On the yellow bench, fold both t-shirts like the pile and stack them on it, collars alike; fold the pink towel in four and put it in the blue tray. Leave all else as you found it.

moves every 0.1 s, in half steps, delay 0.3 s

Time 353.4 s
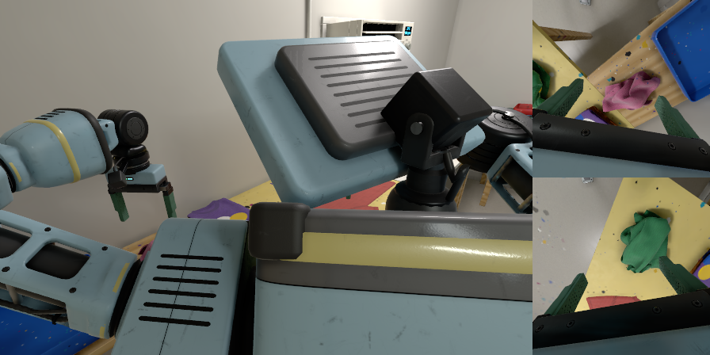C525 R530586402500600500401500512110e600542372 L425585383500600500401500512110e400537310

hold
R500494500 L500494500
R500482500e499500503 L500482500e496494501
R499466498e498494504 L499466498e494484502
R500454500e496482501 L500454500e494474502
R500450500502500499500e494474499 L500452500502500499500e495472503
R500454500e495470496 L500454500e496470501
R500460500e497468495 L500460500e497468502
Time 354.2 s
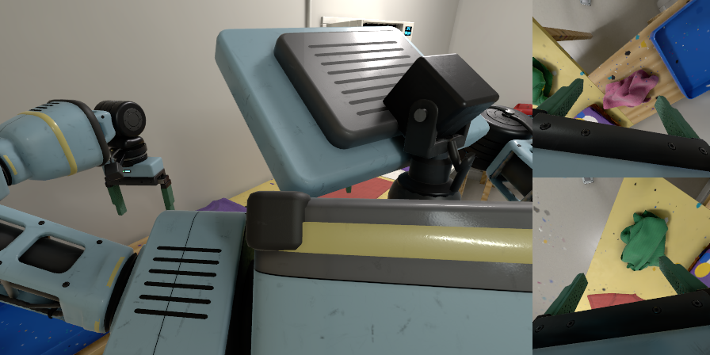C525 R530577402500600500401500512110e600540372 L425576383500600501401500512110e399534311

R500460500e498468497 L500460500e496468505
R500456500e497466495 L500458500e496466505
R500458500e497466495 L500458500e496466505
R500464500e497468495 L500462500e496468505
R500474500e498474497 L501474502498500501500e494472506
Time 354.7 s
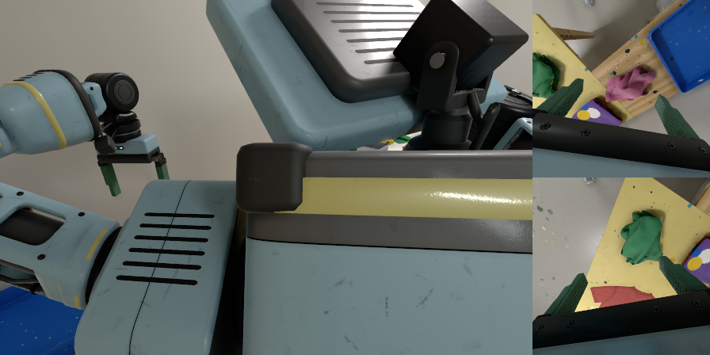C525 R530566402500600501401500512110e598531371 L425565383500600501401500512110e398525311

R500490500498500501500 Le495488508
R499502503
hold
hold
hold
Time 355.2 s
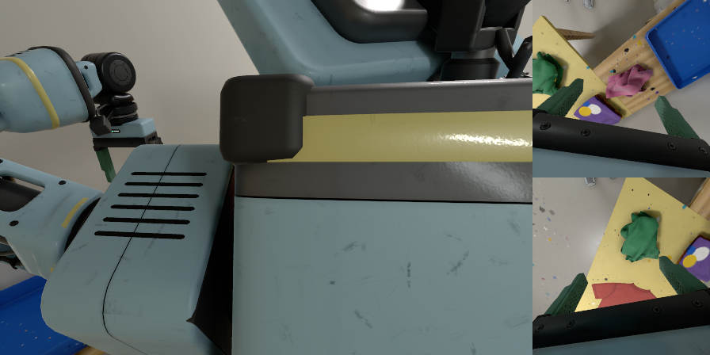C525 R530562402500600499401500512110e598526371 L425560383500600500401500512110e397520313

hold
B501499501
B502497502
B503495504
B505492506
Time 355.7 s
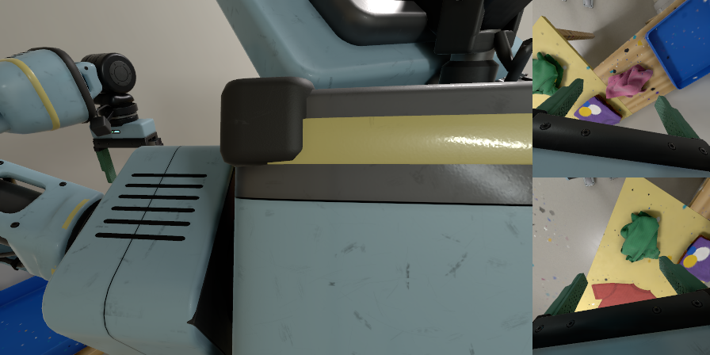C525 R530561402500600500401500512110e598526371 L425560383500600501401500512110e397520312

B507490507
B508488509
B510485511
B512483512
B513481514
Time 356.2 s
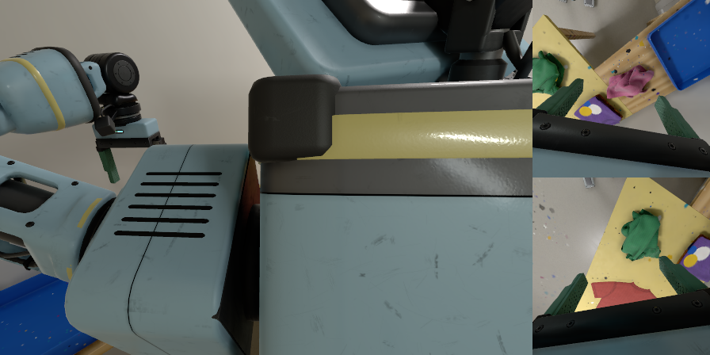C525 R532561405500600500400500509110e600526375 L428560383500600501400500509110e402520311

B514479516
B515477517
B517476518
B518474519
B519472521
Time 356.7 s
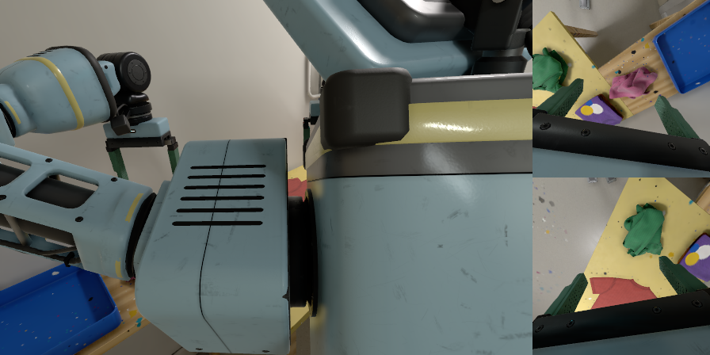C525 R536561410500600500400500504110e607526384 L434560382500600501400500504110e412520310

B520470522
R502500499 B522468524
B523467525
B524466525
B524465526
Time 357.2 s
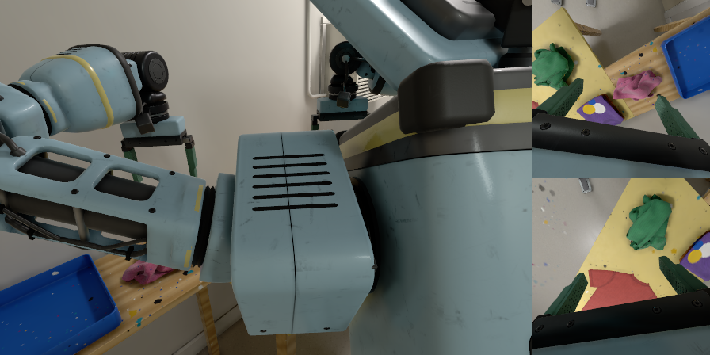C525 R543561418500600500400500496110e615526399 L443560383500600501400500496110e427520309

B525465527
B525464527
B526462528
B527461529
B527461529
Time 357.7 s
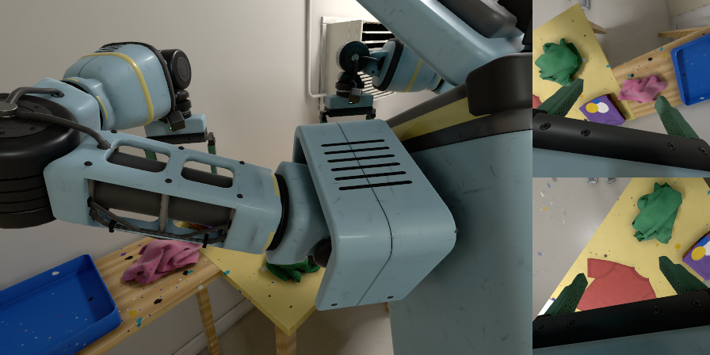C525 R550561431500600500401500485110e623526418 L455560385500600501401500485110e445520309

B527461529
B527461529
B527462529
B527461529
B527461529
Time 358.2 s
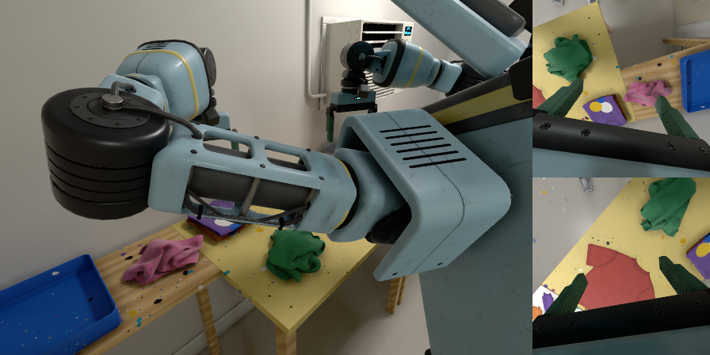C525 R556561445500600500403500474110e631526439 L467560388499600501404500474110e465520312

B527462529
B527462528
B526463528
B525464527
B524465526
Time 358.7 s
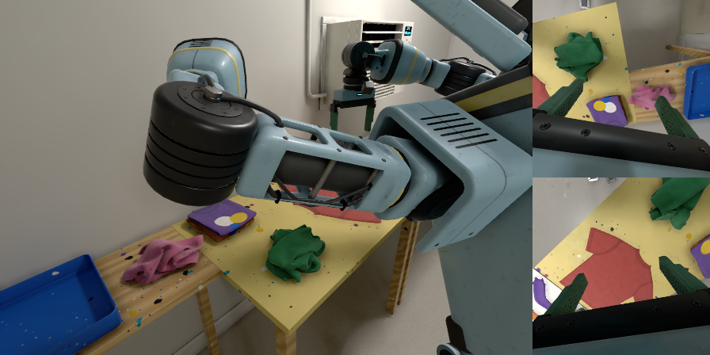C525 R561561459500600500407500463110e635526462 L478560392499600501407500463110e485520316

B524466526
B523467525
B522468524
B521469523
B520471522
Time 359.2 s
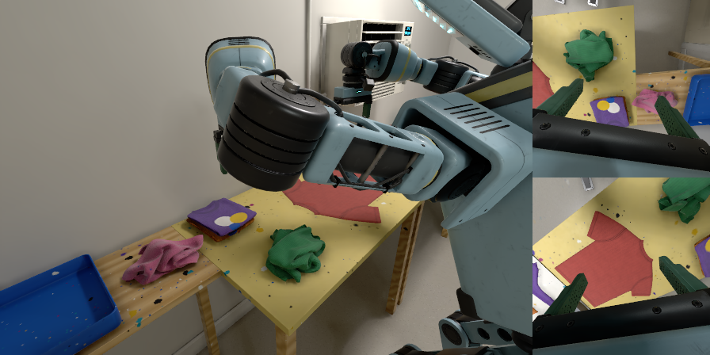C525 R563561470500600500411500455110e637526482 L487560397499600500411500455110e502520322

B519473520
B517474518
B516476517
B515478517
B513480515
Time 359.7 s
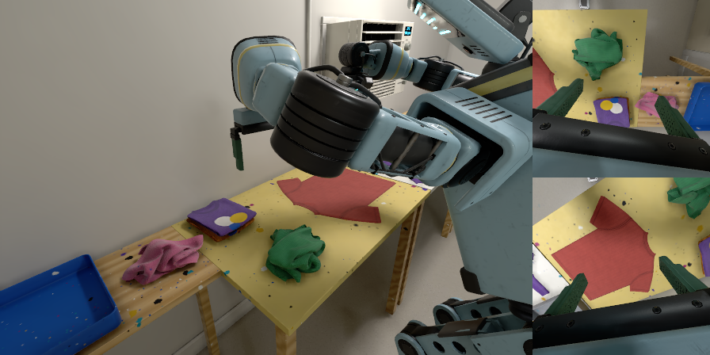C525 R564561481500600500415500448110e637526499 L494560402499600500415500448110e516520329

B512483513
B511485511
B509487510
B507489508
B506491507
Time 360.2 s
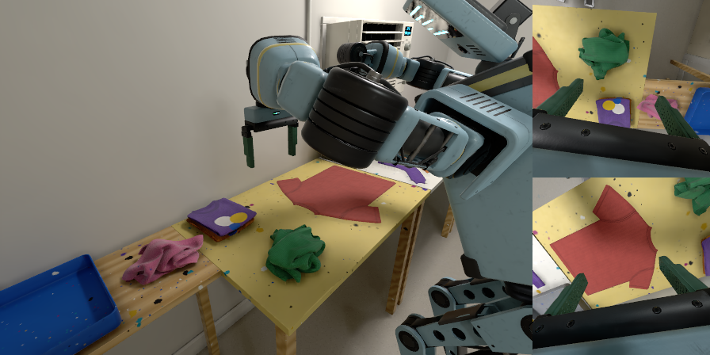C525 R565561488500600500418500443110e636526510 L499560405499600500418500443110e525520333

B504493505
B503496503
hold
B500499500
B500499501
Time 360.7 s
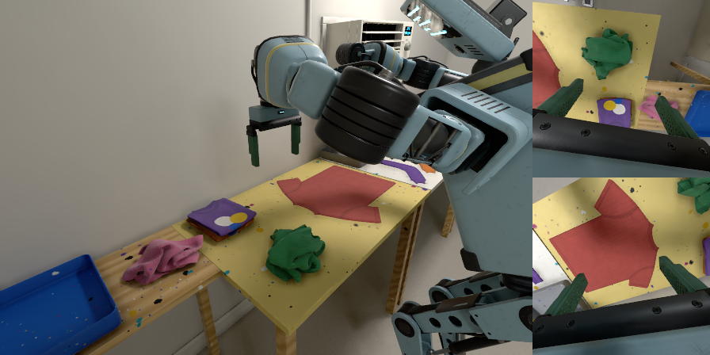C525 R565561492500600500419500442110e636526514 L501560407499600500419500441110e528520336

B501498502
B502497502
B503496502
B503496503
B503496504
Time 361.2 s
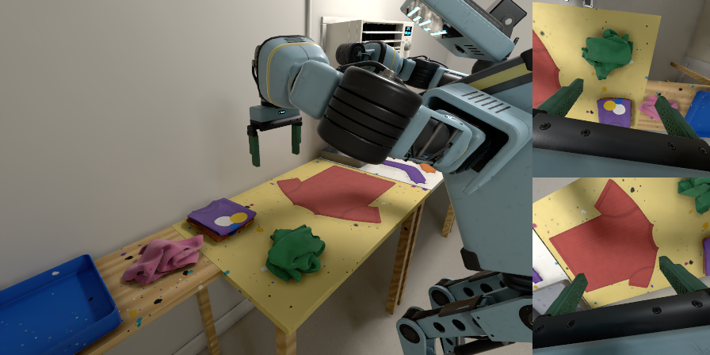C525 R565561492500600500419500441110e636526515 L501560407499600500419500441110e529520336

B503495504
B504494504
B504493505
B505493505
B505493505
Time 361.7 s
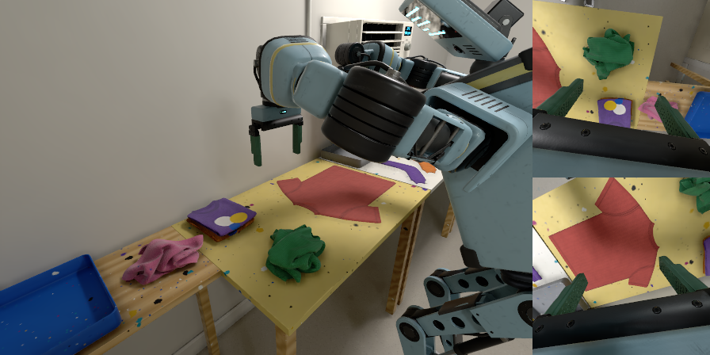C525 R565561493500600500420500440110e635526518 L502560407499600500420500440110e531520337

B505492506
B505492506
B506491506
B506491506
B506491507
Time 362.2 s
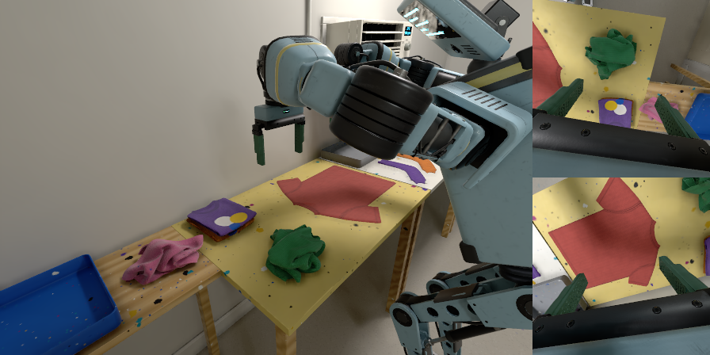C525 R565561496500600500421500438110e635526522 L504560409499600500421500438110e534520339

B506491507
B506491507
B506492506
B506492506
B506492506
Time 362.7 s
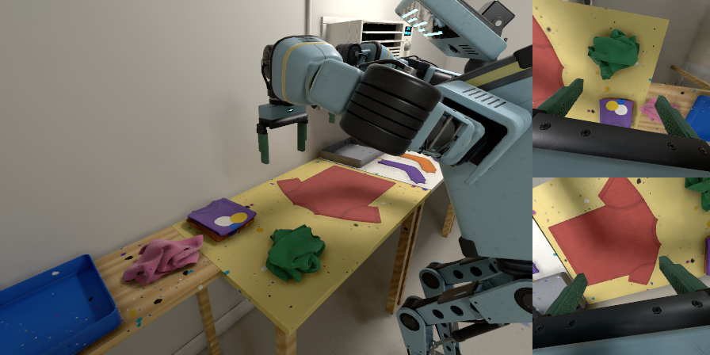C525 R565561500500600500423500436110e634526528 L507560411499600500423500436110e538520342

B505492506
B505492506
B505492506
B505493505
B504493504
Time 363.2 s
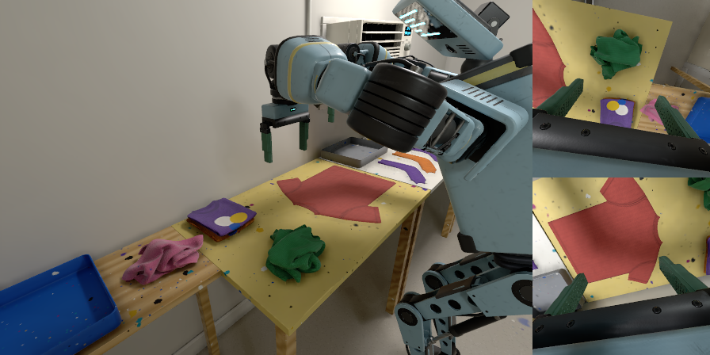C525 R564561503500600500424500434110e633526532 L508560413499600500425500434110e541520344

B504494504
B503495504
B503496504
B503496503
B502496502
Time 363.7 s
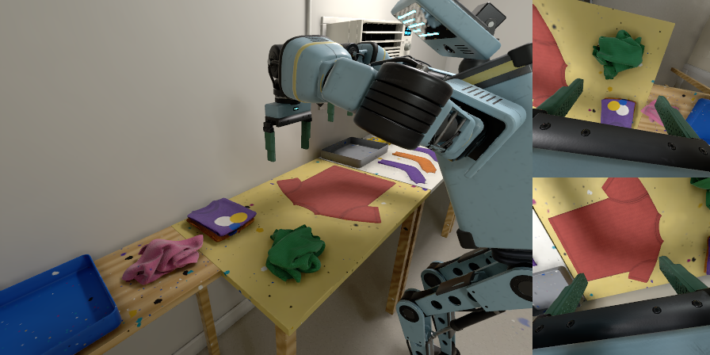C525 R564561505500600500426500433110e632526536 L510560414499600500426500433110e544520347

B502497502
hold
hold
hold
hold
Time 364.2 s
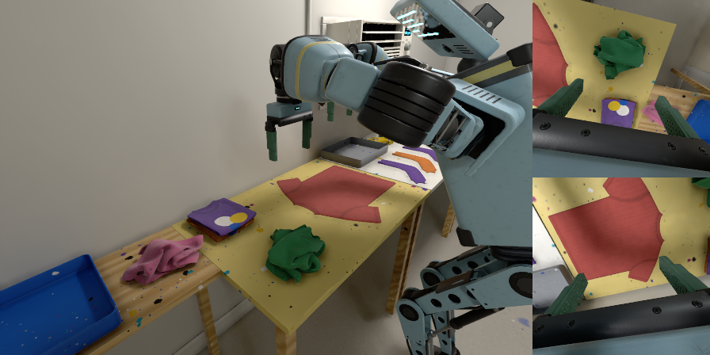C525 R564561507500600500426500433110e632526538 L510560415499600500426500433110e545520348

hold
hold
hold
hold
hold
hold
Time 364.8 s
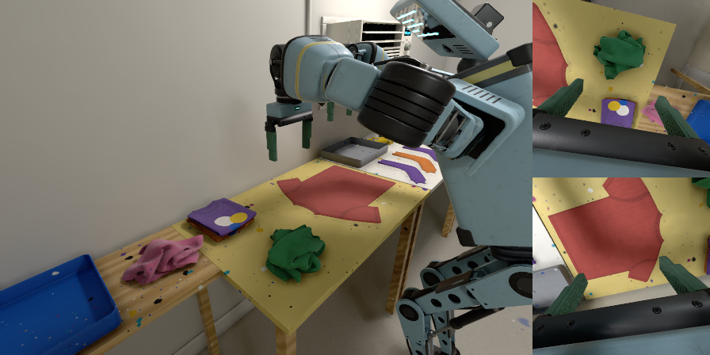C525 R564561506500600500426500433110e632526537 L510560415499600500426500433110e545520347

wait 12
R517512508500500500496e518498520
R537524517500500500490e538494540
R554534524e545506552
R563542528500498500494e551518557
R567550526
R566550524500500500494
R564556525499500498500
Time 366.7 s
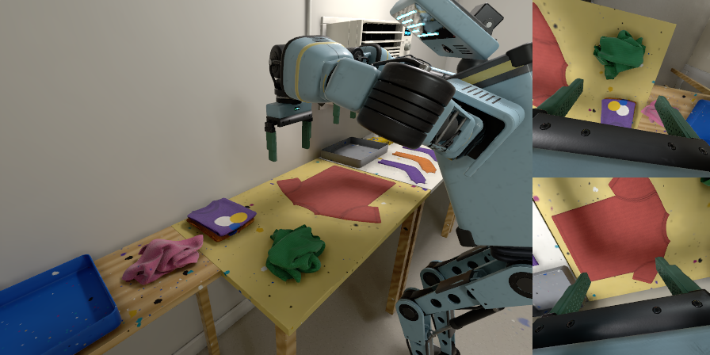C525 R573567510500600500426500433094e641528548 L510560415499600500426500433110e545520348

R563556523499498498494
R562558522
R561558520500500500494
R559562517
R558564515502498499493
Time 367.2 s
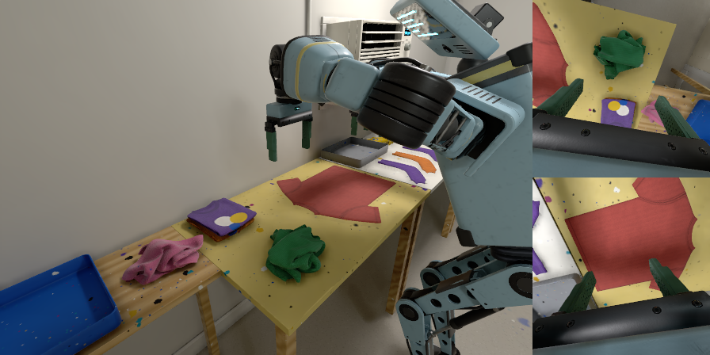C525 R591582517500600500427500431082e656536560 L510560415499600500426500433110e545520347

R556564513
R554566513500500500493e550530518
R553568511
R550570508499500498493
R548574507
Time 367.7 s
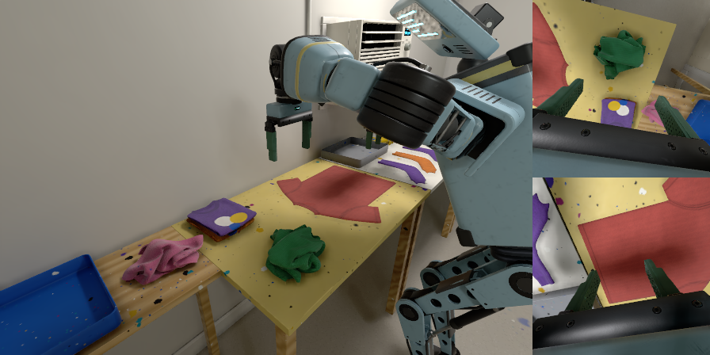C525 R608601521500600500428500431062e671546567 L510560415499600500426500433110e545520347

R545574507500500500493
R543574503
R542574502500500500497
R532560501
R521542499
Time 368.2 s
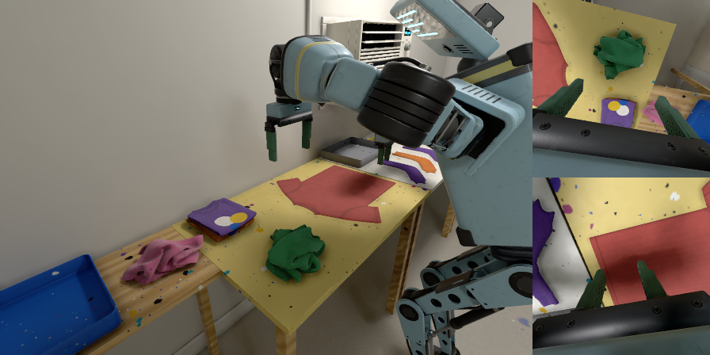C525 R620619523500600500427500431048e683557569 L510560415499600500426500433110e545520347

R512522500e507506500
Re500496500
hold
hold
R500502500
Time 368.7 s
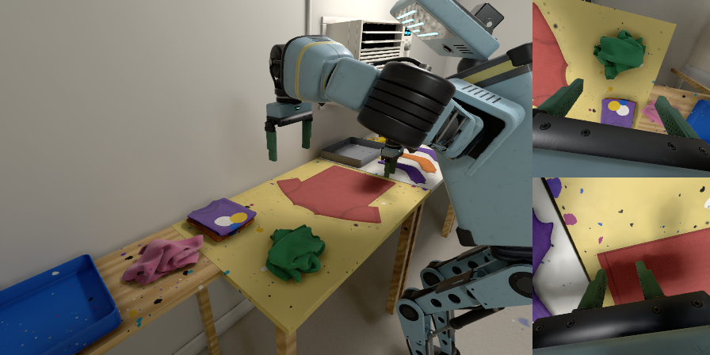C525 R626631523500600500428500431045e687562569 L510560415499600500426500433110e545520347

L500504500
L500512500501498497500
L501522502502494496500e494518499
L502534503501492494500e489530498
L504546507500490493500e484540498
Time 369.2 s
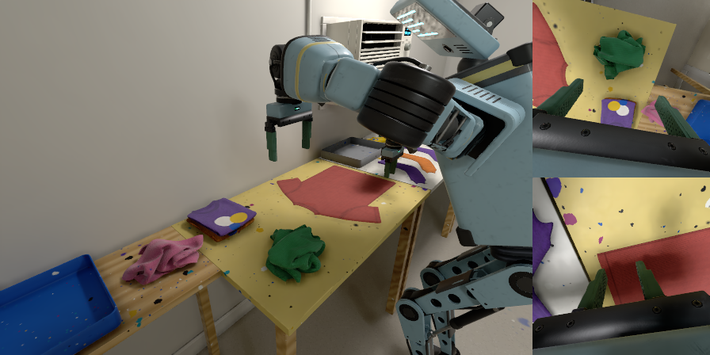C525 R626631523500600500427500431045e687562569 L510560415500600500426500432110e545520347

L509556511502488492500e484544501
L514566517502488489500e481554503
L519572526502486489500e477562508
L526580533500486488500e474566515
L536584544500490488500e470568524
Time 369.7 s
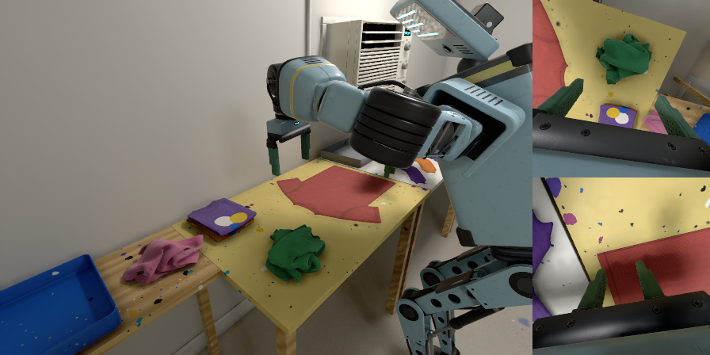C525 R626631523500600500427500431045e687562569 L512573417506600502433506426110e541532347

L544584553498492487500e469574530
L552580562498492487500e468574540
L562578570498494489500e469570548
R500500500 L571572576497498492500e469566558
L581564576497500492500e471562566
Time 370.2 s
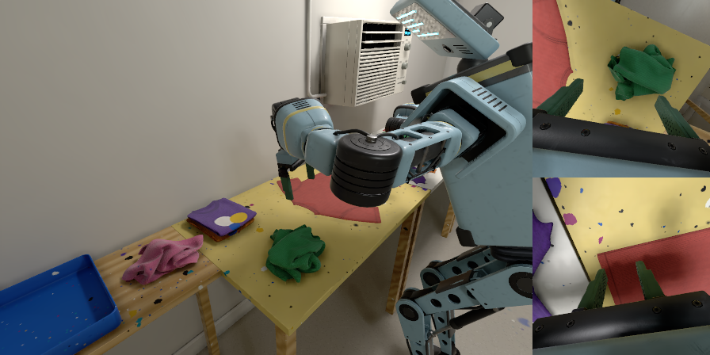C525 R626631523500600500427500431045e687562569 L522597430519598502443513419110e533551355

L587556575497502495500e474556574
L590548573496506498500e475546583
L592542569498508501500e479540585
L592534562498508504500e482532586
L590528551498510504500e487520590
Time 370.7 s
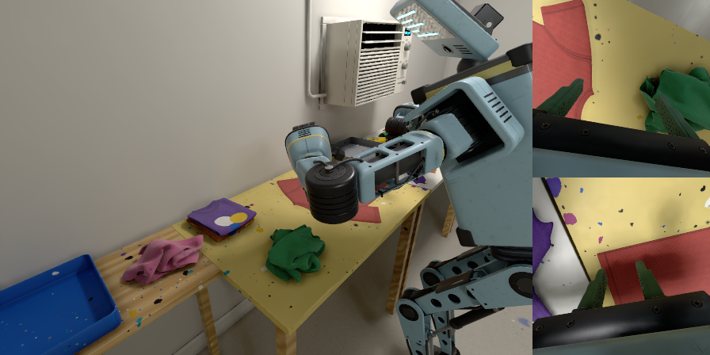C525 R626631523500600500427500431045e687562569 L545615451524597498443513419110e525567375

L587522542499510506500e490512588
L581518533500510507500e493506585
L573516524499510510500e497502580
L563514516499510510500e500496574
L554512510501508509500e502492565
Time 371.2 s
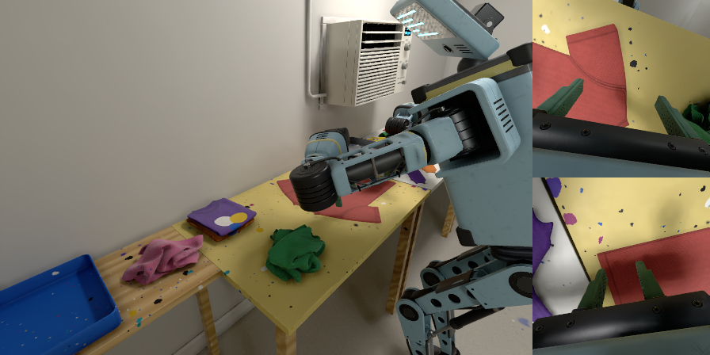C525 R626631523500600500427500431045e687562569 L567622463519598495436508423110e522573400

L545510507501508509500e503492556
L535508503500508507500e504492547
L527506501501506504500e505492537
L519506500501504504500e503494527
L512502500e502494518
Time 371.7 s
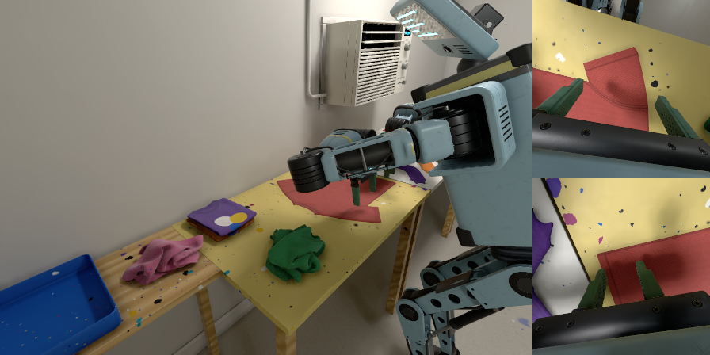C525 R626631523500600500427500431045e687562569 L583626467509599493429501430110e523571417

hold
L503500501
hold
L500500500
hold
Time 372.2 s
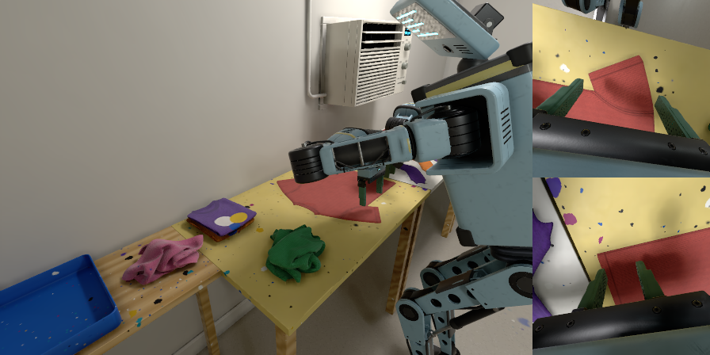C525 R626631523500600500427500431045e687562569 L586626467506600493428500431110e523570421

R500504500 L500506500501500502487
R500512500 L504516499502500503500
R503520501 L506528498504500502467
R503524501 L507538500505500504500
R504528499 L507544500506500506473
R504532499500498500500 L510544501506500506500
R504528502 L509540499505500504483
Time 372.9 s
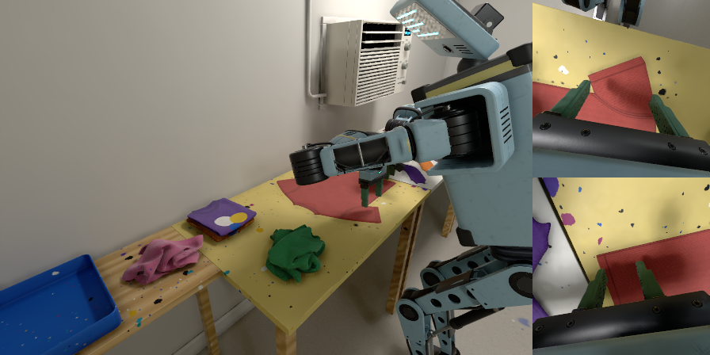C525 R627635523500600500427500431045e687564569 L587632467504600496428500431076e525574421

R501522502 L507530500505502504500
R502514499 L503520501
hold
L500502500
hold
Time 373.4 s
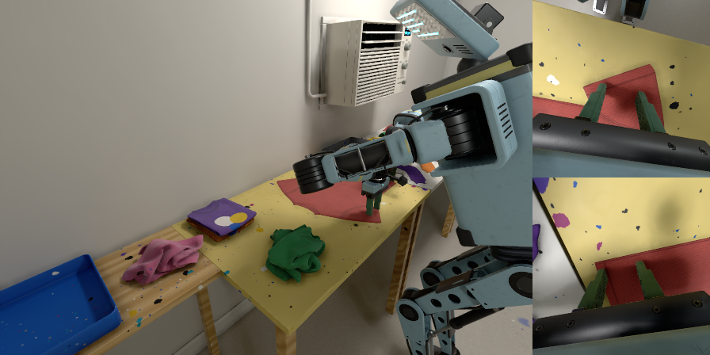C525 R627642523500600500428500431045e688567568 L589641467500600500427500432045e527580422

hold
R500502500
R500504500 L500502500
R500504500 L500506500
R500504500 L500506500
R500506500 L500504500
R500506500 L500504500
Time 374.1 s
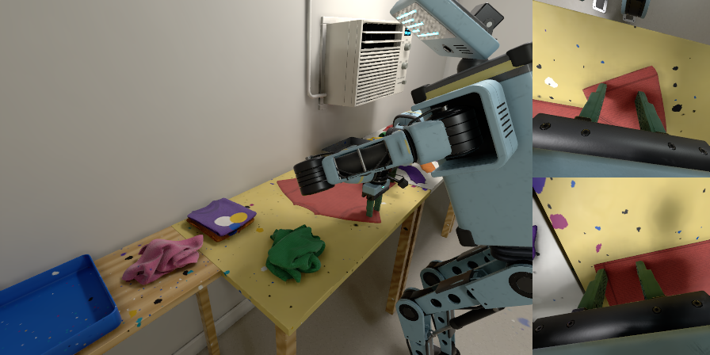C525 R628642523500600500428500431045e688568568 L589642467500600500427500431045e527580422

R500506500 L500506500
R500506500 L500506500
R501506502 L500506500
hold
R500506500500500500495 L500506500500498500495
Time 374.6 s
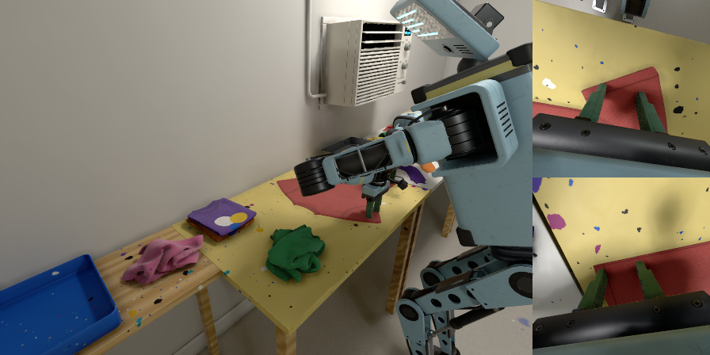C525 R628643523500600500428500431045e687568568 L589643467500600500427500432045e527581422

hold
L500504500
R500504500
R500504500500500500495 L500504500500500500495
hold
R500506500
L500506500
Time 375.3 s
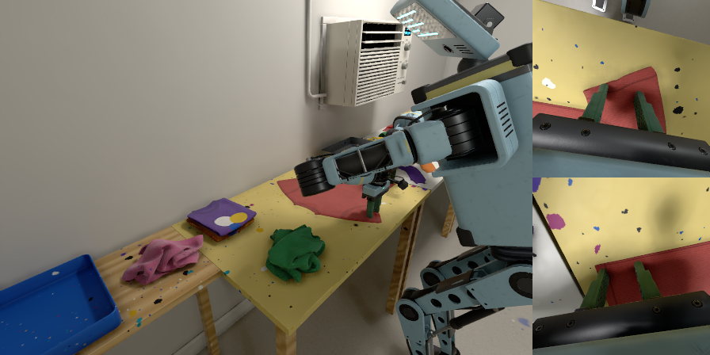C525 R627643523500600500428500431036e687568568 L589643467499600500428500431035e527581422

R500504500499500498496 L500506500500500500496
R499504498
R499506498 L499504498
hold
R500506500500500500495 L500506500499500498495
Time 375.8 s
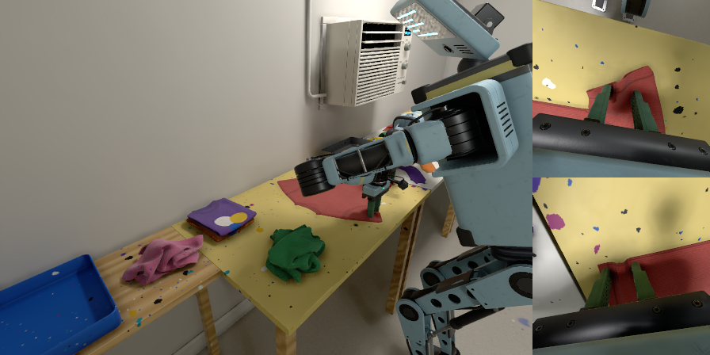C525 R627643523500600500428500430032e687568568 L589643467499600500428500431032e527581422

R499504498
L499504498500500500500
hold
R499506498500500500495 L500506500500500500495
hold
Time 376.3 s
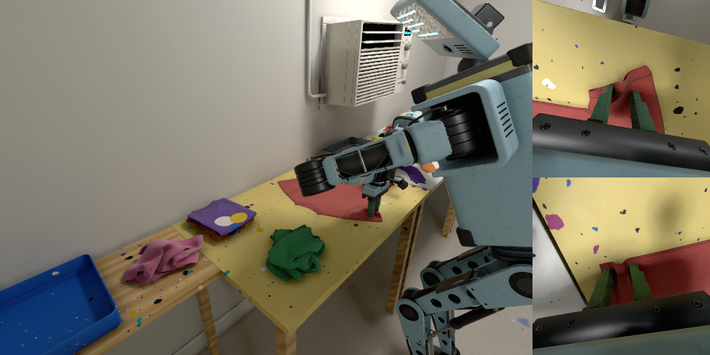C525 R627643523500600500428500431027e687568568 L589643467499600500427500431027e527581422

hold
L500504500
R499504498500500500496 L500504500500500500495
hold
R500506500 L499506498
hold
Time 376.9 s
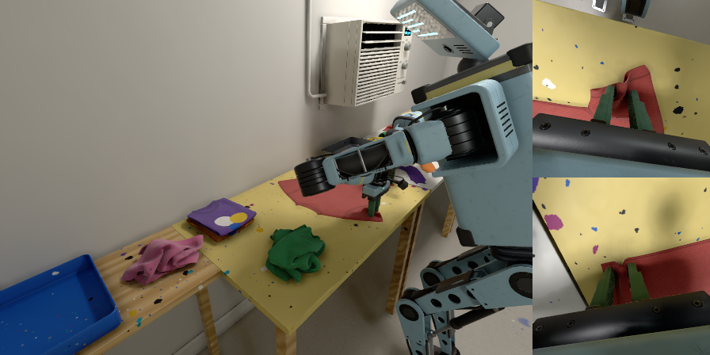C525 R627643523500600501428500431018e686569567 L589643467499600500427500431017e527581422

R499506498499500498495 L499504498500500500496
hold
L500506500
hold
R499504498498500501496 L499506498499500498496
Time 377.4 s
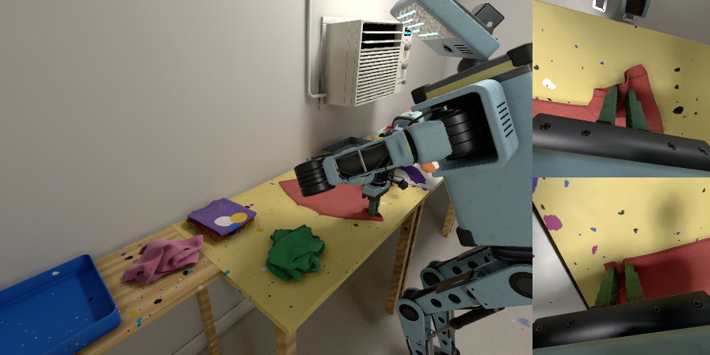C525 R627643522500600501428501431013e686569567 L589643467499600501427500431014e527581421

hold
R499506498 L499504498498500501497
hold
R500506500500500500497 L500506500500500500500
R499506498
R499504498
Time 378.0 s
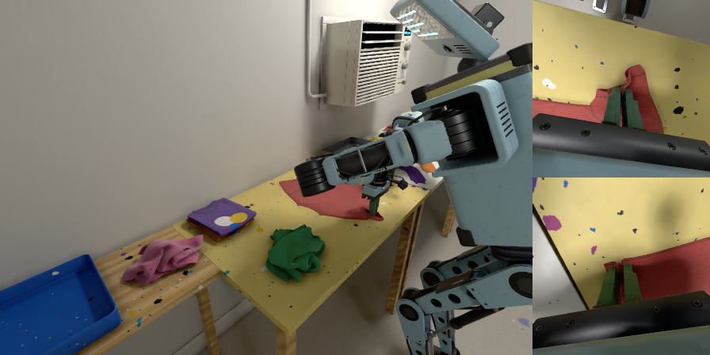C525 R626643522500600500428500431010e686569567 L589643467499600500427500431005e527581422

hold
R500506500
hold
R499506498
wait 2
R500504500
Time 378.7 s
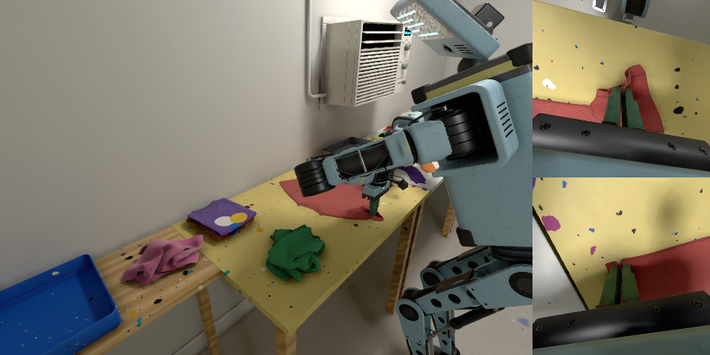C525 R626643522500600500428500431005e686569567 L589643467500600500427500431005e527581422

hold
R500506500
L499504498
hold
hold
L500506500
hold
hold
R500504500
hold
R500506500
hold
hold
hold
hold
hold
hold
R500504500
L499504498
R500506500
L500506500
hold
hold
hold
hold
hold
R500504500
hold
R500506500
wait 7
R500504500
hold
R500506500
L499504498
hold
hold
L500506500
hold
R500504500
hold
R500506500
hold
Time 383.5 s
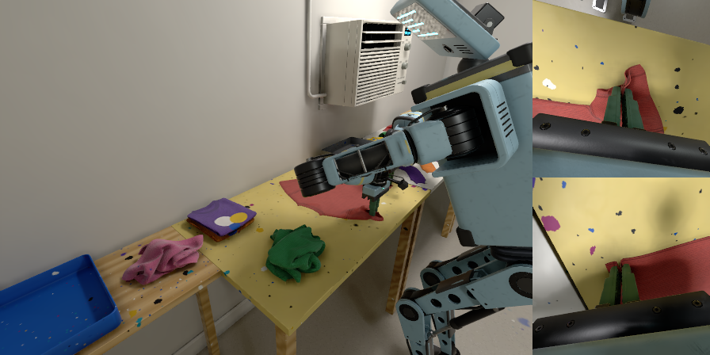C525 R626643522500600500428500431005e686569567 L589643467500600500427500431005e527581421

hold
R498500501497500495500 L497492502496500498500
R498494501493500493500 L495476503494498494500
R495486503489500490500 L491462508490498492495
R494480506487500487500 L487454513488500489500
R494478509487500487500 L481454519488500489500
R490478511487500487500 L476456522489500490500
R487480513487500487500 L474462526489500490500
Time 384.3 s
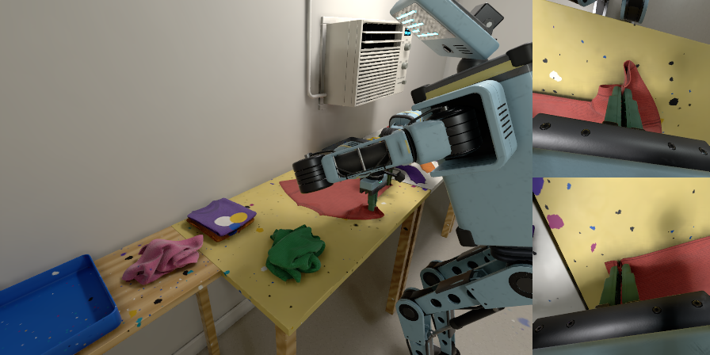C525 R625641523507599493428500431005e684567568 L587636469506600494428500431003e526577422

R485482514487500487500 L471468529489500490500
R485484517487500487500 L470472531491500489500
R484484520487500487500 L468474535492500491500
R483486521487500487500 L466480536490500492500e500482519
R480490520487500487500 L465484537491500494500e501484521
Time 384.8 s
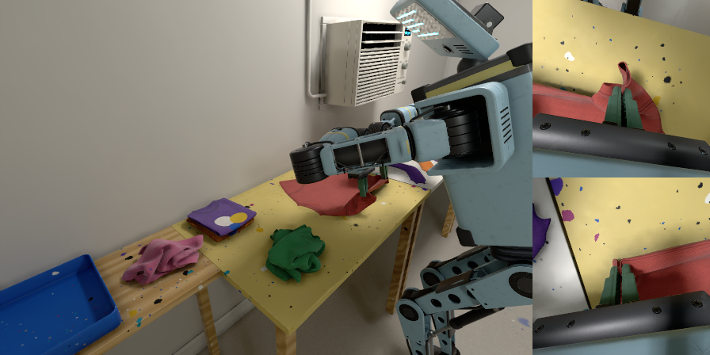C525 R622635527520596479428500431005e681565568 L579625477517597483428500431003e524571424

R479494523487500487500 L464492536492500491500e504492521
R479498523487500487500 L463498538492500491500
R481500522487500487500 L463502538490500492500
R483502521488500489500 L463506538490500492500
R481502519488500489500 L463508538490500492500
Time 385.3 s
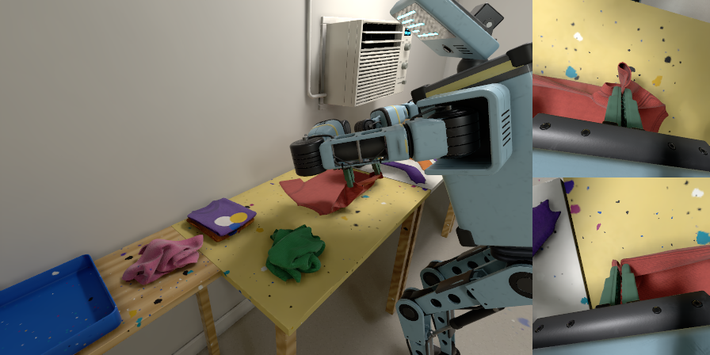C525 R616633533532589467428500431005e673565566 L569622488525594475428500431003e525568430

R483504518487500487500 L465512537490500492500
R485508517489500486500 L466520536492500491500
R486512516490500488500 L469526532492500491500
R489514512488500489500 L471534529490500492500
R490516511487500487500 L476540525490500492500
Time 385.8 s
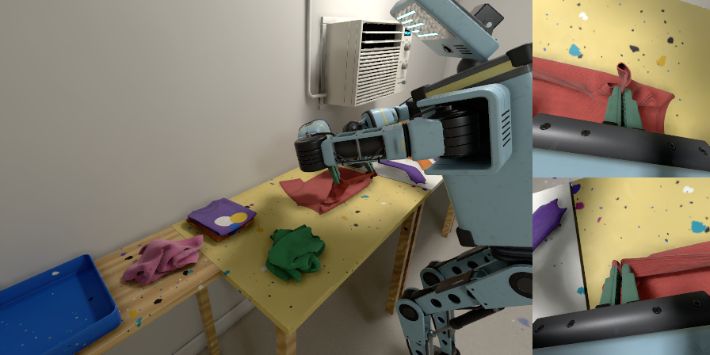C525 R611634538541580457428500431005e664568562 L560625498533588466428500431003e530569440

R492520510487498487500 L481544519489500490500
R494520506488500489500 L485546514489500490500
R498514504492500491500 L491540508491500494500
R501510502493500493500 L496530505495500496500
R502506499 L497516502
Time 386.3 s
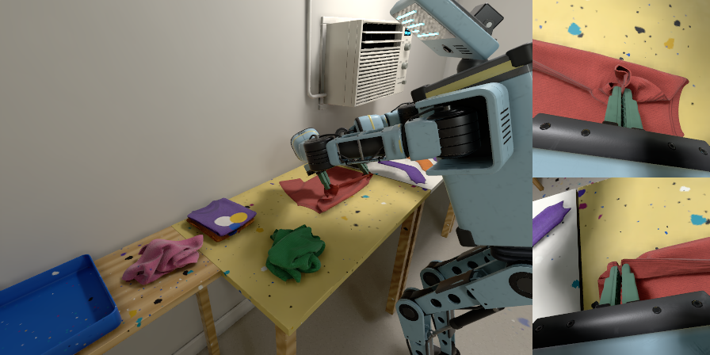C525 R609638541550569447427500431005e653574555 L554636503541580457428500431003e539574451

L497506499498500501500
hold
hold
R503504501 L500502500500500500500
R506506498503498501500 L502502499
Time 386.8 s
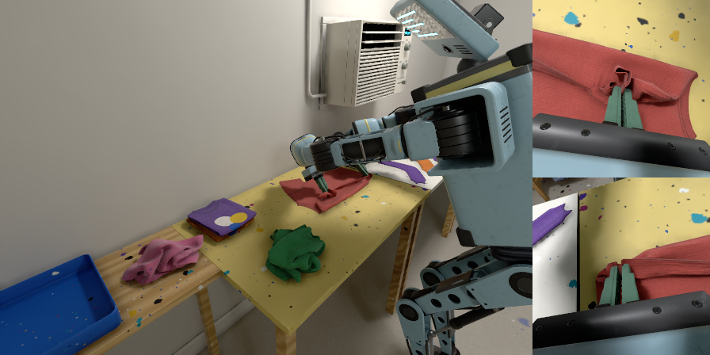C525 R609639541551566446427500431005e651575552 L554639504542579455428499431003e543576454

R509506496 L503504498
R509506499502500499530 L502504499500500500531
hold
R502504499500500500500
hold
hold
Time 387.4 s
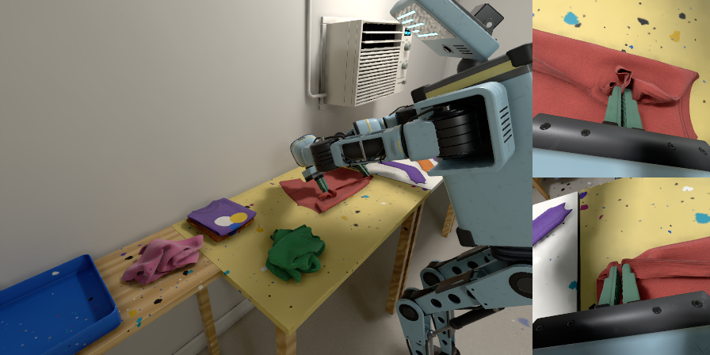C525 R611640540552567447428501431027e652576553 L554639504542579456428500431003e543577454

hold
hold
hold
R498500501501500502500 L498498501
R489486509506500506500 L489484509505500504500
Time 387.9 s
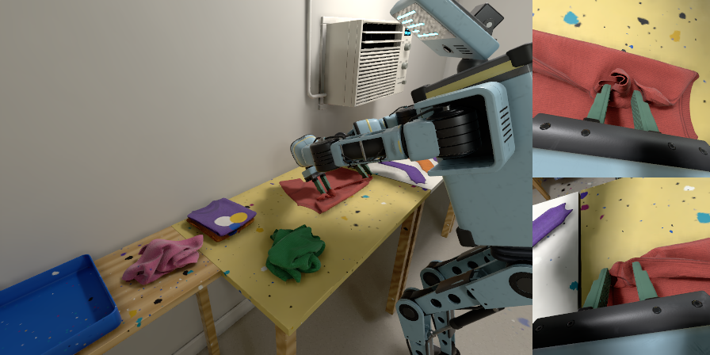C525 R611640540552567447428500431035e653576554 L554640503542579455428500431034e543577454

R478468521512500511500 L480470520511500510500e483470496
R469454532519500519500 L470456527517500515500
R465448537524500522500 L466450529519500519500
R462448537525500524500 L466450532520500520500
R464452533522500524500e514448517 L467454531522500519500
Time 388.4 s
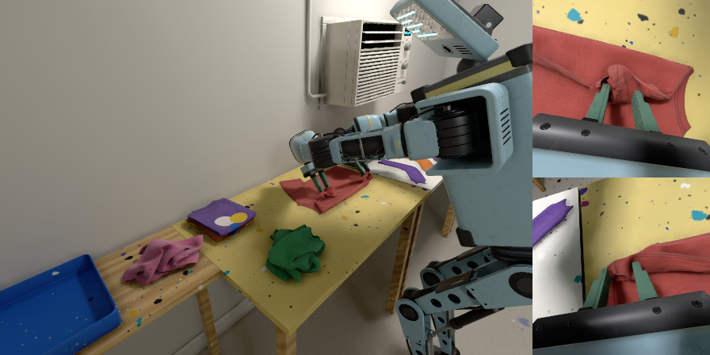C525 R606633546544577455428501431035e654570557 L549632508535586463428500431034e539571453

R467456531524500522500 L471458529523500521500
R468460528525500524500 L470462524521500522500
R470468524525500524500 L475468521520500520500
R474470522524500522500 L478470521522500519500
R481478515519500519500 L484480515517500515500
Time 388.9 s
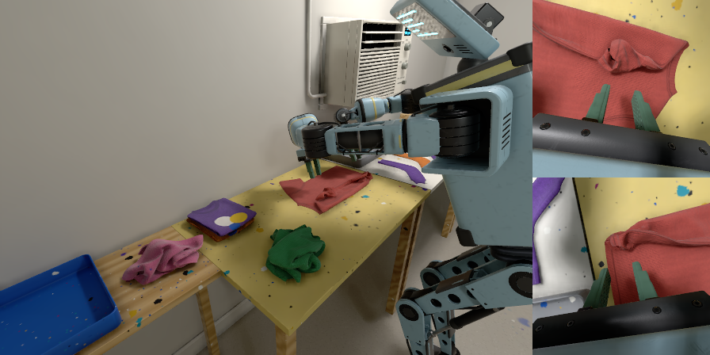C525 R597621553527592473428501431035e658557561 L542621515519596480428500431034e534562449

R488488508513500513500 L489488509512500511500
R493496504507500507500 L495496503
hold
L500500500500500500500
hold
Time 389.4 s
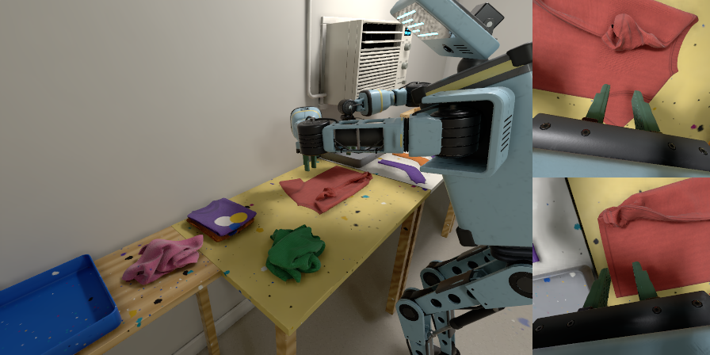C525 R592616557512599488428501431035e662552564 L538616518506600493428500431034e531559445

R502500499 L502500499500502500500
R505502497500508500500 L504504495500508500500
R508506495503518501500 L506506491502518499500
R512508492503526501500 L510508486503526501500
R512508490503532501500 L514510484503530501500e491498487
R512508490504534499500 L514510484503534501500
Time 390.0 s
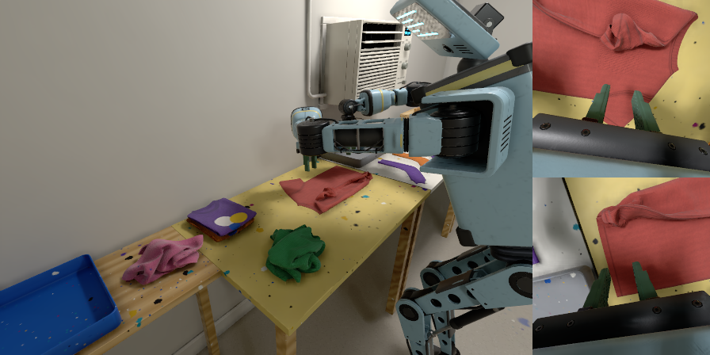C525 R594617556511599488422502438035e664553564 L539617517506600494421501438034e530559444

R514508489504534499500 L514508484502534499500
R514508489503534501500 L515510483502534499500
R515510490503532501500 L515512483503534501503
R513508491504532499500 L514510484503534501500
R513508491504534499503 L514510484502534499500
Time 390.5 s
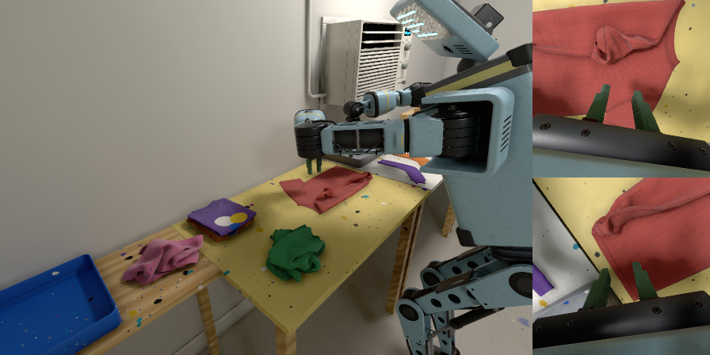C525 R597619554508599489407503463035e669554566 L542620513504600494407502463034e528560440

R512508490503534501500 L514510484502534499500
R514510489503534501500 L515512483503532501500
R515508490506534501500e515494505 L515510483503532501500
R515508490504532499500 L515510483502534499500
R512506490503532501500 L514510484502534499500e495496489
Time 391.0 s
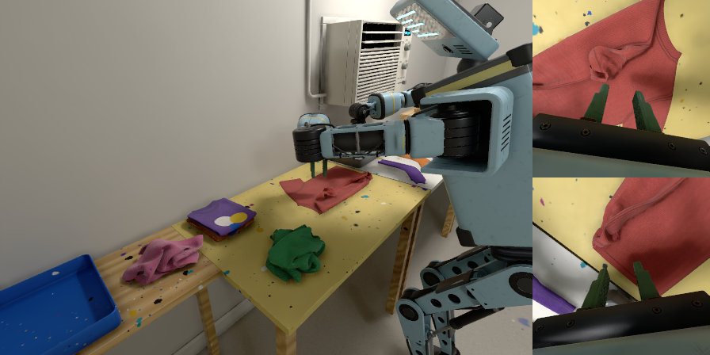C525 R601622551504599490400504495038e674555568 L546623509502600496400502495037e526562436

R514510489503534501500 L512510482503534501500
R515508490504534499500 L514508484503534501500
R513508491504534499500 L515512483502532499500
R512508490506534501500 L514510484502532499500
R514510489506534501500 L514510484503534501503
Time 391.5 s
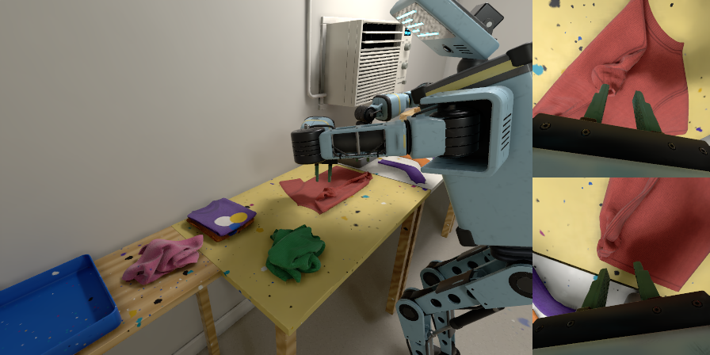C525 R605624548502600494404504526038e678554569 L550625504501600497404501527037e525562433

R514508489503532501500 L515510483503534501500
R515508490503532501503 L514510481502534499500
R513508491504534499500 L514510484502534499500
R512508490504532499500 L514510484503532501500
R511508491503526501500 L510508486503526501500
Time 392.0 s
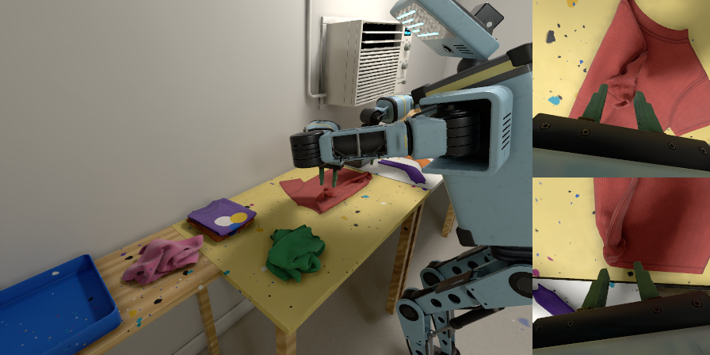C525 R609626545500600497417501556041e681556569 L554628499500600499417501556040e524563429

R508506495500518500500 L508506490502518499500e497494495
R503502498500510500500 L504504495500510500500
R502500499 L502500499
hold
hold
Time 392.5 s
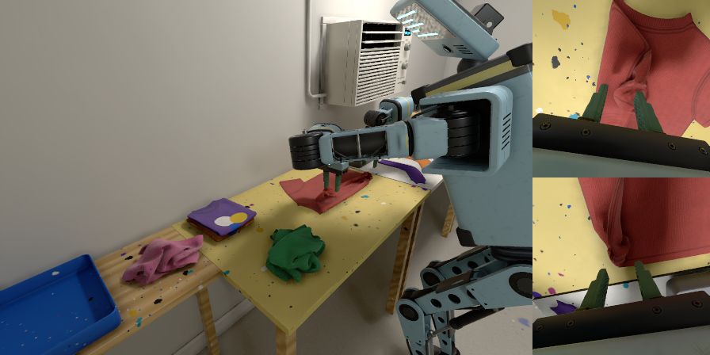C525 R611628543500600500431500572041e682557569 L556630496500600500431500573040e523563427

R499508496 L507504507
R501518490502500499495e492502498 L515510516500500500496
R504528488 L520520523
R503534486 L520528523499498498500
R502540489 L517536515
R501540494 L510538508
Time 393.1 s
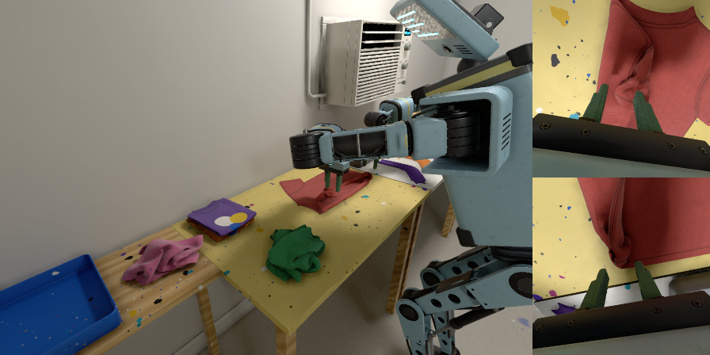C525 R611631542500600501431500572036e681558569 L559632499500600500431500573036e525564431

R501532497 L505532504
R500520500 L502522503501500502497
R500510500 L500512500
R500504500
hold
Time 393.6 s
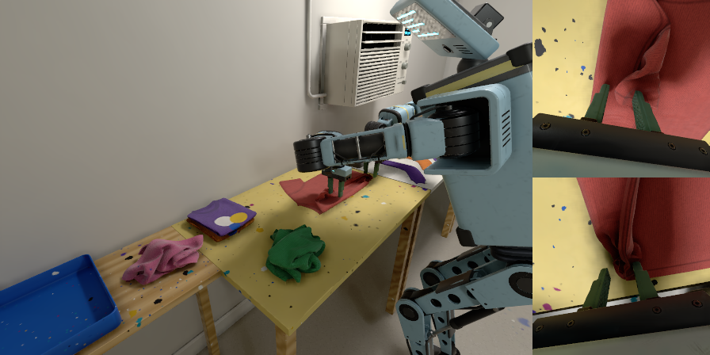C525 R612640540500600500431500572036e680563568 L562640502501600500431500572036e528569435

R500500500500500500481 L500504500499500498490
L500502500499500498490
L502502499500500500493
hold
hold
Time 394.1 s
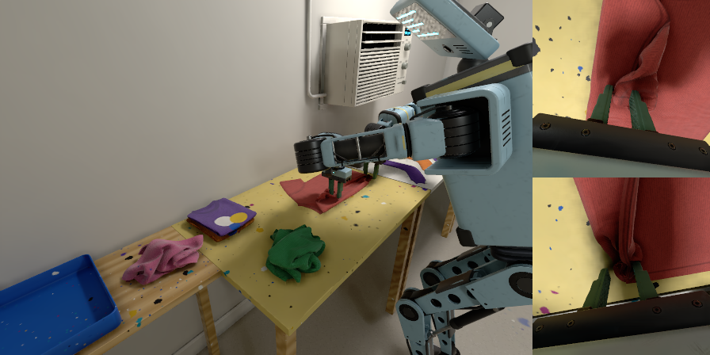C525 R612641540500600500431500572017e680563568 L561641502500600500431500572024e528570435

hold
R500500500500500500492 L501502497499500498492
R500500500500500500492 L501502497499500498492
R500500500500500500494 L499502498498500501495
hold
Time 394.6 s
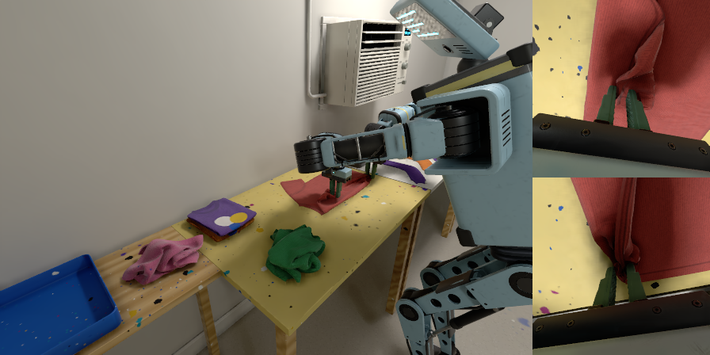C525 R612641540500600500431500572008e680563568 L562641502500600500431500572008e528570435

hold
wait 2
R498500501500500500490
hold
R500500500
hold
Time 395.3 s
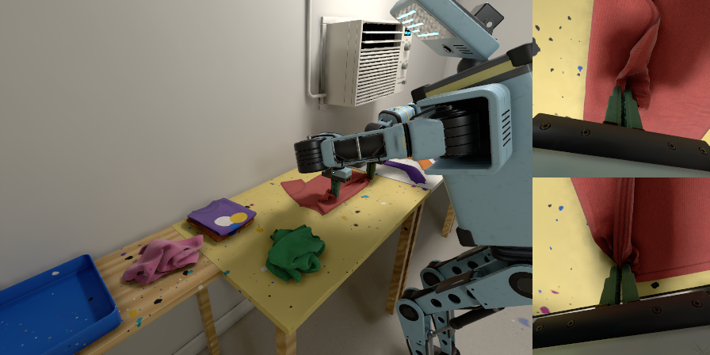C525 R612641540500600500431500572004e680563568 L561641502500600500431500572003e528570435

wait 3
R502496499 L499492496
R504490499 L500480493
R507484500 L497466492
R509482499 L496458491
R508480497 L495456489500502500500
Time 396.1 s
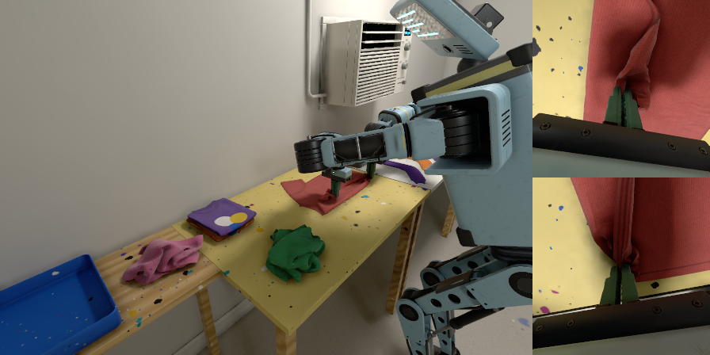C525 R612640540500600500431500572004e681563568 L561639501500600500431500572003e527569434

R508480497 L495460489
R506484498499502498500 L497466492
R504490499 L498474494e494482494
R503496501 L499488496499500498500e496486498
hold
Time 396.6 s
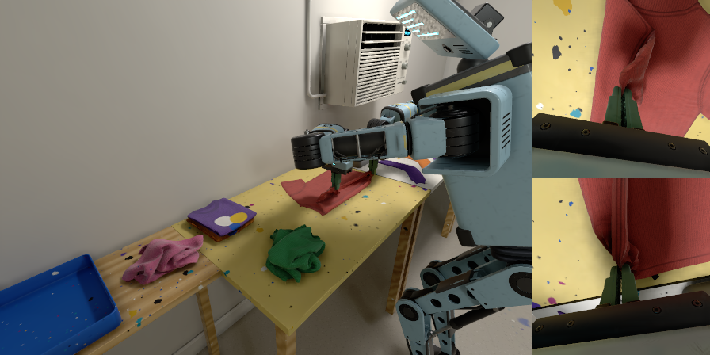C525 R614635539500600500431500572004e683560569 L560628499500600500431500573003e525564431

hold
hold
R503496501 L501490497
R504492499501500502500 L499478491
R508488497 L499468484
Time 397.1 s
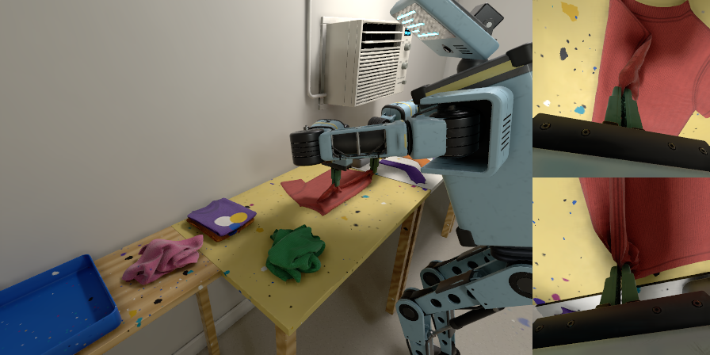C525 R615634539501600500431501573004e683560569 L560627498501600500431501573003e524562431

R512486497 L500462478501500502500
R512486497 L504460476
R511488495500498500500 L509464473
R513490494 L512468471
R515492493e511488502 L514470470
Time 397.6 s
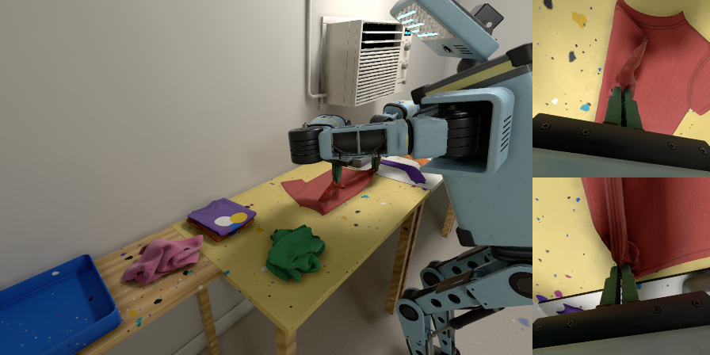C525 R617631539500600500431500573004e686559569 L560619494500600501431500573003e522558427

R513492491 L517474467
R513494491 L520478468
R512496492 L519484474
R508498495 L514488481
L508494490
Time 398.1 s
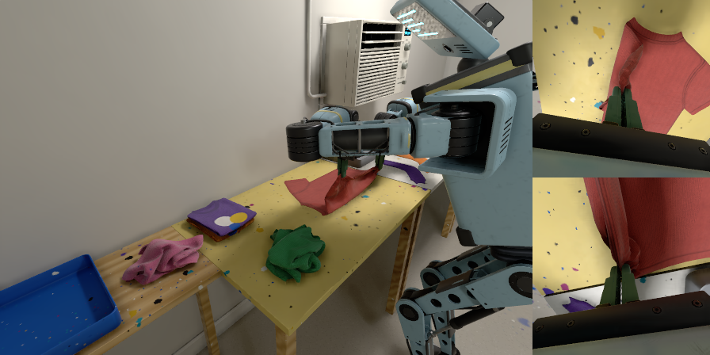C525 R620629537500600500431500572004e688557570 L564611486500600501431500573003e521554422

R502500499
hold
hold
hold
hold
R502504499 L492504510495500496500
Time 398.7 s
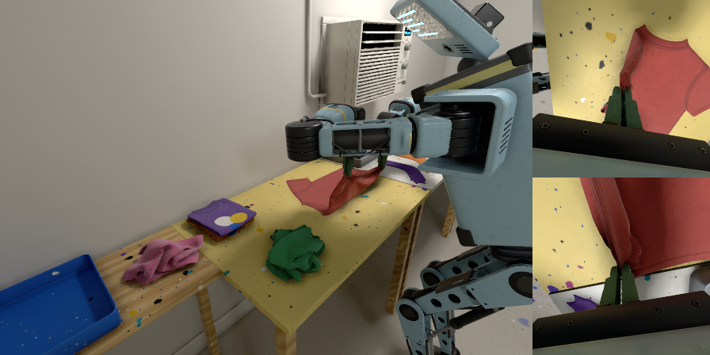C525 R622628536500600500431500572004e689557570 L567609483500600500431500573003e520554421

R503508498 L484510520492498491500
R503514498 L477514527488498489500
R504514495 L473518532487500487500
R505514492 L473524532486500485500
R504514495501502502500 L475528531484500486500
R504516495 L476532530484500486500e512510537
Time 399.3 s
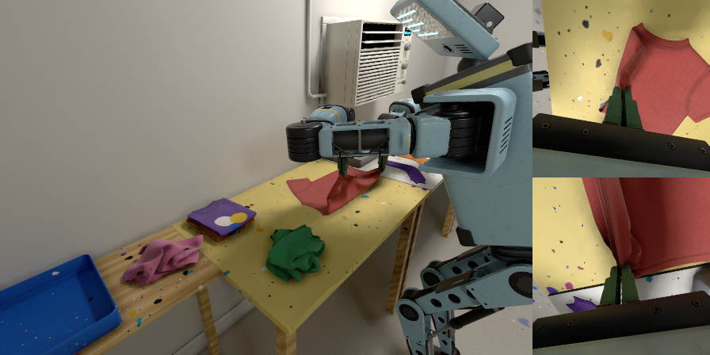C525 R623631535500600500431500572004e689558570 L562612488508599492431512571003e521556425

R504516495 L478534529486500485500e514514536
R504514495 L480536527487500487500
R504514495 L480538525487500487500
R503516493 L481542522485500488500
R503514493 L483544521484500486500
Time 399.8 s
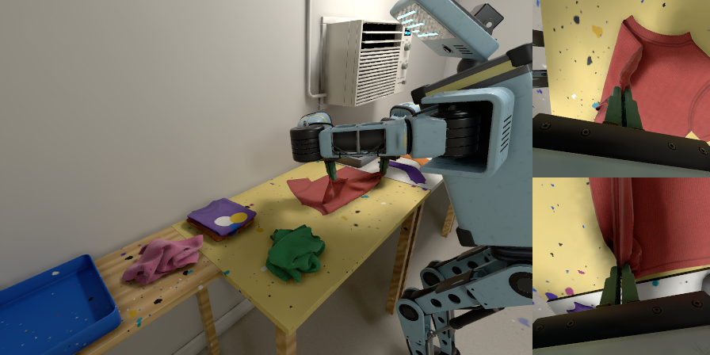C525 R624635533499600501431499573004e689560569 L556622497523594476435534568003e525561434

R504514495 L484544520486500485500
R504514495 L488544518487500487500
R502512496 L492538513489500490500
R501508497 L493528507491500494500
L495514503
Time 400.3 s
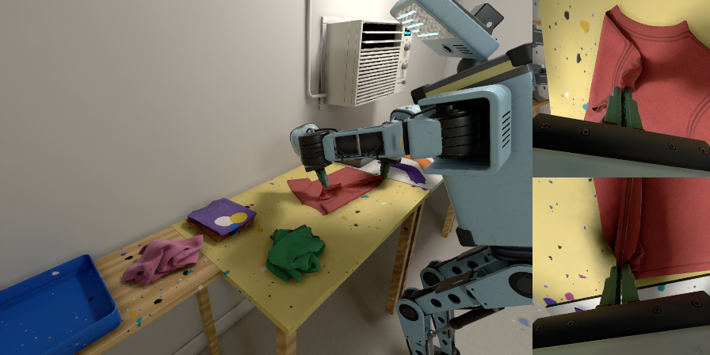C525 R625639532500600501431499573004e689563569 L552632502535587464440550562003e533569446

hold
hold
hold
R500502500 L496502505499500498500
L493506512498500497500
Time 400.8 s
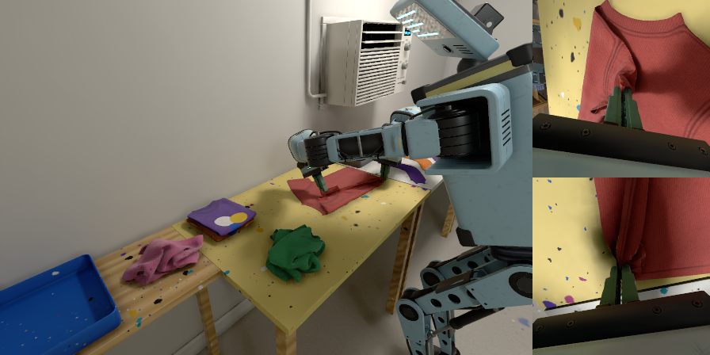C525 R625640531499600501431499573004e689564569 L551636503537584461441554560003e537571450

R502502499497500499500 L489508517498502497500
R502502499 L486510519496502498500
R503502501 L485510521
R503502501 L485510521497500499500
R502502499 L486510516499500498500
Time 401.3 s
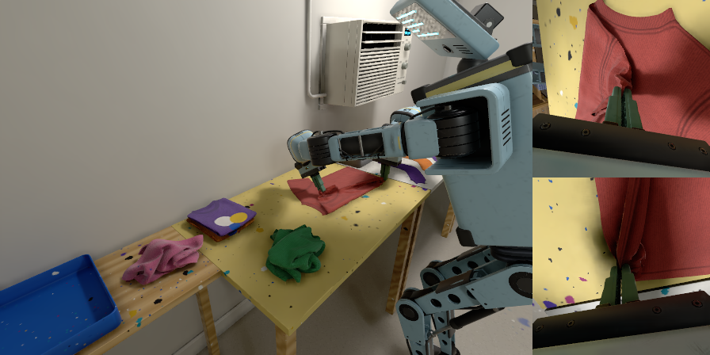C525 R625640531500600499431500573004e689564569 L548638506540582459443557559003e542572455

R502502499500498500516 L490508511499502498522
hold
hold
hold
L499500503500500500503
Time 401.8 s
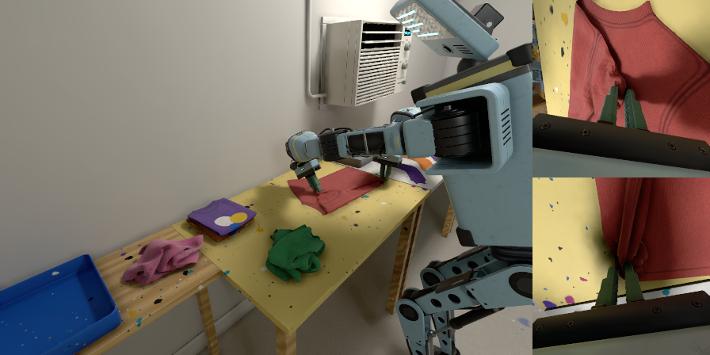C525 R625641531500600499431500572020e690564569 L546639510541581457445559559025e552573465

R500492500 L492486510506500506500
R498484501500500500504 L484472520512498511503
R498474501 L478460524518498517500
R498472501500500500506 L477456527521498522500e451458465
R497470502 L477456527522496524500e454456466
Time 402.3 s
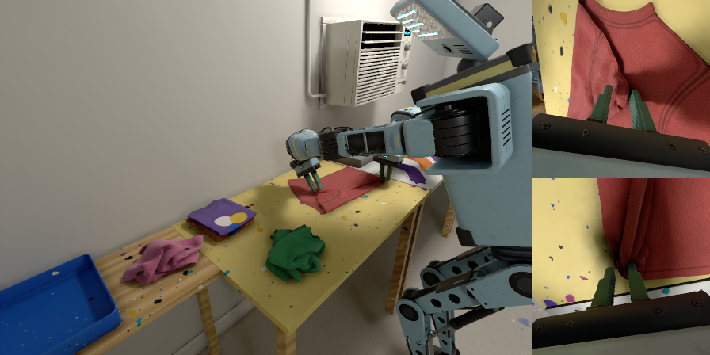C525 R625639531500600499431500572020e690563569 L544636512537584461442554561031e548570462

R495472503e495478503 L480460525521494522500
R492474503 L481464522521494522500
R487472506499500498503 L483466521522494524504
R484474508 L486470519522494524500
R482476509 L488474518523494521500
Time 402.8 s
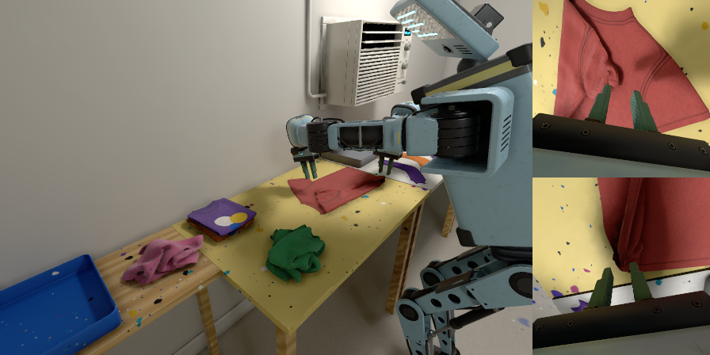C525 R624630532500600499431500572029e689558570 L538624519516597483430524567031e537560454

R485482507 L490484511518496517500
R487486506 L494490506512498511500
L498496504506498506500
hold
L500500500
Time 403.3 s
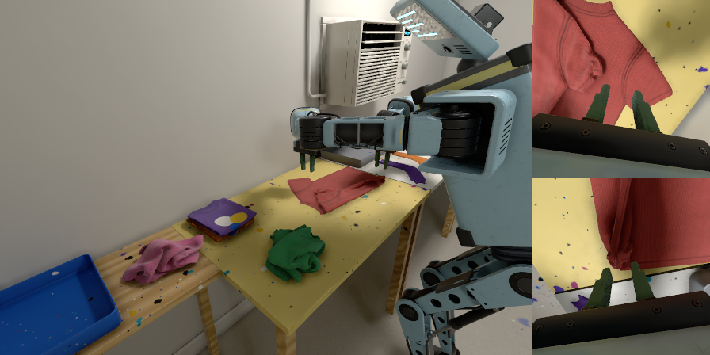C525 R620625534500600499431501572029e687556570 L535619523501600499425501567035e531556447

hold
R499502498
R498506494
R497514488501500502497
R495522484
R495528484
R497532485502502499500
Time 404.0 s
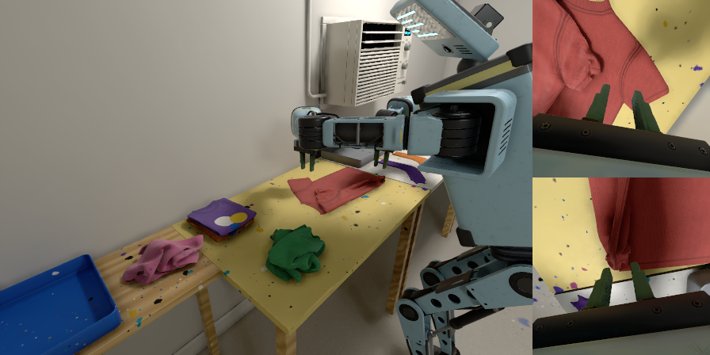C525 R619627533500600499431500572029e686556570 L535619523500600500425500566035e531555446

R500534488
R500534493
R502534496
R502528499501500502497
R502520499
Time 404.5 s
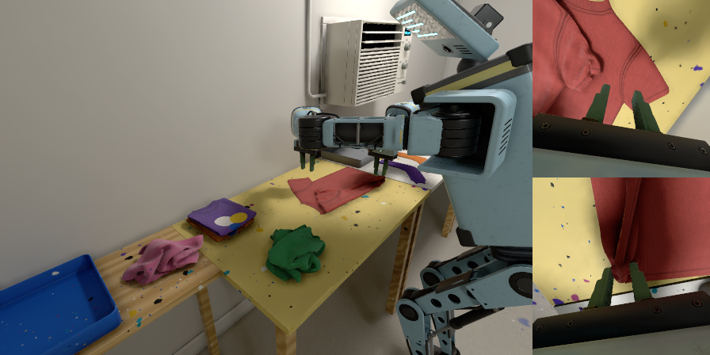C525 R619635529500600500431500573026e682562569 L535619523500600500425500566035e531555446

R500510500
hold
hold
R500500500500500500490
R500500500500500500490
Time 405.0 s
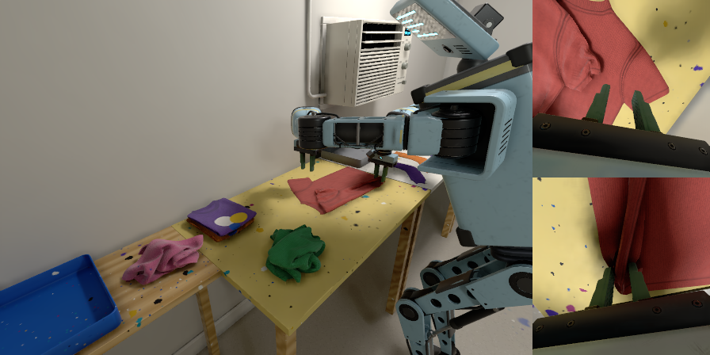C525 R619640529500600501431499573023e682564568 L535619523500600500425500566035e531555446

R500500500500500500493
R500500500500500500493
hold
hold
hold
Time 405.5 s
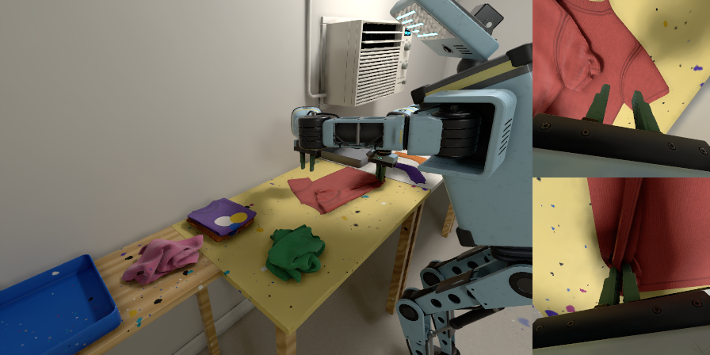C525 R619640529500600501431499573004e682564568 L535619523500600500425500566035e531555446

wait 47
R498492504495500496500
R495486508490500492500
R493482512488498489500
R492482513486498485500
R490484514484500486500
R490488514484500486500e482490498
R491494515485500484500
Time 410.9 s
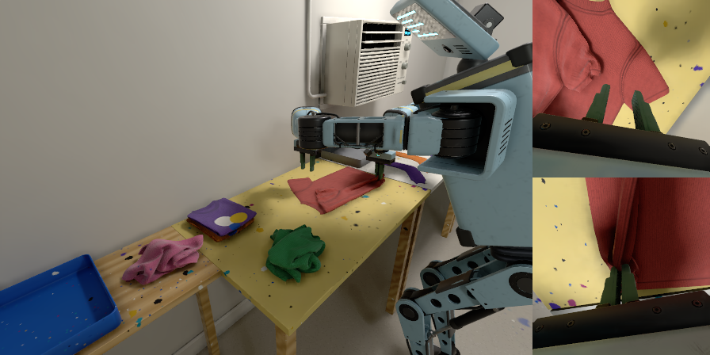C525 R618637531506600493431509572004e681563568 L535619523500600500425500566035e531555446

R488500515485500484500
R491502515486500485500
R491502515486500485500
R489504517484500486500
R488508515484500486500
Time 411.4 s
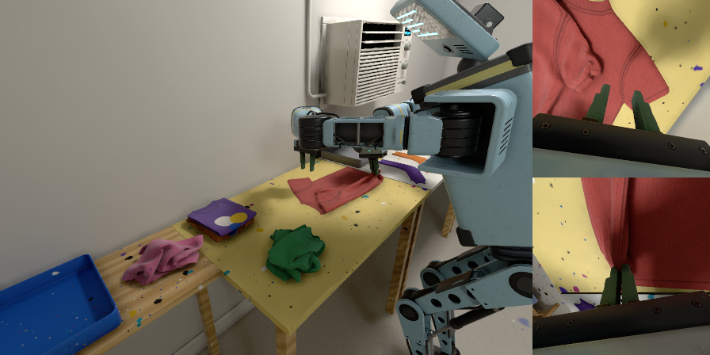C525 R615635535520596479434529569004e675562567 L535619523500600500425500566035e531555446

R492508513488500489500
R495506508492500491500
R498502504
hold
hold
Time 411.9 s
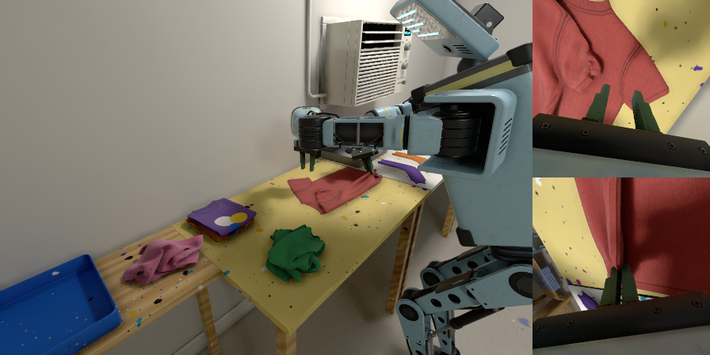C525 R612636539532588466439547564004e668565564 L535619523500600500425500566035e531555446

hold
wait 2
R503500498504500502500 L519500507503502498503
R506498494506500506500 L538502514507504493506
R507496493510500508500 L555504522512504490500e501506502
R508494490512500511500 L564506525514504489504
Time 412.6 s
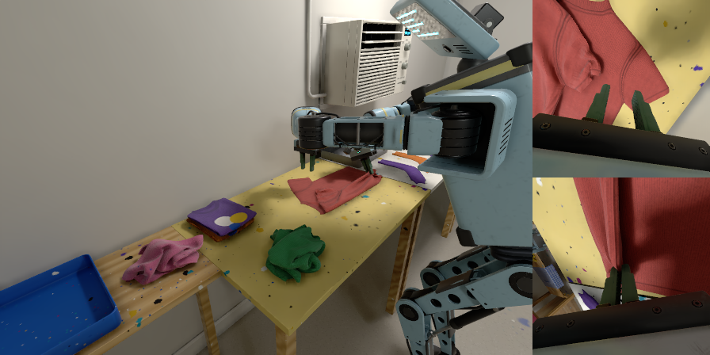C525 R612637539532589467439546564004e669565564 L537619523501600501425500566035e531556446

R510494489513500513500 L568508525515506486500
R508494490513500513500 L568510525515506486503
R508496490512500511500 L567514526515506486500
R510496489512500511500 L568514527515506486500
R510496489512500511500 L567518526515504486500e510520508
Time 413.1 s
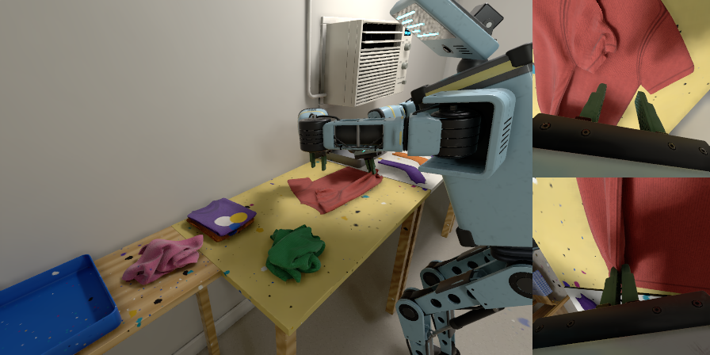C525 R614635536522595477434532568004e675563567 L554621530513598513429500570048e532560447

R510494489512500511500 L564518525516502485500
R508496490509502513500 L564520525515502486500
R510496489505502516500 L564524525513500487503
R511496491504500517500 L561528525515500486500
R511496491502500518500e532492505 L557532522514500484500
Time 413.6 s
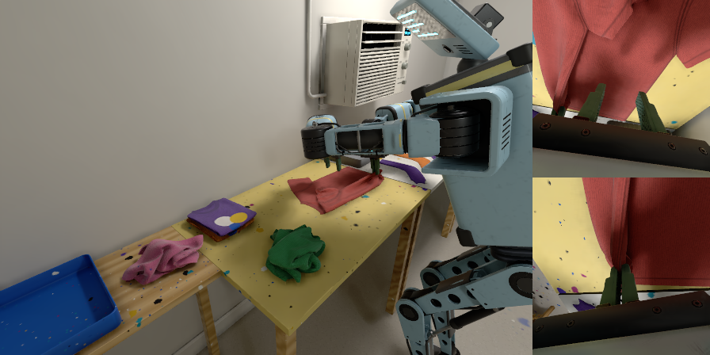C525 R617634533511599487432517571004e680561568 L572626537526593525431500573048e535567450

R510498489502502518500 L554538520513500487500
R508496490501502516500 L547542517511500488500
R507498493502500513500 L535538510
R504498495502500511500 L520530506
L509518503
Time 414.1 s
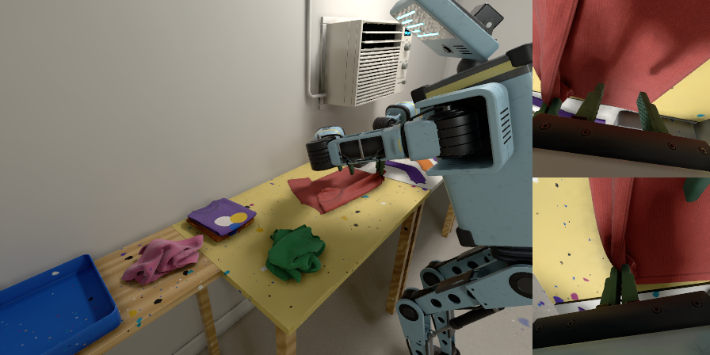C525 R619633531496599490431505572004e690560570 L586634542537586535431500573051e541578451

hold
R500500500
hold
hold
hold
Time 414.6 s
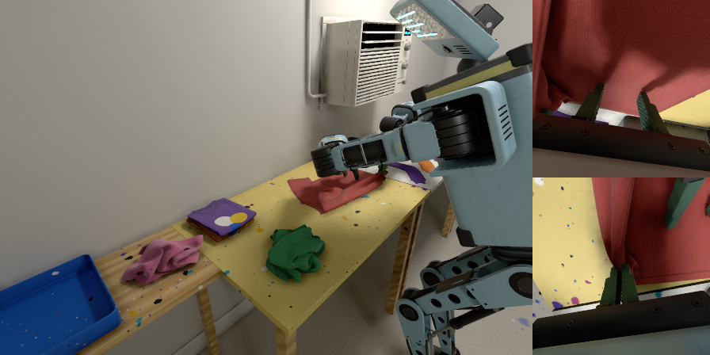C525 R620633530490599491431500573004e692560570 L590640544538585536431500573051e543581452

L500502500
L500504500
L500506500
L500506500
L500506500
L500506500
L500506500500500500497
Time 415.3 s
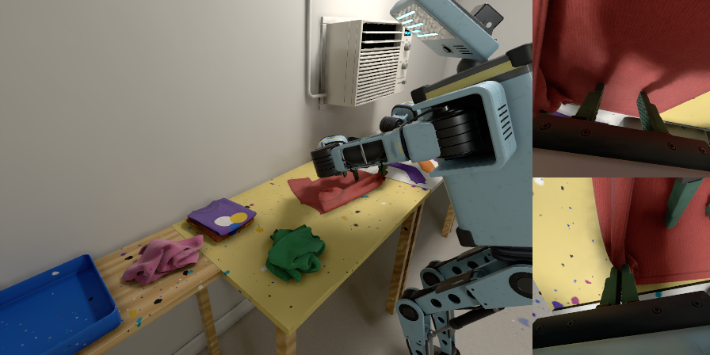C525 R620633530490599491431500573004e692560570 L590641544538585536431500573051e543581452

L500506500
L500508500
hold
hold
hold
R502498499 L499506498500500500503
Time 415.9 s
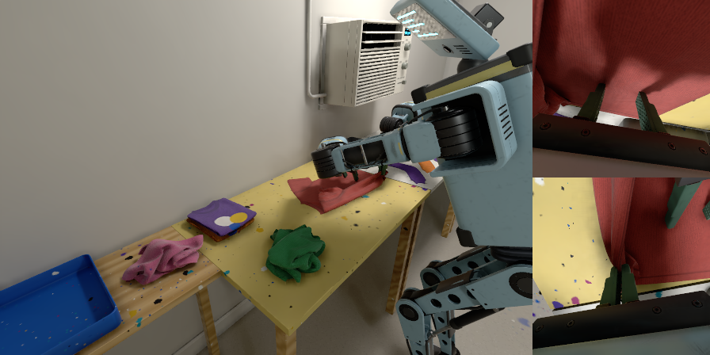C525 R620633530490599491431500572004e692560570 L590642544538585537431500573048e543582452

R504496495
R506494494
R506494494 L500506500498500501497
R506496491
R506496491
R507496493
R507496493
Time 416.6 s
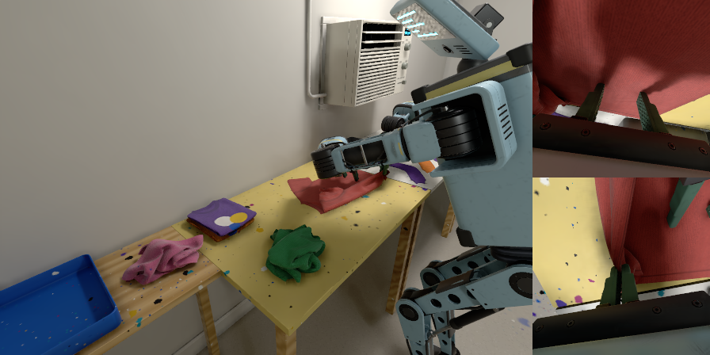C525 R622631528490599491431500572004e693560570 L590642544538585537431499573048e543582452

R507496493
R506498491
R506498491 L499506498500500500503
R506498491
R507500493
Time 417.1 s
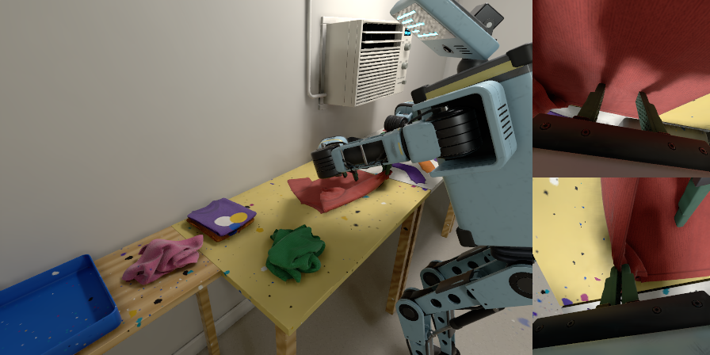C525 R624630526490599491431500573004e694560570 L590642544538585537431499573048e543582452

R507500493498500501500 L501506497498500501497
R506500491
R506500491
R506500491
R507502493 L500506500
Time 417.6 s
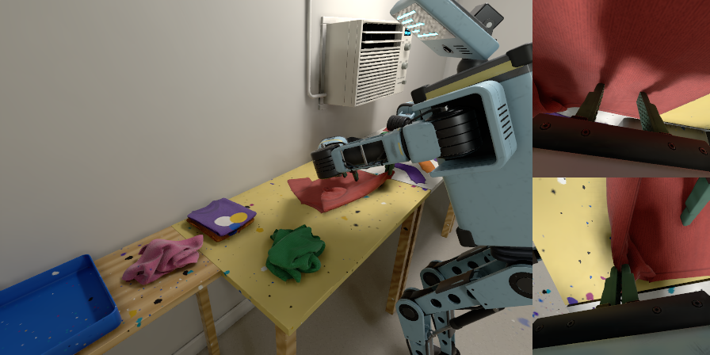C525 R626630523490599490431500573004e695560570 L590642544538585537431499573048e543582452

R508502490
R508502490
R506502491 L499506498500500500503
R507502493
R507502493 L500506500498500501497
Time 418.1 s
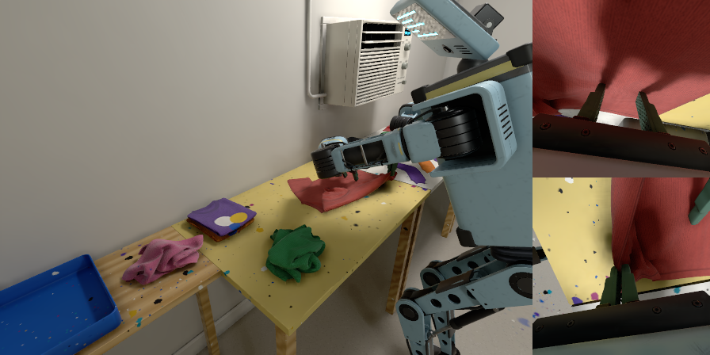C525 R627630521490599490431500572004e695561570 L590642544538585537431499573048e543582452

R507504493
R506504491
R506502494
hold
hold
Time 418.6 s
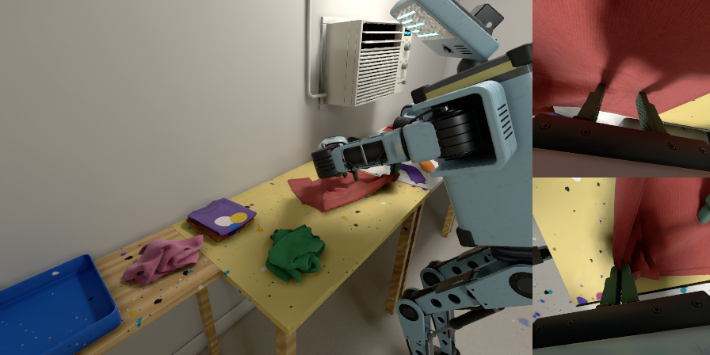C525 R629631519490599490431500572004e696562569 L590642544538585537431499573048e543582452

L499506498500500500503
hold
hold
L501506497498500501497
hold
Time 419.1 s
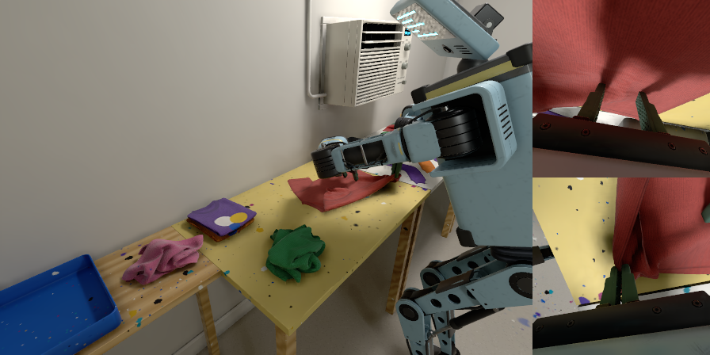C525 R630631518490599490431500572004e696562569 L590642544538585537431499573051e543582452

hold
L500506500
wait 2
L499506498500500500503
R502502499
R502502496
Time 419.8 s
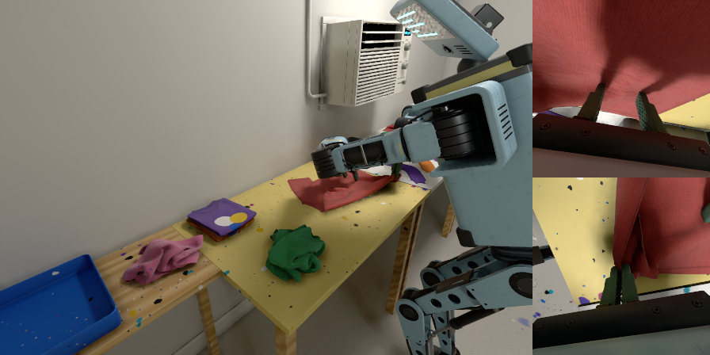C525 R630631518490599490431500572004e696562569 L590642544538585537431499573048e543582452

R506502494 L500506500498500501497
R507502493
R509504492
R509504492
R507504493
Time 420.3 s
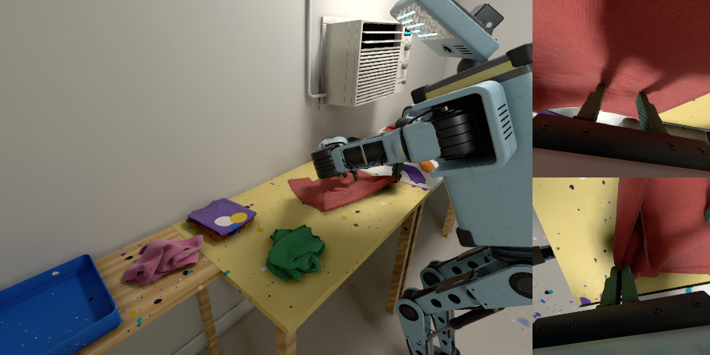C525 R631632517490599490431500572004e696562569 L590642544538585537431499573048e543582452

R507502493502500499500
R509502492e496496501 L499506498500500500503
R507502493
R505502497 L499506498498500501497
R505502497
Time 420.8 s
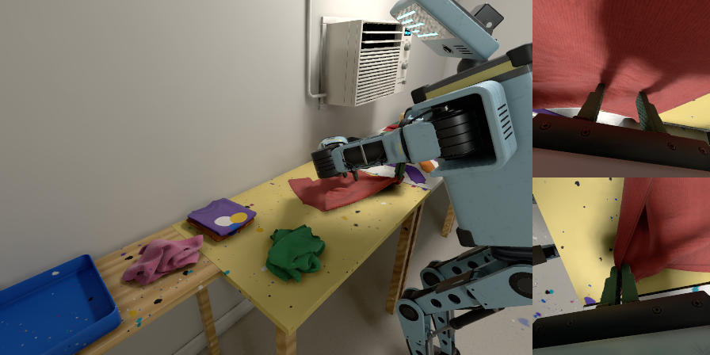C525 R633632515490599491431500572004e696563569 L590642544538585537431499573051e543582452

L500508500
hold
L499506498
hold
L499506498500498500503
hold
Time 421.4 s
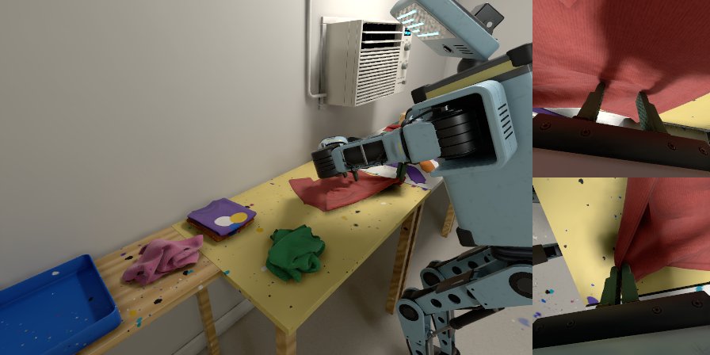C525 R634633514490599491431500572004e696563569 L590642544538585537431499573048e543582452

L497506499500500500497
hold
L499506498498500501500
hold
hold
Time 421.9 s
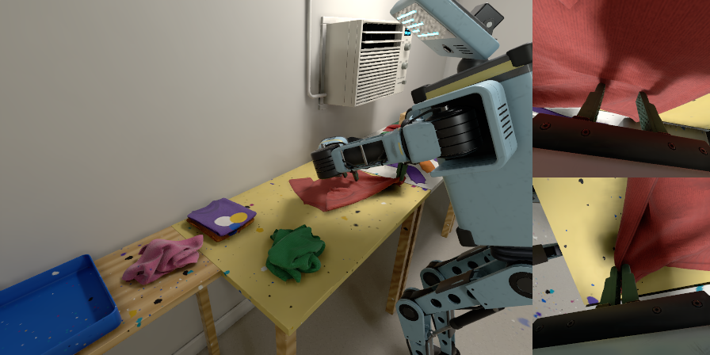C525 R634633514490599491431500572004e696563569 L590642544538584537431499573048e543582452

R499504503502500499500
R495510508504500495500
R495514510505500492500
R495512510505498492500
R497508507
R498504504502500499500
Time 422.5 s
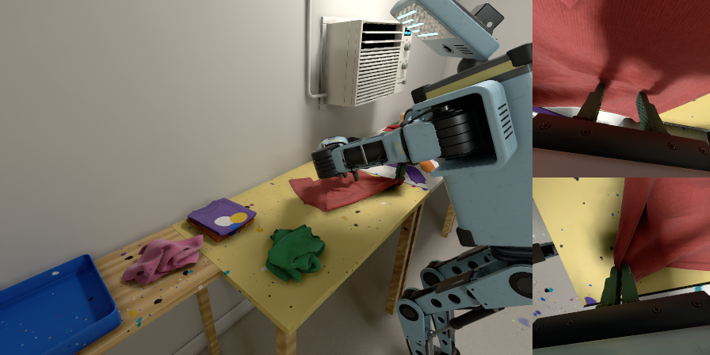C525 R633635516494600494431500572004e694564569 L590642544538585537431499573048e543582452

hold
hold
hold
R498494501502500499500 L493490497
R496490505505500497500 L488472496498500501496
R491486508506500494500 L479456497498502504500
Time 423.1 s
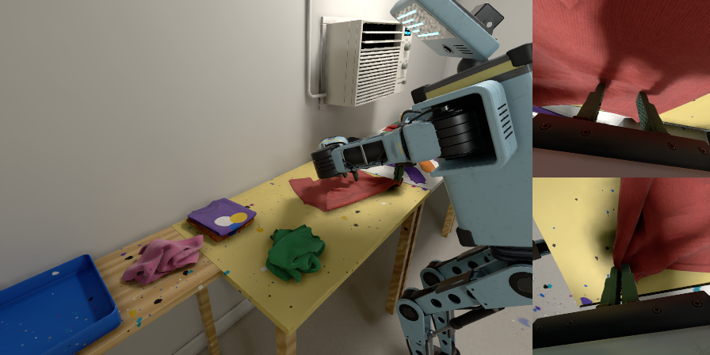C525 R633636516495600495431500572004e692564569 L590642544538585537431499573048e543582452

R489482512505502492500 L470452494494506509500
R486482516501502490500 L457456497493508514500
R486486519494500487500 L450462499493512519500
R484488523490500488500 L443468501493514522500
R483490525487500487500 L440470503491514523497e498454516
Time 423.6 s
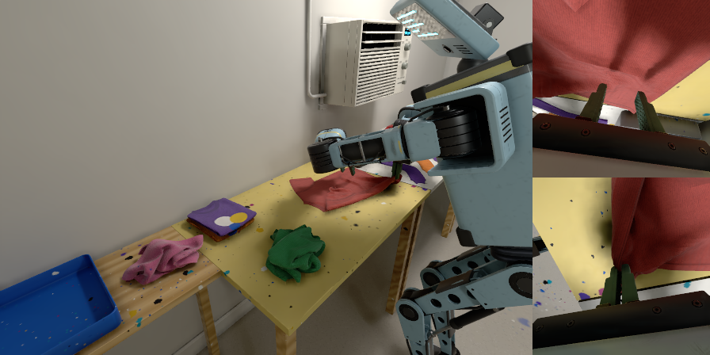C525 R630632519501600498431502573004e688561569 L583631543534588533434498575044e540574452

R481492526484500486500 L436476504491512523500e500456514
R481494526483500485500 L432480506494512523500
R481502526483500485500 L431486504494514523500
R480508527482500483500 L430490503491514523497
R481512526482500480500 L432500501489516517500
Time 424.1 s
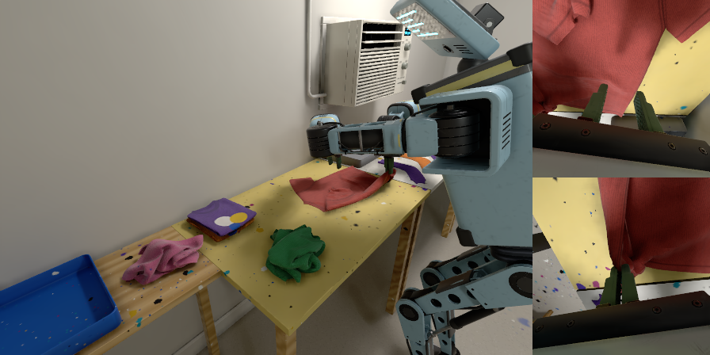C525 R625629527516597483433523571004e685559569 L564623543516596522446490584041e539564456

R481514526482500483500 L433506500487518513500
R483516525482500483500 L434512498486520511500
R485520521484500482500 L434516498488520510497
R488524518485500484500 L434524498488520510500
R489524517487500487500 L438526497489518509500
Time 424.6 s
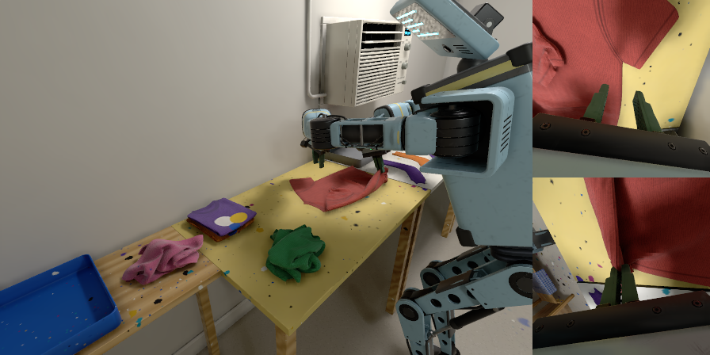C525 R620632533530590468438543565004e677563567 L547623543506599510461493592038e543560461

R492522513489500490500 L451524498490514507500
R494516509493500493500 L466518498492510505500
L483510499498506504500
R500502500499500498500
R500502500
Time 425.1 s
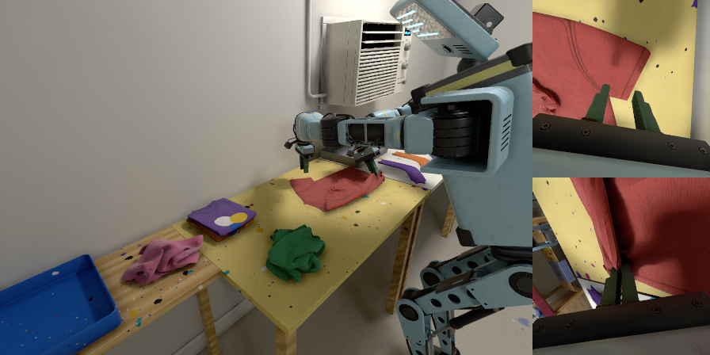C525 R618638537540581458444558559004e669568564 L532630542500600499476501597035e554562469

L500500500
hold
hold
hold
hold
hold
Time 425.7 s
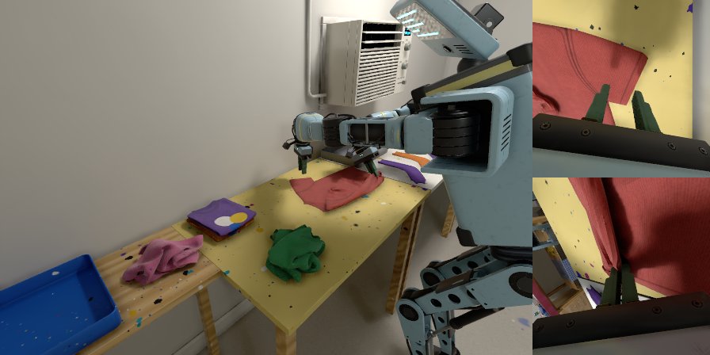C525 R618639537540581457444559559004e668569563 L532630542500600500476500597035e553562469

R498500504499500498500
R495502508496498498500
R495504508496498498500
R495506508498500497518
R499504506
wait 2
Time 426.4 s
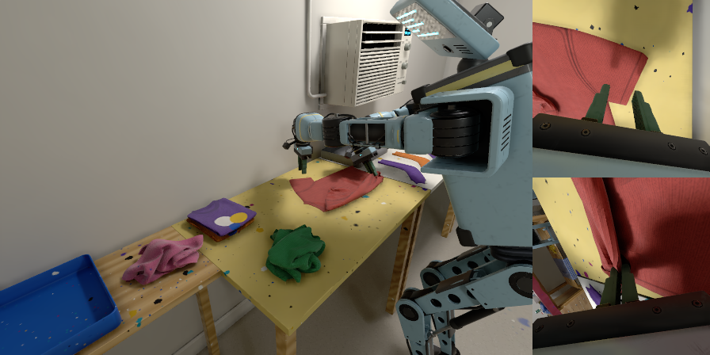C525 R617639539542579456445561557008e666570562 L532630542500600500476500597035e553562469

R498498501500500500504
R491486508504500507500
R482472516512500511505
R476460525517502515500e509458513
R472454527521504517500
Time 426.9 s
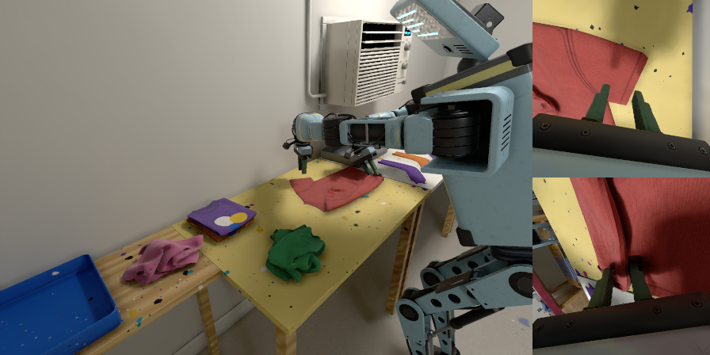C525 R616639539542579456445561557026e666569563 L532630542500600500476500597035e553562469

R469452522524508518500
R466454517524510518500
R464454514524510518500
R461454509524510518503
R459458503524512518500
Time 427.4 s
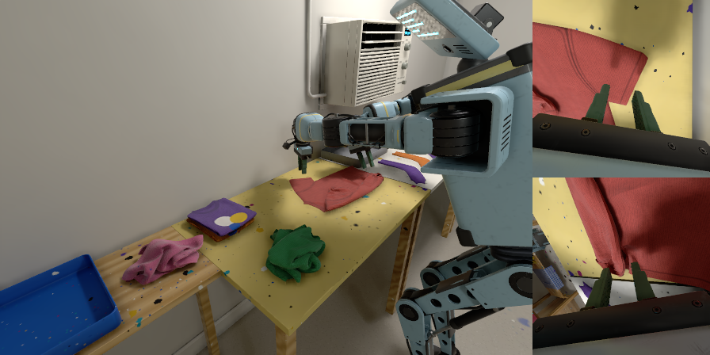C525 R608626546526593473440537571031e669558566 L532630542500600500476500597035e553562469

R458462498521512517500
R466470496516508514500
R475478495514506510500
R486488497
R496496501
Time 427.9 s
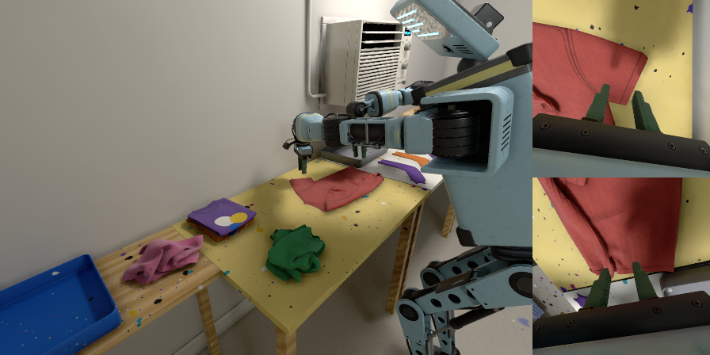C525 R598616547510599489443514581034e668550566 L532630542500600500476500597035e553562469

hold
hold
hold
R500502500 L500502500
R502514499e502534503 L502516499e503528501
R502532499e502570503 L502534499497500499500e502560499
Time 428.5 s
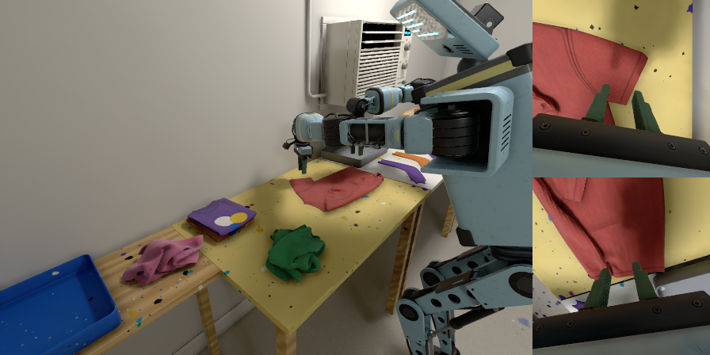C525 R596614546506600494445509583034e667549566 L532630542500600500476500597035e553562469

R502544499e503590505 L500544500e495580496
R500536500e501586504 L498534504501500502500e493580493
R498520501e500566500 L495516503e498560494
R498506501e499538498 L497502502e508530497
Re499516498 L498496501501500502500e507512500
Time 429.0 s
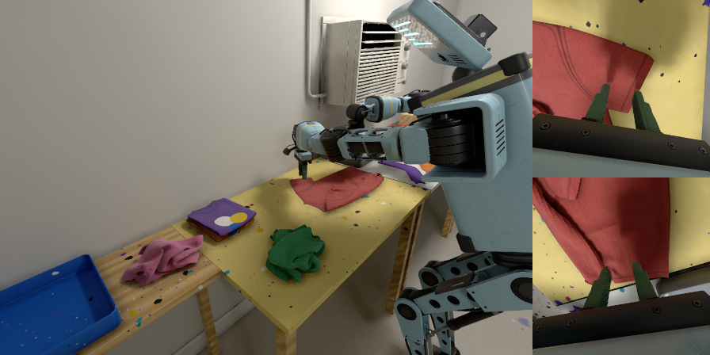C525 R596622546506600493445509583034e668566567 L532638542500600499476501597035e553578468

hold
R500502500
hold
R501500504
R501502516501500502500 L501500502499502503500
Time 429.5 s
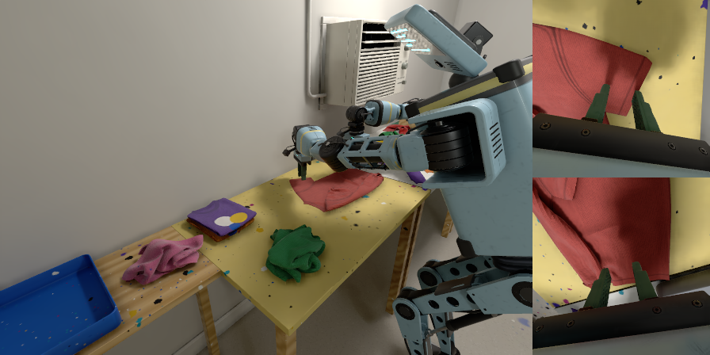C525 R596623546506600494445509583034e668572566 L532638542499600500476500597035e554582468

R504506531502502503497 L499500503499504506497
R506510546504502502500 L499500506500506507500
R507516555504502502500 L497502507498506508500
R505522556505502504500 L496502505497506509500
R505528552505502504500 L496502505498508511500
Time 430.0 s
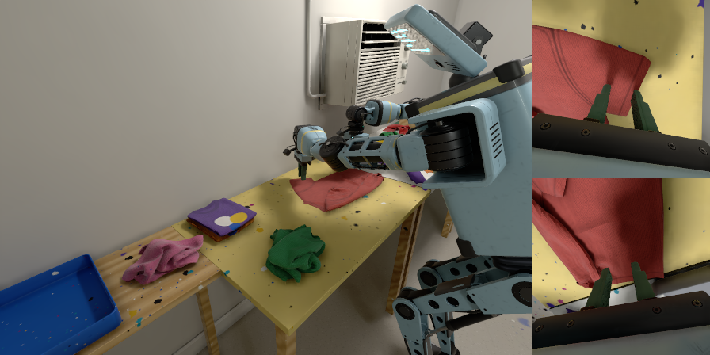C525 R597624554505600496445506583031e670571567 L532638543495600499479500598032e554582469

R504536547505502504500 L498504504499508513500
R503542541506502506497 L498504504499508513497
R501550531 L498508504497506514497
R500550522 L498512504497504514500
R500544512501500502500 L497514502499502513500
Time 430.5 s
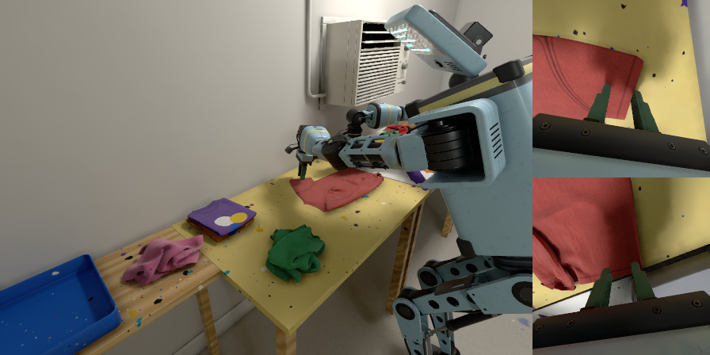C525 R598632566501600499447501585028e675574568 L531639544485599498486500599029e556582470

R501530504 L498510501500500507500
R500516500 L500504500
hold
hold
hold
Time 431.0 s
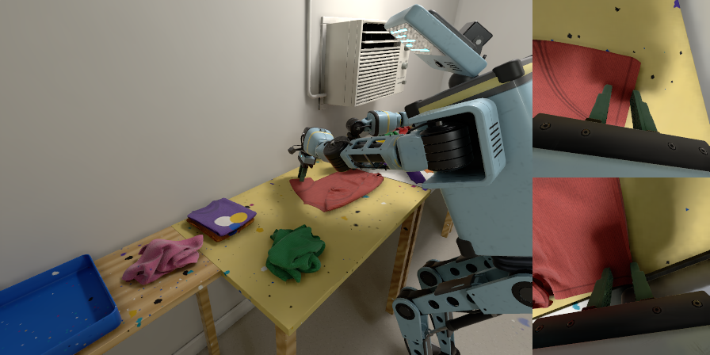C525 R598642569500600500447500585028e675578567 L530641545476597497487500599029e558583471

hold
R502502499 L501502497
R503504498 L500504493
R502506496 L500506493
R499506498 L501508497
R500506500 L500508500
R501506502
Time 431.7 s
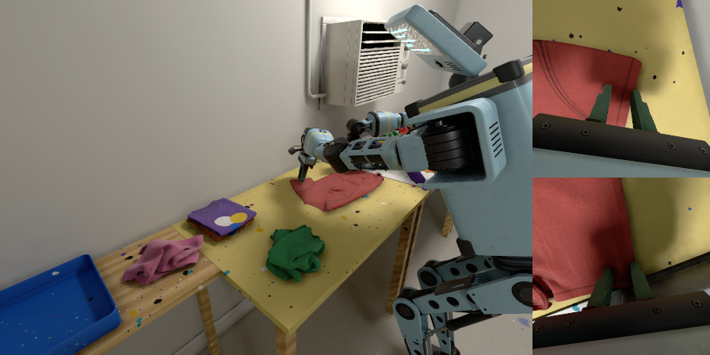C525 R598643569500600501447499585028e675579567 L530642544476597497487500599029e557584469

R500506500
R500508500
hold
R500506500
L502508499
R502506499500500500496 L501508497498500501496
R502506496 L501506494
R502506496500500500497 L501506494500500500496
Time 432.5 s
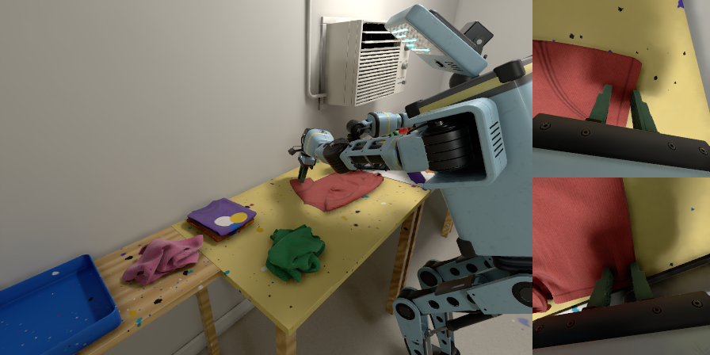C525 R598644569500600500447499585028e675579567 L530642544476597497487500599029e557585469

R504506495 L501508494
R504506495499500498496 L501508494499500498497
L500508493
R503506498500500500497 L498506494499500498496
R504506495 L498506494
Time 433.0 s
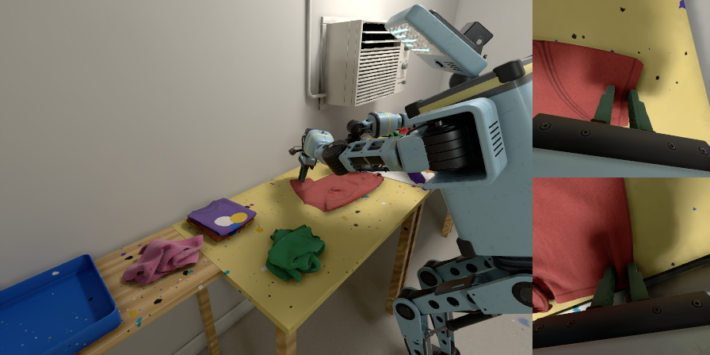C525 R599643568499600500447499585017e676579567 L531642543476597497488499599019e556586468

R504506495500500500496 L499508496500500500496
L501506494
R503508498499500498497 L500506493498500501497
R504508495 L500508493
R504506495499500498497 L499508496499500498497
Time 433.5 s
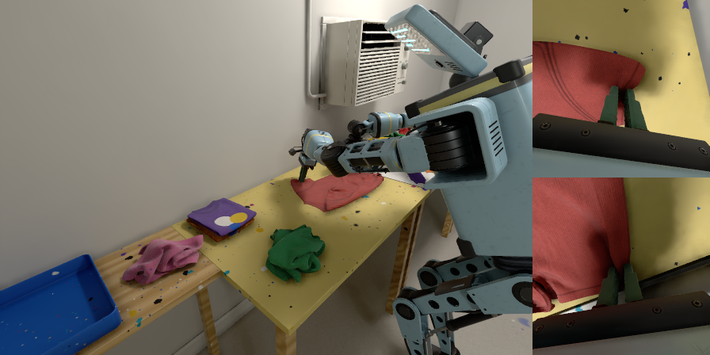C525 R599643567499600501447499585010e676579567 L531642542476597498488499599011e554587466

L499506496
hold
L499508498
hold
hold
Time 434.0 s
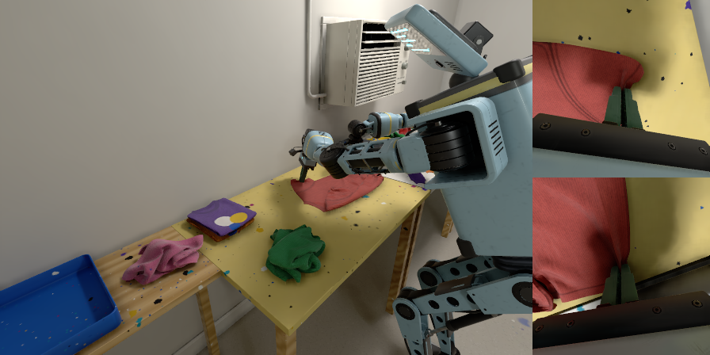C525 R599643567500600500447499585003e676579567 L531642541476597498488499599004e554587466

R502508499
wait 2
R503504498503500501500 L499494496503494501500
R503500498505500504500 L503478493507488500500
R504494495509500506500 L506462491512484500500
R505488492510502508500 L510454486513482498500
R505486492510502508500 L516454480515482497500
R505486492510500508500 L520458475513482498500
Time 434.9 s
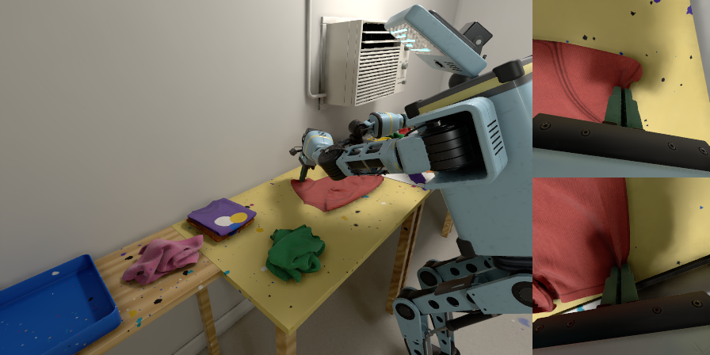C525 R600643566498600503447496584003e678579567 L531639540476597500482496598004e550589462

R505488492510500508500 L522464471513482498500
R506488491509500506500 L524468468512484497500
R508490487509500506500 L525472465511484498500
R508490487509500506500 L526474464512484500500
R510492489509500506500 L528478463512484500500e483512466
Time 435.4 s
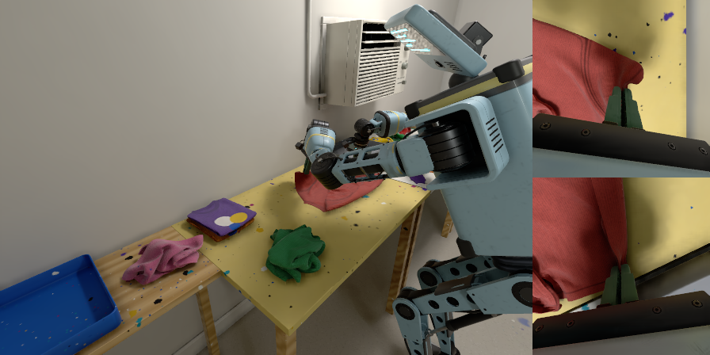C525 R601640564490599513448484584003e683578568 L536627534476597510466483592003e544594453

R510494489509500506500 L530484462511484498500e475502466
R508494487509500506500 L529488460511484498500e475500466
R508496487509500506500 L532494460511484498500e479500464
R508496487509500506500 L533500459511486498500e482500464
R508498487509500506500 L532504458511486498500e482500464
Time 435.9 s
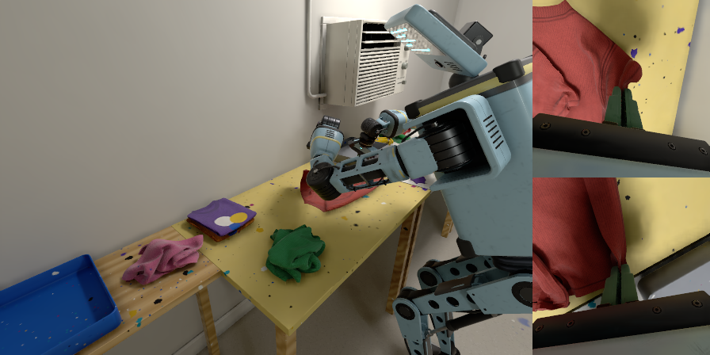C525 R604637560484596522449473582003e687578569 L545621522475595518451471582003e538597443

R508498487510500505500 L530506459512484497500e482500464
R508498487512500507500 L532506460513482498500e484498468
R508502487510500508500 L530514462513482498500e487500468
R507504488510500508500 L529520464512482497500e489502469
R506506491512500507500 L524528468512482497500e496514469
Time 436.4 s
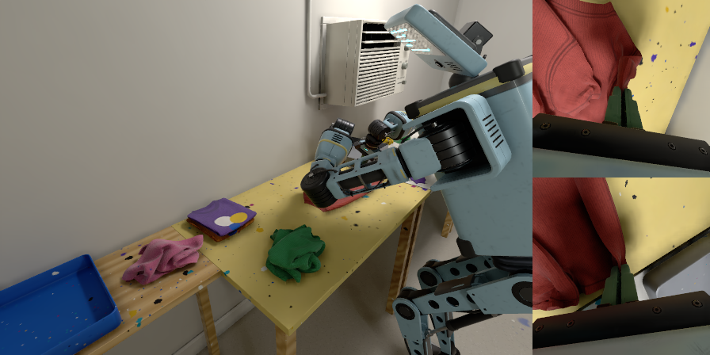C525 R606636557479593530451464579003e690579569 L552621512473593525440464571003e533597433

R506506491512500507500 L520534473513482498500
R505508492510500508500 L517540479516480499500
R502508496511500510500 L514542484516480499500
R502510496510500508500 L507536488512484500500
R501508497508500505500 L504528495509490499500
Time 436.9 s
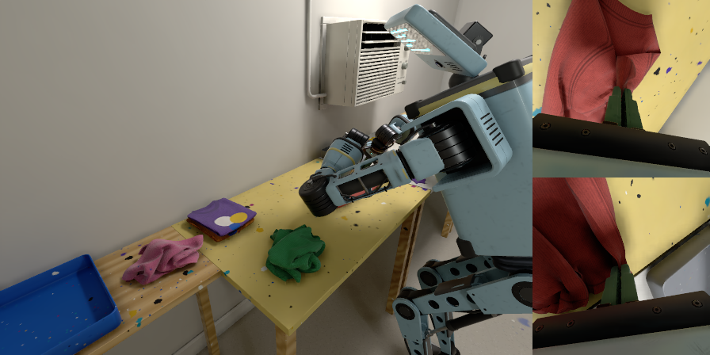C525 R608637554472588539454452575003e692581568 L559629503469590532429456555003e533602425

L503516498
hold
L500500500
hold
L500500500500498500500
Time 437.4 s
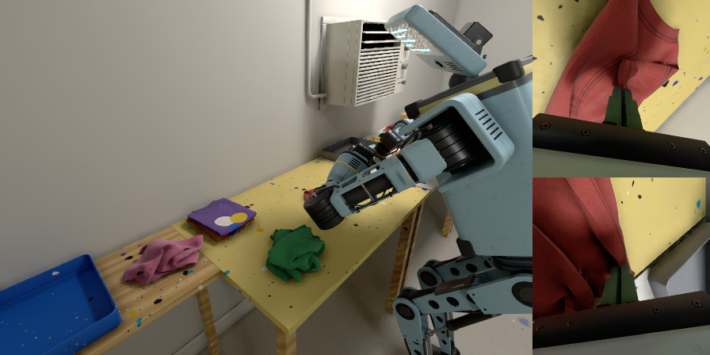C525 R608639554468584544456446572003e692583568 L561636501466587536423452543003e535606421

hold
R502500499501500502500 L502500496501498502500
L503500491503498501500
R502502499504500502500 L507502486504496502500
L509502485506496501500
R502502499504500502500 L509502485506496501500
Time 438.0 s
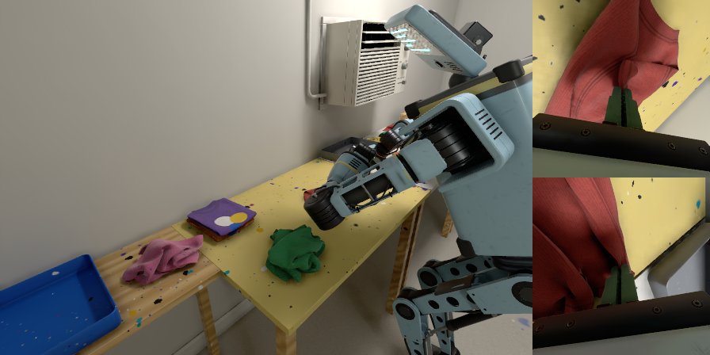C525 R608639554468584545456445571003e692583567 L561636500465586536423451541003e536607420

R502500499504500502500 L507502486504496502500
R502500499504500502500 L507502488
L503500493503498501500
R498498504 L496496498
R495494508500500500519 L492494503500500500518
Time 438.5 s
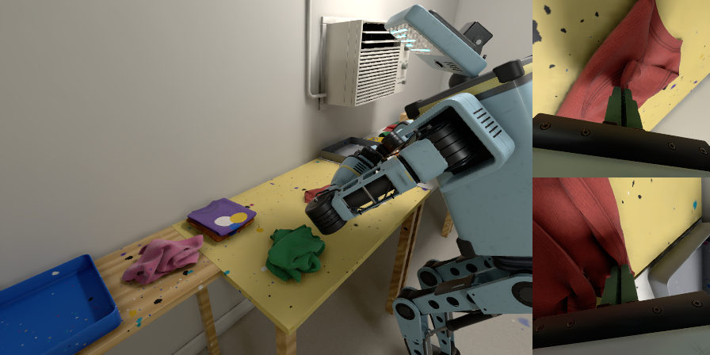C525 R608639553466582547457442570003e693584567 L563637497463584539423449537003e536608417

R495492508 L493494504500500500500
R497496507 L495496503
hold
R503494498497500499505 L501496497499500498504
R510482486491500494500 L511482488494500494500
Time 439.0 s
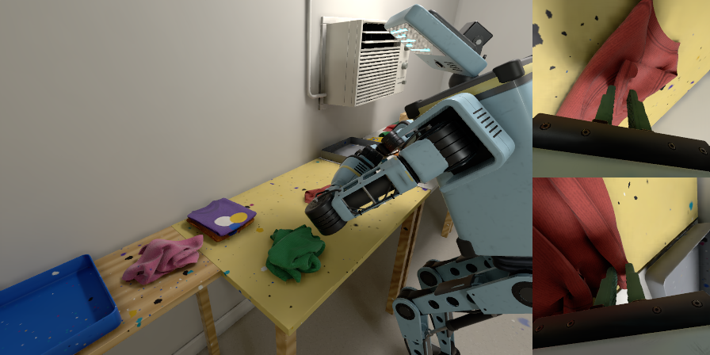C525 R608638555466581548458442569022e693584567 L562635497462584539422448536021e536608417

R515468476485500488504 L520468480488500489505e493486519
R514454470480498484500 L520458480483498485500e485472529
R509448470475494480500 L510454482482494483500e480460532
R502448470474490479500 L497454485482490480500e475454524
R496448472476488478500 L484456486484488479500e472450511
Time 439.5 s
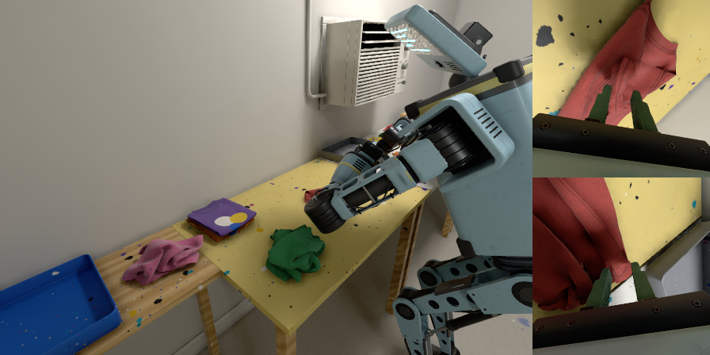C525 R610633551471587541454450574031e692579569 L565630494467588534419455539030e534605420

R489448472476486478500 L471458485485486481500e466440498
R485448469474486479503 L461460485485486481504e462432486
R482450469476488478500 L448464486484486479500e464430474
R479454471478488481500 L442468488485488481500e468430469
R480466477483490485500 L447476492489490486500e475442473
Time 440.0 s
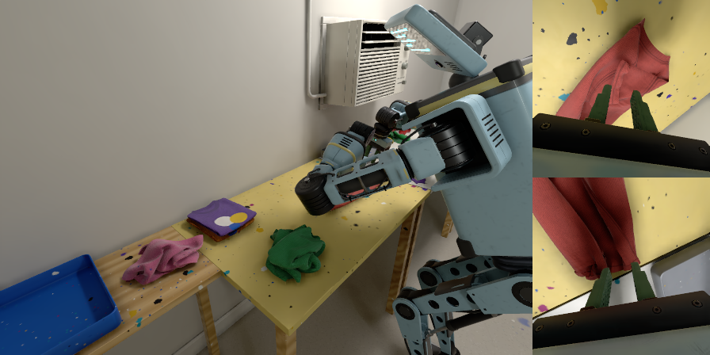C525 R609619543486598517439478576031e684571570 L561618489481597518409476535033e526589422

R486478485488494489500 L460484497492492491500e485458484
R493490493 L480492499
hold
R501500502 L500502500500500500500
hold
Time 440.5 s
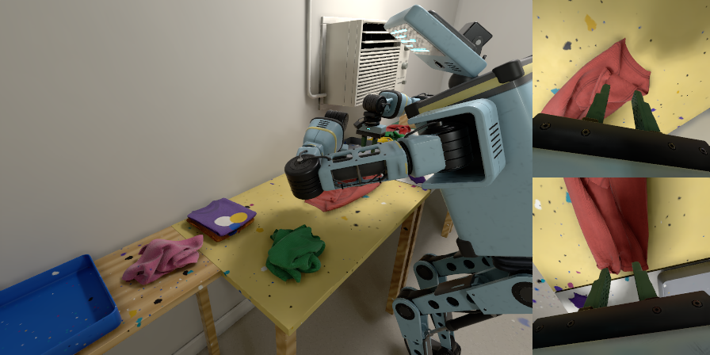C525 R605609537500600500431500572034e674567569 L549611487493600506404492528034e520576417

hold
R500500500 L500500500
B500499500
B500496500
B500494500
B500495500
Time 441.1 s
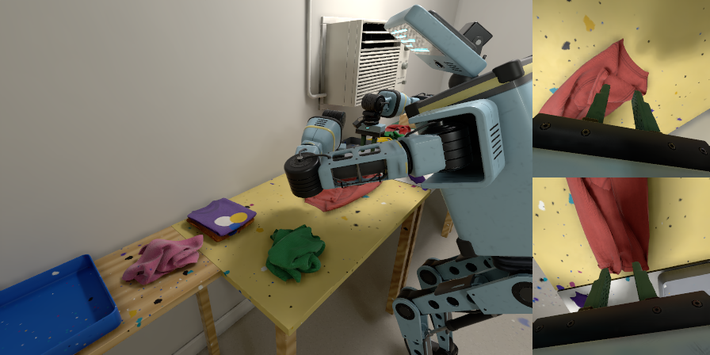C525 R605609537500600500431500572034e674567569 L548611487494600506404492528034e520576417

hold
hold
hold
hold
hold
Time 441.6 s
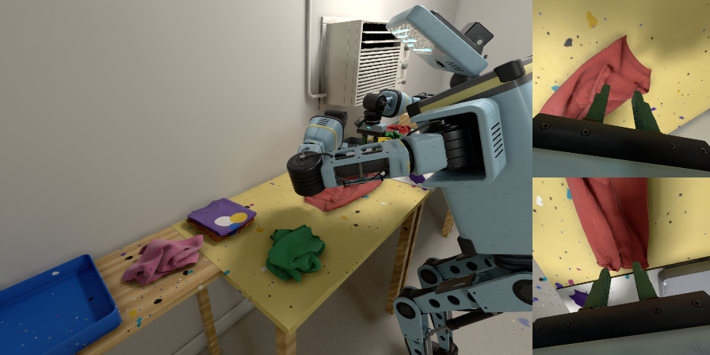C525 R606609539500600500431500573034e675567570 L550611489493600506404492528034e522576418

hold
hold
hold
hold
hold
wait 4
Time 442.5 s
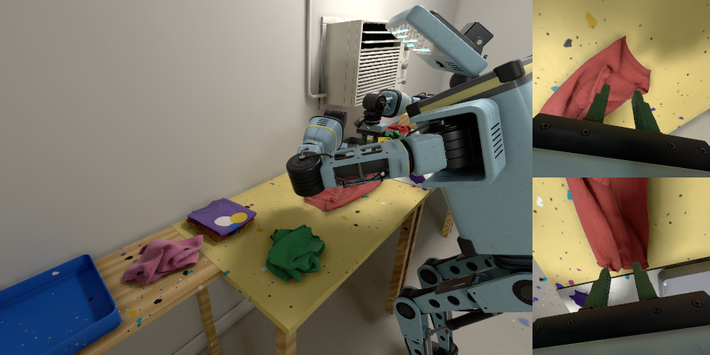C525 R606609538500600500431500573034e675567570 L550611489494600506404492528034e522576418

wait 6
B500500497
B500502484
B499504467
B499505456
B499505457
B499503468
hold
hold
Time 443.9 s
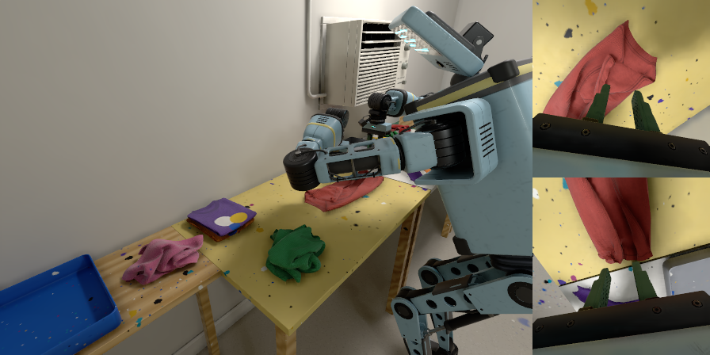C525 R618609543500600500440500580034e690567566 L556611500494600506408492539034e519576433

hold
hold
hold
R500500500500498500500 L501500502
R502502496503492501500 L507500510500508500500
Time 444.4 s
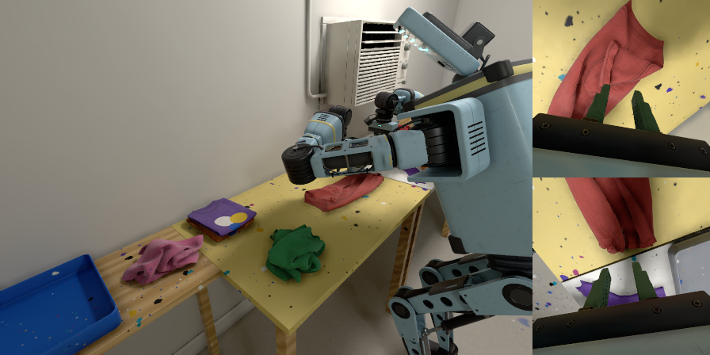C525 R620609543500600500442500581034e693567565 L557611502494600507409492541034e519576436

R505504492506484501500 L510500520498516501500e504488521
R507506488507474503500 L514500529497522499500e505482530
R508508487508468502503 L518500536497526499500e508484535
R508508487508466502500 L522502538499528498500e512490537
R507506486509466503500 L521500536499528498503
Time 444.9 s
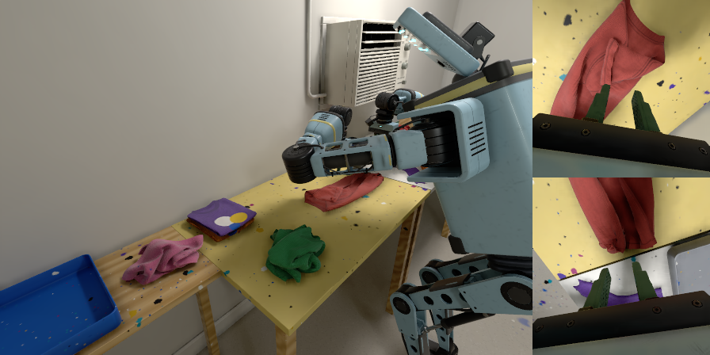C525 R621610542499600503433496574034e694567565 L559611506495600506414493550034e520574440

R507508486509468503500 L520502535497528499500
R508510487509468503504 L521502536498530501500
R507510488508466502500 L523502535498530501500
R505510490508466502500 L522502534499528498500
R503510491509468503500 L521502532499528498500
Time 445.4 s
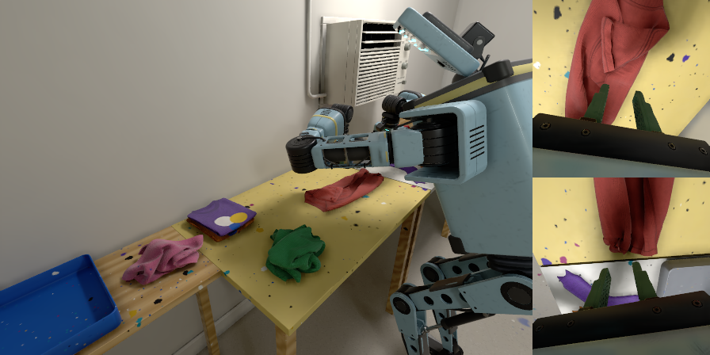C525 R623612538494599511415489551037e696567565 L565612515497600504428495570037e525573450

R505510492509468503500 L522502531497528499500
R505510492508466502500 L523504532497528499500
R501512494508466502503 L523504532499528498500
R499512496510468501500 L525504531500530500500
R498512497510468501500 L527504530498532501503
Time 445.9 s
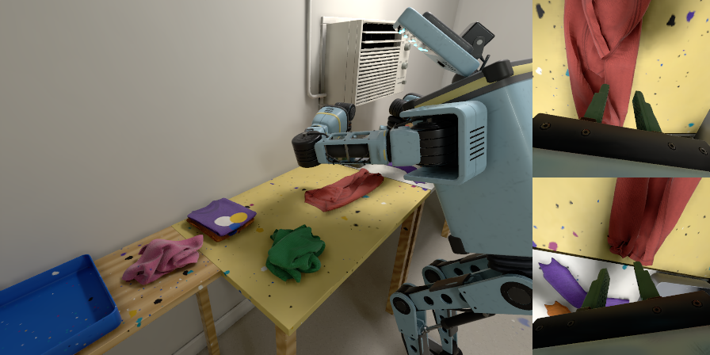C525 R624614536487598516403484521038e698568565 L571612524499600503450497587037e530572460

R499514498509470499500 L527504530497532499500
R499516498509472496500 L530504531497532499500
R498516497509472496500 L531506530499534498500
R496516498509470496500 L531506530499534498500
R499516498509470496500 L530508528501534497500
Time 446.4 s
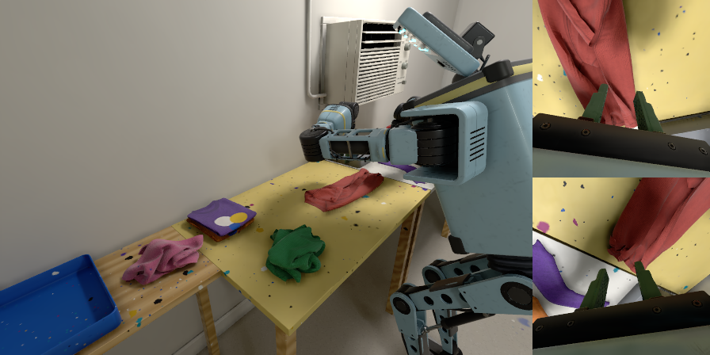C525 R624619535482596521402484487041e699569565 L579614533500600500481500598040e538572469

R499516498509472496500 L532510527501534497500
R497518499509472496500 L532514524501534497500e528494525
R496520498509472496500 L532514524501534497500
R499520498512472497500 L531514523501534497500
R499520498512470497500 L531518523499536498500
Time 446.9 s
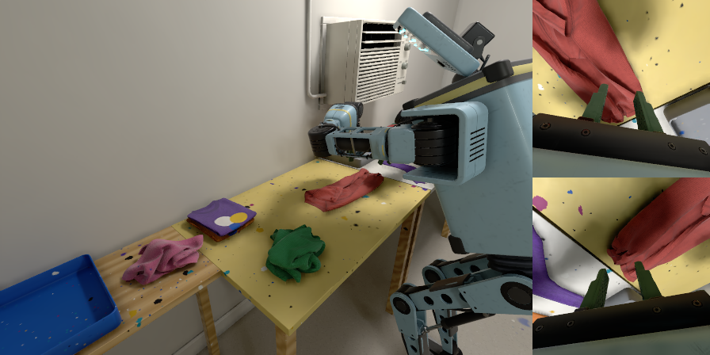C525 R624623534479595524408490461041e699570565 L587616540502600499511501599040e546571476

R499520498509470496500 L532520524499536498500
R499520498509474496500e498496501 L534520523501534497500
R499516498505482497500 L535522525501534497500
R497508499503488498500 L535524525501534497500
R500504500 L538526525502532496500
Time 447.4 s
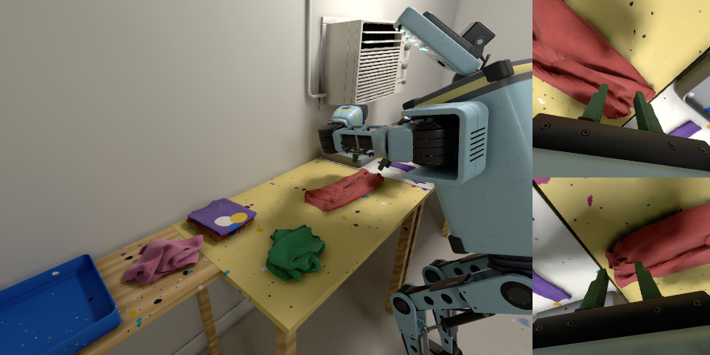C525 R623629534475593527424499435041e698570565 L597621547504600497546501589040e555572483

L538528525504532495500
L531526523506526494500
L524522518506516494500
L513514508505508497500
hold
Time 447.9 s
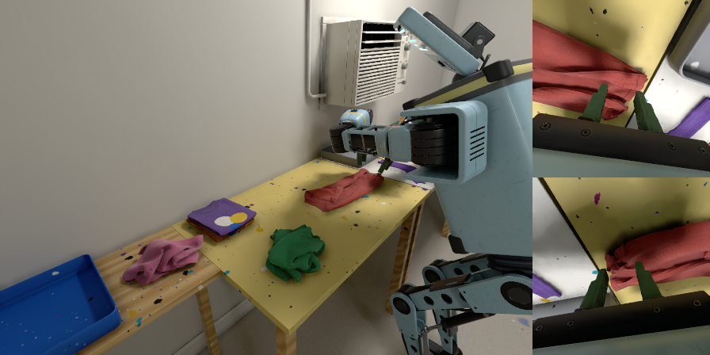C525 R623630534475593527427500431041e698570565 L606628554507600497570497571040e566574487

hold
hold
R497510502 L500510500
R492520503 L501522502
R489530502 L502532503499498498500
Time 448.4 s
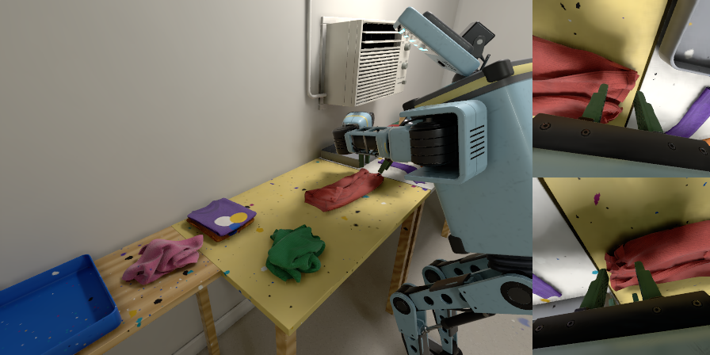C525 R623630534475593527427500431041e698570565 L608630555508600499573495568040e567576488

R488534503 L502538503
R491530504 L499534503
R494520502 L498522501
R496510501 L500510500
R498504501500500500497
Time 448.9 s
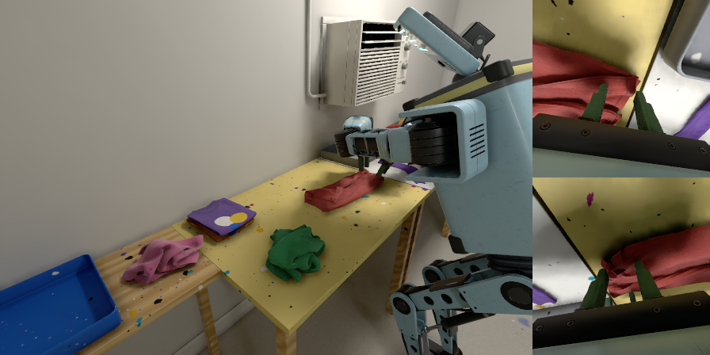C525 R620637534475593527427500431041e696574564 L608638556509600498572495569040e570580487

hold
hold
L500500500
hold
hold
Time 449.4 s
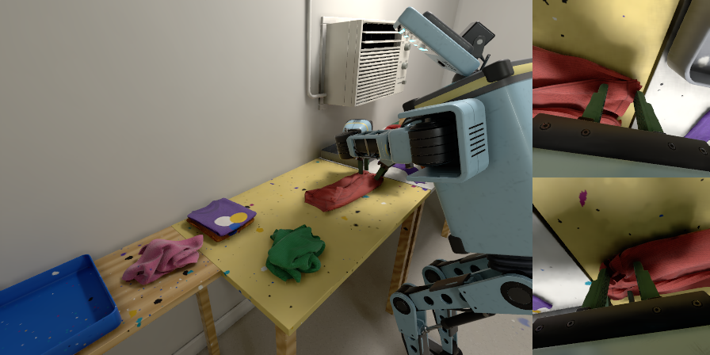C525 R620639535475593527427500431038e696575564 L608640556509600498572495569040e570580487

R500500500500500500503 L500502500
R500504500 L500504500
R500506500 L500506500
R500506500500500500497 L500506500
R500504500 L500506500
R500506500 L500506500
R500506500
R500506500 L500504500
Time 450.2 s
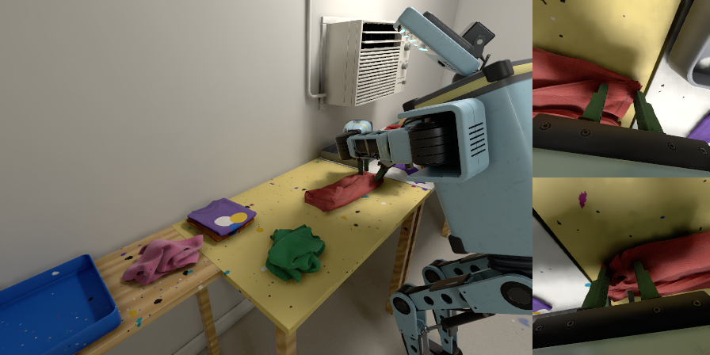C525 R620640535475593527427500431038e696576564 L608641556509600498572495569040e570581487

R500506500
R500506500500500500503 L500506500
hold
R500504500
R498504501500500500497 L500506500
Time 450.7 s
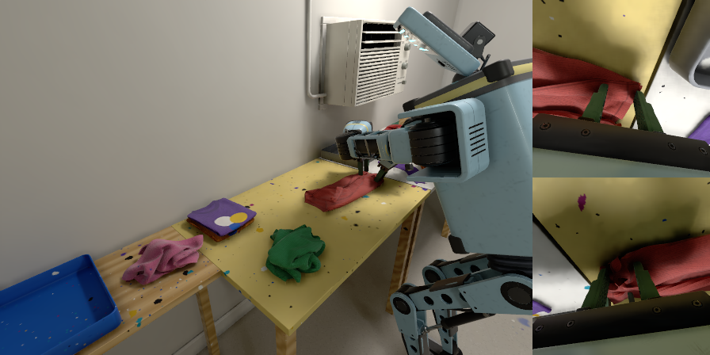C525 R620642535475593527427500431041e696577563 L608641556509600498572495569040e570581487

R497504499 L499506498
R496504498500500500497 L498506497500500500496
R498504497 L496506498
R499504498500500500496 L496506498500500500492
R496506498 L495508496
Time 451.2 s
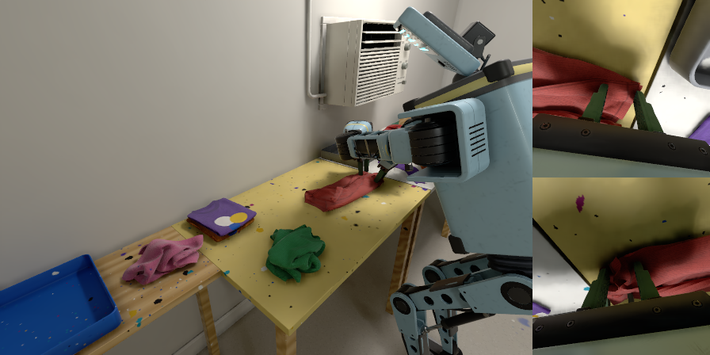C525 R619642534474593527427500431035e696577563 L608641555509600499572495569040e570581487

R496506498500500500497 L495508496499500498490
R496504498 L496506498
R499504498499500498497 L496506498500500500495
R497506499 L495506496
R497506499500500500496 L495506496500500500497
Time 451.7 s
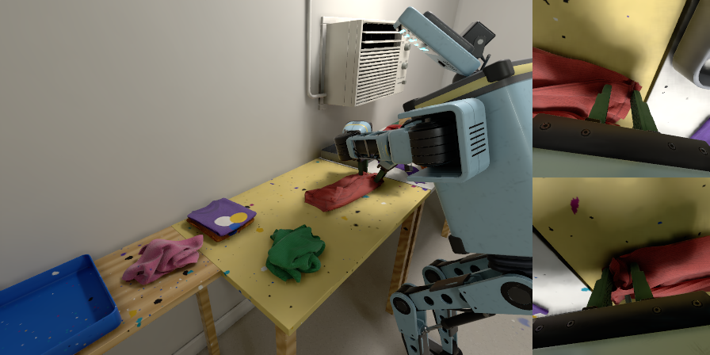C525 R619642533474593527427500431025e695577563 L607642555509600498572495569025e569581487

R498504497
R498506497500500500496 L496508498499500498496
R496506498 L495508496
R497506499499500498497 L497506495500500500496
R496506498 L495506496
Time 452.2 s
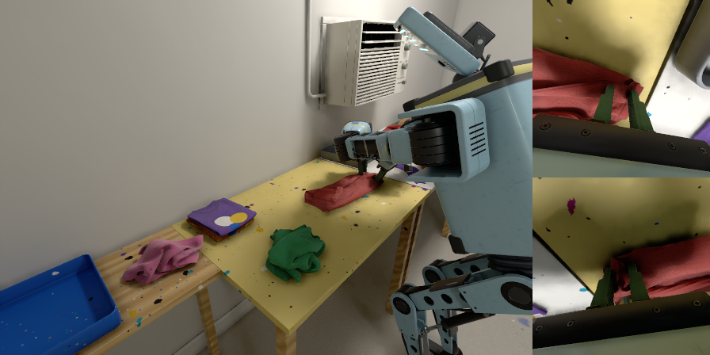C525 R618642533473592527427500431018e694578563 L607642554509600498572494569018e568582486

R496504498500500500496 L496508498500500500497
R498504497500500500500 L495508496
R499506498500500500496 L496506498498500501497
hold
L499508498500498500497
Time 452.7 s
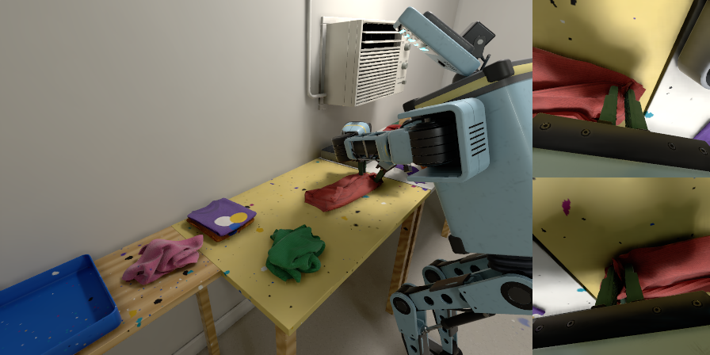C525 R617642532474592527428500431009e693578563 L606642553509600499572494569009e566582485

R500506500499500498500
R500506500499500498495
R500506500500500500495
hold
hold
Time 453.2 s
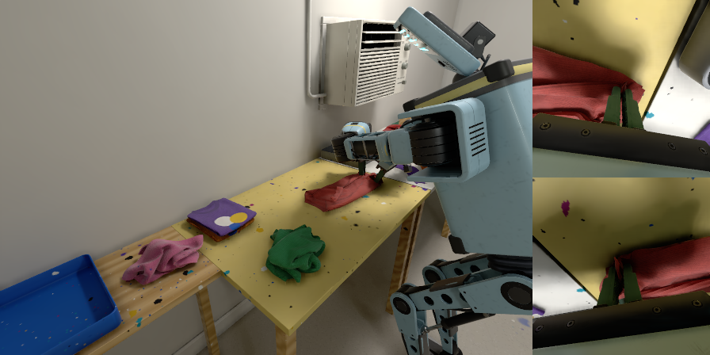C525 R617642532474593527428500431007e692578563 L606642553509600499572494569005e566582485

R501504502499500498500
hold
R498506501 L497506499
hold
hold
hold
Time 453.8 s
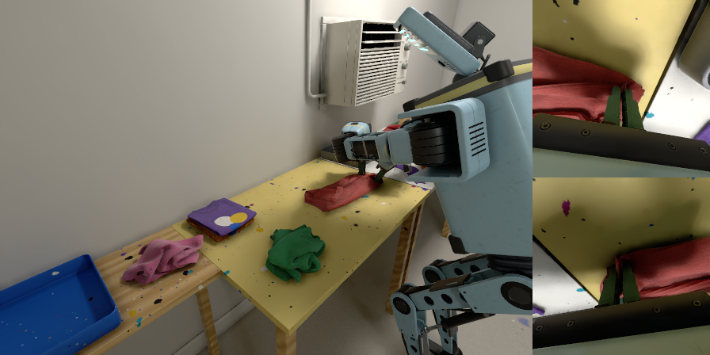C525 R617642532474593527428500431007e692578563 L606642553509600499572494569005e566582485

L499508498
hold
hold
hold
hold
hold
hold
hold
hold
R501506502
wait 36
R500492500 L497492499497500499500
R498478501 L496476498497502499500
R496462501 L492460495
R496452498499502498500 L491450494
R493448497 L490444495498500501500
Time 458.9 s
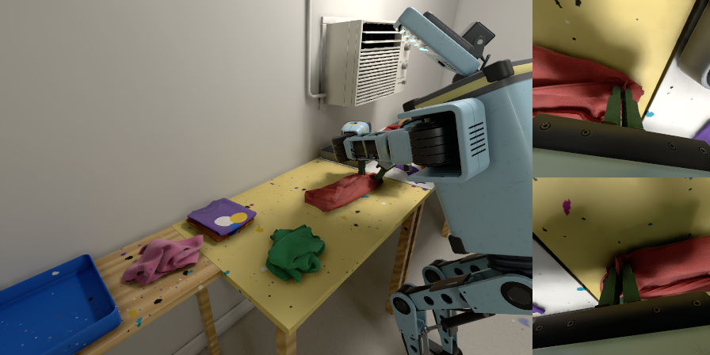C525 R617640532474593527428500431007e692577563 L605639553509600498572495569004e566581485

R492450495499500498500 L488446493494500502500
R492450495498500497500 L488446493494500502500
R491450497 L486446493494500502500
R491452497496500498500 L483446492496500501500
R490452495 L485448491494500499500
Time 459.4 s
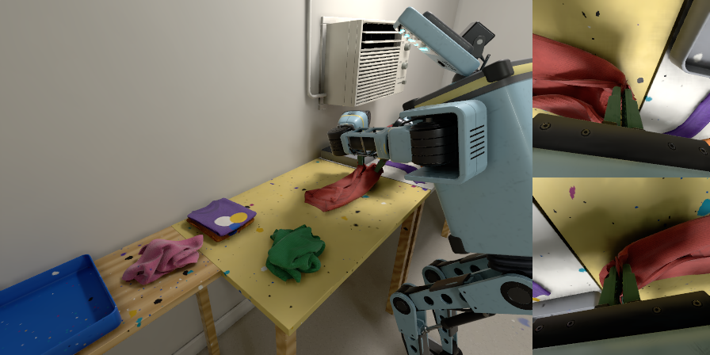C525 R615625531476594526427500431007e689569564 L602623551508600495573498569004e562574486

R488452493501500494500 L485448491498500497500
R488452493503500491500 L482450490501500494500e472472490
R486454493503500491500 L480450487502500492500e467474486
R485456491503500491500 L480452487503500491500e470484486
R487466492503500493500 L485462491503500493500
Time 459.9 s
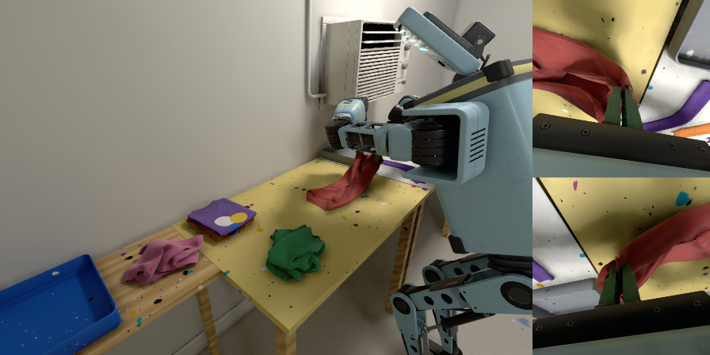C525 R612611529481595526427504431007e684561564 L597609548511599493573497569004e557567485

R491476494502500496500 L488474493501500494500
R496488498501500497500 L493486497
hold
hold
L502502499
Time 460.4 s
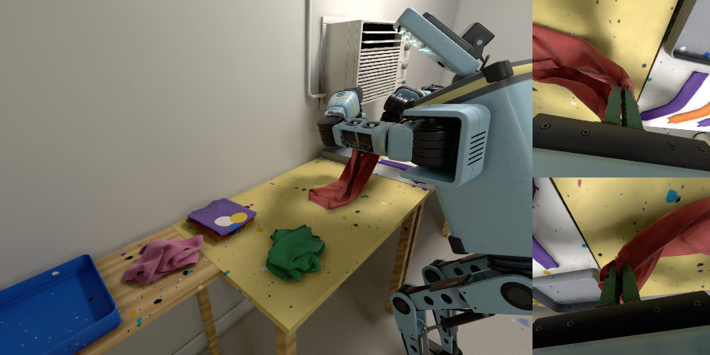C525 R609604528485595528428508431007e677556562 L594601546516599495572492569004e552564482

R500500500
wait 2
B500501500
B500506500
B499513500
B498519500
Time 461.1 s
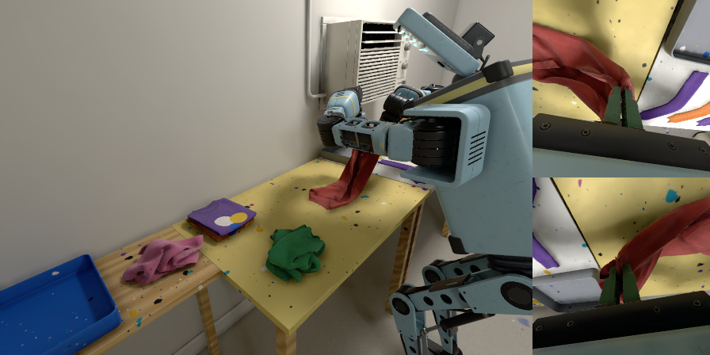C525 R609604528485595527428508431007e677556562 L594601546516599495572492569004e552564482

R498500497502500499500 B498525500
B498529500
B498532500
B498533500
B497533500
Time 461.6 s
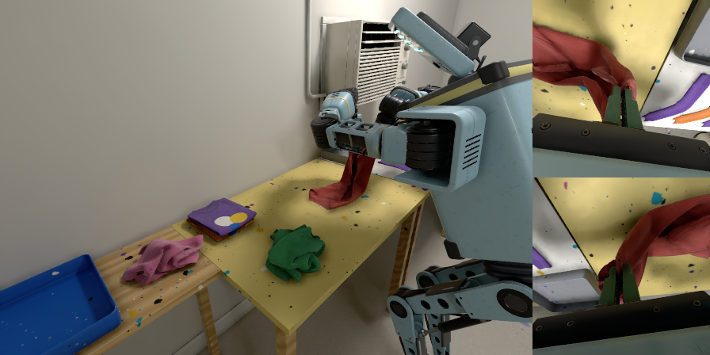C525 R601605521485595528428509432007e668556555 L586601539516599495572492569004e543564475

B497531500
B498527500
B499522500
B499517500
R501500502 B499511500
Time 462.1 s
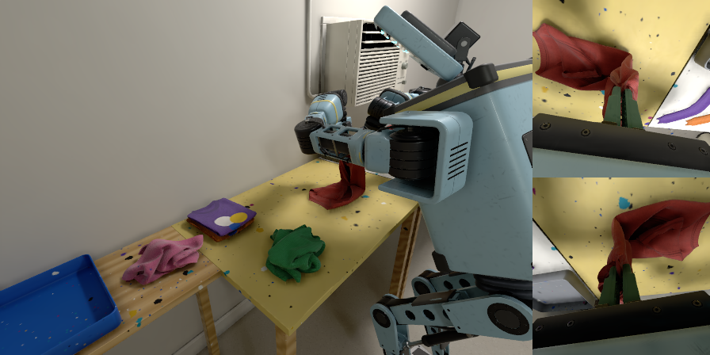C525 R587604510485595528428509432007e654556545 L572601528516599495572492569004e529564464

hold
hold
hold
hold
hold
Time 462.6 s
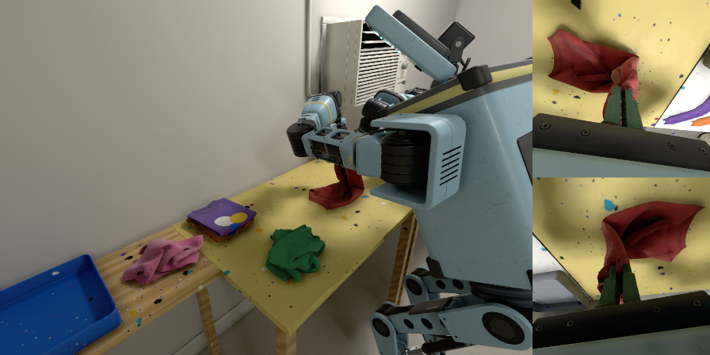C525 R583604507485595528428509432007e650556541 L568601525516599495572492569004e525564461

hold
hold
R499500498 L499500498
R492502491502500499500 L492502491503500498500
R484506482505502497500 L483506485504502495500
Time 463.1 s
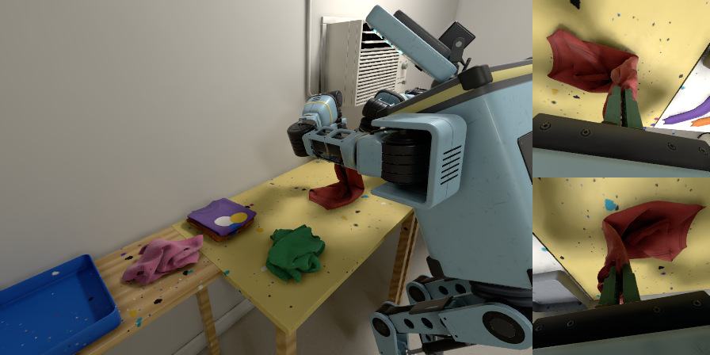C525 R583604507485595528428509432007e650556541 L568601525516599495572492569004e525564461

R474508474506504494500e449482481 L473512477507504493500
R469512467507504493500e440470474 L470516472509504492500
R469516467508504495500e441482472 L469518470509504492500
R470518469508504495500 L469520470509504492500
R471520471507504493500e442518466 L470526472509504492500
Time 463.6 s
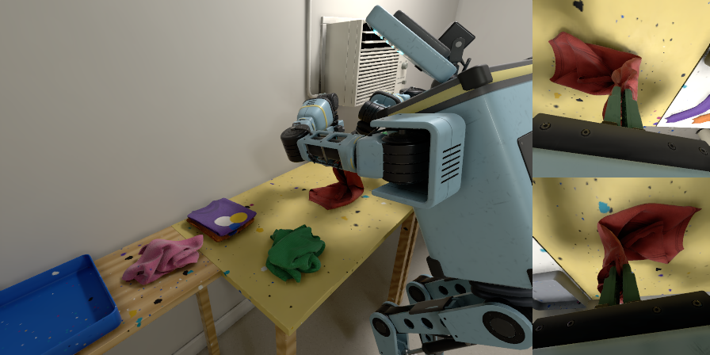C525 R577607501490594533427515434007e640552537 L562604520521598501573484566004e517569454

R470522469507502493500e448524467 L471528474509504492500
R471526471507502493500 L472528475509502492500
R475530473507504493500 L473530477509502492500
R476532475507504493500 L476536478509502492500
R478532476508502495500 L478538481509502492500
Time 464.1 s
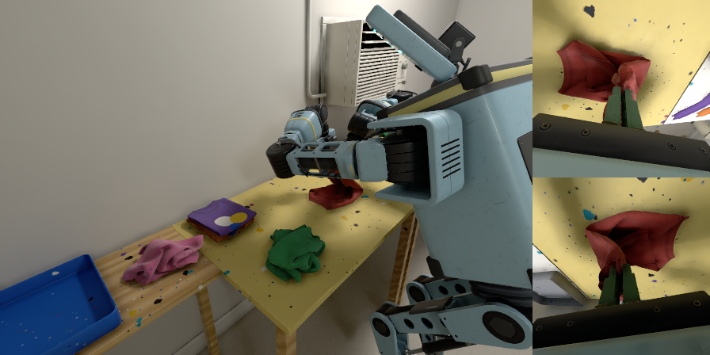C525 R570612493497592539426524437006e624556528 L554610513528596508574474562004e507576441

R480534480508502495500 L479538483509502492500
R482536480507502493500 L482538483509504492500
R484540482507502493500 L482542483507502493500
R485540484507500493500 L485544484507502493500
R486542485507500493500 L489544486507502493500
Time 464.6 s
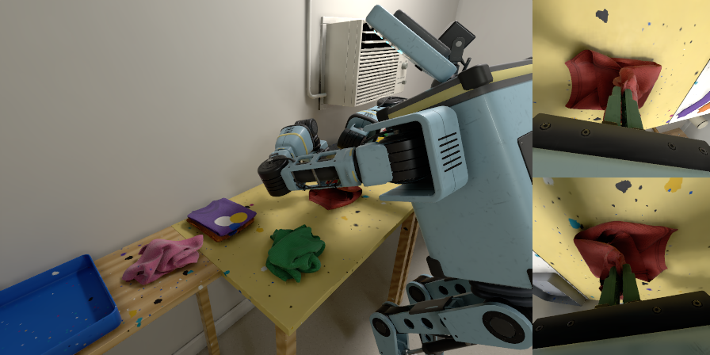C525 R563623487505588546426534442006e614560518 L548622508536592515573462557004e502584429

R487542487507502496500 L490544488507500493500
R492534491505502497500e488530477 L492536491506500494500
R496524493505500497500e492526484 L494526494505502497500
R499512498e497514492
R499504498 L499504498
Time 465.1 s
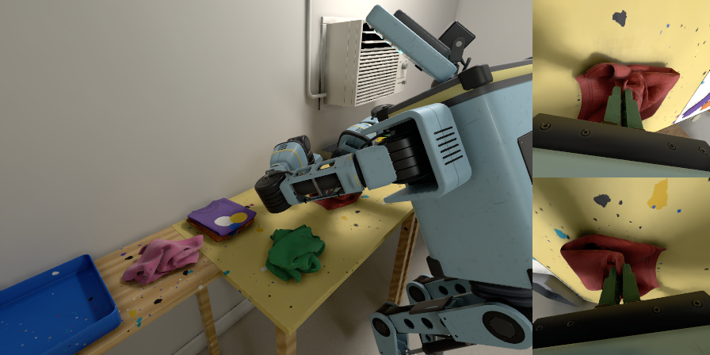C525 R560633483510585552427542445006e607567510 L545633504542588520571454553004e500591420

hold
hold
hold
R500500500 L497500499501500497500
R501502497 L493502497504500495500
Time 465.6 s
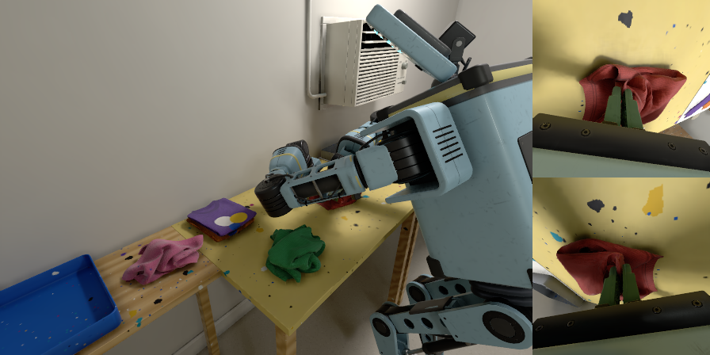C525 R560634483510585552428542445006e607569508 L545634504542588521571454553004e500592419

R501504497 L491504497506498494500
R501504497 L493504497504500495500
R504500502 L498500501503500498500
R509496506499500498522 L506494506502500499524
R510494508 L510492508
R509494506500500500500e503484508 L509494506
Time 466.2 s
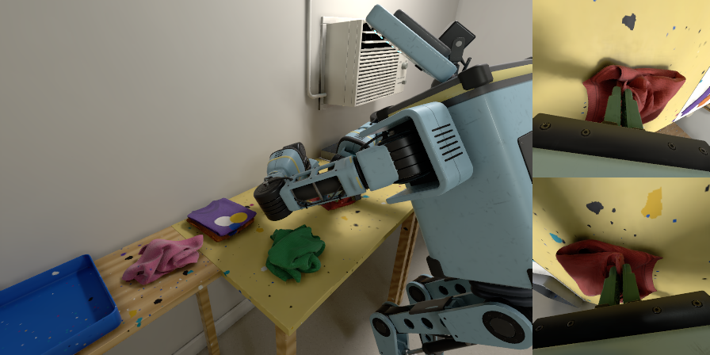C525 R560635483510585552428542445006e607569508 L543635503545586524569449552004e500593416

R505496504e501484504 L505496504
R500496500500500500503 L500496500498500501503
R495482492497500502500 L490484492496498505500
R489462486494500506504e497470502 L482468488491498508504e487470506
R490448485488498510500e503460512 L479454490484498515500
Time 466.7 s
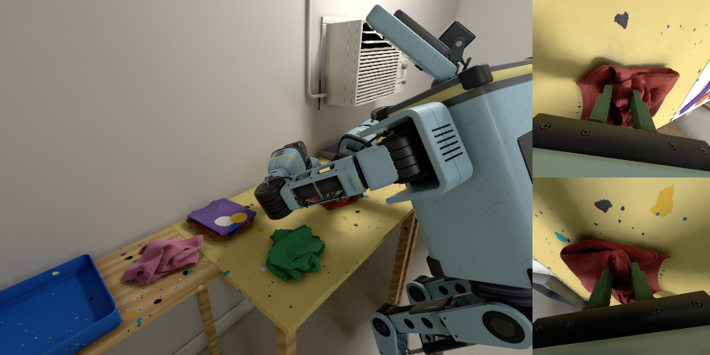C525 R562634484510585552428542445031e608567510 L545633505546586524569449551031e500593417

R496442491483498514500e519454529 L486446497480498520500
R516444506479500516500e540460550 L507446515478500521500
R536450522478500517503 L526452533478500521503
R546462534479500516500 L541462545480500520500
R549468539479502516500 L548466552481500519500
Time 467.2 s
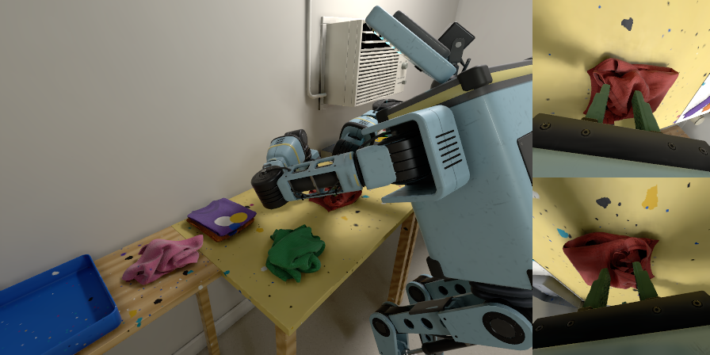C525 R562620482500591541425527440035e612557517 L542620504532594511574468559035e499582426

R552476543481502515500 L551474553483500518500
R554482546481500515503 L554482553483500518503
R555490548483500514500 L555490552483500518500
R554498551483500514500 L558496553485500517503
R555506552485500514500 L560504549486500516500
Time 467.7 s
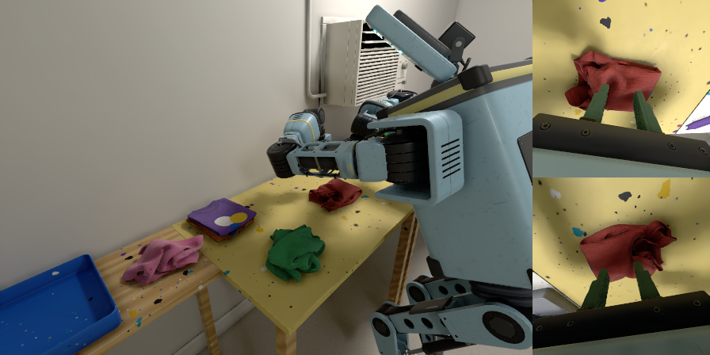C525 R574612491487596525422506437041e637555536 L553612516516599496577490563041e515572452

R554508551489500512504 L561510546490502514500
R546510542491500508500 L551510534492500510500
R531510530493500507500 L536510522494500506500
R514508515 L518506512498500504500
R503502505 L505502504
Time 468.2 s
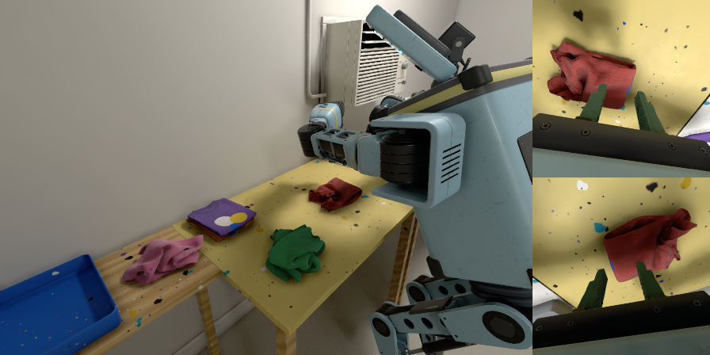C525 R589613505475596511423487438045e667560545 L570613529502598482578510562044e541566469

hold
hold
R501500504498504497500 L492500491503492501500
R501500509496510493500 L481500481504482502500e455506482
R496500512496512491500 L470500472506476501500e439506475
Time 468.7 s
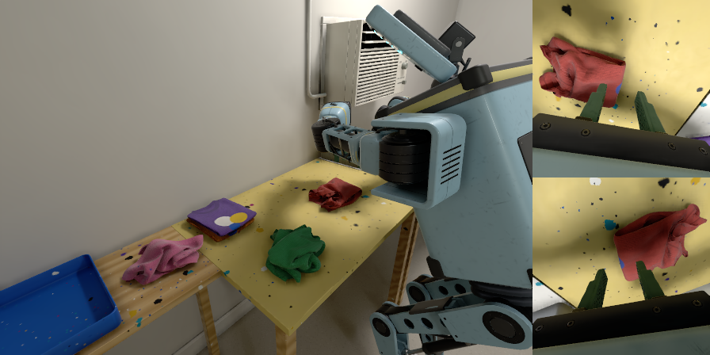C525 R592614508472596509423484438045e672561545 L573614531500598480577513562044e545566470

R494500513495514489500 L467500467508470502500
R494500513494516487500 L466500462507468503500
R493500514494516487500 L467500464507468503500
R491500515494516487500 L467500464507468503500
R490500514492516488500 L467500464507468503500
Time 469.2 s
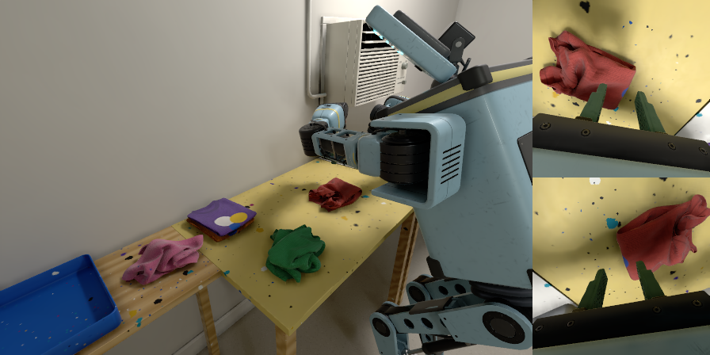C525 R591614511482598507415488448045e668560545 L565614524501599487560510579044e530568463

R490500514492516488500 L470500465507468503500
R490502514494516487500 L473500465507468500500
R488502515494516487500 L473500465507468500500
R485500514495516489500 L470500465507468503500
R484500515497522495500 L473500465505468504500e466500462
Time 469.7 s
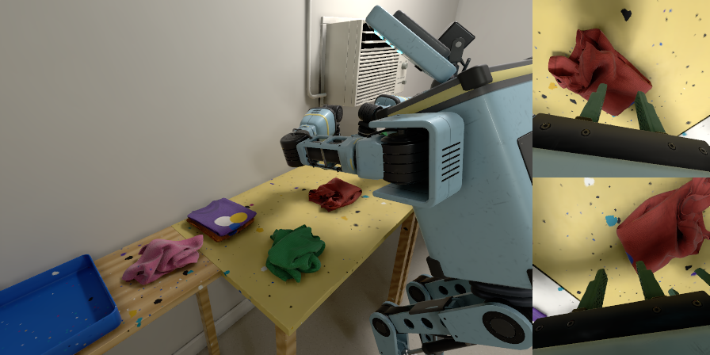C525 R588614515495600503407496463045e662560544 L557614514502600495533504594044e516572452

R482500516499528498497 L475502466504468502500
R480502518500530500500 L479502464501468502500
R478504514500530500500 L481506460500468500500
R475502514500530500500 L482506457500468500500e472496464
R474502515500530500500 L484510453497468499500e470486462
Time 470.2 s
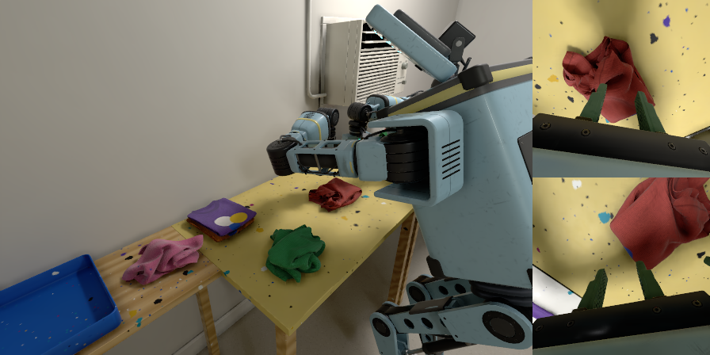C525 R584614519500600500401500484042e657560543 L550614504500600500502500600044e507574442

R471502514501530502500 L488510453499468498500e475494461
R471504514501530502500 L492512451500466500500e478508459
R471506514500530500500 L492516451500466500500e481514460
R472504511500528500497 L494516454499468498500e483510463
R470504510500528500500 L496518457497468499500
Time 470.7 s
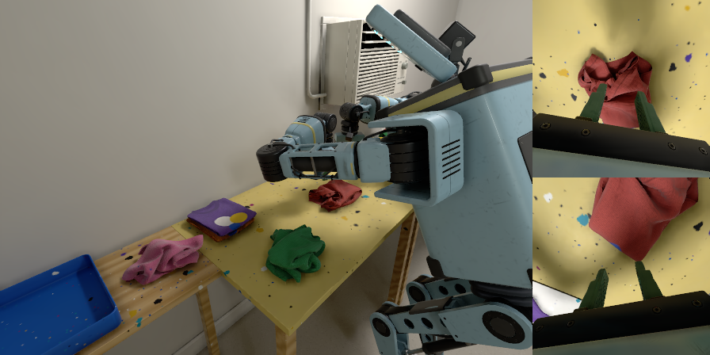C525 R577615523500600500401500510042e651560542 L546616493500600501474499597044e499574431

R472504509501530502500e476494492 L497518462498468501500
R474504507501530502500 L495520467500468500500
R477504505500530500500 L499520472499470498500
R478506503500532500500 L500520481500476500500
R479508501500532500497 L500520488500486500500
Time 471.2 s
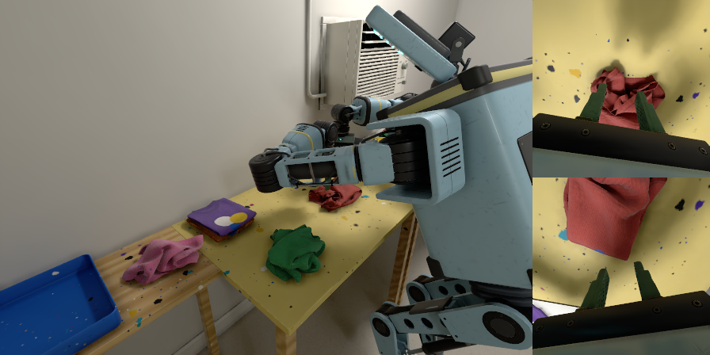C525 R569616526500600500407500538039e645560539 L544621481500600500445499584044e495577421

R480508499500532500500 L499522491500492500500
R481508496501532502500 L500526493500494500500
R483508496501526502500 L501522494
R488506496500518500500 L501514497
R494502499500510500500 L500508500
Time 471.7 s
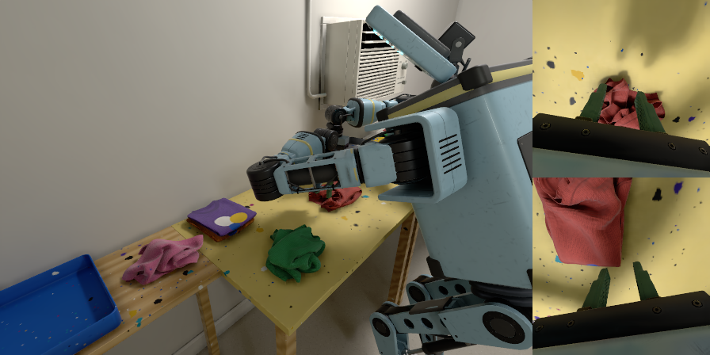C525 R563618526500600500425500566036e639562537 L544628477500600501432500573044e495581417

hold
R500500500 L500500500
hold
L500502500500498500496
L498508501
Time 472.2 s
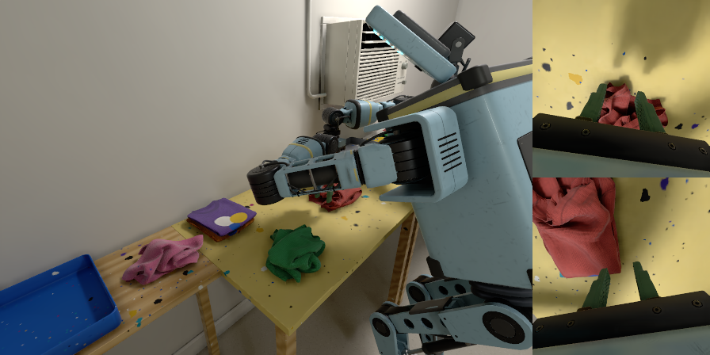C525 R561619526500600500431500573036e638562536 L544630477500600501432499573044e495582417

L498516504497500499491
L498526504
L498532504
L498532501
L500532500
L501526502
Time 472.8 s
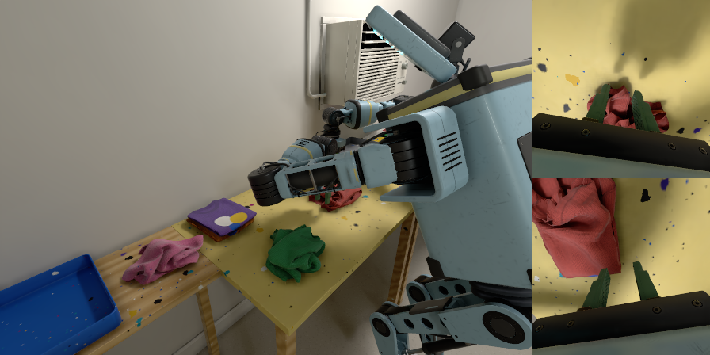C525 R561619525500600500431500573036e638562536 L543635477500600499431501572034e496584417

L500518500500498500497
L500510500
hold
hold
L500500500500500500469
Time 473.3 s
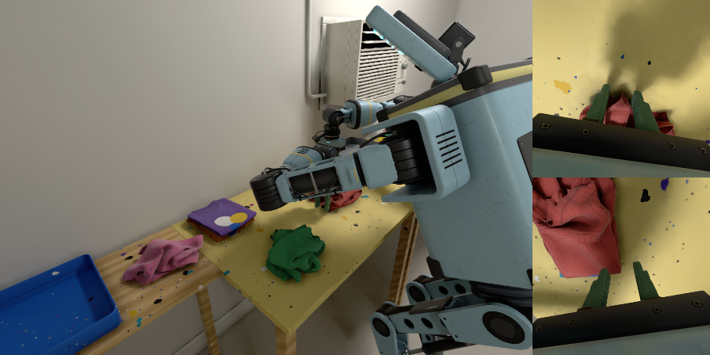C525 R561619525500600500431500573036e638562536 L543641477500600499431501572031e497587416

hold
hold
hold
hold
hold
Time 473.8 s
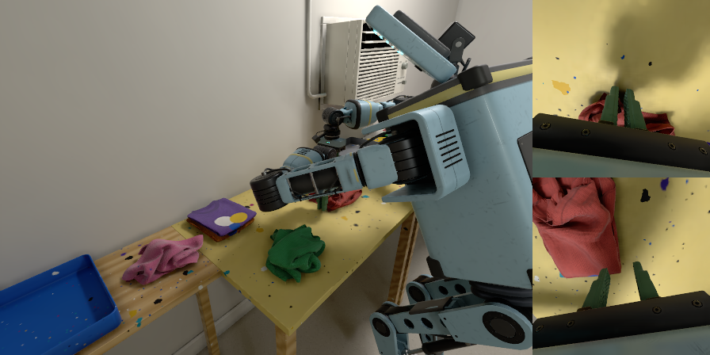C525 R561619525500600500431500573036e638562536 L544642477500600499431501572001e497587416

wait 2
R492502491 L499490498
R481504481 L499480496500502500500
R473506472 L500474493
R468506469 L502470489
R464508466 L503472486502502499500
R465510465 L503476486
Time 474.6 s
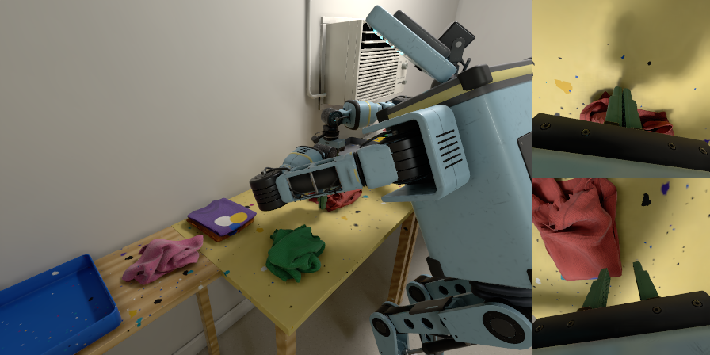C525 R558620522500600500431500573036e634563534 L543638477500600499431500573001e496585416

R465510465 L504480483500506500500e493484493
R465510468 L507482481500510500500
R465512468 L509484477500510500500
R467512467 L511486476500508500500
R467512467 L511486474500510500500
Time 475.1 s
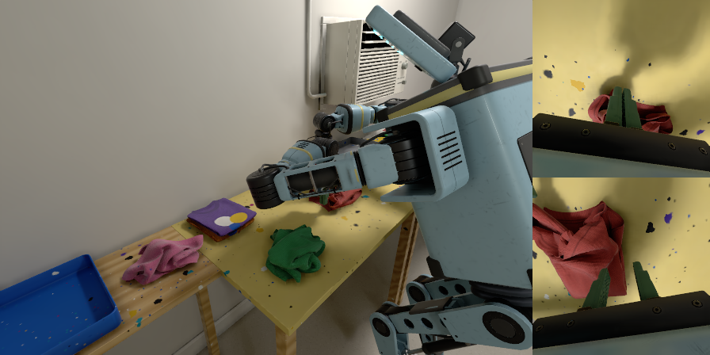C525 R548622513500600500431500573036e624564527 L545631472500600500435500576001e494582414

R467512467 L515488471500510500500
R467514467 L515490469500510500500
R468514469500500500497 L517492467497510499500
R472512475 L515496471497508499500
R481508481 L511498481500506500500
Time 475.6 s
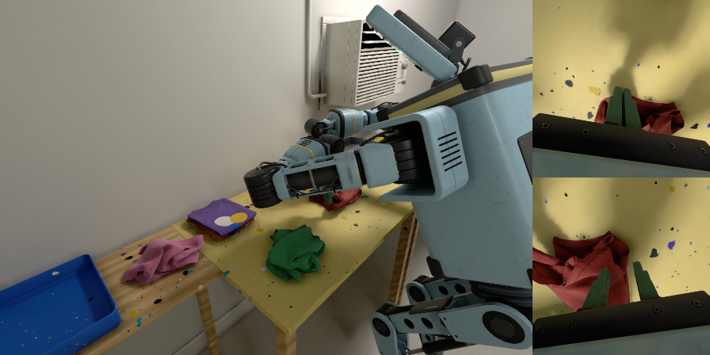C525 R539625505500600500431500573036e614566518 L548628466500600501441499581001e493581411

R489504490 L505500490
hold
hold
hold
hold
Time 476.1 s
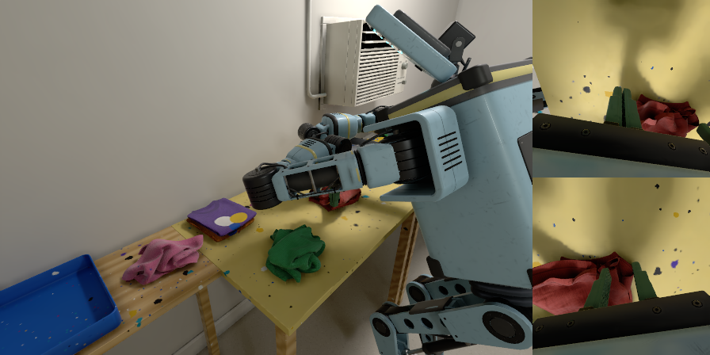C525 R534628500500600500431500573033e610567513 L551627460500600500445500584001e493581409

hold
R503508498
R507518493500498500500
R508528490
R506534491
R504538495
R503536498
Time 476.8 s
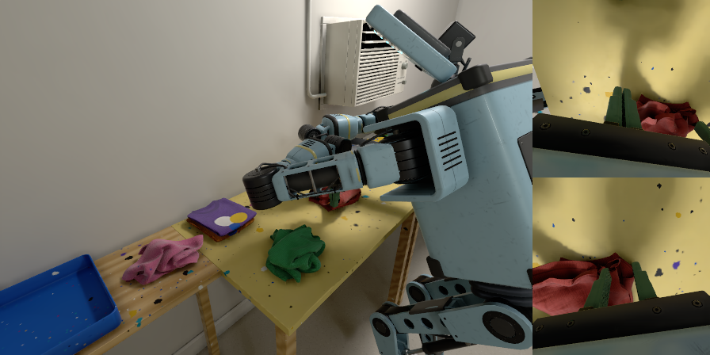C525 R535631498500600500431500572033e610569513 L551627460500600500445500584001e493581409

R502530499
R500522500
R500512500
hold
hold
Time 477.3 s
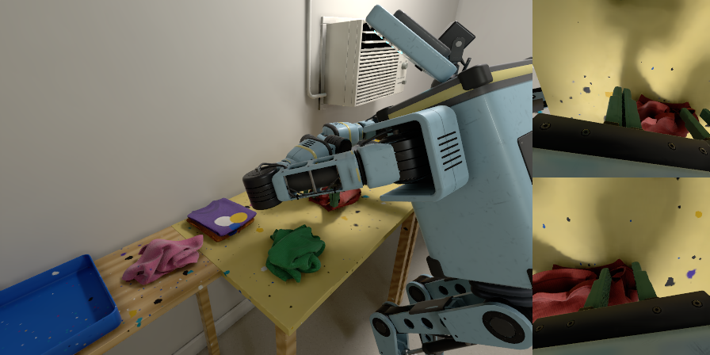C525 R536640498500600500431500572033e611573512 L551627460500600500445500584001e493581409

R500500500501500502467
hold
R500498500500500500500
hold
R499500498
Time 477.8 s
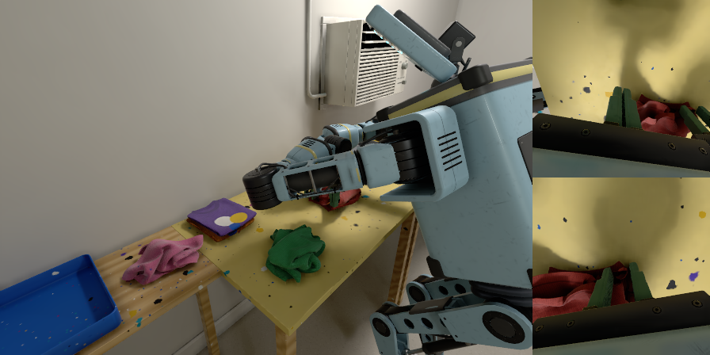C525 R536640498499600500431499572005e611573513 L551627460500600500445500584001e493581409

hold
hold
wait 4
R499488503 L500496500500502500500
R498474508 L497490499500504500500
R497460514 L494484499500506500500
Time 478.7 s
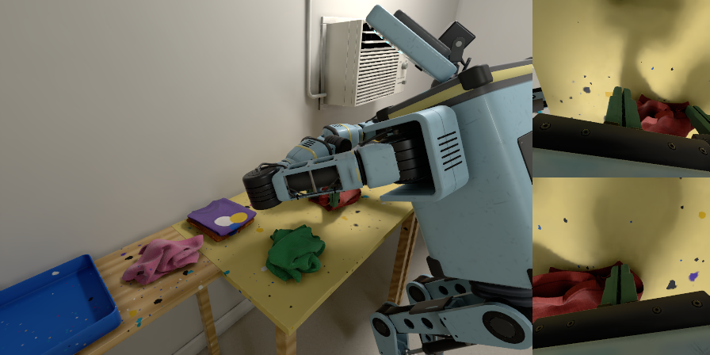C525 R536640497500600500431500572002e611573512 L551627460500600500445500584001e493581409

R498454518499502498500 L493482500500508500500
R497454521499510498500 L493480500500510500500
R496456524500516500500 L492480498500510500500
R499458527500518500500 L492480498500508500500
R501458531500520500500 L492480498500508500500
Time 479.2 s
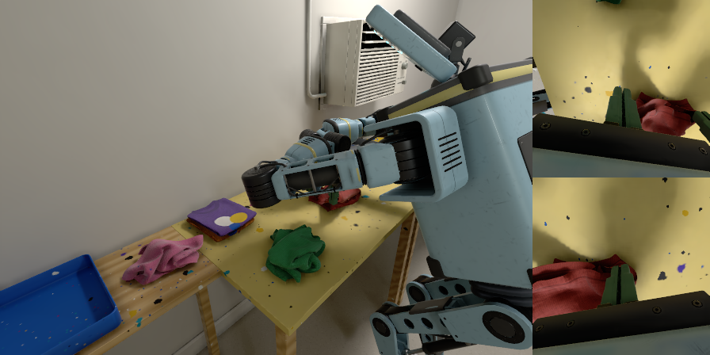C525 R535631501500600500432500573002e611568514 L549624460500600500450500586001e492578409

R500460533500520500500 L492480498500510500500
R501464535500520500500 L493482500500510500500
R502472529500516500500 L494484499500508500500
R503482522502510499500 L496488501
R502492513502506499500 L497494499500502500500
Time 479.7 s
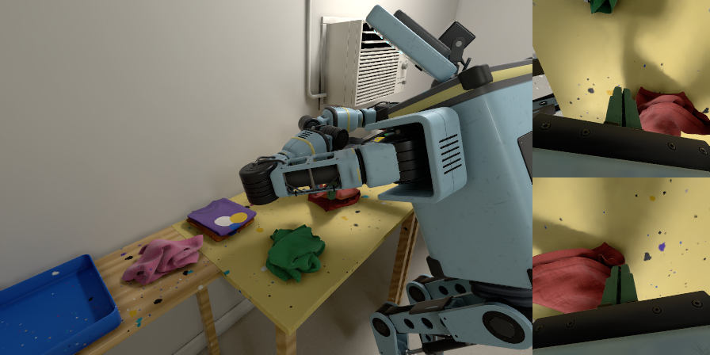C525 R535619510500600499448501585002e612562516 L547618460500600500458500591001e491575408

hold
hold
hold
hold
hold
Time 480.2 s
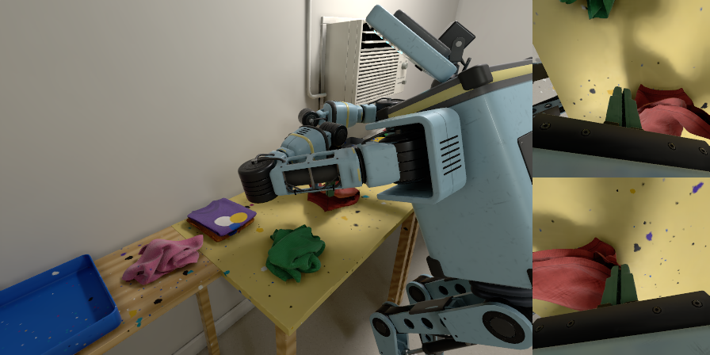C525 R535616513501600500452500588002e612561517 L546616460500600500460500592001e491574407

hold
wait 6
R502486511500506500500 L499488506500506500500
R507472522500514500500 L497474509500512500500
R512462533499520503500 L494462513501516502500
R517456537501524502500 L494456516499520503500e498470518
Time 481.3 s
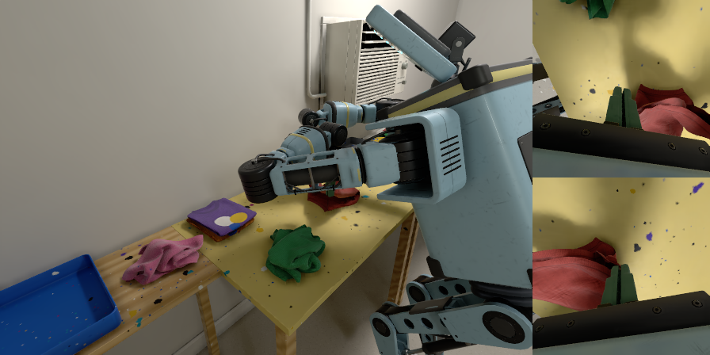C525 R536615514501600500454500589002e612560517 L546615460500600500462500592001e491574408

R520450537500526500500 L495452518498522501500e500464522
R523450535500526500500 L492450517500522500500e496458512
R525450534500528500500 L489450517500522500500e494454506
R525450531500528500500 L488450515500524500500e501456509
R527448530500528500500 L489450517500524500500e499460506
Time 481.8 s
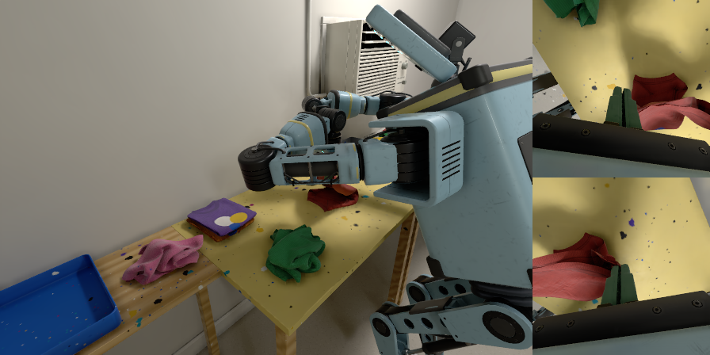C525 R540603523500600500474500597002e618554522 L545603464500600500479500598001e490565412

R530450531500528500500 L486452516500524500500e501458504
R533452529500530500500 L486452516500526500500e503458505
R534450526500530500500 L485450514500528500500e504456502
R539454523499530498500 L483454514500528500500e503456498
R543458518499528498500 L480458513500528500500e502460496
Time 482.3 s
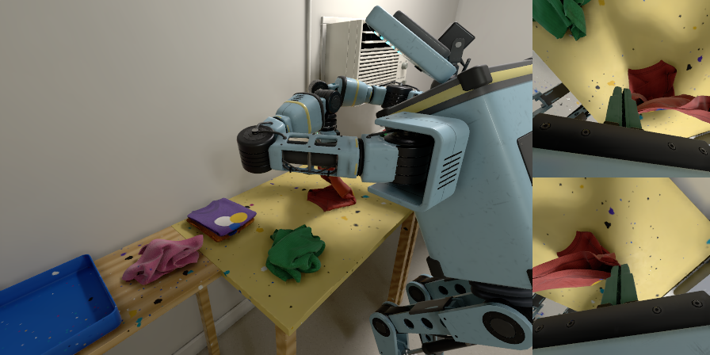C525 R548589532499600500502500600002e625547528 L541589468500600500502500600001e490553414

R546456513500528500500 L479458511500528500500
R550460511500528500500e547474522 L479460509500528500500e504470495
R550456508500528500500e550460518 L478458510501528502500e505458490
R550458501500528500500e549456513 L478458510501528502500e506460491
R548458497500530500500e549456509 L479456509500528500500e506466494
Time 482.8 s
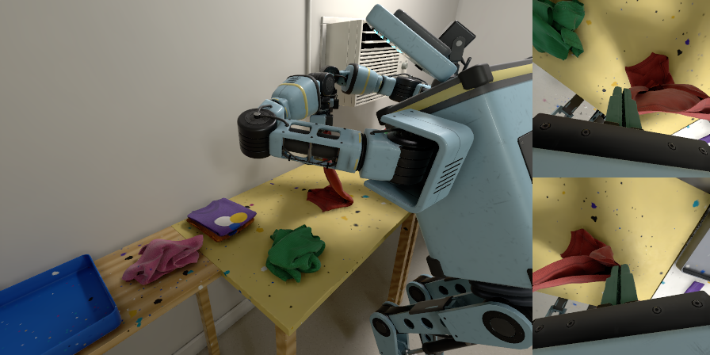C525 R561576537499600500531500595002e636540533 L535576472500600500532500595001e491543413

R547456496499530498500e545462507 L479456511500530500500e508462495
R544454491499530498500e540464503 L480456513500530500500e510460493
R542452487500530500500e541454497 L482454512500530500500e511464498
R541452483500528500500e539456494 L482452509501528502500e509470499
R539454479499526498500 L485454510501528502500
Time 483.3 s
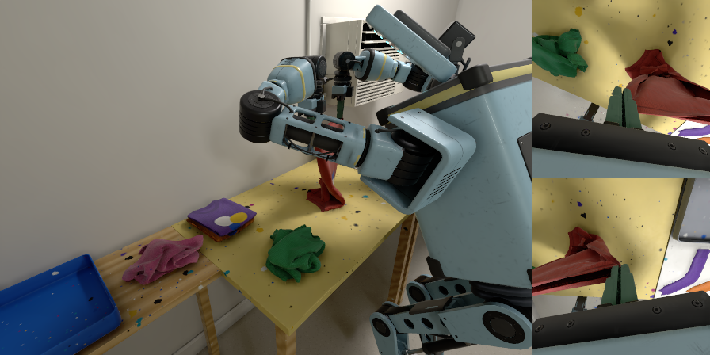C525 R573565535499600501554500584002e648529536 L530565475500600500554500584001e493533411

R530464480499522498500 L487464509500522500500
R519474485500516500500 L490474507500516500500
R510488493500508500500 L495486503
hold
hold
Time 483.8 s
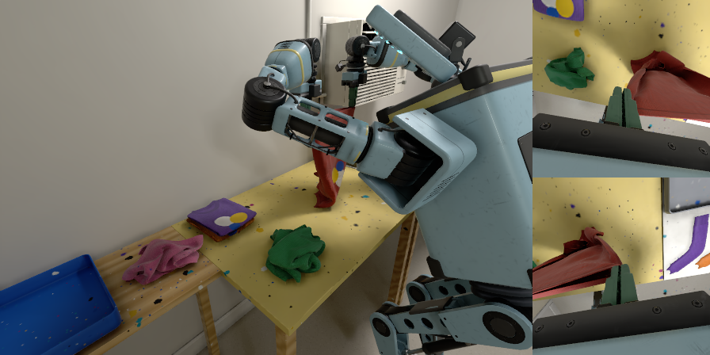C525 R582554530500600501572500570002e657521535 L527554477500600500572500570001e495528412

R500500500
hold
hold
hold
hold
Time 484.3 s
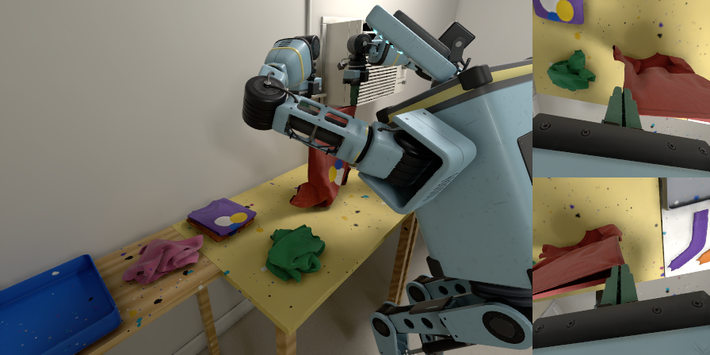C525 R582554530500600500572500569002e657520535 L527554477499600500572500569001e495527412

B499500500
B493499500
B483497500
B473495500
B463494500
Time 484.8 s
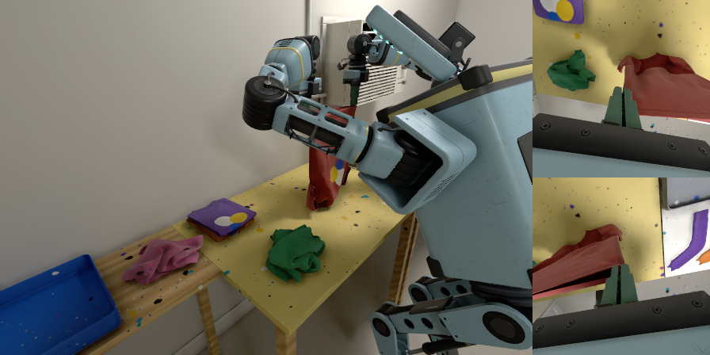C525 R583554529500600500572500569002e658520534 L527554476500600500572500569001e496527412

B454493499
B447492499
L502500496500502500500 B442491499
B438490500
B435490500
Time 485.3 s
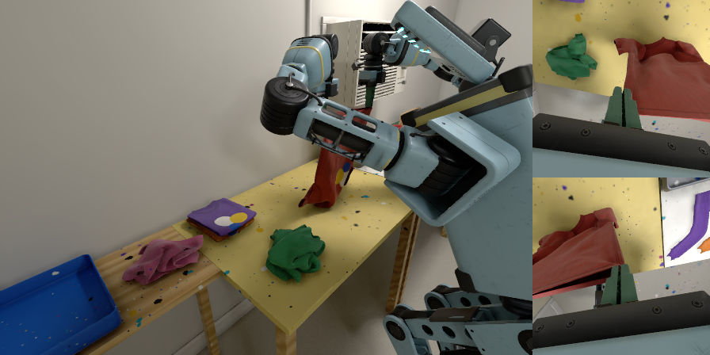C525 R600554511500600500572500569002e673520518 L544554458500600500572500569001e511527396

L499498498 B434490499
B436490499
B439490499
B443491500
B448492500
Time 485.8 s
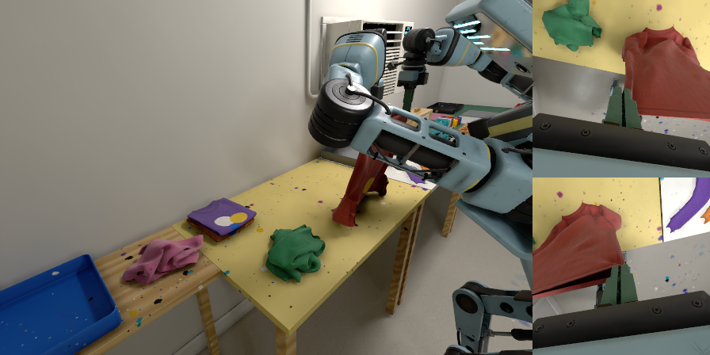C525 R623554487500600501572500569002e697520492 L567554434500600500573500568001e535528370

B455493500
B464494499
L498502504 B474495499
B484497500
B493499500
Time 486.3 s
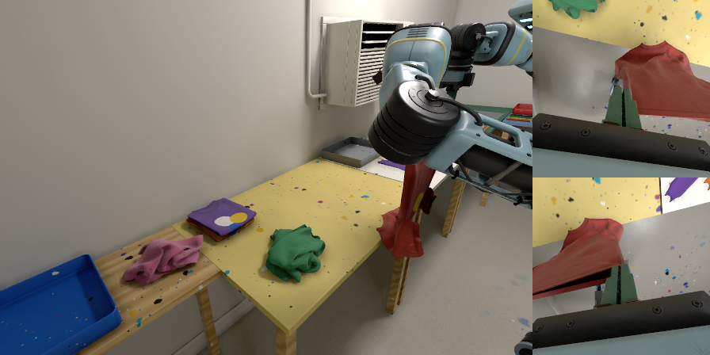C525 R643554466499600501573500569002e716520472 L587554413499600501573500568001e554528350

hold
hold
hold
hold
hold
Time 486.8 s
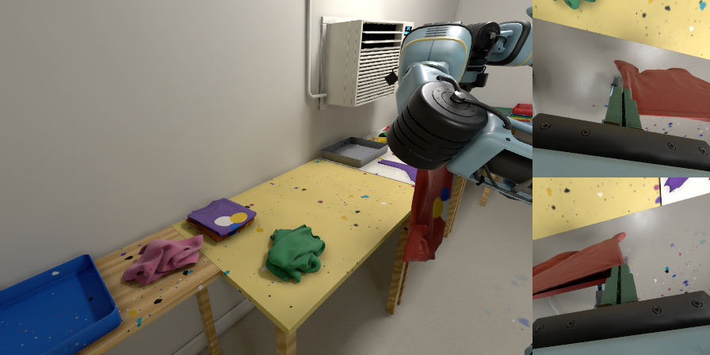C525 R644554465500600500573500569002e719520468 L588554412500600500573500568001e557528347

hold
hold
hold
hold
hold
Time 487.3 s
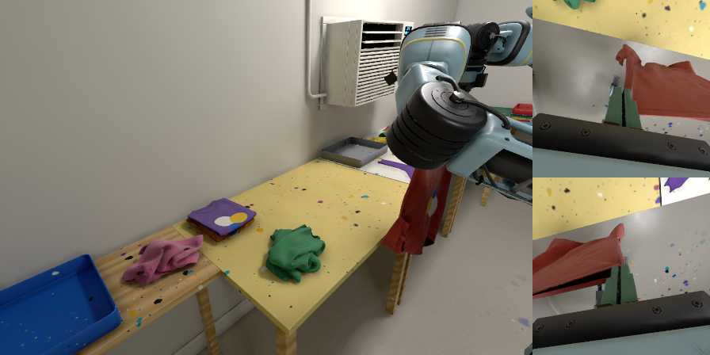C525 R645554464500600500573500569002e719520468 L588554412500600500573500568001e557528347

R500500500
hold
L500500500
hold
hold
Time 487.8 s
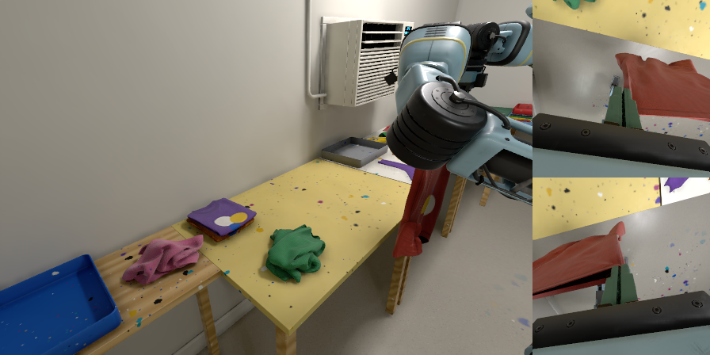C525 R645554464500600500573500569002e719520468 L588554412500600500573500568001e557528347

hold
hold
hold
hold
R500504500 L500504500
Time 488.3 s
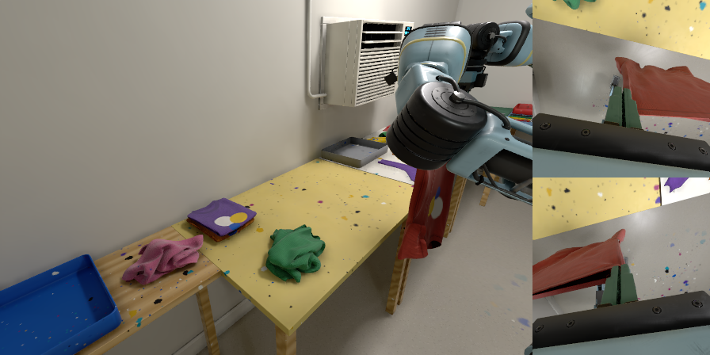C525 R645554464500600500573500569002e719520468 L589554412500600500573500568001e557528347

R500520500500502500500 L497520502e498500494
R499540498 L493540504500502500500e497500488
R497560499500504500500 L492558505500506500500e492512488
R497572499500506500500 L491572508500506500500
R499576498500506500500 L489578509500506500500
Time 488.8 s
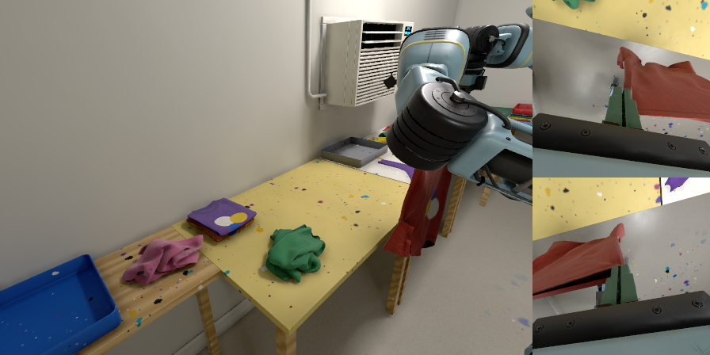C525 R645560464500600500573500568002e720522469 L588560412499600500574500568001e556528346

R499578498500506500500 L489578509500506500500
R498578497500506500500 L491576508502506499500
R498578497500506500500 L491576508502506499500e492532498
R496578498500506500500 L490578507500506500500e494530502
R497578499500506500500 L488578508500506500500
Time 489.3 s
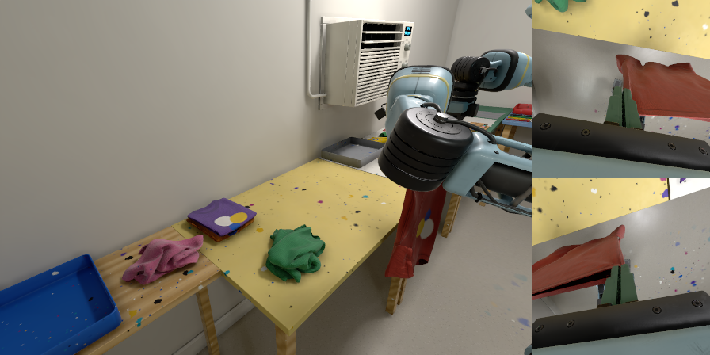C525 R644581463500600501577500564002e720532473 L585581415500600500577500563001e553538346

R499578498500506500500 L489578509500506500500
R498578497500506500500 L491578508500506500500
R498576497500504500500 L491576508
R498576497500504500500 L489576509500504500500
R499578498500506500500e492534503 L489576509500506500500
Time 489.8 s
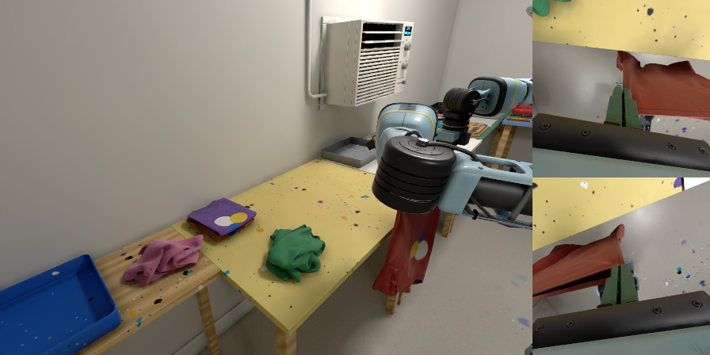C525 R643601463500600500580500560002e719542476 L582601417500600500580500559001e552547346

R499576498500506500500e491528501 L491574508502506499500
R499560498500504500500e494530502 L493560507502506499500
R497542499500504500500e496522501 L493542504
R499522498 L497524502
R500504500
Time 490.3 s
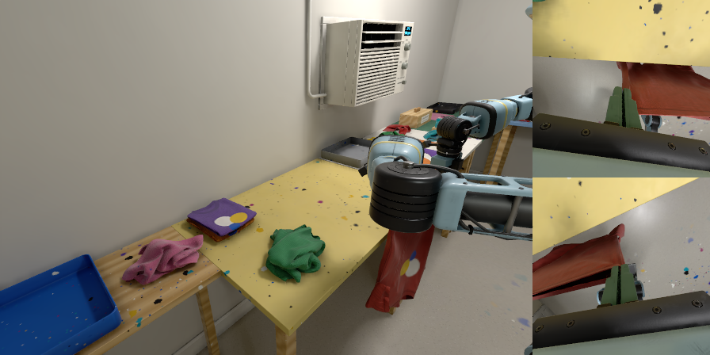C525 R643622462500600500583500556002e717551476 L579622420500600500583500555001e552557348

hold
hold
R500500500
B502500500
B508500500
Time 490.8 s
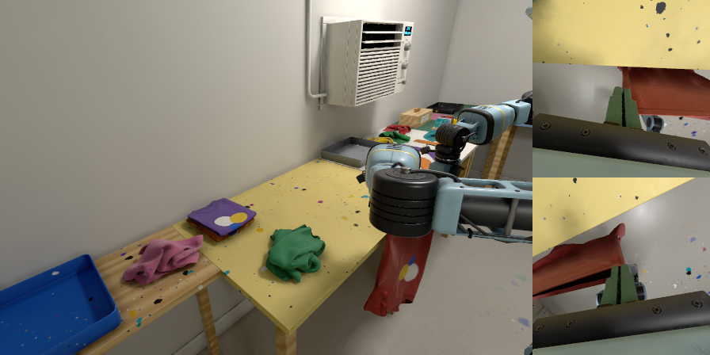C525 R643624462500600500583500555002e717553476 L579624420500600500583500555001e552558349

B518500500
R498502504500500500500 B530500500
B540500500
B548500501
B555500501
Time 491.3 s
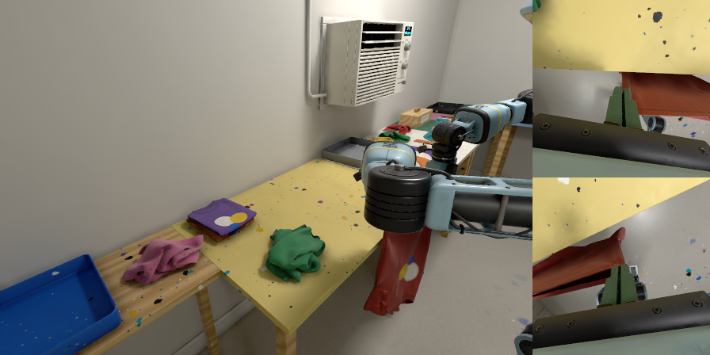C525 R639623467500600500583500555002e713553482 L575624426500600500583500555001e548558355

B560500500
B564500500
B566500500
B566500501
B564500501
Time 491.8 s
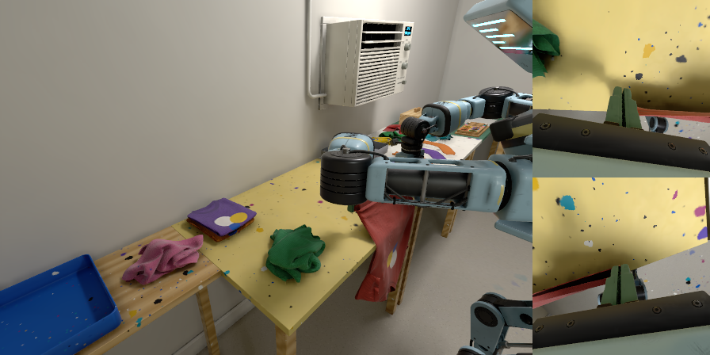C525 R621624493500600500583500555002e696553508 L558624451500600500583500555001e531558380

B560500500
B555500500
B548500500
B540500501
B531500500
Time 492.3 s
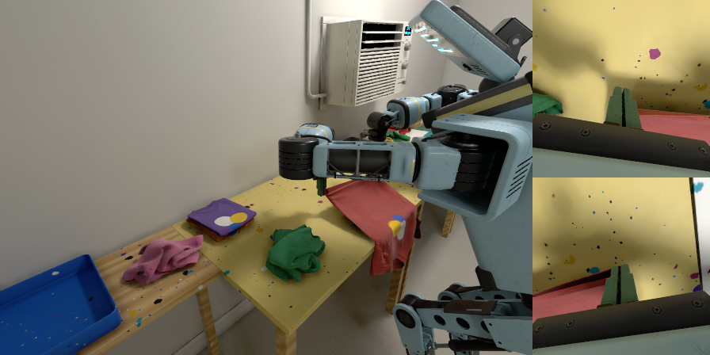C525 R602624522500600500583500556002e676553537 L539624480500600500583500556001e511558408

B520500500
B509500500
hold
hold
hold
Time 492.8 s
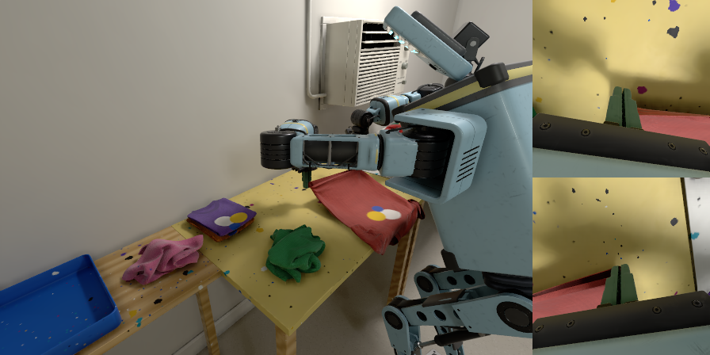C525 R594624534500600500583500556002e668553549 L530624492500600500583500556001e503558420

hold
hold
hold
hold
hold
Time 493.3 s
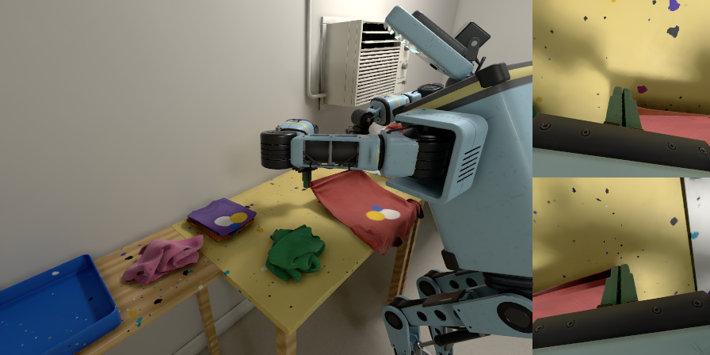C525 R594624534500600500583500556002e668553549 L530624492500600500583500556001e503558420

hold
hold
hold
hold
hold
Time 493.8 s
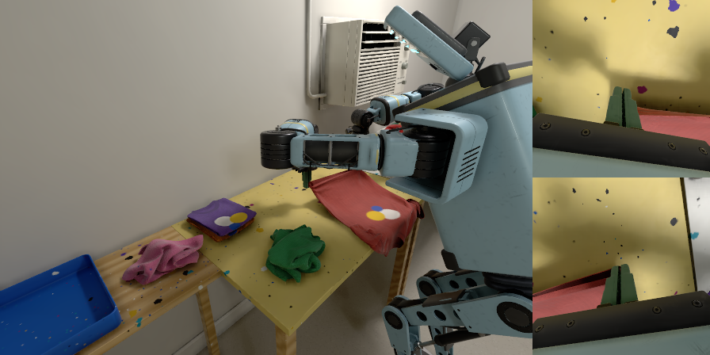C525 R594624534500600500583500556002e668553549 L530624492500600500583500556001e503558420

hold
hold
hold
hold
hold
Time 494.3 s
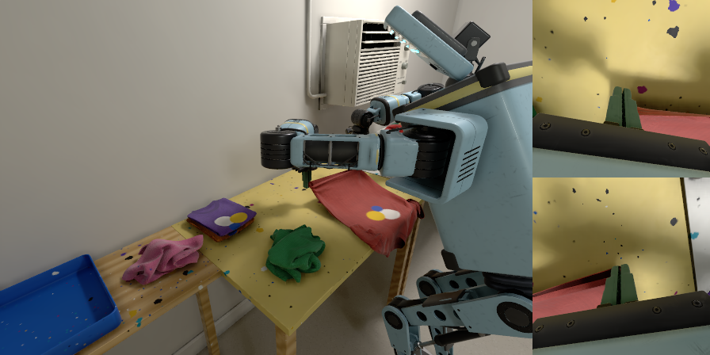C525 R594624534500600500583500556002e668553549 L530624492500600500583500556001e503558420

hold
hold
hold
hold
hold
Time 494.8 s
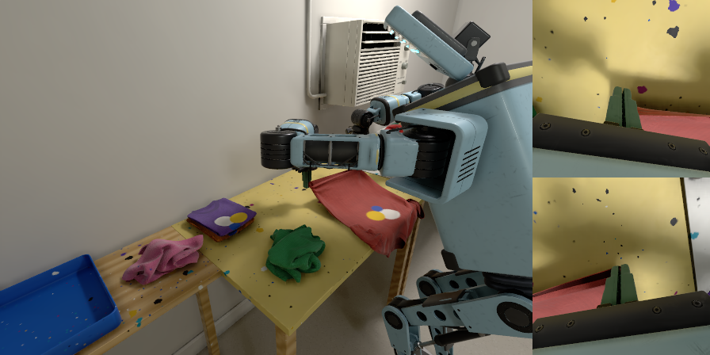C525 R594624534500600500583500556002e668553549 L530624492500600500583500556001e503558420

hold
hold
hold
R492504513503500501500 L492504513501500502500
R482508528504500502500 L482508528504500502500
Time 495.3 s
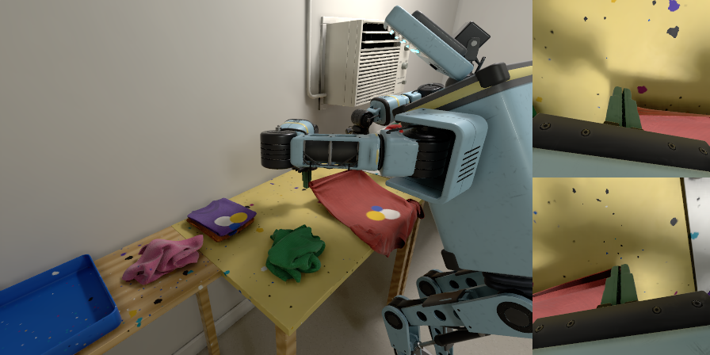C525 R594624534500600500583500556002e668553549 L530624492500600500583500556001e503558420

R474512541505500504500 L474512541508500505500
R468514550508500505500 L468516547509500506500
R466516551509500506500 L465518549509500506500
R466518551509500506500 L465518549509500506500
R466518551509500506500 L466518551509500506500
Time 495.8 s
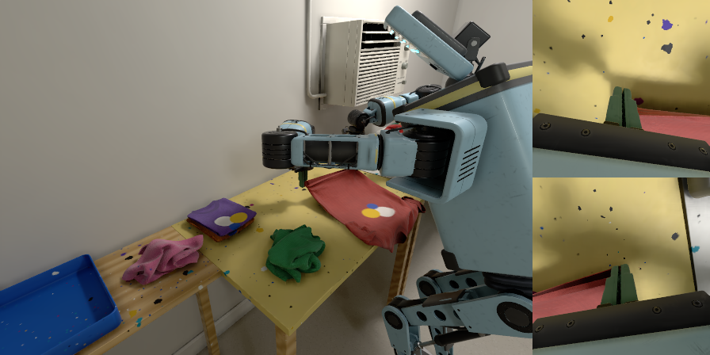C525 R588626542498600504583500556002e665555548 L525626500497600504583500556001e505560424

R466518551509500506500 L466518551509500506500e512506530
R466520551509500506500 L467520548509500506500e512504530
R468522550510500505500 L465520549509500506500
R468522550512500507500 L464522547509500506500
R468520550510500508500 L466522546512500507500
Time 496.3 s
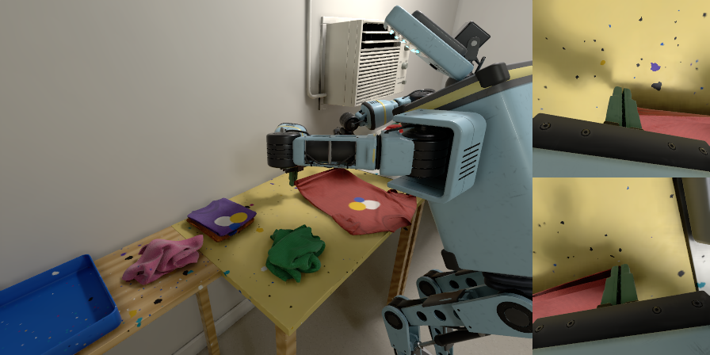C525 R578632557492599512583500556002e658559546 L515632515492599512583500556001e508563432

R468524550510500508500 L468524547512500507500
R468524547512500507500 L467524545510500508500
R475520538508500505500 L474520536507500507500
R482514528505500504500 L481514526505500504500
R493508514504500502500 L490508514504500502500
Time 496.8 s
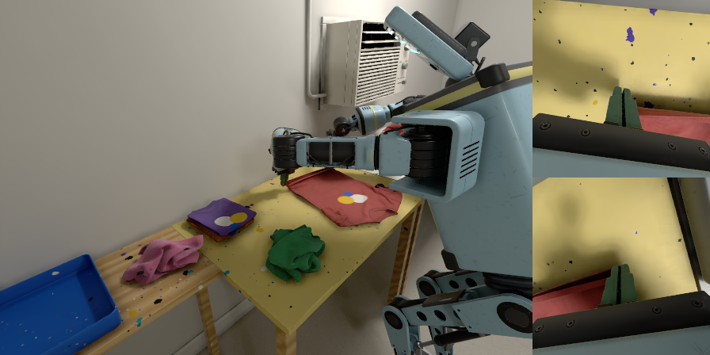C525 R570638569486597520583500556002e651565542 L507638526486597520583500556001e512568440

R498502504
hold
hold
hold
hold
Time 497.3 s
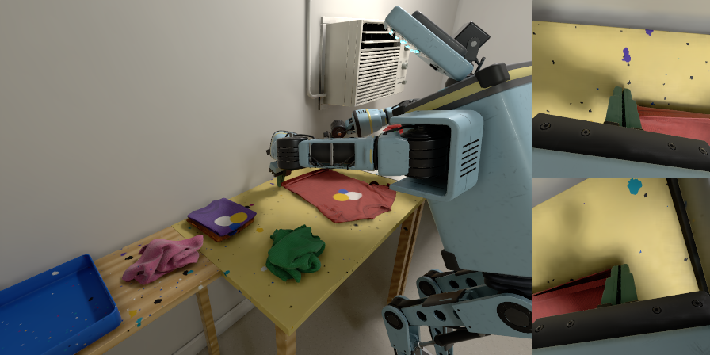C525 R568640573485596523583500556002e648567540 L504640530484596523583500556001e514570442

R499504503496500498500 L497502502496500498500
R496506505494502494500 L496504505492500495500
R494508506494502494500 L497508507491502494500
R496508505492500495518 L496508505492502495518
L497504502496500498500
hold
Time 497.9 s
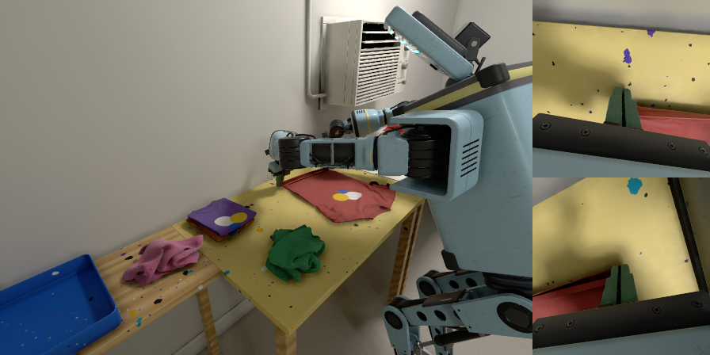C525 R567641574488597519583500556002e645568538 L503641531488598518583500556003e517570445

hold
hold
hold
R498496501500500500506 L501496502500500500506
R498476504501500502500 L498476504503500501500
R496454505504498502505 L495454508504498502506e493472497
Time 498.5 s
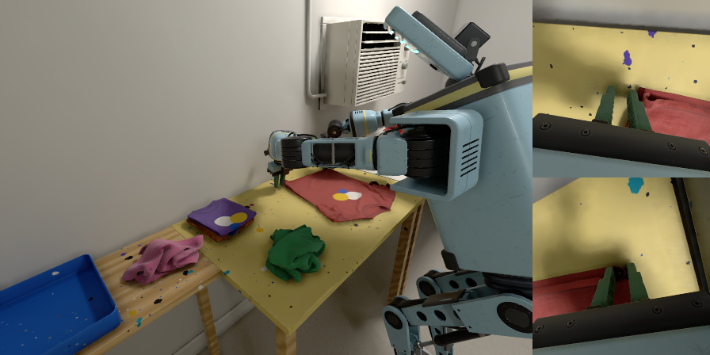C525 R567641574488598517583500556020e643569537 L503641531488598517583500556019e518571447

R496442505503490501500 L496444505503490501500e493464497
R497438502501480497500 L498444501501482497500
R501442497499474496500 L499448496497474495500
R503448493497470495500 L503454493496468493500
R505454492496466493500 L507460488496466493500
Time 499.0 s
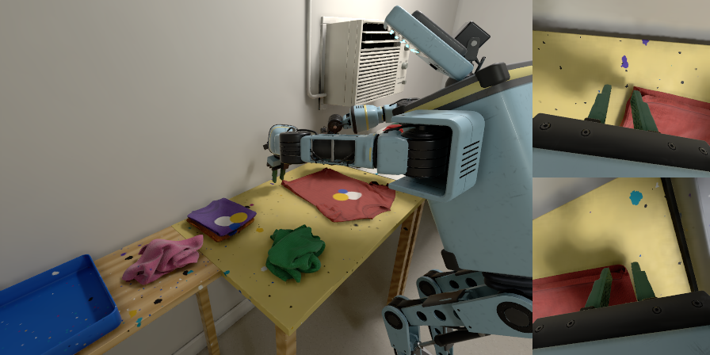C525 R566631575487597518580499560031e645563539 L503631532487597518580499560031e516564446

R505456490496466491503 L506462484496468493504
R507458486496468491500 L507466478496468493500
R507460481496468493505 L510468475497466492500
R510464479496468493500 L513470468497466492500
R511466474497466492500 L514472462496468493500
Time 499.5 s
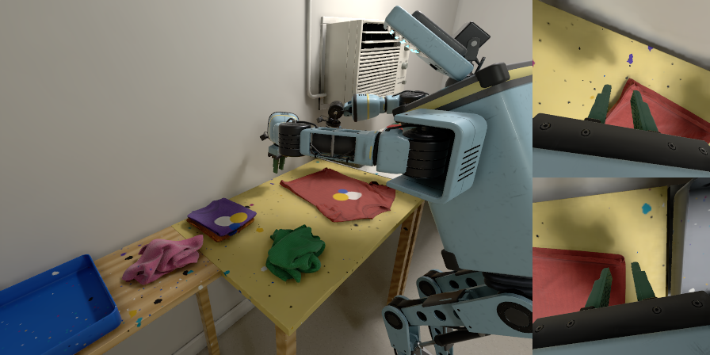C525 R567616573489599511556497583034e645556540 L504619528489599511556497583035e515559445

R515470469497466492500 L518476457495468492500e483480470
R518474465496468493500 L522480453495466492503
R520478461495468492500 L523482447496466493500
R520482458496466491503e518480505 L525484443497468492500
R523486451497468492500 L530490435496468491500
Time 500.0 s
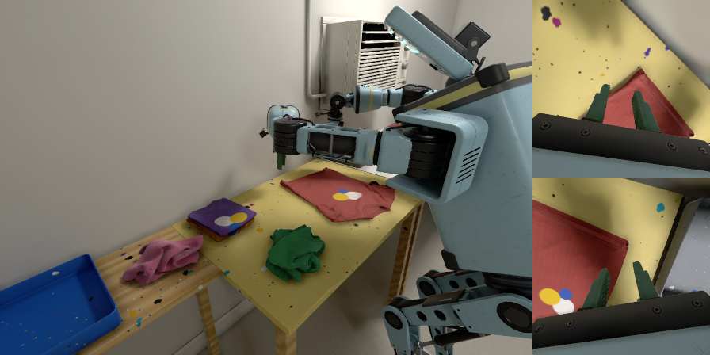C525 R571608566493600506530497595036e649551542 L508612519493600505529497596035e511555438

R526490448496470493500 L532492432495468492500
R524494456496474493500 L527496442496474493500
R517498467497480495500 L520498458497482495503e489496464
R508500483 L511500476498490497500e494496480
Le498498494
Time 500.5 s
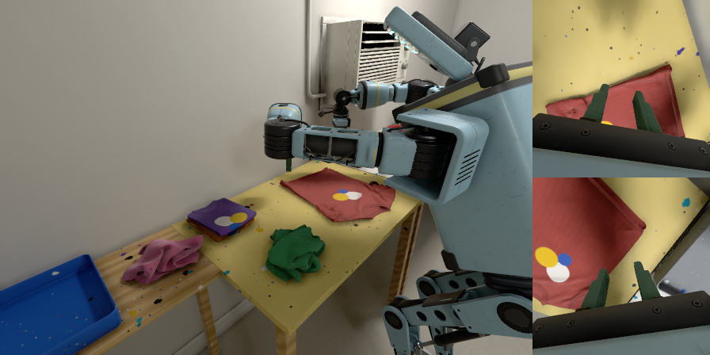C525 R577604552499600501497499600039e655547544 L516609501499600501497499600038e505554424

hold
R500500500
hold
hold
hold
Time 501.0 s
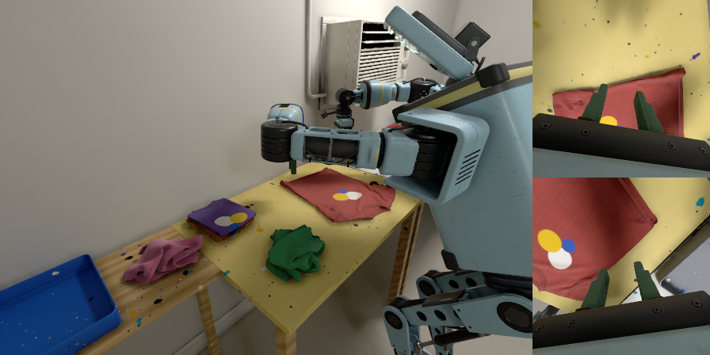C525 R578604550500600500493500600039e656547544 L517609498500600500492500600041e504553422

B501501505
B503502518
B506504536
B509507551
B511508558
L499502498 B511508558
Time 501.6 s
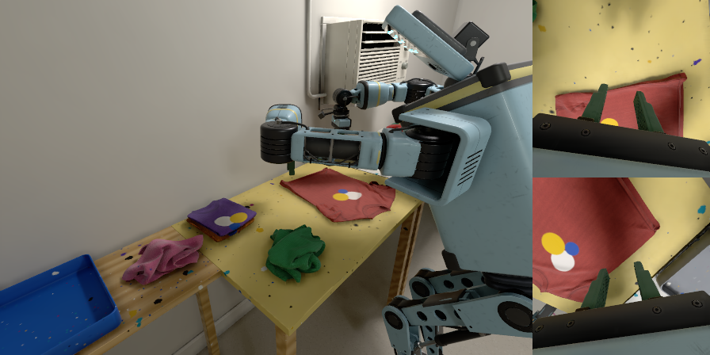C525 R570604547500600500488500599039e647547545 L512608491500600500487500599041e502553415

B509507552
B507505539
B504503520
hold
hold
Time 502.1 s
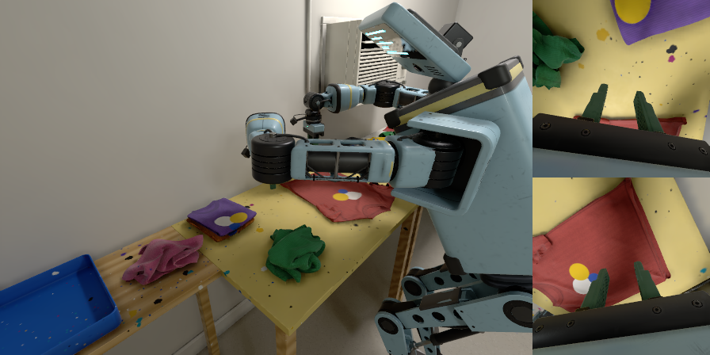C525 R539604531500600500468500595039e616547544 L493609465500600501468500595041e500553388

hold
hold
hold
R497500502500492500500 L519500500500492500500
R494500506500482500500 L542500502500482500500
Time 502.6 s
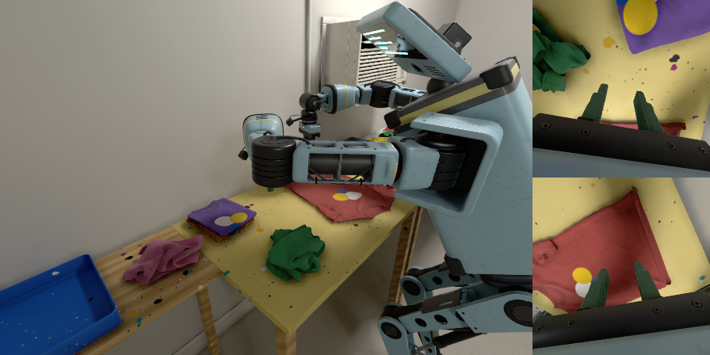C525 R538604530500600500468500595039e614547544 L493609464500600500467500594041e499553387

R492502510500474500500 L556500502500474500500
R490502511500468500500 L566500502500468500500
R488502510500466500500 L570502502499466498500
R488504510500466500500 L569502500499466498500
R489506509500466500500 L567502500499468498500
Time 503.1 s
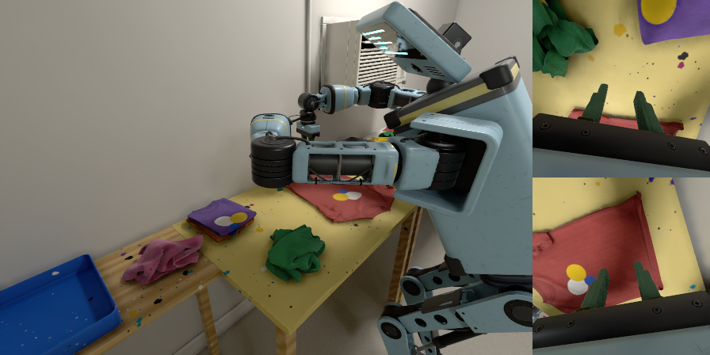C525 R537604532500600500451500587039e613548543 L504609464500600501450499587041e499554387

R489506509500466500503 L565502501499468498500e501494516
R489506509500468500500 L563504502500466500500e501492516
R489508509500468500500 L560504501500466500500e501494516
R488508508500466500500 L558504498499466498500
R488510508500466500500 L557506499499466498503
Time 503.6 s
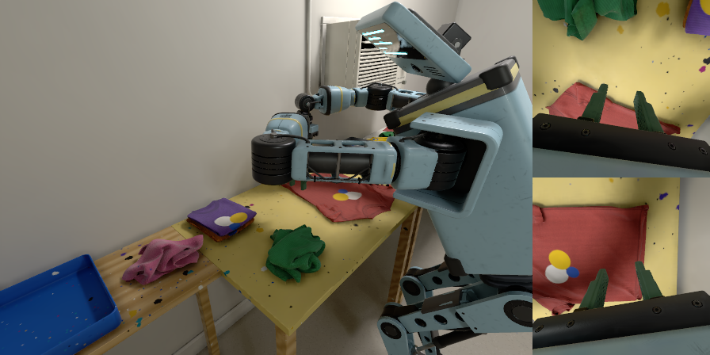C525 R533605535500600500426500567042e610549541 L522610464500600500425499567041e500553391

R488510508501466502500 L554506498499466498500
R488510508501466502500 L554506498500466500500
R490512507500468500500 L553506497500466500500
R490512507500468500500 L551508498499468498500
R490514507500466500500 L547508498499466498500
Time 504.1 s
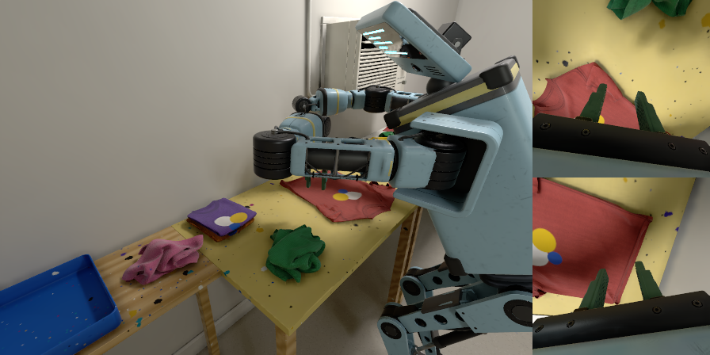C525 R530608537500600500407500537042e608551539 L539611464500600500407499536044e500553397

R490514507500466500503 L546508497500466500500
R489514505500466500500 L546508497500466500500
R489514505500466500500 L544510495499466498500e506498527
R491516504502466499500 L542510494499466498500
R491516504502468499500 L540510495500468500500
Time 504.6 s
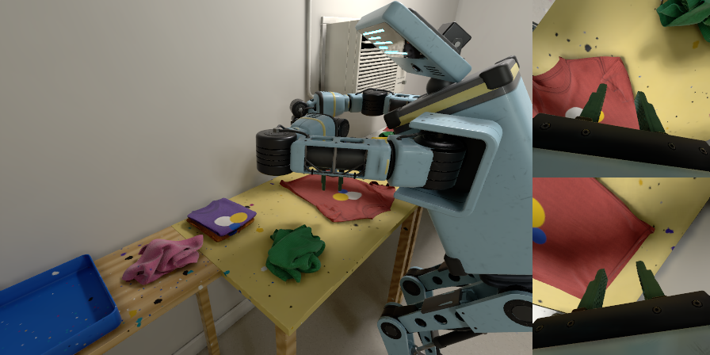C525 R527612539500600500400500505045e605554536 L552614463500600500400500505044e502554404

R489516505500468500500 L538510497500468500500
R489522505500466500500 L537514495499466498500
R487526502500466500500 L534522494499466498500
R485532495500466500500 L533532493500466500500
R481540493500466500500 L531540492500466500500
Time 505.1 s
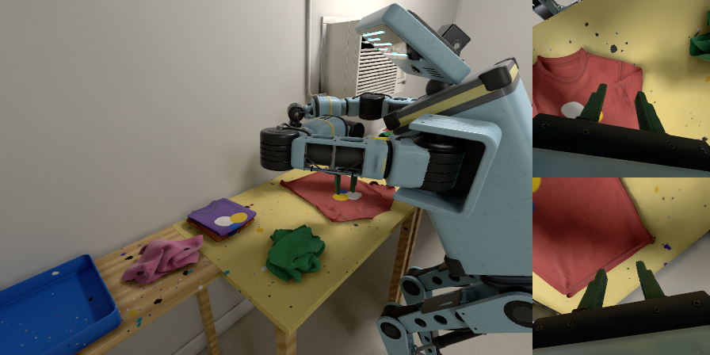C525 R524617540500600500404500473045e601558533 L563617462500600500404500473044e504555412

R481546493500468500500 L527544494500468500500
R484540494501474502500 L520538494500474500500
R488528496501482502500 L514528496500482500500
R494514499500490500500 L508516497500490500500
hold
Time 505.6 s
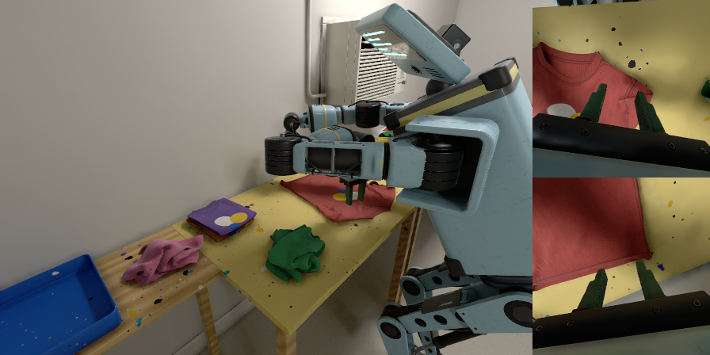C525 R520628538500600500415500447045e596564525 L570628460500600500415500447044e506563417

hold
hold
hold
R503514501 L498512504
R506528501 L497528509
R510542501 L496542512
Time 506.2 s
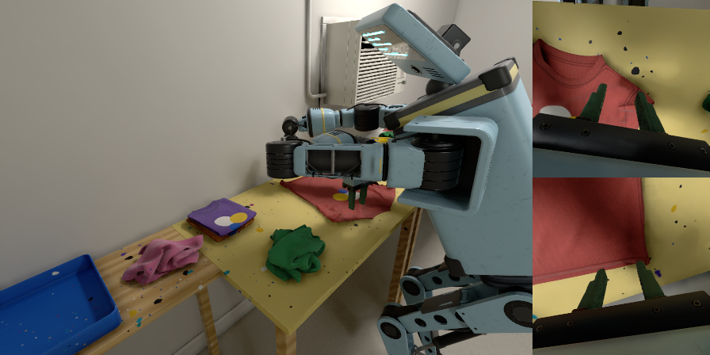C525 R519629538500600500417500445045e594565522 L571629460500600500417500445044e507565418

R510548501 L496548512499500498500e507522503
R507542500 L495542510
R504528499 L495528508
R503518498 L499516503
L499504503
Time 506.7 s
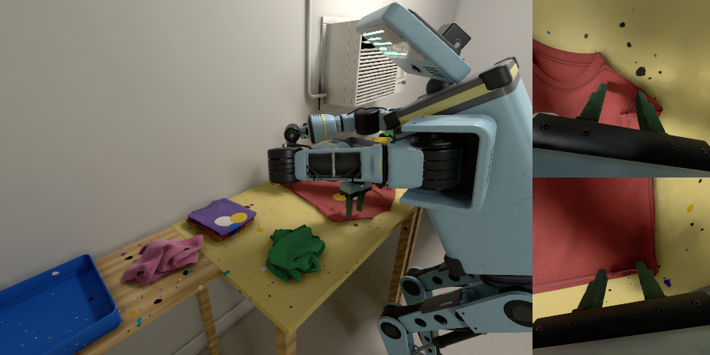C525 R521640538500600500417500445045e596570523 L569640463501600500417500445044e508570419

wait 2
R500500500 L500500500
R500502500 L500502500
R500506500 L500506500
R500508500 L500506500
R500506500 L500504500
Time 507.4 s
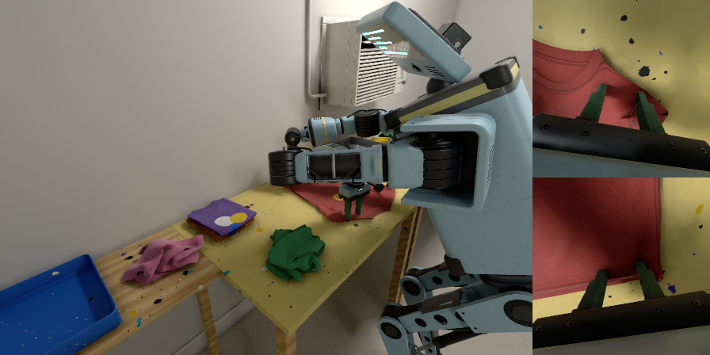C525 R522642538500600500417500445045e596571523 L569641464500600500417500445044e508572419

R500506500 L500504500
R500508500 L502506499
R500508500 L502506499
R500506500 L500506500
R500508500
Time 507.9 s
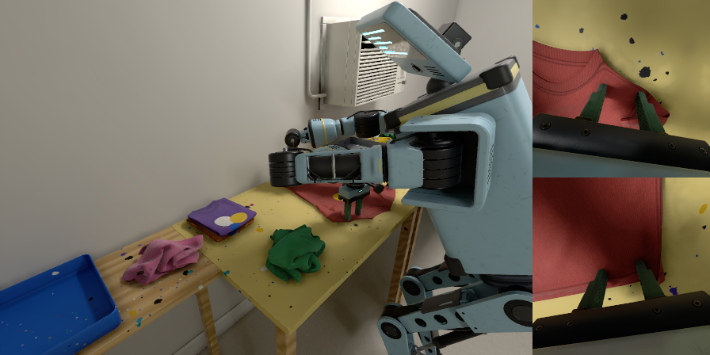C525 R522643538500600500417500445045e596572522 L569643464500600500417500445044e508573419

hold
R501506502
R504506502500502500494 L503506501500500500495
hold
R504506502500500500496 L504506502499500498495
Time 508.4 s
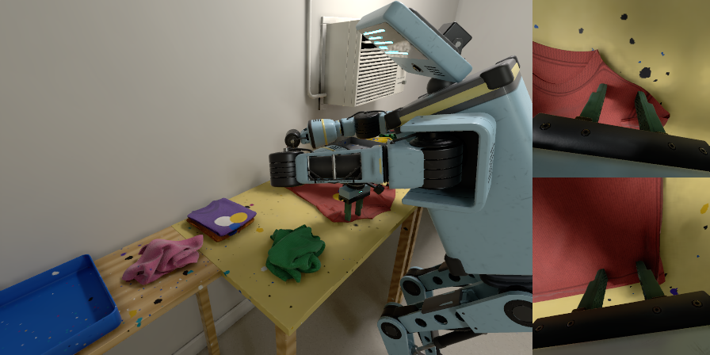C525 R522644538500600500417500445045e595573522 L569643464500600500417500445044e508573419

R504508502
R504508502502500499494 L504504502500500500495
R505506504
R504506502499500498495 L504506502499500498495
R505508504
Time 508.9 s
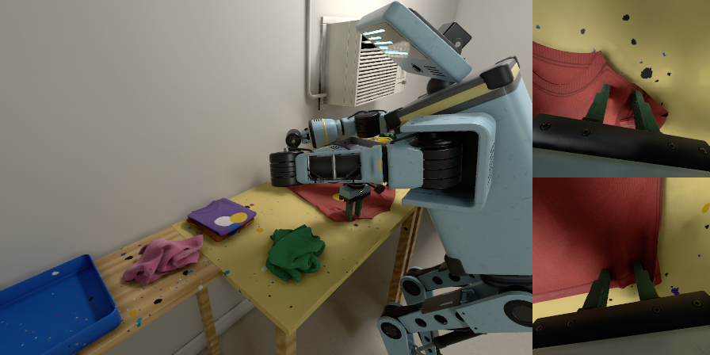C525 R522644538500600501416500445030e597572524 L570643464500600500417499445030e509573420

R504508502500500500495 L503506501502500499495
R505506504 L504506502
R505508504499500498495 L504506502499500498495
hold
R504508502500500500495 L501504502500500500495
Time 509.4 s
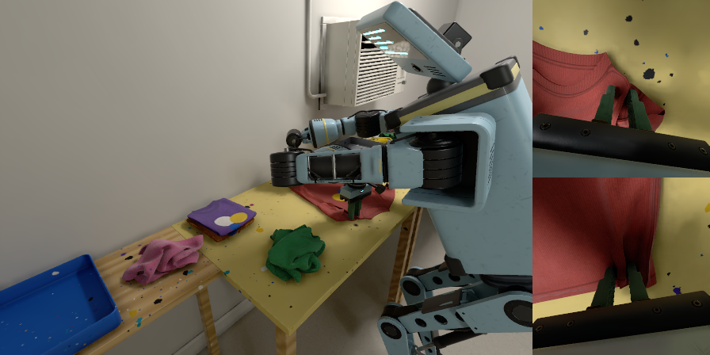C525 R523644539499600500416500445020e597572525 L571643464500600500417500445020e509573420

L504504502
R504508502502500499497 L504506502500500500497
R504506502
R504508502499500498500
hold
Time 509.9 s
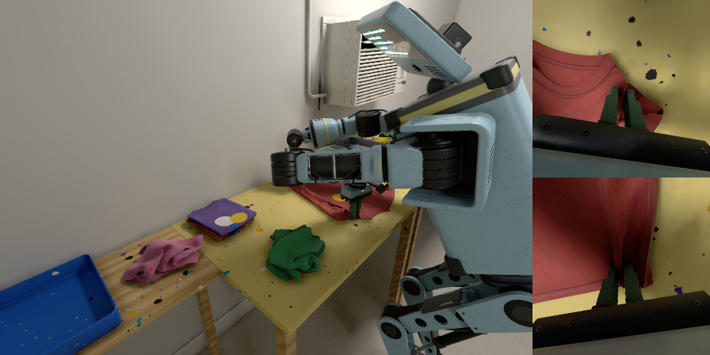C525 R523644539499600501416500445007e598572526 L571643465500600500416500445007e510573421

R503508501500500500495 L498506501499500498495
hold
hold
hold
hold
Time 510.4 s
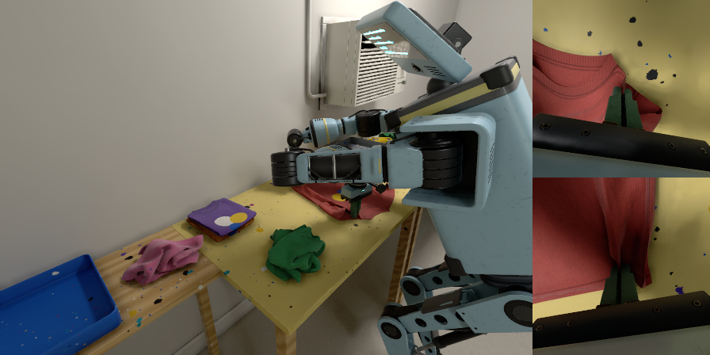C525 R524644539499600500416500445004e598572526 L572643465501600500416500445003e510573421

L500504500
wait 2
R504496502 L501494502
R506484506 L504482502
R508468509 L507470503
R509458506 L509462503
R509456506 L510458505
R507460507 L509460506
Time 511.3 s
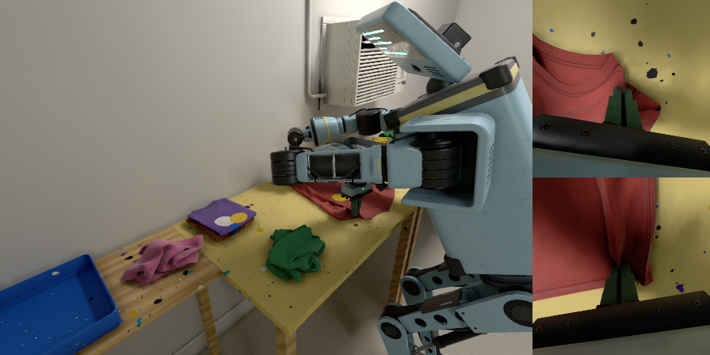C525 R525639541500600501416500445003e600570529 L573638465501600500417500445003e510572422

R506466506 L508468505
R505476504 L506478501
R502486503 L503490501
L500498500
hold
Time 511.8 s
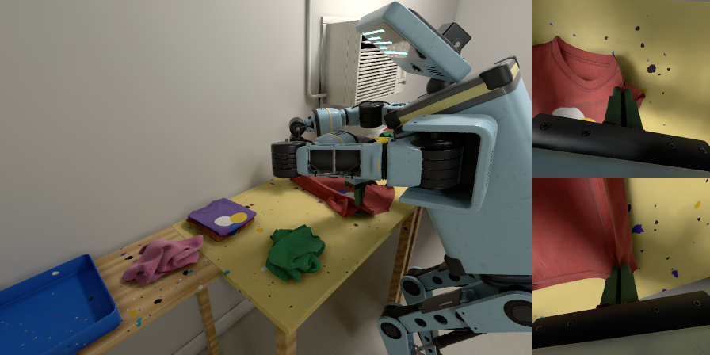C525 R527630542500600500416500445003e603564534 L575629466501600500416501445003e510567424

hold
hold
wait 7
R503486505500502500500 L503484501500502500500
R507470510500504500500 L504468502501504502500
R510454512500506500500 L503456505501506502500e505466511
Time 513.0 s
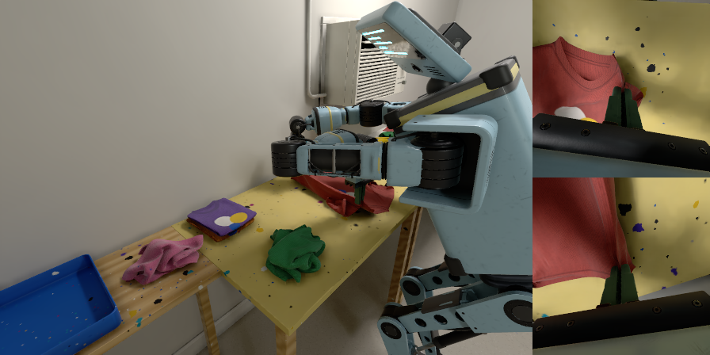C525 R527630542500600500416500445003e603564534 L575629466501600500416501445003e510567424

R516446514499508498500 L503448505498508501500
R517442515499508498500 L501444504498508501500
R517444515500508500500 L501444504500508500500
R520444516500506500500 L498444504500508500500
R520444516500508500500 L496446505500508500500
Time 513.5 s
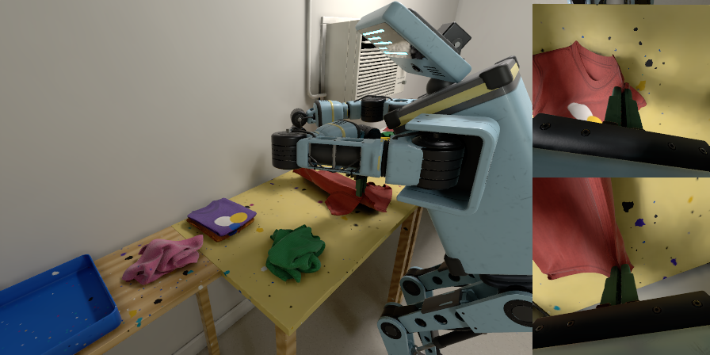C525 R530617545500600500413500450003e607558538 L575617468500600500413500450003e511558426

R520444516499512498500 L493446504500510500500
R521446517499516498500 L489446502500514500500
R522446519500516500500 L487448502500518500500
R525448520500516500500 L481448500500518500500
R526448519500518500500 L476448499500516500500
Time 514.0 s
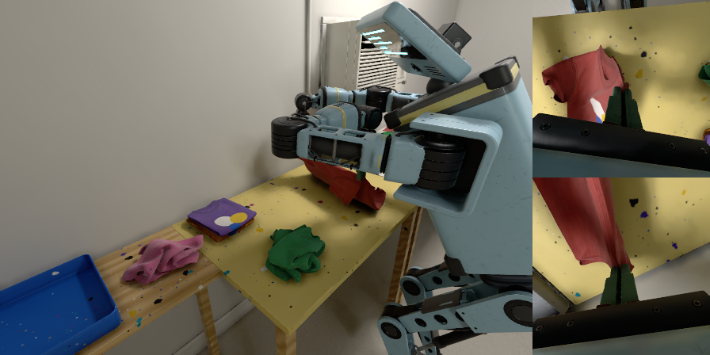C525 R535602550501600500409500459003e612550543 L574602468500600500409500459003e510550425

R526448519500518500500 L471448500498516501500e494468480
R528450518500518500500 L469450501498518501500
R528450518500518500500 L468450502500518500500
R530452516500518500500 L467452500500518500500
R529450515500518500500 L463452502500520500500
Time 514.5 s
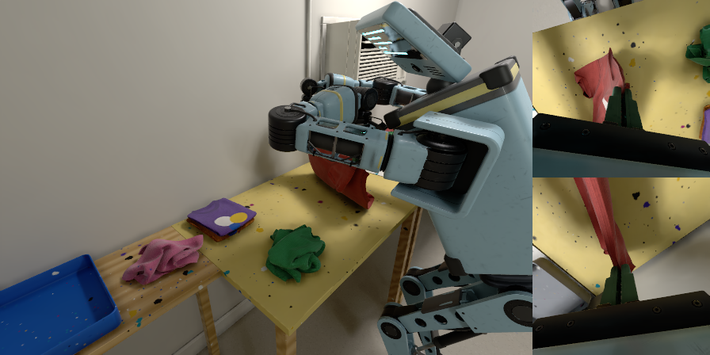C525 R543588555500600500403500474003e619542547 L567587468500600500403500474003e509543420

R531452515499522498500 L461454506500522500500e497474478
R531454515500524500500 L459456507501524502500e499462472
R532458513500524500500 L458458508501524502500e500470478
R533460510500526500500 L456460509500526500500e499474477
R534464509500526500500 L453464512500526500500e503470479
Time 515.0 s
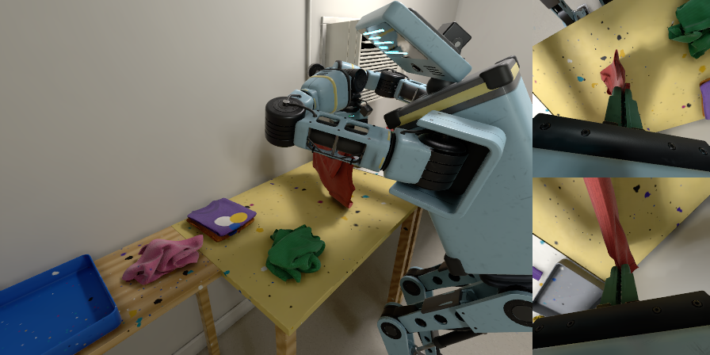C525 R550576559500600500400500492003e626536550 L558576469500600500400500492003e507536413

R534464509500526500500 L452466514500524500500e502474482
R533466507500526500500 L452466517501524502500e506472487
R533468503500524500500e530472502 L451468520501526502500e505476492
R532470501499524498500e532466501 L451470520500526500500e508484497
R531470499500526500500e529472500 L452472522498526501500e509476499
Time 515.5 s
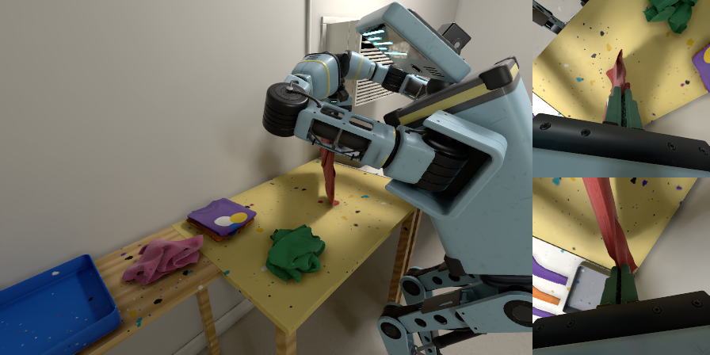C525 R559565561500600500401500516003e634532552 L546565472500600500401500515003e508529408

R529474498500526500500 L453472523501526502500e510478505
R528474496500526500500 L454474525501526502500e507490507
R526474493500526500500 L455476527501526502500e510488512
R527476490499528498500 L456476528500526500500e514482515
R528476489497528499500 L457476530500528500500e515484523
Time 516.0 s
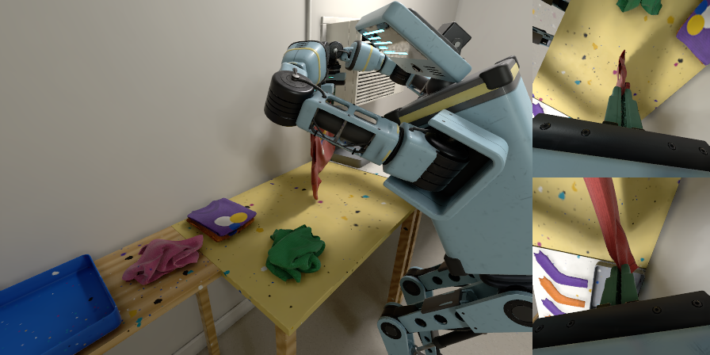C525 R568557561500600500408500539003e642525553 L533557478500600500408500539003e510524408

R526478488500526500500 L457478533501528502500e515490526
R525480484500526500500 L458482534501526502500
R524482482500526500500 L460482533501526502500
R519486485500520500500 L468486528501522502500
R514490489500514500500 L478492521501514502500
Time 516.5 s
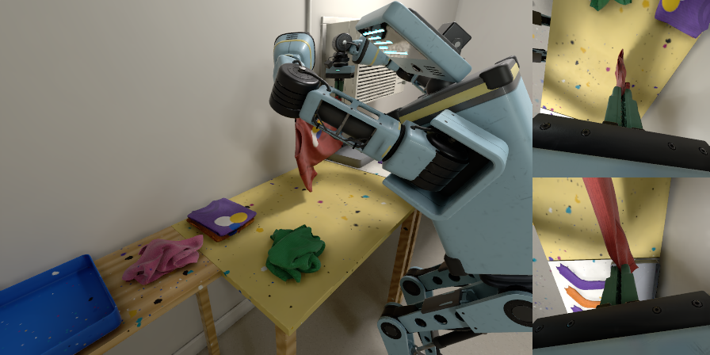C525 R576550557500600500422500563003e648522553 L520550488500600500422500563003e514521415

L488496510
L495498503500502500500
R499500498499502498500
hold
R500500500500500500500
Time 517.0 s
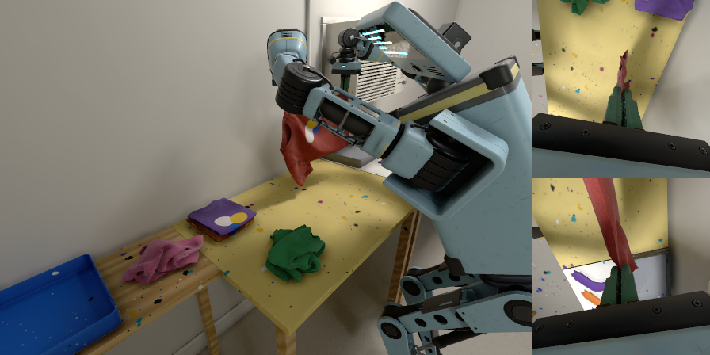C525 R579548555500600500430500571003e651521553 L514548492500600500430500571003e517521420

hold
hold
hold
hold
hold
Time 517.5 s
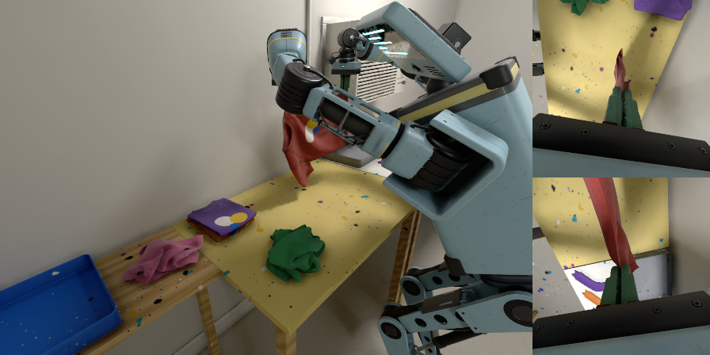C525 R579548555500600500430500572003e651521553 L514548492500600500430500571003e517521420

hold
hold
hold
hold
hold
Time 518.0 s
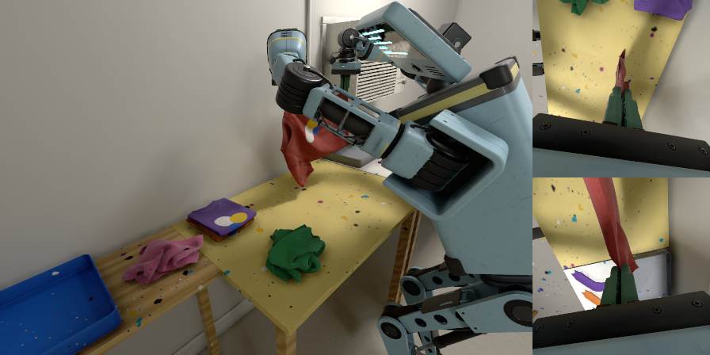C525 R579548555500600500430500572003e651521553 L514548492500600500430500571003e517521420

hold
hold
hold
hold
hold
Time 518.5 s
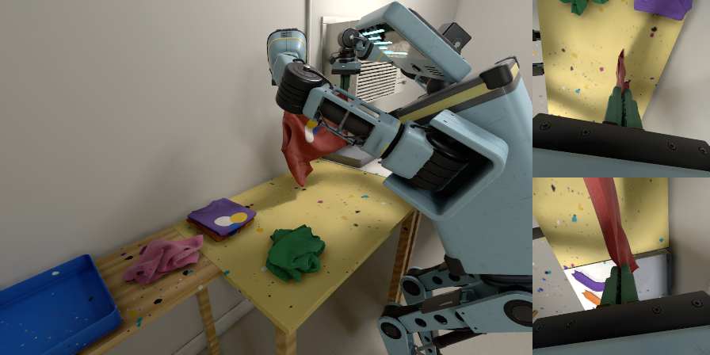C525 R579548555500600500430500572003e651521553 L514548492500600500430500571003e517521420

hold
R505512497 L504512495
R509524492 L508524490
R512534490 L510534486500502500500
R515538486 L514538484
R518540484 L519542481
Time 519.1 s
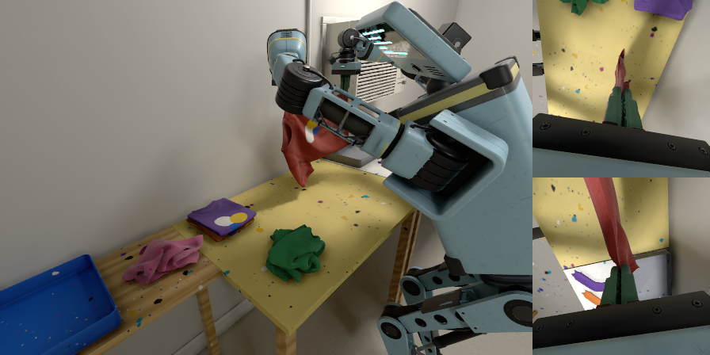C525 R580550554500600500430500572003e652522554 L515550491500600500430500571003e515523419

R519540481501500502500 L520540480e485510477
R520540480 L520538480e486512478
R522536479 L522536479e486514478
R524534478 L524536478
R524536478e527508504 L522534476
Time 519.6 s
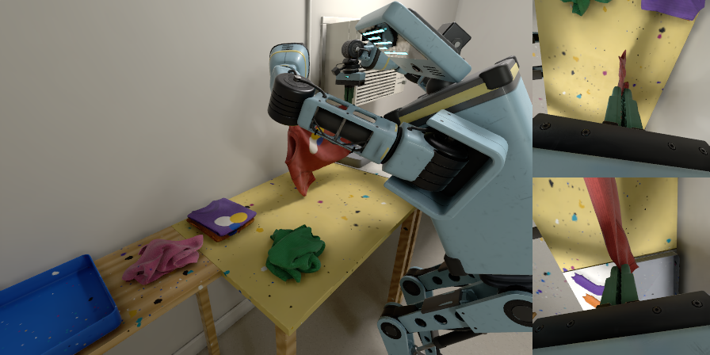C525 R584560550499600500430499571003e659527557 L519560487500600500430499572003e510527412

R524534478 L524534475
R524532475 L524534475
R524532475 L524532475
R524534475 L524532475
R524534475 L526534474
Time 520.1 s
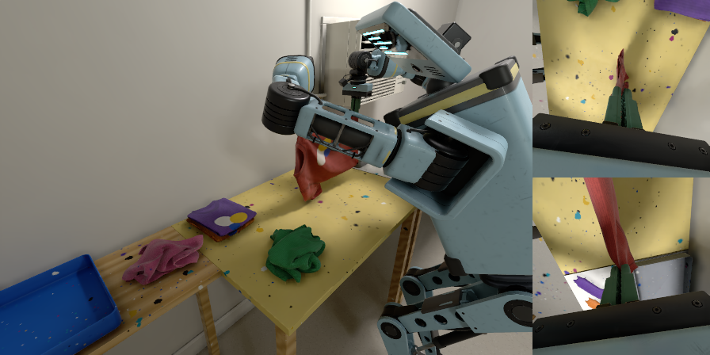C525 R591571543499600500430499571003e666531558 L526571480499600501430499572003e507531406

R524534475 L524534475497500499500
R525534476499500498500 L524534475
R524534478498500497500 L524534475498500497500e494508483
R522534476 L524534475e495508484
R522534476497500499500 L524534475
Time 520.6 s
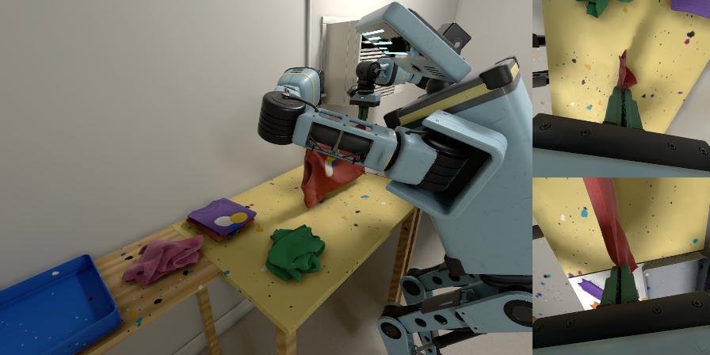C525 R597579537499600500430499571003e671535559 L532579474500600500430500572003e504535402

R525534476497500499500 L524534475497500499500
R525534476498502497500 L525534476496500498500
R524536475 L525534476
R522536476499500498500e513508501 L522534476498500497500
R522534476497500499500 L524534475
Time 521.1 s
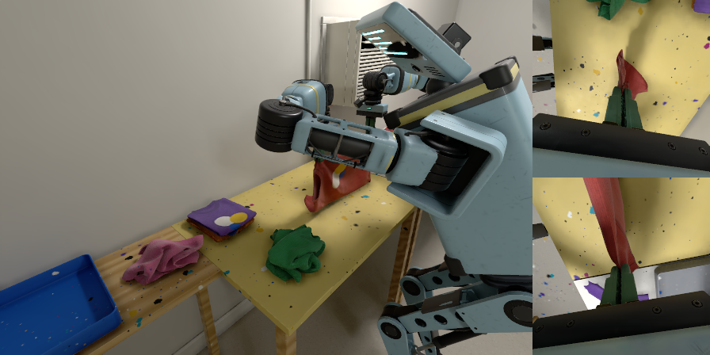C525 R604590529502600498430502572003e675539560 L540590466501600498430502572003e503539399

R524532478497500499500 L524534475
R520526482499500498500 L519526481499502498500
R515518486499500498500 L513518487
R507510493 L507510493499500498500
hold
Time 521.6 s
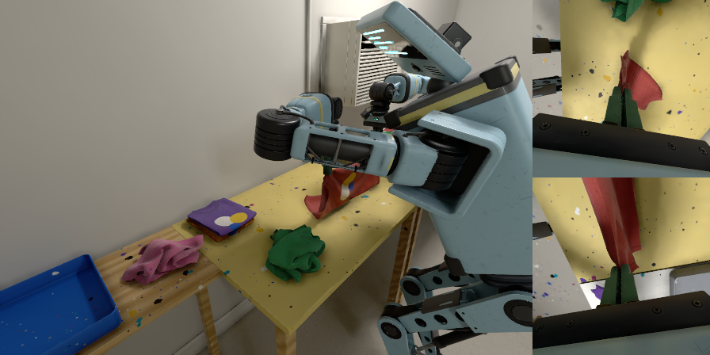C525 R610599523503600497430504571003e678542560 L546599460503600497430504572003e501543397

R500500500
hold
hold
hold
hold
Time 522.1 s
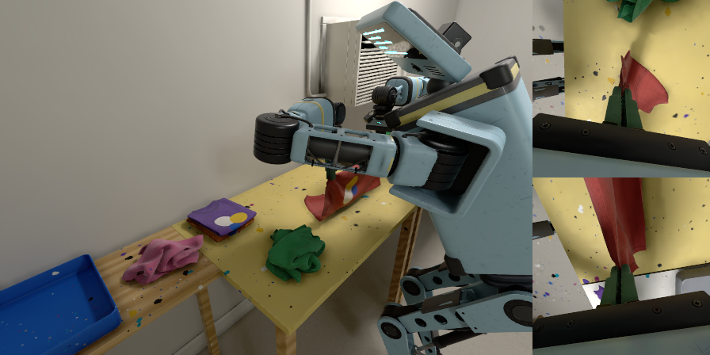C525 R611600522503600496430505571003e678543560 L547600459504600496430505572003e501544397

hold
hold
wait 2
R494506506498500497500 L493506504497500499500
R487514513497500495500 L486514511496500498500
R480520518494500494500 L481520519494500494500
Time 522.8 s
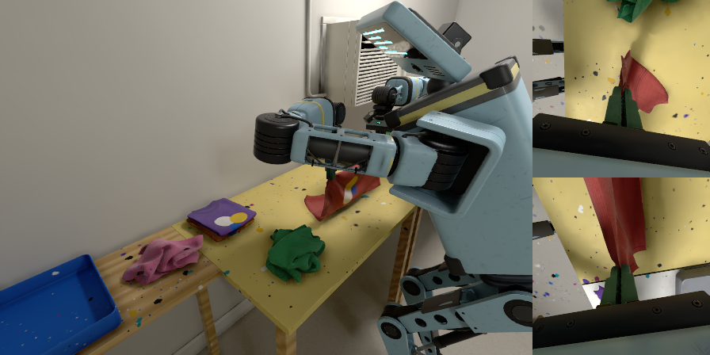C525 R611600522503600497430505571003e678543561 L547600459504600496430505572003e501544397

R477524520494500494500 L481524522494500494500
R478524521494502494500 L478524521494500494500
R478524521494502494500 L476524522494500494500
R478526521494500494500 L476526522496500493500e503512515
R478526521494500494500 L479526523494500494500
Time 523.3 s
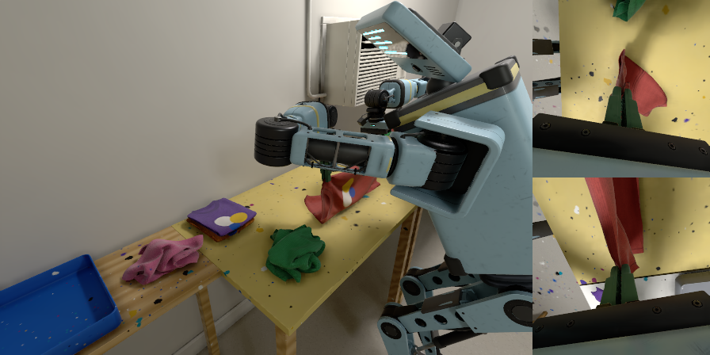C525 R607605526508599492430511571003e673545562 L542605463507599492431511571003e501548400

R479526523494500494500 L479526523494500494500
R479528523494500494500 L480528520494502494500
R478526521494500494500 L478528521496500493500
R478526521496500493500 L478528521495500496500
R480528520496500493500 L480528520495500496500
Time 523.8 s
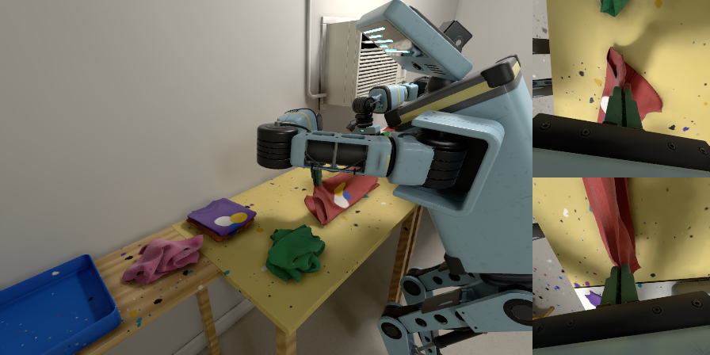C525 R600613533514598485432520570003e666548562 L536613470514598485432520570003e502552406

R480528520494500494500 L480526520494500494500
R481528522494500494500 L480528520494500494500
R478528521495500496500e470508498 L478528521495500496500
R478526521495500496500 L479528523495500496500e510514530
R478524521494500494500 L478526521494500494500e511512528
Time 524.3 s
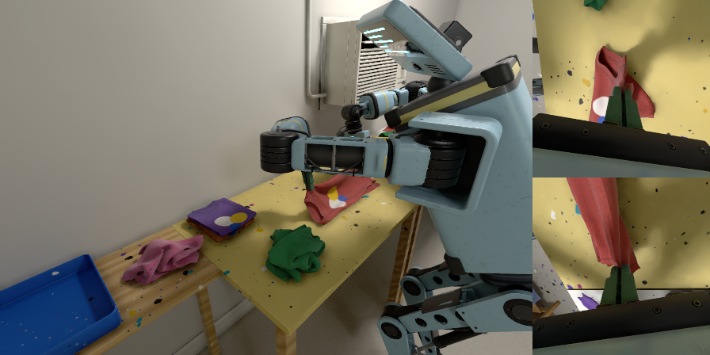C525 R595620539520596480433528569003e659552562 L530620476519596480433528569003e504558412

R481526522494500494500 L479524523496500493500e512514526
R479528523496500493500 L480528520494500494500
R480528520496500493500 L480528520495500496500
R480526520495500496500 L479528523495500496500
R480528520495500496500 L478528521494500494500
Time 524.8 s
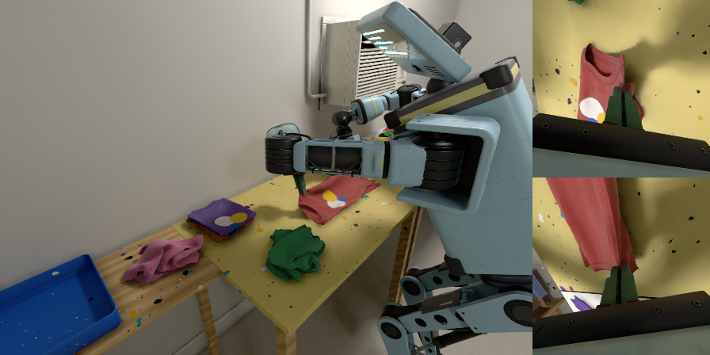C525 R589627544524594475434535567003e650556561 L525627481524594475435534567003e507563420

R478526521494500494500 L480526520494500494500
R482522516 L483522518
R489514512498500497500 L489516512497500499500
R496506505 L494508506499500498500
R498502501
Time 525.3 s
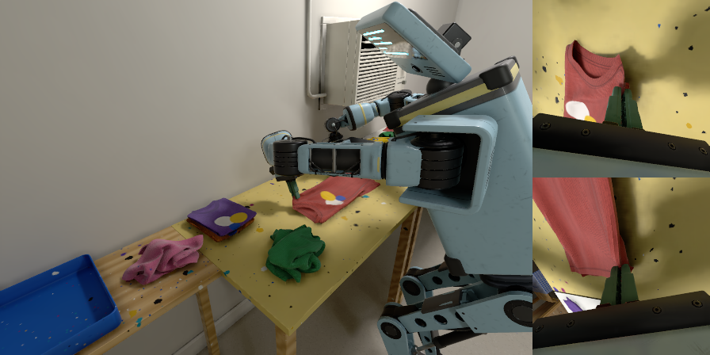C525 R583635550529591470436542565003e641561559 L519635487529591470436541565003e513568429

hold
hold
hold
hold
R498502504499500498500 L495502503497500499500
R494506506 L491506508
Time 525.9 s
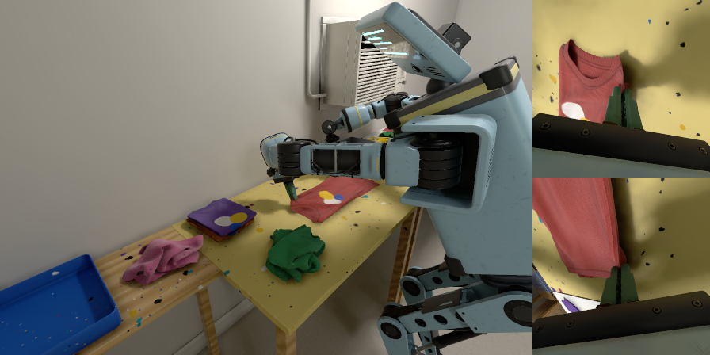C525 R583636551530591470437542565003e639562558 L518636488529591470437542565003e514569430

R491510508496500498500 L489510512496500498500
R491512508496500498500 L485510514
R493510507498500497500 L489508512498500497500
R494506506 L493506507
R500500500 L498502501
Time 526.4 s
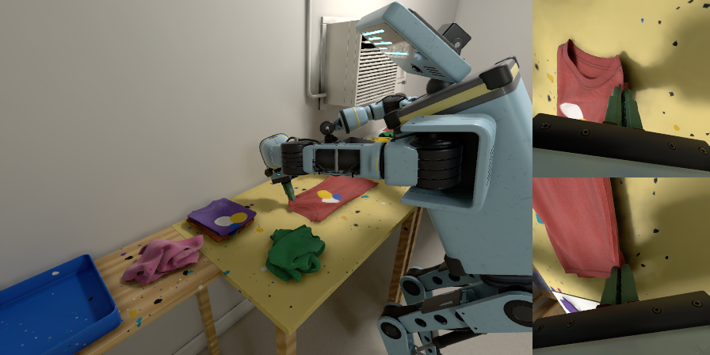C525 R581638553531589468437545564003e636564557 L515638491531589468437545564003e518571435

R506496494500500500519 L505496497500500500519
R507494493 L506494494
R506496494 L506496494
hold
R499496503500502500504 L499496503500500500504
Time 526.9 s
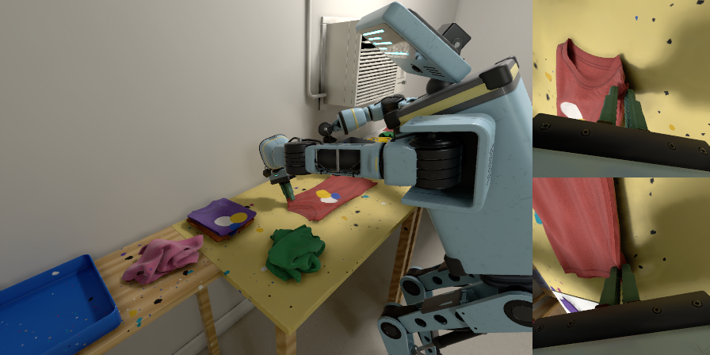C525 R581638552532589468438545564020e636564557 L516637491532589467438546564022e519571436

R489484512502502503500 L489484512502500503500
R479468523507500507506 L481470522507500507506
R480452520510494512500 L481452522511496514500e486460490
R488442510514488517503 L485442514514490517503e470450469
R499438498515484519500 L496438505515484519500e463450457
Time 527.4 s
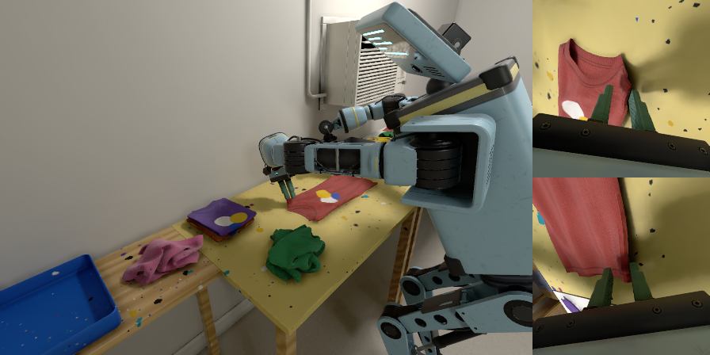C525 R579633555528591471436541565032e636562557 L513633493529591471436541565032e519569437

R509440485515480519504 L503442498515480519504e463452447
R519444471515480519500 L510444493515478519500
R529448460513480520500 L516450487514478517503
R538456452511480517500e563468509 L521454481511480517500
R543462446510482515505 L525460476510484515500
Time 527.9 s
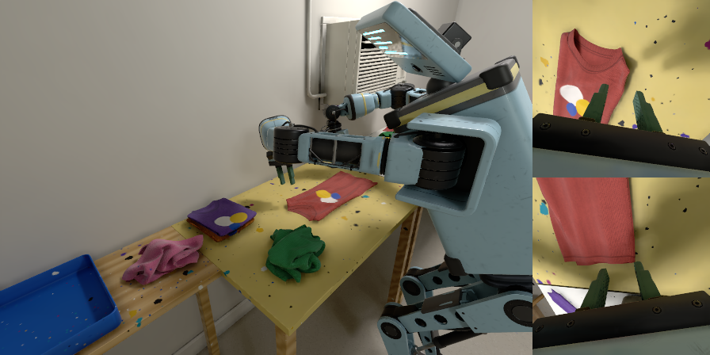C525 R580618553516598486422521558039e647551560 L513618494515598486421521558039e510556425

R546468442509486513500 L529468474510486512500
R546474442508488512500 L529474474508486509503
R539482451505490508500 L525480479505490508500
R529488464503494505500 L518488484503494505500
R514494481501496502500
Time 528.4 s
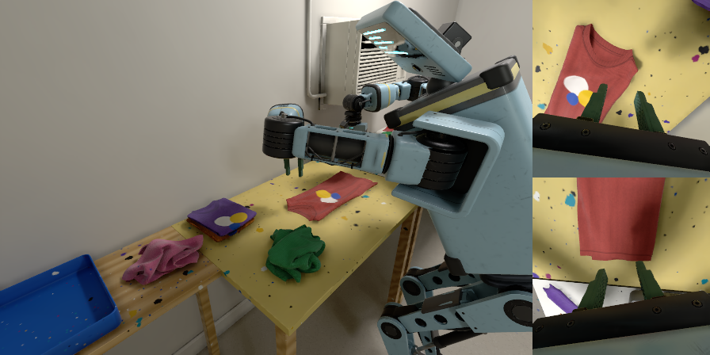C525 R591608538502600498411503546044e664545562 L520608488503600498411503546045e505548413

L502500499
L500500500500500500500
hold
hold
R484502508499492498500e488496500 L518502498500492500500
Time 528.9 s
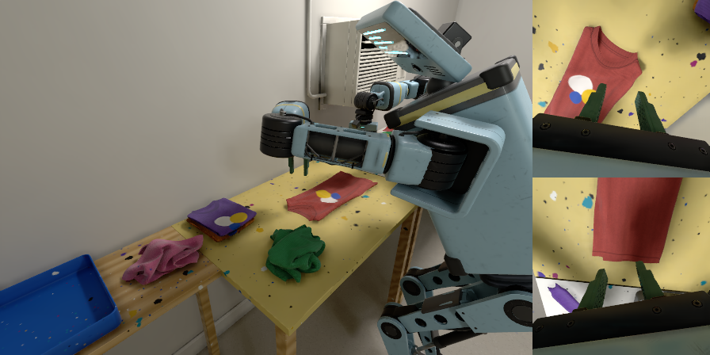C525 R595606533500600500410500543044e667545562 L522606486500600500410500543045e504546411

R466502517497482499500e473494499 L536506493503482501500e501494502
R450502523497474499500 L551508491504474499500e501490497
R443504525496468501503 L559508488506468498503
R439508523496466501500 L563512490506466498500
R441512519496466501500 L561516494506464498500
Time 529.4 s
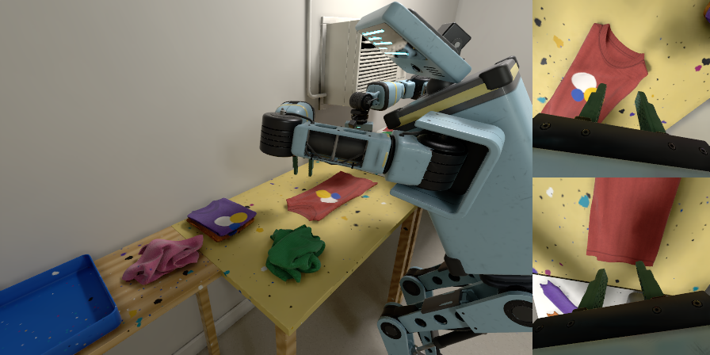C525 R589607536501600498405501532044e661544562 L529607485500600502405499532045e505545411

R445512514496464501500 L559516495504464499500
R447512510496464501500 L556516497504466499500
R450514504497466502500 L553516501506466498500
R453516497497466502503 L551516505506466498500
R458516491496466501500 L546518508506466498500e511502528
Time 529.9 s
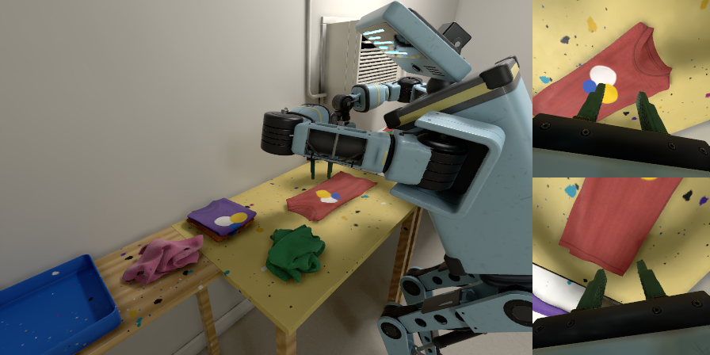C525 R573609541502600494400502499047e647547560 L545611483498600507400498499048e506546414

R462518486496466501500e461508487 L544520512507464500500
R465520475496466501500 L545522518506464501500
R460522464497466499500 L546522527506466501500
R456536450496466498500 L550530532504466502500
R453538442496464498500 L552530536504466502500
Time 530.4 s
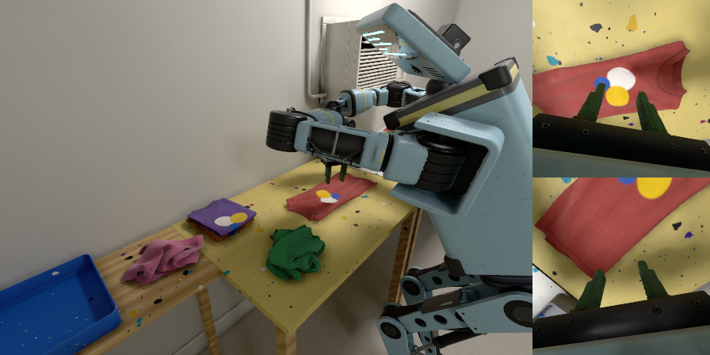C525 R561614538504599490406500467050e635550557 L558616486495599513406500466048e510547423

R456542443495464496500 L548534533504466502500
R463546450496468498500 L540538529505466504500
R475556466496474498500 L525548520505472504500
R487564484497478499500 L514556510504478502500
R495560496498488501500 L505556504e509530511
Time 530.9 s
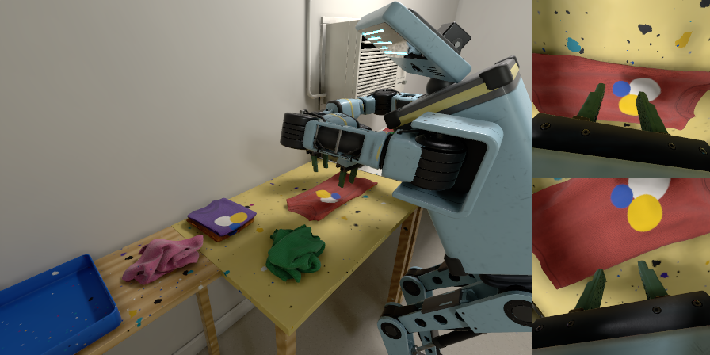C525 R550625523511599488422501438050e618558548 L571626495488598514422499438048e520553439

R500546500 L501546502502498499500e505522504
R500526500500500500500 L502526499
L499508498
hold
L500500500
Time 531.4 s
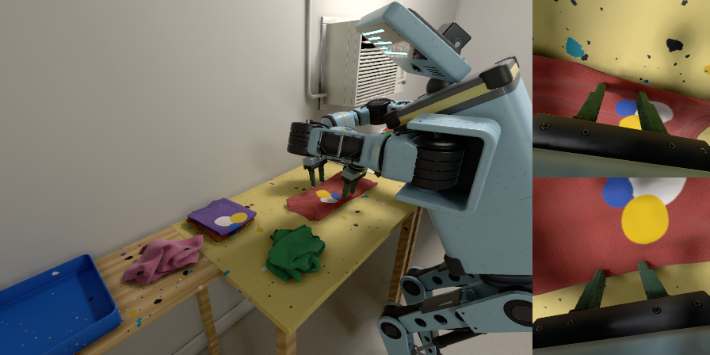C525 R548638521512599488428500430050e614565545 L573638496486598515428500430048e523560443

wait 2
R502502499 L500502500
R503504498 L500504500
R503508498 L500506500
R500508500 L500506500
R500508500 L500506500
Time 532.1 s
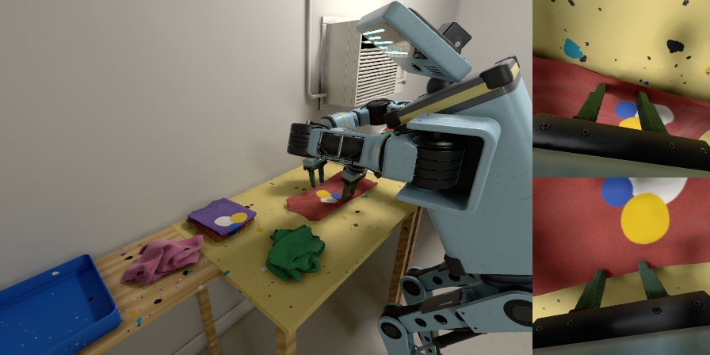C525 R548639521512599488428500430050e615565545 L573639496486598515428500431048e523561443

R499506498500500500497 L500506500
R499506498500500500496 L500506500
R500508500 L500506500
R500508500500500500503 L500506500
R500508500 L500506500
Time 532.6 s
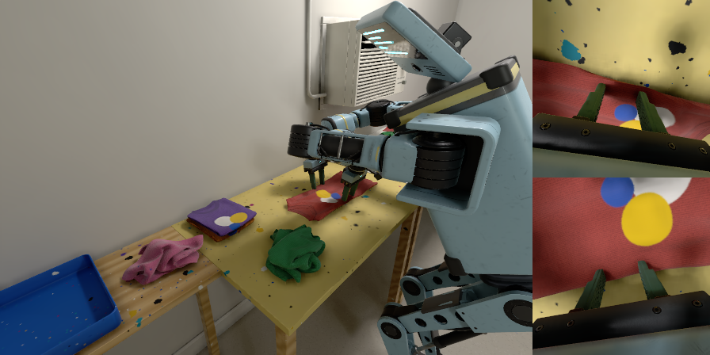C525 R548641521512599488428500430046e614567544 L573640496486598515428500431048e524562443

R500508500 L500506500
R500508500
R500508500 L500504500
R501508502
L500504500
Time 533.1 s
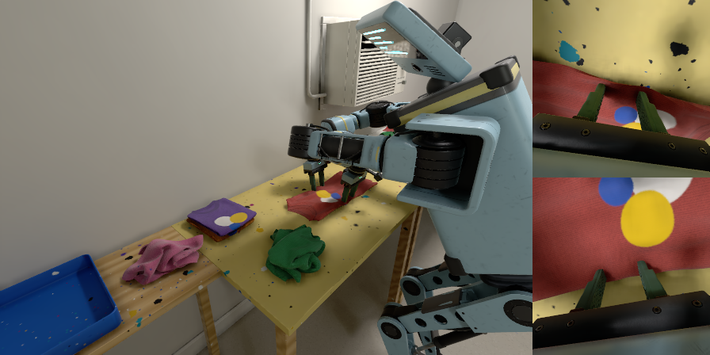C525 R548643521512599488428500430049e614568544 L573641496486598515428500431048e524563443

L500504500
R500508500 L497504499
R499508498 L496504498
R498506497500500500496 L496504498500500500495
R496506498 L496506498
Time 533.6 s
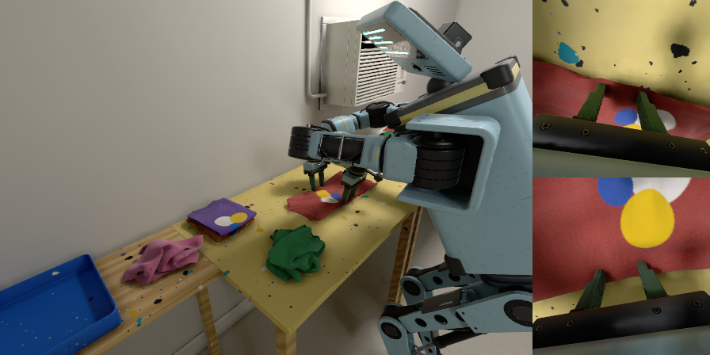C525 R548643521512599488428500430049e614568544 L573642496486598515428500431048e524563443

R495508496500500500492 L495506496500500500495
L495506496
R498506497500500500495 L495506496500500500496
R497508495 L495506496
R497508495500500500495 L495506496499498498495
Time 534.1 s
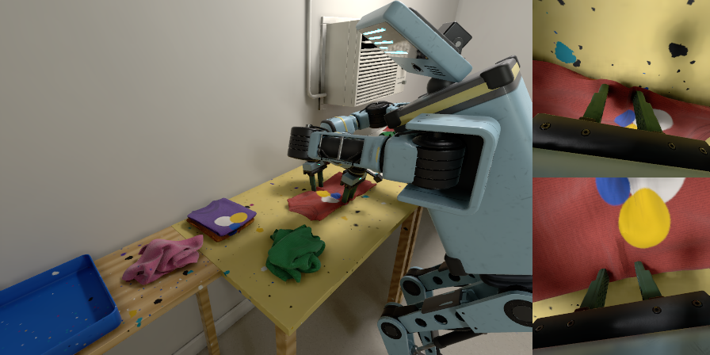C525 R548643520512599488428500430041e613568543 L572642495486598515428500431038e523563442

R497506495 L492506495
R496506498499500498496 L495506496500500500496
R495508496 L495506496
R497508495500500500495 L495506496500500500495
R498506497 L492506495
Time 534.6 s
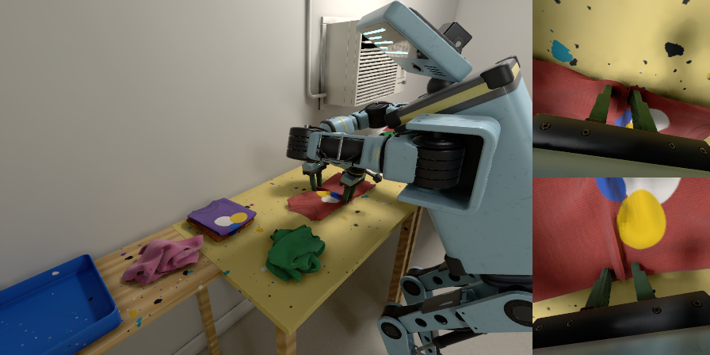C525 R547643519512599488428500430027e612568543 L571642494486598515428500430026e522563441

R498506497500500500495 L493508497498500501496
R497508495 L495506496
R495508496500500500494 L495506496500500500495
L494506494
R499508498499500498496 L495506496499500498496
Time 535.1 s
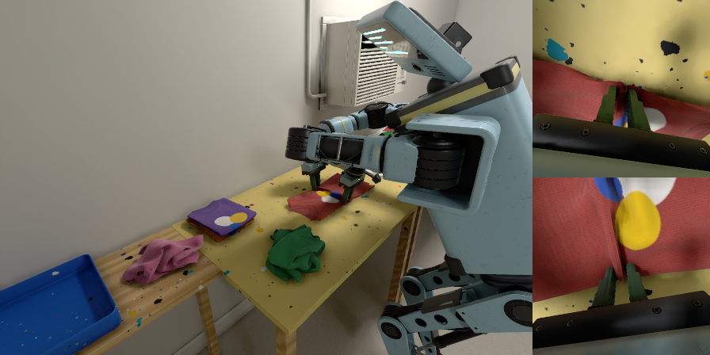C525 R546643518512599488428500430018e612568542 L571642494485598515428500430017e522563440

L496508498
R499506498500500500500 L497508499498500501500
L497506499
R500508500 L497506499498500501495
L497506499500500500495
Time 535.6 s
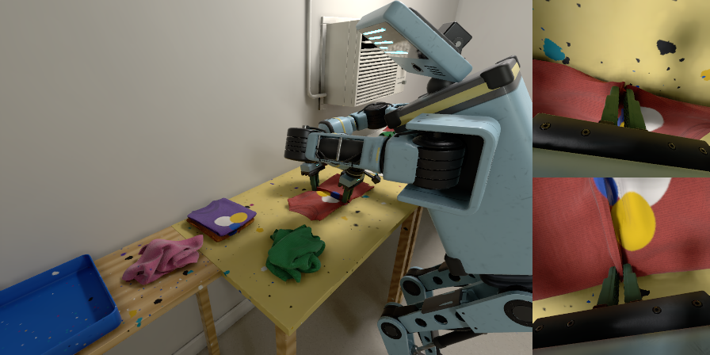C525 R545643518512599488428501430009e611568541 L570642493486598515428501431009e521563440

hold
hold
hold
hold
R499506498
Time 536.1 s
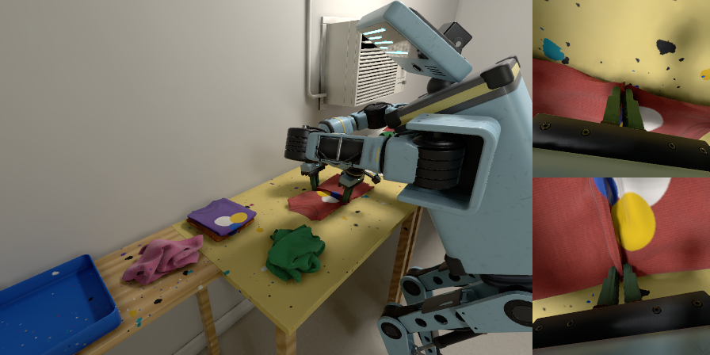C525 R545643518512599488428501430009e611568541 L570642493486598515428500431006e521563439

hold
hold
R500508500
hold
hold
hold
R500506500
hold
hold
R500508500
hold
hold
hold
hold
L497508499
R500506500
L497506499
R500508500
hold
hold
hold
hold
hold
R500506500
hold
R500508500
hold
hold
hold
hold
hold
R500506500
hold
R500508500
hold
hold
hold
hold
hold
R500506500
hold
R500508500
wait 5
R495496496 L494496494
R492484491 L489486490498498501500
R484470486498500501500 L484472486
R483460485 L484462482
R482456483 L482460480
R481458481 L481460481
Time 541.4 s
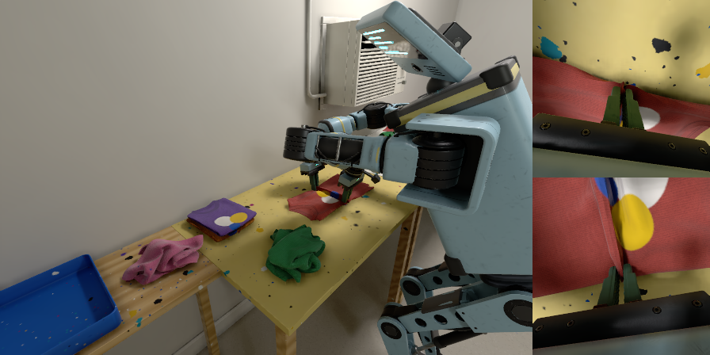C525 R544641517512599488428500430008e610567541 L568640492485598514429500430006e519561437

R481460481 L479460483
R479460483 L480462480
R478460481 L478462481e486468475
R480464480 L481464481
R483470485 L483470485
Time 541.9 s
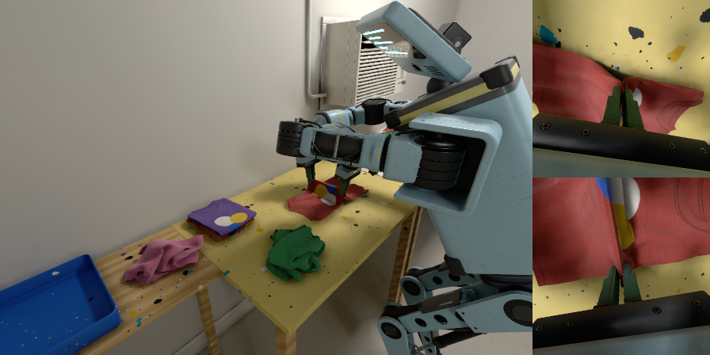C525 R538628512512599487428500430008e606561537 L563628486485598515429500430006e513554430

R488478489 L488480489
R493490493 L494490494
hold
hold
hold
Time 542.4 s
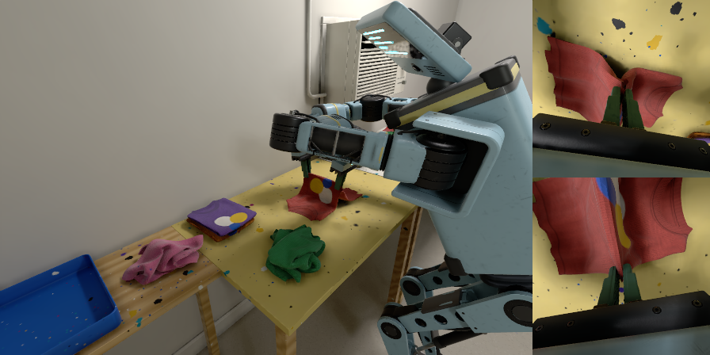C525 R534621508512598487428500430008e602558533 L559621482485598515429500430006e510549425

hold
R494488494 L494488494
R487472487 L488472489
R481458481500498500500 L483458485
R477452479 L479452483
R478448481 L479448483
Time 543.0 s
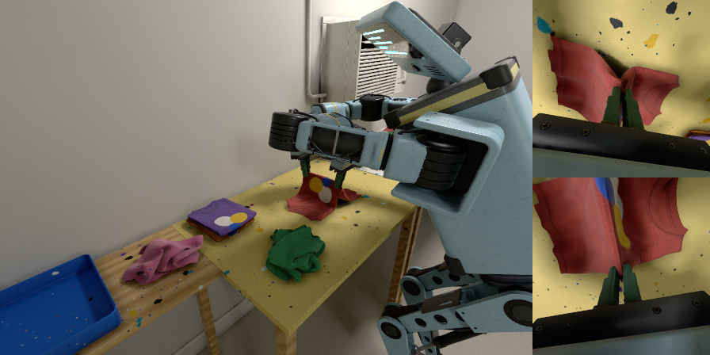C525 R533618507512598487428500430008e601557532 L557618481485598515429500430006e509547423

R479444483 L480446484e493464467
R482444488499502498500 L479444485500502500500
R486444493 L481444489
R488444496500504500500 L482444490500504500500
R489442498501506502500 L482442495499508503500
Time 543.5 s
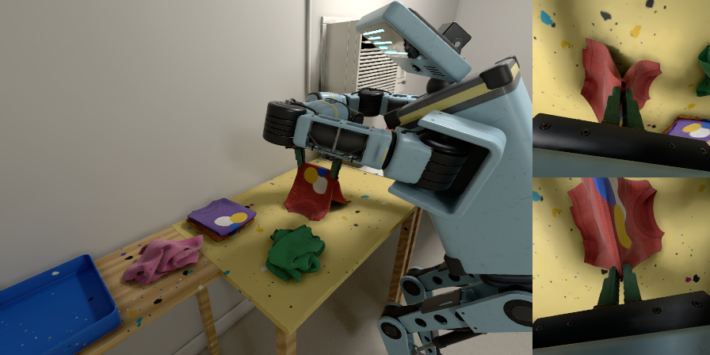C525 R527603502512598487428500430008e596550524 L552603477486598515428500430006e507539413

R488442500500508500500 L483442496500508500500
R489442502500508500500 L482444498500508500500
R489448505500510500500 L480448499501510502500e502476477
R491456508501514502500 L481456500501514502500e503478479
R495466510502520503500 L481468500501520504500
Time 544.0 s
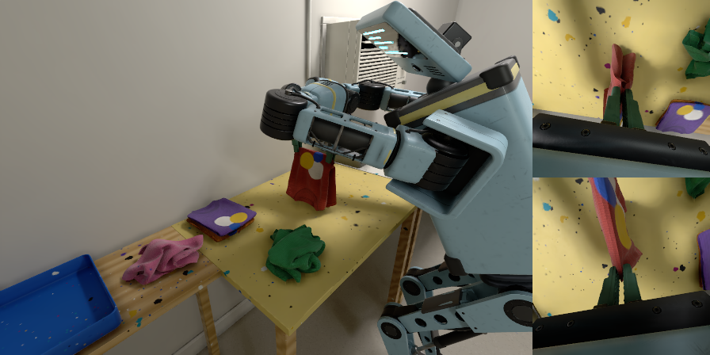C525 R524587501511598486424500434008e594542519 L547588475487598516424500435006e506532406

R498474516503524505500 L481476503502524506500
R500480519503526508500 L482478505504526507500
R503482519503526508500 L480480506504526507500
R507482522502526506500 L478482507503526505500
R508482523502526506495 L478482510502526506500
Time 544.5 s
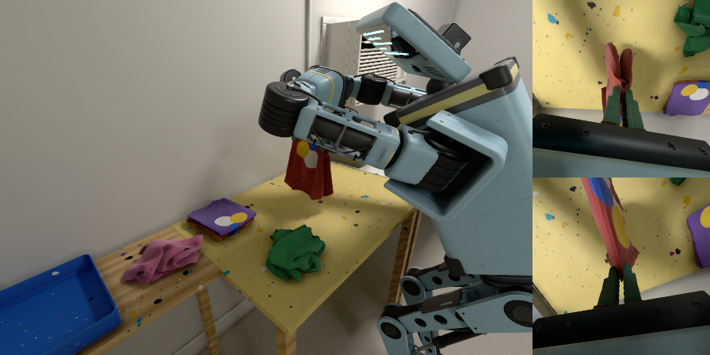C525 R522579505505599487413498450008e595538520 L542579475486597520413498451006e506529401

R510482527503524505500e525480527 L474484512503526508500
R510484527503524505500 L474484515504526507500
R510486527502526506500 L474486515503526505500
R511488528502526506500 L475488516503524505500
R513486527503526505500 L474488519504524507500
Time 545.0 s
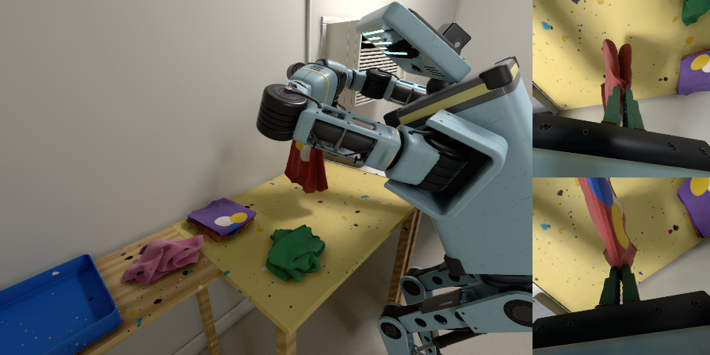C525 R525574512496599489404494472006e602533528 L535574478486595526404493473006e505530397

R511488524503526505500 L475488521503526508500
R507490522503526508500 L477490520503526508500
R507492522503526508500 L478492521503524508500
R507494522502524511500 L479494523502524511500
R506494520503522515500 L483494521504522514500e503494505
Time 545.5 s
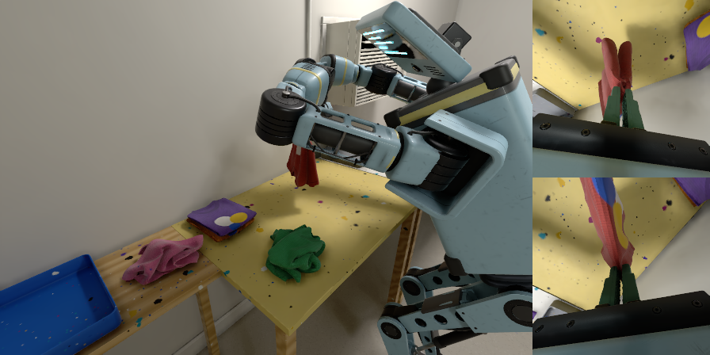C525 R528570519487599494401487499006e609531534 L528570483488594532401487499006e504533396

R506494520503522515500 L483494521504522517500
R505492518503522515500 L481494522503522515500
R505494518501522516500 L479494526503522515500
R506496520503522515500 L479494526503522515500
R506494520503522515500 L480496527504522517500
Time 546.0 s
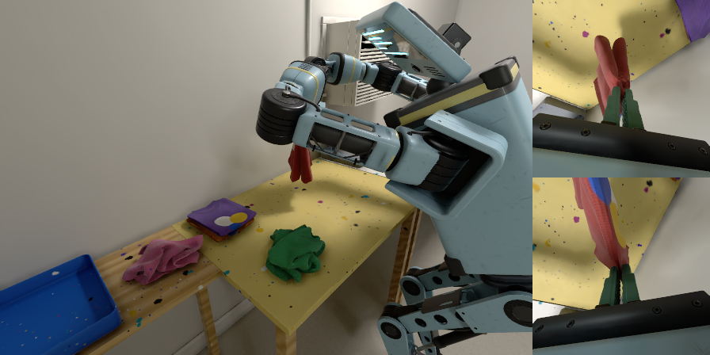C525 R529569524474596501405474519006e617529541 L522569490483591537405474519006e504532398

R506494520503522515500 L480496527504522517500
R506496520503522515500e528488513 L480496527503522515500
R505496518503520515500 L476494530504520514500
R505496518503520515500 L477496531504522514500
R506498520501522516500 L479496533503522515500
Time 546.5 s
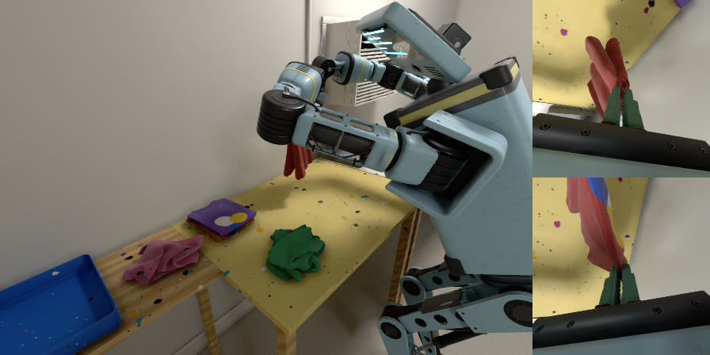C525 R531567530461592510416461537005e625528546 L517567497478587544416461537006e505533401

R504496521501522516500 L478496536503522515500
R504496521503522515500 L479498537504522517500e503500512
R505498518503522515500 L479498537504522517500
R504498517503522515500 L479498537503520515500
R504498514503518512500 L483500533503516512500
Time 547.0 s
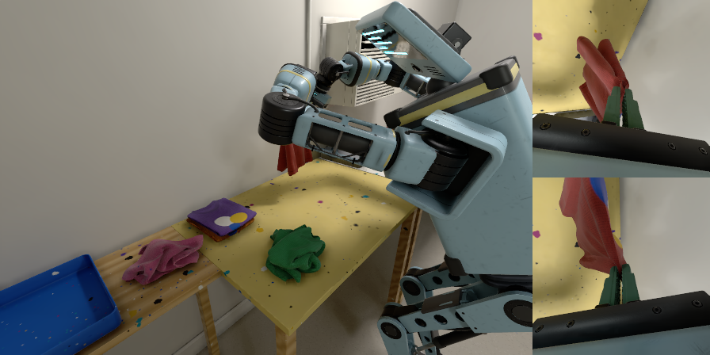C525 R532567535452586519430450550005e631527549 L511567506476583550430450551005e505535405

R502500511501512509500 L489500524503512508500
R501500504501506504500 L493500512501506504500
L498500504501502502500
hold
hold
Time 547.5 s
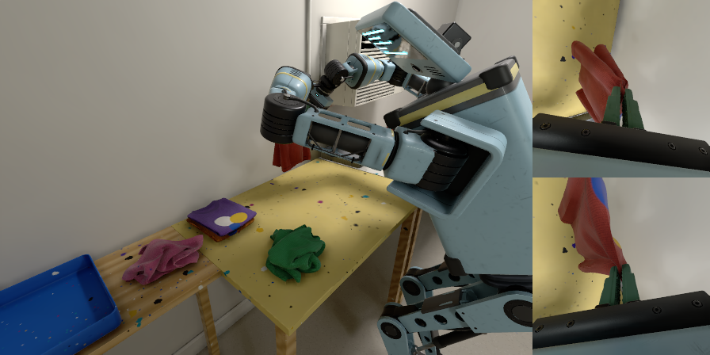C525 R533566538448581528443443558005e634526550 L507566513476580554443443559005e506536409

hold
hold
hold
hold
hold
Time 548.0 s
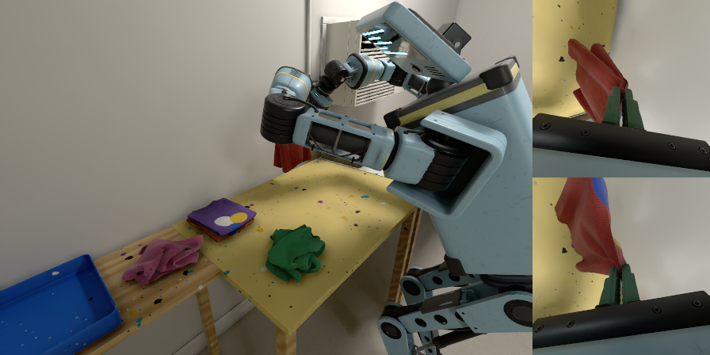C525 R533566538448581528442443558005e634526550 L507567513476580555443443558005e506536409

hold
hold
hold
hold
hold
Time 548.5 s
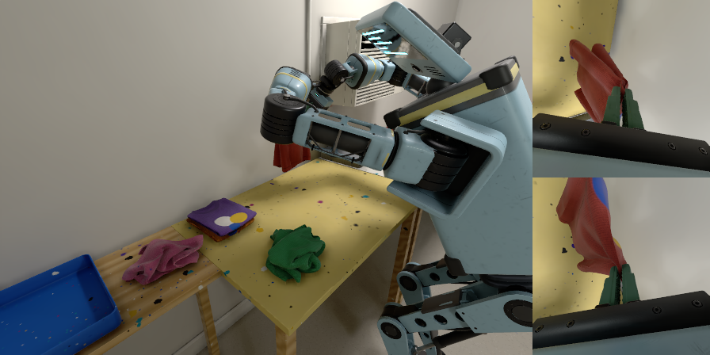C525 R533566538448581528442443558005e634526550 L507567513476580555443443558005e506536409

hold
hold
B500501500
B500503500
B499507499
B499510499
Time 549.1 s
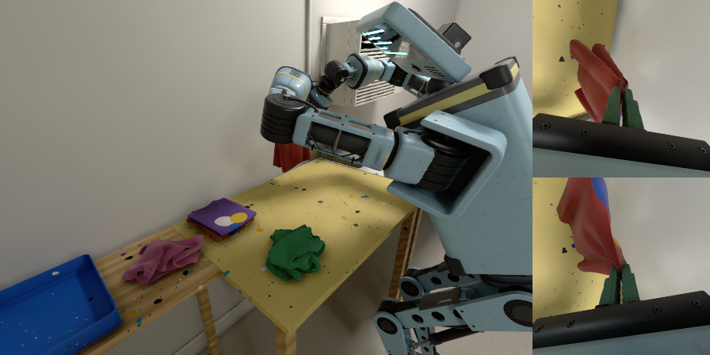C525 R533566538448581528442443558005e634526550 L507567513476580555443443558005e506536409

B499514500
L499498498 B499517500
B498520499
B498523499
B498526499
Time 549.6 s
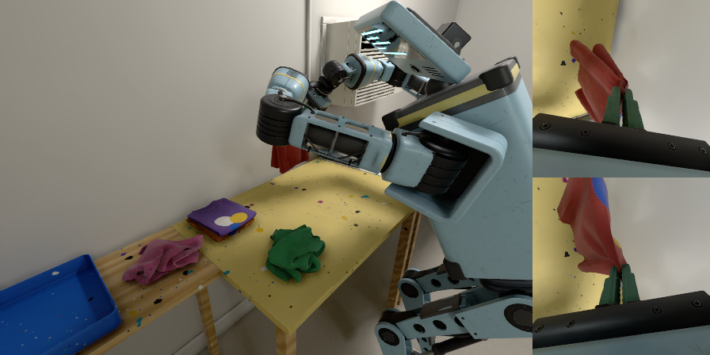C525 R529566532448581528443443558005e630526545 L503566508476580555443443559005e502536404

B498528499
B498530499
B498532499
B497534499
B497535499
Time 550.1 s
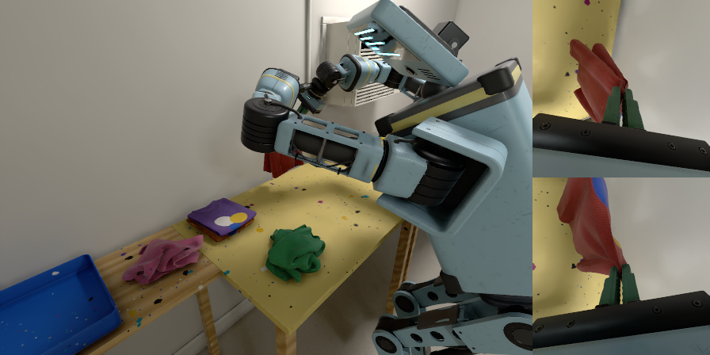C525 R520566521448581528443443559005e622526533 L494566496476580555443443559005e493536393

B497537498
B497538498
B497538499
B498538499
B498539499
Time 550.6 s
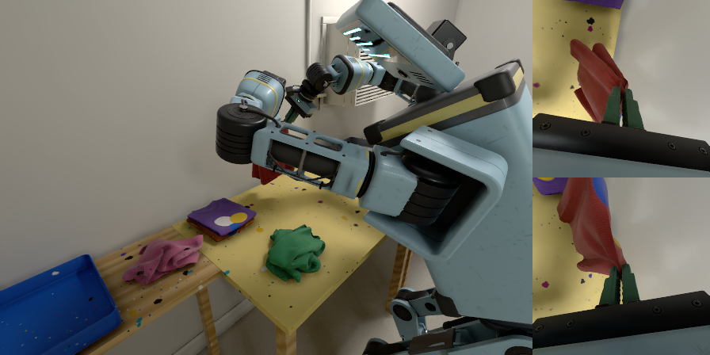C525 R510566507448581528443443559005e611526517 L484566482476580555443443559005e481536378

B497538498
B497538498
B497537499
B497535499
B497534499
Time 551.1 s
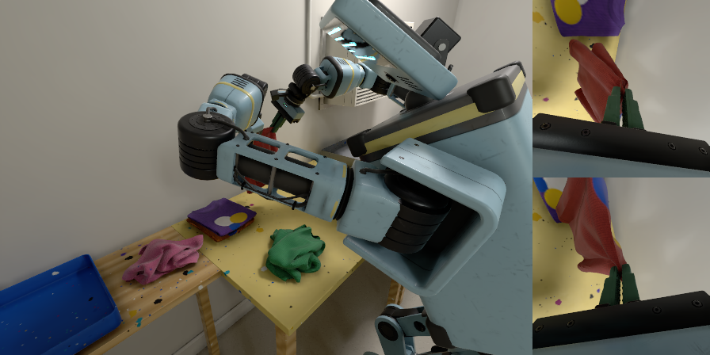C525 R496566489448581529443442559005e599526501 L470566464477580555444443559005e468536362

B498532499
B498530499
B498528499
B498525499
B498522499
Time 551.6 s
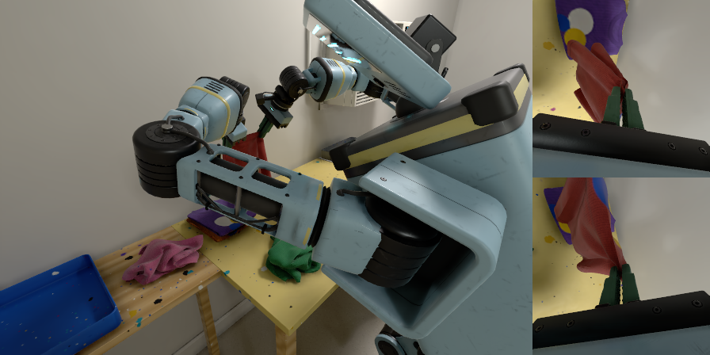C525 R486566475448581529444443559005e588526486 L460566451477580555444443560005e457536347

B498520499
B499517499
B499514500
B499510500
B500507500
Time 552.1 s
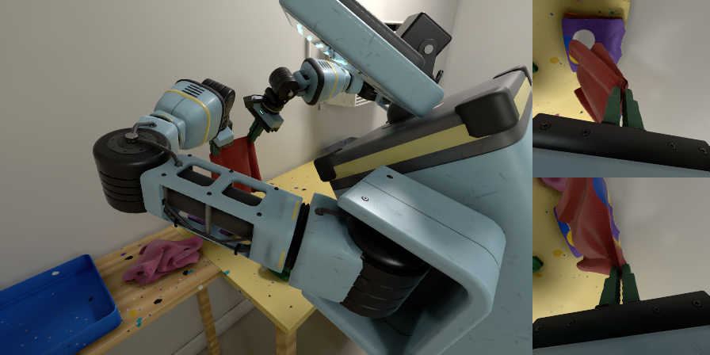C525 R480566467448581529444442559005e581526477 L454566443477580555444443560005e450536338

hold
hold
hold
hold
hold
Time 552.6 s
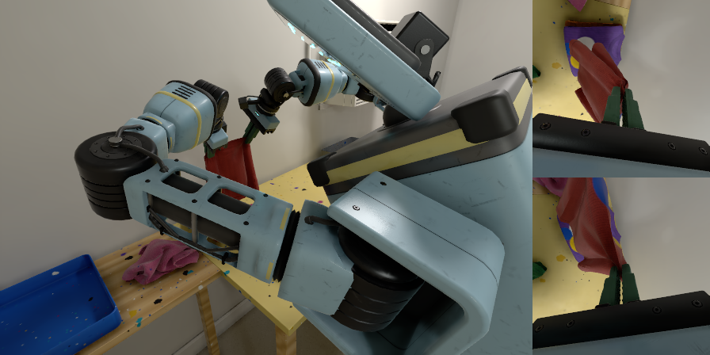C525 R478566465448581529444443560005e579526474 L451566441477580555444443560005e448536336

hold
hold
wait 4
R489500509501500502500 L488500508501500502500
R476502518505500504500 L478502517505498504500
R464504528506498506500 L468504523508498505500
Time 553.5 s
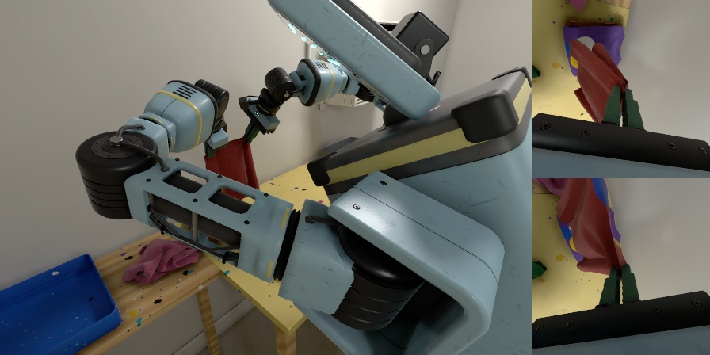C525 R478566465448581529444443560005e579526474 L451566441477580555444443560005e448536336

R457504533509498506500 L461506528508498505500
R455506534509498506500 L459506532509498506500
R456508536509498506500 L459508532508496509500
R456510536510498508500 L459512532508496509500
R456512536510498508500 L460512533510498508500e505508518
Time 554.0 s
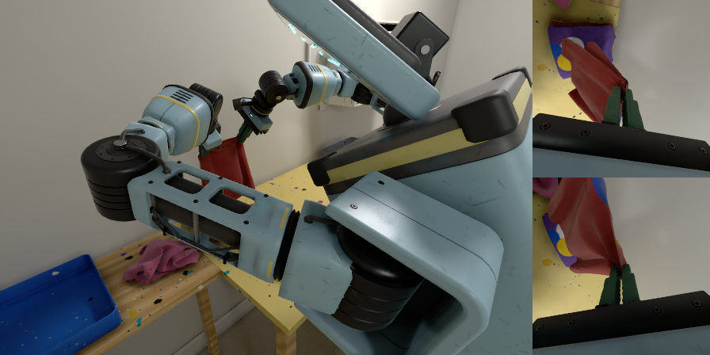C525 R468568472445577533445437555005e573529473 L443567447473576559445437555005e448539339

R456512536510498508500 L460512533509498506500
R458512534508498509500 L460512533509498506500
R459514536507498507500 L461516532509498506500
R460514538506498506500 L460514533509498506500
R461516535506498506500 L462516534509498506500
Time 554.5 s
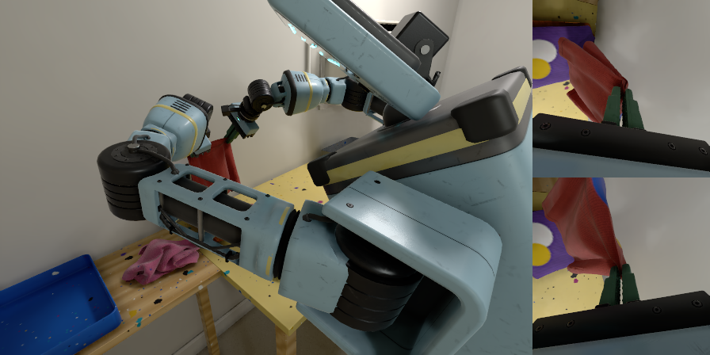C525 R456571482439570538449429548005e566534471 L431571456467569564448430549005e450543345

R460518533509498506500 L462518534506498506500
R462522534509500506500 L464522533506500506500
R466528532506500506500 L467526531509500506500
R477538520506500506500 L477540520508498505500
R489546509505500504500 L491546508505498504500
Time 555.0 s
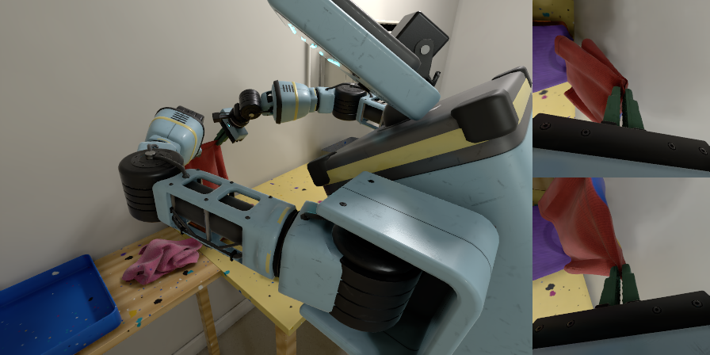C525 R446575491436565541451424543005e558541467 L422575465463564567451425544005e453548352

R498540501e499514503 L498540501e498514494
R503528498501500502500e501508504 L503528498
R503514498e505504504 L502514496
Re503498501
hold
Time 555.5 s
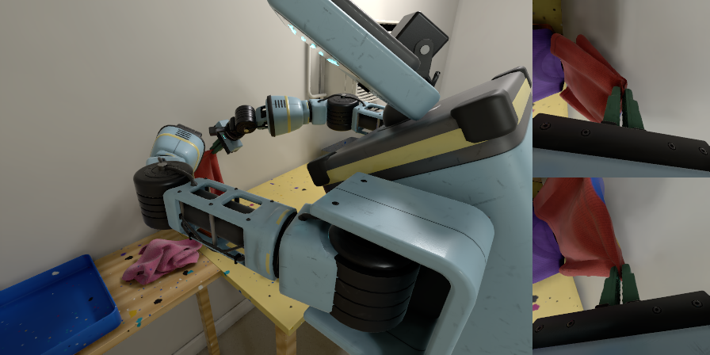C525 R442586494434561543453421541005e556547466 L418586468460559570453421540005e453554354

hold
hold
hold
hold
hold
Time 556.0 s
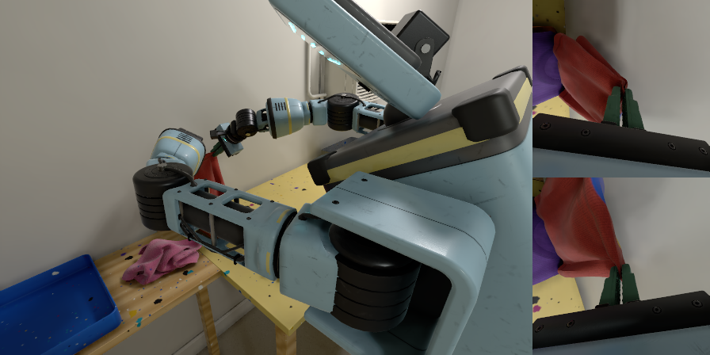C525 R442587494434561543453421541005e556546466 L418587468460560570453422540005e453554353

hold
R506504494 L507504496
R513510487 L514510489
R520516482 L520516482
R523518480 L524520478
R524520478500498500500 L525522476
R524522478 L524522478500502500500
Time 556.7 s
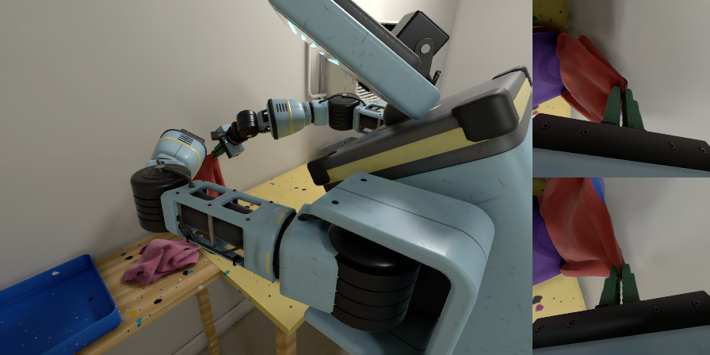C525 R444588492434561543453421540005e558546468 L420588466460560570453421540005e451555351

R524524478 L525524479
R523526480 L522526479
R523526480 L523526480
R523528480 L522526479
R520528480 L523526480
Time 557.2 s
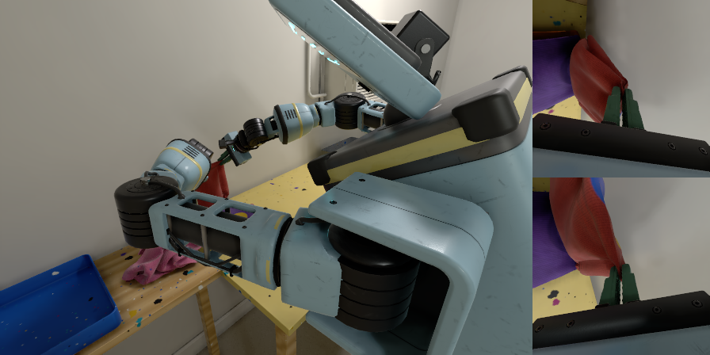C525 R451594486433561542453421540005e563547472 L427594460461559570453421541005e448558344

R520528482 L521526481
R520528482 L520528482e495510489
R519528481 L518530484e496510491
R515524486 L515522486
R511516491 L511516488
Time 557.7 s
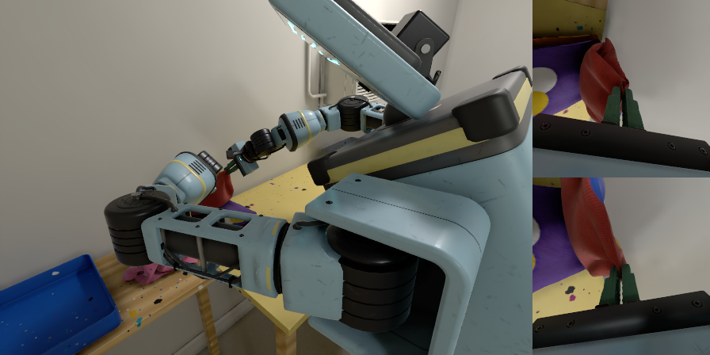C525 R457603481434561542453421540005e567551475 L433603454461559570454421540005e446562340

L506508494
R502502499 L502504499
hold
hold
hold
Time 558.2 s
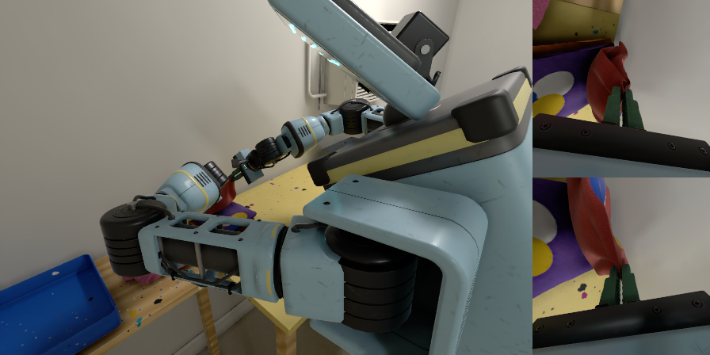C525 R460606478434562542453421540005e568553475 L436606452461559570454421540005e446563338

R504508495 L504506495
R510516489 L511514491499500498500
R516522485499500498500 L516524485
R520526482498502497500 L519526481498500497500
R521528481e504506502 L520528480
R521528481499500498500 L523528480496500498500
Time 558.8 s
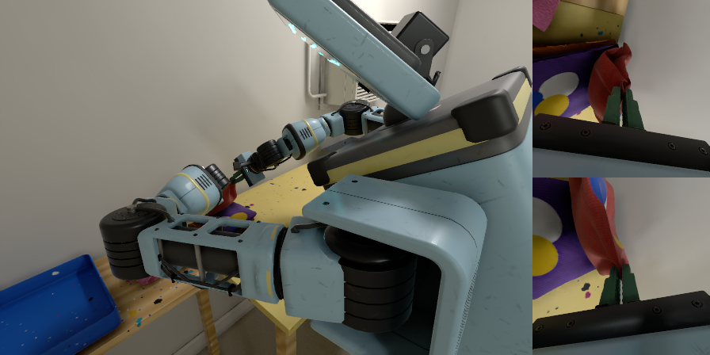C525 R462609476434562542452422541005e569554476 L438610450461560570453422541005e445565337

R521528481498500497500 L523528480
R521528481496500498500 L520528480498498497500
R520528480496500498500 L520530480498498497500
R520528480498500497500 L521526481496500498500
R522528479498500497500 L523526480496500498500
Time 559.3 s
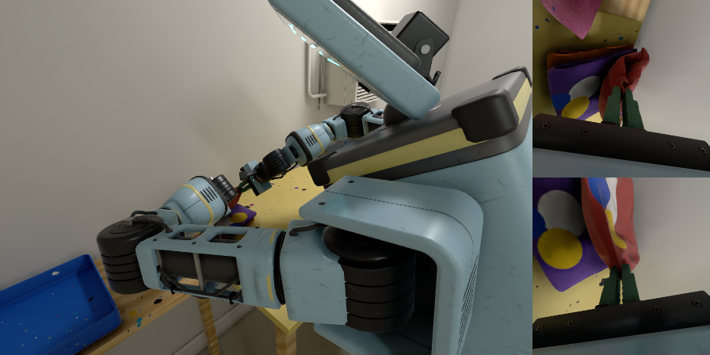C525 R468618470436565541451424543005e571557477 L444618444462563568450425542005e445569334

R522528479496500498500 L522528479498500497500e499508491
R523528480496500498500 L522528479498500497500
R521526481498500497500 L523526480496502498500
R518522484 L518520484496500498500
R511516488499500498500 L511514488
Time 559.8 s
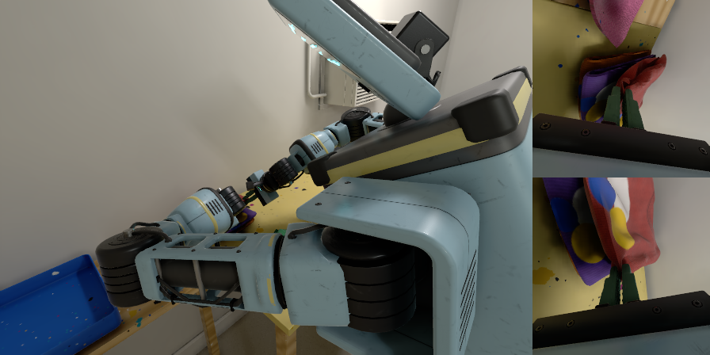C525 R474626465438568539449427545005e572561478 L450626438464566566448427545005e445573331

R506508494 L506508494
hold
hold
hold
R500504500 L501504502
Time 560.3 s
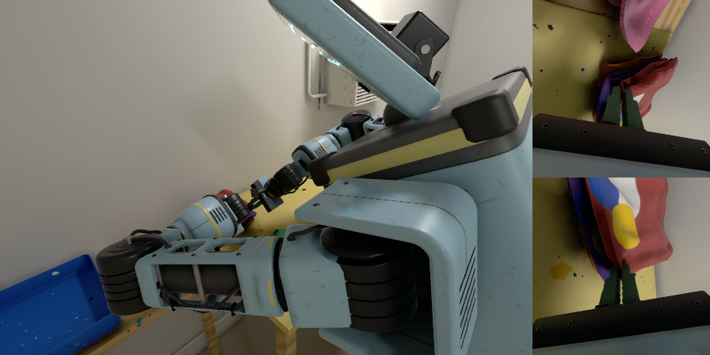C525 R476628462438569538448428545005e573563478 L452628436464567565448428545005e445575330

R500506500 L501506502
R497502502e497494499 L498502501
R496496505500500500517 L495494503500502500516
R496492505 L493492504
R496492505 L495494503
R497496502 L497496502
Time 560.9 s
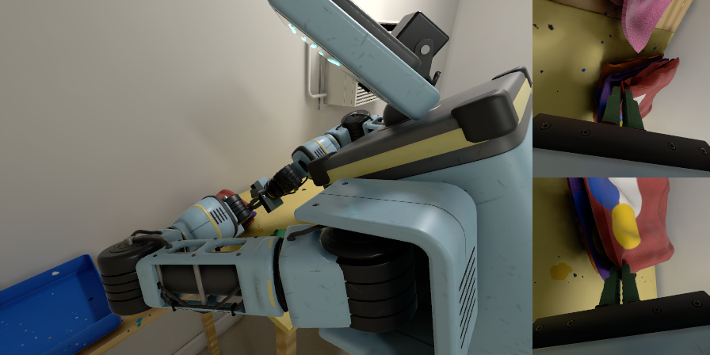C525 R476629463439569538448428545021e572562478 L452628437465567565448428546014e445575330

R501498497 L500496500
R514490484 L511492488
R531478470499500498503 L522486476
R542458461496496491500 L533474469498500497503
R548442460492492484504 L535464465493500493505
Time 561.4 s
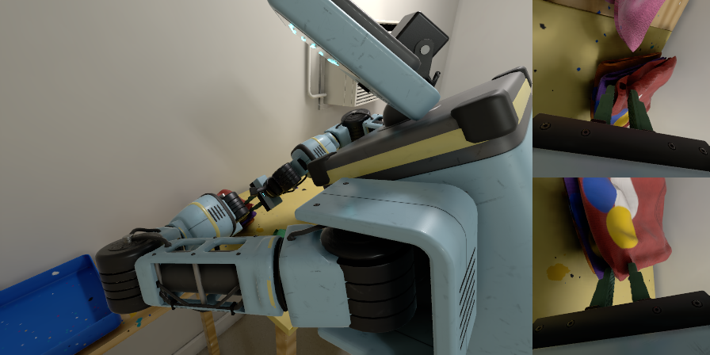C525 R477627462439569538448428545022e573561478 L452627436465567565448428546021e445574330

R548434467489490476500e524430508 L532452465489500490500e491458489
R548436471489486472500e524428504 L531446468486500485504e492446495
R547446474493480474500e528440503 L530446469483500485500e494452494
R546460475496474476503 L529450471480500484500e497458499
R544466476496472476500 L529458471479500485500e500458507
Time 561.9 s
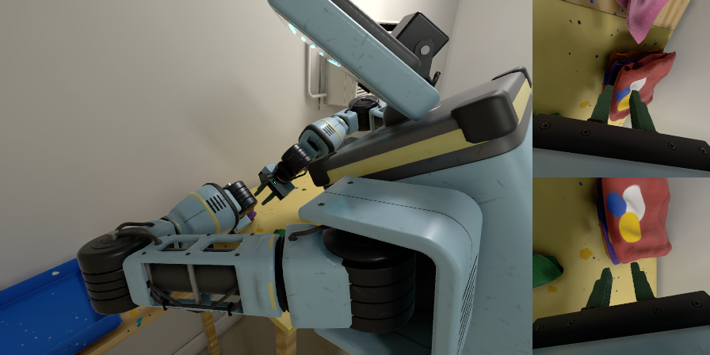C525 R490610452449582527431443544029e579547480 L462615426471575559442437552030e442566326

R542468477496472476500 L529464471478500488503
R544472479497472478500 L528468470476500489500
R544474479497472478503 L528466470476500489500
R543476482497474478500 L526470471476500489500
R541476483499474477500 L526474471476500489500
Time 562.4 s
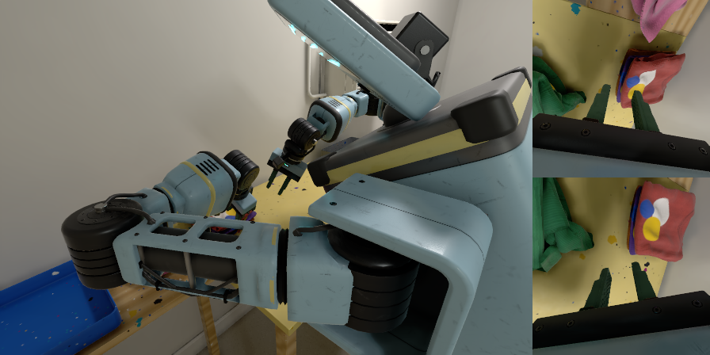C525 R503602445463592513411460525035e586538481 L470604418481588543435456562033e442555327

R541480483499472477500 L526474471476500489500
R540482484497472478503 L526476471476500489504
R539486487497472478500 L525478472476498489500
R538488489497472478500e502486496 L525484472476498489500
R537492490497474478500 L523488473476500489500
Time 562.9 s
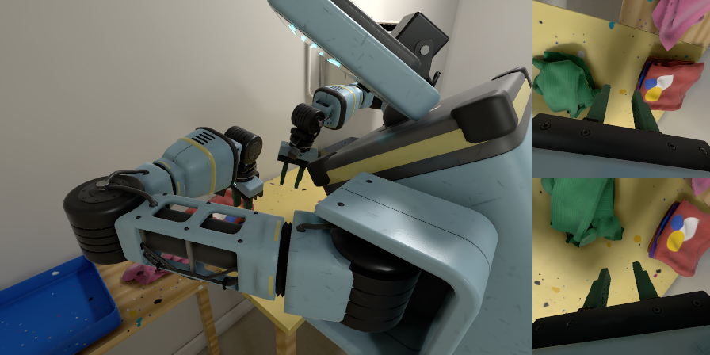C525 R513596441478598505402478503038e589533480 L477597411490596524432475569037e444548331

R535494492499474479500 L521490474476500489500
R527496494498478482500 L519494478480500491500
R519498497498484487500 L514498484487500494503
R511500498500492493500 L506500491493500497500
hold
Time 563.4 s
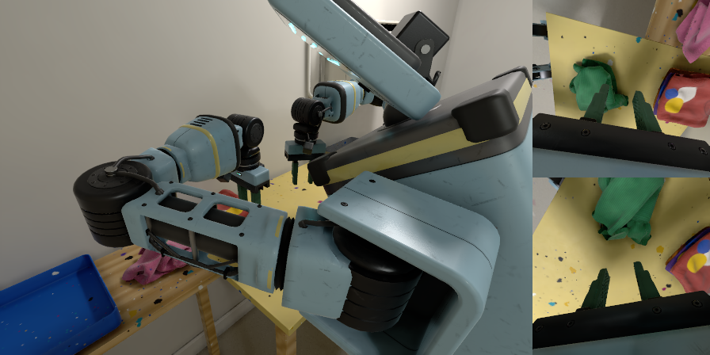C525 R523594438498600499403498477038e589532480 L483594403500600502430498572037e445546335

hold
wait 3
B500499500
B500496500
B500492499
B500488499
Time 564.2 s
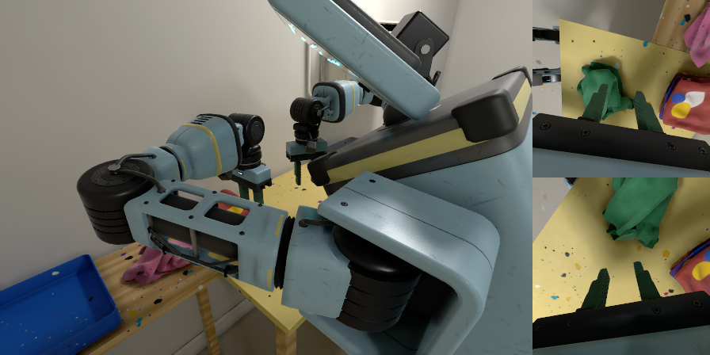C525 R524594438500600500403500475038e589532480 L484594402501600500430500572040e445546336

B499484498
B499480498
B499477498
B499474497
B499471497
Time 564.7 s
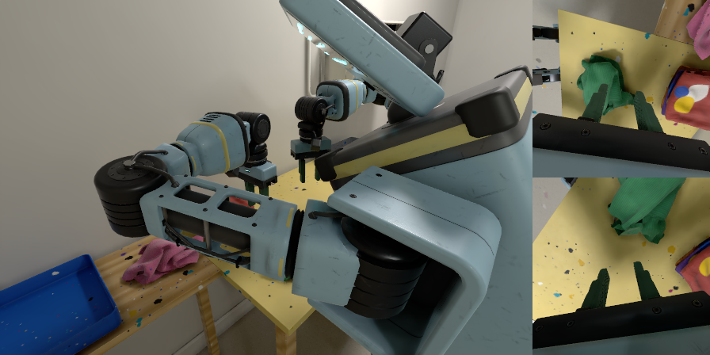C525 R530594445500600500403500476038e595532485 L490594409501600500431500572040e450546341

B500468497
B499466497
B499465496
B499464496
B499463496
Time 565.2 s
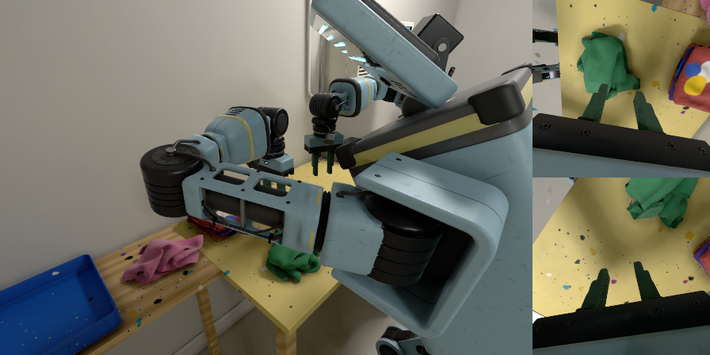C525 R542594456500600500403500477038e608532496 L501594421501600500431500573040e462546355

B499462496
B499462496
B499463497
L500500500 B499464497
B499466496
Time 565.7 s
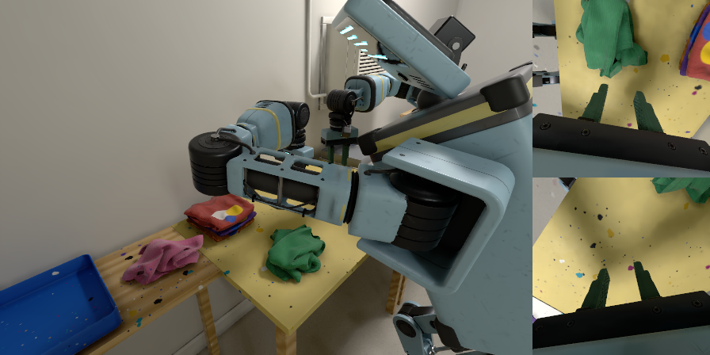C525 R560594473500600500402500478038e624532511 L519594438500600500433500574040e476546371

B499468496
B499470497
B499473498
B499476498
B499479498
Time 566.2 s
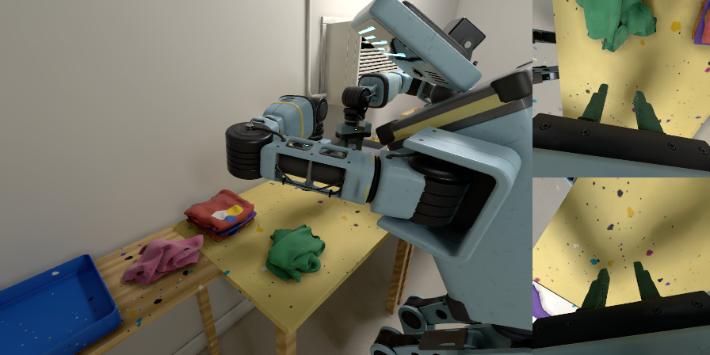C525 R573594485500600500402500480038e639532523 L531594451500600500433500575040e490546386

B500482498
B500486498
B500491499
B500495500
hold
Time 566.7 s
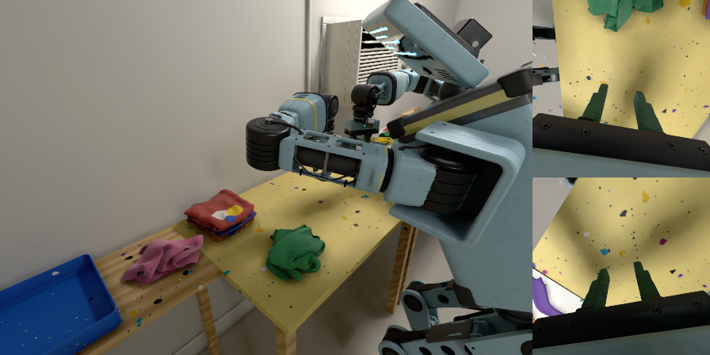C525 R582594493500600500402500480038e648532531 L540594459500600500434500575040e498546394

hold
hold
hold
hold
R511500498500498500500 L494512487498508504500
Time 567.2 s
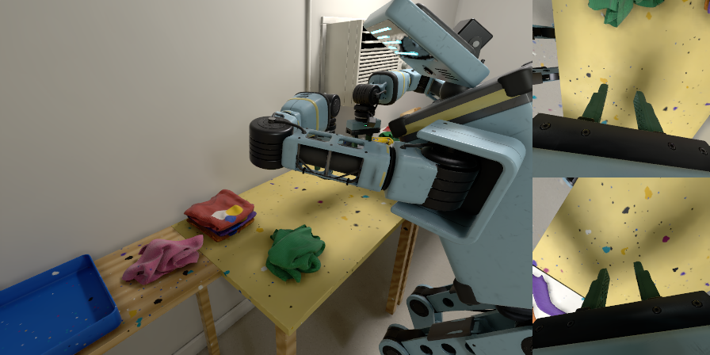C525 R582594494500600500402500480038e649532532 L540594460500600500434500575040e498546395

R523500495500494500500 L485526474497516509500
R536500493500490500500 L478536462494522513500
R542500492500488500500 L473542455493526514497
R544500491500488500500 L473546451492528517500
R544500491500490500500 L473546451492528517500
R544500491500490500500 L473546451492528517500
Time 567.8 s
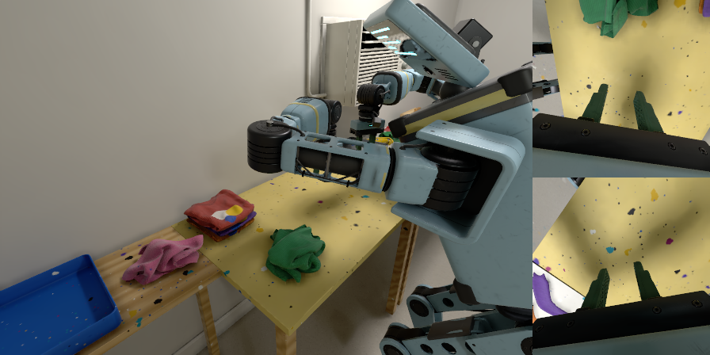C525 R588594493500600500403500475038e655532533 L537600454493600497445498583039e497549391

R542500492500488500500 L474546453492528517500e491512472
R543500493501488497500e534498502 L474546453492528517500e493508471
R543500493501490497500e533496500 L474544453493526514500
R535500492500492500500 L478536462494522513500
R524500494500492500500 L484526472495516510500
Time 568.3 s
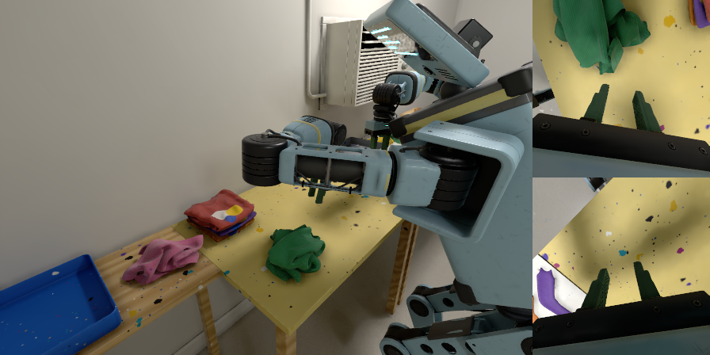C525 R600594490499600500407499464038e665533534 L529613441476597494469498595037e494552383

R513500498 L491512487
hold
L500500500500500500500
hold
L500504500500500500497
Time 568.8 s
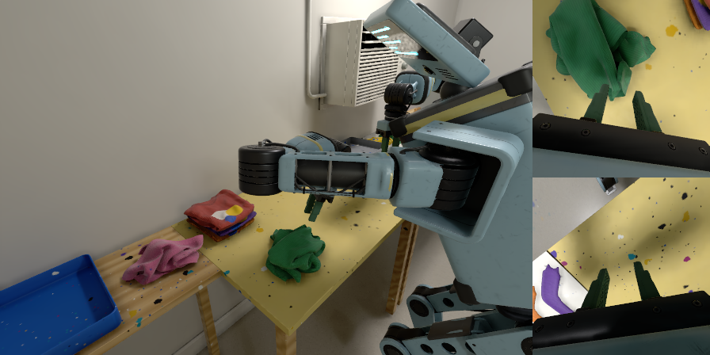C525 R607594489500600500409500459038e670533534 L525620433466594494483500599037e493555379

L493520500500500500497
L486538500
L482546498
L483542496500500500491
L489526502
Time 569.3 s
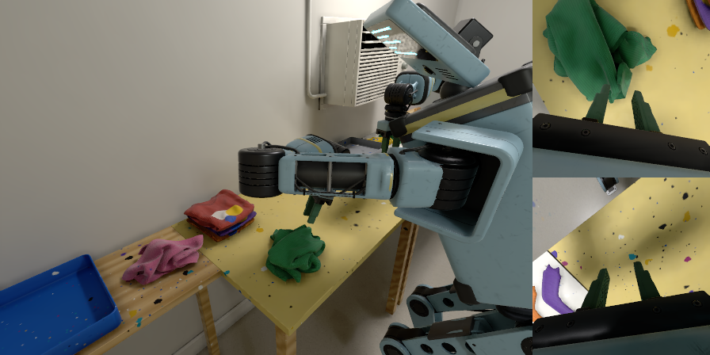C525 R607594489500600500409500459038e670533534 L523624433466594494484500599034e493557378

L495510508500500500493
L499502510
L499504510500500500495
L500508507
L501508504
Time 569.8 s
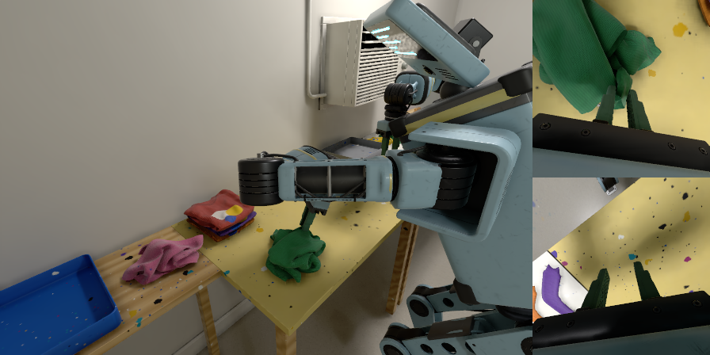C525 R607594489500600500409500459038e670533534 L520630434466594494483500599018e493560378

hold
hold
L500500500502500499493
L500500500502500499493
L500500500500500500495
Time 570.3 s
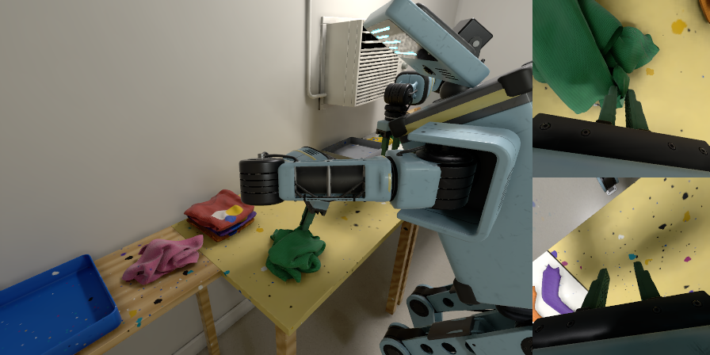C525 R607594489500600500409500459038e670533534 L520632435466594494484500599007e493561379

hold
hold
hold
hold
hold
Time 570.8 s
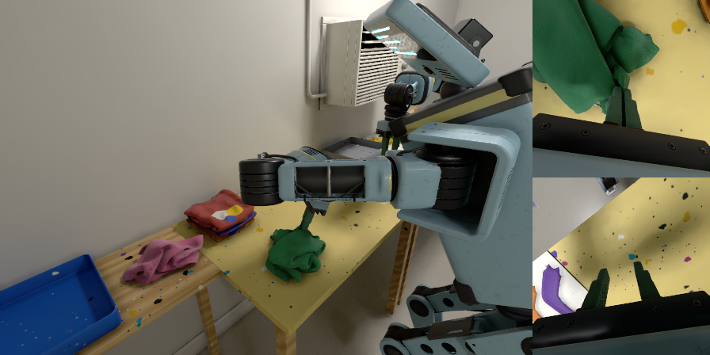C525 R607594489500600500409500459038e670533534 L520632435466594494484500599002e493561379

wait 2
R494498502494506502500 L502484511503498498500
R488496503489514505500 L506464520506496494500
R483496506484520508500 L510448530508494490500e499470503
R478496507480524510503 L511440536510492486500
R478494507479526509500 L513434539512492485500
R476494506479526509500 L511434536511492488500
R476494506478526510500 L508434535512490492500
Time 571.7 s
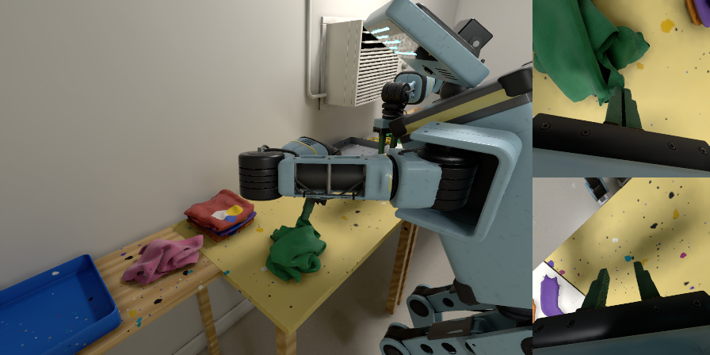C525 R603593490494599489404491472041e674536534 L522621441473596499479495598002e493556379

R478494507479526511500 L508432535513490494500
R478494507479526511500 L510432534514490496500e503464505
R477494505479524509500 L508432535515490497500
R476494506479524509500 L507432533515490497500
R476496506480526510503 L506432532515490497500
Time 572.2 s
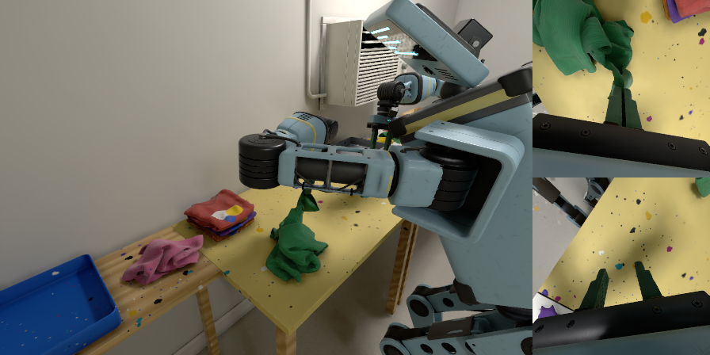C525 R596591492479593471402479503041e680541535 L526601451481598510469484594002e494548381

R478494507480526510500 L506430532515490497500
R478492507478526510500 L506430532515490497500
R477494505478526510500 L506430532517490496500
R477494505480526510500 L504430531516490495500e510470508
R477494505480524510500e518510495 L502428529517490496500e510466505
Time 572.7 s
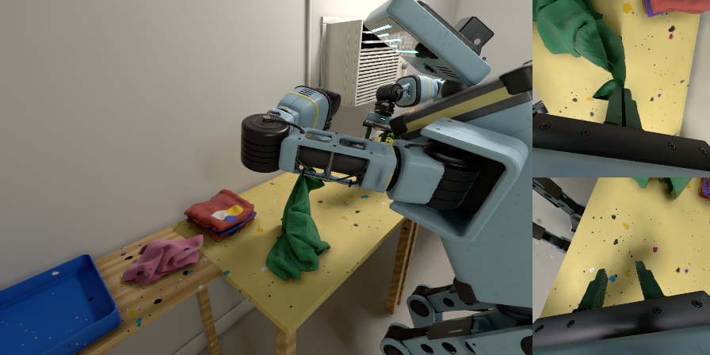C525 R591589493464585461408474528044e685545534 L527583459482596521461474588002e496540384

R478494507479524511500e518506495 L504428528518490498500e510468505
R477492508479526511500 L503428527519492497500
R477496505479526509503 L500430526521492496500
R477494505479526509500 L500428526522492497500
R477494505479526511500 L500428526522492497500
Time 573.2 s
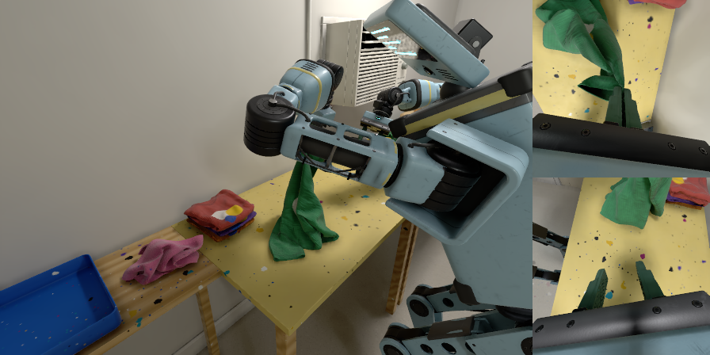C525 R584588495445571457422474557045e690548533 L529562468483592536451460578002e498532385

R478494507479524511500 L503428527522494497500
R477494508479524509500 L502428525524494496500e509474496
R476494506479526509500 L499426524524492496500
R477494505480526510500 L498426523524492496500
R478494507480526510500 L499426524522494497500
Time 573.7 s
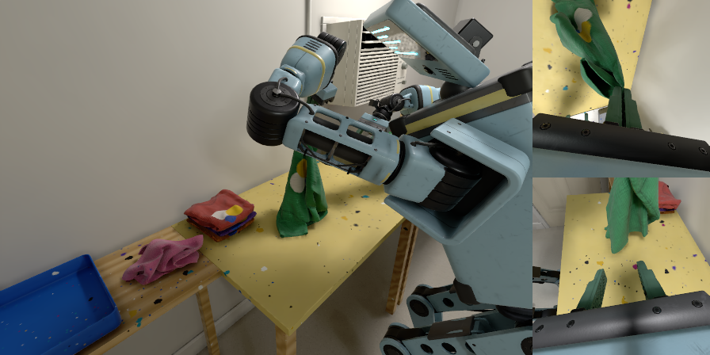C525 R577586497429557459440482578047e692552533 L529542475483583554445447564002e500527385

R477494508480526510503 L499426524522494497500
R477494508478526510500 L500426522524492496500
R477494505479526509500e495488503 L499428520522492497500
R482496505484520508500 L496442517518494498500
R488496503487514506500 L498458511513496498500e508484497
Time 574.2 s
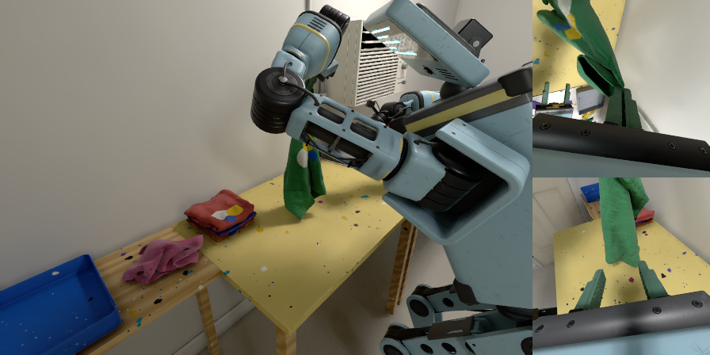C525 R571585499415543469463495593050e693553533 L529521481481570569439437548002e503521386

R495498503 L499478506
R498498501498502501500 L498492501503500501500
hold
hold
R500500500
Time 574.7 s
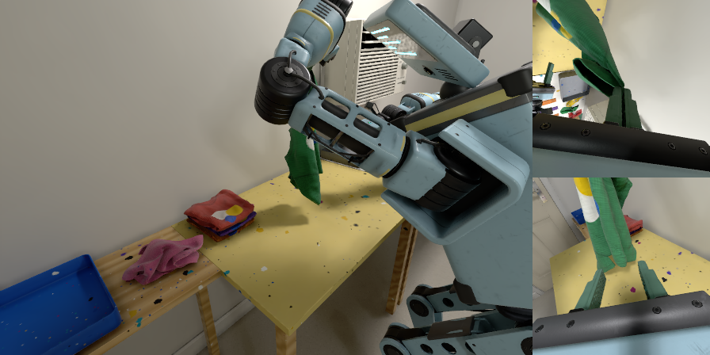C525 R568584500411538473471500596050e691552533 L529514483480565574438434541002e505518386

hold
hold
hold
hold
hold
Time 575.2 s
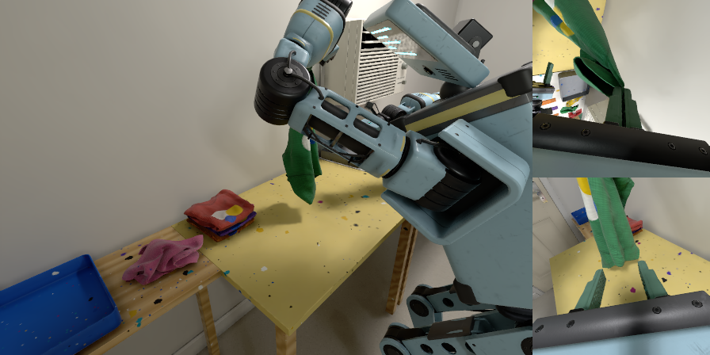C525 R568584500411538473471500596050e691552533 L528514483480564574438434541002e505518386

hold
hold
hold
hold
hold
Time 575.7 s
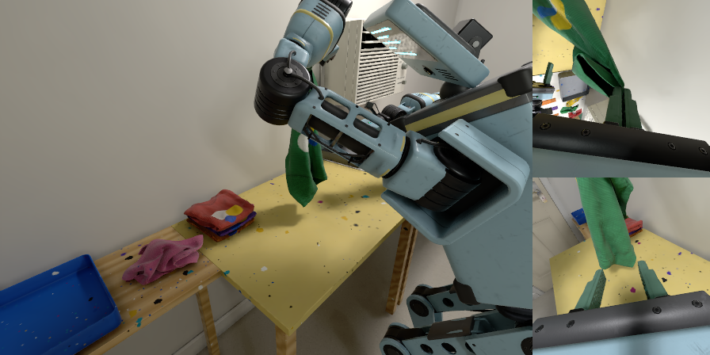C525 R568584500411538473471500596050e691552533 L528514483480564574438434541002e505518386

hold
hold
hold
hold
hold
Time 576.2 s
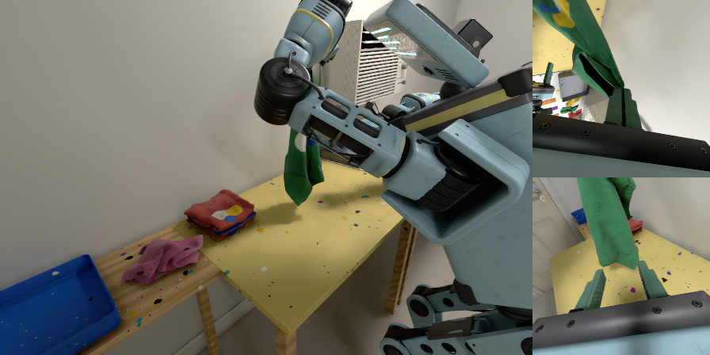C525 R568584500411538473471500596050e691552533 L528514483480564574438434541002e505518386

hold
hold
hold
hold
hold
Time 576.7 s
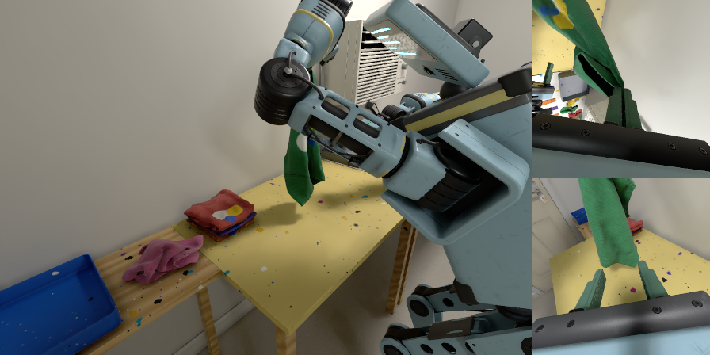C525 R568584500411538473471500596050e691552533 L528514483480564574438434541002e505518386

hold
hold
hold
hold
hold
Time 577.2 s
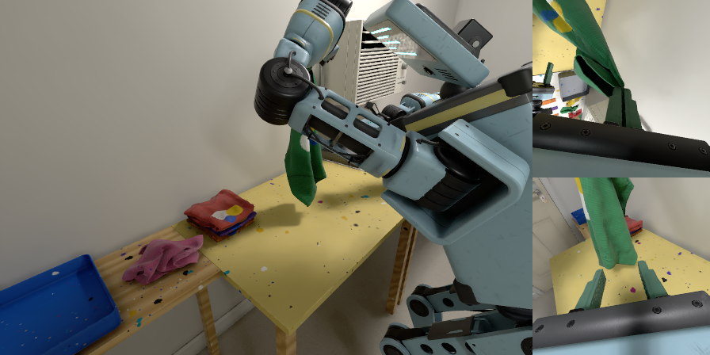C525 R568584500411538473471500596050e691552533 L528514483480564574438434541002e505518386

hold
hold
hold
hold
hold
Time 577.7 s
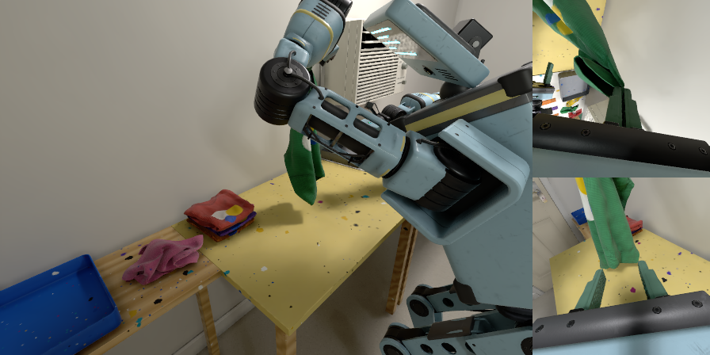C525 R568584500411538473471500596050e691552533 L528514483480564574438434541002e505518386

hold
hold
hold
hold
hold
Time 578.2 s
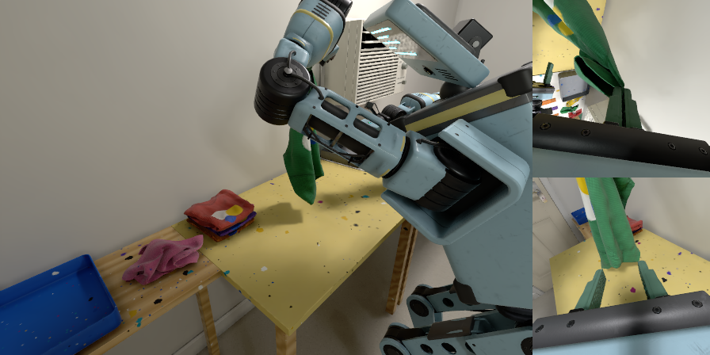C525 R568584500411538473471500596050e691552533 L528514483480564574438434541002e505518386

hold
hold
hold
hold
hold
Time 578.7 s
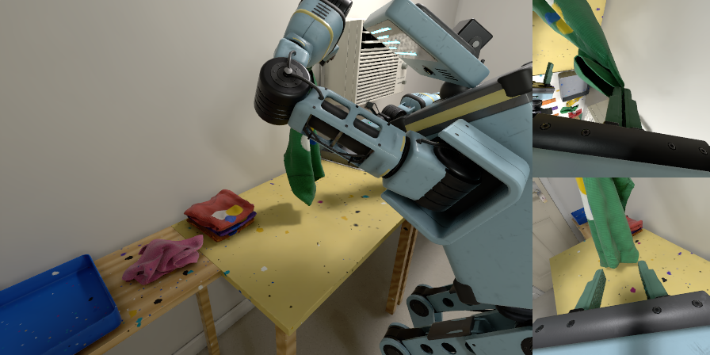C525 R568584500411538473471500596050e691552533 L528514483480564574438434541002e505518386

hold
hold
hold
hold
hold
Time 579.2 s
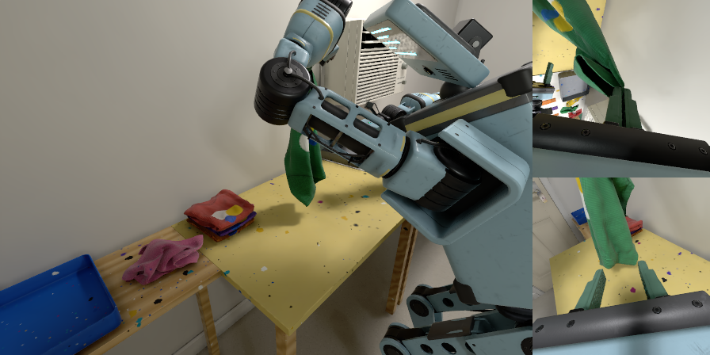C525 R568584500411538473471500596050e691552533 L528514483480564574438434541002e505518386

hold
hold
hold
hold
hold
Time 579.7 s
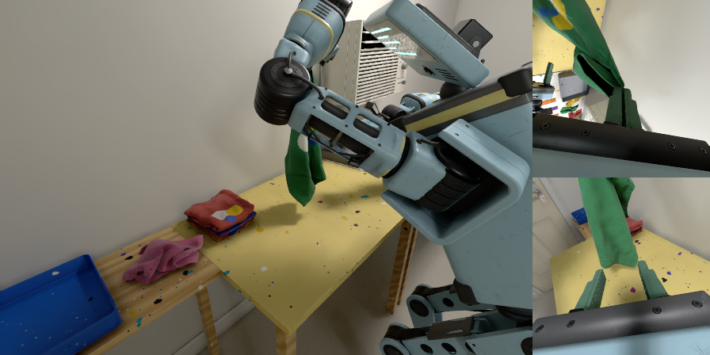C525 R568584500411538473471500596050e691552533 L528514483480564574438434541002e505518386

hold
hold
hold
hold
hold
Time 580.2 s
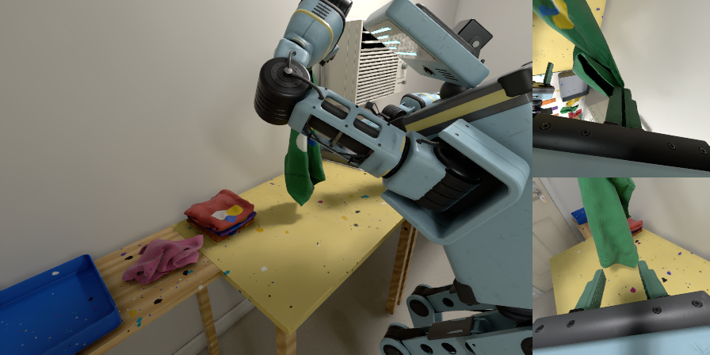C525 R568584500411538473471500596050e691552533 L528514483480564574438434541002e505518386

R499502506497504492500 L511516498499502496500
R498502511492506484497 L518534495497502492500
R494504516490506478500e483474504 L521548491493504490500e494510499
R493510519489508472500 L522554486491506487500e486526493
R492512517488510470500 L520558482492506484500e483532492
R491514515487510468500 L514560481490506485500
R491514515487510468500 L508558476490504488500
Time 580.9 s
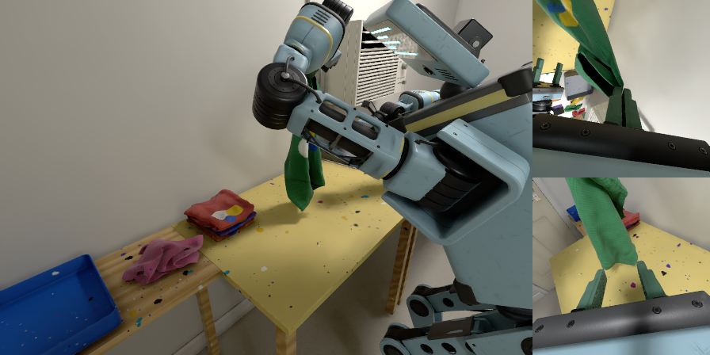C525 R567585503417550475477511597047e688548534 L533523481488569572434440546002e502522385

R492516513488508470500 L499558469490504488500
R490518511488508470497 L494558466488504489500
R489520509488510470500 L489556462488504489500
R490520507492514469500 L487554461488504489500
R489522505498516471500 L484552460488504489500
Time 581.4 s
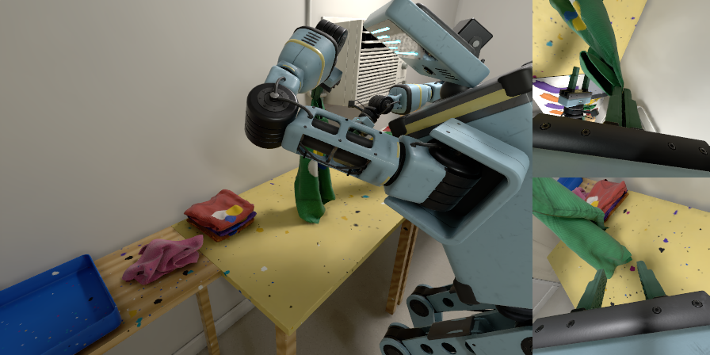C525 R565589507432569473492529595044e678544535 L534540474499576565430453554002e497532380

R485524503501518473500e445468495 L485552459489504490500
R482528498501520473500e438468493 L485550459488502493500
R478530493501520473500e430472491 L484548460487502494500e498520463
R476536489502520470497e422476486 L484548460487502494500e495518460
R470538486503520472500e414480482 L482546457490502495500
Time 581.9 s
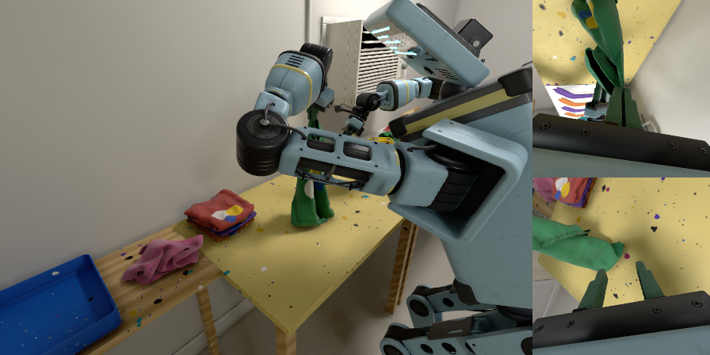C525 R561596508450584480515531594044e664537535 L530554463508582557428466560002e494541369

R466540481501520473500e414484477 L481546455490502495500
R466544477501520473500e409496473 L479544454490502495500
R465546475503520472500e406504468 L478542455488502496500
R463548472503520472500e404510462 L477540453488502496500
R463548472501518473500e408514457 L475538454488502493500
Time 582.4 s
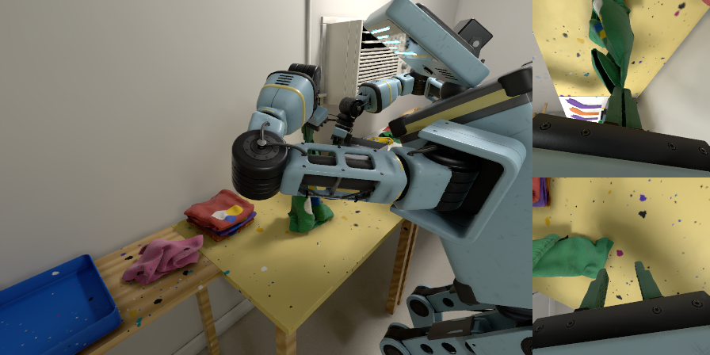C525 R554606504469594488538524590041e640533530 L525566453513587548428475564002e493547357

R469540475500514478500e426520463 L479532461490502495500
R478528481502512484500 L484522472493502497500
R489516490 L493510485
hold
L500500500498500501500
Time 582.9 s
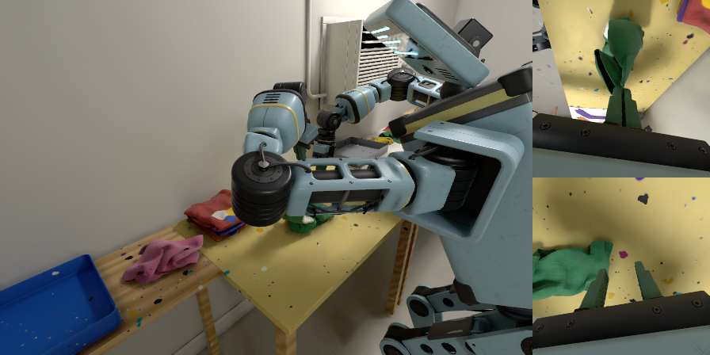C525 R544618496492599493557510581041e619537520 L519576440518590539428485568002e494552348

hold
L500500500
hold
hold
hold
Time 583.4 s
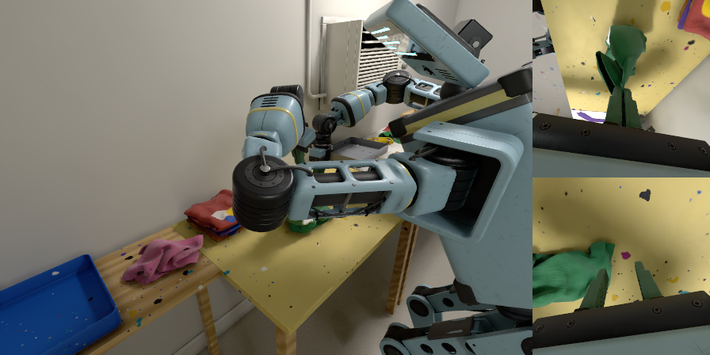C525 R544619496492599493558510581041e618537519 L519576440518591538428485568002e494552347

hold
R497502499499492498500
R495504496502482499497
R493508493503472498500
R492510491503468498500
R492514491503466498500
R493516493504464499497
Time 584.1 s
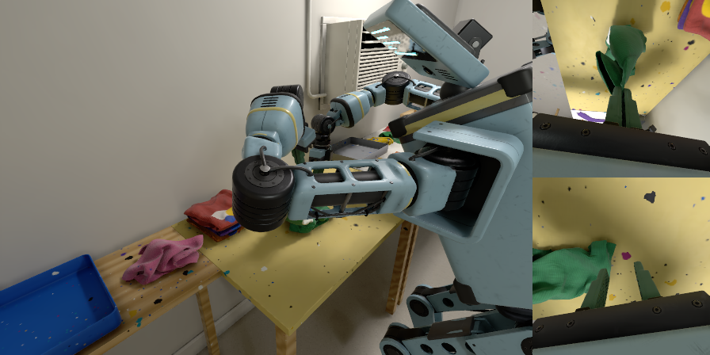C525 R543620495494600494547508588038e616539519 L519576440518591538428485568002e494552347

R493520493504464499500
R493522493503466498500
R493524493503466498500
R496526493504466499496
R496528493506466498500
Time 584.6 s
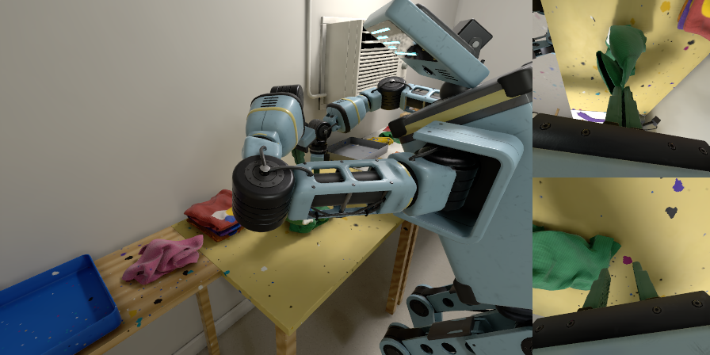C525 R541625493498600496516505599035e612543516 L519576440518591538428485568002e494552347

R494528494505466497500
R496530493503466498500
R497532495502466499497
R497536495500464500500
R498540497501466502500
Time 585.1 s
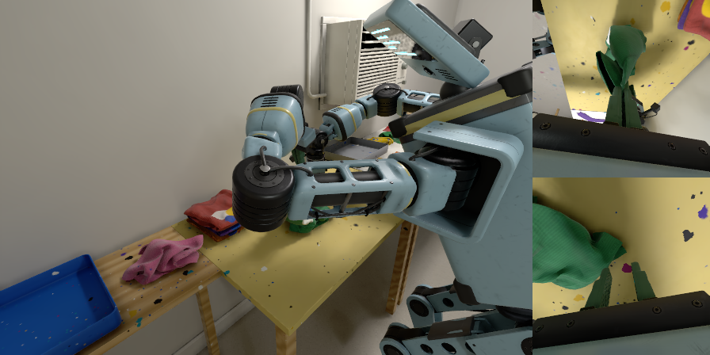C525 R539632491500600499483501599031e608549514 L519577440518591538428485568002e494552347

R499536496501472502500
R499526498500480500500e493508493
R499514498e493500493
R500504500500498500500e500504500
Re501504502
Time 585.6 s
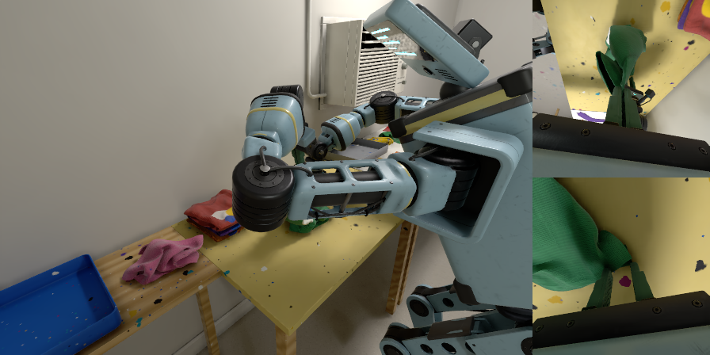C525 R539642490500600500455500589028e606554512 L519576440518591538428485568002e494552347

hold
hold
hold
hold
hold
hold
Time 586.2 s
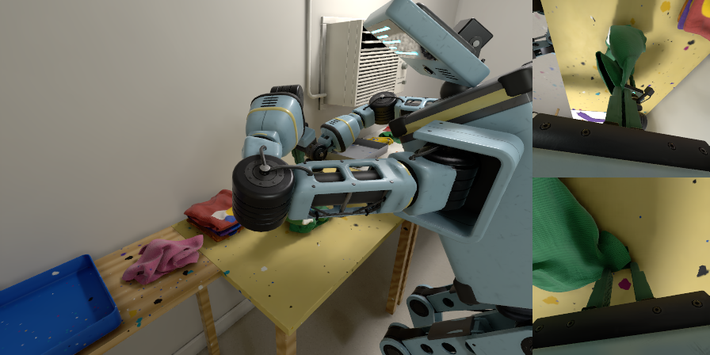C525 R539642490500600500455500589028e606555512 L519577440518591538428485568002e494551347

R500502500
R500504500
R500504500
R500504500
R500504500
R500504500
R500504500
R503504501
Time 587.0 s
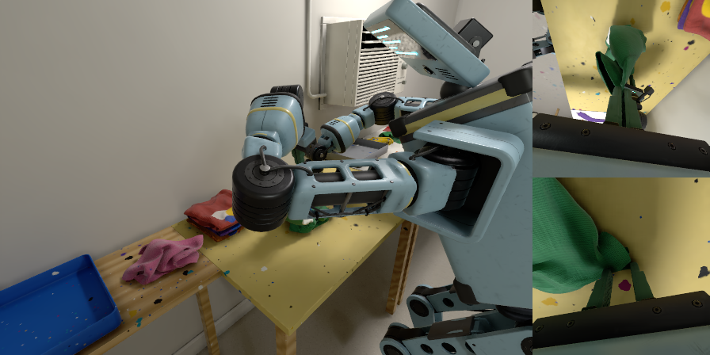C525 R539643490500600500455500589028e605555512 L519576440518591538428485568002e494551347

R507504507
R511504514
R516504518
R520504520
R520504523
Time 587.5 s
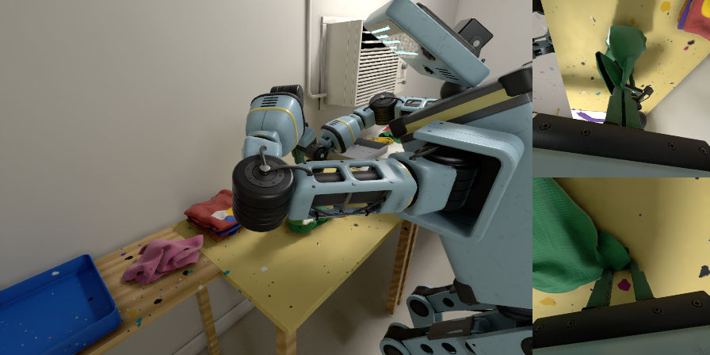C525 R540643491500600500455500589028e607555513 L519576440518591538428485568002e494551347

R520504523
R518504520
R514504515
hold
hold
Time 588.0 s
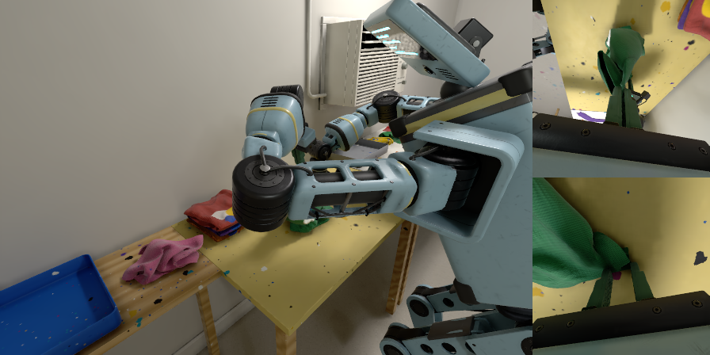C525 R545643496500600499455500589028e611554517 L519576440518591538428485568002e494551347

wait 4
R501506502
hold
hold
R501506504502500499494
hold
R501506504502500499490
R501506504
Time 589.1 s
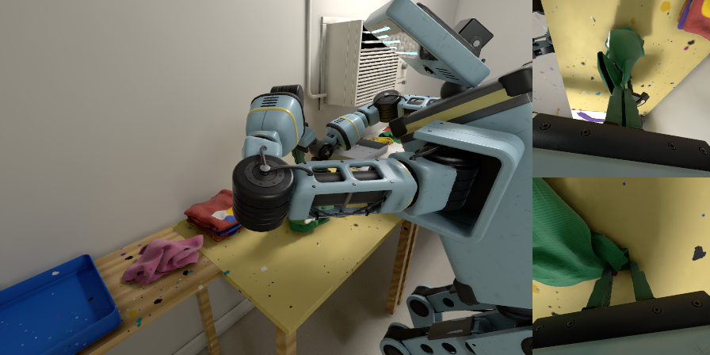C525 R545643497500600500455500589028e612554518 L519576440518591538428485568002e494551347

R501506504500500500492
R501506504
R501506504502500499497
hold
R499506503500500500497
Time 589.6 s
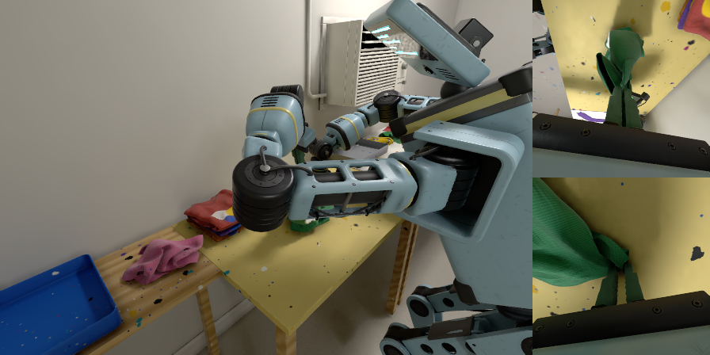C525 R545643498500600500455500589011e612555518 L519576440518591538428485568002e494551347

hold
R501504502
hold
R501506502
hold
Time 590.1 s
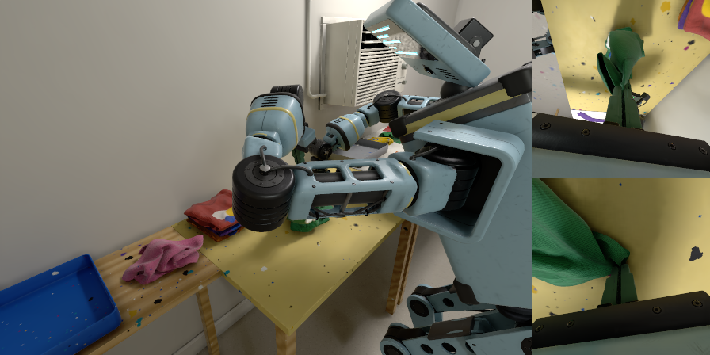C525 R545643498500600499455501589002e612555518 L519576440518591538428485568002e494551347

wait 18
R501504502
hold
R501506502
hold
hold
hold
hold
hold
hold
hold
hold
hold
hold
hold
hold
hold
hold
R501504502
hold
R501506502
hold
hold
hold
hold
hold
hold
hold
hold
hold
hold
hold
hold
R501482502502498499500 L499502506502500499500
R503456501 L498502508502500496500
R503430501501496502500 L498502511504500495500
R503416501503494505500 L497502514504500495500
R503412501503494508500 L498504516504500495500
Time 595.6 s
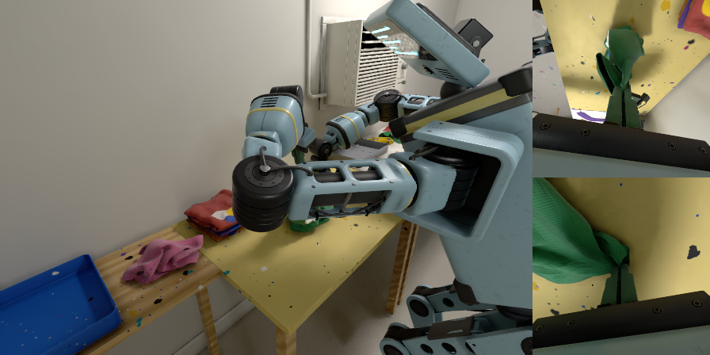C525 R545639498500600500454500589002e613552518 L518577441519590539428486568002e494552347

R502410503502494511500 L498504516506500494500
R503410505502494513500 L495502515507500496500
R503410505502494513500e540446510 L495502515505502497500
R503412505502494513500e538448507 L498504516504502495500
R501412504502494513500 L498504516506500494500
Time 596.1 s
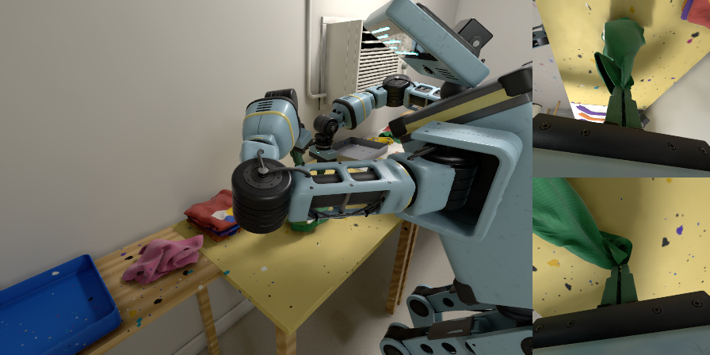C525 R546612499490599502449493586002e621538522 L517578445523587544428485568002e494554348

R501410504503494515500 L497502514506500494500
R503412505502494513500 L497504514504500495500
R501410504502492513500 L498504516504500495500
R499410503503494515500 L496504517506500494500
R499410503505494516500e533462495 L495502515506500494500
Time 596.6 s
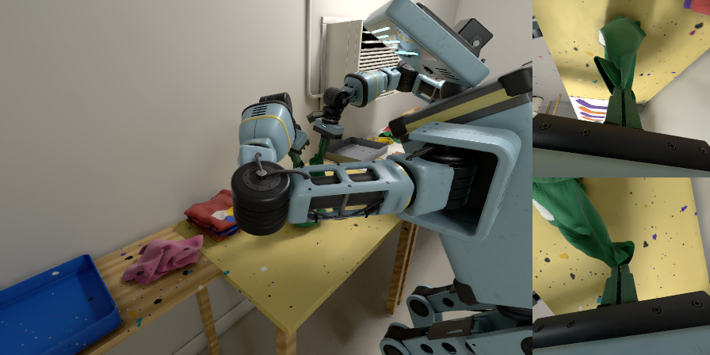C525 R547590500478597503446485583002e631526523 L517578449528584547428486568002e494555350

R498410501506494517500e533462493 L497502514504502495500
R497408502506494520500e533466493 L497504514504502495500
R497408502507496522500e531474496 L496504517506500494500
R497406502508496523500e527490504 L496502517506500494500
R496408501510496522500e519496504 L498502516506500494500
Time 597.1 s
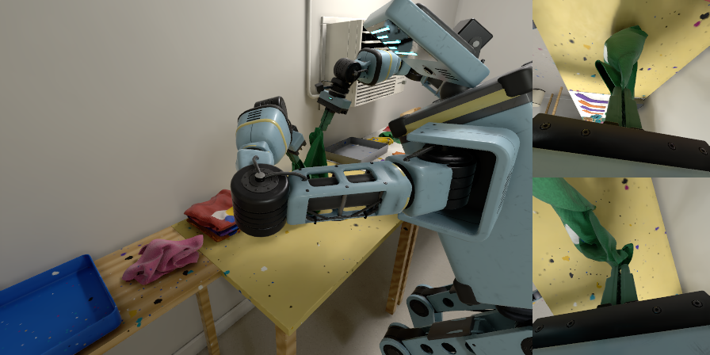C525 R546565501462592506444472578002e640516522 L516580453532580550428487568002e493558352

R496410501510496522500e515502505 L498504516506500494500
R496408501508496523500e511498502 L495504515505500497500
R494408502508496523500e507502503 L495504515505500497500
R493406500508496523500e504496499 L496504517506500494500
R492408498510496522500e506488494 L498504516505500492500
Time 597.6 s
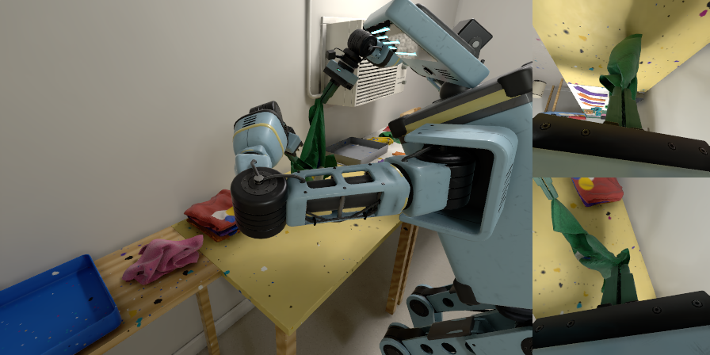C525 R545537501441580512450453573002e646515523 L515580458537575555427487567002e493559353

R493408497510496522500e498494497 L497502514504500495500
R494426499508496519500 L498504511505502497500
R496448501504496514500 L498502508
R497474499 L499502506501500497500
hold
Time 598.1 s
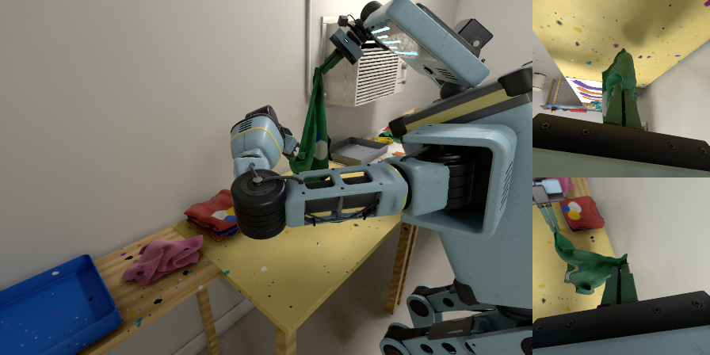C525 R543515501427567515457439567002e646513522 L514581461540571557427487567002e493561355

R499498498501500502500
hold
hold
hold
hold
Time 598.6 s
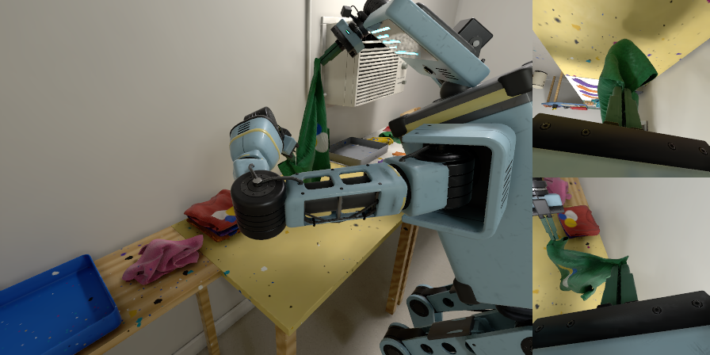C525 R543512501425564514459437566002e646513522 L514581462541571558427488567002e493562356

hold
hold
L500500500500500500528
hold
hold
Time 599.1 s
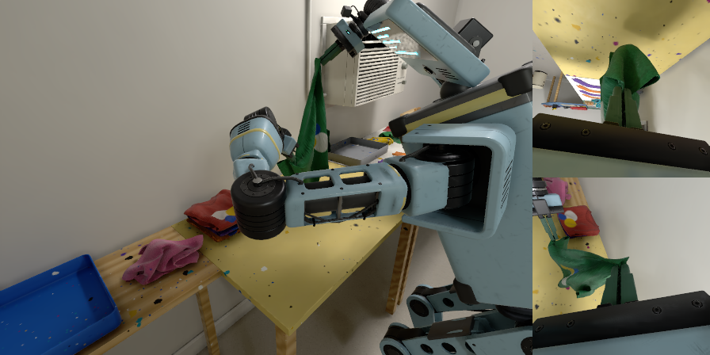C525 R543512501425564515459437566002e646513522 L514581462541571558427488567003e493562356

hold
L498500501500500500520
L492500503
L487500506
L484500508
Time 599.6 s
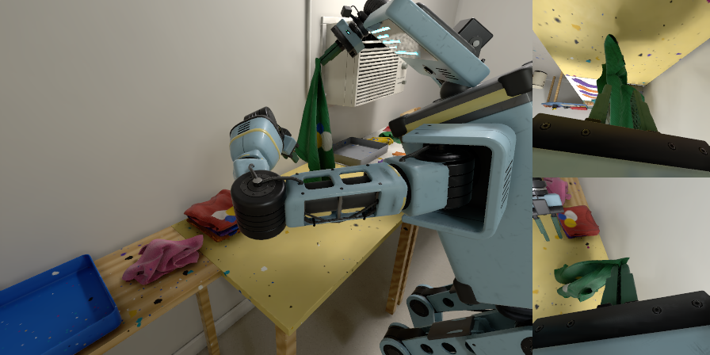C525 R543512501425564515459437566002e646513522 L514581462541571558427488567050e493562356

L485500510
L488500510
L493500507
L497500502
R500500500
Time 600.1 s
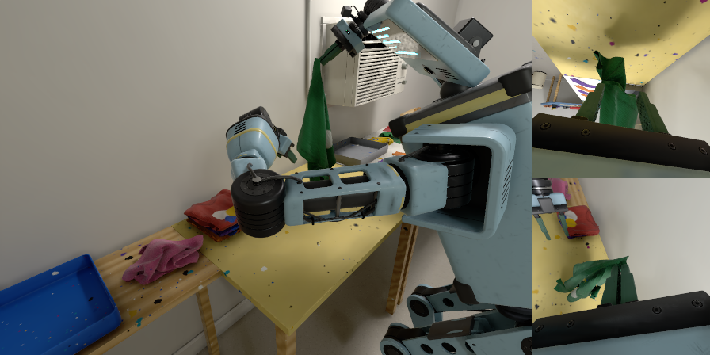C525 R543512501425564515459437566002e646513522 L510581464541571558427488567050e493562358

hold
hold
hold
hold
hold
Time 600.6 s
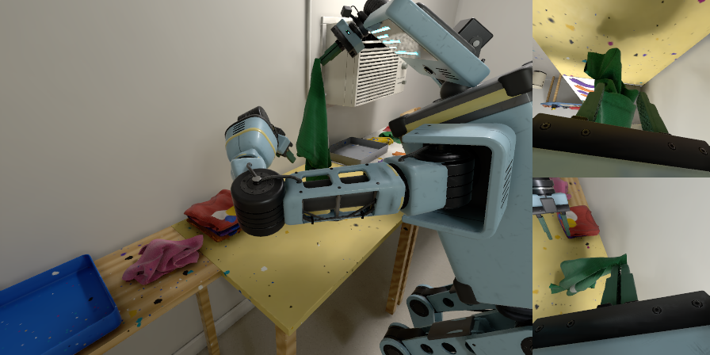C525 R543512501425564515459437566002e646513522 L510581465541571558427488567050e493562358

hold
hold
hold
hold
hold
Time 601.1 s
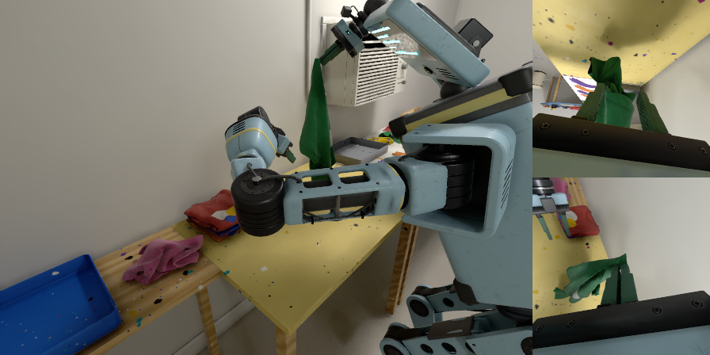C525 R543512501425564515459437566002e646513522 L510581465541571558427488567050e493562358

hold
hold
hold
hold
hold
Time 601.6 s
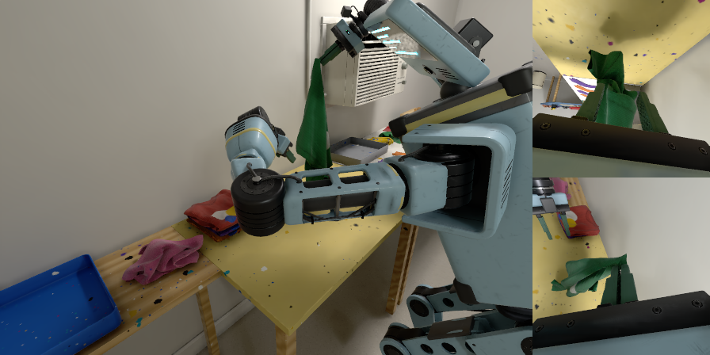C525 R543512501425564515459437566002e646513522 L510581465541571558427488567050e493562358

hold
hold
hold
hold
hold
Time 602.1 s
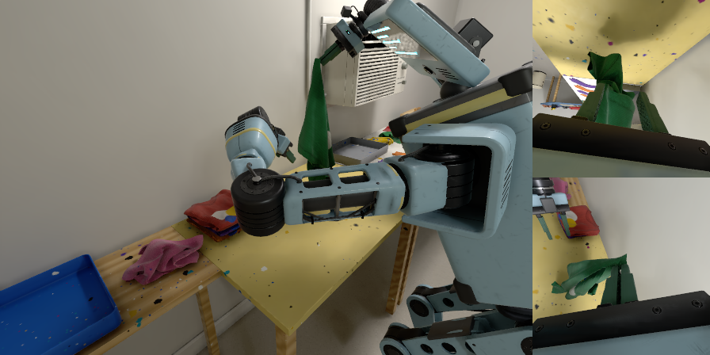C525 R543512501425564515459437566002e646513522 L510581465541571558427488567050e493562358

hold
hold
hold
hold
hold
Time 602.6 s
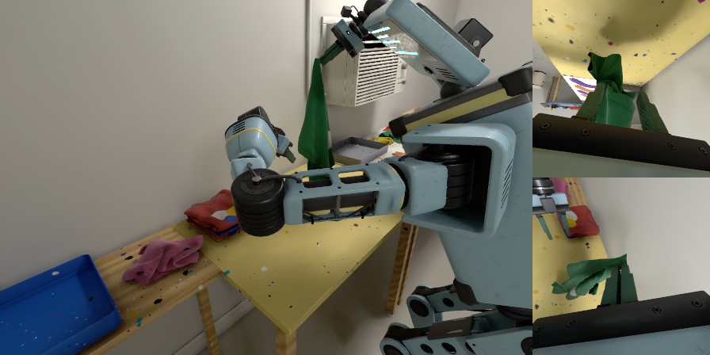C525 R543512501425564515459437566002e646513522 L510581465541571558427488567050e493562358

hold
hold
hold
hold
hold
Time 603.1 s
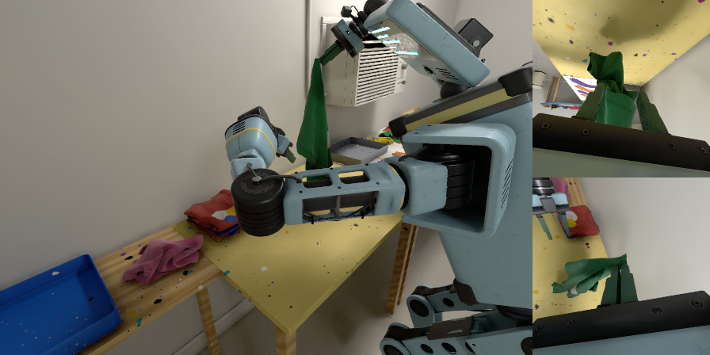C525 R543512501425564515459437566002e646513522 L510581465541571558427488567050e493562358

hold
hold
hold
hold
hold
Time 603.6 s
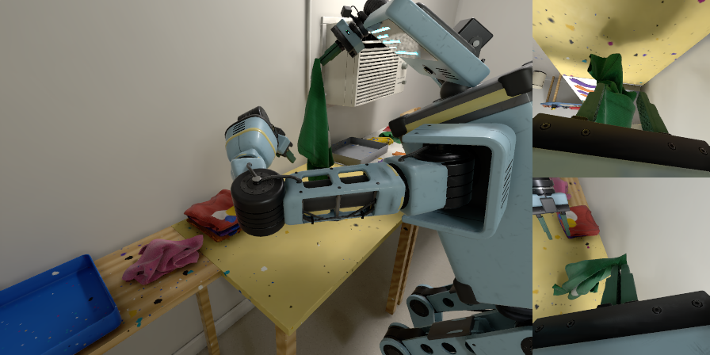C525 R543512501425564515459437566002e646513522 L510581465541571558427488567050e493562358

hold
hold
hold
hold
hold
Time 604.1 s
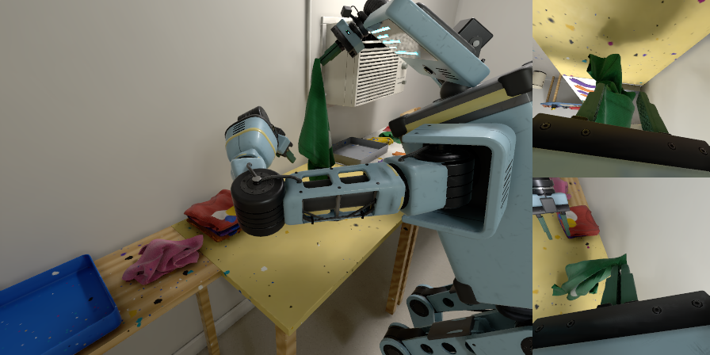C525 R543512501425564515459437566002e646513522 L510581465541571558427488567050e493562358

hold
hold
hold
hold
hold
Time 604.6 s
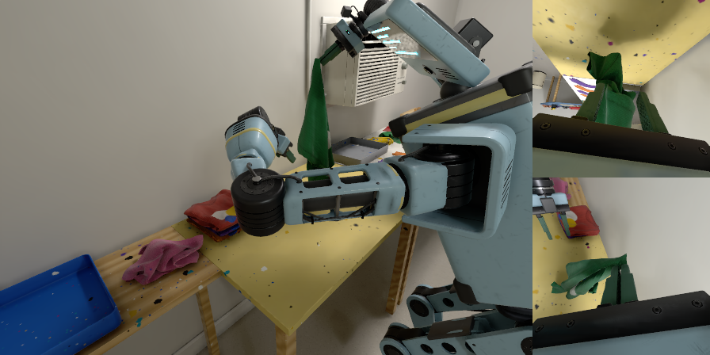C525 R543512501425564515459437566002e646513522 L510581465541571558427488567050e493562358

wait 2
R500500500504498499500 L503500501502500499500
R500500500509492499500 L506502501502500496500
R500500500517486496500 L510502501503502493500
R500500500526478495500 L512502500503502493503
R500498500534470494500 L512504500503502493500
R500500500541466493500 L512504500505502492500
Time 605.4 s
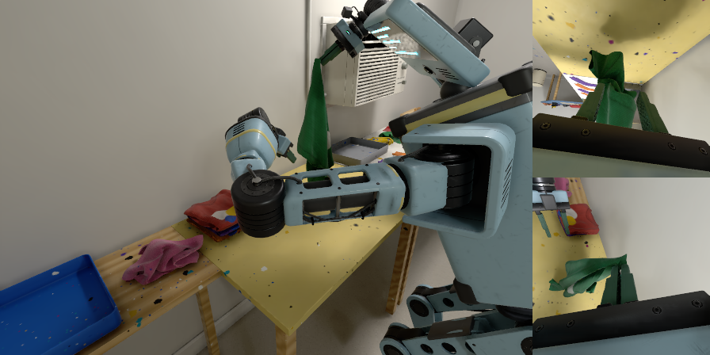C525 R543512501425564515454433559002e646513522 L511582465543568559427489567050e493563358

R500500500548460490500 L513504501505502492500
R500500500554454488500 L513504501502502492500
R500500500557450489500 L513502501502502492500
R500500500562448489500 L510502501505500492503
R500500500563446487500 L512504500505500492500
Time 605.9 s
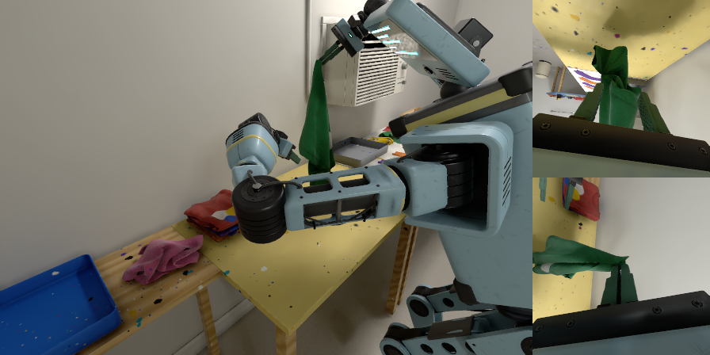C525 R543512501425564515435424501002e646513522 L515583465550563560428493568053e493566357

R499500498565444486500 L512504500505502492500
R500500500565444486500 L513502501503502493500
R501500502563446487500 L513504501502502492500
R500500500562448489500e503496498 L513504501503502491500e501504497
R500500500557452489500 L512504500505502492503
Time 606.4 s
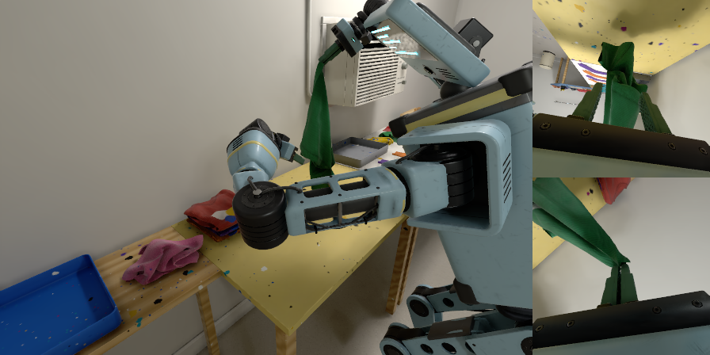C525 R543512501425564514447454429002e645514523 L518584465555557561428495569056e493568356

R502498499551458491500 L512502500505502492500
R500498500545462492500 L513502501503502493500
R500500500536468493500 L513504501503502493500
R500500500529476493500 L510502501505502492500
R500500500521484496500 L507502500503500493500
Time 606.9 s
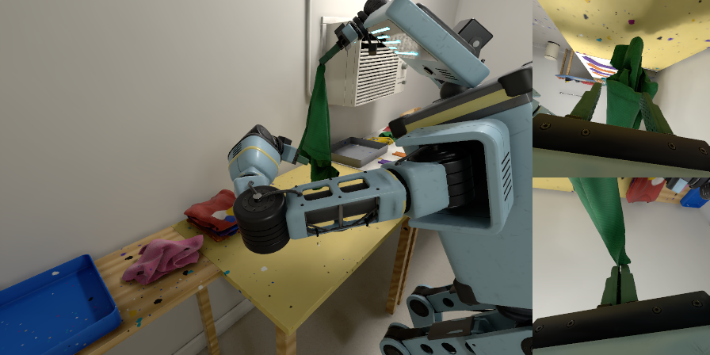C525 R543512501425564515481500402002e645514522 L521585465560551562429498570059e494570356

R500500500513490498500 L507502500502500496500
R500500500504494499500
hold
R500500500500500500500
hold
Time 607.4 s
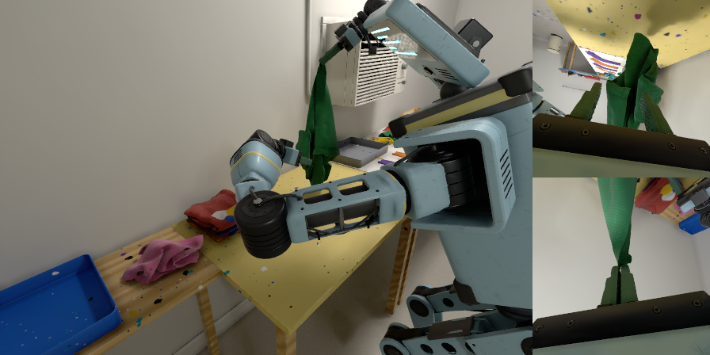C525 R543512501425564514493513401002e645514523 L523585465562547563429499571059e494572355

hold
hold
hold
hold
hold
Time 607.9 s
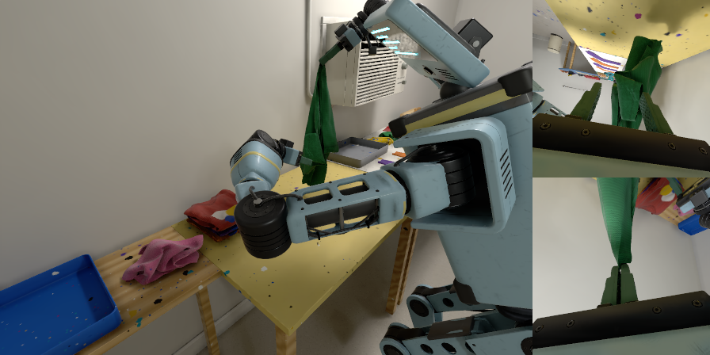C525 R543512501425564514492514401002e645514523 L523585465562547563429499571059e494572355

hold
hold
hold
hold
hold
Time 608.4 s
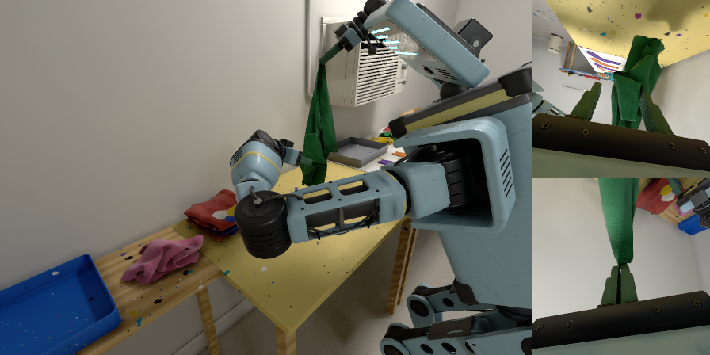C525 R543512501425564515492513401002e645514523 L523585465562547563429499571059e494572355

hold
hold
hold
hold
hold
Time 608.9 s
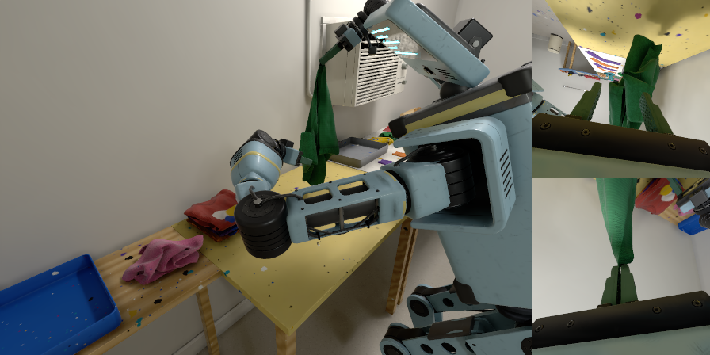C525 R543512501425564515492513401002e645514523 L523585465562547563429499571059e494572355

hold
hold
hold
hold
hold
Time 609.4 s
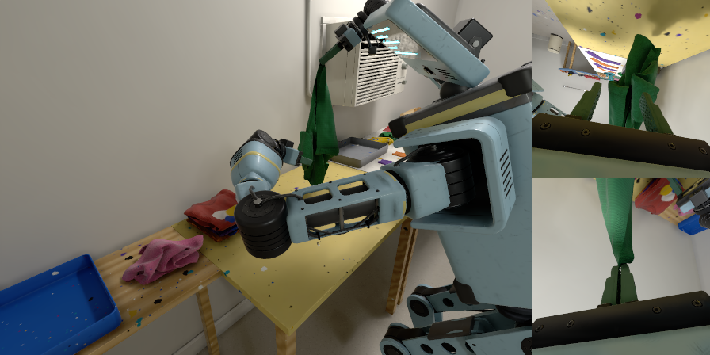C525 R543512501425564515492513401002e645514523 L523585465562547563429499571059e494572355

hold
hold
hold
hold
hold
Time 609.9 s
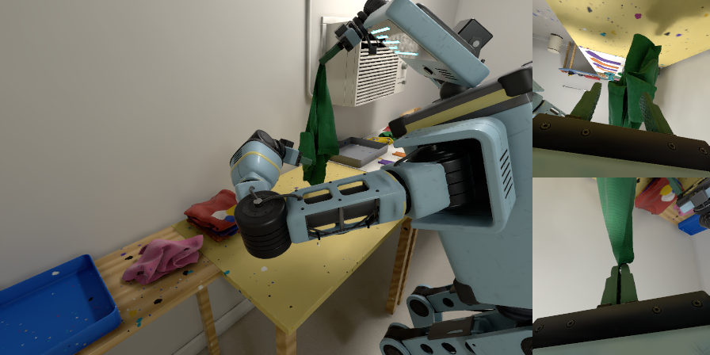C525 R543512501425564515492513401002e645514523 L523585465562547563429499571059e494572355

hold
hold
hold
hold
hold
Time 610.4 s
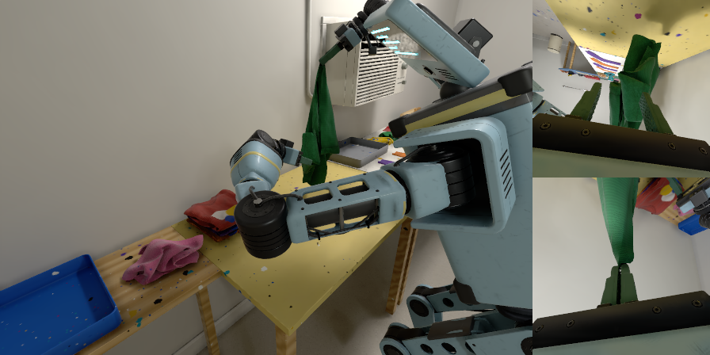C525 R543512501425564515492513401002e645514523 L523585465562547563429499571059e494572355

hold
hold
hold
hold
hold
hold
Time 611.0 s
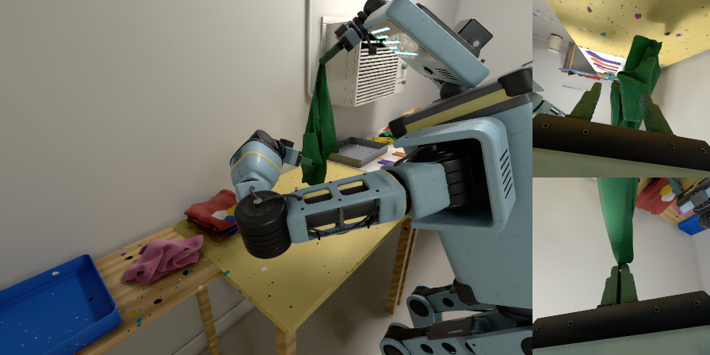C525 R543512501425564515492513401002e645514523 L523585465562547563429499571059e494572355

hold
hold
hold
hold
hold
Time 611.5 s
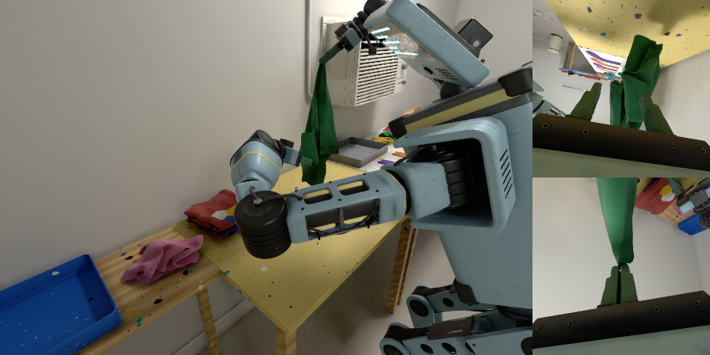C525 R543512501425564515492513401002e645514523 L523585465562547563429499571059e494572355

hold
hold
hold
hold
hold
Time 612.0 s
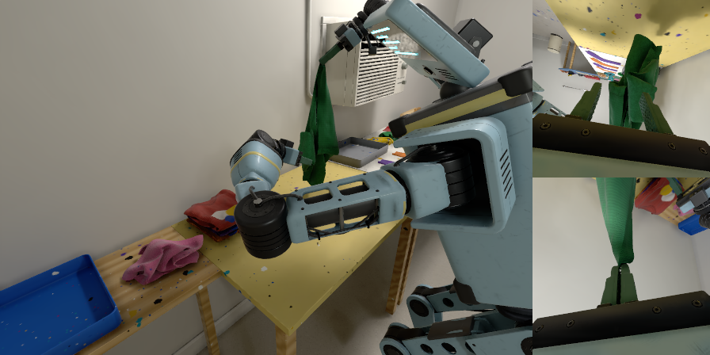C525 R543512501425564515492513401002e645514523 L523585465562547563429499571059e494572355

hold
L500500507501508497497
L501500516501518494500
L501502523503526493496
L503502527505530492491
L504502528505532492500
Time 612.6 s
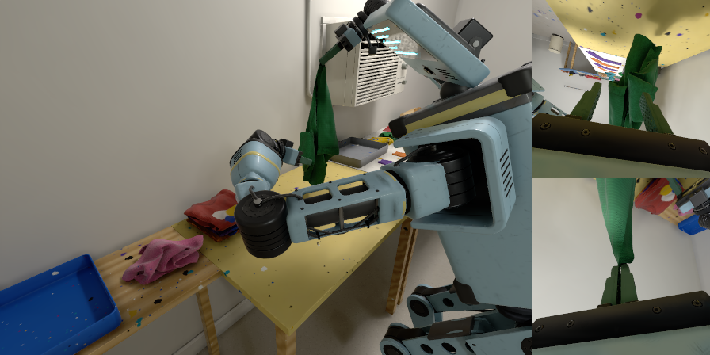C525 R543512501425564515492514401002e645514523 L523585466565546560432500574056e494573359

L503500527505532492500
L501500523504526495500e508500567
L501500516502518496500e506496546
L503500508502510499500
L501500502502502499497
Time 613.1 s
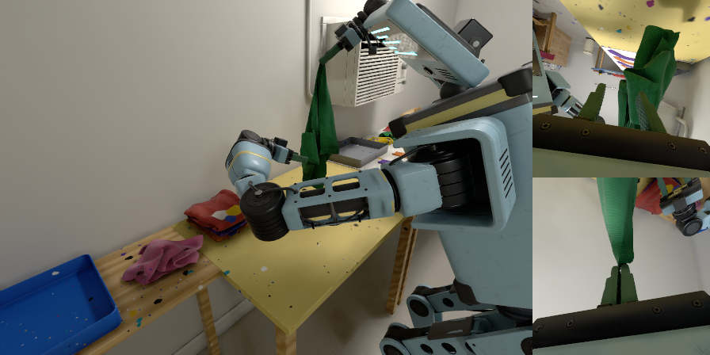C525 R543512501425564515492514401002e645514523 L524585474583539540456501590047e496577379

L500500500500500500497
L500500500500500500497
L500500500500500500497
L500500500500500500497
hold
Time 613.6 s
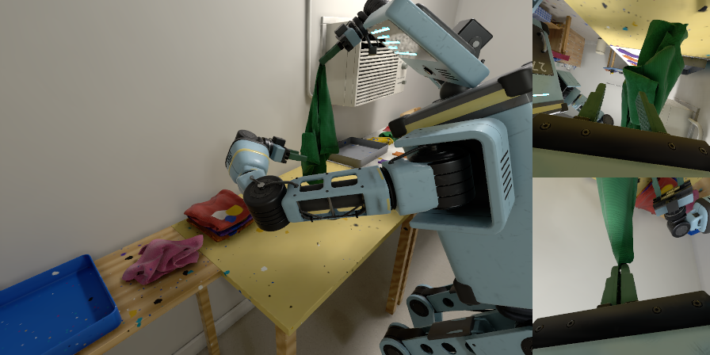C525 R543512501425564515492514401002e645514523 L524585475586537535462500593047e496577382

L500500500
hold
hold
hold
hold
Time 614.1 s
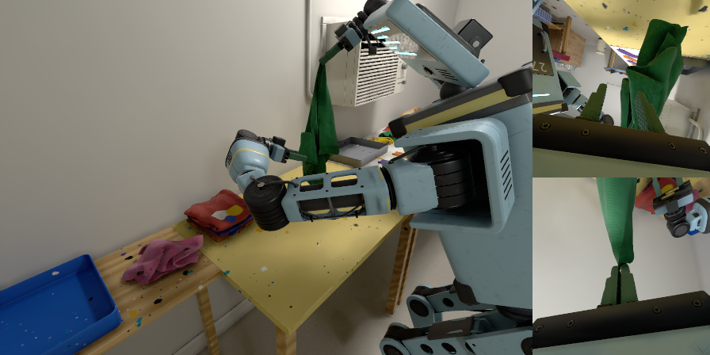C525 R543512501425564515492513401002e645514523 L524585475586537535462500593044e496577382

hold
hold
R503520501498502501500 L497500495498498504500
R506540501494504502500 L495500492495498508500
R508558505491506501500 L495500492495496510500
R513570508489508502500 L497500492496496512500
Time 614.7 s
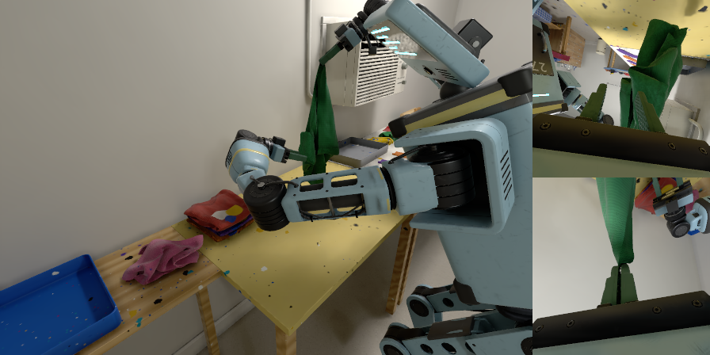C525 R543515501425564515491512401002e646515523 L524585474585539535461501592044e496576381

R519574511489510502500e532532524 L497500492495496515500
R523572514489510502500 L499500496494496516500
R528568518489510502500 L503500498494498516500
R532568524487510502500 L506500498492498517500
R538560530487510502500 L509502503492498517500
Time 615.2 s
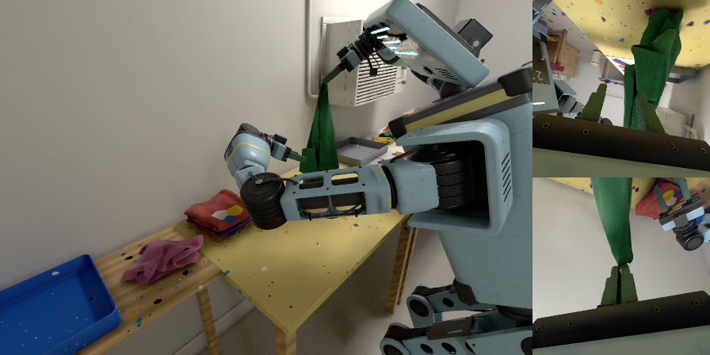C525 R548534504425564515483502402002e653524529 L523585473578552536458500591044e495572378

R542556535488508500500 L514504507492498517500
R545552535489508502500 L518506512491498515500
R546550537489510502500 L520506516492498517500
R546548537489510502500 L521508517492498517500e501474523
R548548538491508501500e567532500 L522508519490498518500
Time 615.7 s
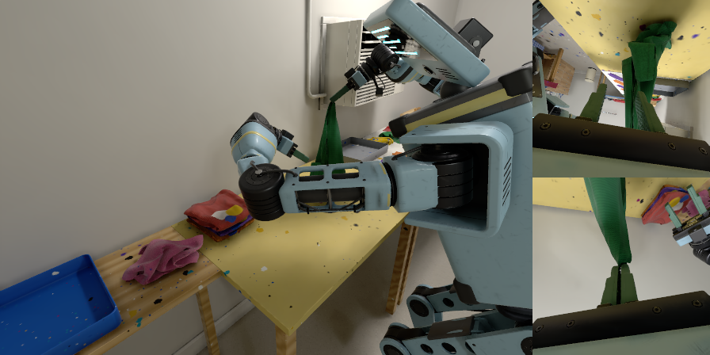C525 R559550512425564514474491404002e666536535 L526586475568566533456500590044e494567381

R548548538491506501500e571526495 L523510521490498518500
R549546539491508501500e569532493 L524510522492496517500
R551544541491508501500e566530488 L525514524493496514500
R551542541491506501500 L525516524491498515500
R551540541491506501500 L527518528492498517500
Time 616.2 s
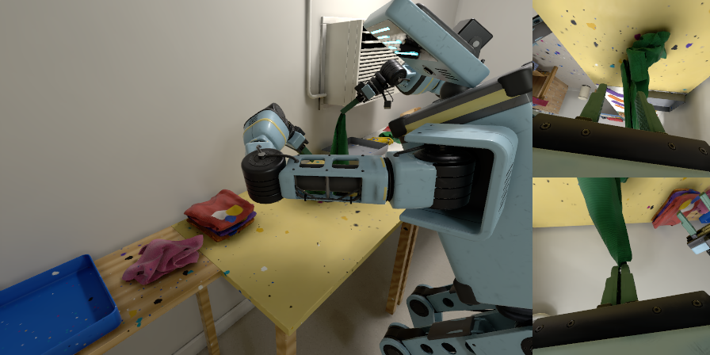C525 R573563523425564515467482407002e685545534 L533589480555579529453500589044e495561388

R552538543491508501500 L531518530492496517500
R554534543491508501500 L532520531491496515500
R553532542494506502500 L531520530493498514500
R543526534494506502500 L526518526493498512500
R531516525496504501500 L519512519495498508500
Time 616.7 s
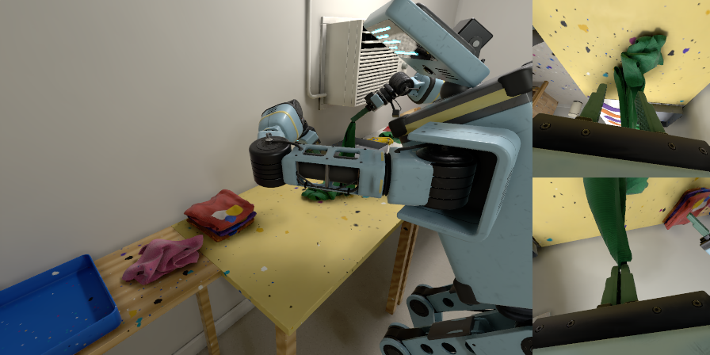C525 R587573535425564514461474412002e703552528 L541594488542588523451500587044e500557400

R514508515497502499500 L509506511
R503502505
hold
hold
hold
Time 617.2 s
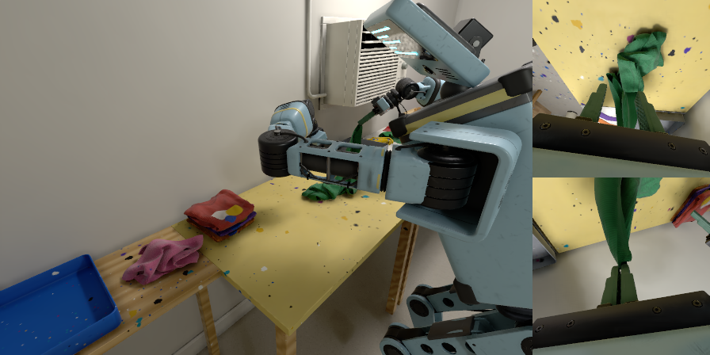C525 R593576539425564514459471413002e710554524 L545596492537590521450500587044e503556407

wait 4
L511504495500492500500
L523510492502482499500
L534514490503476498500e492496484
L539518491503472498500
L542520492503468498500
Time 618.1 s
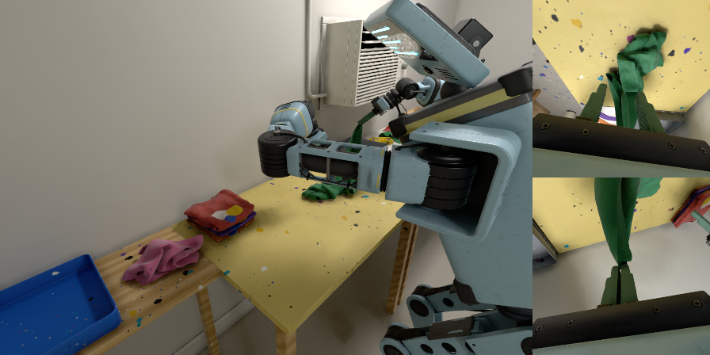C525 R593576539425564514459472413002e710554525 L547597491536590524445500583044e502557405

L542524492502468496500
L540526495502468496500
L539526498502468496497
L539528501502468496500
L535530503503468498500
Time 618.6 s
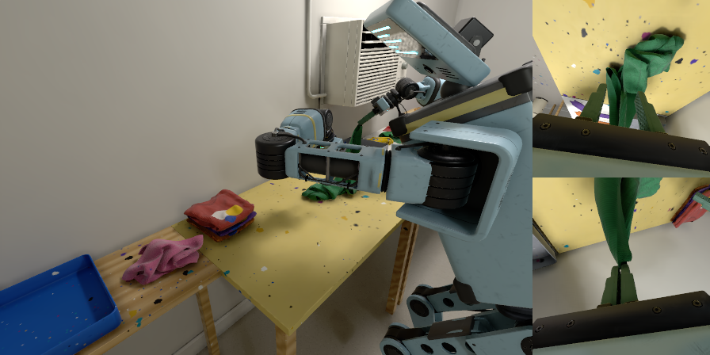C525 R593576539425564514459472413002e710554524 L558603489529589537423499564044e501557403

L532532505505470497500e510510520
L532534508505470497500e512514523
L531536511508468497500e517526527
L530538514508468497500e521534529
L530542514508470497500e524538530
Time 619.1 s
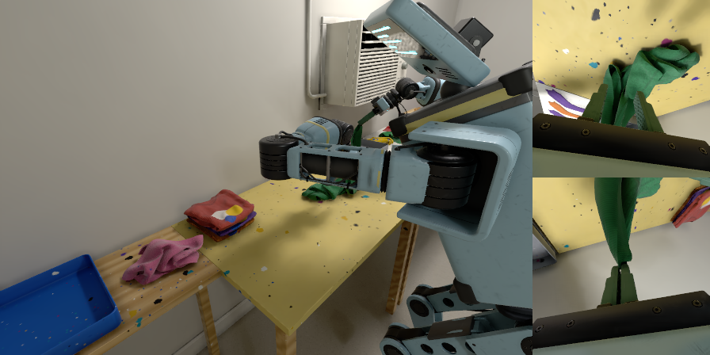C525 R593576539425565514459472413002e710554525 L566611490520586546409499541041e504560408

L529544515509470499500
L530546516509468499500
L528548518509470499500
L521540515508476497500
L515528512506482498500
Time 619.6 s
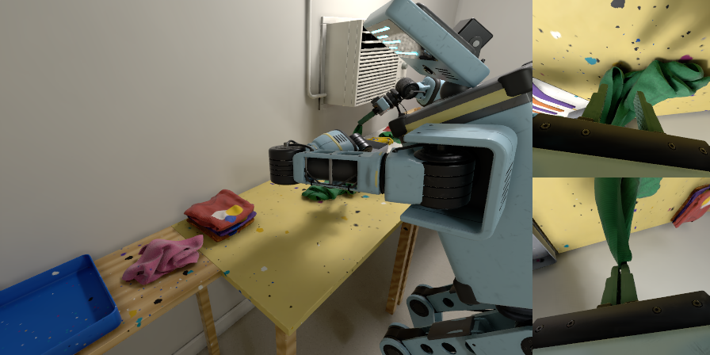C525 R593576539425564515459472413002e710554525 L576624495504582558400499509041e512571417

L507514507
L503506501500498500500
hold
L500500500
L500500500500502500506
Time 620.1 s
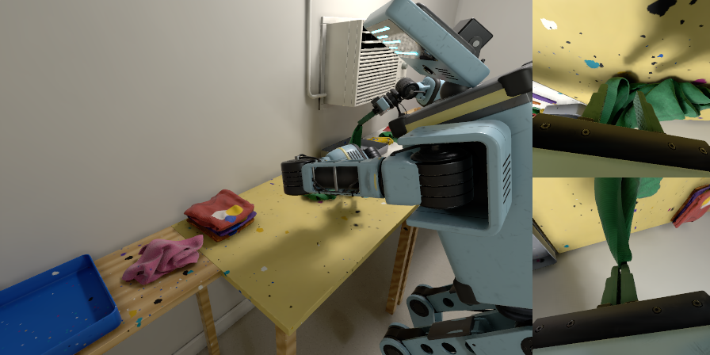C525 R593576539425564514459472413002e710554525 L579630497497579561400500495041e517579420

L499504503500510500500
L499510506500518500514e488490493
L498522511500526500500e489494490
L498534518502528499500e491500489
L501540523502518499500
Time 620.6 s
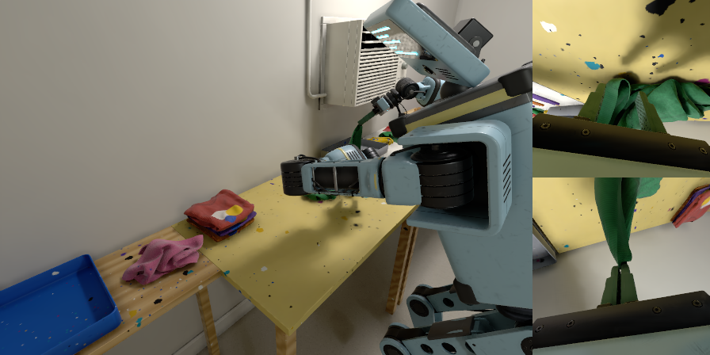C525 R593576539425564514459472413002e710554525 L579632498501579561400500503056e516578420

L505536526
L506522517500502500500
L502508506500500500497
hold
L499498498500500500477
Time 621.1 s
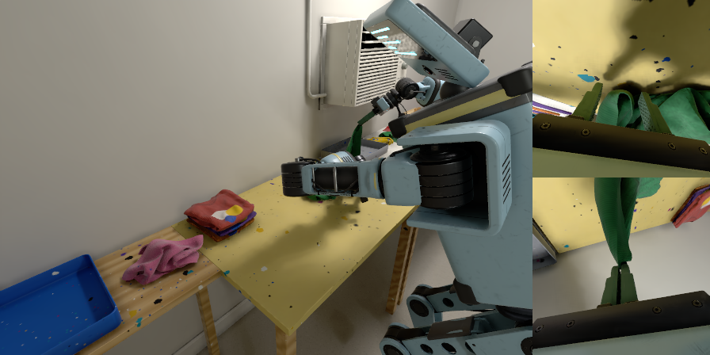C525 R593576539425564514459472413002e710554525 L579640503510579561401500516056e517581420

hold
hold
hold
L500500500500500500490
L500500500500500500490
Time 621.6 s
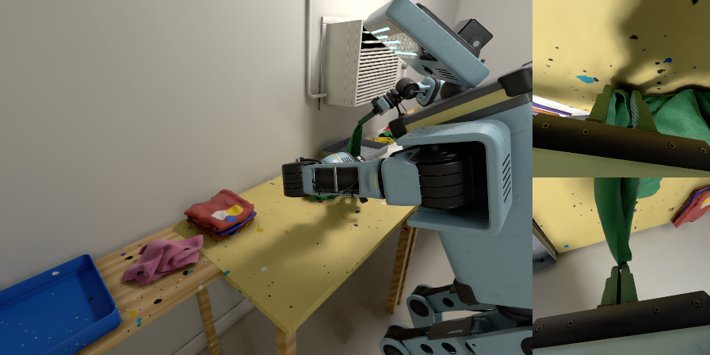C525 R593576539425564514459472413002e710554525 L579640503510579561401500516030e517581420

L500500500500500500490
L500500500500500500490
L500500500500500500495
L500500500500500500495
hold
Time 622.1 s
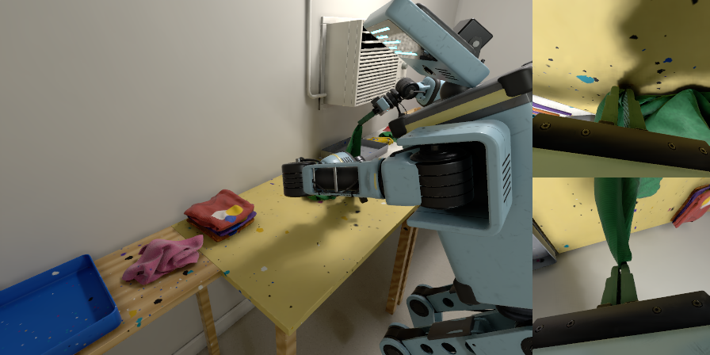C525 R593576539425564514459472413002e710554525 L579640503510579561401500516010e517581420

hold
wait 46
R502498499496508498500 L500490493498504501500
R503496498492516495500 L501478483494508502500
R502492496490522495500 L498468475492510503500
R501490494487526494500 L495460470492512503500
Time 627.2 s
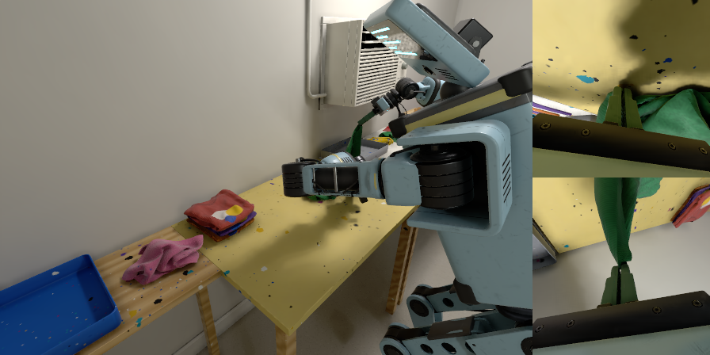C525 R593576539426566516455470416002e709554525 L579639502511579560402500518003e517580420

R501488494486530493500 L491456468491514501500
R502488492485530491500 L489454469489514502500
R502486492485528491500 L487452473489512502500e481446489
R502486492483528492500e470480512 L485452474489512502500e481444486
R502484492484530494500e469476511 L481450474491514504500
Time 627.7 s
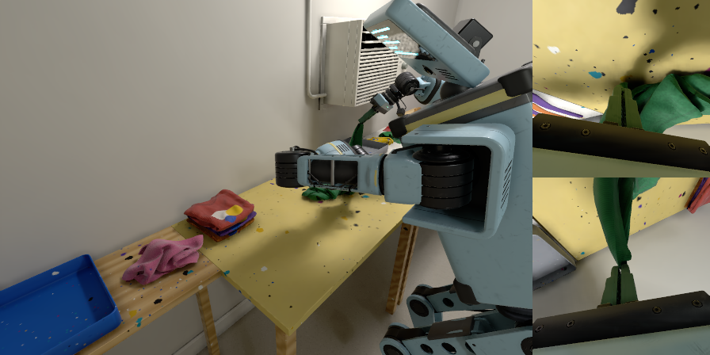C525 R593573538435572524435465432002e704552528 L578629495515584552404499529003e511569417

R500482493486530493500 L476446475491514504500
R499482491485528491500 L472444475491512504500
R500478488485528491500 L469442475490512507500
R500474488486528493500 L468440473490512507500
R498474487486528493500 L468438473491512504500
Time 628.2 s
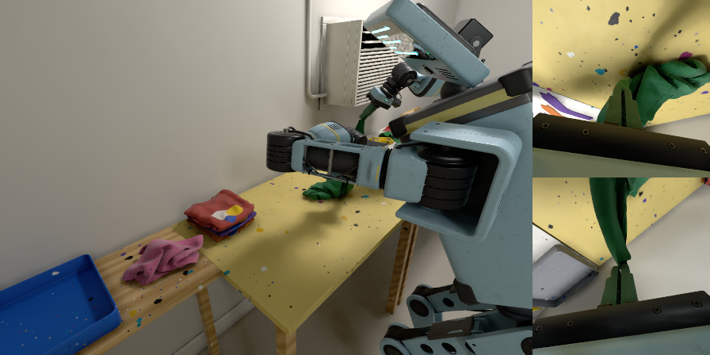C525 R594568535450581529416462461002e695547531 L571612487518589541409500541003e506555412

R497474488485528491500 L468436473491512504500
R496474486485528491500 L466436474490512507500
R496474486486528493500 L465438475490510507500
R497474488486528493500 L466436474492510505500
R497472488486528493500e463468498 L468436476492512505500e498460475
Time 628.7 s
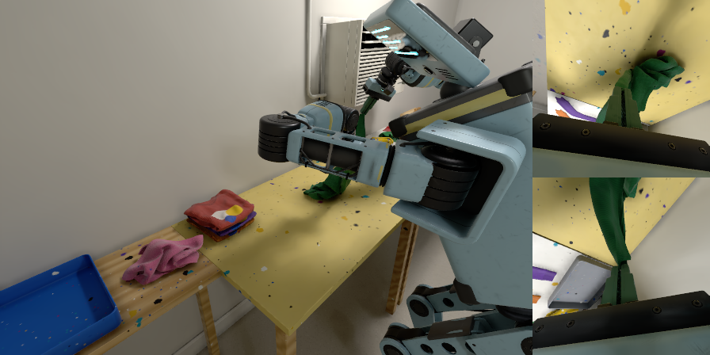C525 R593562532463588529407465488002e684540533 L563597480518593532414499550003e503544404

R496474486485528491500e465468497 L469436477490512507500
R496476486485530491500 L470436479490512507500
R494478487486530493500 L472438482490510507500
R495480489486528493500 L471440485490510507500
R495480489485528491500 L471440488488508508500
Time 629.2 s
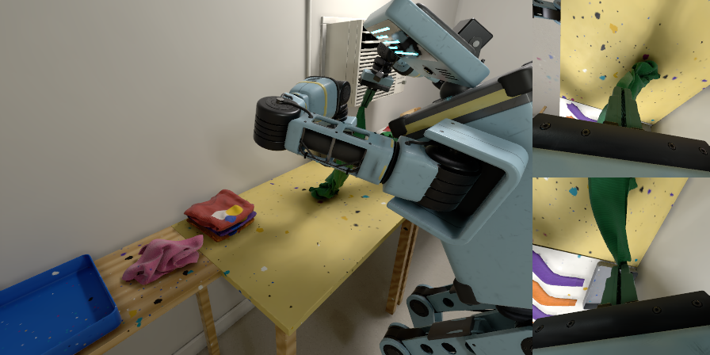C525 R592554528479595523406473521002e674532533 L554577473515597521420499560003e502534398

R494480487485528491500 L468438492489508509500
R494480487486528493500 L468440495489508509500
R495482489486530493500 L466440496489506512500e520462506
R495482489486530493500e477480491 L467440497489506512500e524460508
R494482487486528493500e482472488 L468438499489508509500e525464512
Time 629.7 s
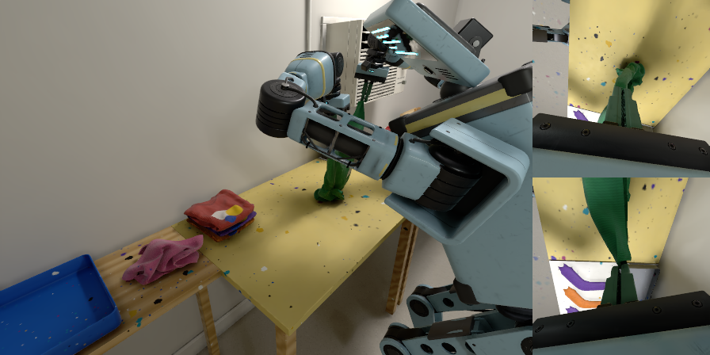C525 R590549525490598515413484546002e665527532 L546562470510599511425500566003e505527398

R494482487486526493500e486468485 L468442502489508509500
R495486489487522494500e488478489 L473454503491506508500
R496490493491516497500e490490495 L481468503494504506500
R499496498496508498500e493494497 L491482501
L497494499
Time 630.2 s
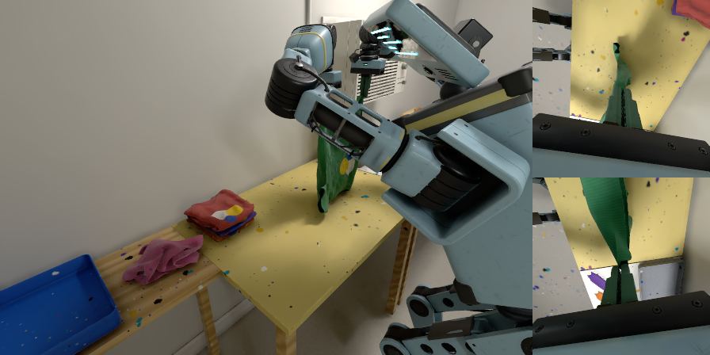C525 R589544521499600502427498568002e660521529 L538546470502600501429500571003e511517401

hold
R500498500500500500500
R500500500
hold
hold
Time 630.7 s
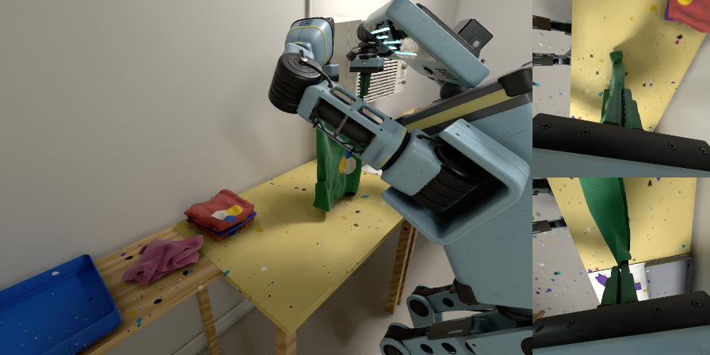C525 R589544521500600501430500571002e659520528 L537544470500600500430500571003e512516402

hold
B498500500
B491500501
B481499503
B469498504
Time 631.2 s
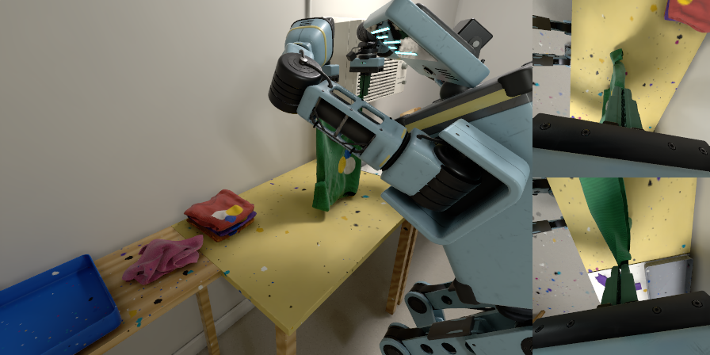C525 R589544521500600501430500571002e659520528 L537544470500600500430500571003e513516401

B458497505
B450497507
B443496508
B438496508
B436496508
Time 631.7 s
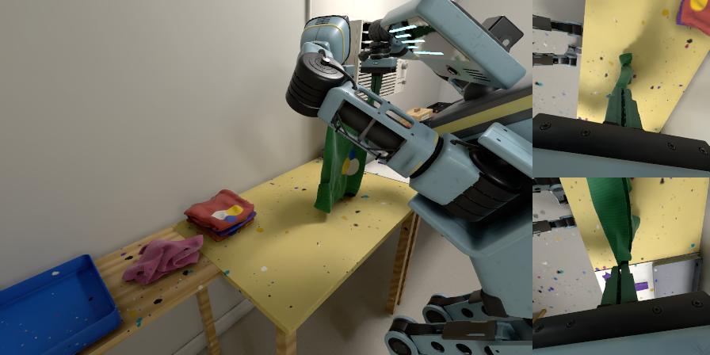C525 R600544508500600500428500570002e670520516 L549544456500600500429500570003e526516387

B436496508
B437496509
B441496508
B447496507
B454497506
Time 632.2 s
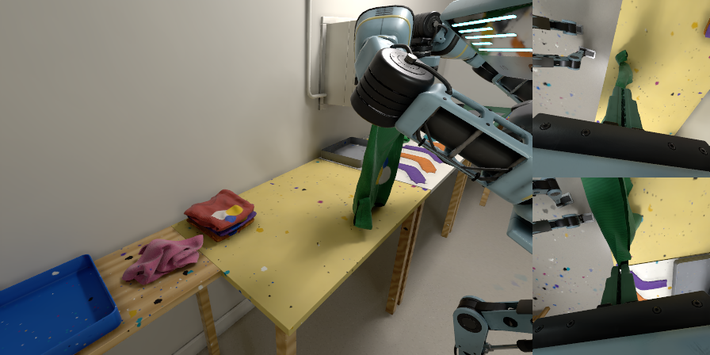C525 R625544481500600501426500567002e693520495 L576544427500600500426500567003e553516361

B463498505
B474499503
B486499502
hold
hold
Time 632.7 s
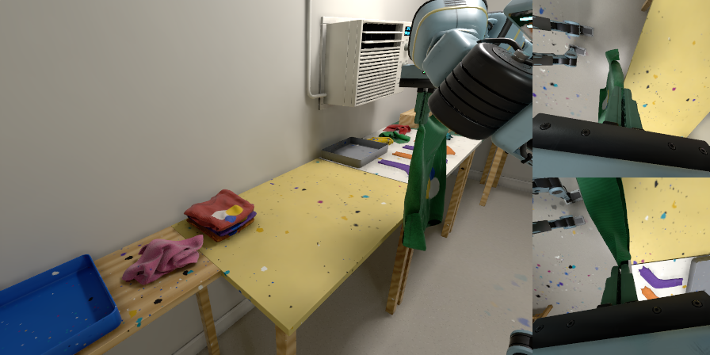C525 R640544467500600501425499566002e709520480 L592544412500600500425500566003e571516343

hold
hold
hold
hold
hold
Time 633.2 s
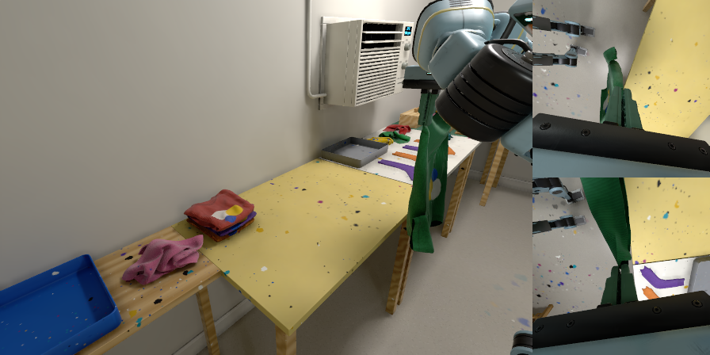C525 R639544468500600501425500566002e709520480 L591544413500600500425500566003e572516343

hold
hold
hold
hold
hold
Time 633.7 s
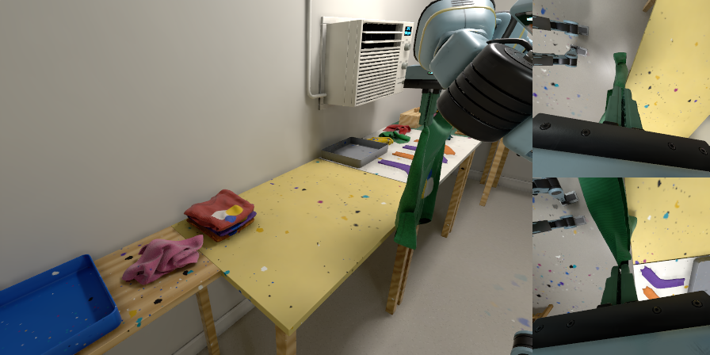C525 R640544468500600501425500566002e709520480 L591544412500600500425500566003e572516343

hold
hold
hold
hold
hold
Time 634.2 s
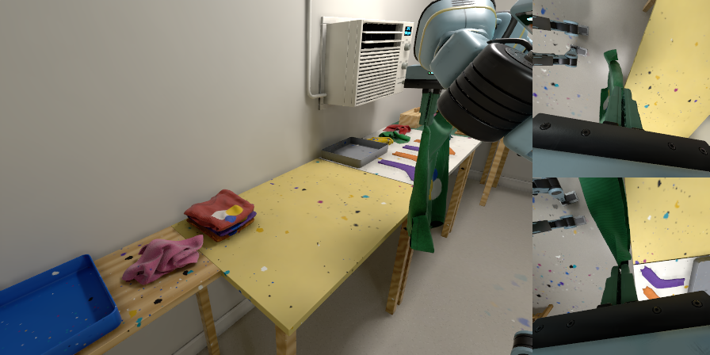C525 R640544468500600501425500566002e709520480 L591544412500600500425500566003e572516343

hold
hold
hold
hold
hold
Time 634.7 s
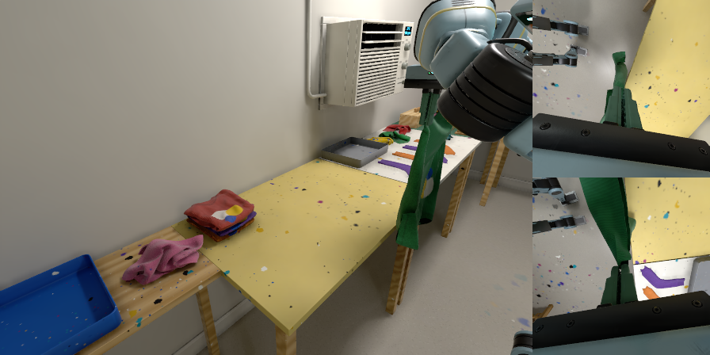C525 R640544468500600501425500566002e709520480 L591544412500600500425500566003e572516343

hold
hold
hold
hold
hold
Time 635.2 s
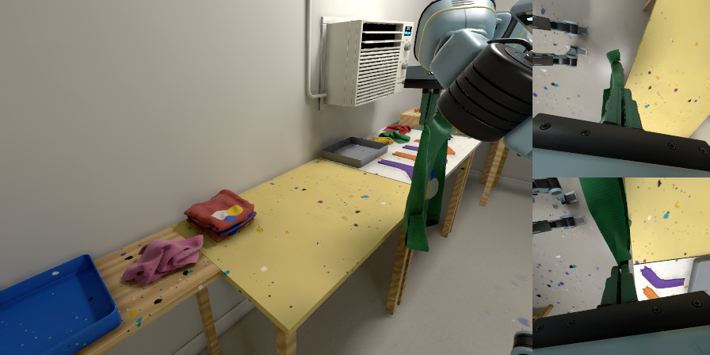C525 R640544468500600501425500566002e709520480 L591544412500600500425500566003e572516343

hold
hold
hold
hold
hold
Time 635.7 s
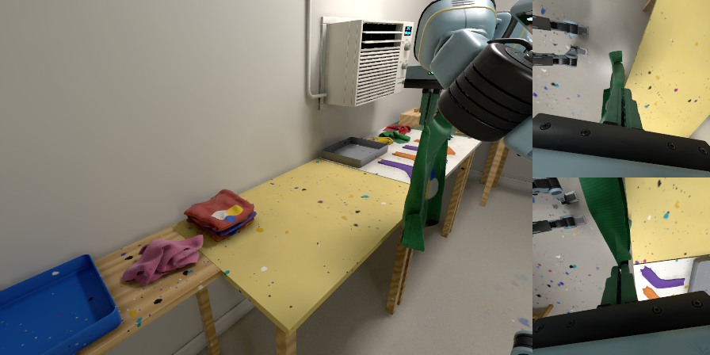C525 R640544468500600501425500566002e709520480 L591544412500600500425500566003e572516343

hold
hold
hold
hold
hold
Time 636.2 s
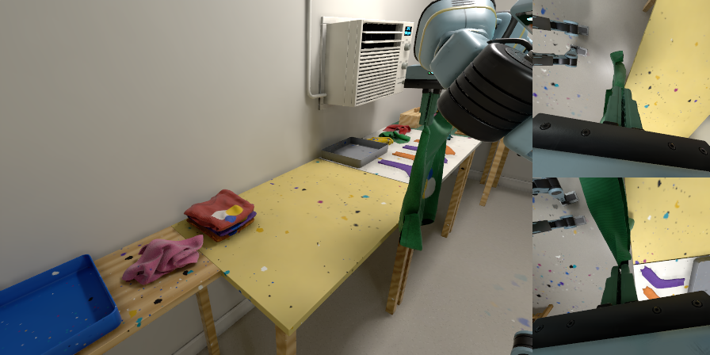C525 R640544468500600501425500566002e709520480 L591544412500600500425500566003e572516343

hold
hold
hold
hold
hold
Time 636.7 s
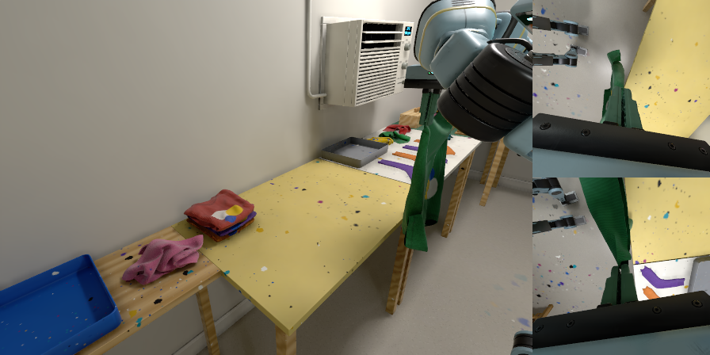C525 R640544468500600501425500566002e709520480 L591544412500600500425500566003e572516343

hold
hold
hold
R502522499500502500500 L498522501500502500500
R503548498500504500500 L495548503500504500500
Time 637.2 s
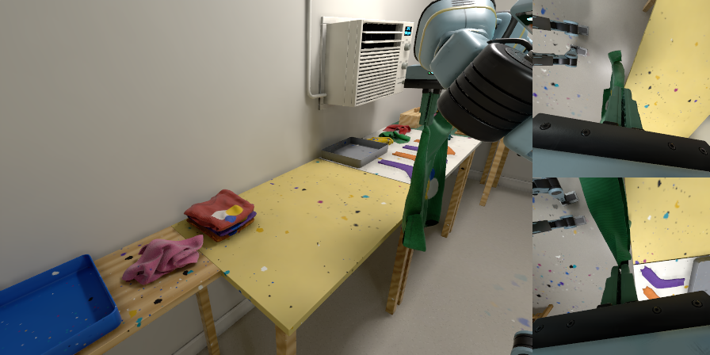C525 R640544468500600501425500566002e709520480 L591544412500600500425500566003e572516343

R505572497500506500500 L492572505500506500500
R504584495500508500500 L490584507500508500500e478538495
R506588494500508500500 L490588507500508500500e479542497
R506588494498508501500 L490588507500508500500e481542496
R507590496498508501500 L490590507500508500500
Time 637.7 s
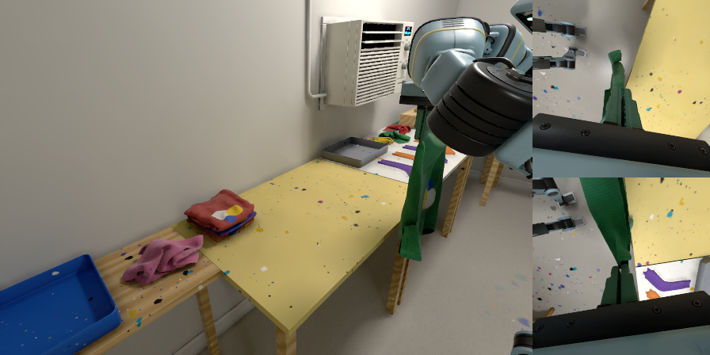C525 R640558467500600501428499569002e712527483 L590558414500600500428500569003e568523342

R507588496500508500500 L490588507500508500500
R506588494500508500500e508532509 L490588507500508500500
R506590494500508500500e507530507 L490588507502508499500
R506588494500508500500e505536508 L490588507502508499500
R506588494500508500500e505538508 L490588507500508500500
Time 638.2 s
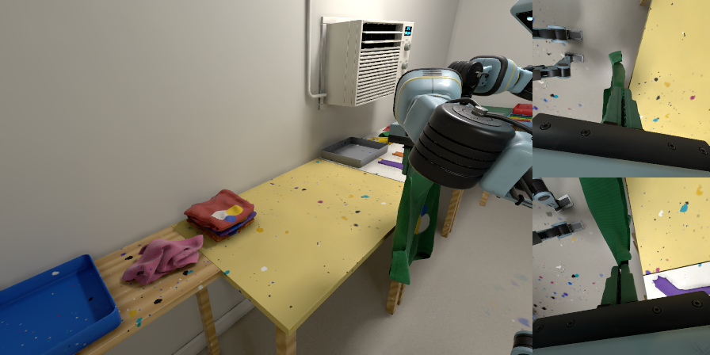C525 R642583465500600501433500574002e716537487 L587583416500600500433500574003e563536343

R507588496498508501500e503534505 L490588507500508500500e496540505
R507590496498508501500 L490590507500508500500e497540507
R506588494500508500500 L490586507501508502500
R506586494500508500500 L492586505501506502500
R504568495500506500500 L492570505500506500500
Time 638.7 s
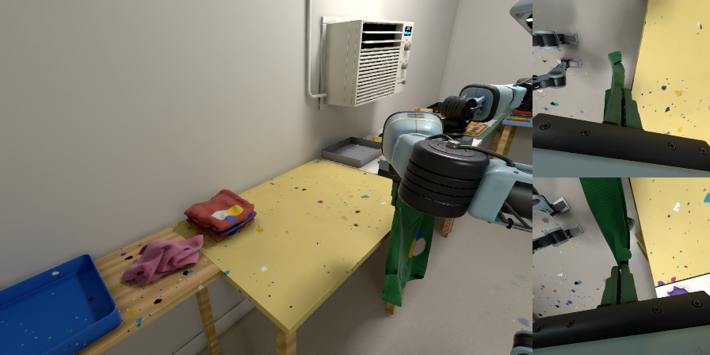C525 R644608464500600500439500579002e717546489 L584607418500600500439500579003e561548344

R503548498500504500500 L493550504
R502526499 L497524502
L500508500
hold
hold
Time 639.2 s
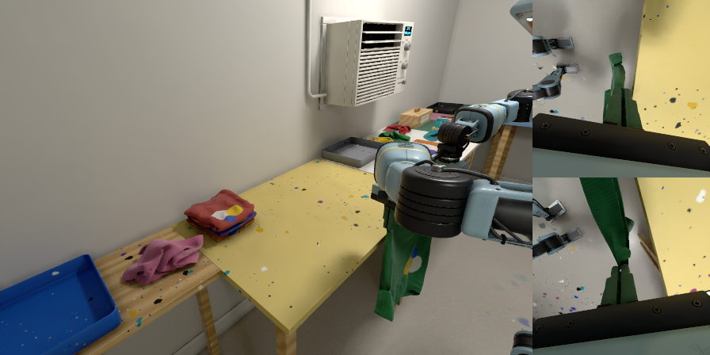C525 R645624463500600500443500582002e716554489 L582624419500600500442500582003e562557346

hold
hold
hold
hold
hold
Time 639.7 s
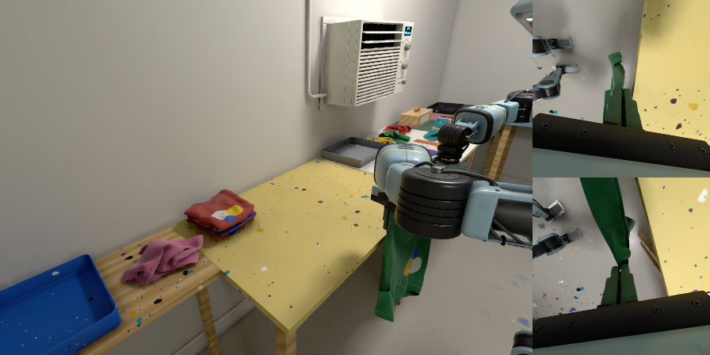C525 R645624463500600500443500582002e716554489 L582624419500600500442500582003e562557345

hold
hold
hold
hold
hold
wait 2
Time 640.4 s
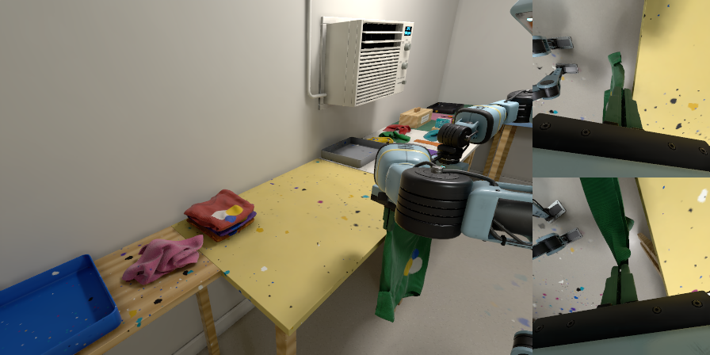C525 R645624463500600500443500582002e716554489 L582624419500600500442500582003e562557345

hold
hold
hold
hold
hold
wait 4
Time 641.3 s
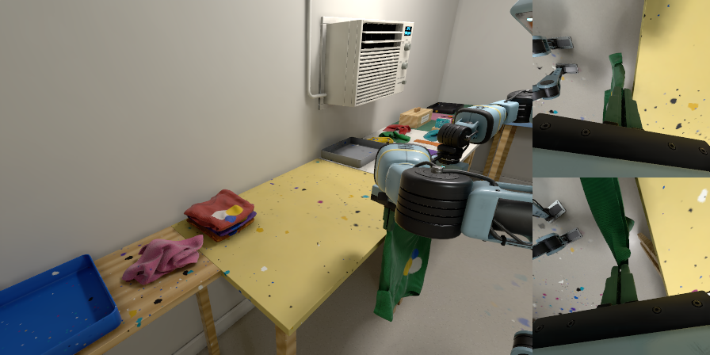C525 R645624463500600500443500582002e716554489 L582624419500600500442500582003e562557345

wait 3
R494502509 L494500509
R487504520 L486502519500502500500
R481504529 L477506527
R478506536 L473508532e511500521
R477506539 L472506535503500501500
R478506536 L472504535
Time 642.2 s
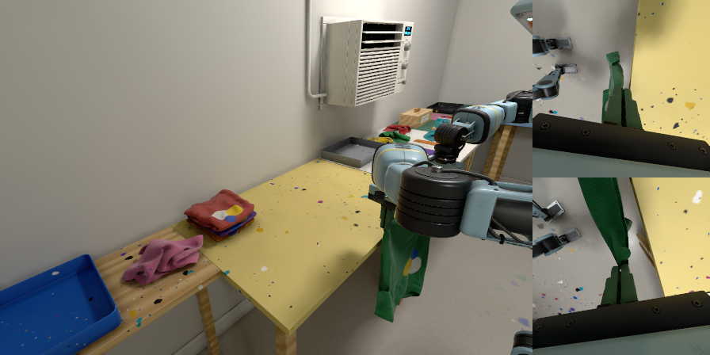C525 R642625466500600500443500582002e715555489 L579625422500600499443500582003e563558348

R482504528 L477506527
R487504520 L484504520
R493502512 L492502510
hold
hold
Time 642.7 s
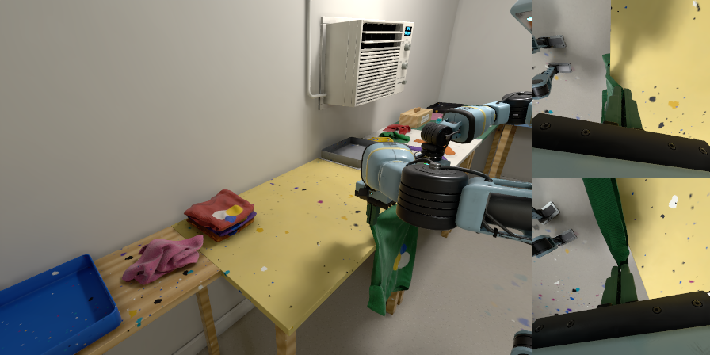C525 R637626475500600500443500582002e711556489 L573626430500600500443500582003e566560354

hold
hold
B504499500
B513497500
B523495500
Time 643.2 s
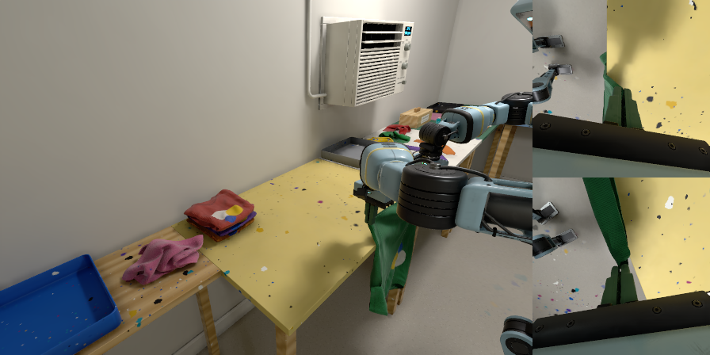C525 R637626475500600500443500582002e711556489 L572626431500600501443499582003e566560354

B533492500
B542490500
B549489501
B555487501
B560486500
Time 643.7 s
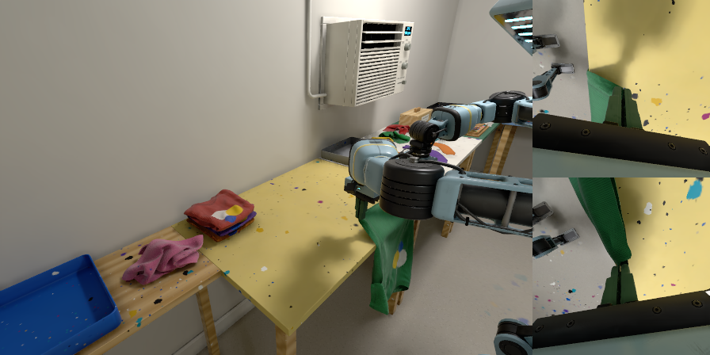C525 R629626487500600500443500582002e703556501 L564626442500600501443499582003e558560366

B563485500
B564485501
B564485501
B562485500
B559486500
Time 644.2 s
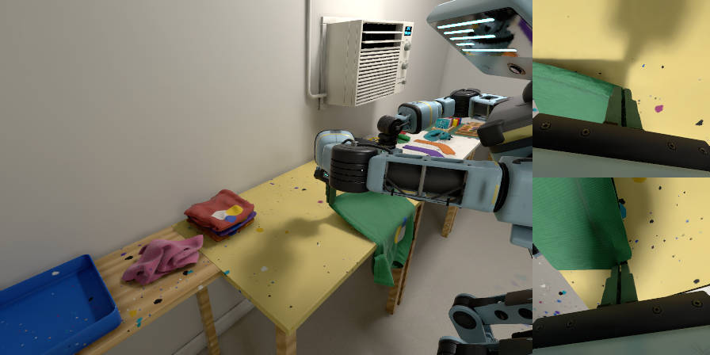C525 R608626515500600500443500582002e683556528 L544626470500600501443499582003e538560393

B555487500
B548489501
B540491501
B532493500
B523495500
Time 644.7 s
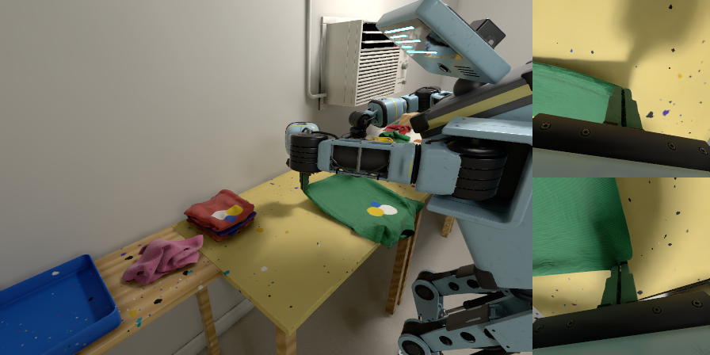C525 R589626541500600500443500582002e664556554 L525626496500600500443500582003e519560419

B512497500
hold
hold
hold
hold
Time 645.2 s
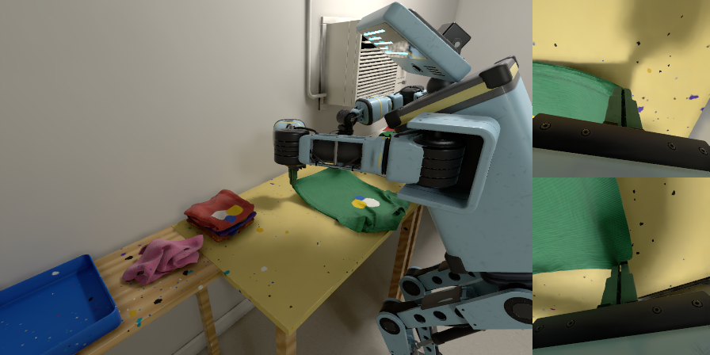C525 R583626550500600500443500582002e657556563 L518626505500600500443500582003e513560428

hold
hold
hold
hold
hold
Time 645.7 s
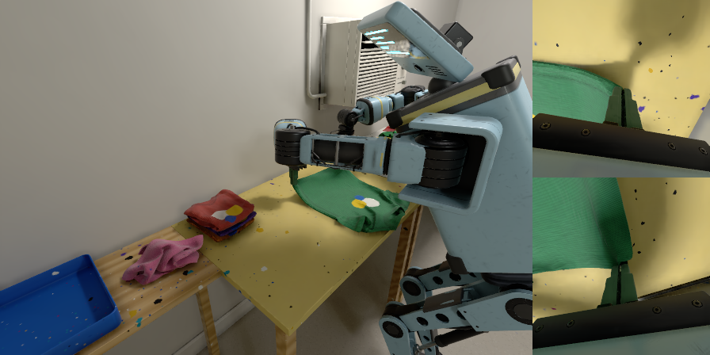C525 R583626549500600500443500582002e657556563 L519626504500600501443499582003e513560428

R493504512 L492504513501500502500
R485510524 L483510525504500502500
R478516536 L478516536506502506500
R475520542500502500500 L472520542509502506500
R473522544 L472524545509502506500
R473524544 L470526546509500506500
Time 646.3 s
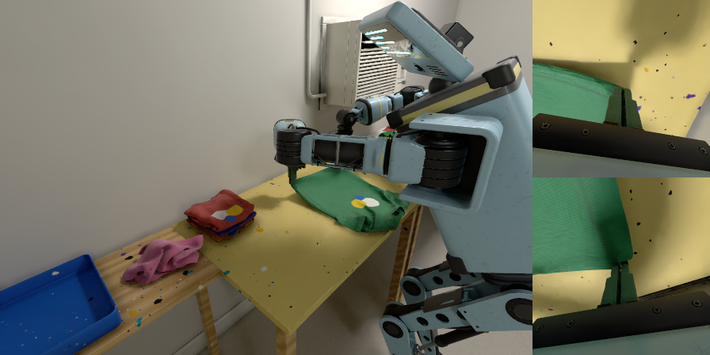C525 R581628553500600500443500582002e655557563 L516628508499600502443497582003e515561431

R473526544 L472524545509500506500
R474528541 L472526545509500506500
R476528540 L472530545509500506500
R476528540 L476532540509500506500
R480524532 L480524532506500506500
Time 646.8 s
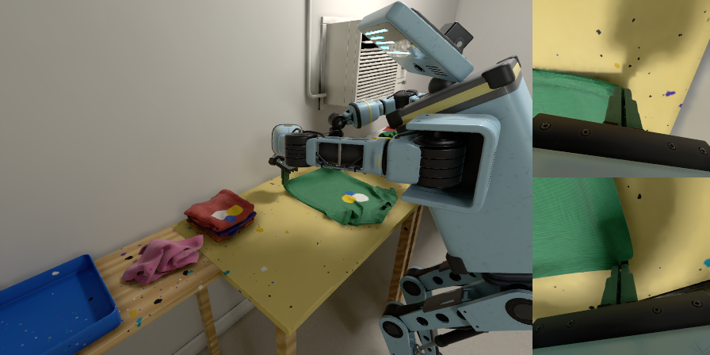C525 R573635566501600500443501582002e647561561 L507635521493599511444487582003e523567440

R488518522 L484518523505500504500
R495510510 L492510513
R498502504
L500500500501500502500
hold
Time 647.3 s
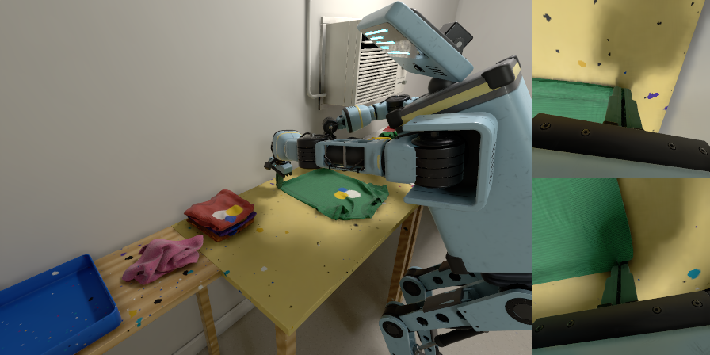C525 R569641573500600499443501582002e642565559 L503641528490598515444482581003e532572448

hold
hold
R498500501500500500510 L498500504500500500509
R496500505500500500518 L496500505500500500517
R494500506 L495500508
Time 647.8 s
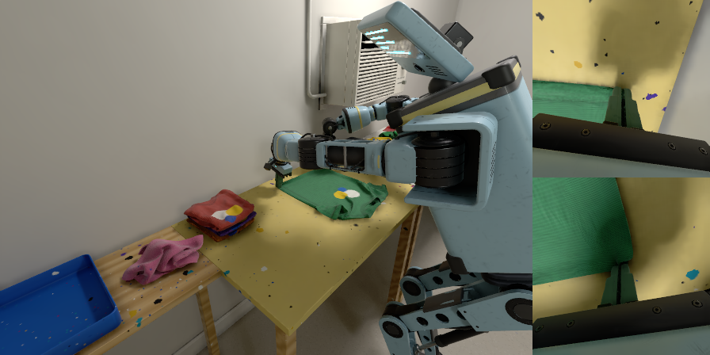C525 R568641573500600500443500582002e642565559 L503641528489598516445481581003e531572447

R495496508500502500506 L495494508500500500505
R497476507 L497476507
R498454501500498500505 L497456502500500500505
R507440493500488500500 L500444493499494498500
R518436484500478500503e529460512 L506442484495488496500e472460482
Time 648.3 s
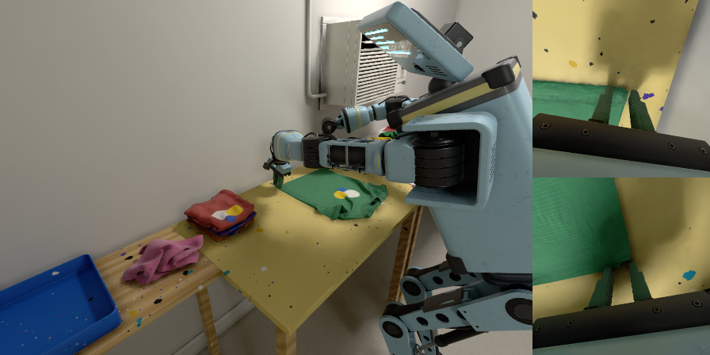C525 R567640575500600500444500583025e641564559 L502640530489598516445481581025e534571450

R535442465500472500500 L514450467493486493500e459458467
R551452450500468500503 L524458449493484493504
R560460442500468500500 L527464435493482493500
R562468438500470500500 L531470427493484493500
R566476436499472498500 L536474419493484493500
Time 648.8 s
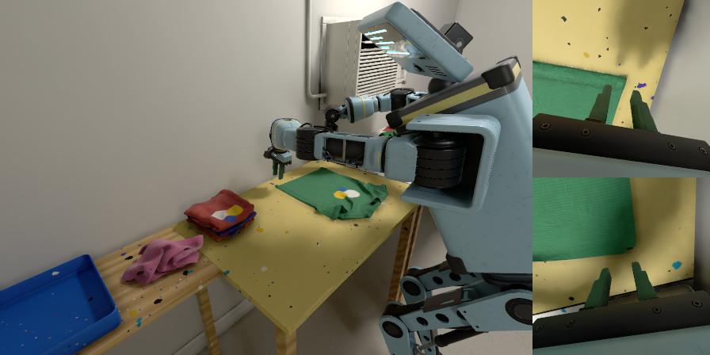C525 R575623568500600500428499569036e651555562 L505625523491599511436486576034e524561442

R563482435499472498504 L539478417493484493505e455476427
R559488440499470498500 L542480413493484493500e461476430
R555494445499468498500 L543486412492484491500
R552500447499468498500 L545490416493482493500
R552502447499466498500 L548496419493478493500
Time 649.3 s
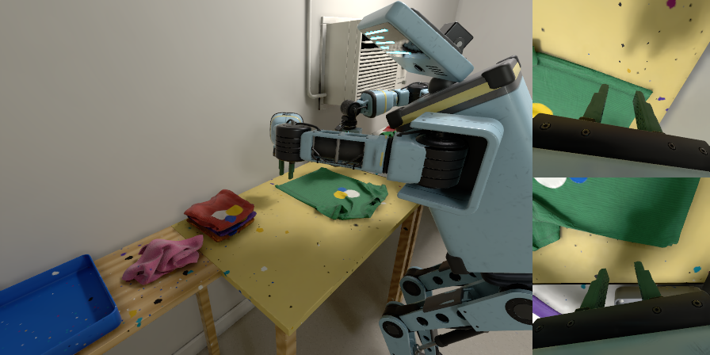C525 R591616551499600501412499547040e667552564 L514618502496600504424494565039e510555423

R552502447497464499500e537496498 L550498422497472495500e481492441
R550500448497464499500 L550500422498470497500e484492446
R548500450500466500500 L551500424499468498500e487492447
R544500454500466500500 L549500428499468498500
R536500464499472498500 L543500441499474498500
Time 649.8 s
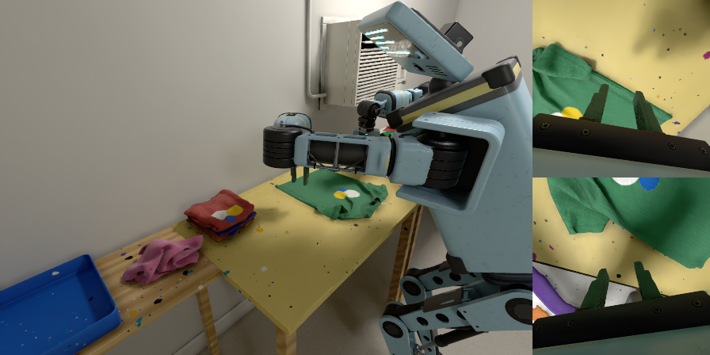C525 R606616537500600500401500515040e678552563 L527616480499600501412499547039e504553406

R526502474499480498500 L532502458499482498500
R513500487 L517500479499490498500
hold
hold
hold
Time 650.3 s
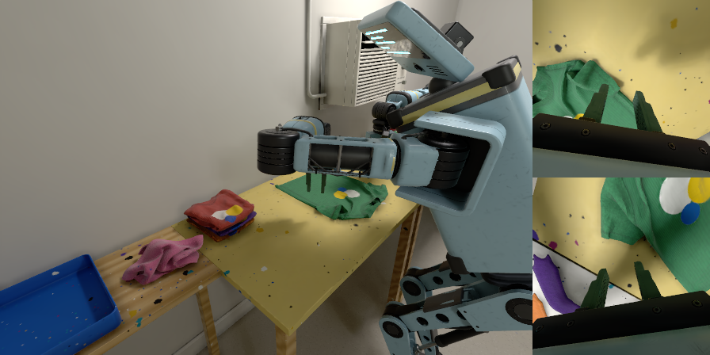C525 R614616528499600500400499493040e683553562 L537616466500600501404499527039e502552397

R503502493497504499500 L509502496500508500500
R506506484493508500500 L520502494500518500500
R510510479491510501500 L528504491500524500500
R512514475489514502500 L532508491500528500500
R512520475488514500500 L532514491500530500500
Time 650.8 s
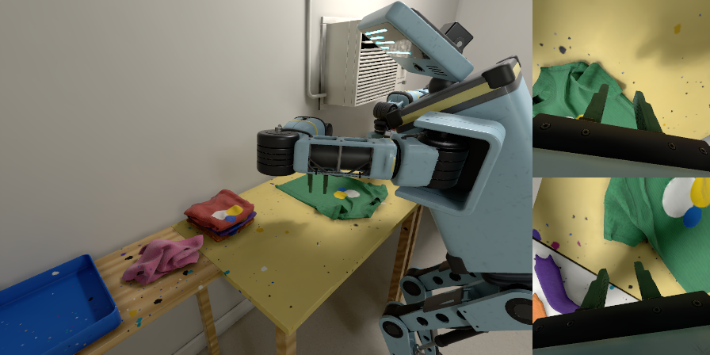C525 R615617527500600498400500495040e684553562 L538617466500600501405500531039e502553398

R510524479488514500500 L530516490500532500500
R508528483488516500500 L525520491500532500500e502504511
R507530486487516502500 L522524493500530500500
R507532488487514502500 L518528495500530500500
R505534490488514500500 L516532495500530500497
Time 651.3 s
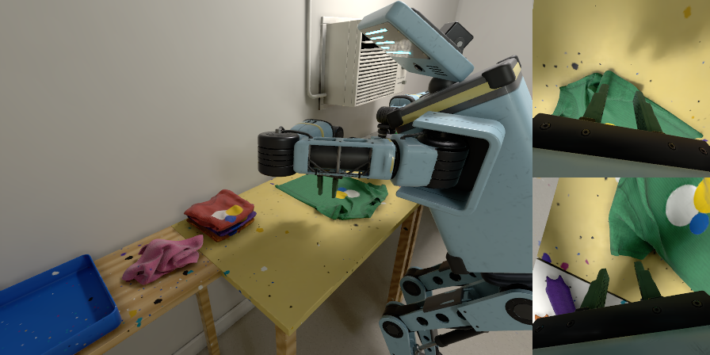C525 R617622521498599488400499508040e687557561 L546620463500600500417500556039e503554401

R503536493491514501500 L512532497500530500500
R501538497491510501500 L508538497500530500500
R502546499 L504550499500522500500
R500550500498502501500 L503560501500512500500
R500542500 L500556500500506500500e503526508
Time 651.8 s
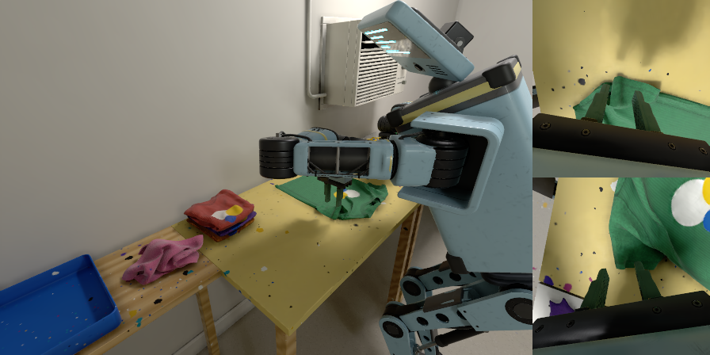C525 R619632518495597477403500522040e691561560 L551630462500600500439500579036e503559403

R500528500e489502502 L500544500
R500514500e492496503 L500524500
hold
hold
hold
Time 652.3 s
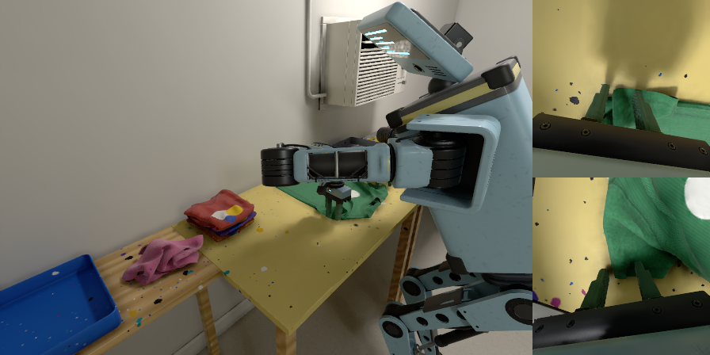C525 R619642518494597476403500523040e689564561 L551642462500600500444500583036e504566405

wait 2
R500502500 L499502498
L498502497
R500504500 L498504497
L499504498
R500502500 L500504500
R500504500
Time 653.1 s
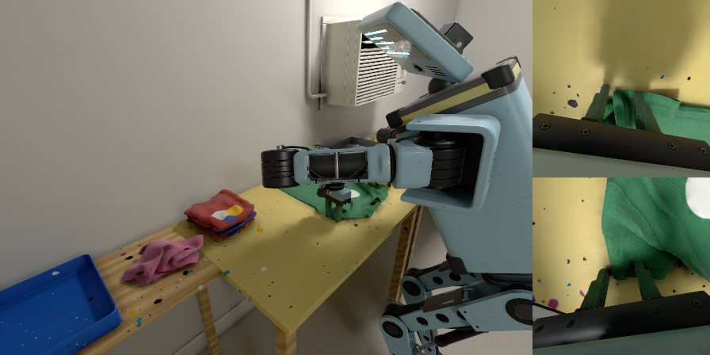C525 R619642518494597477403500523040e689564561 L551643461500600500444500583036e504566404

hold
R500502500
R500504500
R498502501500500500492 L500504500499500498493
R498502501 L498504501
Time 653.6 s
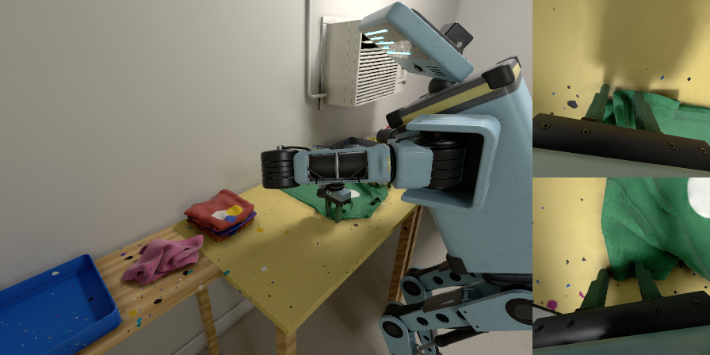C525 R619643518494597477403499523040e689564561 L551643462500600500444500583036e504566404

hold
R497502499 L500504500498500501500
hold
hold
hold
hold
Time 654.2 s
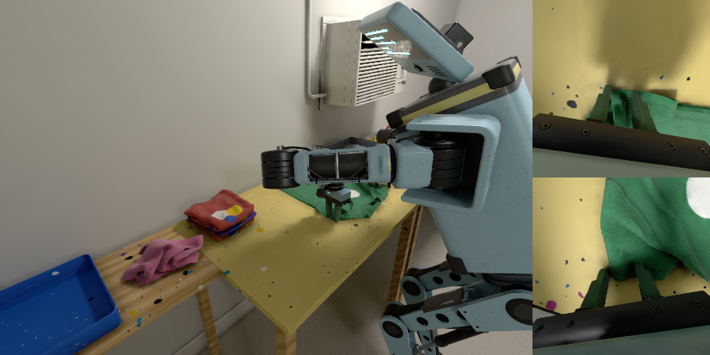C525 R618643518494597477403499523032e688564561 L550643462499600500444500583029e504566404

hold
L499502498
R500504500
L500504500
hold
R501502502
R500502500499500498490 L500504500500500500492
R500504500499500498490
R500504500 L500504500
R500502500
R500502500500500500493 L499504498497500499493
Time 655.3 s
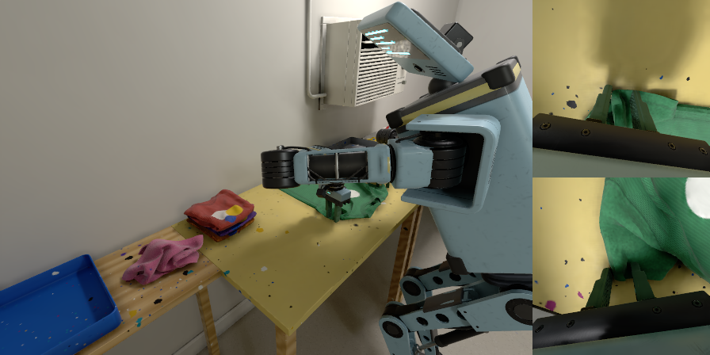C525 R618643518494597476403500523022e688564561 L550643462499600501444499583021e504566404

hold
R498504501 L500504500
hold
R500502500501500497494 L500504500500500500495
hold
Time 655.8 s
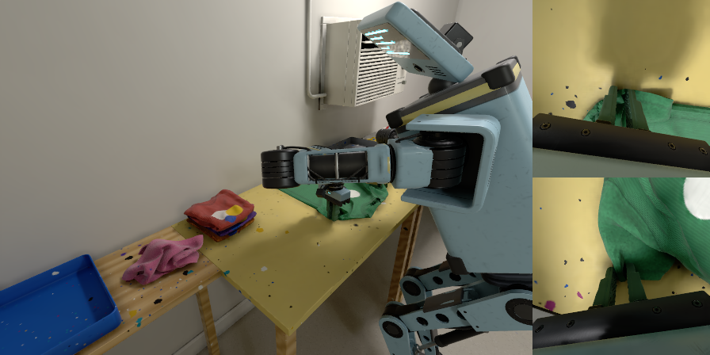C525 R618643518494597476403499523015e688564561 L550643462499600500444500583014e504566405

R500504500500500500495 L499504498499500498495
hold
hold
hold
hold
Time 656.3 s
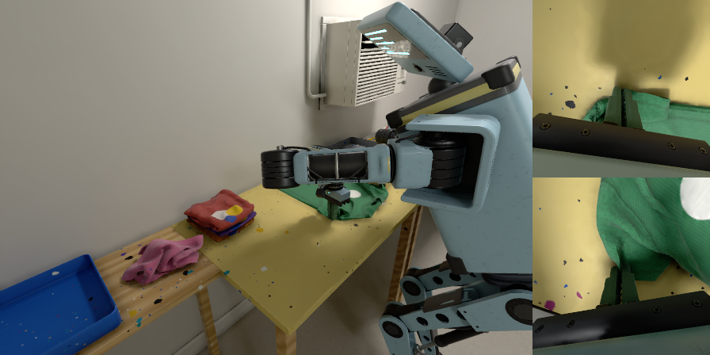C525 R618643518494597477403500523004e688564561 L550643462500600500444500583003e504566404

L502504499
hold
L502504499498500501500
hold
R503502501
R506494501 L499496498
R510484501 L497486495
R516480502499502498500 L492474491
R519482504498506497500 L488466489
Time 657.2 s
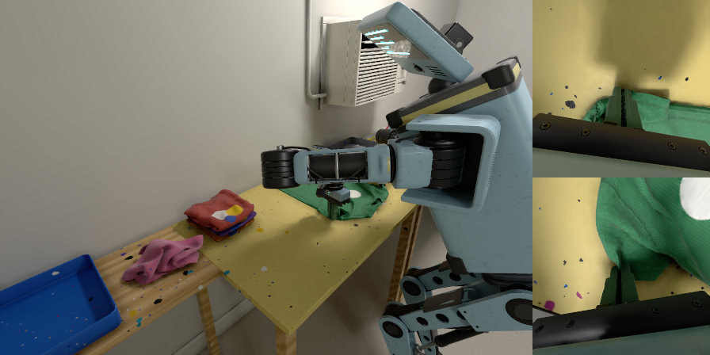C525 R618643518494597477403500523004e688564561 L550643462499600500444500583003e504566404

R525488505496512493500 L480472484500502500500
R528496506495516492500 L470486479500508500500
R527500504493518490500 L465496475500510500500
R524500504493516490500 L463500476500510500500
R519500504495514492500 L461504477500510500500
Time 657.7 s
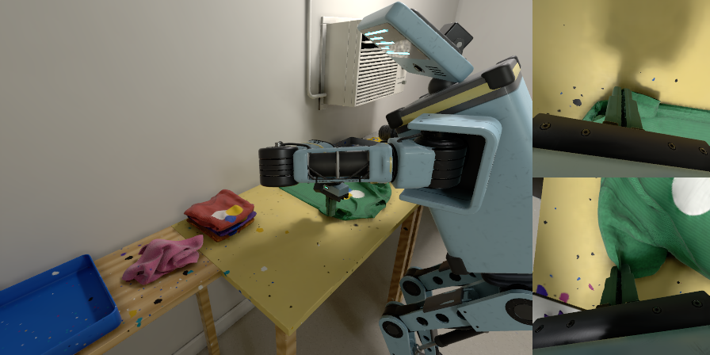C525 R624639519496597474405505531004e696563559 L545636458500600500446500584003e502562397

R517500504496514493500 L463506479500510500500e498490463
R513500501496512493500 L469504482500508500500
R508502502497508495500 L477504486500506500500
R506502501 L486504493
hold
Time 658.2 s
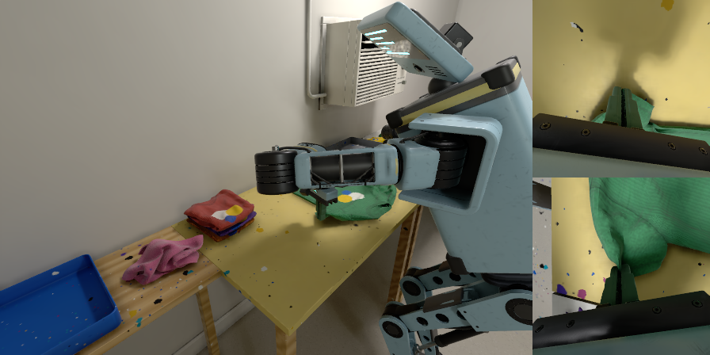C525 R629638520499595470410513542004e700562557 L536636452500600500454500589003e501560387

hold
hold
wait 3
R506500501 L508502497
R512502500499502498500 L517506494500498500500
R519504500 L525508491500496500500
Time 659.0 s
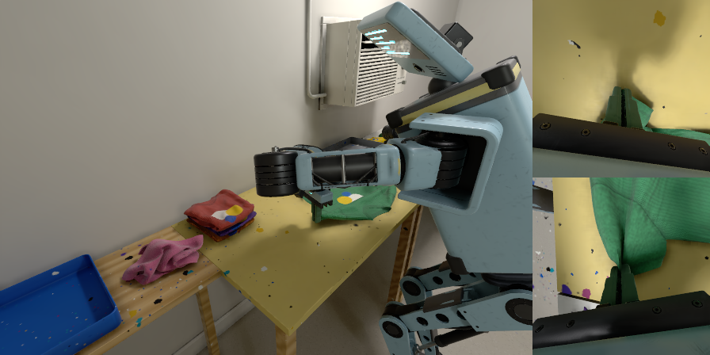C525 R630639520500595469411515544004e701562557 L534637451500600500455500589003e501560385

R522506500498500497500 L530510488499496498500
R520506501 L530512488499496498500
R517506501496500498500 L530514488500494500500
R514506500496500498500 L524512489500494500500
R510504501 L517508494
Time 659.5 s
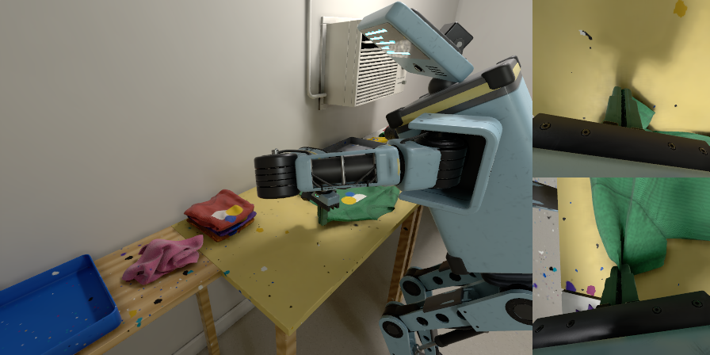C525 R635640520502595467412517544004e704562555 L541640448500600500452500588003e501562386

R504502499 L508504497
hold
hold
hold
R500500500500500500510 L500500500500498500511
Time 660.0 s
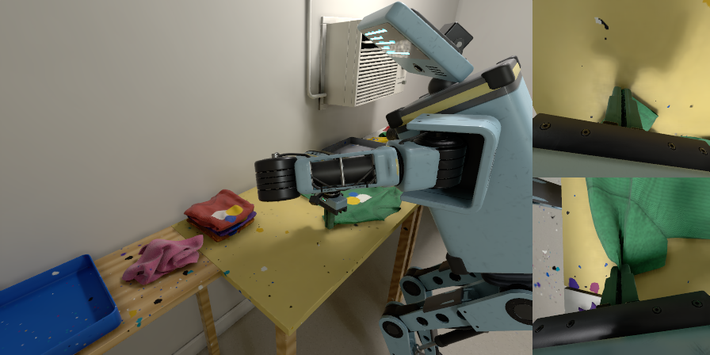C525 R637641520502594466412518544004e706562554 L544641447500600500450500587003e501564387

hold
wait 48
R500500500500500500512 L500500500500500500512
R500498500 L500498500
R501488502500500500509 L499488498500500500516
R504470507 L498468497
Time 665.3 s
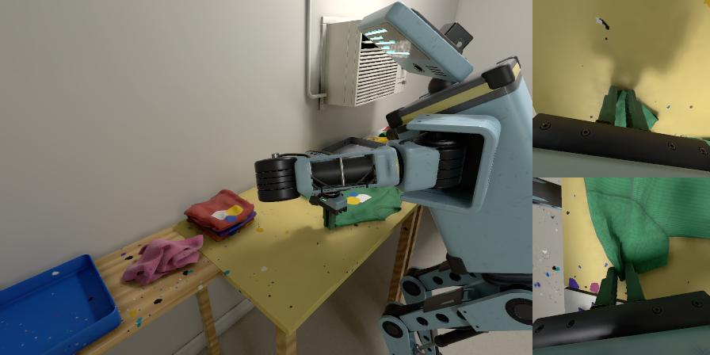C525 R637641520502594466412518544014e706562554 L544641447500600500449500586014e501564387

R502456511501496502503 L497454495500498500503
R492450510506490501500 L499454498500488500500e499468496
R478454510508484502500 L504462502498478501500e499474506
R463462512512478504500 L509470506498470501500
R448468512515476505503e440484529 L514474510500466500500
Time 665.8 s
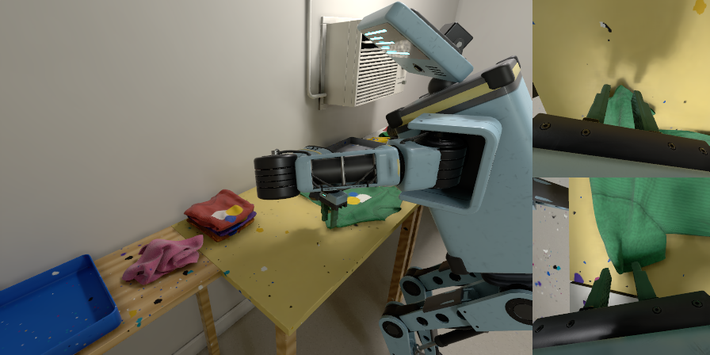C525 R637633522502594467411517542033e708560553 L544634446500600500448500585033e501559385

R434468512515476505500 L519476514500468500500
R423470514513476506500 L523480516500468500504
R417474516513476506500 L525482517500468500500
R414476515513478506500 L527484516499470498500
R413480513513478506500 L528486518499470498500
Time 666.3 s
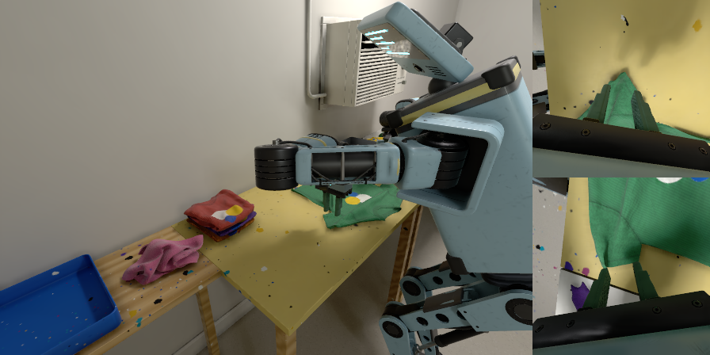C525 R623623525504598480403509524036e691557560 L547626449500600500426500567033e501557390

R412482512513478506504 L526490519500468500500
R414486511513478506500e413482502 L528492518500468500500
R416490510513478506504e417482497 L529494515500468500503
R421494506510478505500 L526496514500468500500
R427498502507478503500 L525498512500468500500
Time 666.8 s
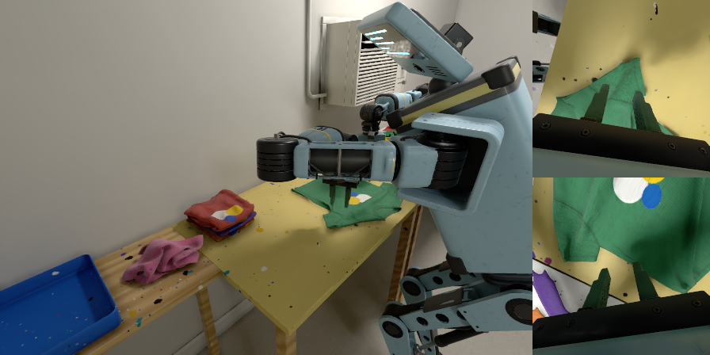C525 R600618529503600493400503503040e666553564 L555622454500600500409500541037e502556400

R432502501504478502500 L524500511500468500500e507498529
R432504501501480502500 L524502508500468500500e510500530
R433504500500480500500 L524502508499466498500e506500524
R432506499500480500503 L524504508499466498503e506504524
R434510498500480500500 L525506505500468500500
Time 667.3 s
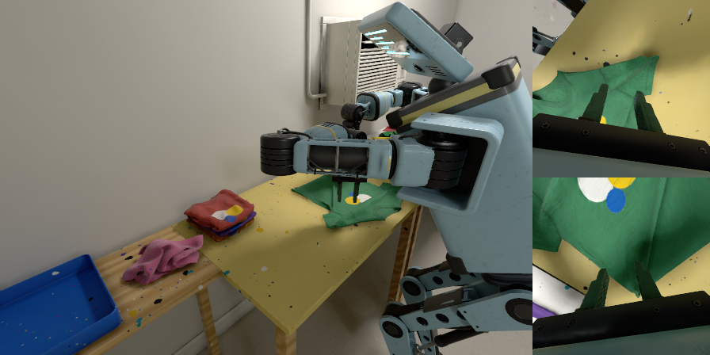C525 R579617530500600500402500482040e647552561 L562621457500600500401500512040e504556408

R433512496501480502500 L528506506500468500500
R433514496501480502500 L528506506500466500500
R432516494501480502500 L528508506500466500500
R434520493500480500500 L528510503500468500500
R434522490500480500500 L528512503500468500500
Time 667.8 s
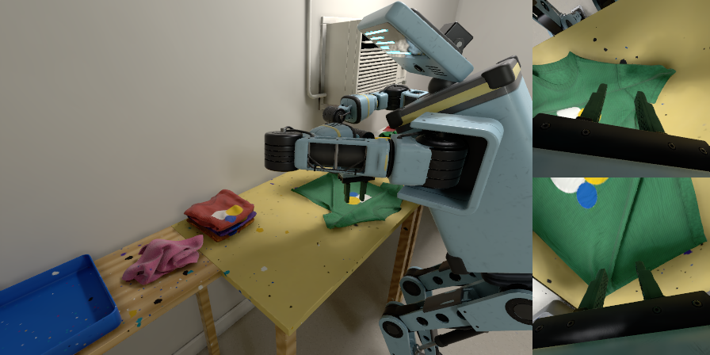C525 R558620529501600500407501462043e630554555 L570623459500600500403500476043e507558416

R434524490501480502500 L528514503500466500500
R439524490501482502500 L527514504500470500500
R450520492501486502500 L523512502499476498500
R466514496501490502500 L514508500500484500500
L507504500
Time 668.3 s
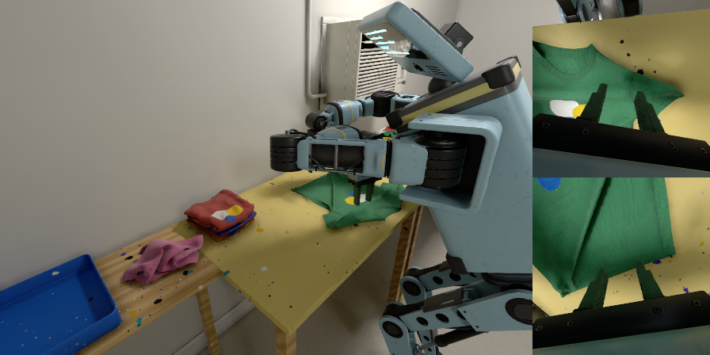C525 R542625527501600500415501447043e614559545 L577626460500600500413500450043e511563423

R497500499
L500500500
hold
R500504500 L500504500
R500514500 L500514500
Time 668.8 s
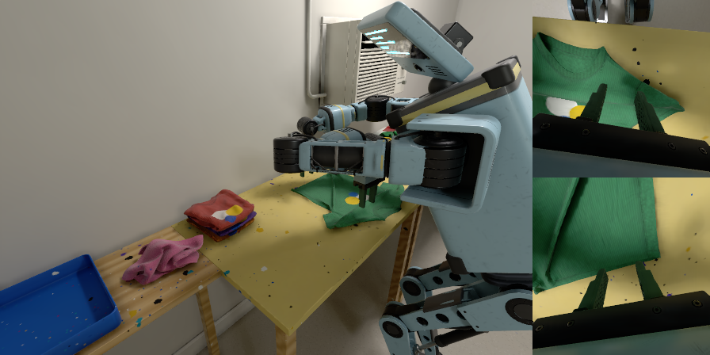C525 R536628526500600501419500442043e611561541 L580628460500600500419500442043e512564425

R502524499 L501524502
R502532496 L501532502e505514504
R502540496497500499500 L501538502499500498500e504516502
R502542496 L502540503
R502536496 L504536502
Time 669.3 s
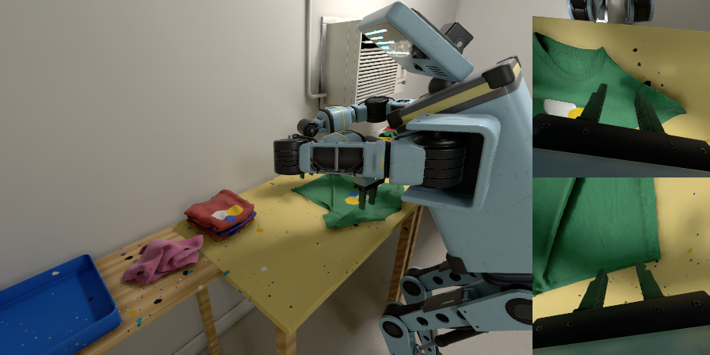C525 R536632526500600501419500442043e611563541 L580632461500600500418500442043e512567425

R501528497 L503528501
R501518497 L501518502
L500508500
R500502500 L500502500
hold
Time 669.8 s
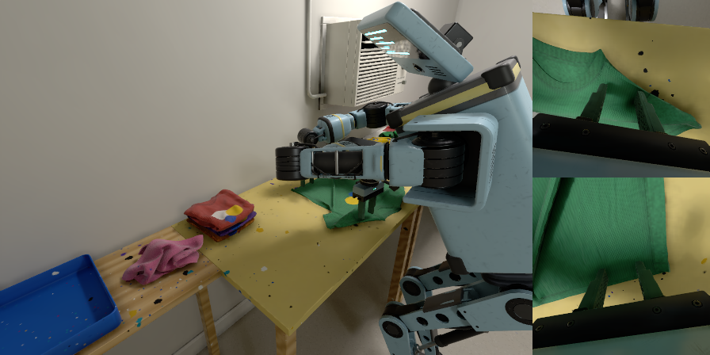C525 R537641525500600499419500442043e610568540 L580641461501600500419500442043e513572426

hold
hold
R500504500 L500502500
R500506500 L500504500
R500506500 L500506500
R500506500 L500506500
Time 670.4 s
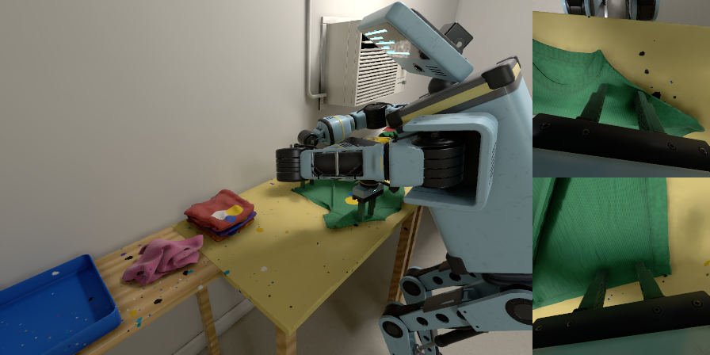C525 R537642525500600499419500442043e610568540 L580641461500600500418500442043e513572425

R500506500 L500506500
R500506500 L500504500
R500506500 L500504500
R500506500 L500506500
R500506500
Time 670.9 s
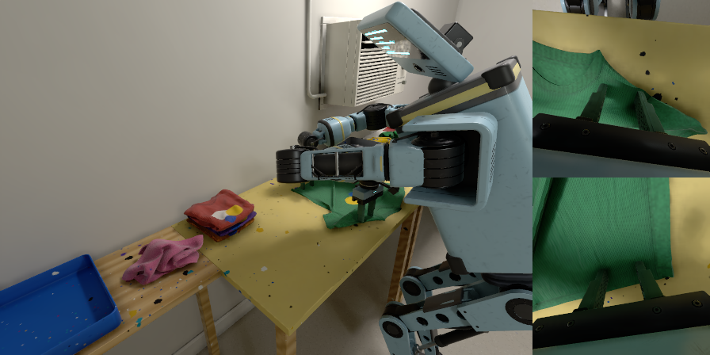C525 R537643525500600499419500442043e610569540 L580643461500600500418500442043e513573425

L500506500
R501506502 L503506501
R503506501500500500495 L503504501500500500495
R504506502 L503504501
R504506502500500500495 L502506503500500500495
R504506502
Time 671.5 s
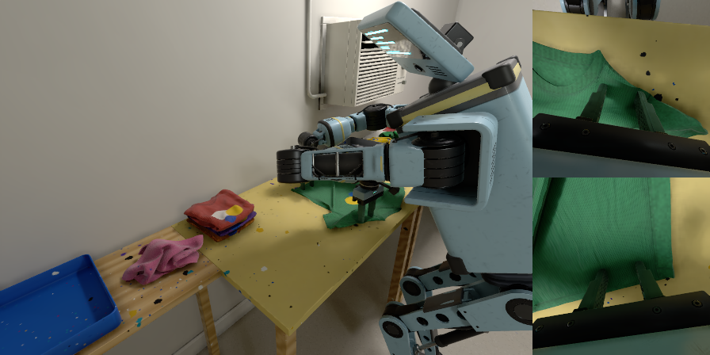C525 R537644525500600500419500442038e610569540 L580643461500600500418500442038e514574426

R504506502500500500495 L502504503501500497495
hold
R504508502499500498496 L503504501500500500495
R505506504 L504504502
R505506504500502500495 L502506503500500500496
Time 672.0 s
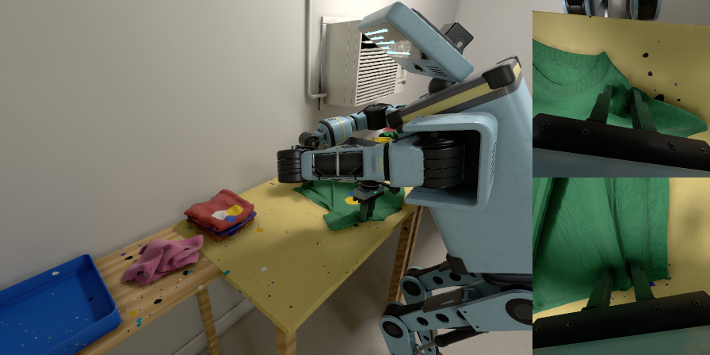C525 R537644525499600500419499442025e611569541 L581643462500600500418500442024e514574426

L502504503
R504508502502500499495 L501504502499500498495
R505506504 L502506503
R505506504499500498495 L502504503500500500495
hold
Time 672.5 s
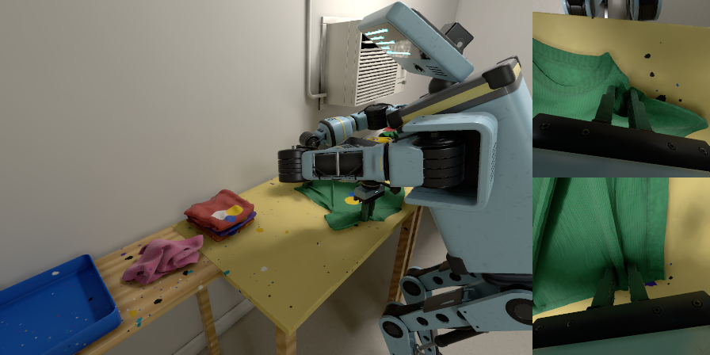C525 R538644526499600500418499442015e611569541 L582643462500600500418500442015e514574427

R505508504500500500497 L501506502500500500497
L503504501
R504506502
hold
R502508503501500497495 L500504500502500499495
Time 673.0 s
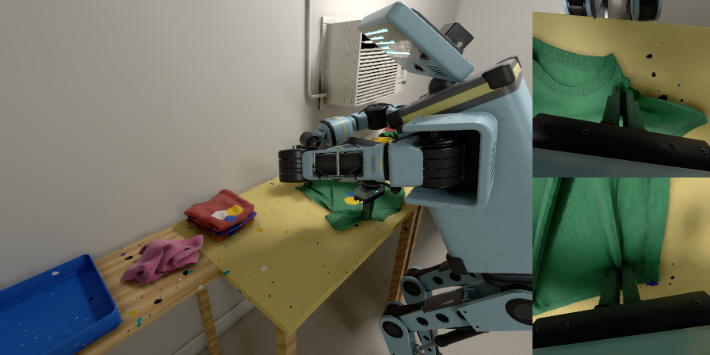C525 R538644526499600499418499442006e612569542 L582643462500600500418499442006e515574428

hold
R503506501
L501506502
hold
R501508502
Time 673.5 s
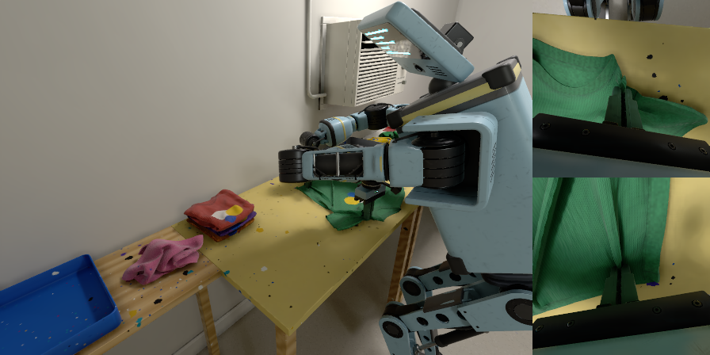C525 R538644526500600499418500442003e612569541 L582643462500600500418500442003e515574428

L498504501
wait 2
R502496506 L502494503
R503484512 L503482505
R502470518 L505470508
R500460519 L505462508
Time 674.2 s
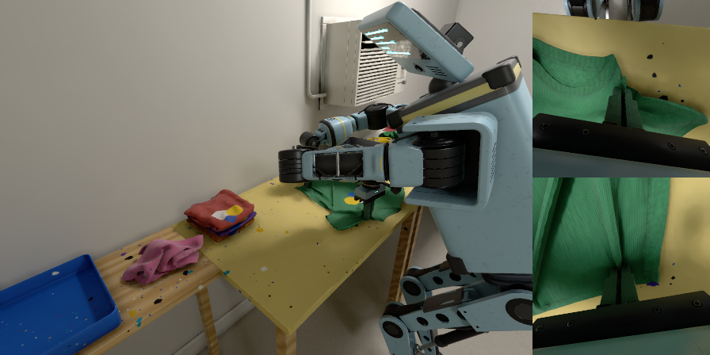C525 R539643527500600500418500442003e612569542 L583642462500600500418500442003e515574428

R499456517 L505458508
R498458518 L507460510
R501466516 L505470508
R500476512 L503478505
R499488506 L501488502
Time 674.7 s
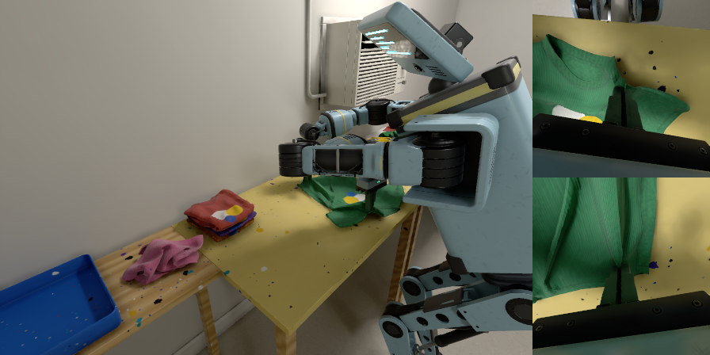C525 R539633531500600500418500442003e614564544 L584632465500600500418500442003e515569430

hold
R500500500
hold
hold
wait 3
R499488506500502500500 L497488502498502501500
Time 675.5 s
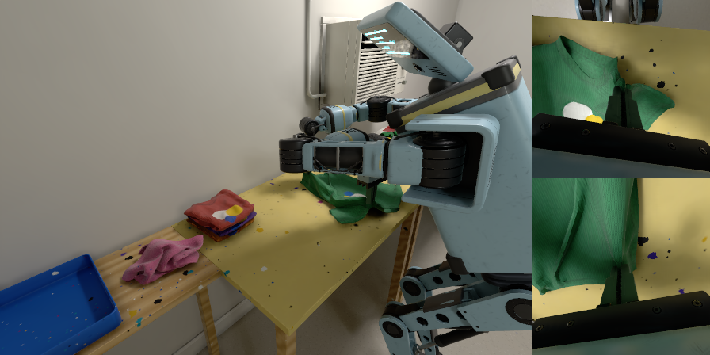C525 R539630533500600500418500442003e614562544 L585629466500600500418500442003e516567431

R499472513500504500500 L492472505498504501500
R499458520501508502500 L485460507500506500500e493466493
R498452523500508500500 L482454509500508500500
R499448524500508500500 L482450509500510500500
R499450524500510500500 L480450510500510500500
R497448525500510500500 L480450510500508500500
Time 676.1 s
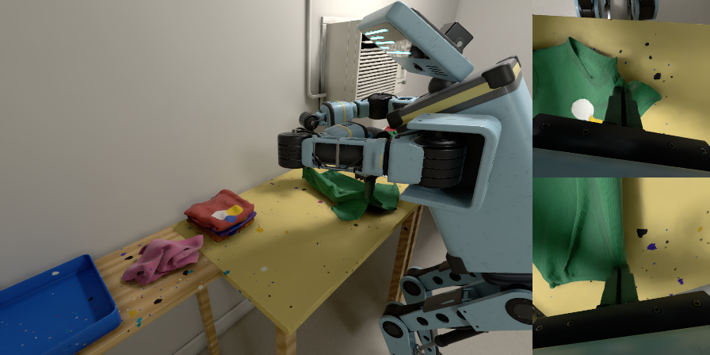C525 R538621537500600500416500446003e615558545 L582621467500600500416500446003e514561430

R498450523500508500500 L482452509498508501500
R498458518500506500500 L485460507498508501500
R500472514500506500500 L491472504
R500486507 L494486502500502500500
R499496503 L498496501
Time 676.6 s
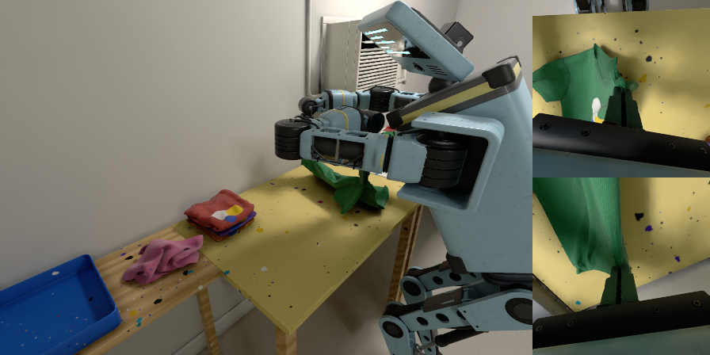C525 R538608543500600500412500453003e615552545 L577608469500600499412500453003e513553427

hold
hold
R500500500
hold
hold
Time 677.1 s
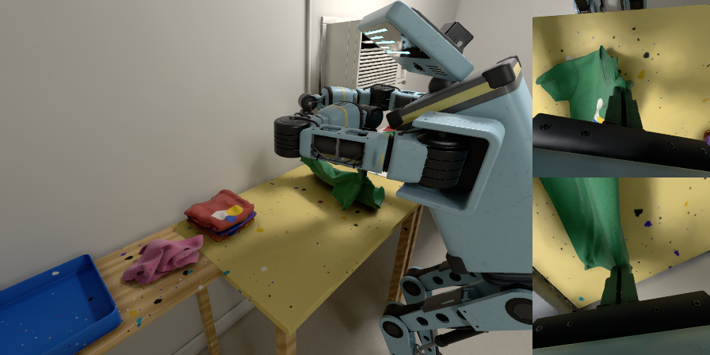C525 R538606544500600500411500454003e615551545 L576606470500600499411500454003e512552427

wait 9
R504486507500504500500 L493486500500504500500
R509470513500510500500 L486470500500510500500
R514456517500514500500 L479458501501514502500
R518450520500516500500 L475450502501516502500
R520446523500516500500 L473446503500518500500
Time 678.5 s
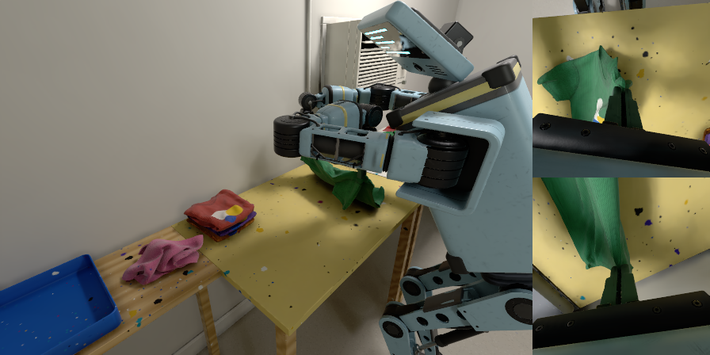C525 R539603546500600500410500457003e616549546 L575603470500600499410500457003e512551426

R520444523500518500500 L472446504500518500500e493468478
R520446520500520500500 L469448504500518500500
R520448520502520499500 L467448505500518500500
R521450522502518499500 L467448507500520500500
R521448522500520500500 L465450508501520502500
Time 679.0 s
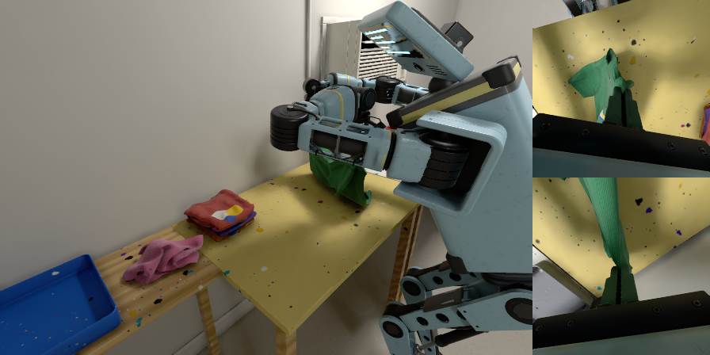C525 R545587552500600500403500474003e621542548 L567587470500600500404500474003e510543420

R522452519500522500500 L463454510501522502500
R524454518500522500500 L461454509500524500500e497472478
R525456517500524500500 L457456511500524500500e501460476
R527458516500526500500 L455458512500526500500e499470477
R529460512500526500500e525474505 L454462513500526500500e502472482
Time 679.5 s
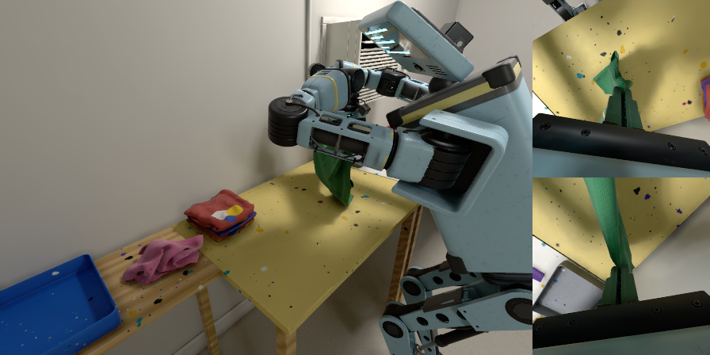C525 R550575557500600501400500491003e626536549 L558575472500600500400500492003e509538415

R532464508499526498500 L454464513501526502500e502472482
R533464507500526500500 L452464514501526502500e504476488
R534468504500526500500 L452468517500526500500e507472488
R535468503500528500500 L451468520500526500500e507478496
R533468500500528500500 L454468521501528502500e507482500
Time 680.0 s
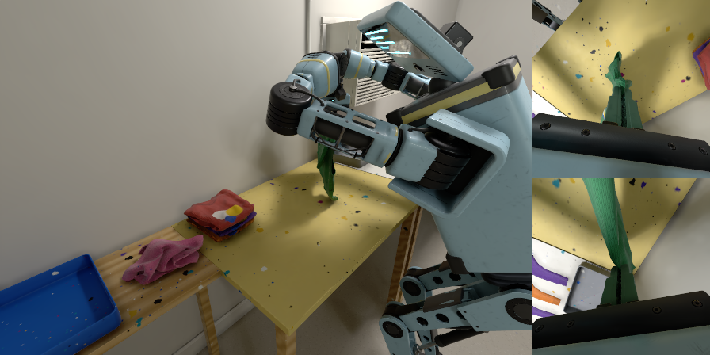C525 R559564560500600501402500519003e632530551 L544564476500600500402500519003e510530410

R529470498500526500500 L455472522501528502500e511476502
R528474496499526498500 L455474522501526502500e511482510
R526474493499528498500 L456474524500526500500e509492513
R525476491500528500500 L457476526500528500500e513486516
R525476491500526500500 L456478528501528502500e516480518
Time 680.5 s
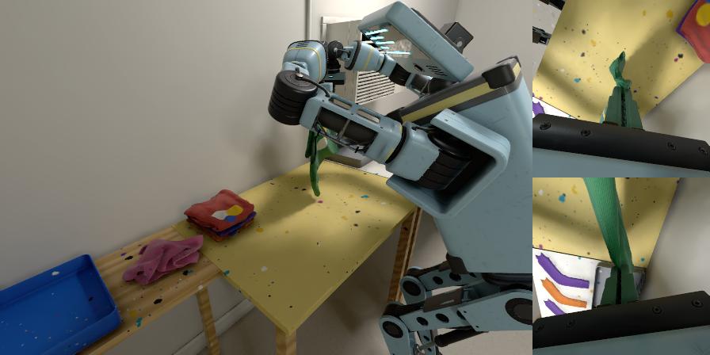C525 R568555560500600500410500543003e640526553 L531555482500600500410500543003e512524410

R526478488500526500500 L460478531501526502500e517486522
R526478485500526500500 L460478533501526502500e516494532
R523482485500526500500 L460482533501526502500e517498537
R517486486500522500500 L468488528500522500500e516498532
R512490490499516498500 L477492520501516502500
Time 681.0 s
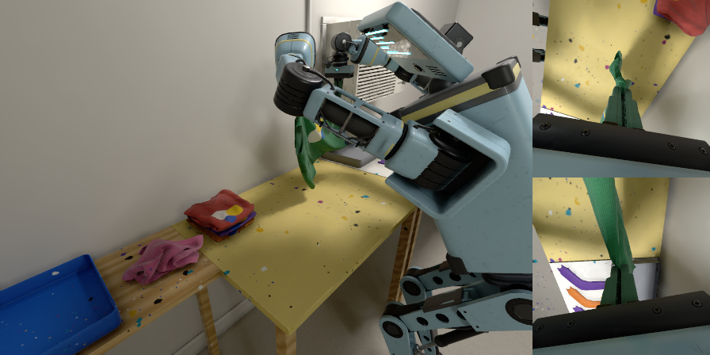C525 R574550557500600501422500563003e646523553 L521550490500600500422500562003e516521417

R507494493 L488494510501508502500
R502500496500502500500
R500500500
hold
L500500500
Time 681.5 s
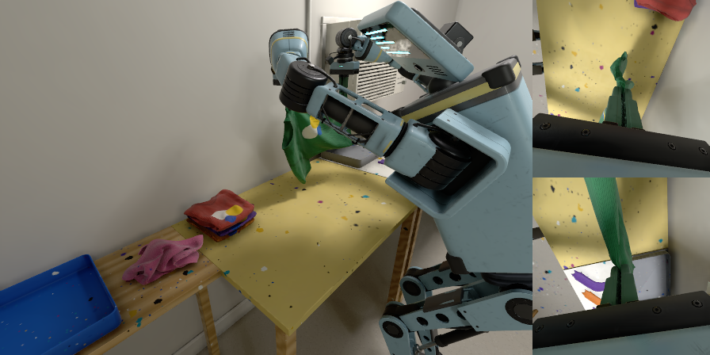C525 R577548554501600500430500572003e649521553 L515548494500600500430500571003e519521422

hold
hold
hold
hold
hold
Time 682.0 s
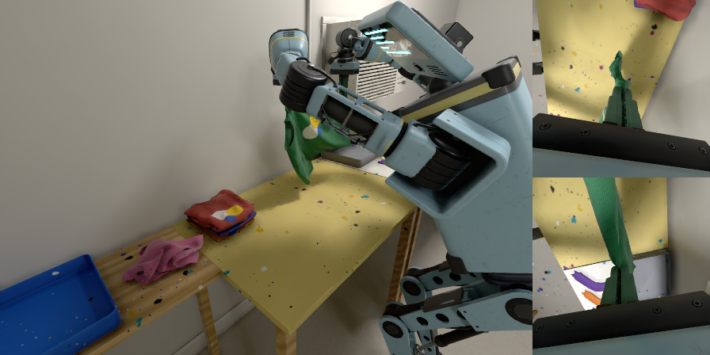C525 R577548554501600500430500572003e649521553 L515548494500600500430500571003e519521422

hold
hold
hold
hold
hold
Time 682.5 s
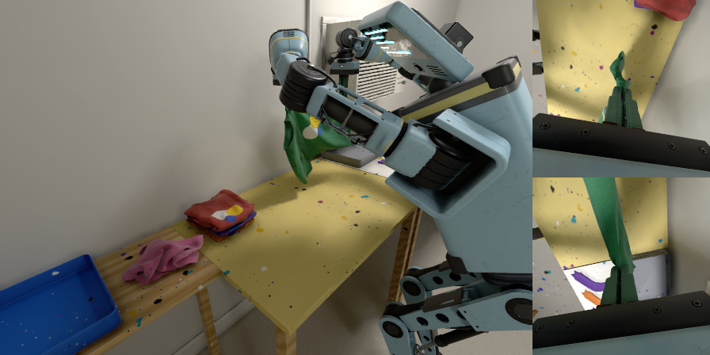C525 R577548554501600500430500572003e649521553 L515548494500600500430500571003e519521422

hold
hold
hold
hold
hold
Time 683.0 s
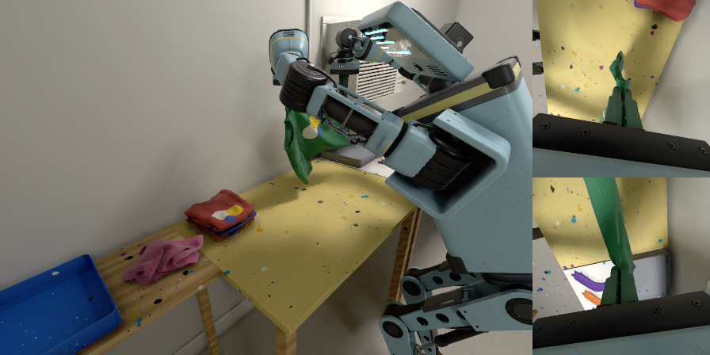C525 R577548554501600500430500572003e649521553 L515548494500600500430500571003e519521422

hold
hold
hold
hold
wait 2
R503512498 L504512495
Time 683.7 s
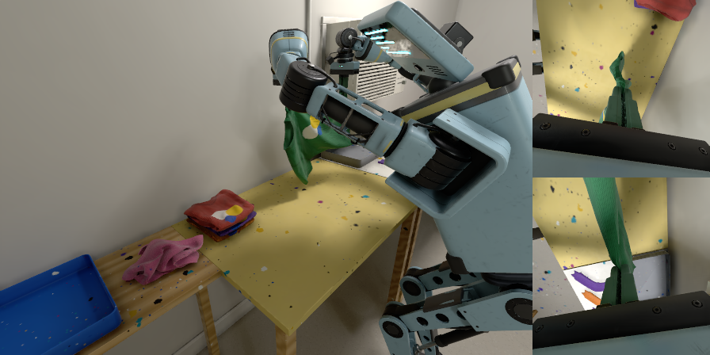C525 R577548554501600500430500572003e649521553 L515548494500600500430500571003e519521422

R508524495 L507524488500502500500
R515534490498500501500 L509534485
R518538488 L512538482
R519540485 L516540480
R520540482 L517540479
R521538481 L519538478e485512477
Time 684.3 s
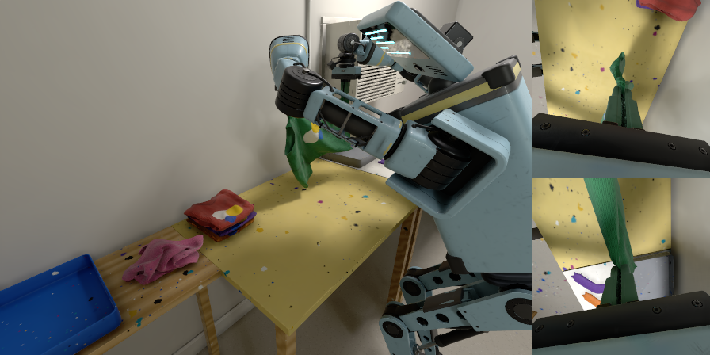C525 R580554552500600500430500571003e653525556 L517555491500600500430500572003e515524418

R522538479 L522538479e488508477
R522536479 L522534476
R524536478 L524536475
R524534475 L524534475
R524532475500500500500e524506504 L524534475
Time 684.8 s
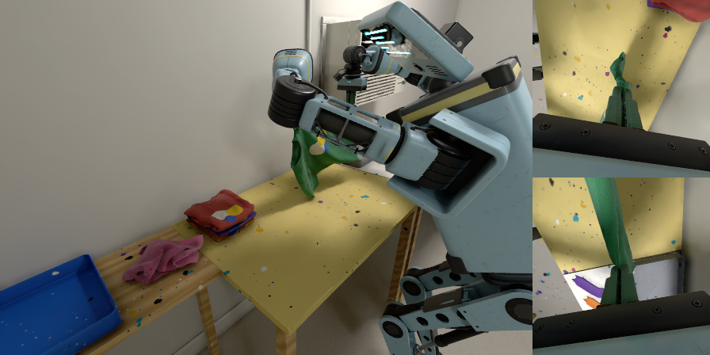C525 R586566546500600500430500571003e659530559 L523566484500600501430499572003e511528411

R524532475 L524532475
R524532475 L524532475499500498500
R525534476 L524532475
R525534476 L524534475
R524534475 L524534475
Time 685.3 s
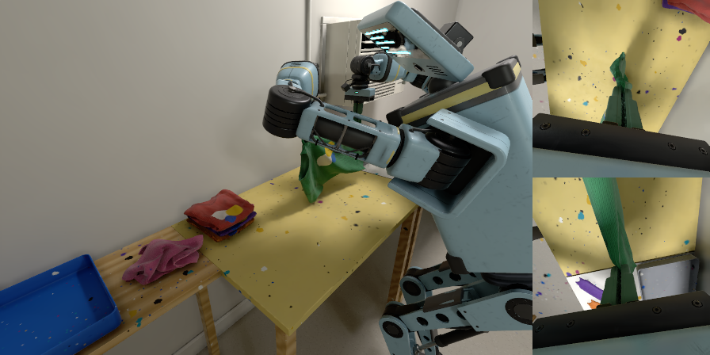C525 R592574540500600500430500571003e666533560 L529575478500600500430500572003e507532405

R522534476499500498500 L524534475499500498500
R524536478496500498500 L524534475496500498500
R525536476 L525534476e497506492
R524534475499500498500 L525534476498502497500
R524534475499500498500 L524534475
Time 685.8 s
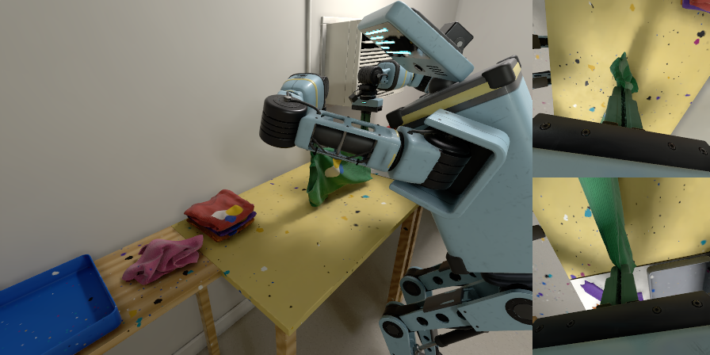C525 R599584533501600499430501571003e670538561 L536584471501600499430501571003e505537401

R522534476498500497500e514508503 L524534475498500497500
R522534476 L524534475
R524534478 L524534475
R524534478497502499500 L524534475499502498500
R520526480 L519526481
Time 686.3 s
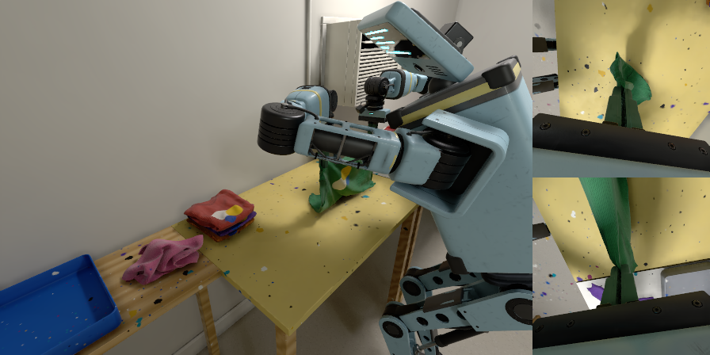C525 R606595526502600498430503571003e673541562 L543595464503600498430504572003e504540399

R515518486499500498500 L513518487497500499500
R507510493 L507510493
L503504498499500498500
hold
hold
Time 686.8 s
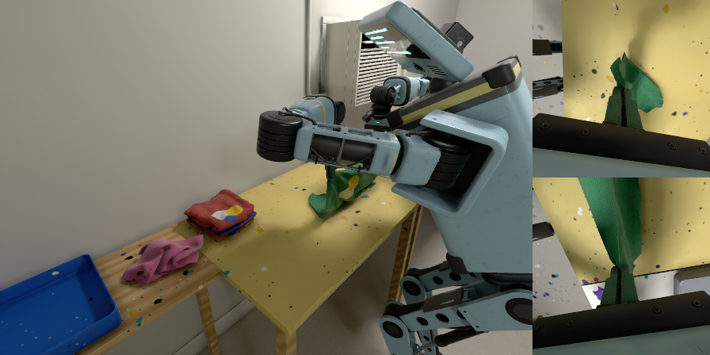C525 R610600522503600496430505571003e675544562 L547600460503600496431505572003e503543398

hold
hold
hold
hold
hold
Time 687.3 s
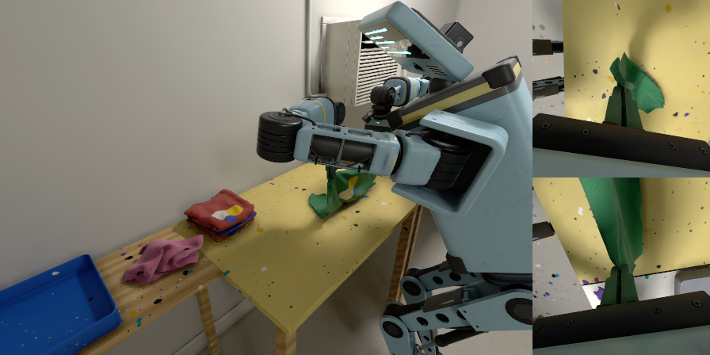C525 R610600522503600496430505571003e675544562 L547600460504600496430505572003e503543398

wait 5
R494506506499500498500 L493506507
R489514512495502496500 L487512513496502498500
R485518517494502494500 L481518519495502496500
R481522519494502494500 L478520524495502496500
R481522519495504496500 L477522527494502494500
R483522521494504494500 L477522527494502494500
R481524522494502494500 L479522526495502496500e502510518
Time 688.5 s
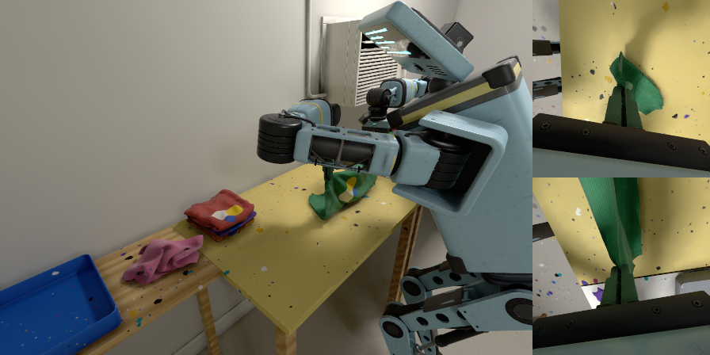C525 R607604525507599492431510572003e673546563 L543604464506600493431510572003e503546400

R483524521496502493500 L477522527495502496500e503508519
R483524521496502493500e481504500 L477522527495502496500e503510519
R483522521495502496500e480504499 L478524524495504496500
R481524519495502496500 L478524524495504496500
R481526519495502496500 L479524526495502496500
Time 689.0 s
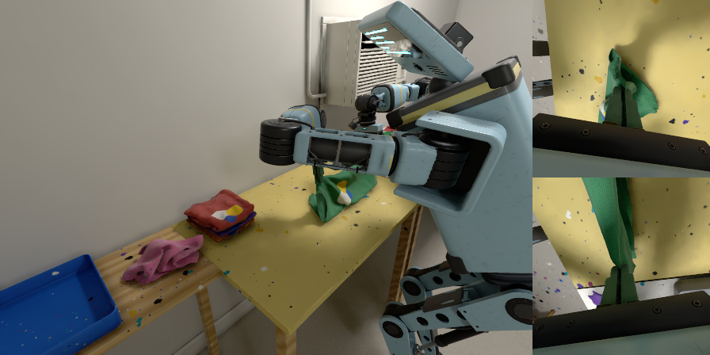C525 R602610531512598487434518573003e668549563 L537610472511599487433517573003e504550407

R484526520495504496500 L479526526494502494500
R484524520495504496500 L479524526495502496500
R484524520494502494500 L480524525495502496500
R484524520494502494500 L480526525497502495500
R483524521495502496500 L479526526497502495500
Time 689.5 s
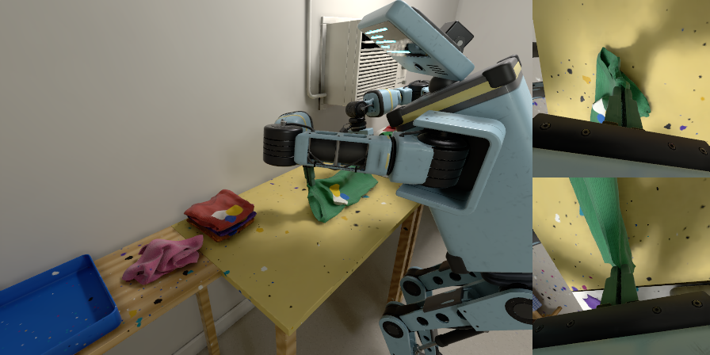C525 R597617537516597482436524573003e663552563 L531616479515597482436524573003e506554414

R484526520495502496500 L478526524495502496500
R484526520495502496500 L480524525495502496500
R484524520494502494500 L480526525495504496500
R483524521494502494500 L479524526495504496500
R483524521495502496500 L479526526492502495500
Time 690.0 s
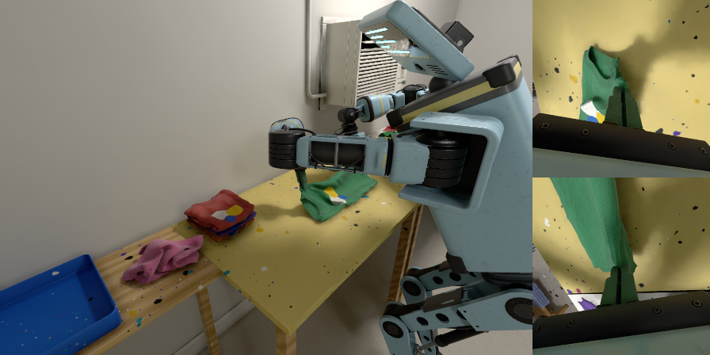C525 R593623542519595477439530573003e657556563 L526623485519595477438530573003e510560422

R484524520495502496500 L480526525492500495500
R484524520494502494500 L480526525495502496500
R484524520494502494500 L479526526495502496500
R484524520495502496500 L479524526493502497500
R486520516496502498500 L484520520496502498500
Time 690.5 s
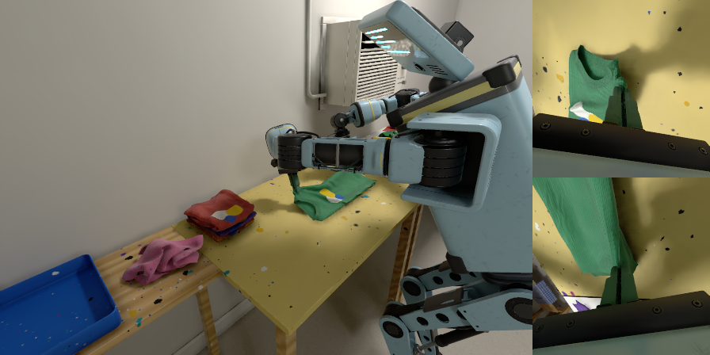C525 R588630547523593471442537572003e650560562 L520630492523593471441537572003e517566433

R490512511496500498500 L489514512497502499500
R494506506499500498500 L493508507
hold
hold
hold
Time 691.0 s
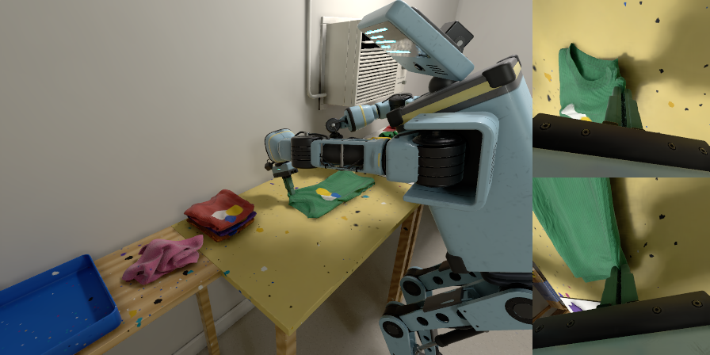C525 R585635552526591466444543571003e644564560 L516635497526591467444542571003e527570444

hold
R498502504 L497502502
R495504508499500498500 L494504506503500501500
R492508510 L492506510504500502500
R490508514499500498500 L490508514505500504500
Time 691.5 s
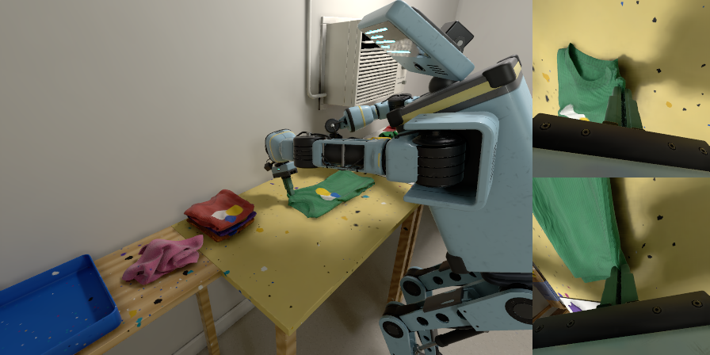C525 R585635552526591467444542571003e644564560 L515635497525591467444541571003e527570444

R490508514 L490510514505500504500
R489508512 L489508512505500504500
R492508510 L490506511505500504500
R495506508 L494506509504500502500
L498504504503500501500
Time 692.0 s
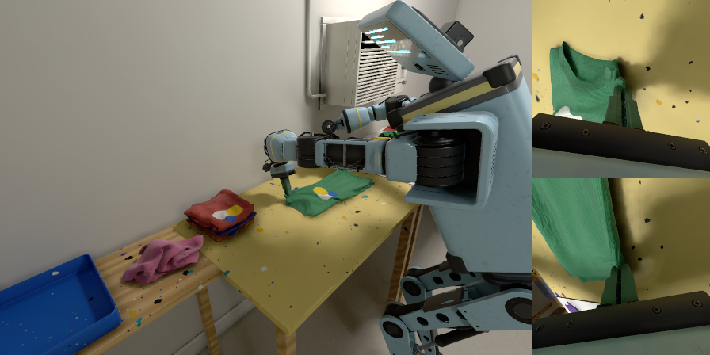C525 R582637555527590466444544571003e640566558 L513637500523593471442537573003e530571447

R498500501499500498500
hold
hold
hold
R499504503 L498504501
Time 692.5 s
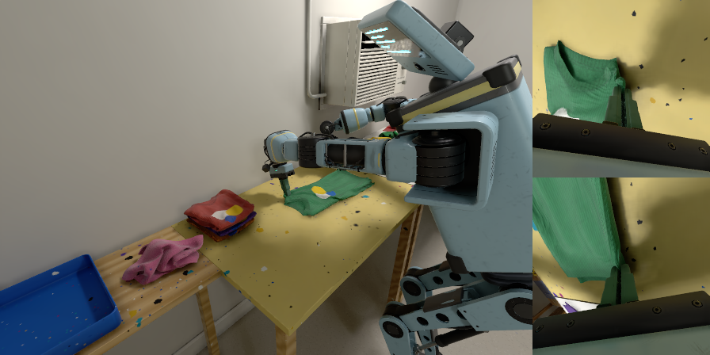C525 R581638556528590466444544571003e638566558 L512638502522594473442534574003e531571447

R499508503 L497506502
R501504497 L502504499
R505498492500500500519 L506498494500500500519
R505494492e508488505 L506496491
R504494495 L505496492
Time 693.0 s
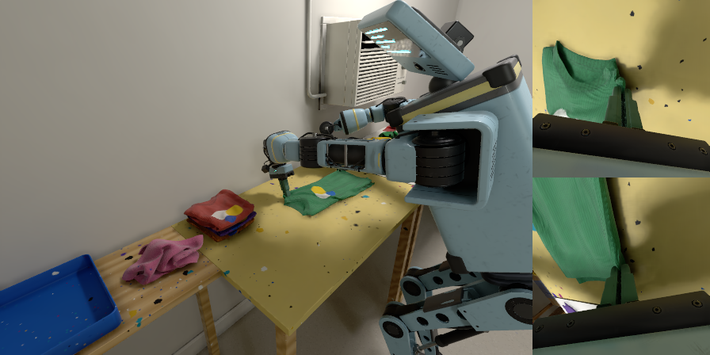C525 R581639556528590466444544570003e638567558 L512639501522594473442535574005e532572448

hold
R499496503501500502504 L499496503500500500504
R492484513503500505500 L492484513502500503500
R484466523507500507505 L484464520506498506505
R483452521511494510500 L487450520508492509500e486460490
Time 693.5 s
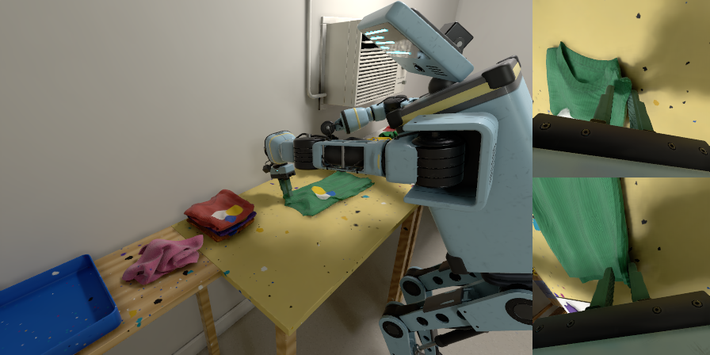C525 R582638555527590466444544571026e639565558 L513638500522594473442535574026e527571444

R484446513513486513503 L494448513510486512503
R488450500513478516500 L505450504510478512500
R492456491510472515503 L517454494508472512500
R491458487509470513500 L527458487507472510500
R487460484509472513500 L534460483508472509505
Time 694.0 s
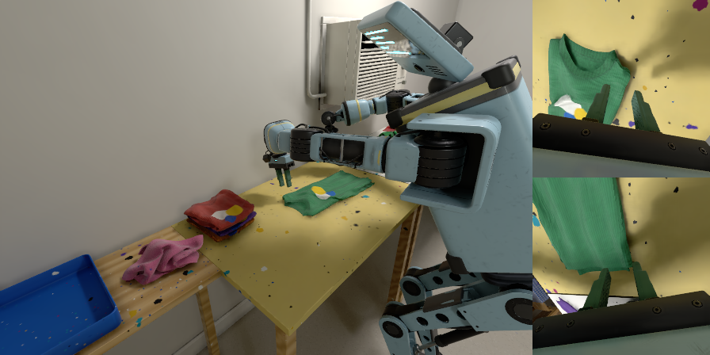C525 R578626559520595477433530568034e642558560 L511626504515597483432523569034e522562440

R484464479510472515500 L537464480508470509500e469464453
R483466478510470515505 L541468478507470510503e478462462
R482472476509470513500 L542472477507470510500
R480478477509472513503 L544476479507470510500
R479484478510472515500 L545484481505472508500
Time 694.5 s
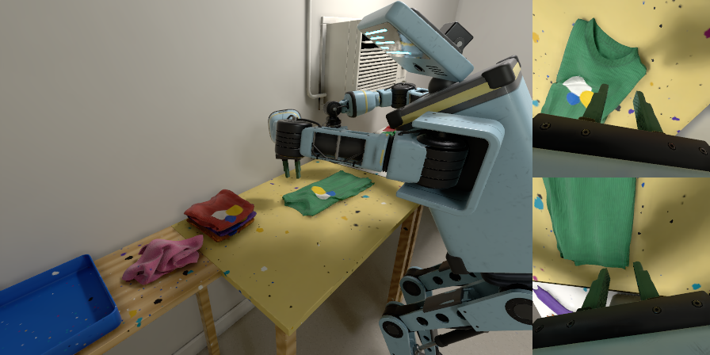C525 R574615554511599491414514548042e645551561 L520615500508599493413510549042e513552427

R479488478507472515500 L544490483505472508503
R479494478503470508500 L542494487506468506500
R477500479497468502500e480498494 L541498490506466501500
R477502479494466499500e476496492 L543502493506468498500e501488497
R476502478496466501503 L546502497506468501500e504484502
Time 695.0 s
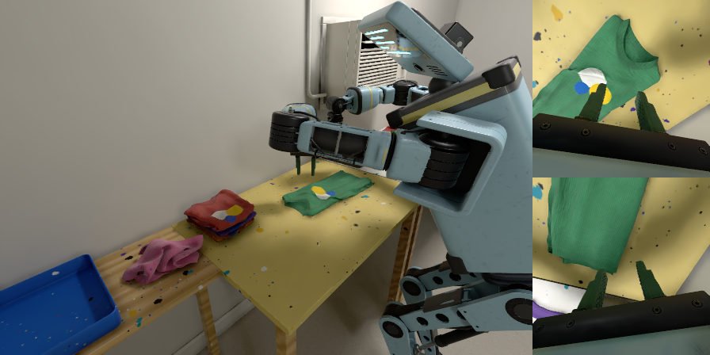C525 R569611548500600499403500523045e645549560 L532611495500600501403499523045e510547421

R473502477496468501500 L549500502506466501500
R473510477494468499500 L553508501506466498503
R469506477494468499500 L555508505507468500500
R468510476494468499500 L557508506507468500500
R468514476496466501500 L558512508507466500500
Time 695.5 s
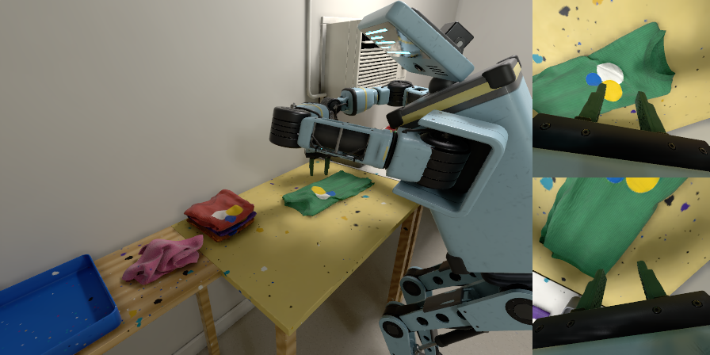C525 R561612541502600494401501488048e637550558 L547612494498600508401499488048e511545423

R468514476496468501500 L558516508504468499500
R473514480496474501503 L548514507504474499500e520496530
R479512485497482499500 L535510506504482499500e513498520
R488506493500490500500 L518506502503490501500e507500510
hold
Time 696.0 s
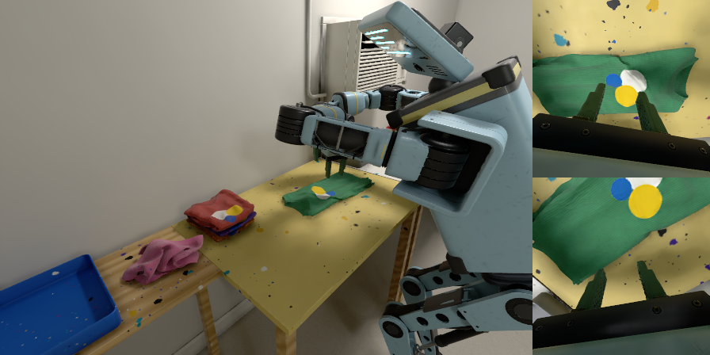C525 R553616536504599491407500463050e627553553 L560616496495599512407500462048e516545431

hold
hold
hold
hold
R493510485497492499500 L515510505500492500500
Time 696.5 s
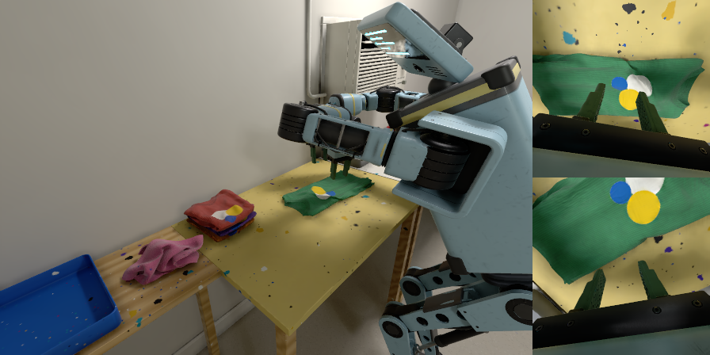C525 R552616535505599491409500458051e625554552 L563616497494599513409500458048e517545432

R486522471496484498500 L527522509503482501500
R483538466493476497500 L533536510505476504500
R484550468492472495500 L533550510506472506500
R490564478495476496500 L523566506505476504500
R493572490496482498500 L511570502506482501500e516538521
R498564497497490499500 L503562501503490501500
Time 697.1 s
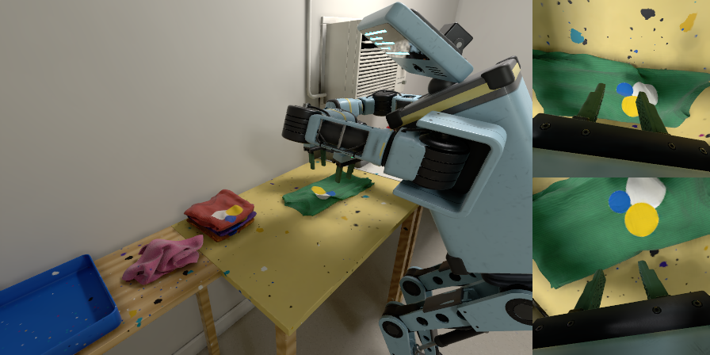C525 R548624528509599487417500444051e619559548 L569624499489598515418499443048e522549439

R499546498 L500546500
R500526500 L502526499
R500508500500500500500
L500500500
hold
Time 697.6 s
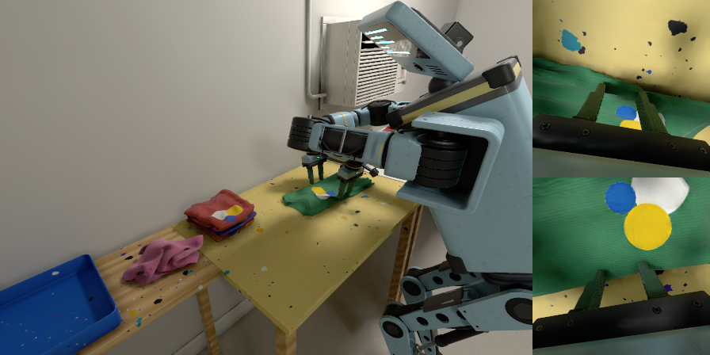C525 R547638527511598486422500437051e616567545 L571638499487598516423500437048e524557442

hold
L498502501
R502502499 L498504501
R503506498 L498506501
R502508499 L498506501
R500508500 L500506500
R500506500500500500497 L500506500
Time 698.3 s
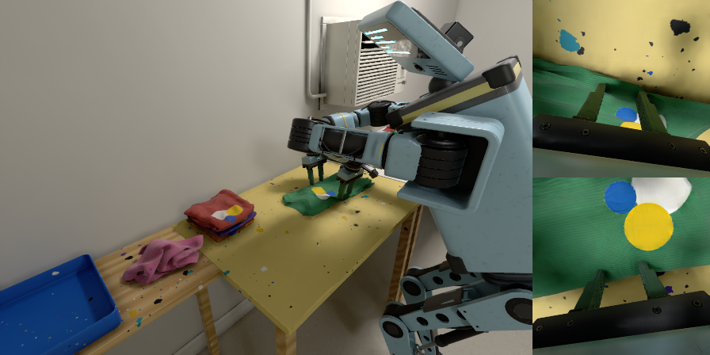C525 R548639526511598486422500437051e616567545 L570639499487598516423500437048e524558442

R500506500 L500506500
R500506500 L500506500
R500508500 L500506500
R500508500 L500506500
R500506500 L500506500
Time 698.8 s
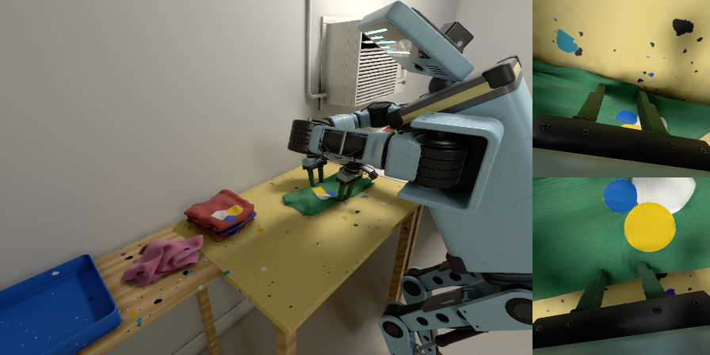C525 R548641526511598486422500437048e616568545 L570641499487598516423500437048e524559443

R500506500500500500503 L500506500
L500506500
R500504500 L500506500
R500504500500500500497 L500508500
R500506500
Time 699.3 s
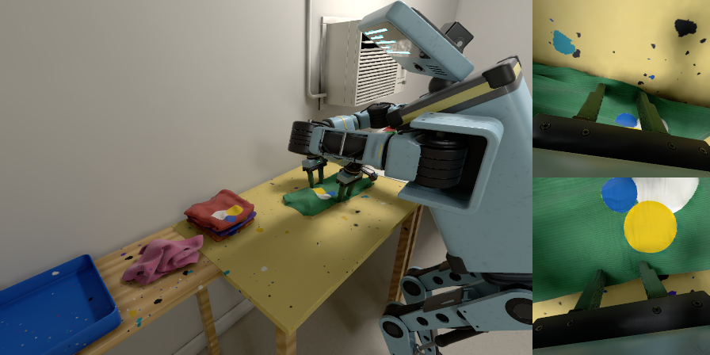C525 R548643526511598486422500437051e616569545 L570642499487598516423500437048e524560443

L500506500
R499506498 L499506498
R498506497500500500497 L496506498500500500495
R495506496500500500496 L495506496
R495506496500500500496 L495506496500500500492
L495506496
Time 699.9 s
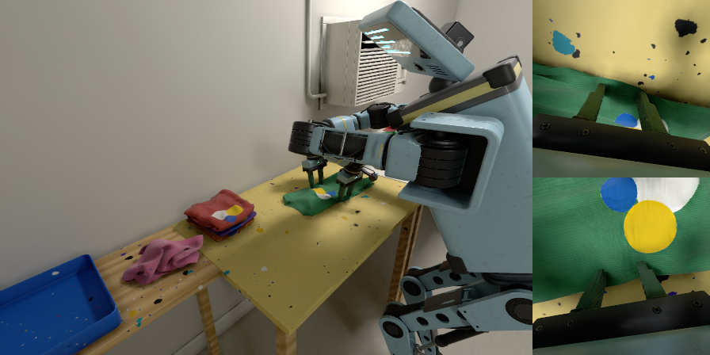C525 R548643526511598486422500437045e616569544 L570642499487598516422500437046e524560443

R498508497500500500495 L495506496499500498496
R495506496 L494508494
R495506496498500501495 L495508496500500500496
R494508494 L494506494
R497506495500500500495 L495506496500500500495
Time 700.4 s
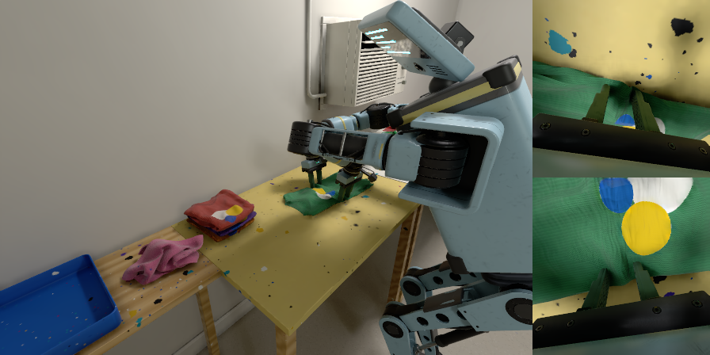C525 R547643525511598487422500437037e615570544 L569642498487598516422500437034e523560442

R497506495 L493506497
R495508496499498498495 L493508497499500498496
R495506496 L493506497
R497506495498500501495 L493506497500498500495
R495508496 L492506495
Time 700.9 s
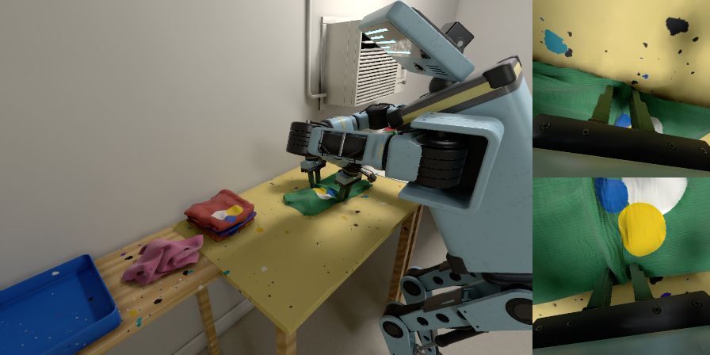C525 R546643524511598487423500437022e613570543 L568642498487598516422500437021e522560441

R495508496500500500494 L495506496500500500495
L495508496
R498506497500500500496 L495508496500500500496
L495506496
R499508498
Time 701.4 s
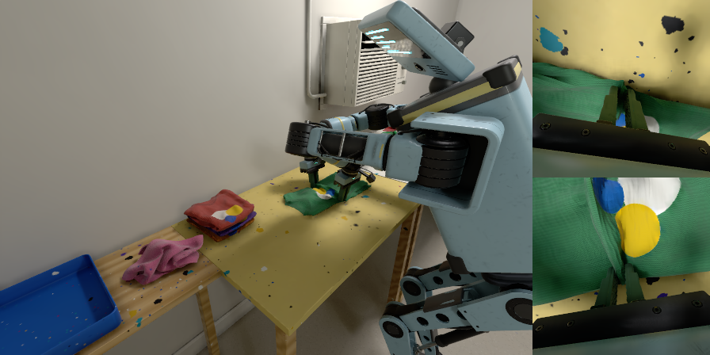C525 R545643524511598486423500437013e613570542 L567642497487598516422500437012e522560440

hold
L497508499
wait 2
L497506499
hold
R499506498
hold
L497508499
hold
R500508500 L497506499
hold
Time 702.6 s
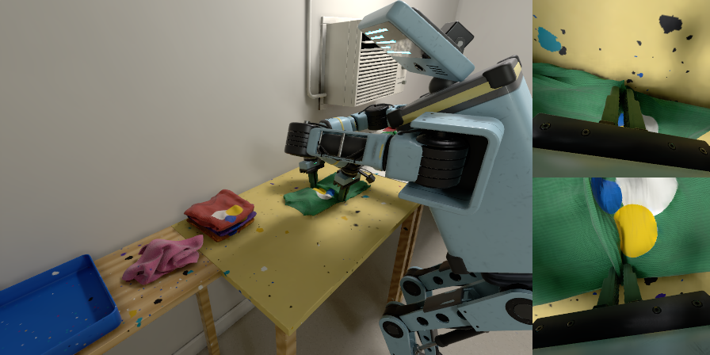C525 R544643524511598486423500437009e612570542 L567642497487598516422501437008e521560439

hold
hold
hold
L497508499
hold
hold
L497506499
hold
hold
hold
L497508499
hold
hold
L497506499
hold
hold
hold
L497508499
hold
hold
L497506499
hold
hold
L497508499
hold
hold
L497506499
hold
hold
L497508499
hold
hold
L497506499
hold
hold
L497508499
hold
hold
L497506499
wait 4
R497496495 L494496494
R490484492 L488486489
R484470486 L483472485
R481460486 L481462481498500501495
R480456484 L482460480
R479458483 L481460481
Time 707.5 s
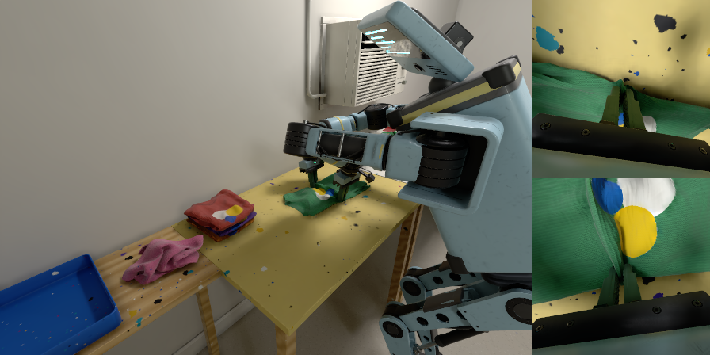C525 R543640522511598486423500437008e611568541 L565639495487598516423500437008e519558437

R479460483 L479462483
R479460483 L479462483
R478462481 L479462483e488466474
R478462481 L479464483e486466471
R482470483 L483472485e490480478
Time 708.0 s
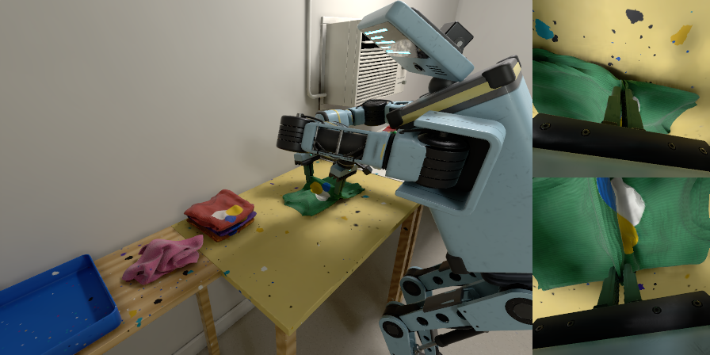C525 R538629518511598486423500437008e607563537 L560629490487598515423500437005e514551430

R488482489 L486480490
R492488495 L492488495
hold
hold
hold
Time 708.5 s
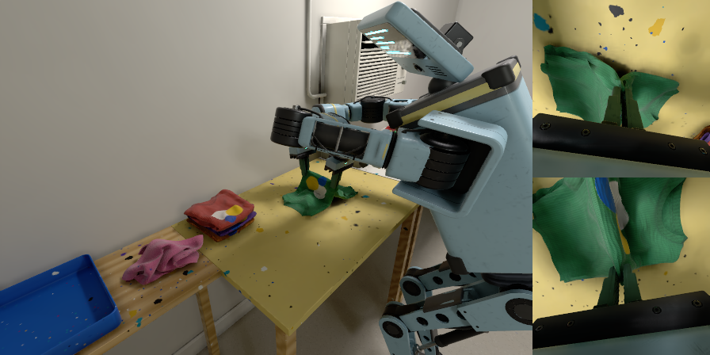C525 R533621514511598487423500437008e603560533 L555621486487598515423500437005e512545424

R500500500
hold
R499496498500500500497 L500496500
R494484494 L494484494
R487472487 L488472489
R481458481 L482458483
R478448481500500500497 L478450481501500502500
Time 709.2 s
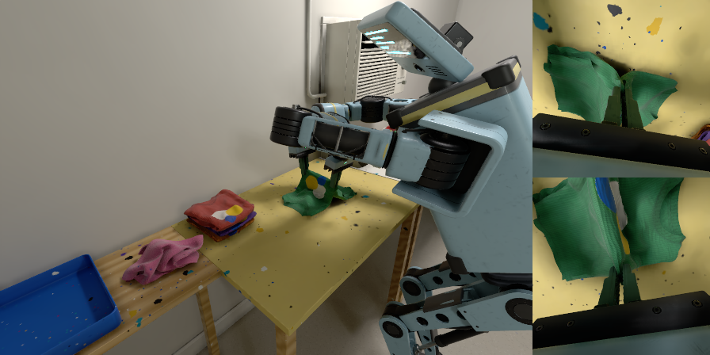C525 R533620514511598486423500437007e602559532 L555620486487598515423500437005e511544423

R478444481 L479446483
R481446481 L480444484
R483442485 L481442486e497464466
R486442490500502500500 L482442488502500499500
R487440492 L485442491502502499500
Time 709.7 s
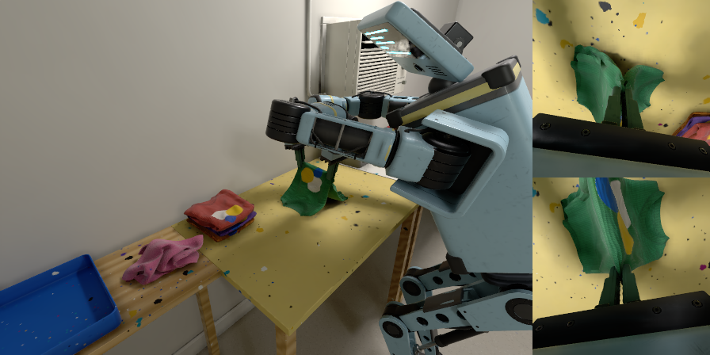C525 R527607509511598486423500437006e597552525 L550608481486598516423499437005e509537414

R488440493500504500500 L485440491500504500500
R488440493500506500500 L486440493498504501500
R491442497500506500500 L485442495500506500500
R494450502501510502500 L483450496501512502500
R496460505502516503500 L483460496502516503500e503480479
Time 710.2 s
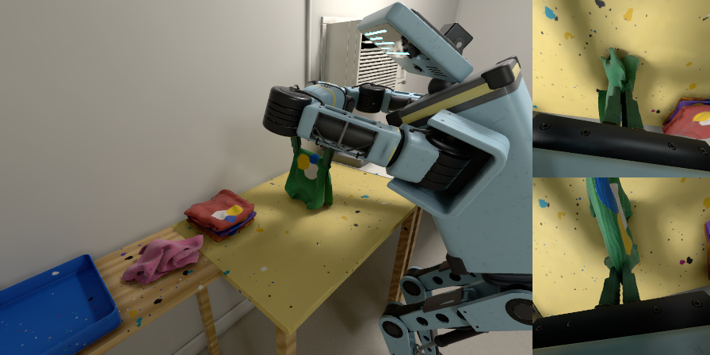C525 R523589506511598486421500439006e594544518 L545589478487598517421500439005e508530406

R498468511503522505500 L484468498503520505500e500486478
R502474513502526506500 L483474499504524507500
R505478516502526506500 L481480503503526508500
R508478519504526507500 L477478505502528506500
R510478522504526507500 L477478508503526505500
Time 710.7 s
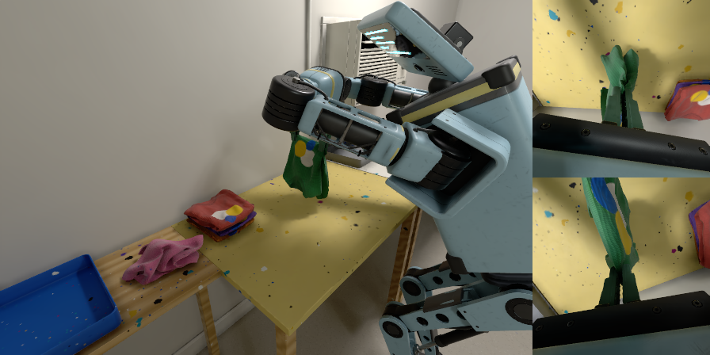C525 R522579507506599487413498451006e595538518 L541579477487597520413499450005e508526399

R510480522502526506500 L475480509504526507500
R511480524502526506500 L474482512504526507500
R511482524502526506500 L474484515504526507500
R511484524503526508500 L473484517504526507500
R511486524504526507500 L474484519503526508500
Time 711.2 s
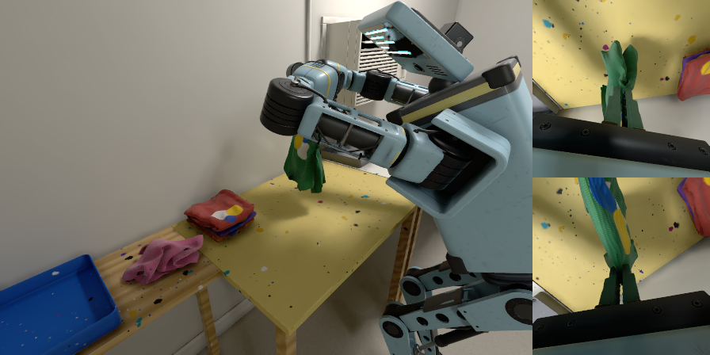C525 R525573514496599490403494476006e602534527 L534573479487595527403494476005e507528396

R511486524504526507500 L475486521503526508500e500500500
R508486523503526508500e526482521 L477488520503526508500e502498499
R508490519502524511500 L480490520505524511500
R506490517502524513500 L481490519504522514500
R506492520503522515500 L484490520503522515500
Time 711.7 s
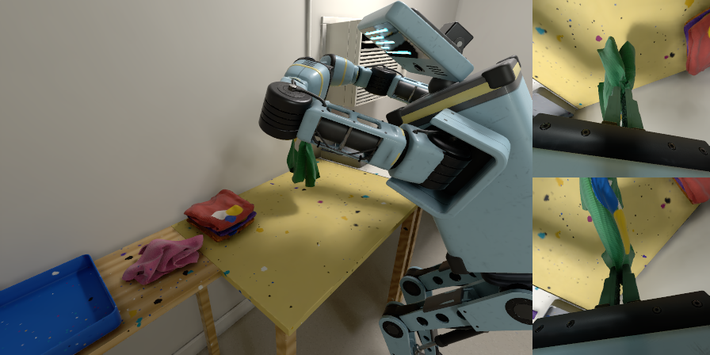C525 R527569520488599494401488498006e609531534 L528569484488594532401488498004e507529395

R506492520503522515500 L481492522504522517500
R505492518501522516500 L480492525504522517500
R505490518501522516500 L480492525503522515500
R506490520504522517500 L479492526503522515500
R506492520504522517500 L478494529503522515500
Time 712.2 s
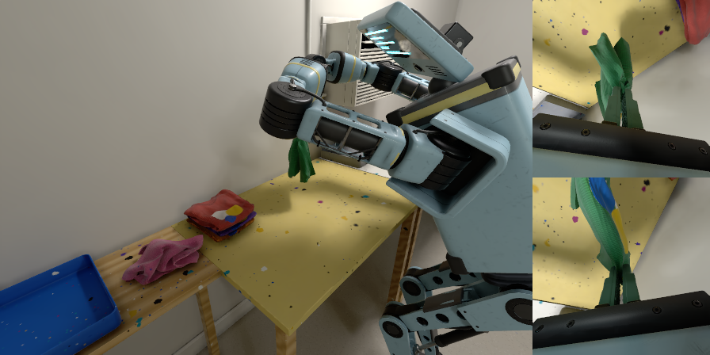C525 R529567525475597500405475519006e618529541 L522567490483591538405475518004e507529397

R506494520503522515500 L479494530503522515500
R506494520503522515500 L477494531504522517500
R504492521503522515500 L476492532504522517500e503498512
R504492521503524515500 L477494534504522517500e503498512
R506494520501524516500 L478494536503522515500e503502515
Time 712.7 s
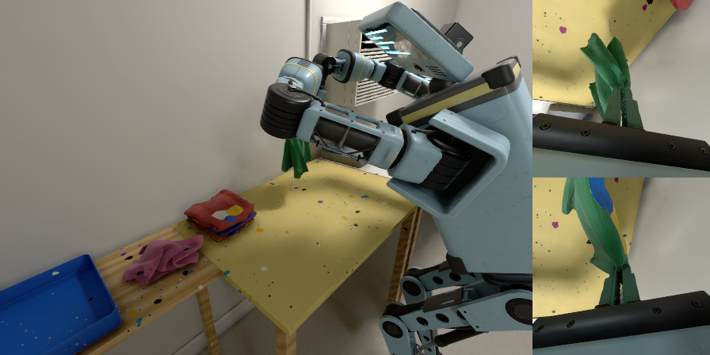C525 R531565530462592510416461537006e626528546 L517565497479587544415461537004e507530401

R506496520501522516500 L477494539503522515500e502506518
R503496519503522515500 L477496541504522517500e503504519
R503496519503520515500 L478496540503522515500
R503498515503516512500 L482496531503518512500
R502498511501512509500 L489498524503512508500
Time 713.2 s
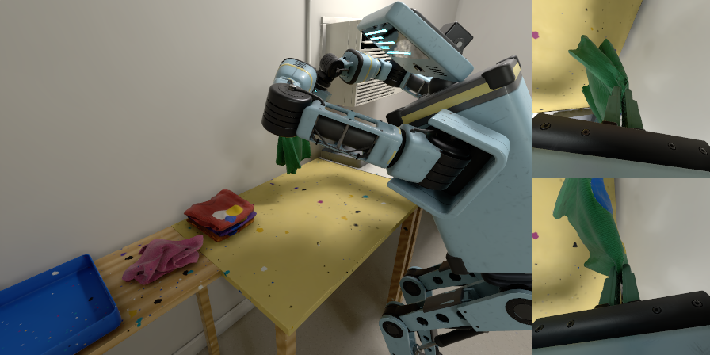C525 R532563536451584522434448554006e631527549 L510563509476582551434448553004e508531406

R502498503501506504500 L493500512
R501498502 L498500504501502502500
hold
hold
hold
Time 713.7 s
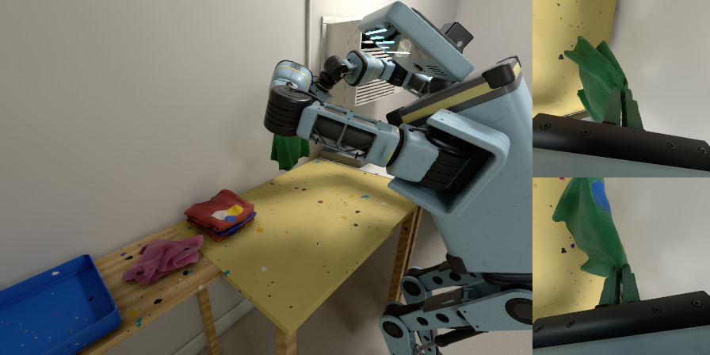C525 R533563539448581528442443558006e633526550 L507563514476580555442443558004e509532409

hold
hold
hold
hold
hold
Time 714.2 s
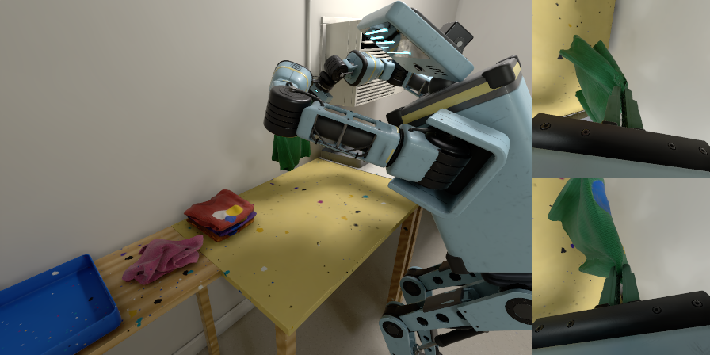C525 R533563539448581528442443558006e633526550 L507563514476580555443443558004e508532409

hold
hold
hold
hold
hold
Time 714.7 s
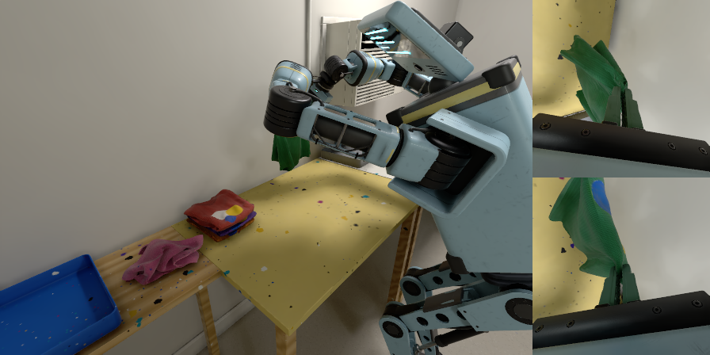C525 R533563539448581528442443558006e633526550 L507563514476580555442443558004e508532409

hold
hold
B500502500
B499505500
B499509500
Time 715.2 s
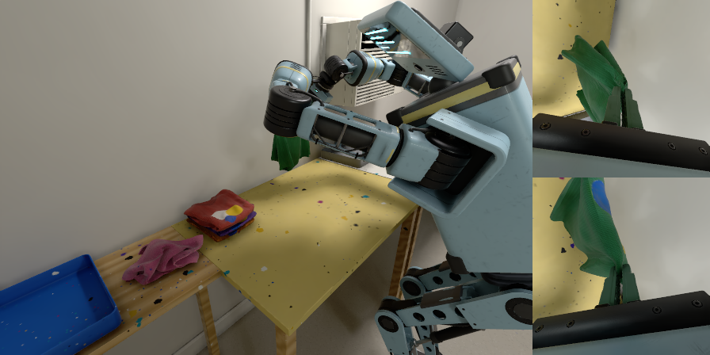C525 R533563539448581528442443558006e633526550 L507563514476580555442443558004e508532409

B499513499
B499516499
R499500498500502500500 L499500498 B499519499
B498522499
B498524499
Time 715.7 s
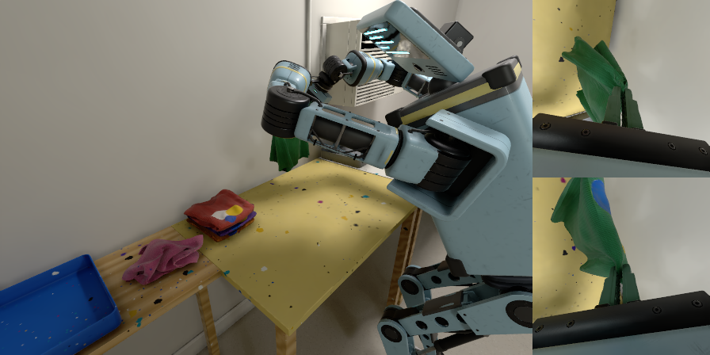C525 R530563535448581528442443558006e630526546 L504563510476580555443443559004e505532404

B498527499
B498530499
B498532499
B497533499
B497535499
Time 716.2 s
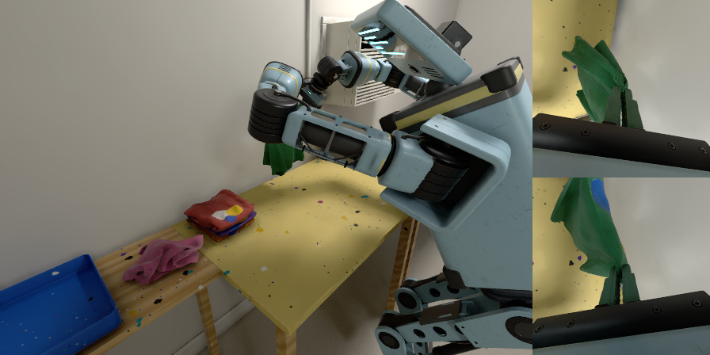C525 R523563525448581528443443559006e622526534 L497563500476580555443443559004e497532394

B497536498
B497537498
B497538499
B497539499
B497539498
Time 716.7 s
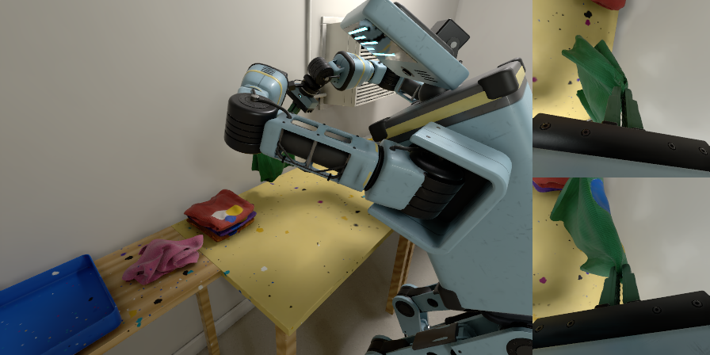C525 R511563509448581529443443559006e611526519 L485563484477580555443443559004e485532379

B497538498
B498537499
B498536499
B497535498
B497534498
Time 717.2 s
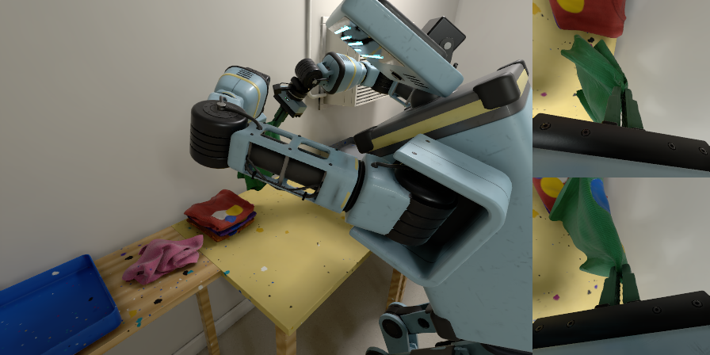C525 R499563494449581529444443560006e599526502 L473563469477580555443443559004e472532363

B497532499
B498530499
B498528499
B498525499
B498522499
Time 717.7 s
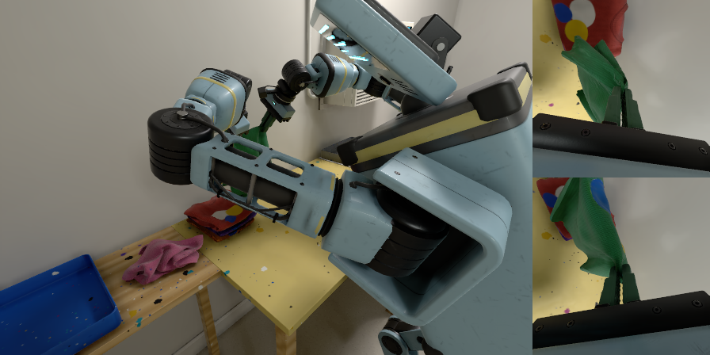C525 R488562478449581529444443560006e589526488 L461563454477580555444443560004e461532349

B499519499
B499516499
B499513500
B499509500
B500506500
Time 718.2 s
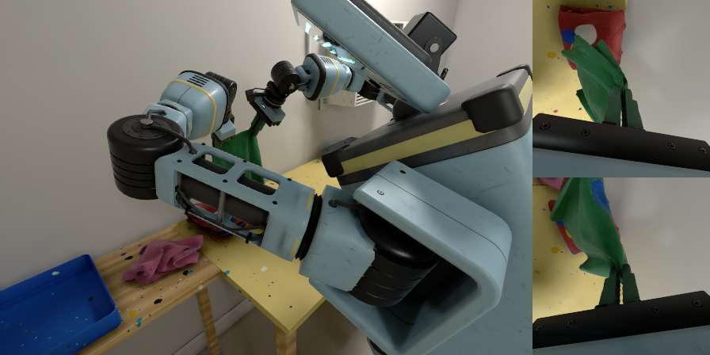C525 R481562470449581529444443560006e582526478 L455563446477580556444443560004e453532340

hold
hold
hold
hold
hold
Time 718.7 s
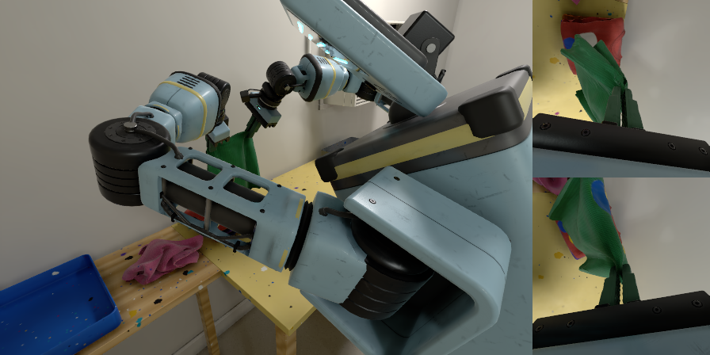C525 R479563467449581529444443560006e580526476 L453563443478580556444443560004e452532338

hold
hold
hold
hold
hold
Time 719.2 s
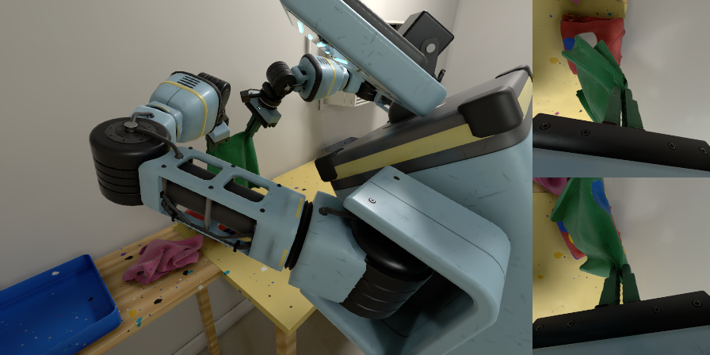C525 R479563467449581529444443560006e580526476 L453563443477580556444443560004e452532338

hold
hold
hold
hold
hold
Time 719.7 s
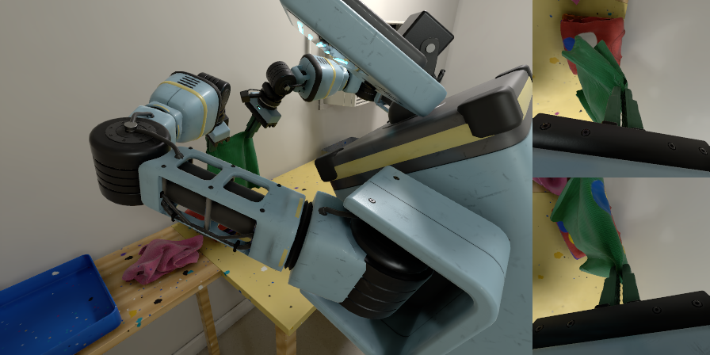C525 R479563467449581529444443560006e580526476 L453563443477580556444443560004e452532338

hold
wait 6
R488500508501500502500 L488500508501500502500
R476500518505498504500 L477500515505498504500
R463502527508498505500 L466502522508498505500
R455502529509498506500 L460504526509498506500
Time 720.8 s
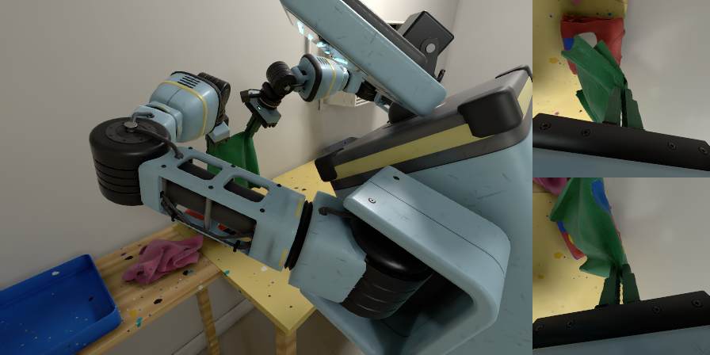C525 R478562468448580530444442560006e579527476 L452563444477580556444442560004e452532338

R453504531507498507500 L456502528507498507500
R452504533508498509500 L457504530507496507500
R455506534510498508500 L457504530510496508500
R455506534510496508500 L457506530510496508500e503510512
R454506532510496508500 L456508531510498508500e505508518
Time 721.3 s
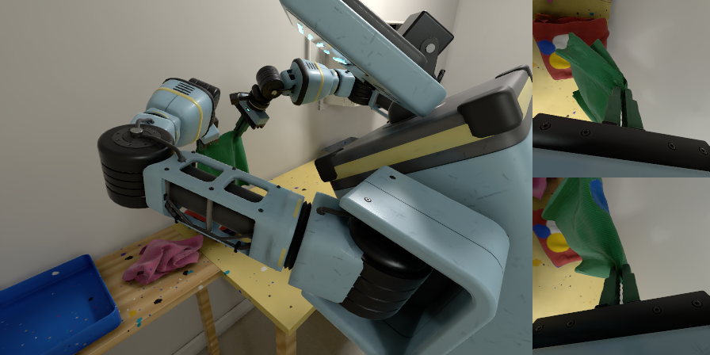C525 R465564477443575535447435554006e573530474 L440564452471574561446435553004e452535342

R454508532510498508500 L456506531510498508500
R455508534510498508500 L457508530510498508500
R457510533507498507500 L459510532509498506500
R458514534507500507500 L459514532506498506500
R458516534507500507500 L461516532507498507500
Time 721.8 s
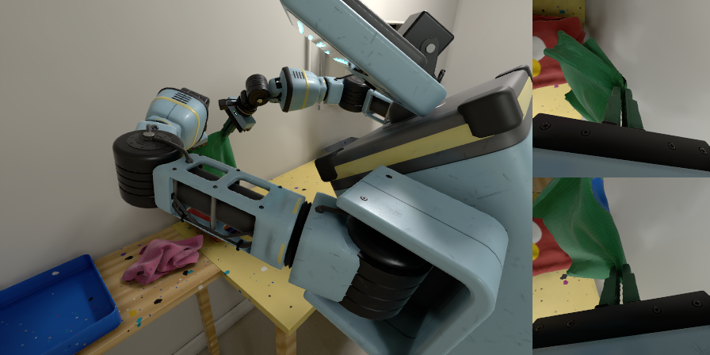C525 R454565485438568539449428547006e565534470 L429565459465567566449428547004e453539347

R460522531509500506500 L463522531509498506500
R465526527509500506500 L465526527509500506500
R476536518506500506500 L476538518506500506500
R489546509505500504500 L488546508505500504500e498520504
R498540501 L499540503504500502500
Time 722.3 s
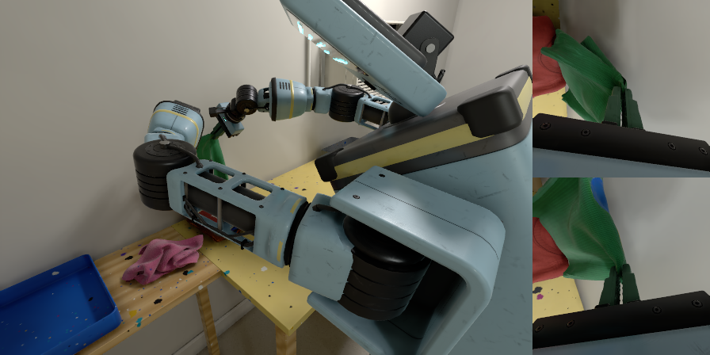C525 R442572495434562543453422541006e556541465 L418572468461560570453422541004e456545355

R502528499501498502500 L503528498
R501516497 L502516496
L499504498
hold
hold
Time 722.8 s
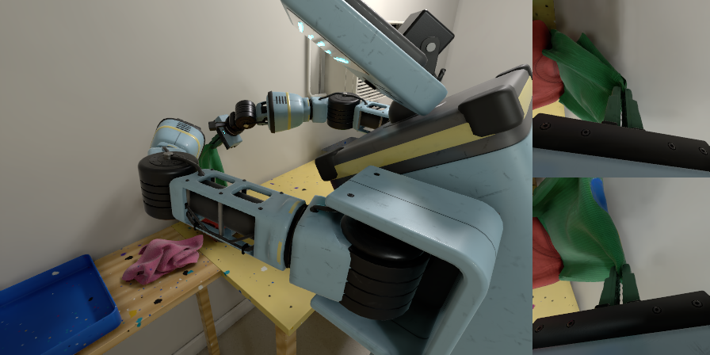C525 R442580495433560543454420539006e556546466 L417580469460558571454420539004e455550354

hold
hold
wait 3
R508504495 L507504493
R516510487 L515510486
R522514483 L521514481
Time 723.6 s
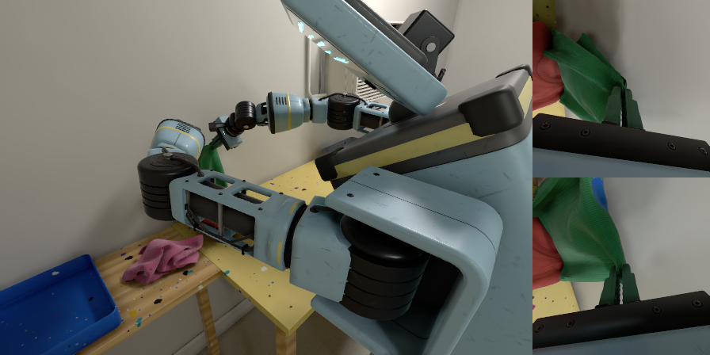C525 R442580495433560543454420539006e556546466 L417580469460558571454420539004e455550354

R525516479 L525518479
R525520479e523490516 L525520476
R524522478e519494514 L525522476
R524522478500502500500 L525522476e489502476
R524524478 L524524478
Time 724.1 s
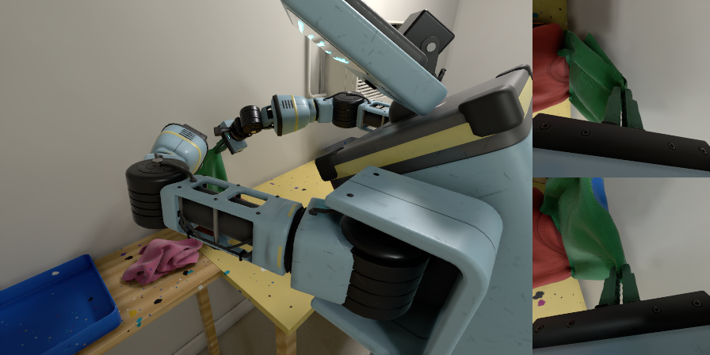C525 R448585490433560544454420539006e561545470 L424585463460558571454420539004e452551348

R523524480 L523524480
R523528480 L525528479497500499500
R523526480 L522526479
R520528480499500498500 L520528480
R519528481 L521530481
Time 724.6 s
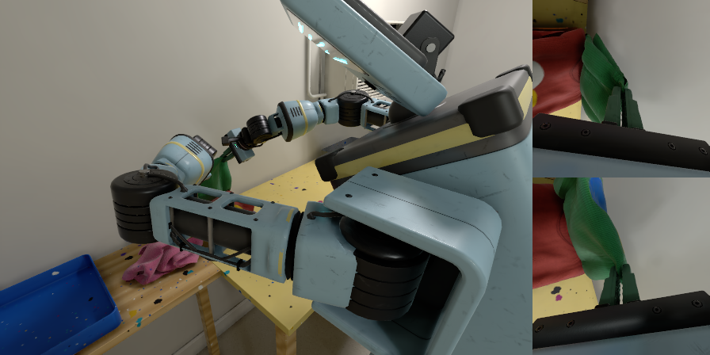C525 R454591484433560544455420540006e566546474 L430591458460558570454421540004e449553342

R520530482 L520528482499500498500
R516524485 L516522487
R511516491 L511518491
R505508497 L506510494
hold
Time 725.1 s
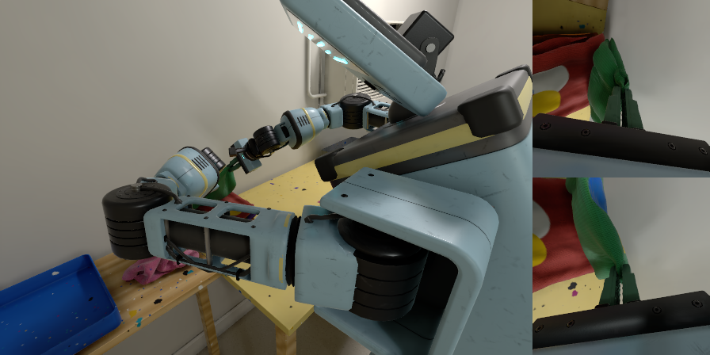C525 R459599479434561544454421540006e568549476 L435598453460559570453421540004e448557338

hold
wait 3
R505506492499500498500 L504506495
R510514486 L511514488499500498500
R515522483497500499500 L515522483e497504492
R519526481496498498500 L519526481498500497500
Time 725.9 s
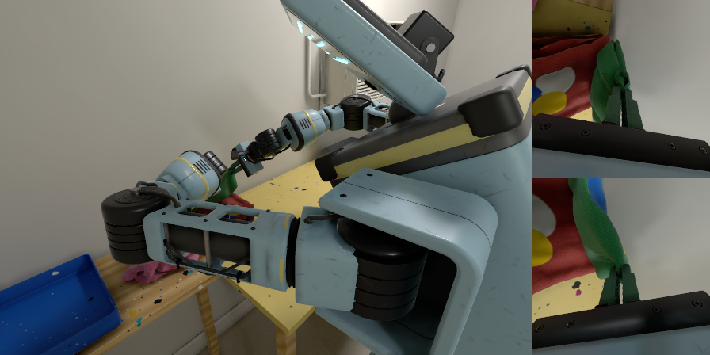C525 R460600478434562543453421541006e569549476 L436600452460559570453421540004e448558338

R519528478 L521528477
R519528478498500497500 L521528477498500497500
R520528480498500497500 L519528478496500498500
R522528479496500498500 L522526479496500498500
R522528479496500498500 L522528479498500497500
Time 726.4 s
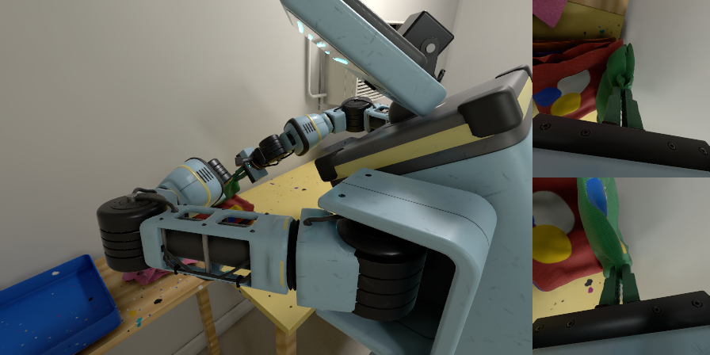C525 R465607473435564541451423542006e570552478 L441607446462562569451423542004e447560334

R520526480498500497500e504504502 L522528479498500497500
R519528478498500497500 L522526479
R521528477496500498500 L522526479496502498500
R522528479496500498500 L522528479495500496500
R521526481498500497500 L520526480498500497500
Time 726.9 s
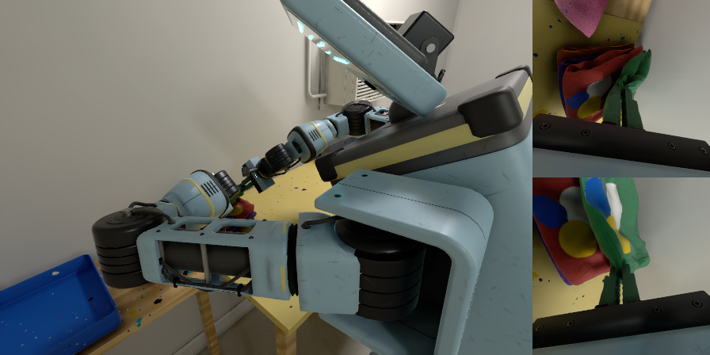C525 R470613468437567540449426544006e572555478 L446613441463564567450425543004e446564331

R518522484498500497500 L516522485499500498500
R513516487 L511514488499500498500e500498500
L508506495e499494498
R502502499
hold
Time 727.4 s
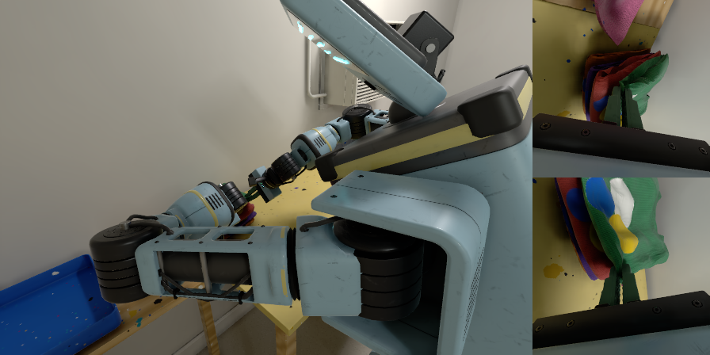C525 R476621462438569538448428546006e573558479 L451620436465567566448428545004e446566329

hold
R502506499 L502506499
R502512499 L502512499
R503514498 L502514496
R502512499 L501512497
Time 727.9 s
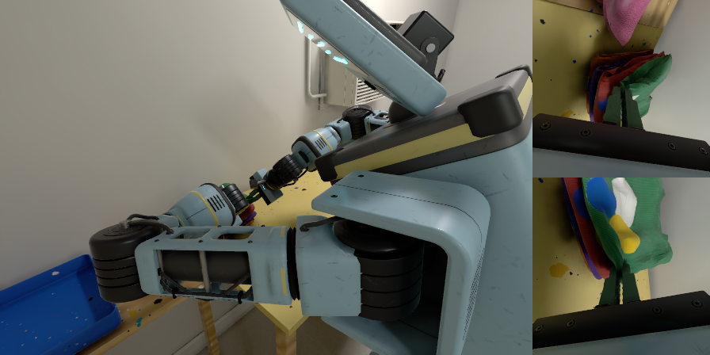C525 R476621462438569538448428546006e573559479 L452621435465567566448428545004e446567329

R498504501 L498504501
R495496503500500500516 L496496505499500498518
R495492503 L496492505
R495494503 L495494503
R497496502 L497496502
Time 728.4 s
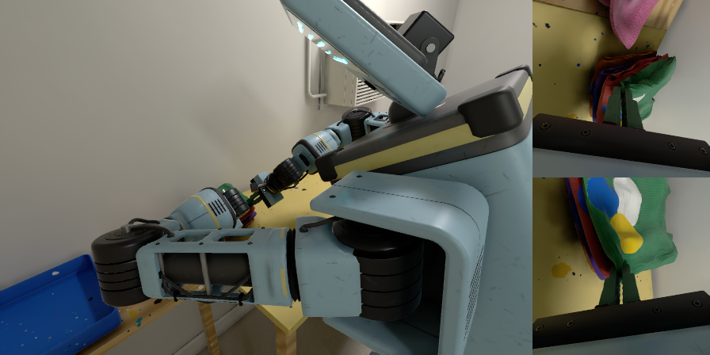C525 R476623462438569538447428546015e573560479 L452623435465567566447428545015e446568329

R500498500 L502496499
R509494492 L515490486
R516490485 L528480470
R524482475e504486502 L538464459498494494503
R531476470499500498503e508478505 L537454454496488483506
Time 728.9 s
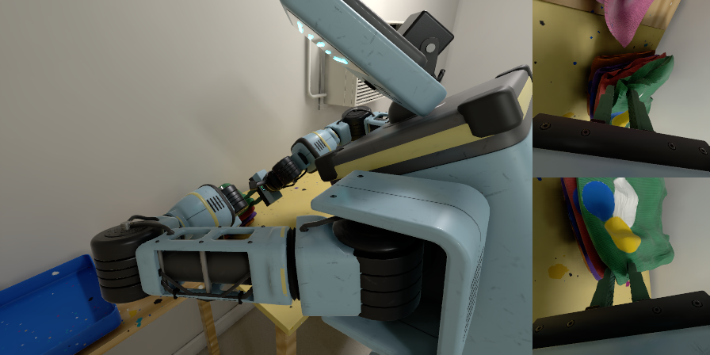C525 R476622461438569538447428546022e573559479 L452621435465567565447428546022e446567328

R532470472496498493500e510470505 L532450458495486477500
R530466476494496487505 L521452463493482474500
R530462480492494484500 L509464473493478474500
R532462487491494482500 L498480482492476477503
R533468488492494484500 L492490488491476479500
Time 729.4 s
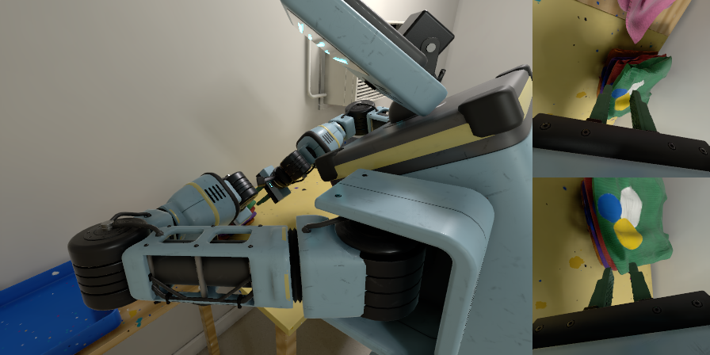C525 R484615454441573535443432547028e575553480 L461609423469574560432439541028e444560322

R535474487492494484504 L489492490491474482500
R536478489492494484500 L486494490489472483500
R536482489494494483500 L483494489489472483500e502484513
R537484490494496483500 L482496488490472485500
R537484490494496483500 L481496489490472485504
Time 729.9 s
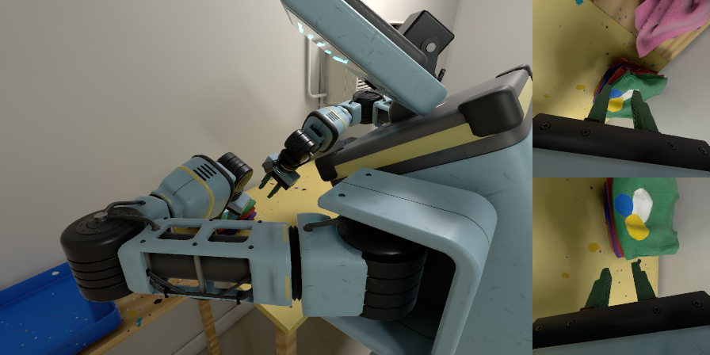C525 R493606451452584526431446548032e581545482 L459606420472584546414457526031e444557323

R539486491492496481500e516480502 L479496490489472483500
R543488493494496483504e517476501 L477496491489472483500
R543490493494496483500e518482502 L475496490492472484500
R543490493494496483500e516490502 L471496492492472484500
R546492497495494482500 L467500493490472485500
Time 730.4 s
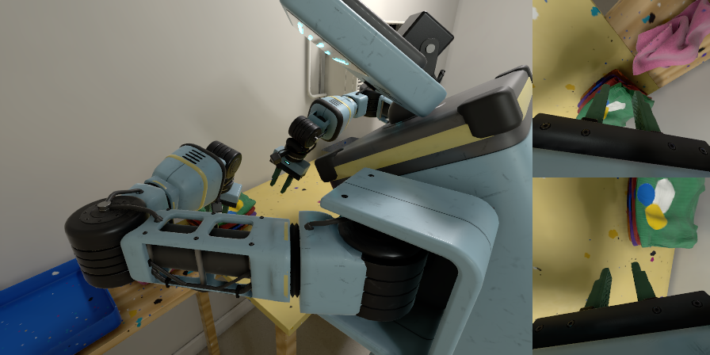C525 R504602448465592518421461548036e586539483 L454605416476592530404473505035e445555326

R547490498494494483500 L465498494490472485503
R547492498494496483500 L462498496490472485500
R548494500494496483504 L457498497490472485503
R549496499495496482500 L454500499490472485500
R550496501495496482500 L452500500490472485500
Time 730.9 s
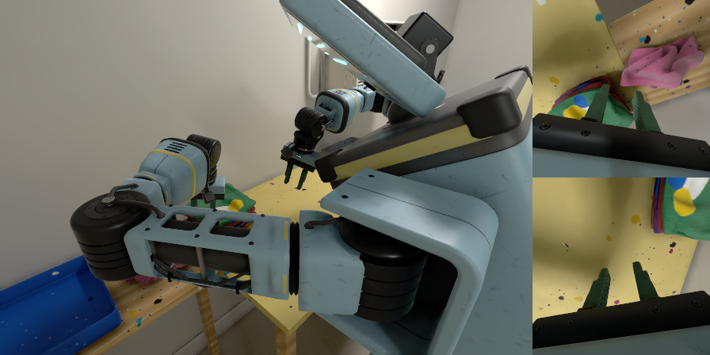C525 R517600447480597512414477546036e591537484 L445604415484597517403487480038e445555329

R542498502495496484500 L460500500494478487500
R530500502496496491500 L471500502496484491500
R514500500497498495500 L484500501
hold
R500500500
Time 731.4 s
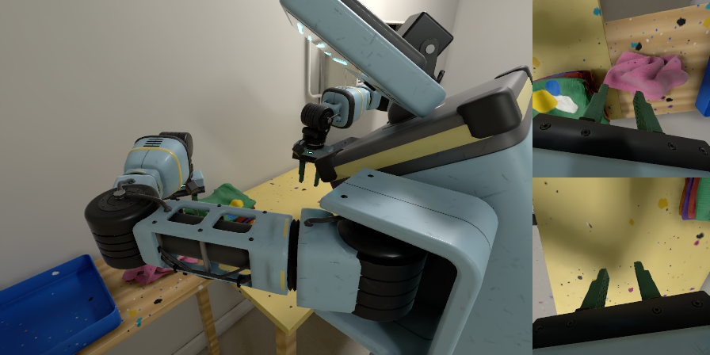C525 R529599447493600506410491542040e597537485 L433604415495600507409498459039e447555334

hold
L498500501
L496502505500508500500
L494502509500518500505
L490504511502526499500e503496508
L489506512503530498503
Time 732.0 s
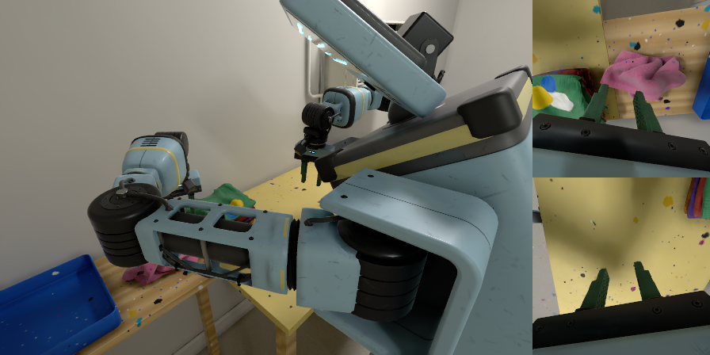C525 R529599447494600506410492543040e598537485 L433604415494600507408498460039e447555335

L492508513503534498500
L493512514502534499503
L493512514502534499500
L495514515503534498503
L496516512503532498500
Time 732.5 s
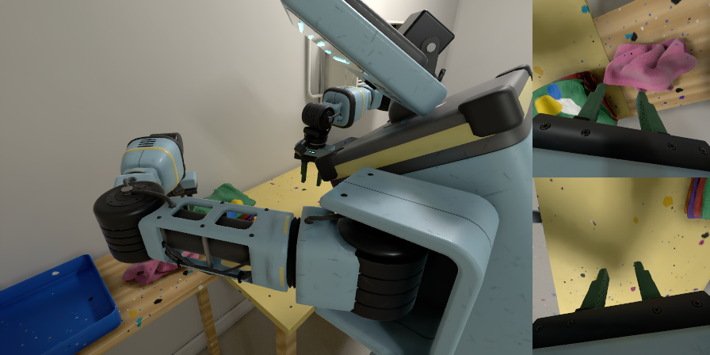C525 R529599447494600506410492543040e598537485 L431606418498600510401500486050e448556338

L497518514503532501503
L499520513503534501500
L500522512503534498503
L500522512503534498500
L502524511502534499503
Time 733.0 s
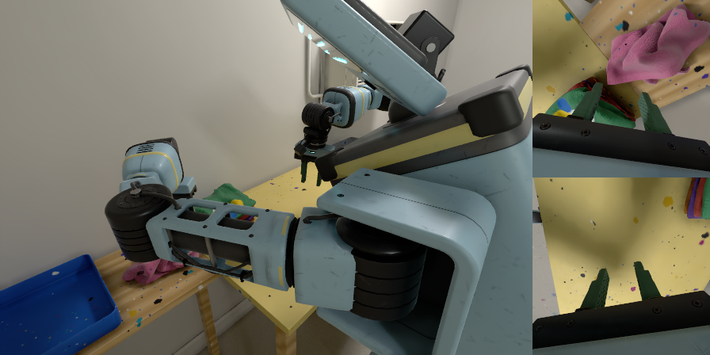C525 R529599447494600506410492543040e598537485 L430610422503599512402501518056e449559341

L505526511502532499500e507508515
L508534512504532499500e505512511
L513552516504528502500e507522515
L519574521501522502500
L520586523501516502500
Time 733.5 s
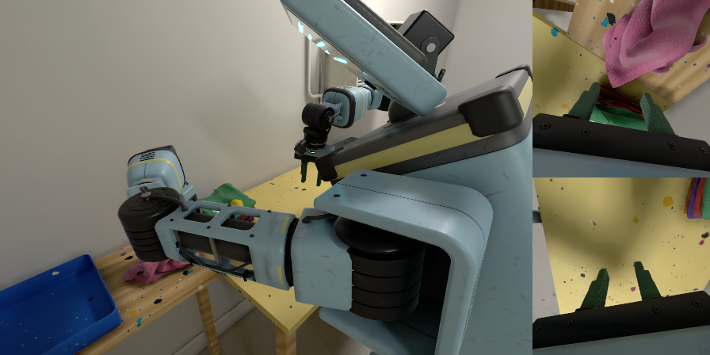C525 R529599447494600506410492543040e598537485 L431618425509599512414501551062e451563345

L516586518501510502500
L509570511
L503548505
L501524502
hold
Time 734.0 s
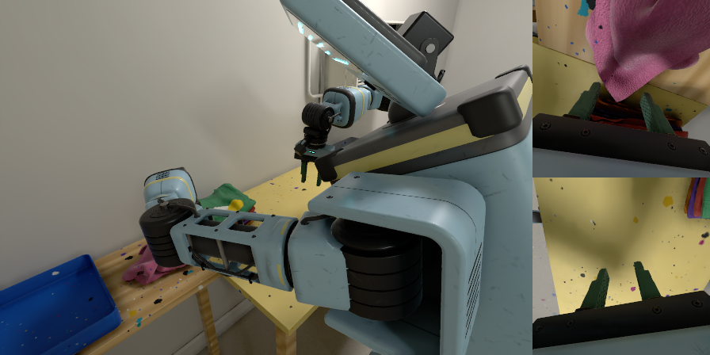C525 R529599447494600506410492543040e598537485 L435638430510599511422500562062e455574352

L500500500
L500500500500500500491
hold
L500500500500500500491
L500500500500500500492
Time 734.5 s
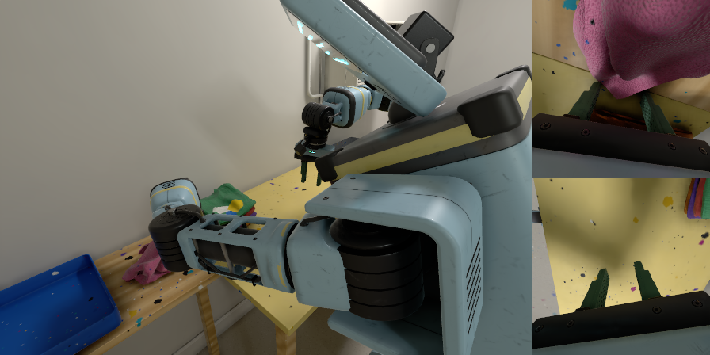C525 R529599447494600506410492543040e598537485 L435642430509599512422500562058e456575352

hold
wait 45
L500500500500500500491
hold
hold
L500500500500500500491
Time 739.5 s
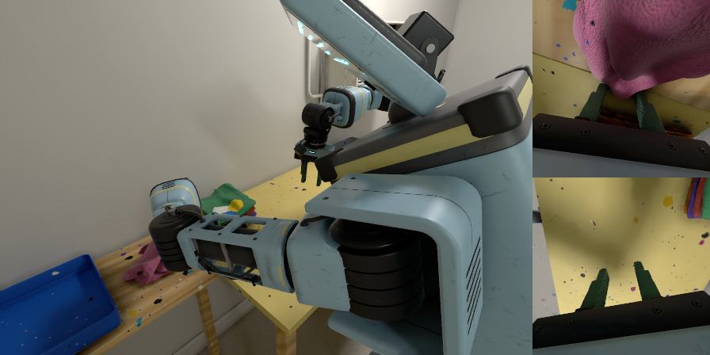C525 R529599447494600506410492543040e598537485 L435642430509599512422500562044e456575352

hold
hold
L500500500500500500491
hold
L500500500500500500495
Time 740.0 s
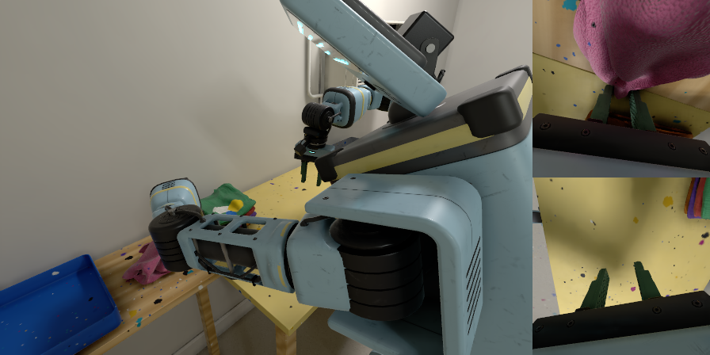C525 R529599447494600506410492543040e598537485 L435642430509599512422500562027e456575352

hold
hold
hold
L500500500500500500494
hold
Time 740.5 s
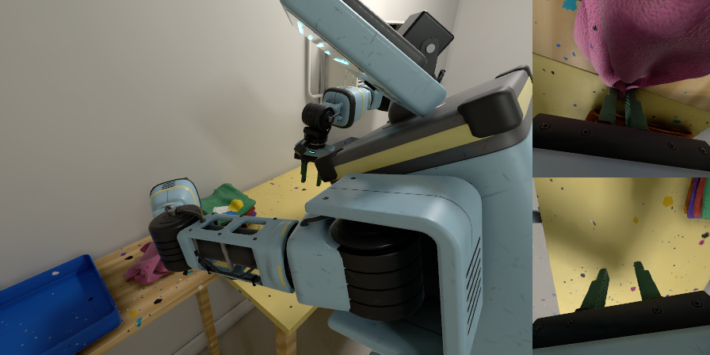C525 R529599447494600506410492543040e598537485 L435642430509599512422500562013e456575352

L500500500500500500497
hold
hold
hold
L500500500500500500497
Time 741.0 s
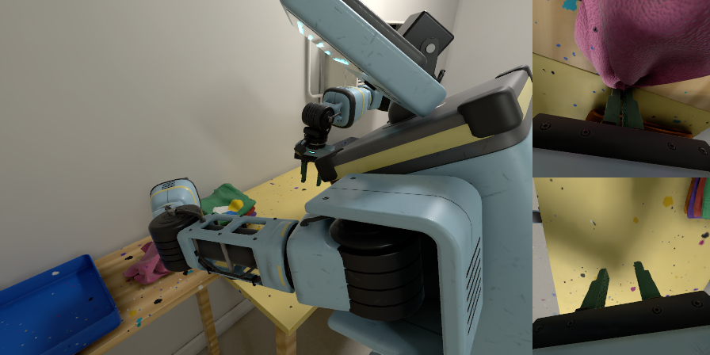C525 R529599447494600506410492543040e598537485 L435642430509599512422500562005e456575352

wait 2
L494478494500498500500
L487454487498496501500
L481432479495494503500e482460480
L481420474495492503500e480450477
L480412473498488504500
L480412470501482504500
L483414466503478505500
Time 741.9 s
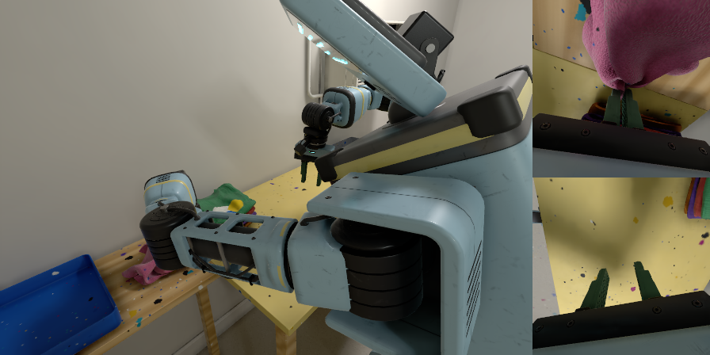C525 R529599447494600506410492543040e598537485 L431628426507599510419500559005e452567348

L483416463504476507500
L485418462504476507500e483458449
L489416462504476507500e487458451
L494414461503476505500e492460458
L496412464506476506500e494458458
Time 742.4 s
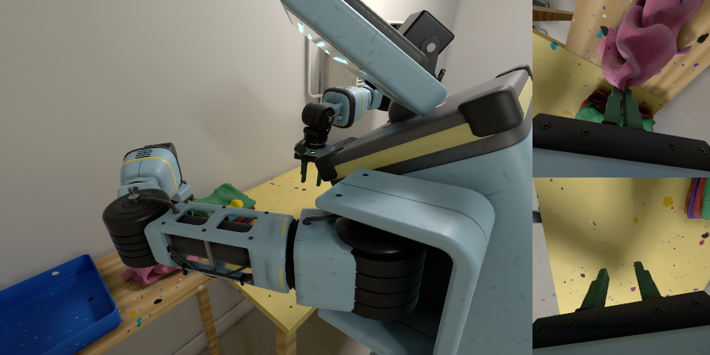C525 R529599447494600506410492543040e598537485 L427607418499599514410494544005e447556335

L503416467506474506500
L509414473506474506500
L515412476509476506500
L519412478515476505500
L521412477517476504500e504466462
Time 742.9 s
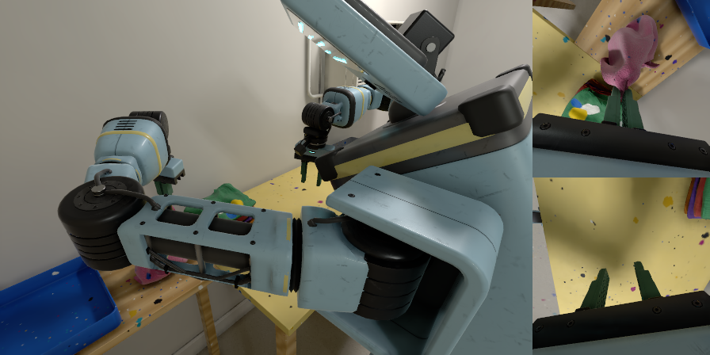C525 R529599447494600506410492543040e598537485 L427581407489598518403486519005e445546323

L524414475517476504500e506462465
L527414475517476504500
L526414474518476502500
L528416473518476502500
L529416471517476504500
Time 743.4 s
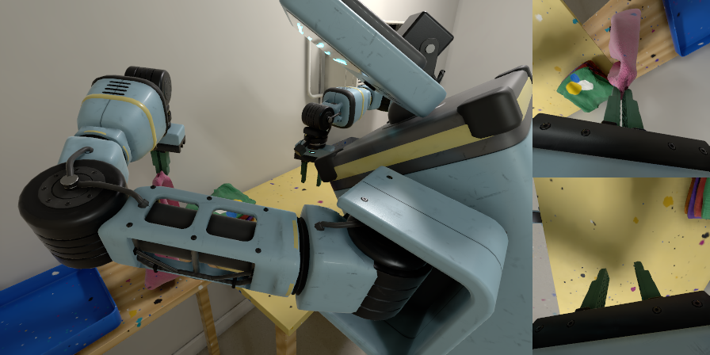C525 R529599447494600506410492543040e598537485 L433557401480593530402481494005e446537314

L529416471517476504500
L529418471518476502500e514464477
L532418472522476500500e514466474
L540420477523476499500e514468481
L550426489525480498500e513470491
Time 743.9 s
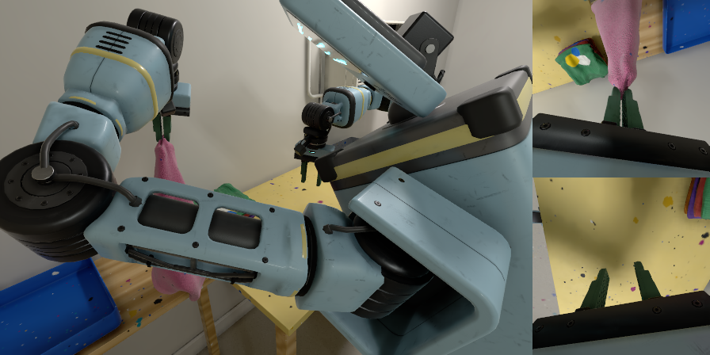C525 R529599447494600506410492543040e598537485 L440536393470587539406481471005e449529307

L562430503527482497500e514468503
L568436513526484495500e516464514
L570442519524484496500e519460521
L573446524524486496500e521458525
L573450524521486496500
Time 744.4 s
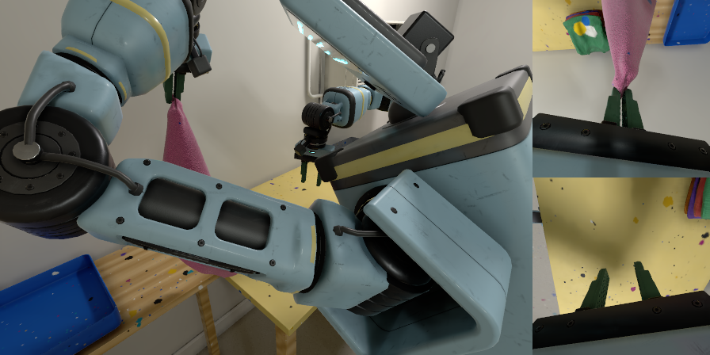C525 R529599447494600506410492543040e598537485 L454515390463577552414492450005e453519306

L561462520517488496500
L541474516512492497500
L520486509508496497500
L507496503
hold
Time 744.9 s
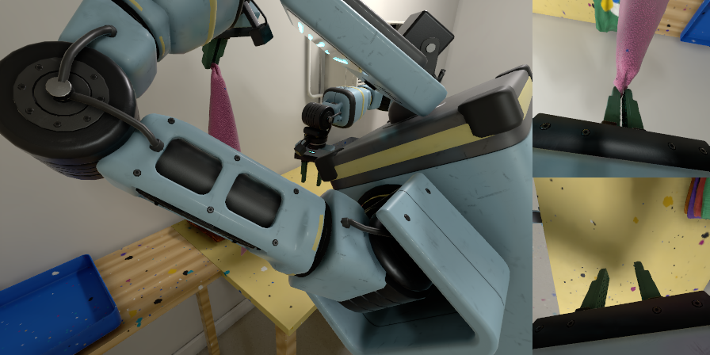C525 R529599447494600506410492543040e598537485 L473502396458567561421505439005e458510312

hold
hold
hold
hold
hold
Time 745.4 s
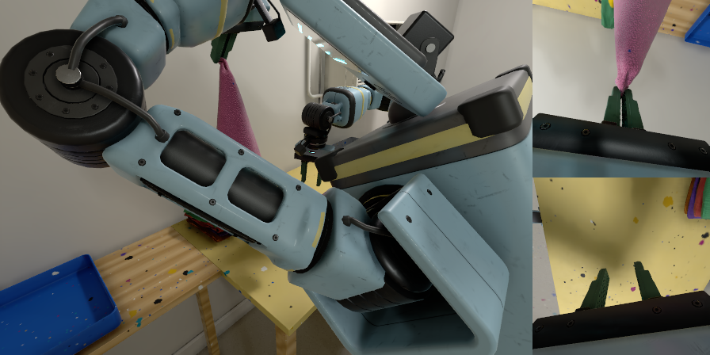C525 R529599447494600506410492543040e598537485 L474501397458567561421507439005e459509313

hold
hold
hold
hold
hold
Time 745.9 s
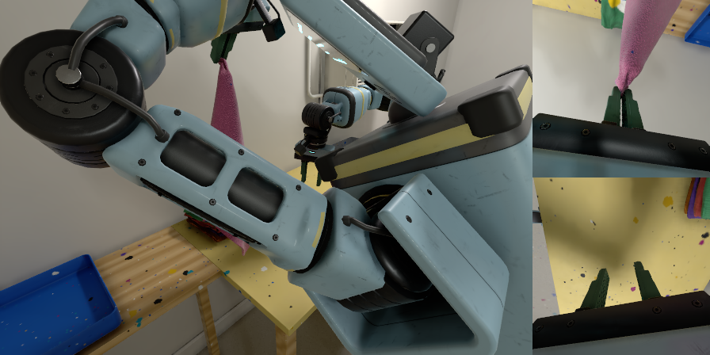C525 R529599447494600506410492543040e598537485 L474501397458567561421506439005e459509313

hold
hold
hold
B500498500
B500494499
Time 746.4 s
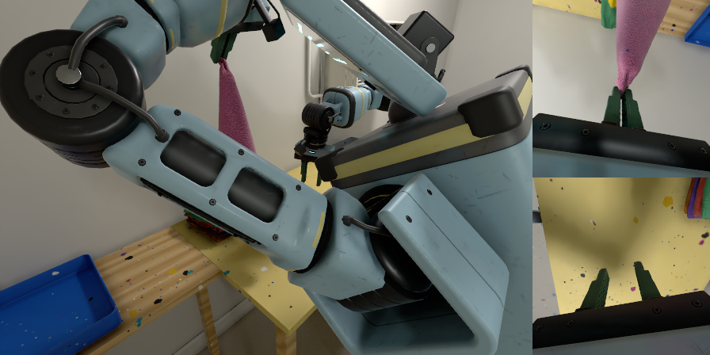C525 R529599447494600506410492543040e598537485 L474501397458567561421506439005e459509313

B500490499
B501486499
B501482499
B501479498
B501476498
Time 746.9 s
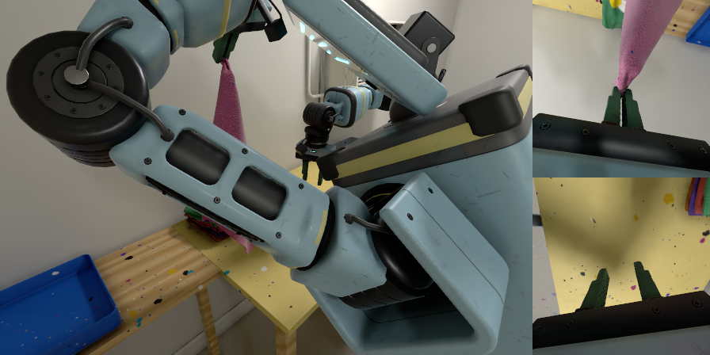C525 R532599450494600506410492543040e600537488 L476501400458567561421507439005e461509316

B501473497
B501470497
B501467497
B501466497
B501465497
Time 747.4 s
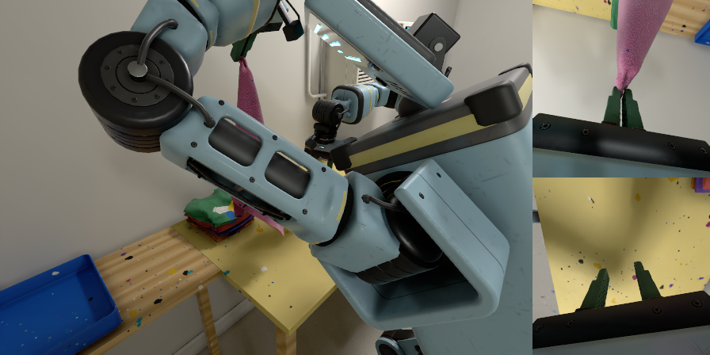C525 R540599460494600506410492544040e611537499 L485501410459567562421507440005e470509328

B501463497
B502462497
B502462496
B501463496
B501463497
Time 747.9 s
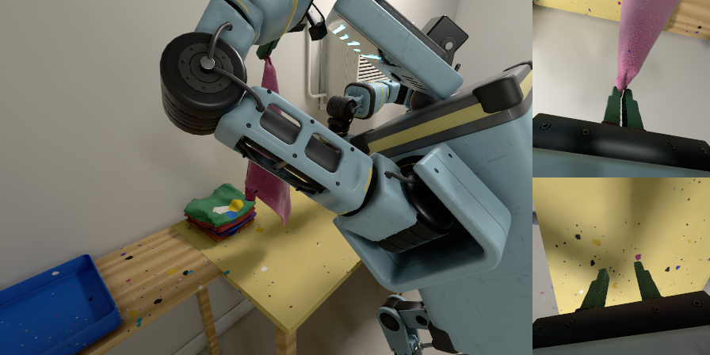C525 R556599477494600506411492545040e626537514 L500501427459567562420506441005e482509344

B501464497
B501465497
B501467497
B501469497
B501471497
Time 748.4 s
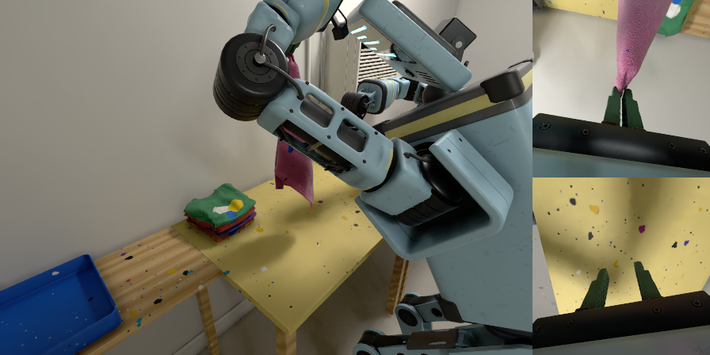C525 R571599493494600506412492546040e641537528 L514501444460567563419506442005e496509361

B501474498
B501477498
B501481498
B501484498
B501488499
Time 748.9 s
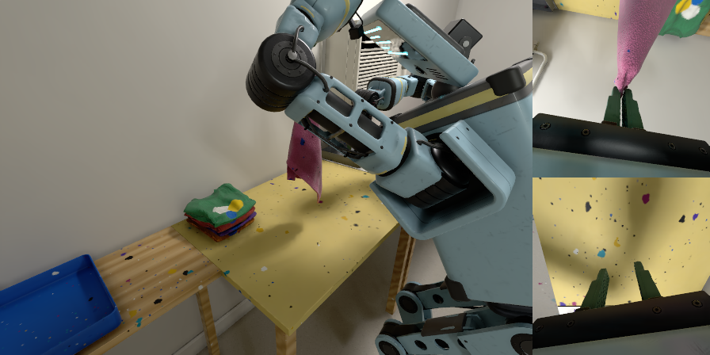C525 R582599504494600506412492547040e653537539 L524501455461567563419506442005e506509373

B500492500
B500496500
hold
hold
hold
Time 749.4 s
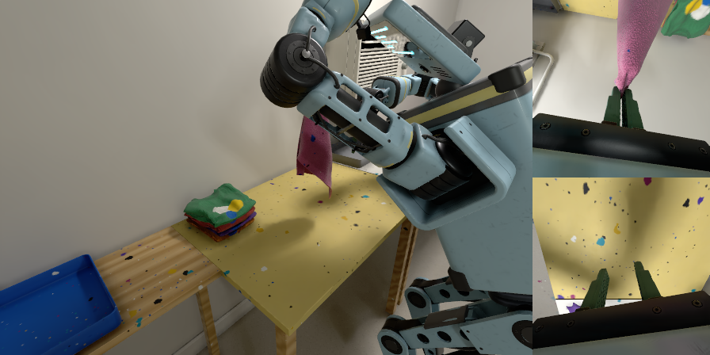C525 R587599509494600506412492547040e657537544 L529501461461567563418506443005e510509378

hold
hold
hold
hold
hold
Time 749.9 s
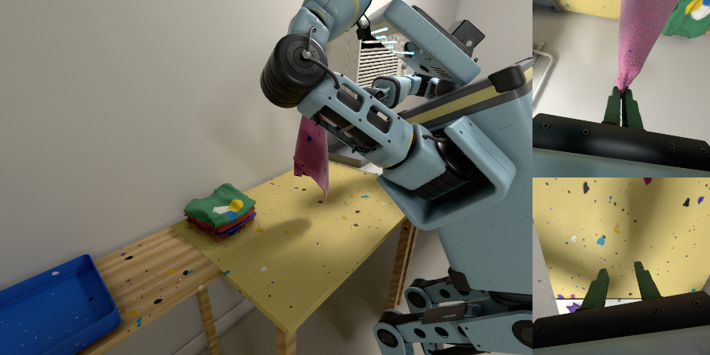C525 R587599509494600506412492547040e657537544 L529501461461567563418506443005e510509378

hold
hold
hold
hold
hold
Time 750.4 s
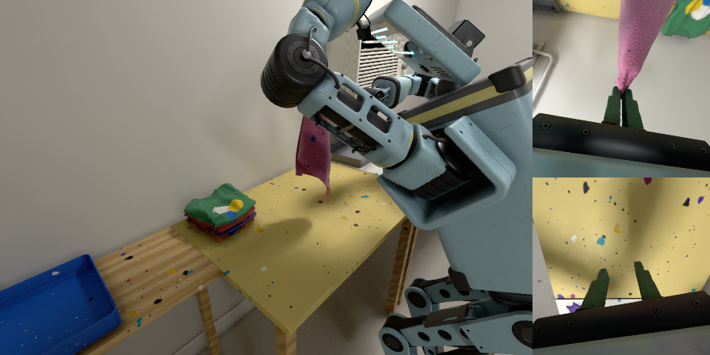C525 R587599509494600506412492547040e657537544 L529501461461567563418506443005e510509378

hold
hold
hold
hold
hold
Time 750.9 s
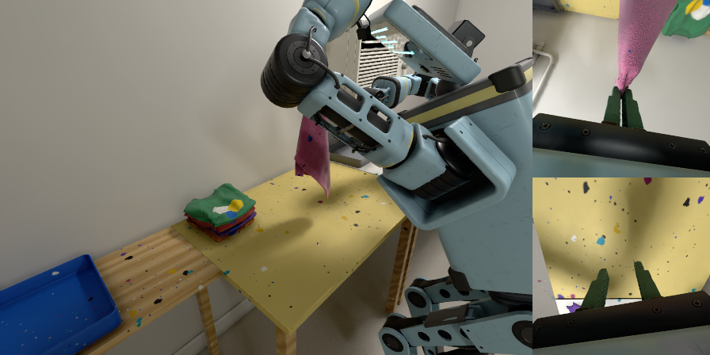C525 R587599509494600506412492547040e657537544 L529501461461567563418506443005e510509378

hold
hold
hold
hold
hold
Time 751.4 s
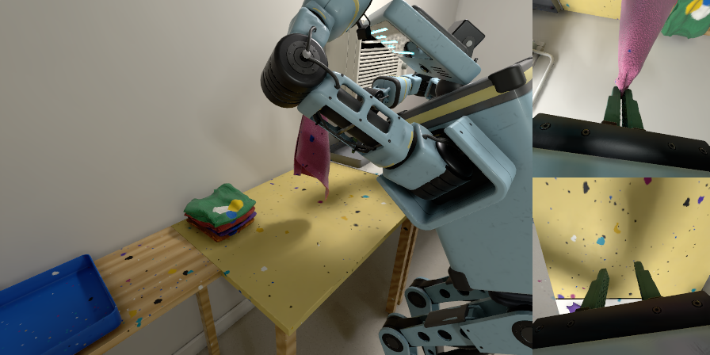C525 R587599509494600506412492547040e657537544 L529501461461567563418506443005e510509378

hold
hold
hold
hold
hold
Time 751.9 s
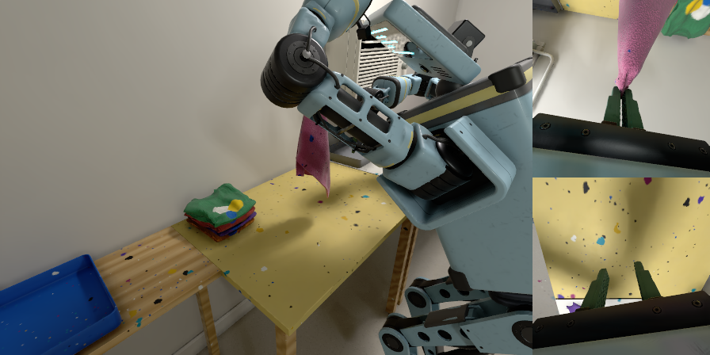C525 R587599509494600506412492547040e657537544 L529501461461567563418506443005e510509378

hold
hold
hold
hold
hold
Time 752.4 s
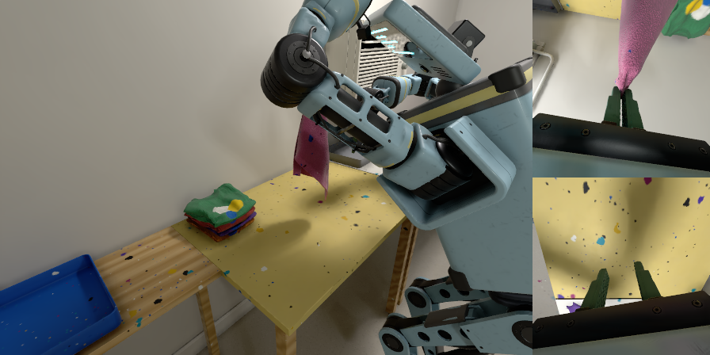C525 R587599509494600506412492547040e657537544 L529501461461567563418506443005e510509378

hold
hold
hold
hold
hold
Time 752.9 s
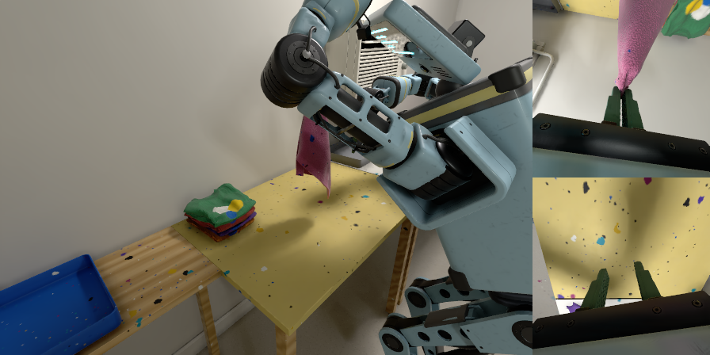C525 R587599509494600506412492547040e657537544 L529501461461567563418506443005e510509378

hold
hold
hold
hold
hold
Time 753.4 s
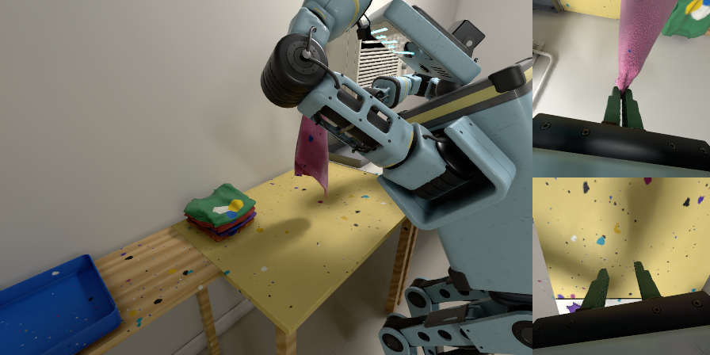C525 R587599509494600506412492547040e657537544 L529501461461567563418506443005e510509378

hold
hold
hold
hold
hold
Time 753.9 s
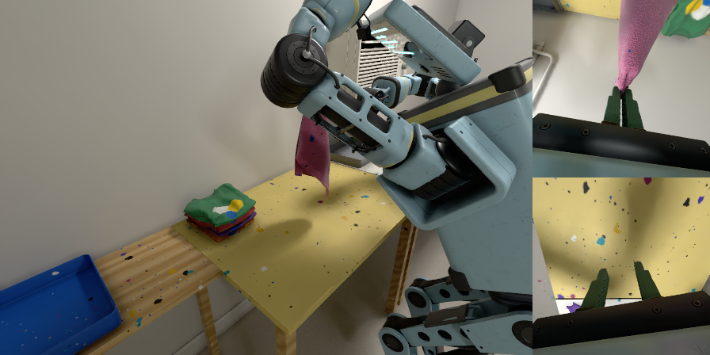C525 R587599509494600506412492547040e657537544 L529501461461567563418506443005e510509378

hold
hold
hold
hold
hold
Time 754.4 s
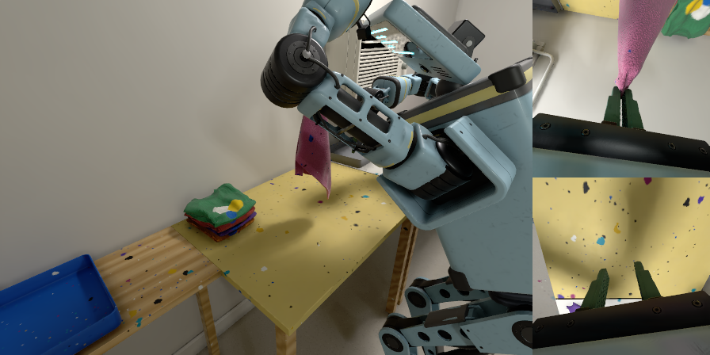C525 R587599509494600506412492547040e657537544 L529501461461567563418506443005e510509378

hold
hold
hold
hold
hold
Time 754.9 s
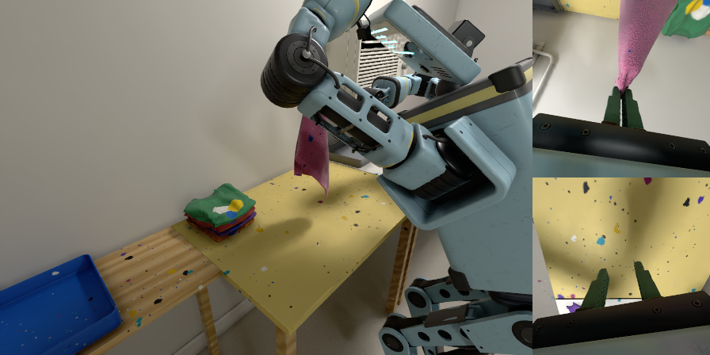C525 R587599509494600506412492547040e657537544 L529501461461567563418506443005e510509378

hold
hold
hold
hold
L500500500500500500500
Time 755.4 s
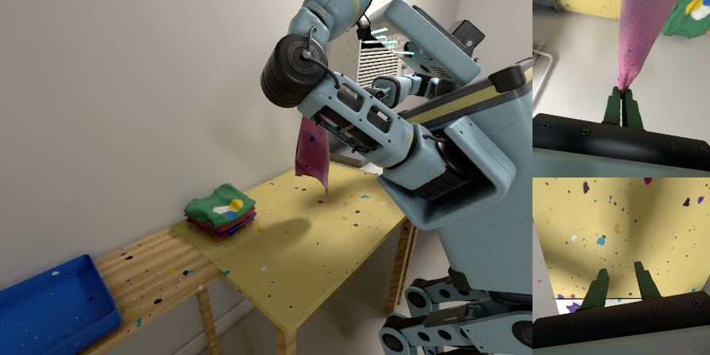C525 R587599509494600506412492547040e657537544 L529501461461567563418506443005e510509378

R497498499497502502500 L499500503496506505500
R494496502493504507500 L500500507493514512500
R491494501490506511500 L500502512491522515500
R491494501487508513500 L500502514489526519500
R490492499486508511500 L500502514487526520500
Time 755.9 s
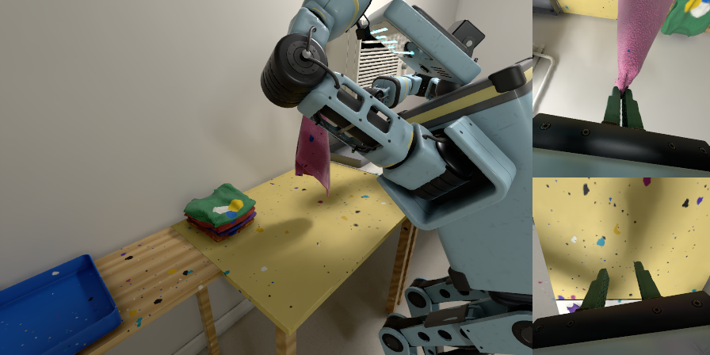C525 R586598509492600503413491549040e658538544 L529501462461567563415501447005e510509379

R490492499486508511503 L500502514488528522500
R489492502487508513500 L500502514488528522500
R488492500485508514500 L499502513487528520500
R490492499485508514500 L500502514487528520500
R491492501487508513500 L500502514486528523500
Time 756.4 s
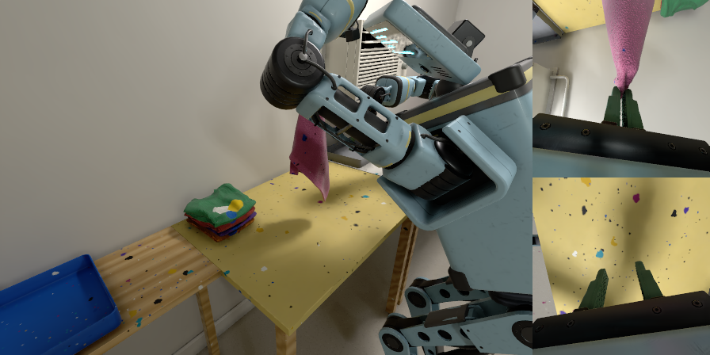C525 R583596509480598492418488557043e665541545 L529502466464567565407479471005e509511381

R490492499487508513500 L499502513486528523500
R488492500487508513500 L499502513488528522500e501500504
R488492500487506513500 L499502513488528522500e502498503
R489492502485506514500 L499502513488526522500
R490494499484508513500 L500504514487526520500
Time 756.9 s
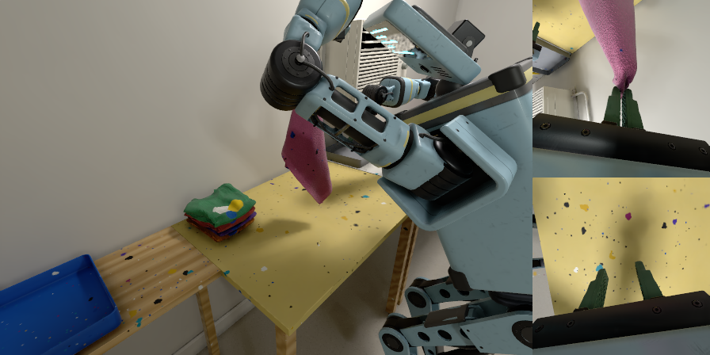C525 R580594509467593482425486564043e671545546 L528503469468568565409458499005e509511384

R490492499486508511500 L500504514485528521500
R488492500487508513500 L499502513486528523500
R489492502487508513503e523506499 L499502513488528522500
R491492501487508513500 L499502513490528521500
R490494499485508514500 L499502513490528521500
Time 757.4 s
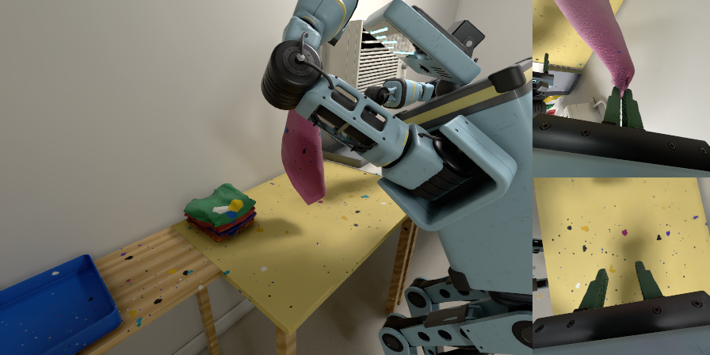C525 R577592509453584472432486572043e677549546 L528504473470570565425441530005e509512387

R490494499485508514500 L497504514490528521500
R488490500487508513500 L499502513491528523500
R488492500486508511500 L499502513491530523500
R488492500487508513500 L499502513491530523500
R489492502487508513500 L499502513490528521500
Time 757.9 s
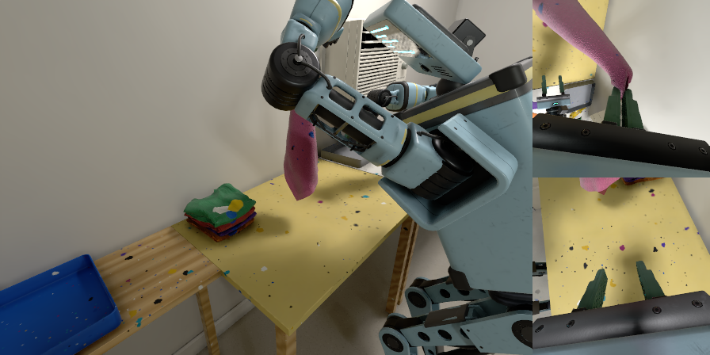C525 R574590509442574467439487578046e682552545 L528504477473571565447433551005e509512390

R491492501485508514503 L499502513490528521500
R490492499485508514500 L499502513493528522500
R488492500487508513500 L499502513493528522500
R488494500487508513500 L499502513491530523500e504498507
R490492499487508513500 L499502513491530523500
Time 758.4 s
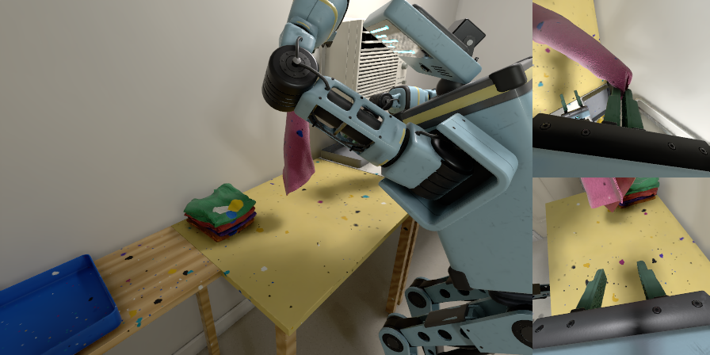C525 R571587509430560463447491585049e686556545 L527505481477572566480430569005e509514392

R490492499486506511500 L499502513491528523500
R490490499485506514500 L499502513490528521500
R489494502485508514500 L496504512490528521500
R489494502487508513500 L498502511491528523500
R493494500489506509500e506504498 L499502510493522519500
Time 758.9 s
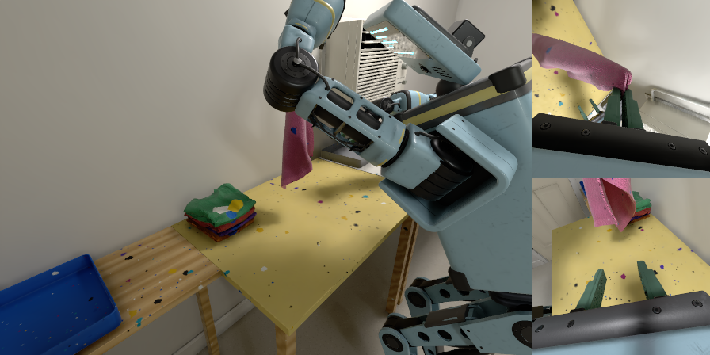C525 R568585509421547461454496589049e688559544 L527506484480573565511436576005e510514395

R494496499493504507500 L500500507496516512500
R497498499 L499500503497510507500
R499500498498502501500
L500500500
R500500500500500500500
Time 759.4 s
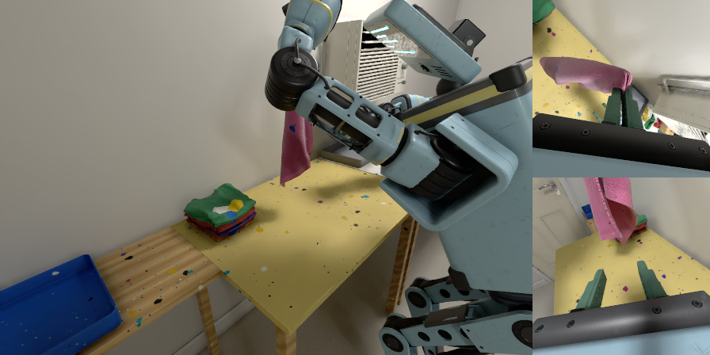C525 R566584510416537462458500591049e689561544 L526506486481574564533443575005e510514397

hold
hold
hold
hold
hold
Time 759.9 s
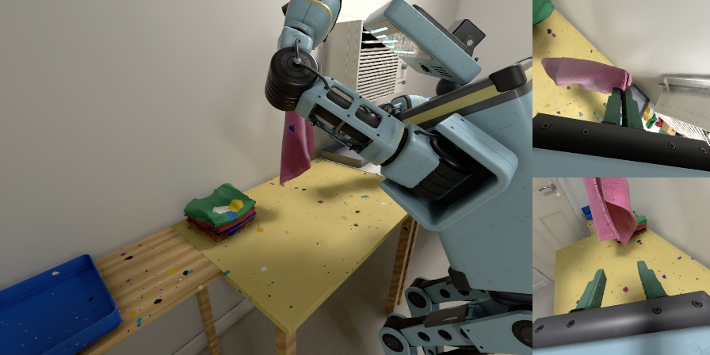C525 R566584510415537462459500591049e689561544 L526506486481574564533443575005e510514397

hold
hold
hold
hold
hold
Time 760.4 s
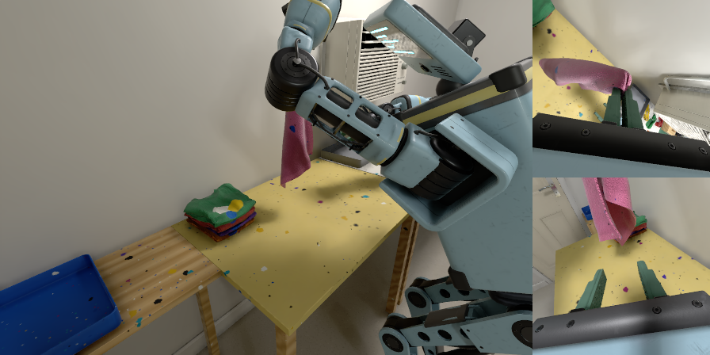C525 R566584510415537462459500591049e689561544 L527506486481574564533443575005e510514397

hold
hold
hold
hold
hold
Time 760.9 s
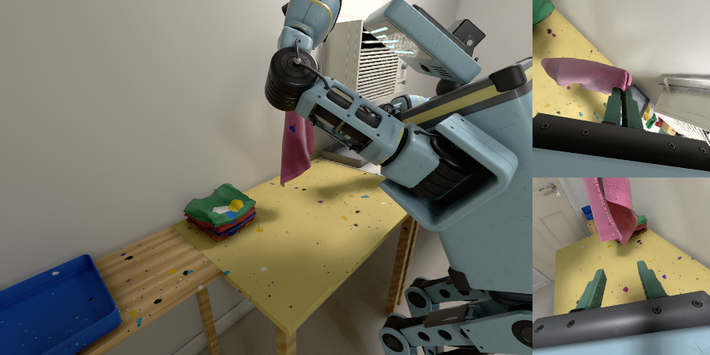C525 R566584510415537462459500591049e689561544 L527506486481574564533443575005e510514397

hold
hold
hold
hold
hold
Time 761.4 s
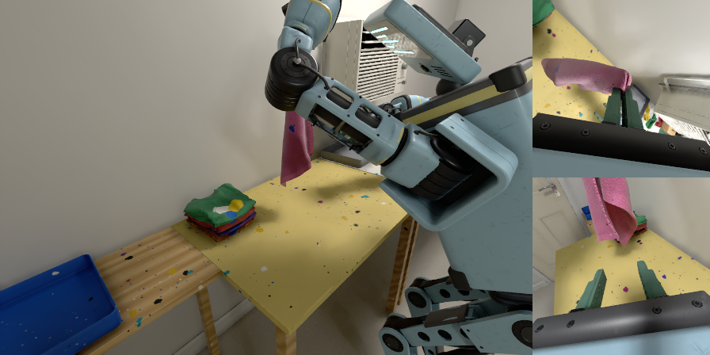C525 R566584510415537462459500591049e689561544 L526506486481574564533443575005e510514397

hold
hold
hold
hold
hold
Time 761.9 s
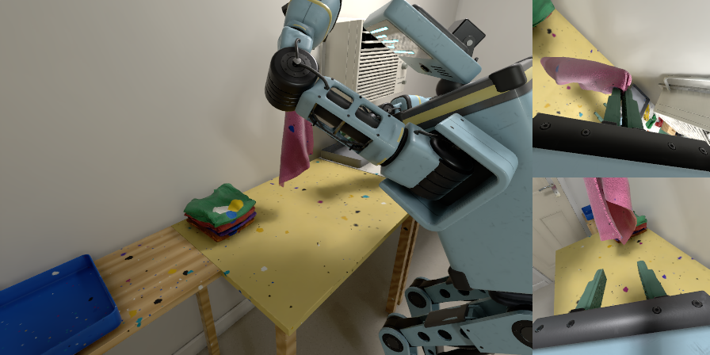C525 R566584510415537462459500591049e689561544 L526506486481574564533443575005e510514397

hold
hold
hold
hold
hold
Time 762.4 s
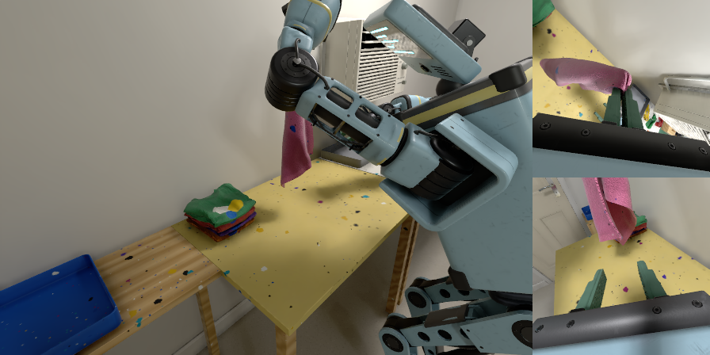C525 R566584510415537462459500591049e689561544 L526506486481574564533443575005e510514397

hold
R482502495498492501500
R464504488499484503497
R446506483498478504500
R435506480498472504500
R431506478496470505497
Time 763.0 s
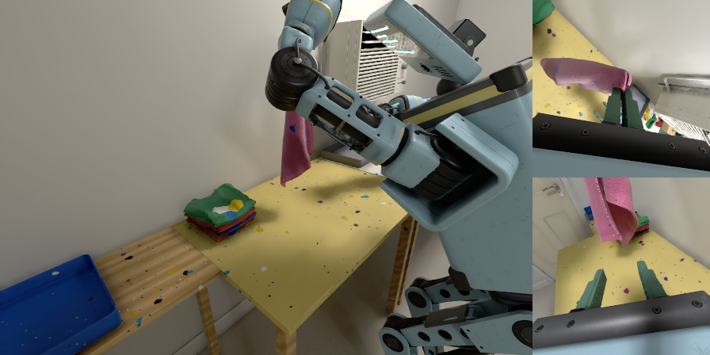C525 R563584508418536457453500589046e684564545 L527506486481574564533443575005e510514397

R435504478496472505500
R448504482498478504500
R464502488498484504500
R481502493498492501500
hold
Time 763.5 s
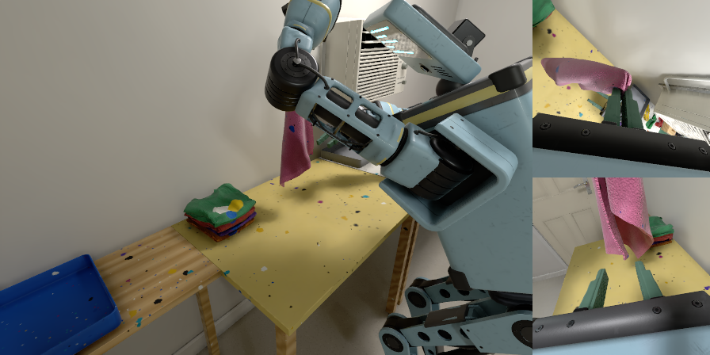C525 R546586503430532436433500574043e661574544 L526506486481574564533443575005e510514397

hold
hold
R492500495500502500500
R482502488500504500497
R474504481501508502500e481488500
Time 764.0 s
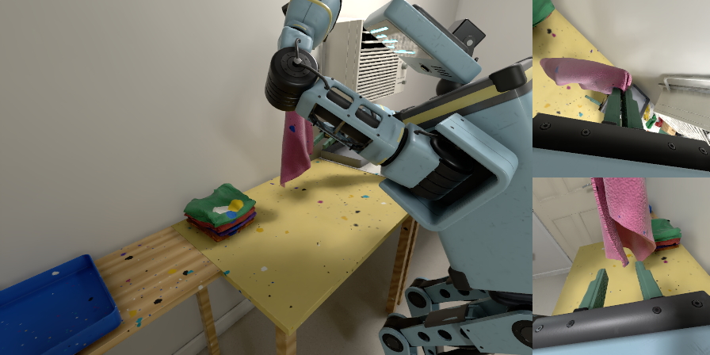C525 R543586502432531433430500571043e657576544 L527506486481574564533443575005e510514397

R470502479501508502500e481488500
R475502483500508500500
R482502488
R491500494
hold
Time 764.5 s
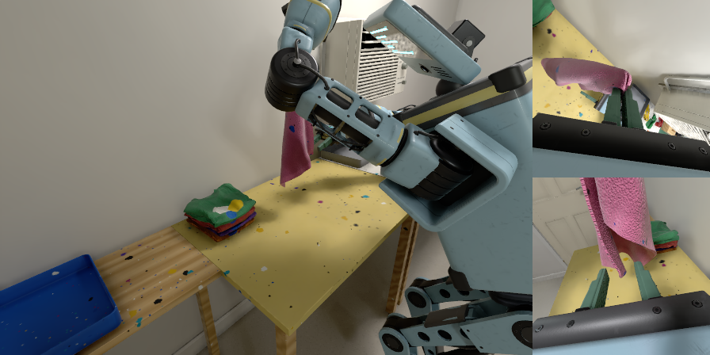C525 R536587497428531438435500576040e653574543 L526506486481574564533443575005e510514397

R500500500
R502500499500502500491
hold
R500500500
R500500500500500500491
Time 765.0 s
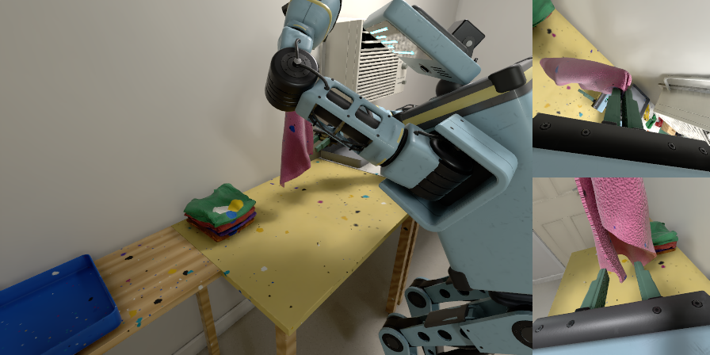C525 R536587497427531438435500576039e652573543 L526506486481574564533443575005e510514397

hold
R500500500
R500500500500500500491
hold
R500500500500500500495
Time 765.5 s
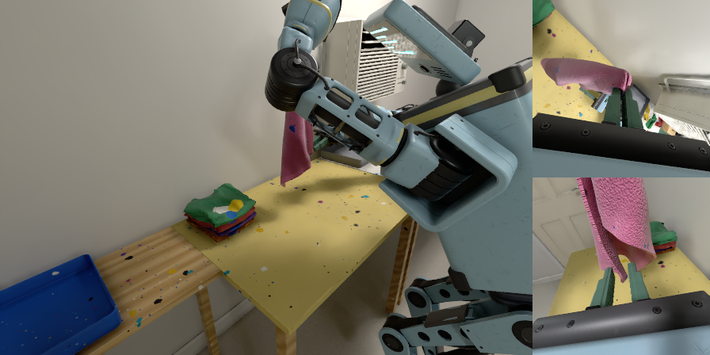C525 R536587497427531439436500576022e652573543 L527506486481574564533443575005e510514397

hold
R500500500500500500497
hold
hold
hold
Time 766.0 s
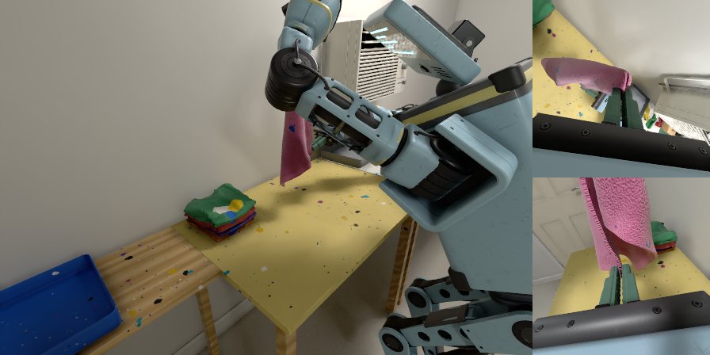C525 R536587497427531439436500576003e652573543 L527506486481574564533443575005e510514397

R500500500500500500497
hold
hold
R515498512507500496500 L501500497497504502500
R531496525513500491500 L501504494492510505500
R547492536519502485500 L503506491488514508500
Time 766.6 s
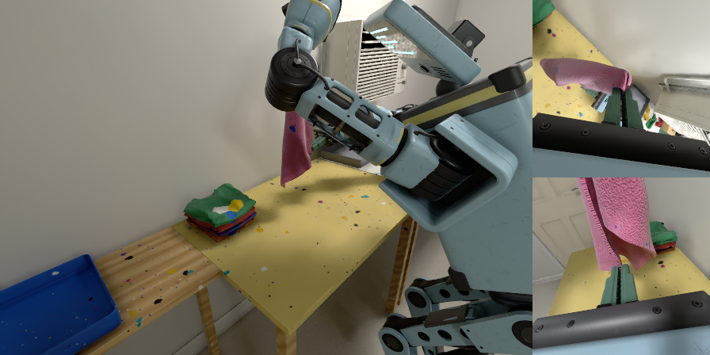C525 R536587497427531439435500576003e652573543 L527506486481574564533443575005e510514397

R555490541524502482500 L505512490485516507500
R559486543526502481500 L507516488484518508500
R561484542526502481500 L506520487482520509500
R561480542525502479500e544442502 L506522487482520509500
R561478542526504478500 L506524487483520511500
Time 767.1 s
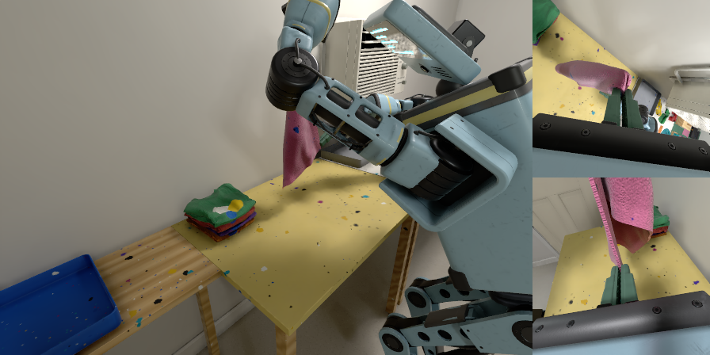C525 R548584506432551447436495577003e662561546 L527509484484580558546454576005e510514398

R558476538529504479500 L507528486483520511500
R559478536529502479500 L507532486482518509500
R555474533526502478500 L507532486482518509500
R553472530526502478500 L507534486482520509500e500504500
R552468528527502480500e515454490 L509540485482520509500
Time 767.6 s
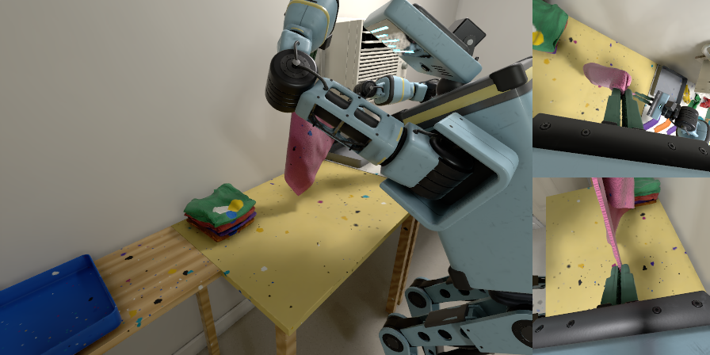C525 R566578518444576467437487576003e672547546 L529517480487588546564473571005e510516400

R552464526527504480500e515456490 L509542485483520511500
R551460524527504480500e510458489 L509548485483520511500
R550460522528502477500 L511556483482520509500e493510497
R551454519528502477500 L511562483480520510500e496502491
R549448516527502480500 L511562483482520509500e494506494
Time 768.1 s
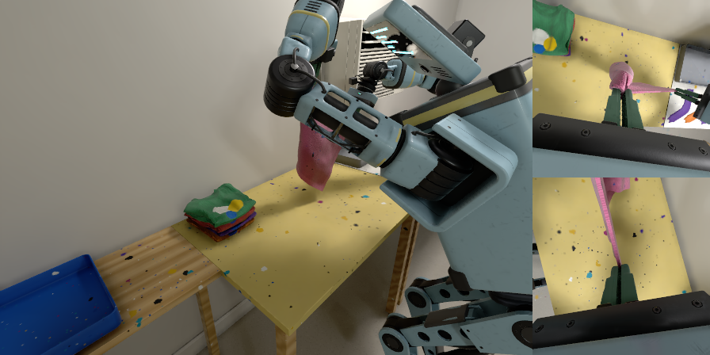C525 R579569524458590487436481574003e677536543 L532528476486593535578488562005e508518400

R548448514527502480500 L512568482482520509500e491518501
R543448515527504480500 L511568483482518509500
R534458511521504481500 L508556487487514509500
R524470508516502487500 L503540491490510507500
R515486505 L500520493
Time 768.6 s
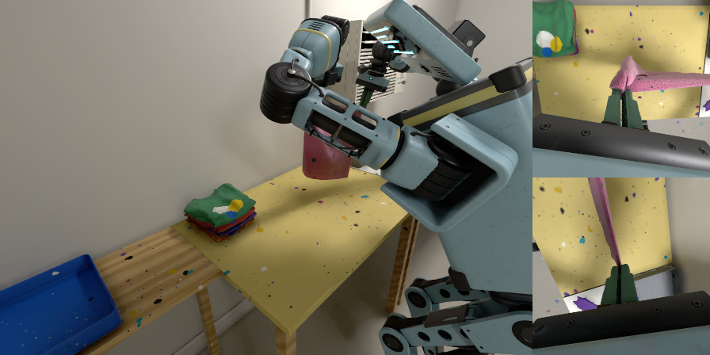C525 R593554529478597514433475570003e677525540 L536547472483596521589505546005e506522399

L497506495
hold
hold
hold
hold
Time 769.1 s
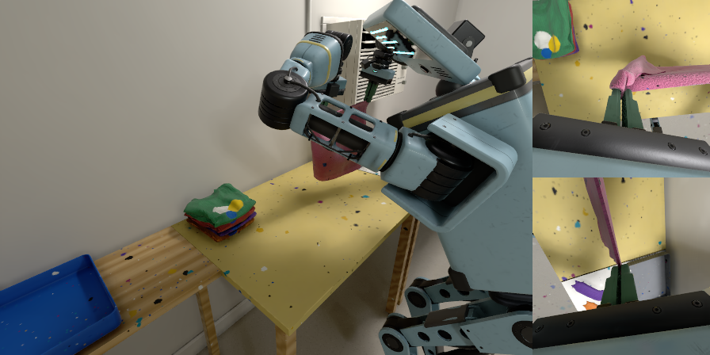C525 R595551529481597518432474569003e677522539 L537551472483597520590508542005e506524400

hold
hold
hold
hold
hold
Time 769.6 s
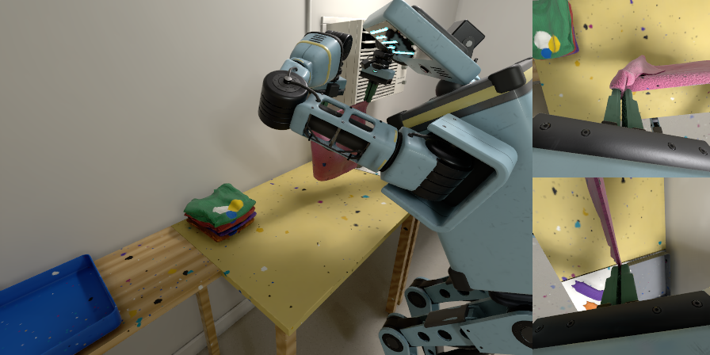C525 R595551529481597518432474569003e677522539 L537551472483597520590508542005e506524400

hold
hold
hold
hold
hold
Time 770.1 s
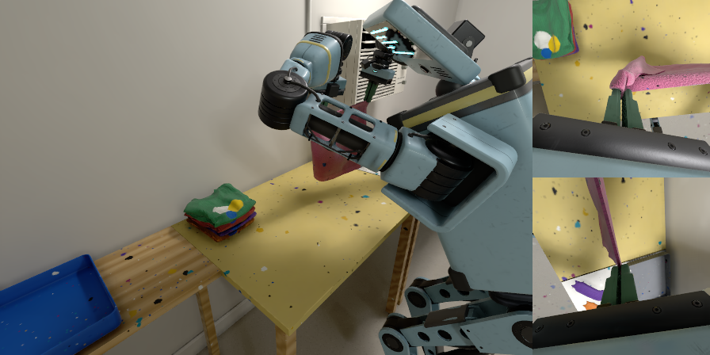C525 R595551529481597518432474569003e677522539 L537551472483597520590507542005e506524400

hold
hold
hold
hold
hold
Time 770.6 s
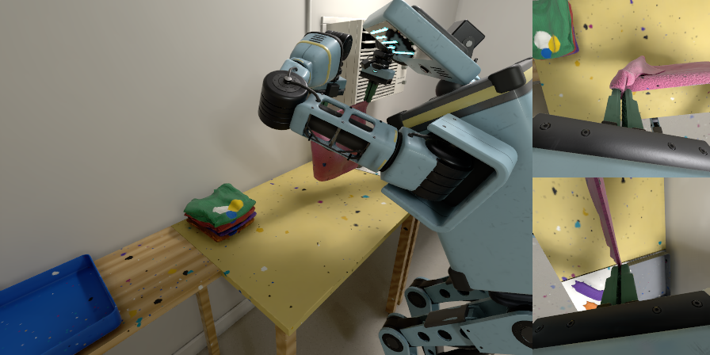C525 R595551529481597518432474569003e677522539 L537551472483597520590507542005e506524400

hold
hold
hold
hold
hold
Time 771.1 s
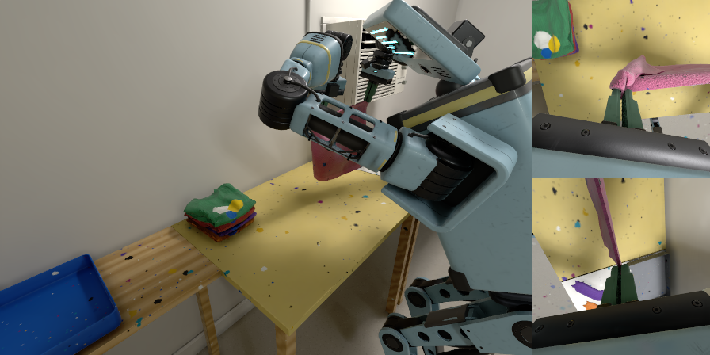C525 R595551529481597518432474569003e677522539 L537551472483597520590507542005e506524400

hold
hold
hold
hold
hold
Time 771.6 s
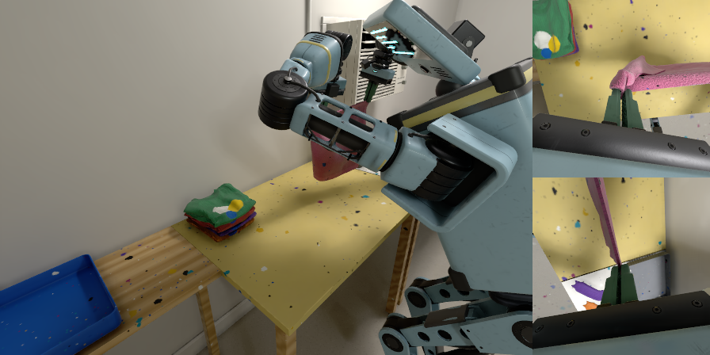C525 R595551529481597518432474569003e677522539 L537551472483597520590507542005e506524400

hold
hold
R495500496 L495500496500480500500
R488500489 L495500496504458495500
R483502485 L493498497510436489500e503488493
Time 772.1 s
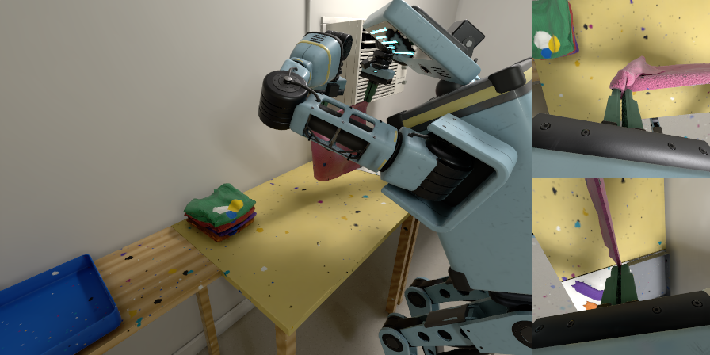C525 R595551529481597518432474569003e677522539 L537551472483597520590507543005e506524400

R482502483 L495498496512418485500
R481502481 L497498499514408481500
R481500481500500500500 L498500501516404480500e505486492
R485500488 L500500500517402482500
L502498499517404482500
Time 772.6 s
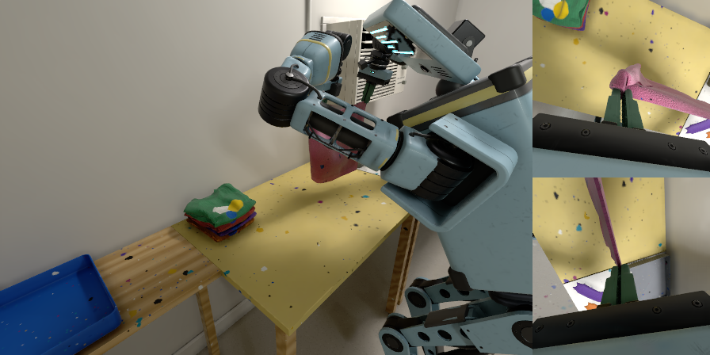C525 R591551525482597519432474569003e671520538 L536551471483597518542490590005e506522399

L500498500516404480500e503488491
R499500498 L500500500516404480500
L500500500519404481500
L500498500519404481500e504486488
L500500500516406480500
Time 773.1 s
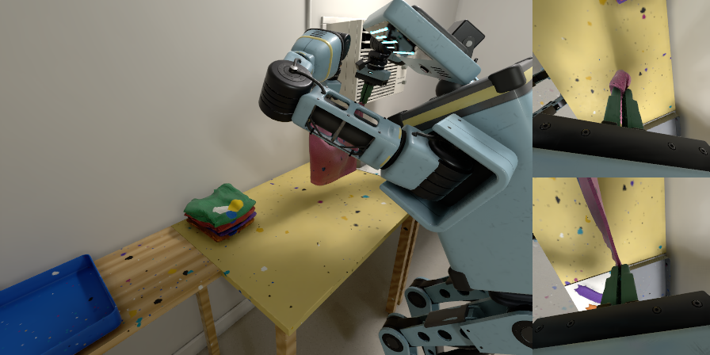C525 R589551524482597519432474569003e669519538 L536551471484597518461477589005e507519397

R499500498 L501500502514410481500
L501500502514416481500e506484491
L500500500514420484500
L499498498513430487500
L500500500510446489500
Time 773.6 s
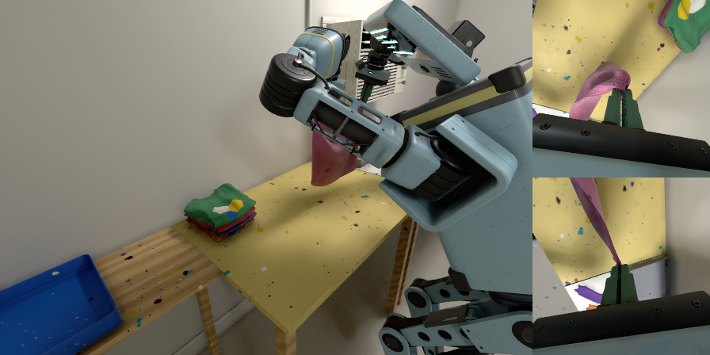C525 R589551523482597519432474569003e669519538 L536551471485597520405480523005e508515394

L500500500506470494500
hold
R499500498 L500500500500498500500
hold
hold
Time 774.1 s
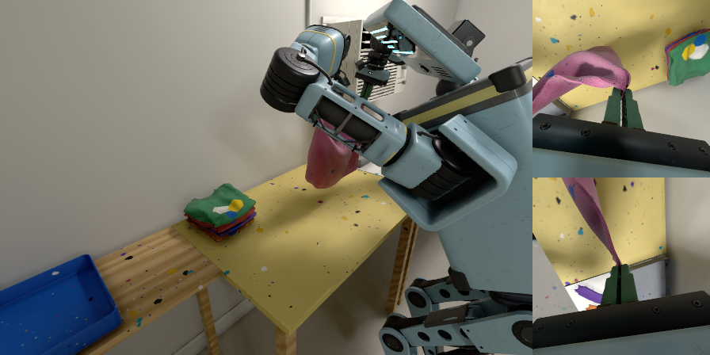C525 R589551523482597519432474569003e669519538 L536551471484596521402488483004e509514393

hold
hold
hold
R499500503501500502500 L498500501503490498500
R499500506502500503500 L497500502508482497500e491516501
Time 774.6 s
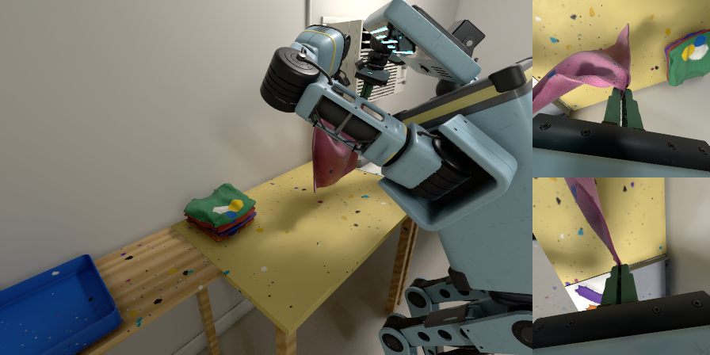C525 R589551523482597519432474569003e669519538 L536551471484597521402488483004e509514393

R499500506506500506500 L497498502511476498500
R499500506507500507500 L495500503513470498500
R499498506507500507500 L496498505515468497500
R500498507507500507500 L498500504516468495500
R500500507507500507500 L495500503514468496500e493508493
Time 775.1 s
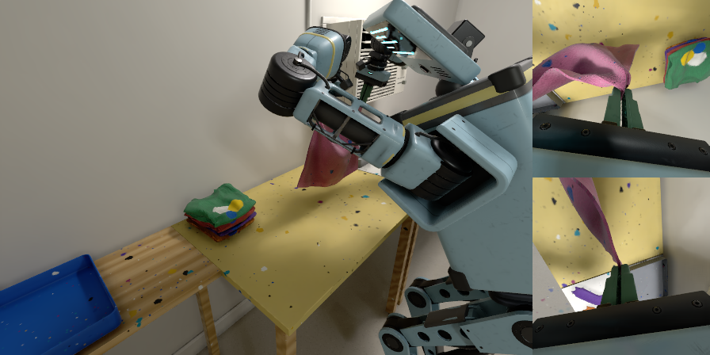C525 R589551524478595522433469568003e670520538 L535551472481595526408492462004e508515393

R499500506507500507500 L495500503515468497500e491516501
R497500507507500507500e503512505 L496500505515468497500
R500500507507500507500 L496500505515468497500
R500500507507500507500 L497500502514470496500
R500500507507500507500 L497500502514470496500
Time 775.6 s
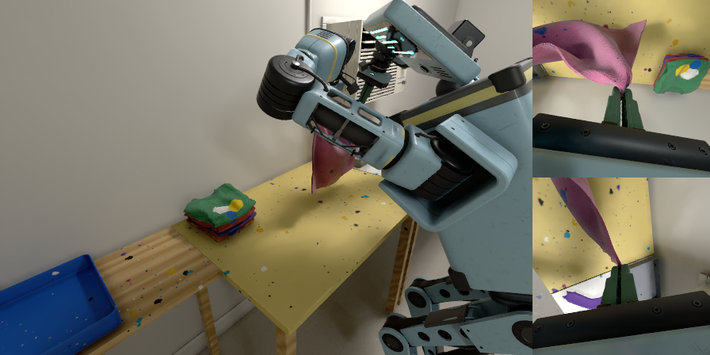C525 R588551526472592529436460565003e673521538 L534551473475591533423503436004e507517392

R497500507507500507500 L495500503515468497500
R497500507507500507500 L496500505515468497500
R500500507506500506500 L496500505515468497500
R500500507506500506500 L495500503514470496500
R499500506506500506500 L497500502511476498500
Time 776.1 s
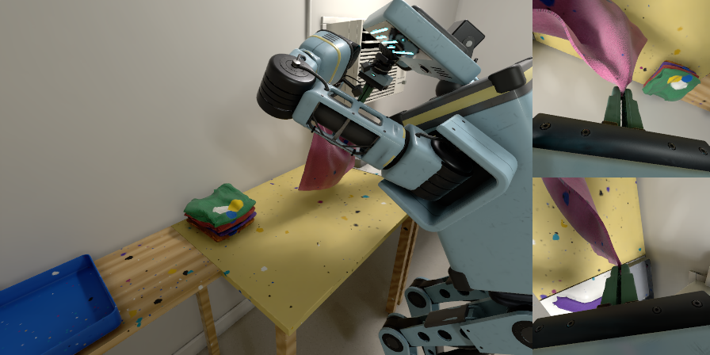C525 R588551528466588534439452562003e675523539 L533551474468587537445515418004e507516391

R498500504505500504500 L498500501508482497500
L500500500504490499500
R500500500501500502500 L500500500
hold
hold
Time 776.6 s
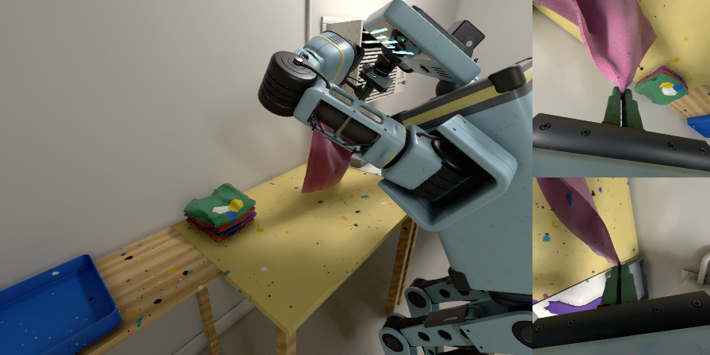C525 R588551529463585537440448561003e676523539 L532551475463585538460523411004e508515392

hold
hold
hold
hold
hold
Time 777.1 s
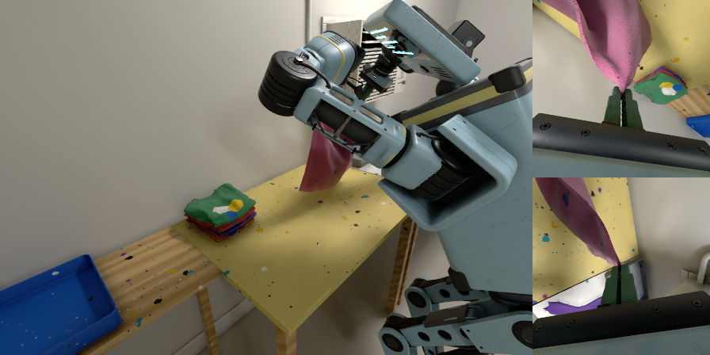C525 R588551529463585538440447561003e676524539 L532551475463585538460522411004e508515392

hold
hold
hold
hold
hold
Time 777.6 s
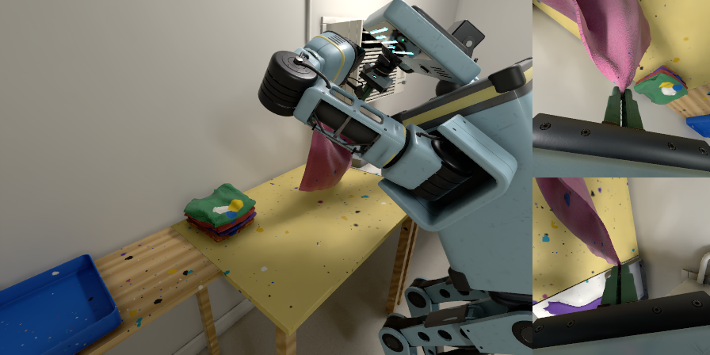C525 R588551529463585538440447561003e676524539 L532551475463585538460522411004e508515392

hold
hold
hold
hold
hold
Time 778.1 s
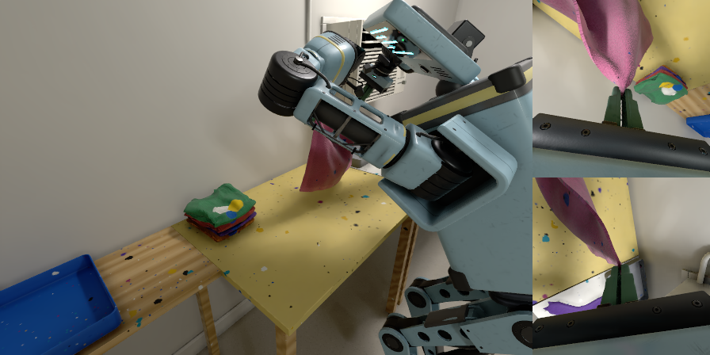C525 R588551529463585538440447561003e676524539 L532551475463585538460522411004e508515392

R493498512499500498500 L490500511498498497500
R485498524495500496500 L481498522496496493500
R478500536493500493500 L472498530495496492500
R475500542492500491500 L468498535495496492500
R473498544492500491500 L467498538493496490500
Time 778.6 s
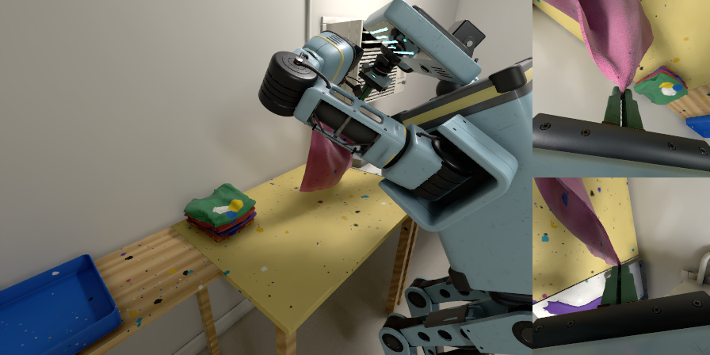C525 R586551532465587535439450562003e675524539 L530551478465587536462522410004e508516393

R472496542493500493500 L466498539493496490500
R472498545493500493500 L466498539493496490500
R472498545492500491500 L466498539493496490500
R473498544492502491500 L466498539492496491500
R475498542493502493500 L466498536492494491500
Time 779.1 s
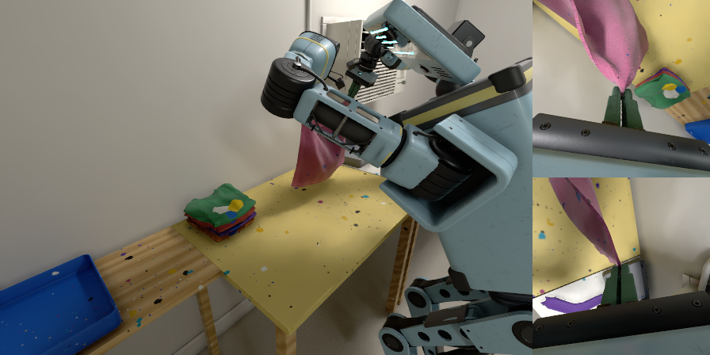C525 R578551545473592528436461566003e667524540 L520551488473592528467519407004e509519402

R480498535494500494500 L474498529496496493500
R485498524495500496500 L481498522497498495500
R493498512 L490498511
R498500504
hold
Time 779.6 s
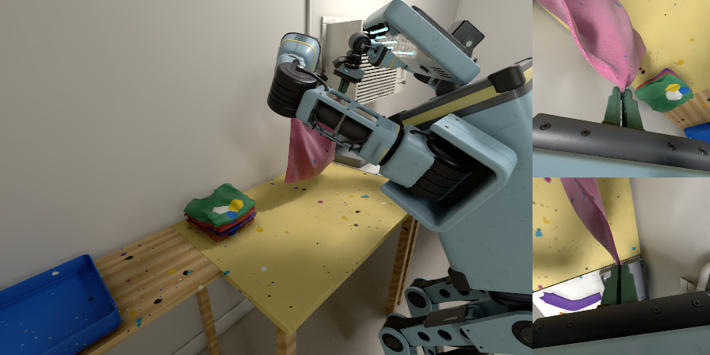C525 R572550554478595522434469568003e657524539 L513550496479595522471516406004e512521411

hold
hold
hold
hold
hold
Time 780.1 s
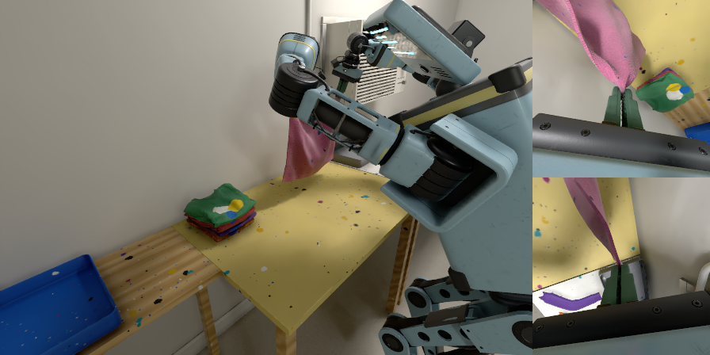C525 R572550554478595523434468568003e657524539 L513550496479595522471516406004e512521411

hold
hold
hold
hold
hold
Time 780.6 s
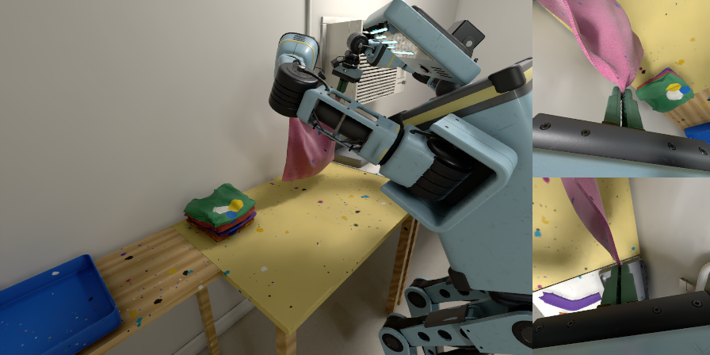C525 R572550554478595523434468568003e657524539 L513550496479595522471516406004e512521411

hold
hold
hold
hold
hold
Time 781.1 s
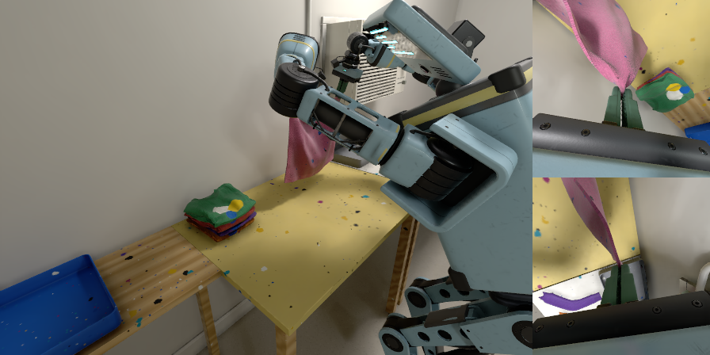C525 R572550554478595523434468568003e657524539 L513550496479595522471516406004e512521411

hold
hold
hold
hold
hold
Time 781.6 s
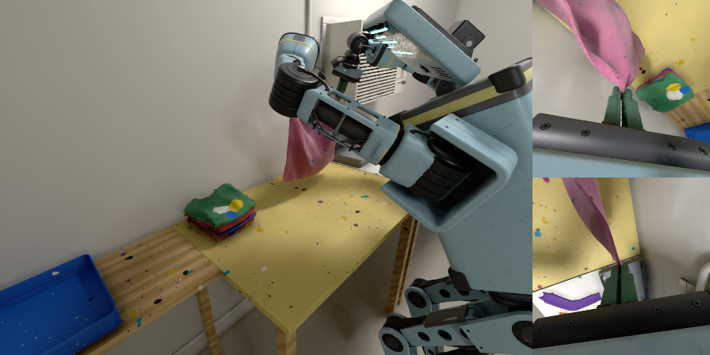C525 R572550554478595523434468568003e657524539 L513550496479595522471516406004e512521411

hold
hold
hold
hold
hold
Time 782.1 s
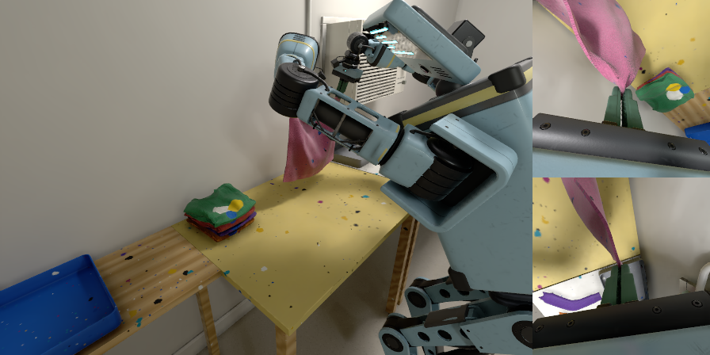C525 R572550554478595523434468568003e657524539 L513550496479595522471516406004e512521411

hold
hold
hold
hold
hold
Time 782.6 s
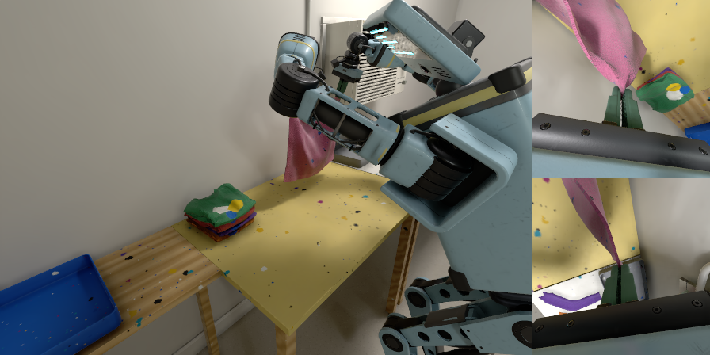C525 R572550554478595523434468568003e657524539 L513550496479595522471516406004e512521411

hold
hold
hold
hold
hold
R502514499498500497500 L499514498499498498500
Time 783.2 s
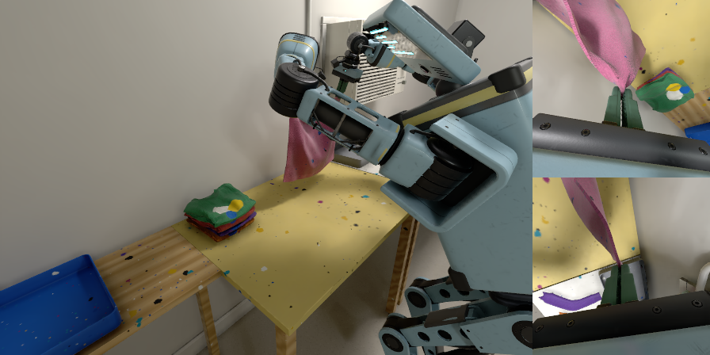C525 R572550554478595523434468568003e657524539 L513550496479595522471516406004e512521411

R502530499497500495500 L499530496495498496500e494510499
R503544498494498494500 L503546493494500494500e491514497
R507552496493498493500 L506552491494500494500e488520496
R511556491493500493500 L507556488494498494500e486526497
R513554487493500493500 L509554485493498493500e487524494
R516554485493500493500 L515552483493500493500e488520493
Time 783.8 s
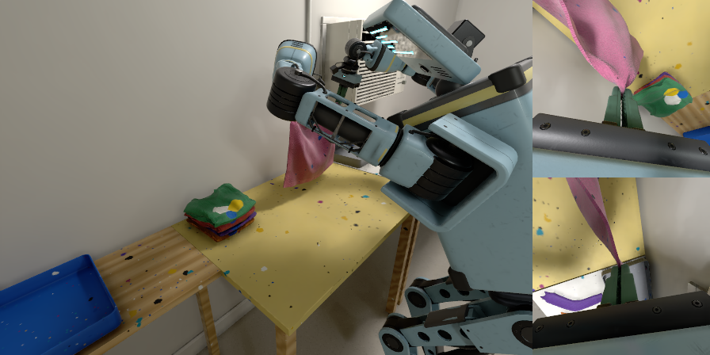C525 R573559553482597519432474569003e657528541 L514559495482597519472513405004e510524411

R518552484493500493500 L519550481493500493500
R522548479493500493500 L524546478494500494500
R526542474494500494500e520512506 L526544474494500494500
R528540470494500494500e525512505 L528540470494500494500
R530536469494500494500e522512505 L531536468494498494500
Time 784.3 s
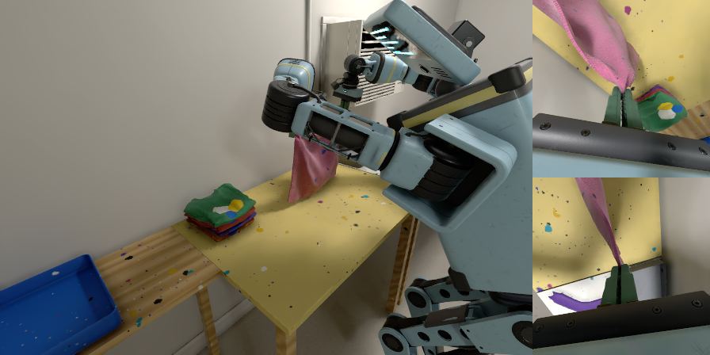C525 R579575548489599512431483570003e660534543 L519575489488598513473509404004e507530409

R531536468494500494500e522514505 L531536468494498494500
R531536468495500496500e522516505 L531536468494500494500
R533538469495500496500e524514504 L531538468494500494500
R531538470494500494500 L531538468494500494500
R530538469494500494500 L530536469495500496500
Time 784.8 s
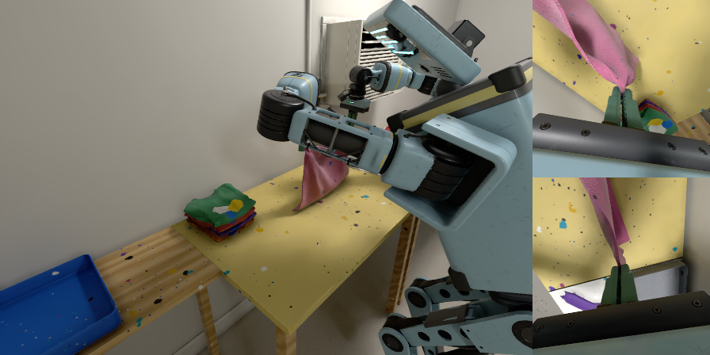C525 R586584540492599508430489571003e667538544 L526584482492599508473506404004e504534405

R528538470495500496500 L528536470495500496500
R529538471496500498500 L530538469495500496500
R531538470495500496500 L530538469
R530538469 L530538469495500496500
R530538469497500495500 L531538470
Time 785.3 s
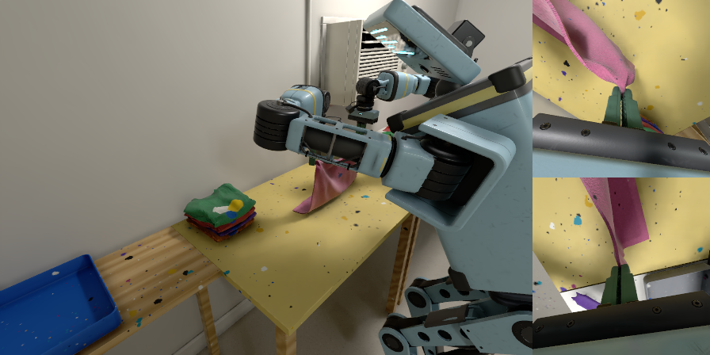C525 R595596531496600504430494571003e672542545 L535595472496600504473503404004e501539402

R531538470497500495500 L531538470495500496500e495512496
R529536471495500496500 L530536469495500496500e497510495
R524528475 L524528475
R519522481496500498500 L517520482498500497500
L509506492
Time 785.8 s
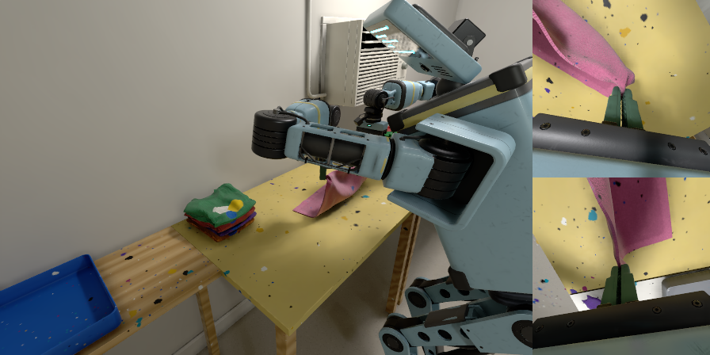C525 R603606523500600501430499571003e677546545 L543606464499600500473500404004e500543401

R503504498 L502504496
R500500500
L500500500
hold
hold
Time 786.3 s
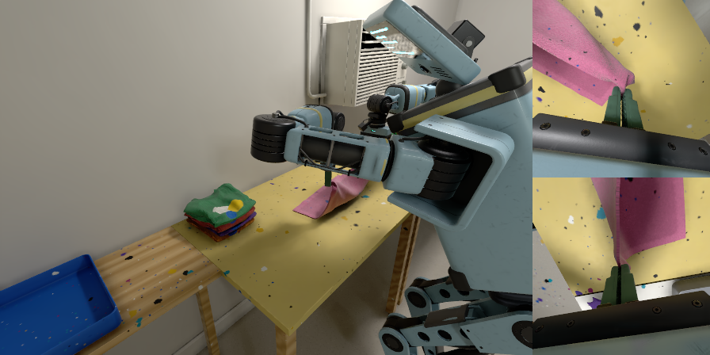C525 R605608521500600500430500571003e678548545 L545608462500600500473500404004e500545400

hold
hold
hold
hold
hold
hold
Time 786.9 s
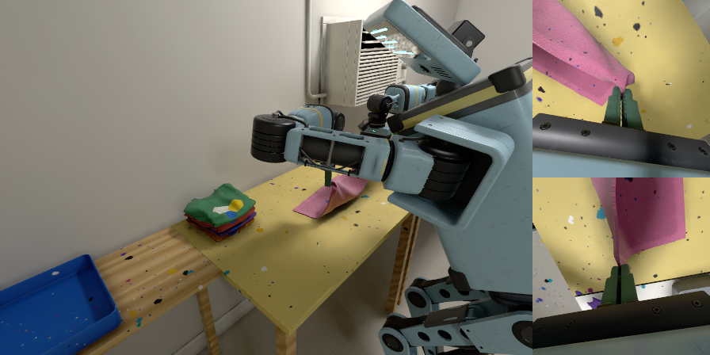C525 R605607521500600500430500571003e678548545 L545608462500600500473500404004e500545400

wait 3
R493502507498500497500 L493504504498498501500
R485504517497498495500 L487510509497496499500
R478508524495498492500e473498503 L481516515497494499500
R472510527492498491500e463494502 L478518517499492498500
R471510529492498491500 L476520518498492497500
R471512529492498491500 L475522516496492498500
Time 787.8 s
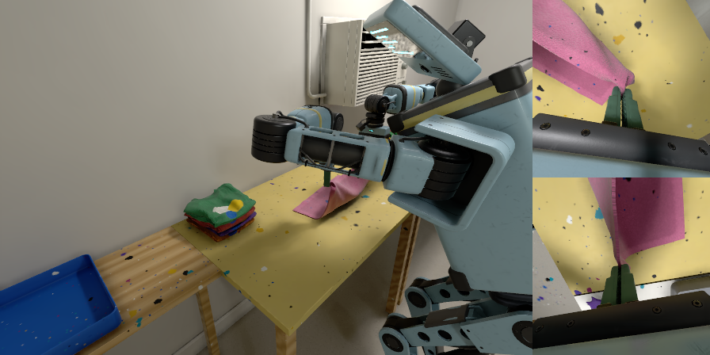C525 R603608524503600498429503571003e674548546 L543609464501600499475499403004e500546401

R472516527493498490500 L477522515497492499500
R472518527493496490500 L478522517499490498500
R473518525492496491500 L478524517498490497500
R473520525492498491500 L477524515496492498500
R473524525493498493500 L478524514497492499500
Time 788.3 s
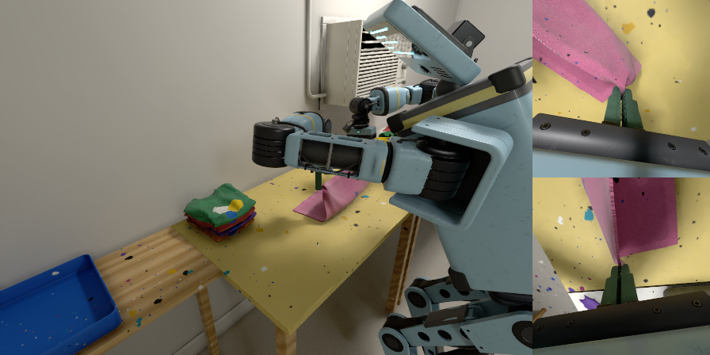C525 R595612531512599491429515569003e663549546 L537615468503600497482497402004e500550403

R475526524493498493500 L478526514499492498500
R476528522495498492500 L478526514499492498500e503510508
R475528521495498492500 L480526513496492498500e504508509
R476530518493498493500 L480526513496492498500
R479532519493496493500 L480528513499492498500
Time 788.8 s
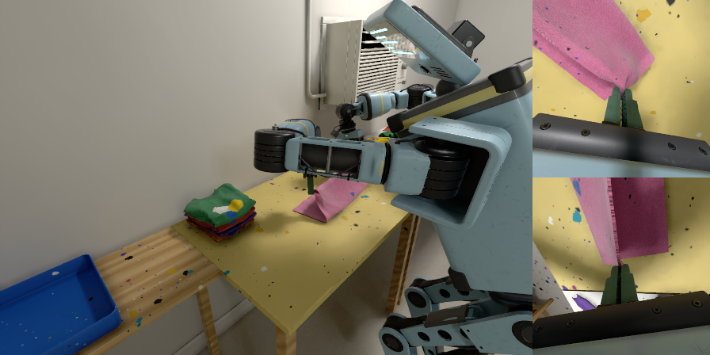C525 R587619539521596483429527565003e652553545 L530622473505600495491495401004e500554405

R480532518493496493500 L480528513499492498500
R480532518493498493500 L482530512496490498500
R480536518493498493500 L483530511496490498500
R484536515493496493500 L486528511497490499500
R486528511494496494500 L488524510497492499500
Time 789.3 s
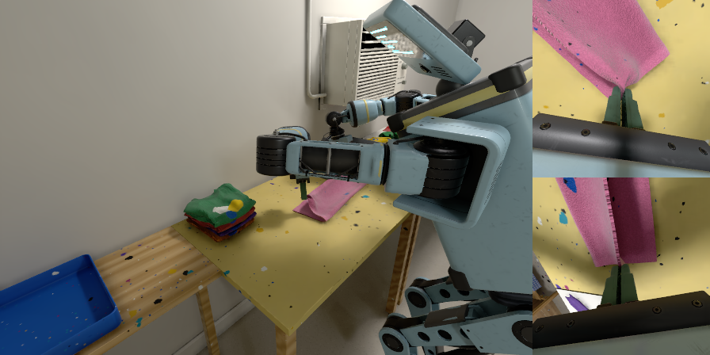C525 R581627543527593477429535561003e640560542 L525629476508599493497493400004e502559408

R491520508 L490516507499494498500
R495510503499500498500 L497508502
R498504501 L498502501
L500500500
hold
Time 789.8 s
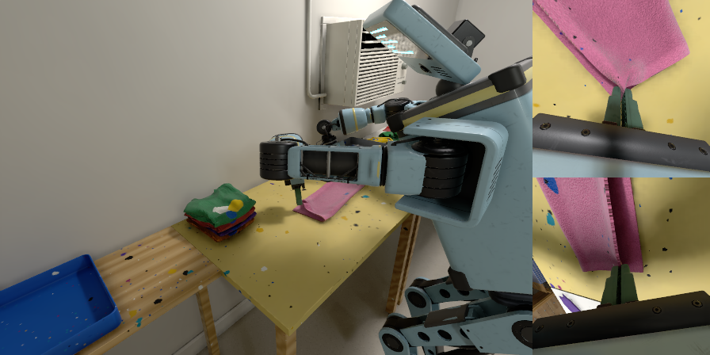C525 R578634547533591473430542558003e631565537 L521636479510599491504491401004e503563410

hold
R498504501 L498504501
R497508502499498498500 L498508501498498501500
R498514504498498497500 L497512502497496499500
R496516505497500495500 L497516502
R493518504 L497516502500496500500
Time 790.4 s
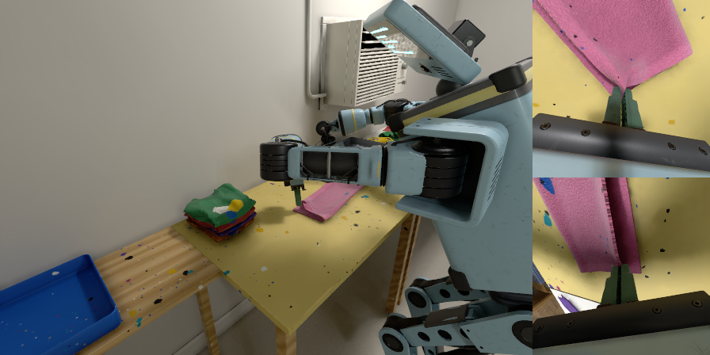C525 R577636547533590473430543557003e629566537 L521637479510599491505490401004e503563410

R494516506498500497500 L497516502
R496514505496500498500 L497512502500498500500
R498510501 L497508502
R502504499 L498504501
R505498497500500500517 L501502502500500500526
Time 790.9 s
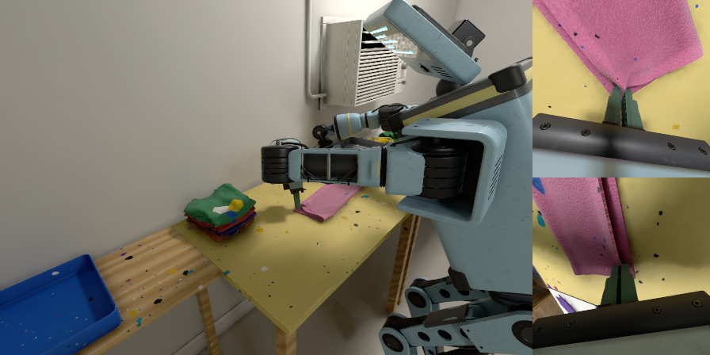C525 R576640548536588470432547556003e623570532 L520641479510599491507490401004e504566411

R507496496 L500500500
R507496496 L500496500500498500536
L497492499
R498496501500500500505 L493488500500500500509e498488501
R486484511504500502500 L488478500e497482499
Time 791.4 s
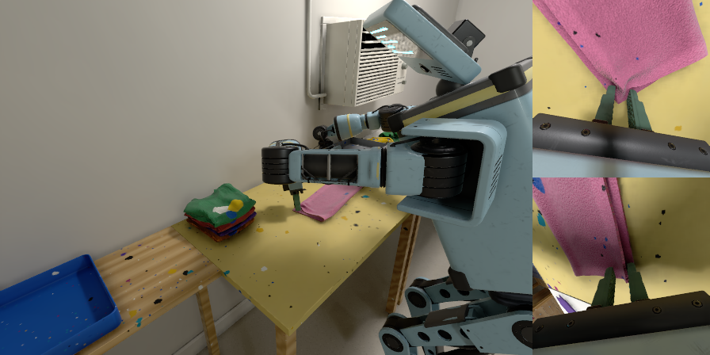C525 R577639548536588470432547556020e625569534 L520640480511599491507490401040e504566411

R476468522508498509507 L488464500e496478493
R475456524510492515500 L493454500501504502500e496474493
R478452517509486518504 L498450501502508503503
R481458508509480518500 L510456501505512504500
R484464498508474516503 L519464500506516506500
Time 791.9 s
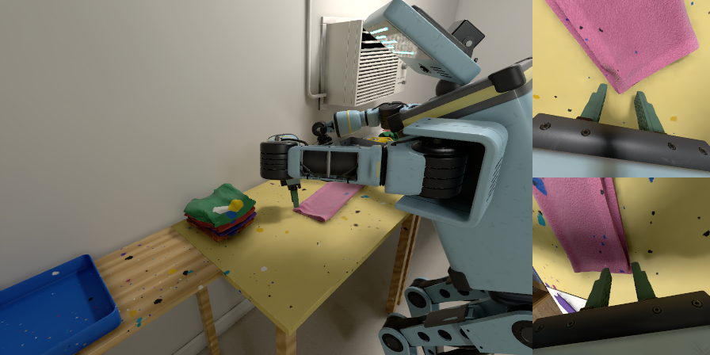C525 R573633551531592475428540556032e625565534 L518633480510599491506490401043e503561410

R485468491505470516500 L532470501506516506500
R480468487505470516503 L538470504506516506500
R479472485505472516500 L544472502506518506500
R478474481505472516504 L550474503506518506503
R478478481505470516500 L553478504504516507500
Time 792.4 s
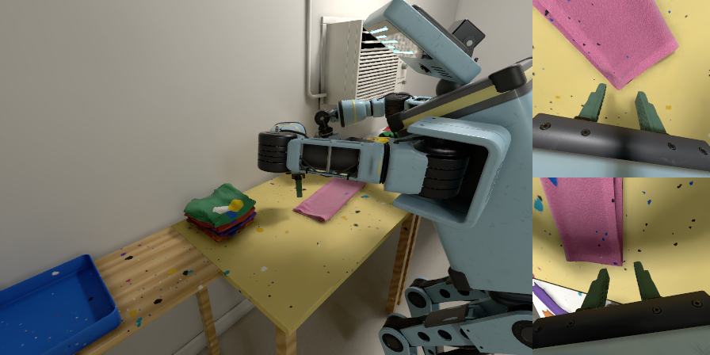C525 R568623551520597488411523539042e631557538 L524623480504600495493496400046e502555409

R475480480505470516503e512482504 L554482506504516507503e511480521
R474484479506470517500e510482505 L552486507507516507500e512480518
R476488478504472517500 L549490506507516507500e512488523
R479492478500472512500 L543492508506516506500e514490522
R481498479499470506504 L540498510503516505500
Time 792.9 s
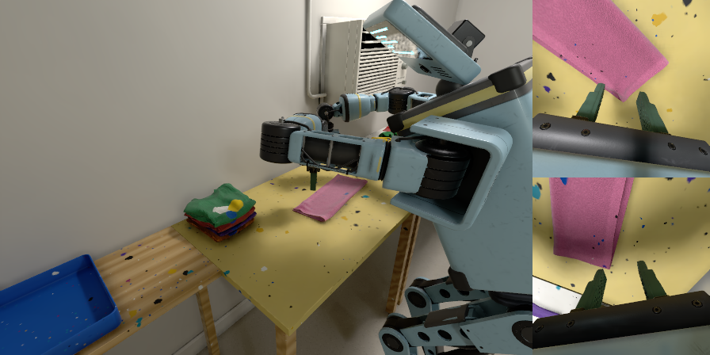C525 R561617545505600499401505510049e634553539 L540617482496600502475501403050e505550413

R480498480495468503500 L535498510503516505503
R484508479491468497500 L533506507502514506504
R483498478492468495500 L531498511503514505500
R486500475492466495500 L534500511503514505500
R485502474491466497500 L534502511502514506500
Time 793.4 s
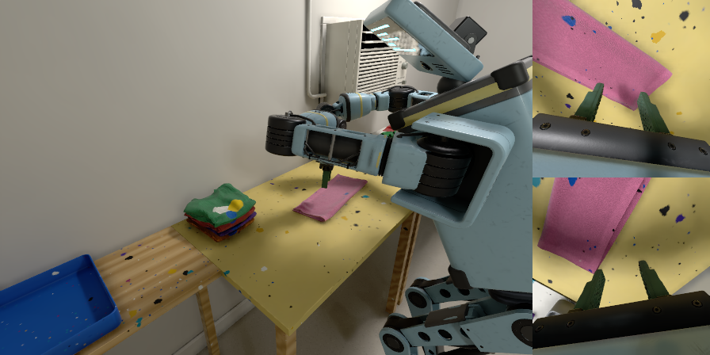C525 R556616539503600495402502480053e632553538 L550616484491599506461502408054e509548420

R485502474491468497504 L534502511503514508503
R486502471492468495500 L533502514503514508500
R485504469492468495500 L535502513502514506500
R487504468492468495500 L536504515503514505500e522494526
R487506468492468495503 L534506516503514505500e526494529
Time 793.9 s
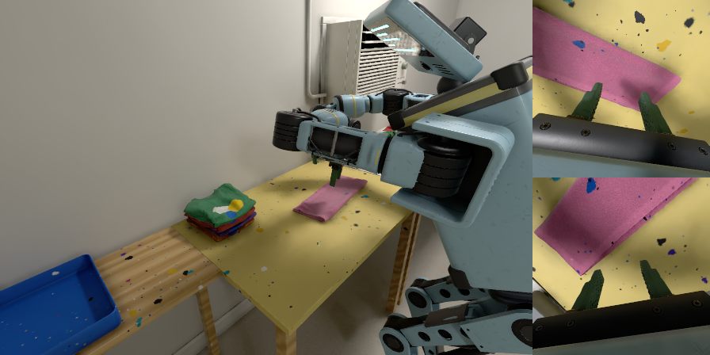C525 R552617531509599489413503450057e624554534 L559617488486598510449501414057e514548427

R485506467491468497500 L534506516502514506500
R485504467491468497500 L533504517502514506503
R489508472493474497500 L529506512502510503500
R491504479496482498500 L520504509502508503500
R495502489 L510502505
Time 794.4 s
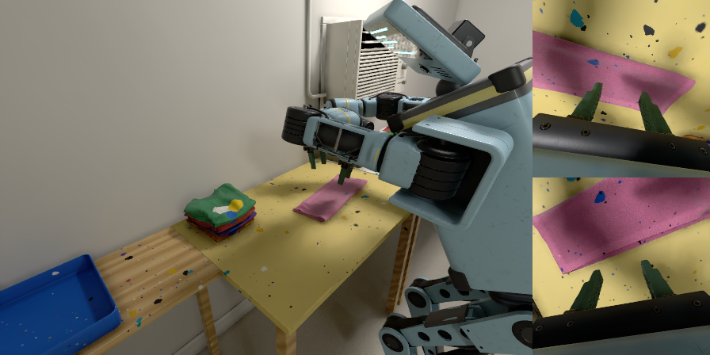C525 R548618522517597485432500426060e616557529 L569618492482597514438500421060e521548435

hold
R501500502500500500500
hold
R500500500
hold
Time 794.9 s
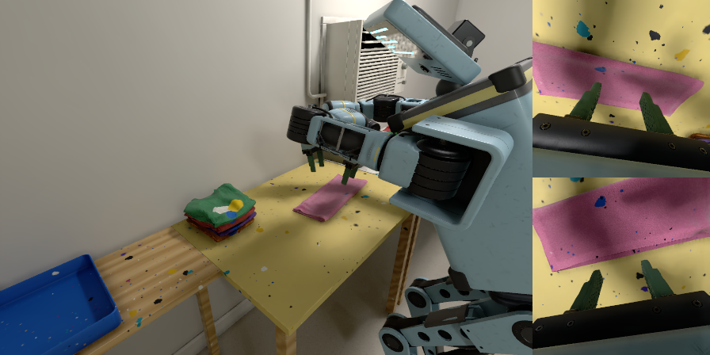C525 R547619520518597485436500423060e614558527 L571619493481597515436499423060e523548437

hold
R507492507504508502497 L493504507499500498500
R514484515506516506492 L485508517497500495503
R520476523510522508500 L481512522496500493500
R525472527511526510496 L479514526495500492500
R529472529511528510500 L477516527495500492500
R530472528511530510495 L479518523493500493500
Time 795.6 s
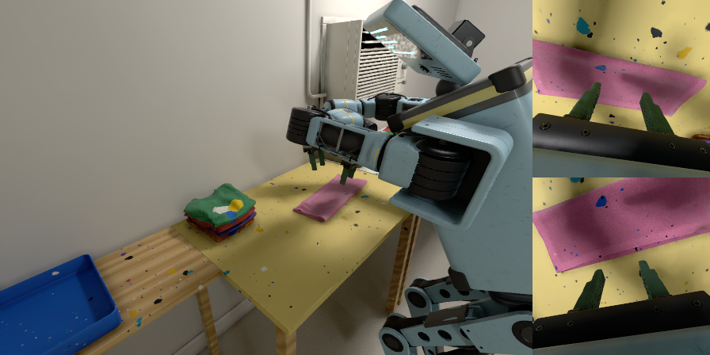C525 R550616523514598488429501430052e619556531 L568620496484598513436500423063e523550436

R531474530513530508500e550470525 L480518520493500493500
R532474531513528508500 L483518518495500492504
R534474530509528506500 L486522516495500492500
R539476527505530504500 L488522515495500492503
R551476517504532502500 L492524513495500492500e506514506
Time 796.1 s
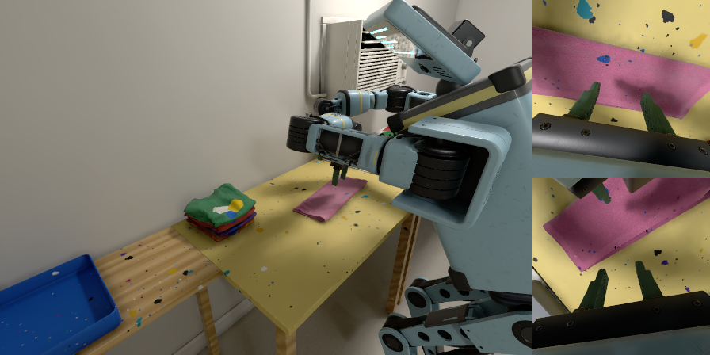C525 R558608531502600497412501452043e634548539 L562625502492599506436500423065e523556437

R565476505501532502497 L494524506495500492500
R575478494500532500500 L497524502494500494500
R581480485499530498500 L498524501
R582484480499526498500 L500524500
R583484477500524500500 L500524500
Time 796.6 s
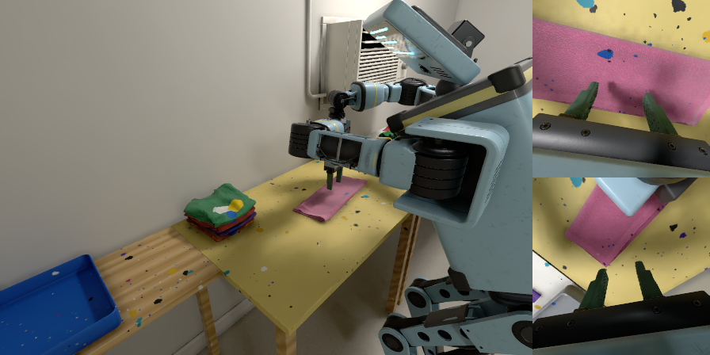C525 R571602535499600500403499477040e651545544 L560631504499600501436500423068e524561438

R584486474500524500500e578488502 L500524500
R582486475499522498500 L500522500
R565490479499516498500 L500518500
R545494485499512498500 L502514499
R523496492 L500506500
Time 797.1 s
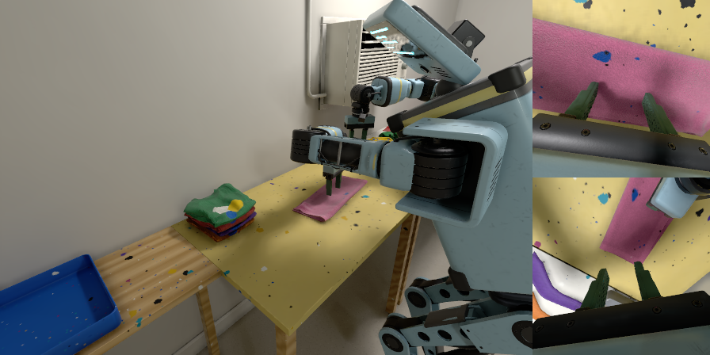C525 R594598529499600501400499502040e672543545 L560638504500600500436500423068e525564438

hold
hold
hold
hold
L500500500
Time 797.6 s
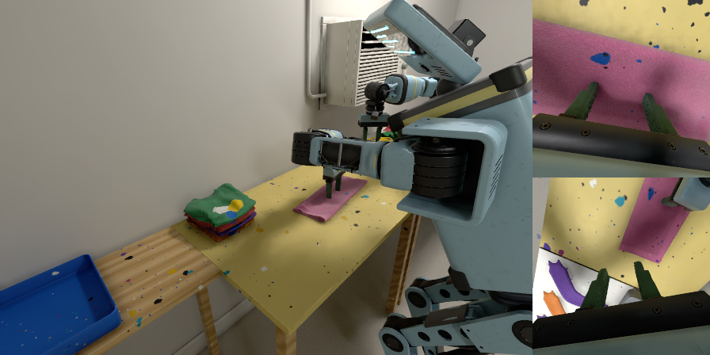C525 R603596526500600500400500510040e678543545 L560640504500600500436500423068e525566438

L500502500
L500506500
L500508500
L500506500
L500506500
L500506500
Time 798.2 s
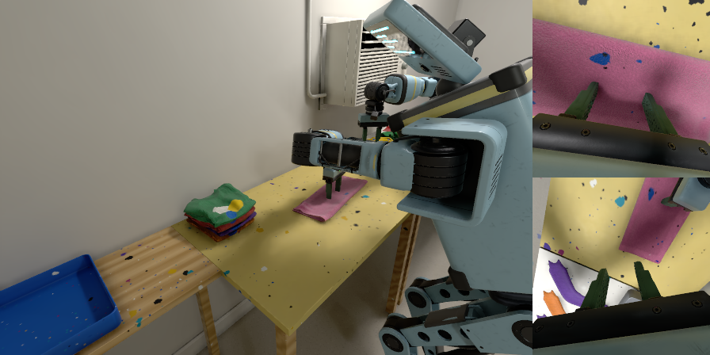C525 R603596526500600500400500509040e677543545 L560641504500600500436500423068e525566438

L500506500
hold
hold
L500506500
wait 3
L500506500500500500495
hold
hold
L500508500
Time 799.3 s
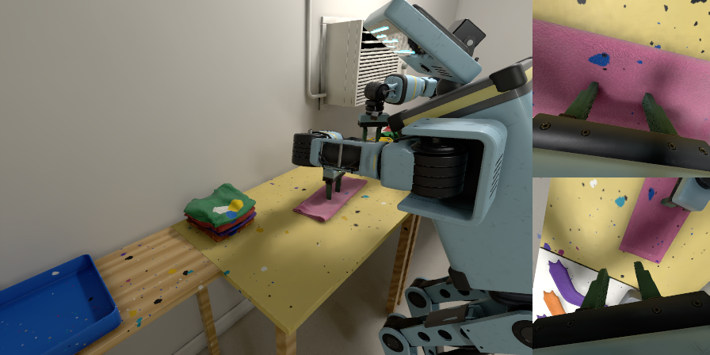C525 R603596526500600500400500509040e677543545 L560641504499600500436500423068e526566439

L500506500499500498494
L500506500
L500508500500500500495
L500506500
L499506498500500500494
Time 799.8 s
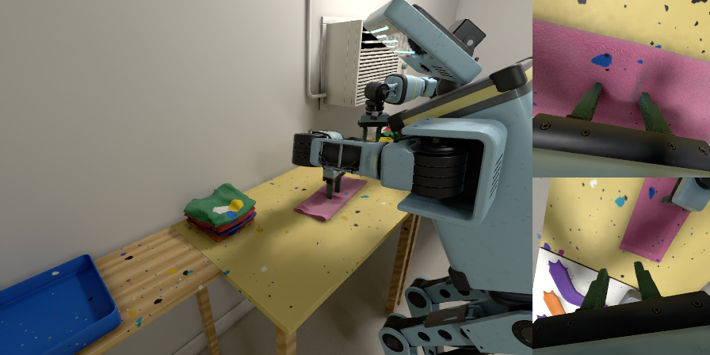C525 R603596526500600500400500509040e677543545 L560641504500600500436500423057e526567439

hold
L500506500500500500495
L500508500
L499508498500500500495
L499506498
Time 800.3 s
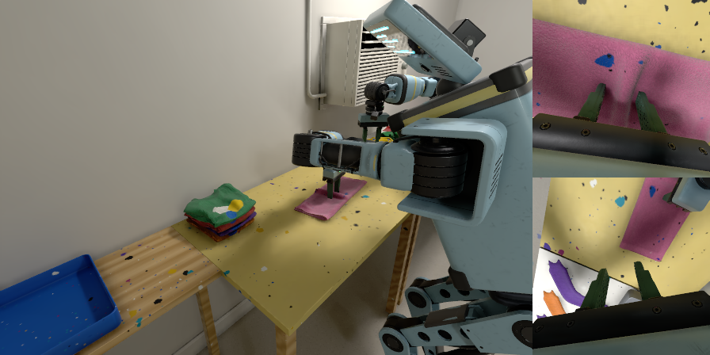C525 R603596526500600500400500509040e677543545 L560641505500600500436500423042e526567439

L499506498500500500494
hold
L500508500500500500495
hold
L500506500499500498494
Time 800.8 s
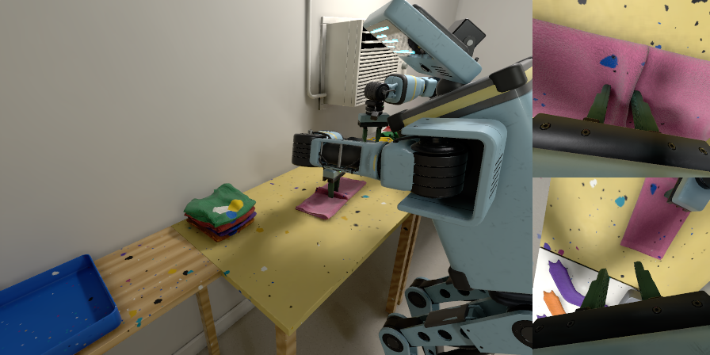C525 R603596526500600500400500509040e677543545 L560641504500600501436500423032e526567438

hold
L500508500500500500494
hold
L500506500500500500492
hold
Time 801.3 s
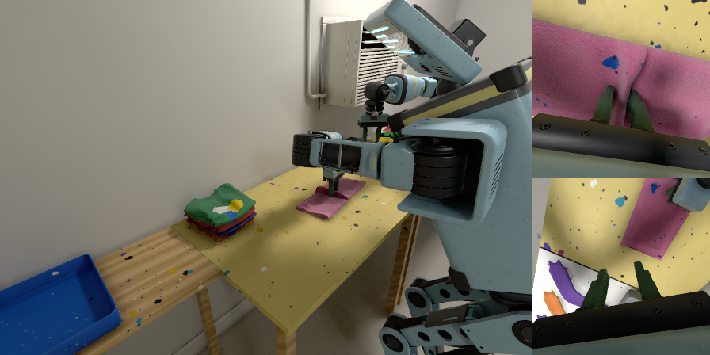C525 R603596526500600500400500509040e677543545 L560642504500600500436500423018e526567438

L500506500500500500495
hold
L502506499500500500496
hold
L501508502500500500497
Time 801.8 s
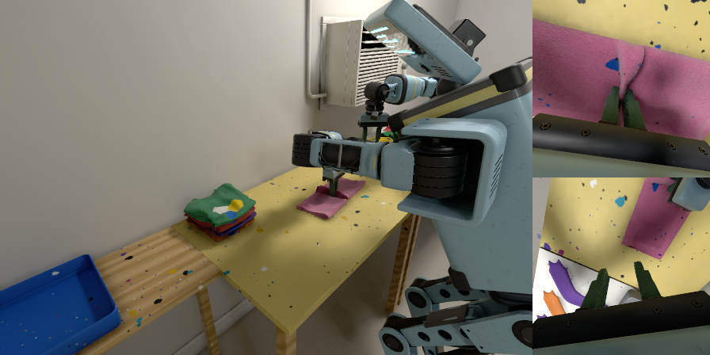C525 R603596526500600500400500509040e677543545 L560642504500600500436500423009e526567438

hold
L502506499
hold
L502506499499500498500
hold
hold
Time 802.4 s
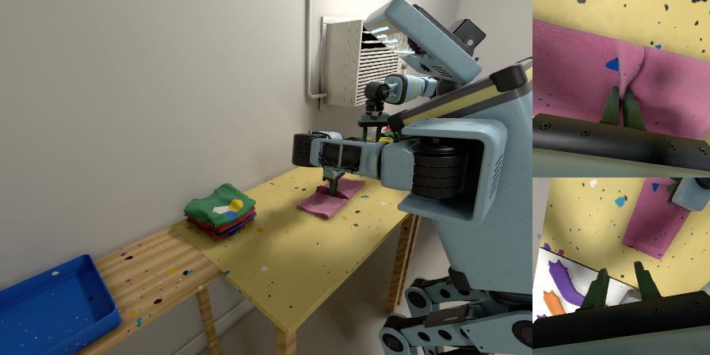C525 R603596526500600500400500509040e677543545 L560642504499600501436500423008e526567438

hold
hold
L500496500500500500508
L500482500500500500505
L500468500
L500458500499500498492
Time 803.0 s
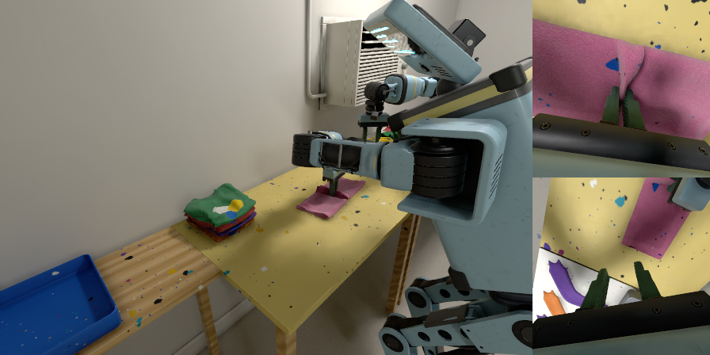C525 R603596526500600500400500509040e677543545 L560641504500600500436500423009e525566438

L500456500499500498497
L500458500
L500464500500500500497
L500476500
L500488500500500500497
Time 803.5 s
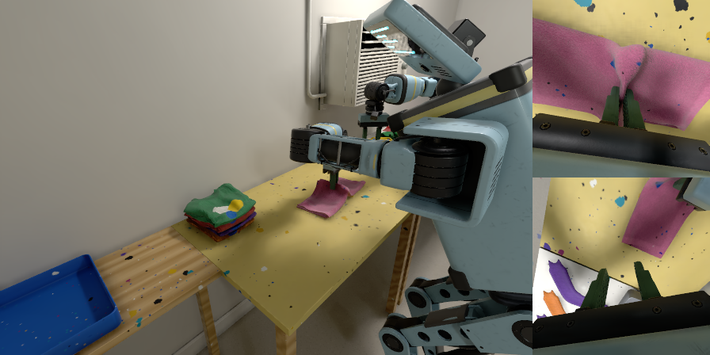C525 R603596526500600500400500509040e677543545 L560629504500600500436500423008e524561438

L500496500500500500497
L500500500500500500497
L500500500500500500497
L500500500500500500497
L500500500500500500497
L500500500500500500497
L500500500500500500497
L500500500500500500497
L500498500
L498486501
L498472501
L500460500498500501508e500472500
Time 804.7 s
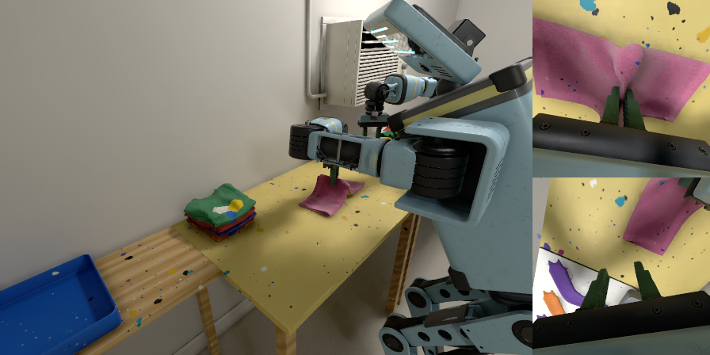C525 R603596526500600500400500509040e677543545 L560627504501600500436501423008e523560437

L500454500498500501507e501468502
L500450500e500470500
L500448500500500500504e499474498
L500448500e501470497
L500450500
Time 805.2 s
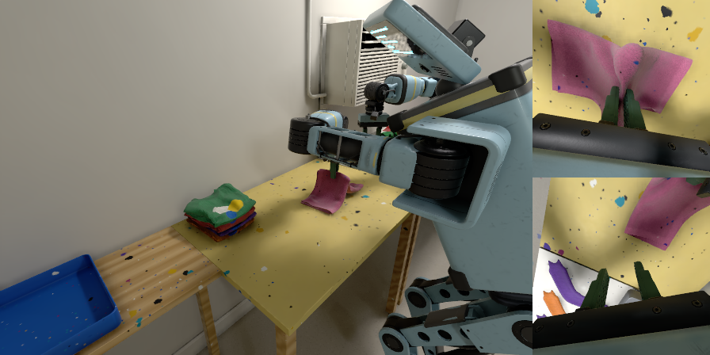C525 R603596526500600500400500509040e677543545 L560618504500600500436500423009e523553437

L501448502
L500450500
L498448501
L498450501498500501492
L500448500
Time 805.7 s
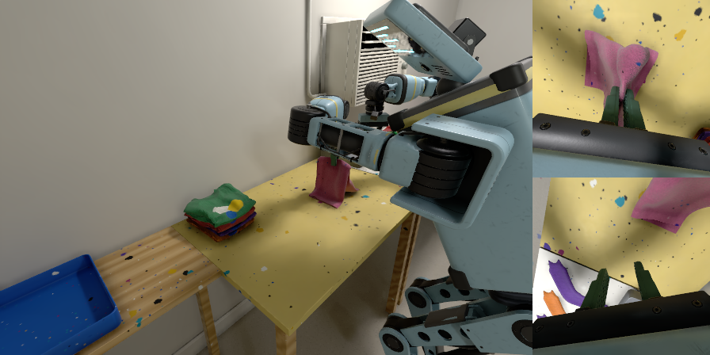C525 R603596526500600500400500509040e677543545 L560603504500600500436500423008e523546437

L500450500
L498450501
L500452500e508470497
L500458500
L500470500
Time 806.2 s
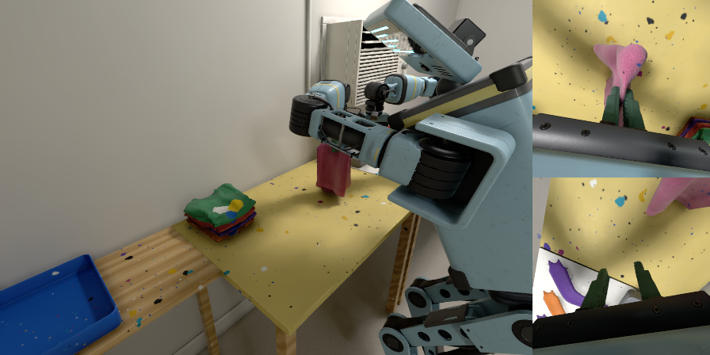C525 R603596526500600500400500509040e677543545 L560588505500600499436500423007e525539436

L500484500
hold
hold
hold
hold
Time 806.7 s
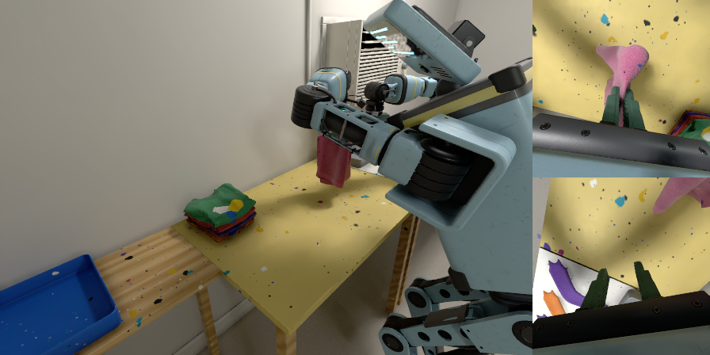C525 R603596526500600500400500509040e677543545 L560581504500600499436500423007e526535436

hold
hold
hold
hold
hold
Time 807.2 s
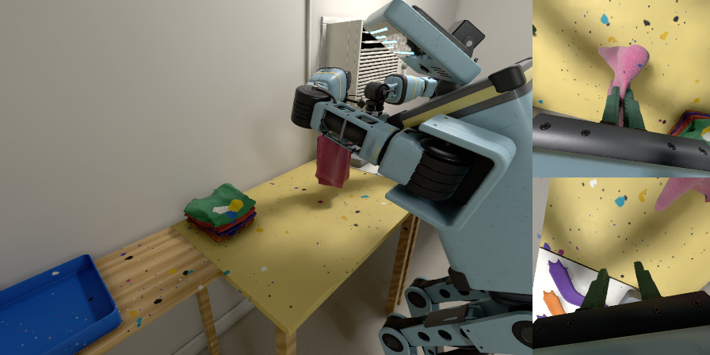C525 R603596526500600500400500509040e677543545 L560581504500600499436500423007e526535436

hold
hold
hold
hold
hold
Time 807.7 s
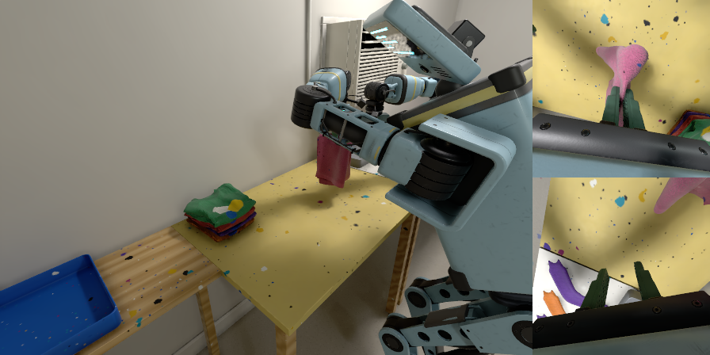C525 R603596526500600500400500509040e677543545 L560581504500600499436500423007e526535436

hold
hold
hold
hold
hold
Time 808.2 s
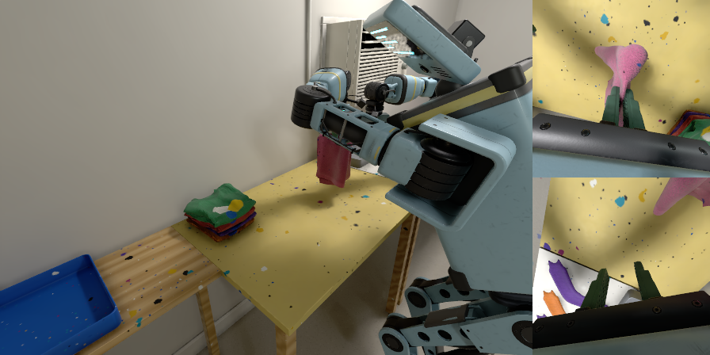C525 R603596526500600500400500509040e677543545 L560581504500600499436500423007e526535436

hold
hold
B500502500
B499506499
B498509498
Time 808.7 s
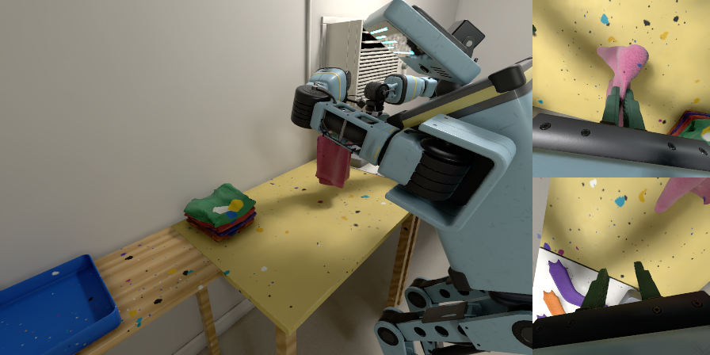C525 R603596526500600500400500509040e677543545 L560581504500600499436500423007e526535436

B498512497
B498515497
B498518496
B497521495
B496524495
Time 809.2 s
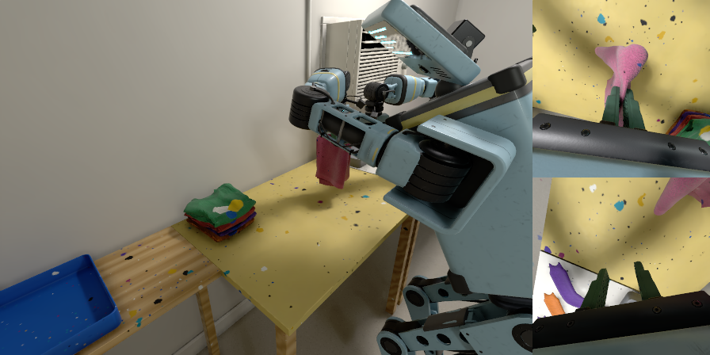C525 R600596522500600500401500510040e675543540 L558581501500600499436500423007e523535433

B496526494
L500500500501502502500 B496529493
R500500500 L498500501 B496531493
B495533493
B495534493
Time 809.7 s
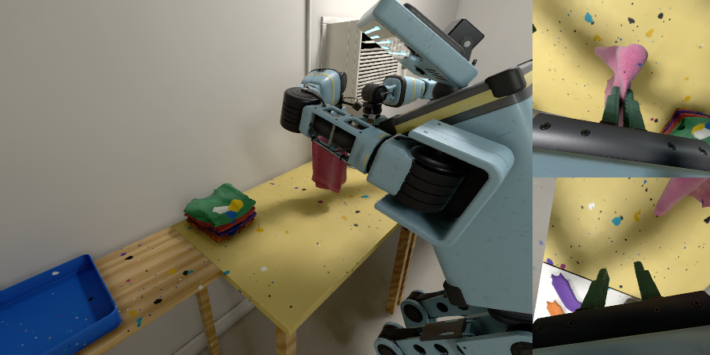C525 R595596512500600500401500512040e670543529 L552581492500600500434500425007e515535424

B495535492
B495537492
B494538492
B494538492
B494538491
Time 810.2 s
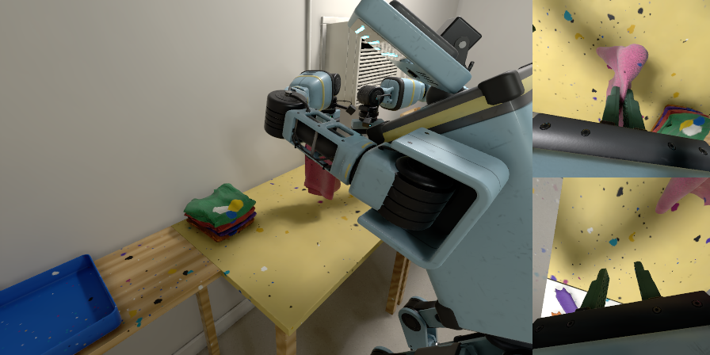C525 R587596499500600500401500515040e662543512 L543581480499600500432500427007e504535412

B495539491
B495539491
B495538492
B494537492
B494536492
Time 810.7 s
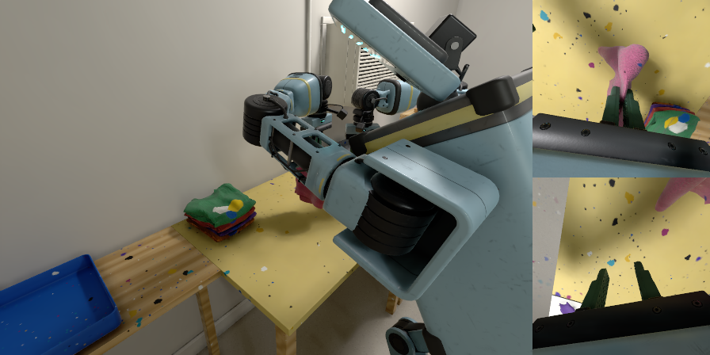C525 R577596484500600500402500518040e652543494 L533581466499600500430499429007e491535400

B495535492
B495533493
B496531493
B496529494
B496527494
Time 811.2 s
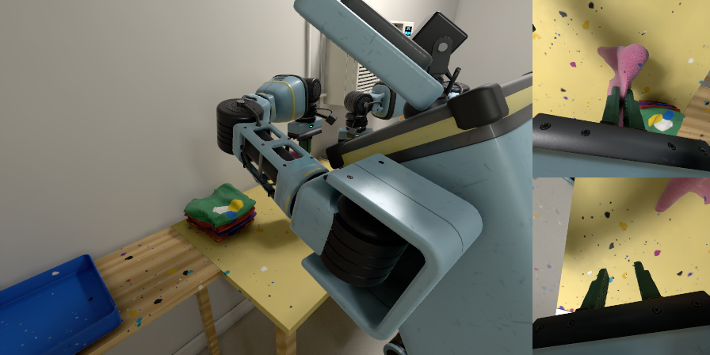C525 R566596468500600500402500521040e643543478 L521581452499600500427500431007e479535388

B496524495
B497522495
B497519496
B498516496
B498512497
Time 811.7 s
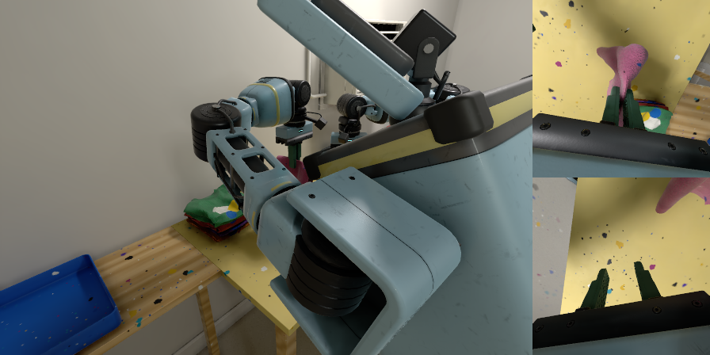C525 R559596458500600500403500523040e635543466 L513581443499600500426500433007e470535380

B498509498
B499506499
B500503499
hold
hold
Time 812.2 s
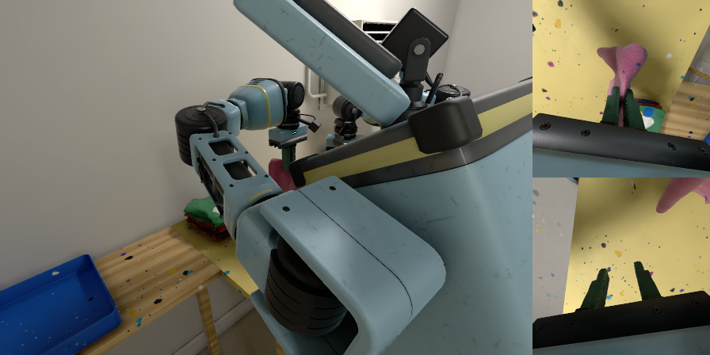C525 R555596454500600500403500524040e632543461 L510581439499600500425500434007e466535377

hold
hold
hold
hold
hold
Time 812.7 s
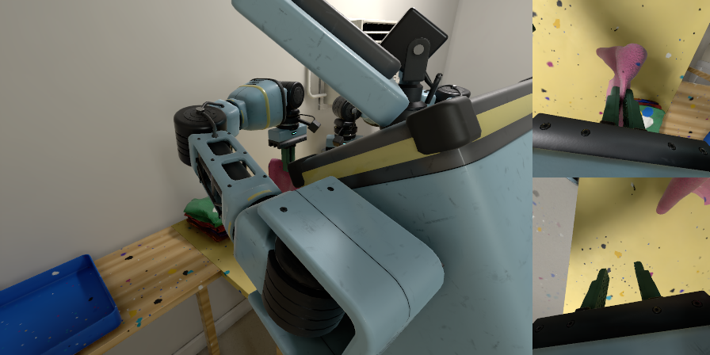C525 R555596454500600500403500525040e632543461 L510581439499600500425499434007e466535377

hold
hold
hold
hold
hold
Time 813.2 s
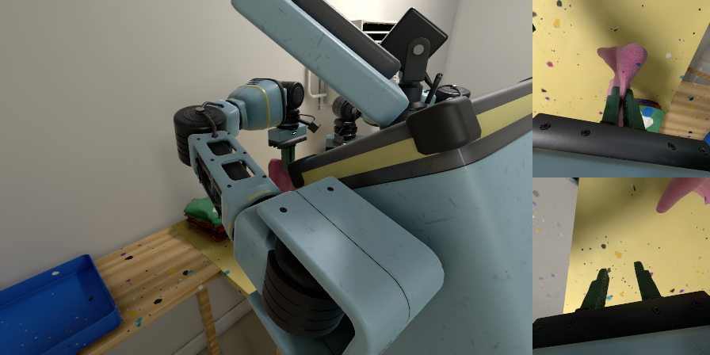C525 R555596454500600500403500525040e632543461 L510581439499600500425499434007e466535377

hold
L486494485502496499509
L470490472503488498508
L457484459503482498500
L450482452503480498505
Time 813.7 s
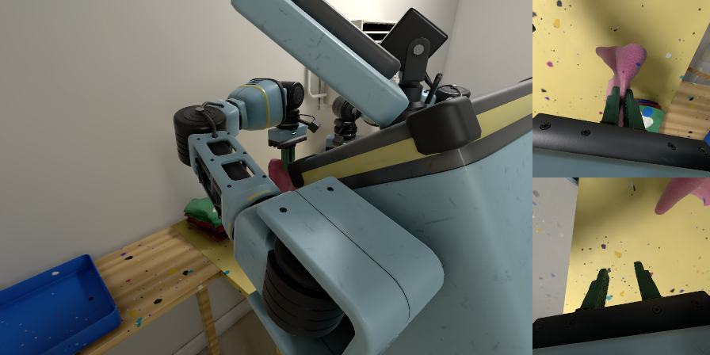C525 R555596454500600500403500525040e632543461 L510581439499600500425500434007e464535375

L446482449505478497500
L443482449505476497500e442490437
L441482450504476495500e448486434
L442484452504476495504e450496435
L442484452505476497500e455500434
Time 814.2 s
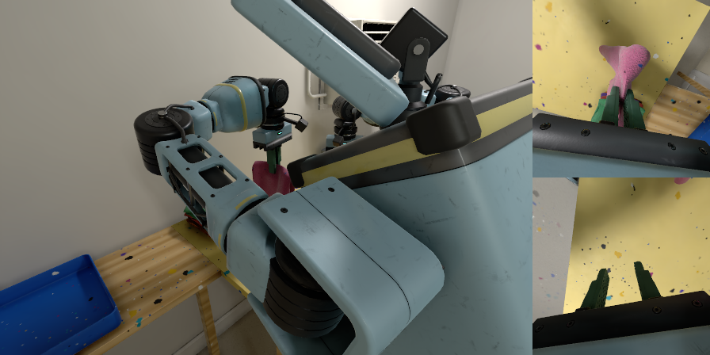C525 R555596454500600500403500525040e632543461 L495576425501600506440505420008e448533361

L440486451503474498492e459502434
L440486451505474497500e463504431
L438488452505476497500e464506426
L438490452505476497500e469506427
L439490454505474497500e474506426
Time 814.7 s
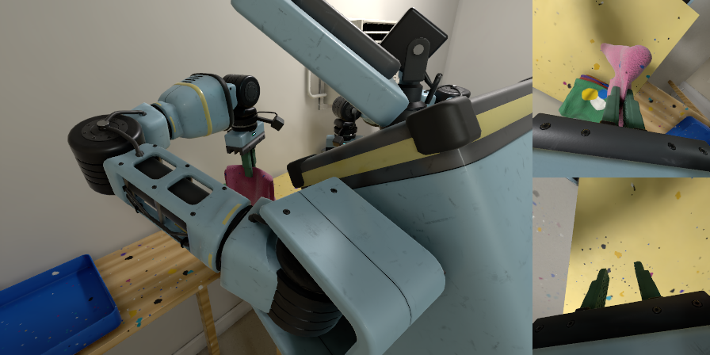C525 R555596454500600500403500525040e632543461 L478572412503599511461512409007e436533342

L439492454505474497500e477508424
L437496455506474498500
L436496456507474500500
L432496458510474501500
L432498461510476501500
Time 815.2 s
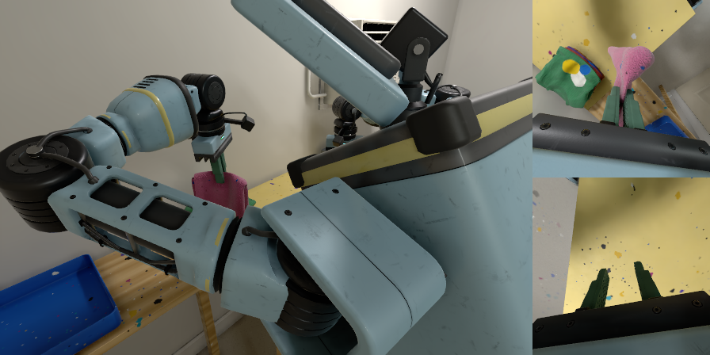C525 R555596454500600500403500525040e632543461 L463570400503598517481517403007e428536321

L429498465510476501500
L428498466508476502500
L427498469508476502500e502510441
L425498470511474502500
L425496472511474502500
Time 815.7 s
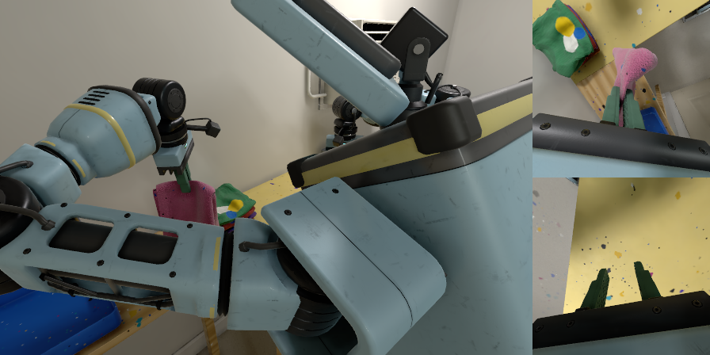C525 R555596454500600500403500525040e632543461 L442569388497596527505527404007e426541303

L423498474511476502500
L423498476511476502500
L423498476510474501500
L423498476510474501500
L421500477509478503500
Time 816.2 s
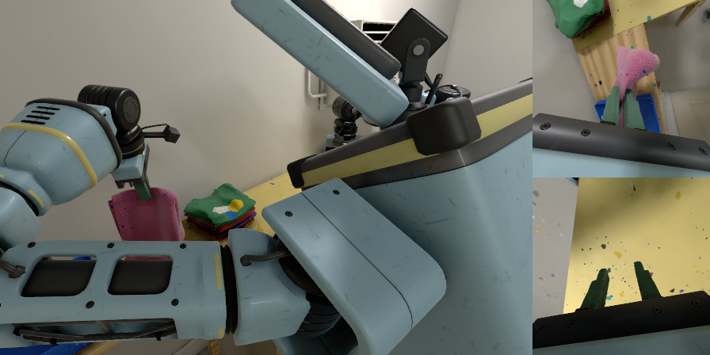C525 R555596454500600500403500525040e632543461 L421569381489593534526536411007e427545289

L422502479508482505500
L421504482506484506500e505502485
L421506485509484506500
L419506486509484506500
L420508487506484506500
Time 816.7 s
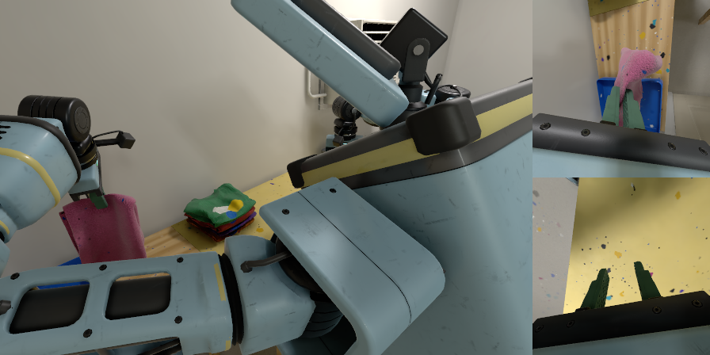C525 R555596454500600500403500525040e632543461 L402569375481590538541543419007e428548284

L420510490506486506500
L419512493508486505500
L420514495508484505500
L420512497506484506500
L420514497506486506500e495496525
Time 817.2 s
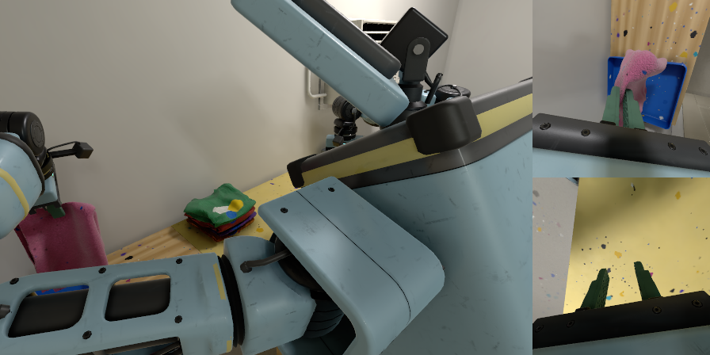C525 R555596454500600500403500525040e632543461 L379572372471587540549550428007e428549285

L423512500509486506500
L436510501508488505500
L455508501505492504500
L478502503
L494500502501496502500
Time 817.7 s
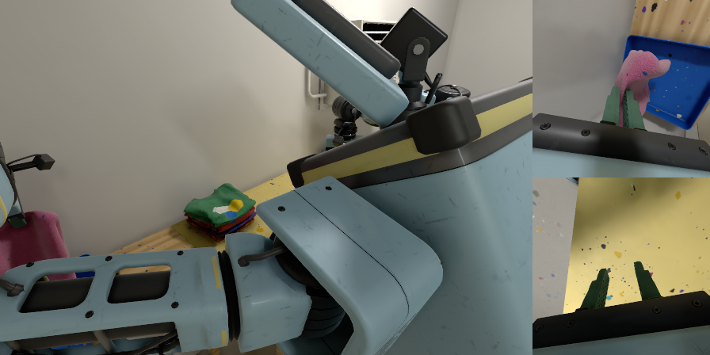C525 R555596454500600500403500525040e632543461 L357576371462583541556556439007e426549291

hold
hold
L500500500
hold
hold
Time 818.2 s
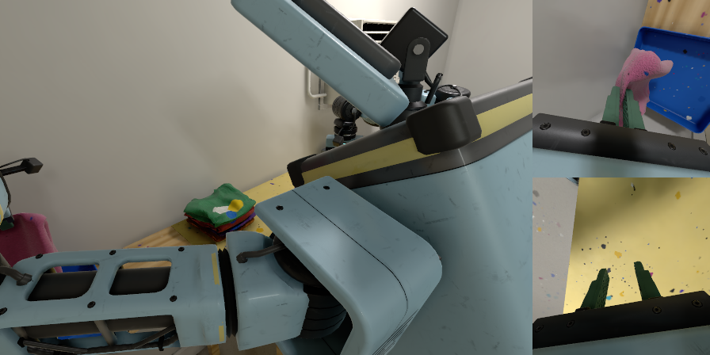C525 R555596454500600500403500525040e632543461 L354576371460582541557557441007e426549293

hold
hold
hold
hold
hold
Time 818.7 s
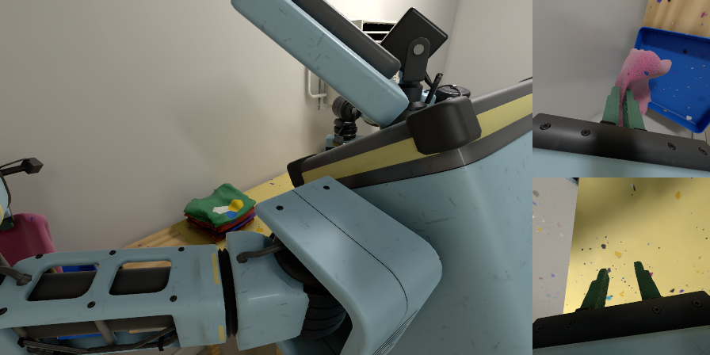C525 R555596454500600500403500525040e632543461 L354576371460582541557557441007e426549293

hold
hold
hold
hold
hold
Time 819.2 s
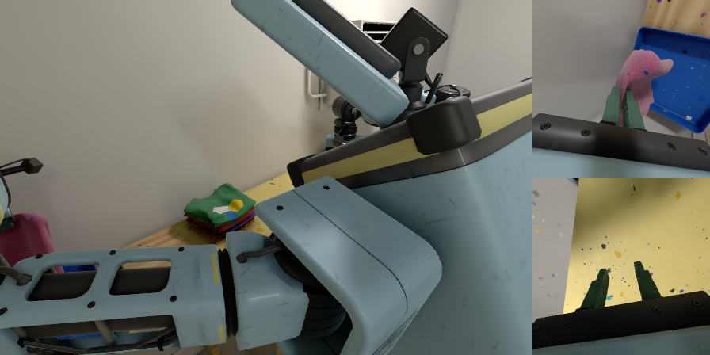C525 R555596454500600500403500525040e632543461 L354576371460582541557557441007e426549293

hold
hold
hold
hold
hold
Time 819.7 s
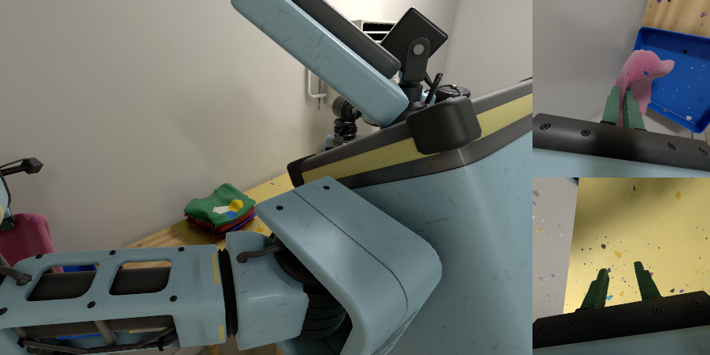C525 R555596454500600500403500525040e632543461 L354576371460582541557557441007e426549293

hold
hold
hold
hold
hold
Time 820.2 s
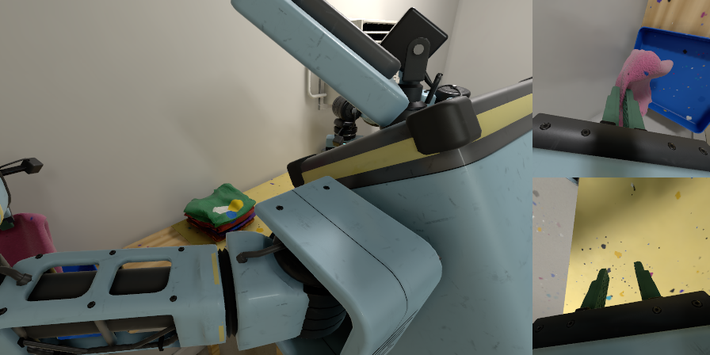C525 R555596454500600500403500525040e632543461 L354576371460582541557557441007e426549293

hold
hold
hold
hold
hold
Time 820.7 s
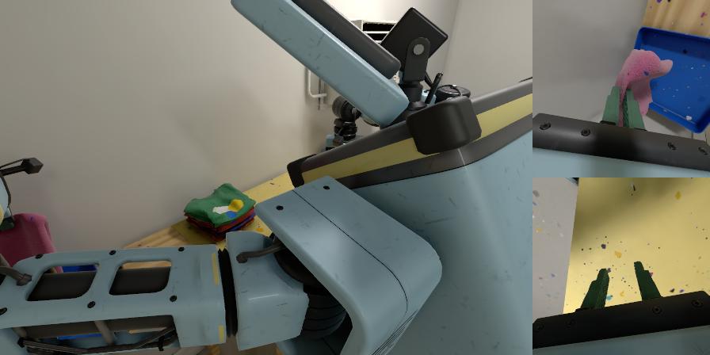C525 R555596454500600500403500525040e632543461 L354576371460582541557557441007e426549293

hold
L501510502502498499509
L501520502502498499507
L499528503
L499534506501500502504
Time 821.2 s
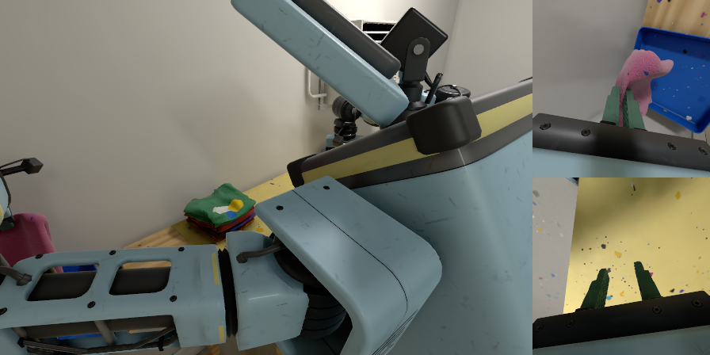C525 R555596454500600500403500525040e632543461 L354577371460582541557557441007e426549293

L497536509
L493536512501500502492
L490534514
L488530518503500501500
L484522523504500502500
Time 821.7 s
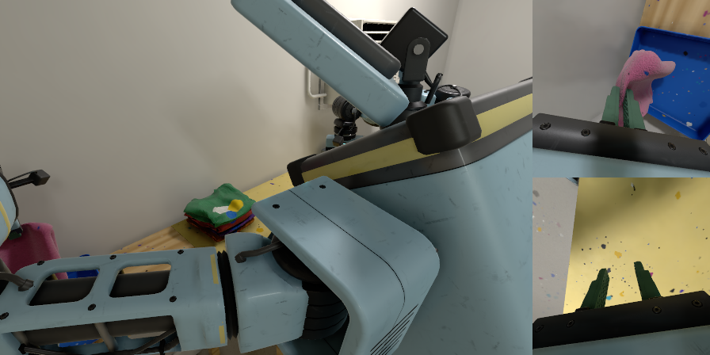C525 R555596454500600500403500525040e632543461 L353585373460581542557558442007e426552293

L480518525
L479514526504498502500e494498535
L477512527
L475506528502500503500
L475506528502500503500
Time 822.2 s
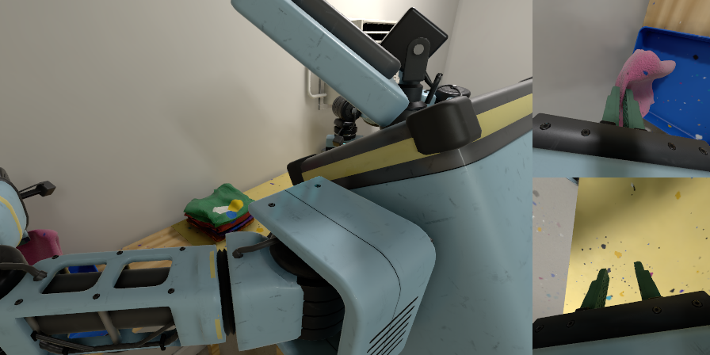C525 R555596454500600500403500525040e632543461 L349592379459580543556559442007e425554301

L478502521
L484500515
hold
L499500503
hold
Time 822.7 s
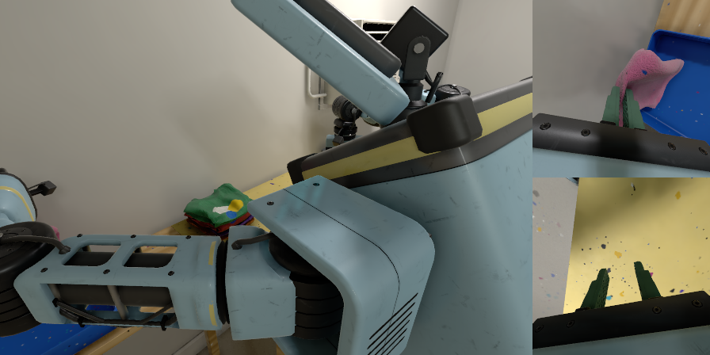C525 R555596454500600500403500525040e632543461 L342594386458579544555561443007e425555312

hold
hold
hold
hold
hold
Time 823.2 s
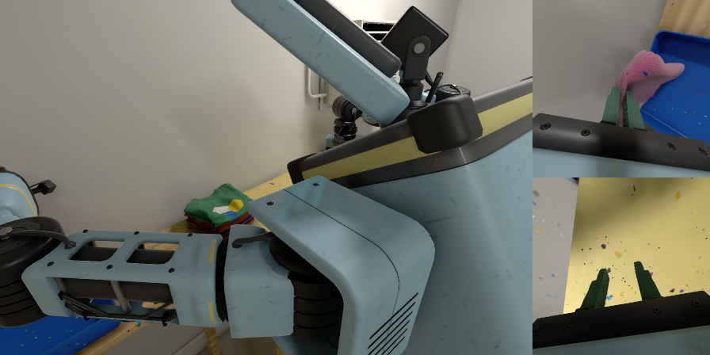C525 R555596454500600500403500525040e632543461 L342594386458579544555561443007e425555312

hold
hold
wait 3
L505502492501500502508
L510504486501500502505
L516508477
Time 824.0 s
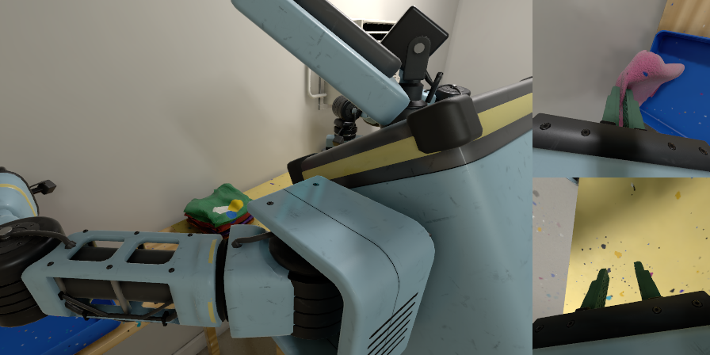C525 R555596454500600500403500525040e632543461 L342594386458579544555561443007e425555312

L521510474502500499492
L523514473502500499497
L521514474
L520518475500500500497
L520520475
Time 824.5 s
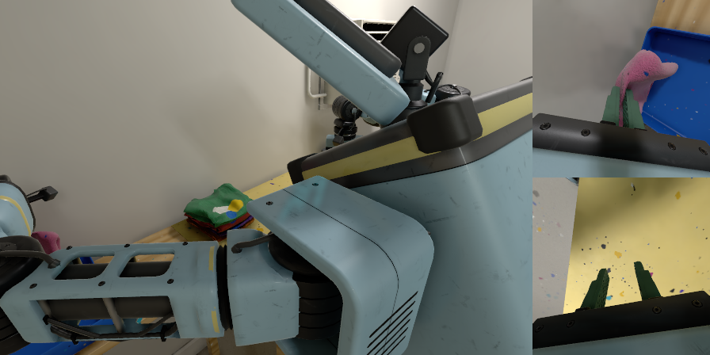C525 R555596454500600500403500525040e632543461 L347597379457579545555562444007e425556301

L518522476
L516522477
L517524479
L517526479
L516528480
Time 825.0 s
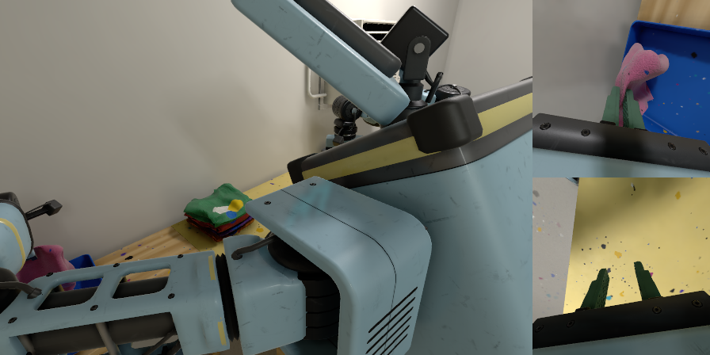C525 R555596454500600500403500525040e632543461 L352603373457579544555562444007e426558291

L516528480
L516526480
L516526480
L516526480
L516526477
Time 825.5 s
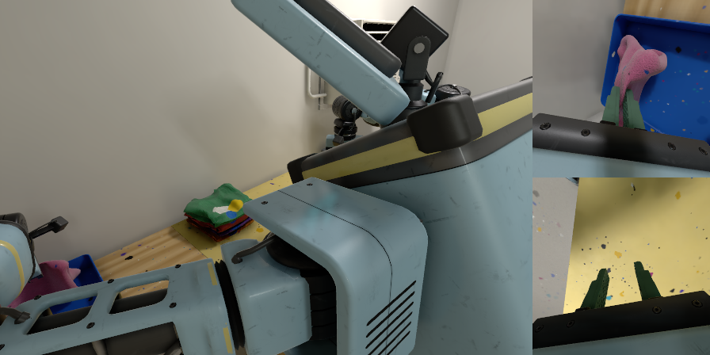C525 R555596454500600500403500525040e632543461 L356609368457579544555562444007e428559284

L517524479
L517526479
L516526480
L516526477
L516524477
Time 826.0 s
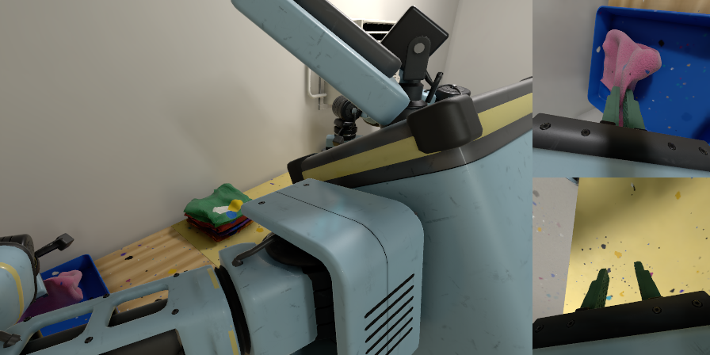C525 R555596454500600500403500525040e632543461 L361617362457579544555562444007e430560277

L516524477
L516526480
L516526480
L517526479
L516524477
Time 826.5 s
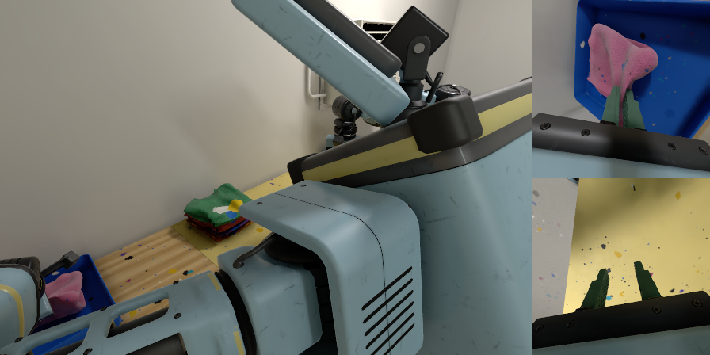C525 R555596454500600500403500525040e632543461 L365624356457579544555562444007e433560272

L516524477
L517526479
L516526477
L515524479
L512518482
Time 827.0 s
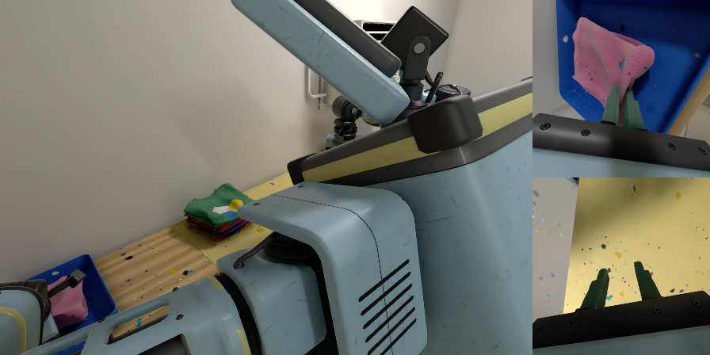C525 R555596454500600500403500525040e632543461 L370632350457579544555562444007e435560267

L510514489
L506508494
hold
hold
hold
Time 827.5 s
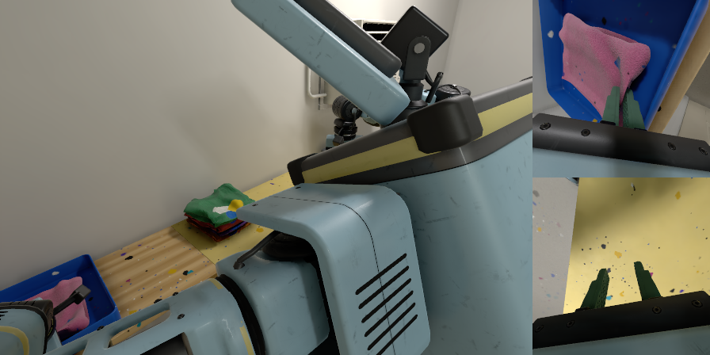C525 R555596454500600500403500525040e632543461 L373635346457578544555562444007e436560265

L499504498501500497500
L501508497
L503510498
L503510498
L499504503
L494496506500500500517
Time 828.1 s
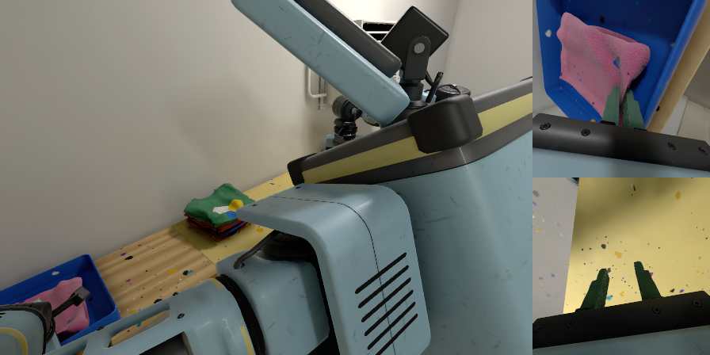C525 R555596454500600500403500525040e632543461 L373636346458579545555562444007e436560265

L493492507
L493494504
hold
L498498501
hold
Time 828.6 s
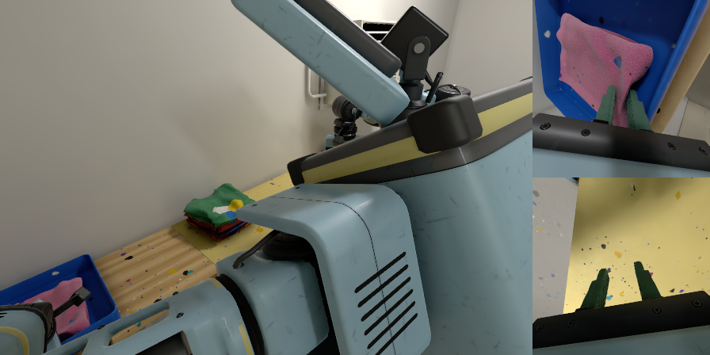C525 R555596454500600500403500525040e632543461 L372636347458579545555561444024e436560266

L502498499
L509488492
L515476483
L522462479
L525454476499502498504
L523446480496502498500
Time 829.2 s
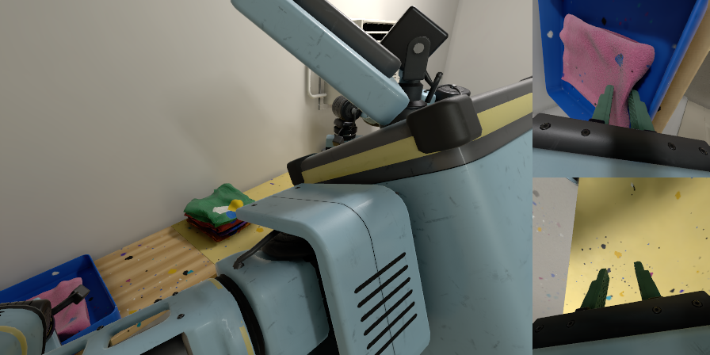C525 R555596454500600500403500525040e632543461 L373634345458579545555562444024e437559263

L517444486495502496506
L518444495494502494500
L520442501493504493506
L520442506493504493500
L521444510492504491504
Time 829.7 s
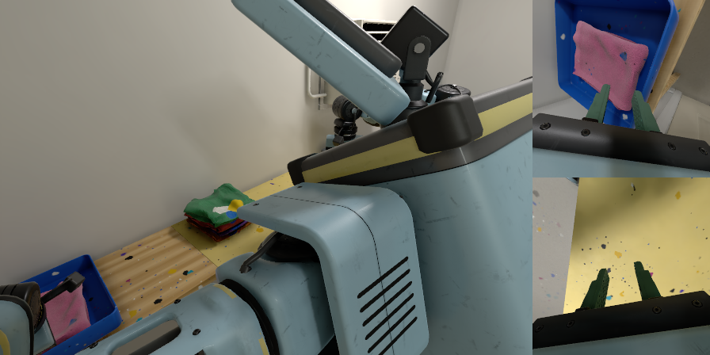C525 R555596454500600500403500525040e632543461 L380617341461582542556557440040e443555255

L523446516490508492500
L525448520487510492505
L526450521487510492500
L528452525489510490504
L530454528489510490500
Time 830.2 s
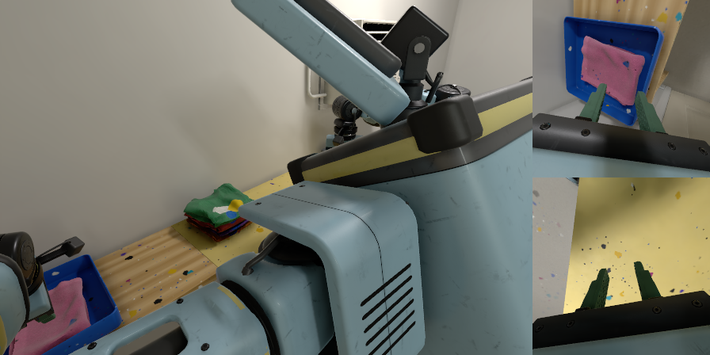C525 R555596454500600500403500525040e632543461 L386603344469588537556548433049e442554257

L531456530487510492504
L533460533488510493500
L533464533490508492500
L529472526491506494500
L520480520495506496500
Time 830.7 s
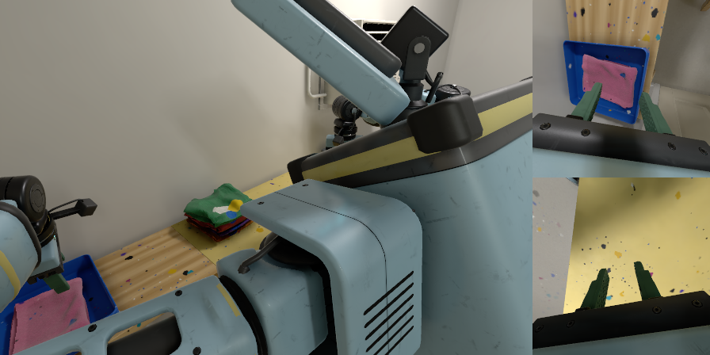C525 R555596454500600500403500525040e632543461 L396590353481594529552535422057e436555266

L512490511498504497500
L504498502499500498503
hold
hold
hold
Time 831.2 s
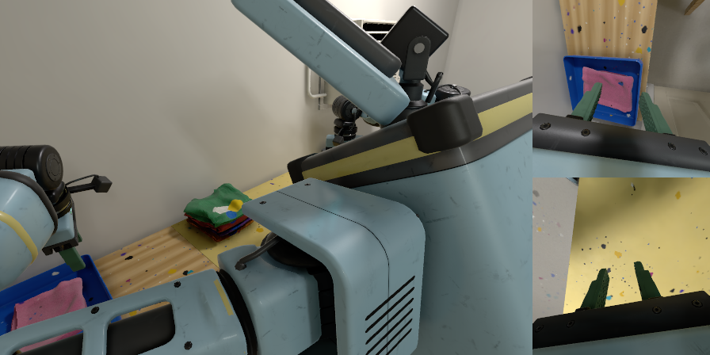C525 R555596454500600500403500525040e632543461 L399586356484595526551530419060e433555272

hold
hold
hold
hold
hold
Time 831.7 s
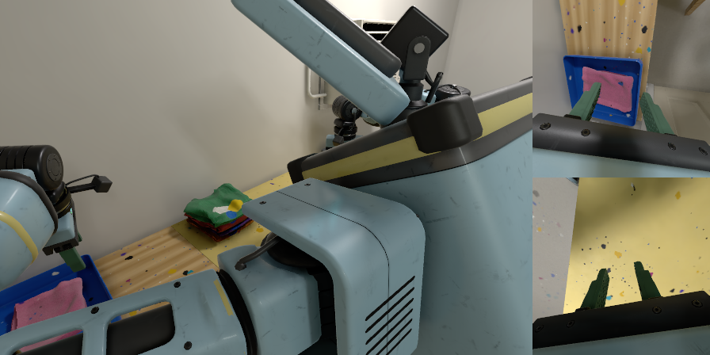C525 R555596454500600500403500525040e632543461 L399586356484595526551531420060e433555272

hold
hold
hold
hold
hold
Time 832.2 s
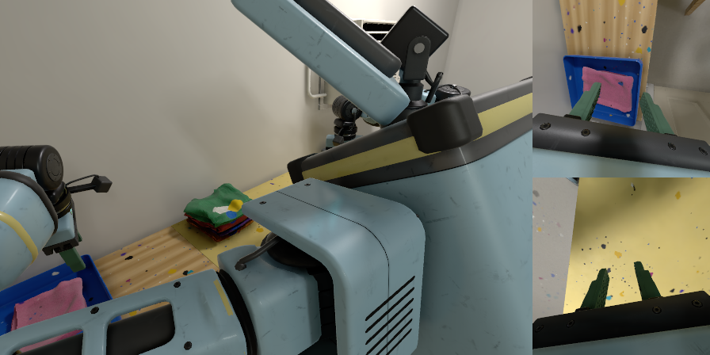C525 R555596454500600500403500525040e632543461 L399586356484595526551531420060e433555272

done
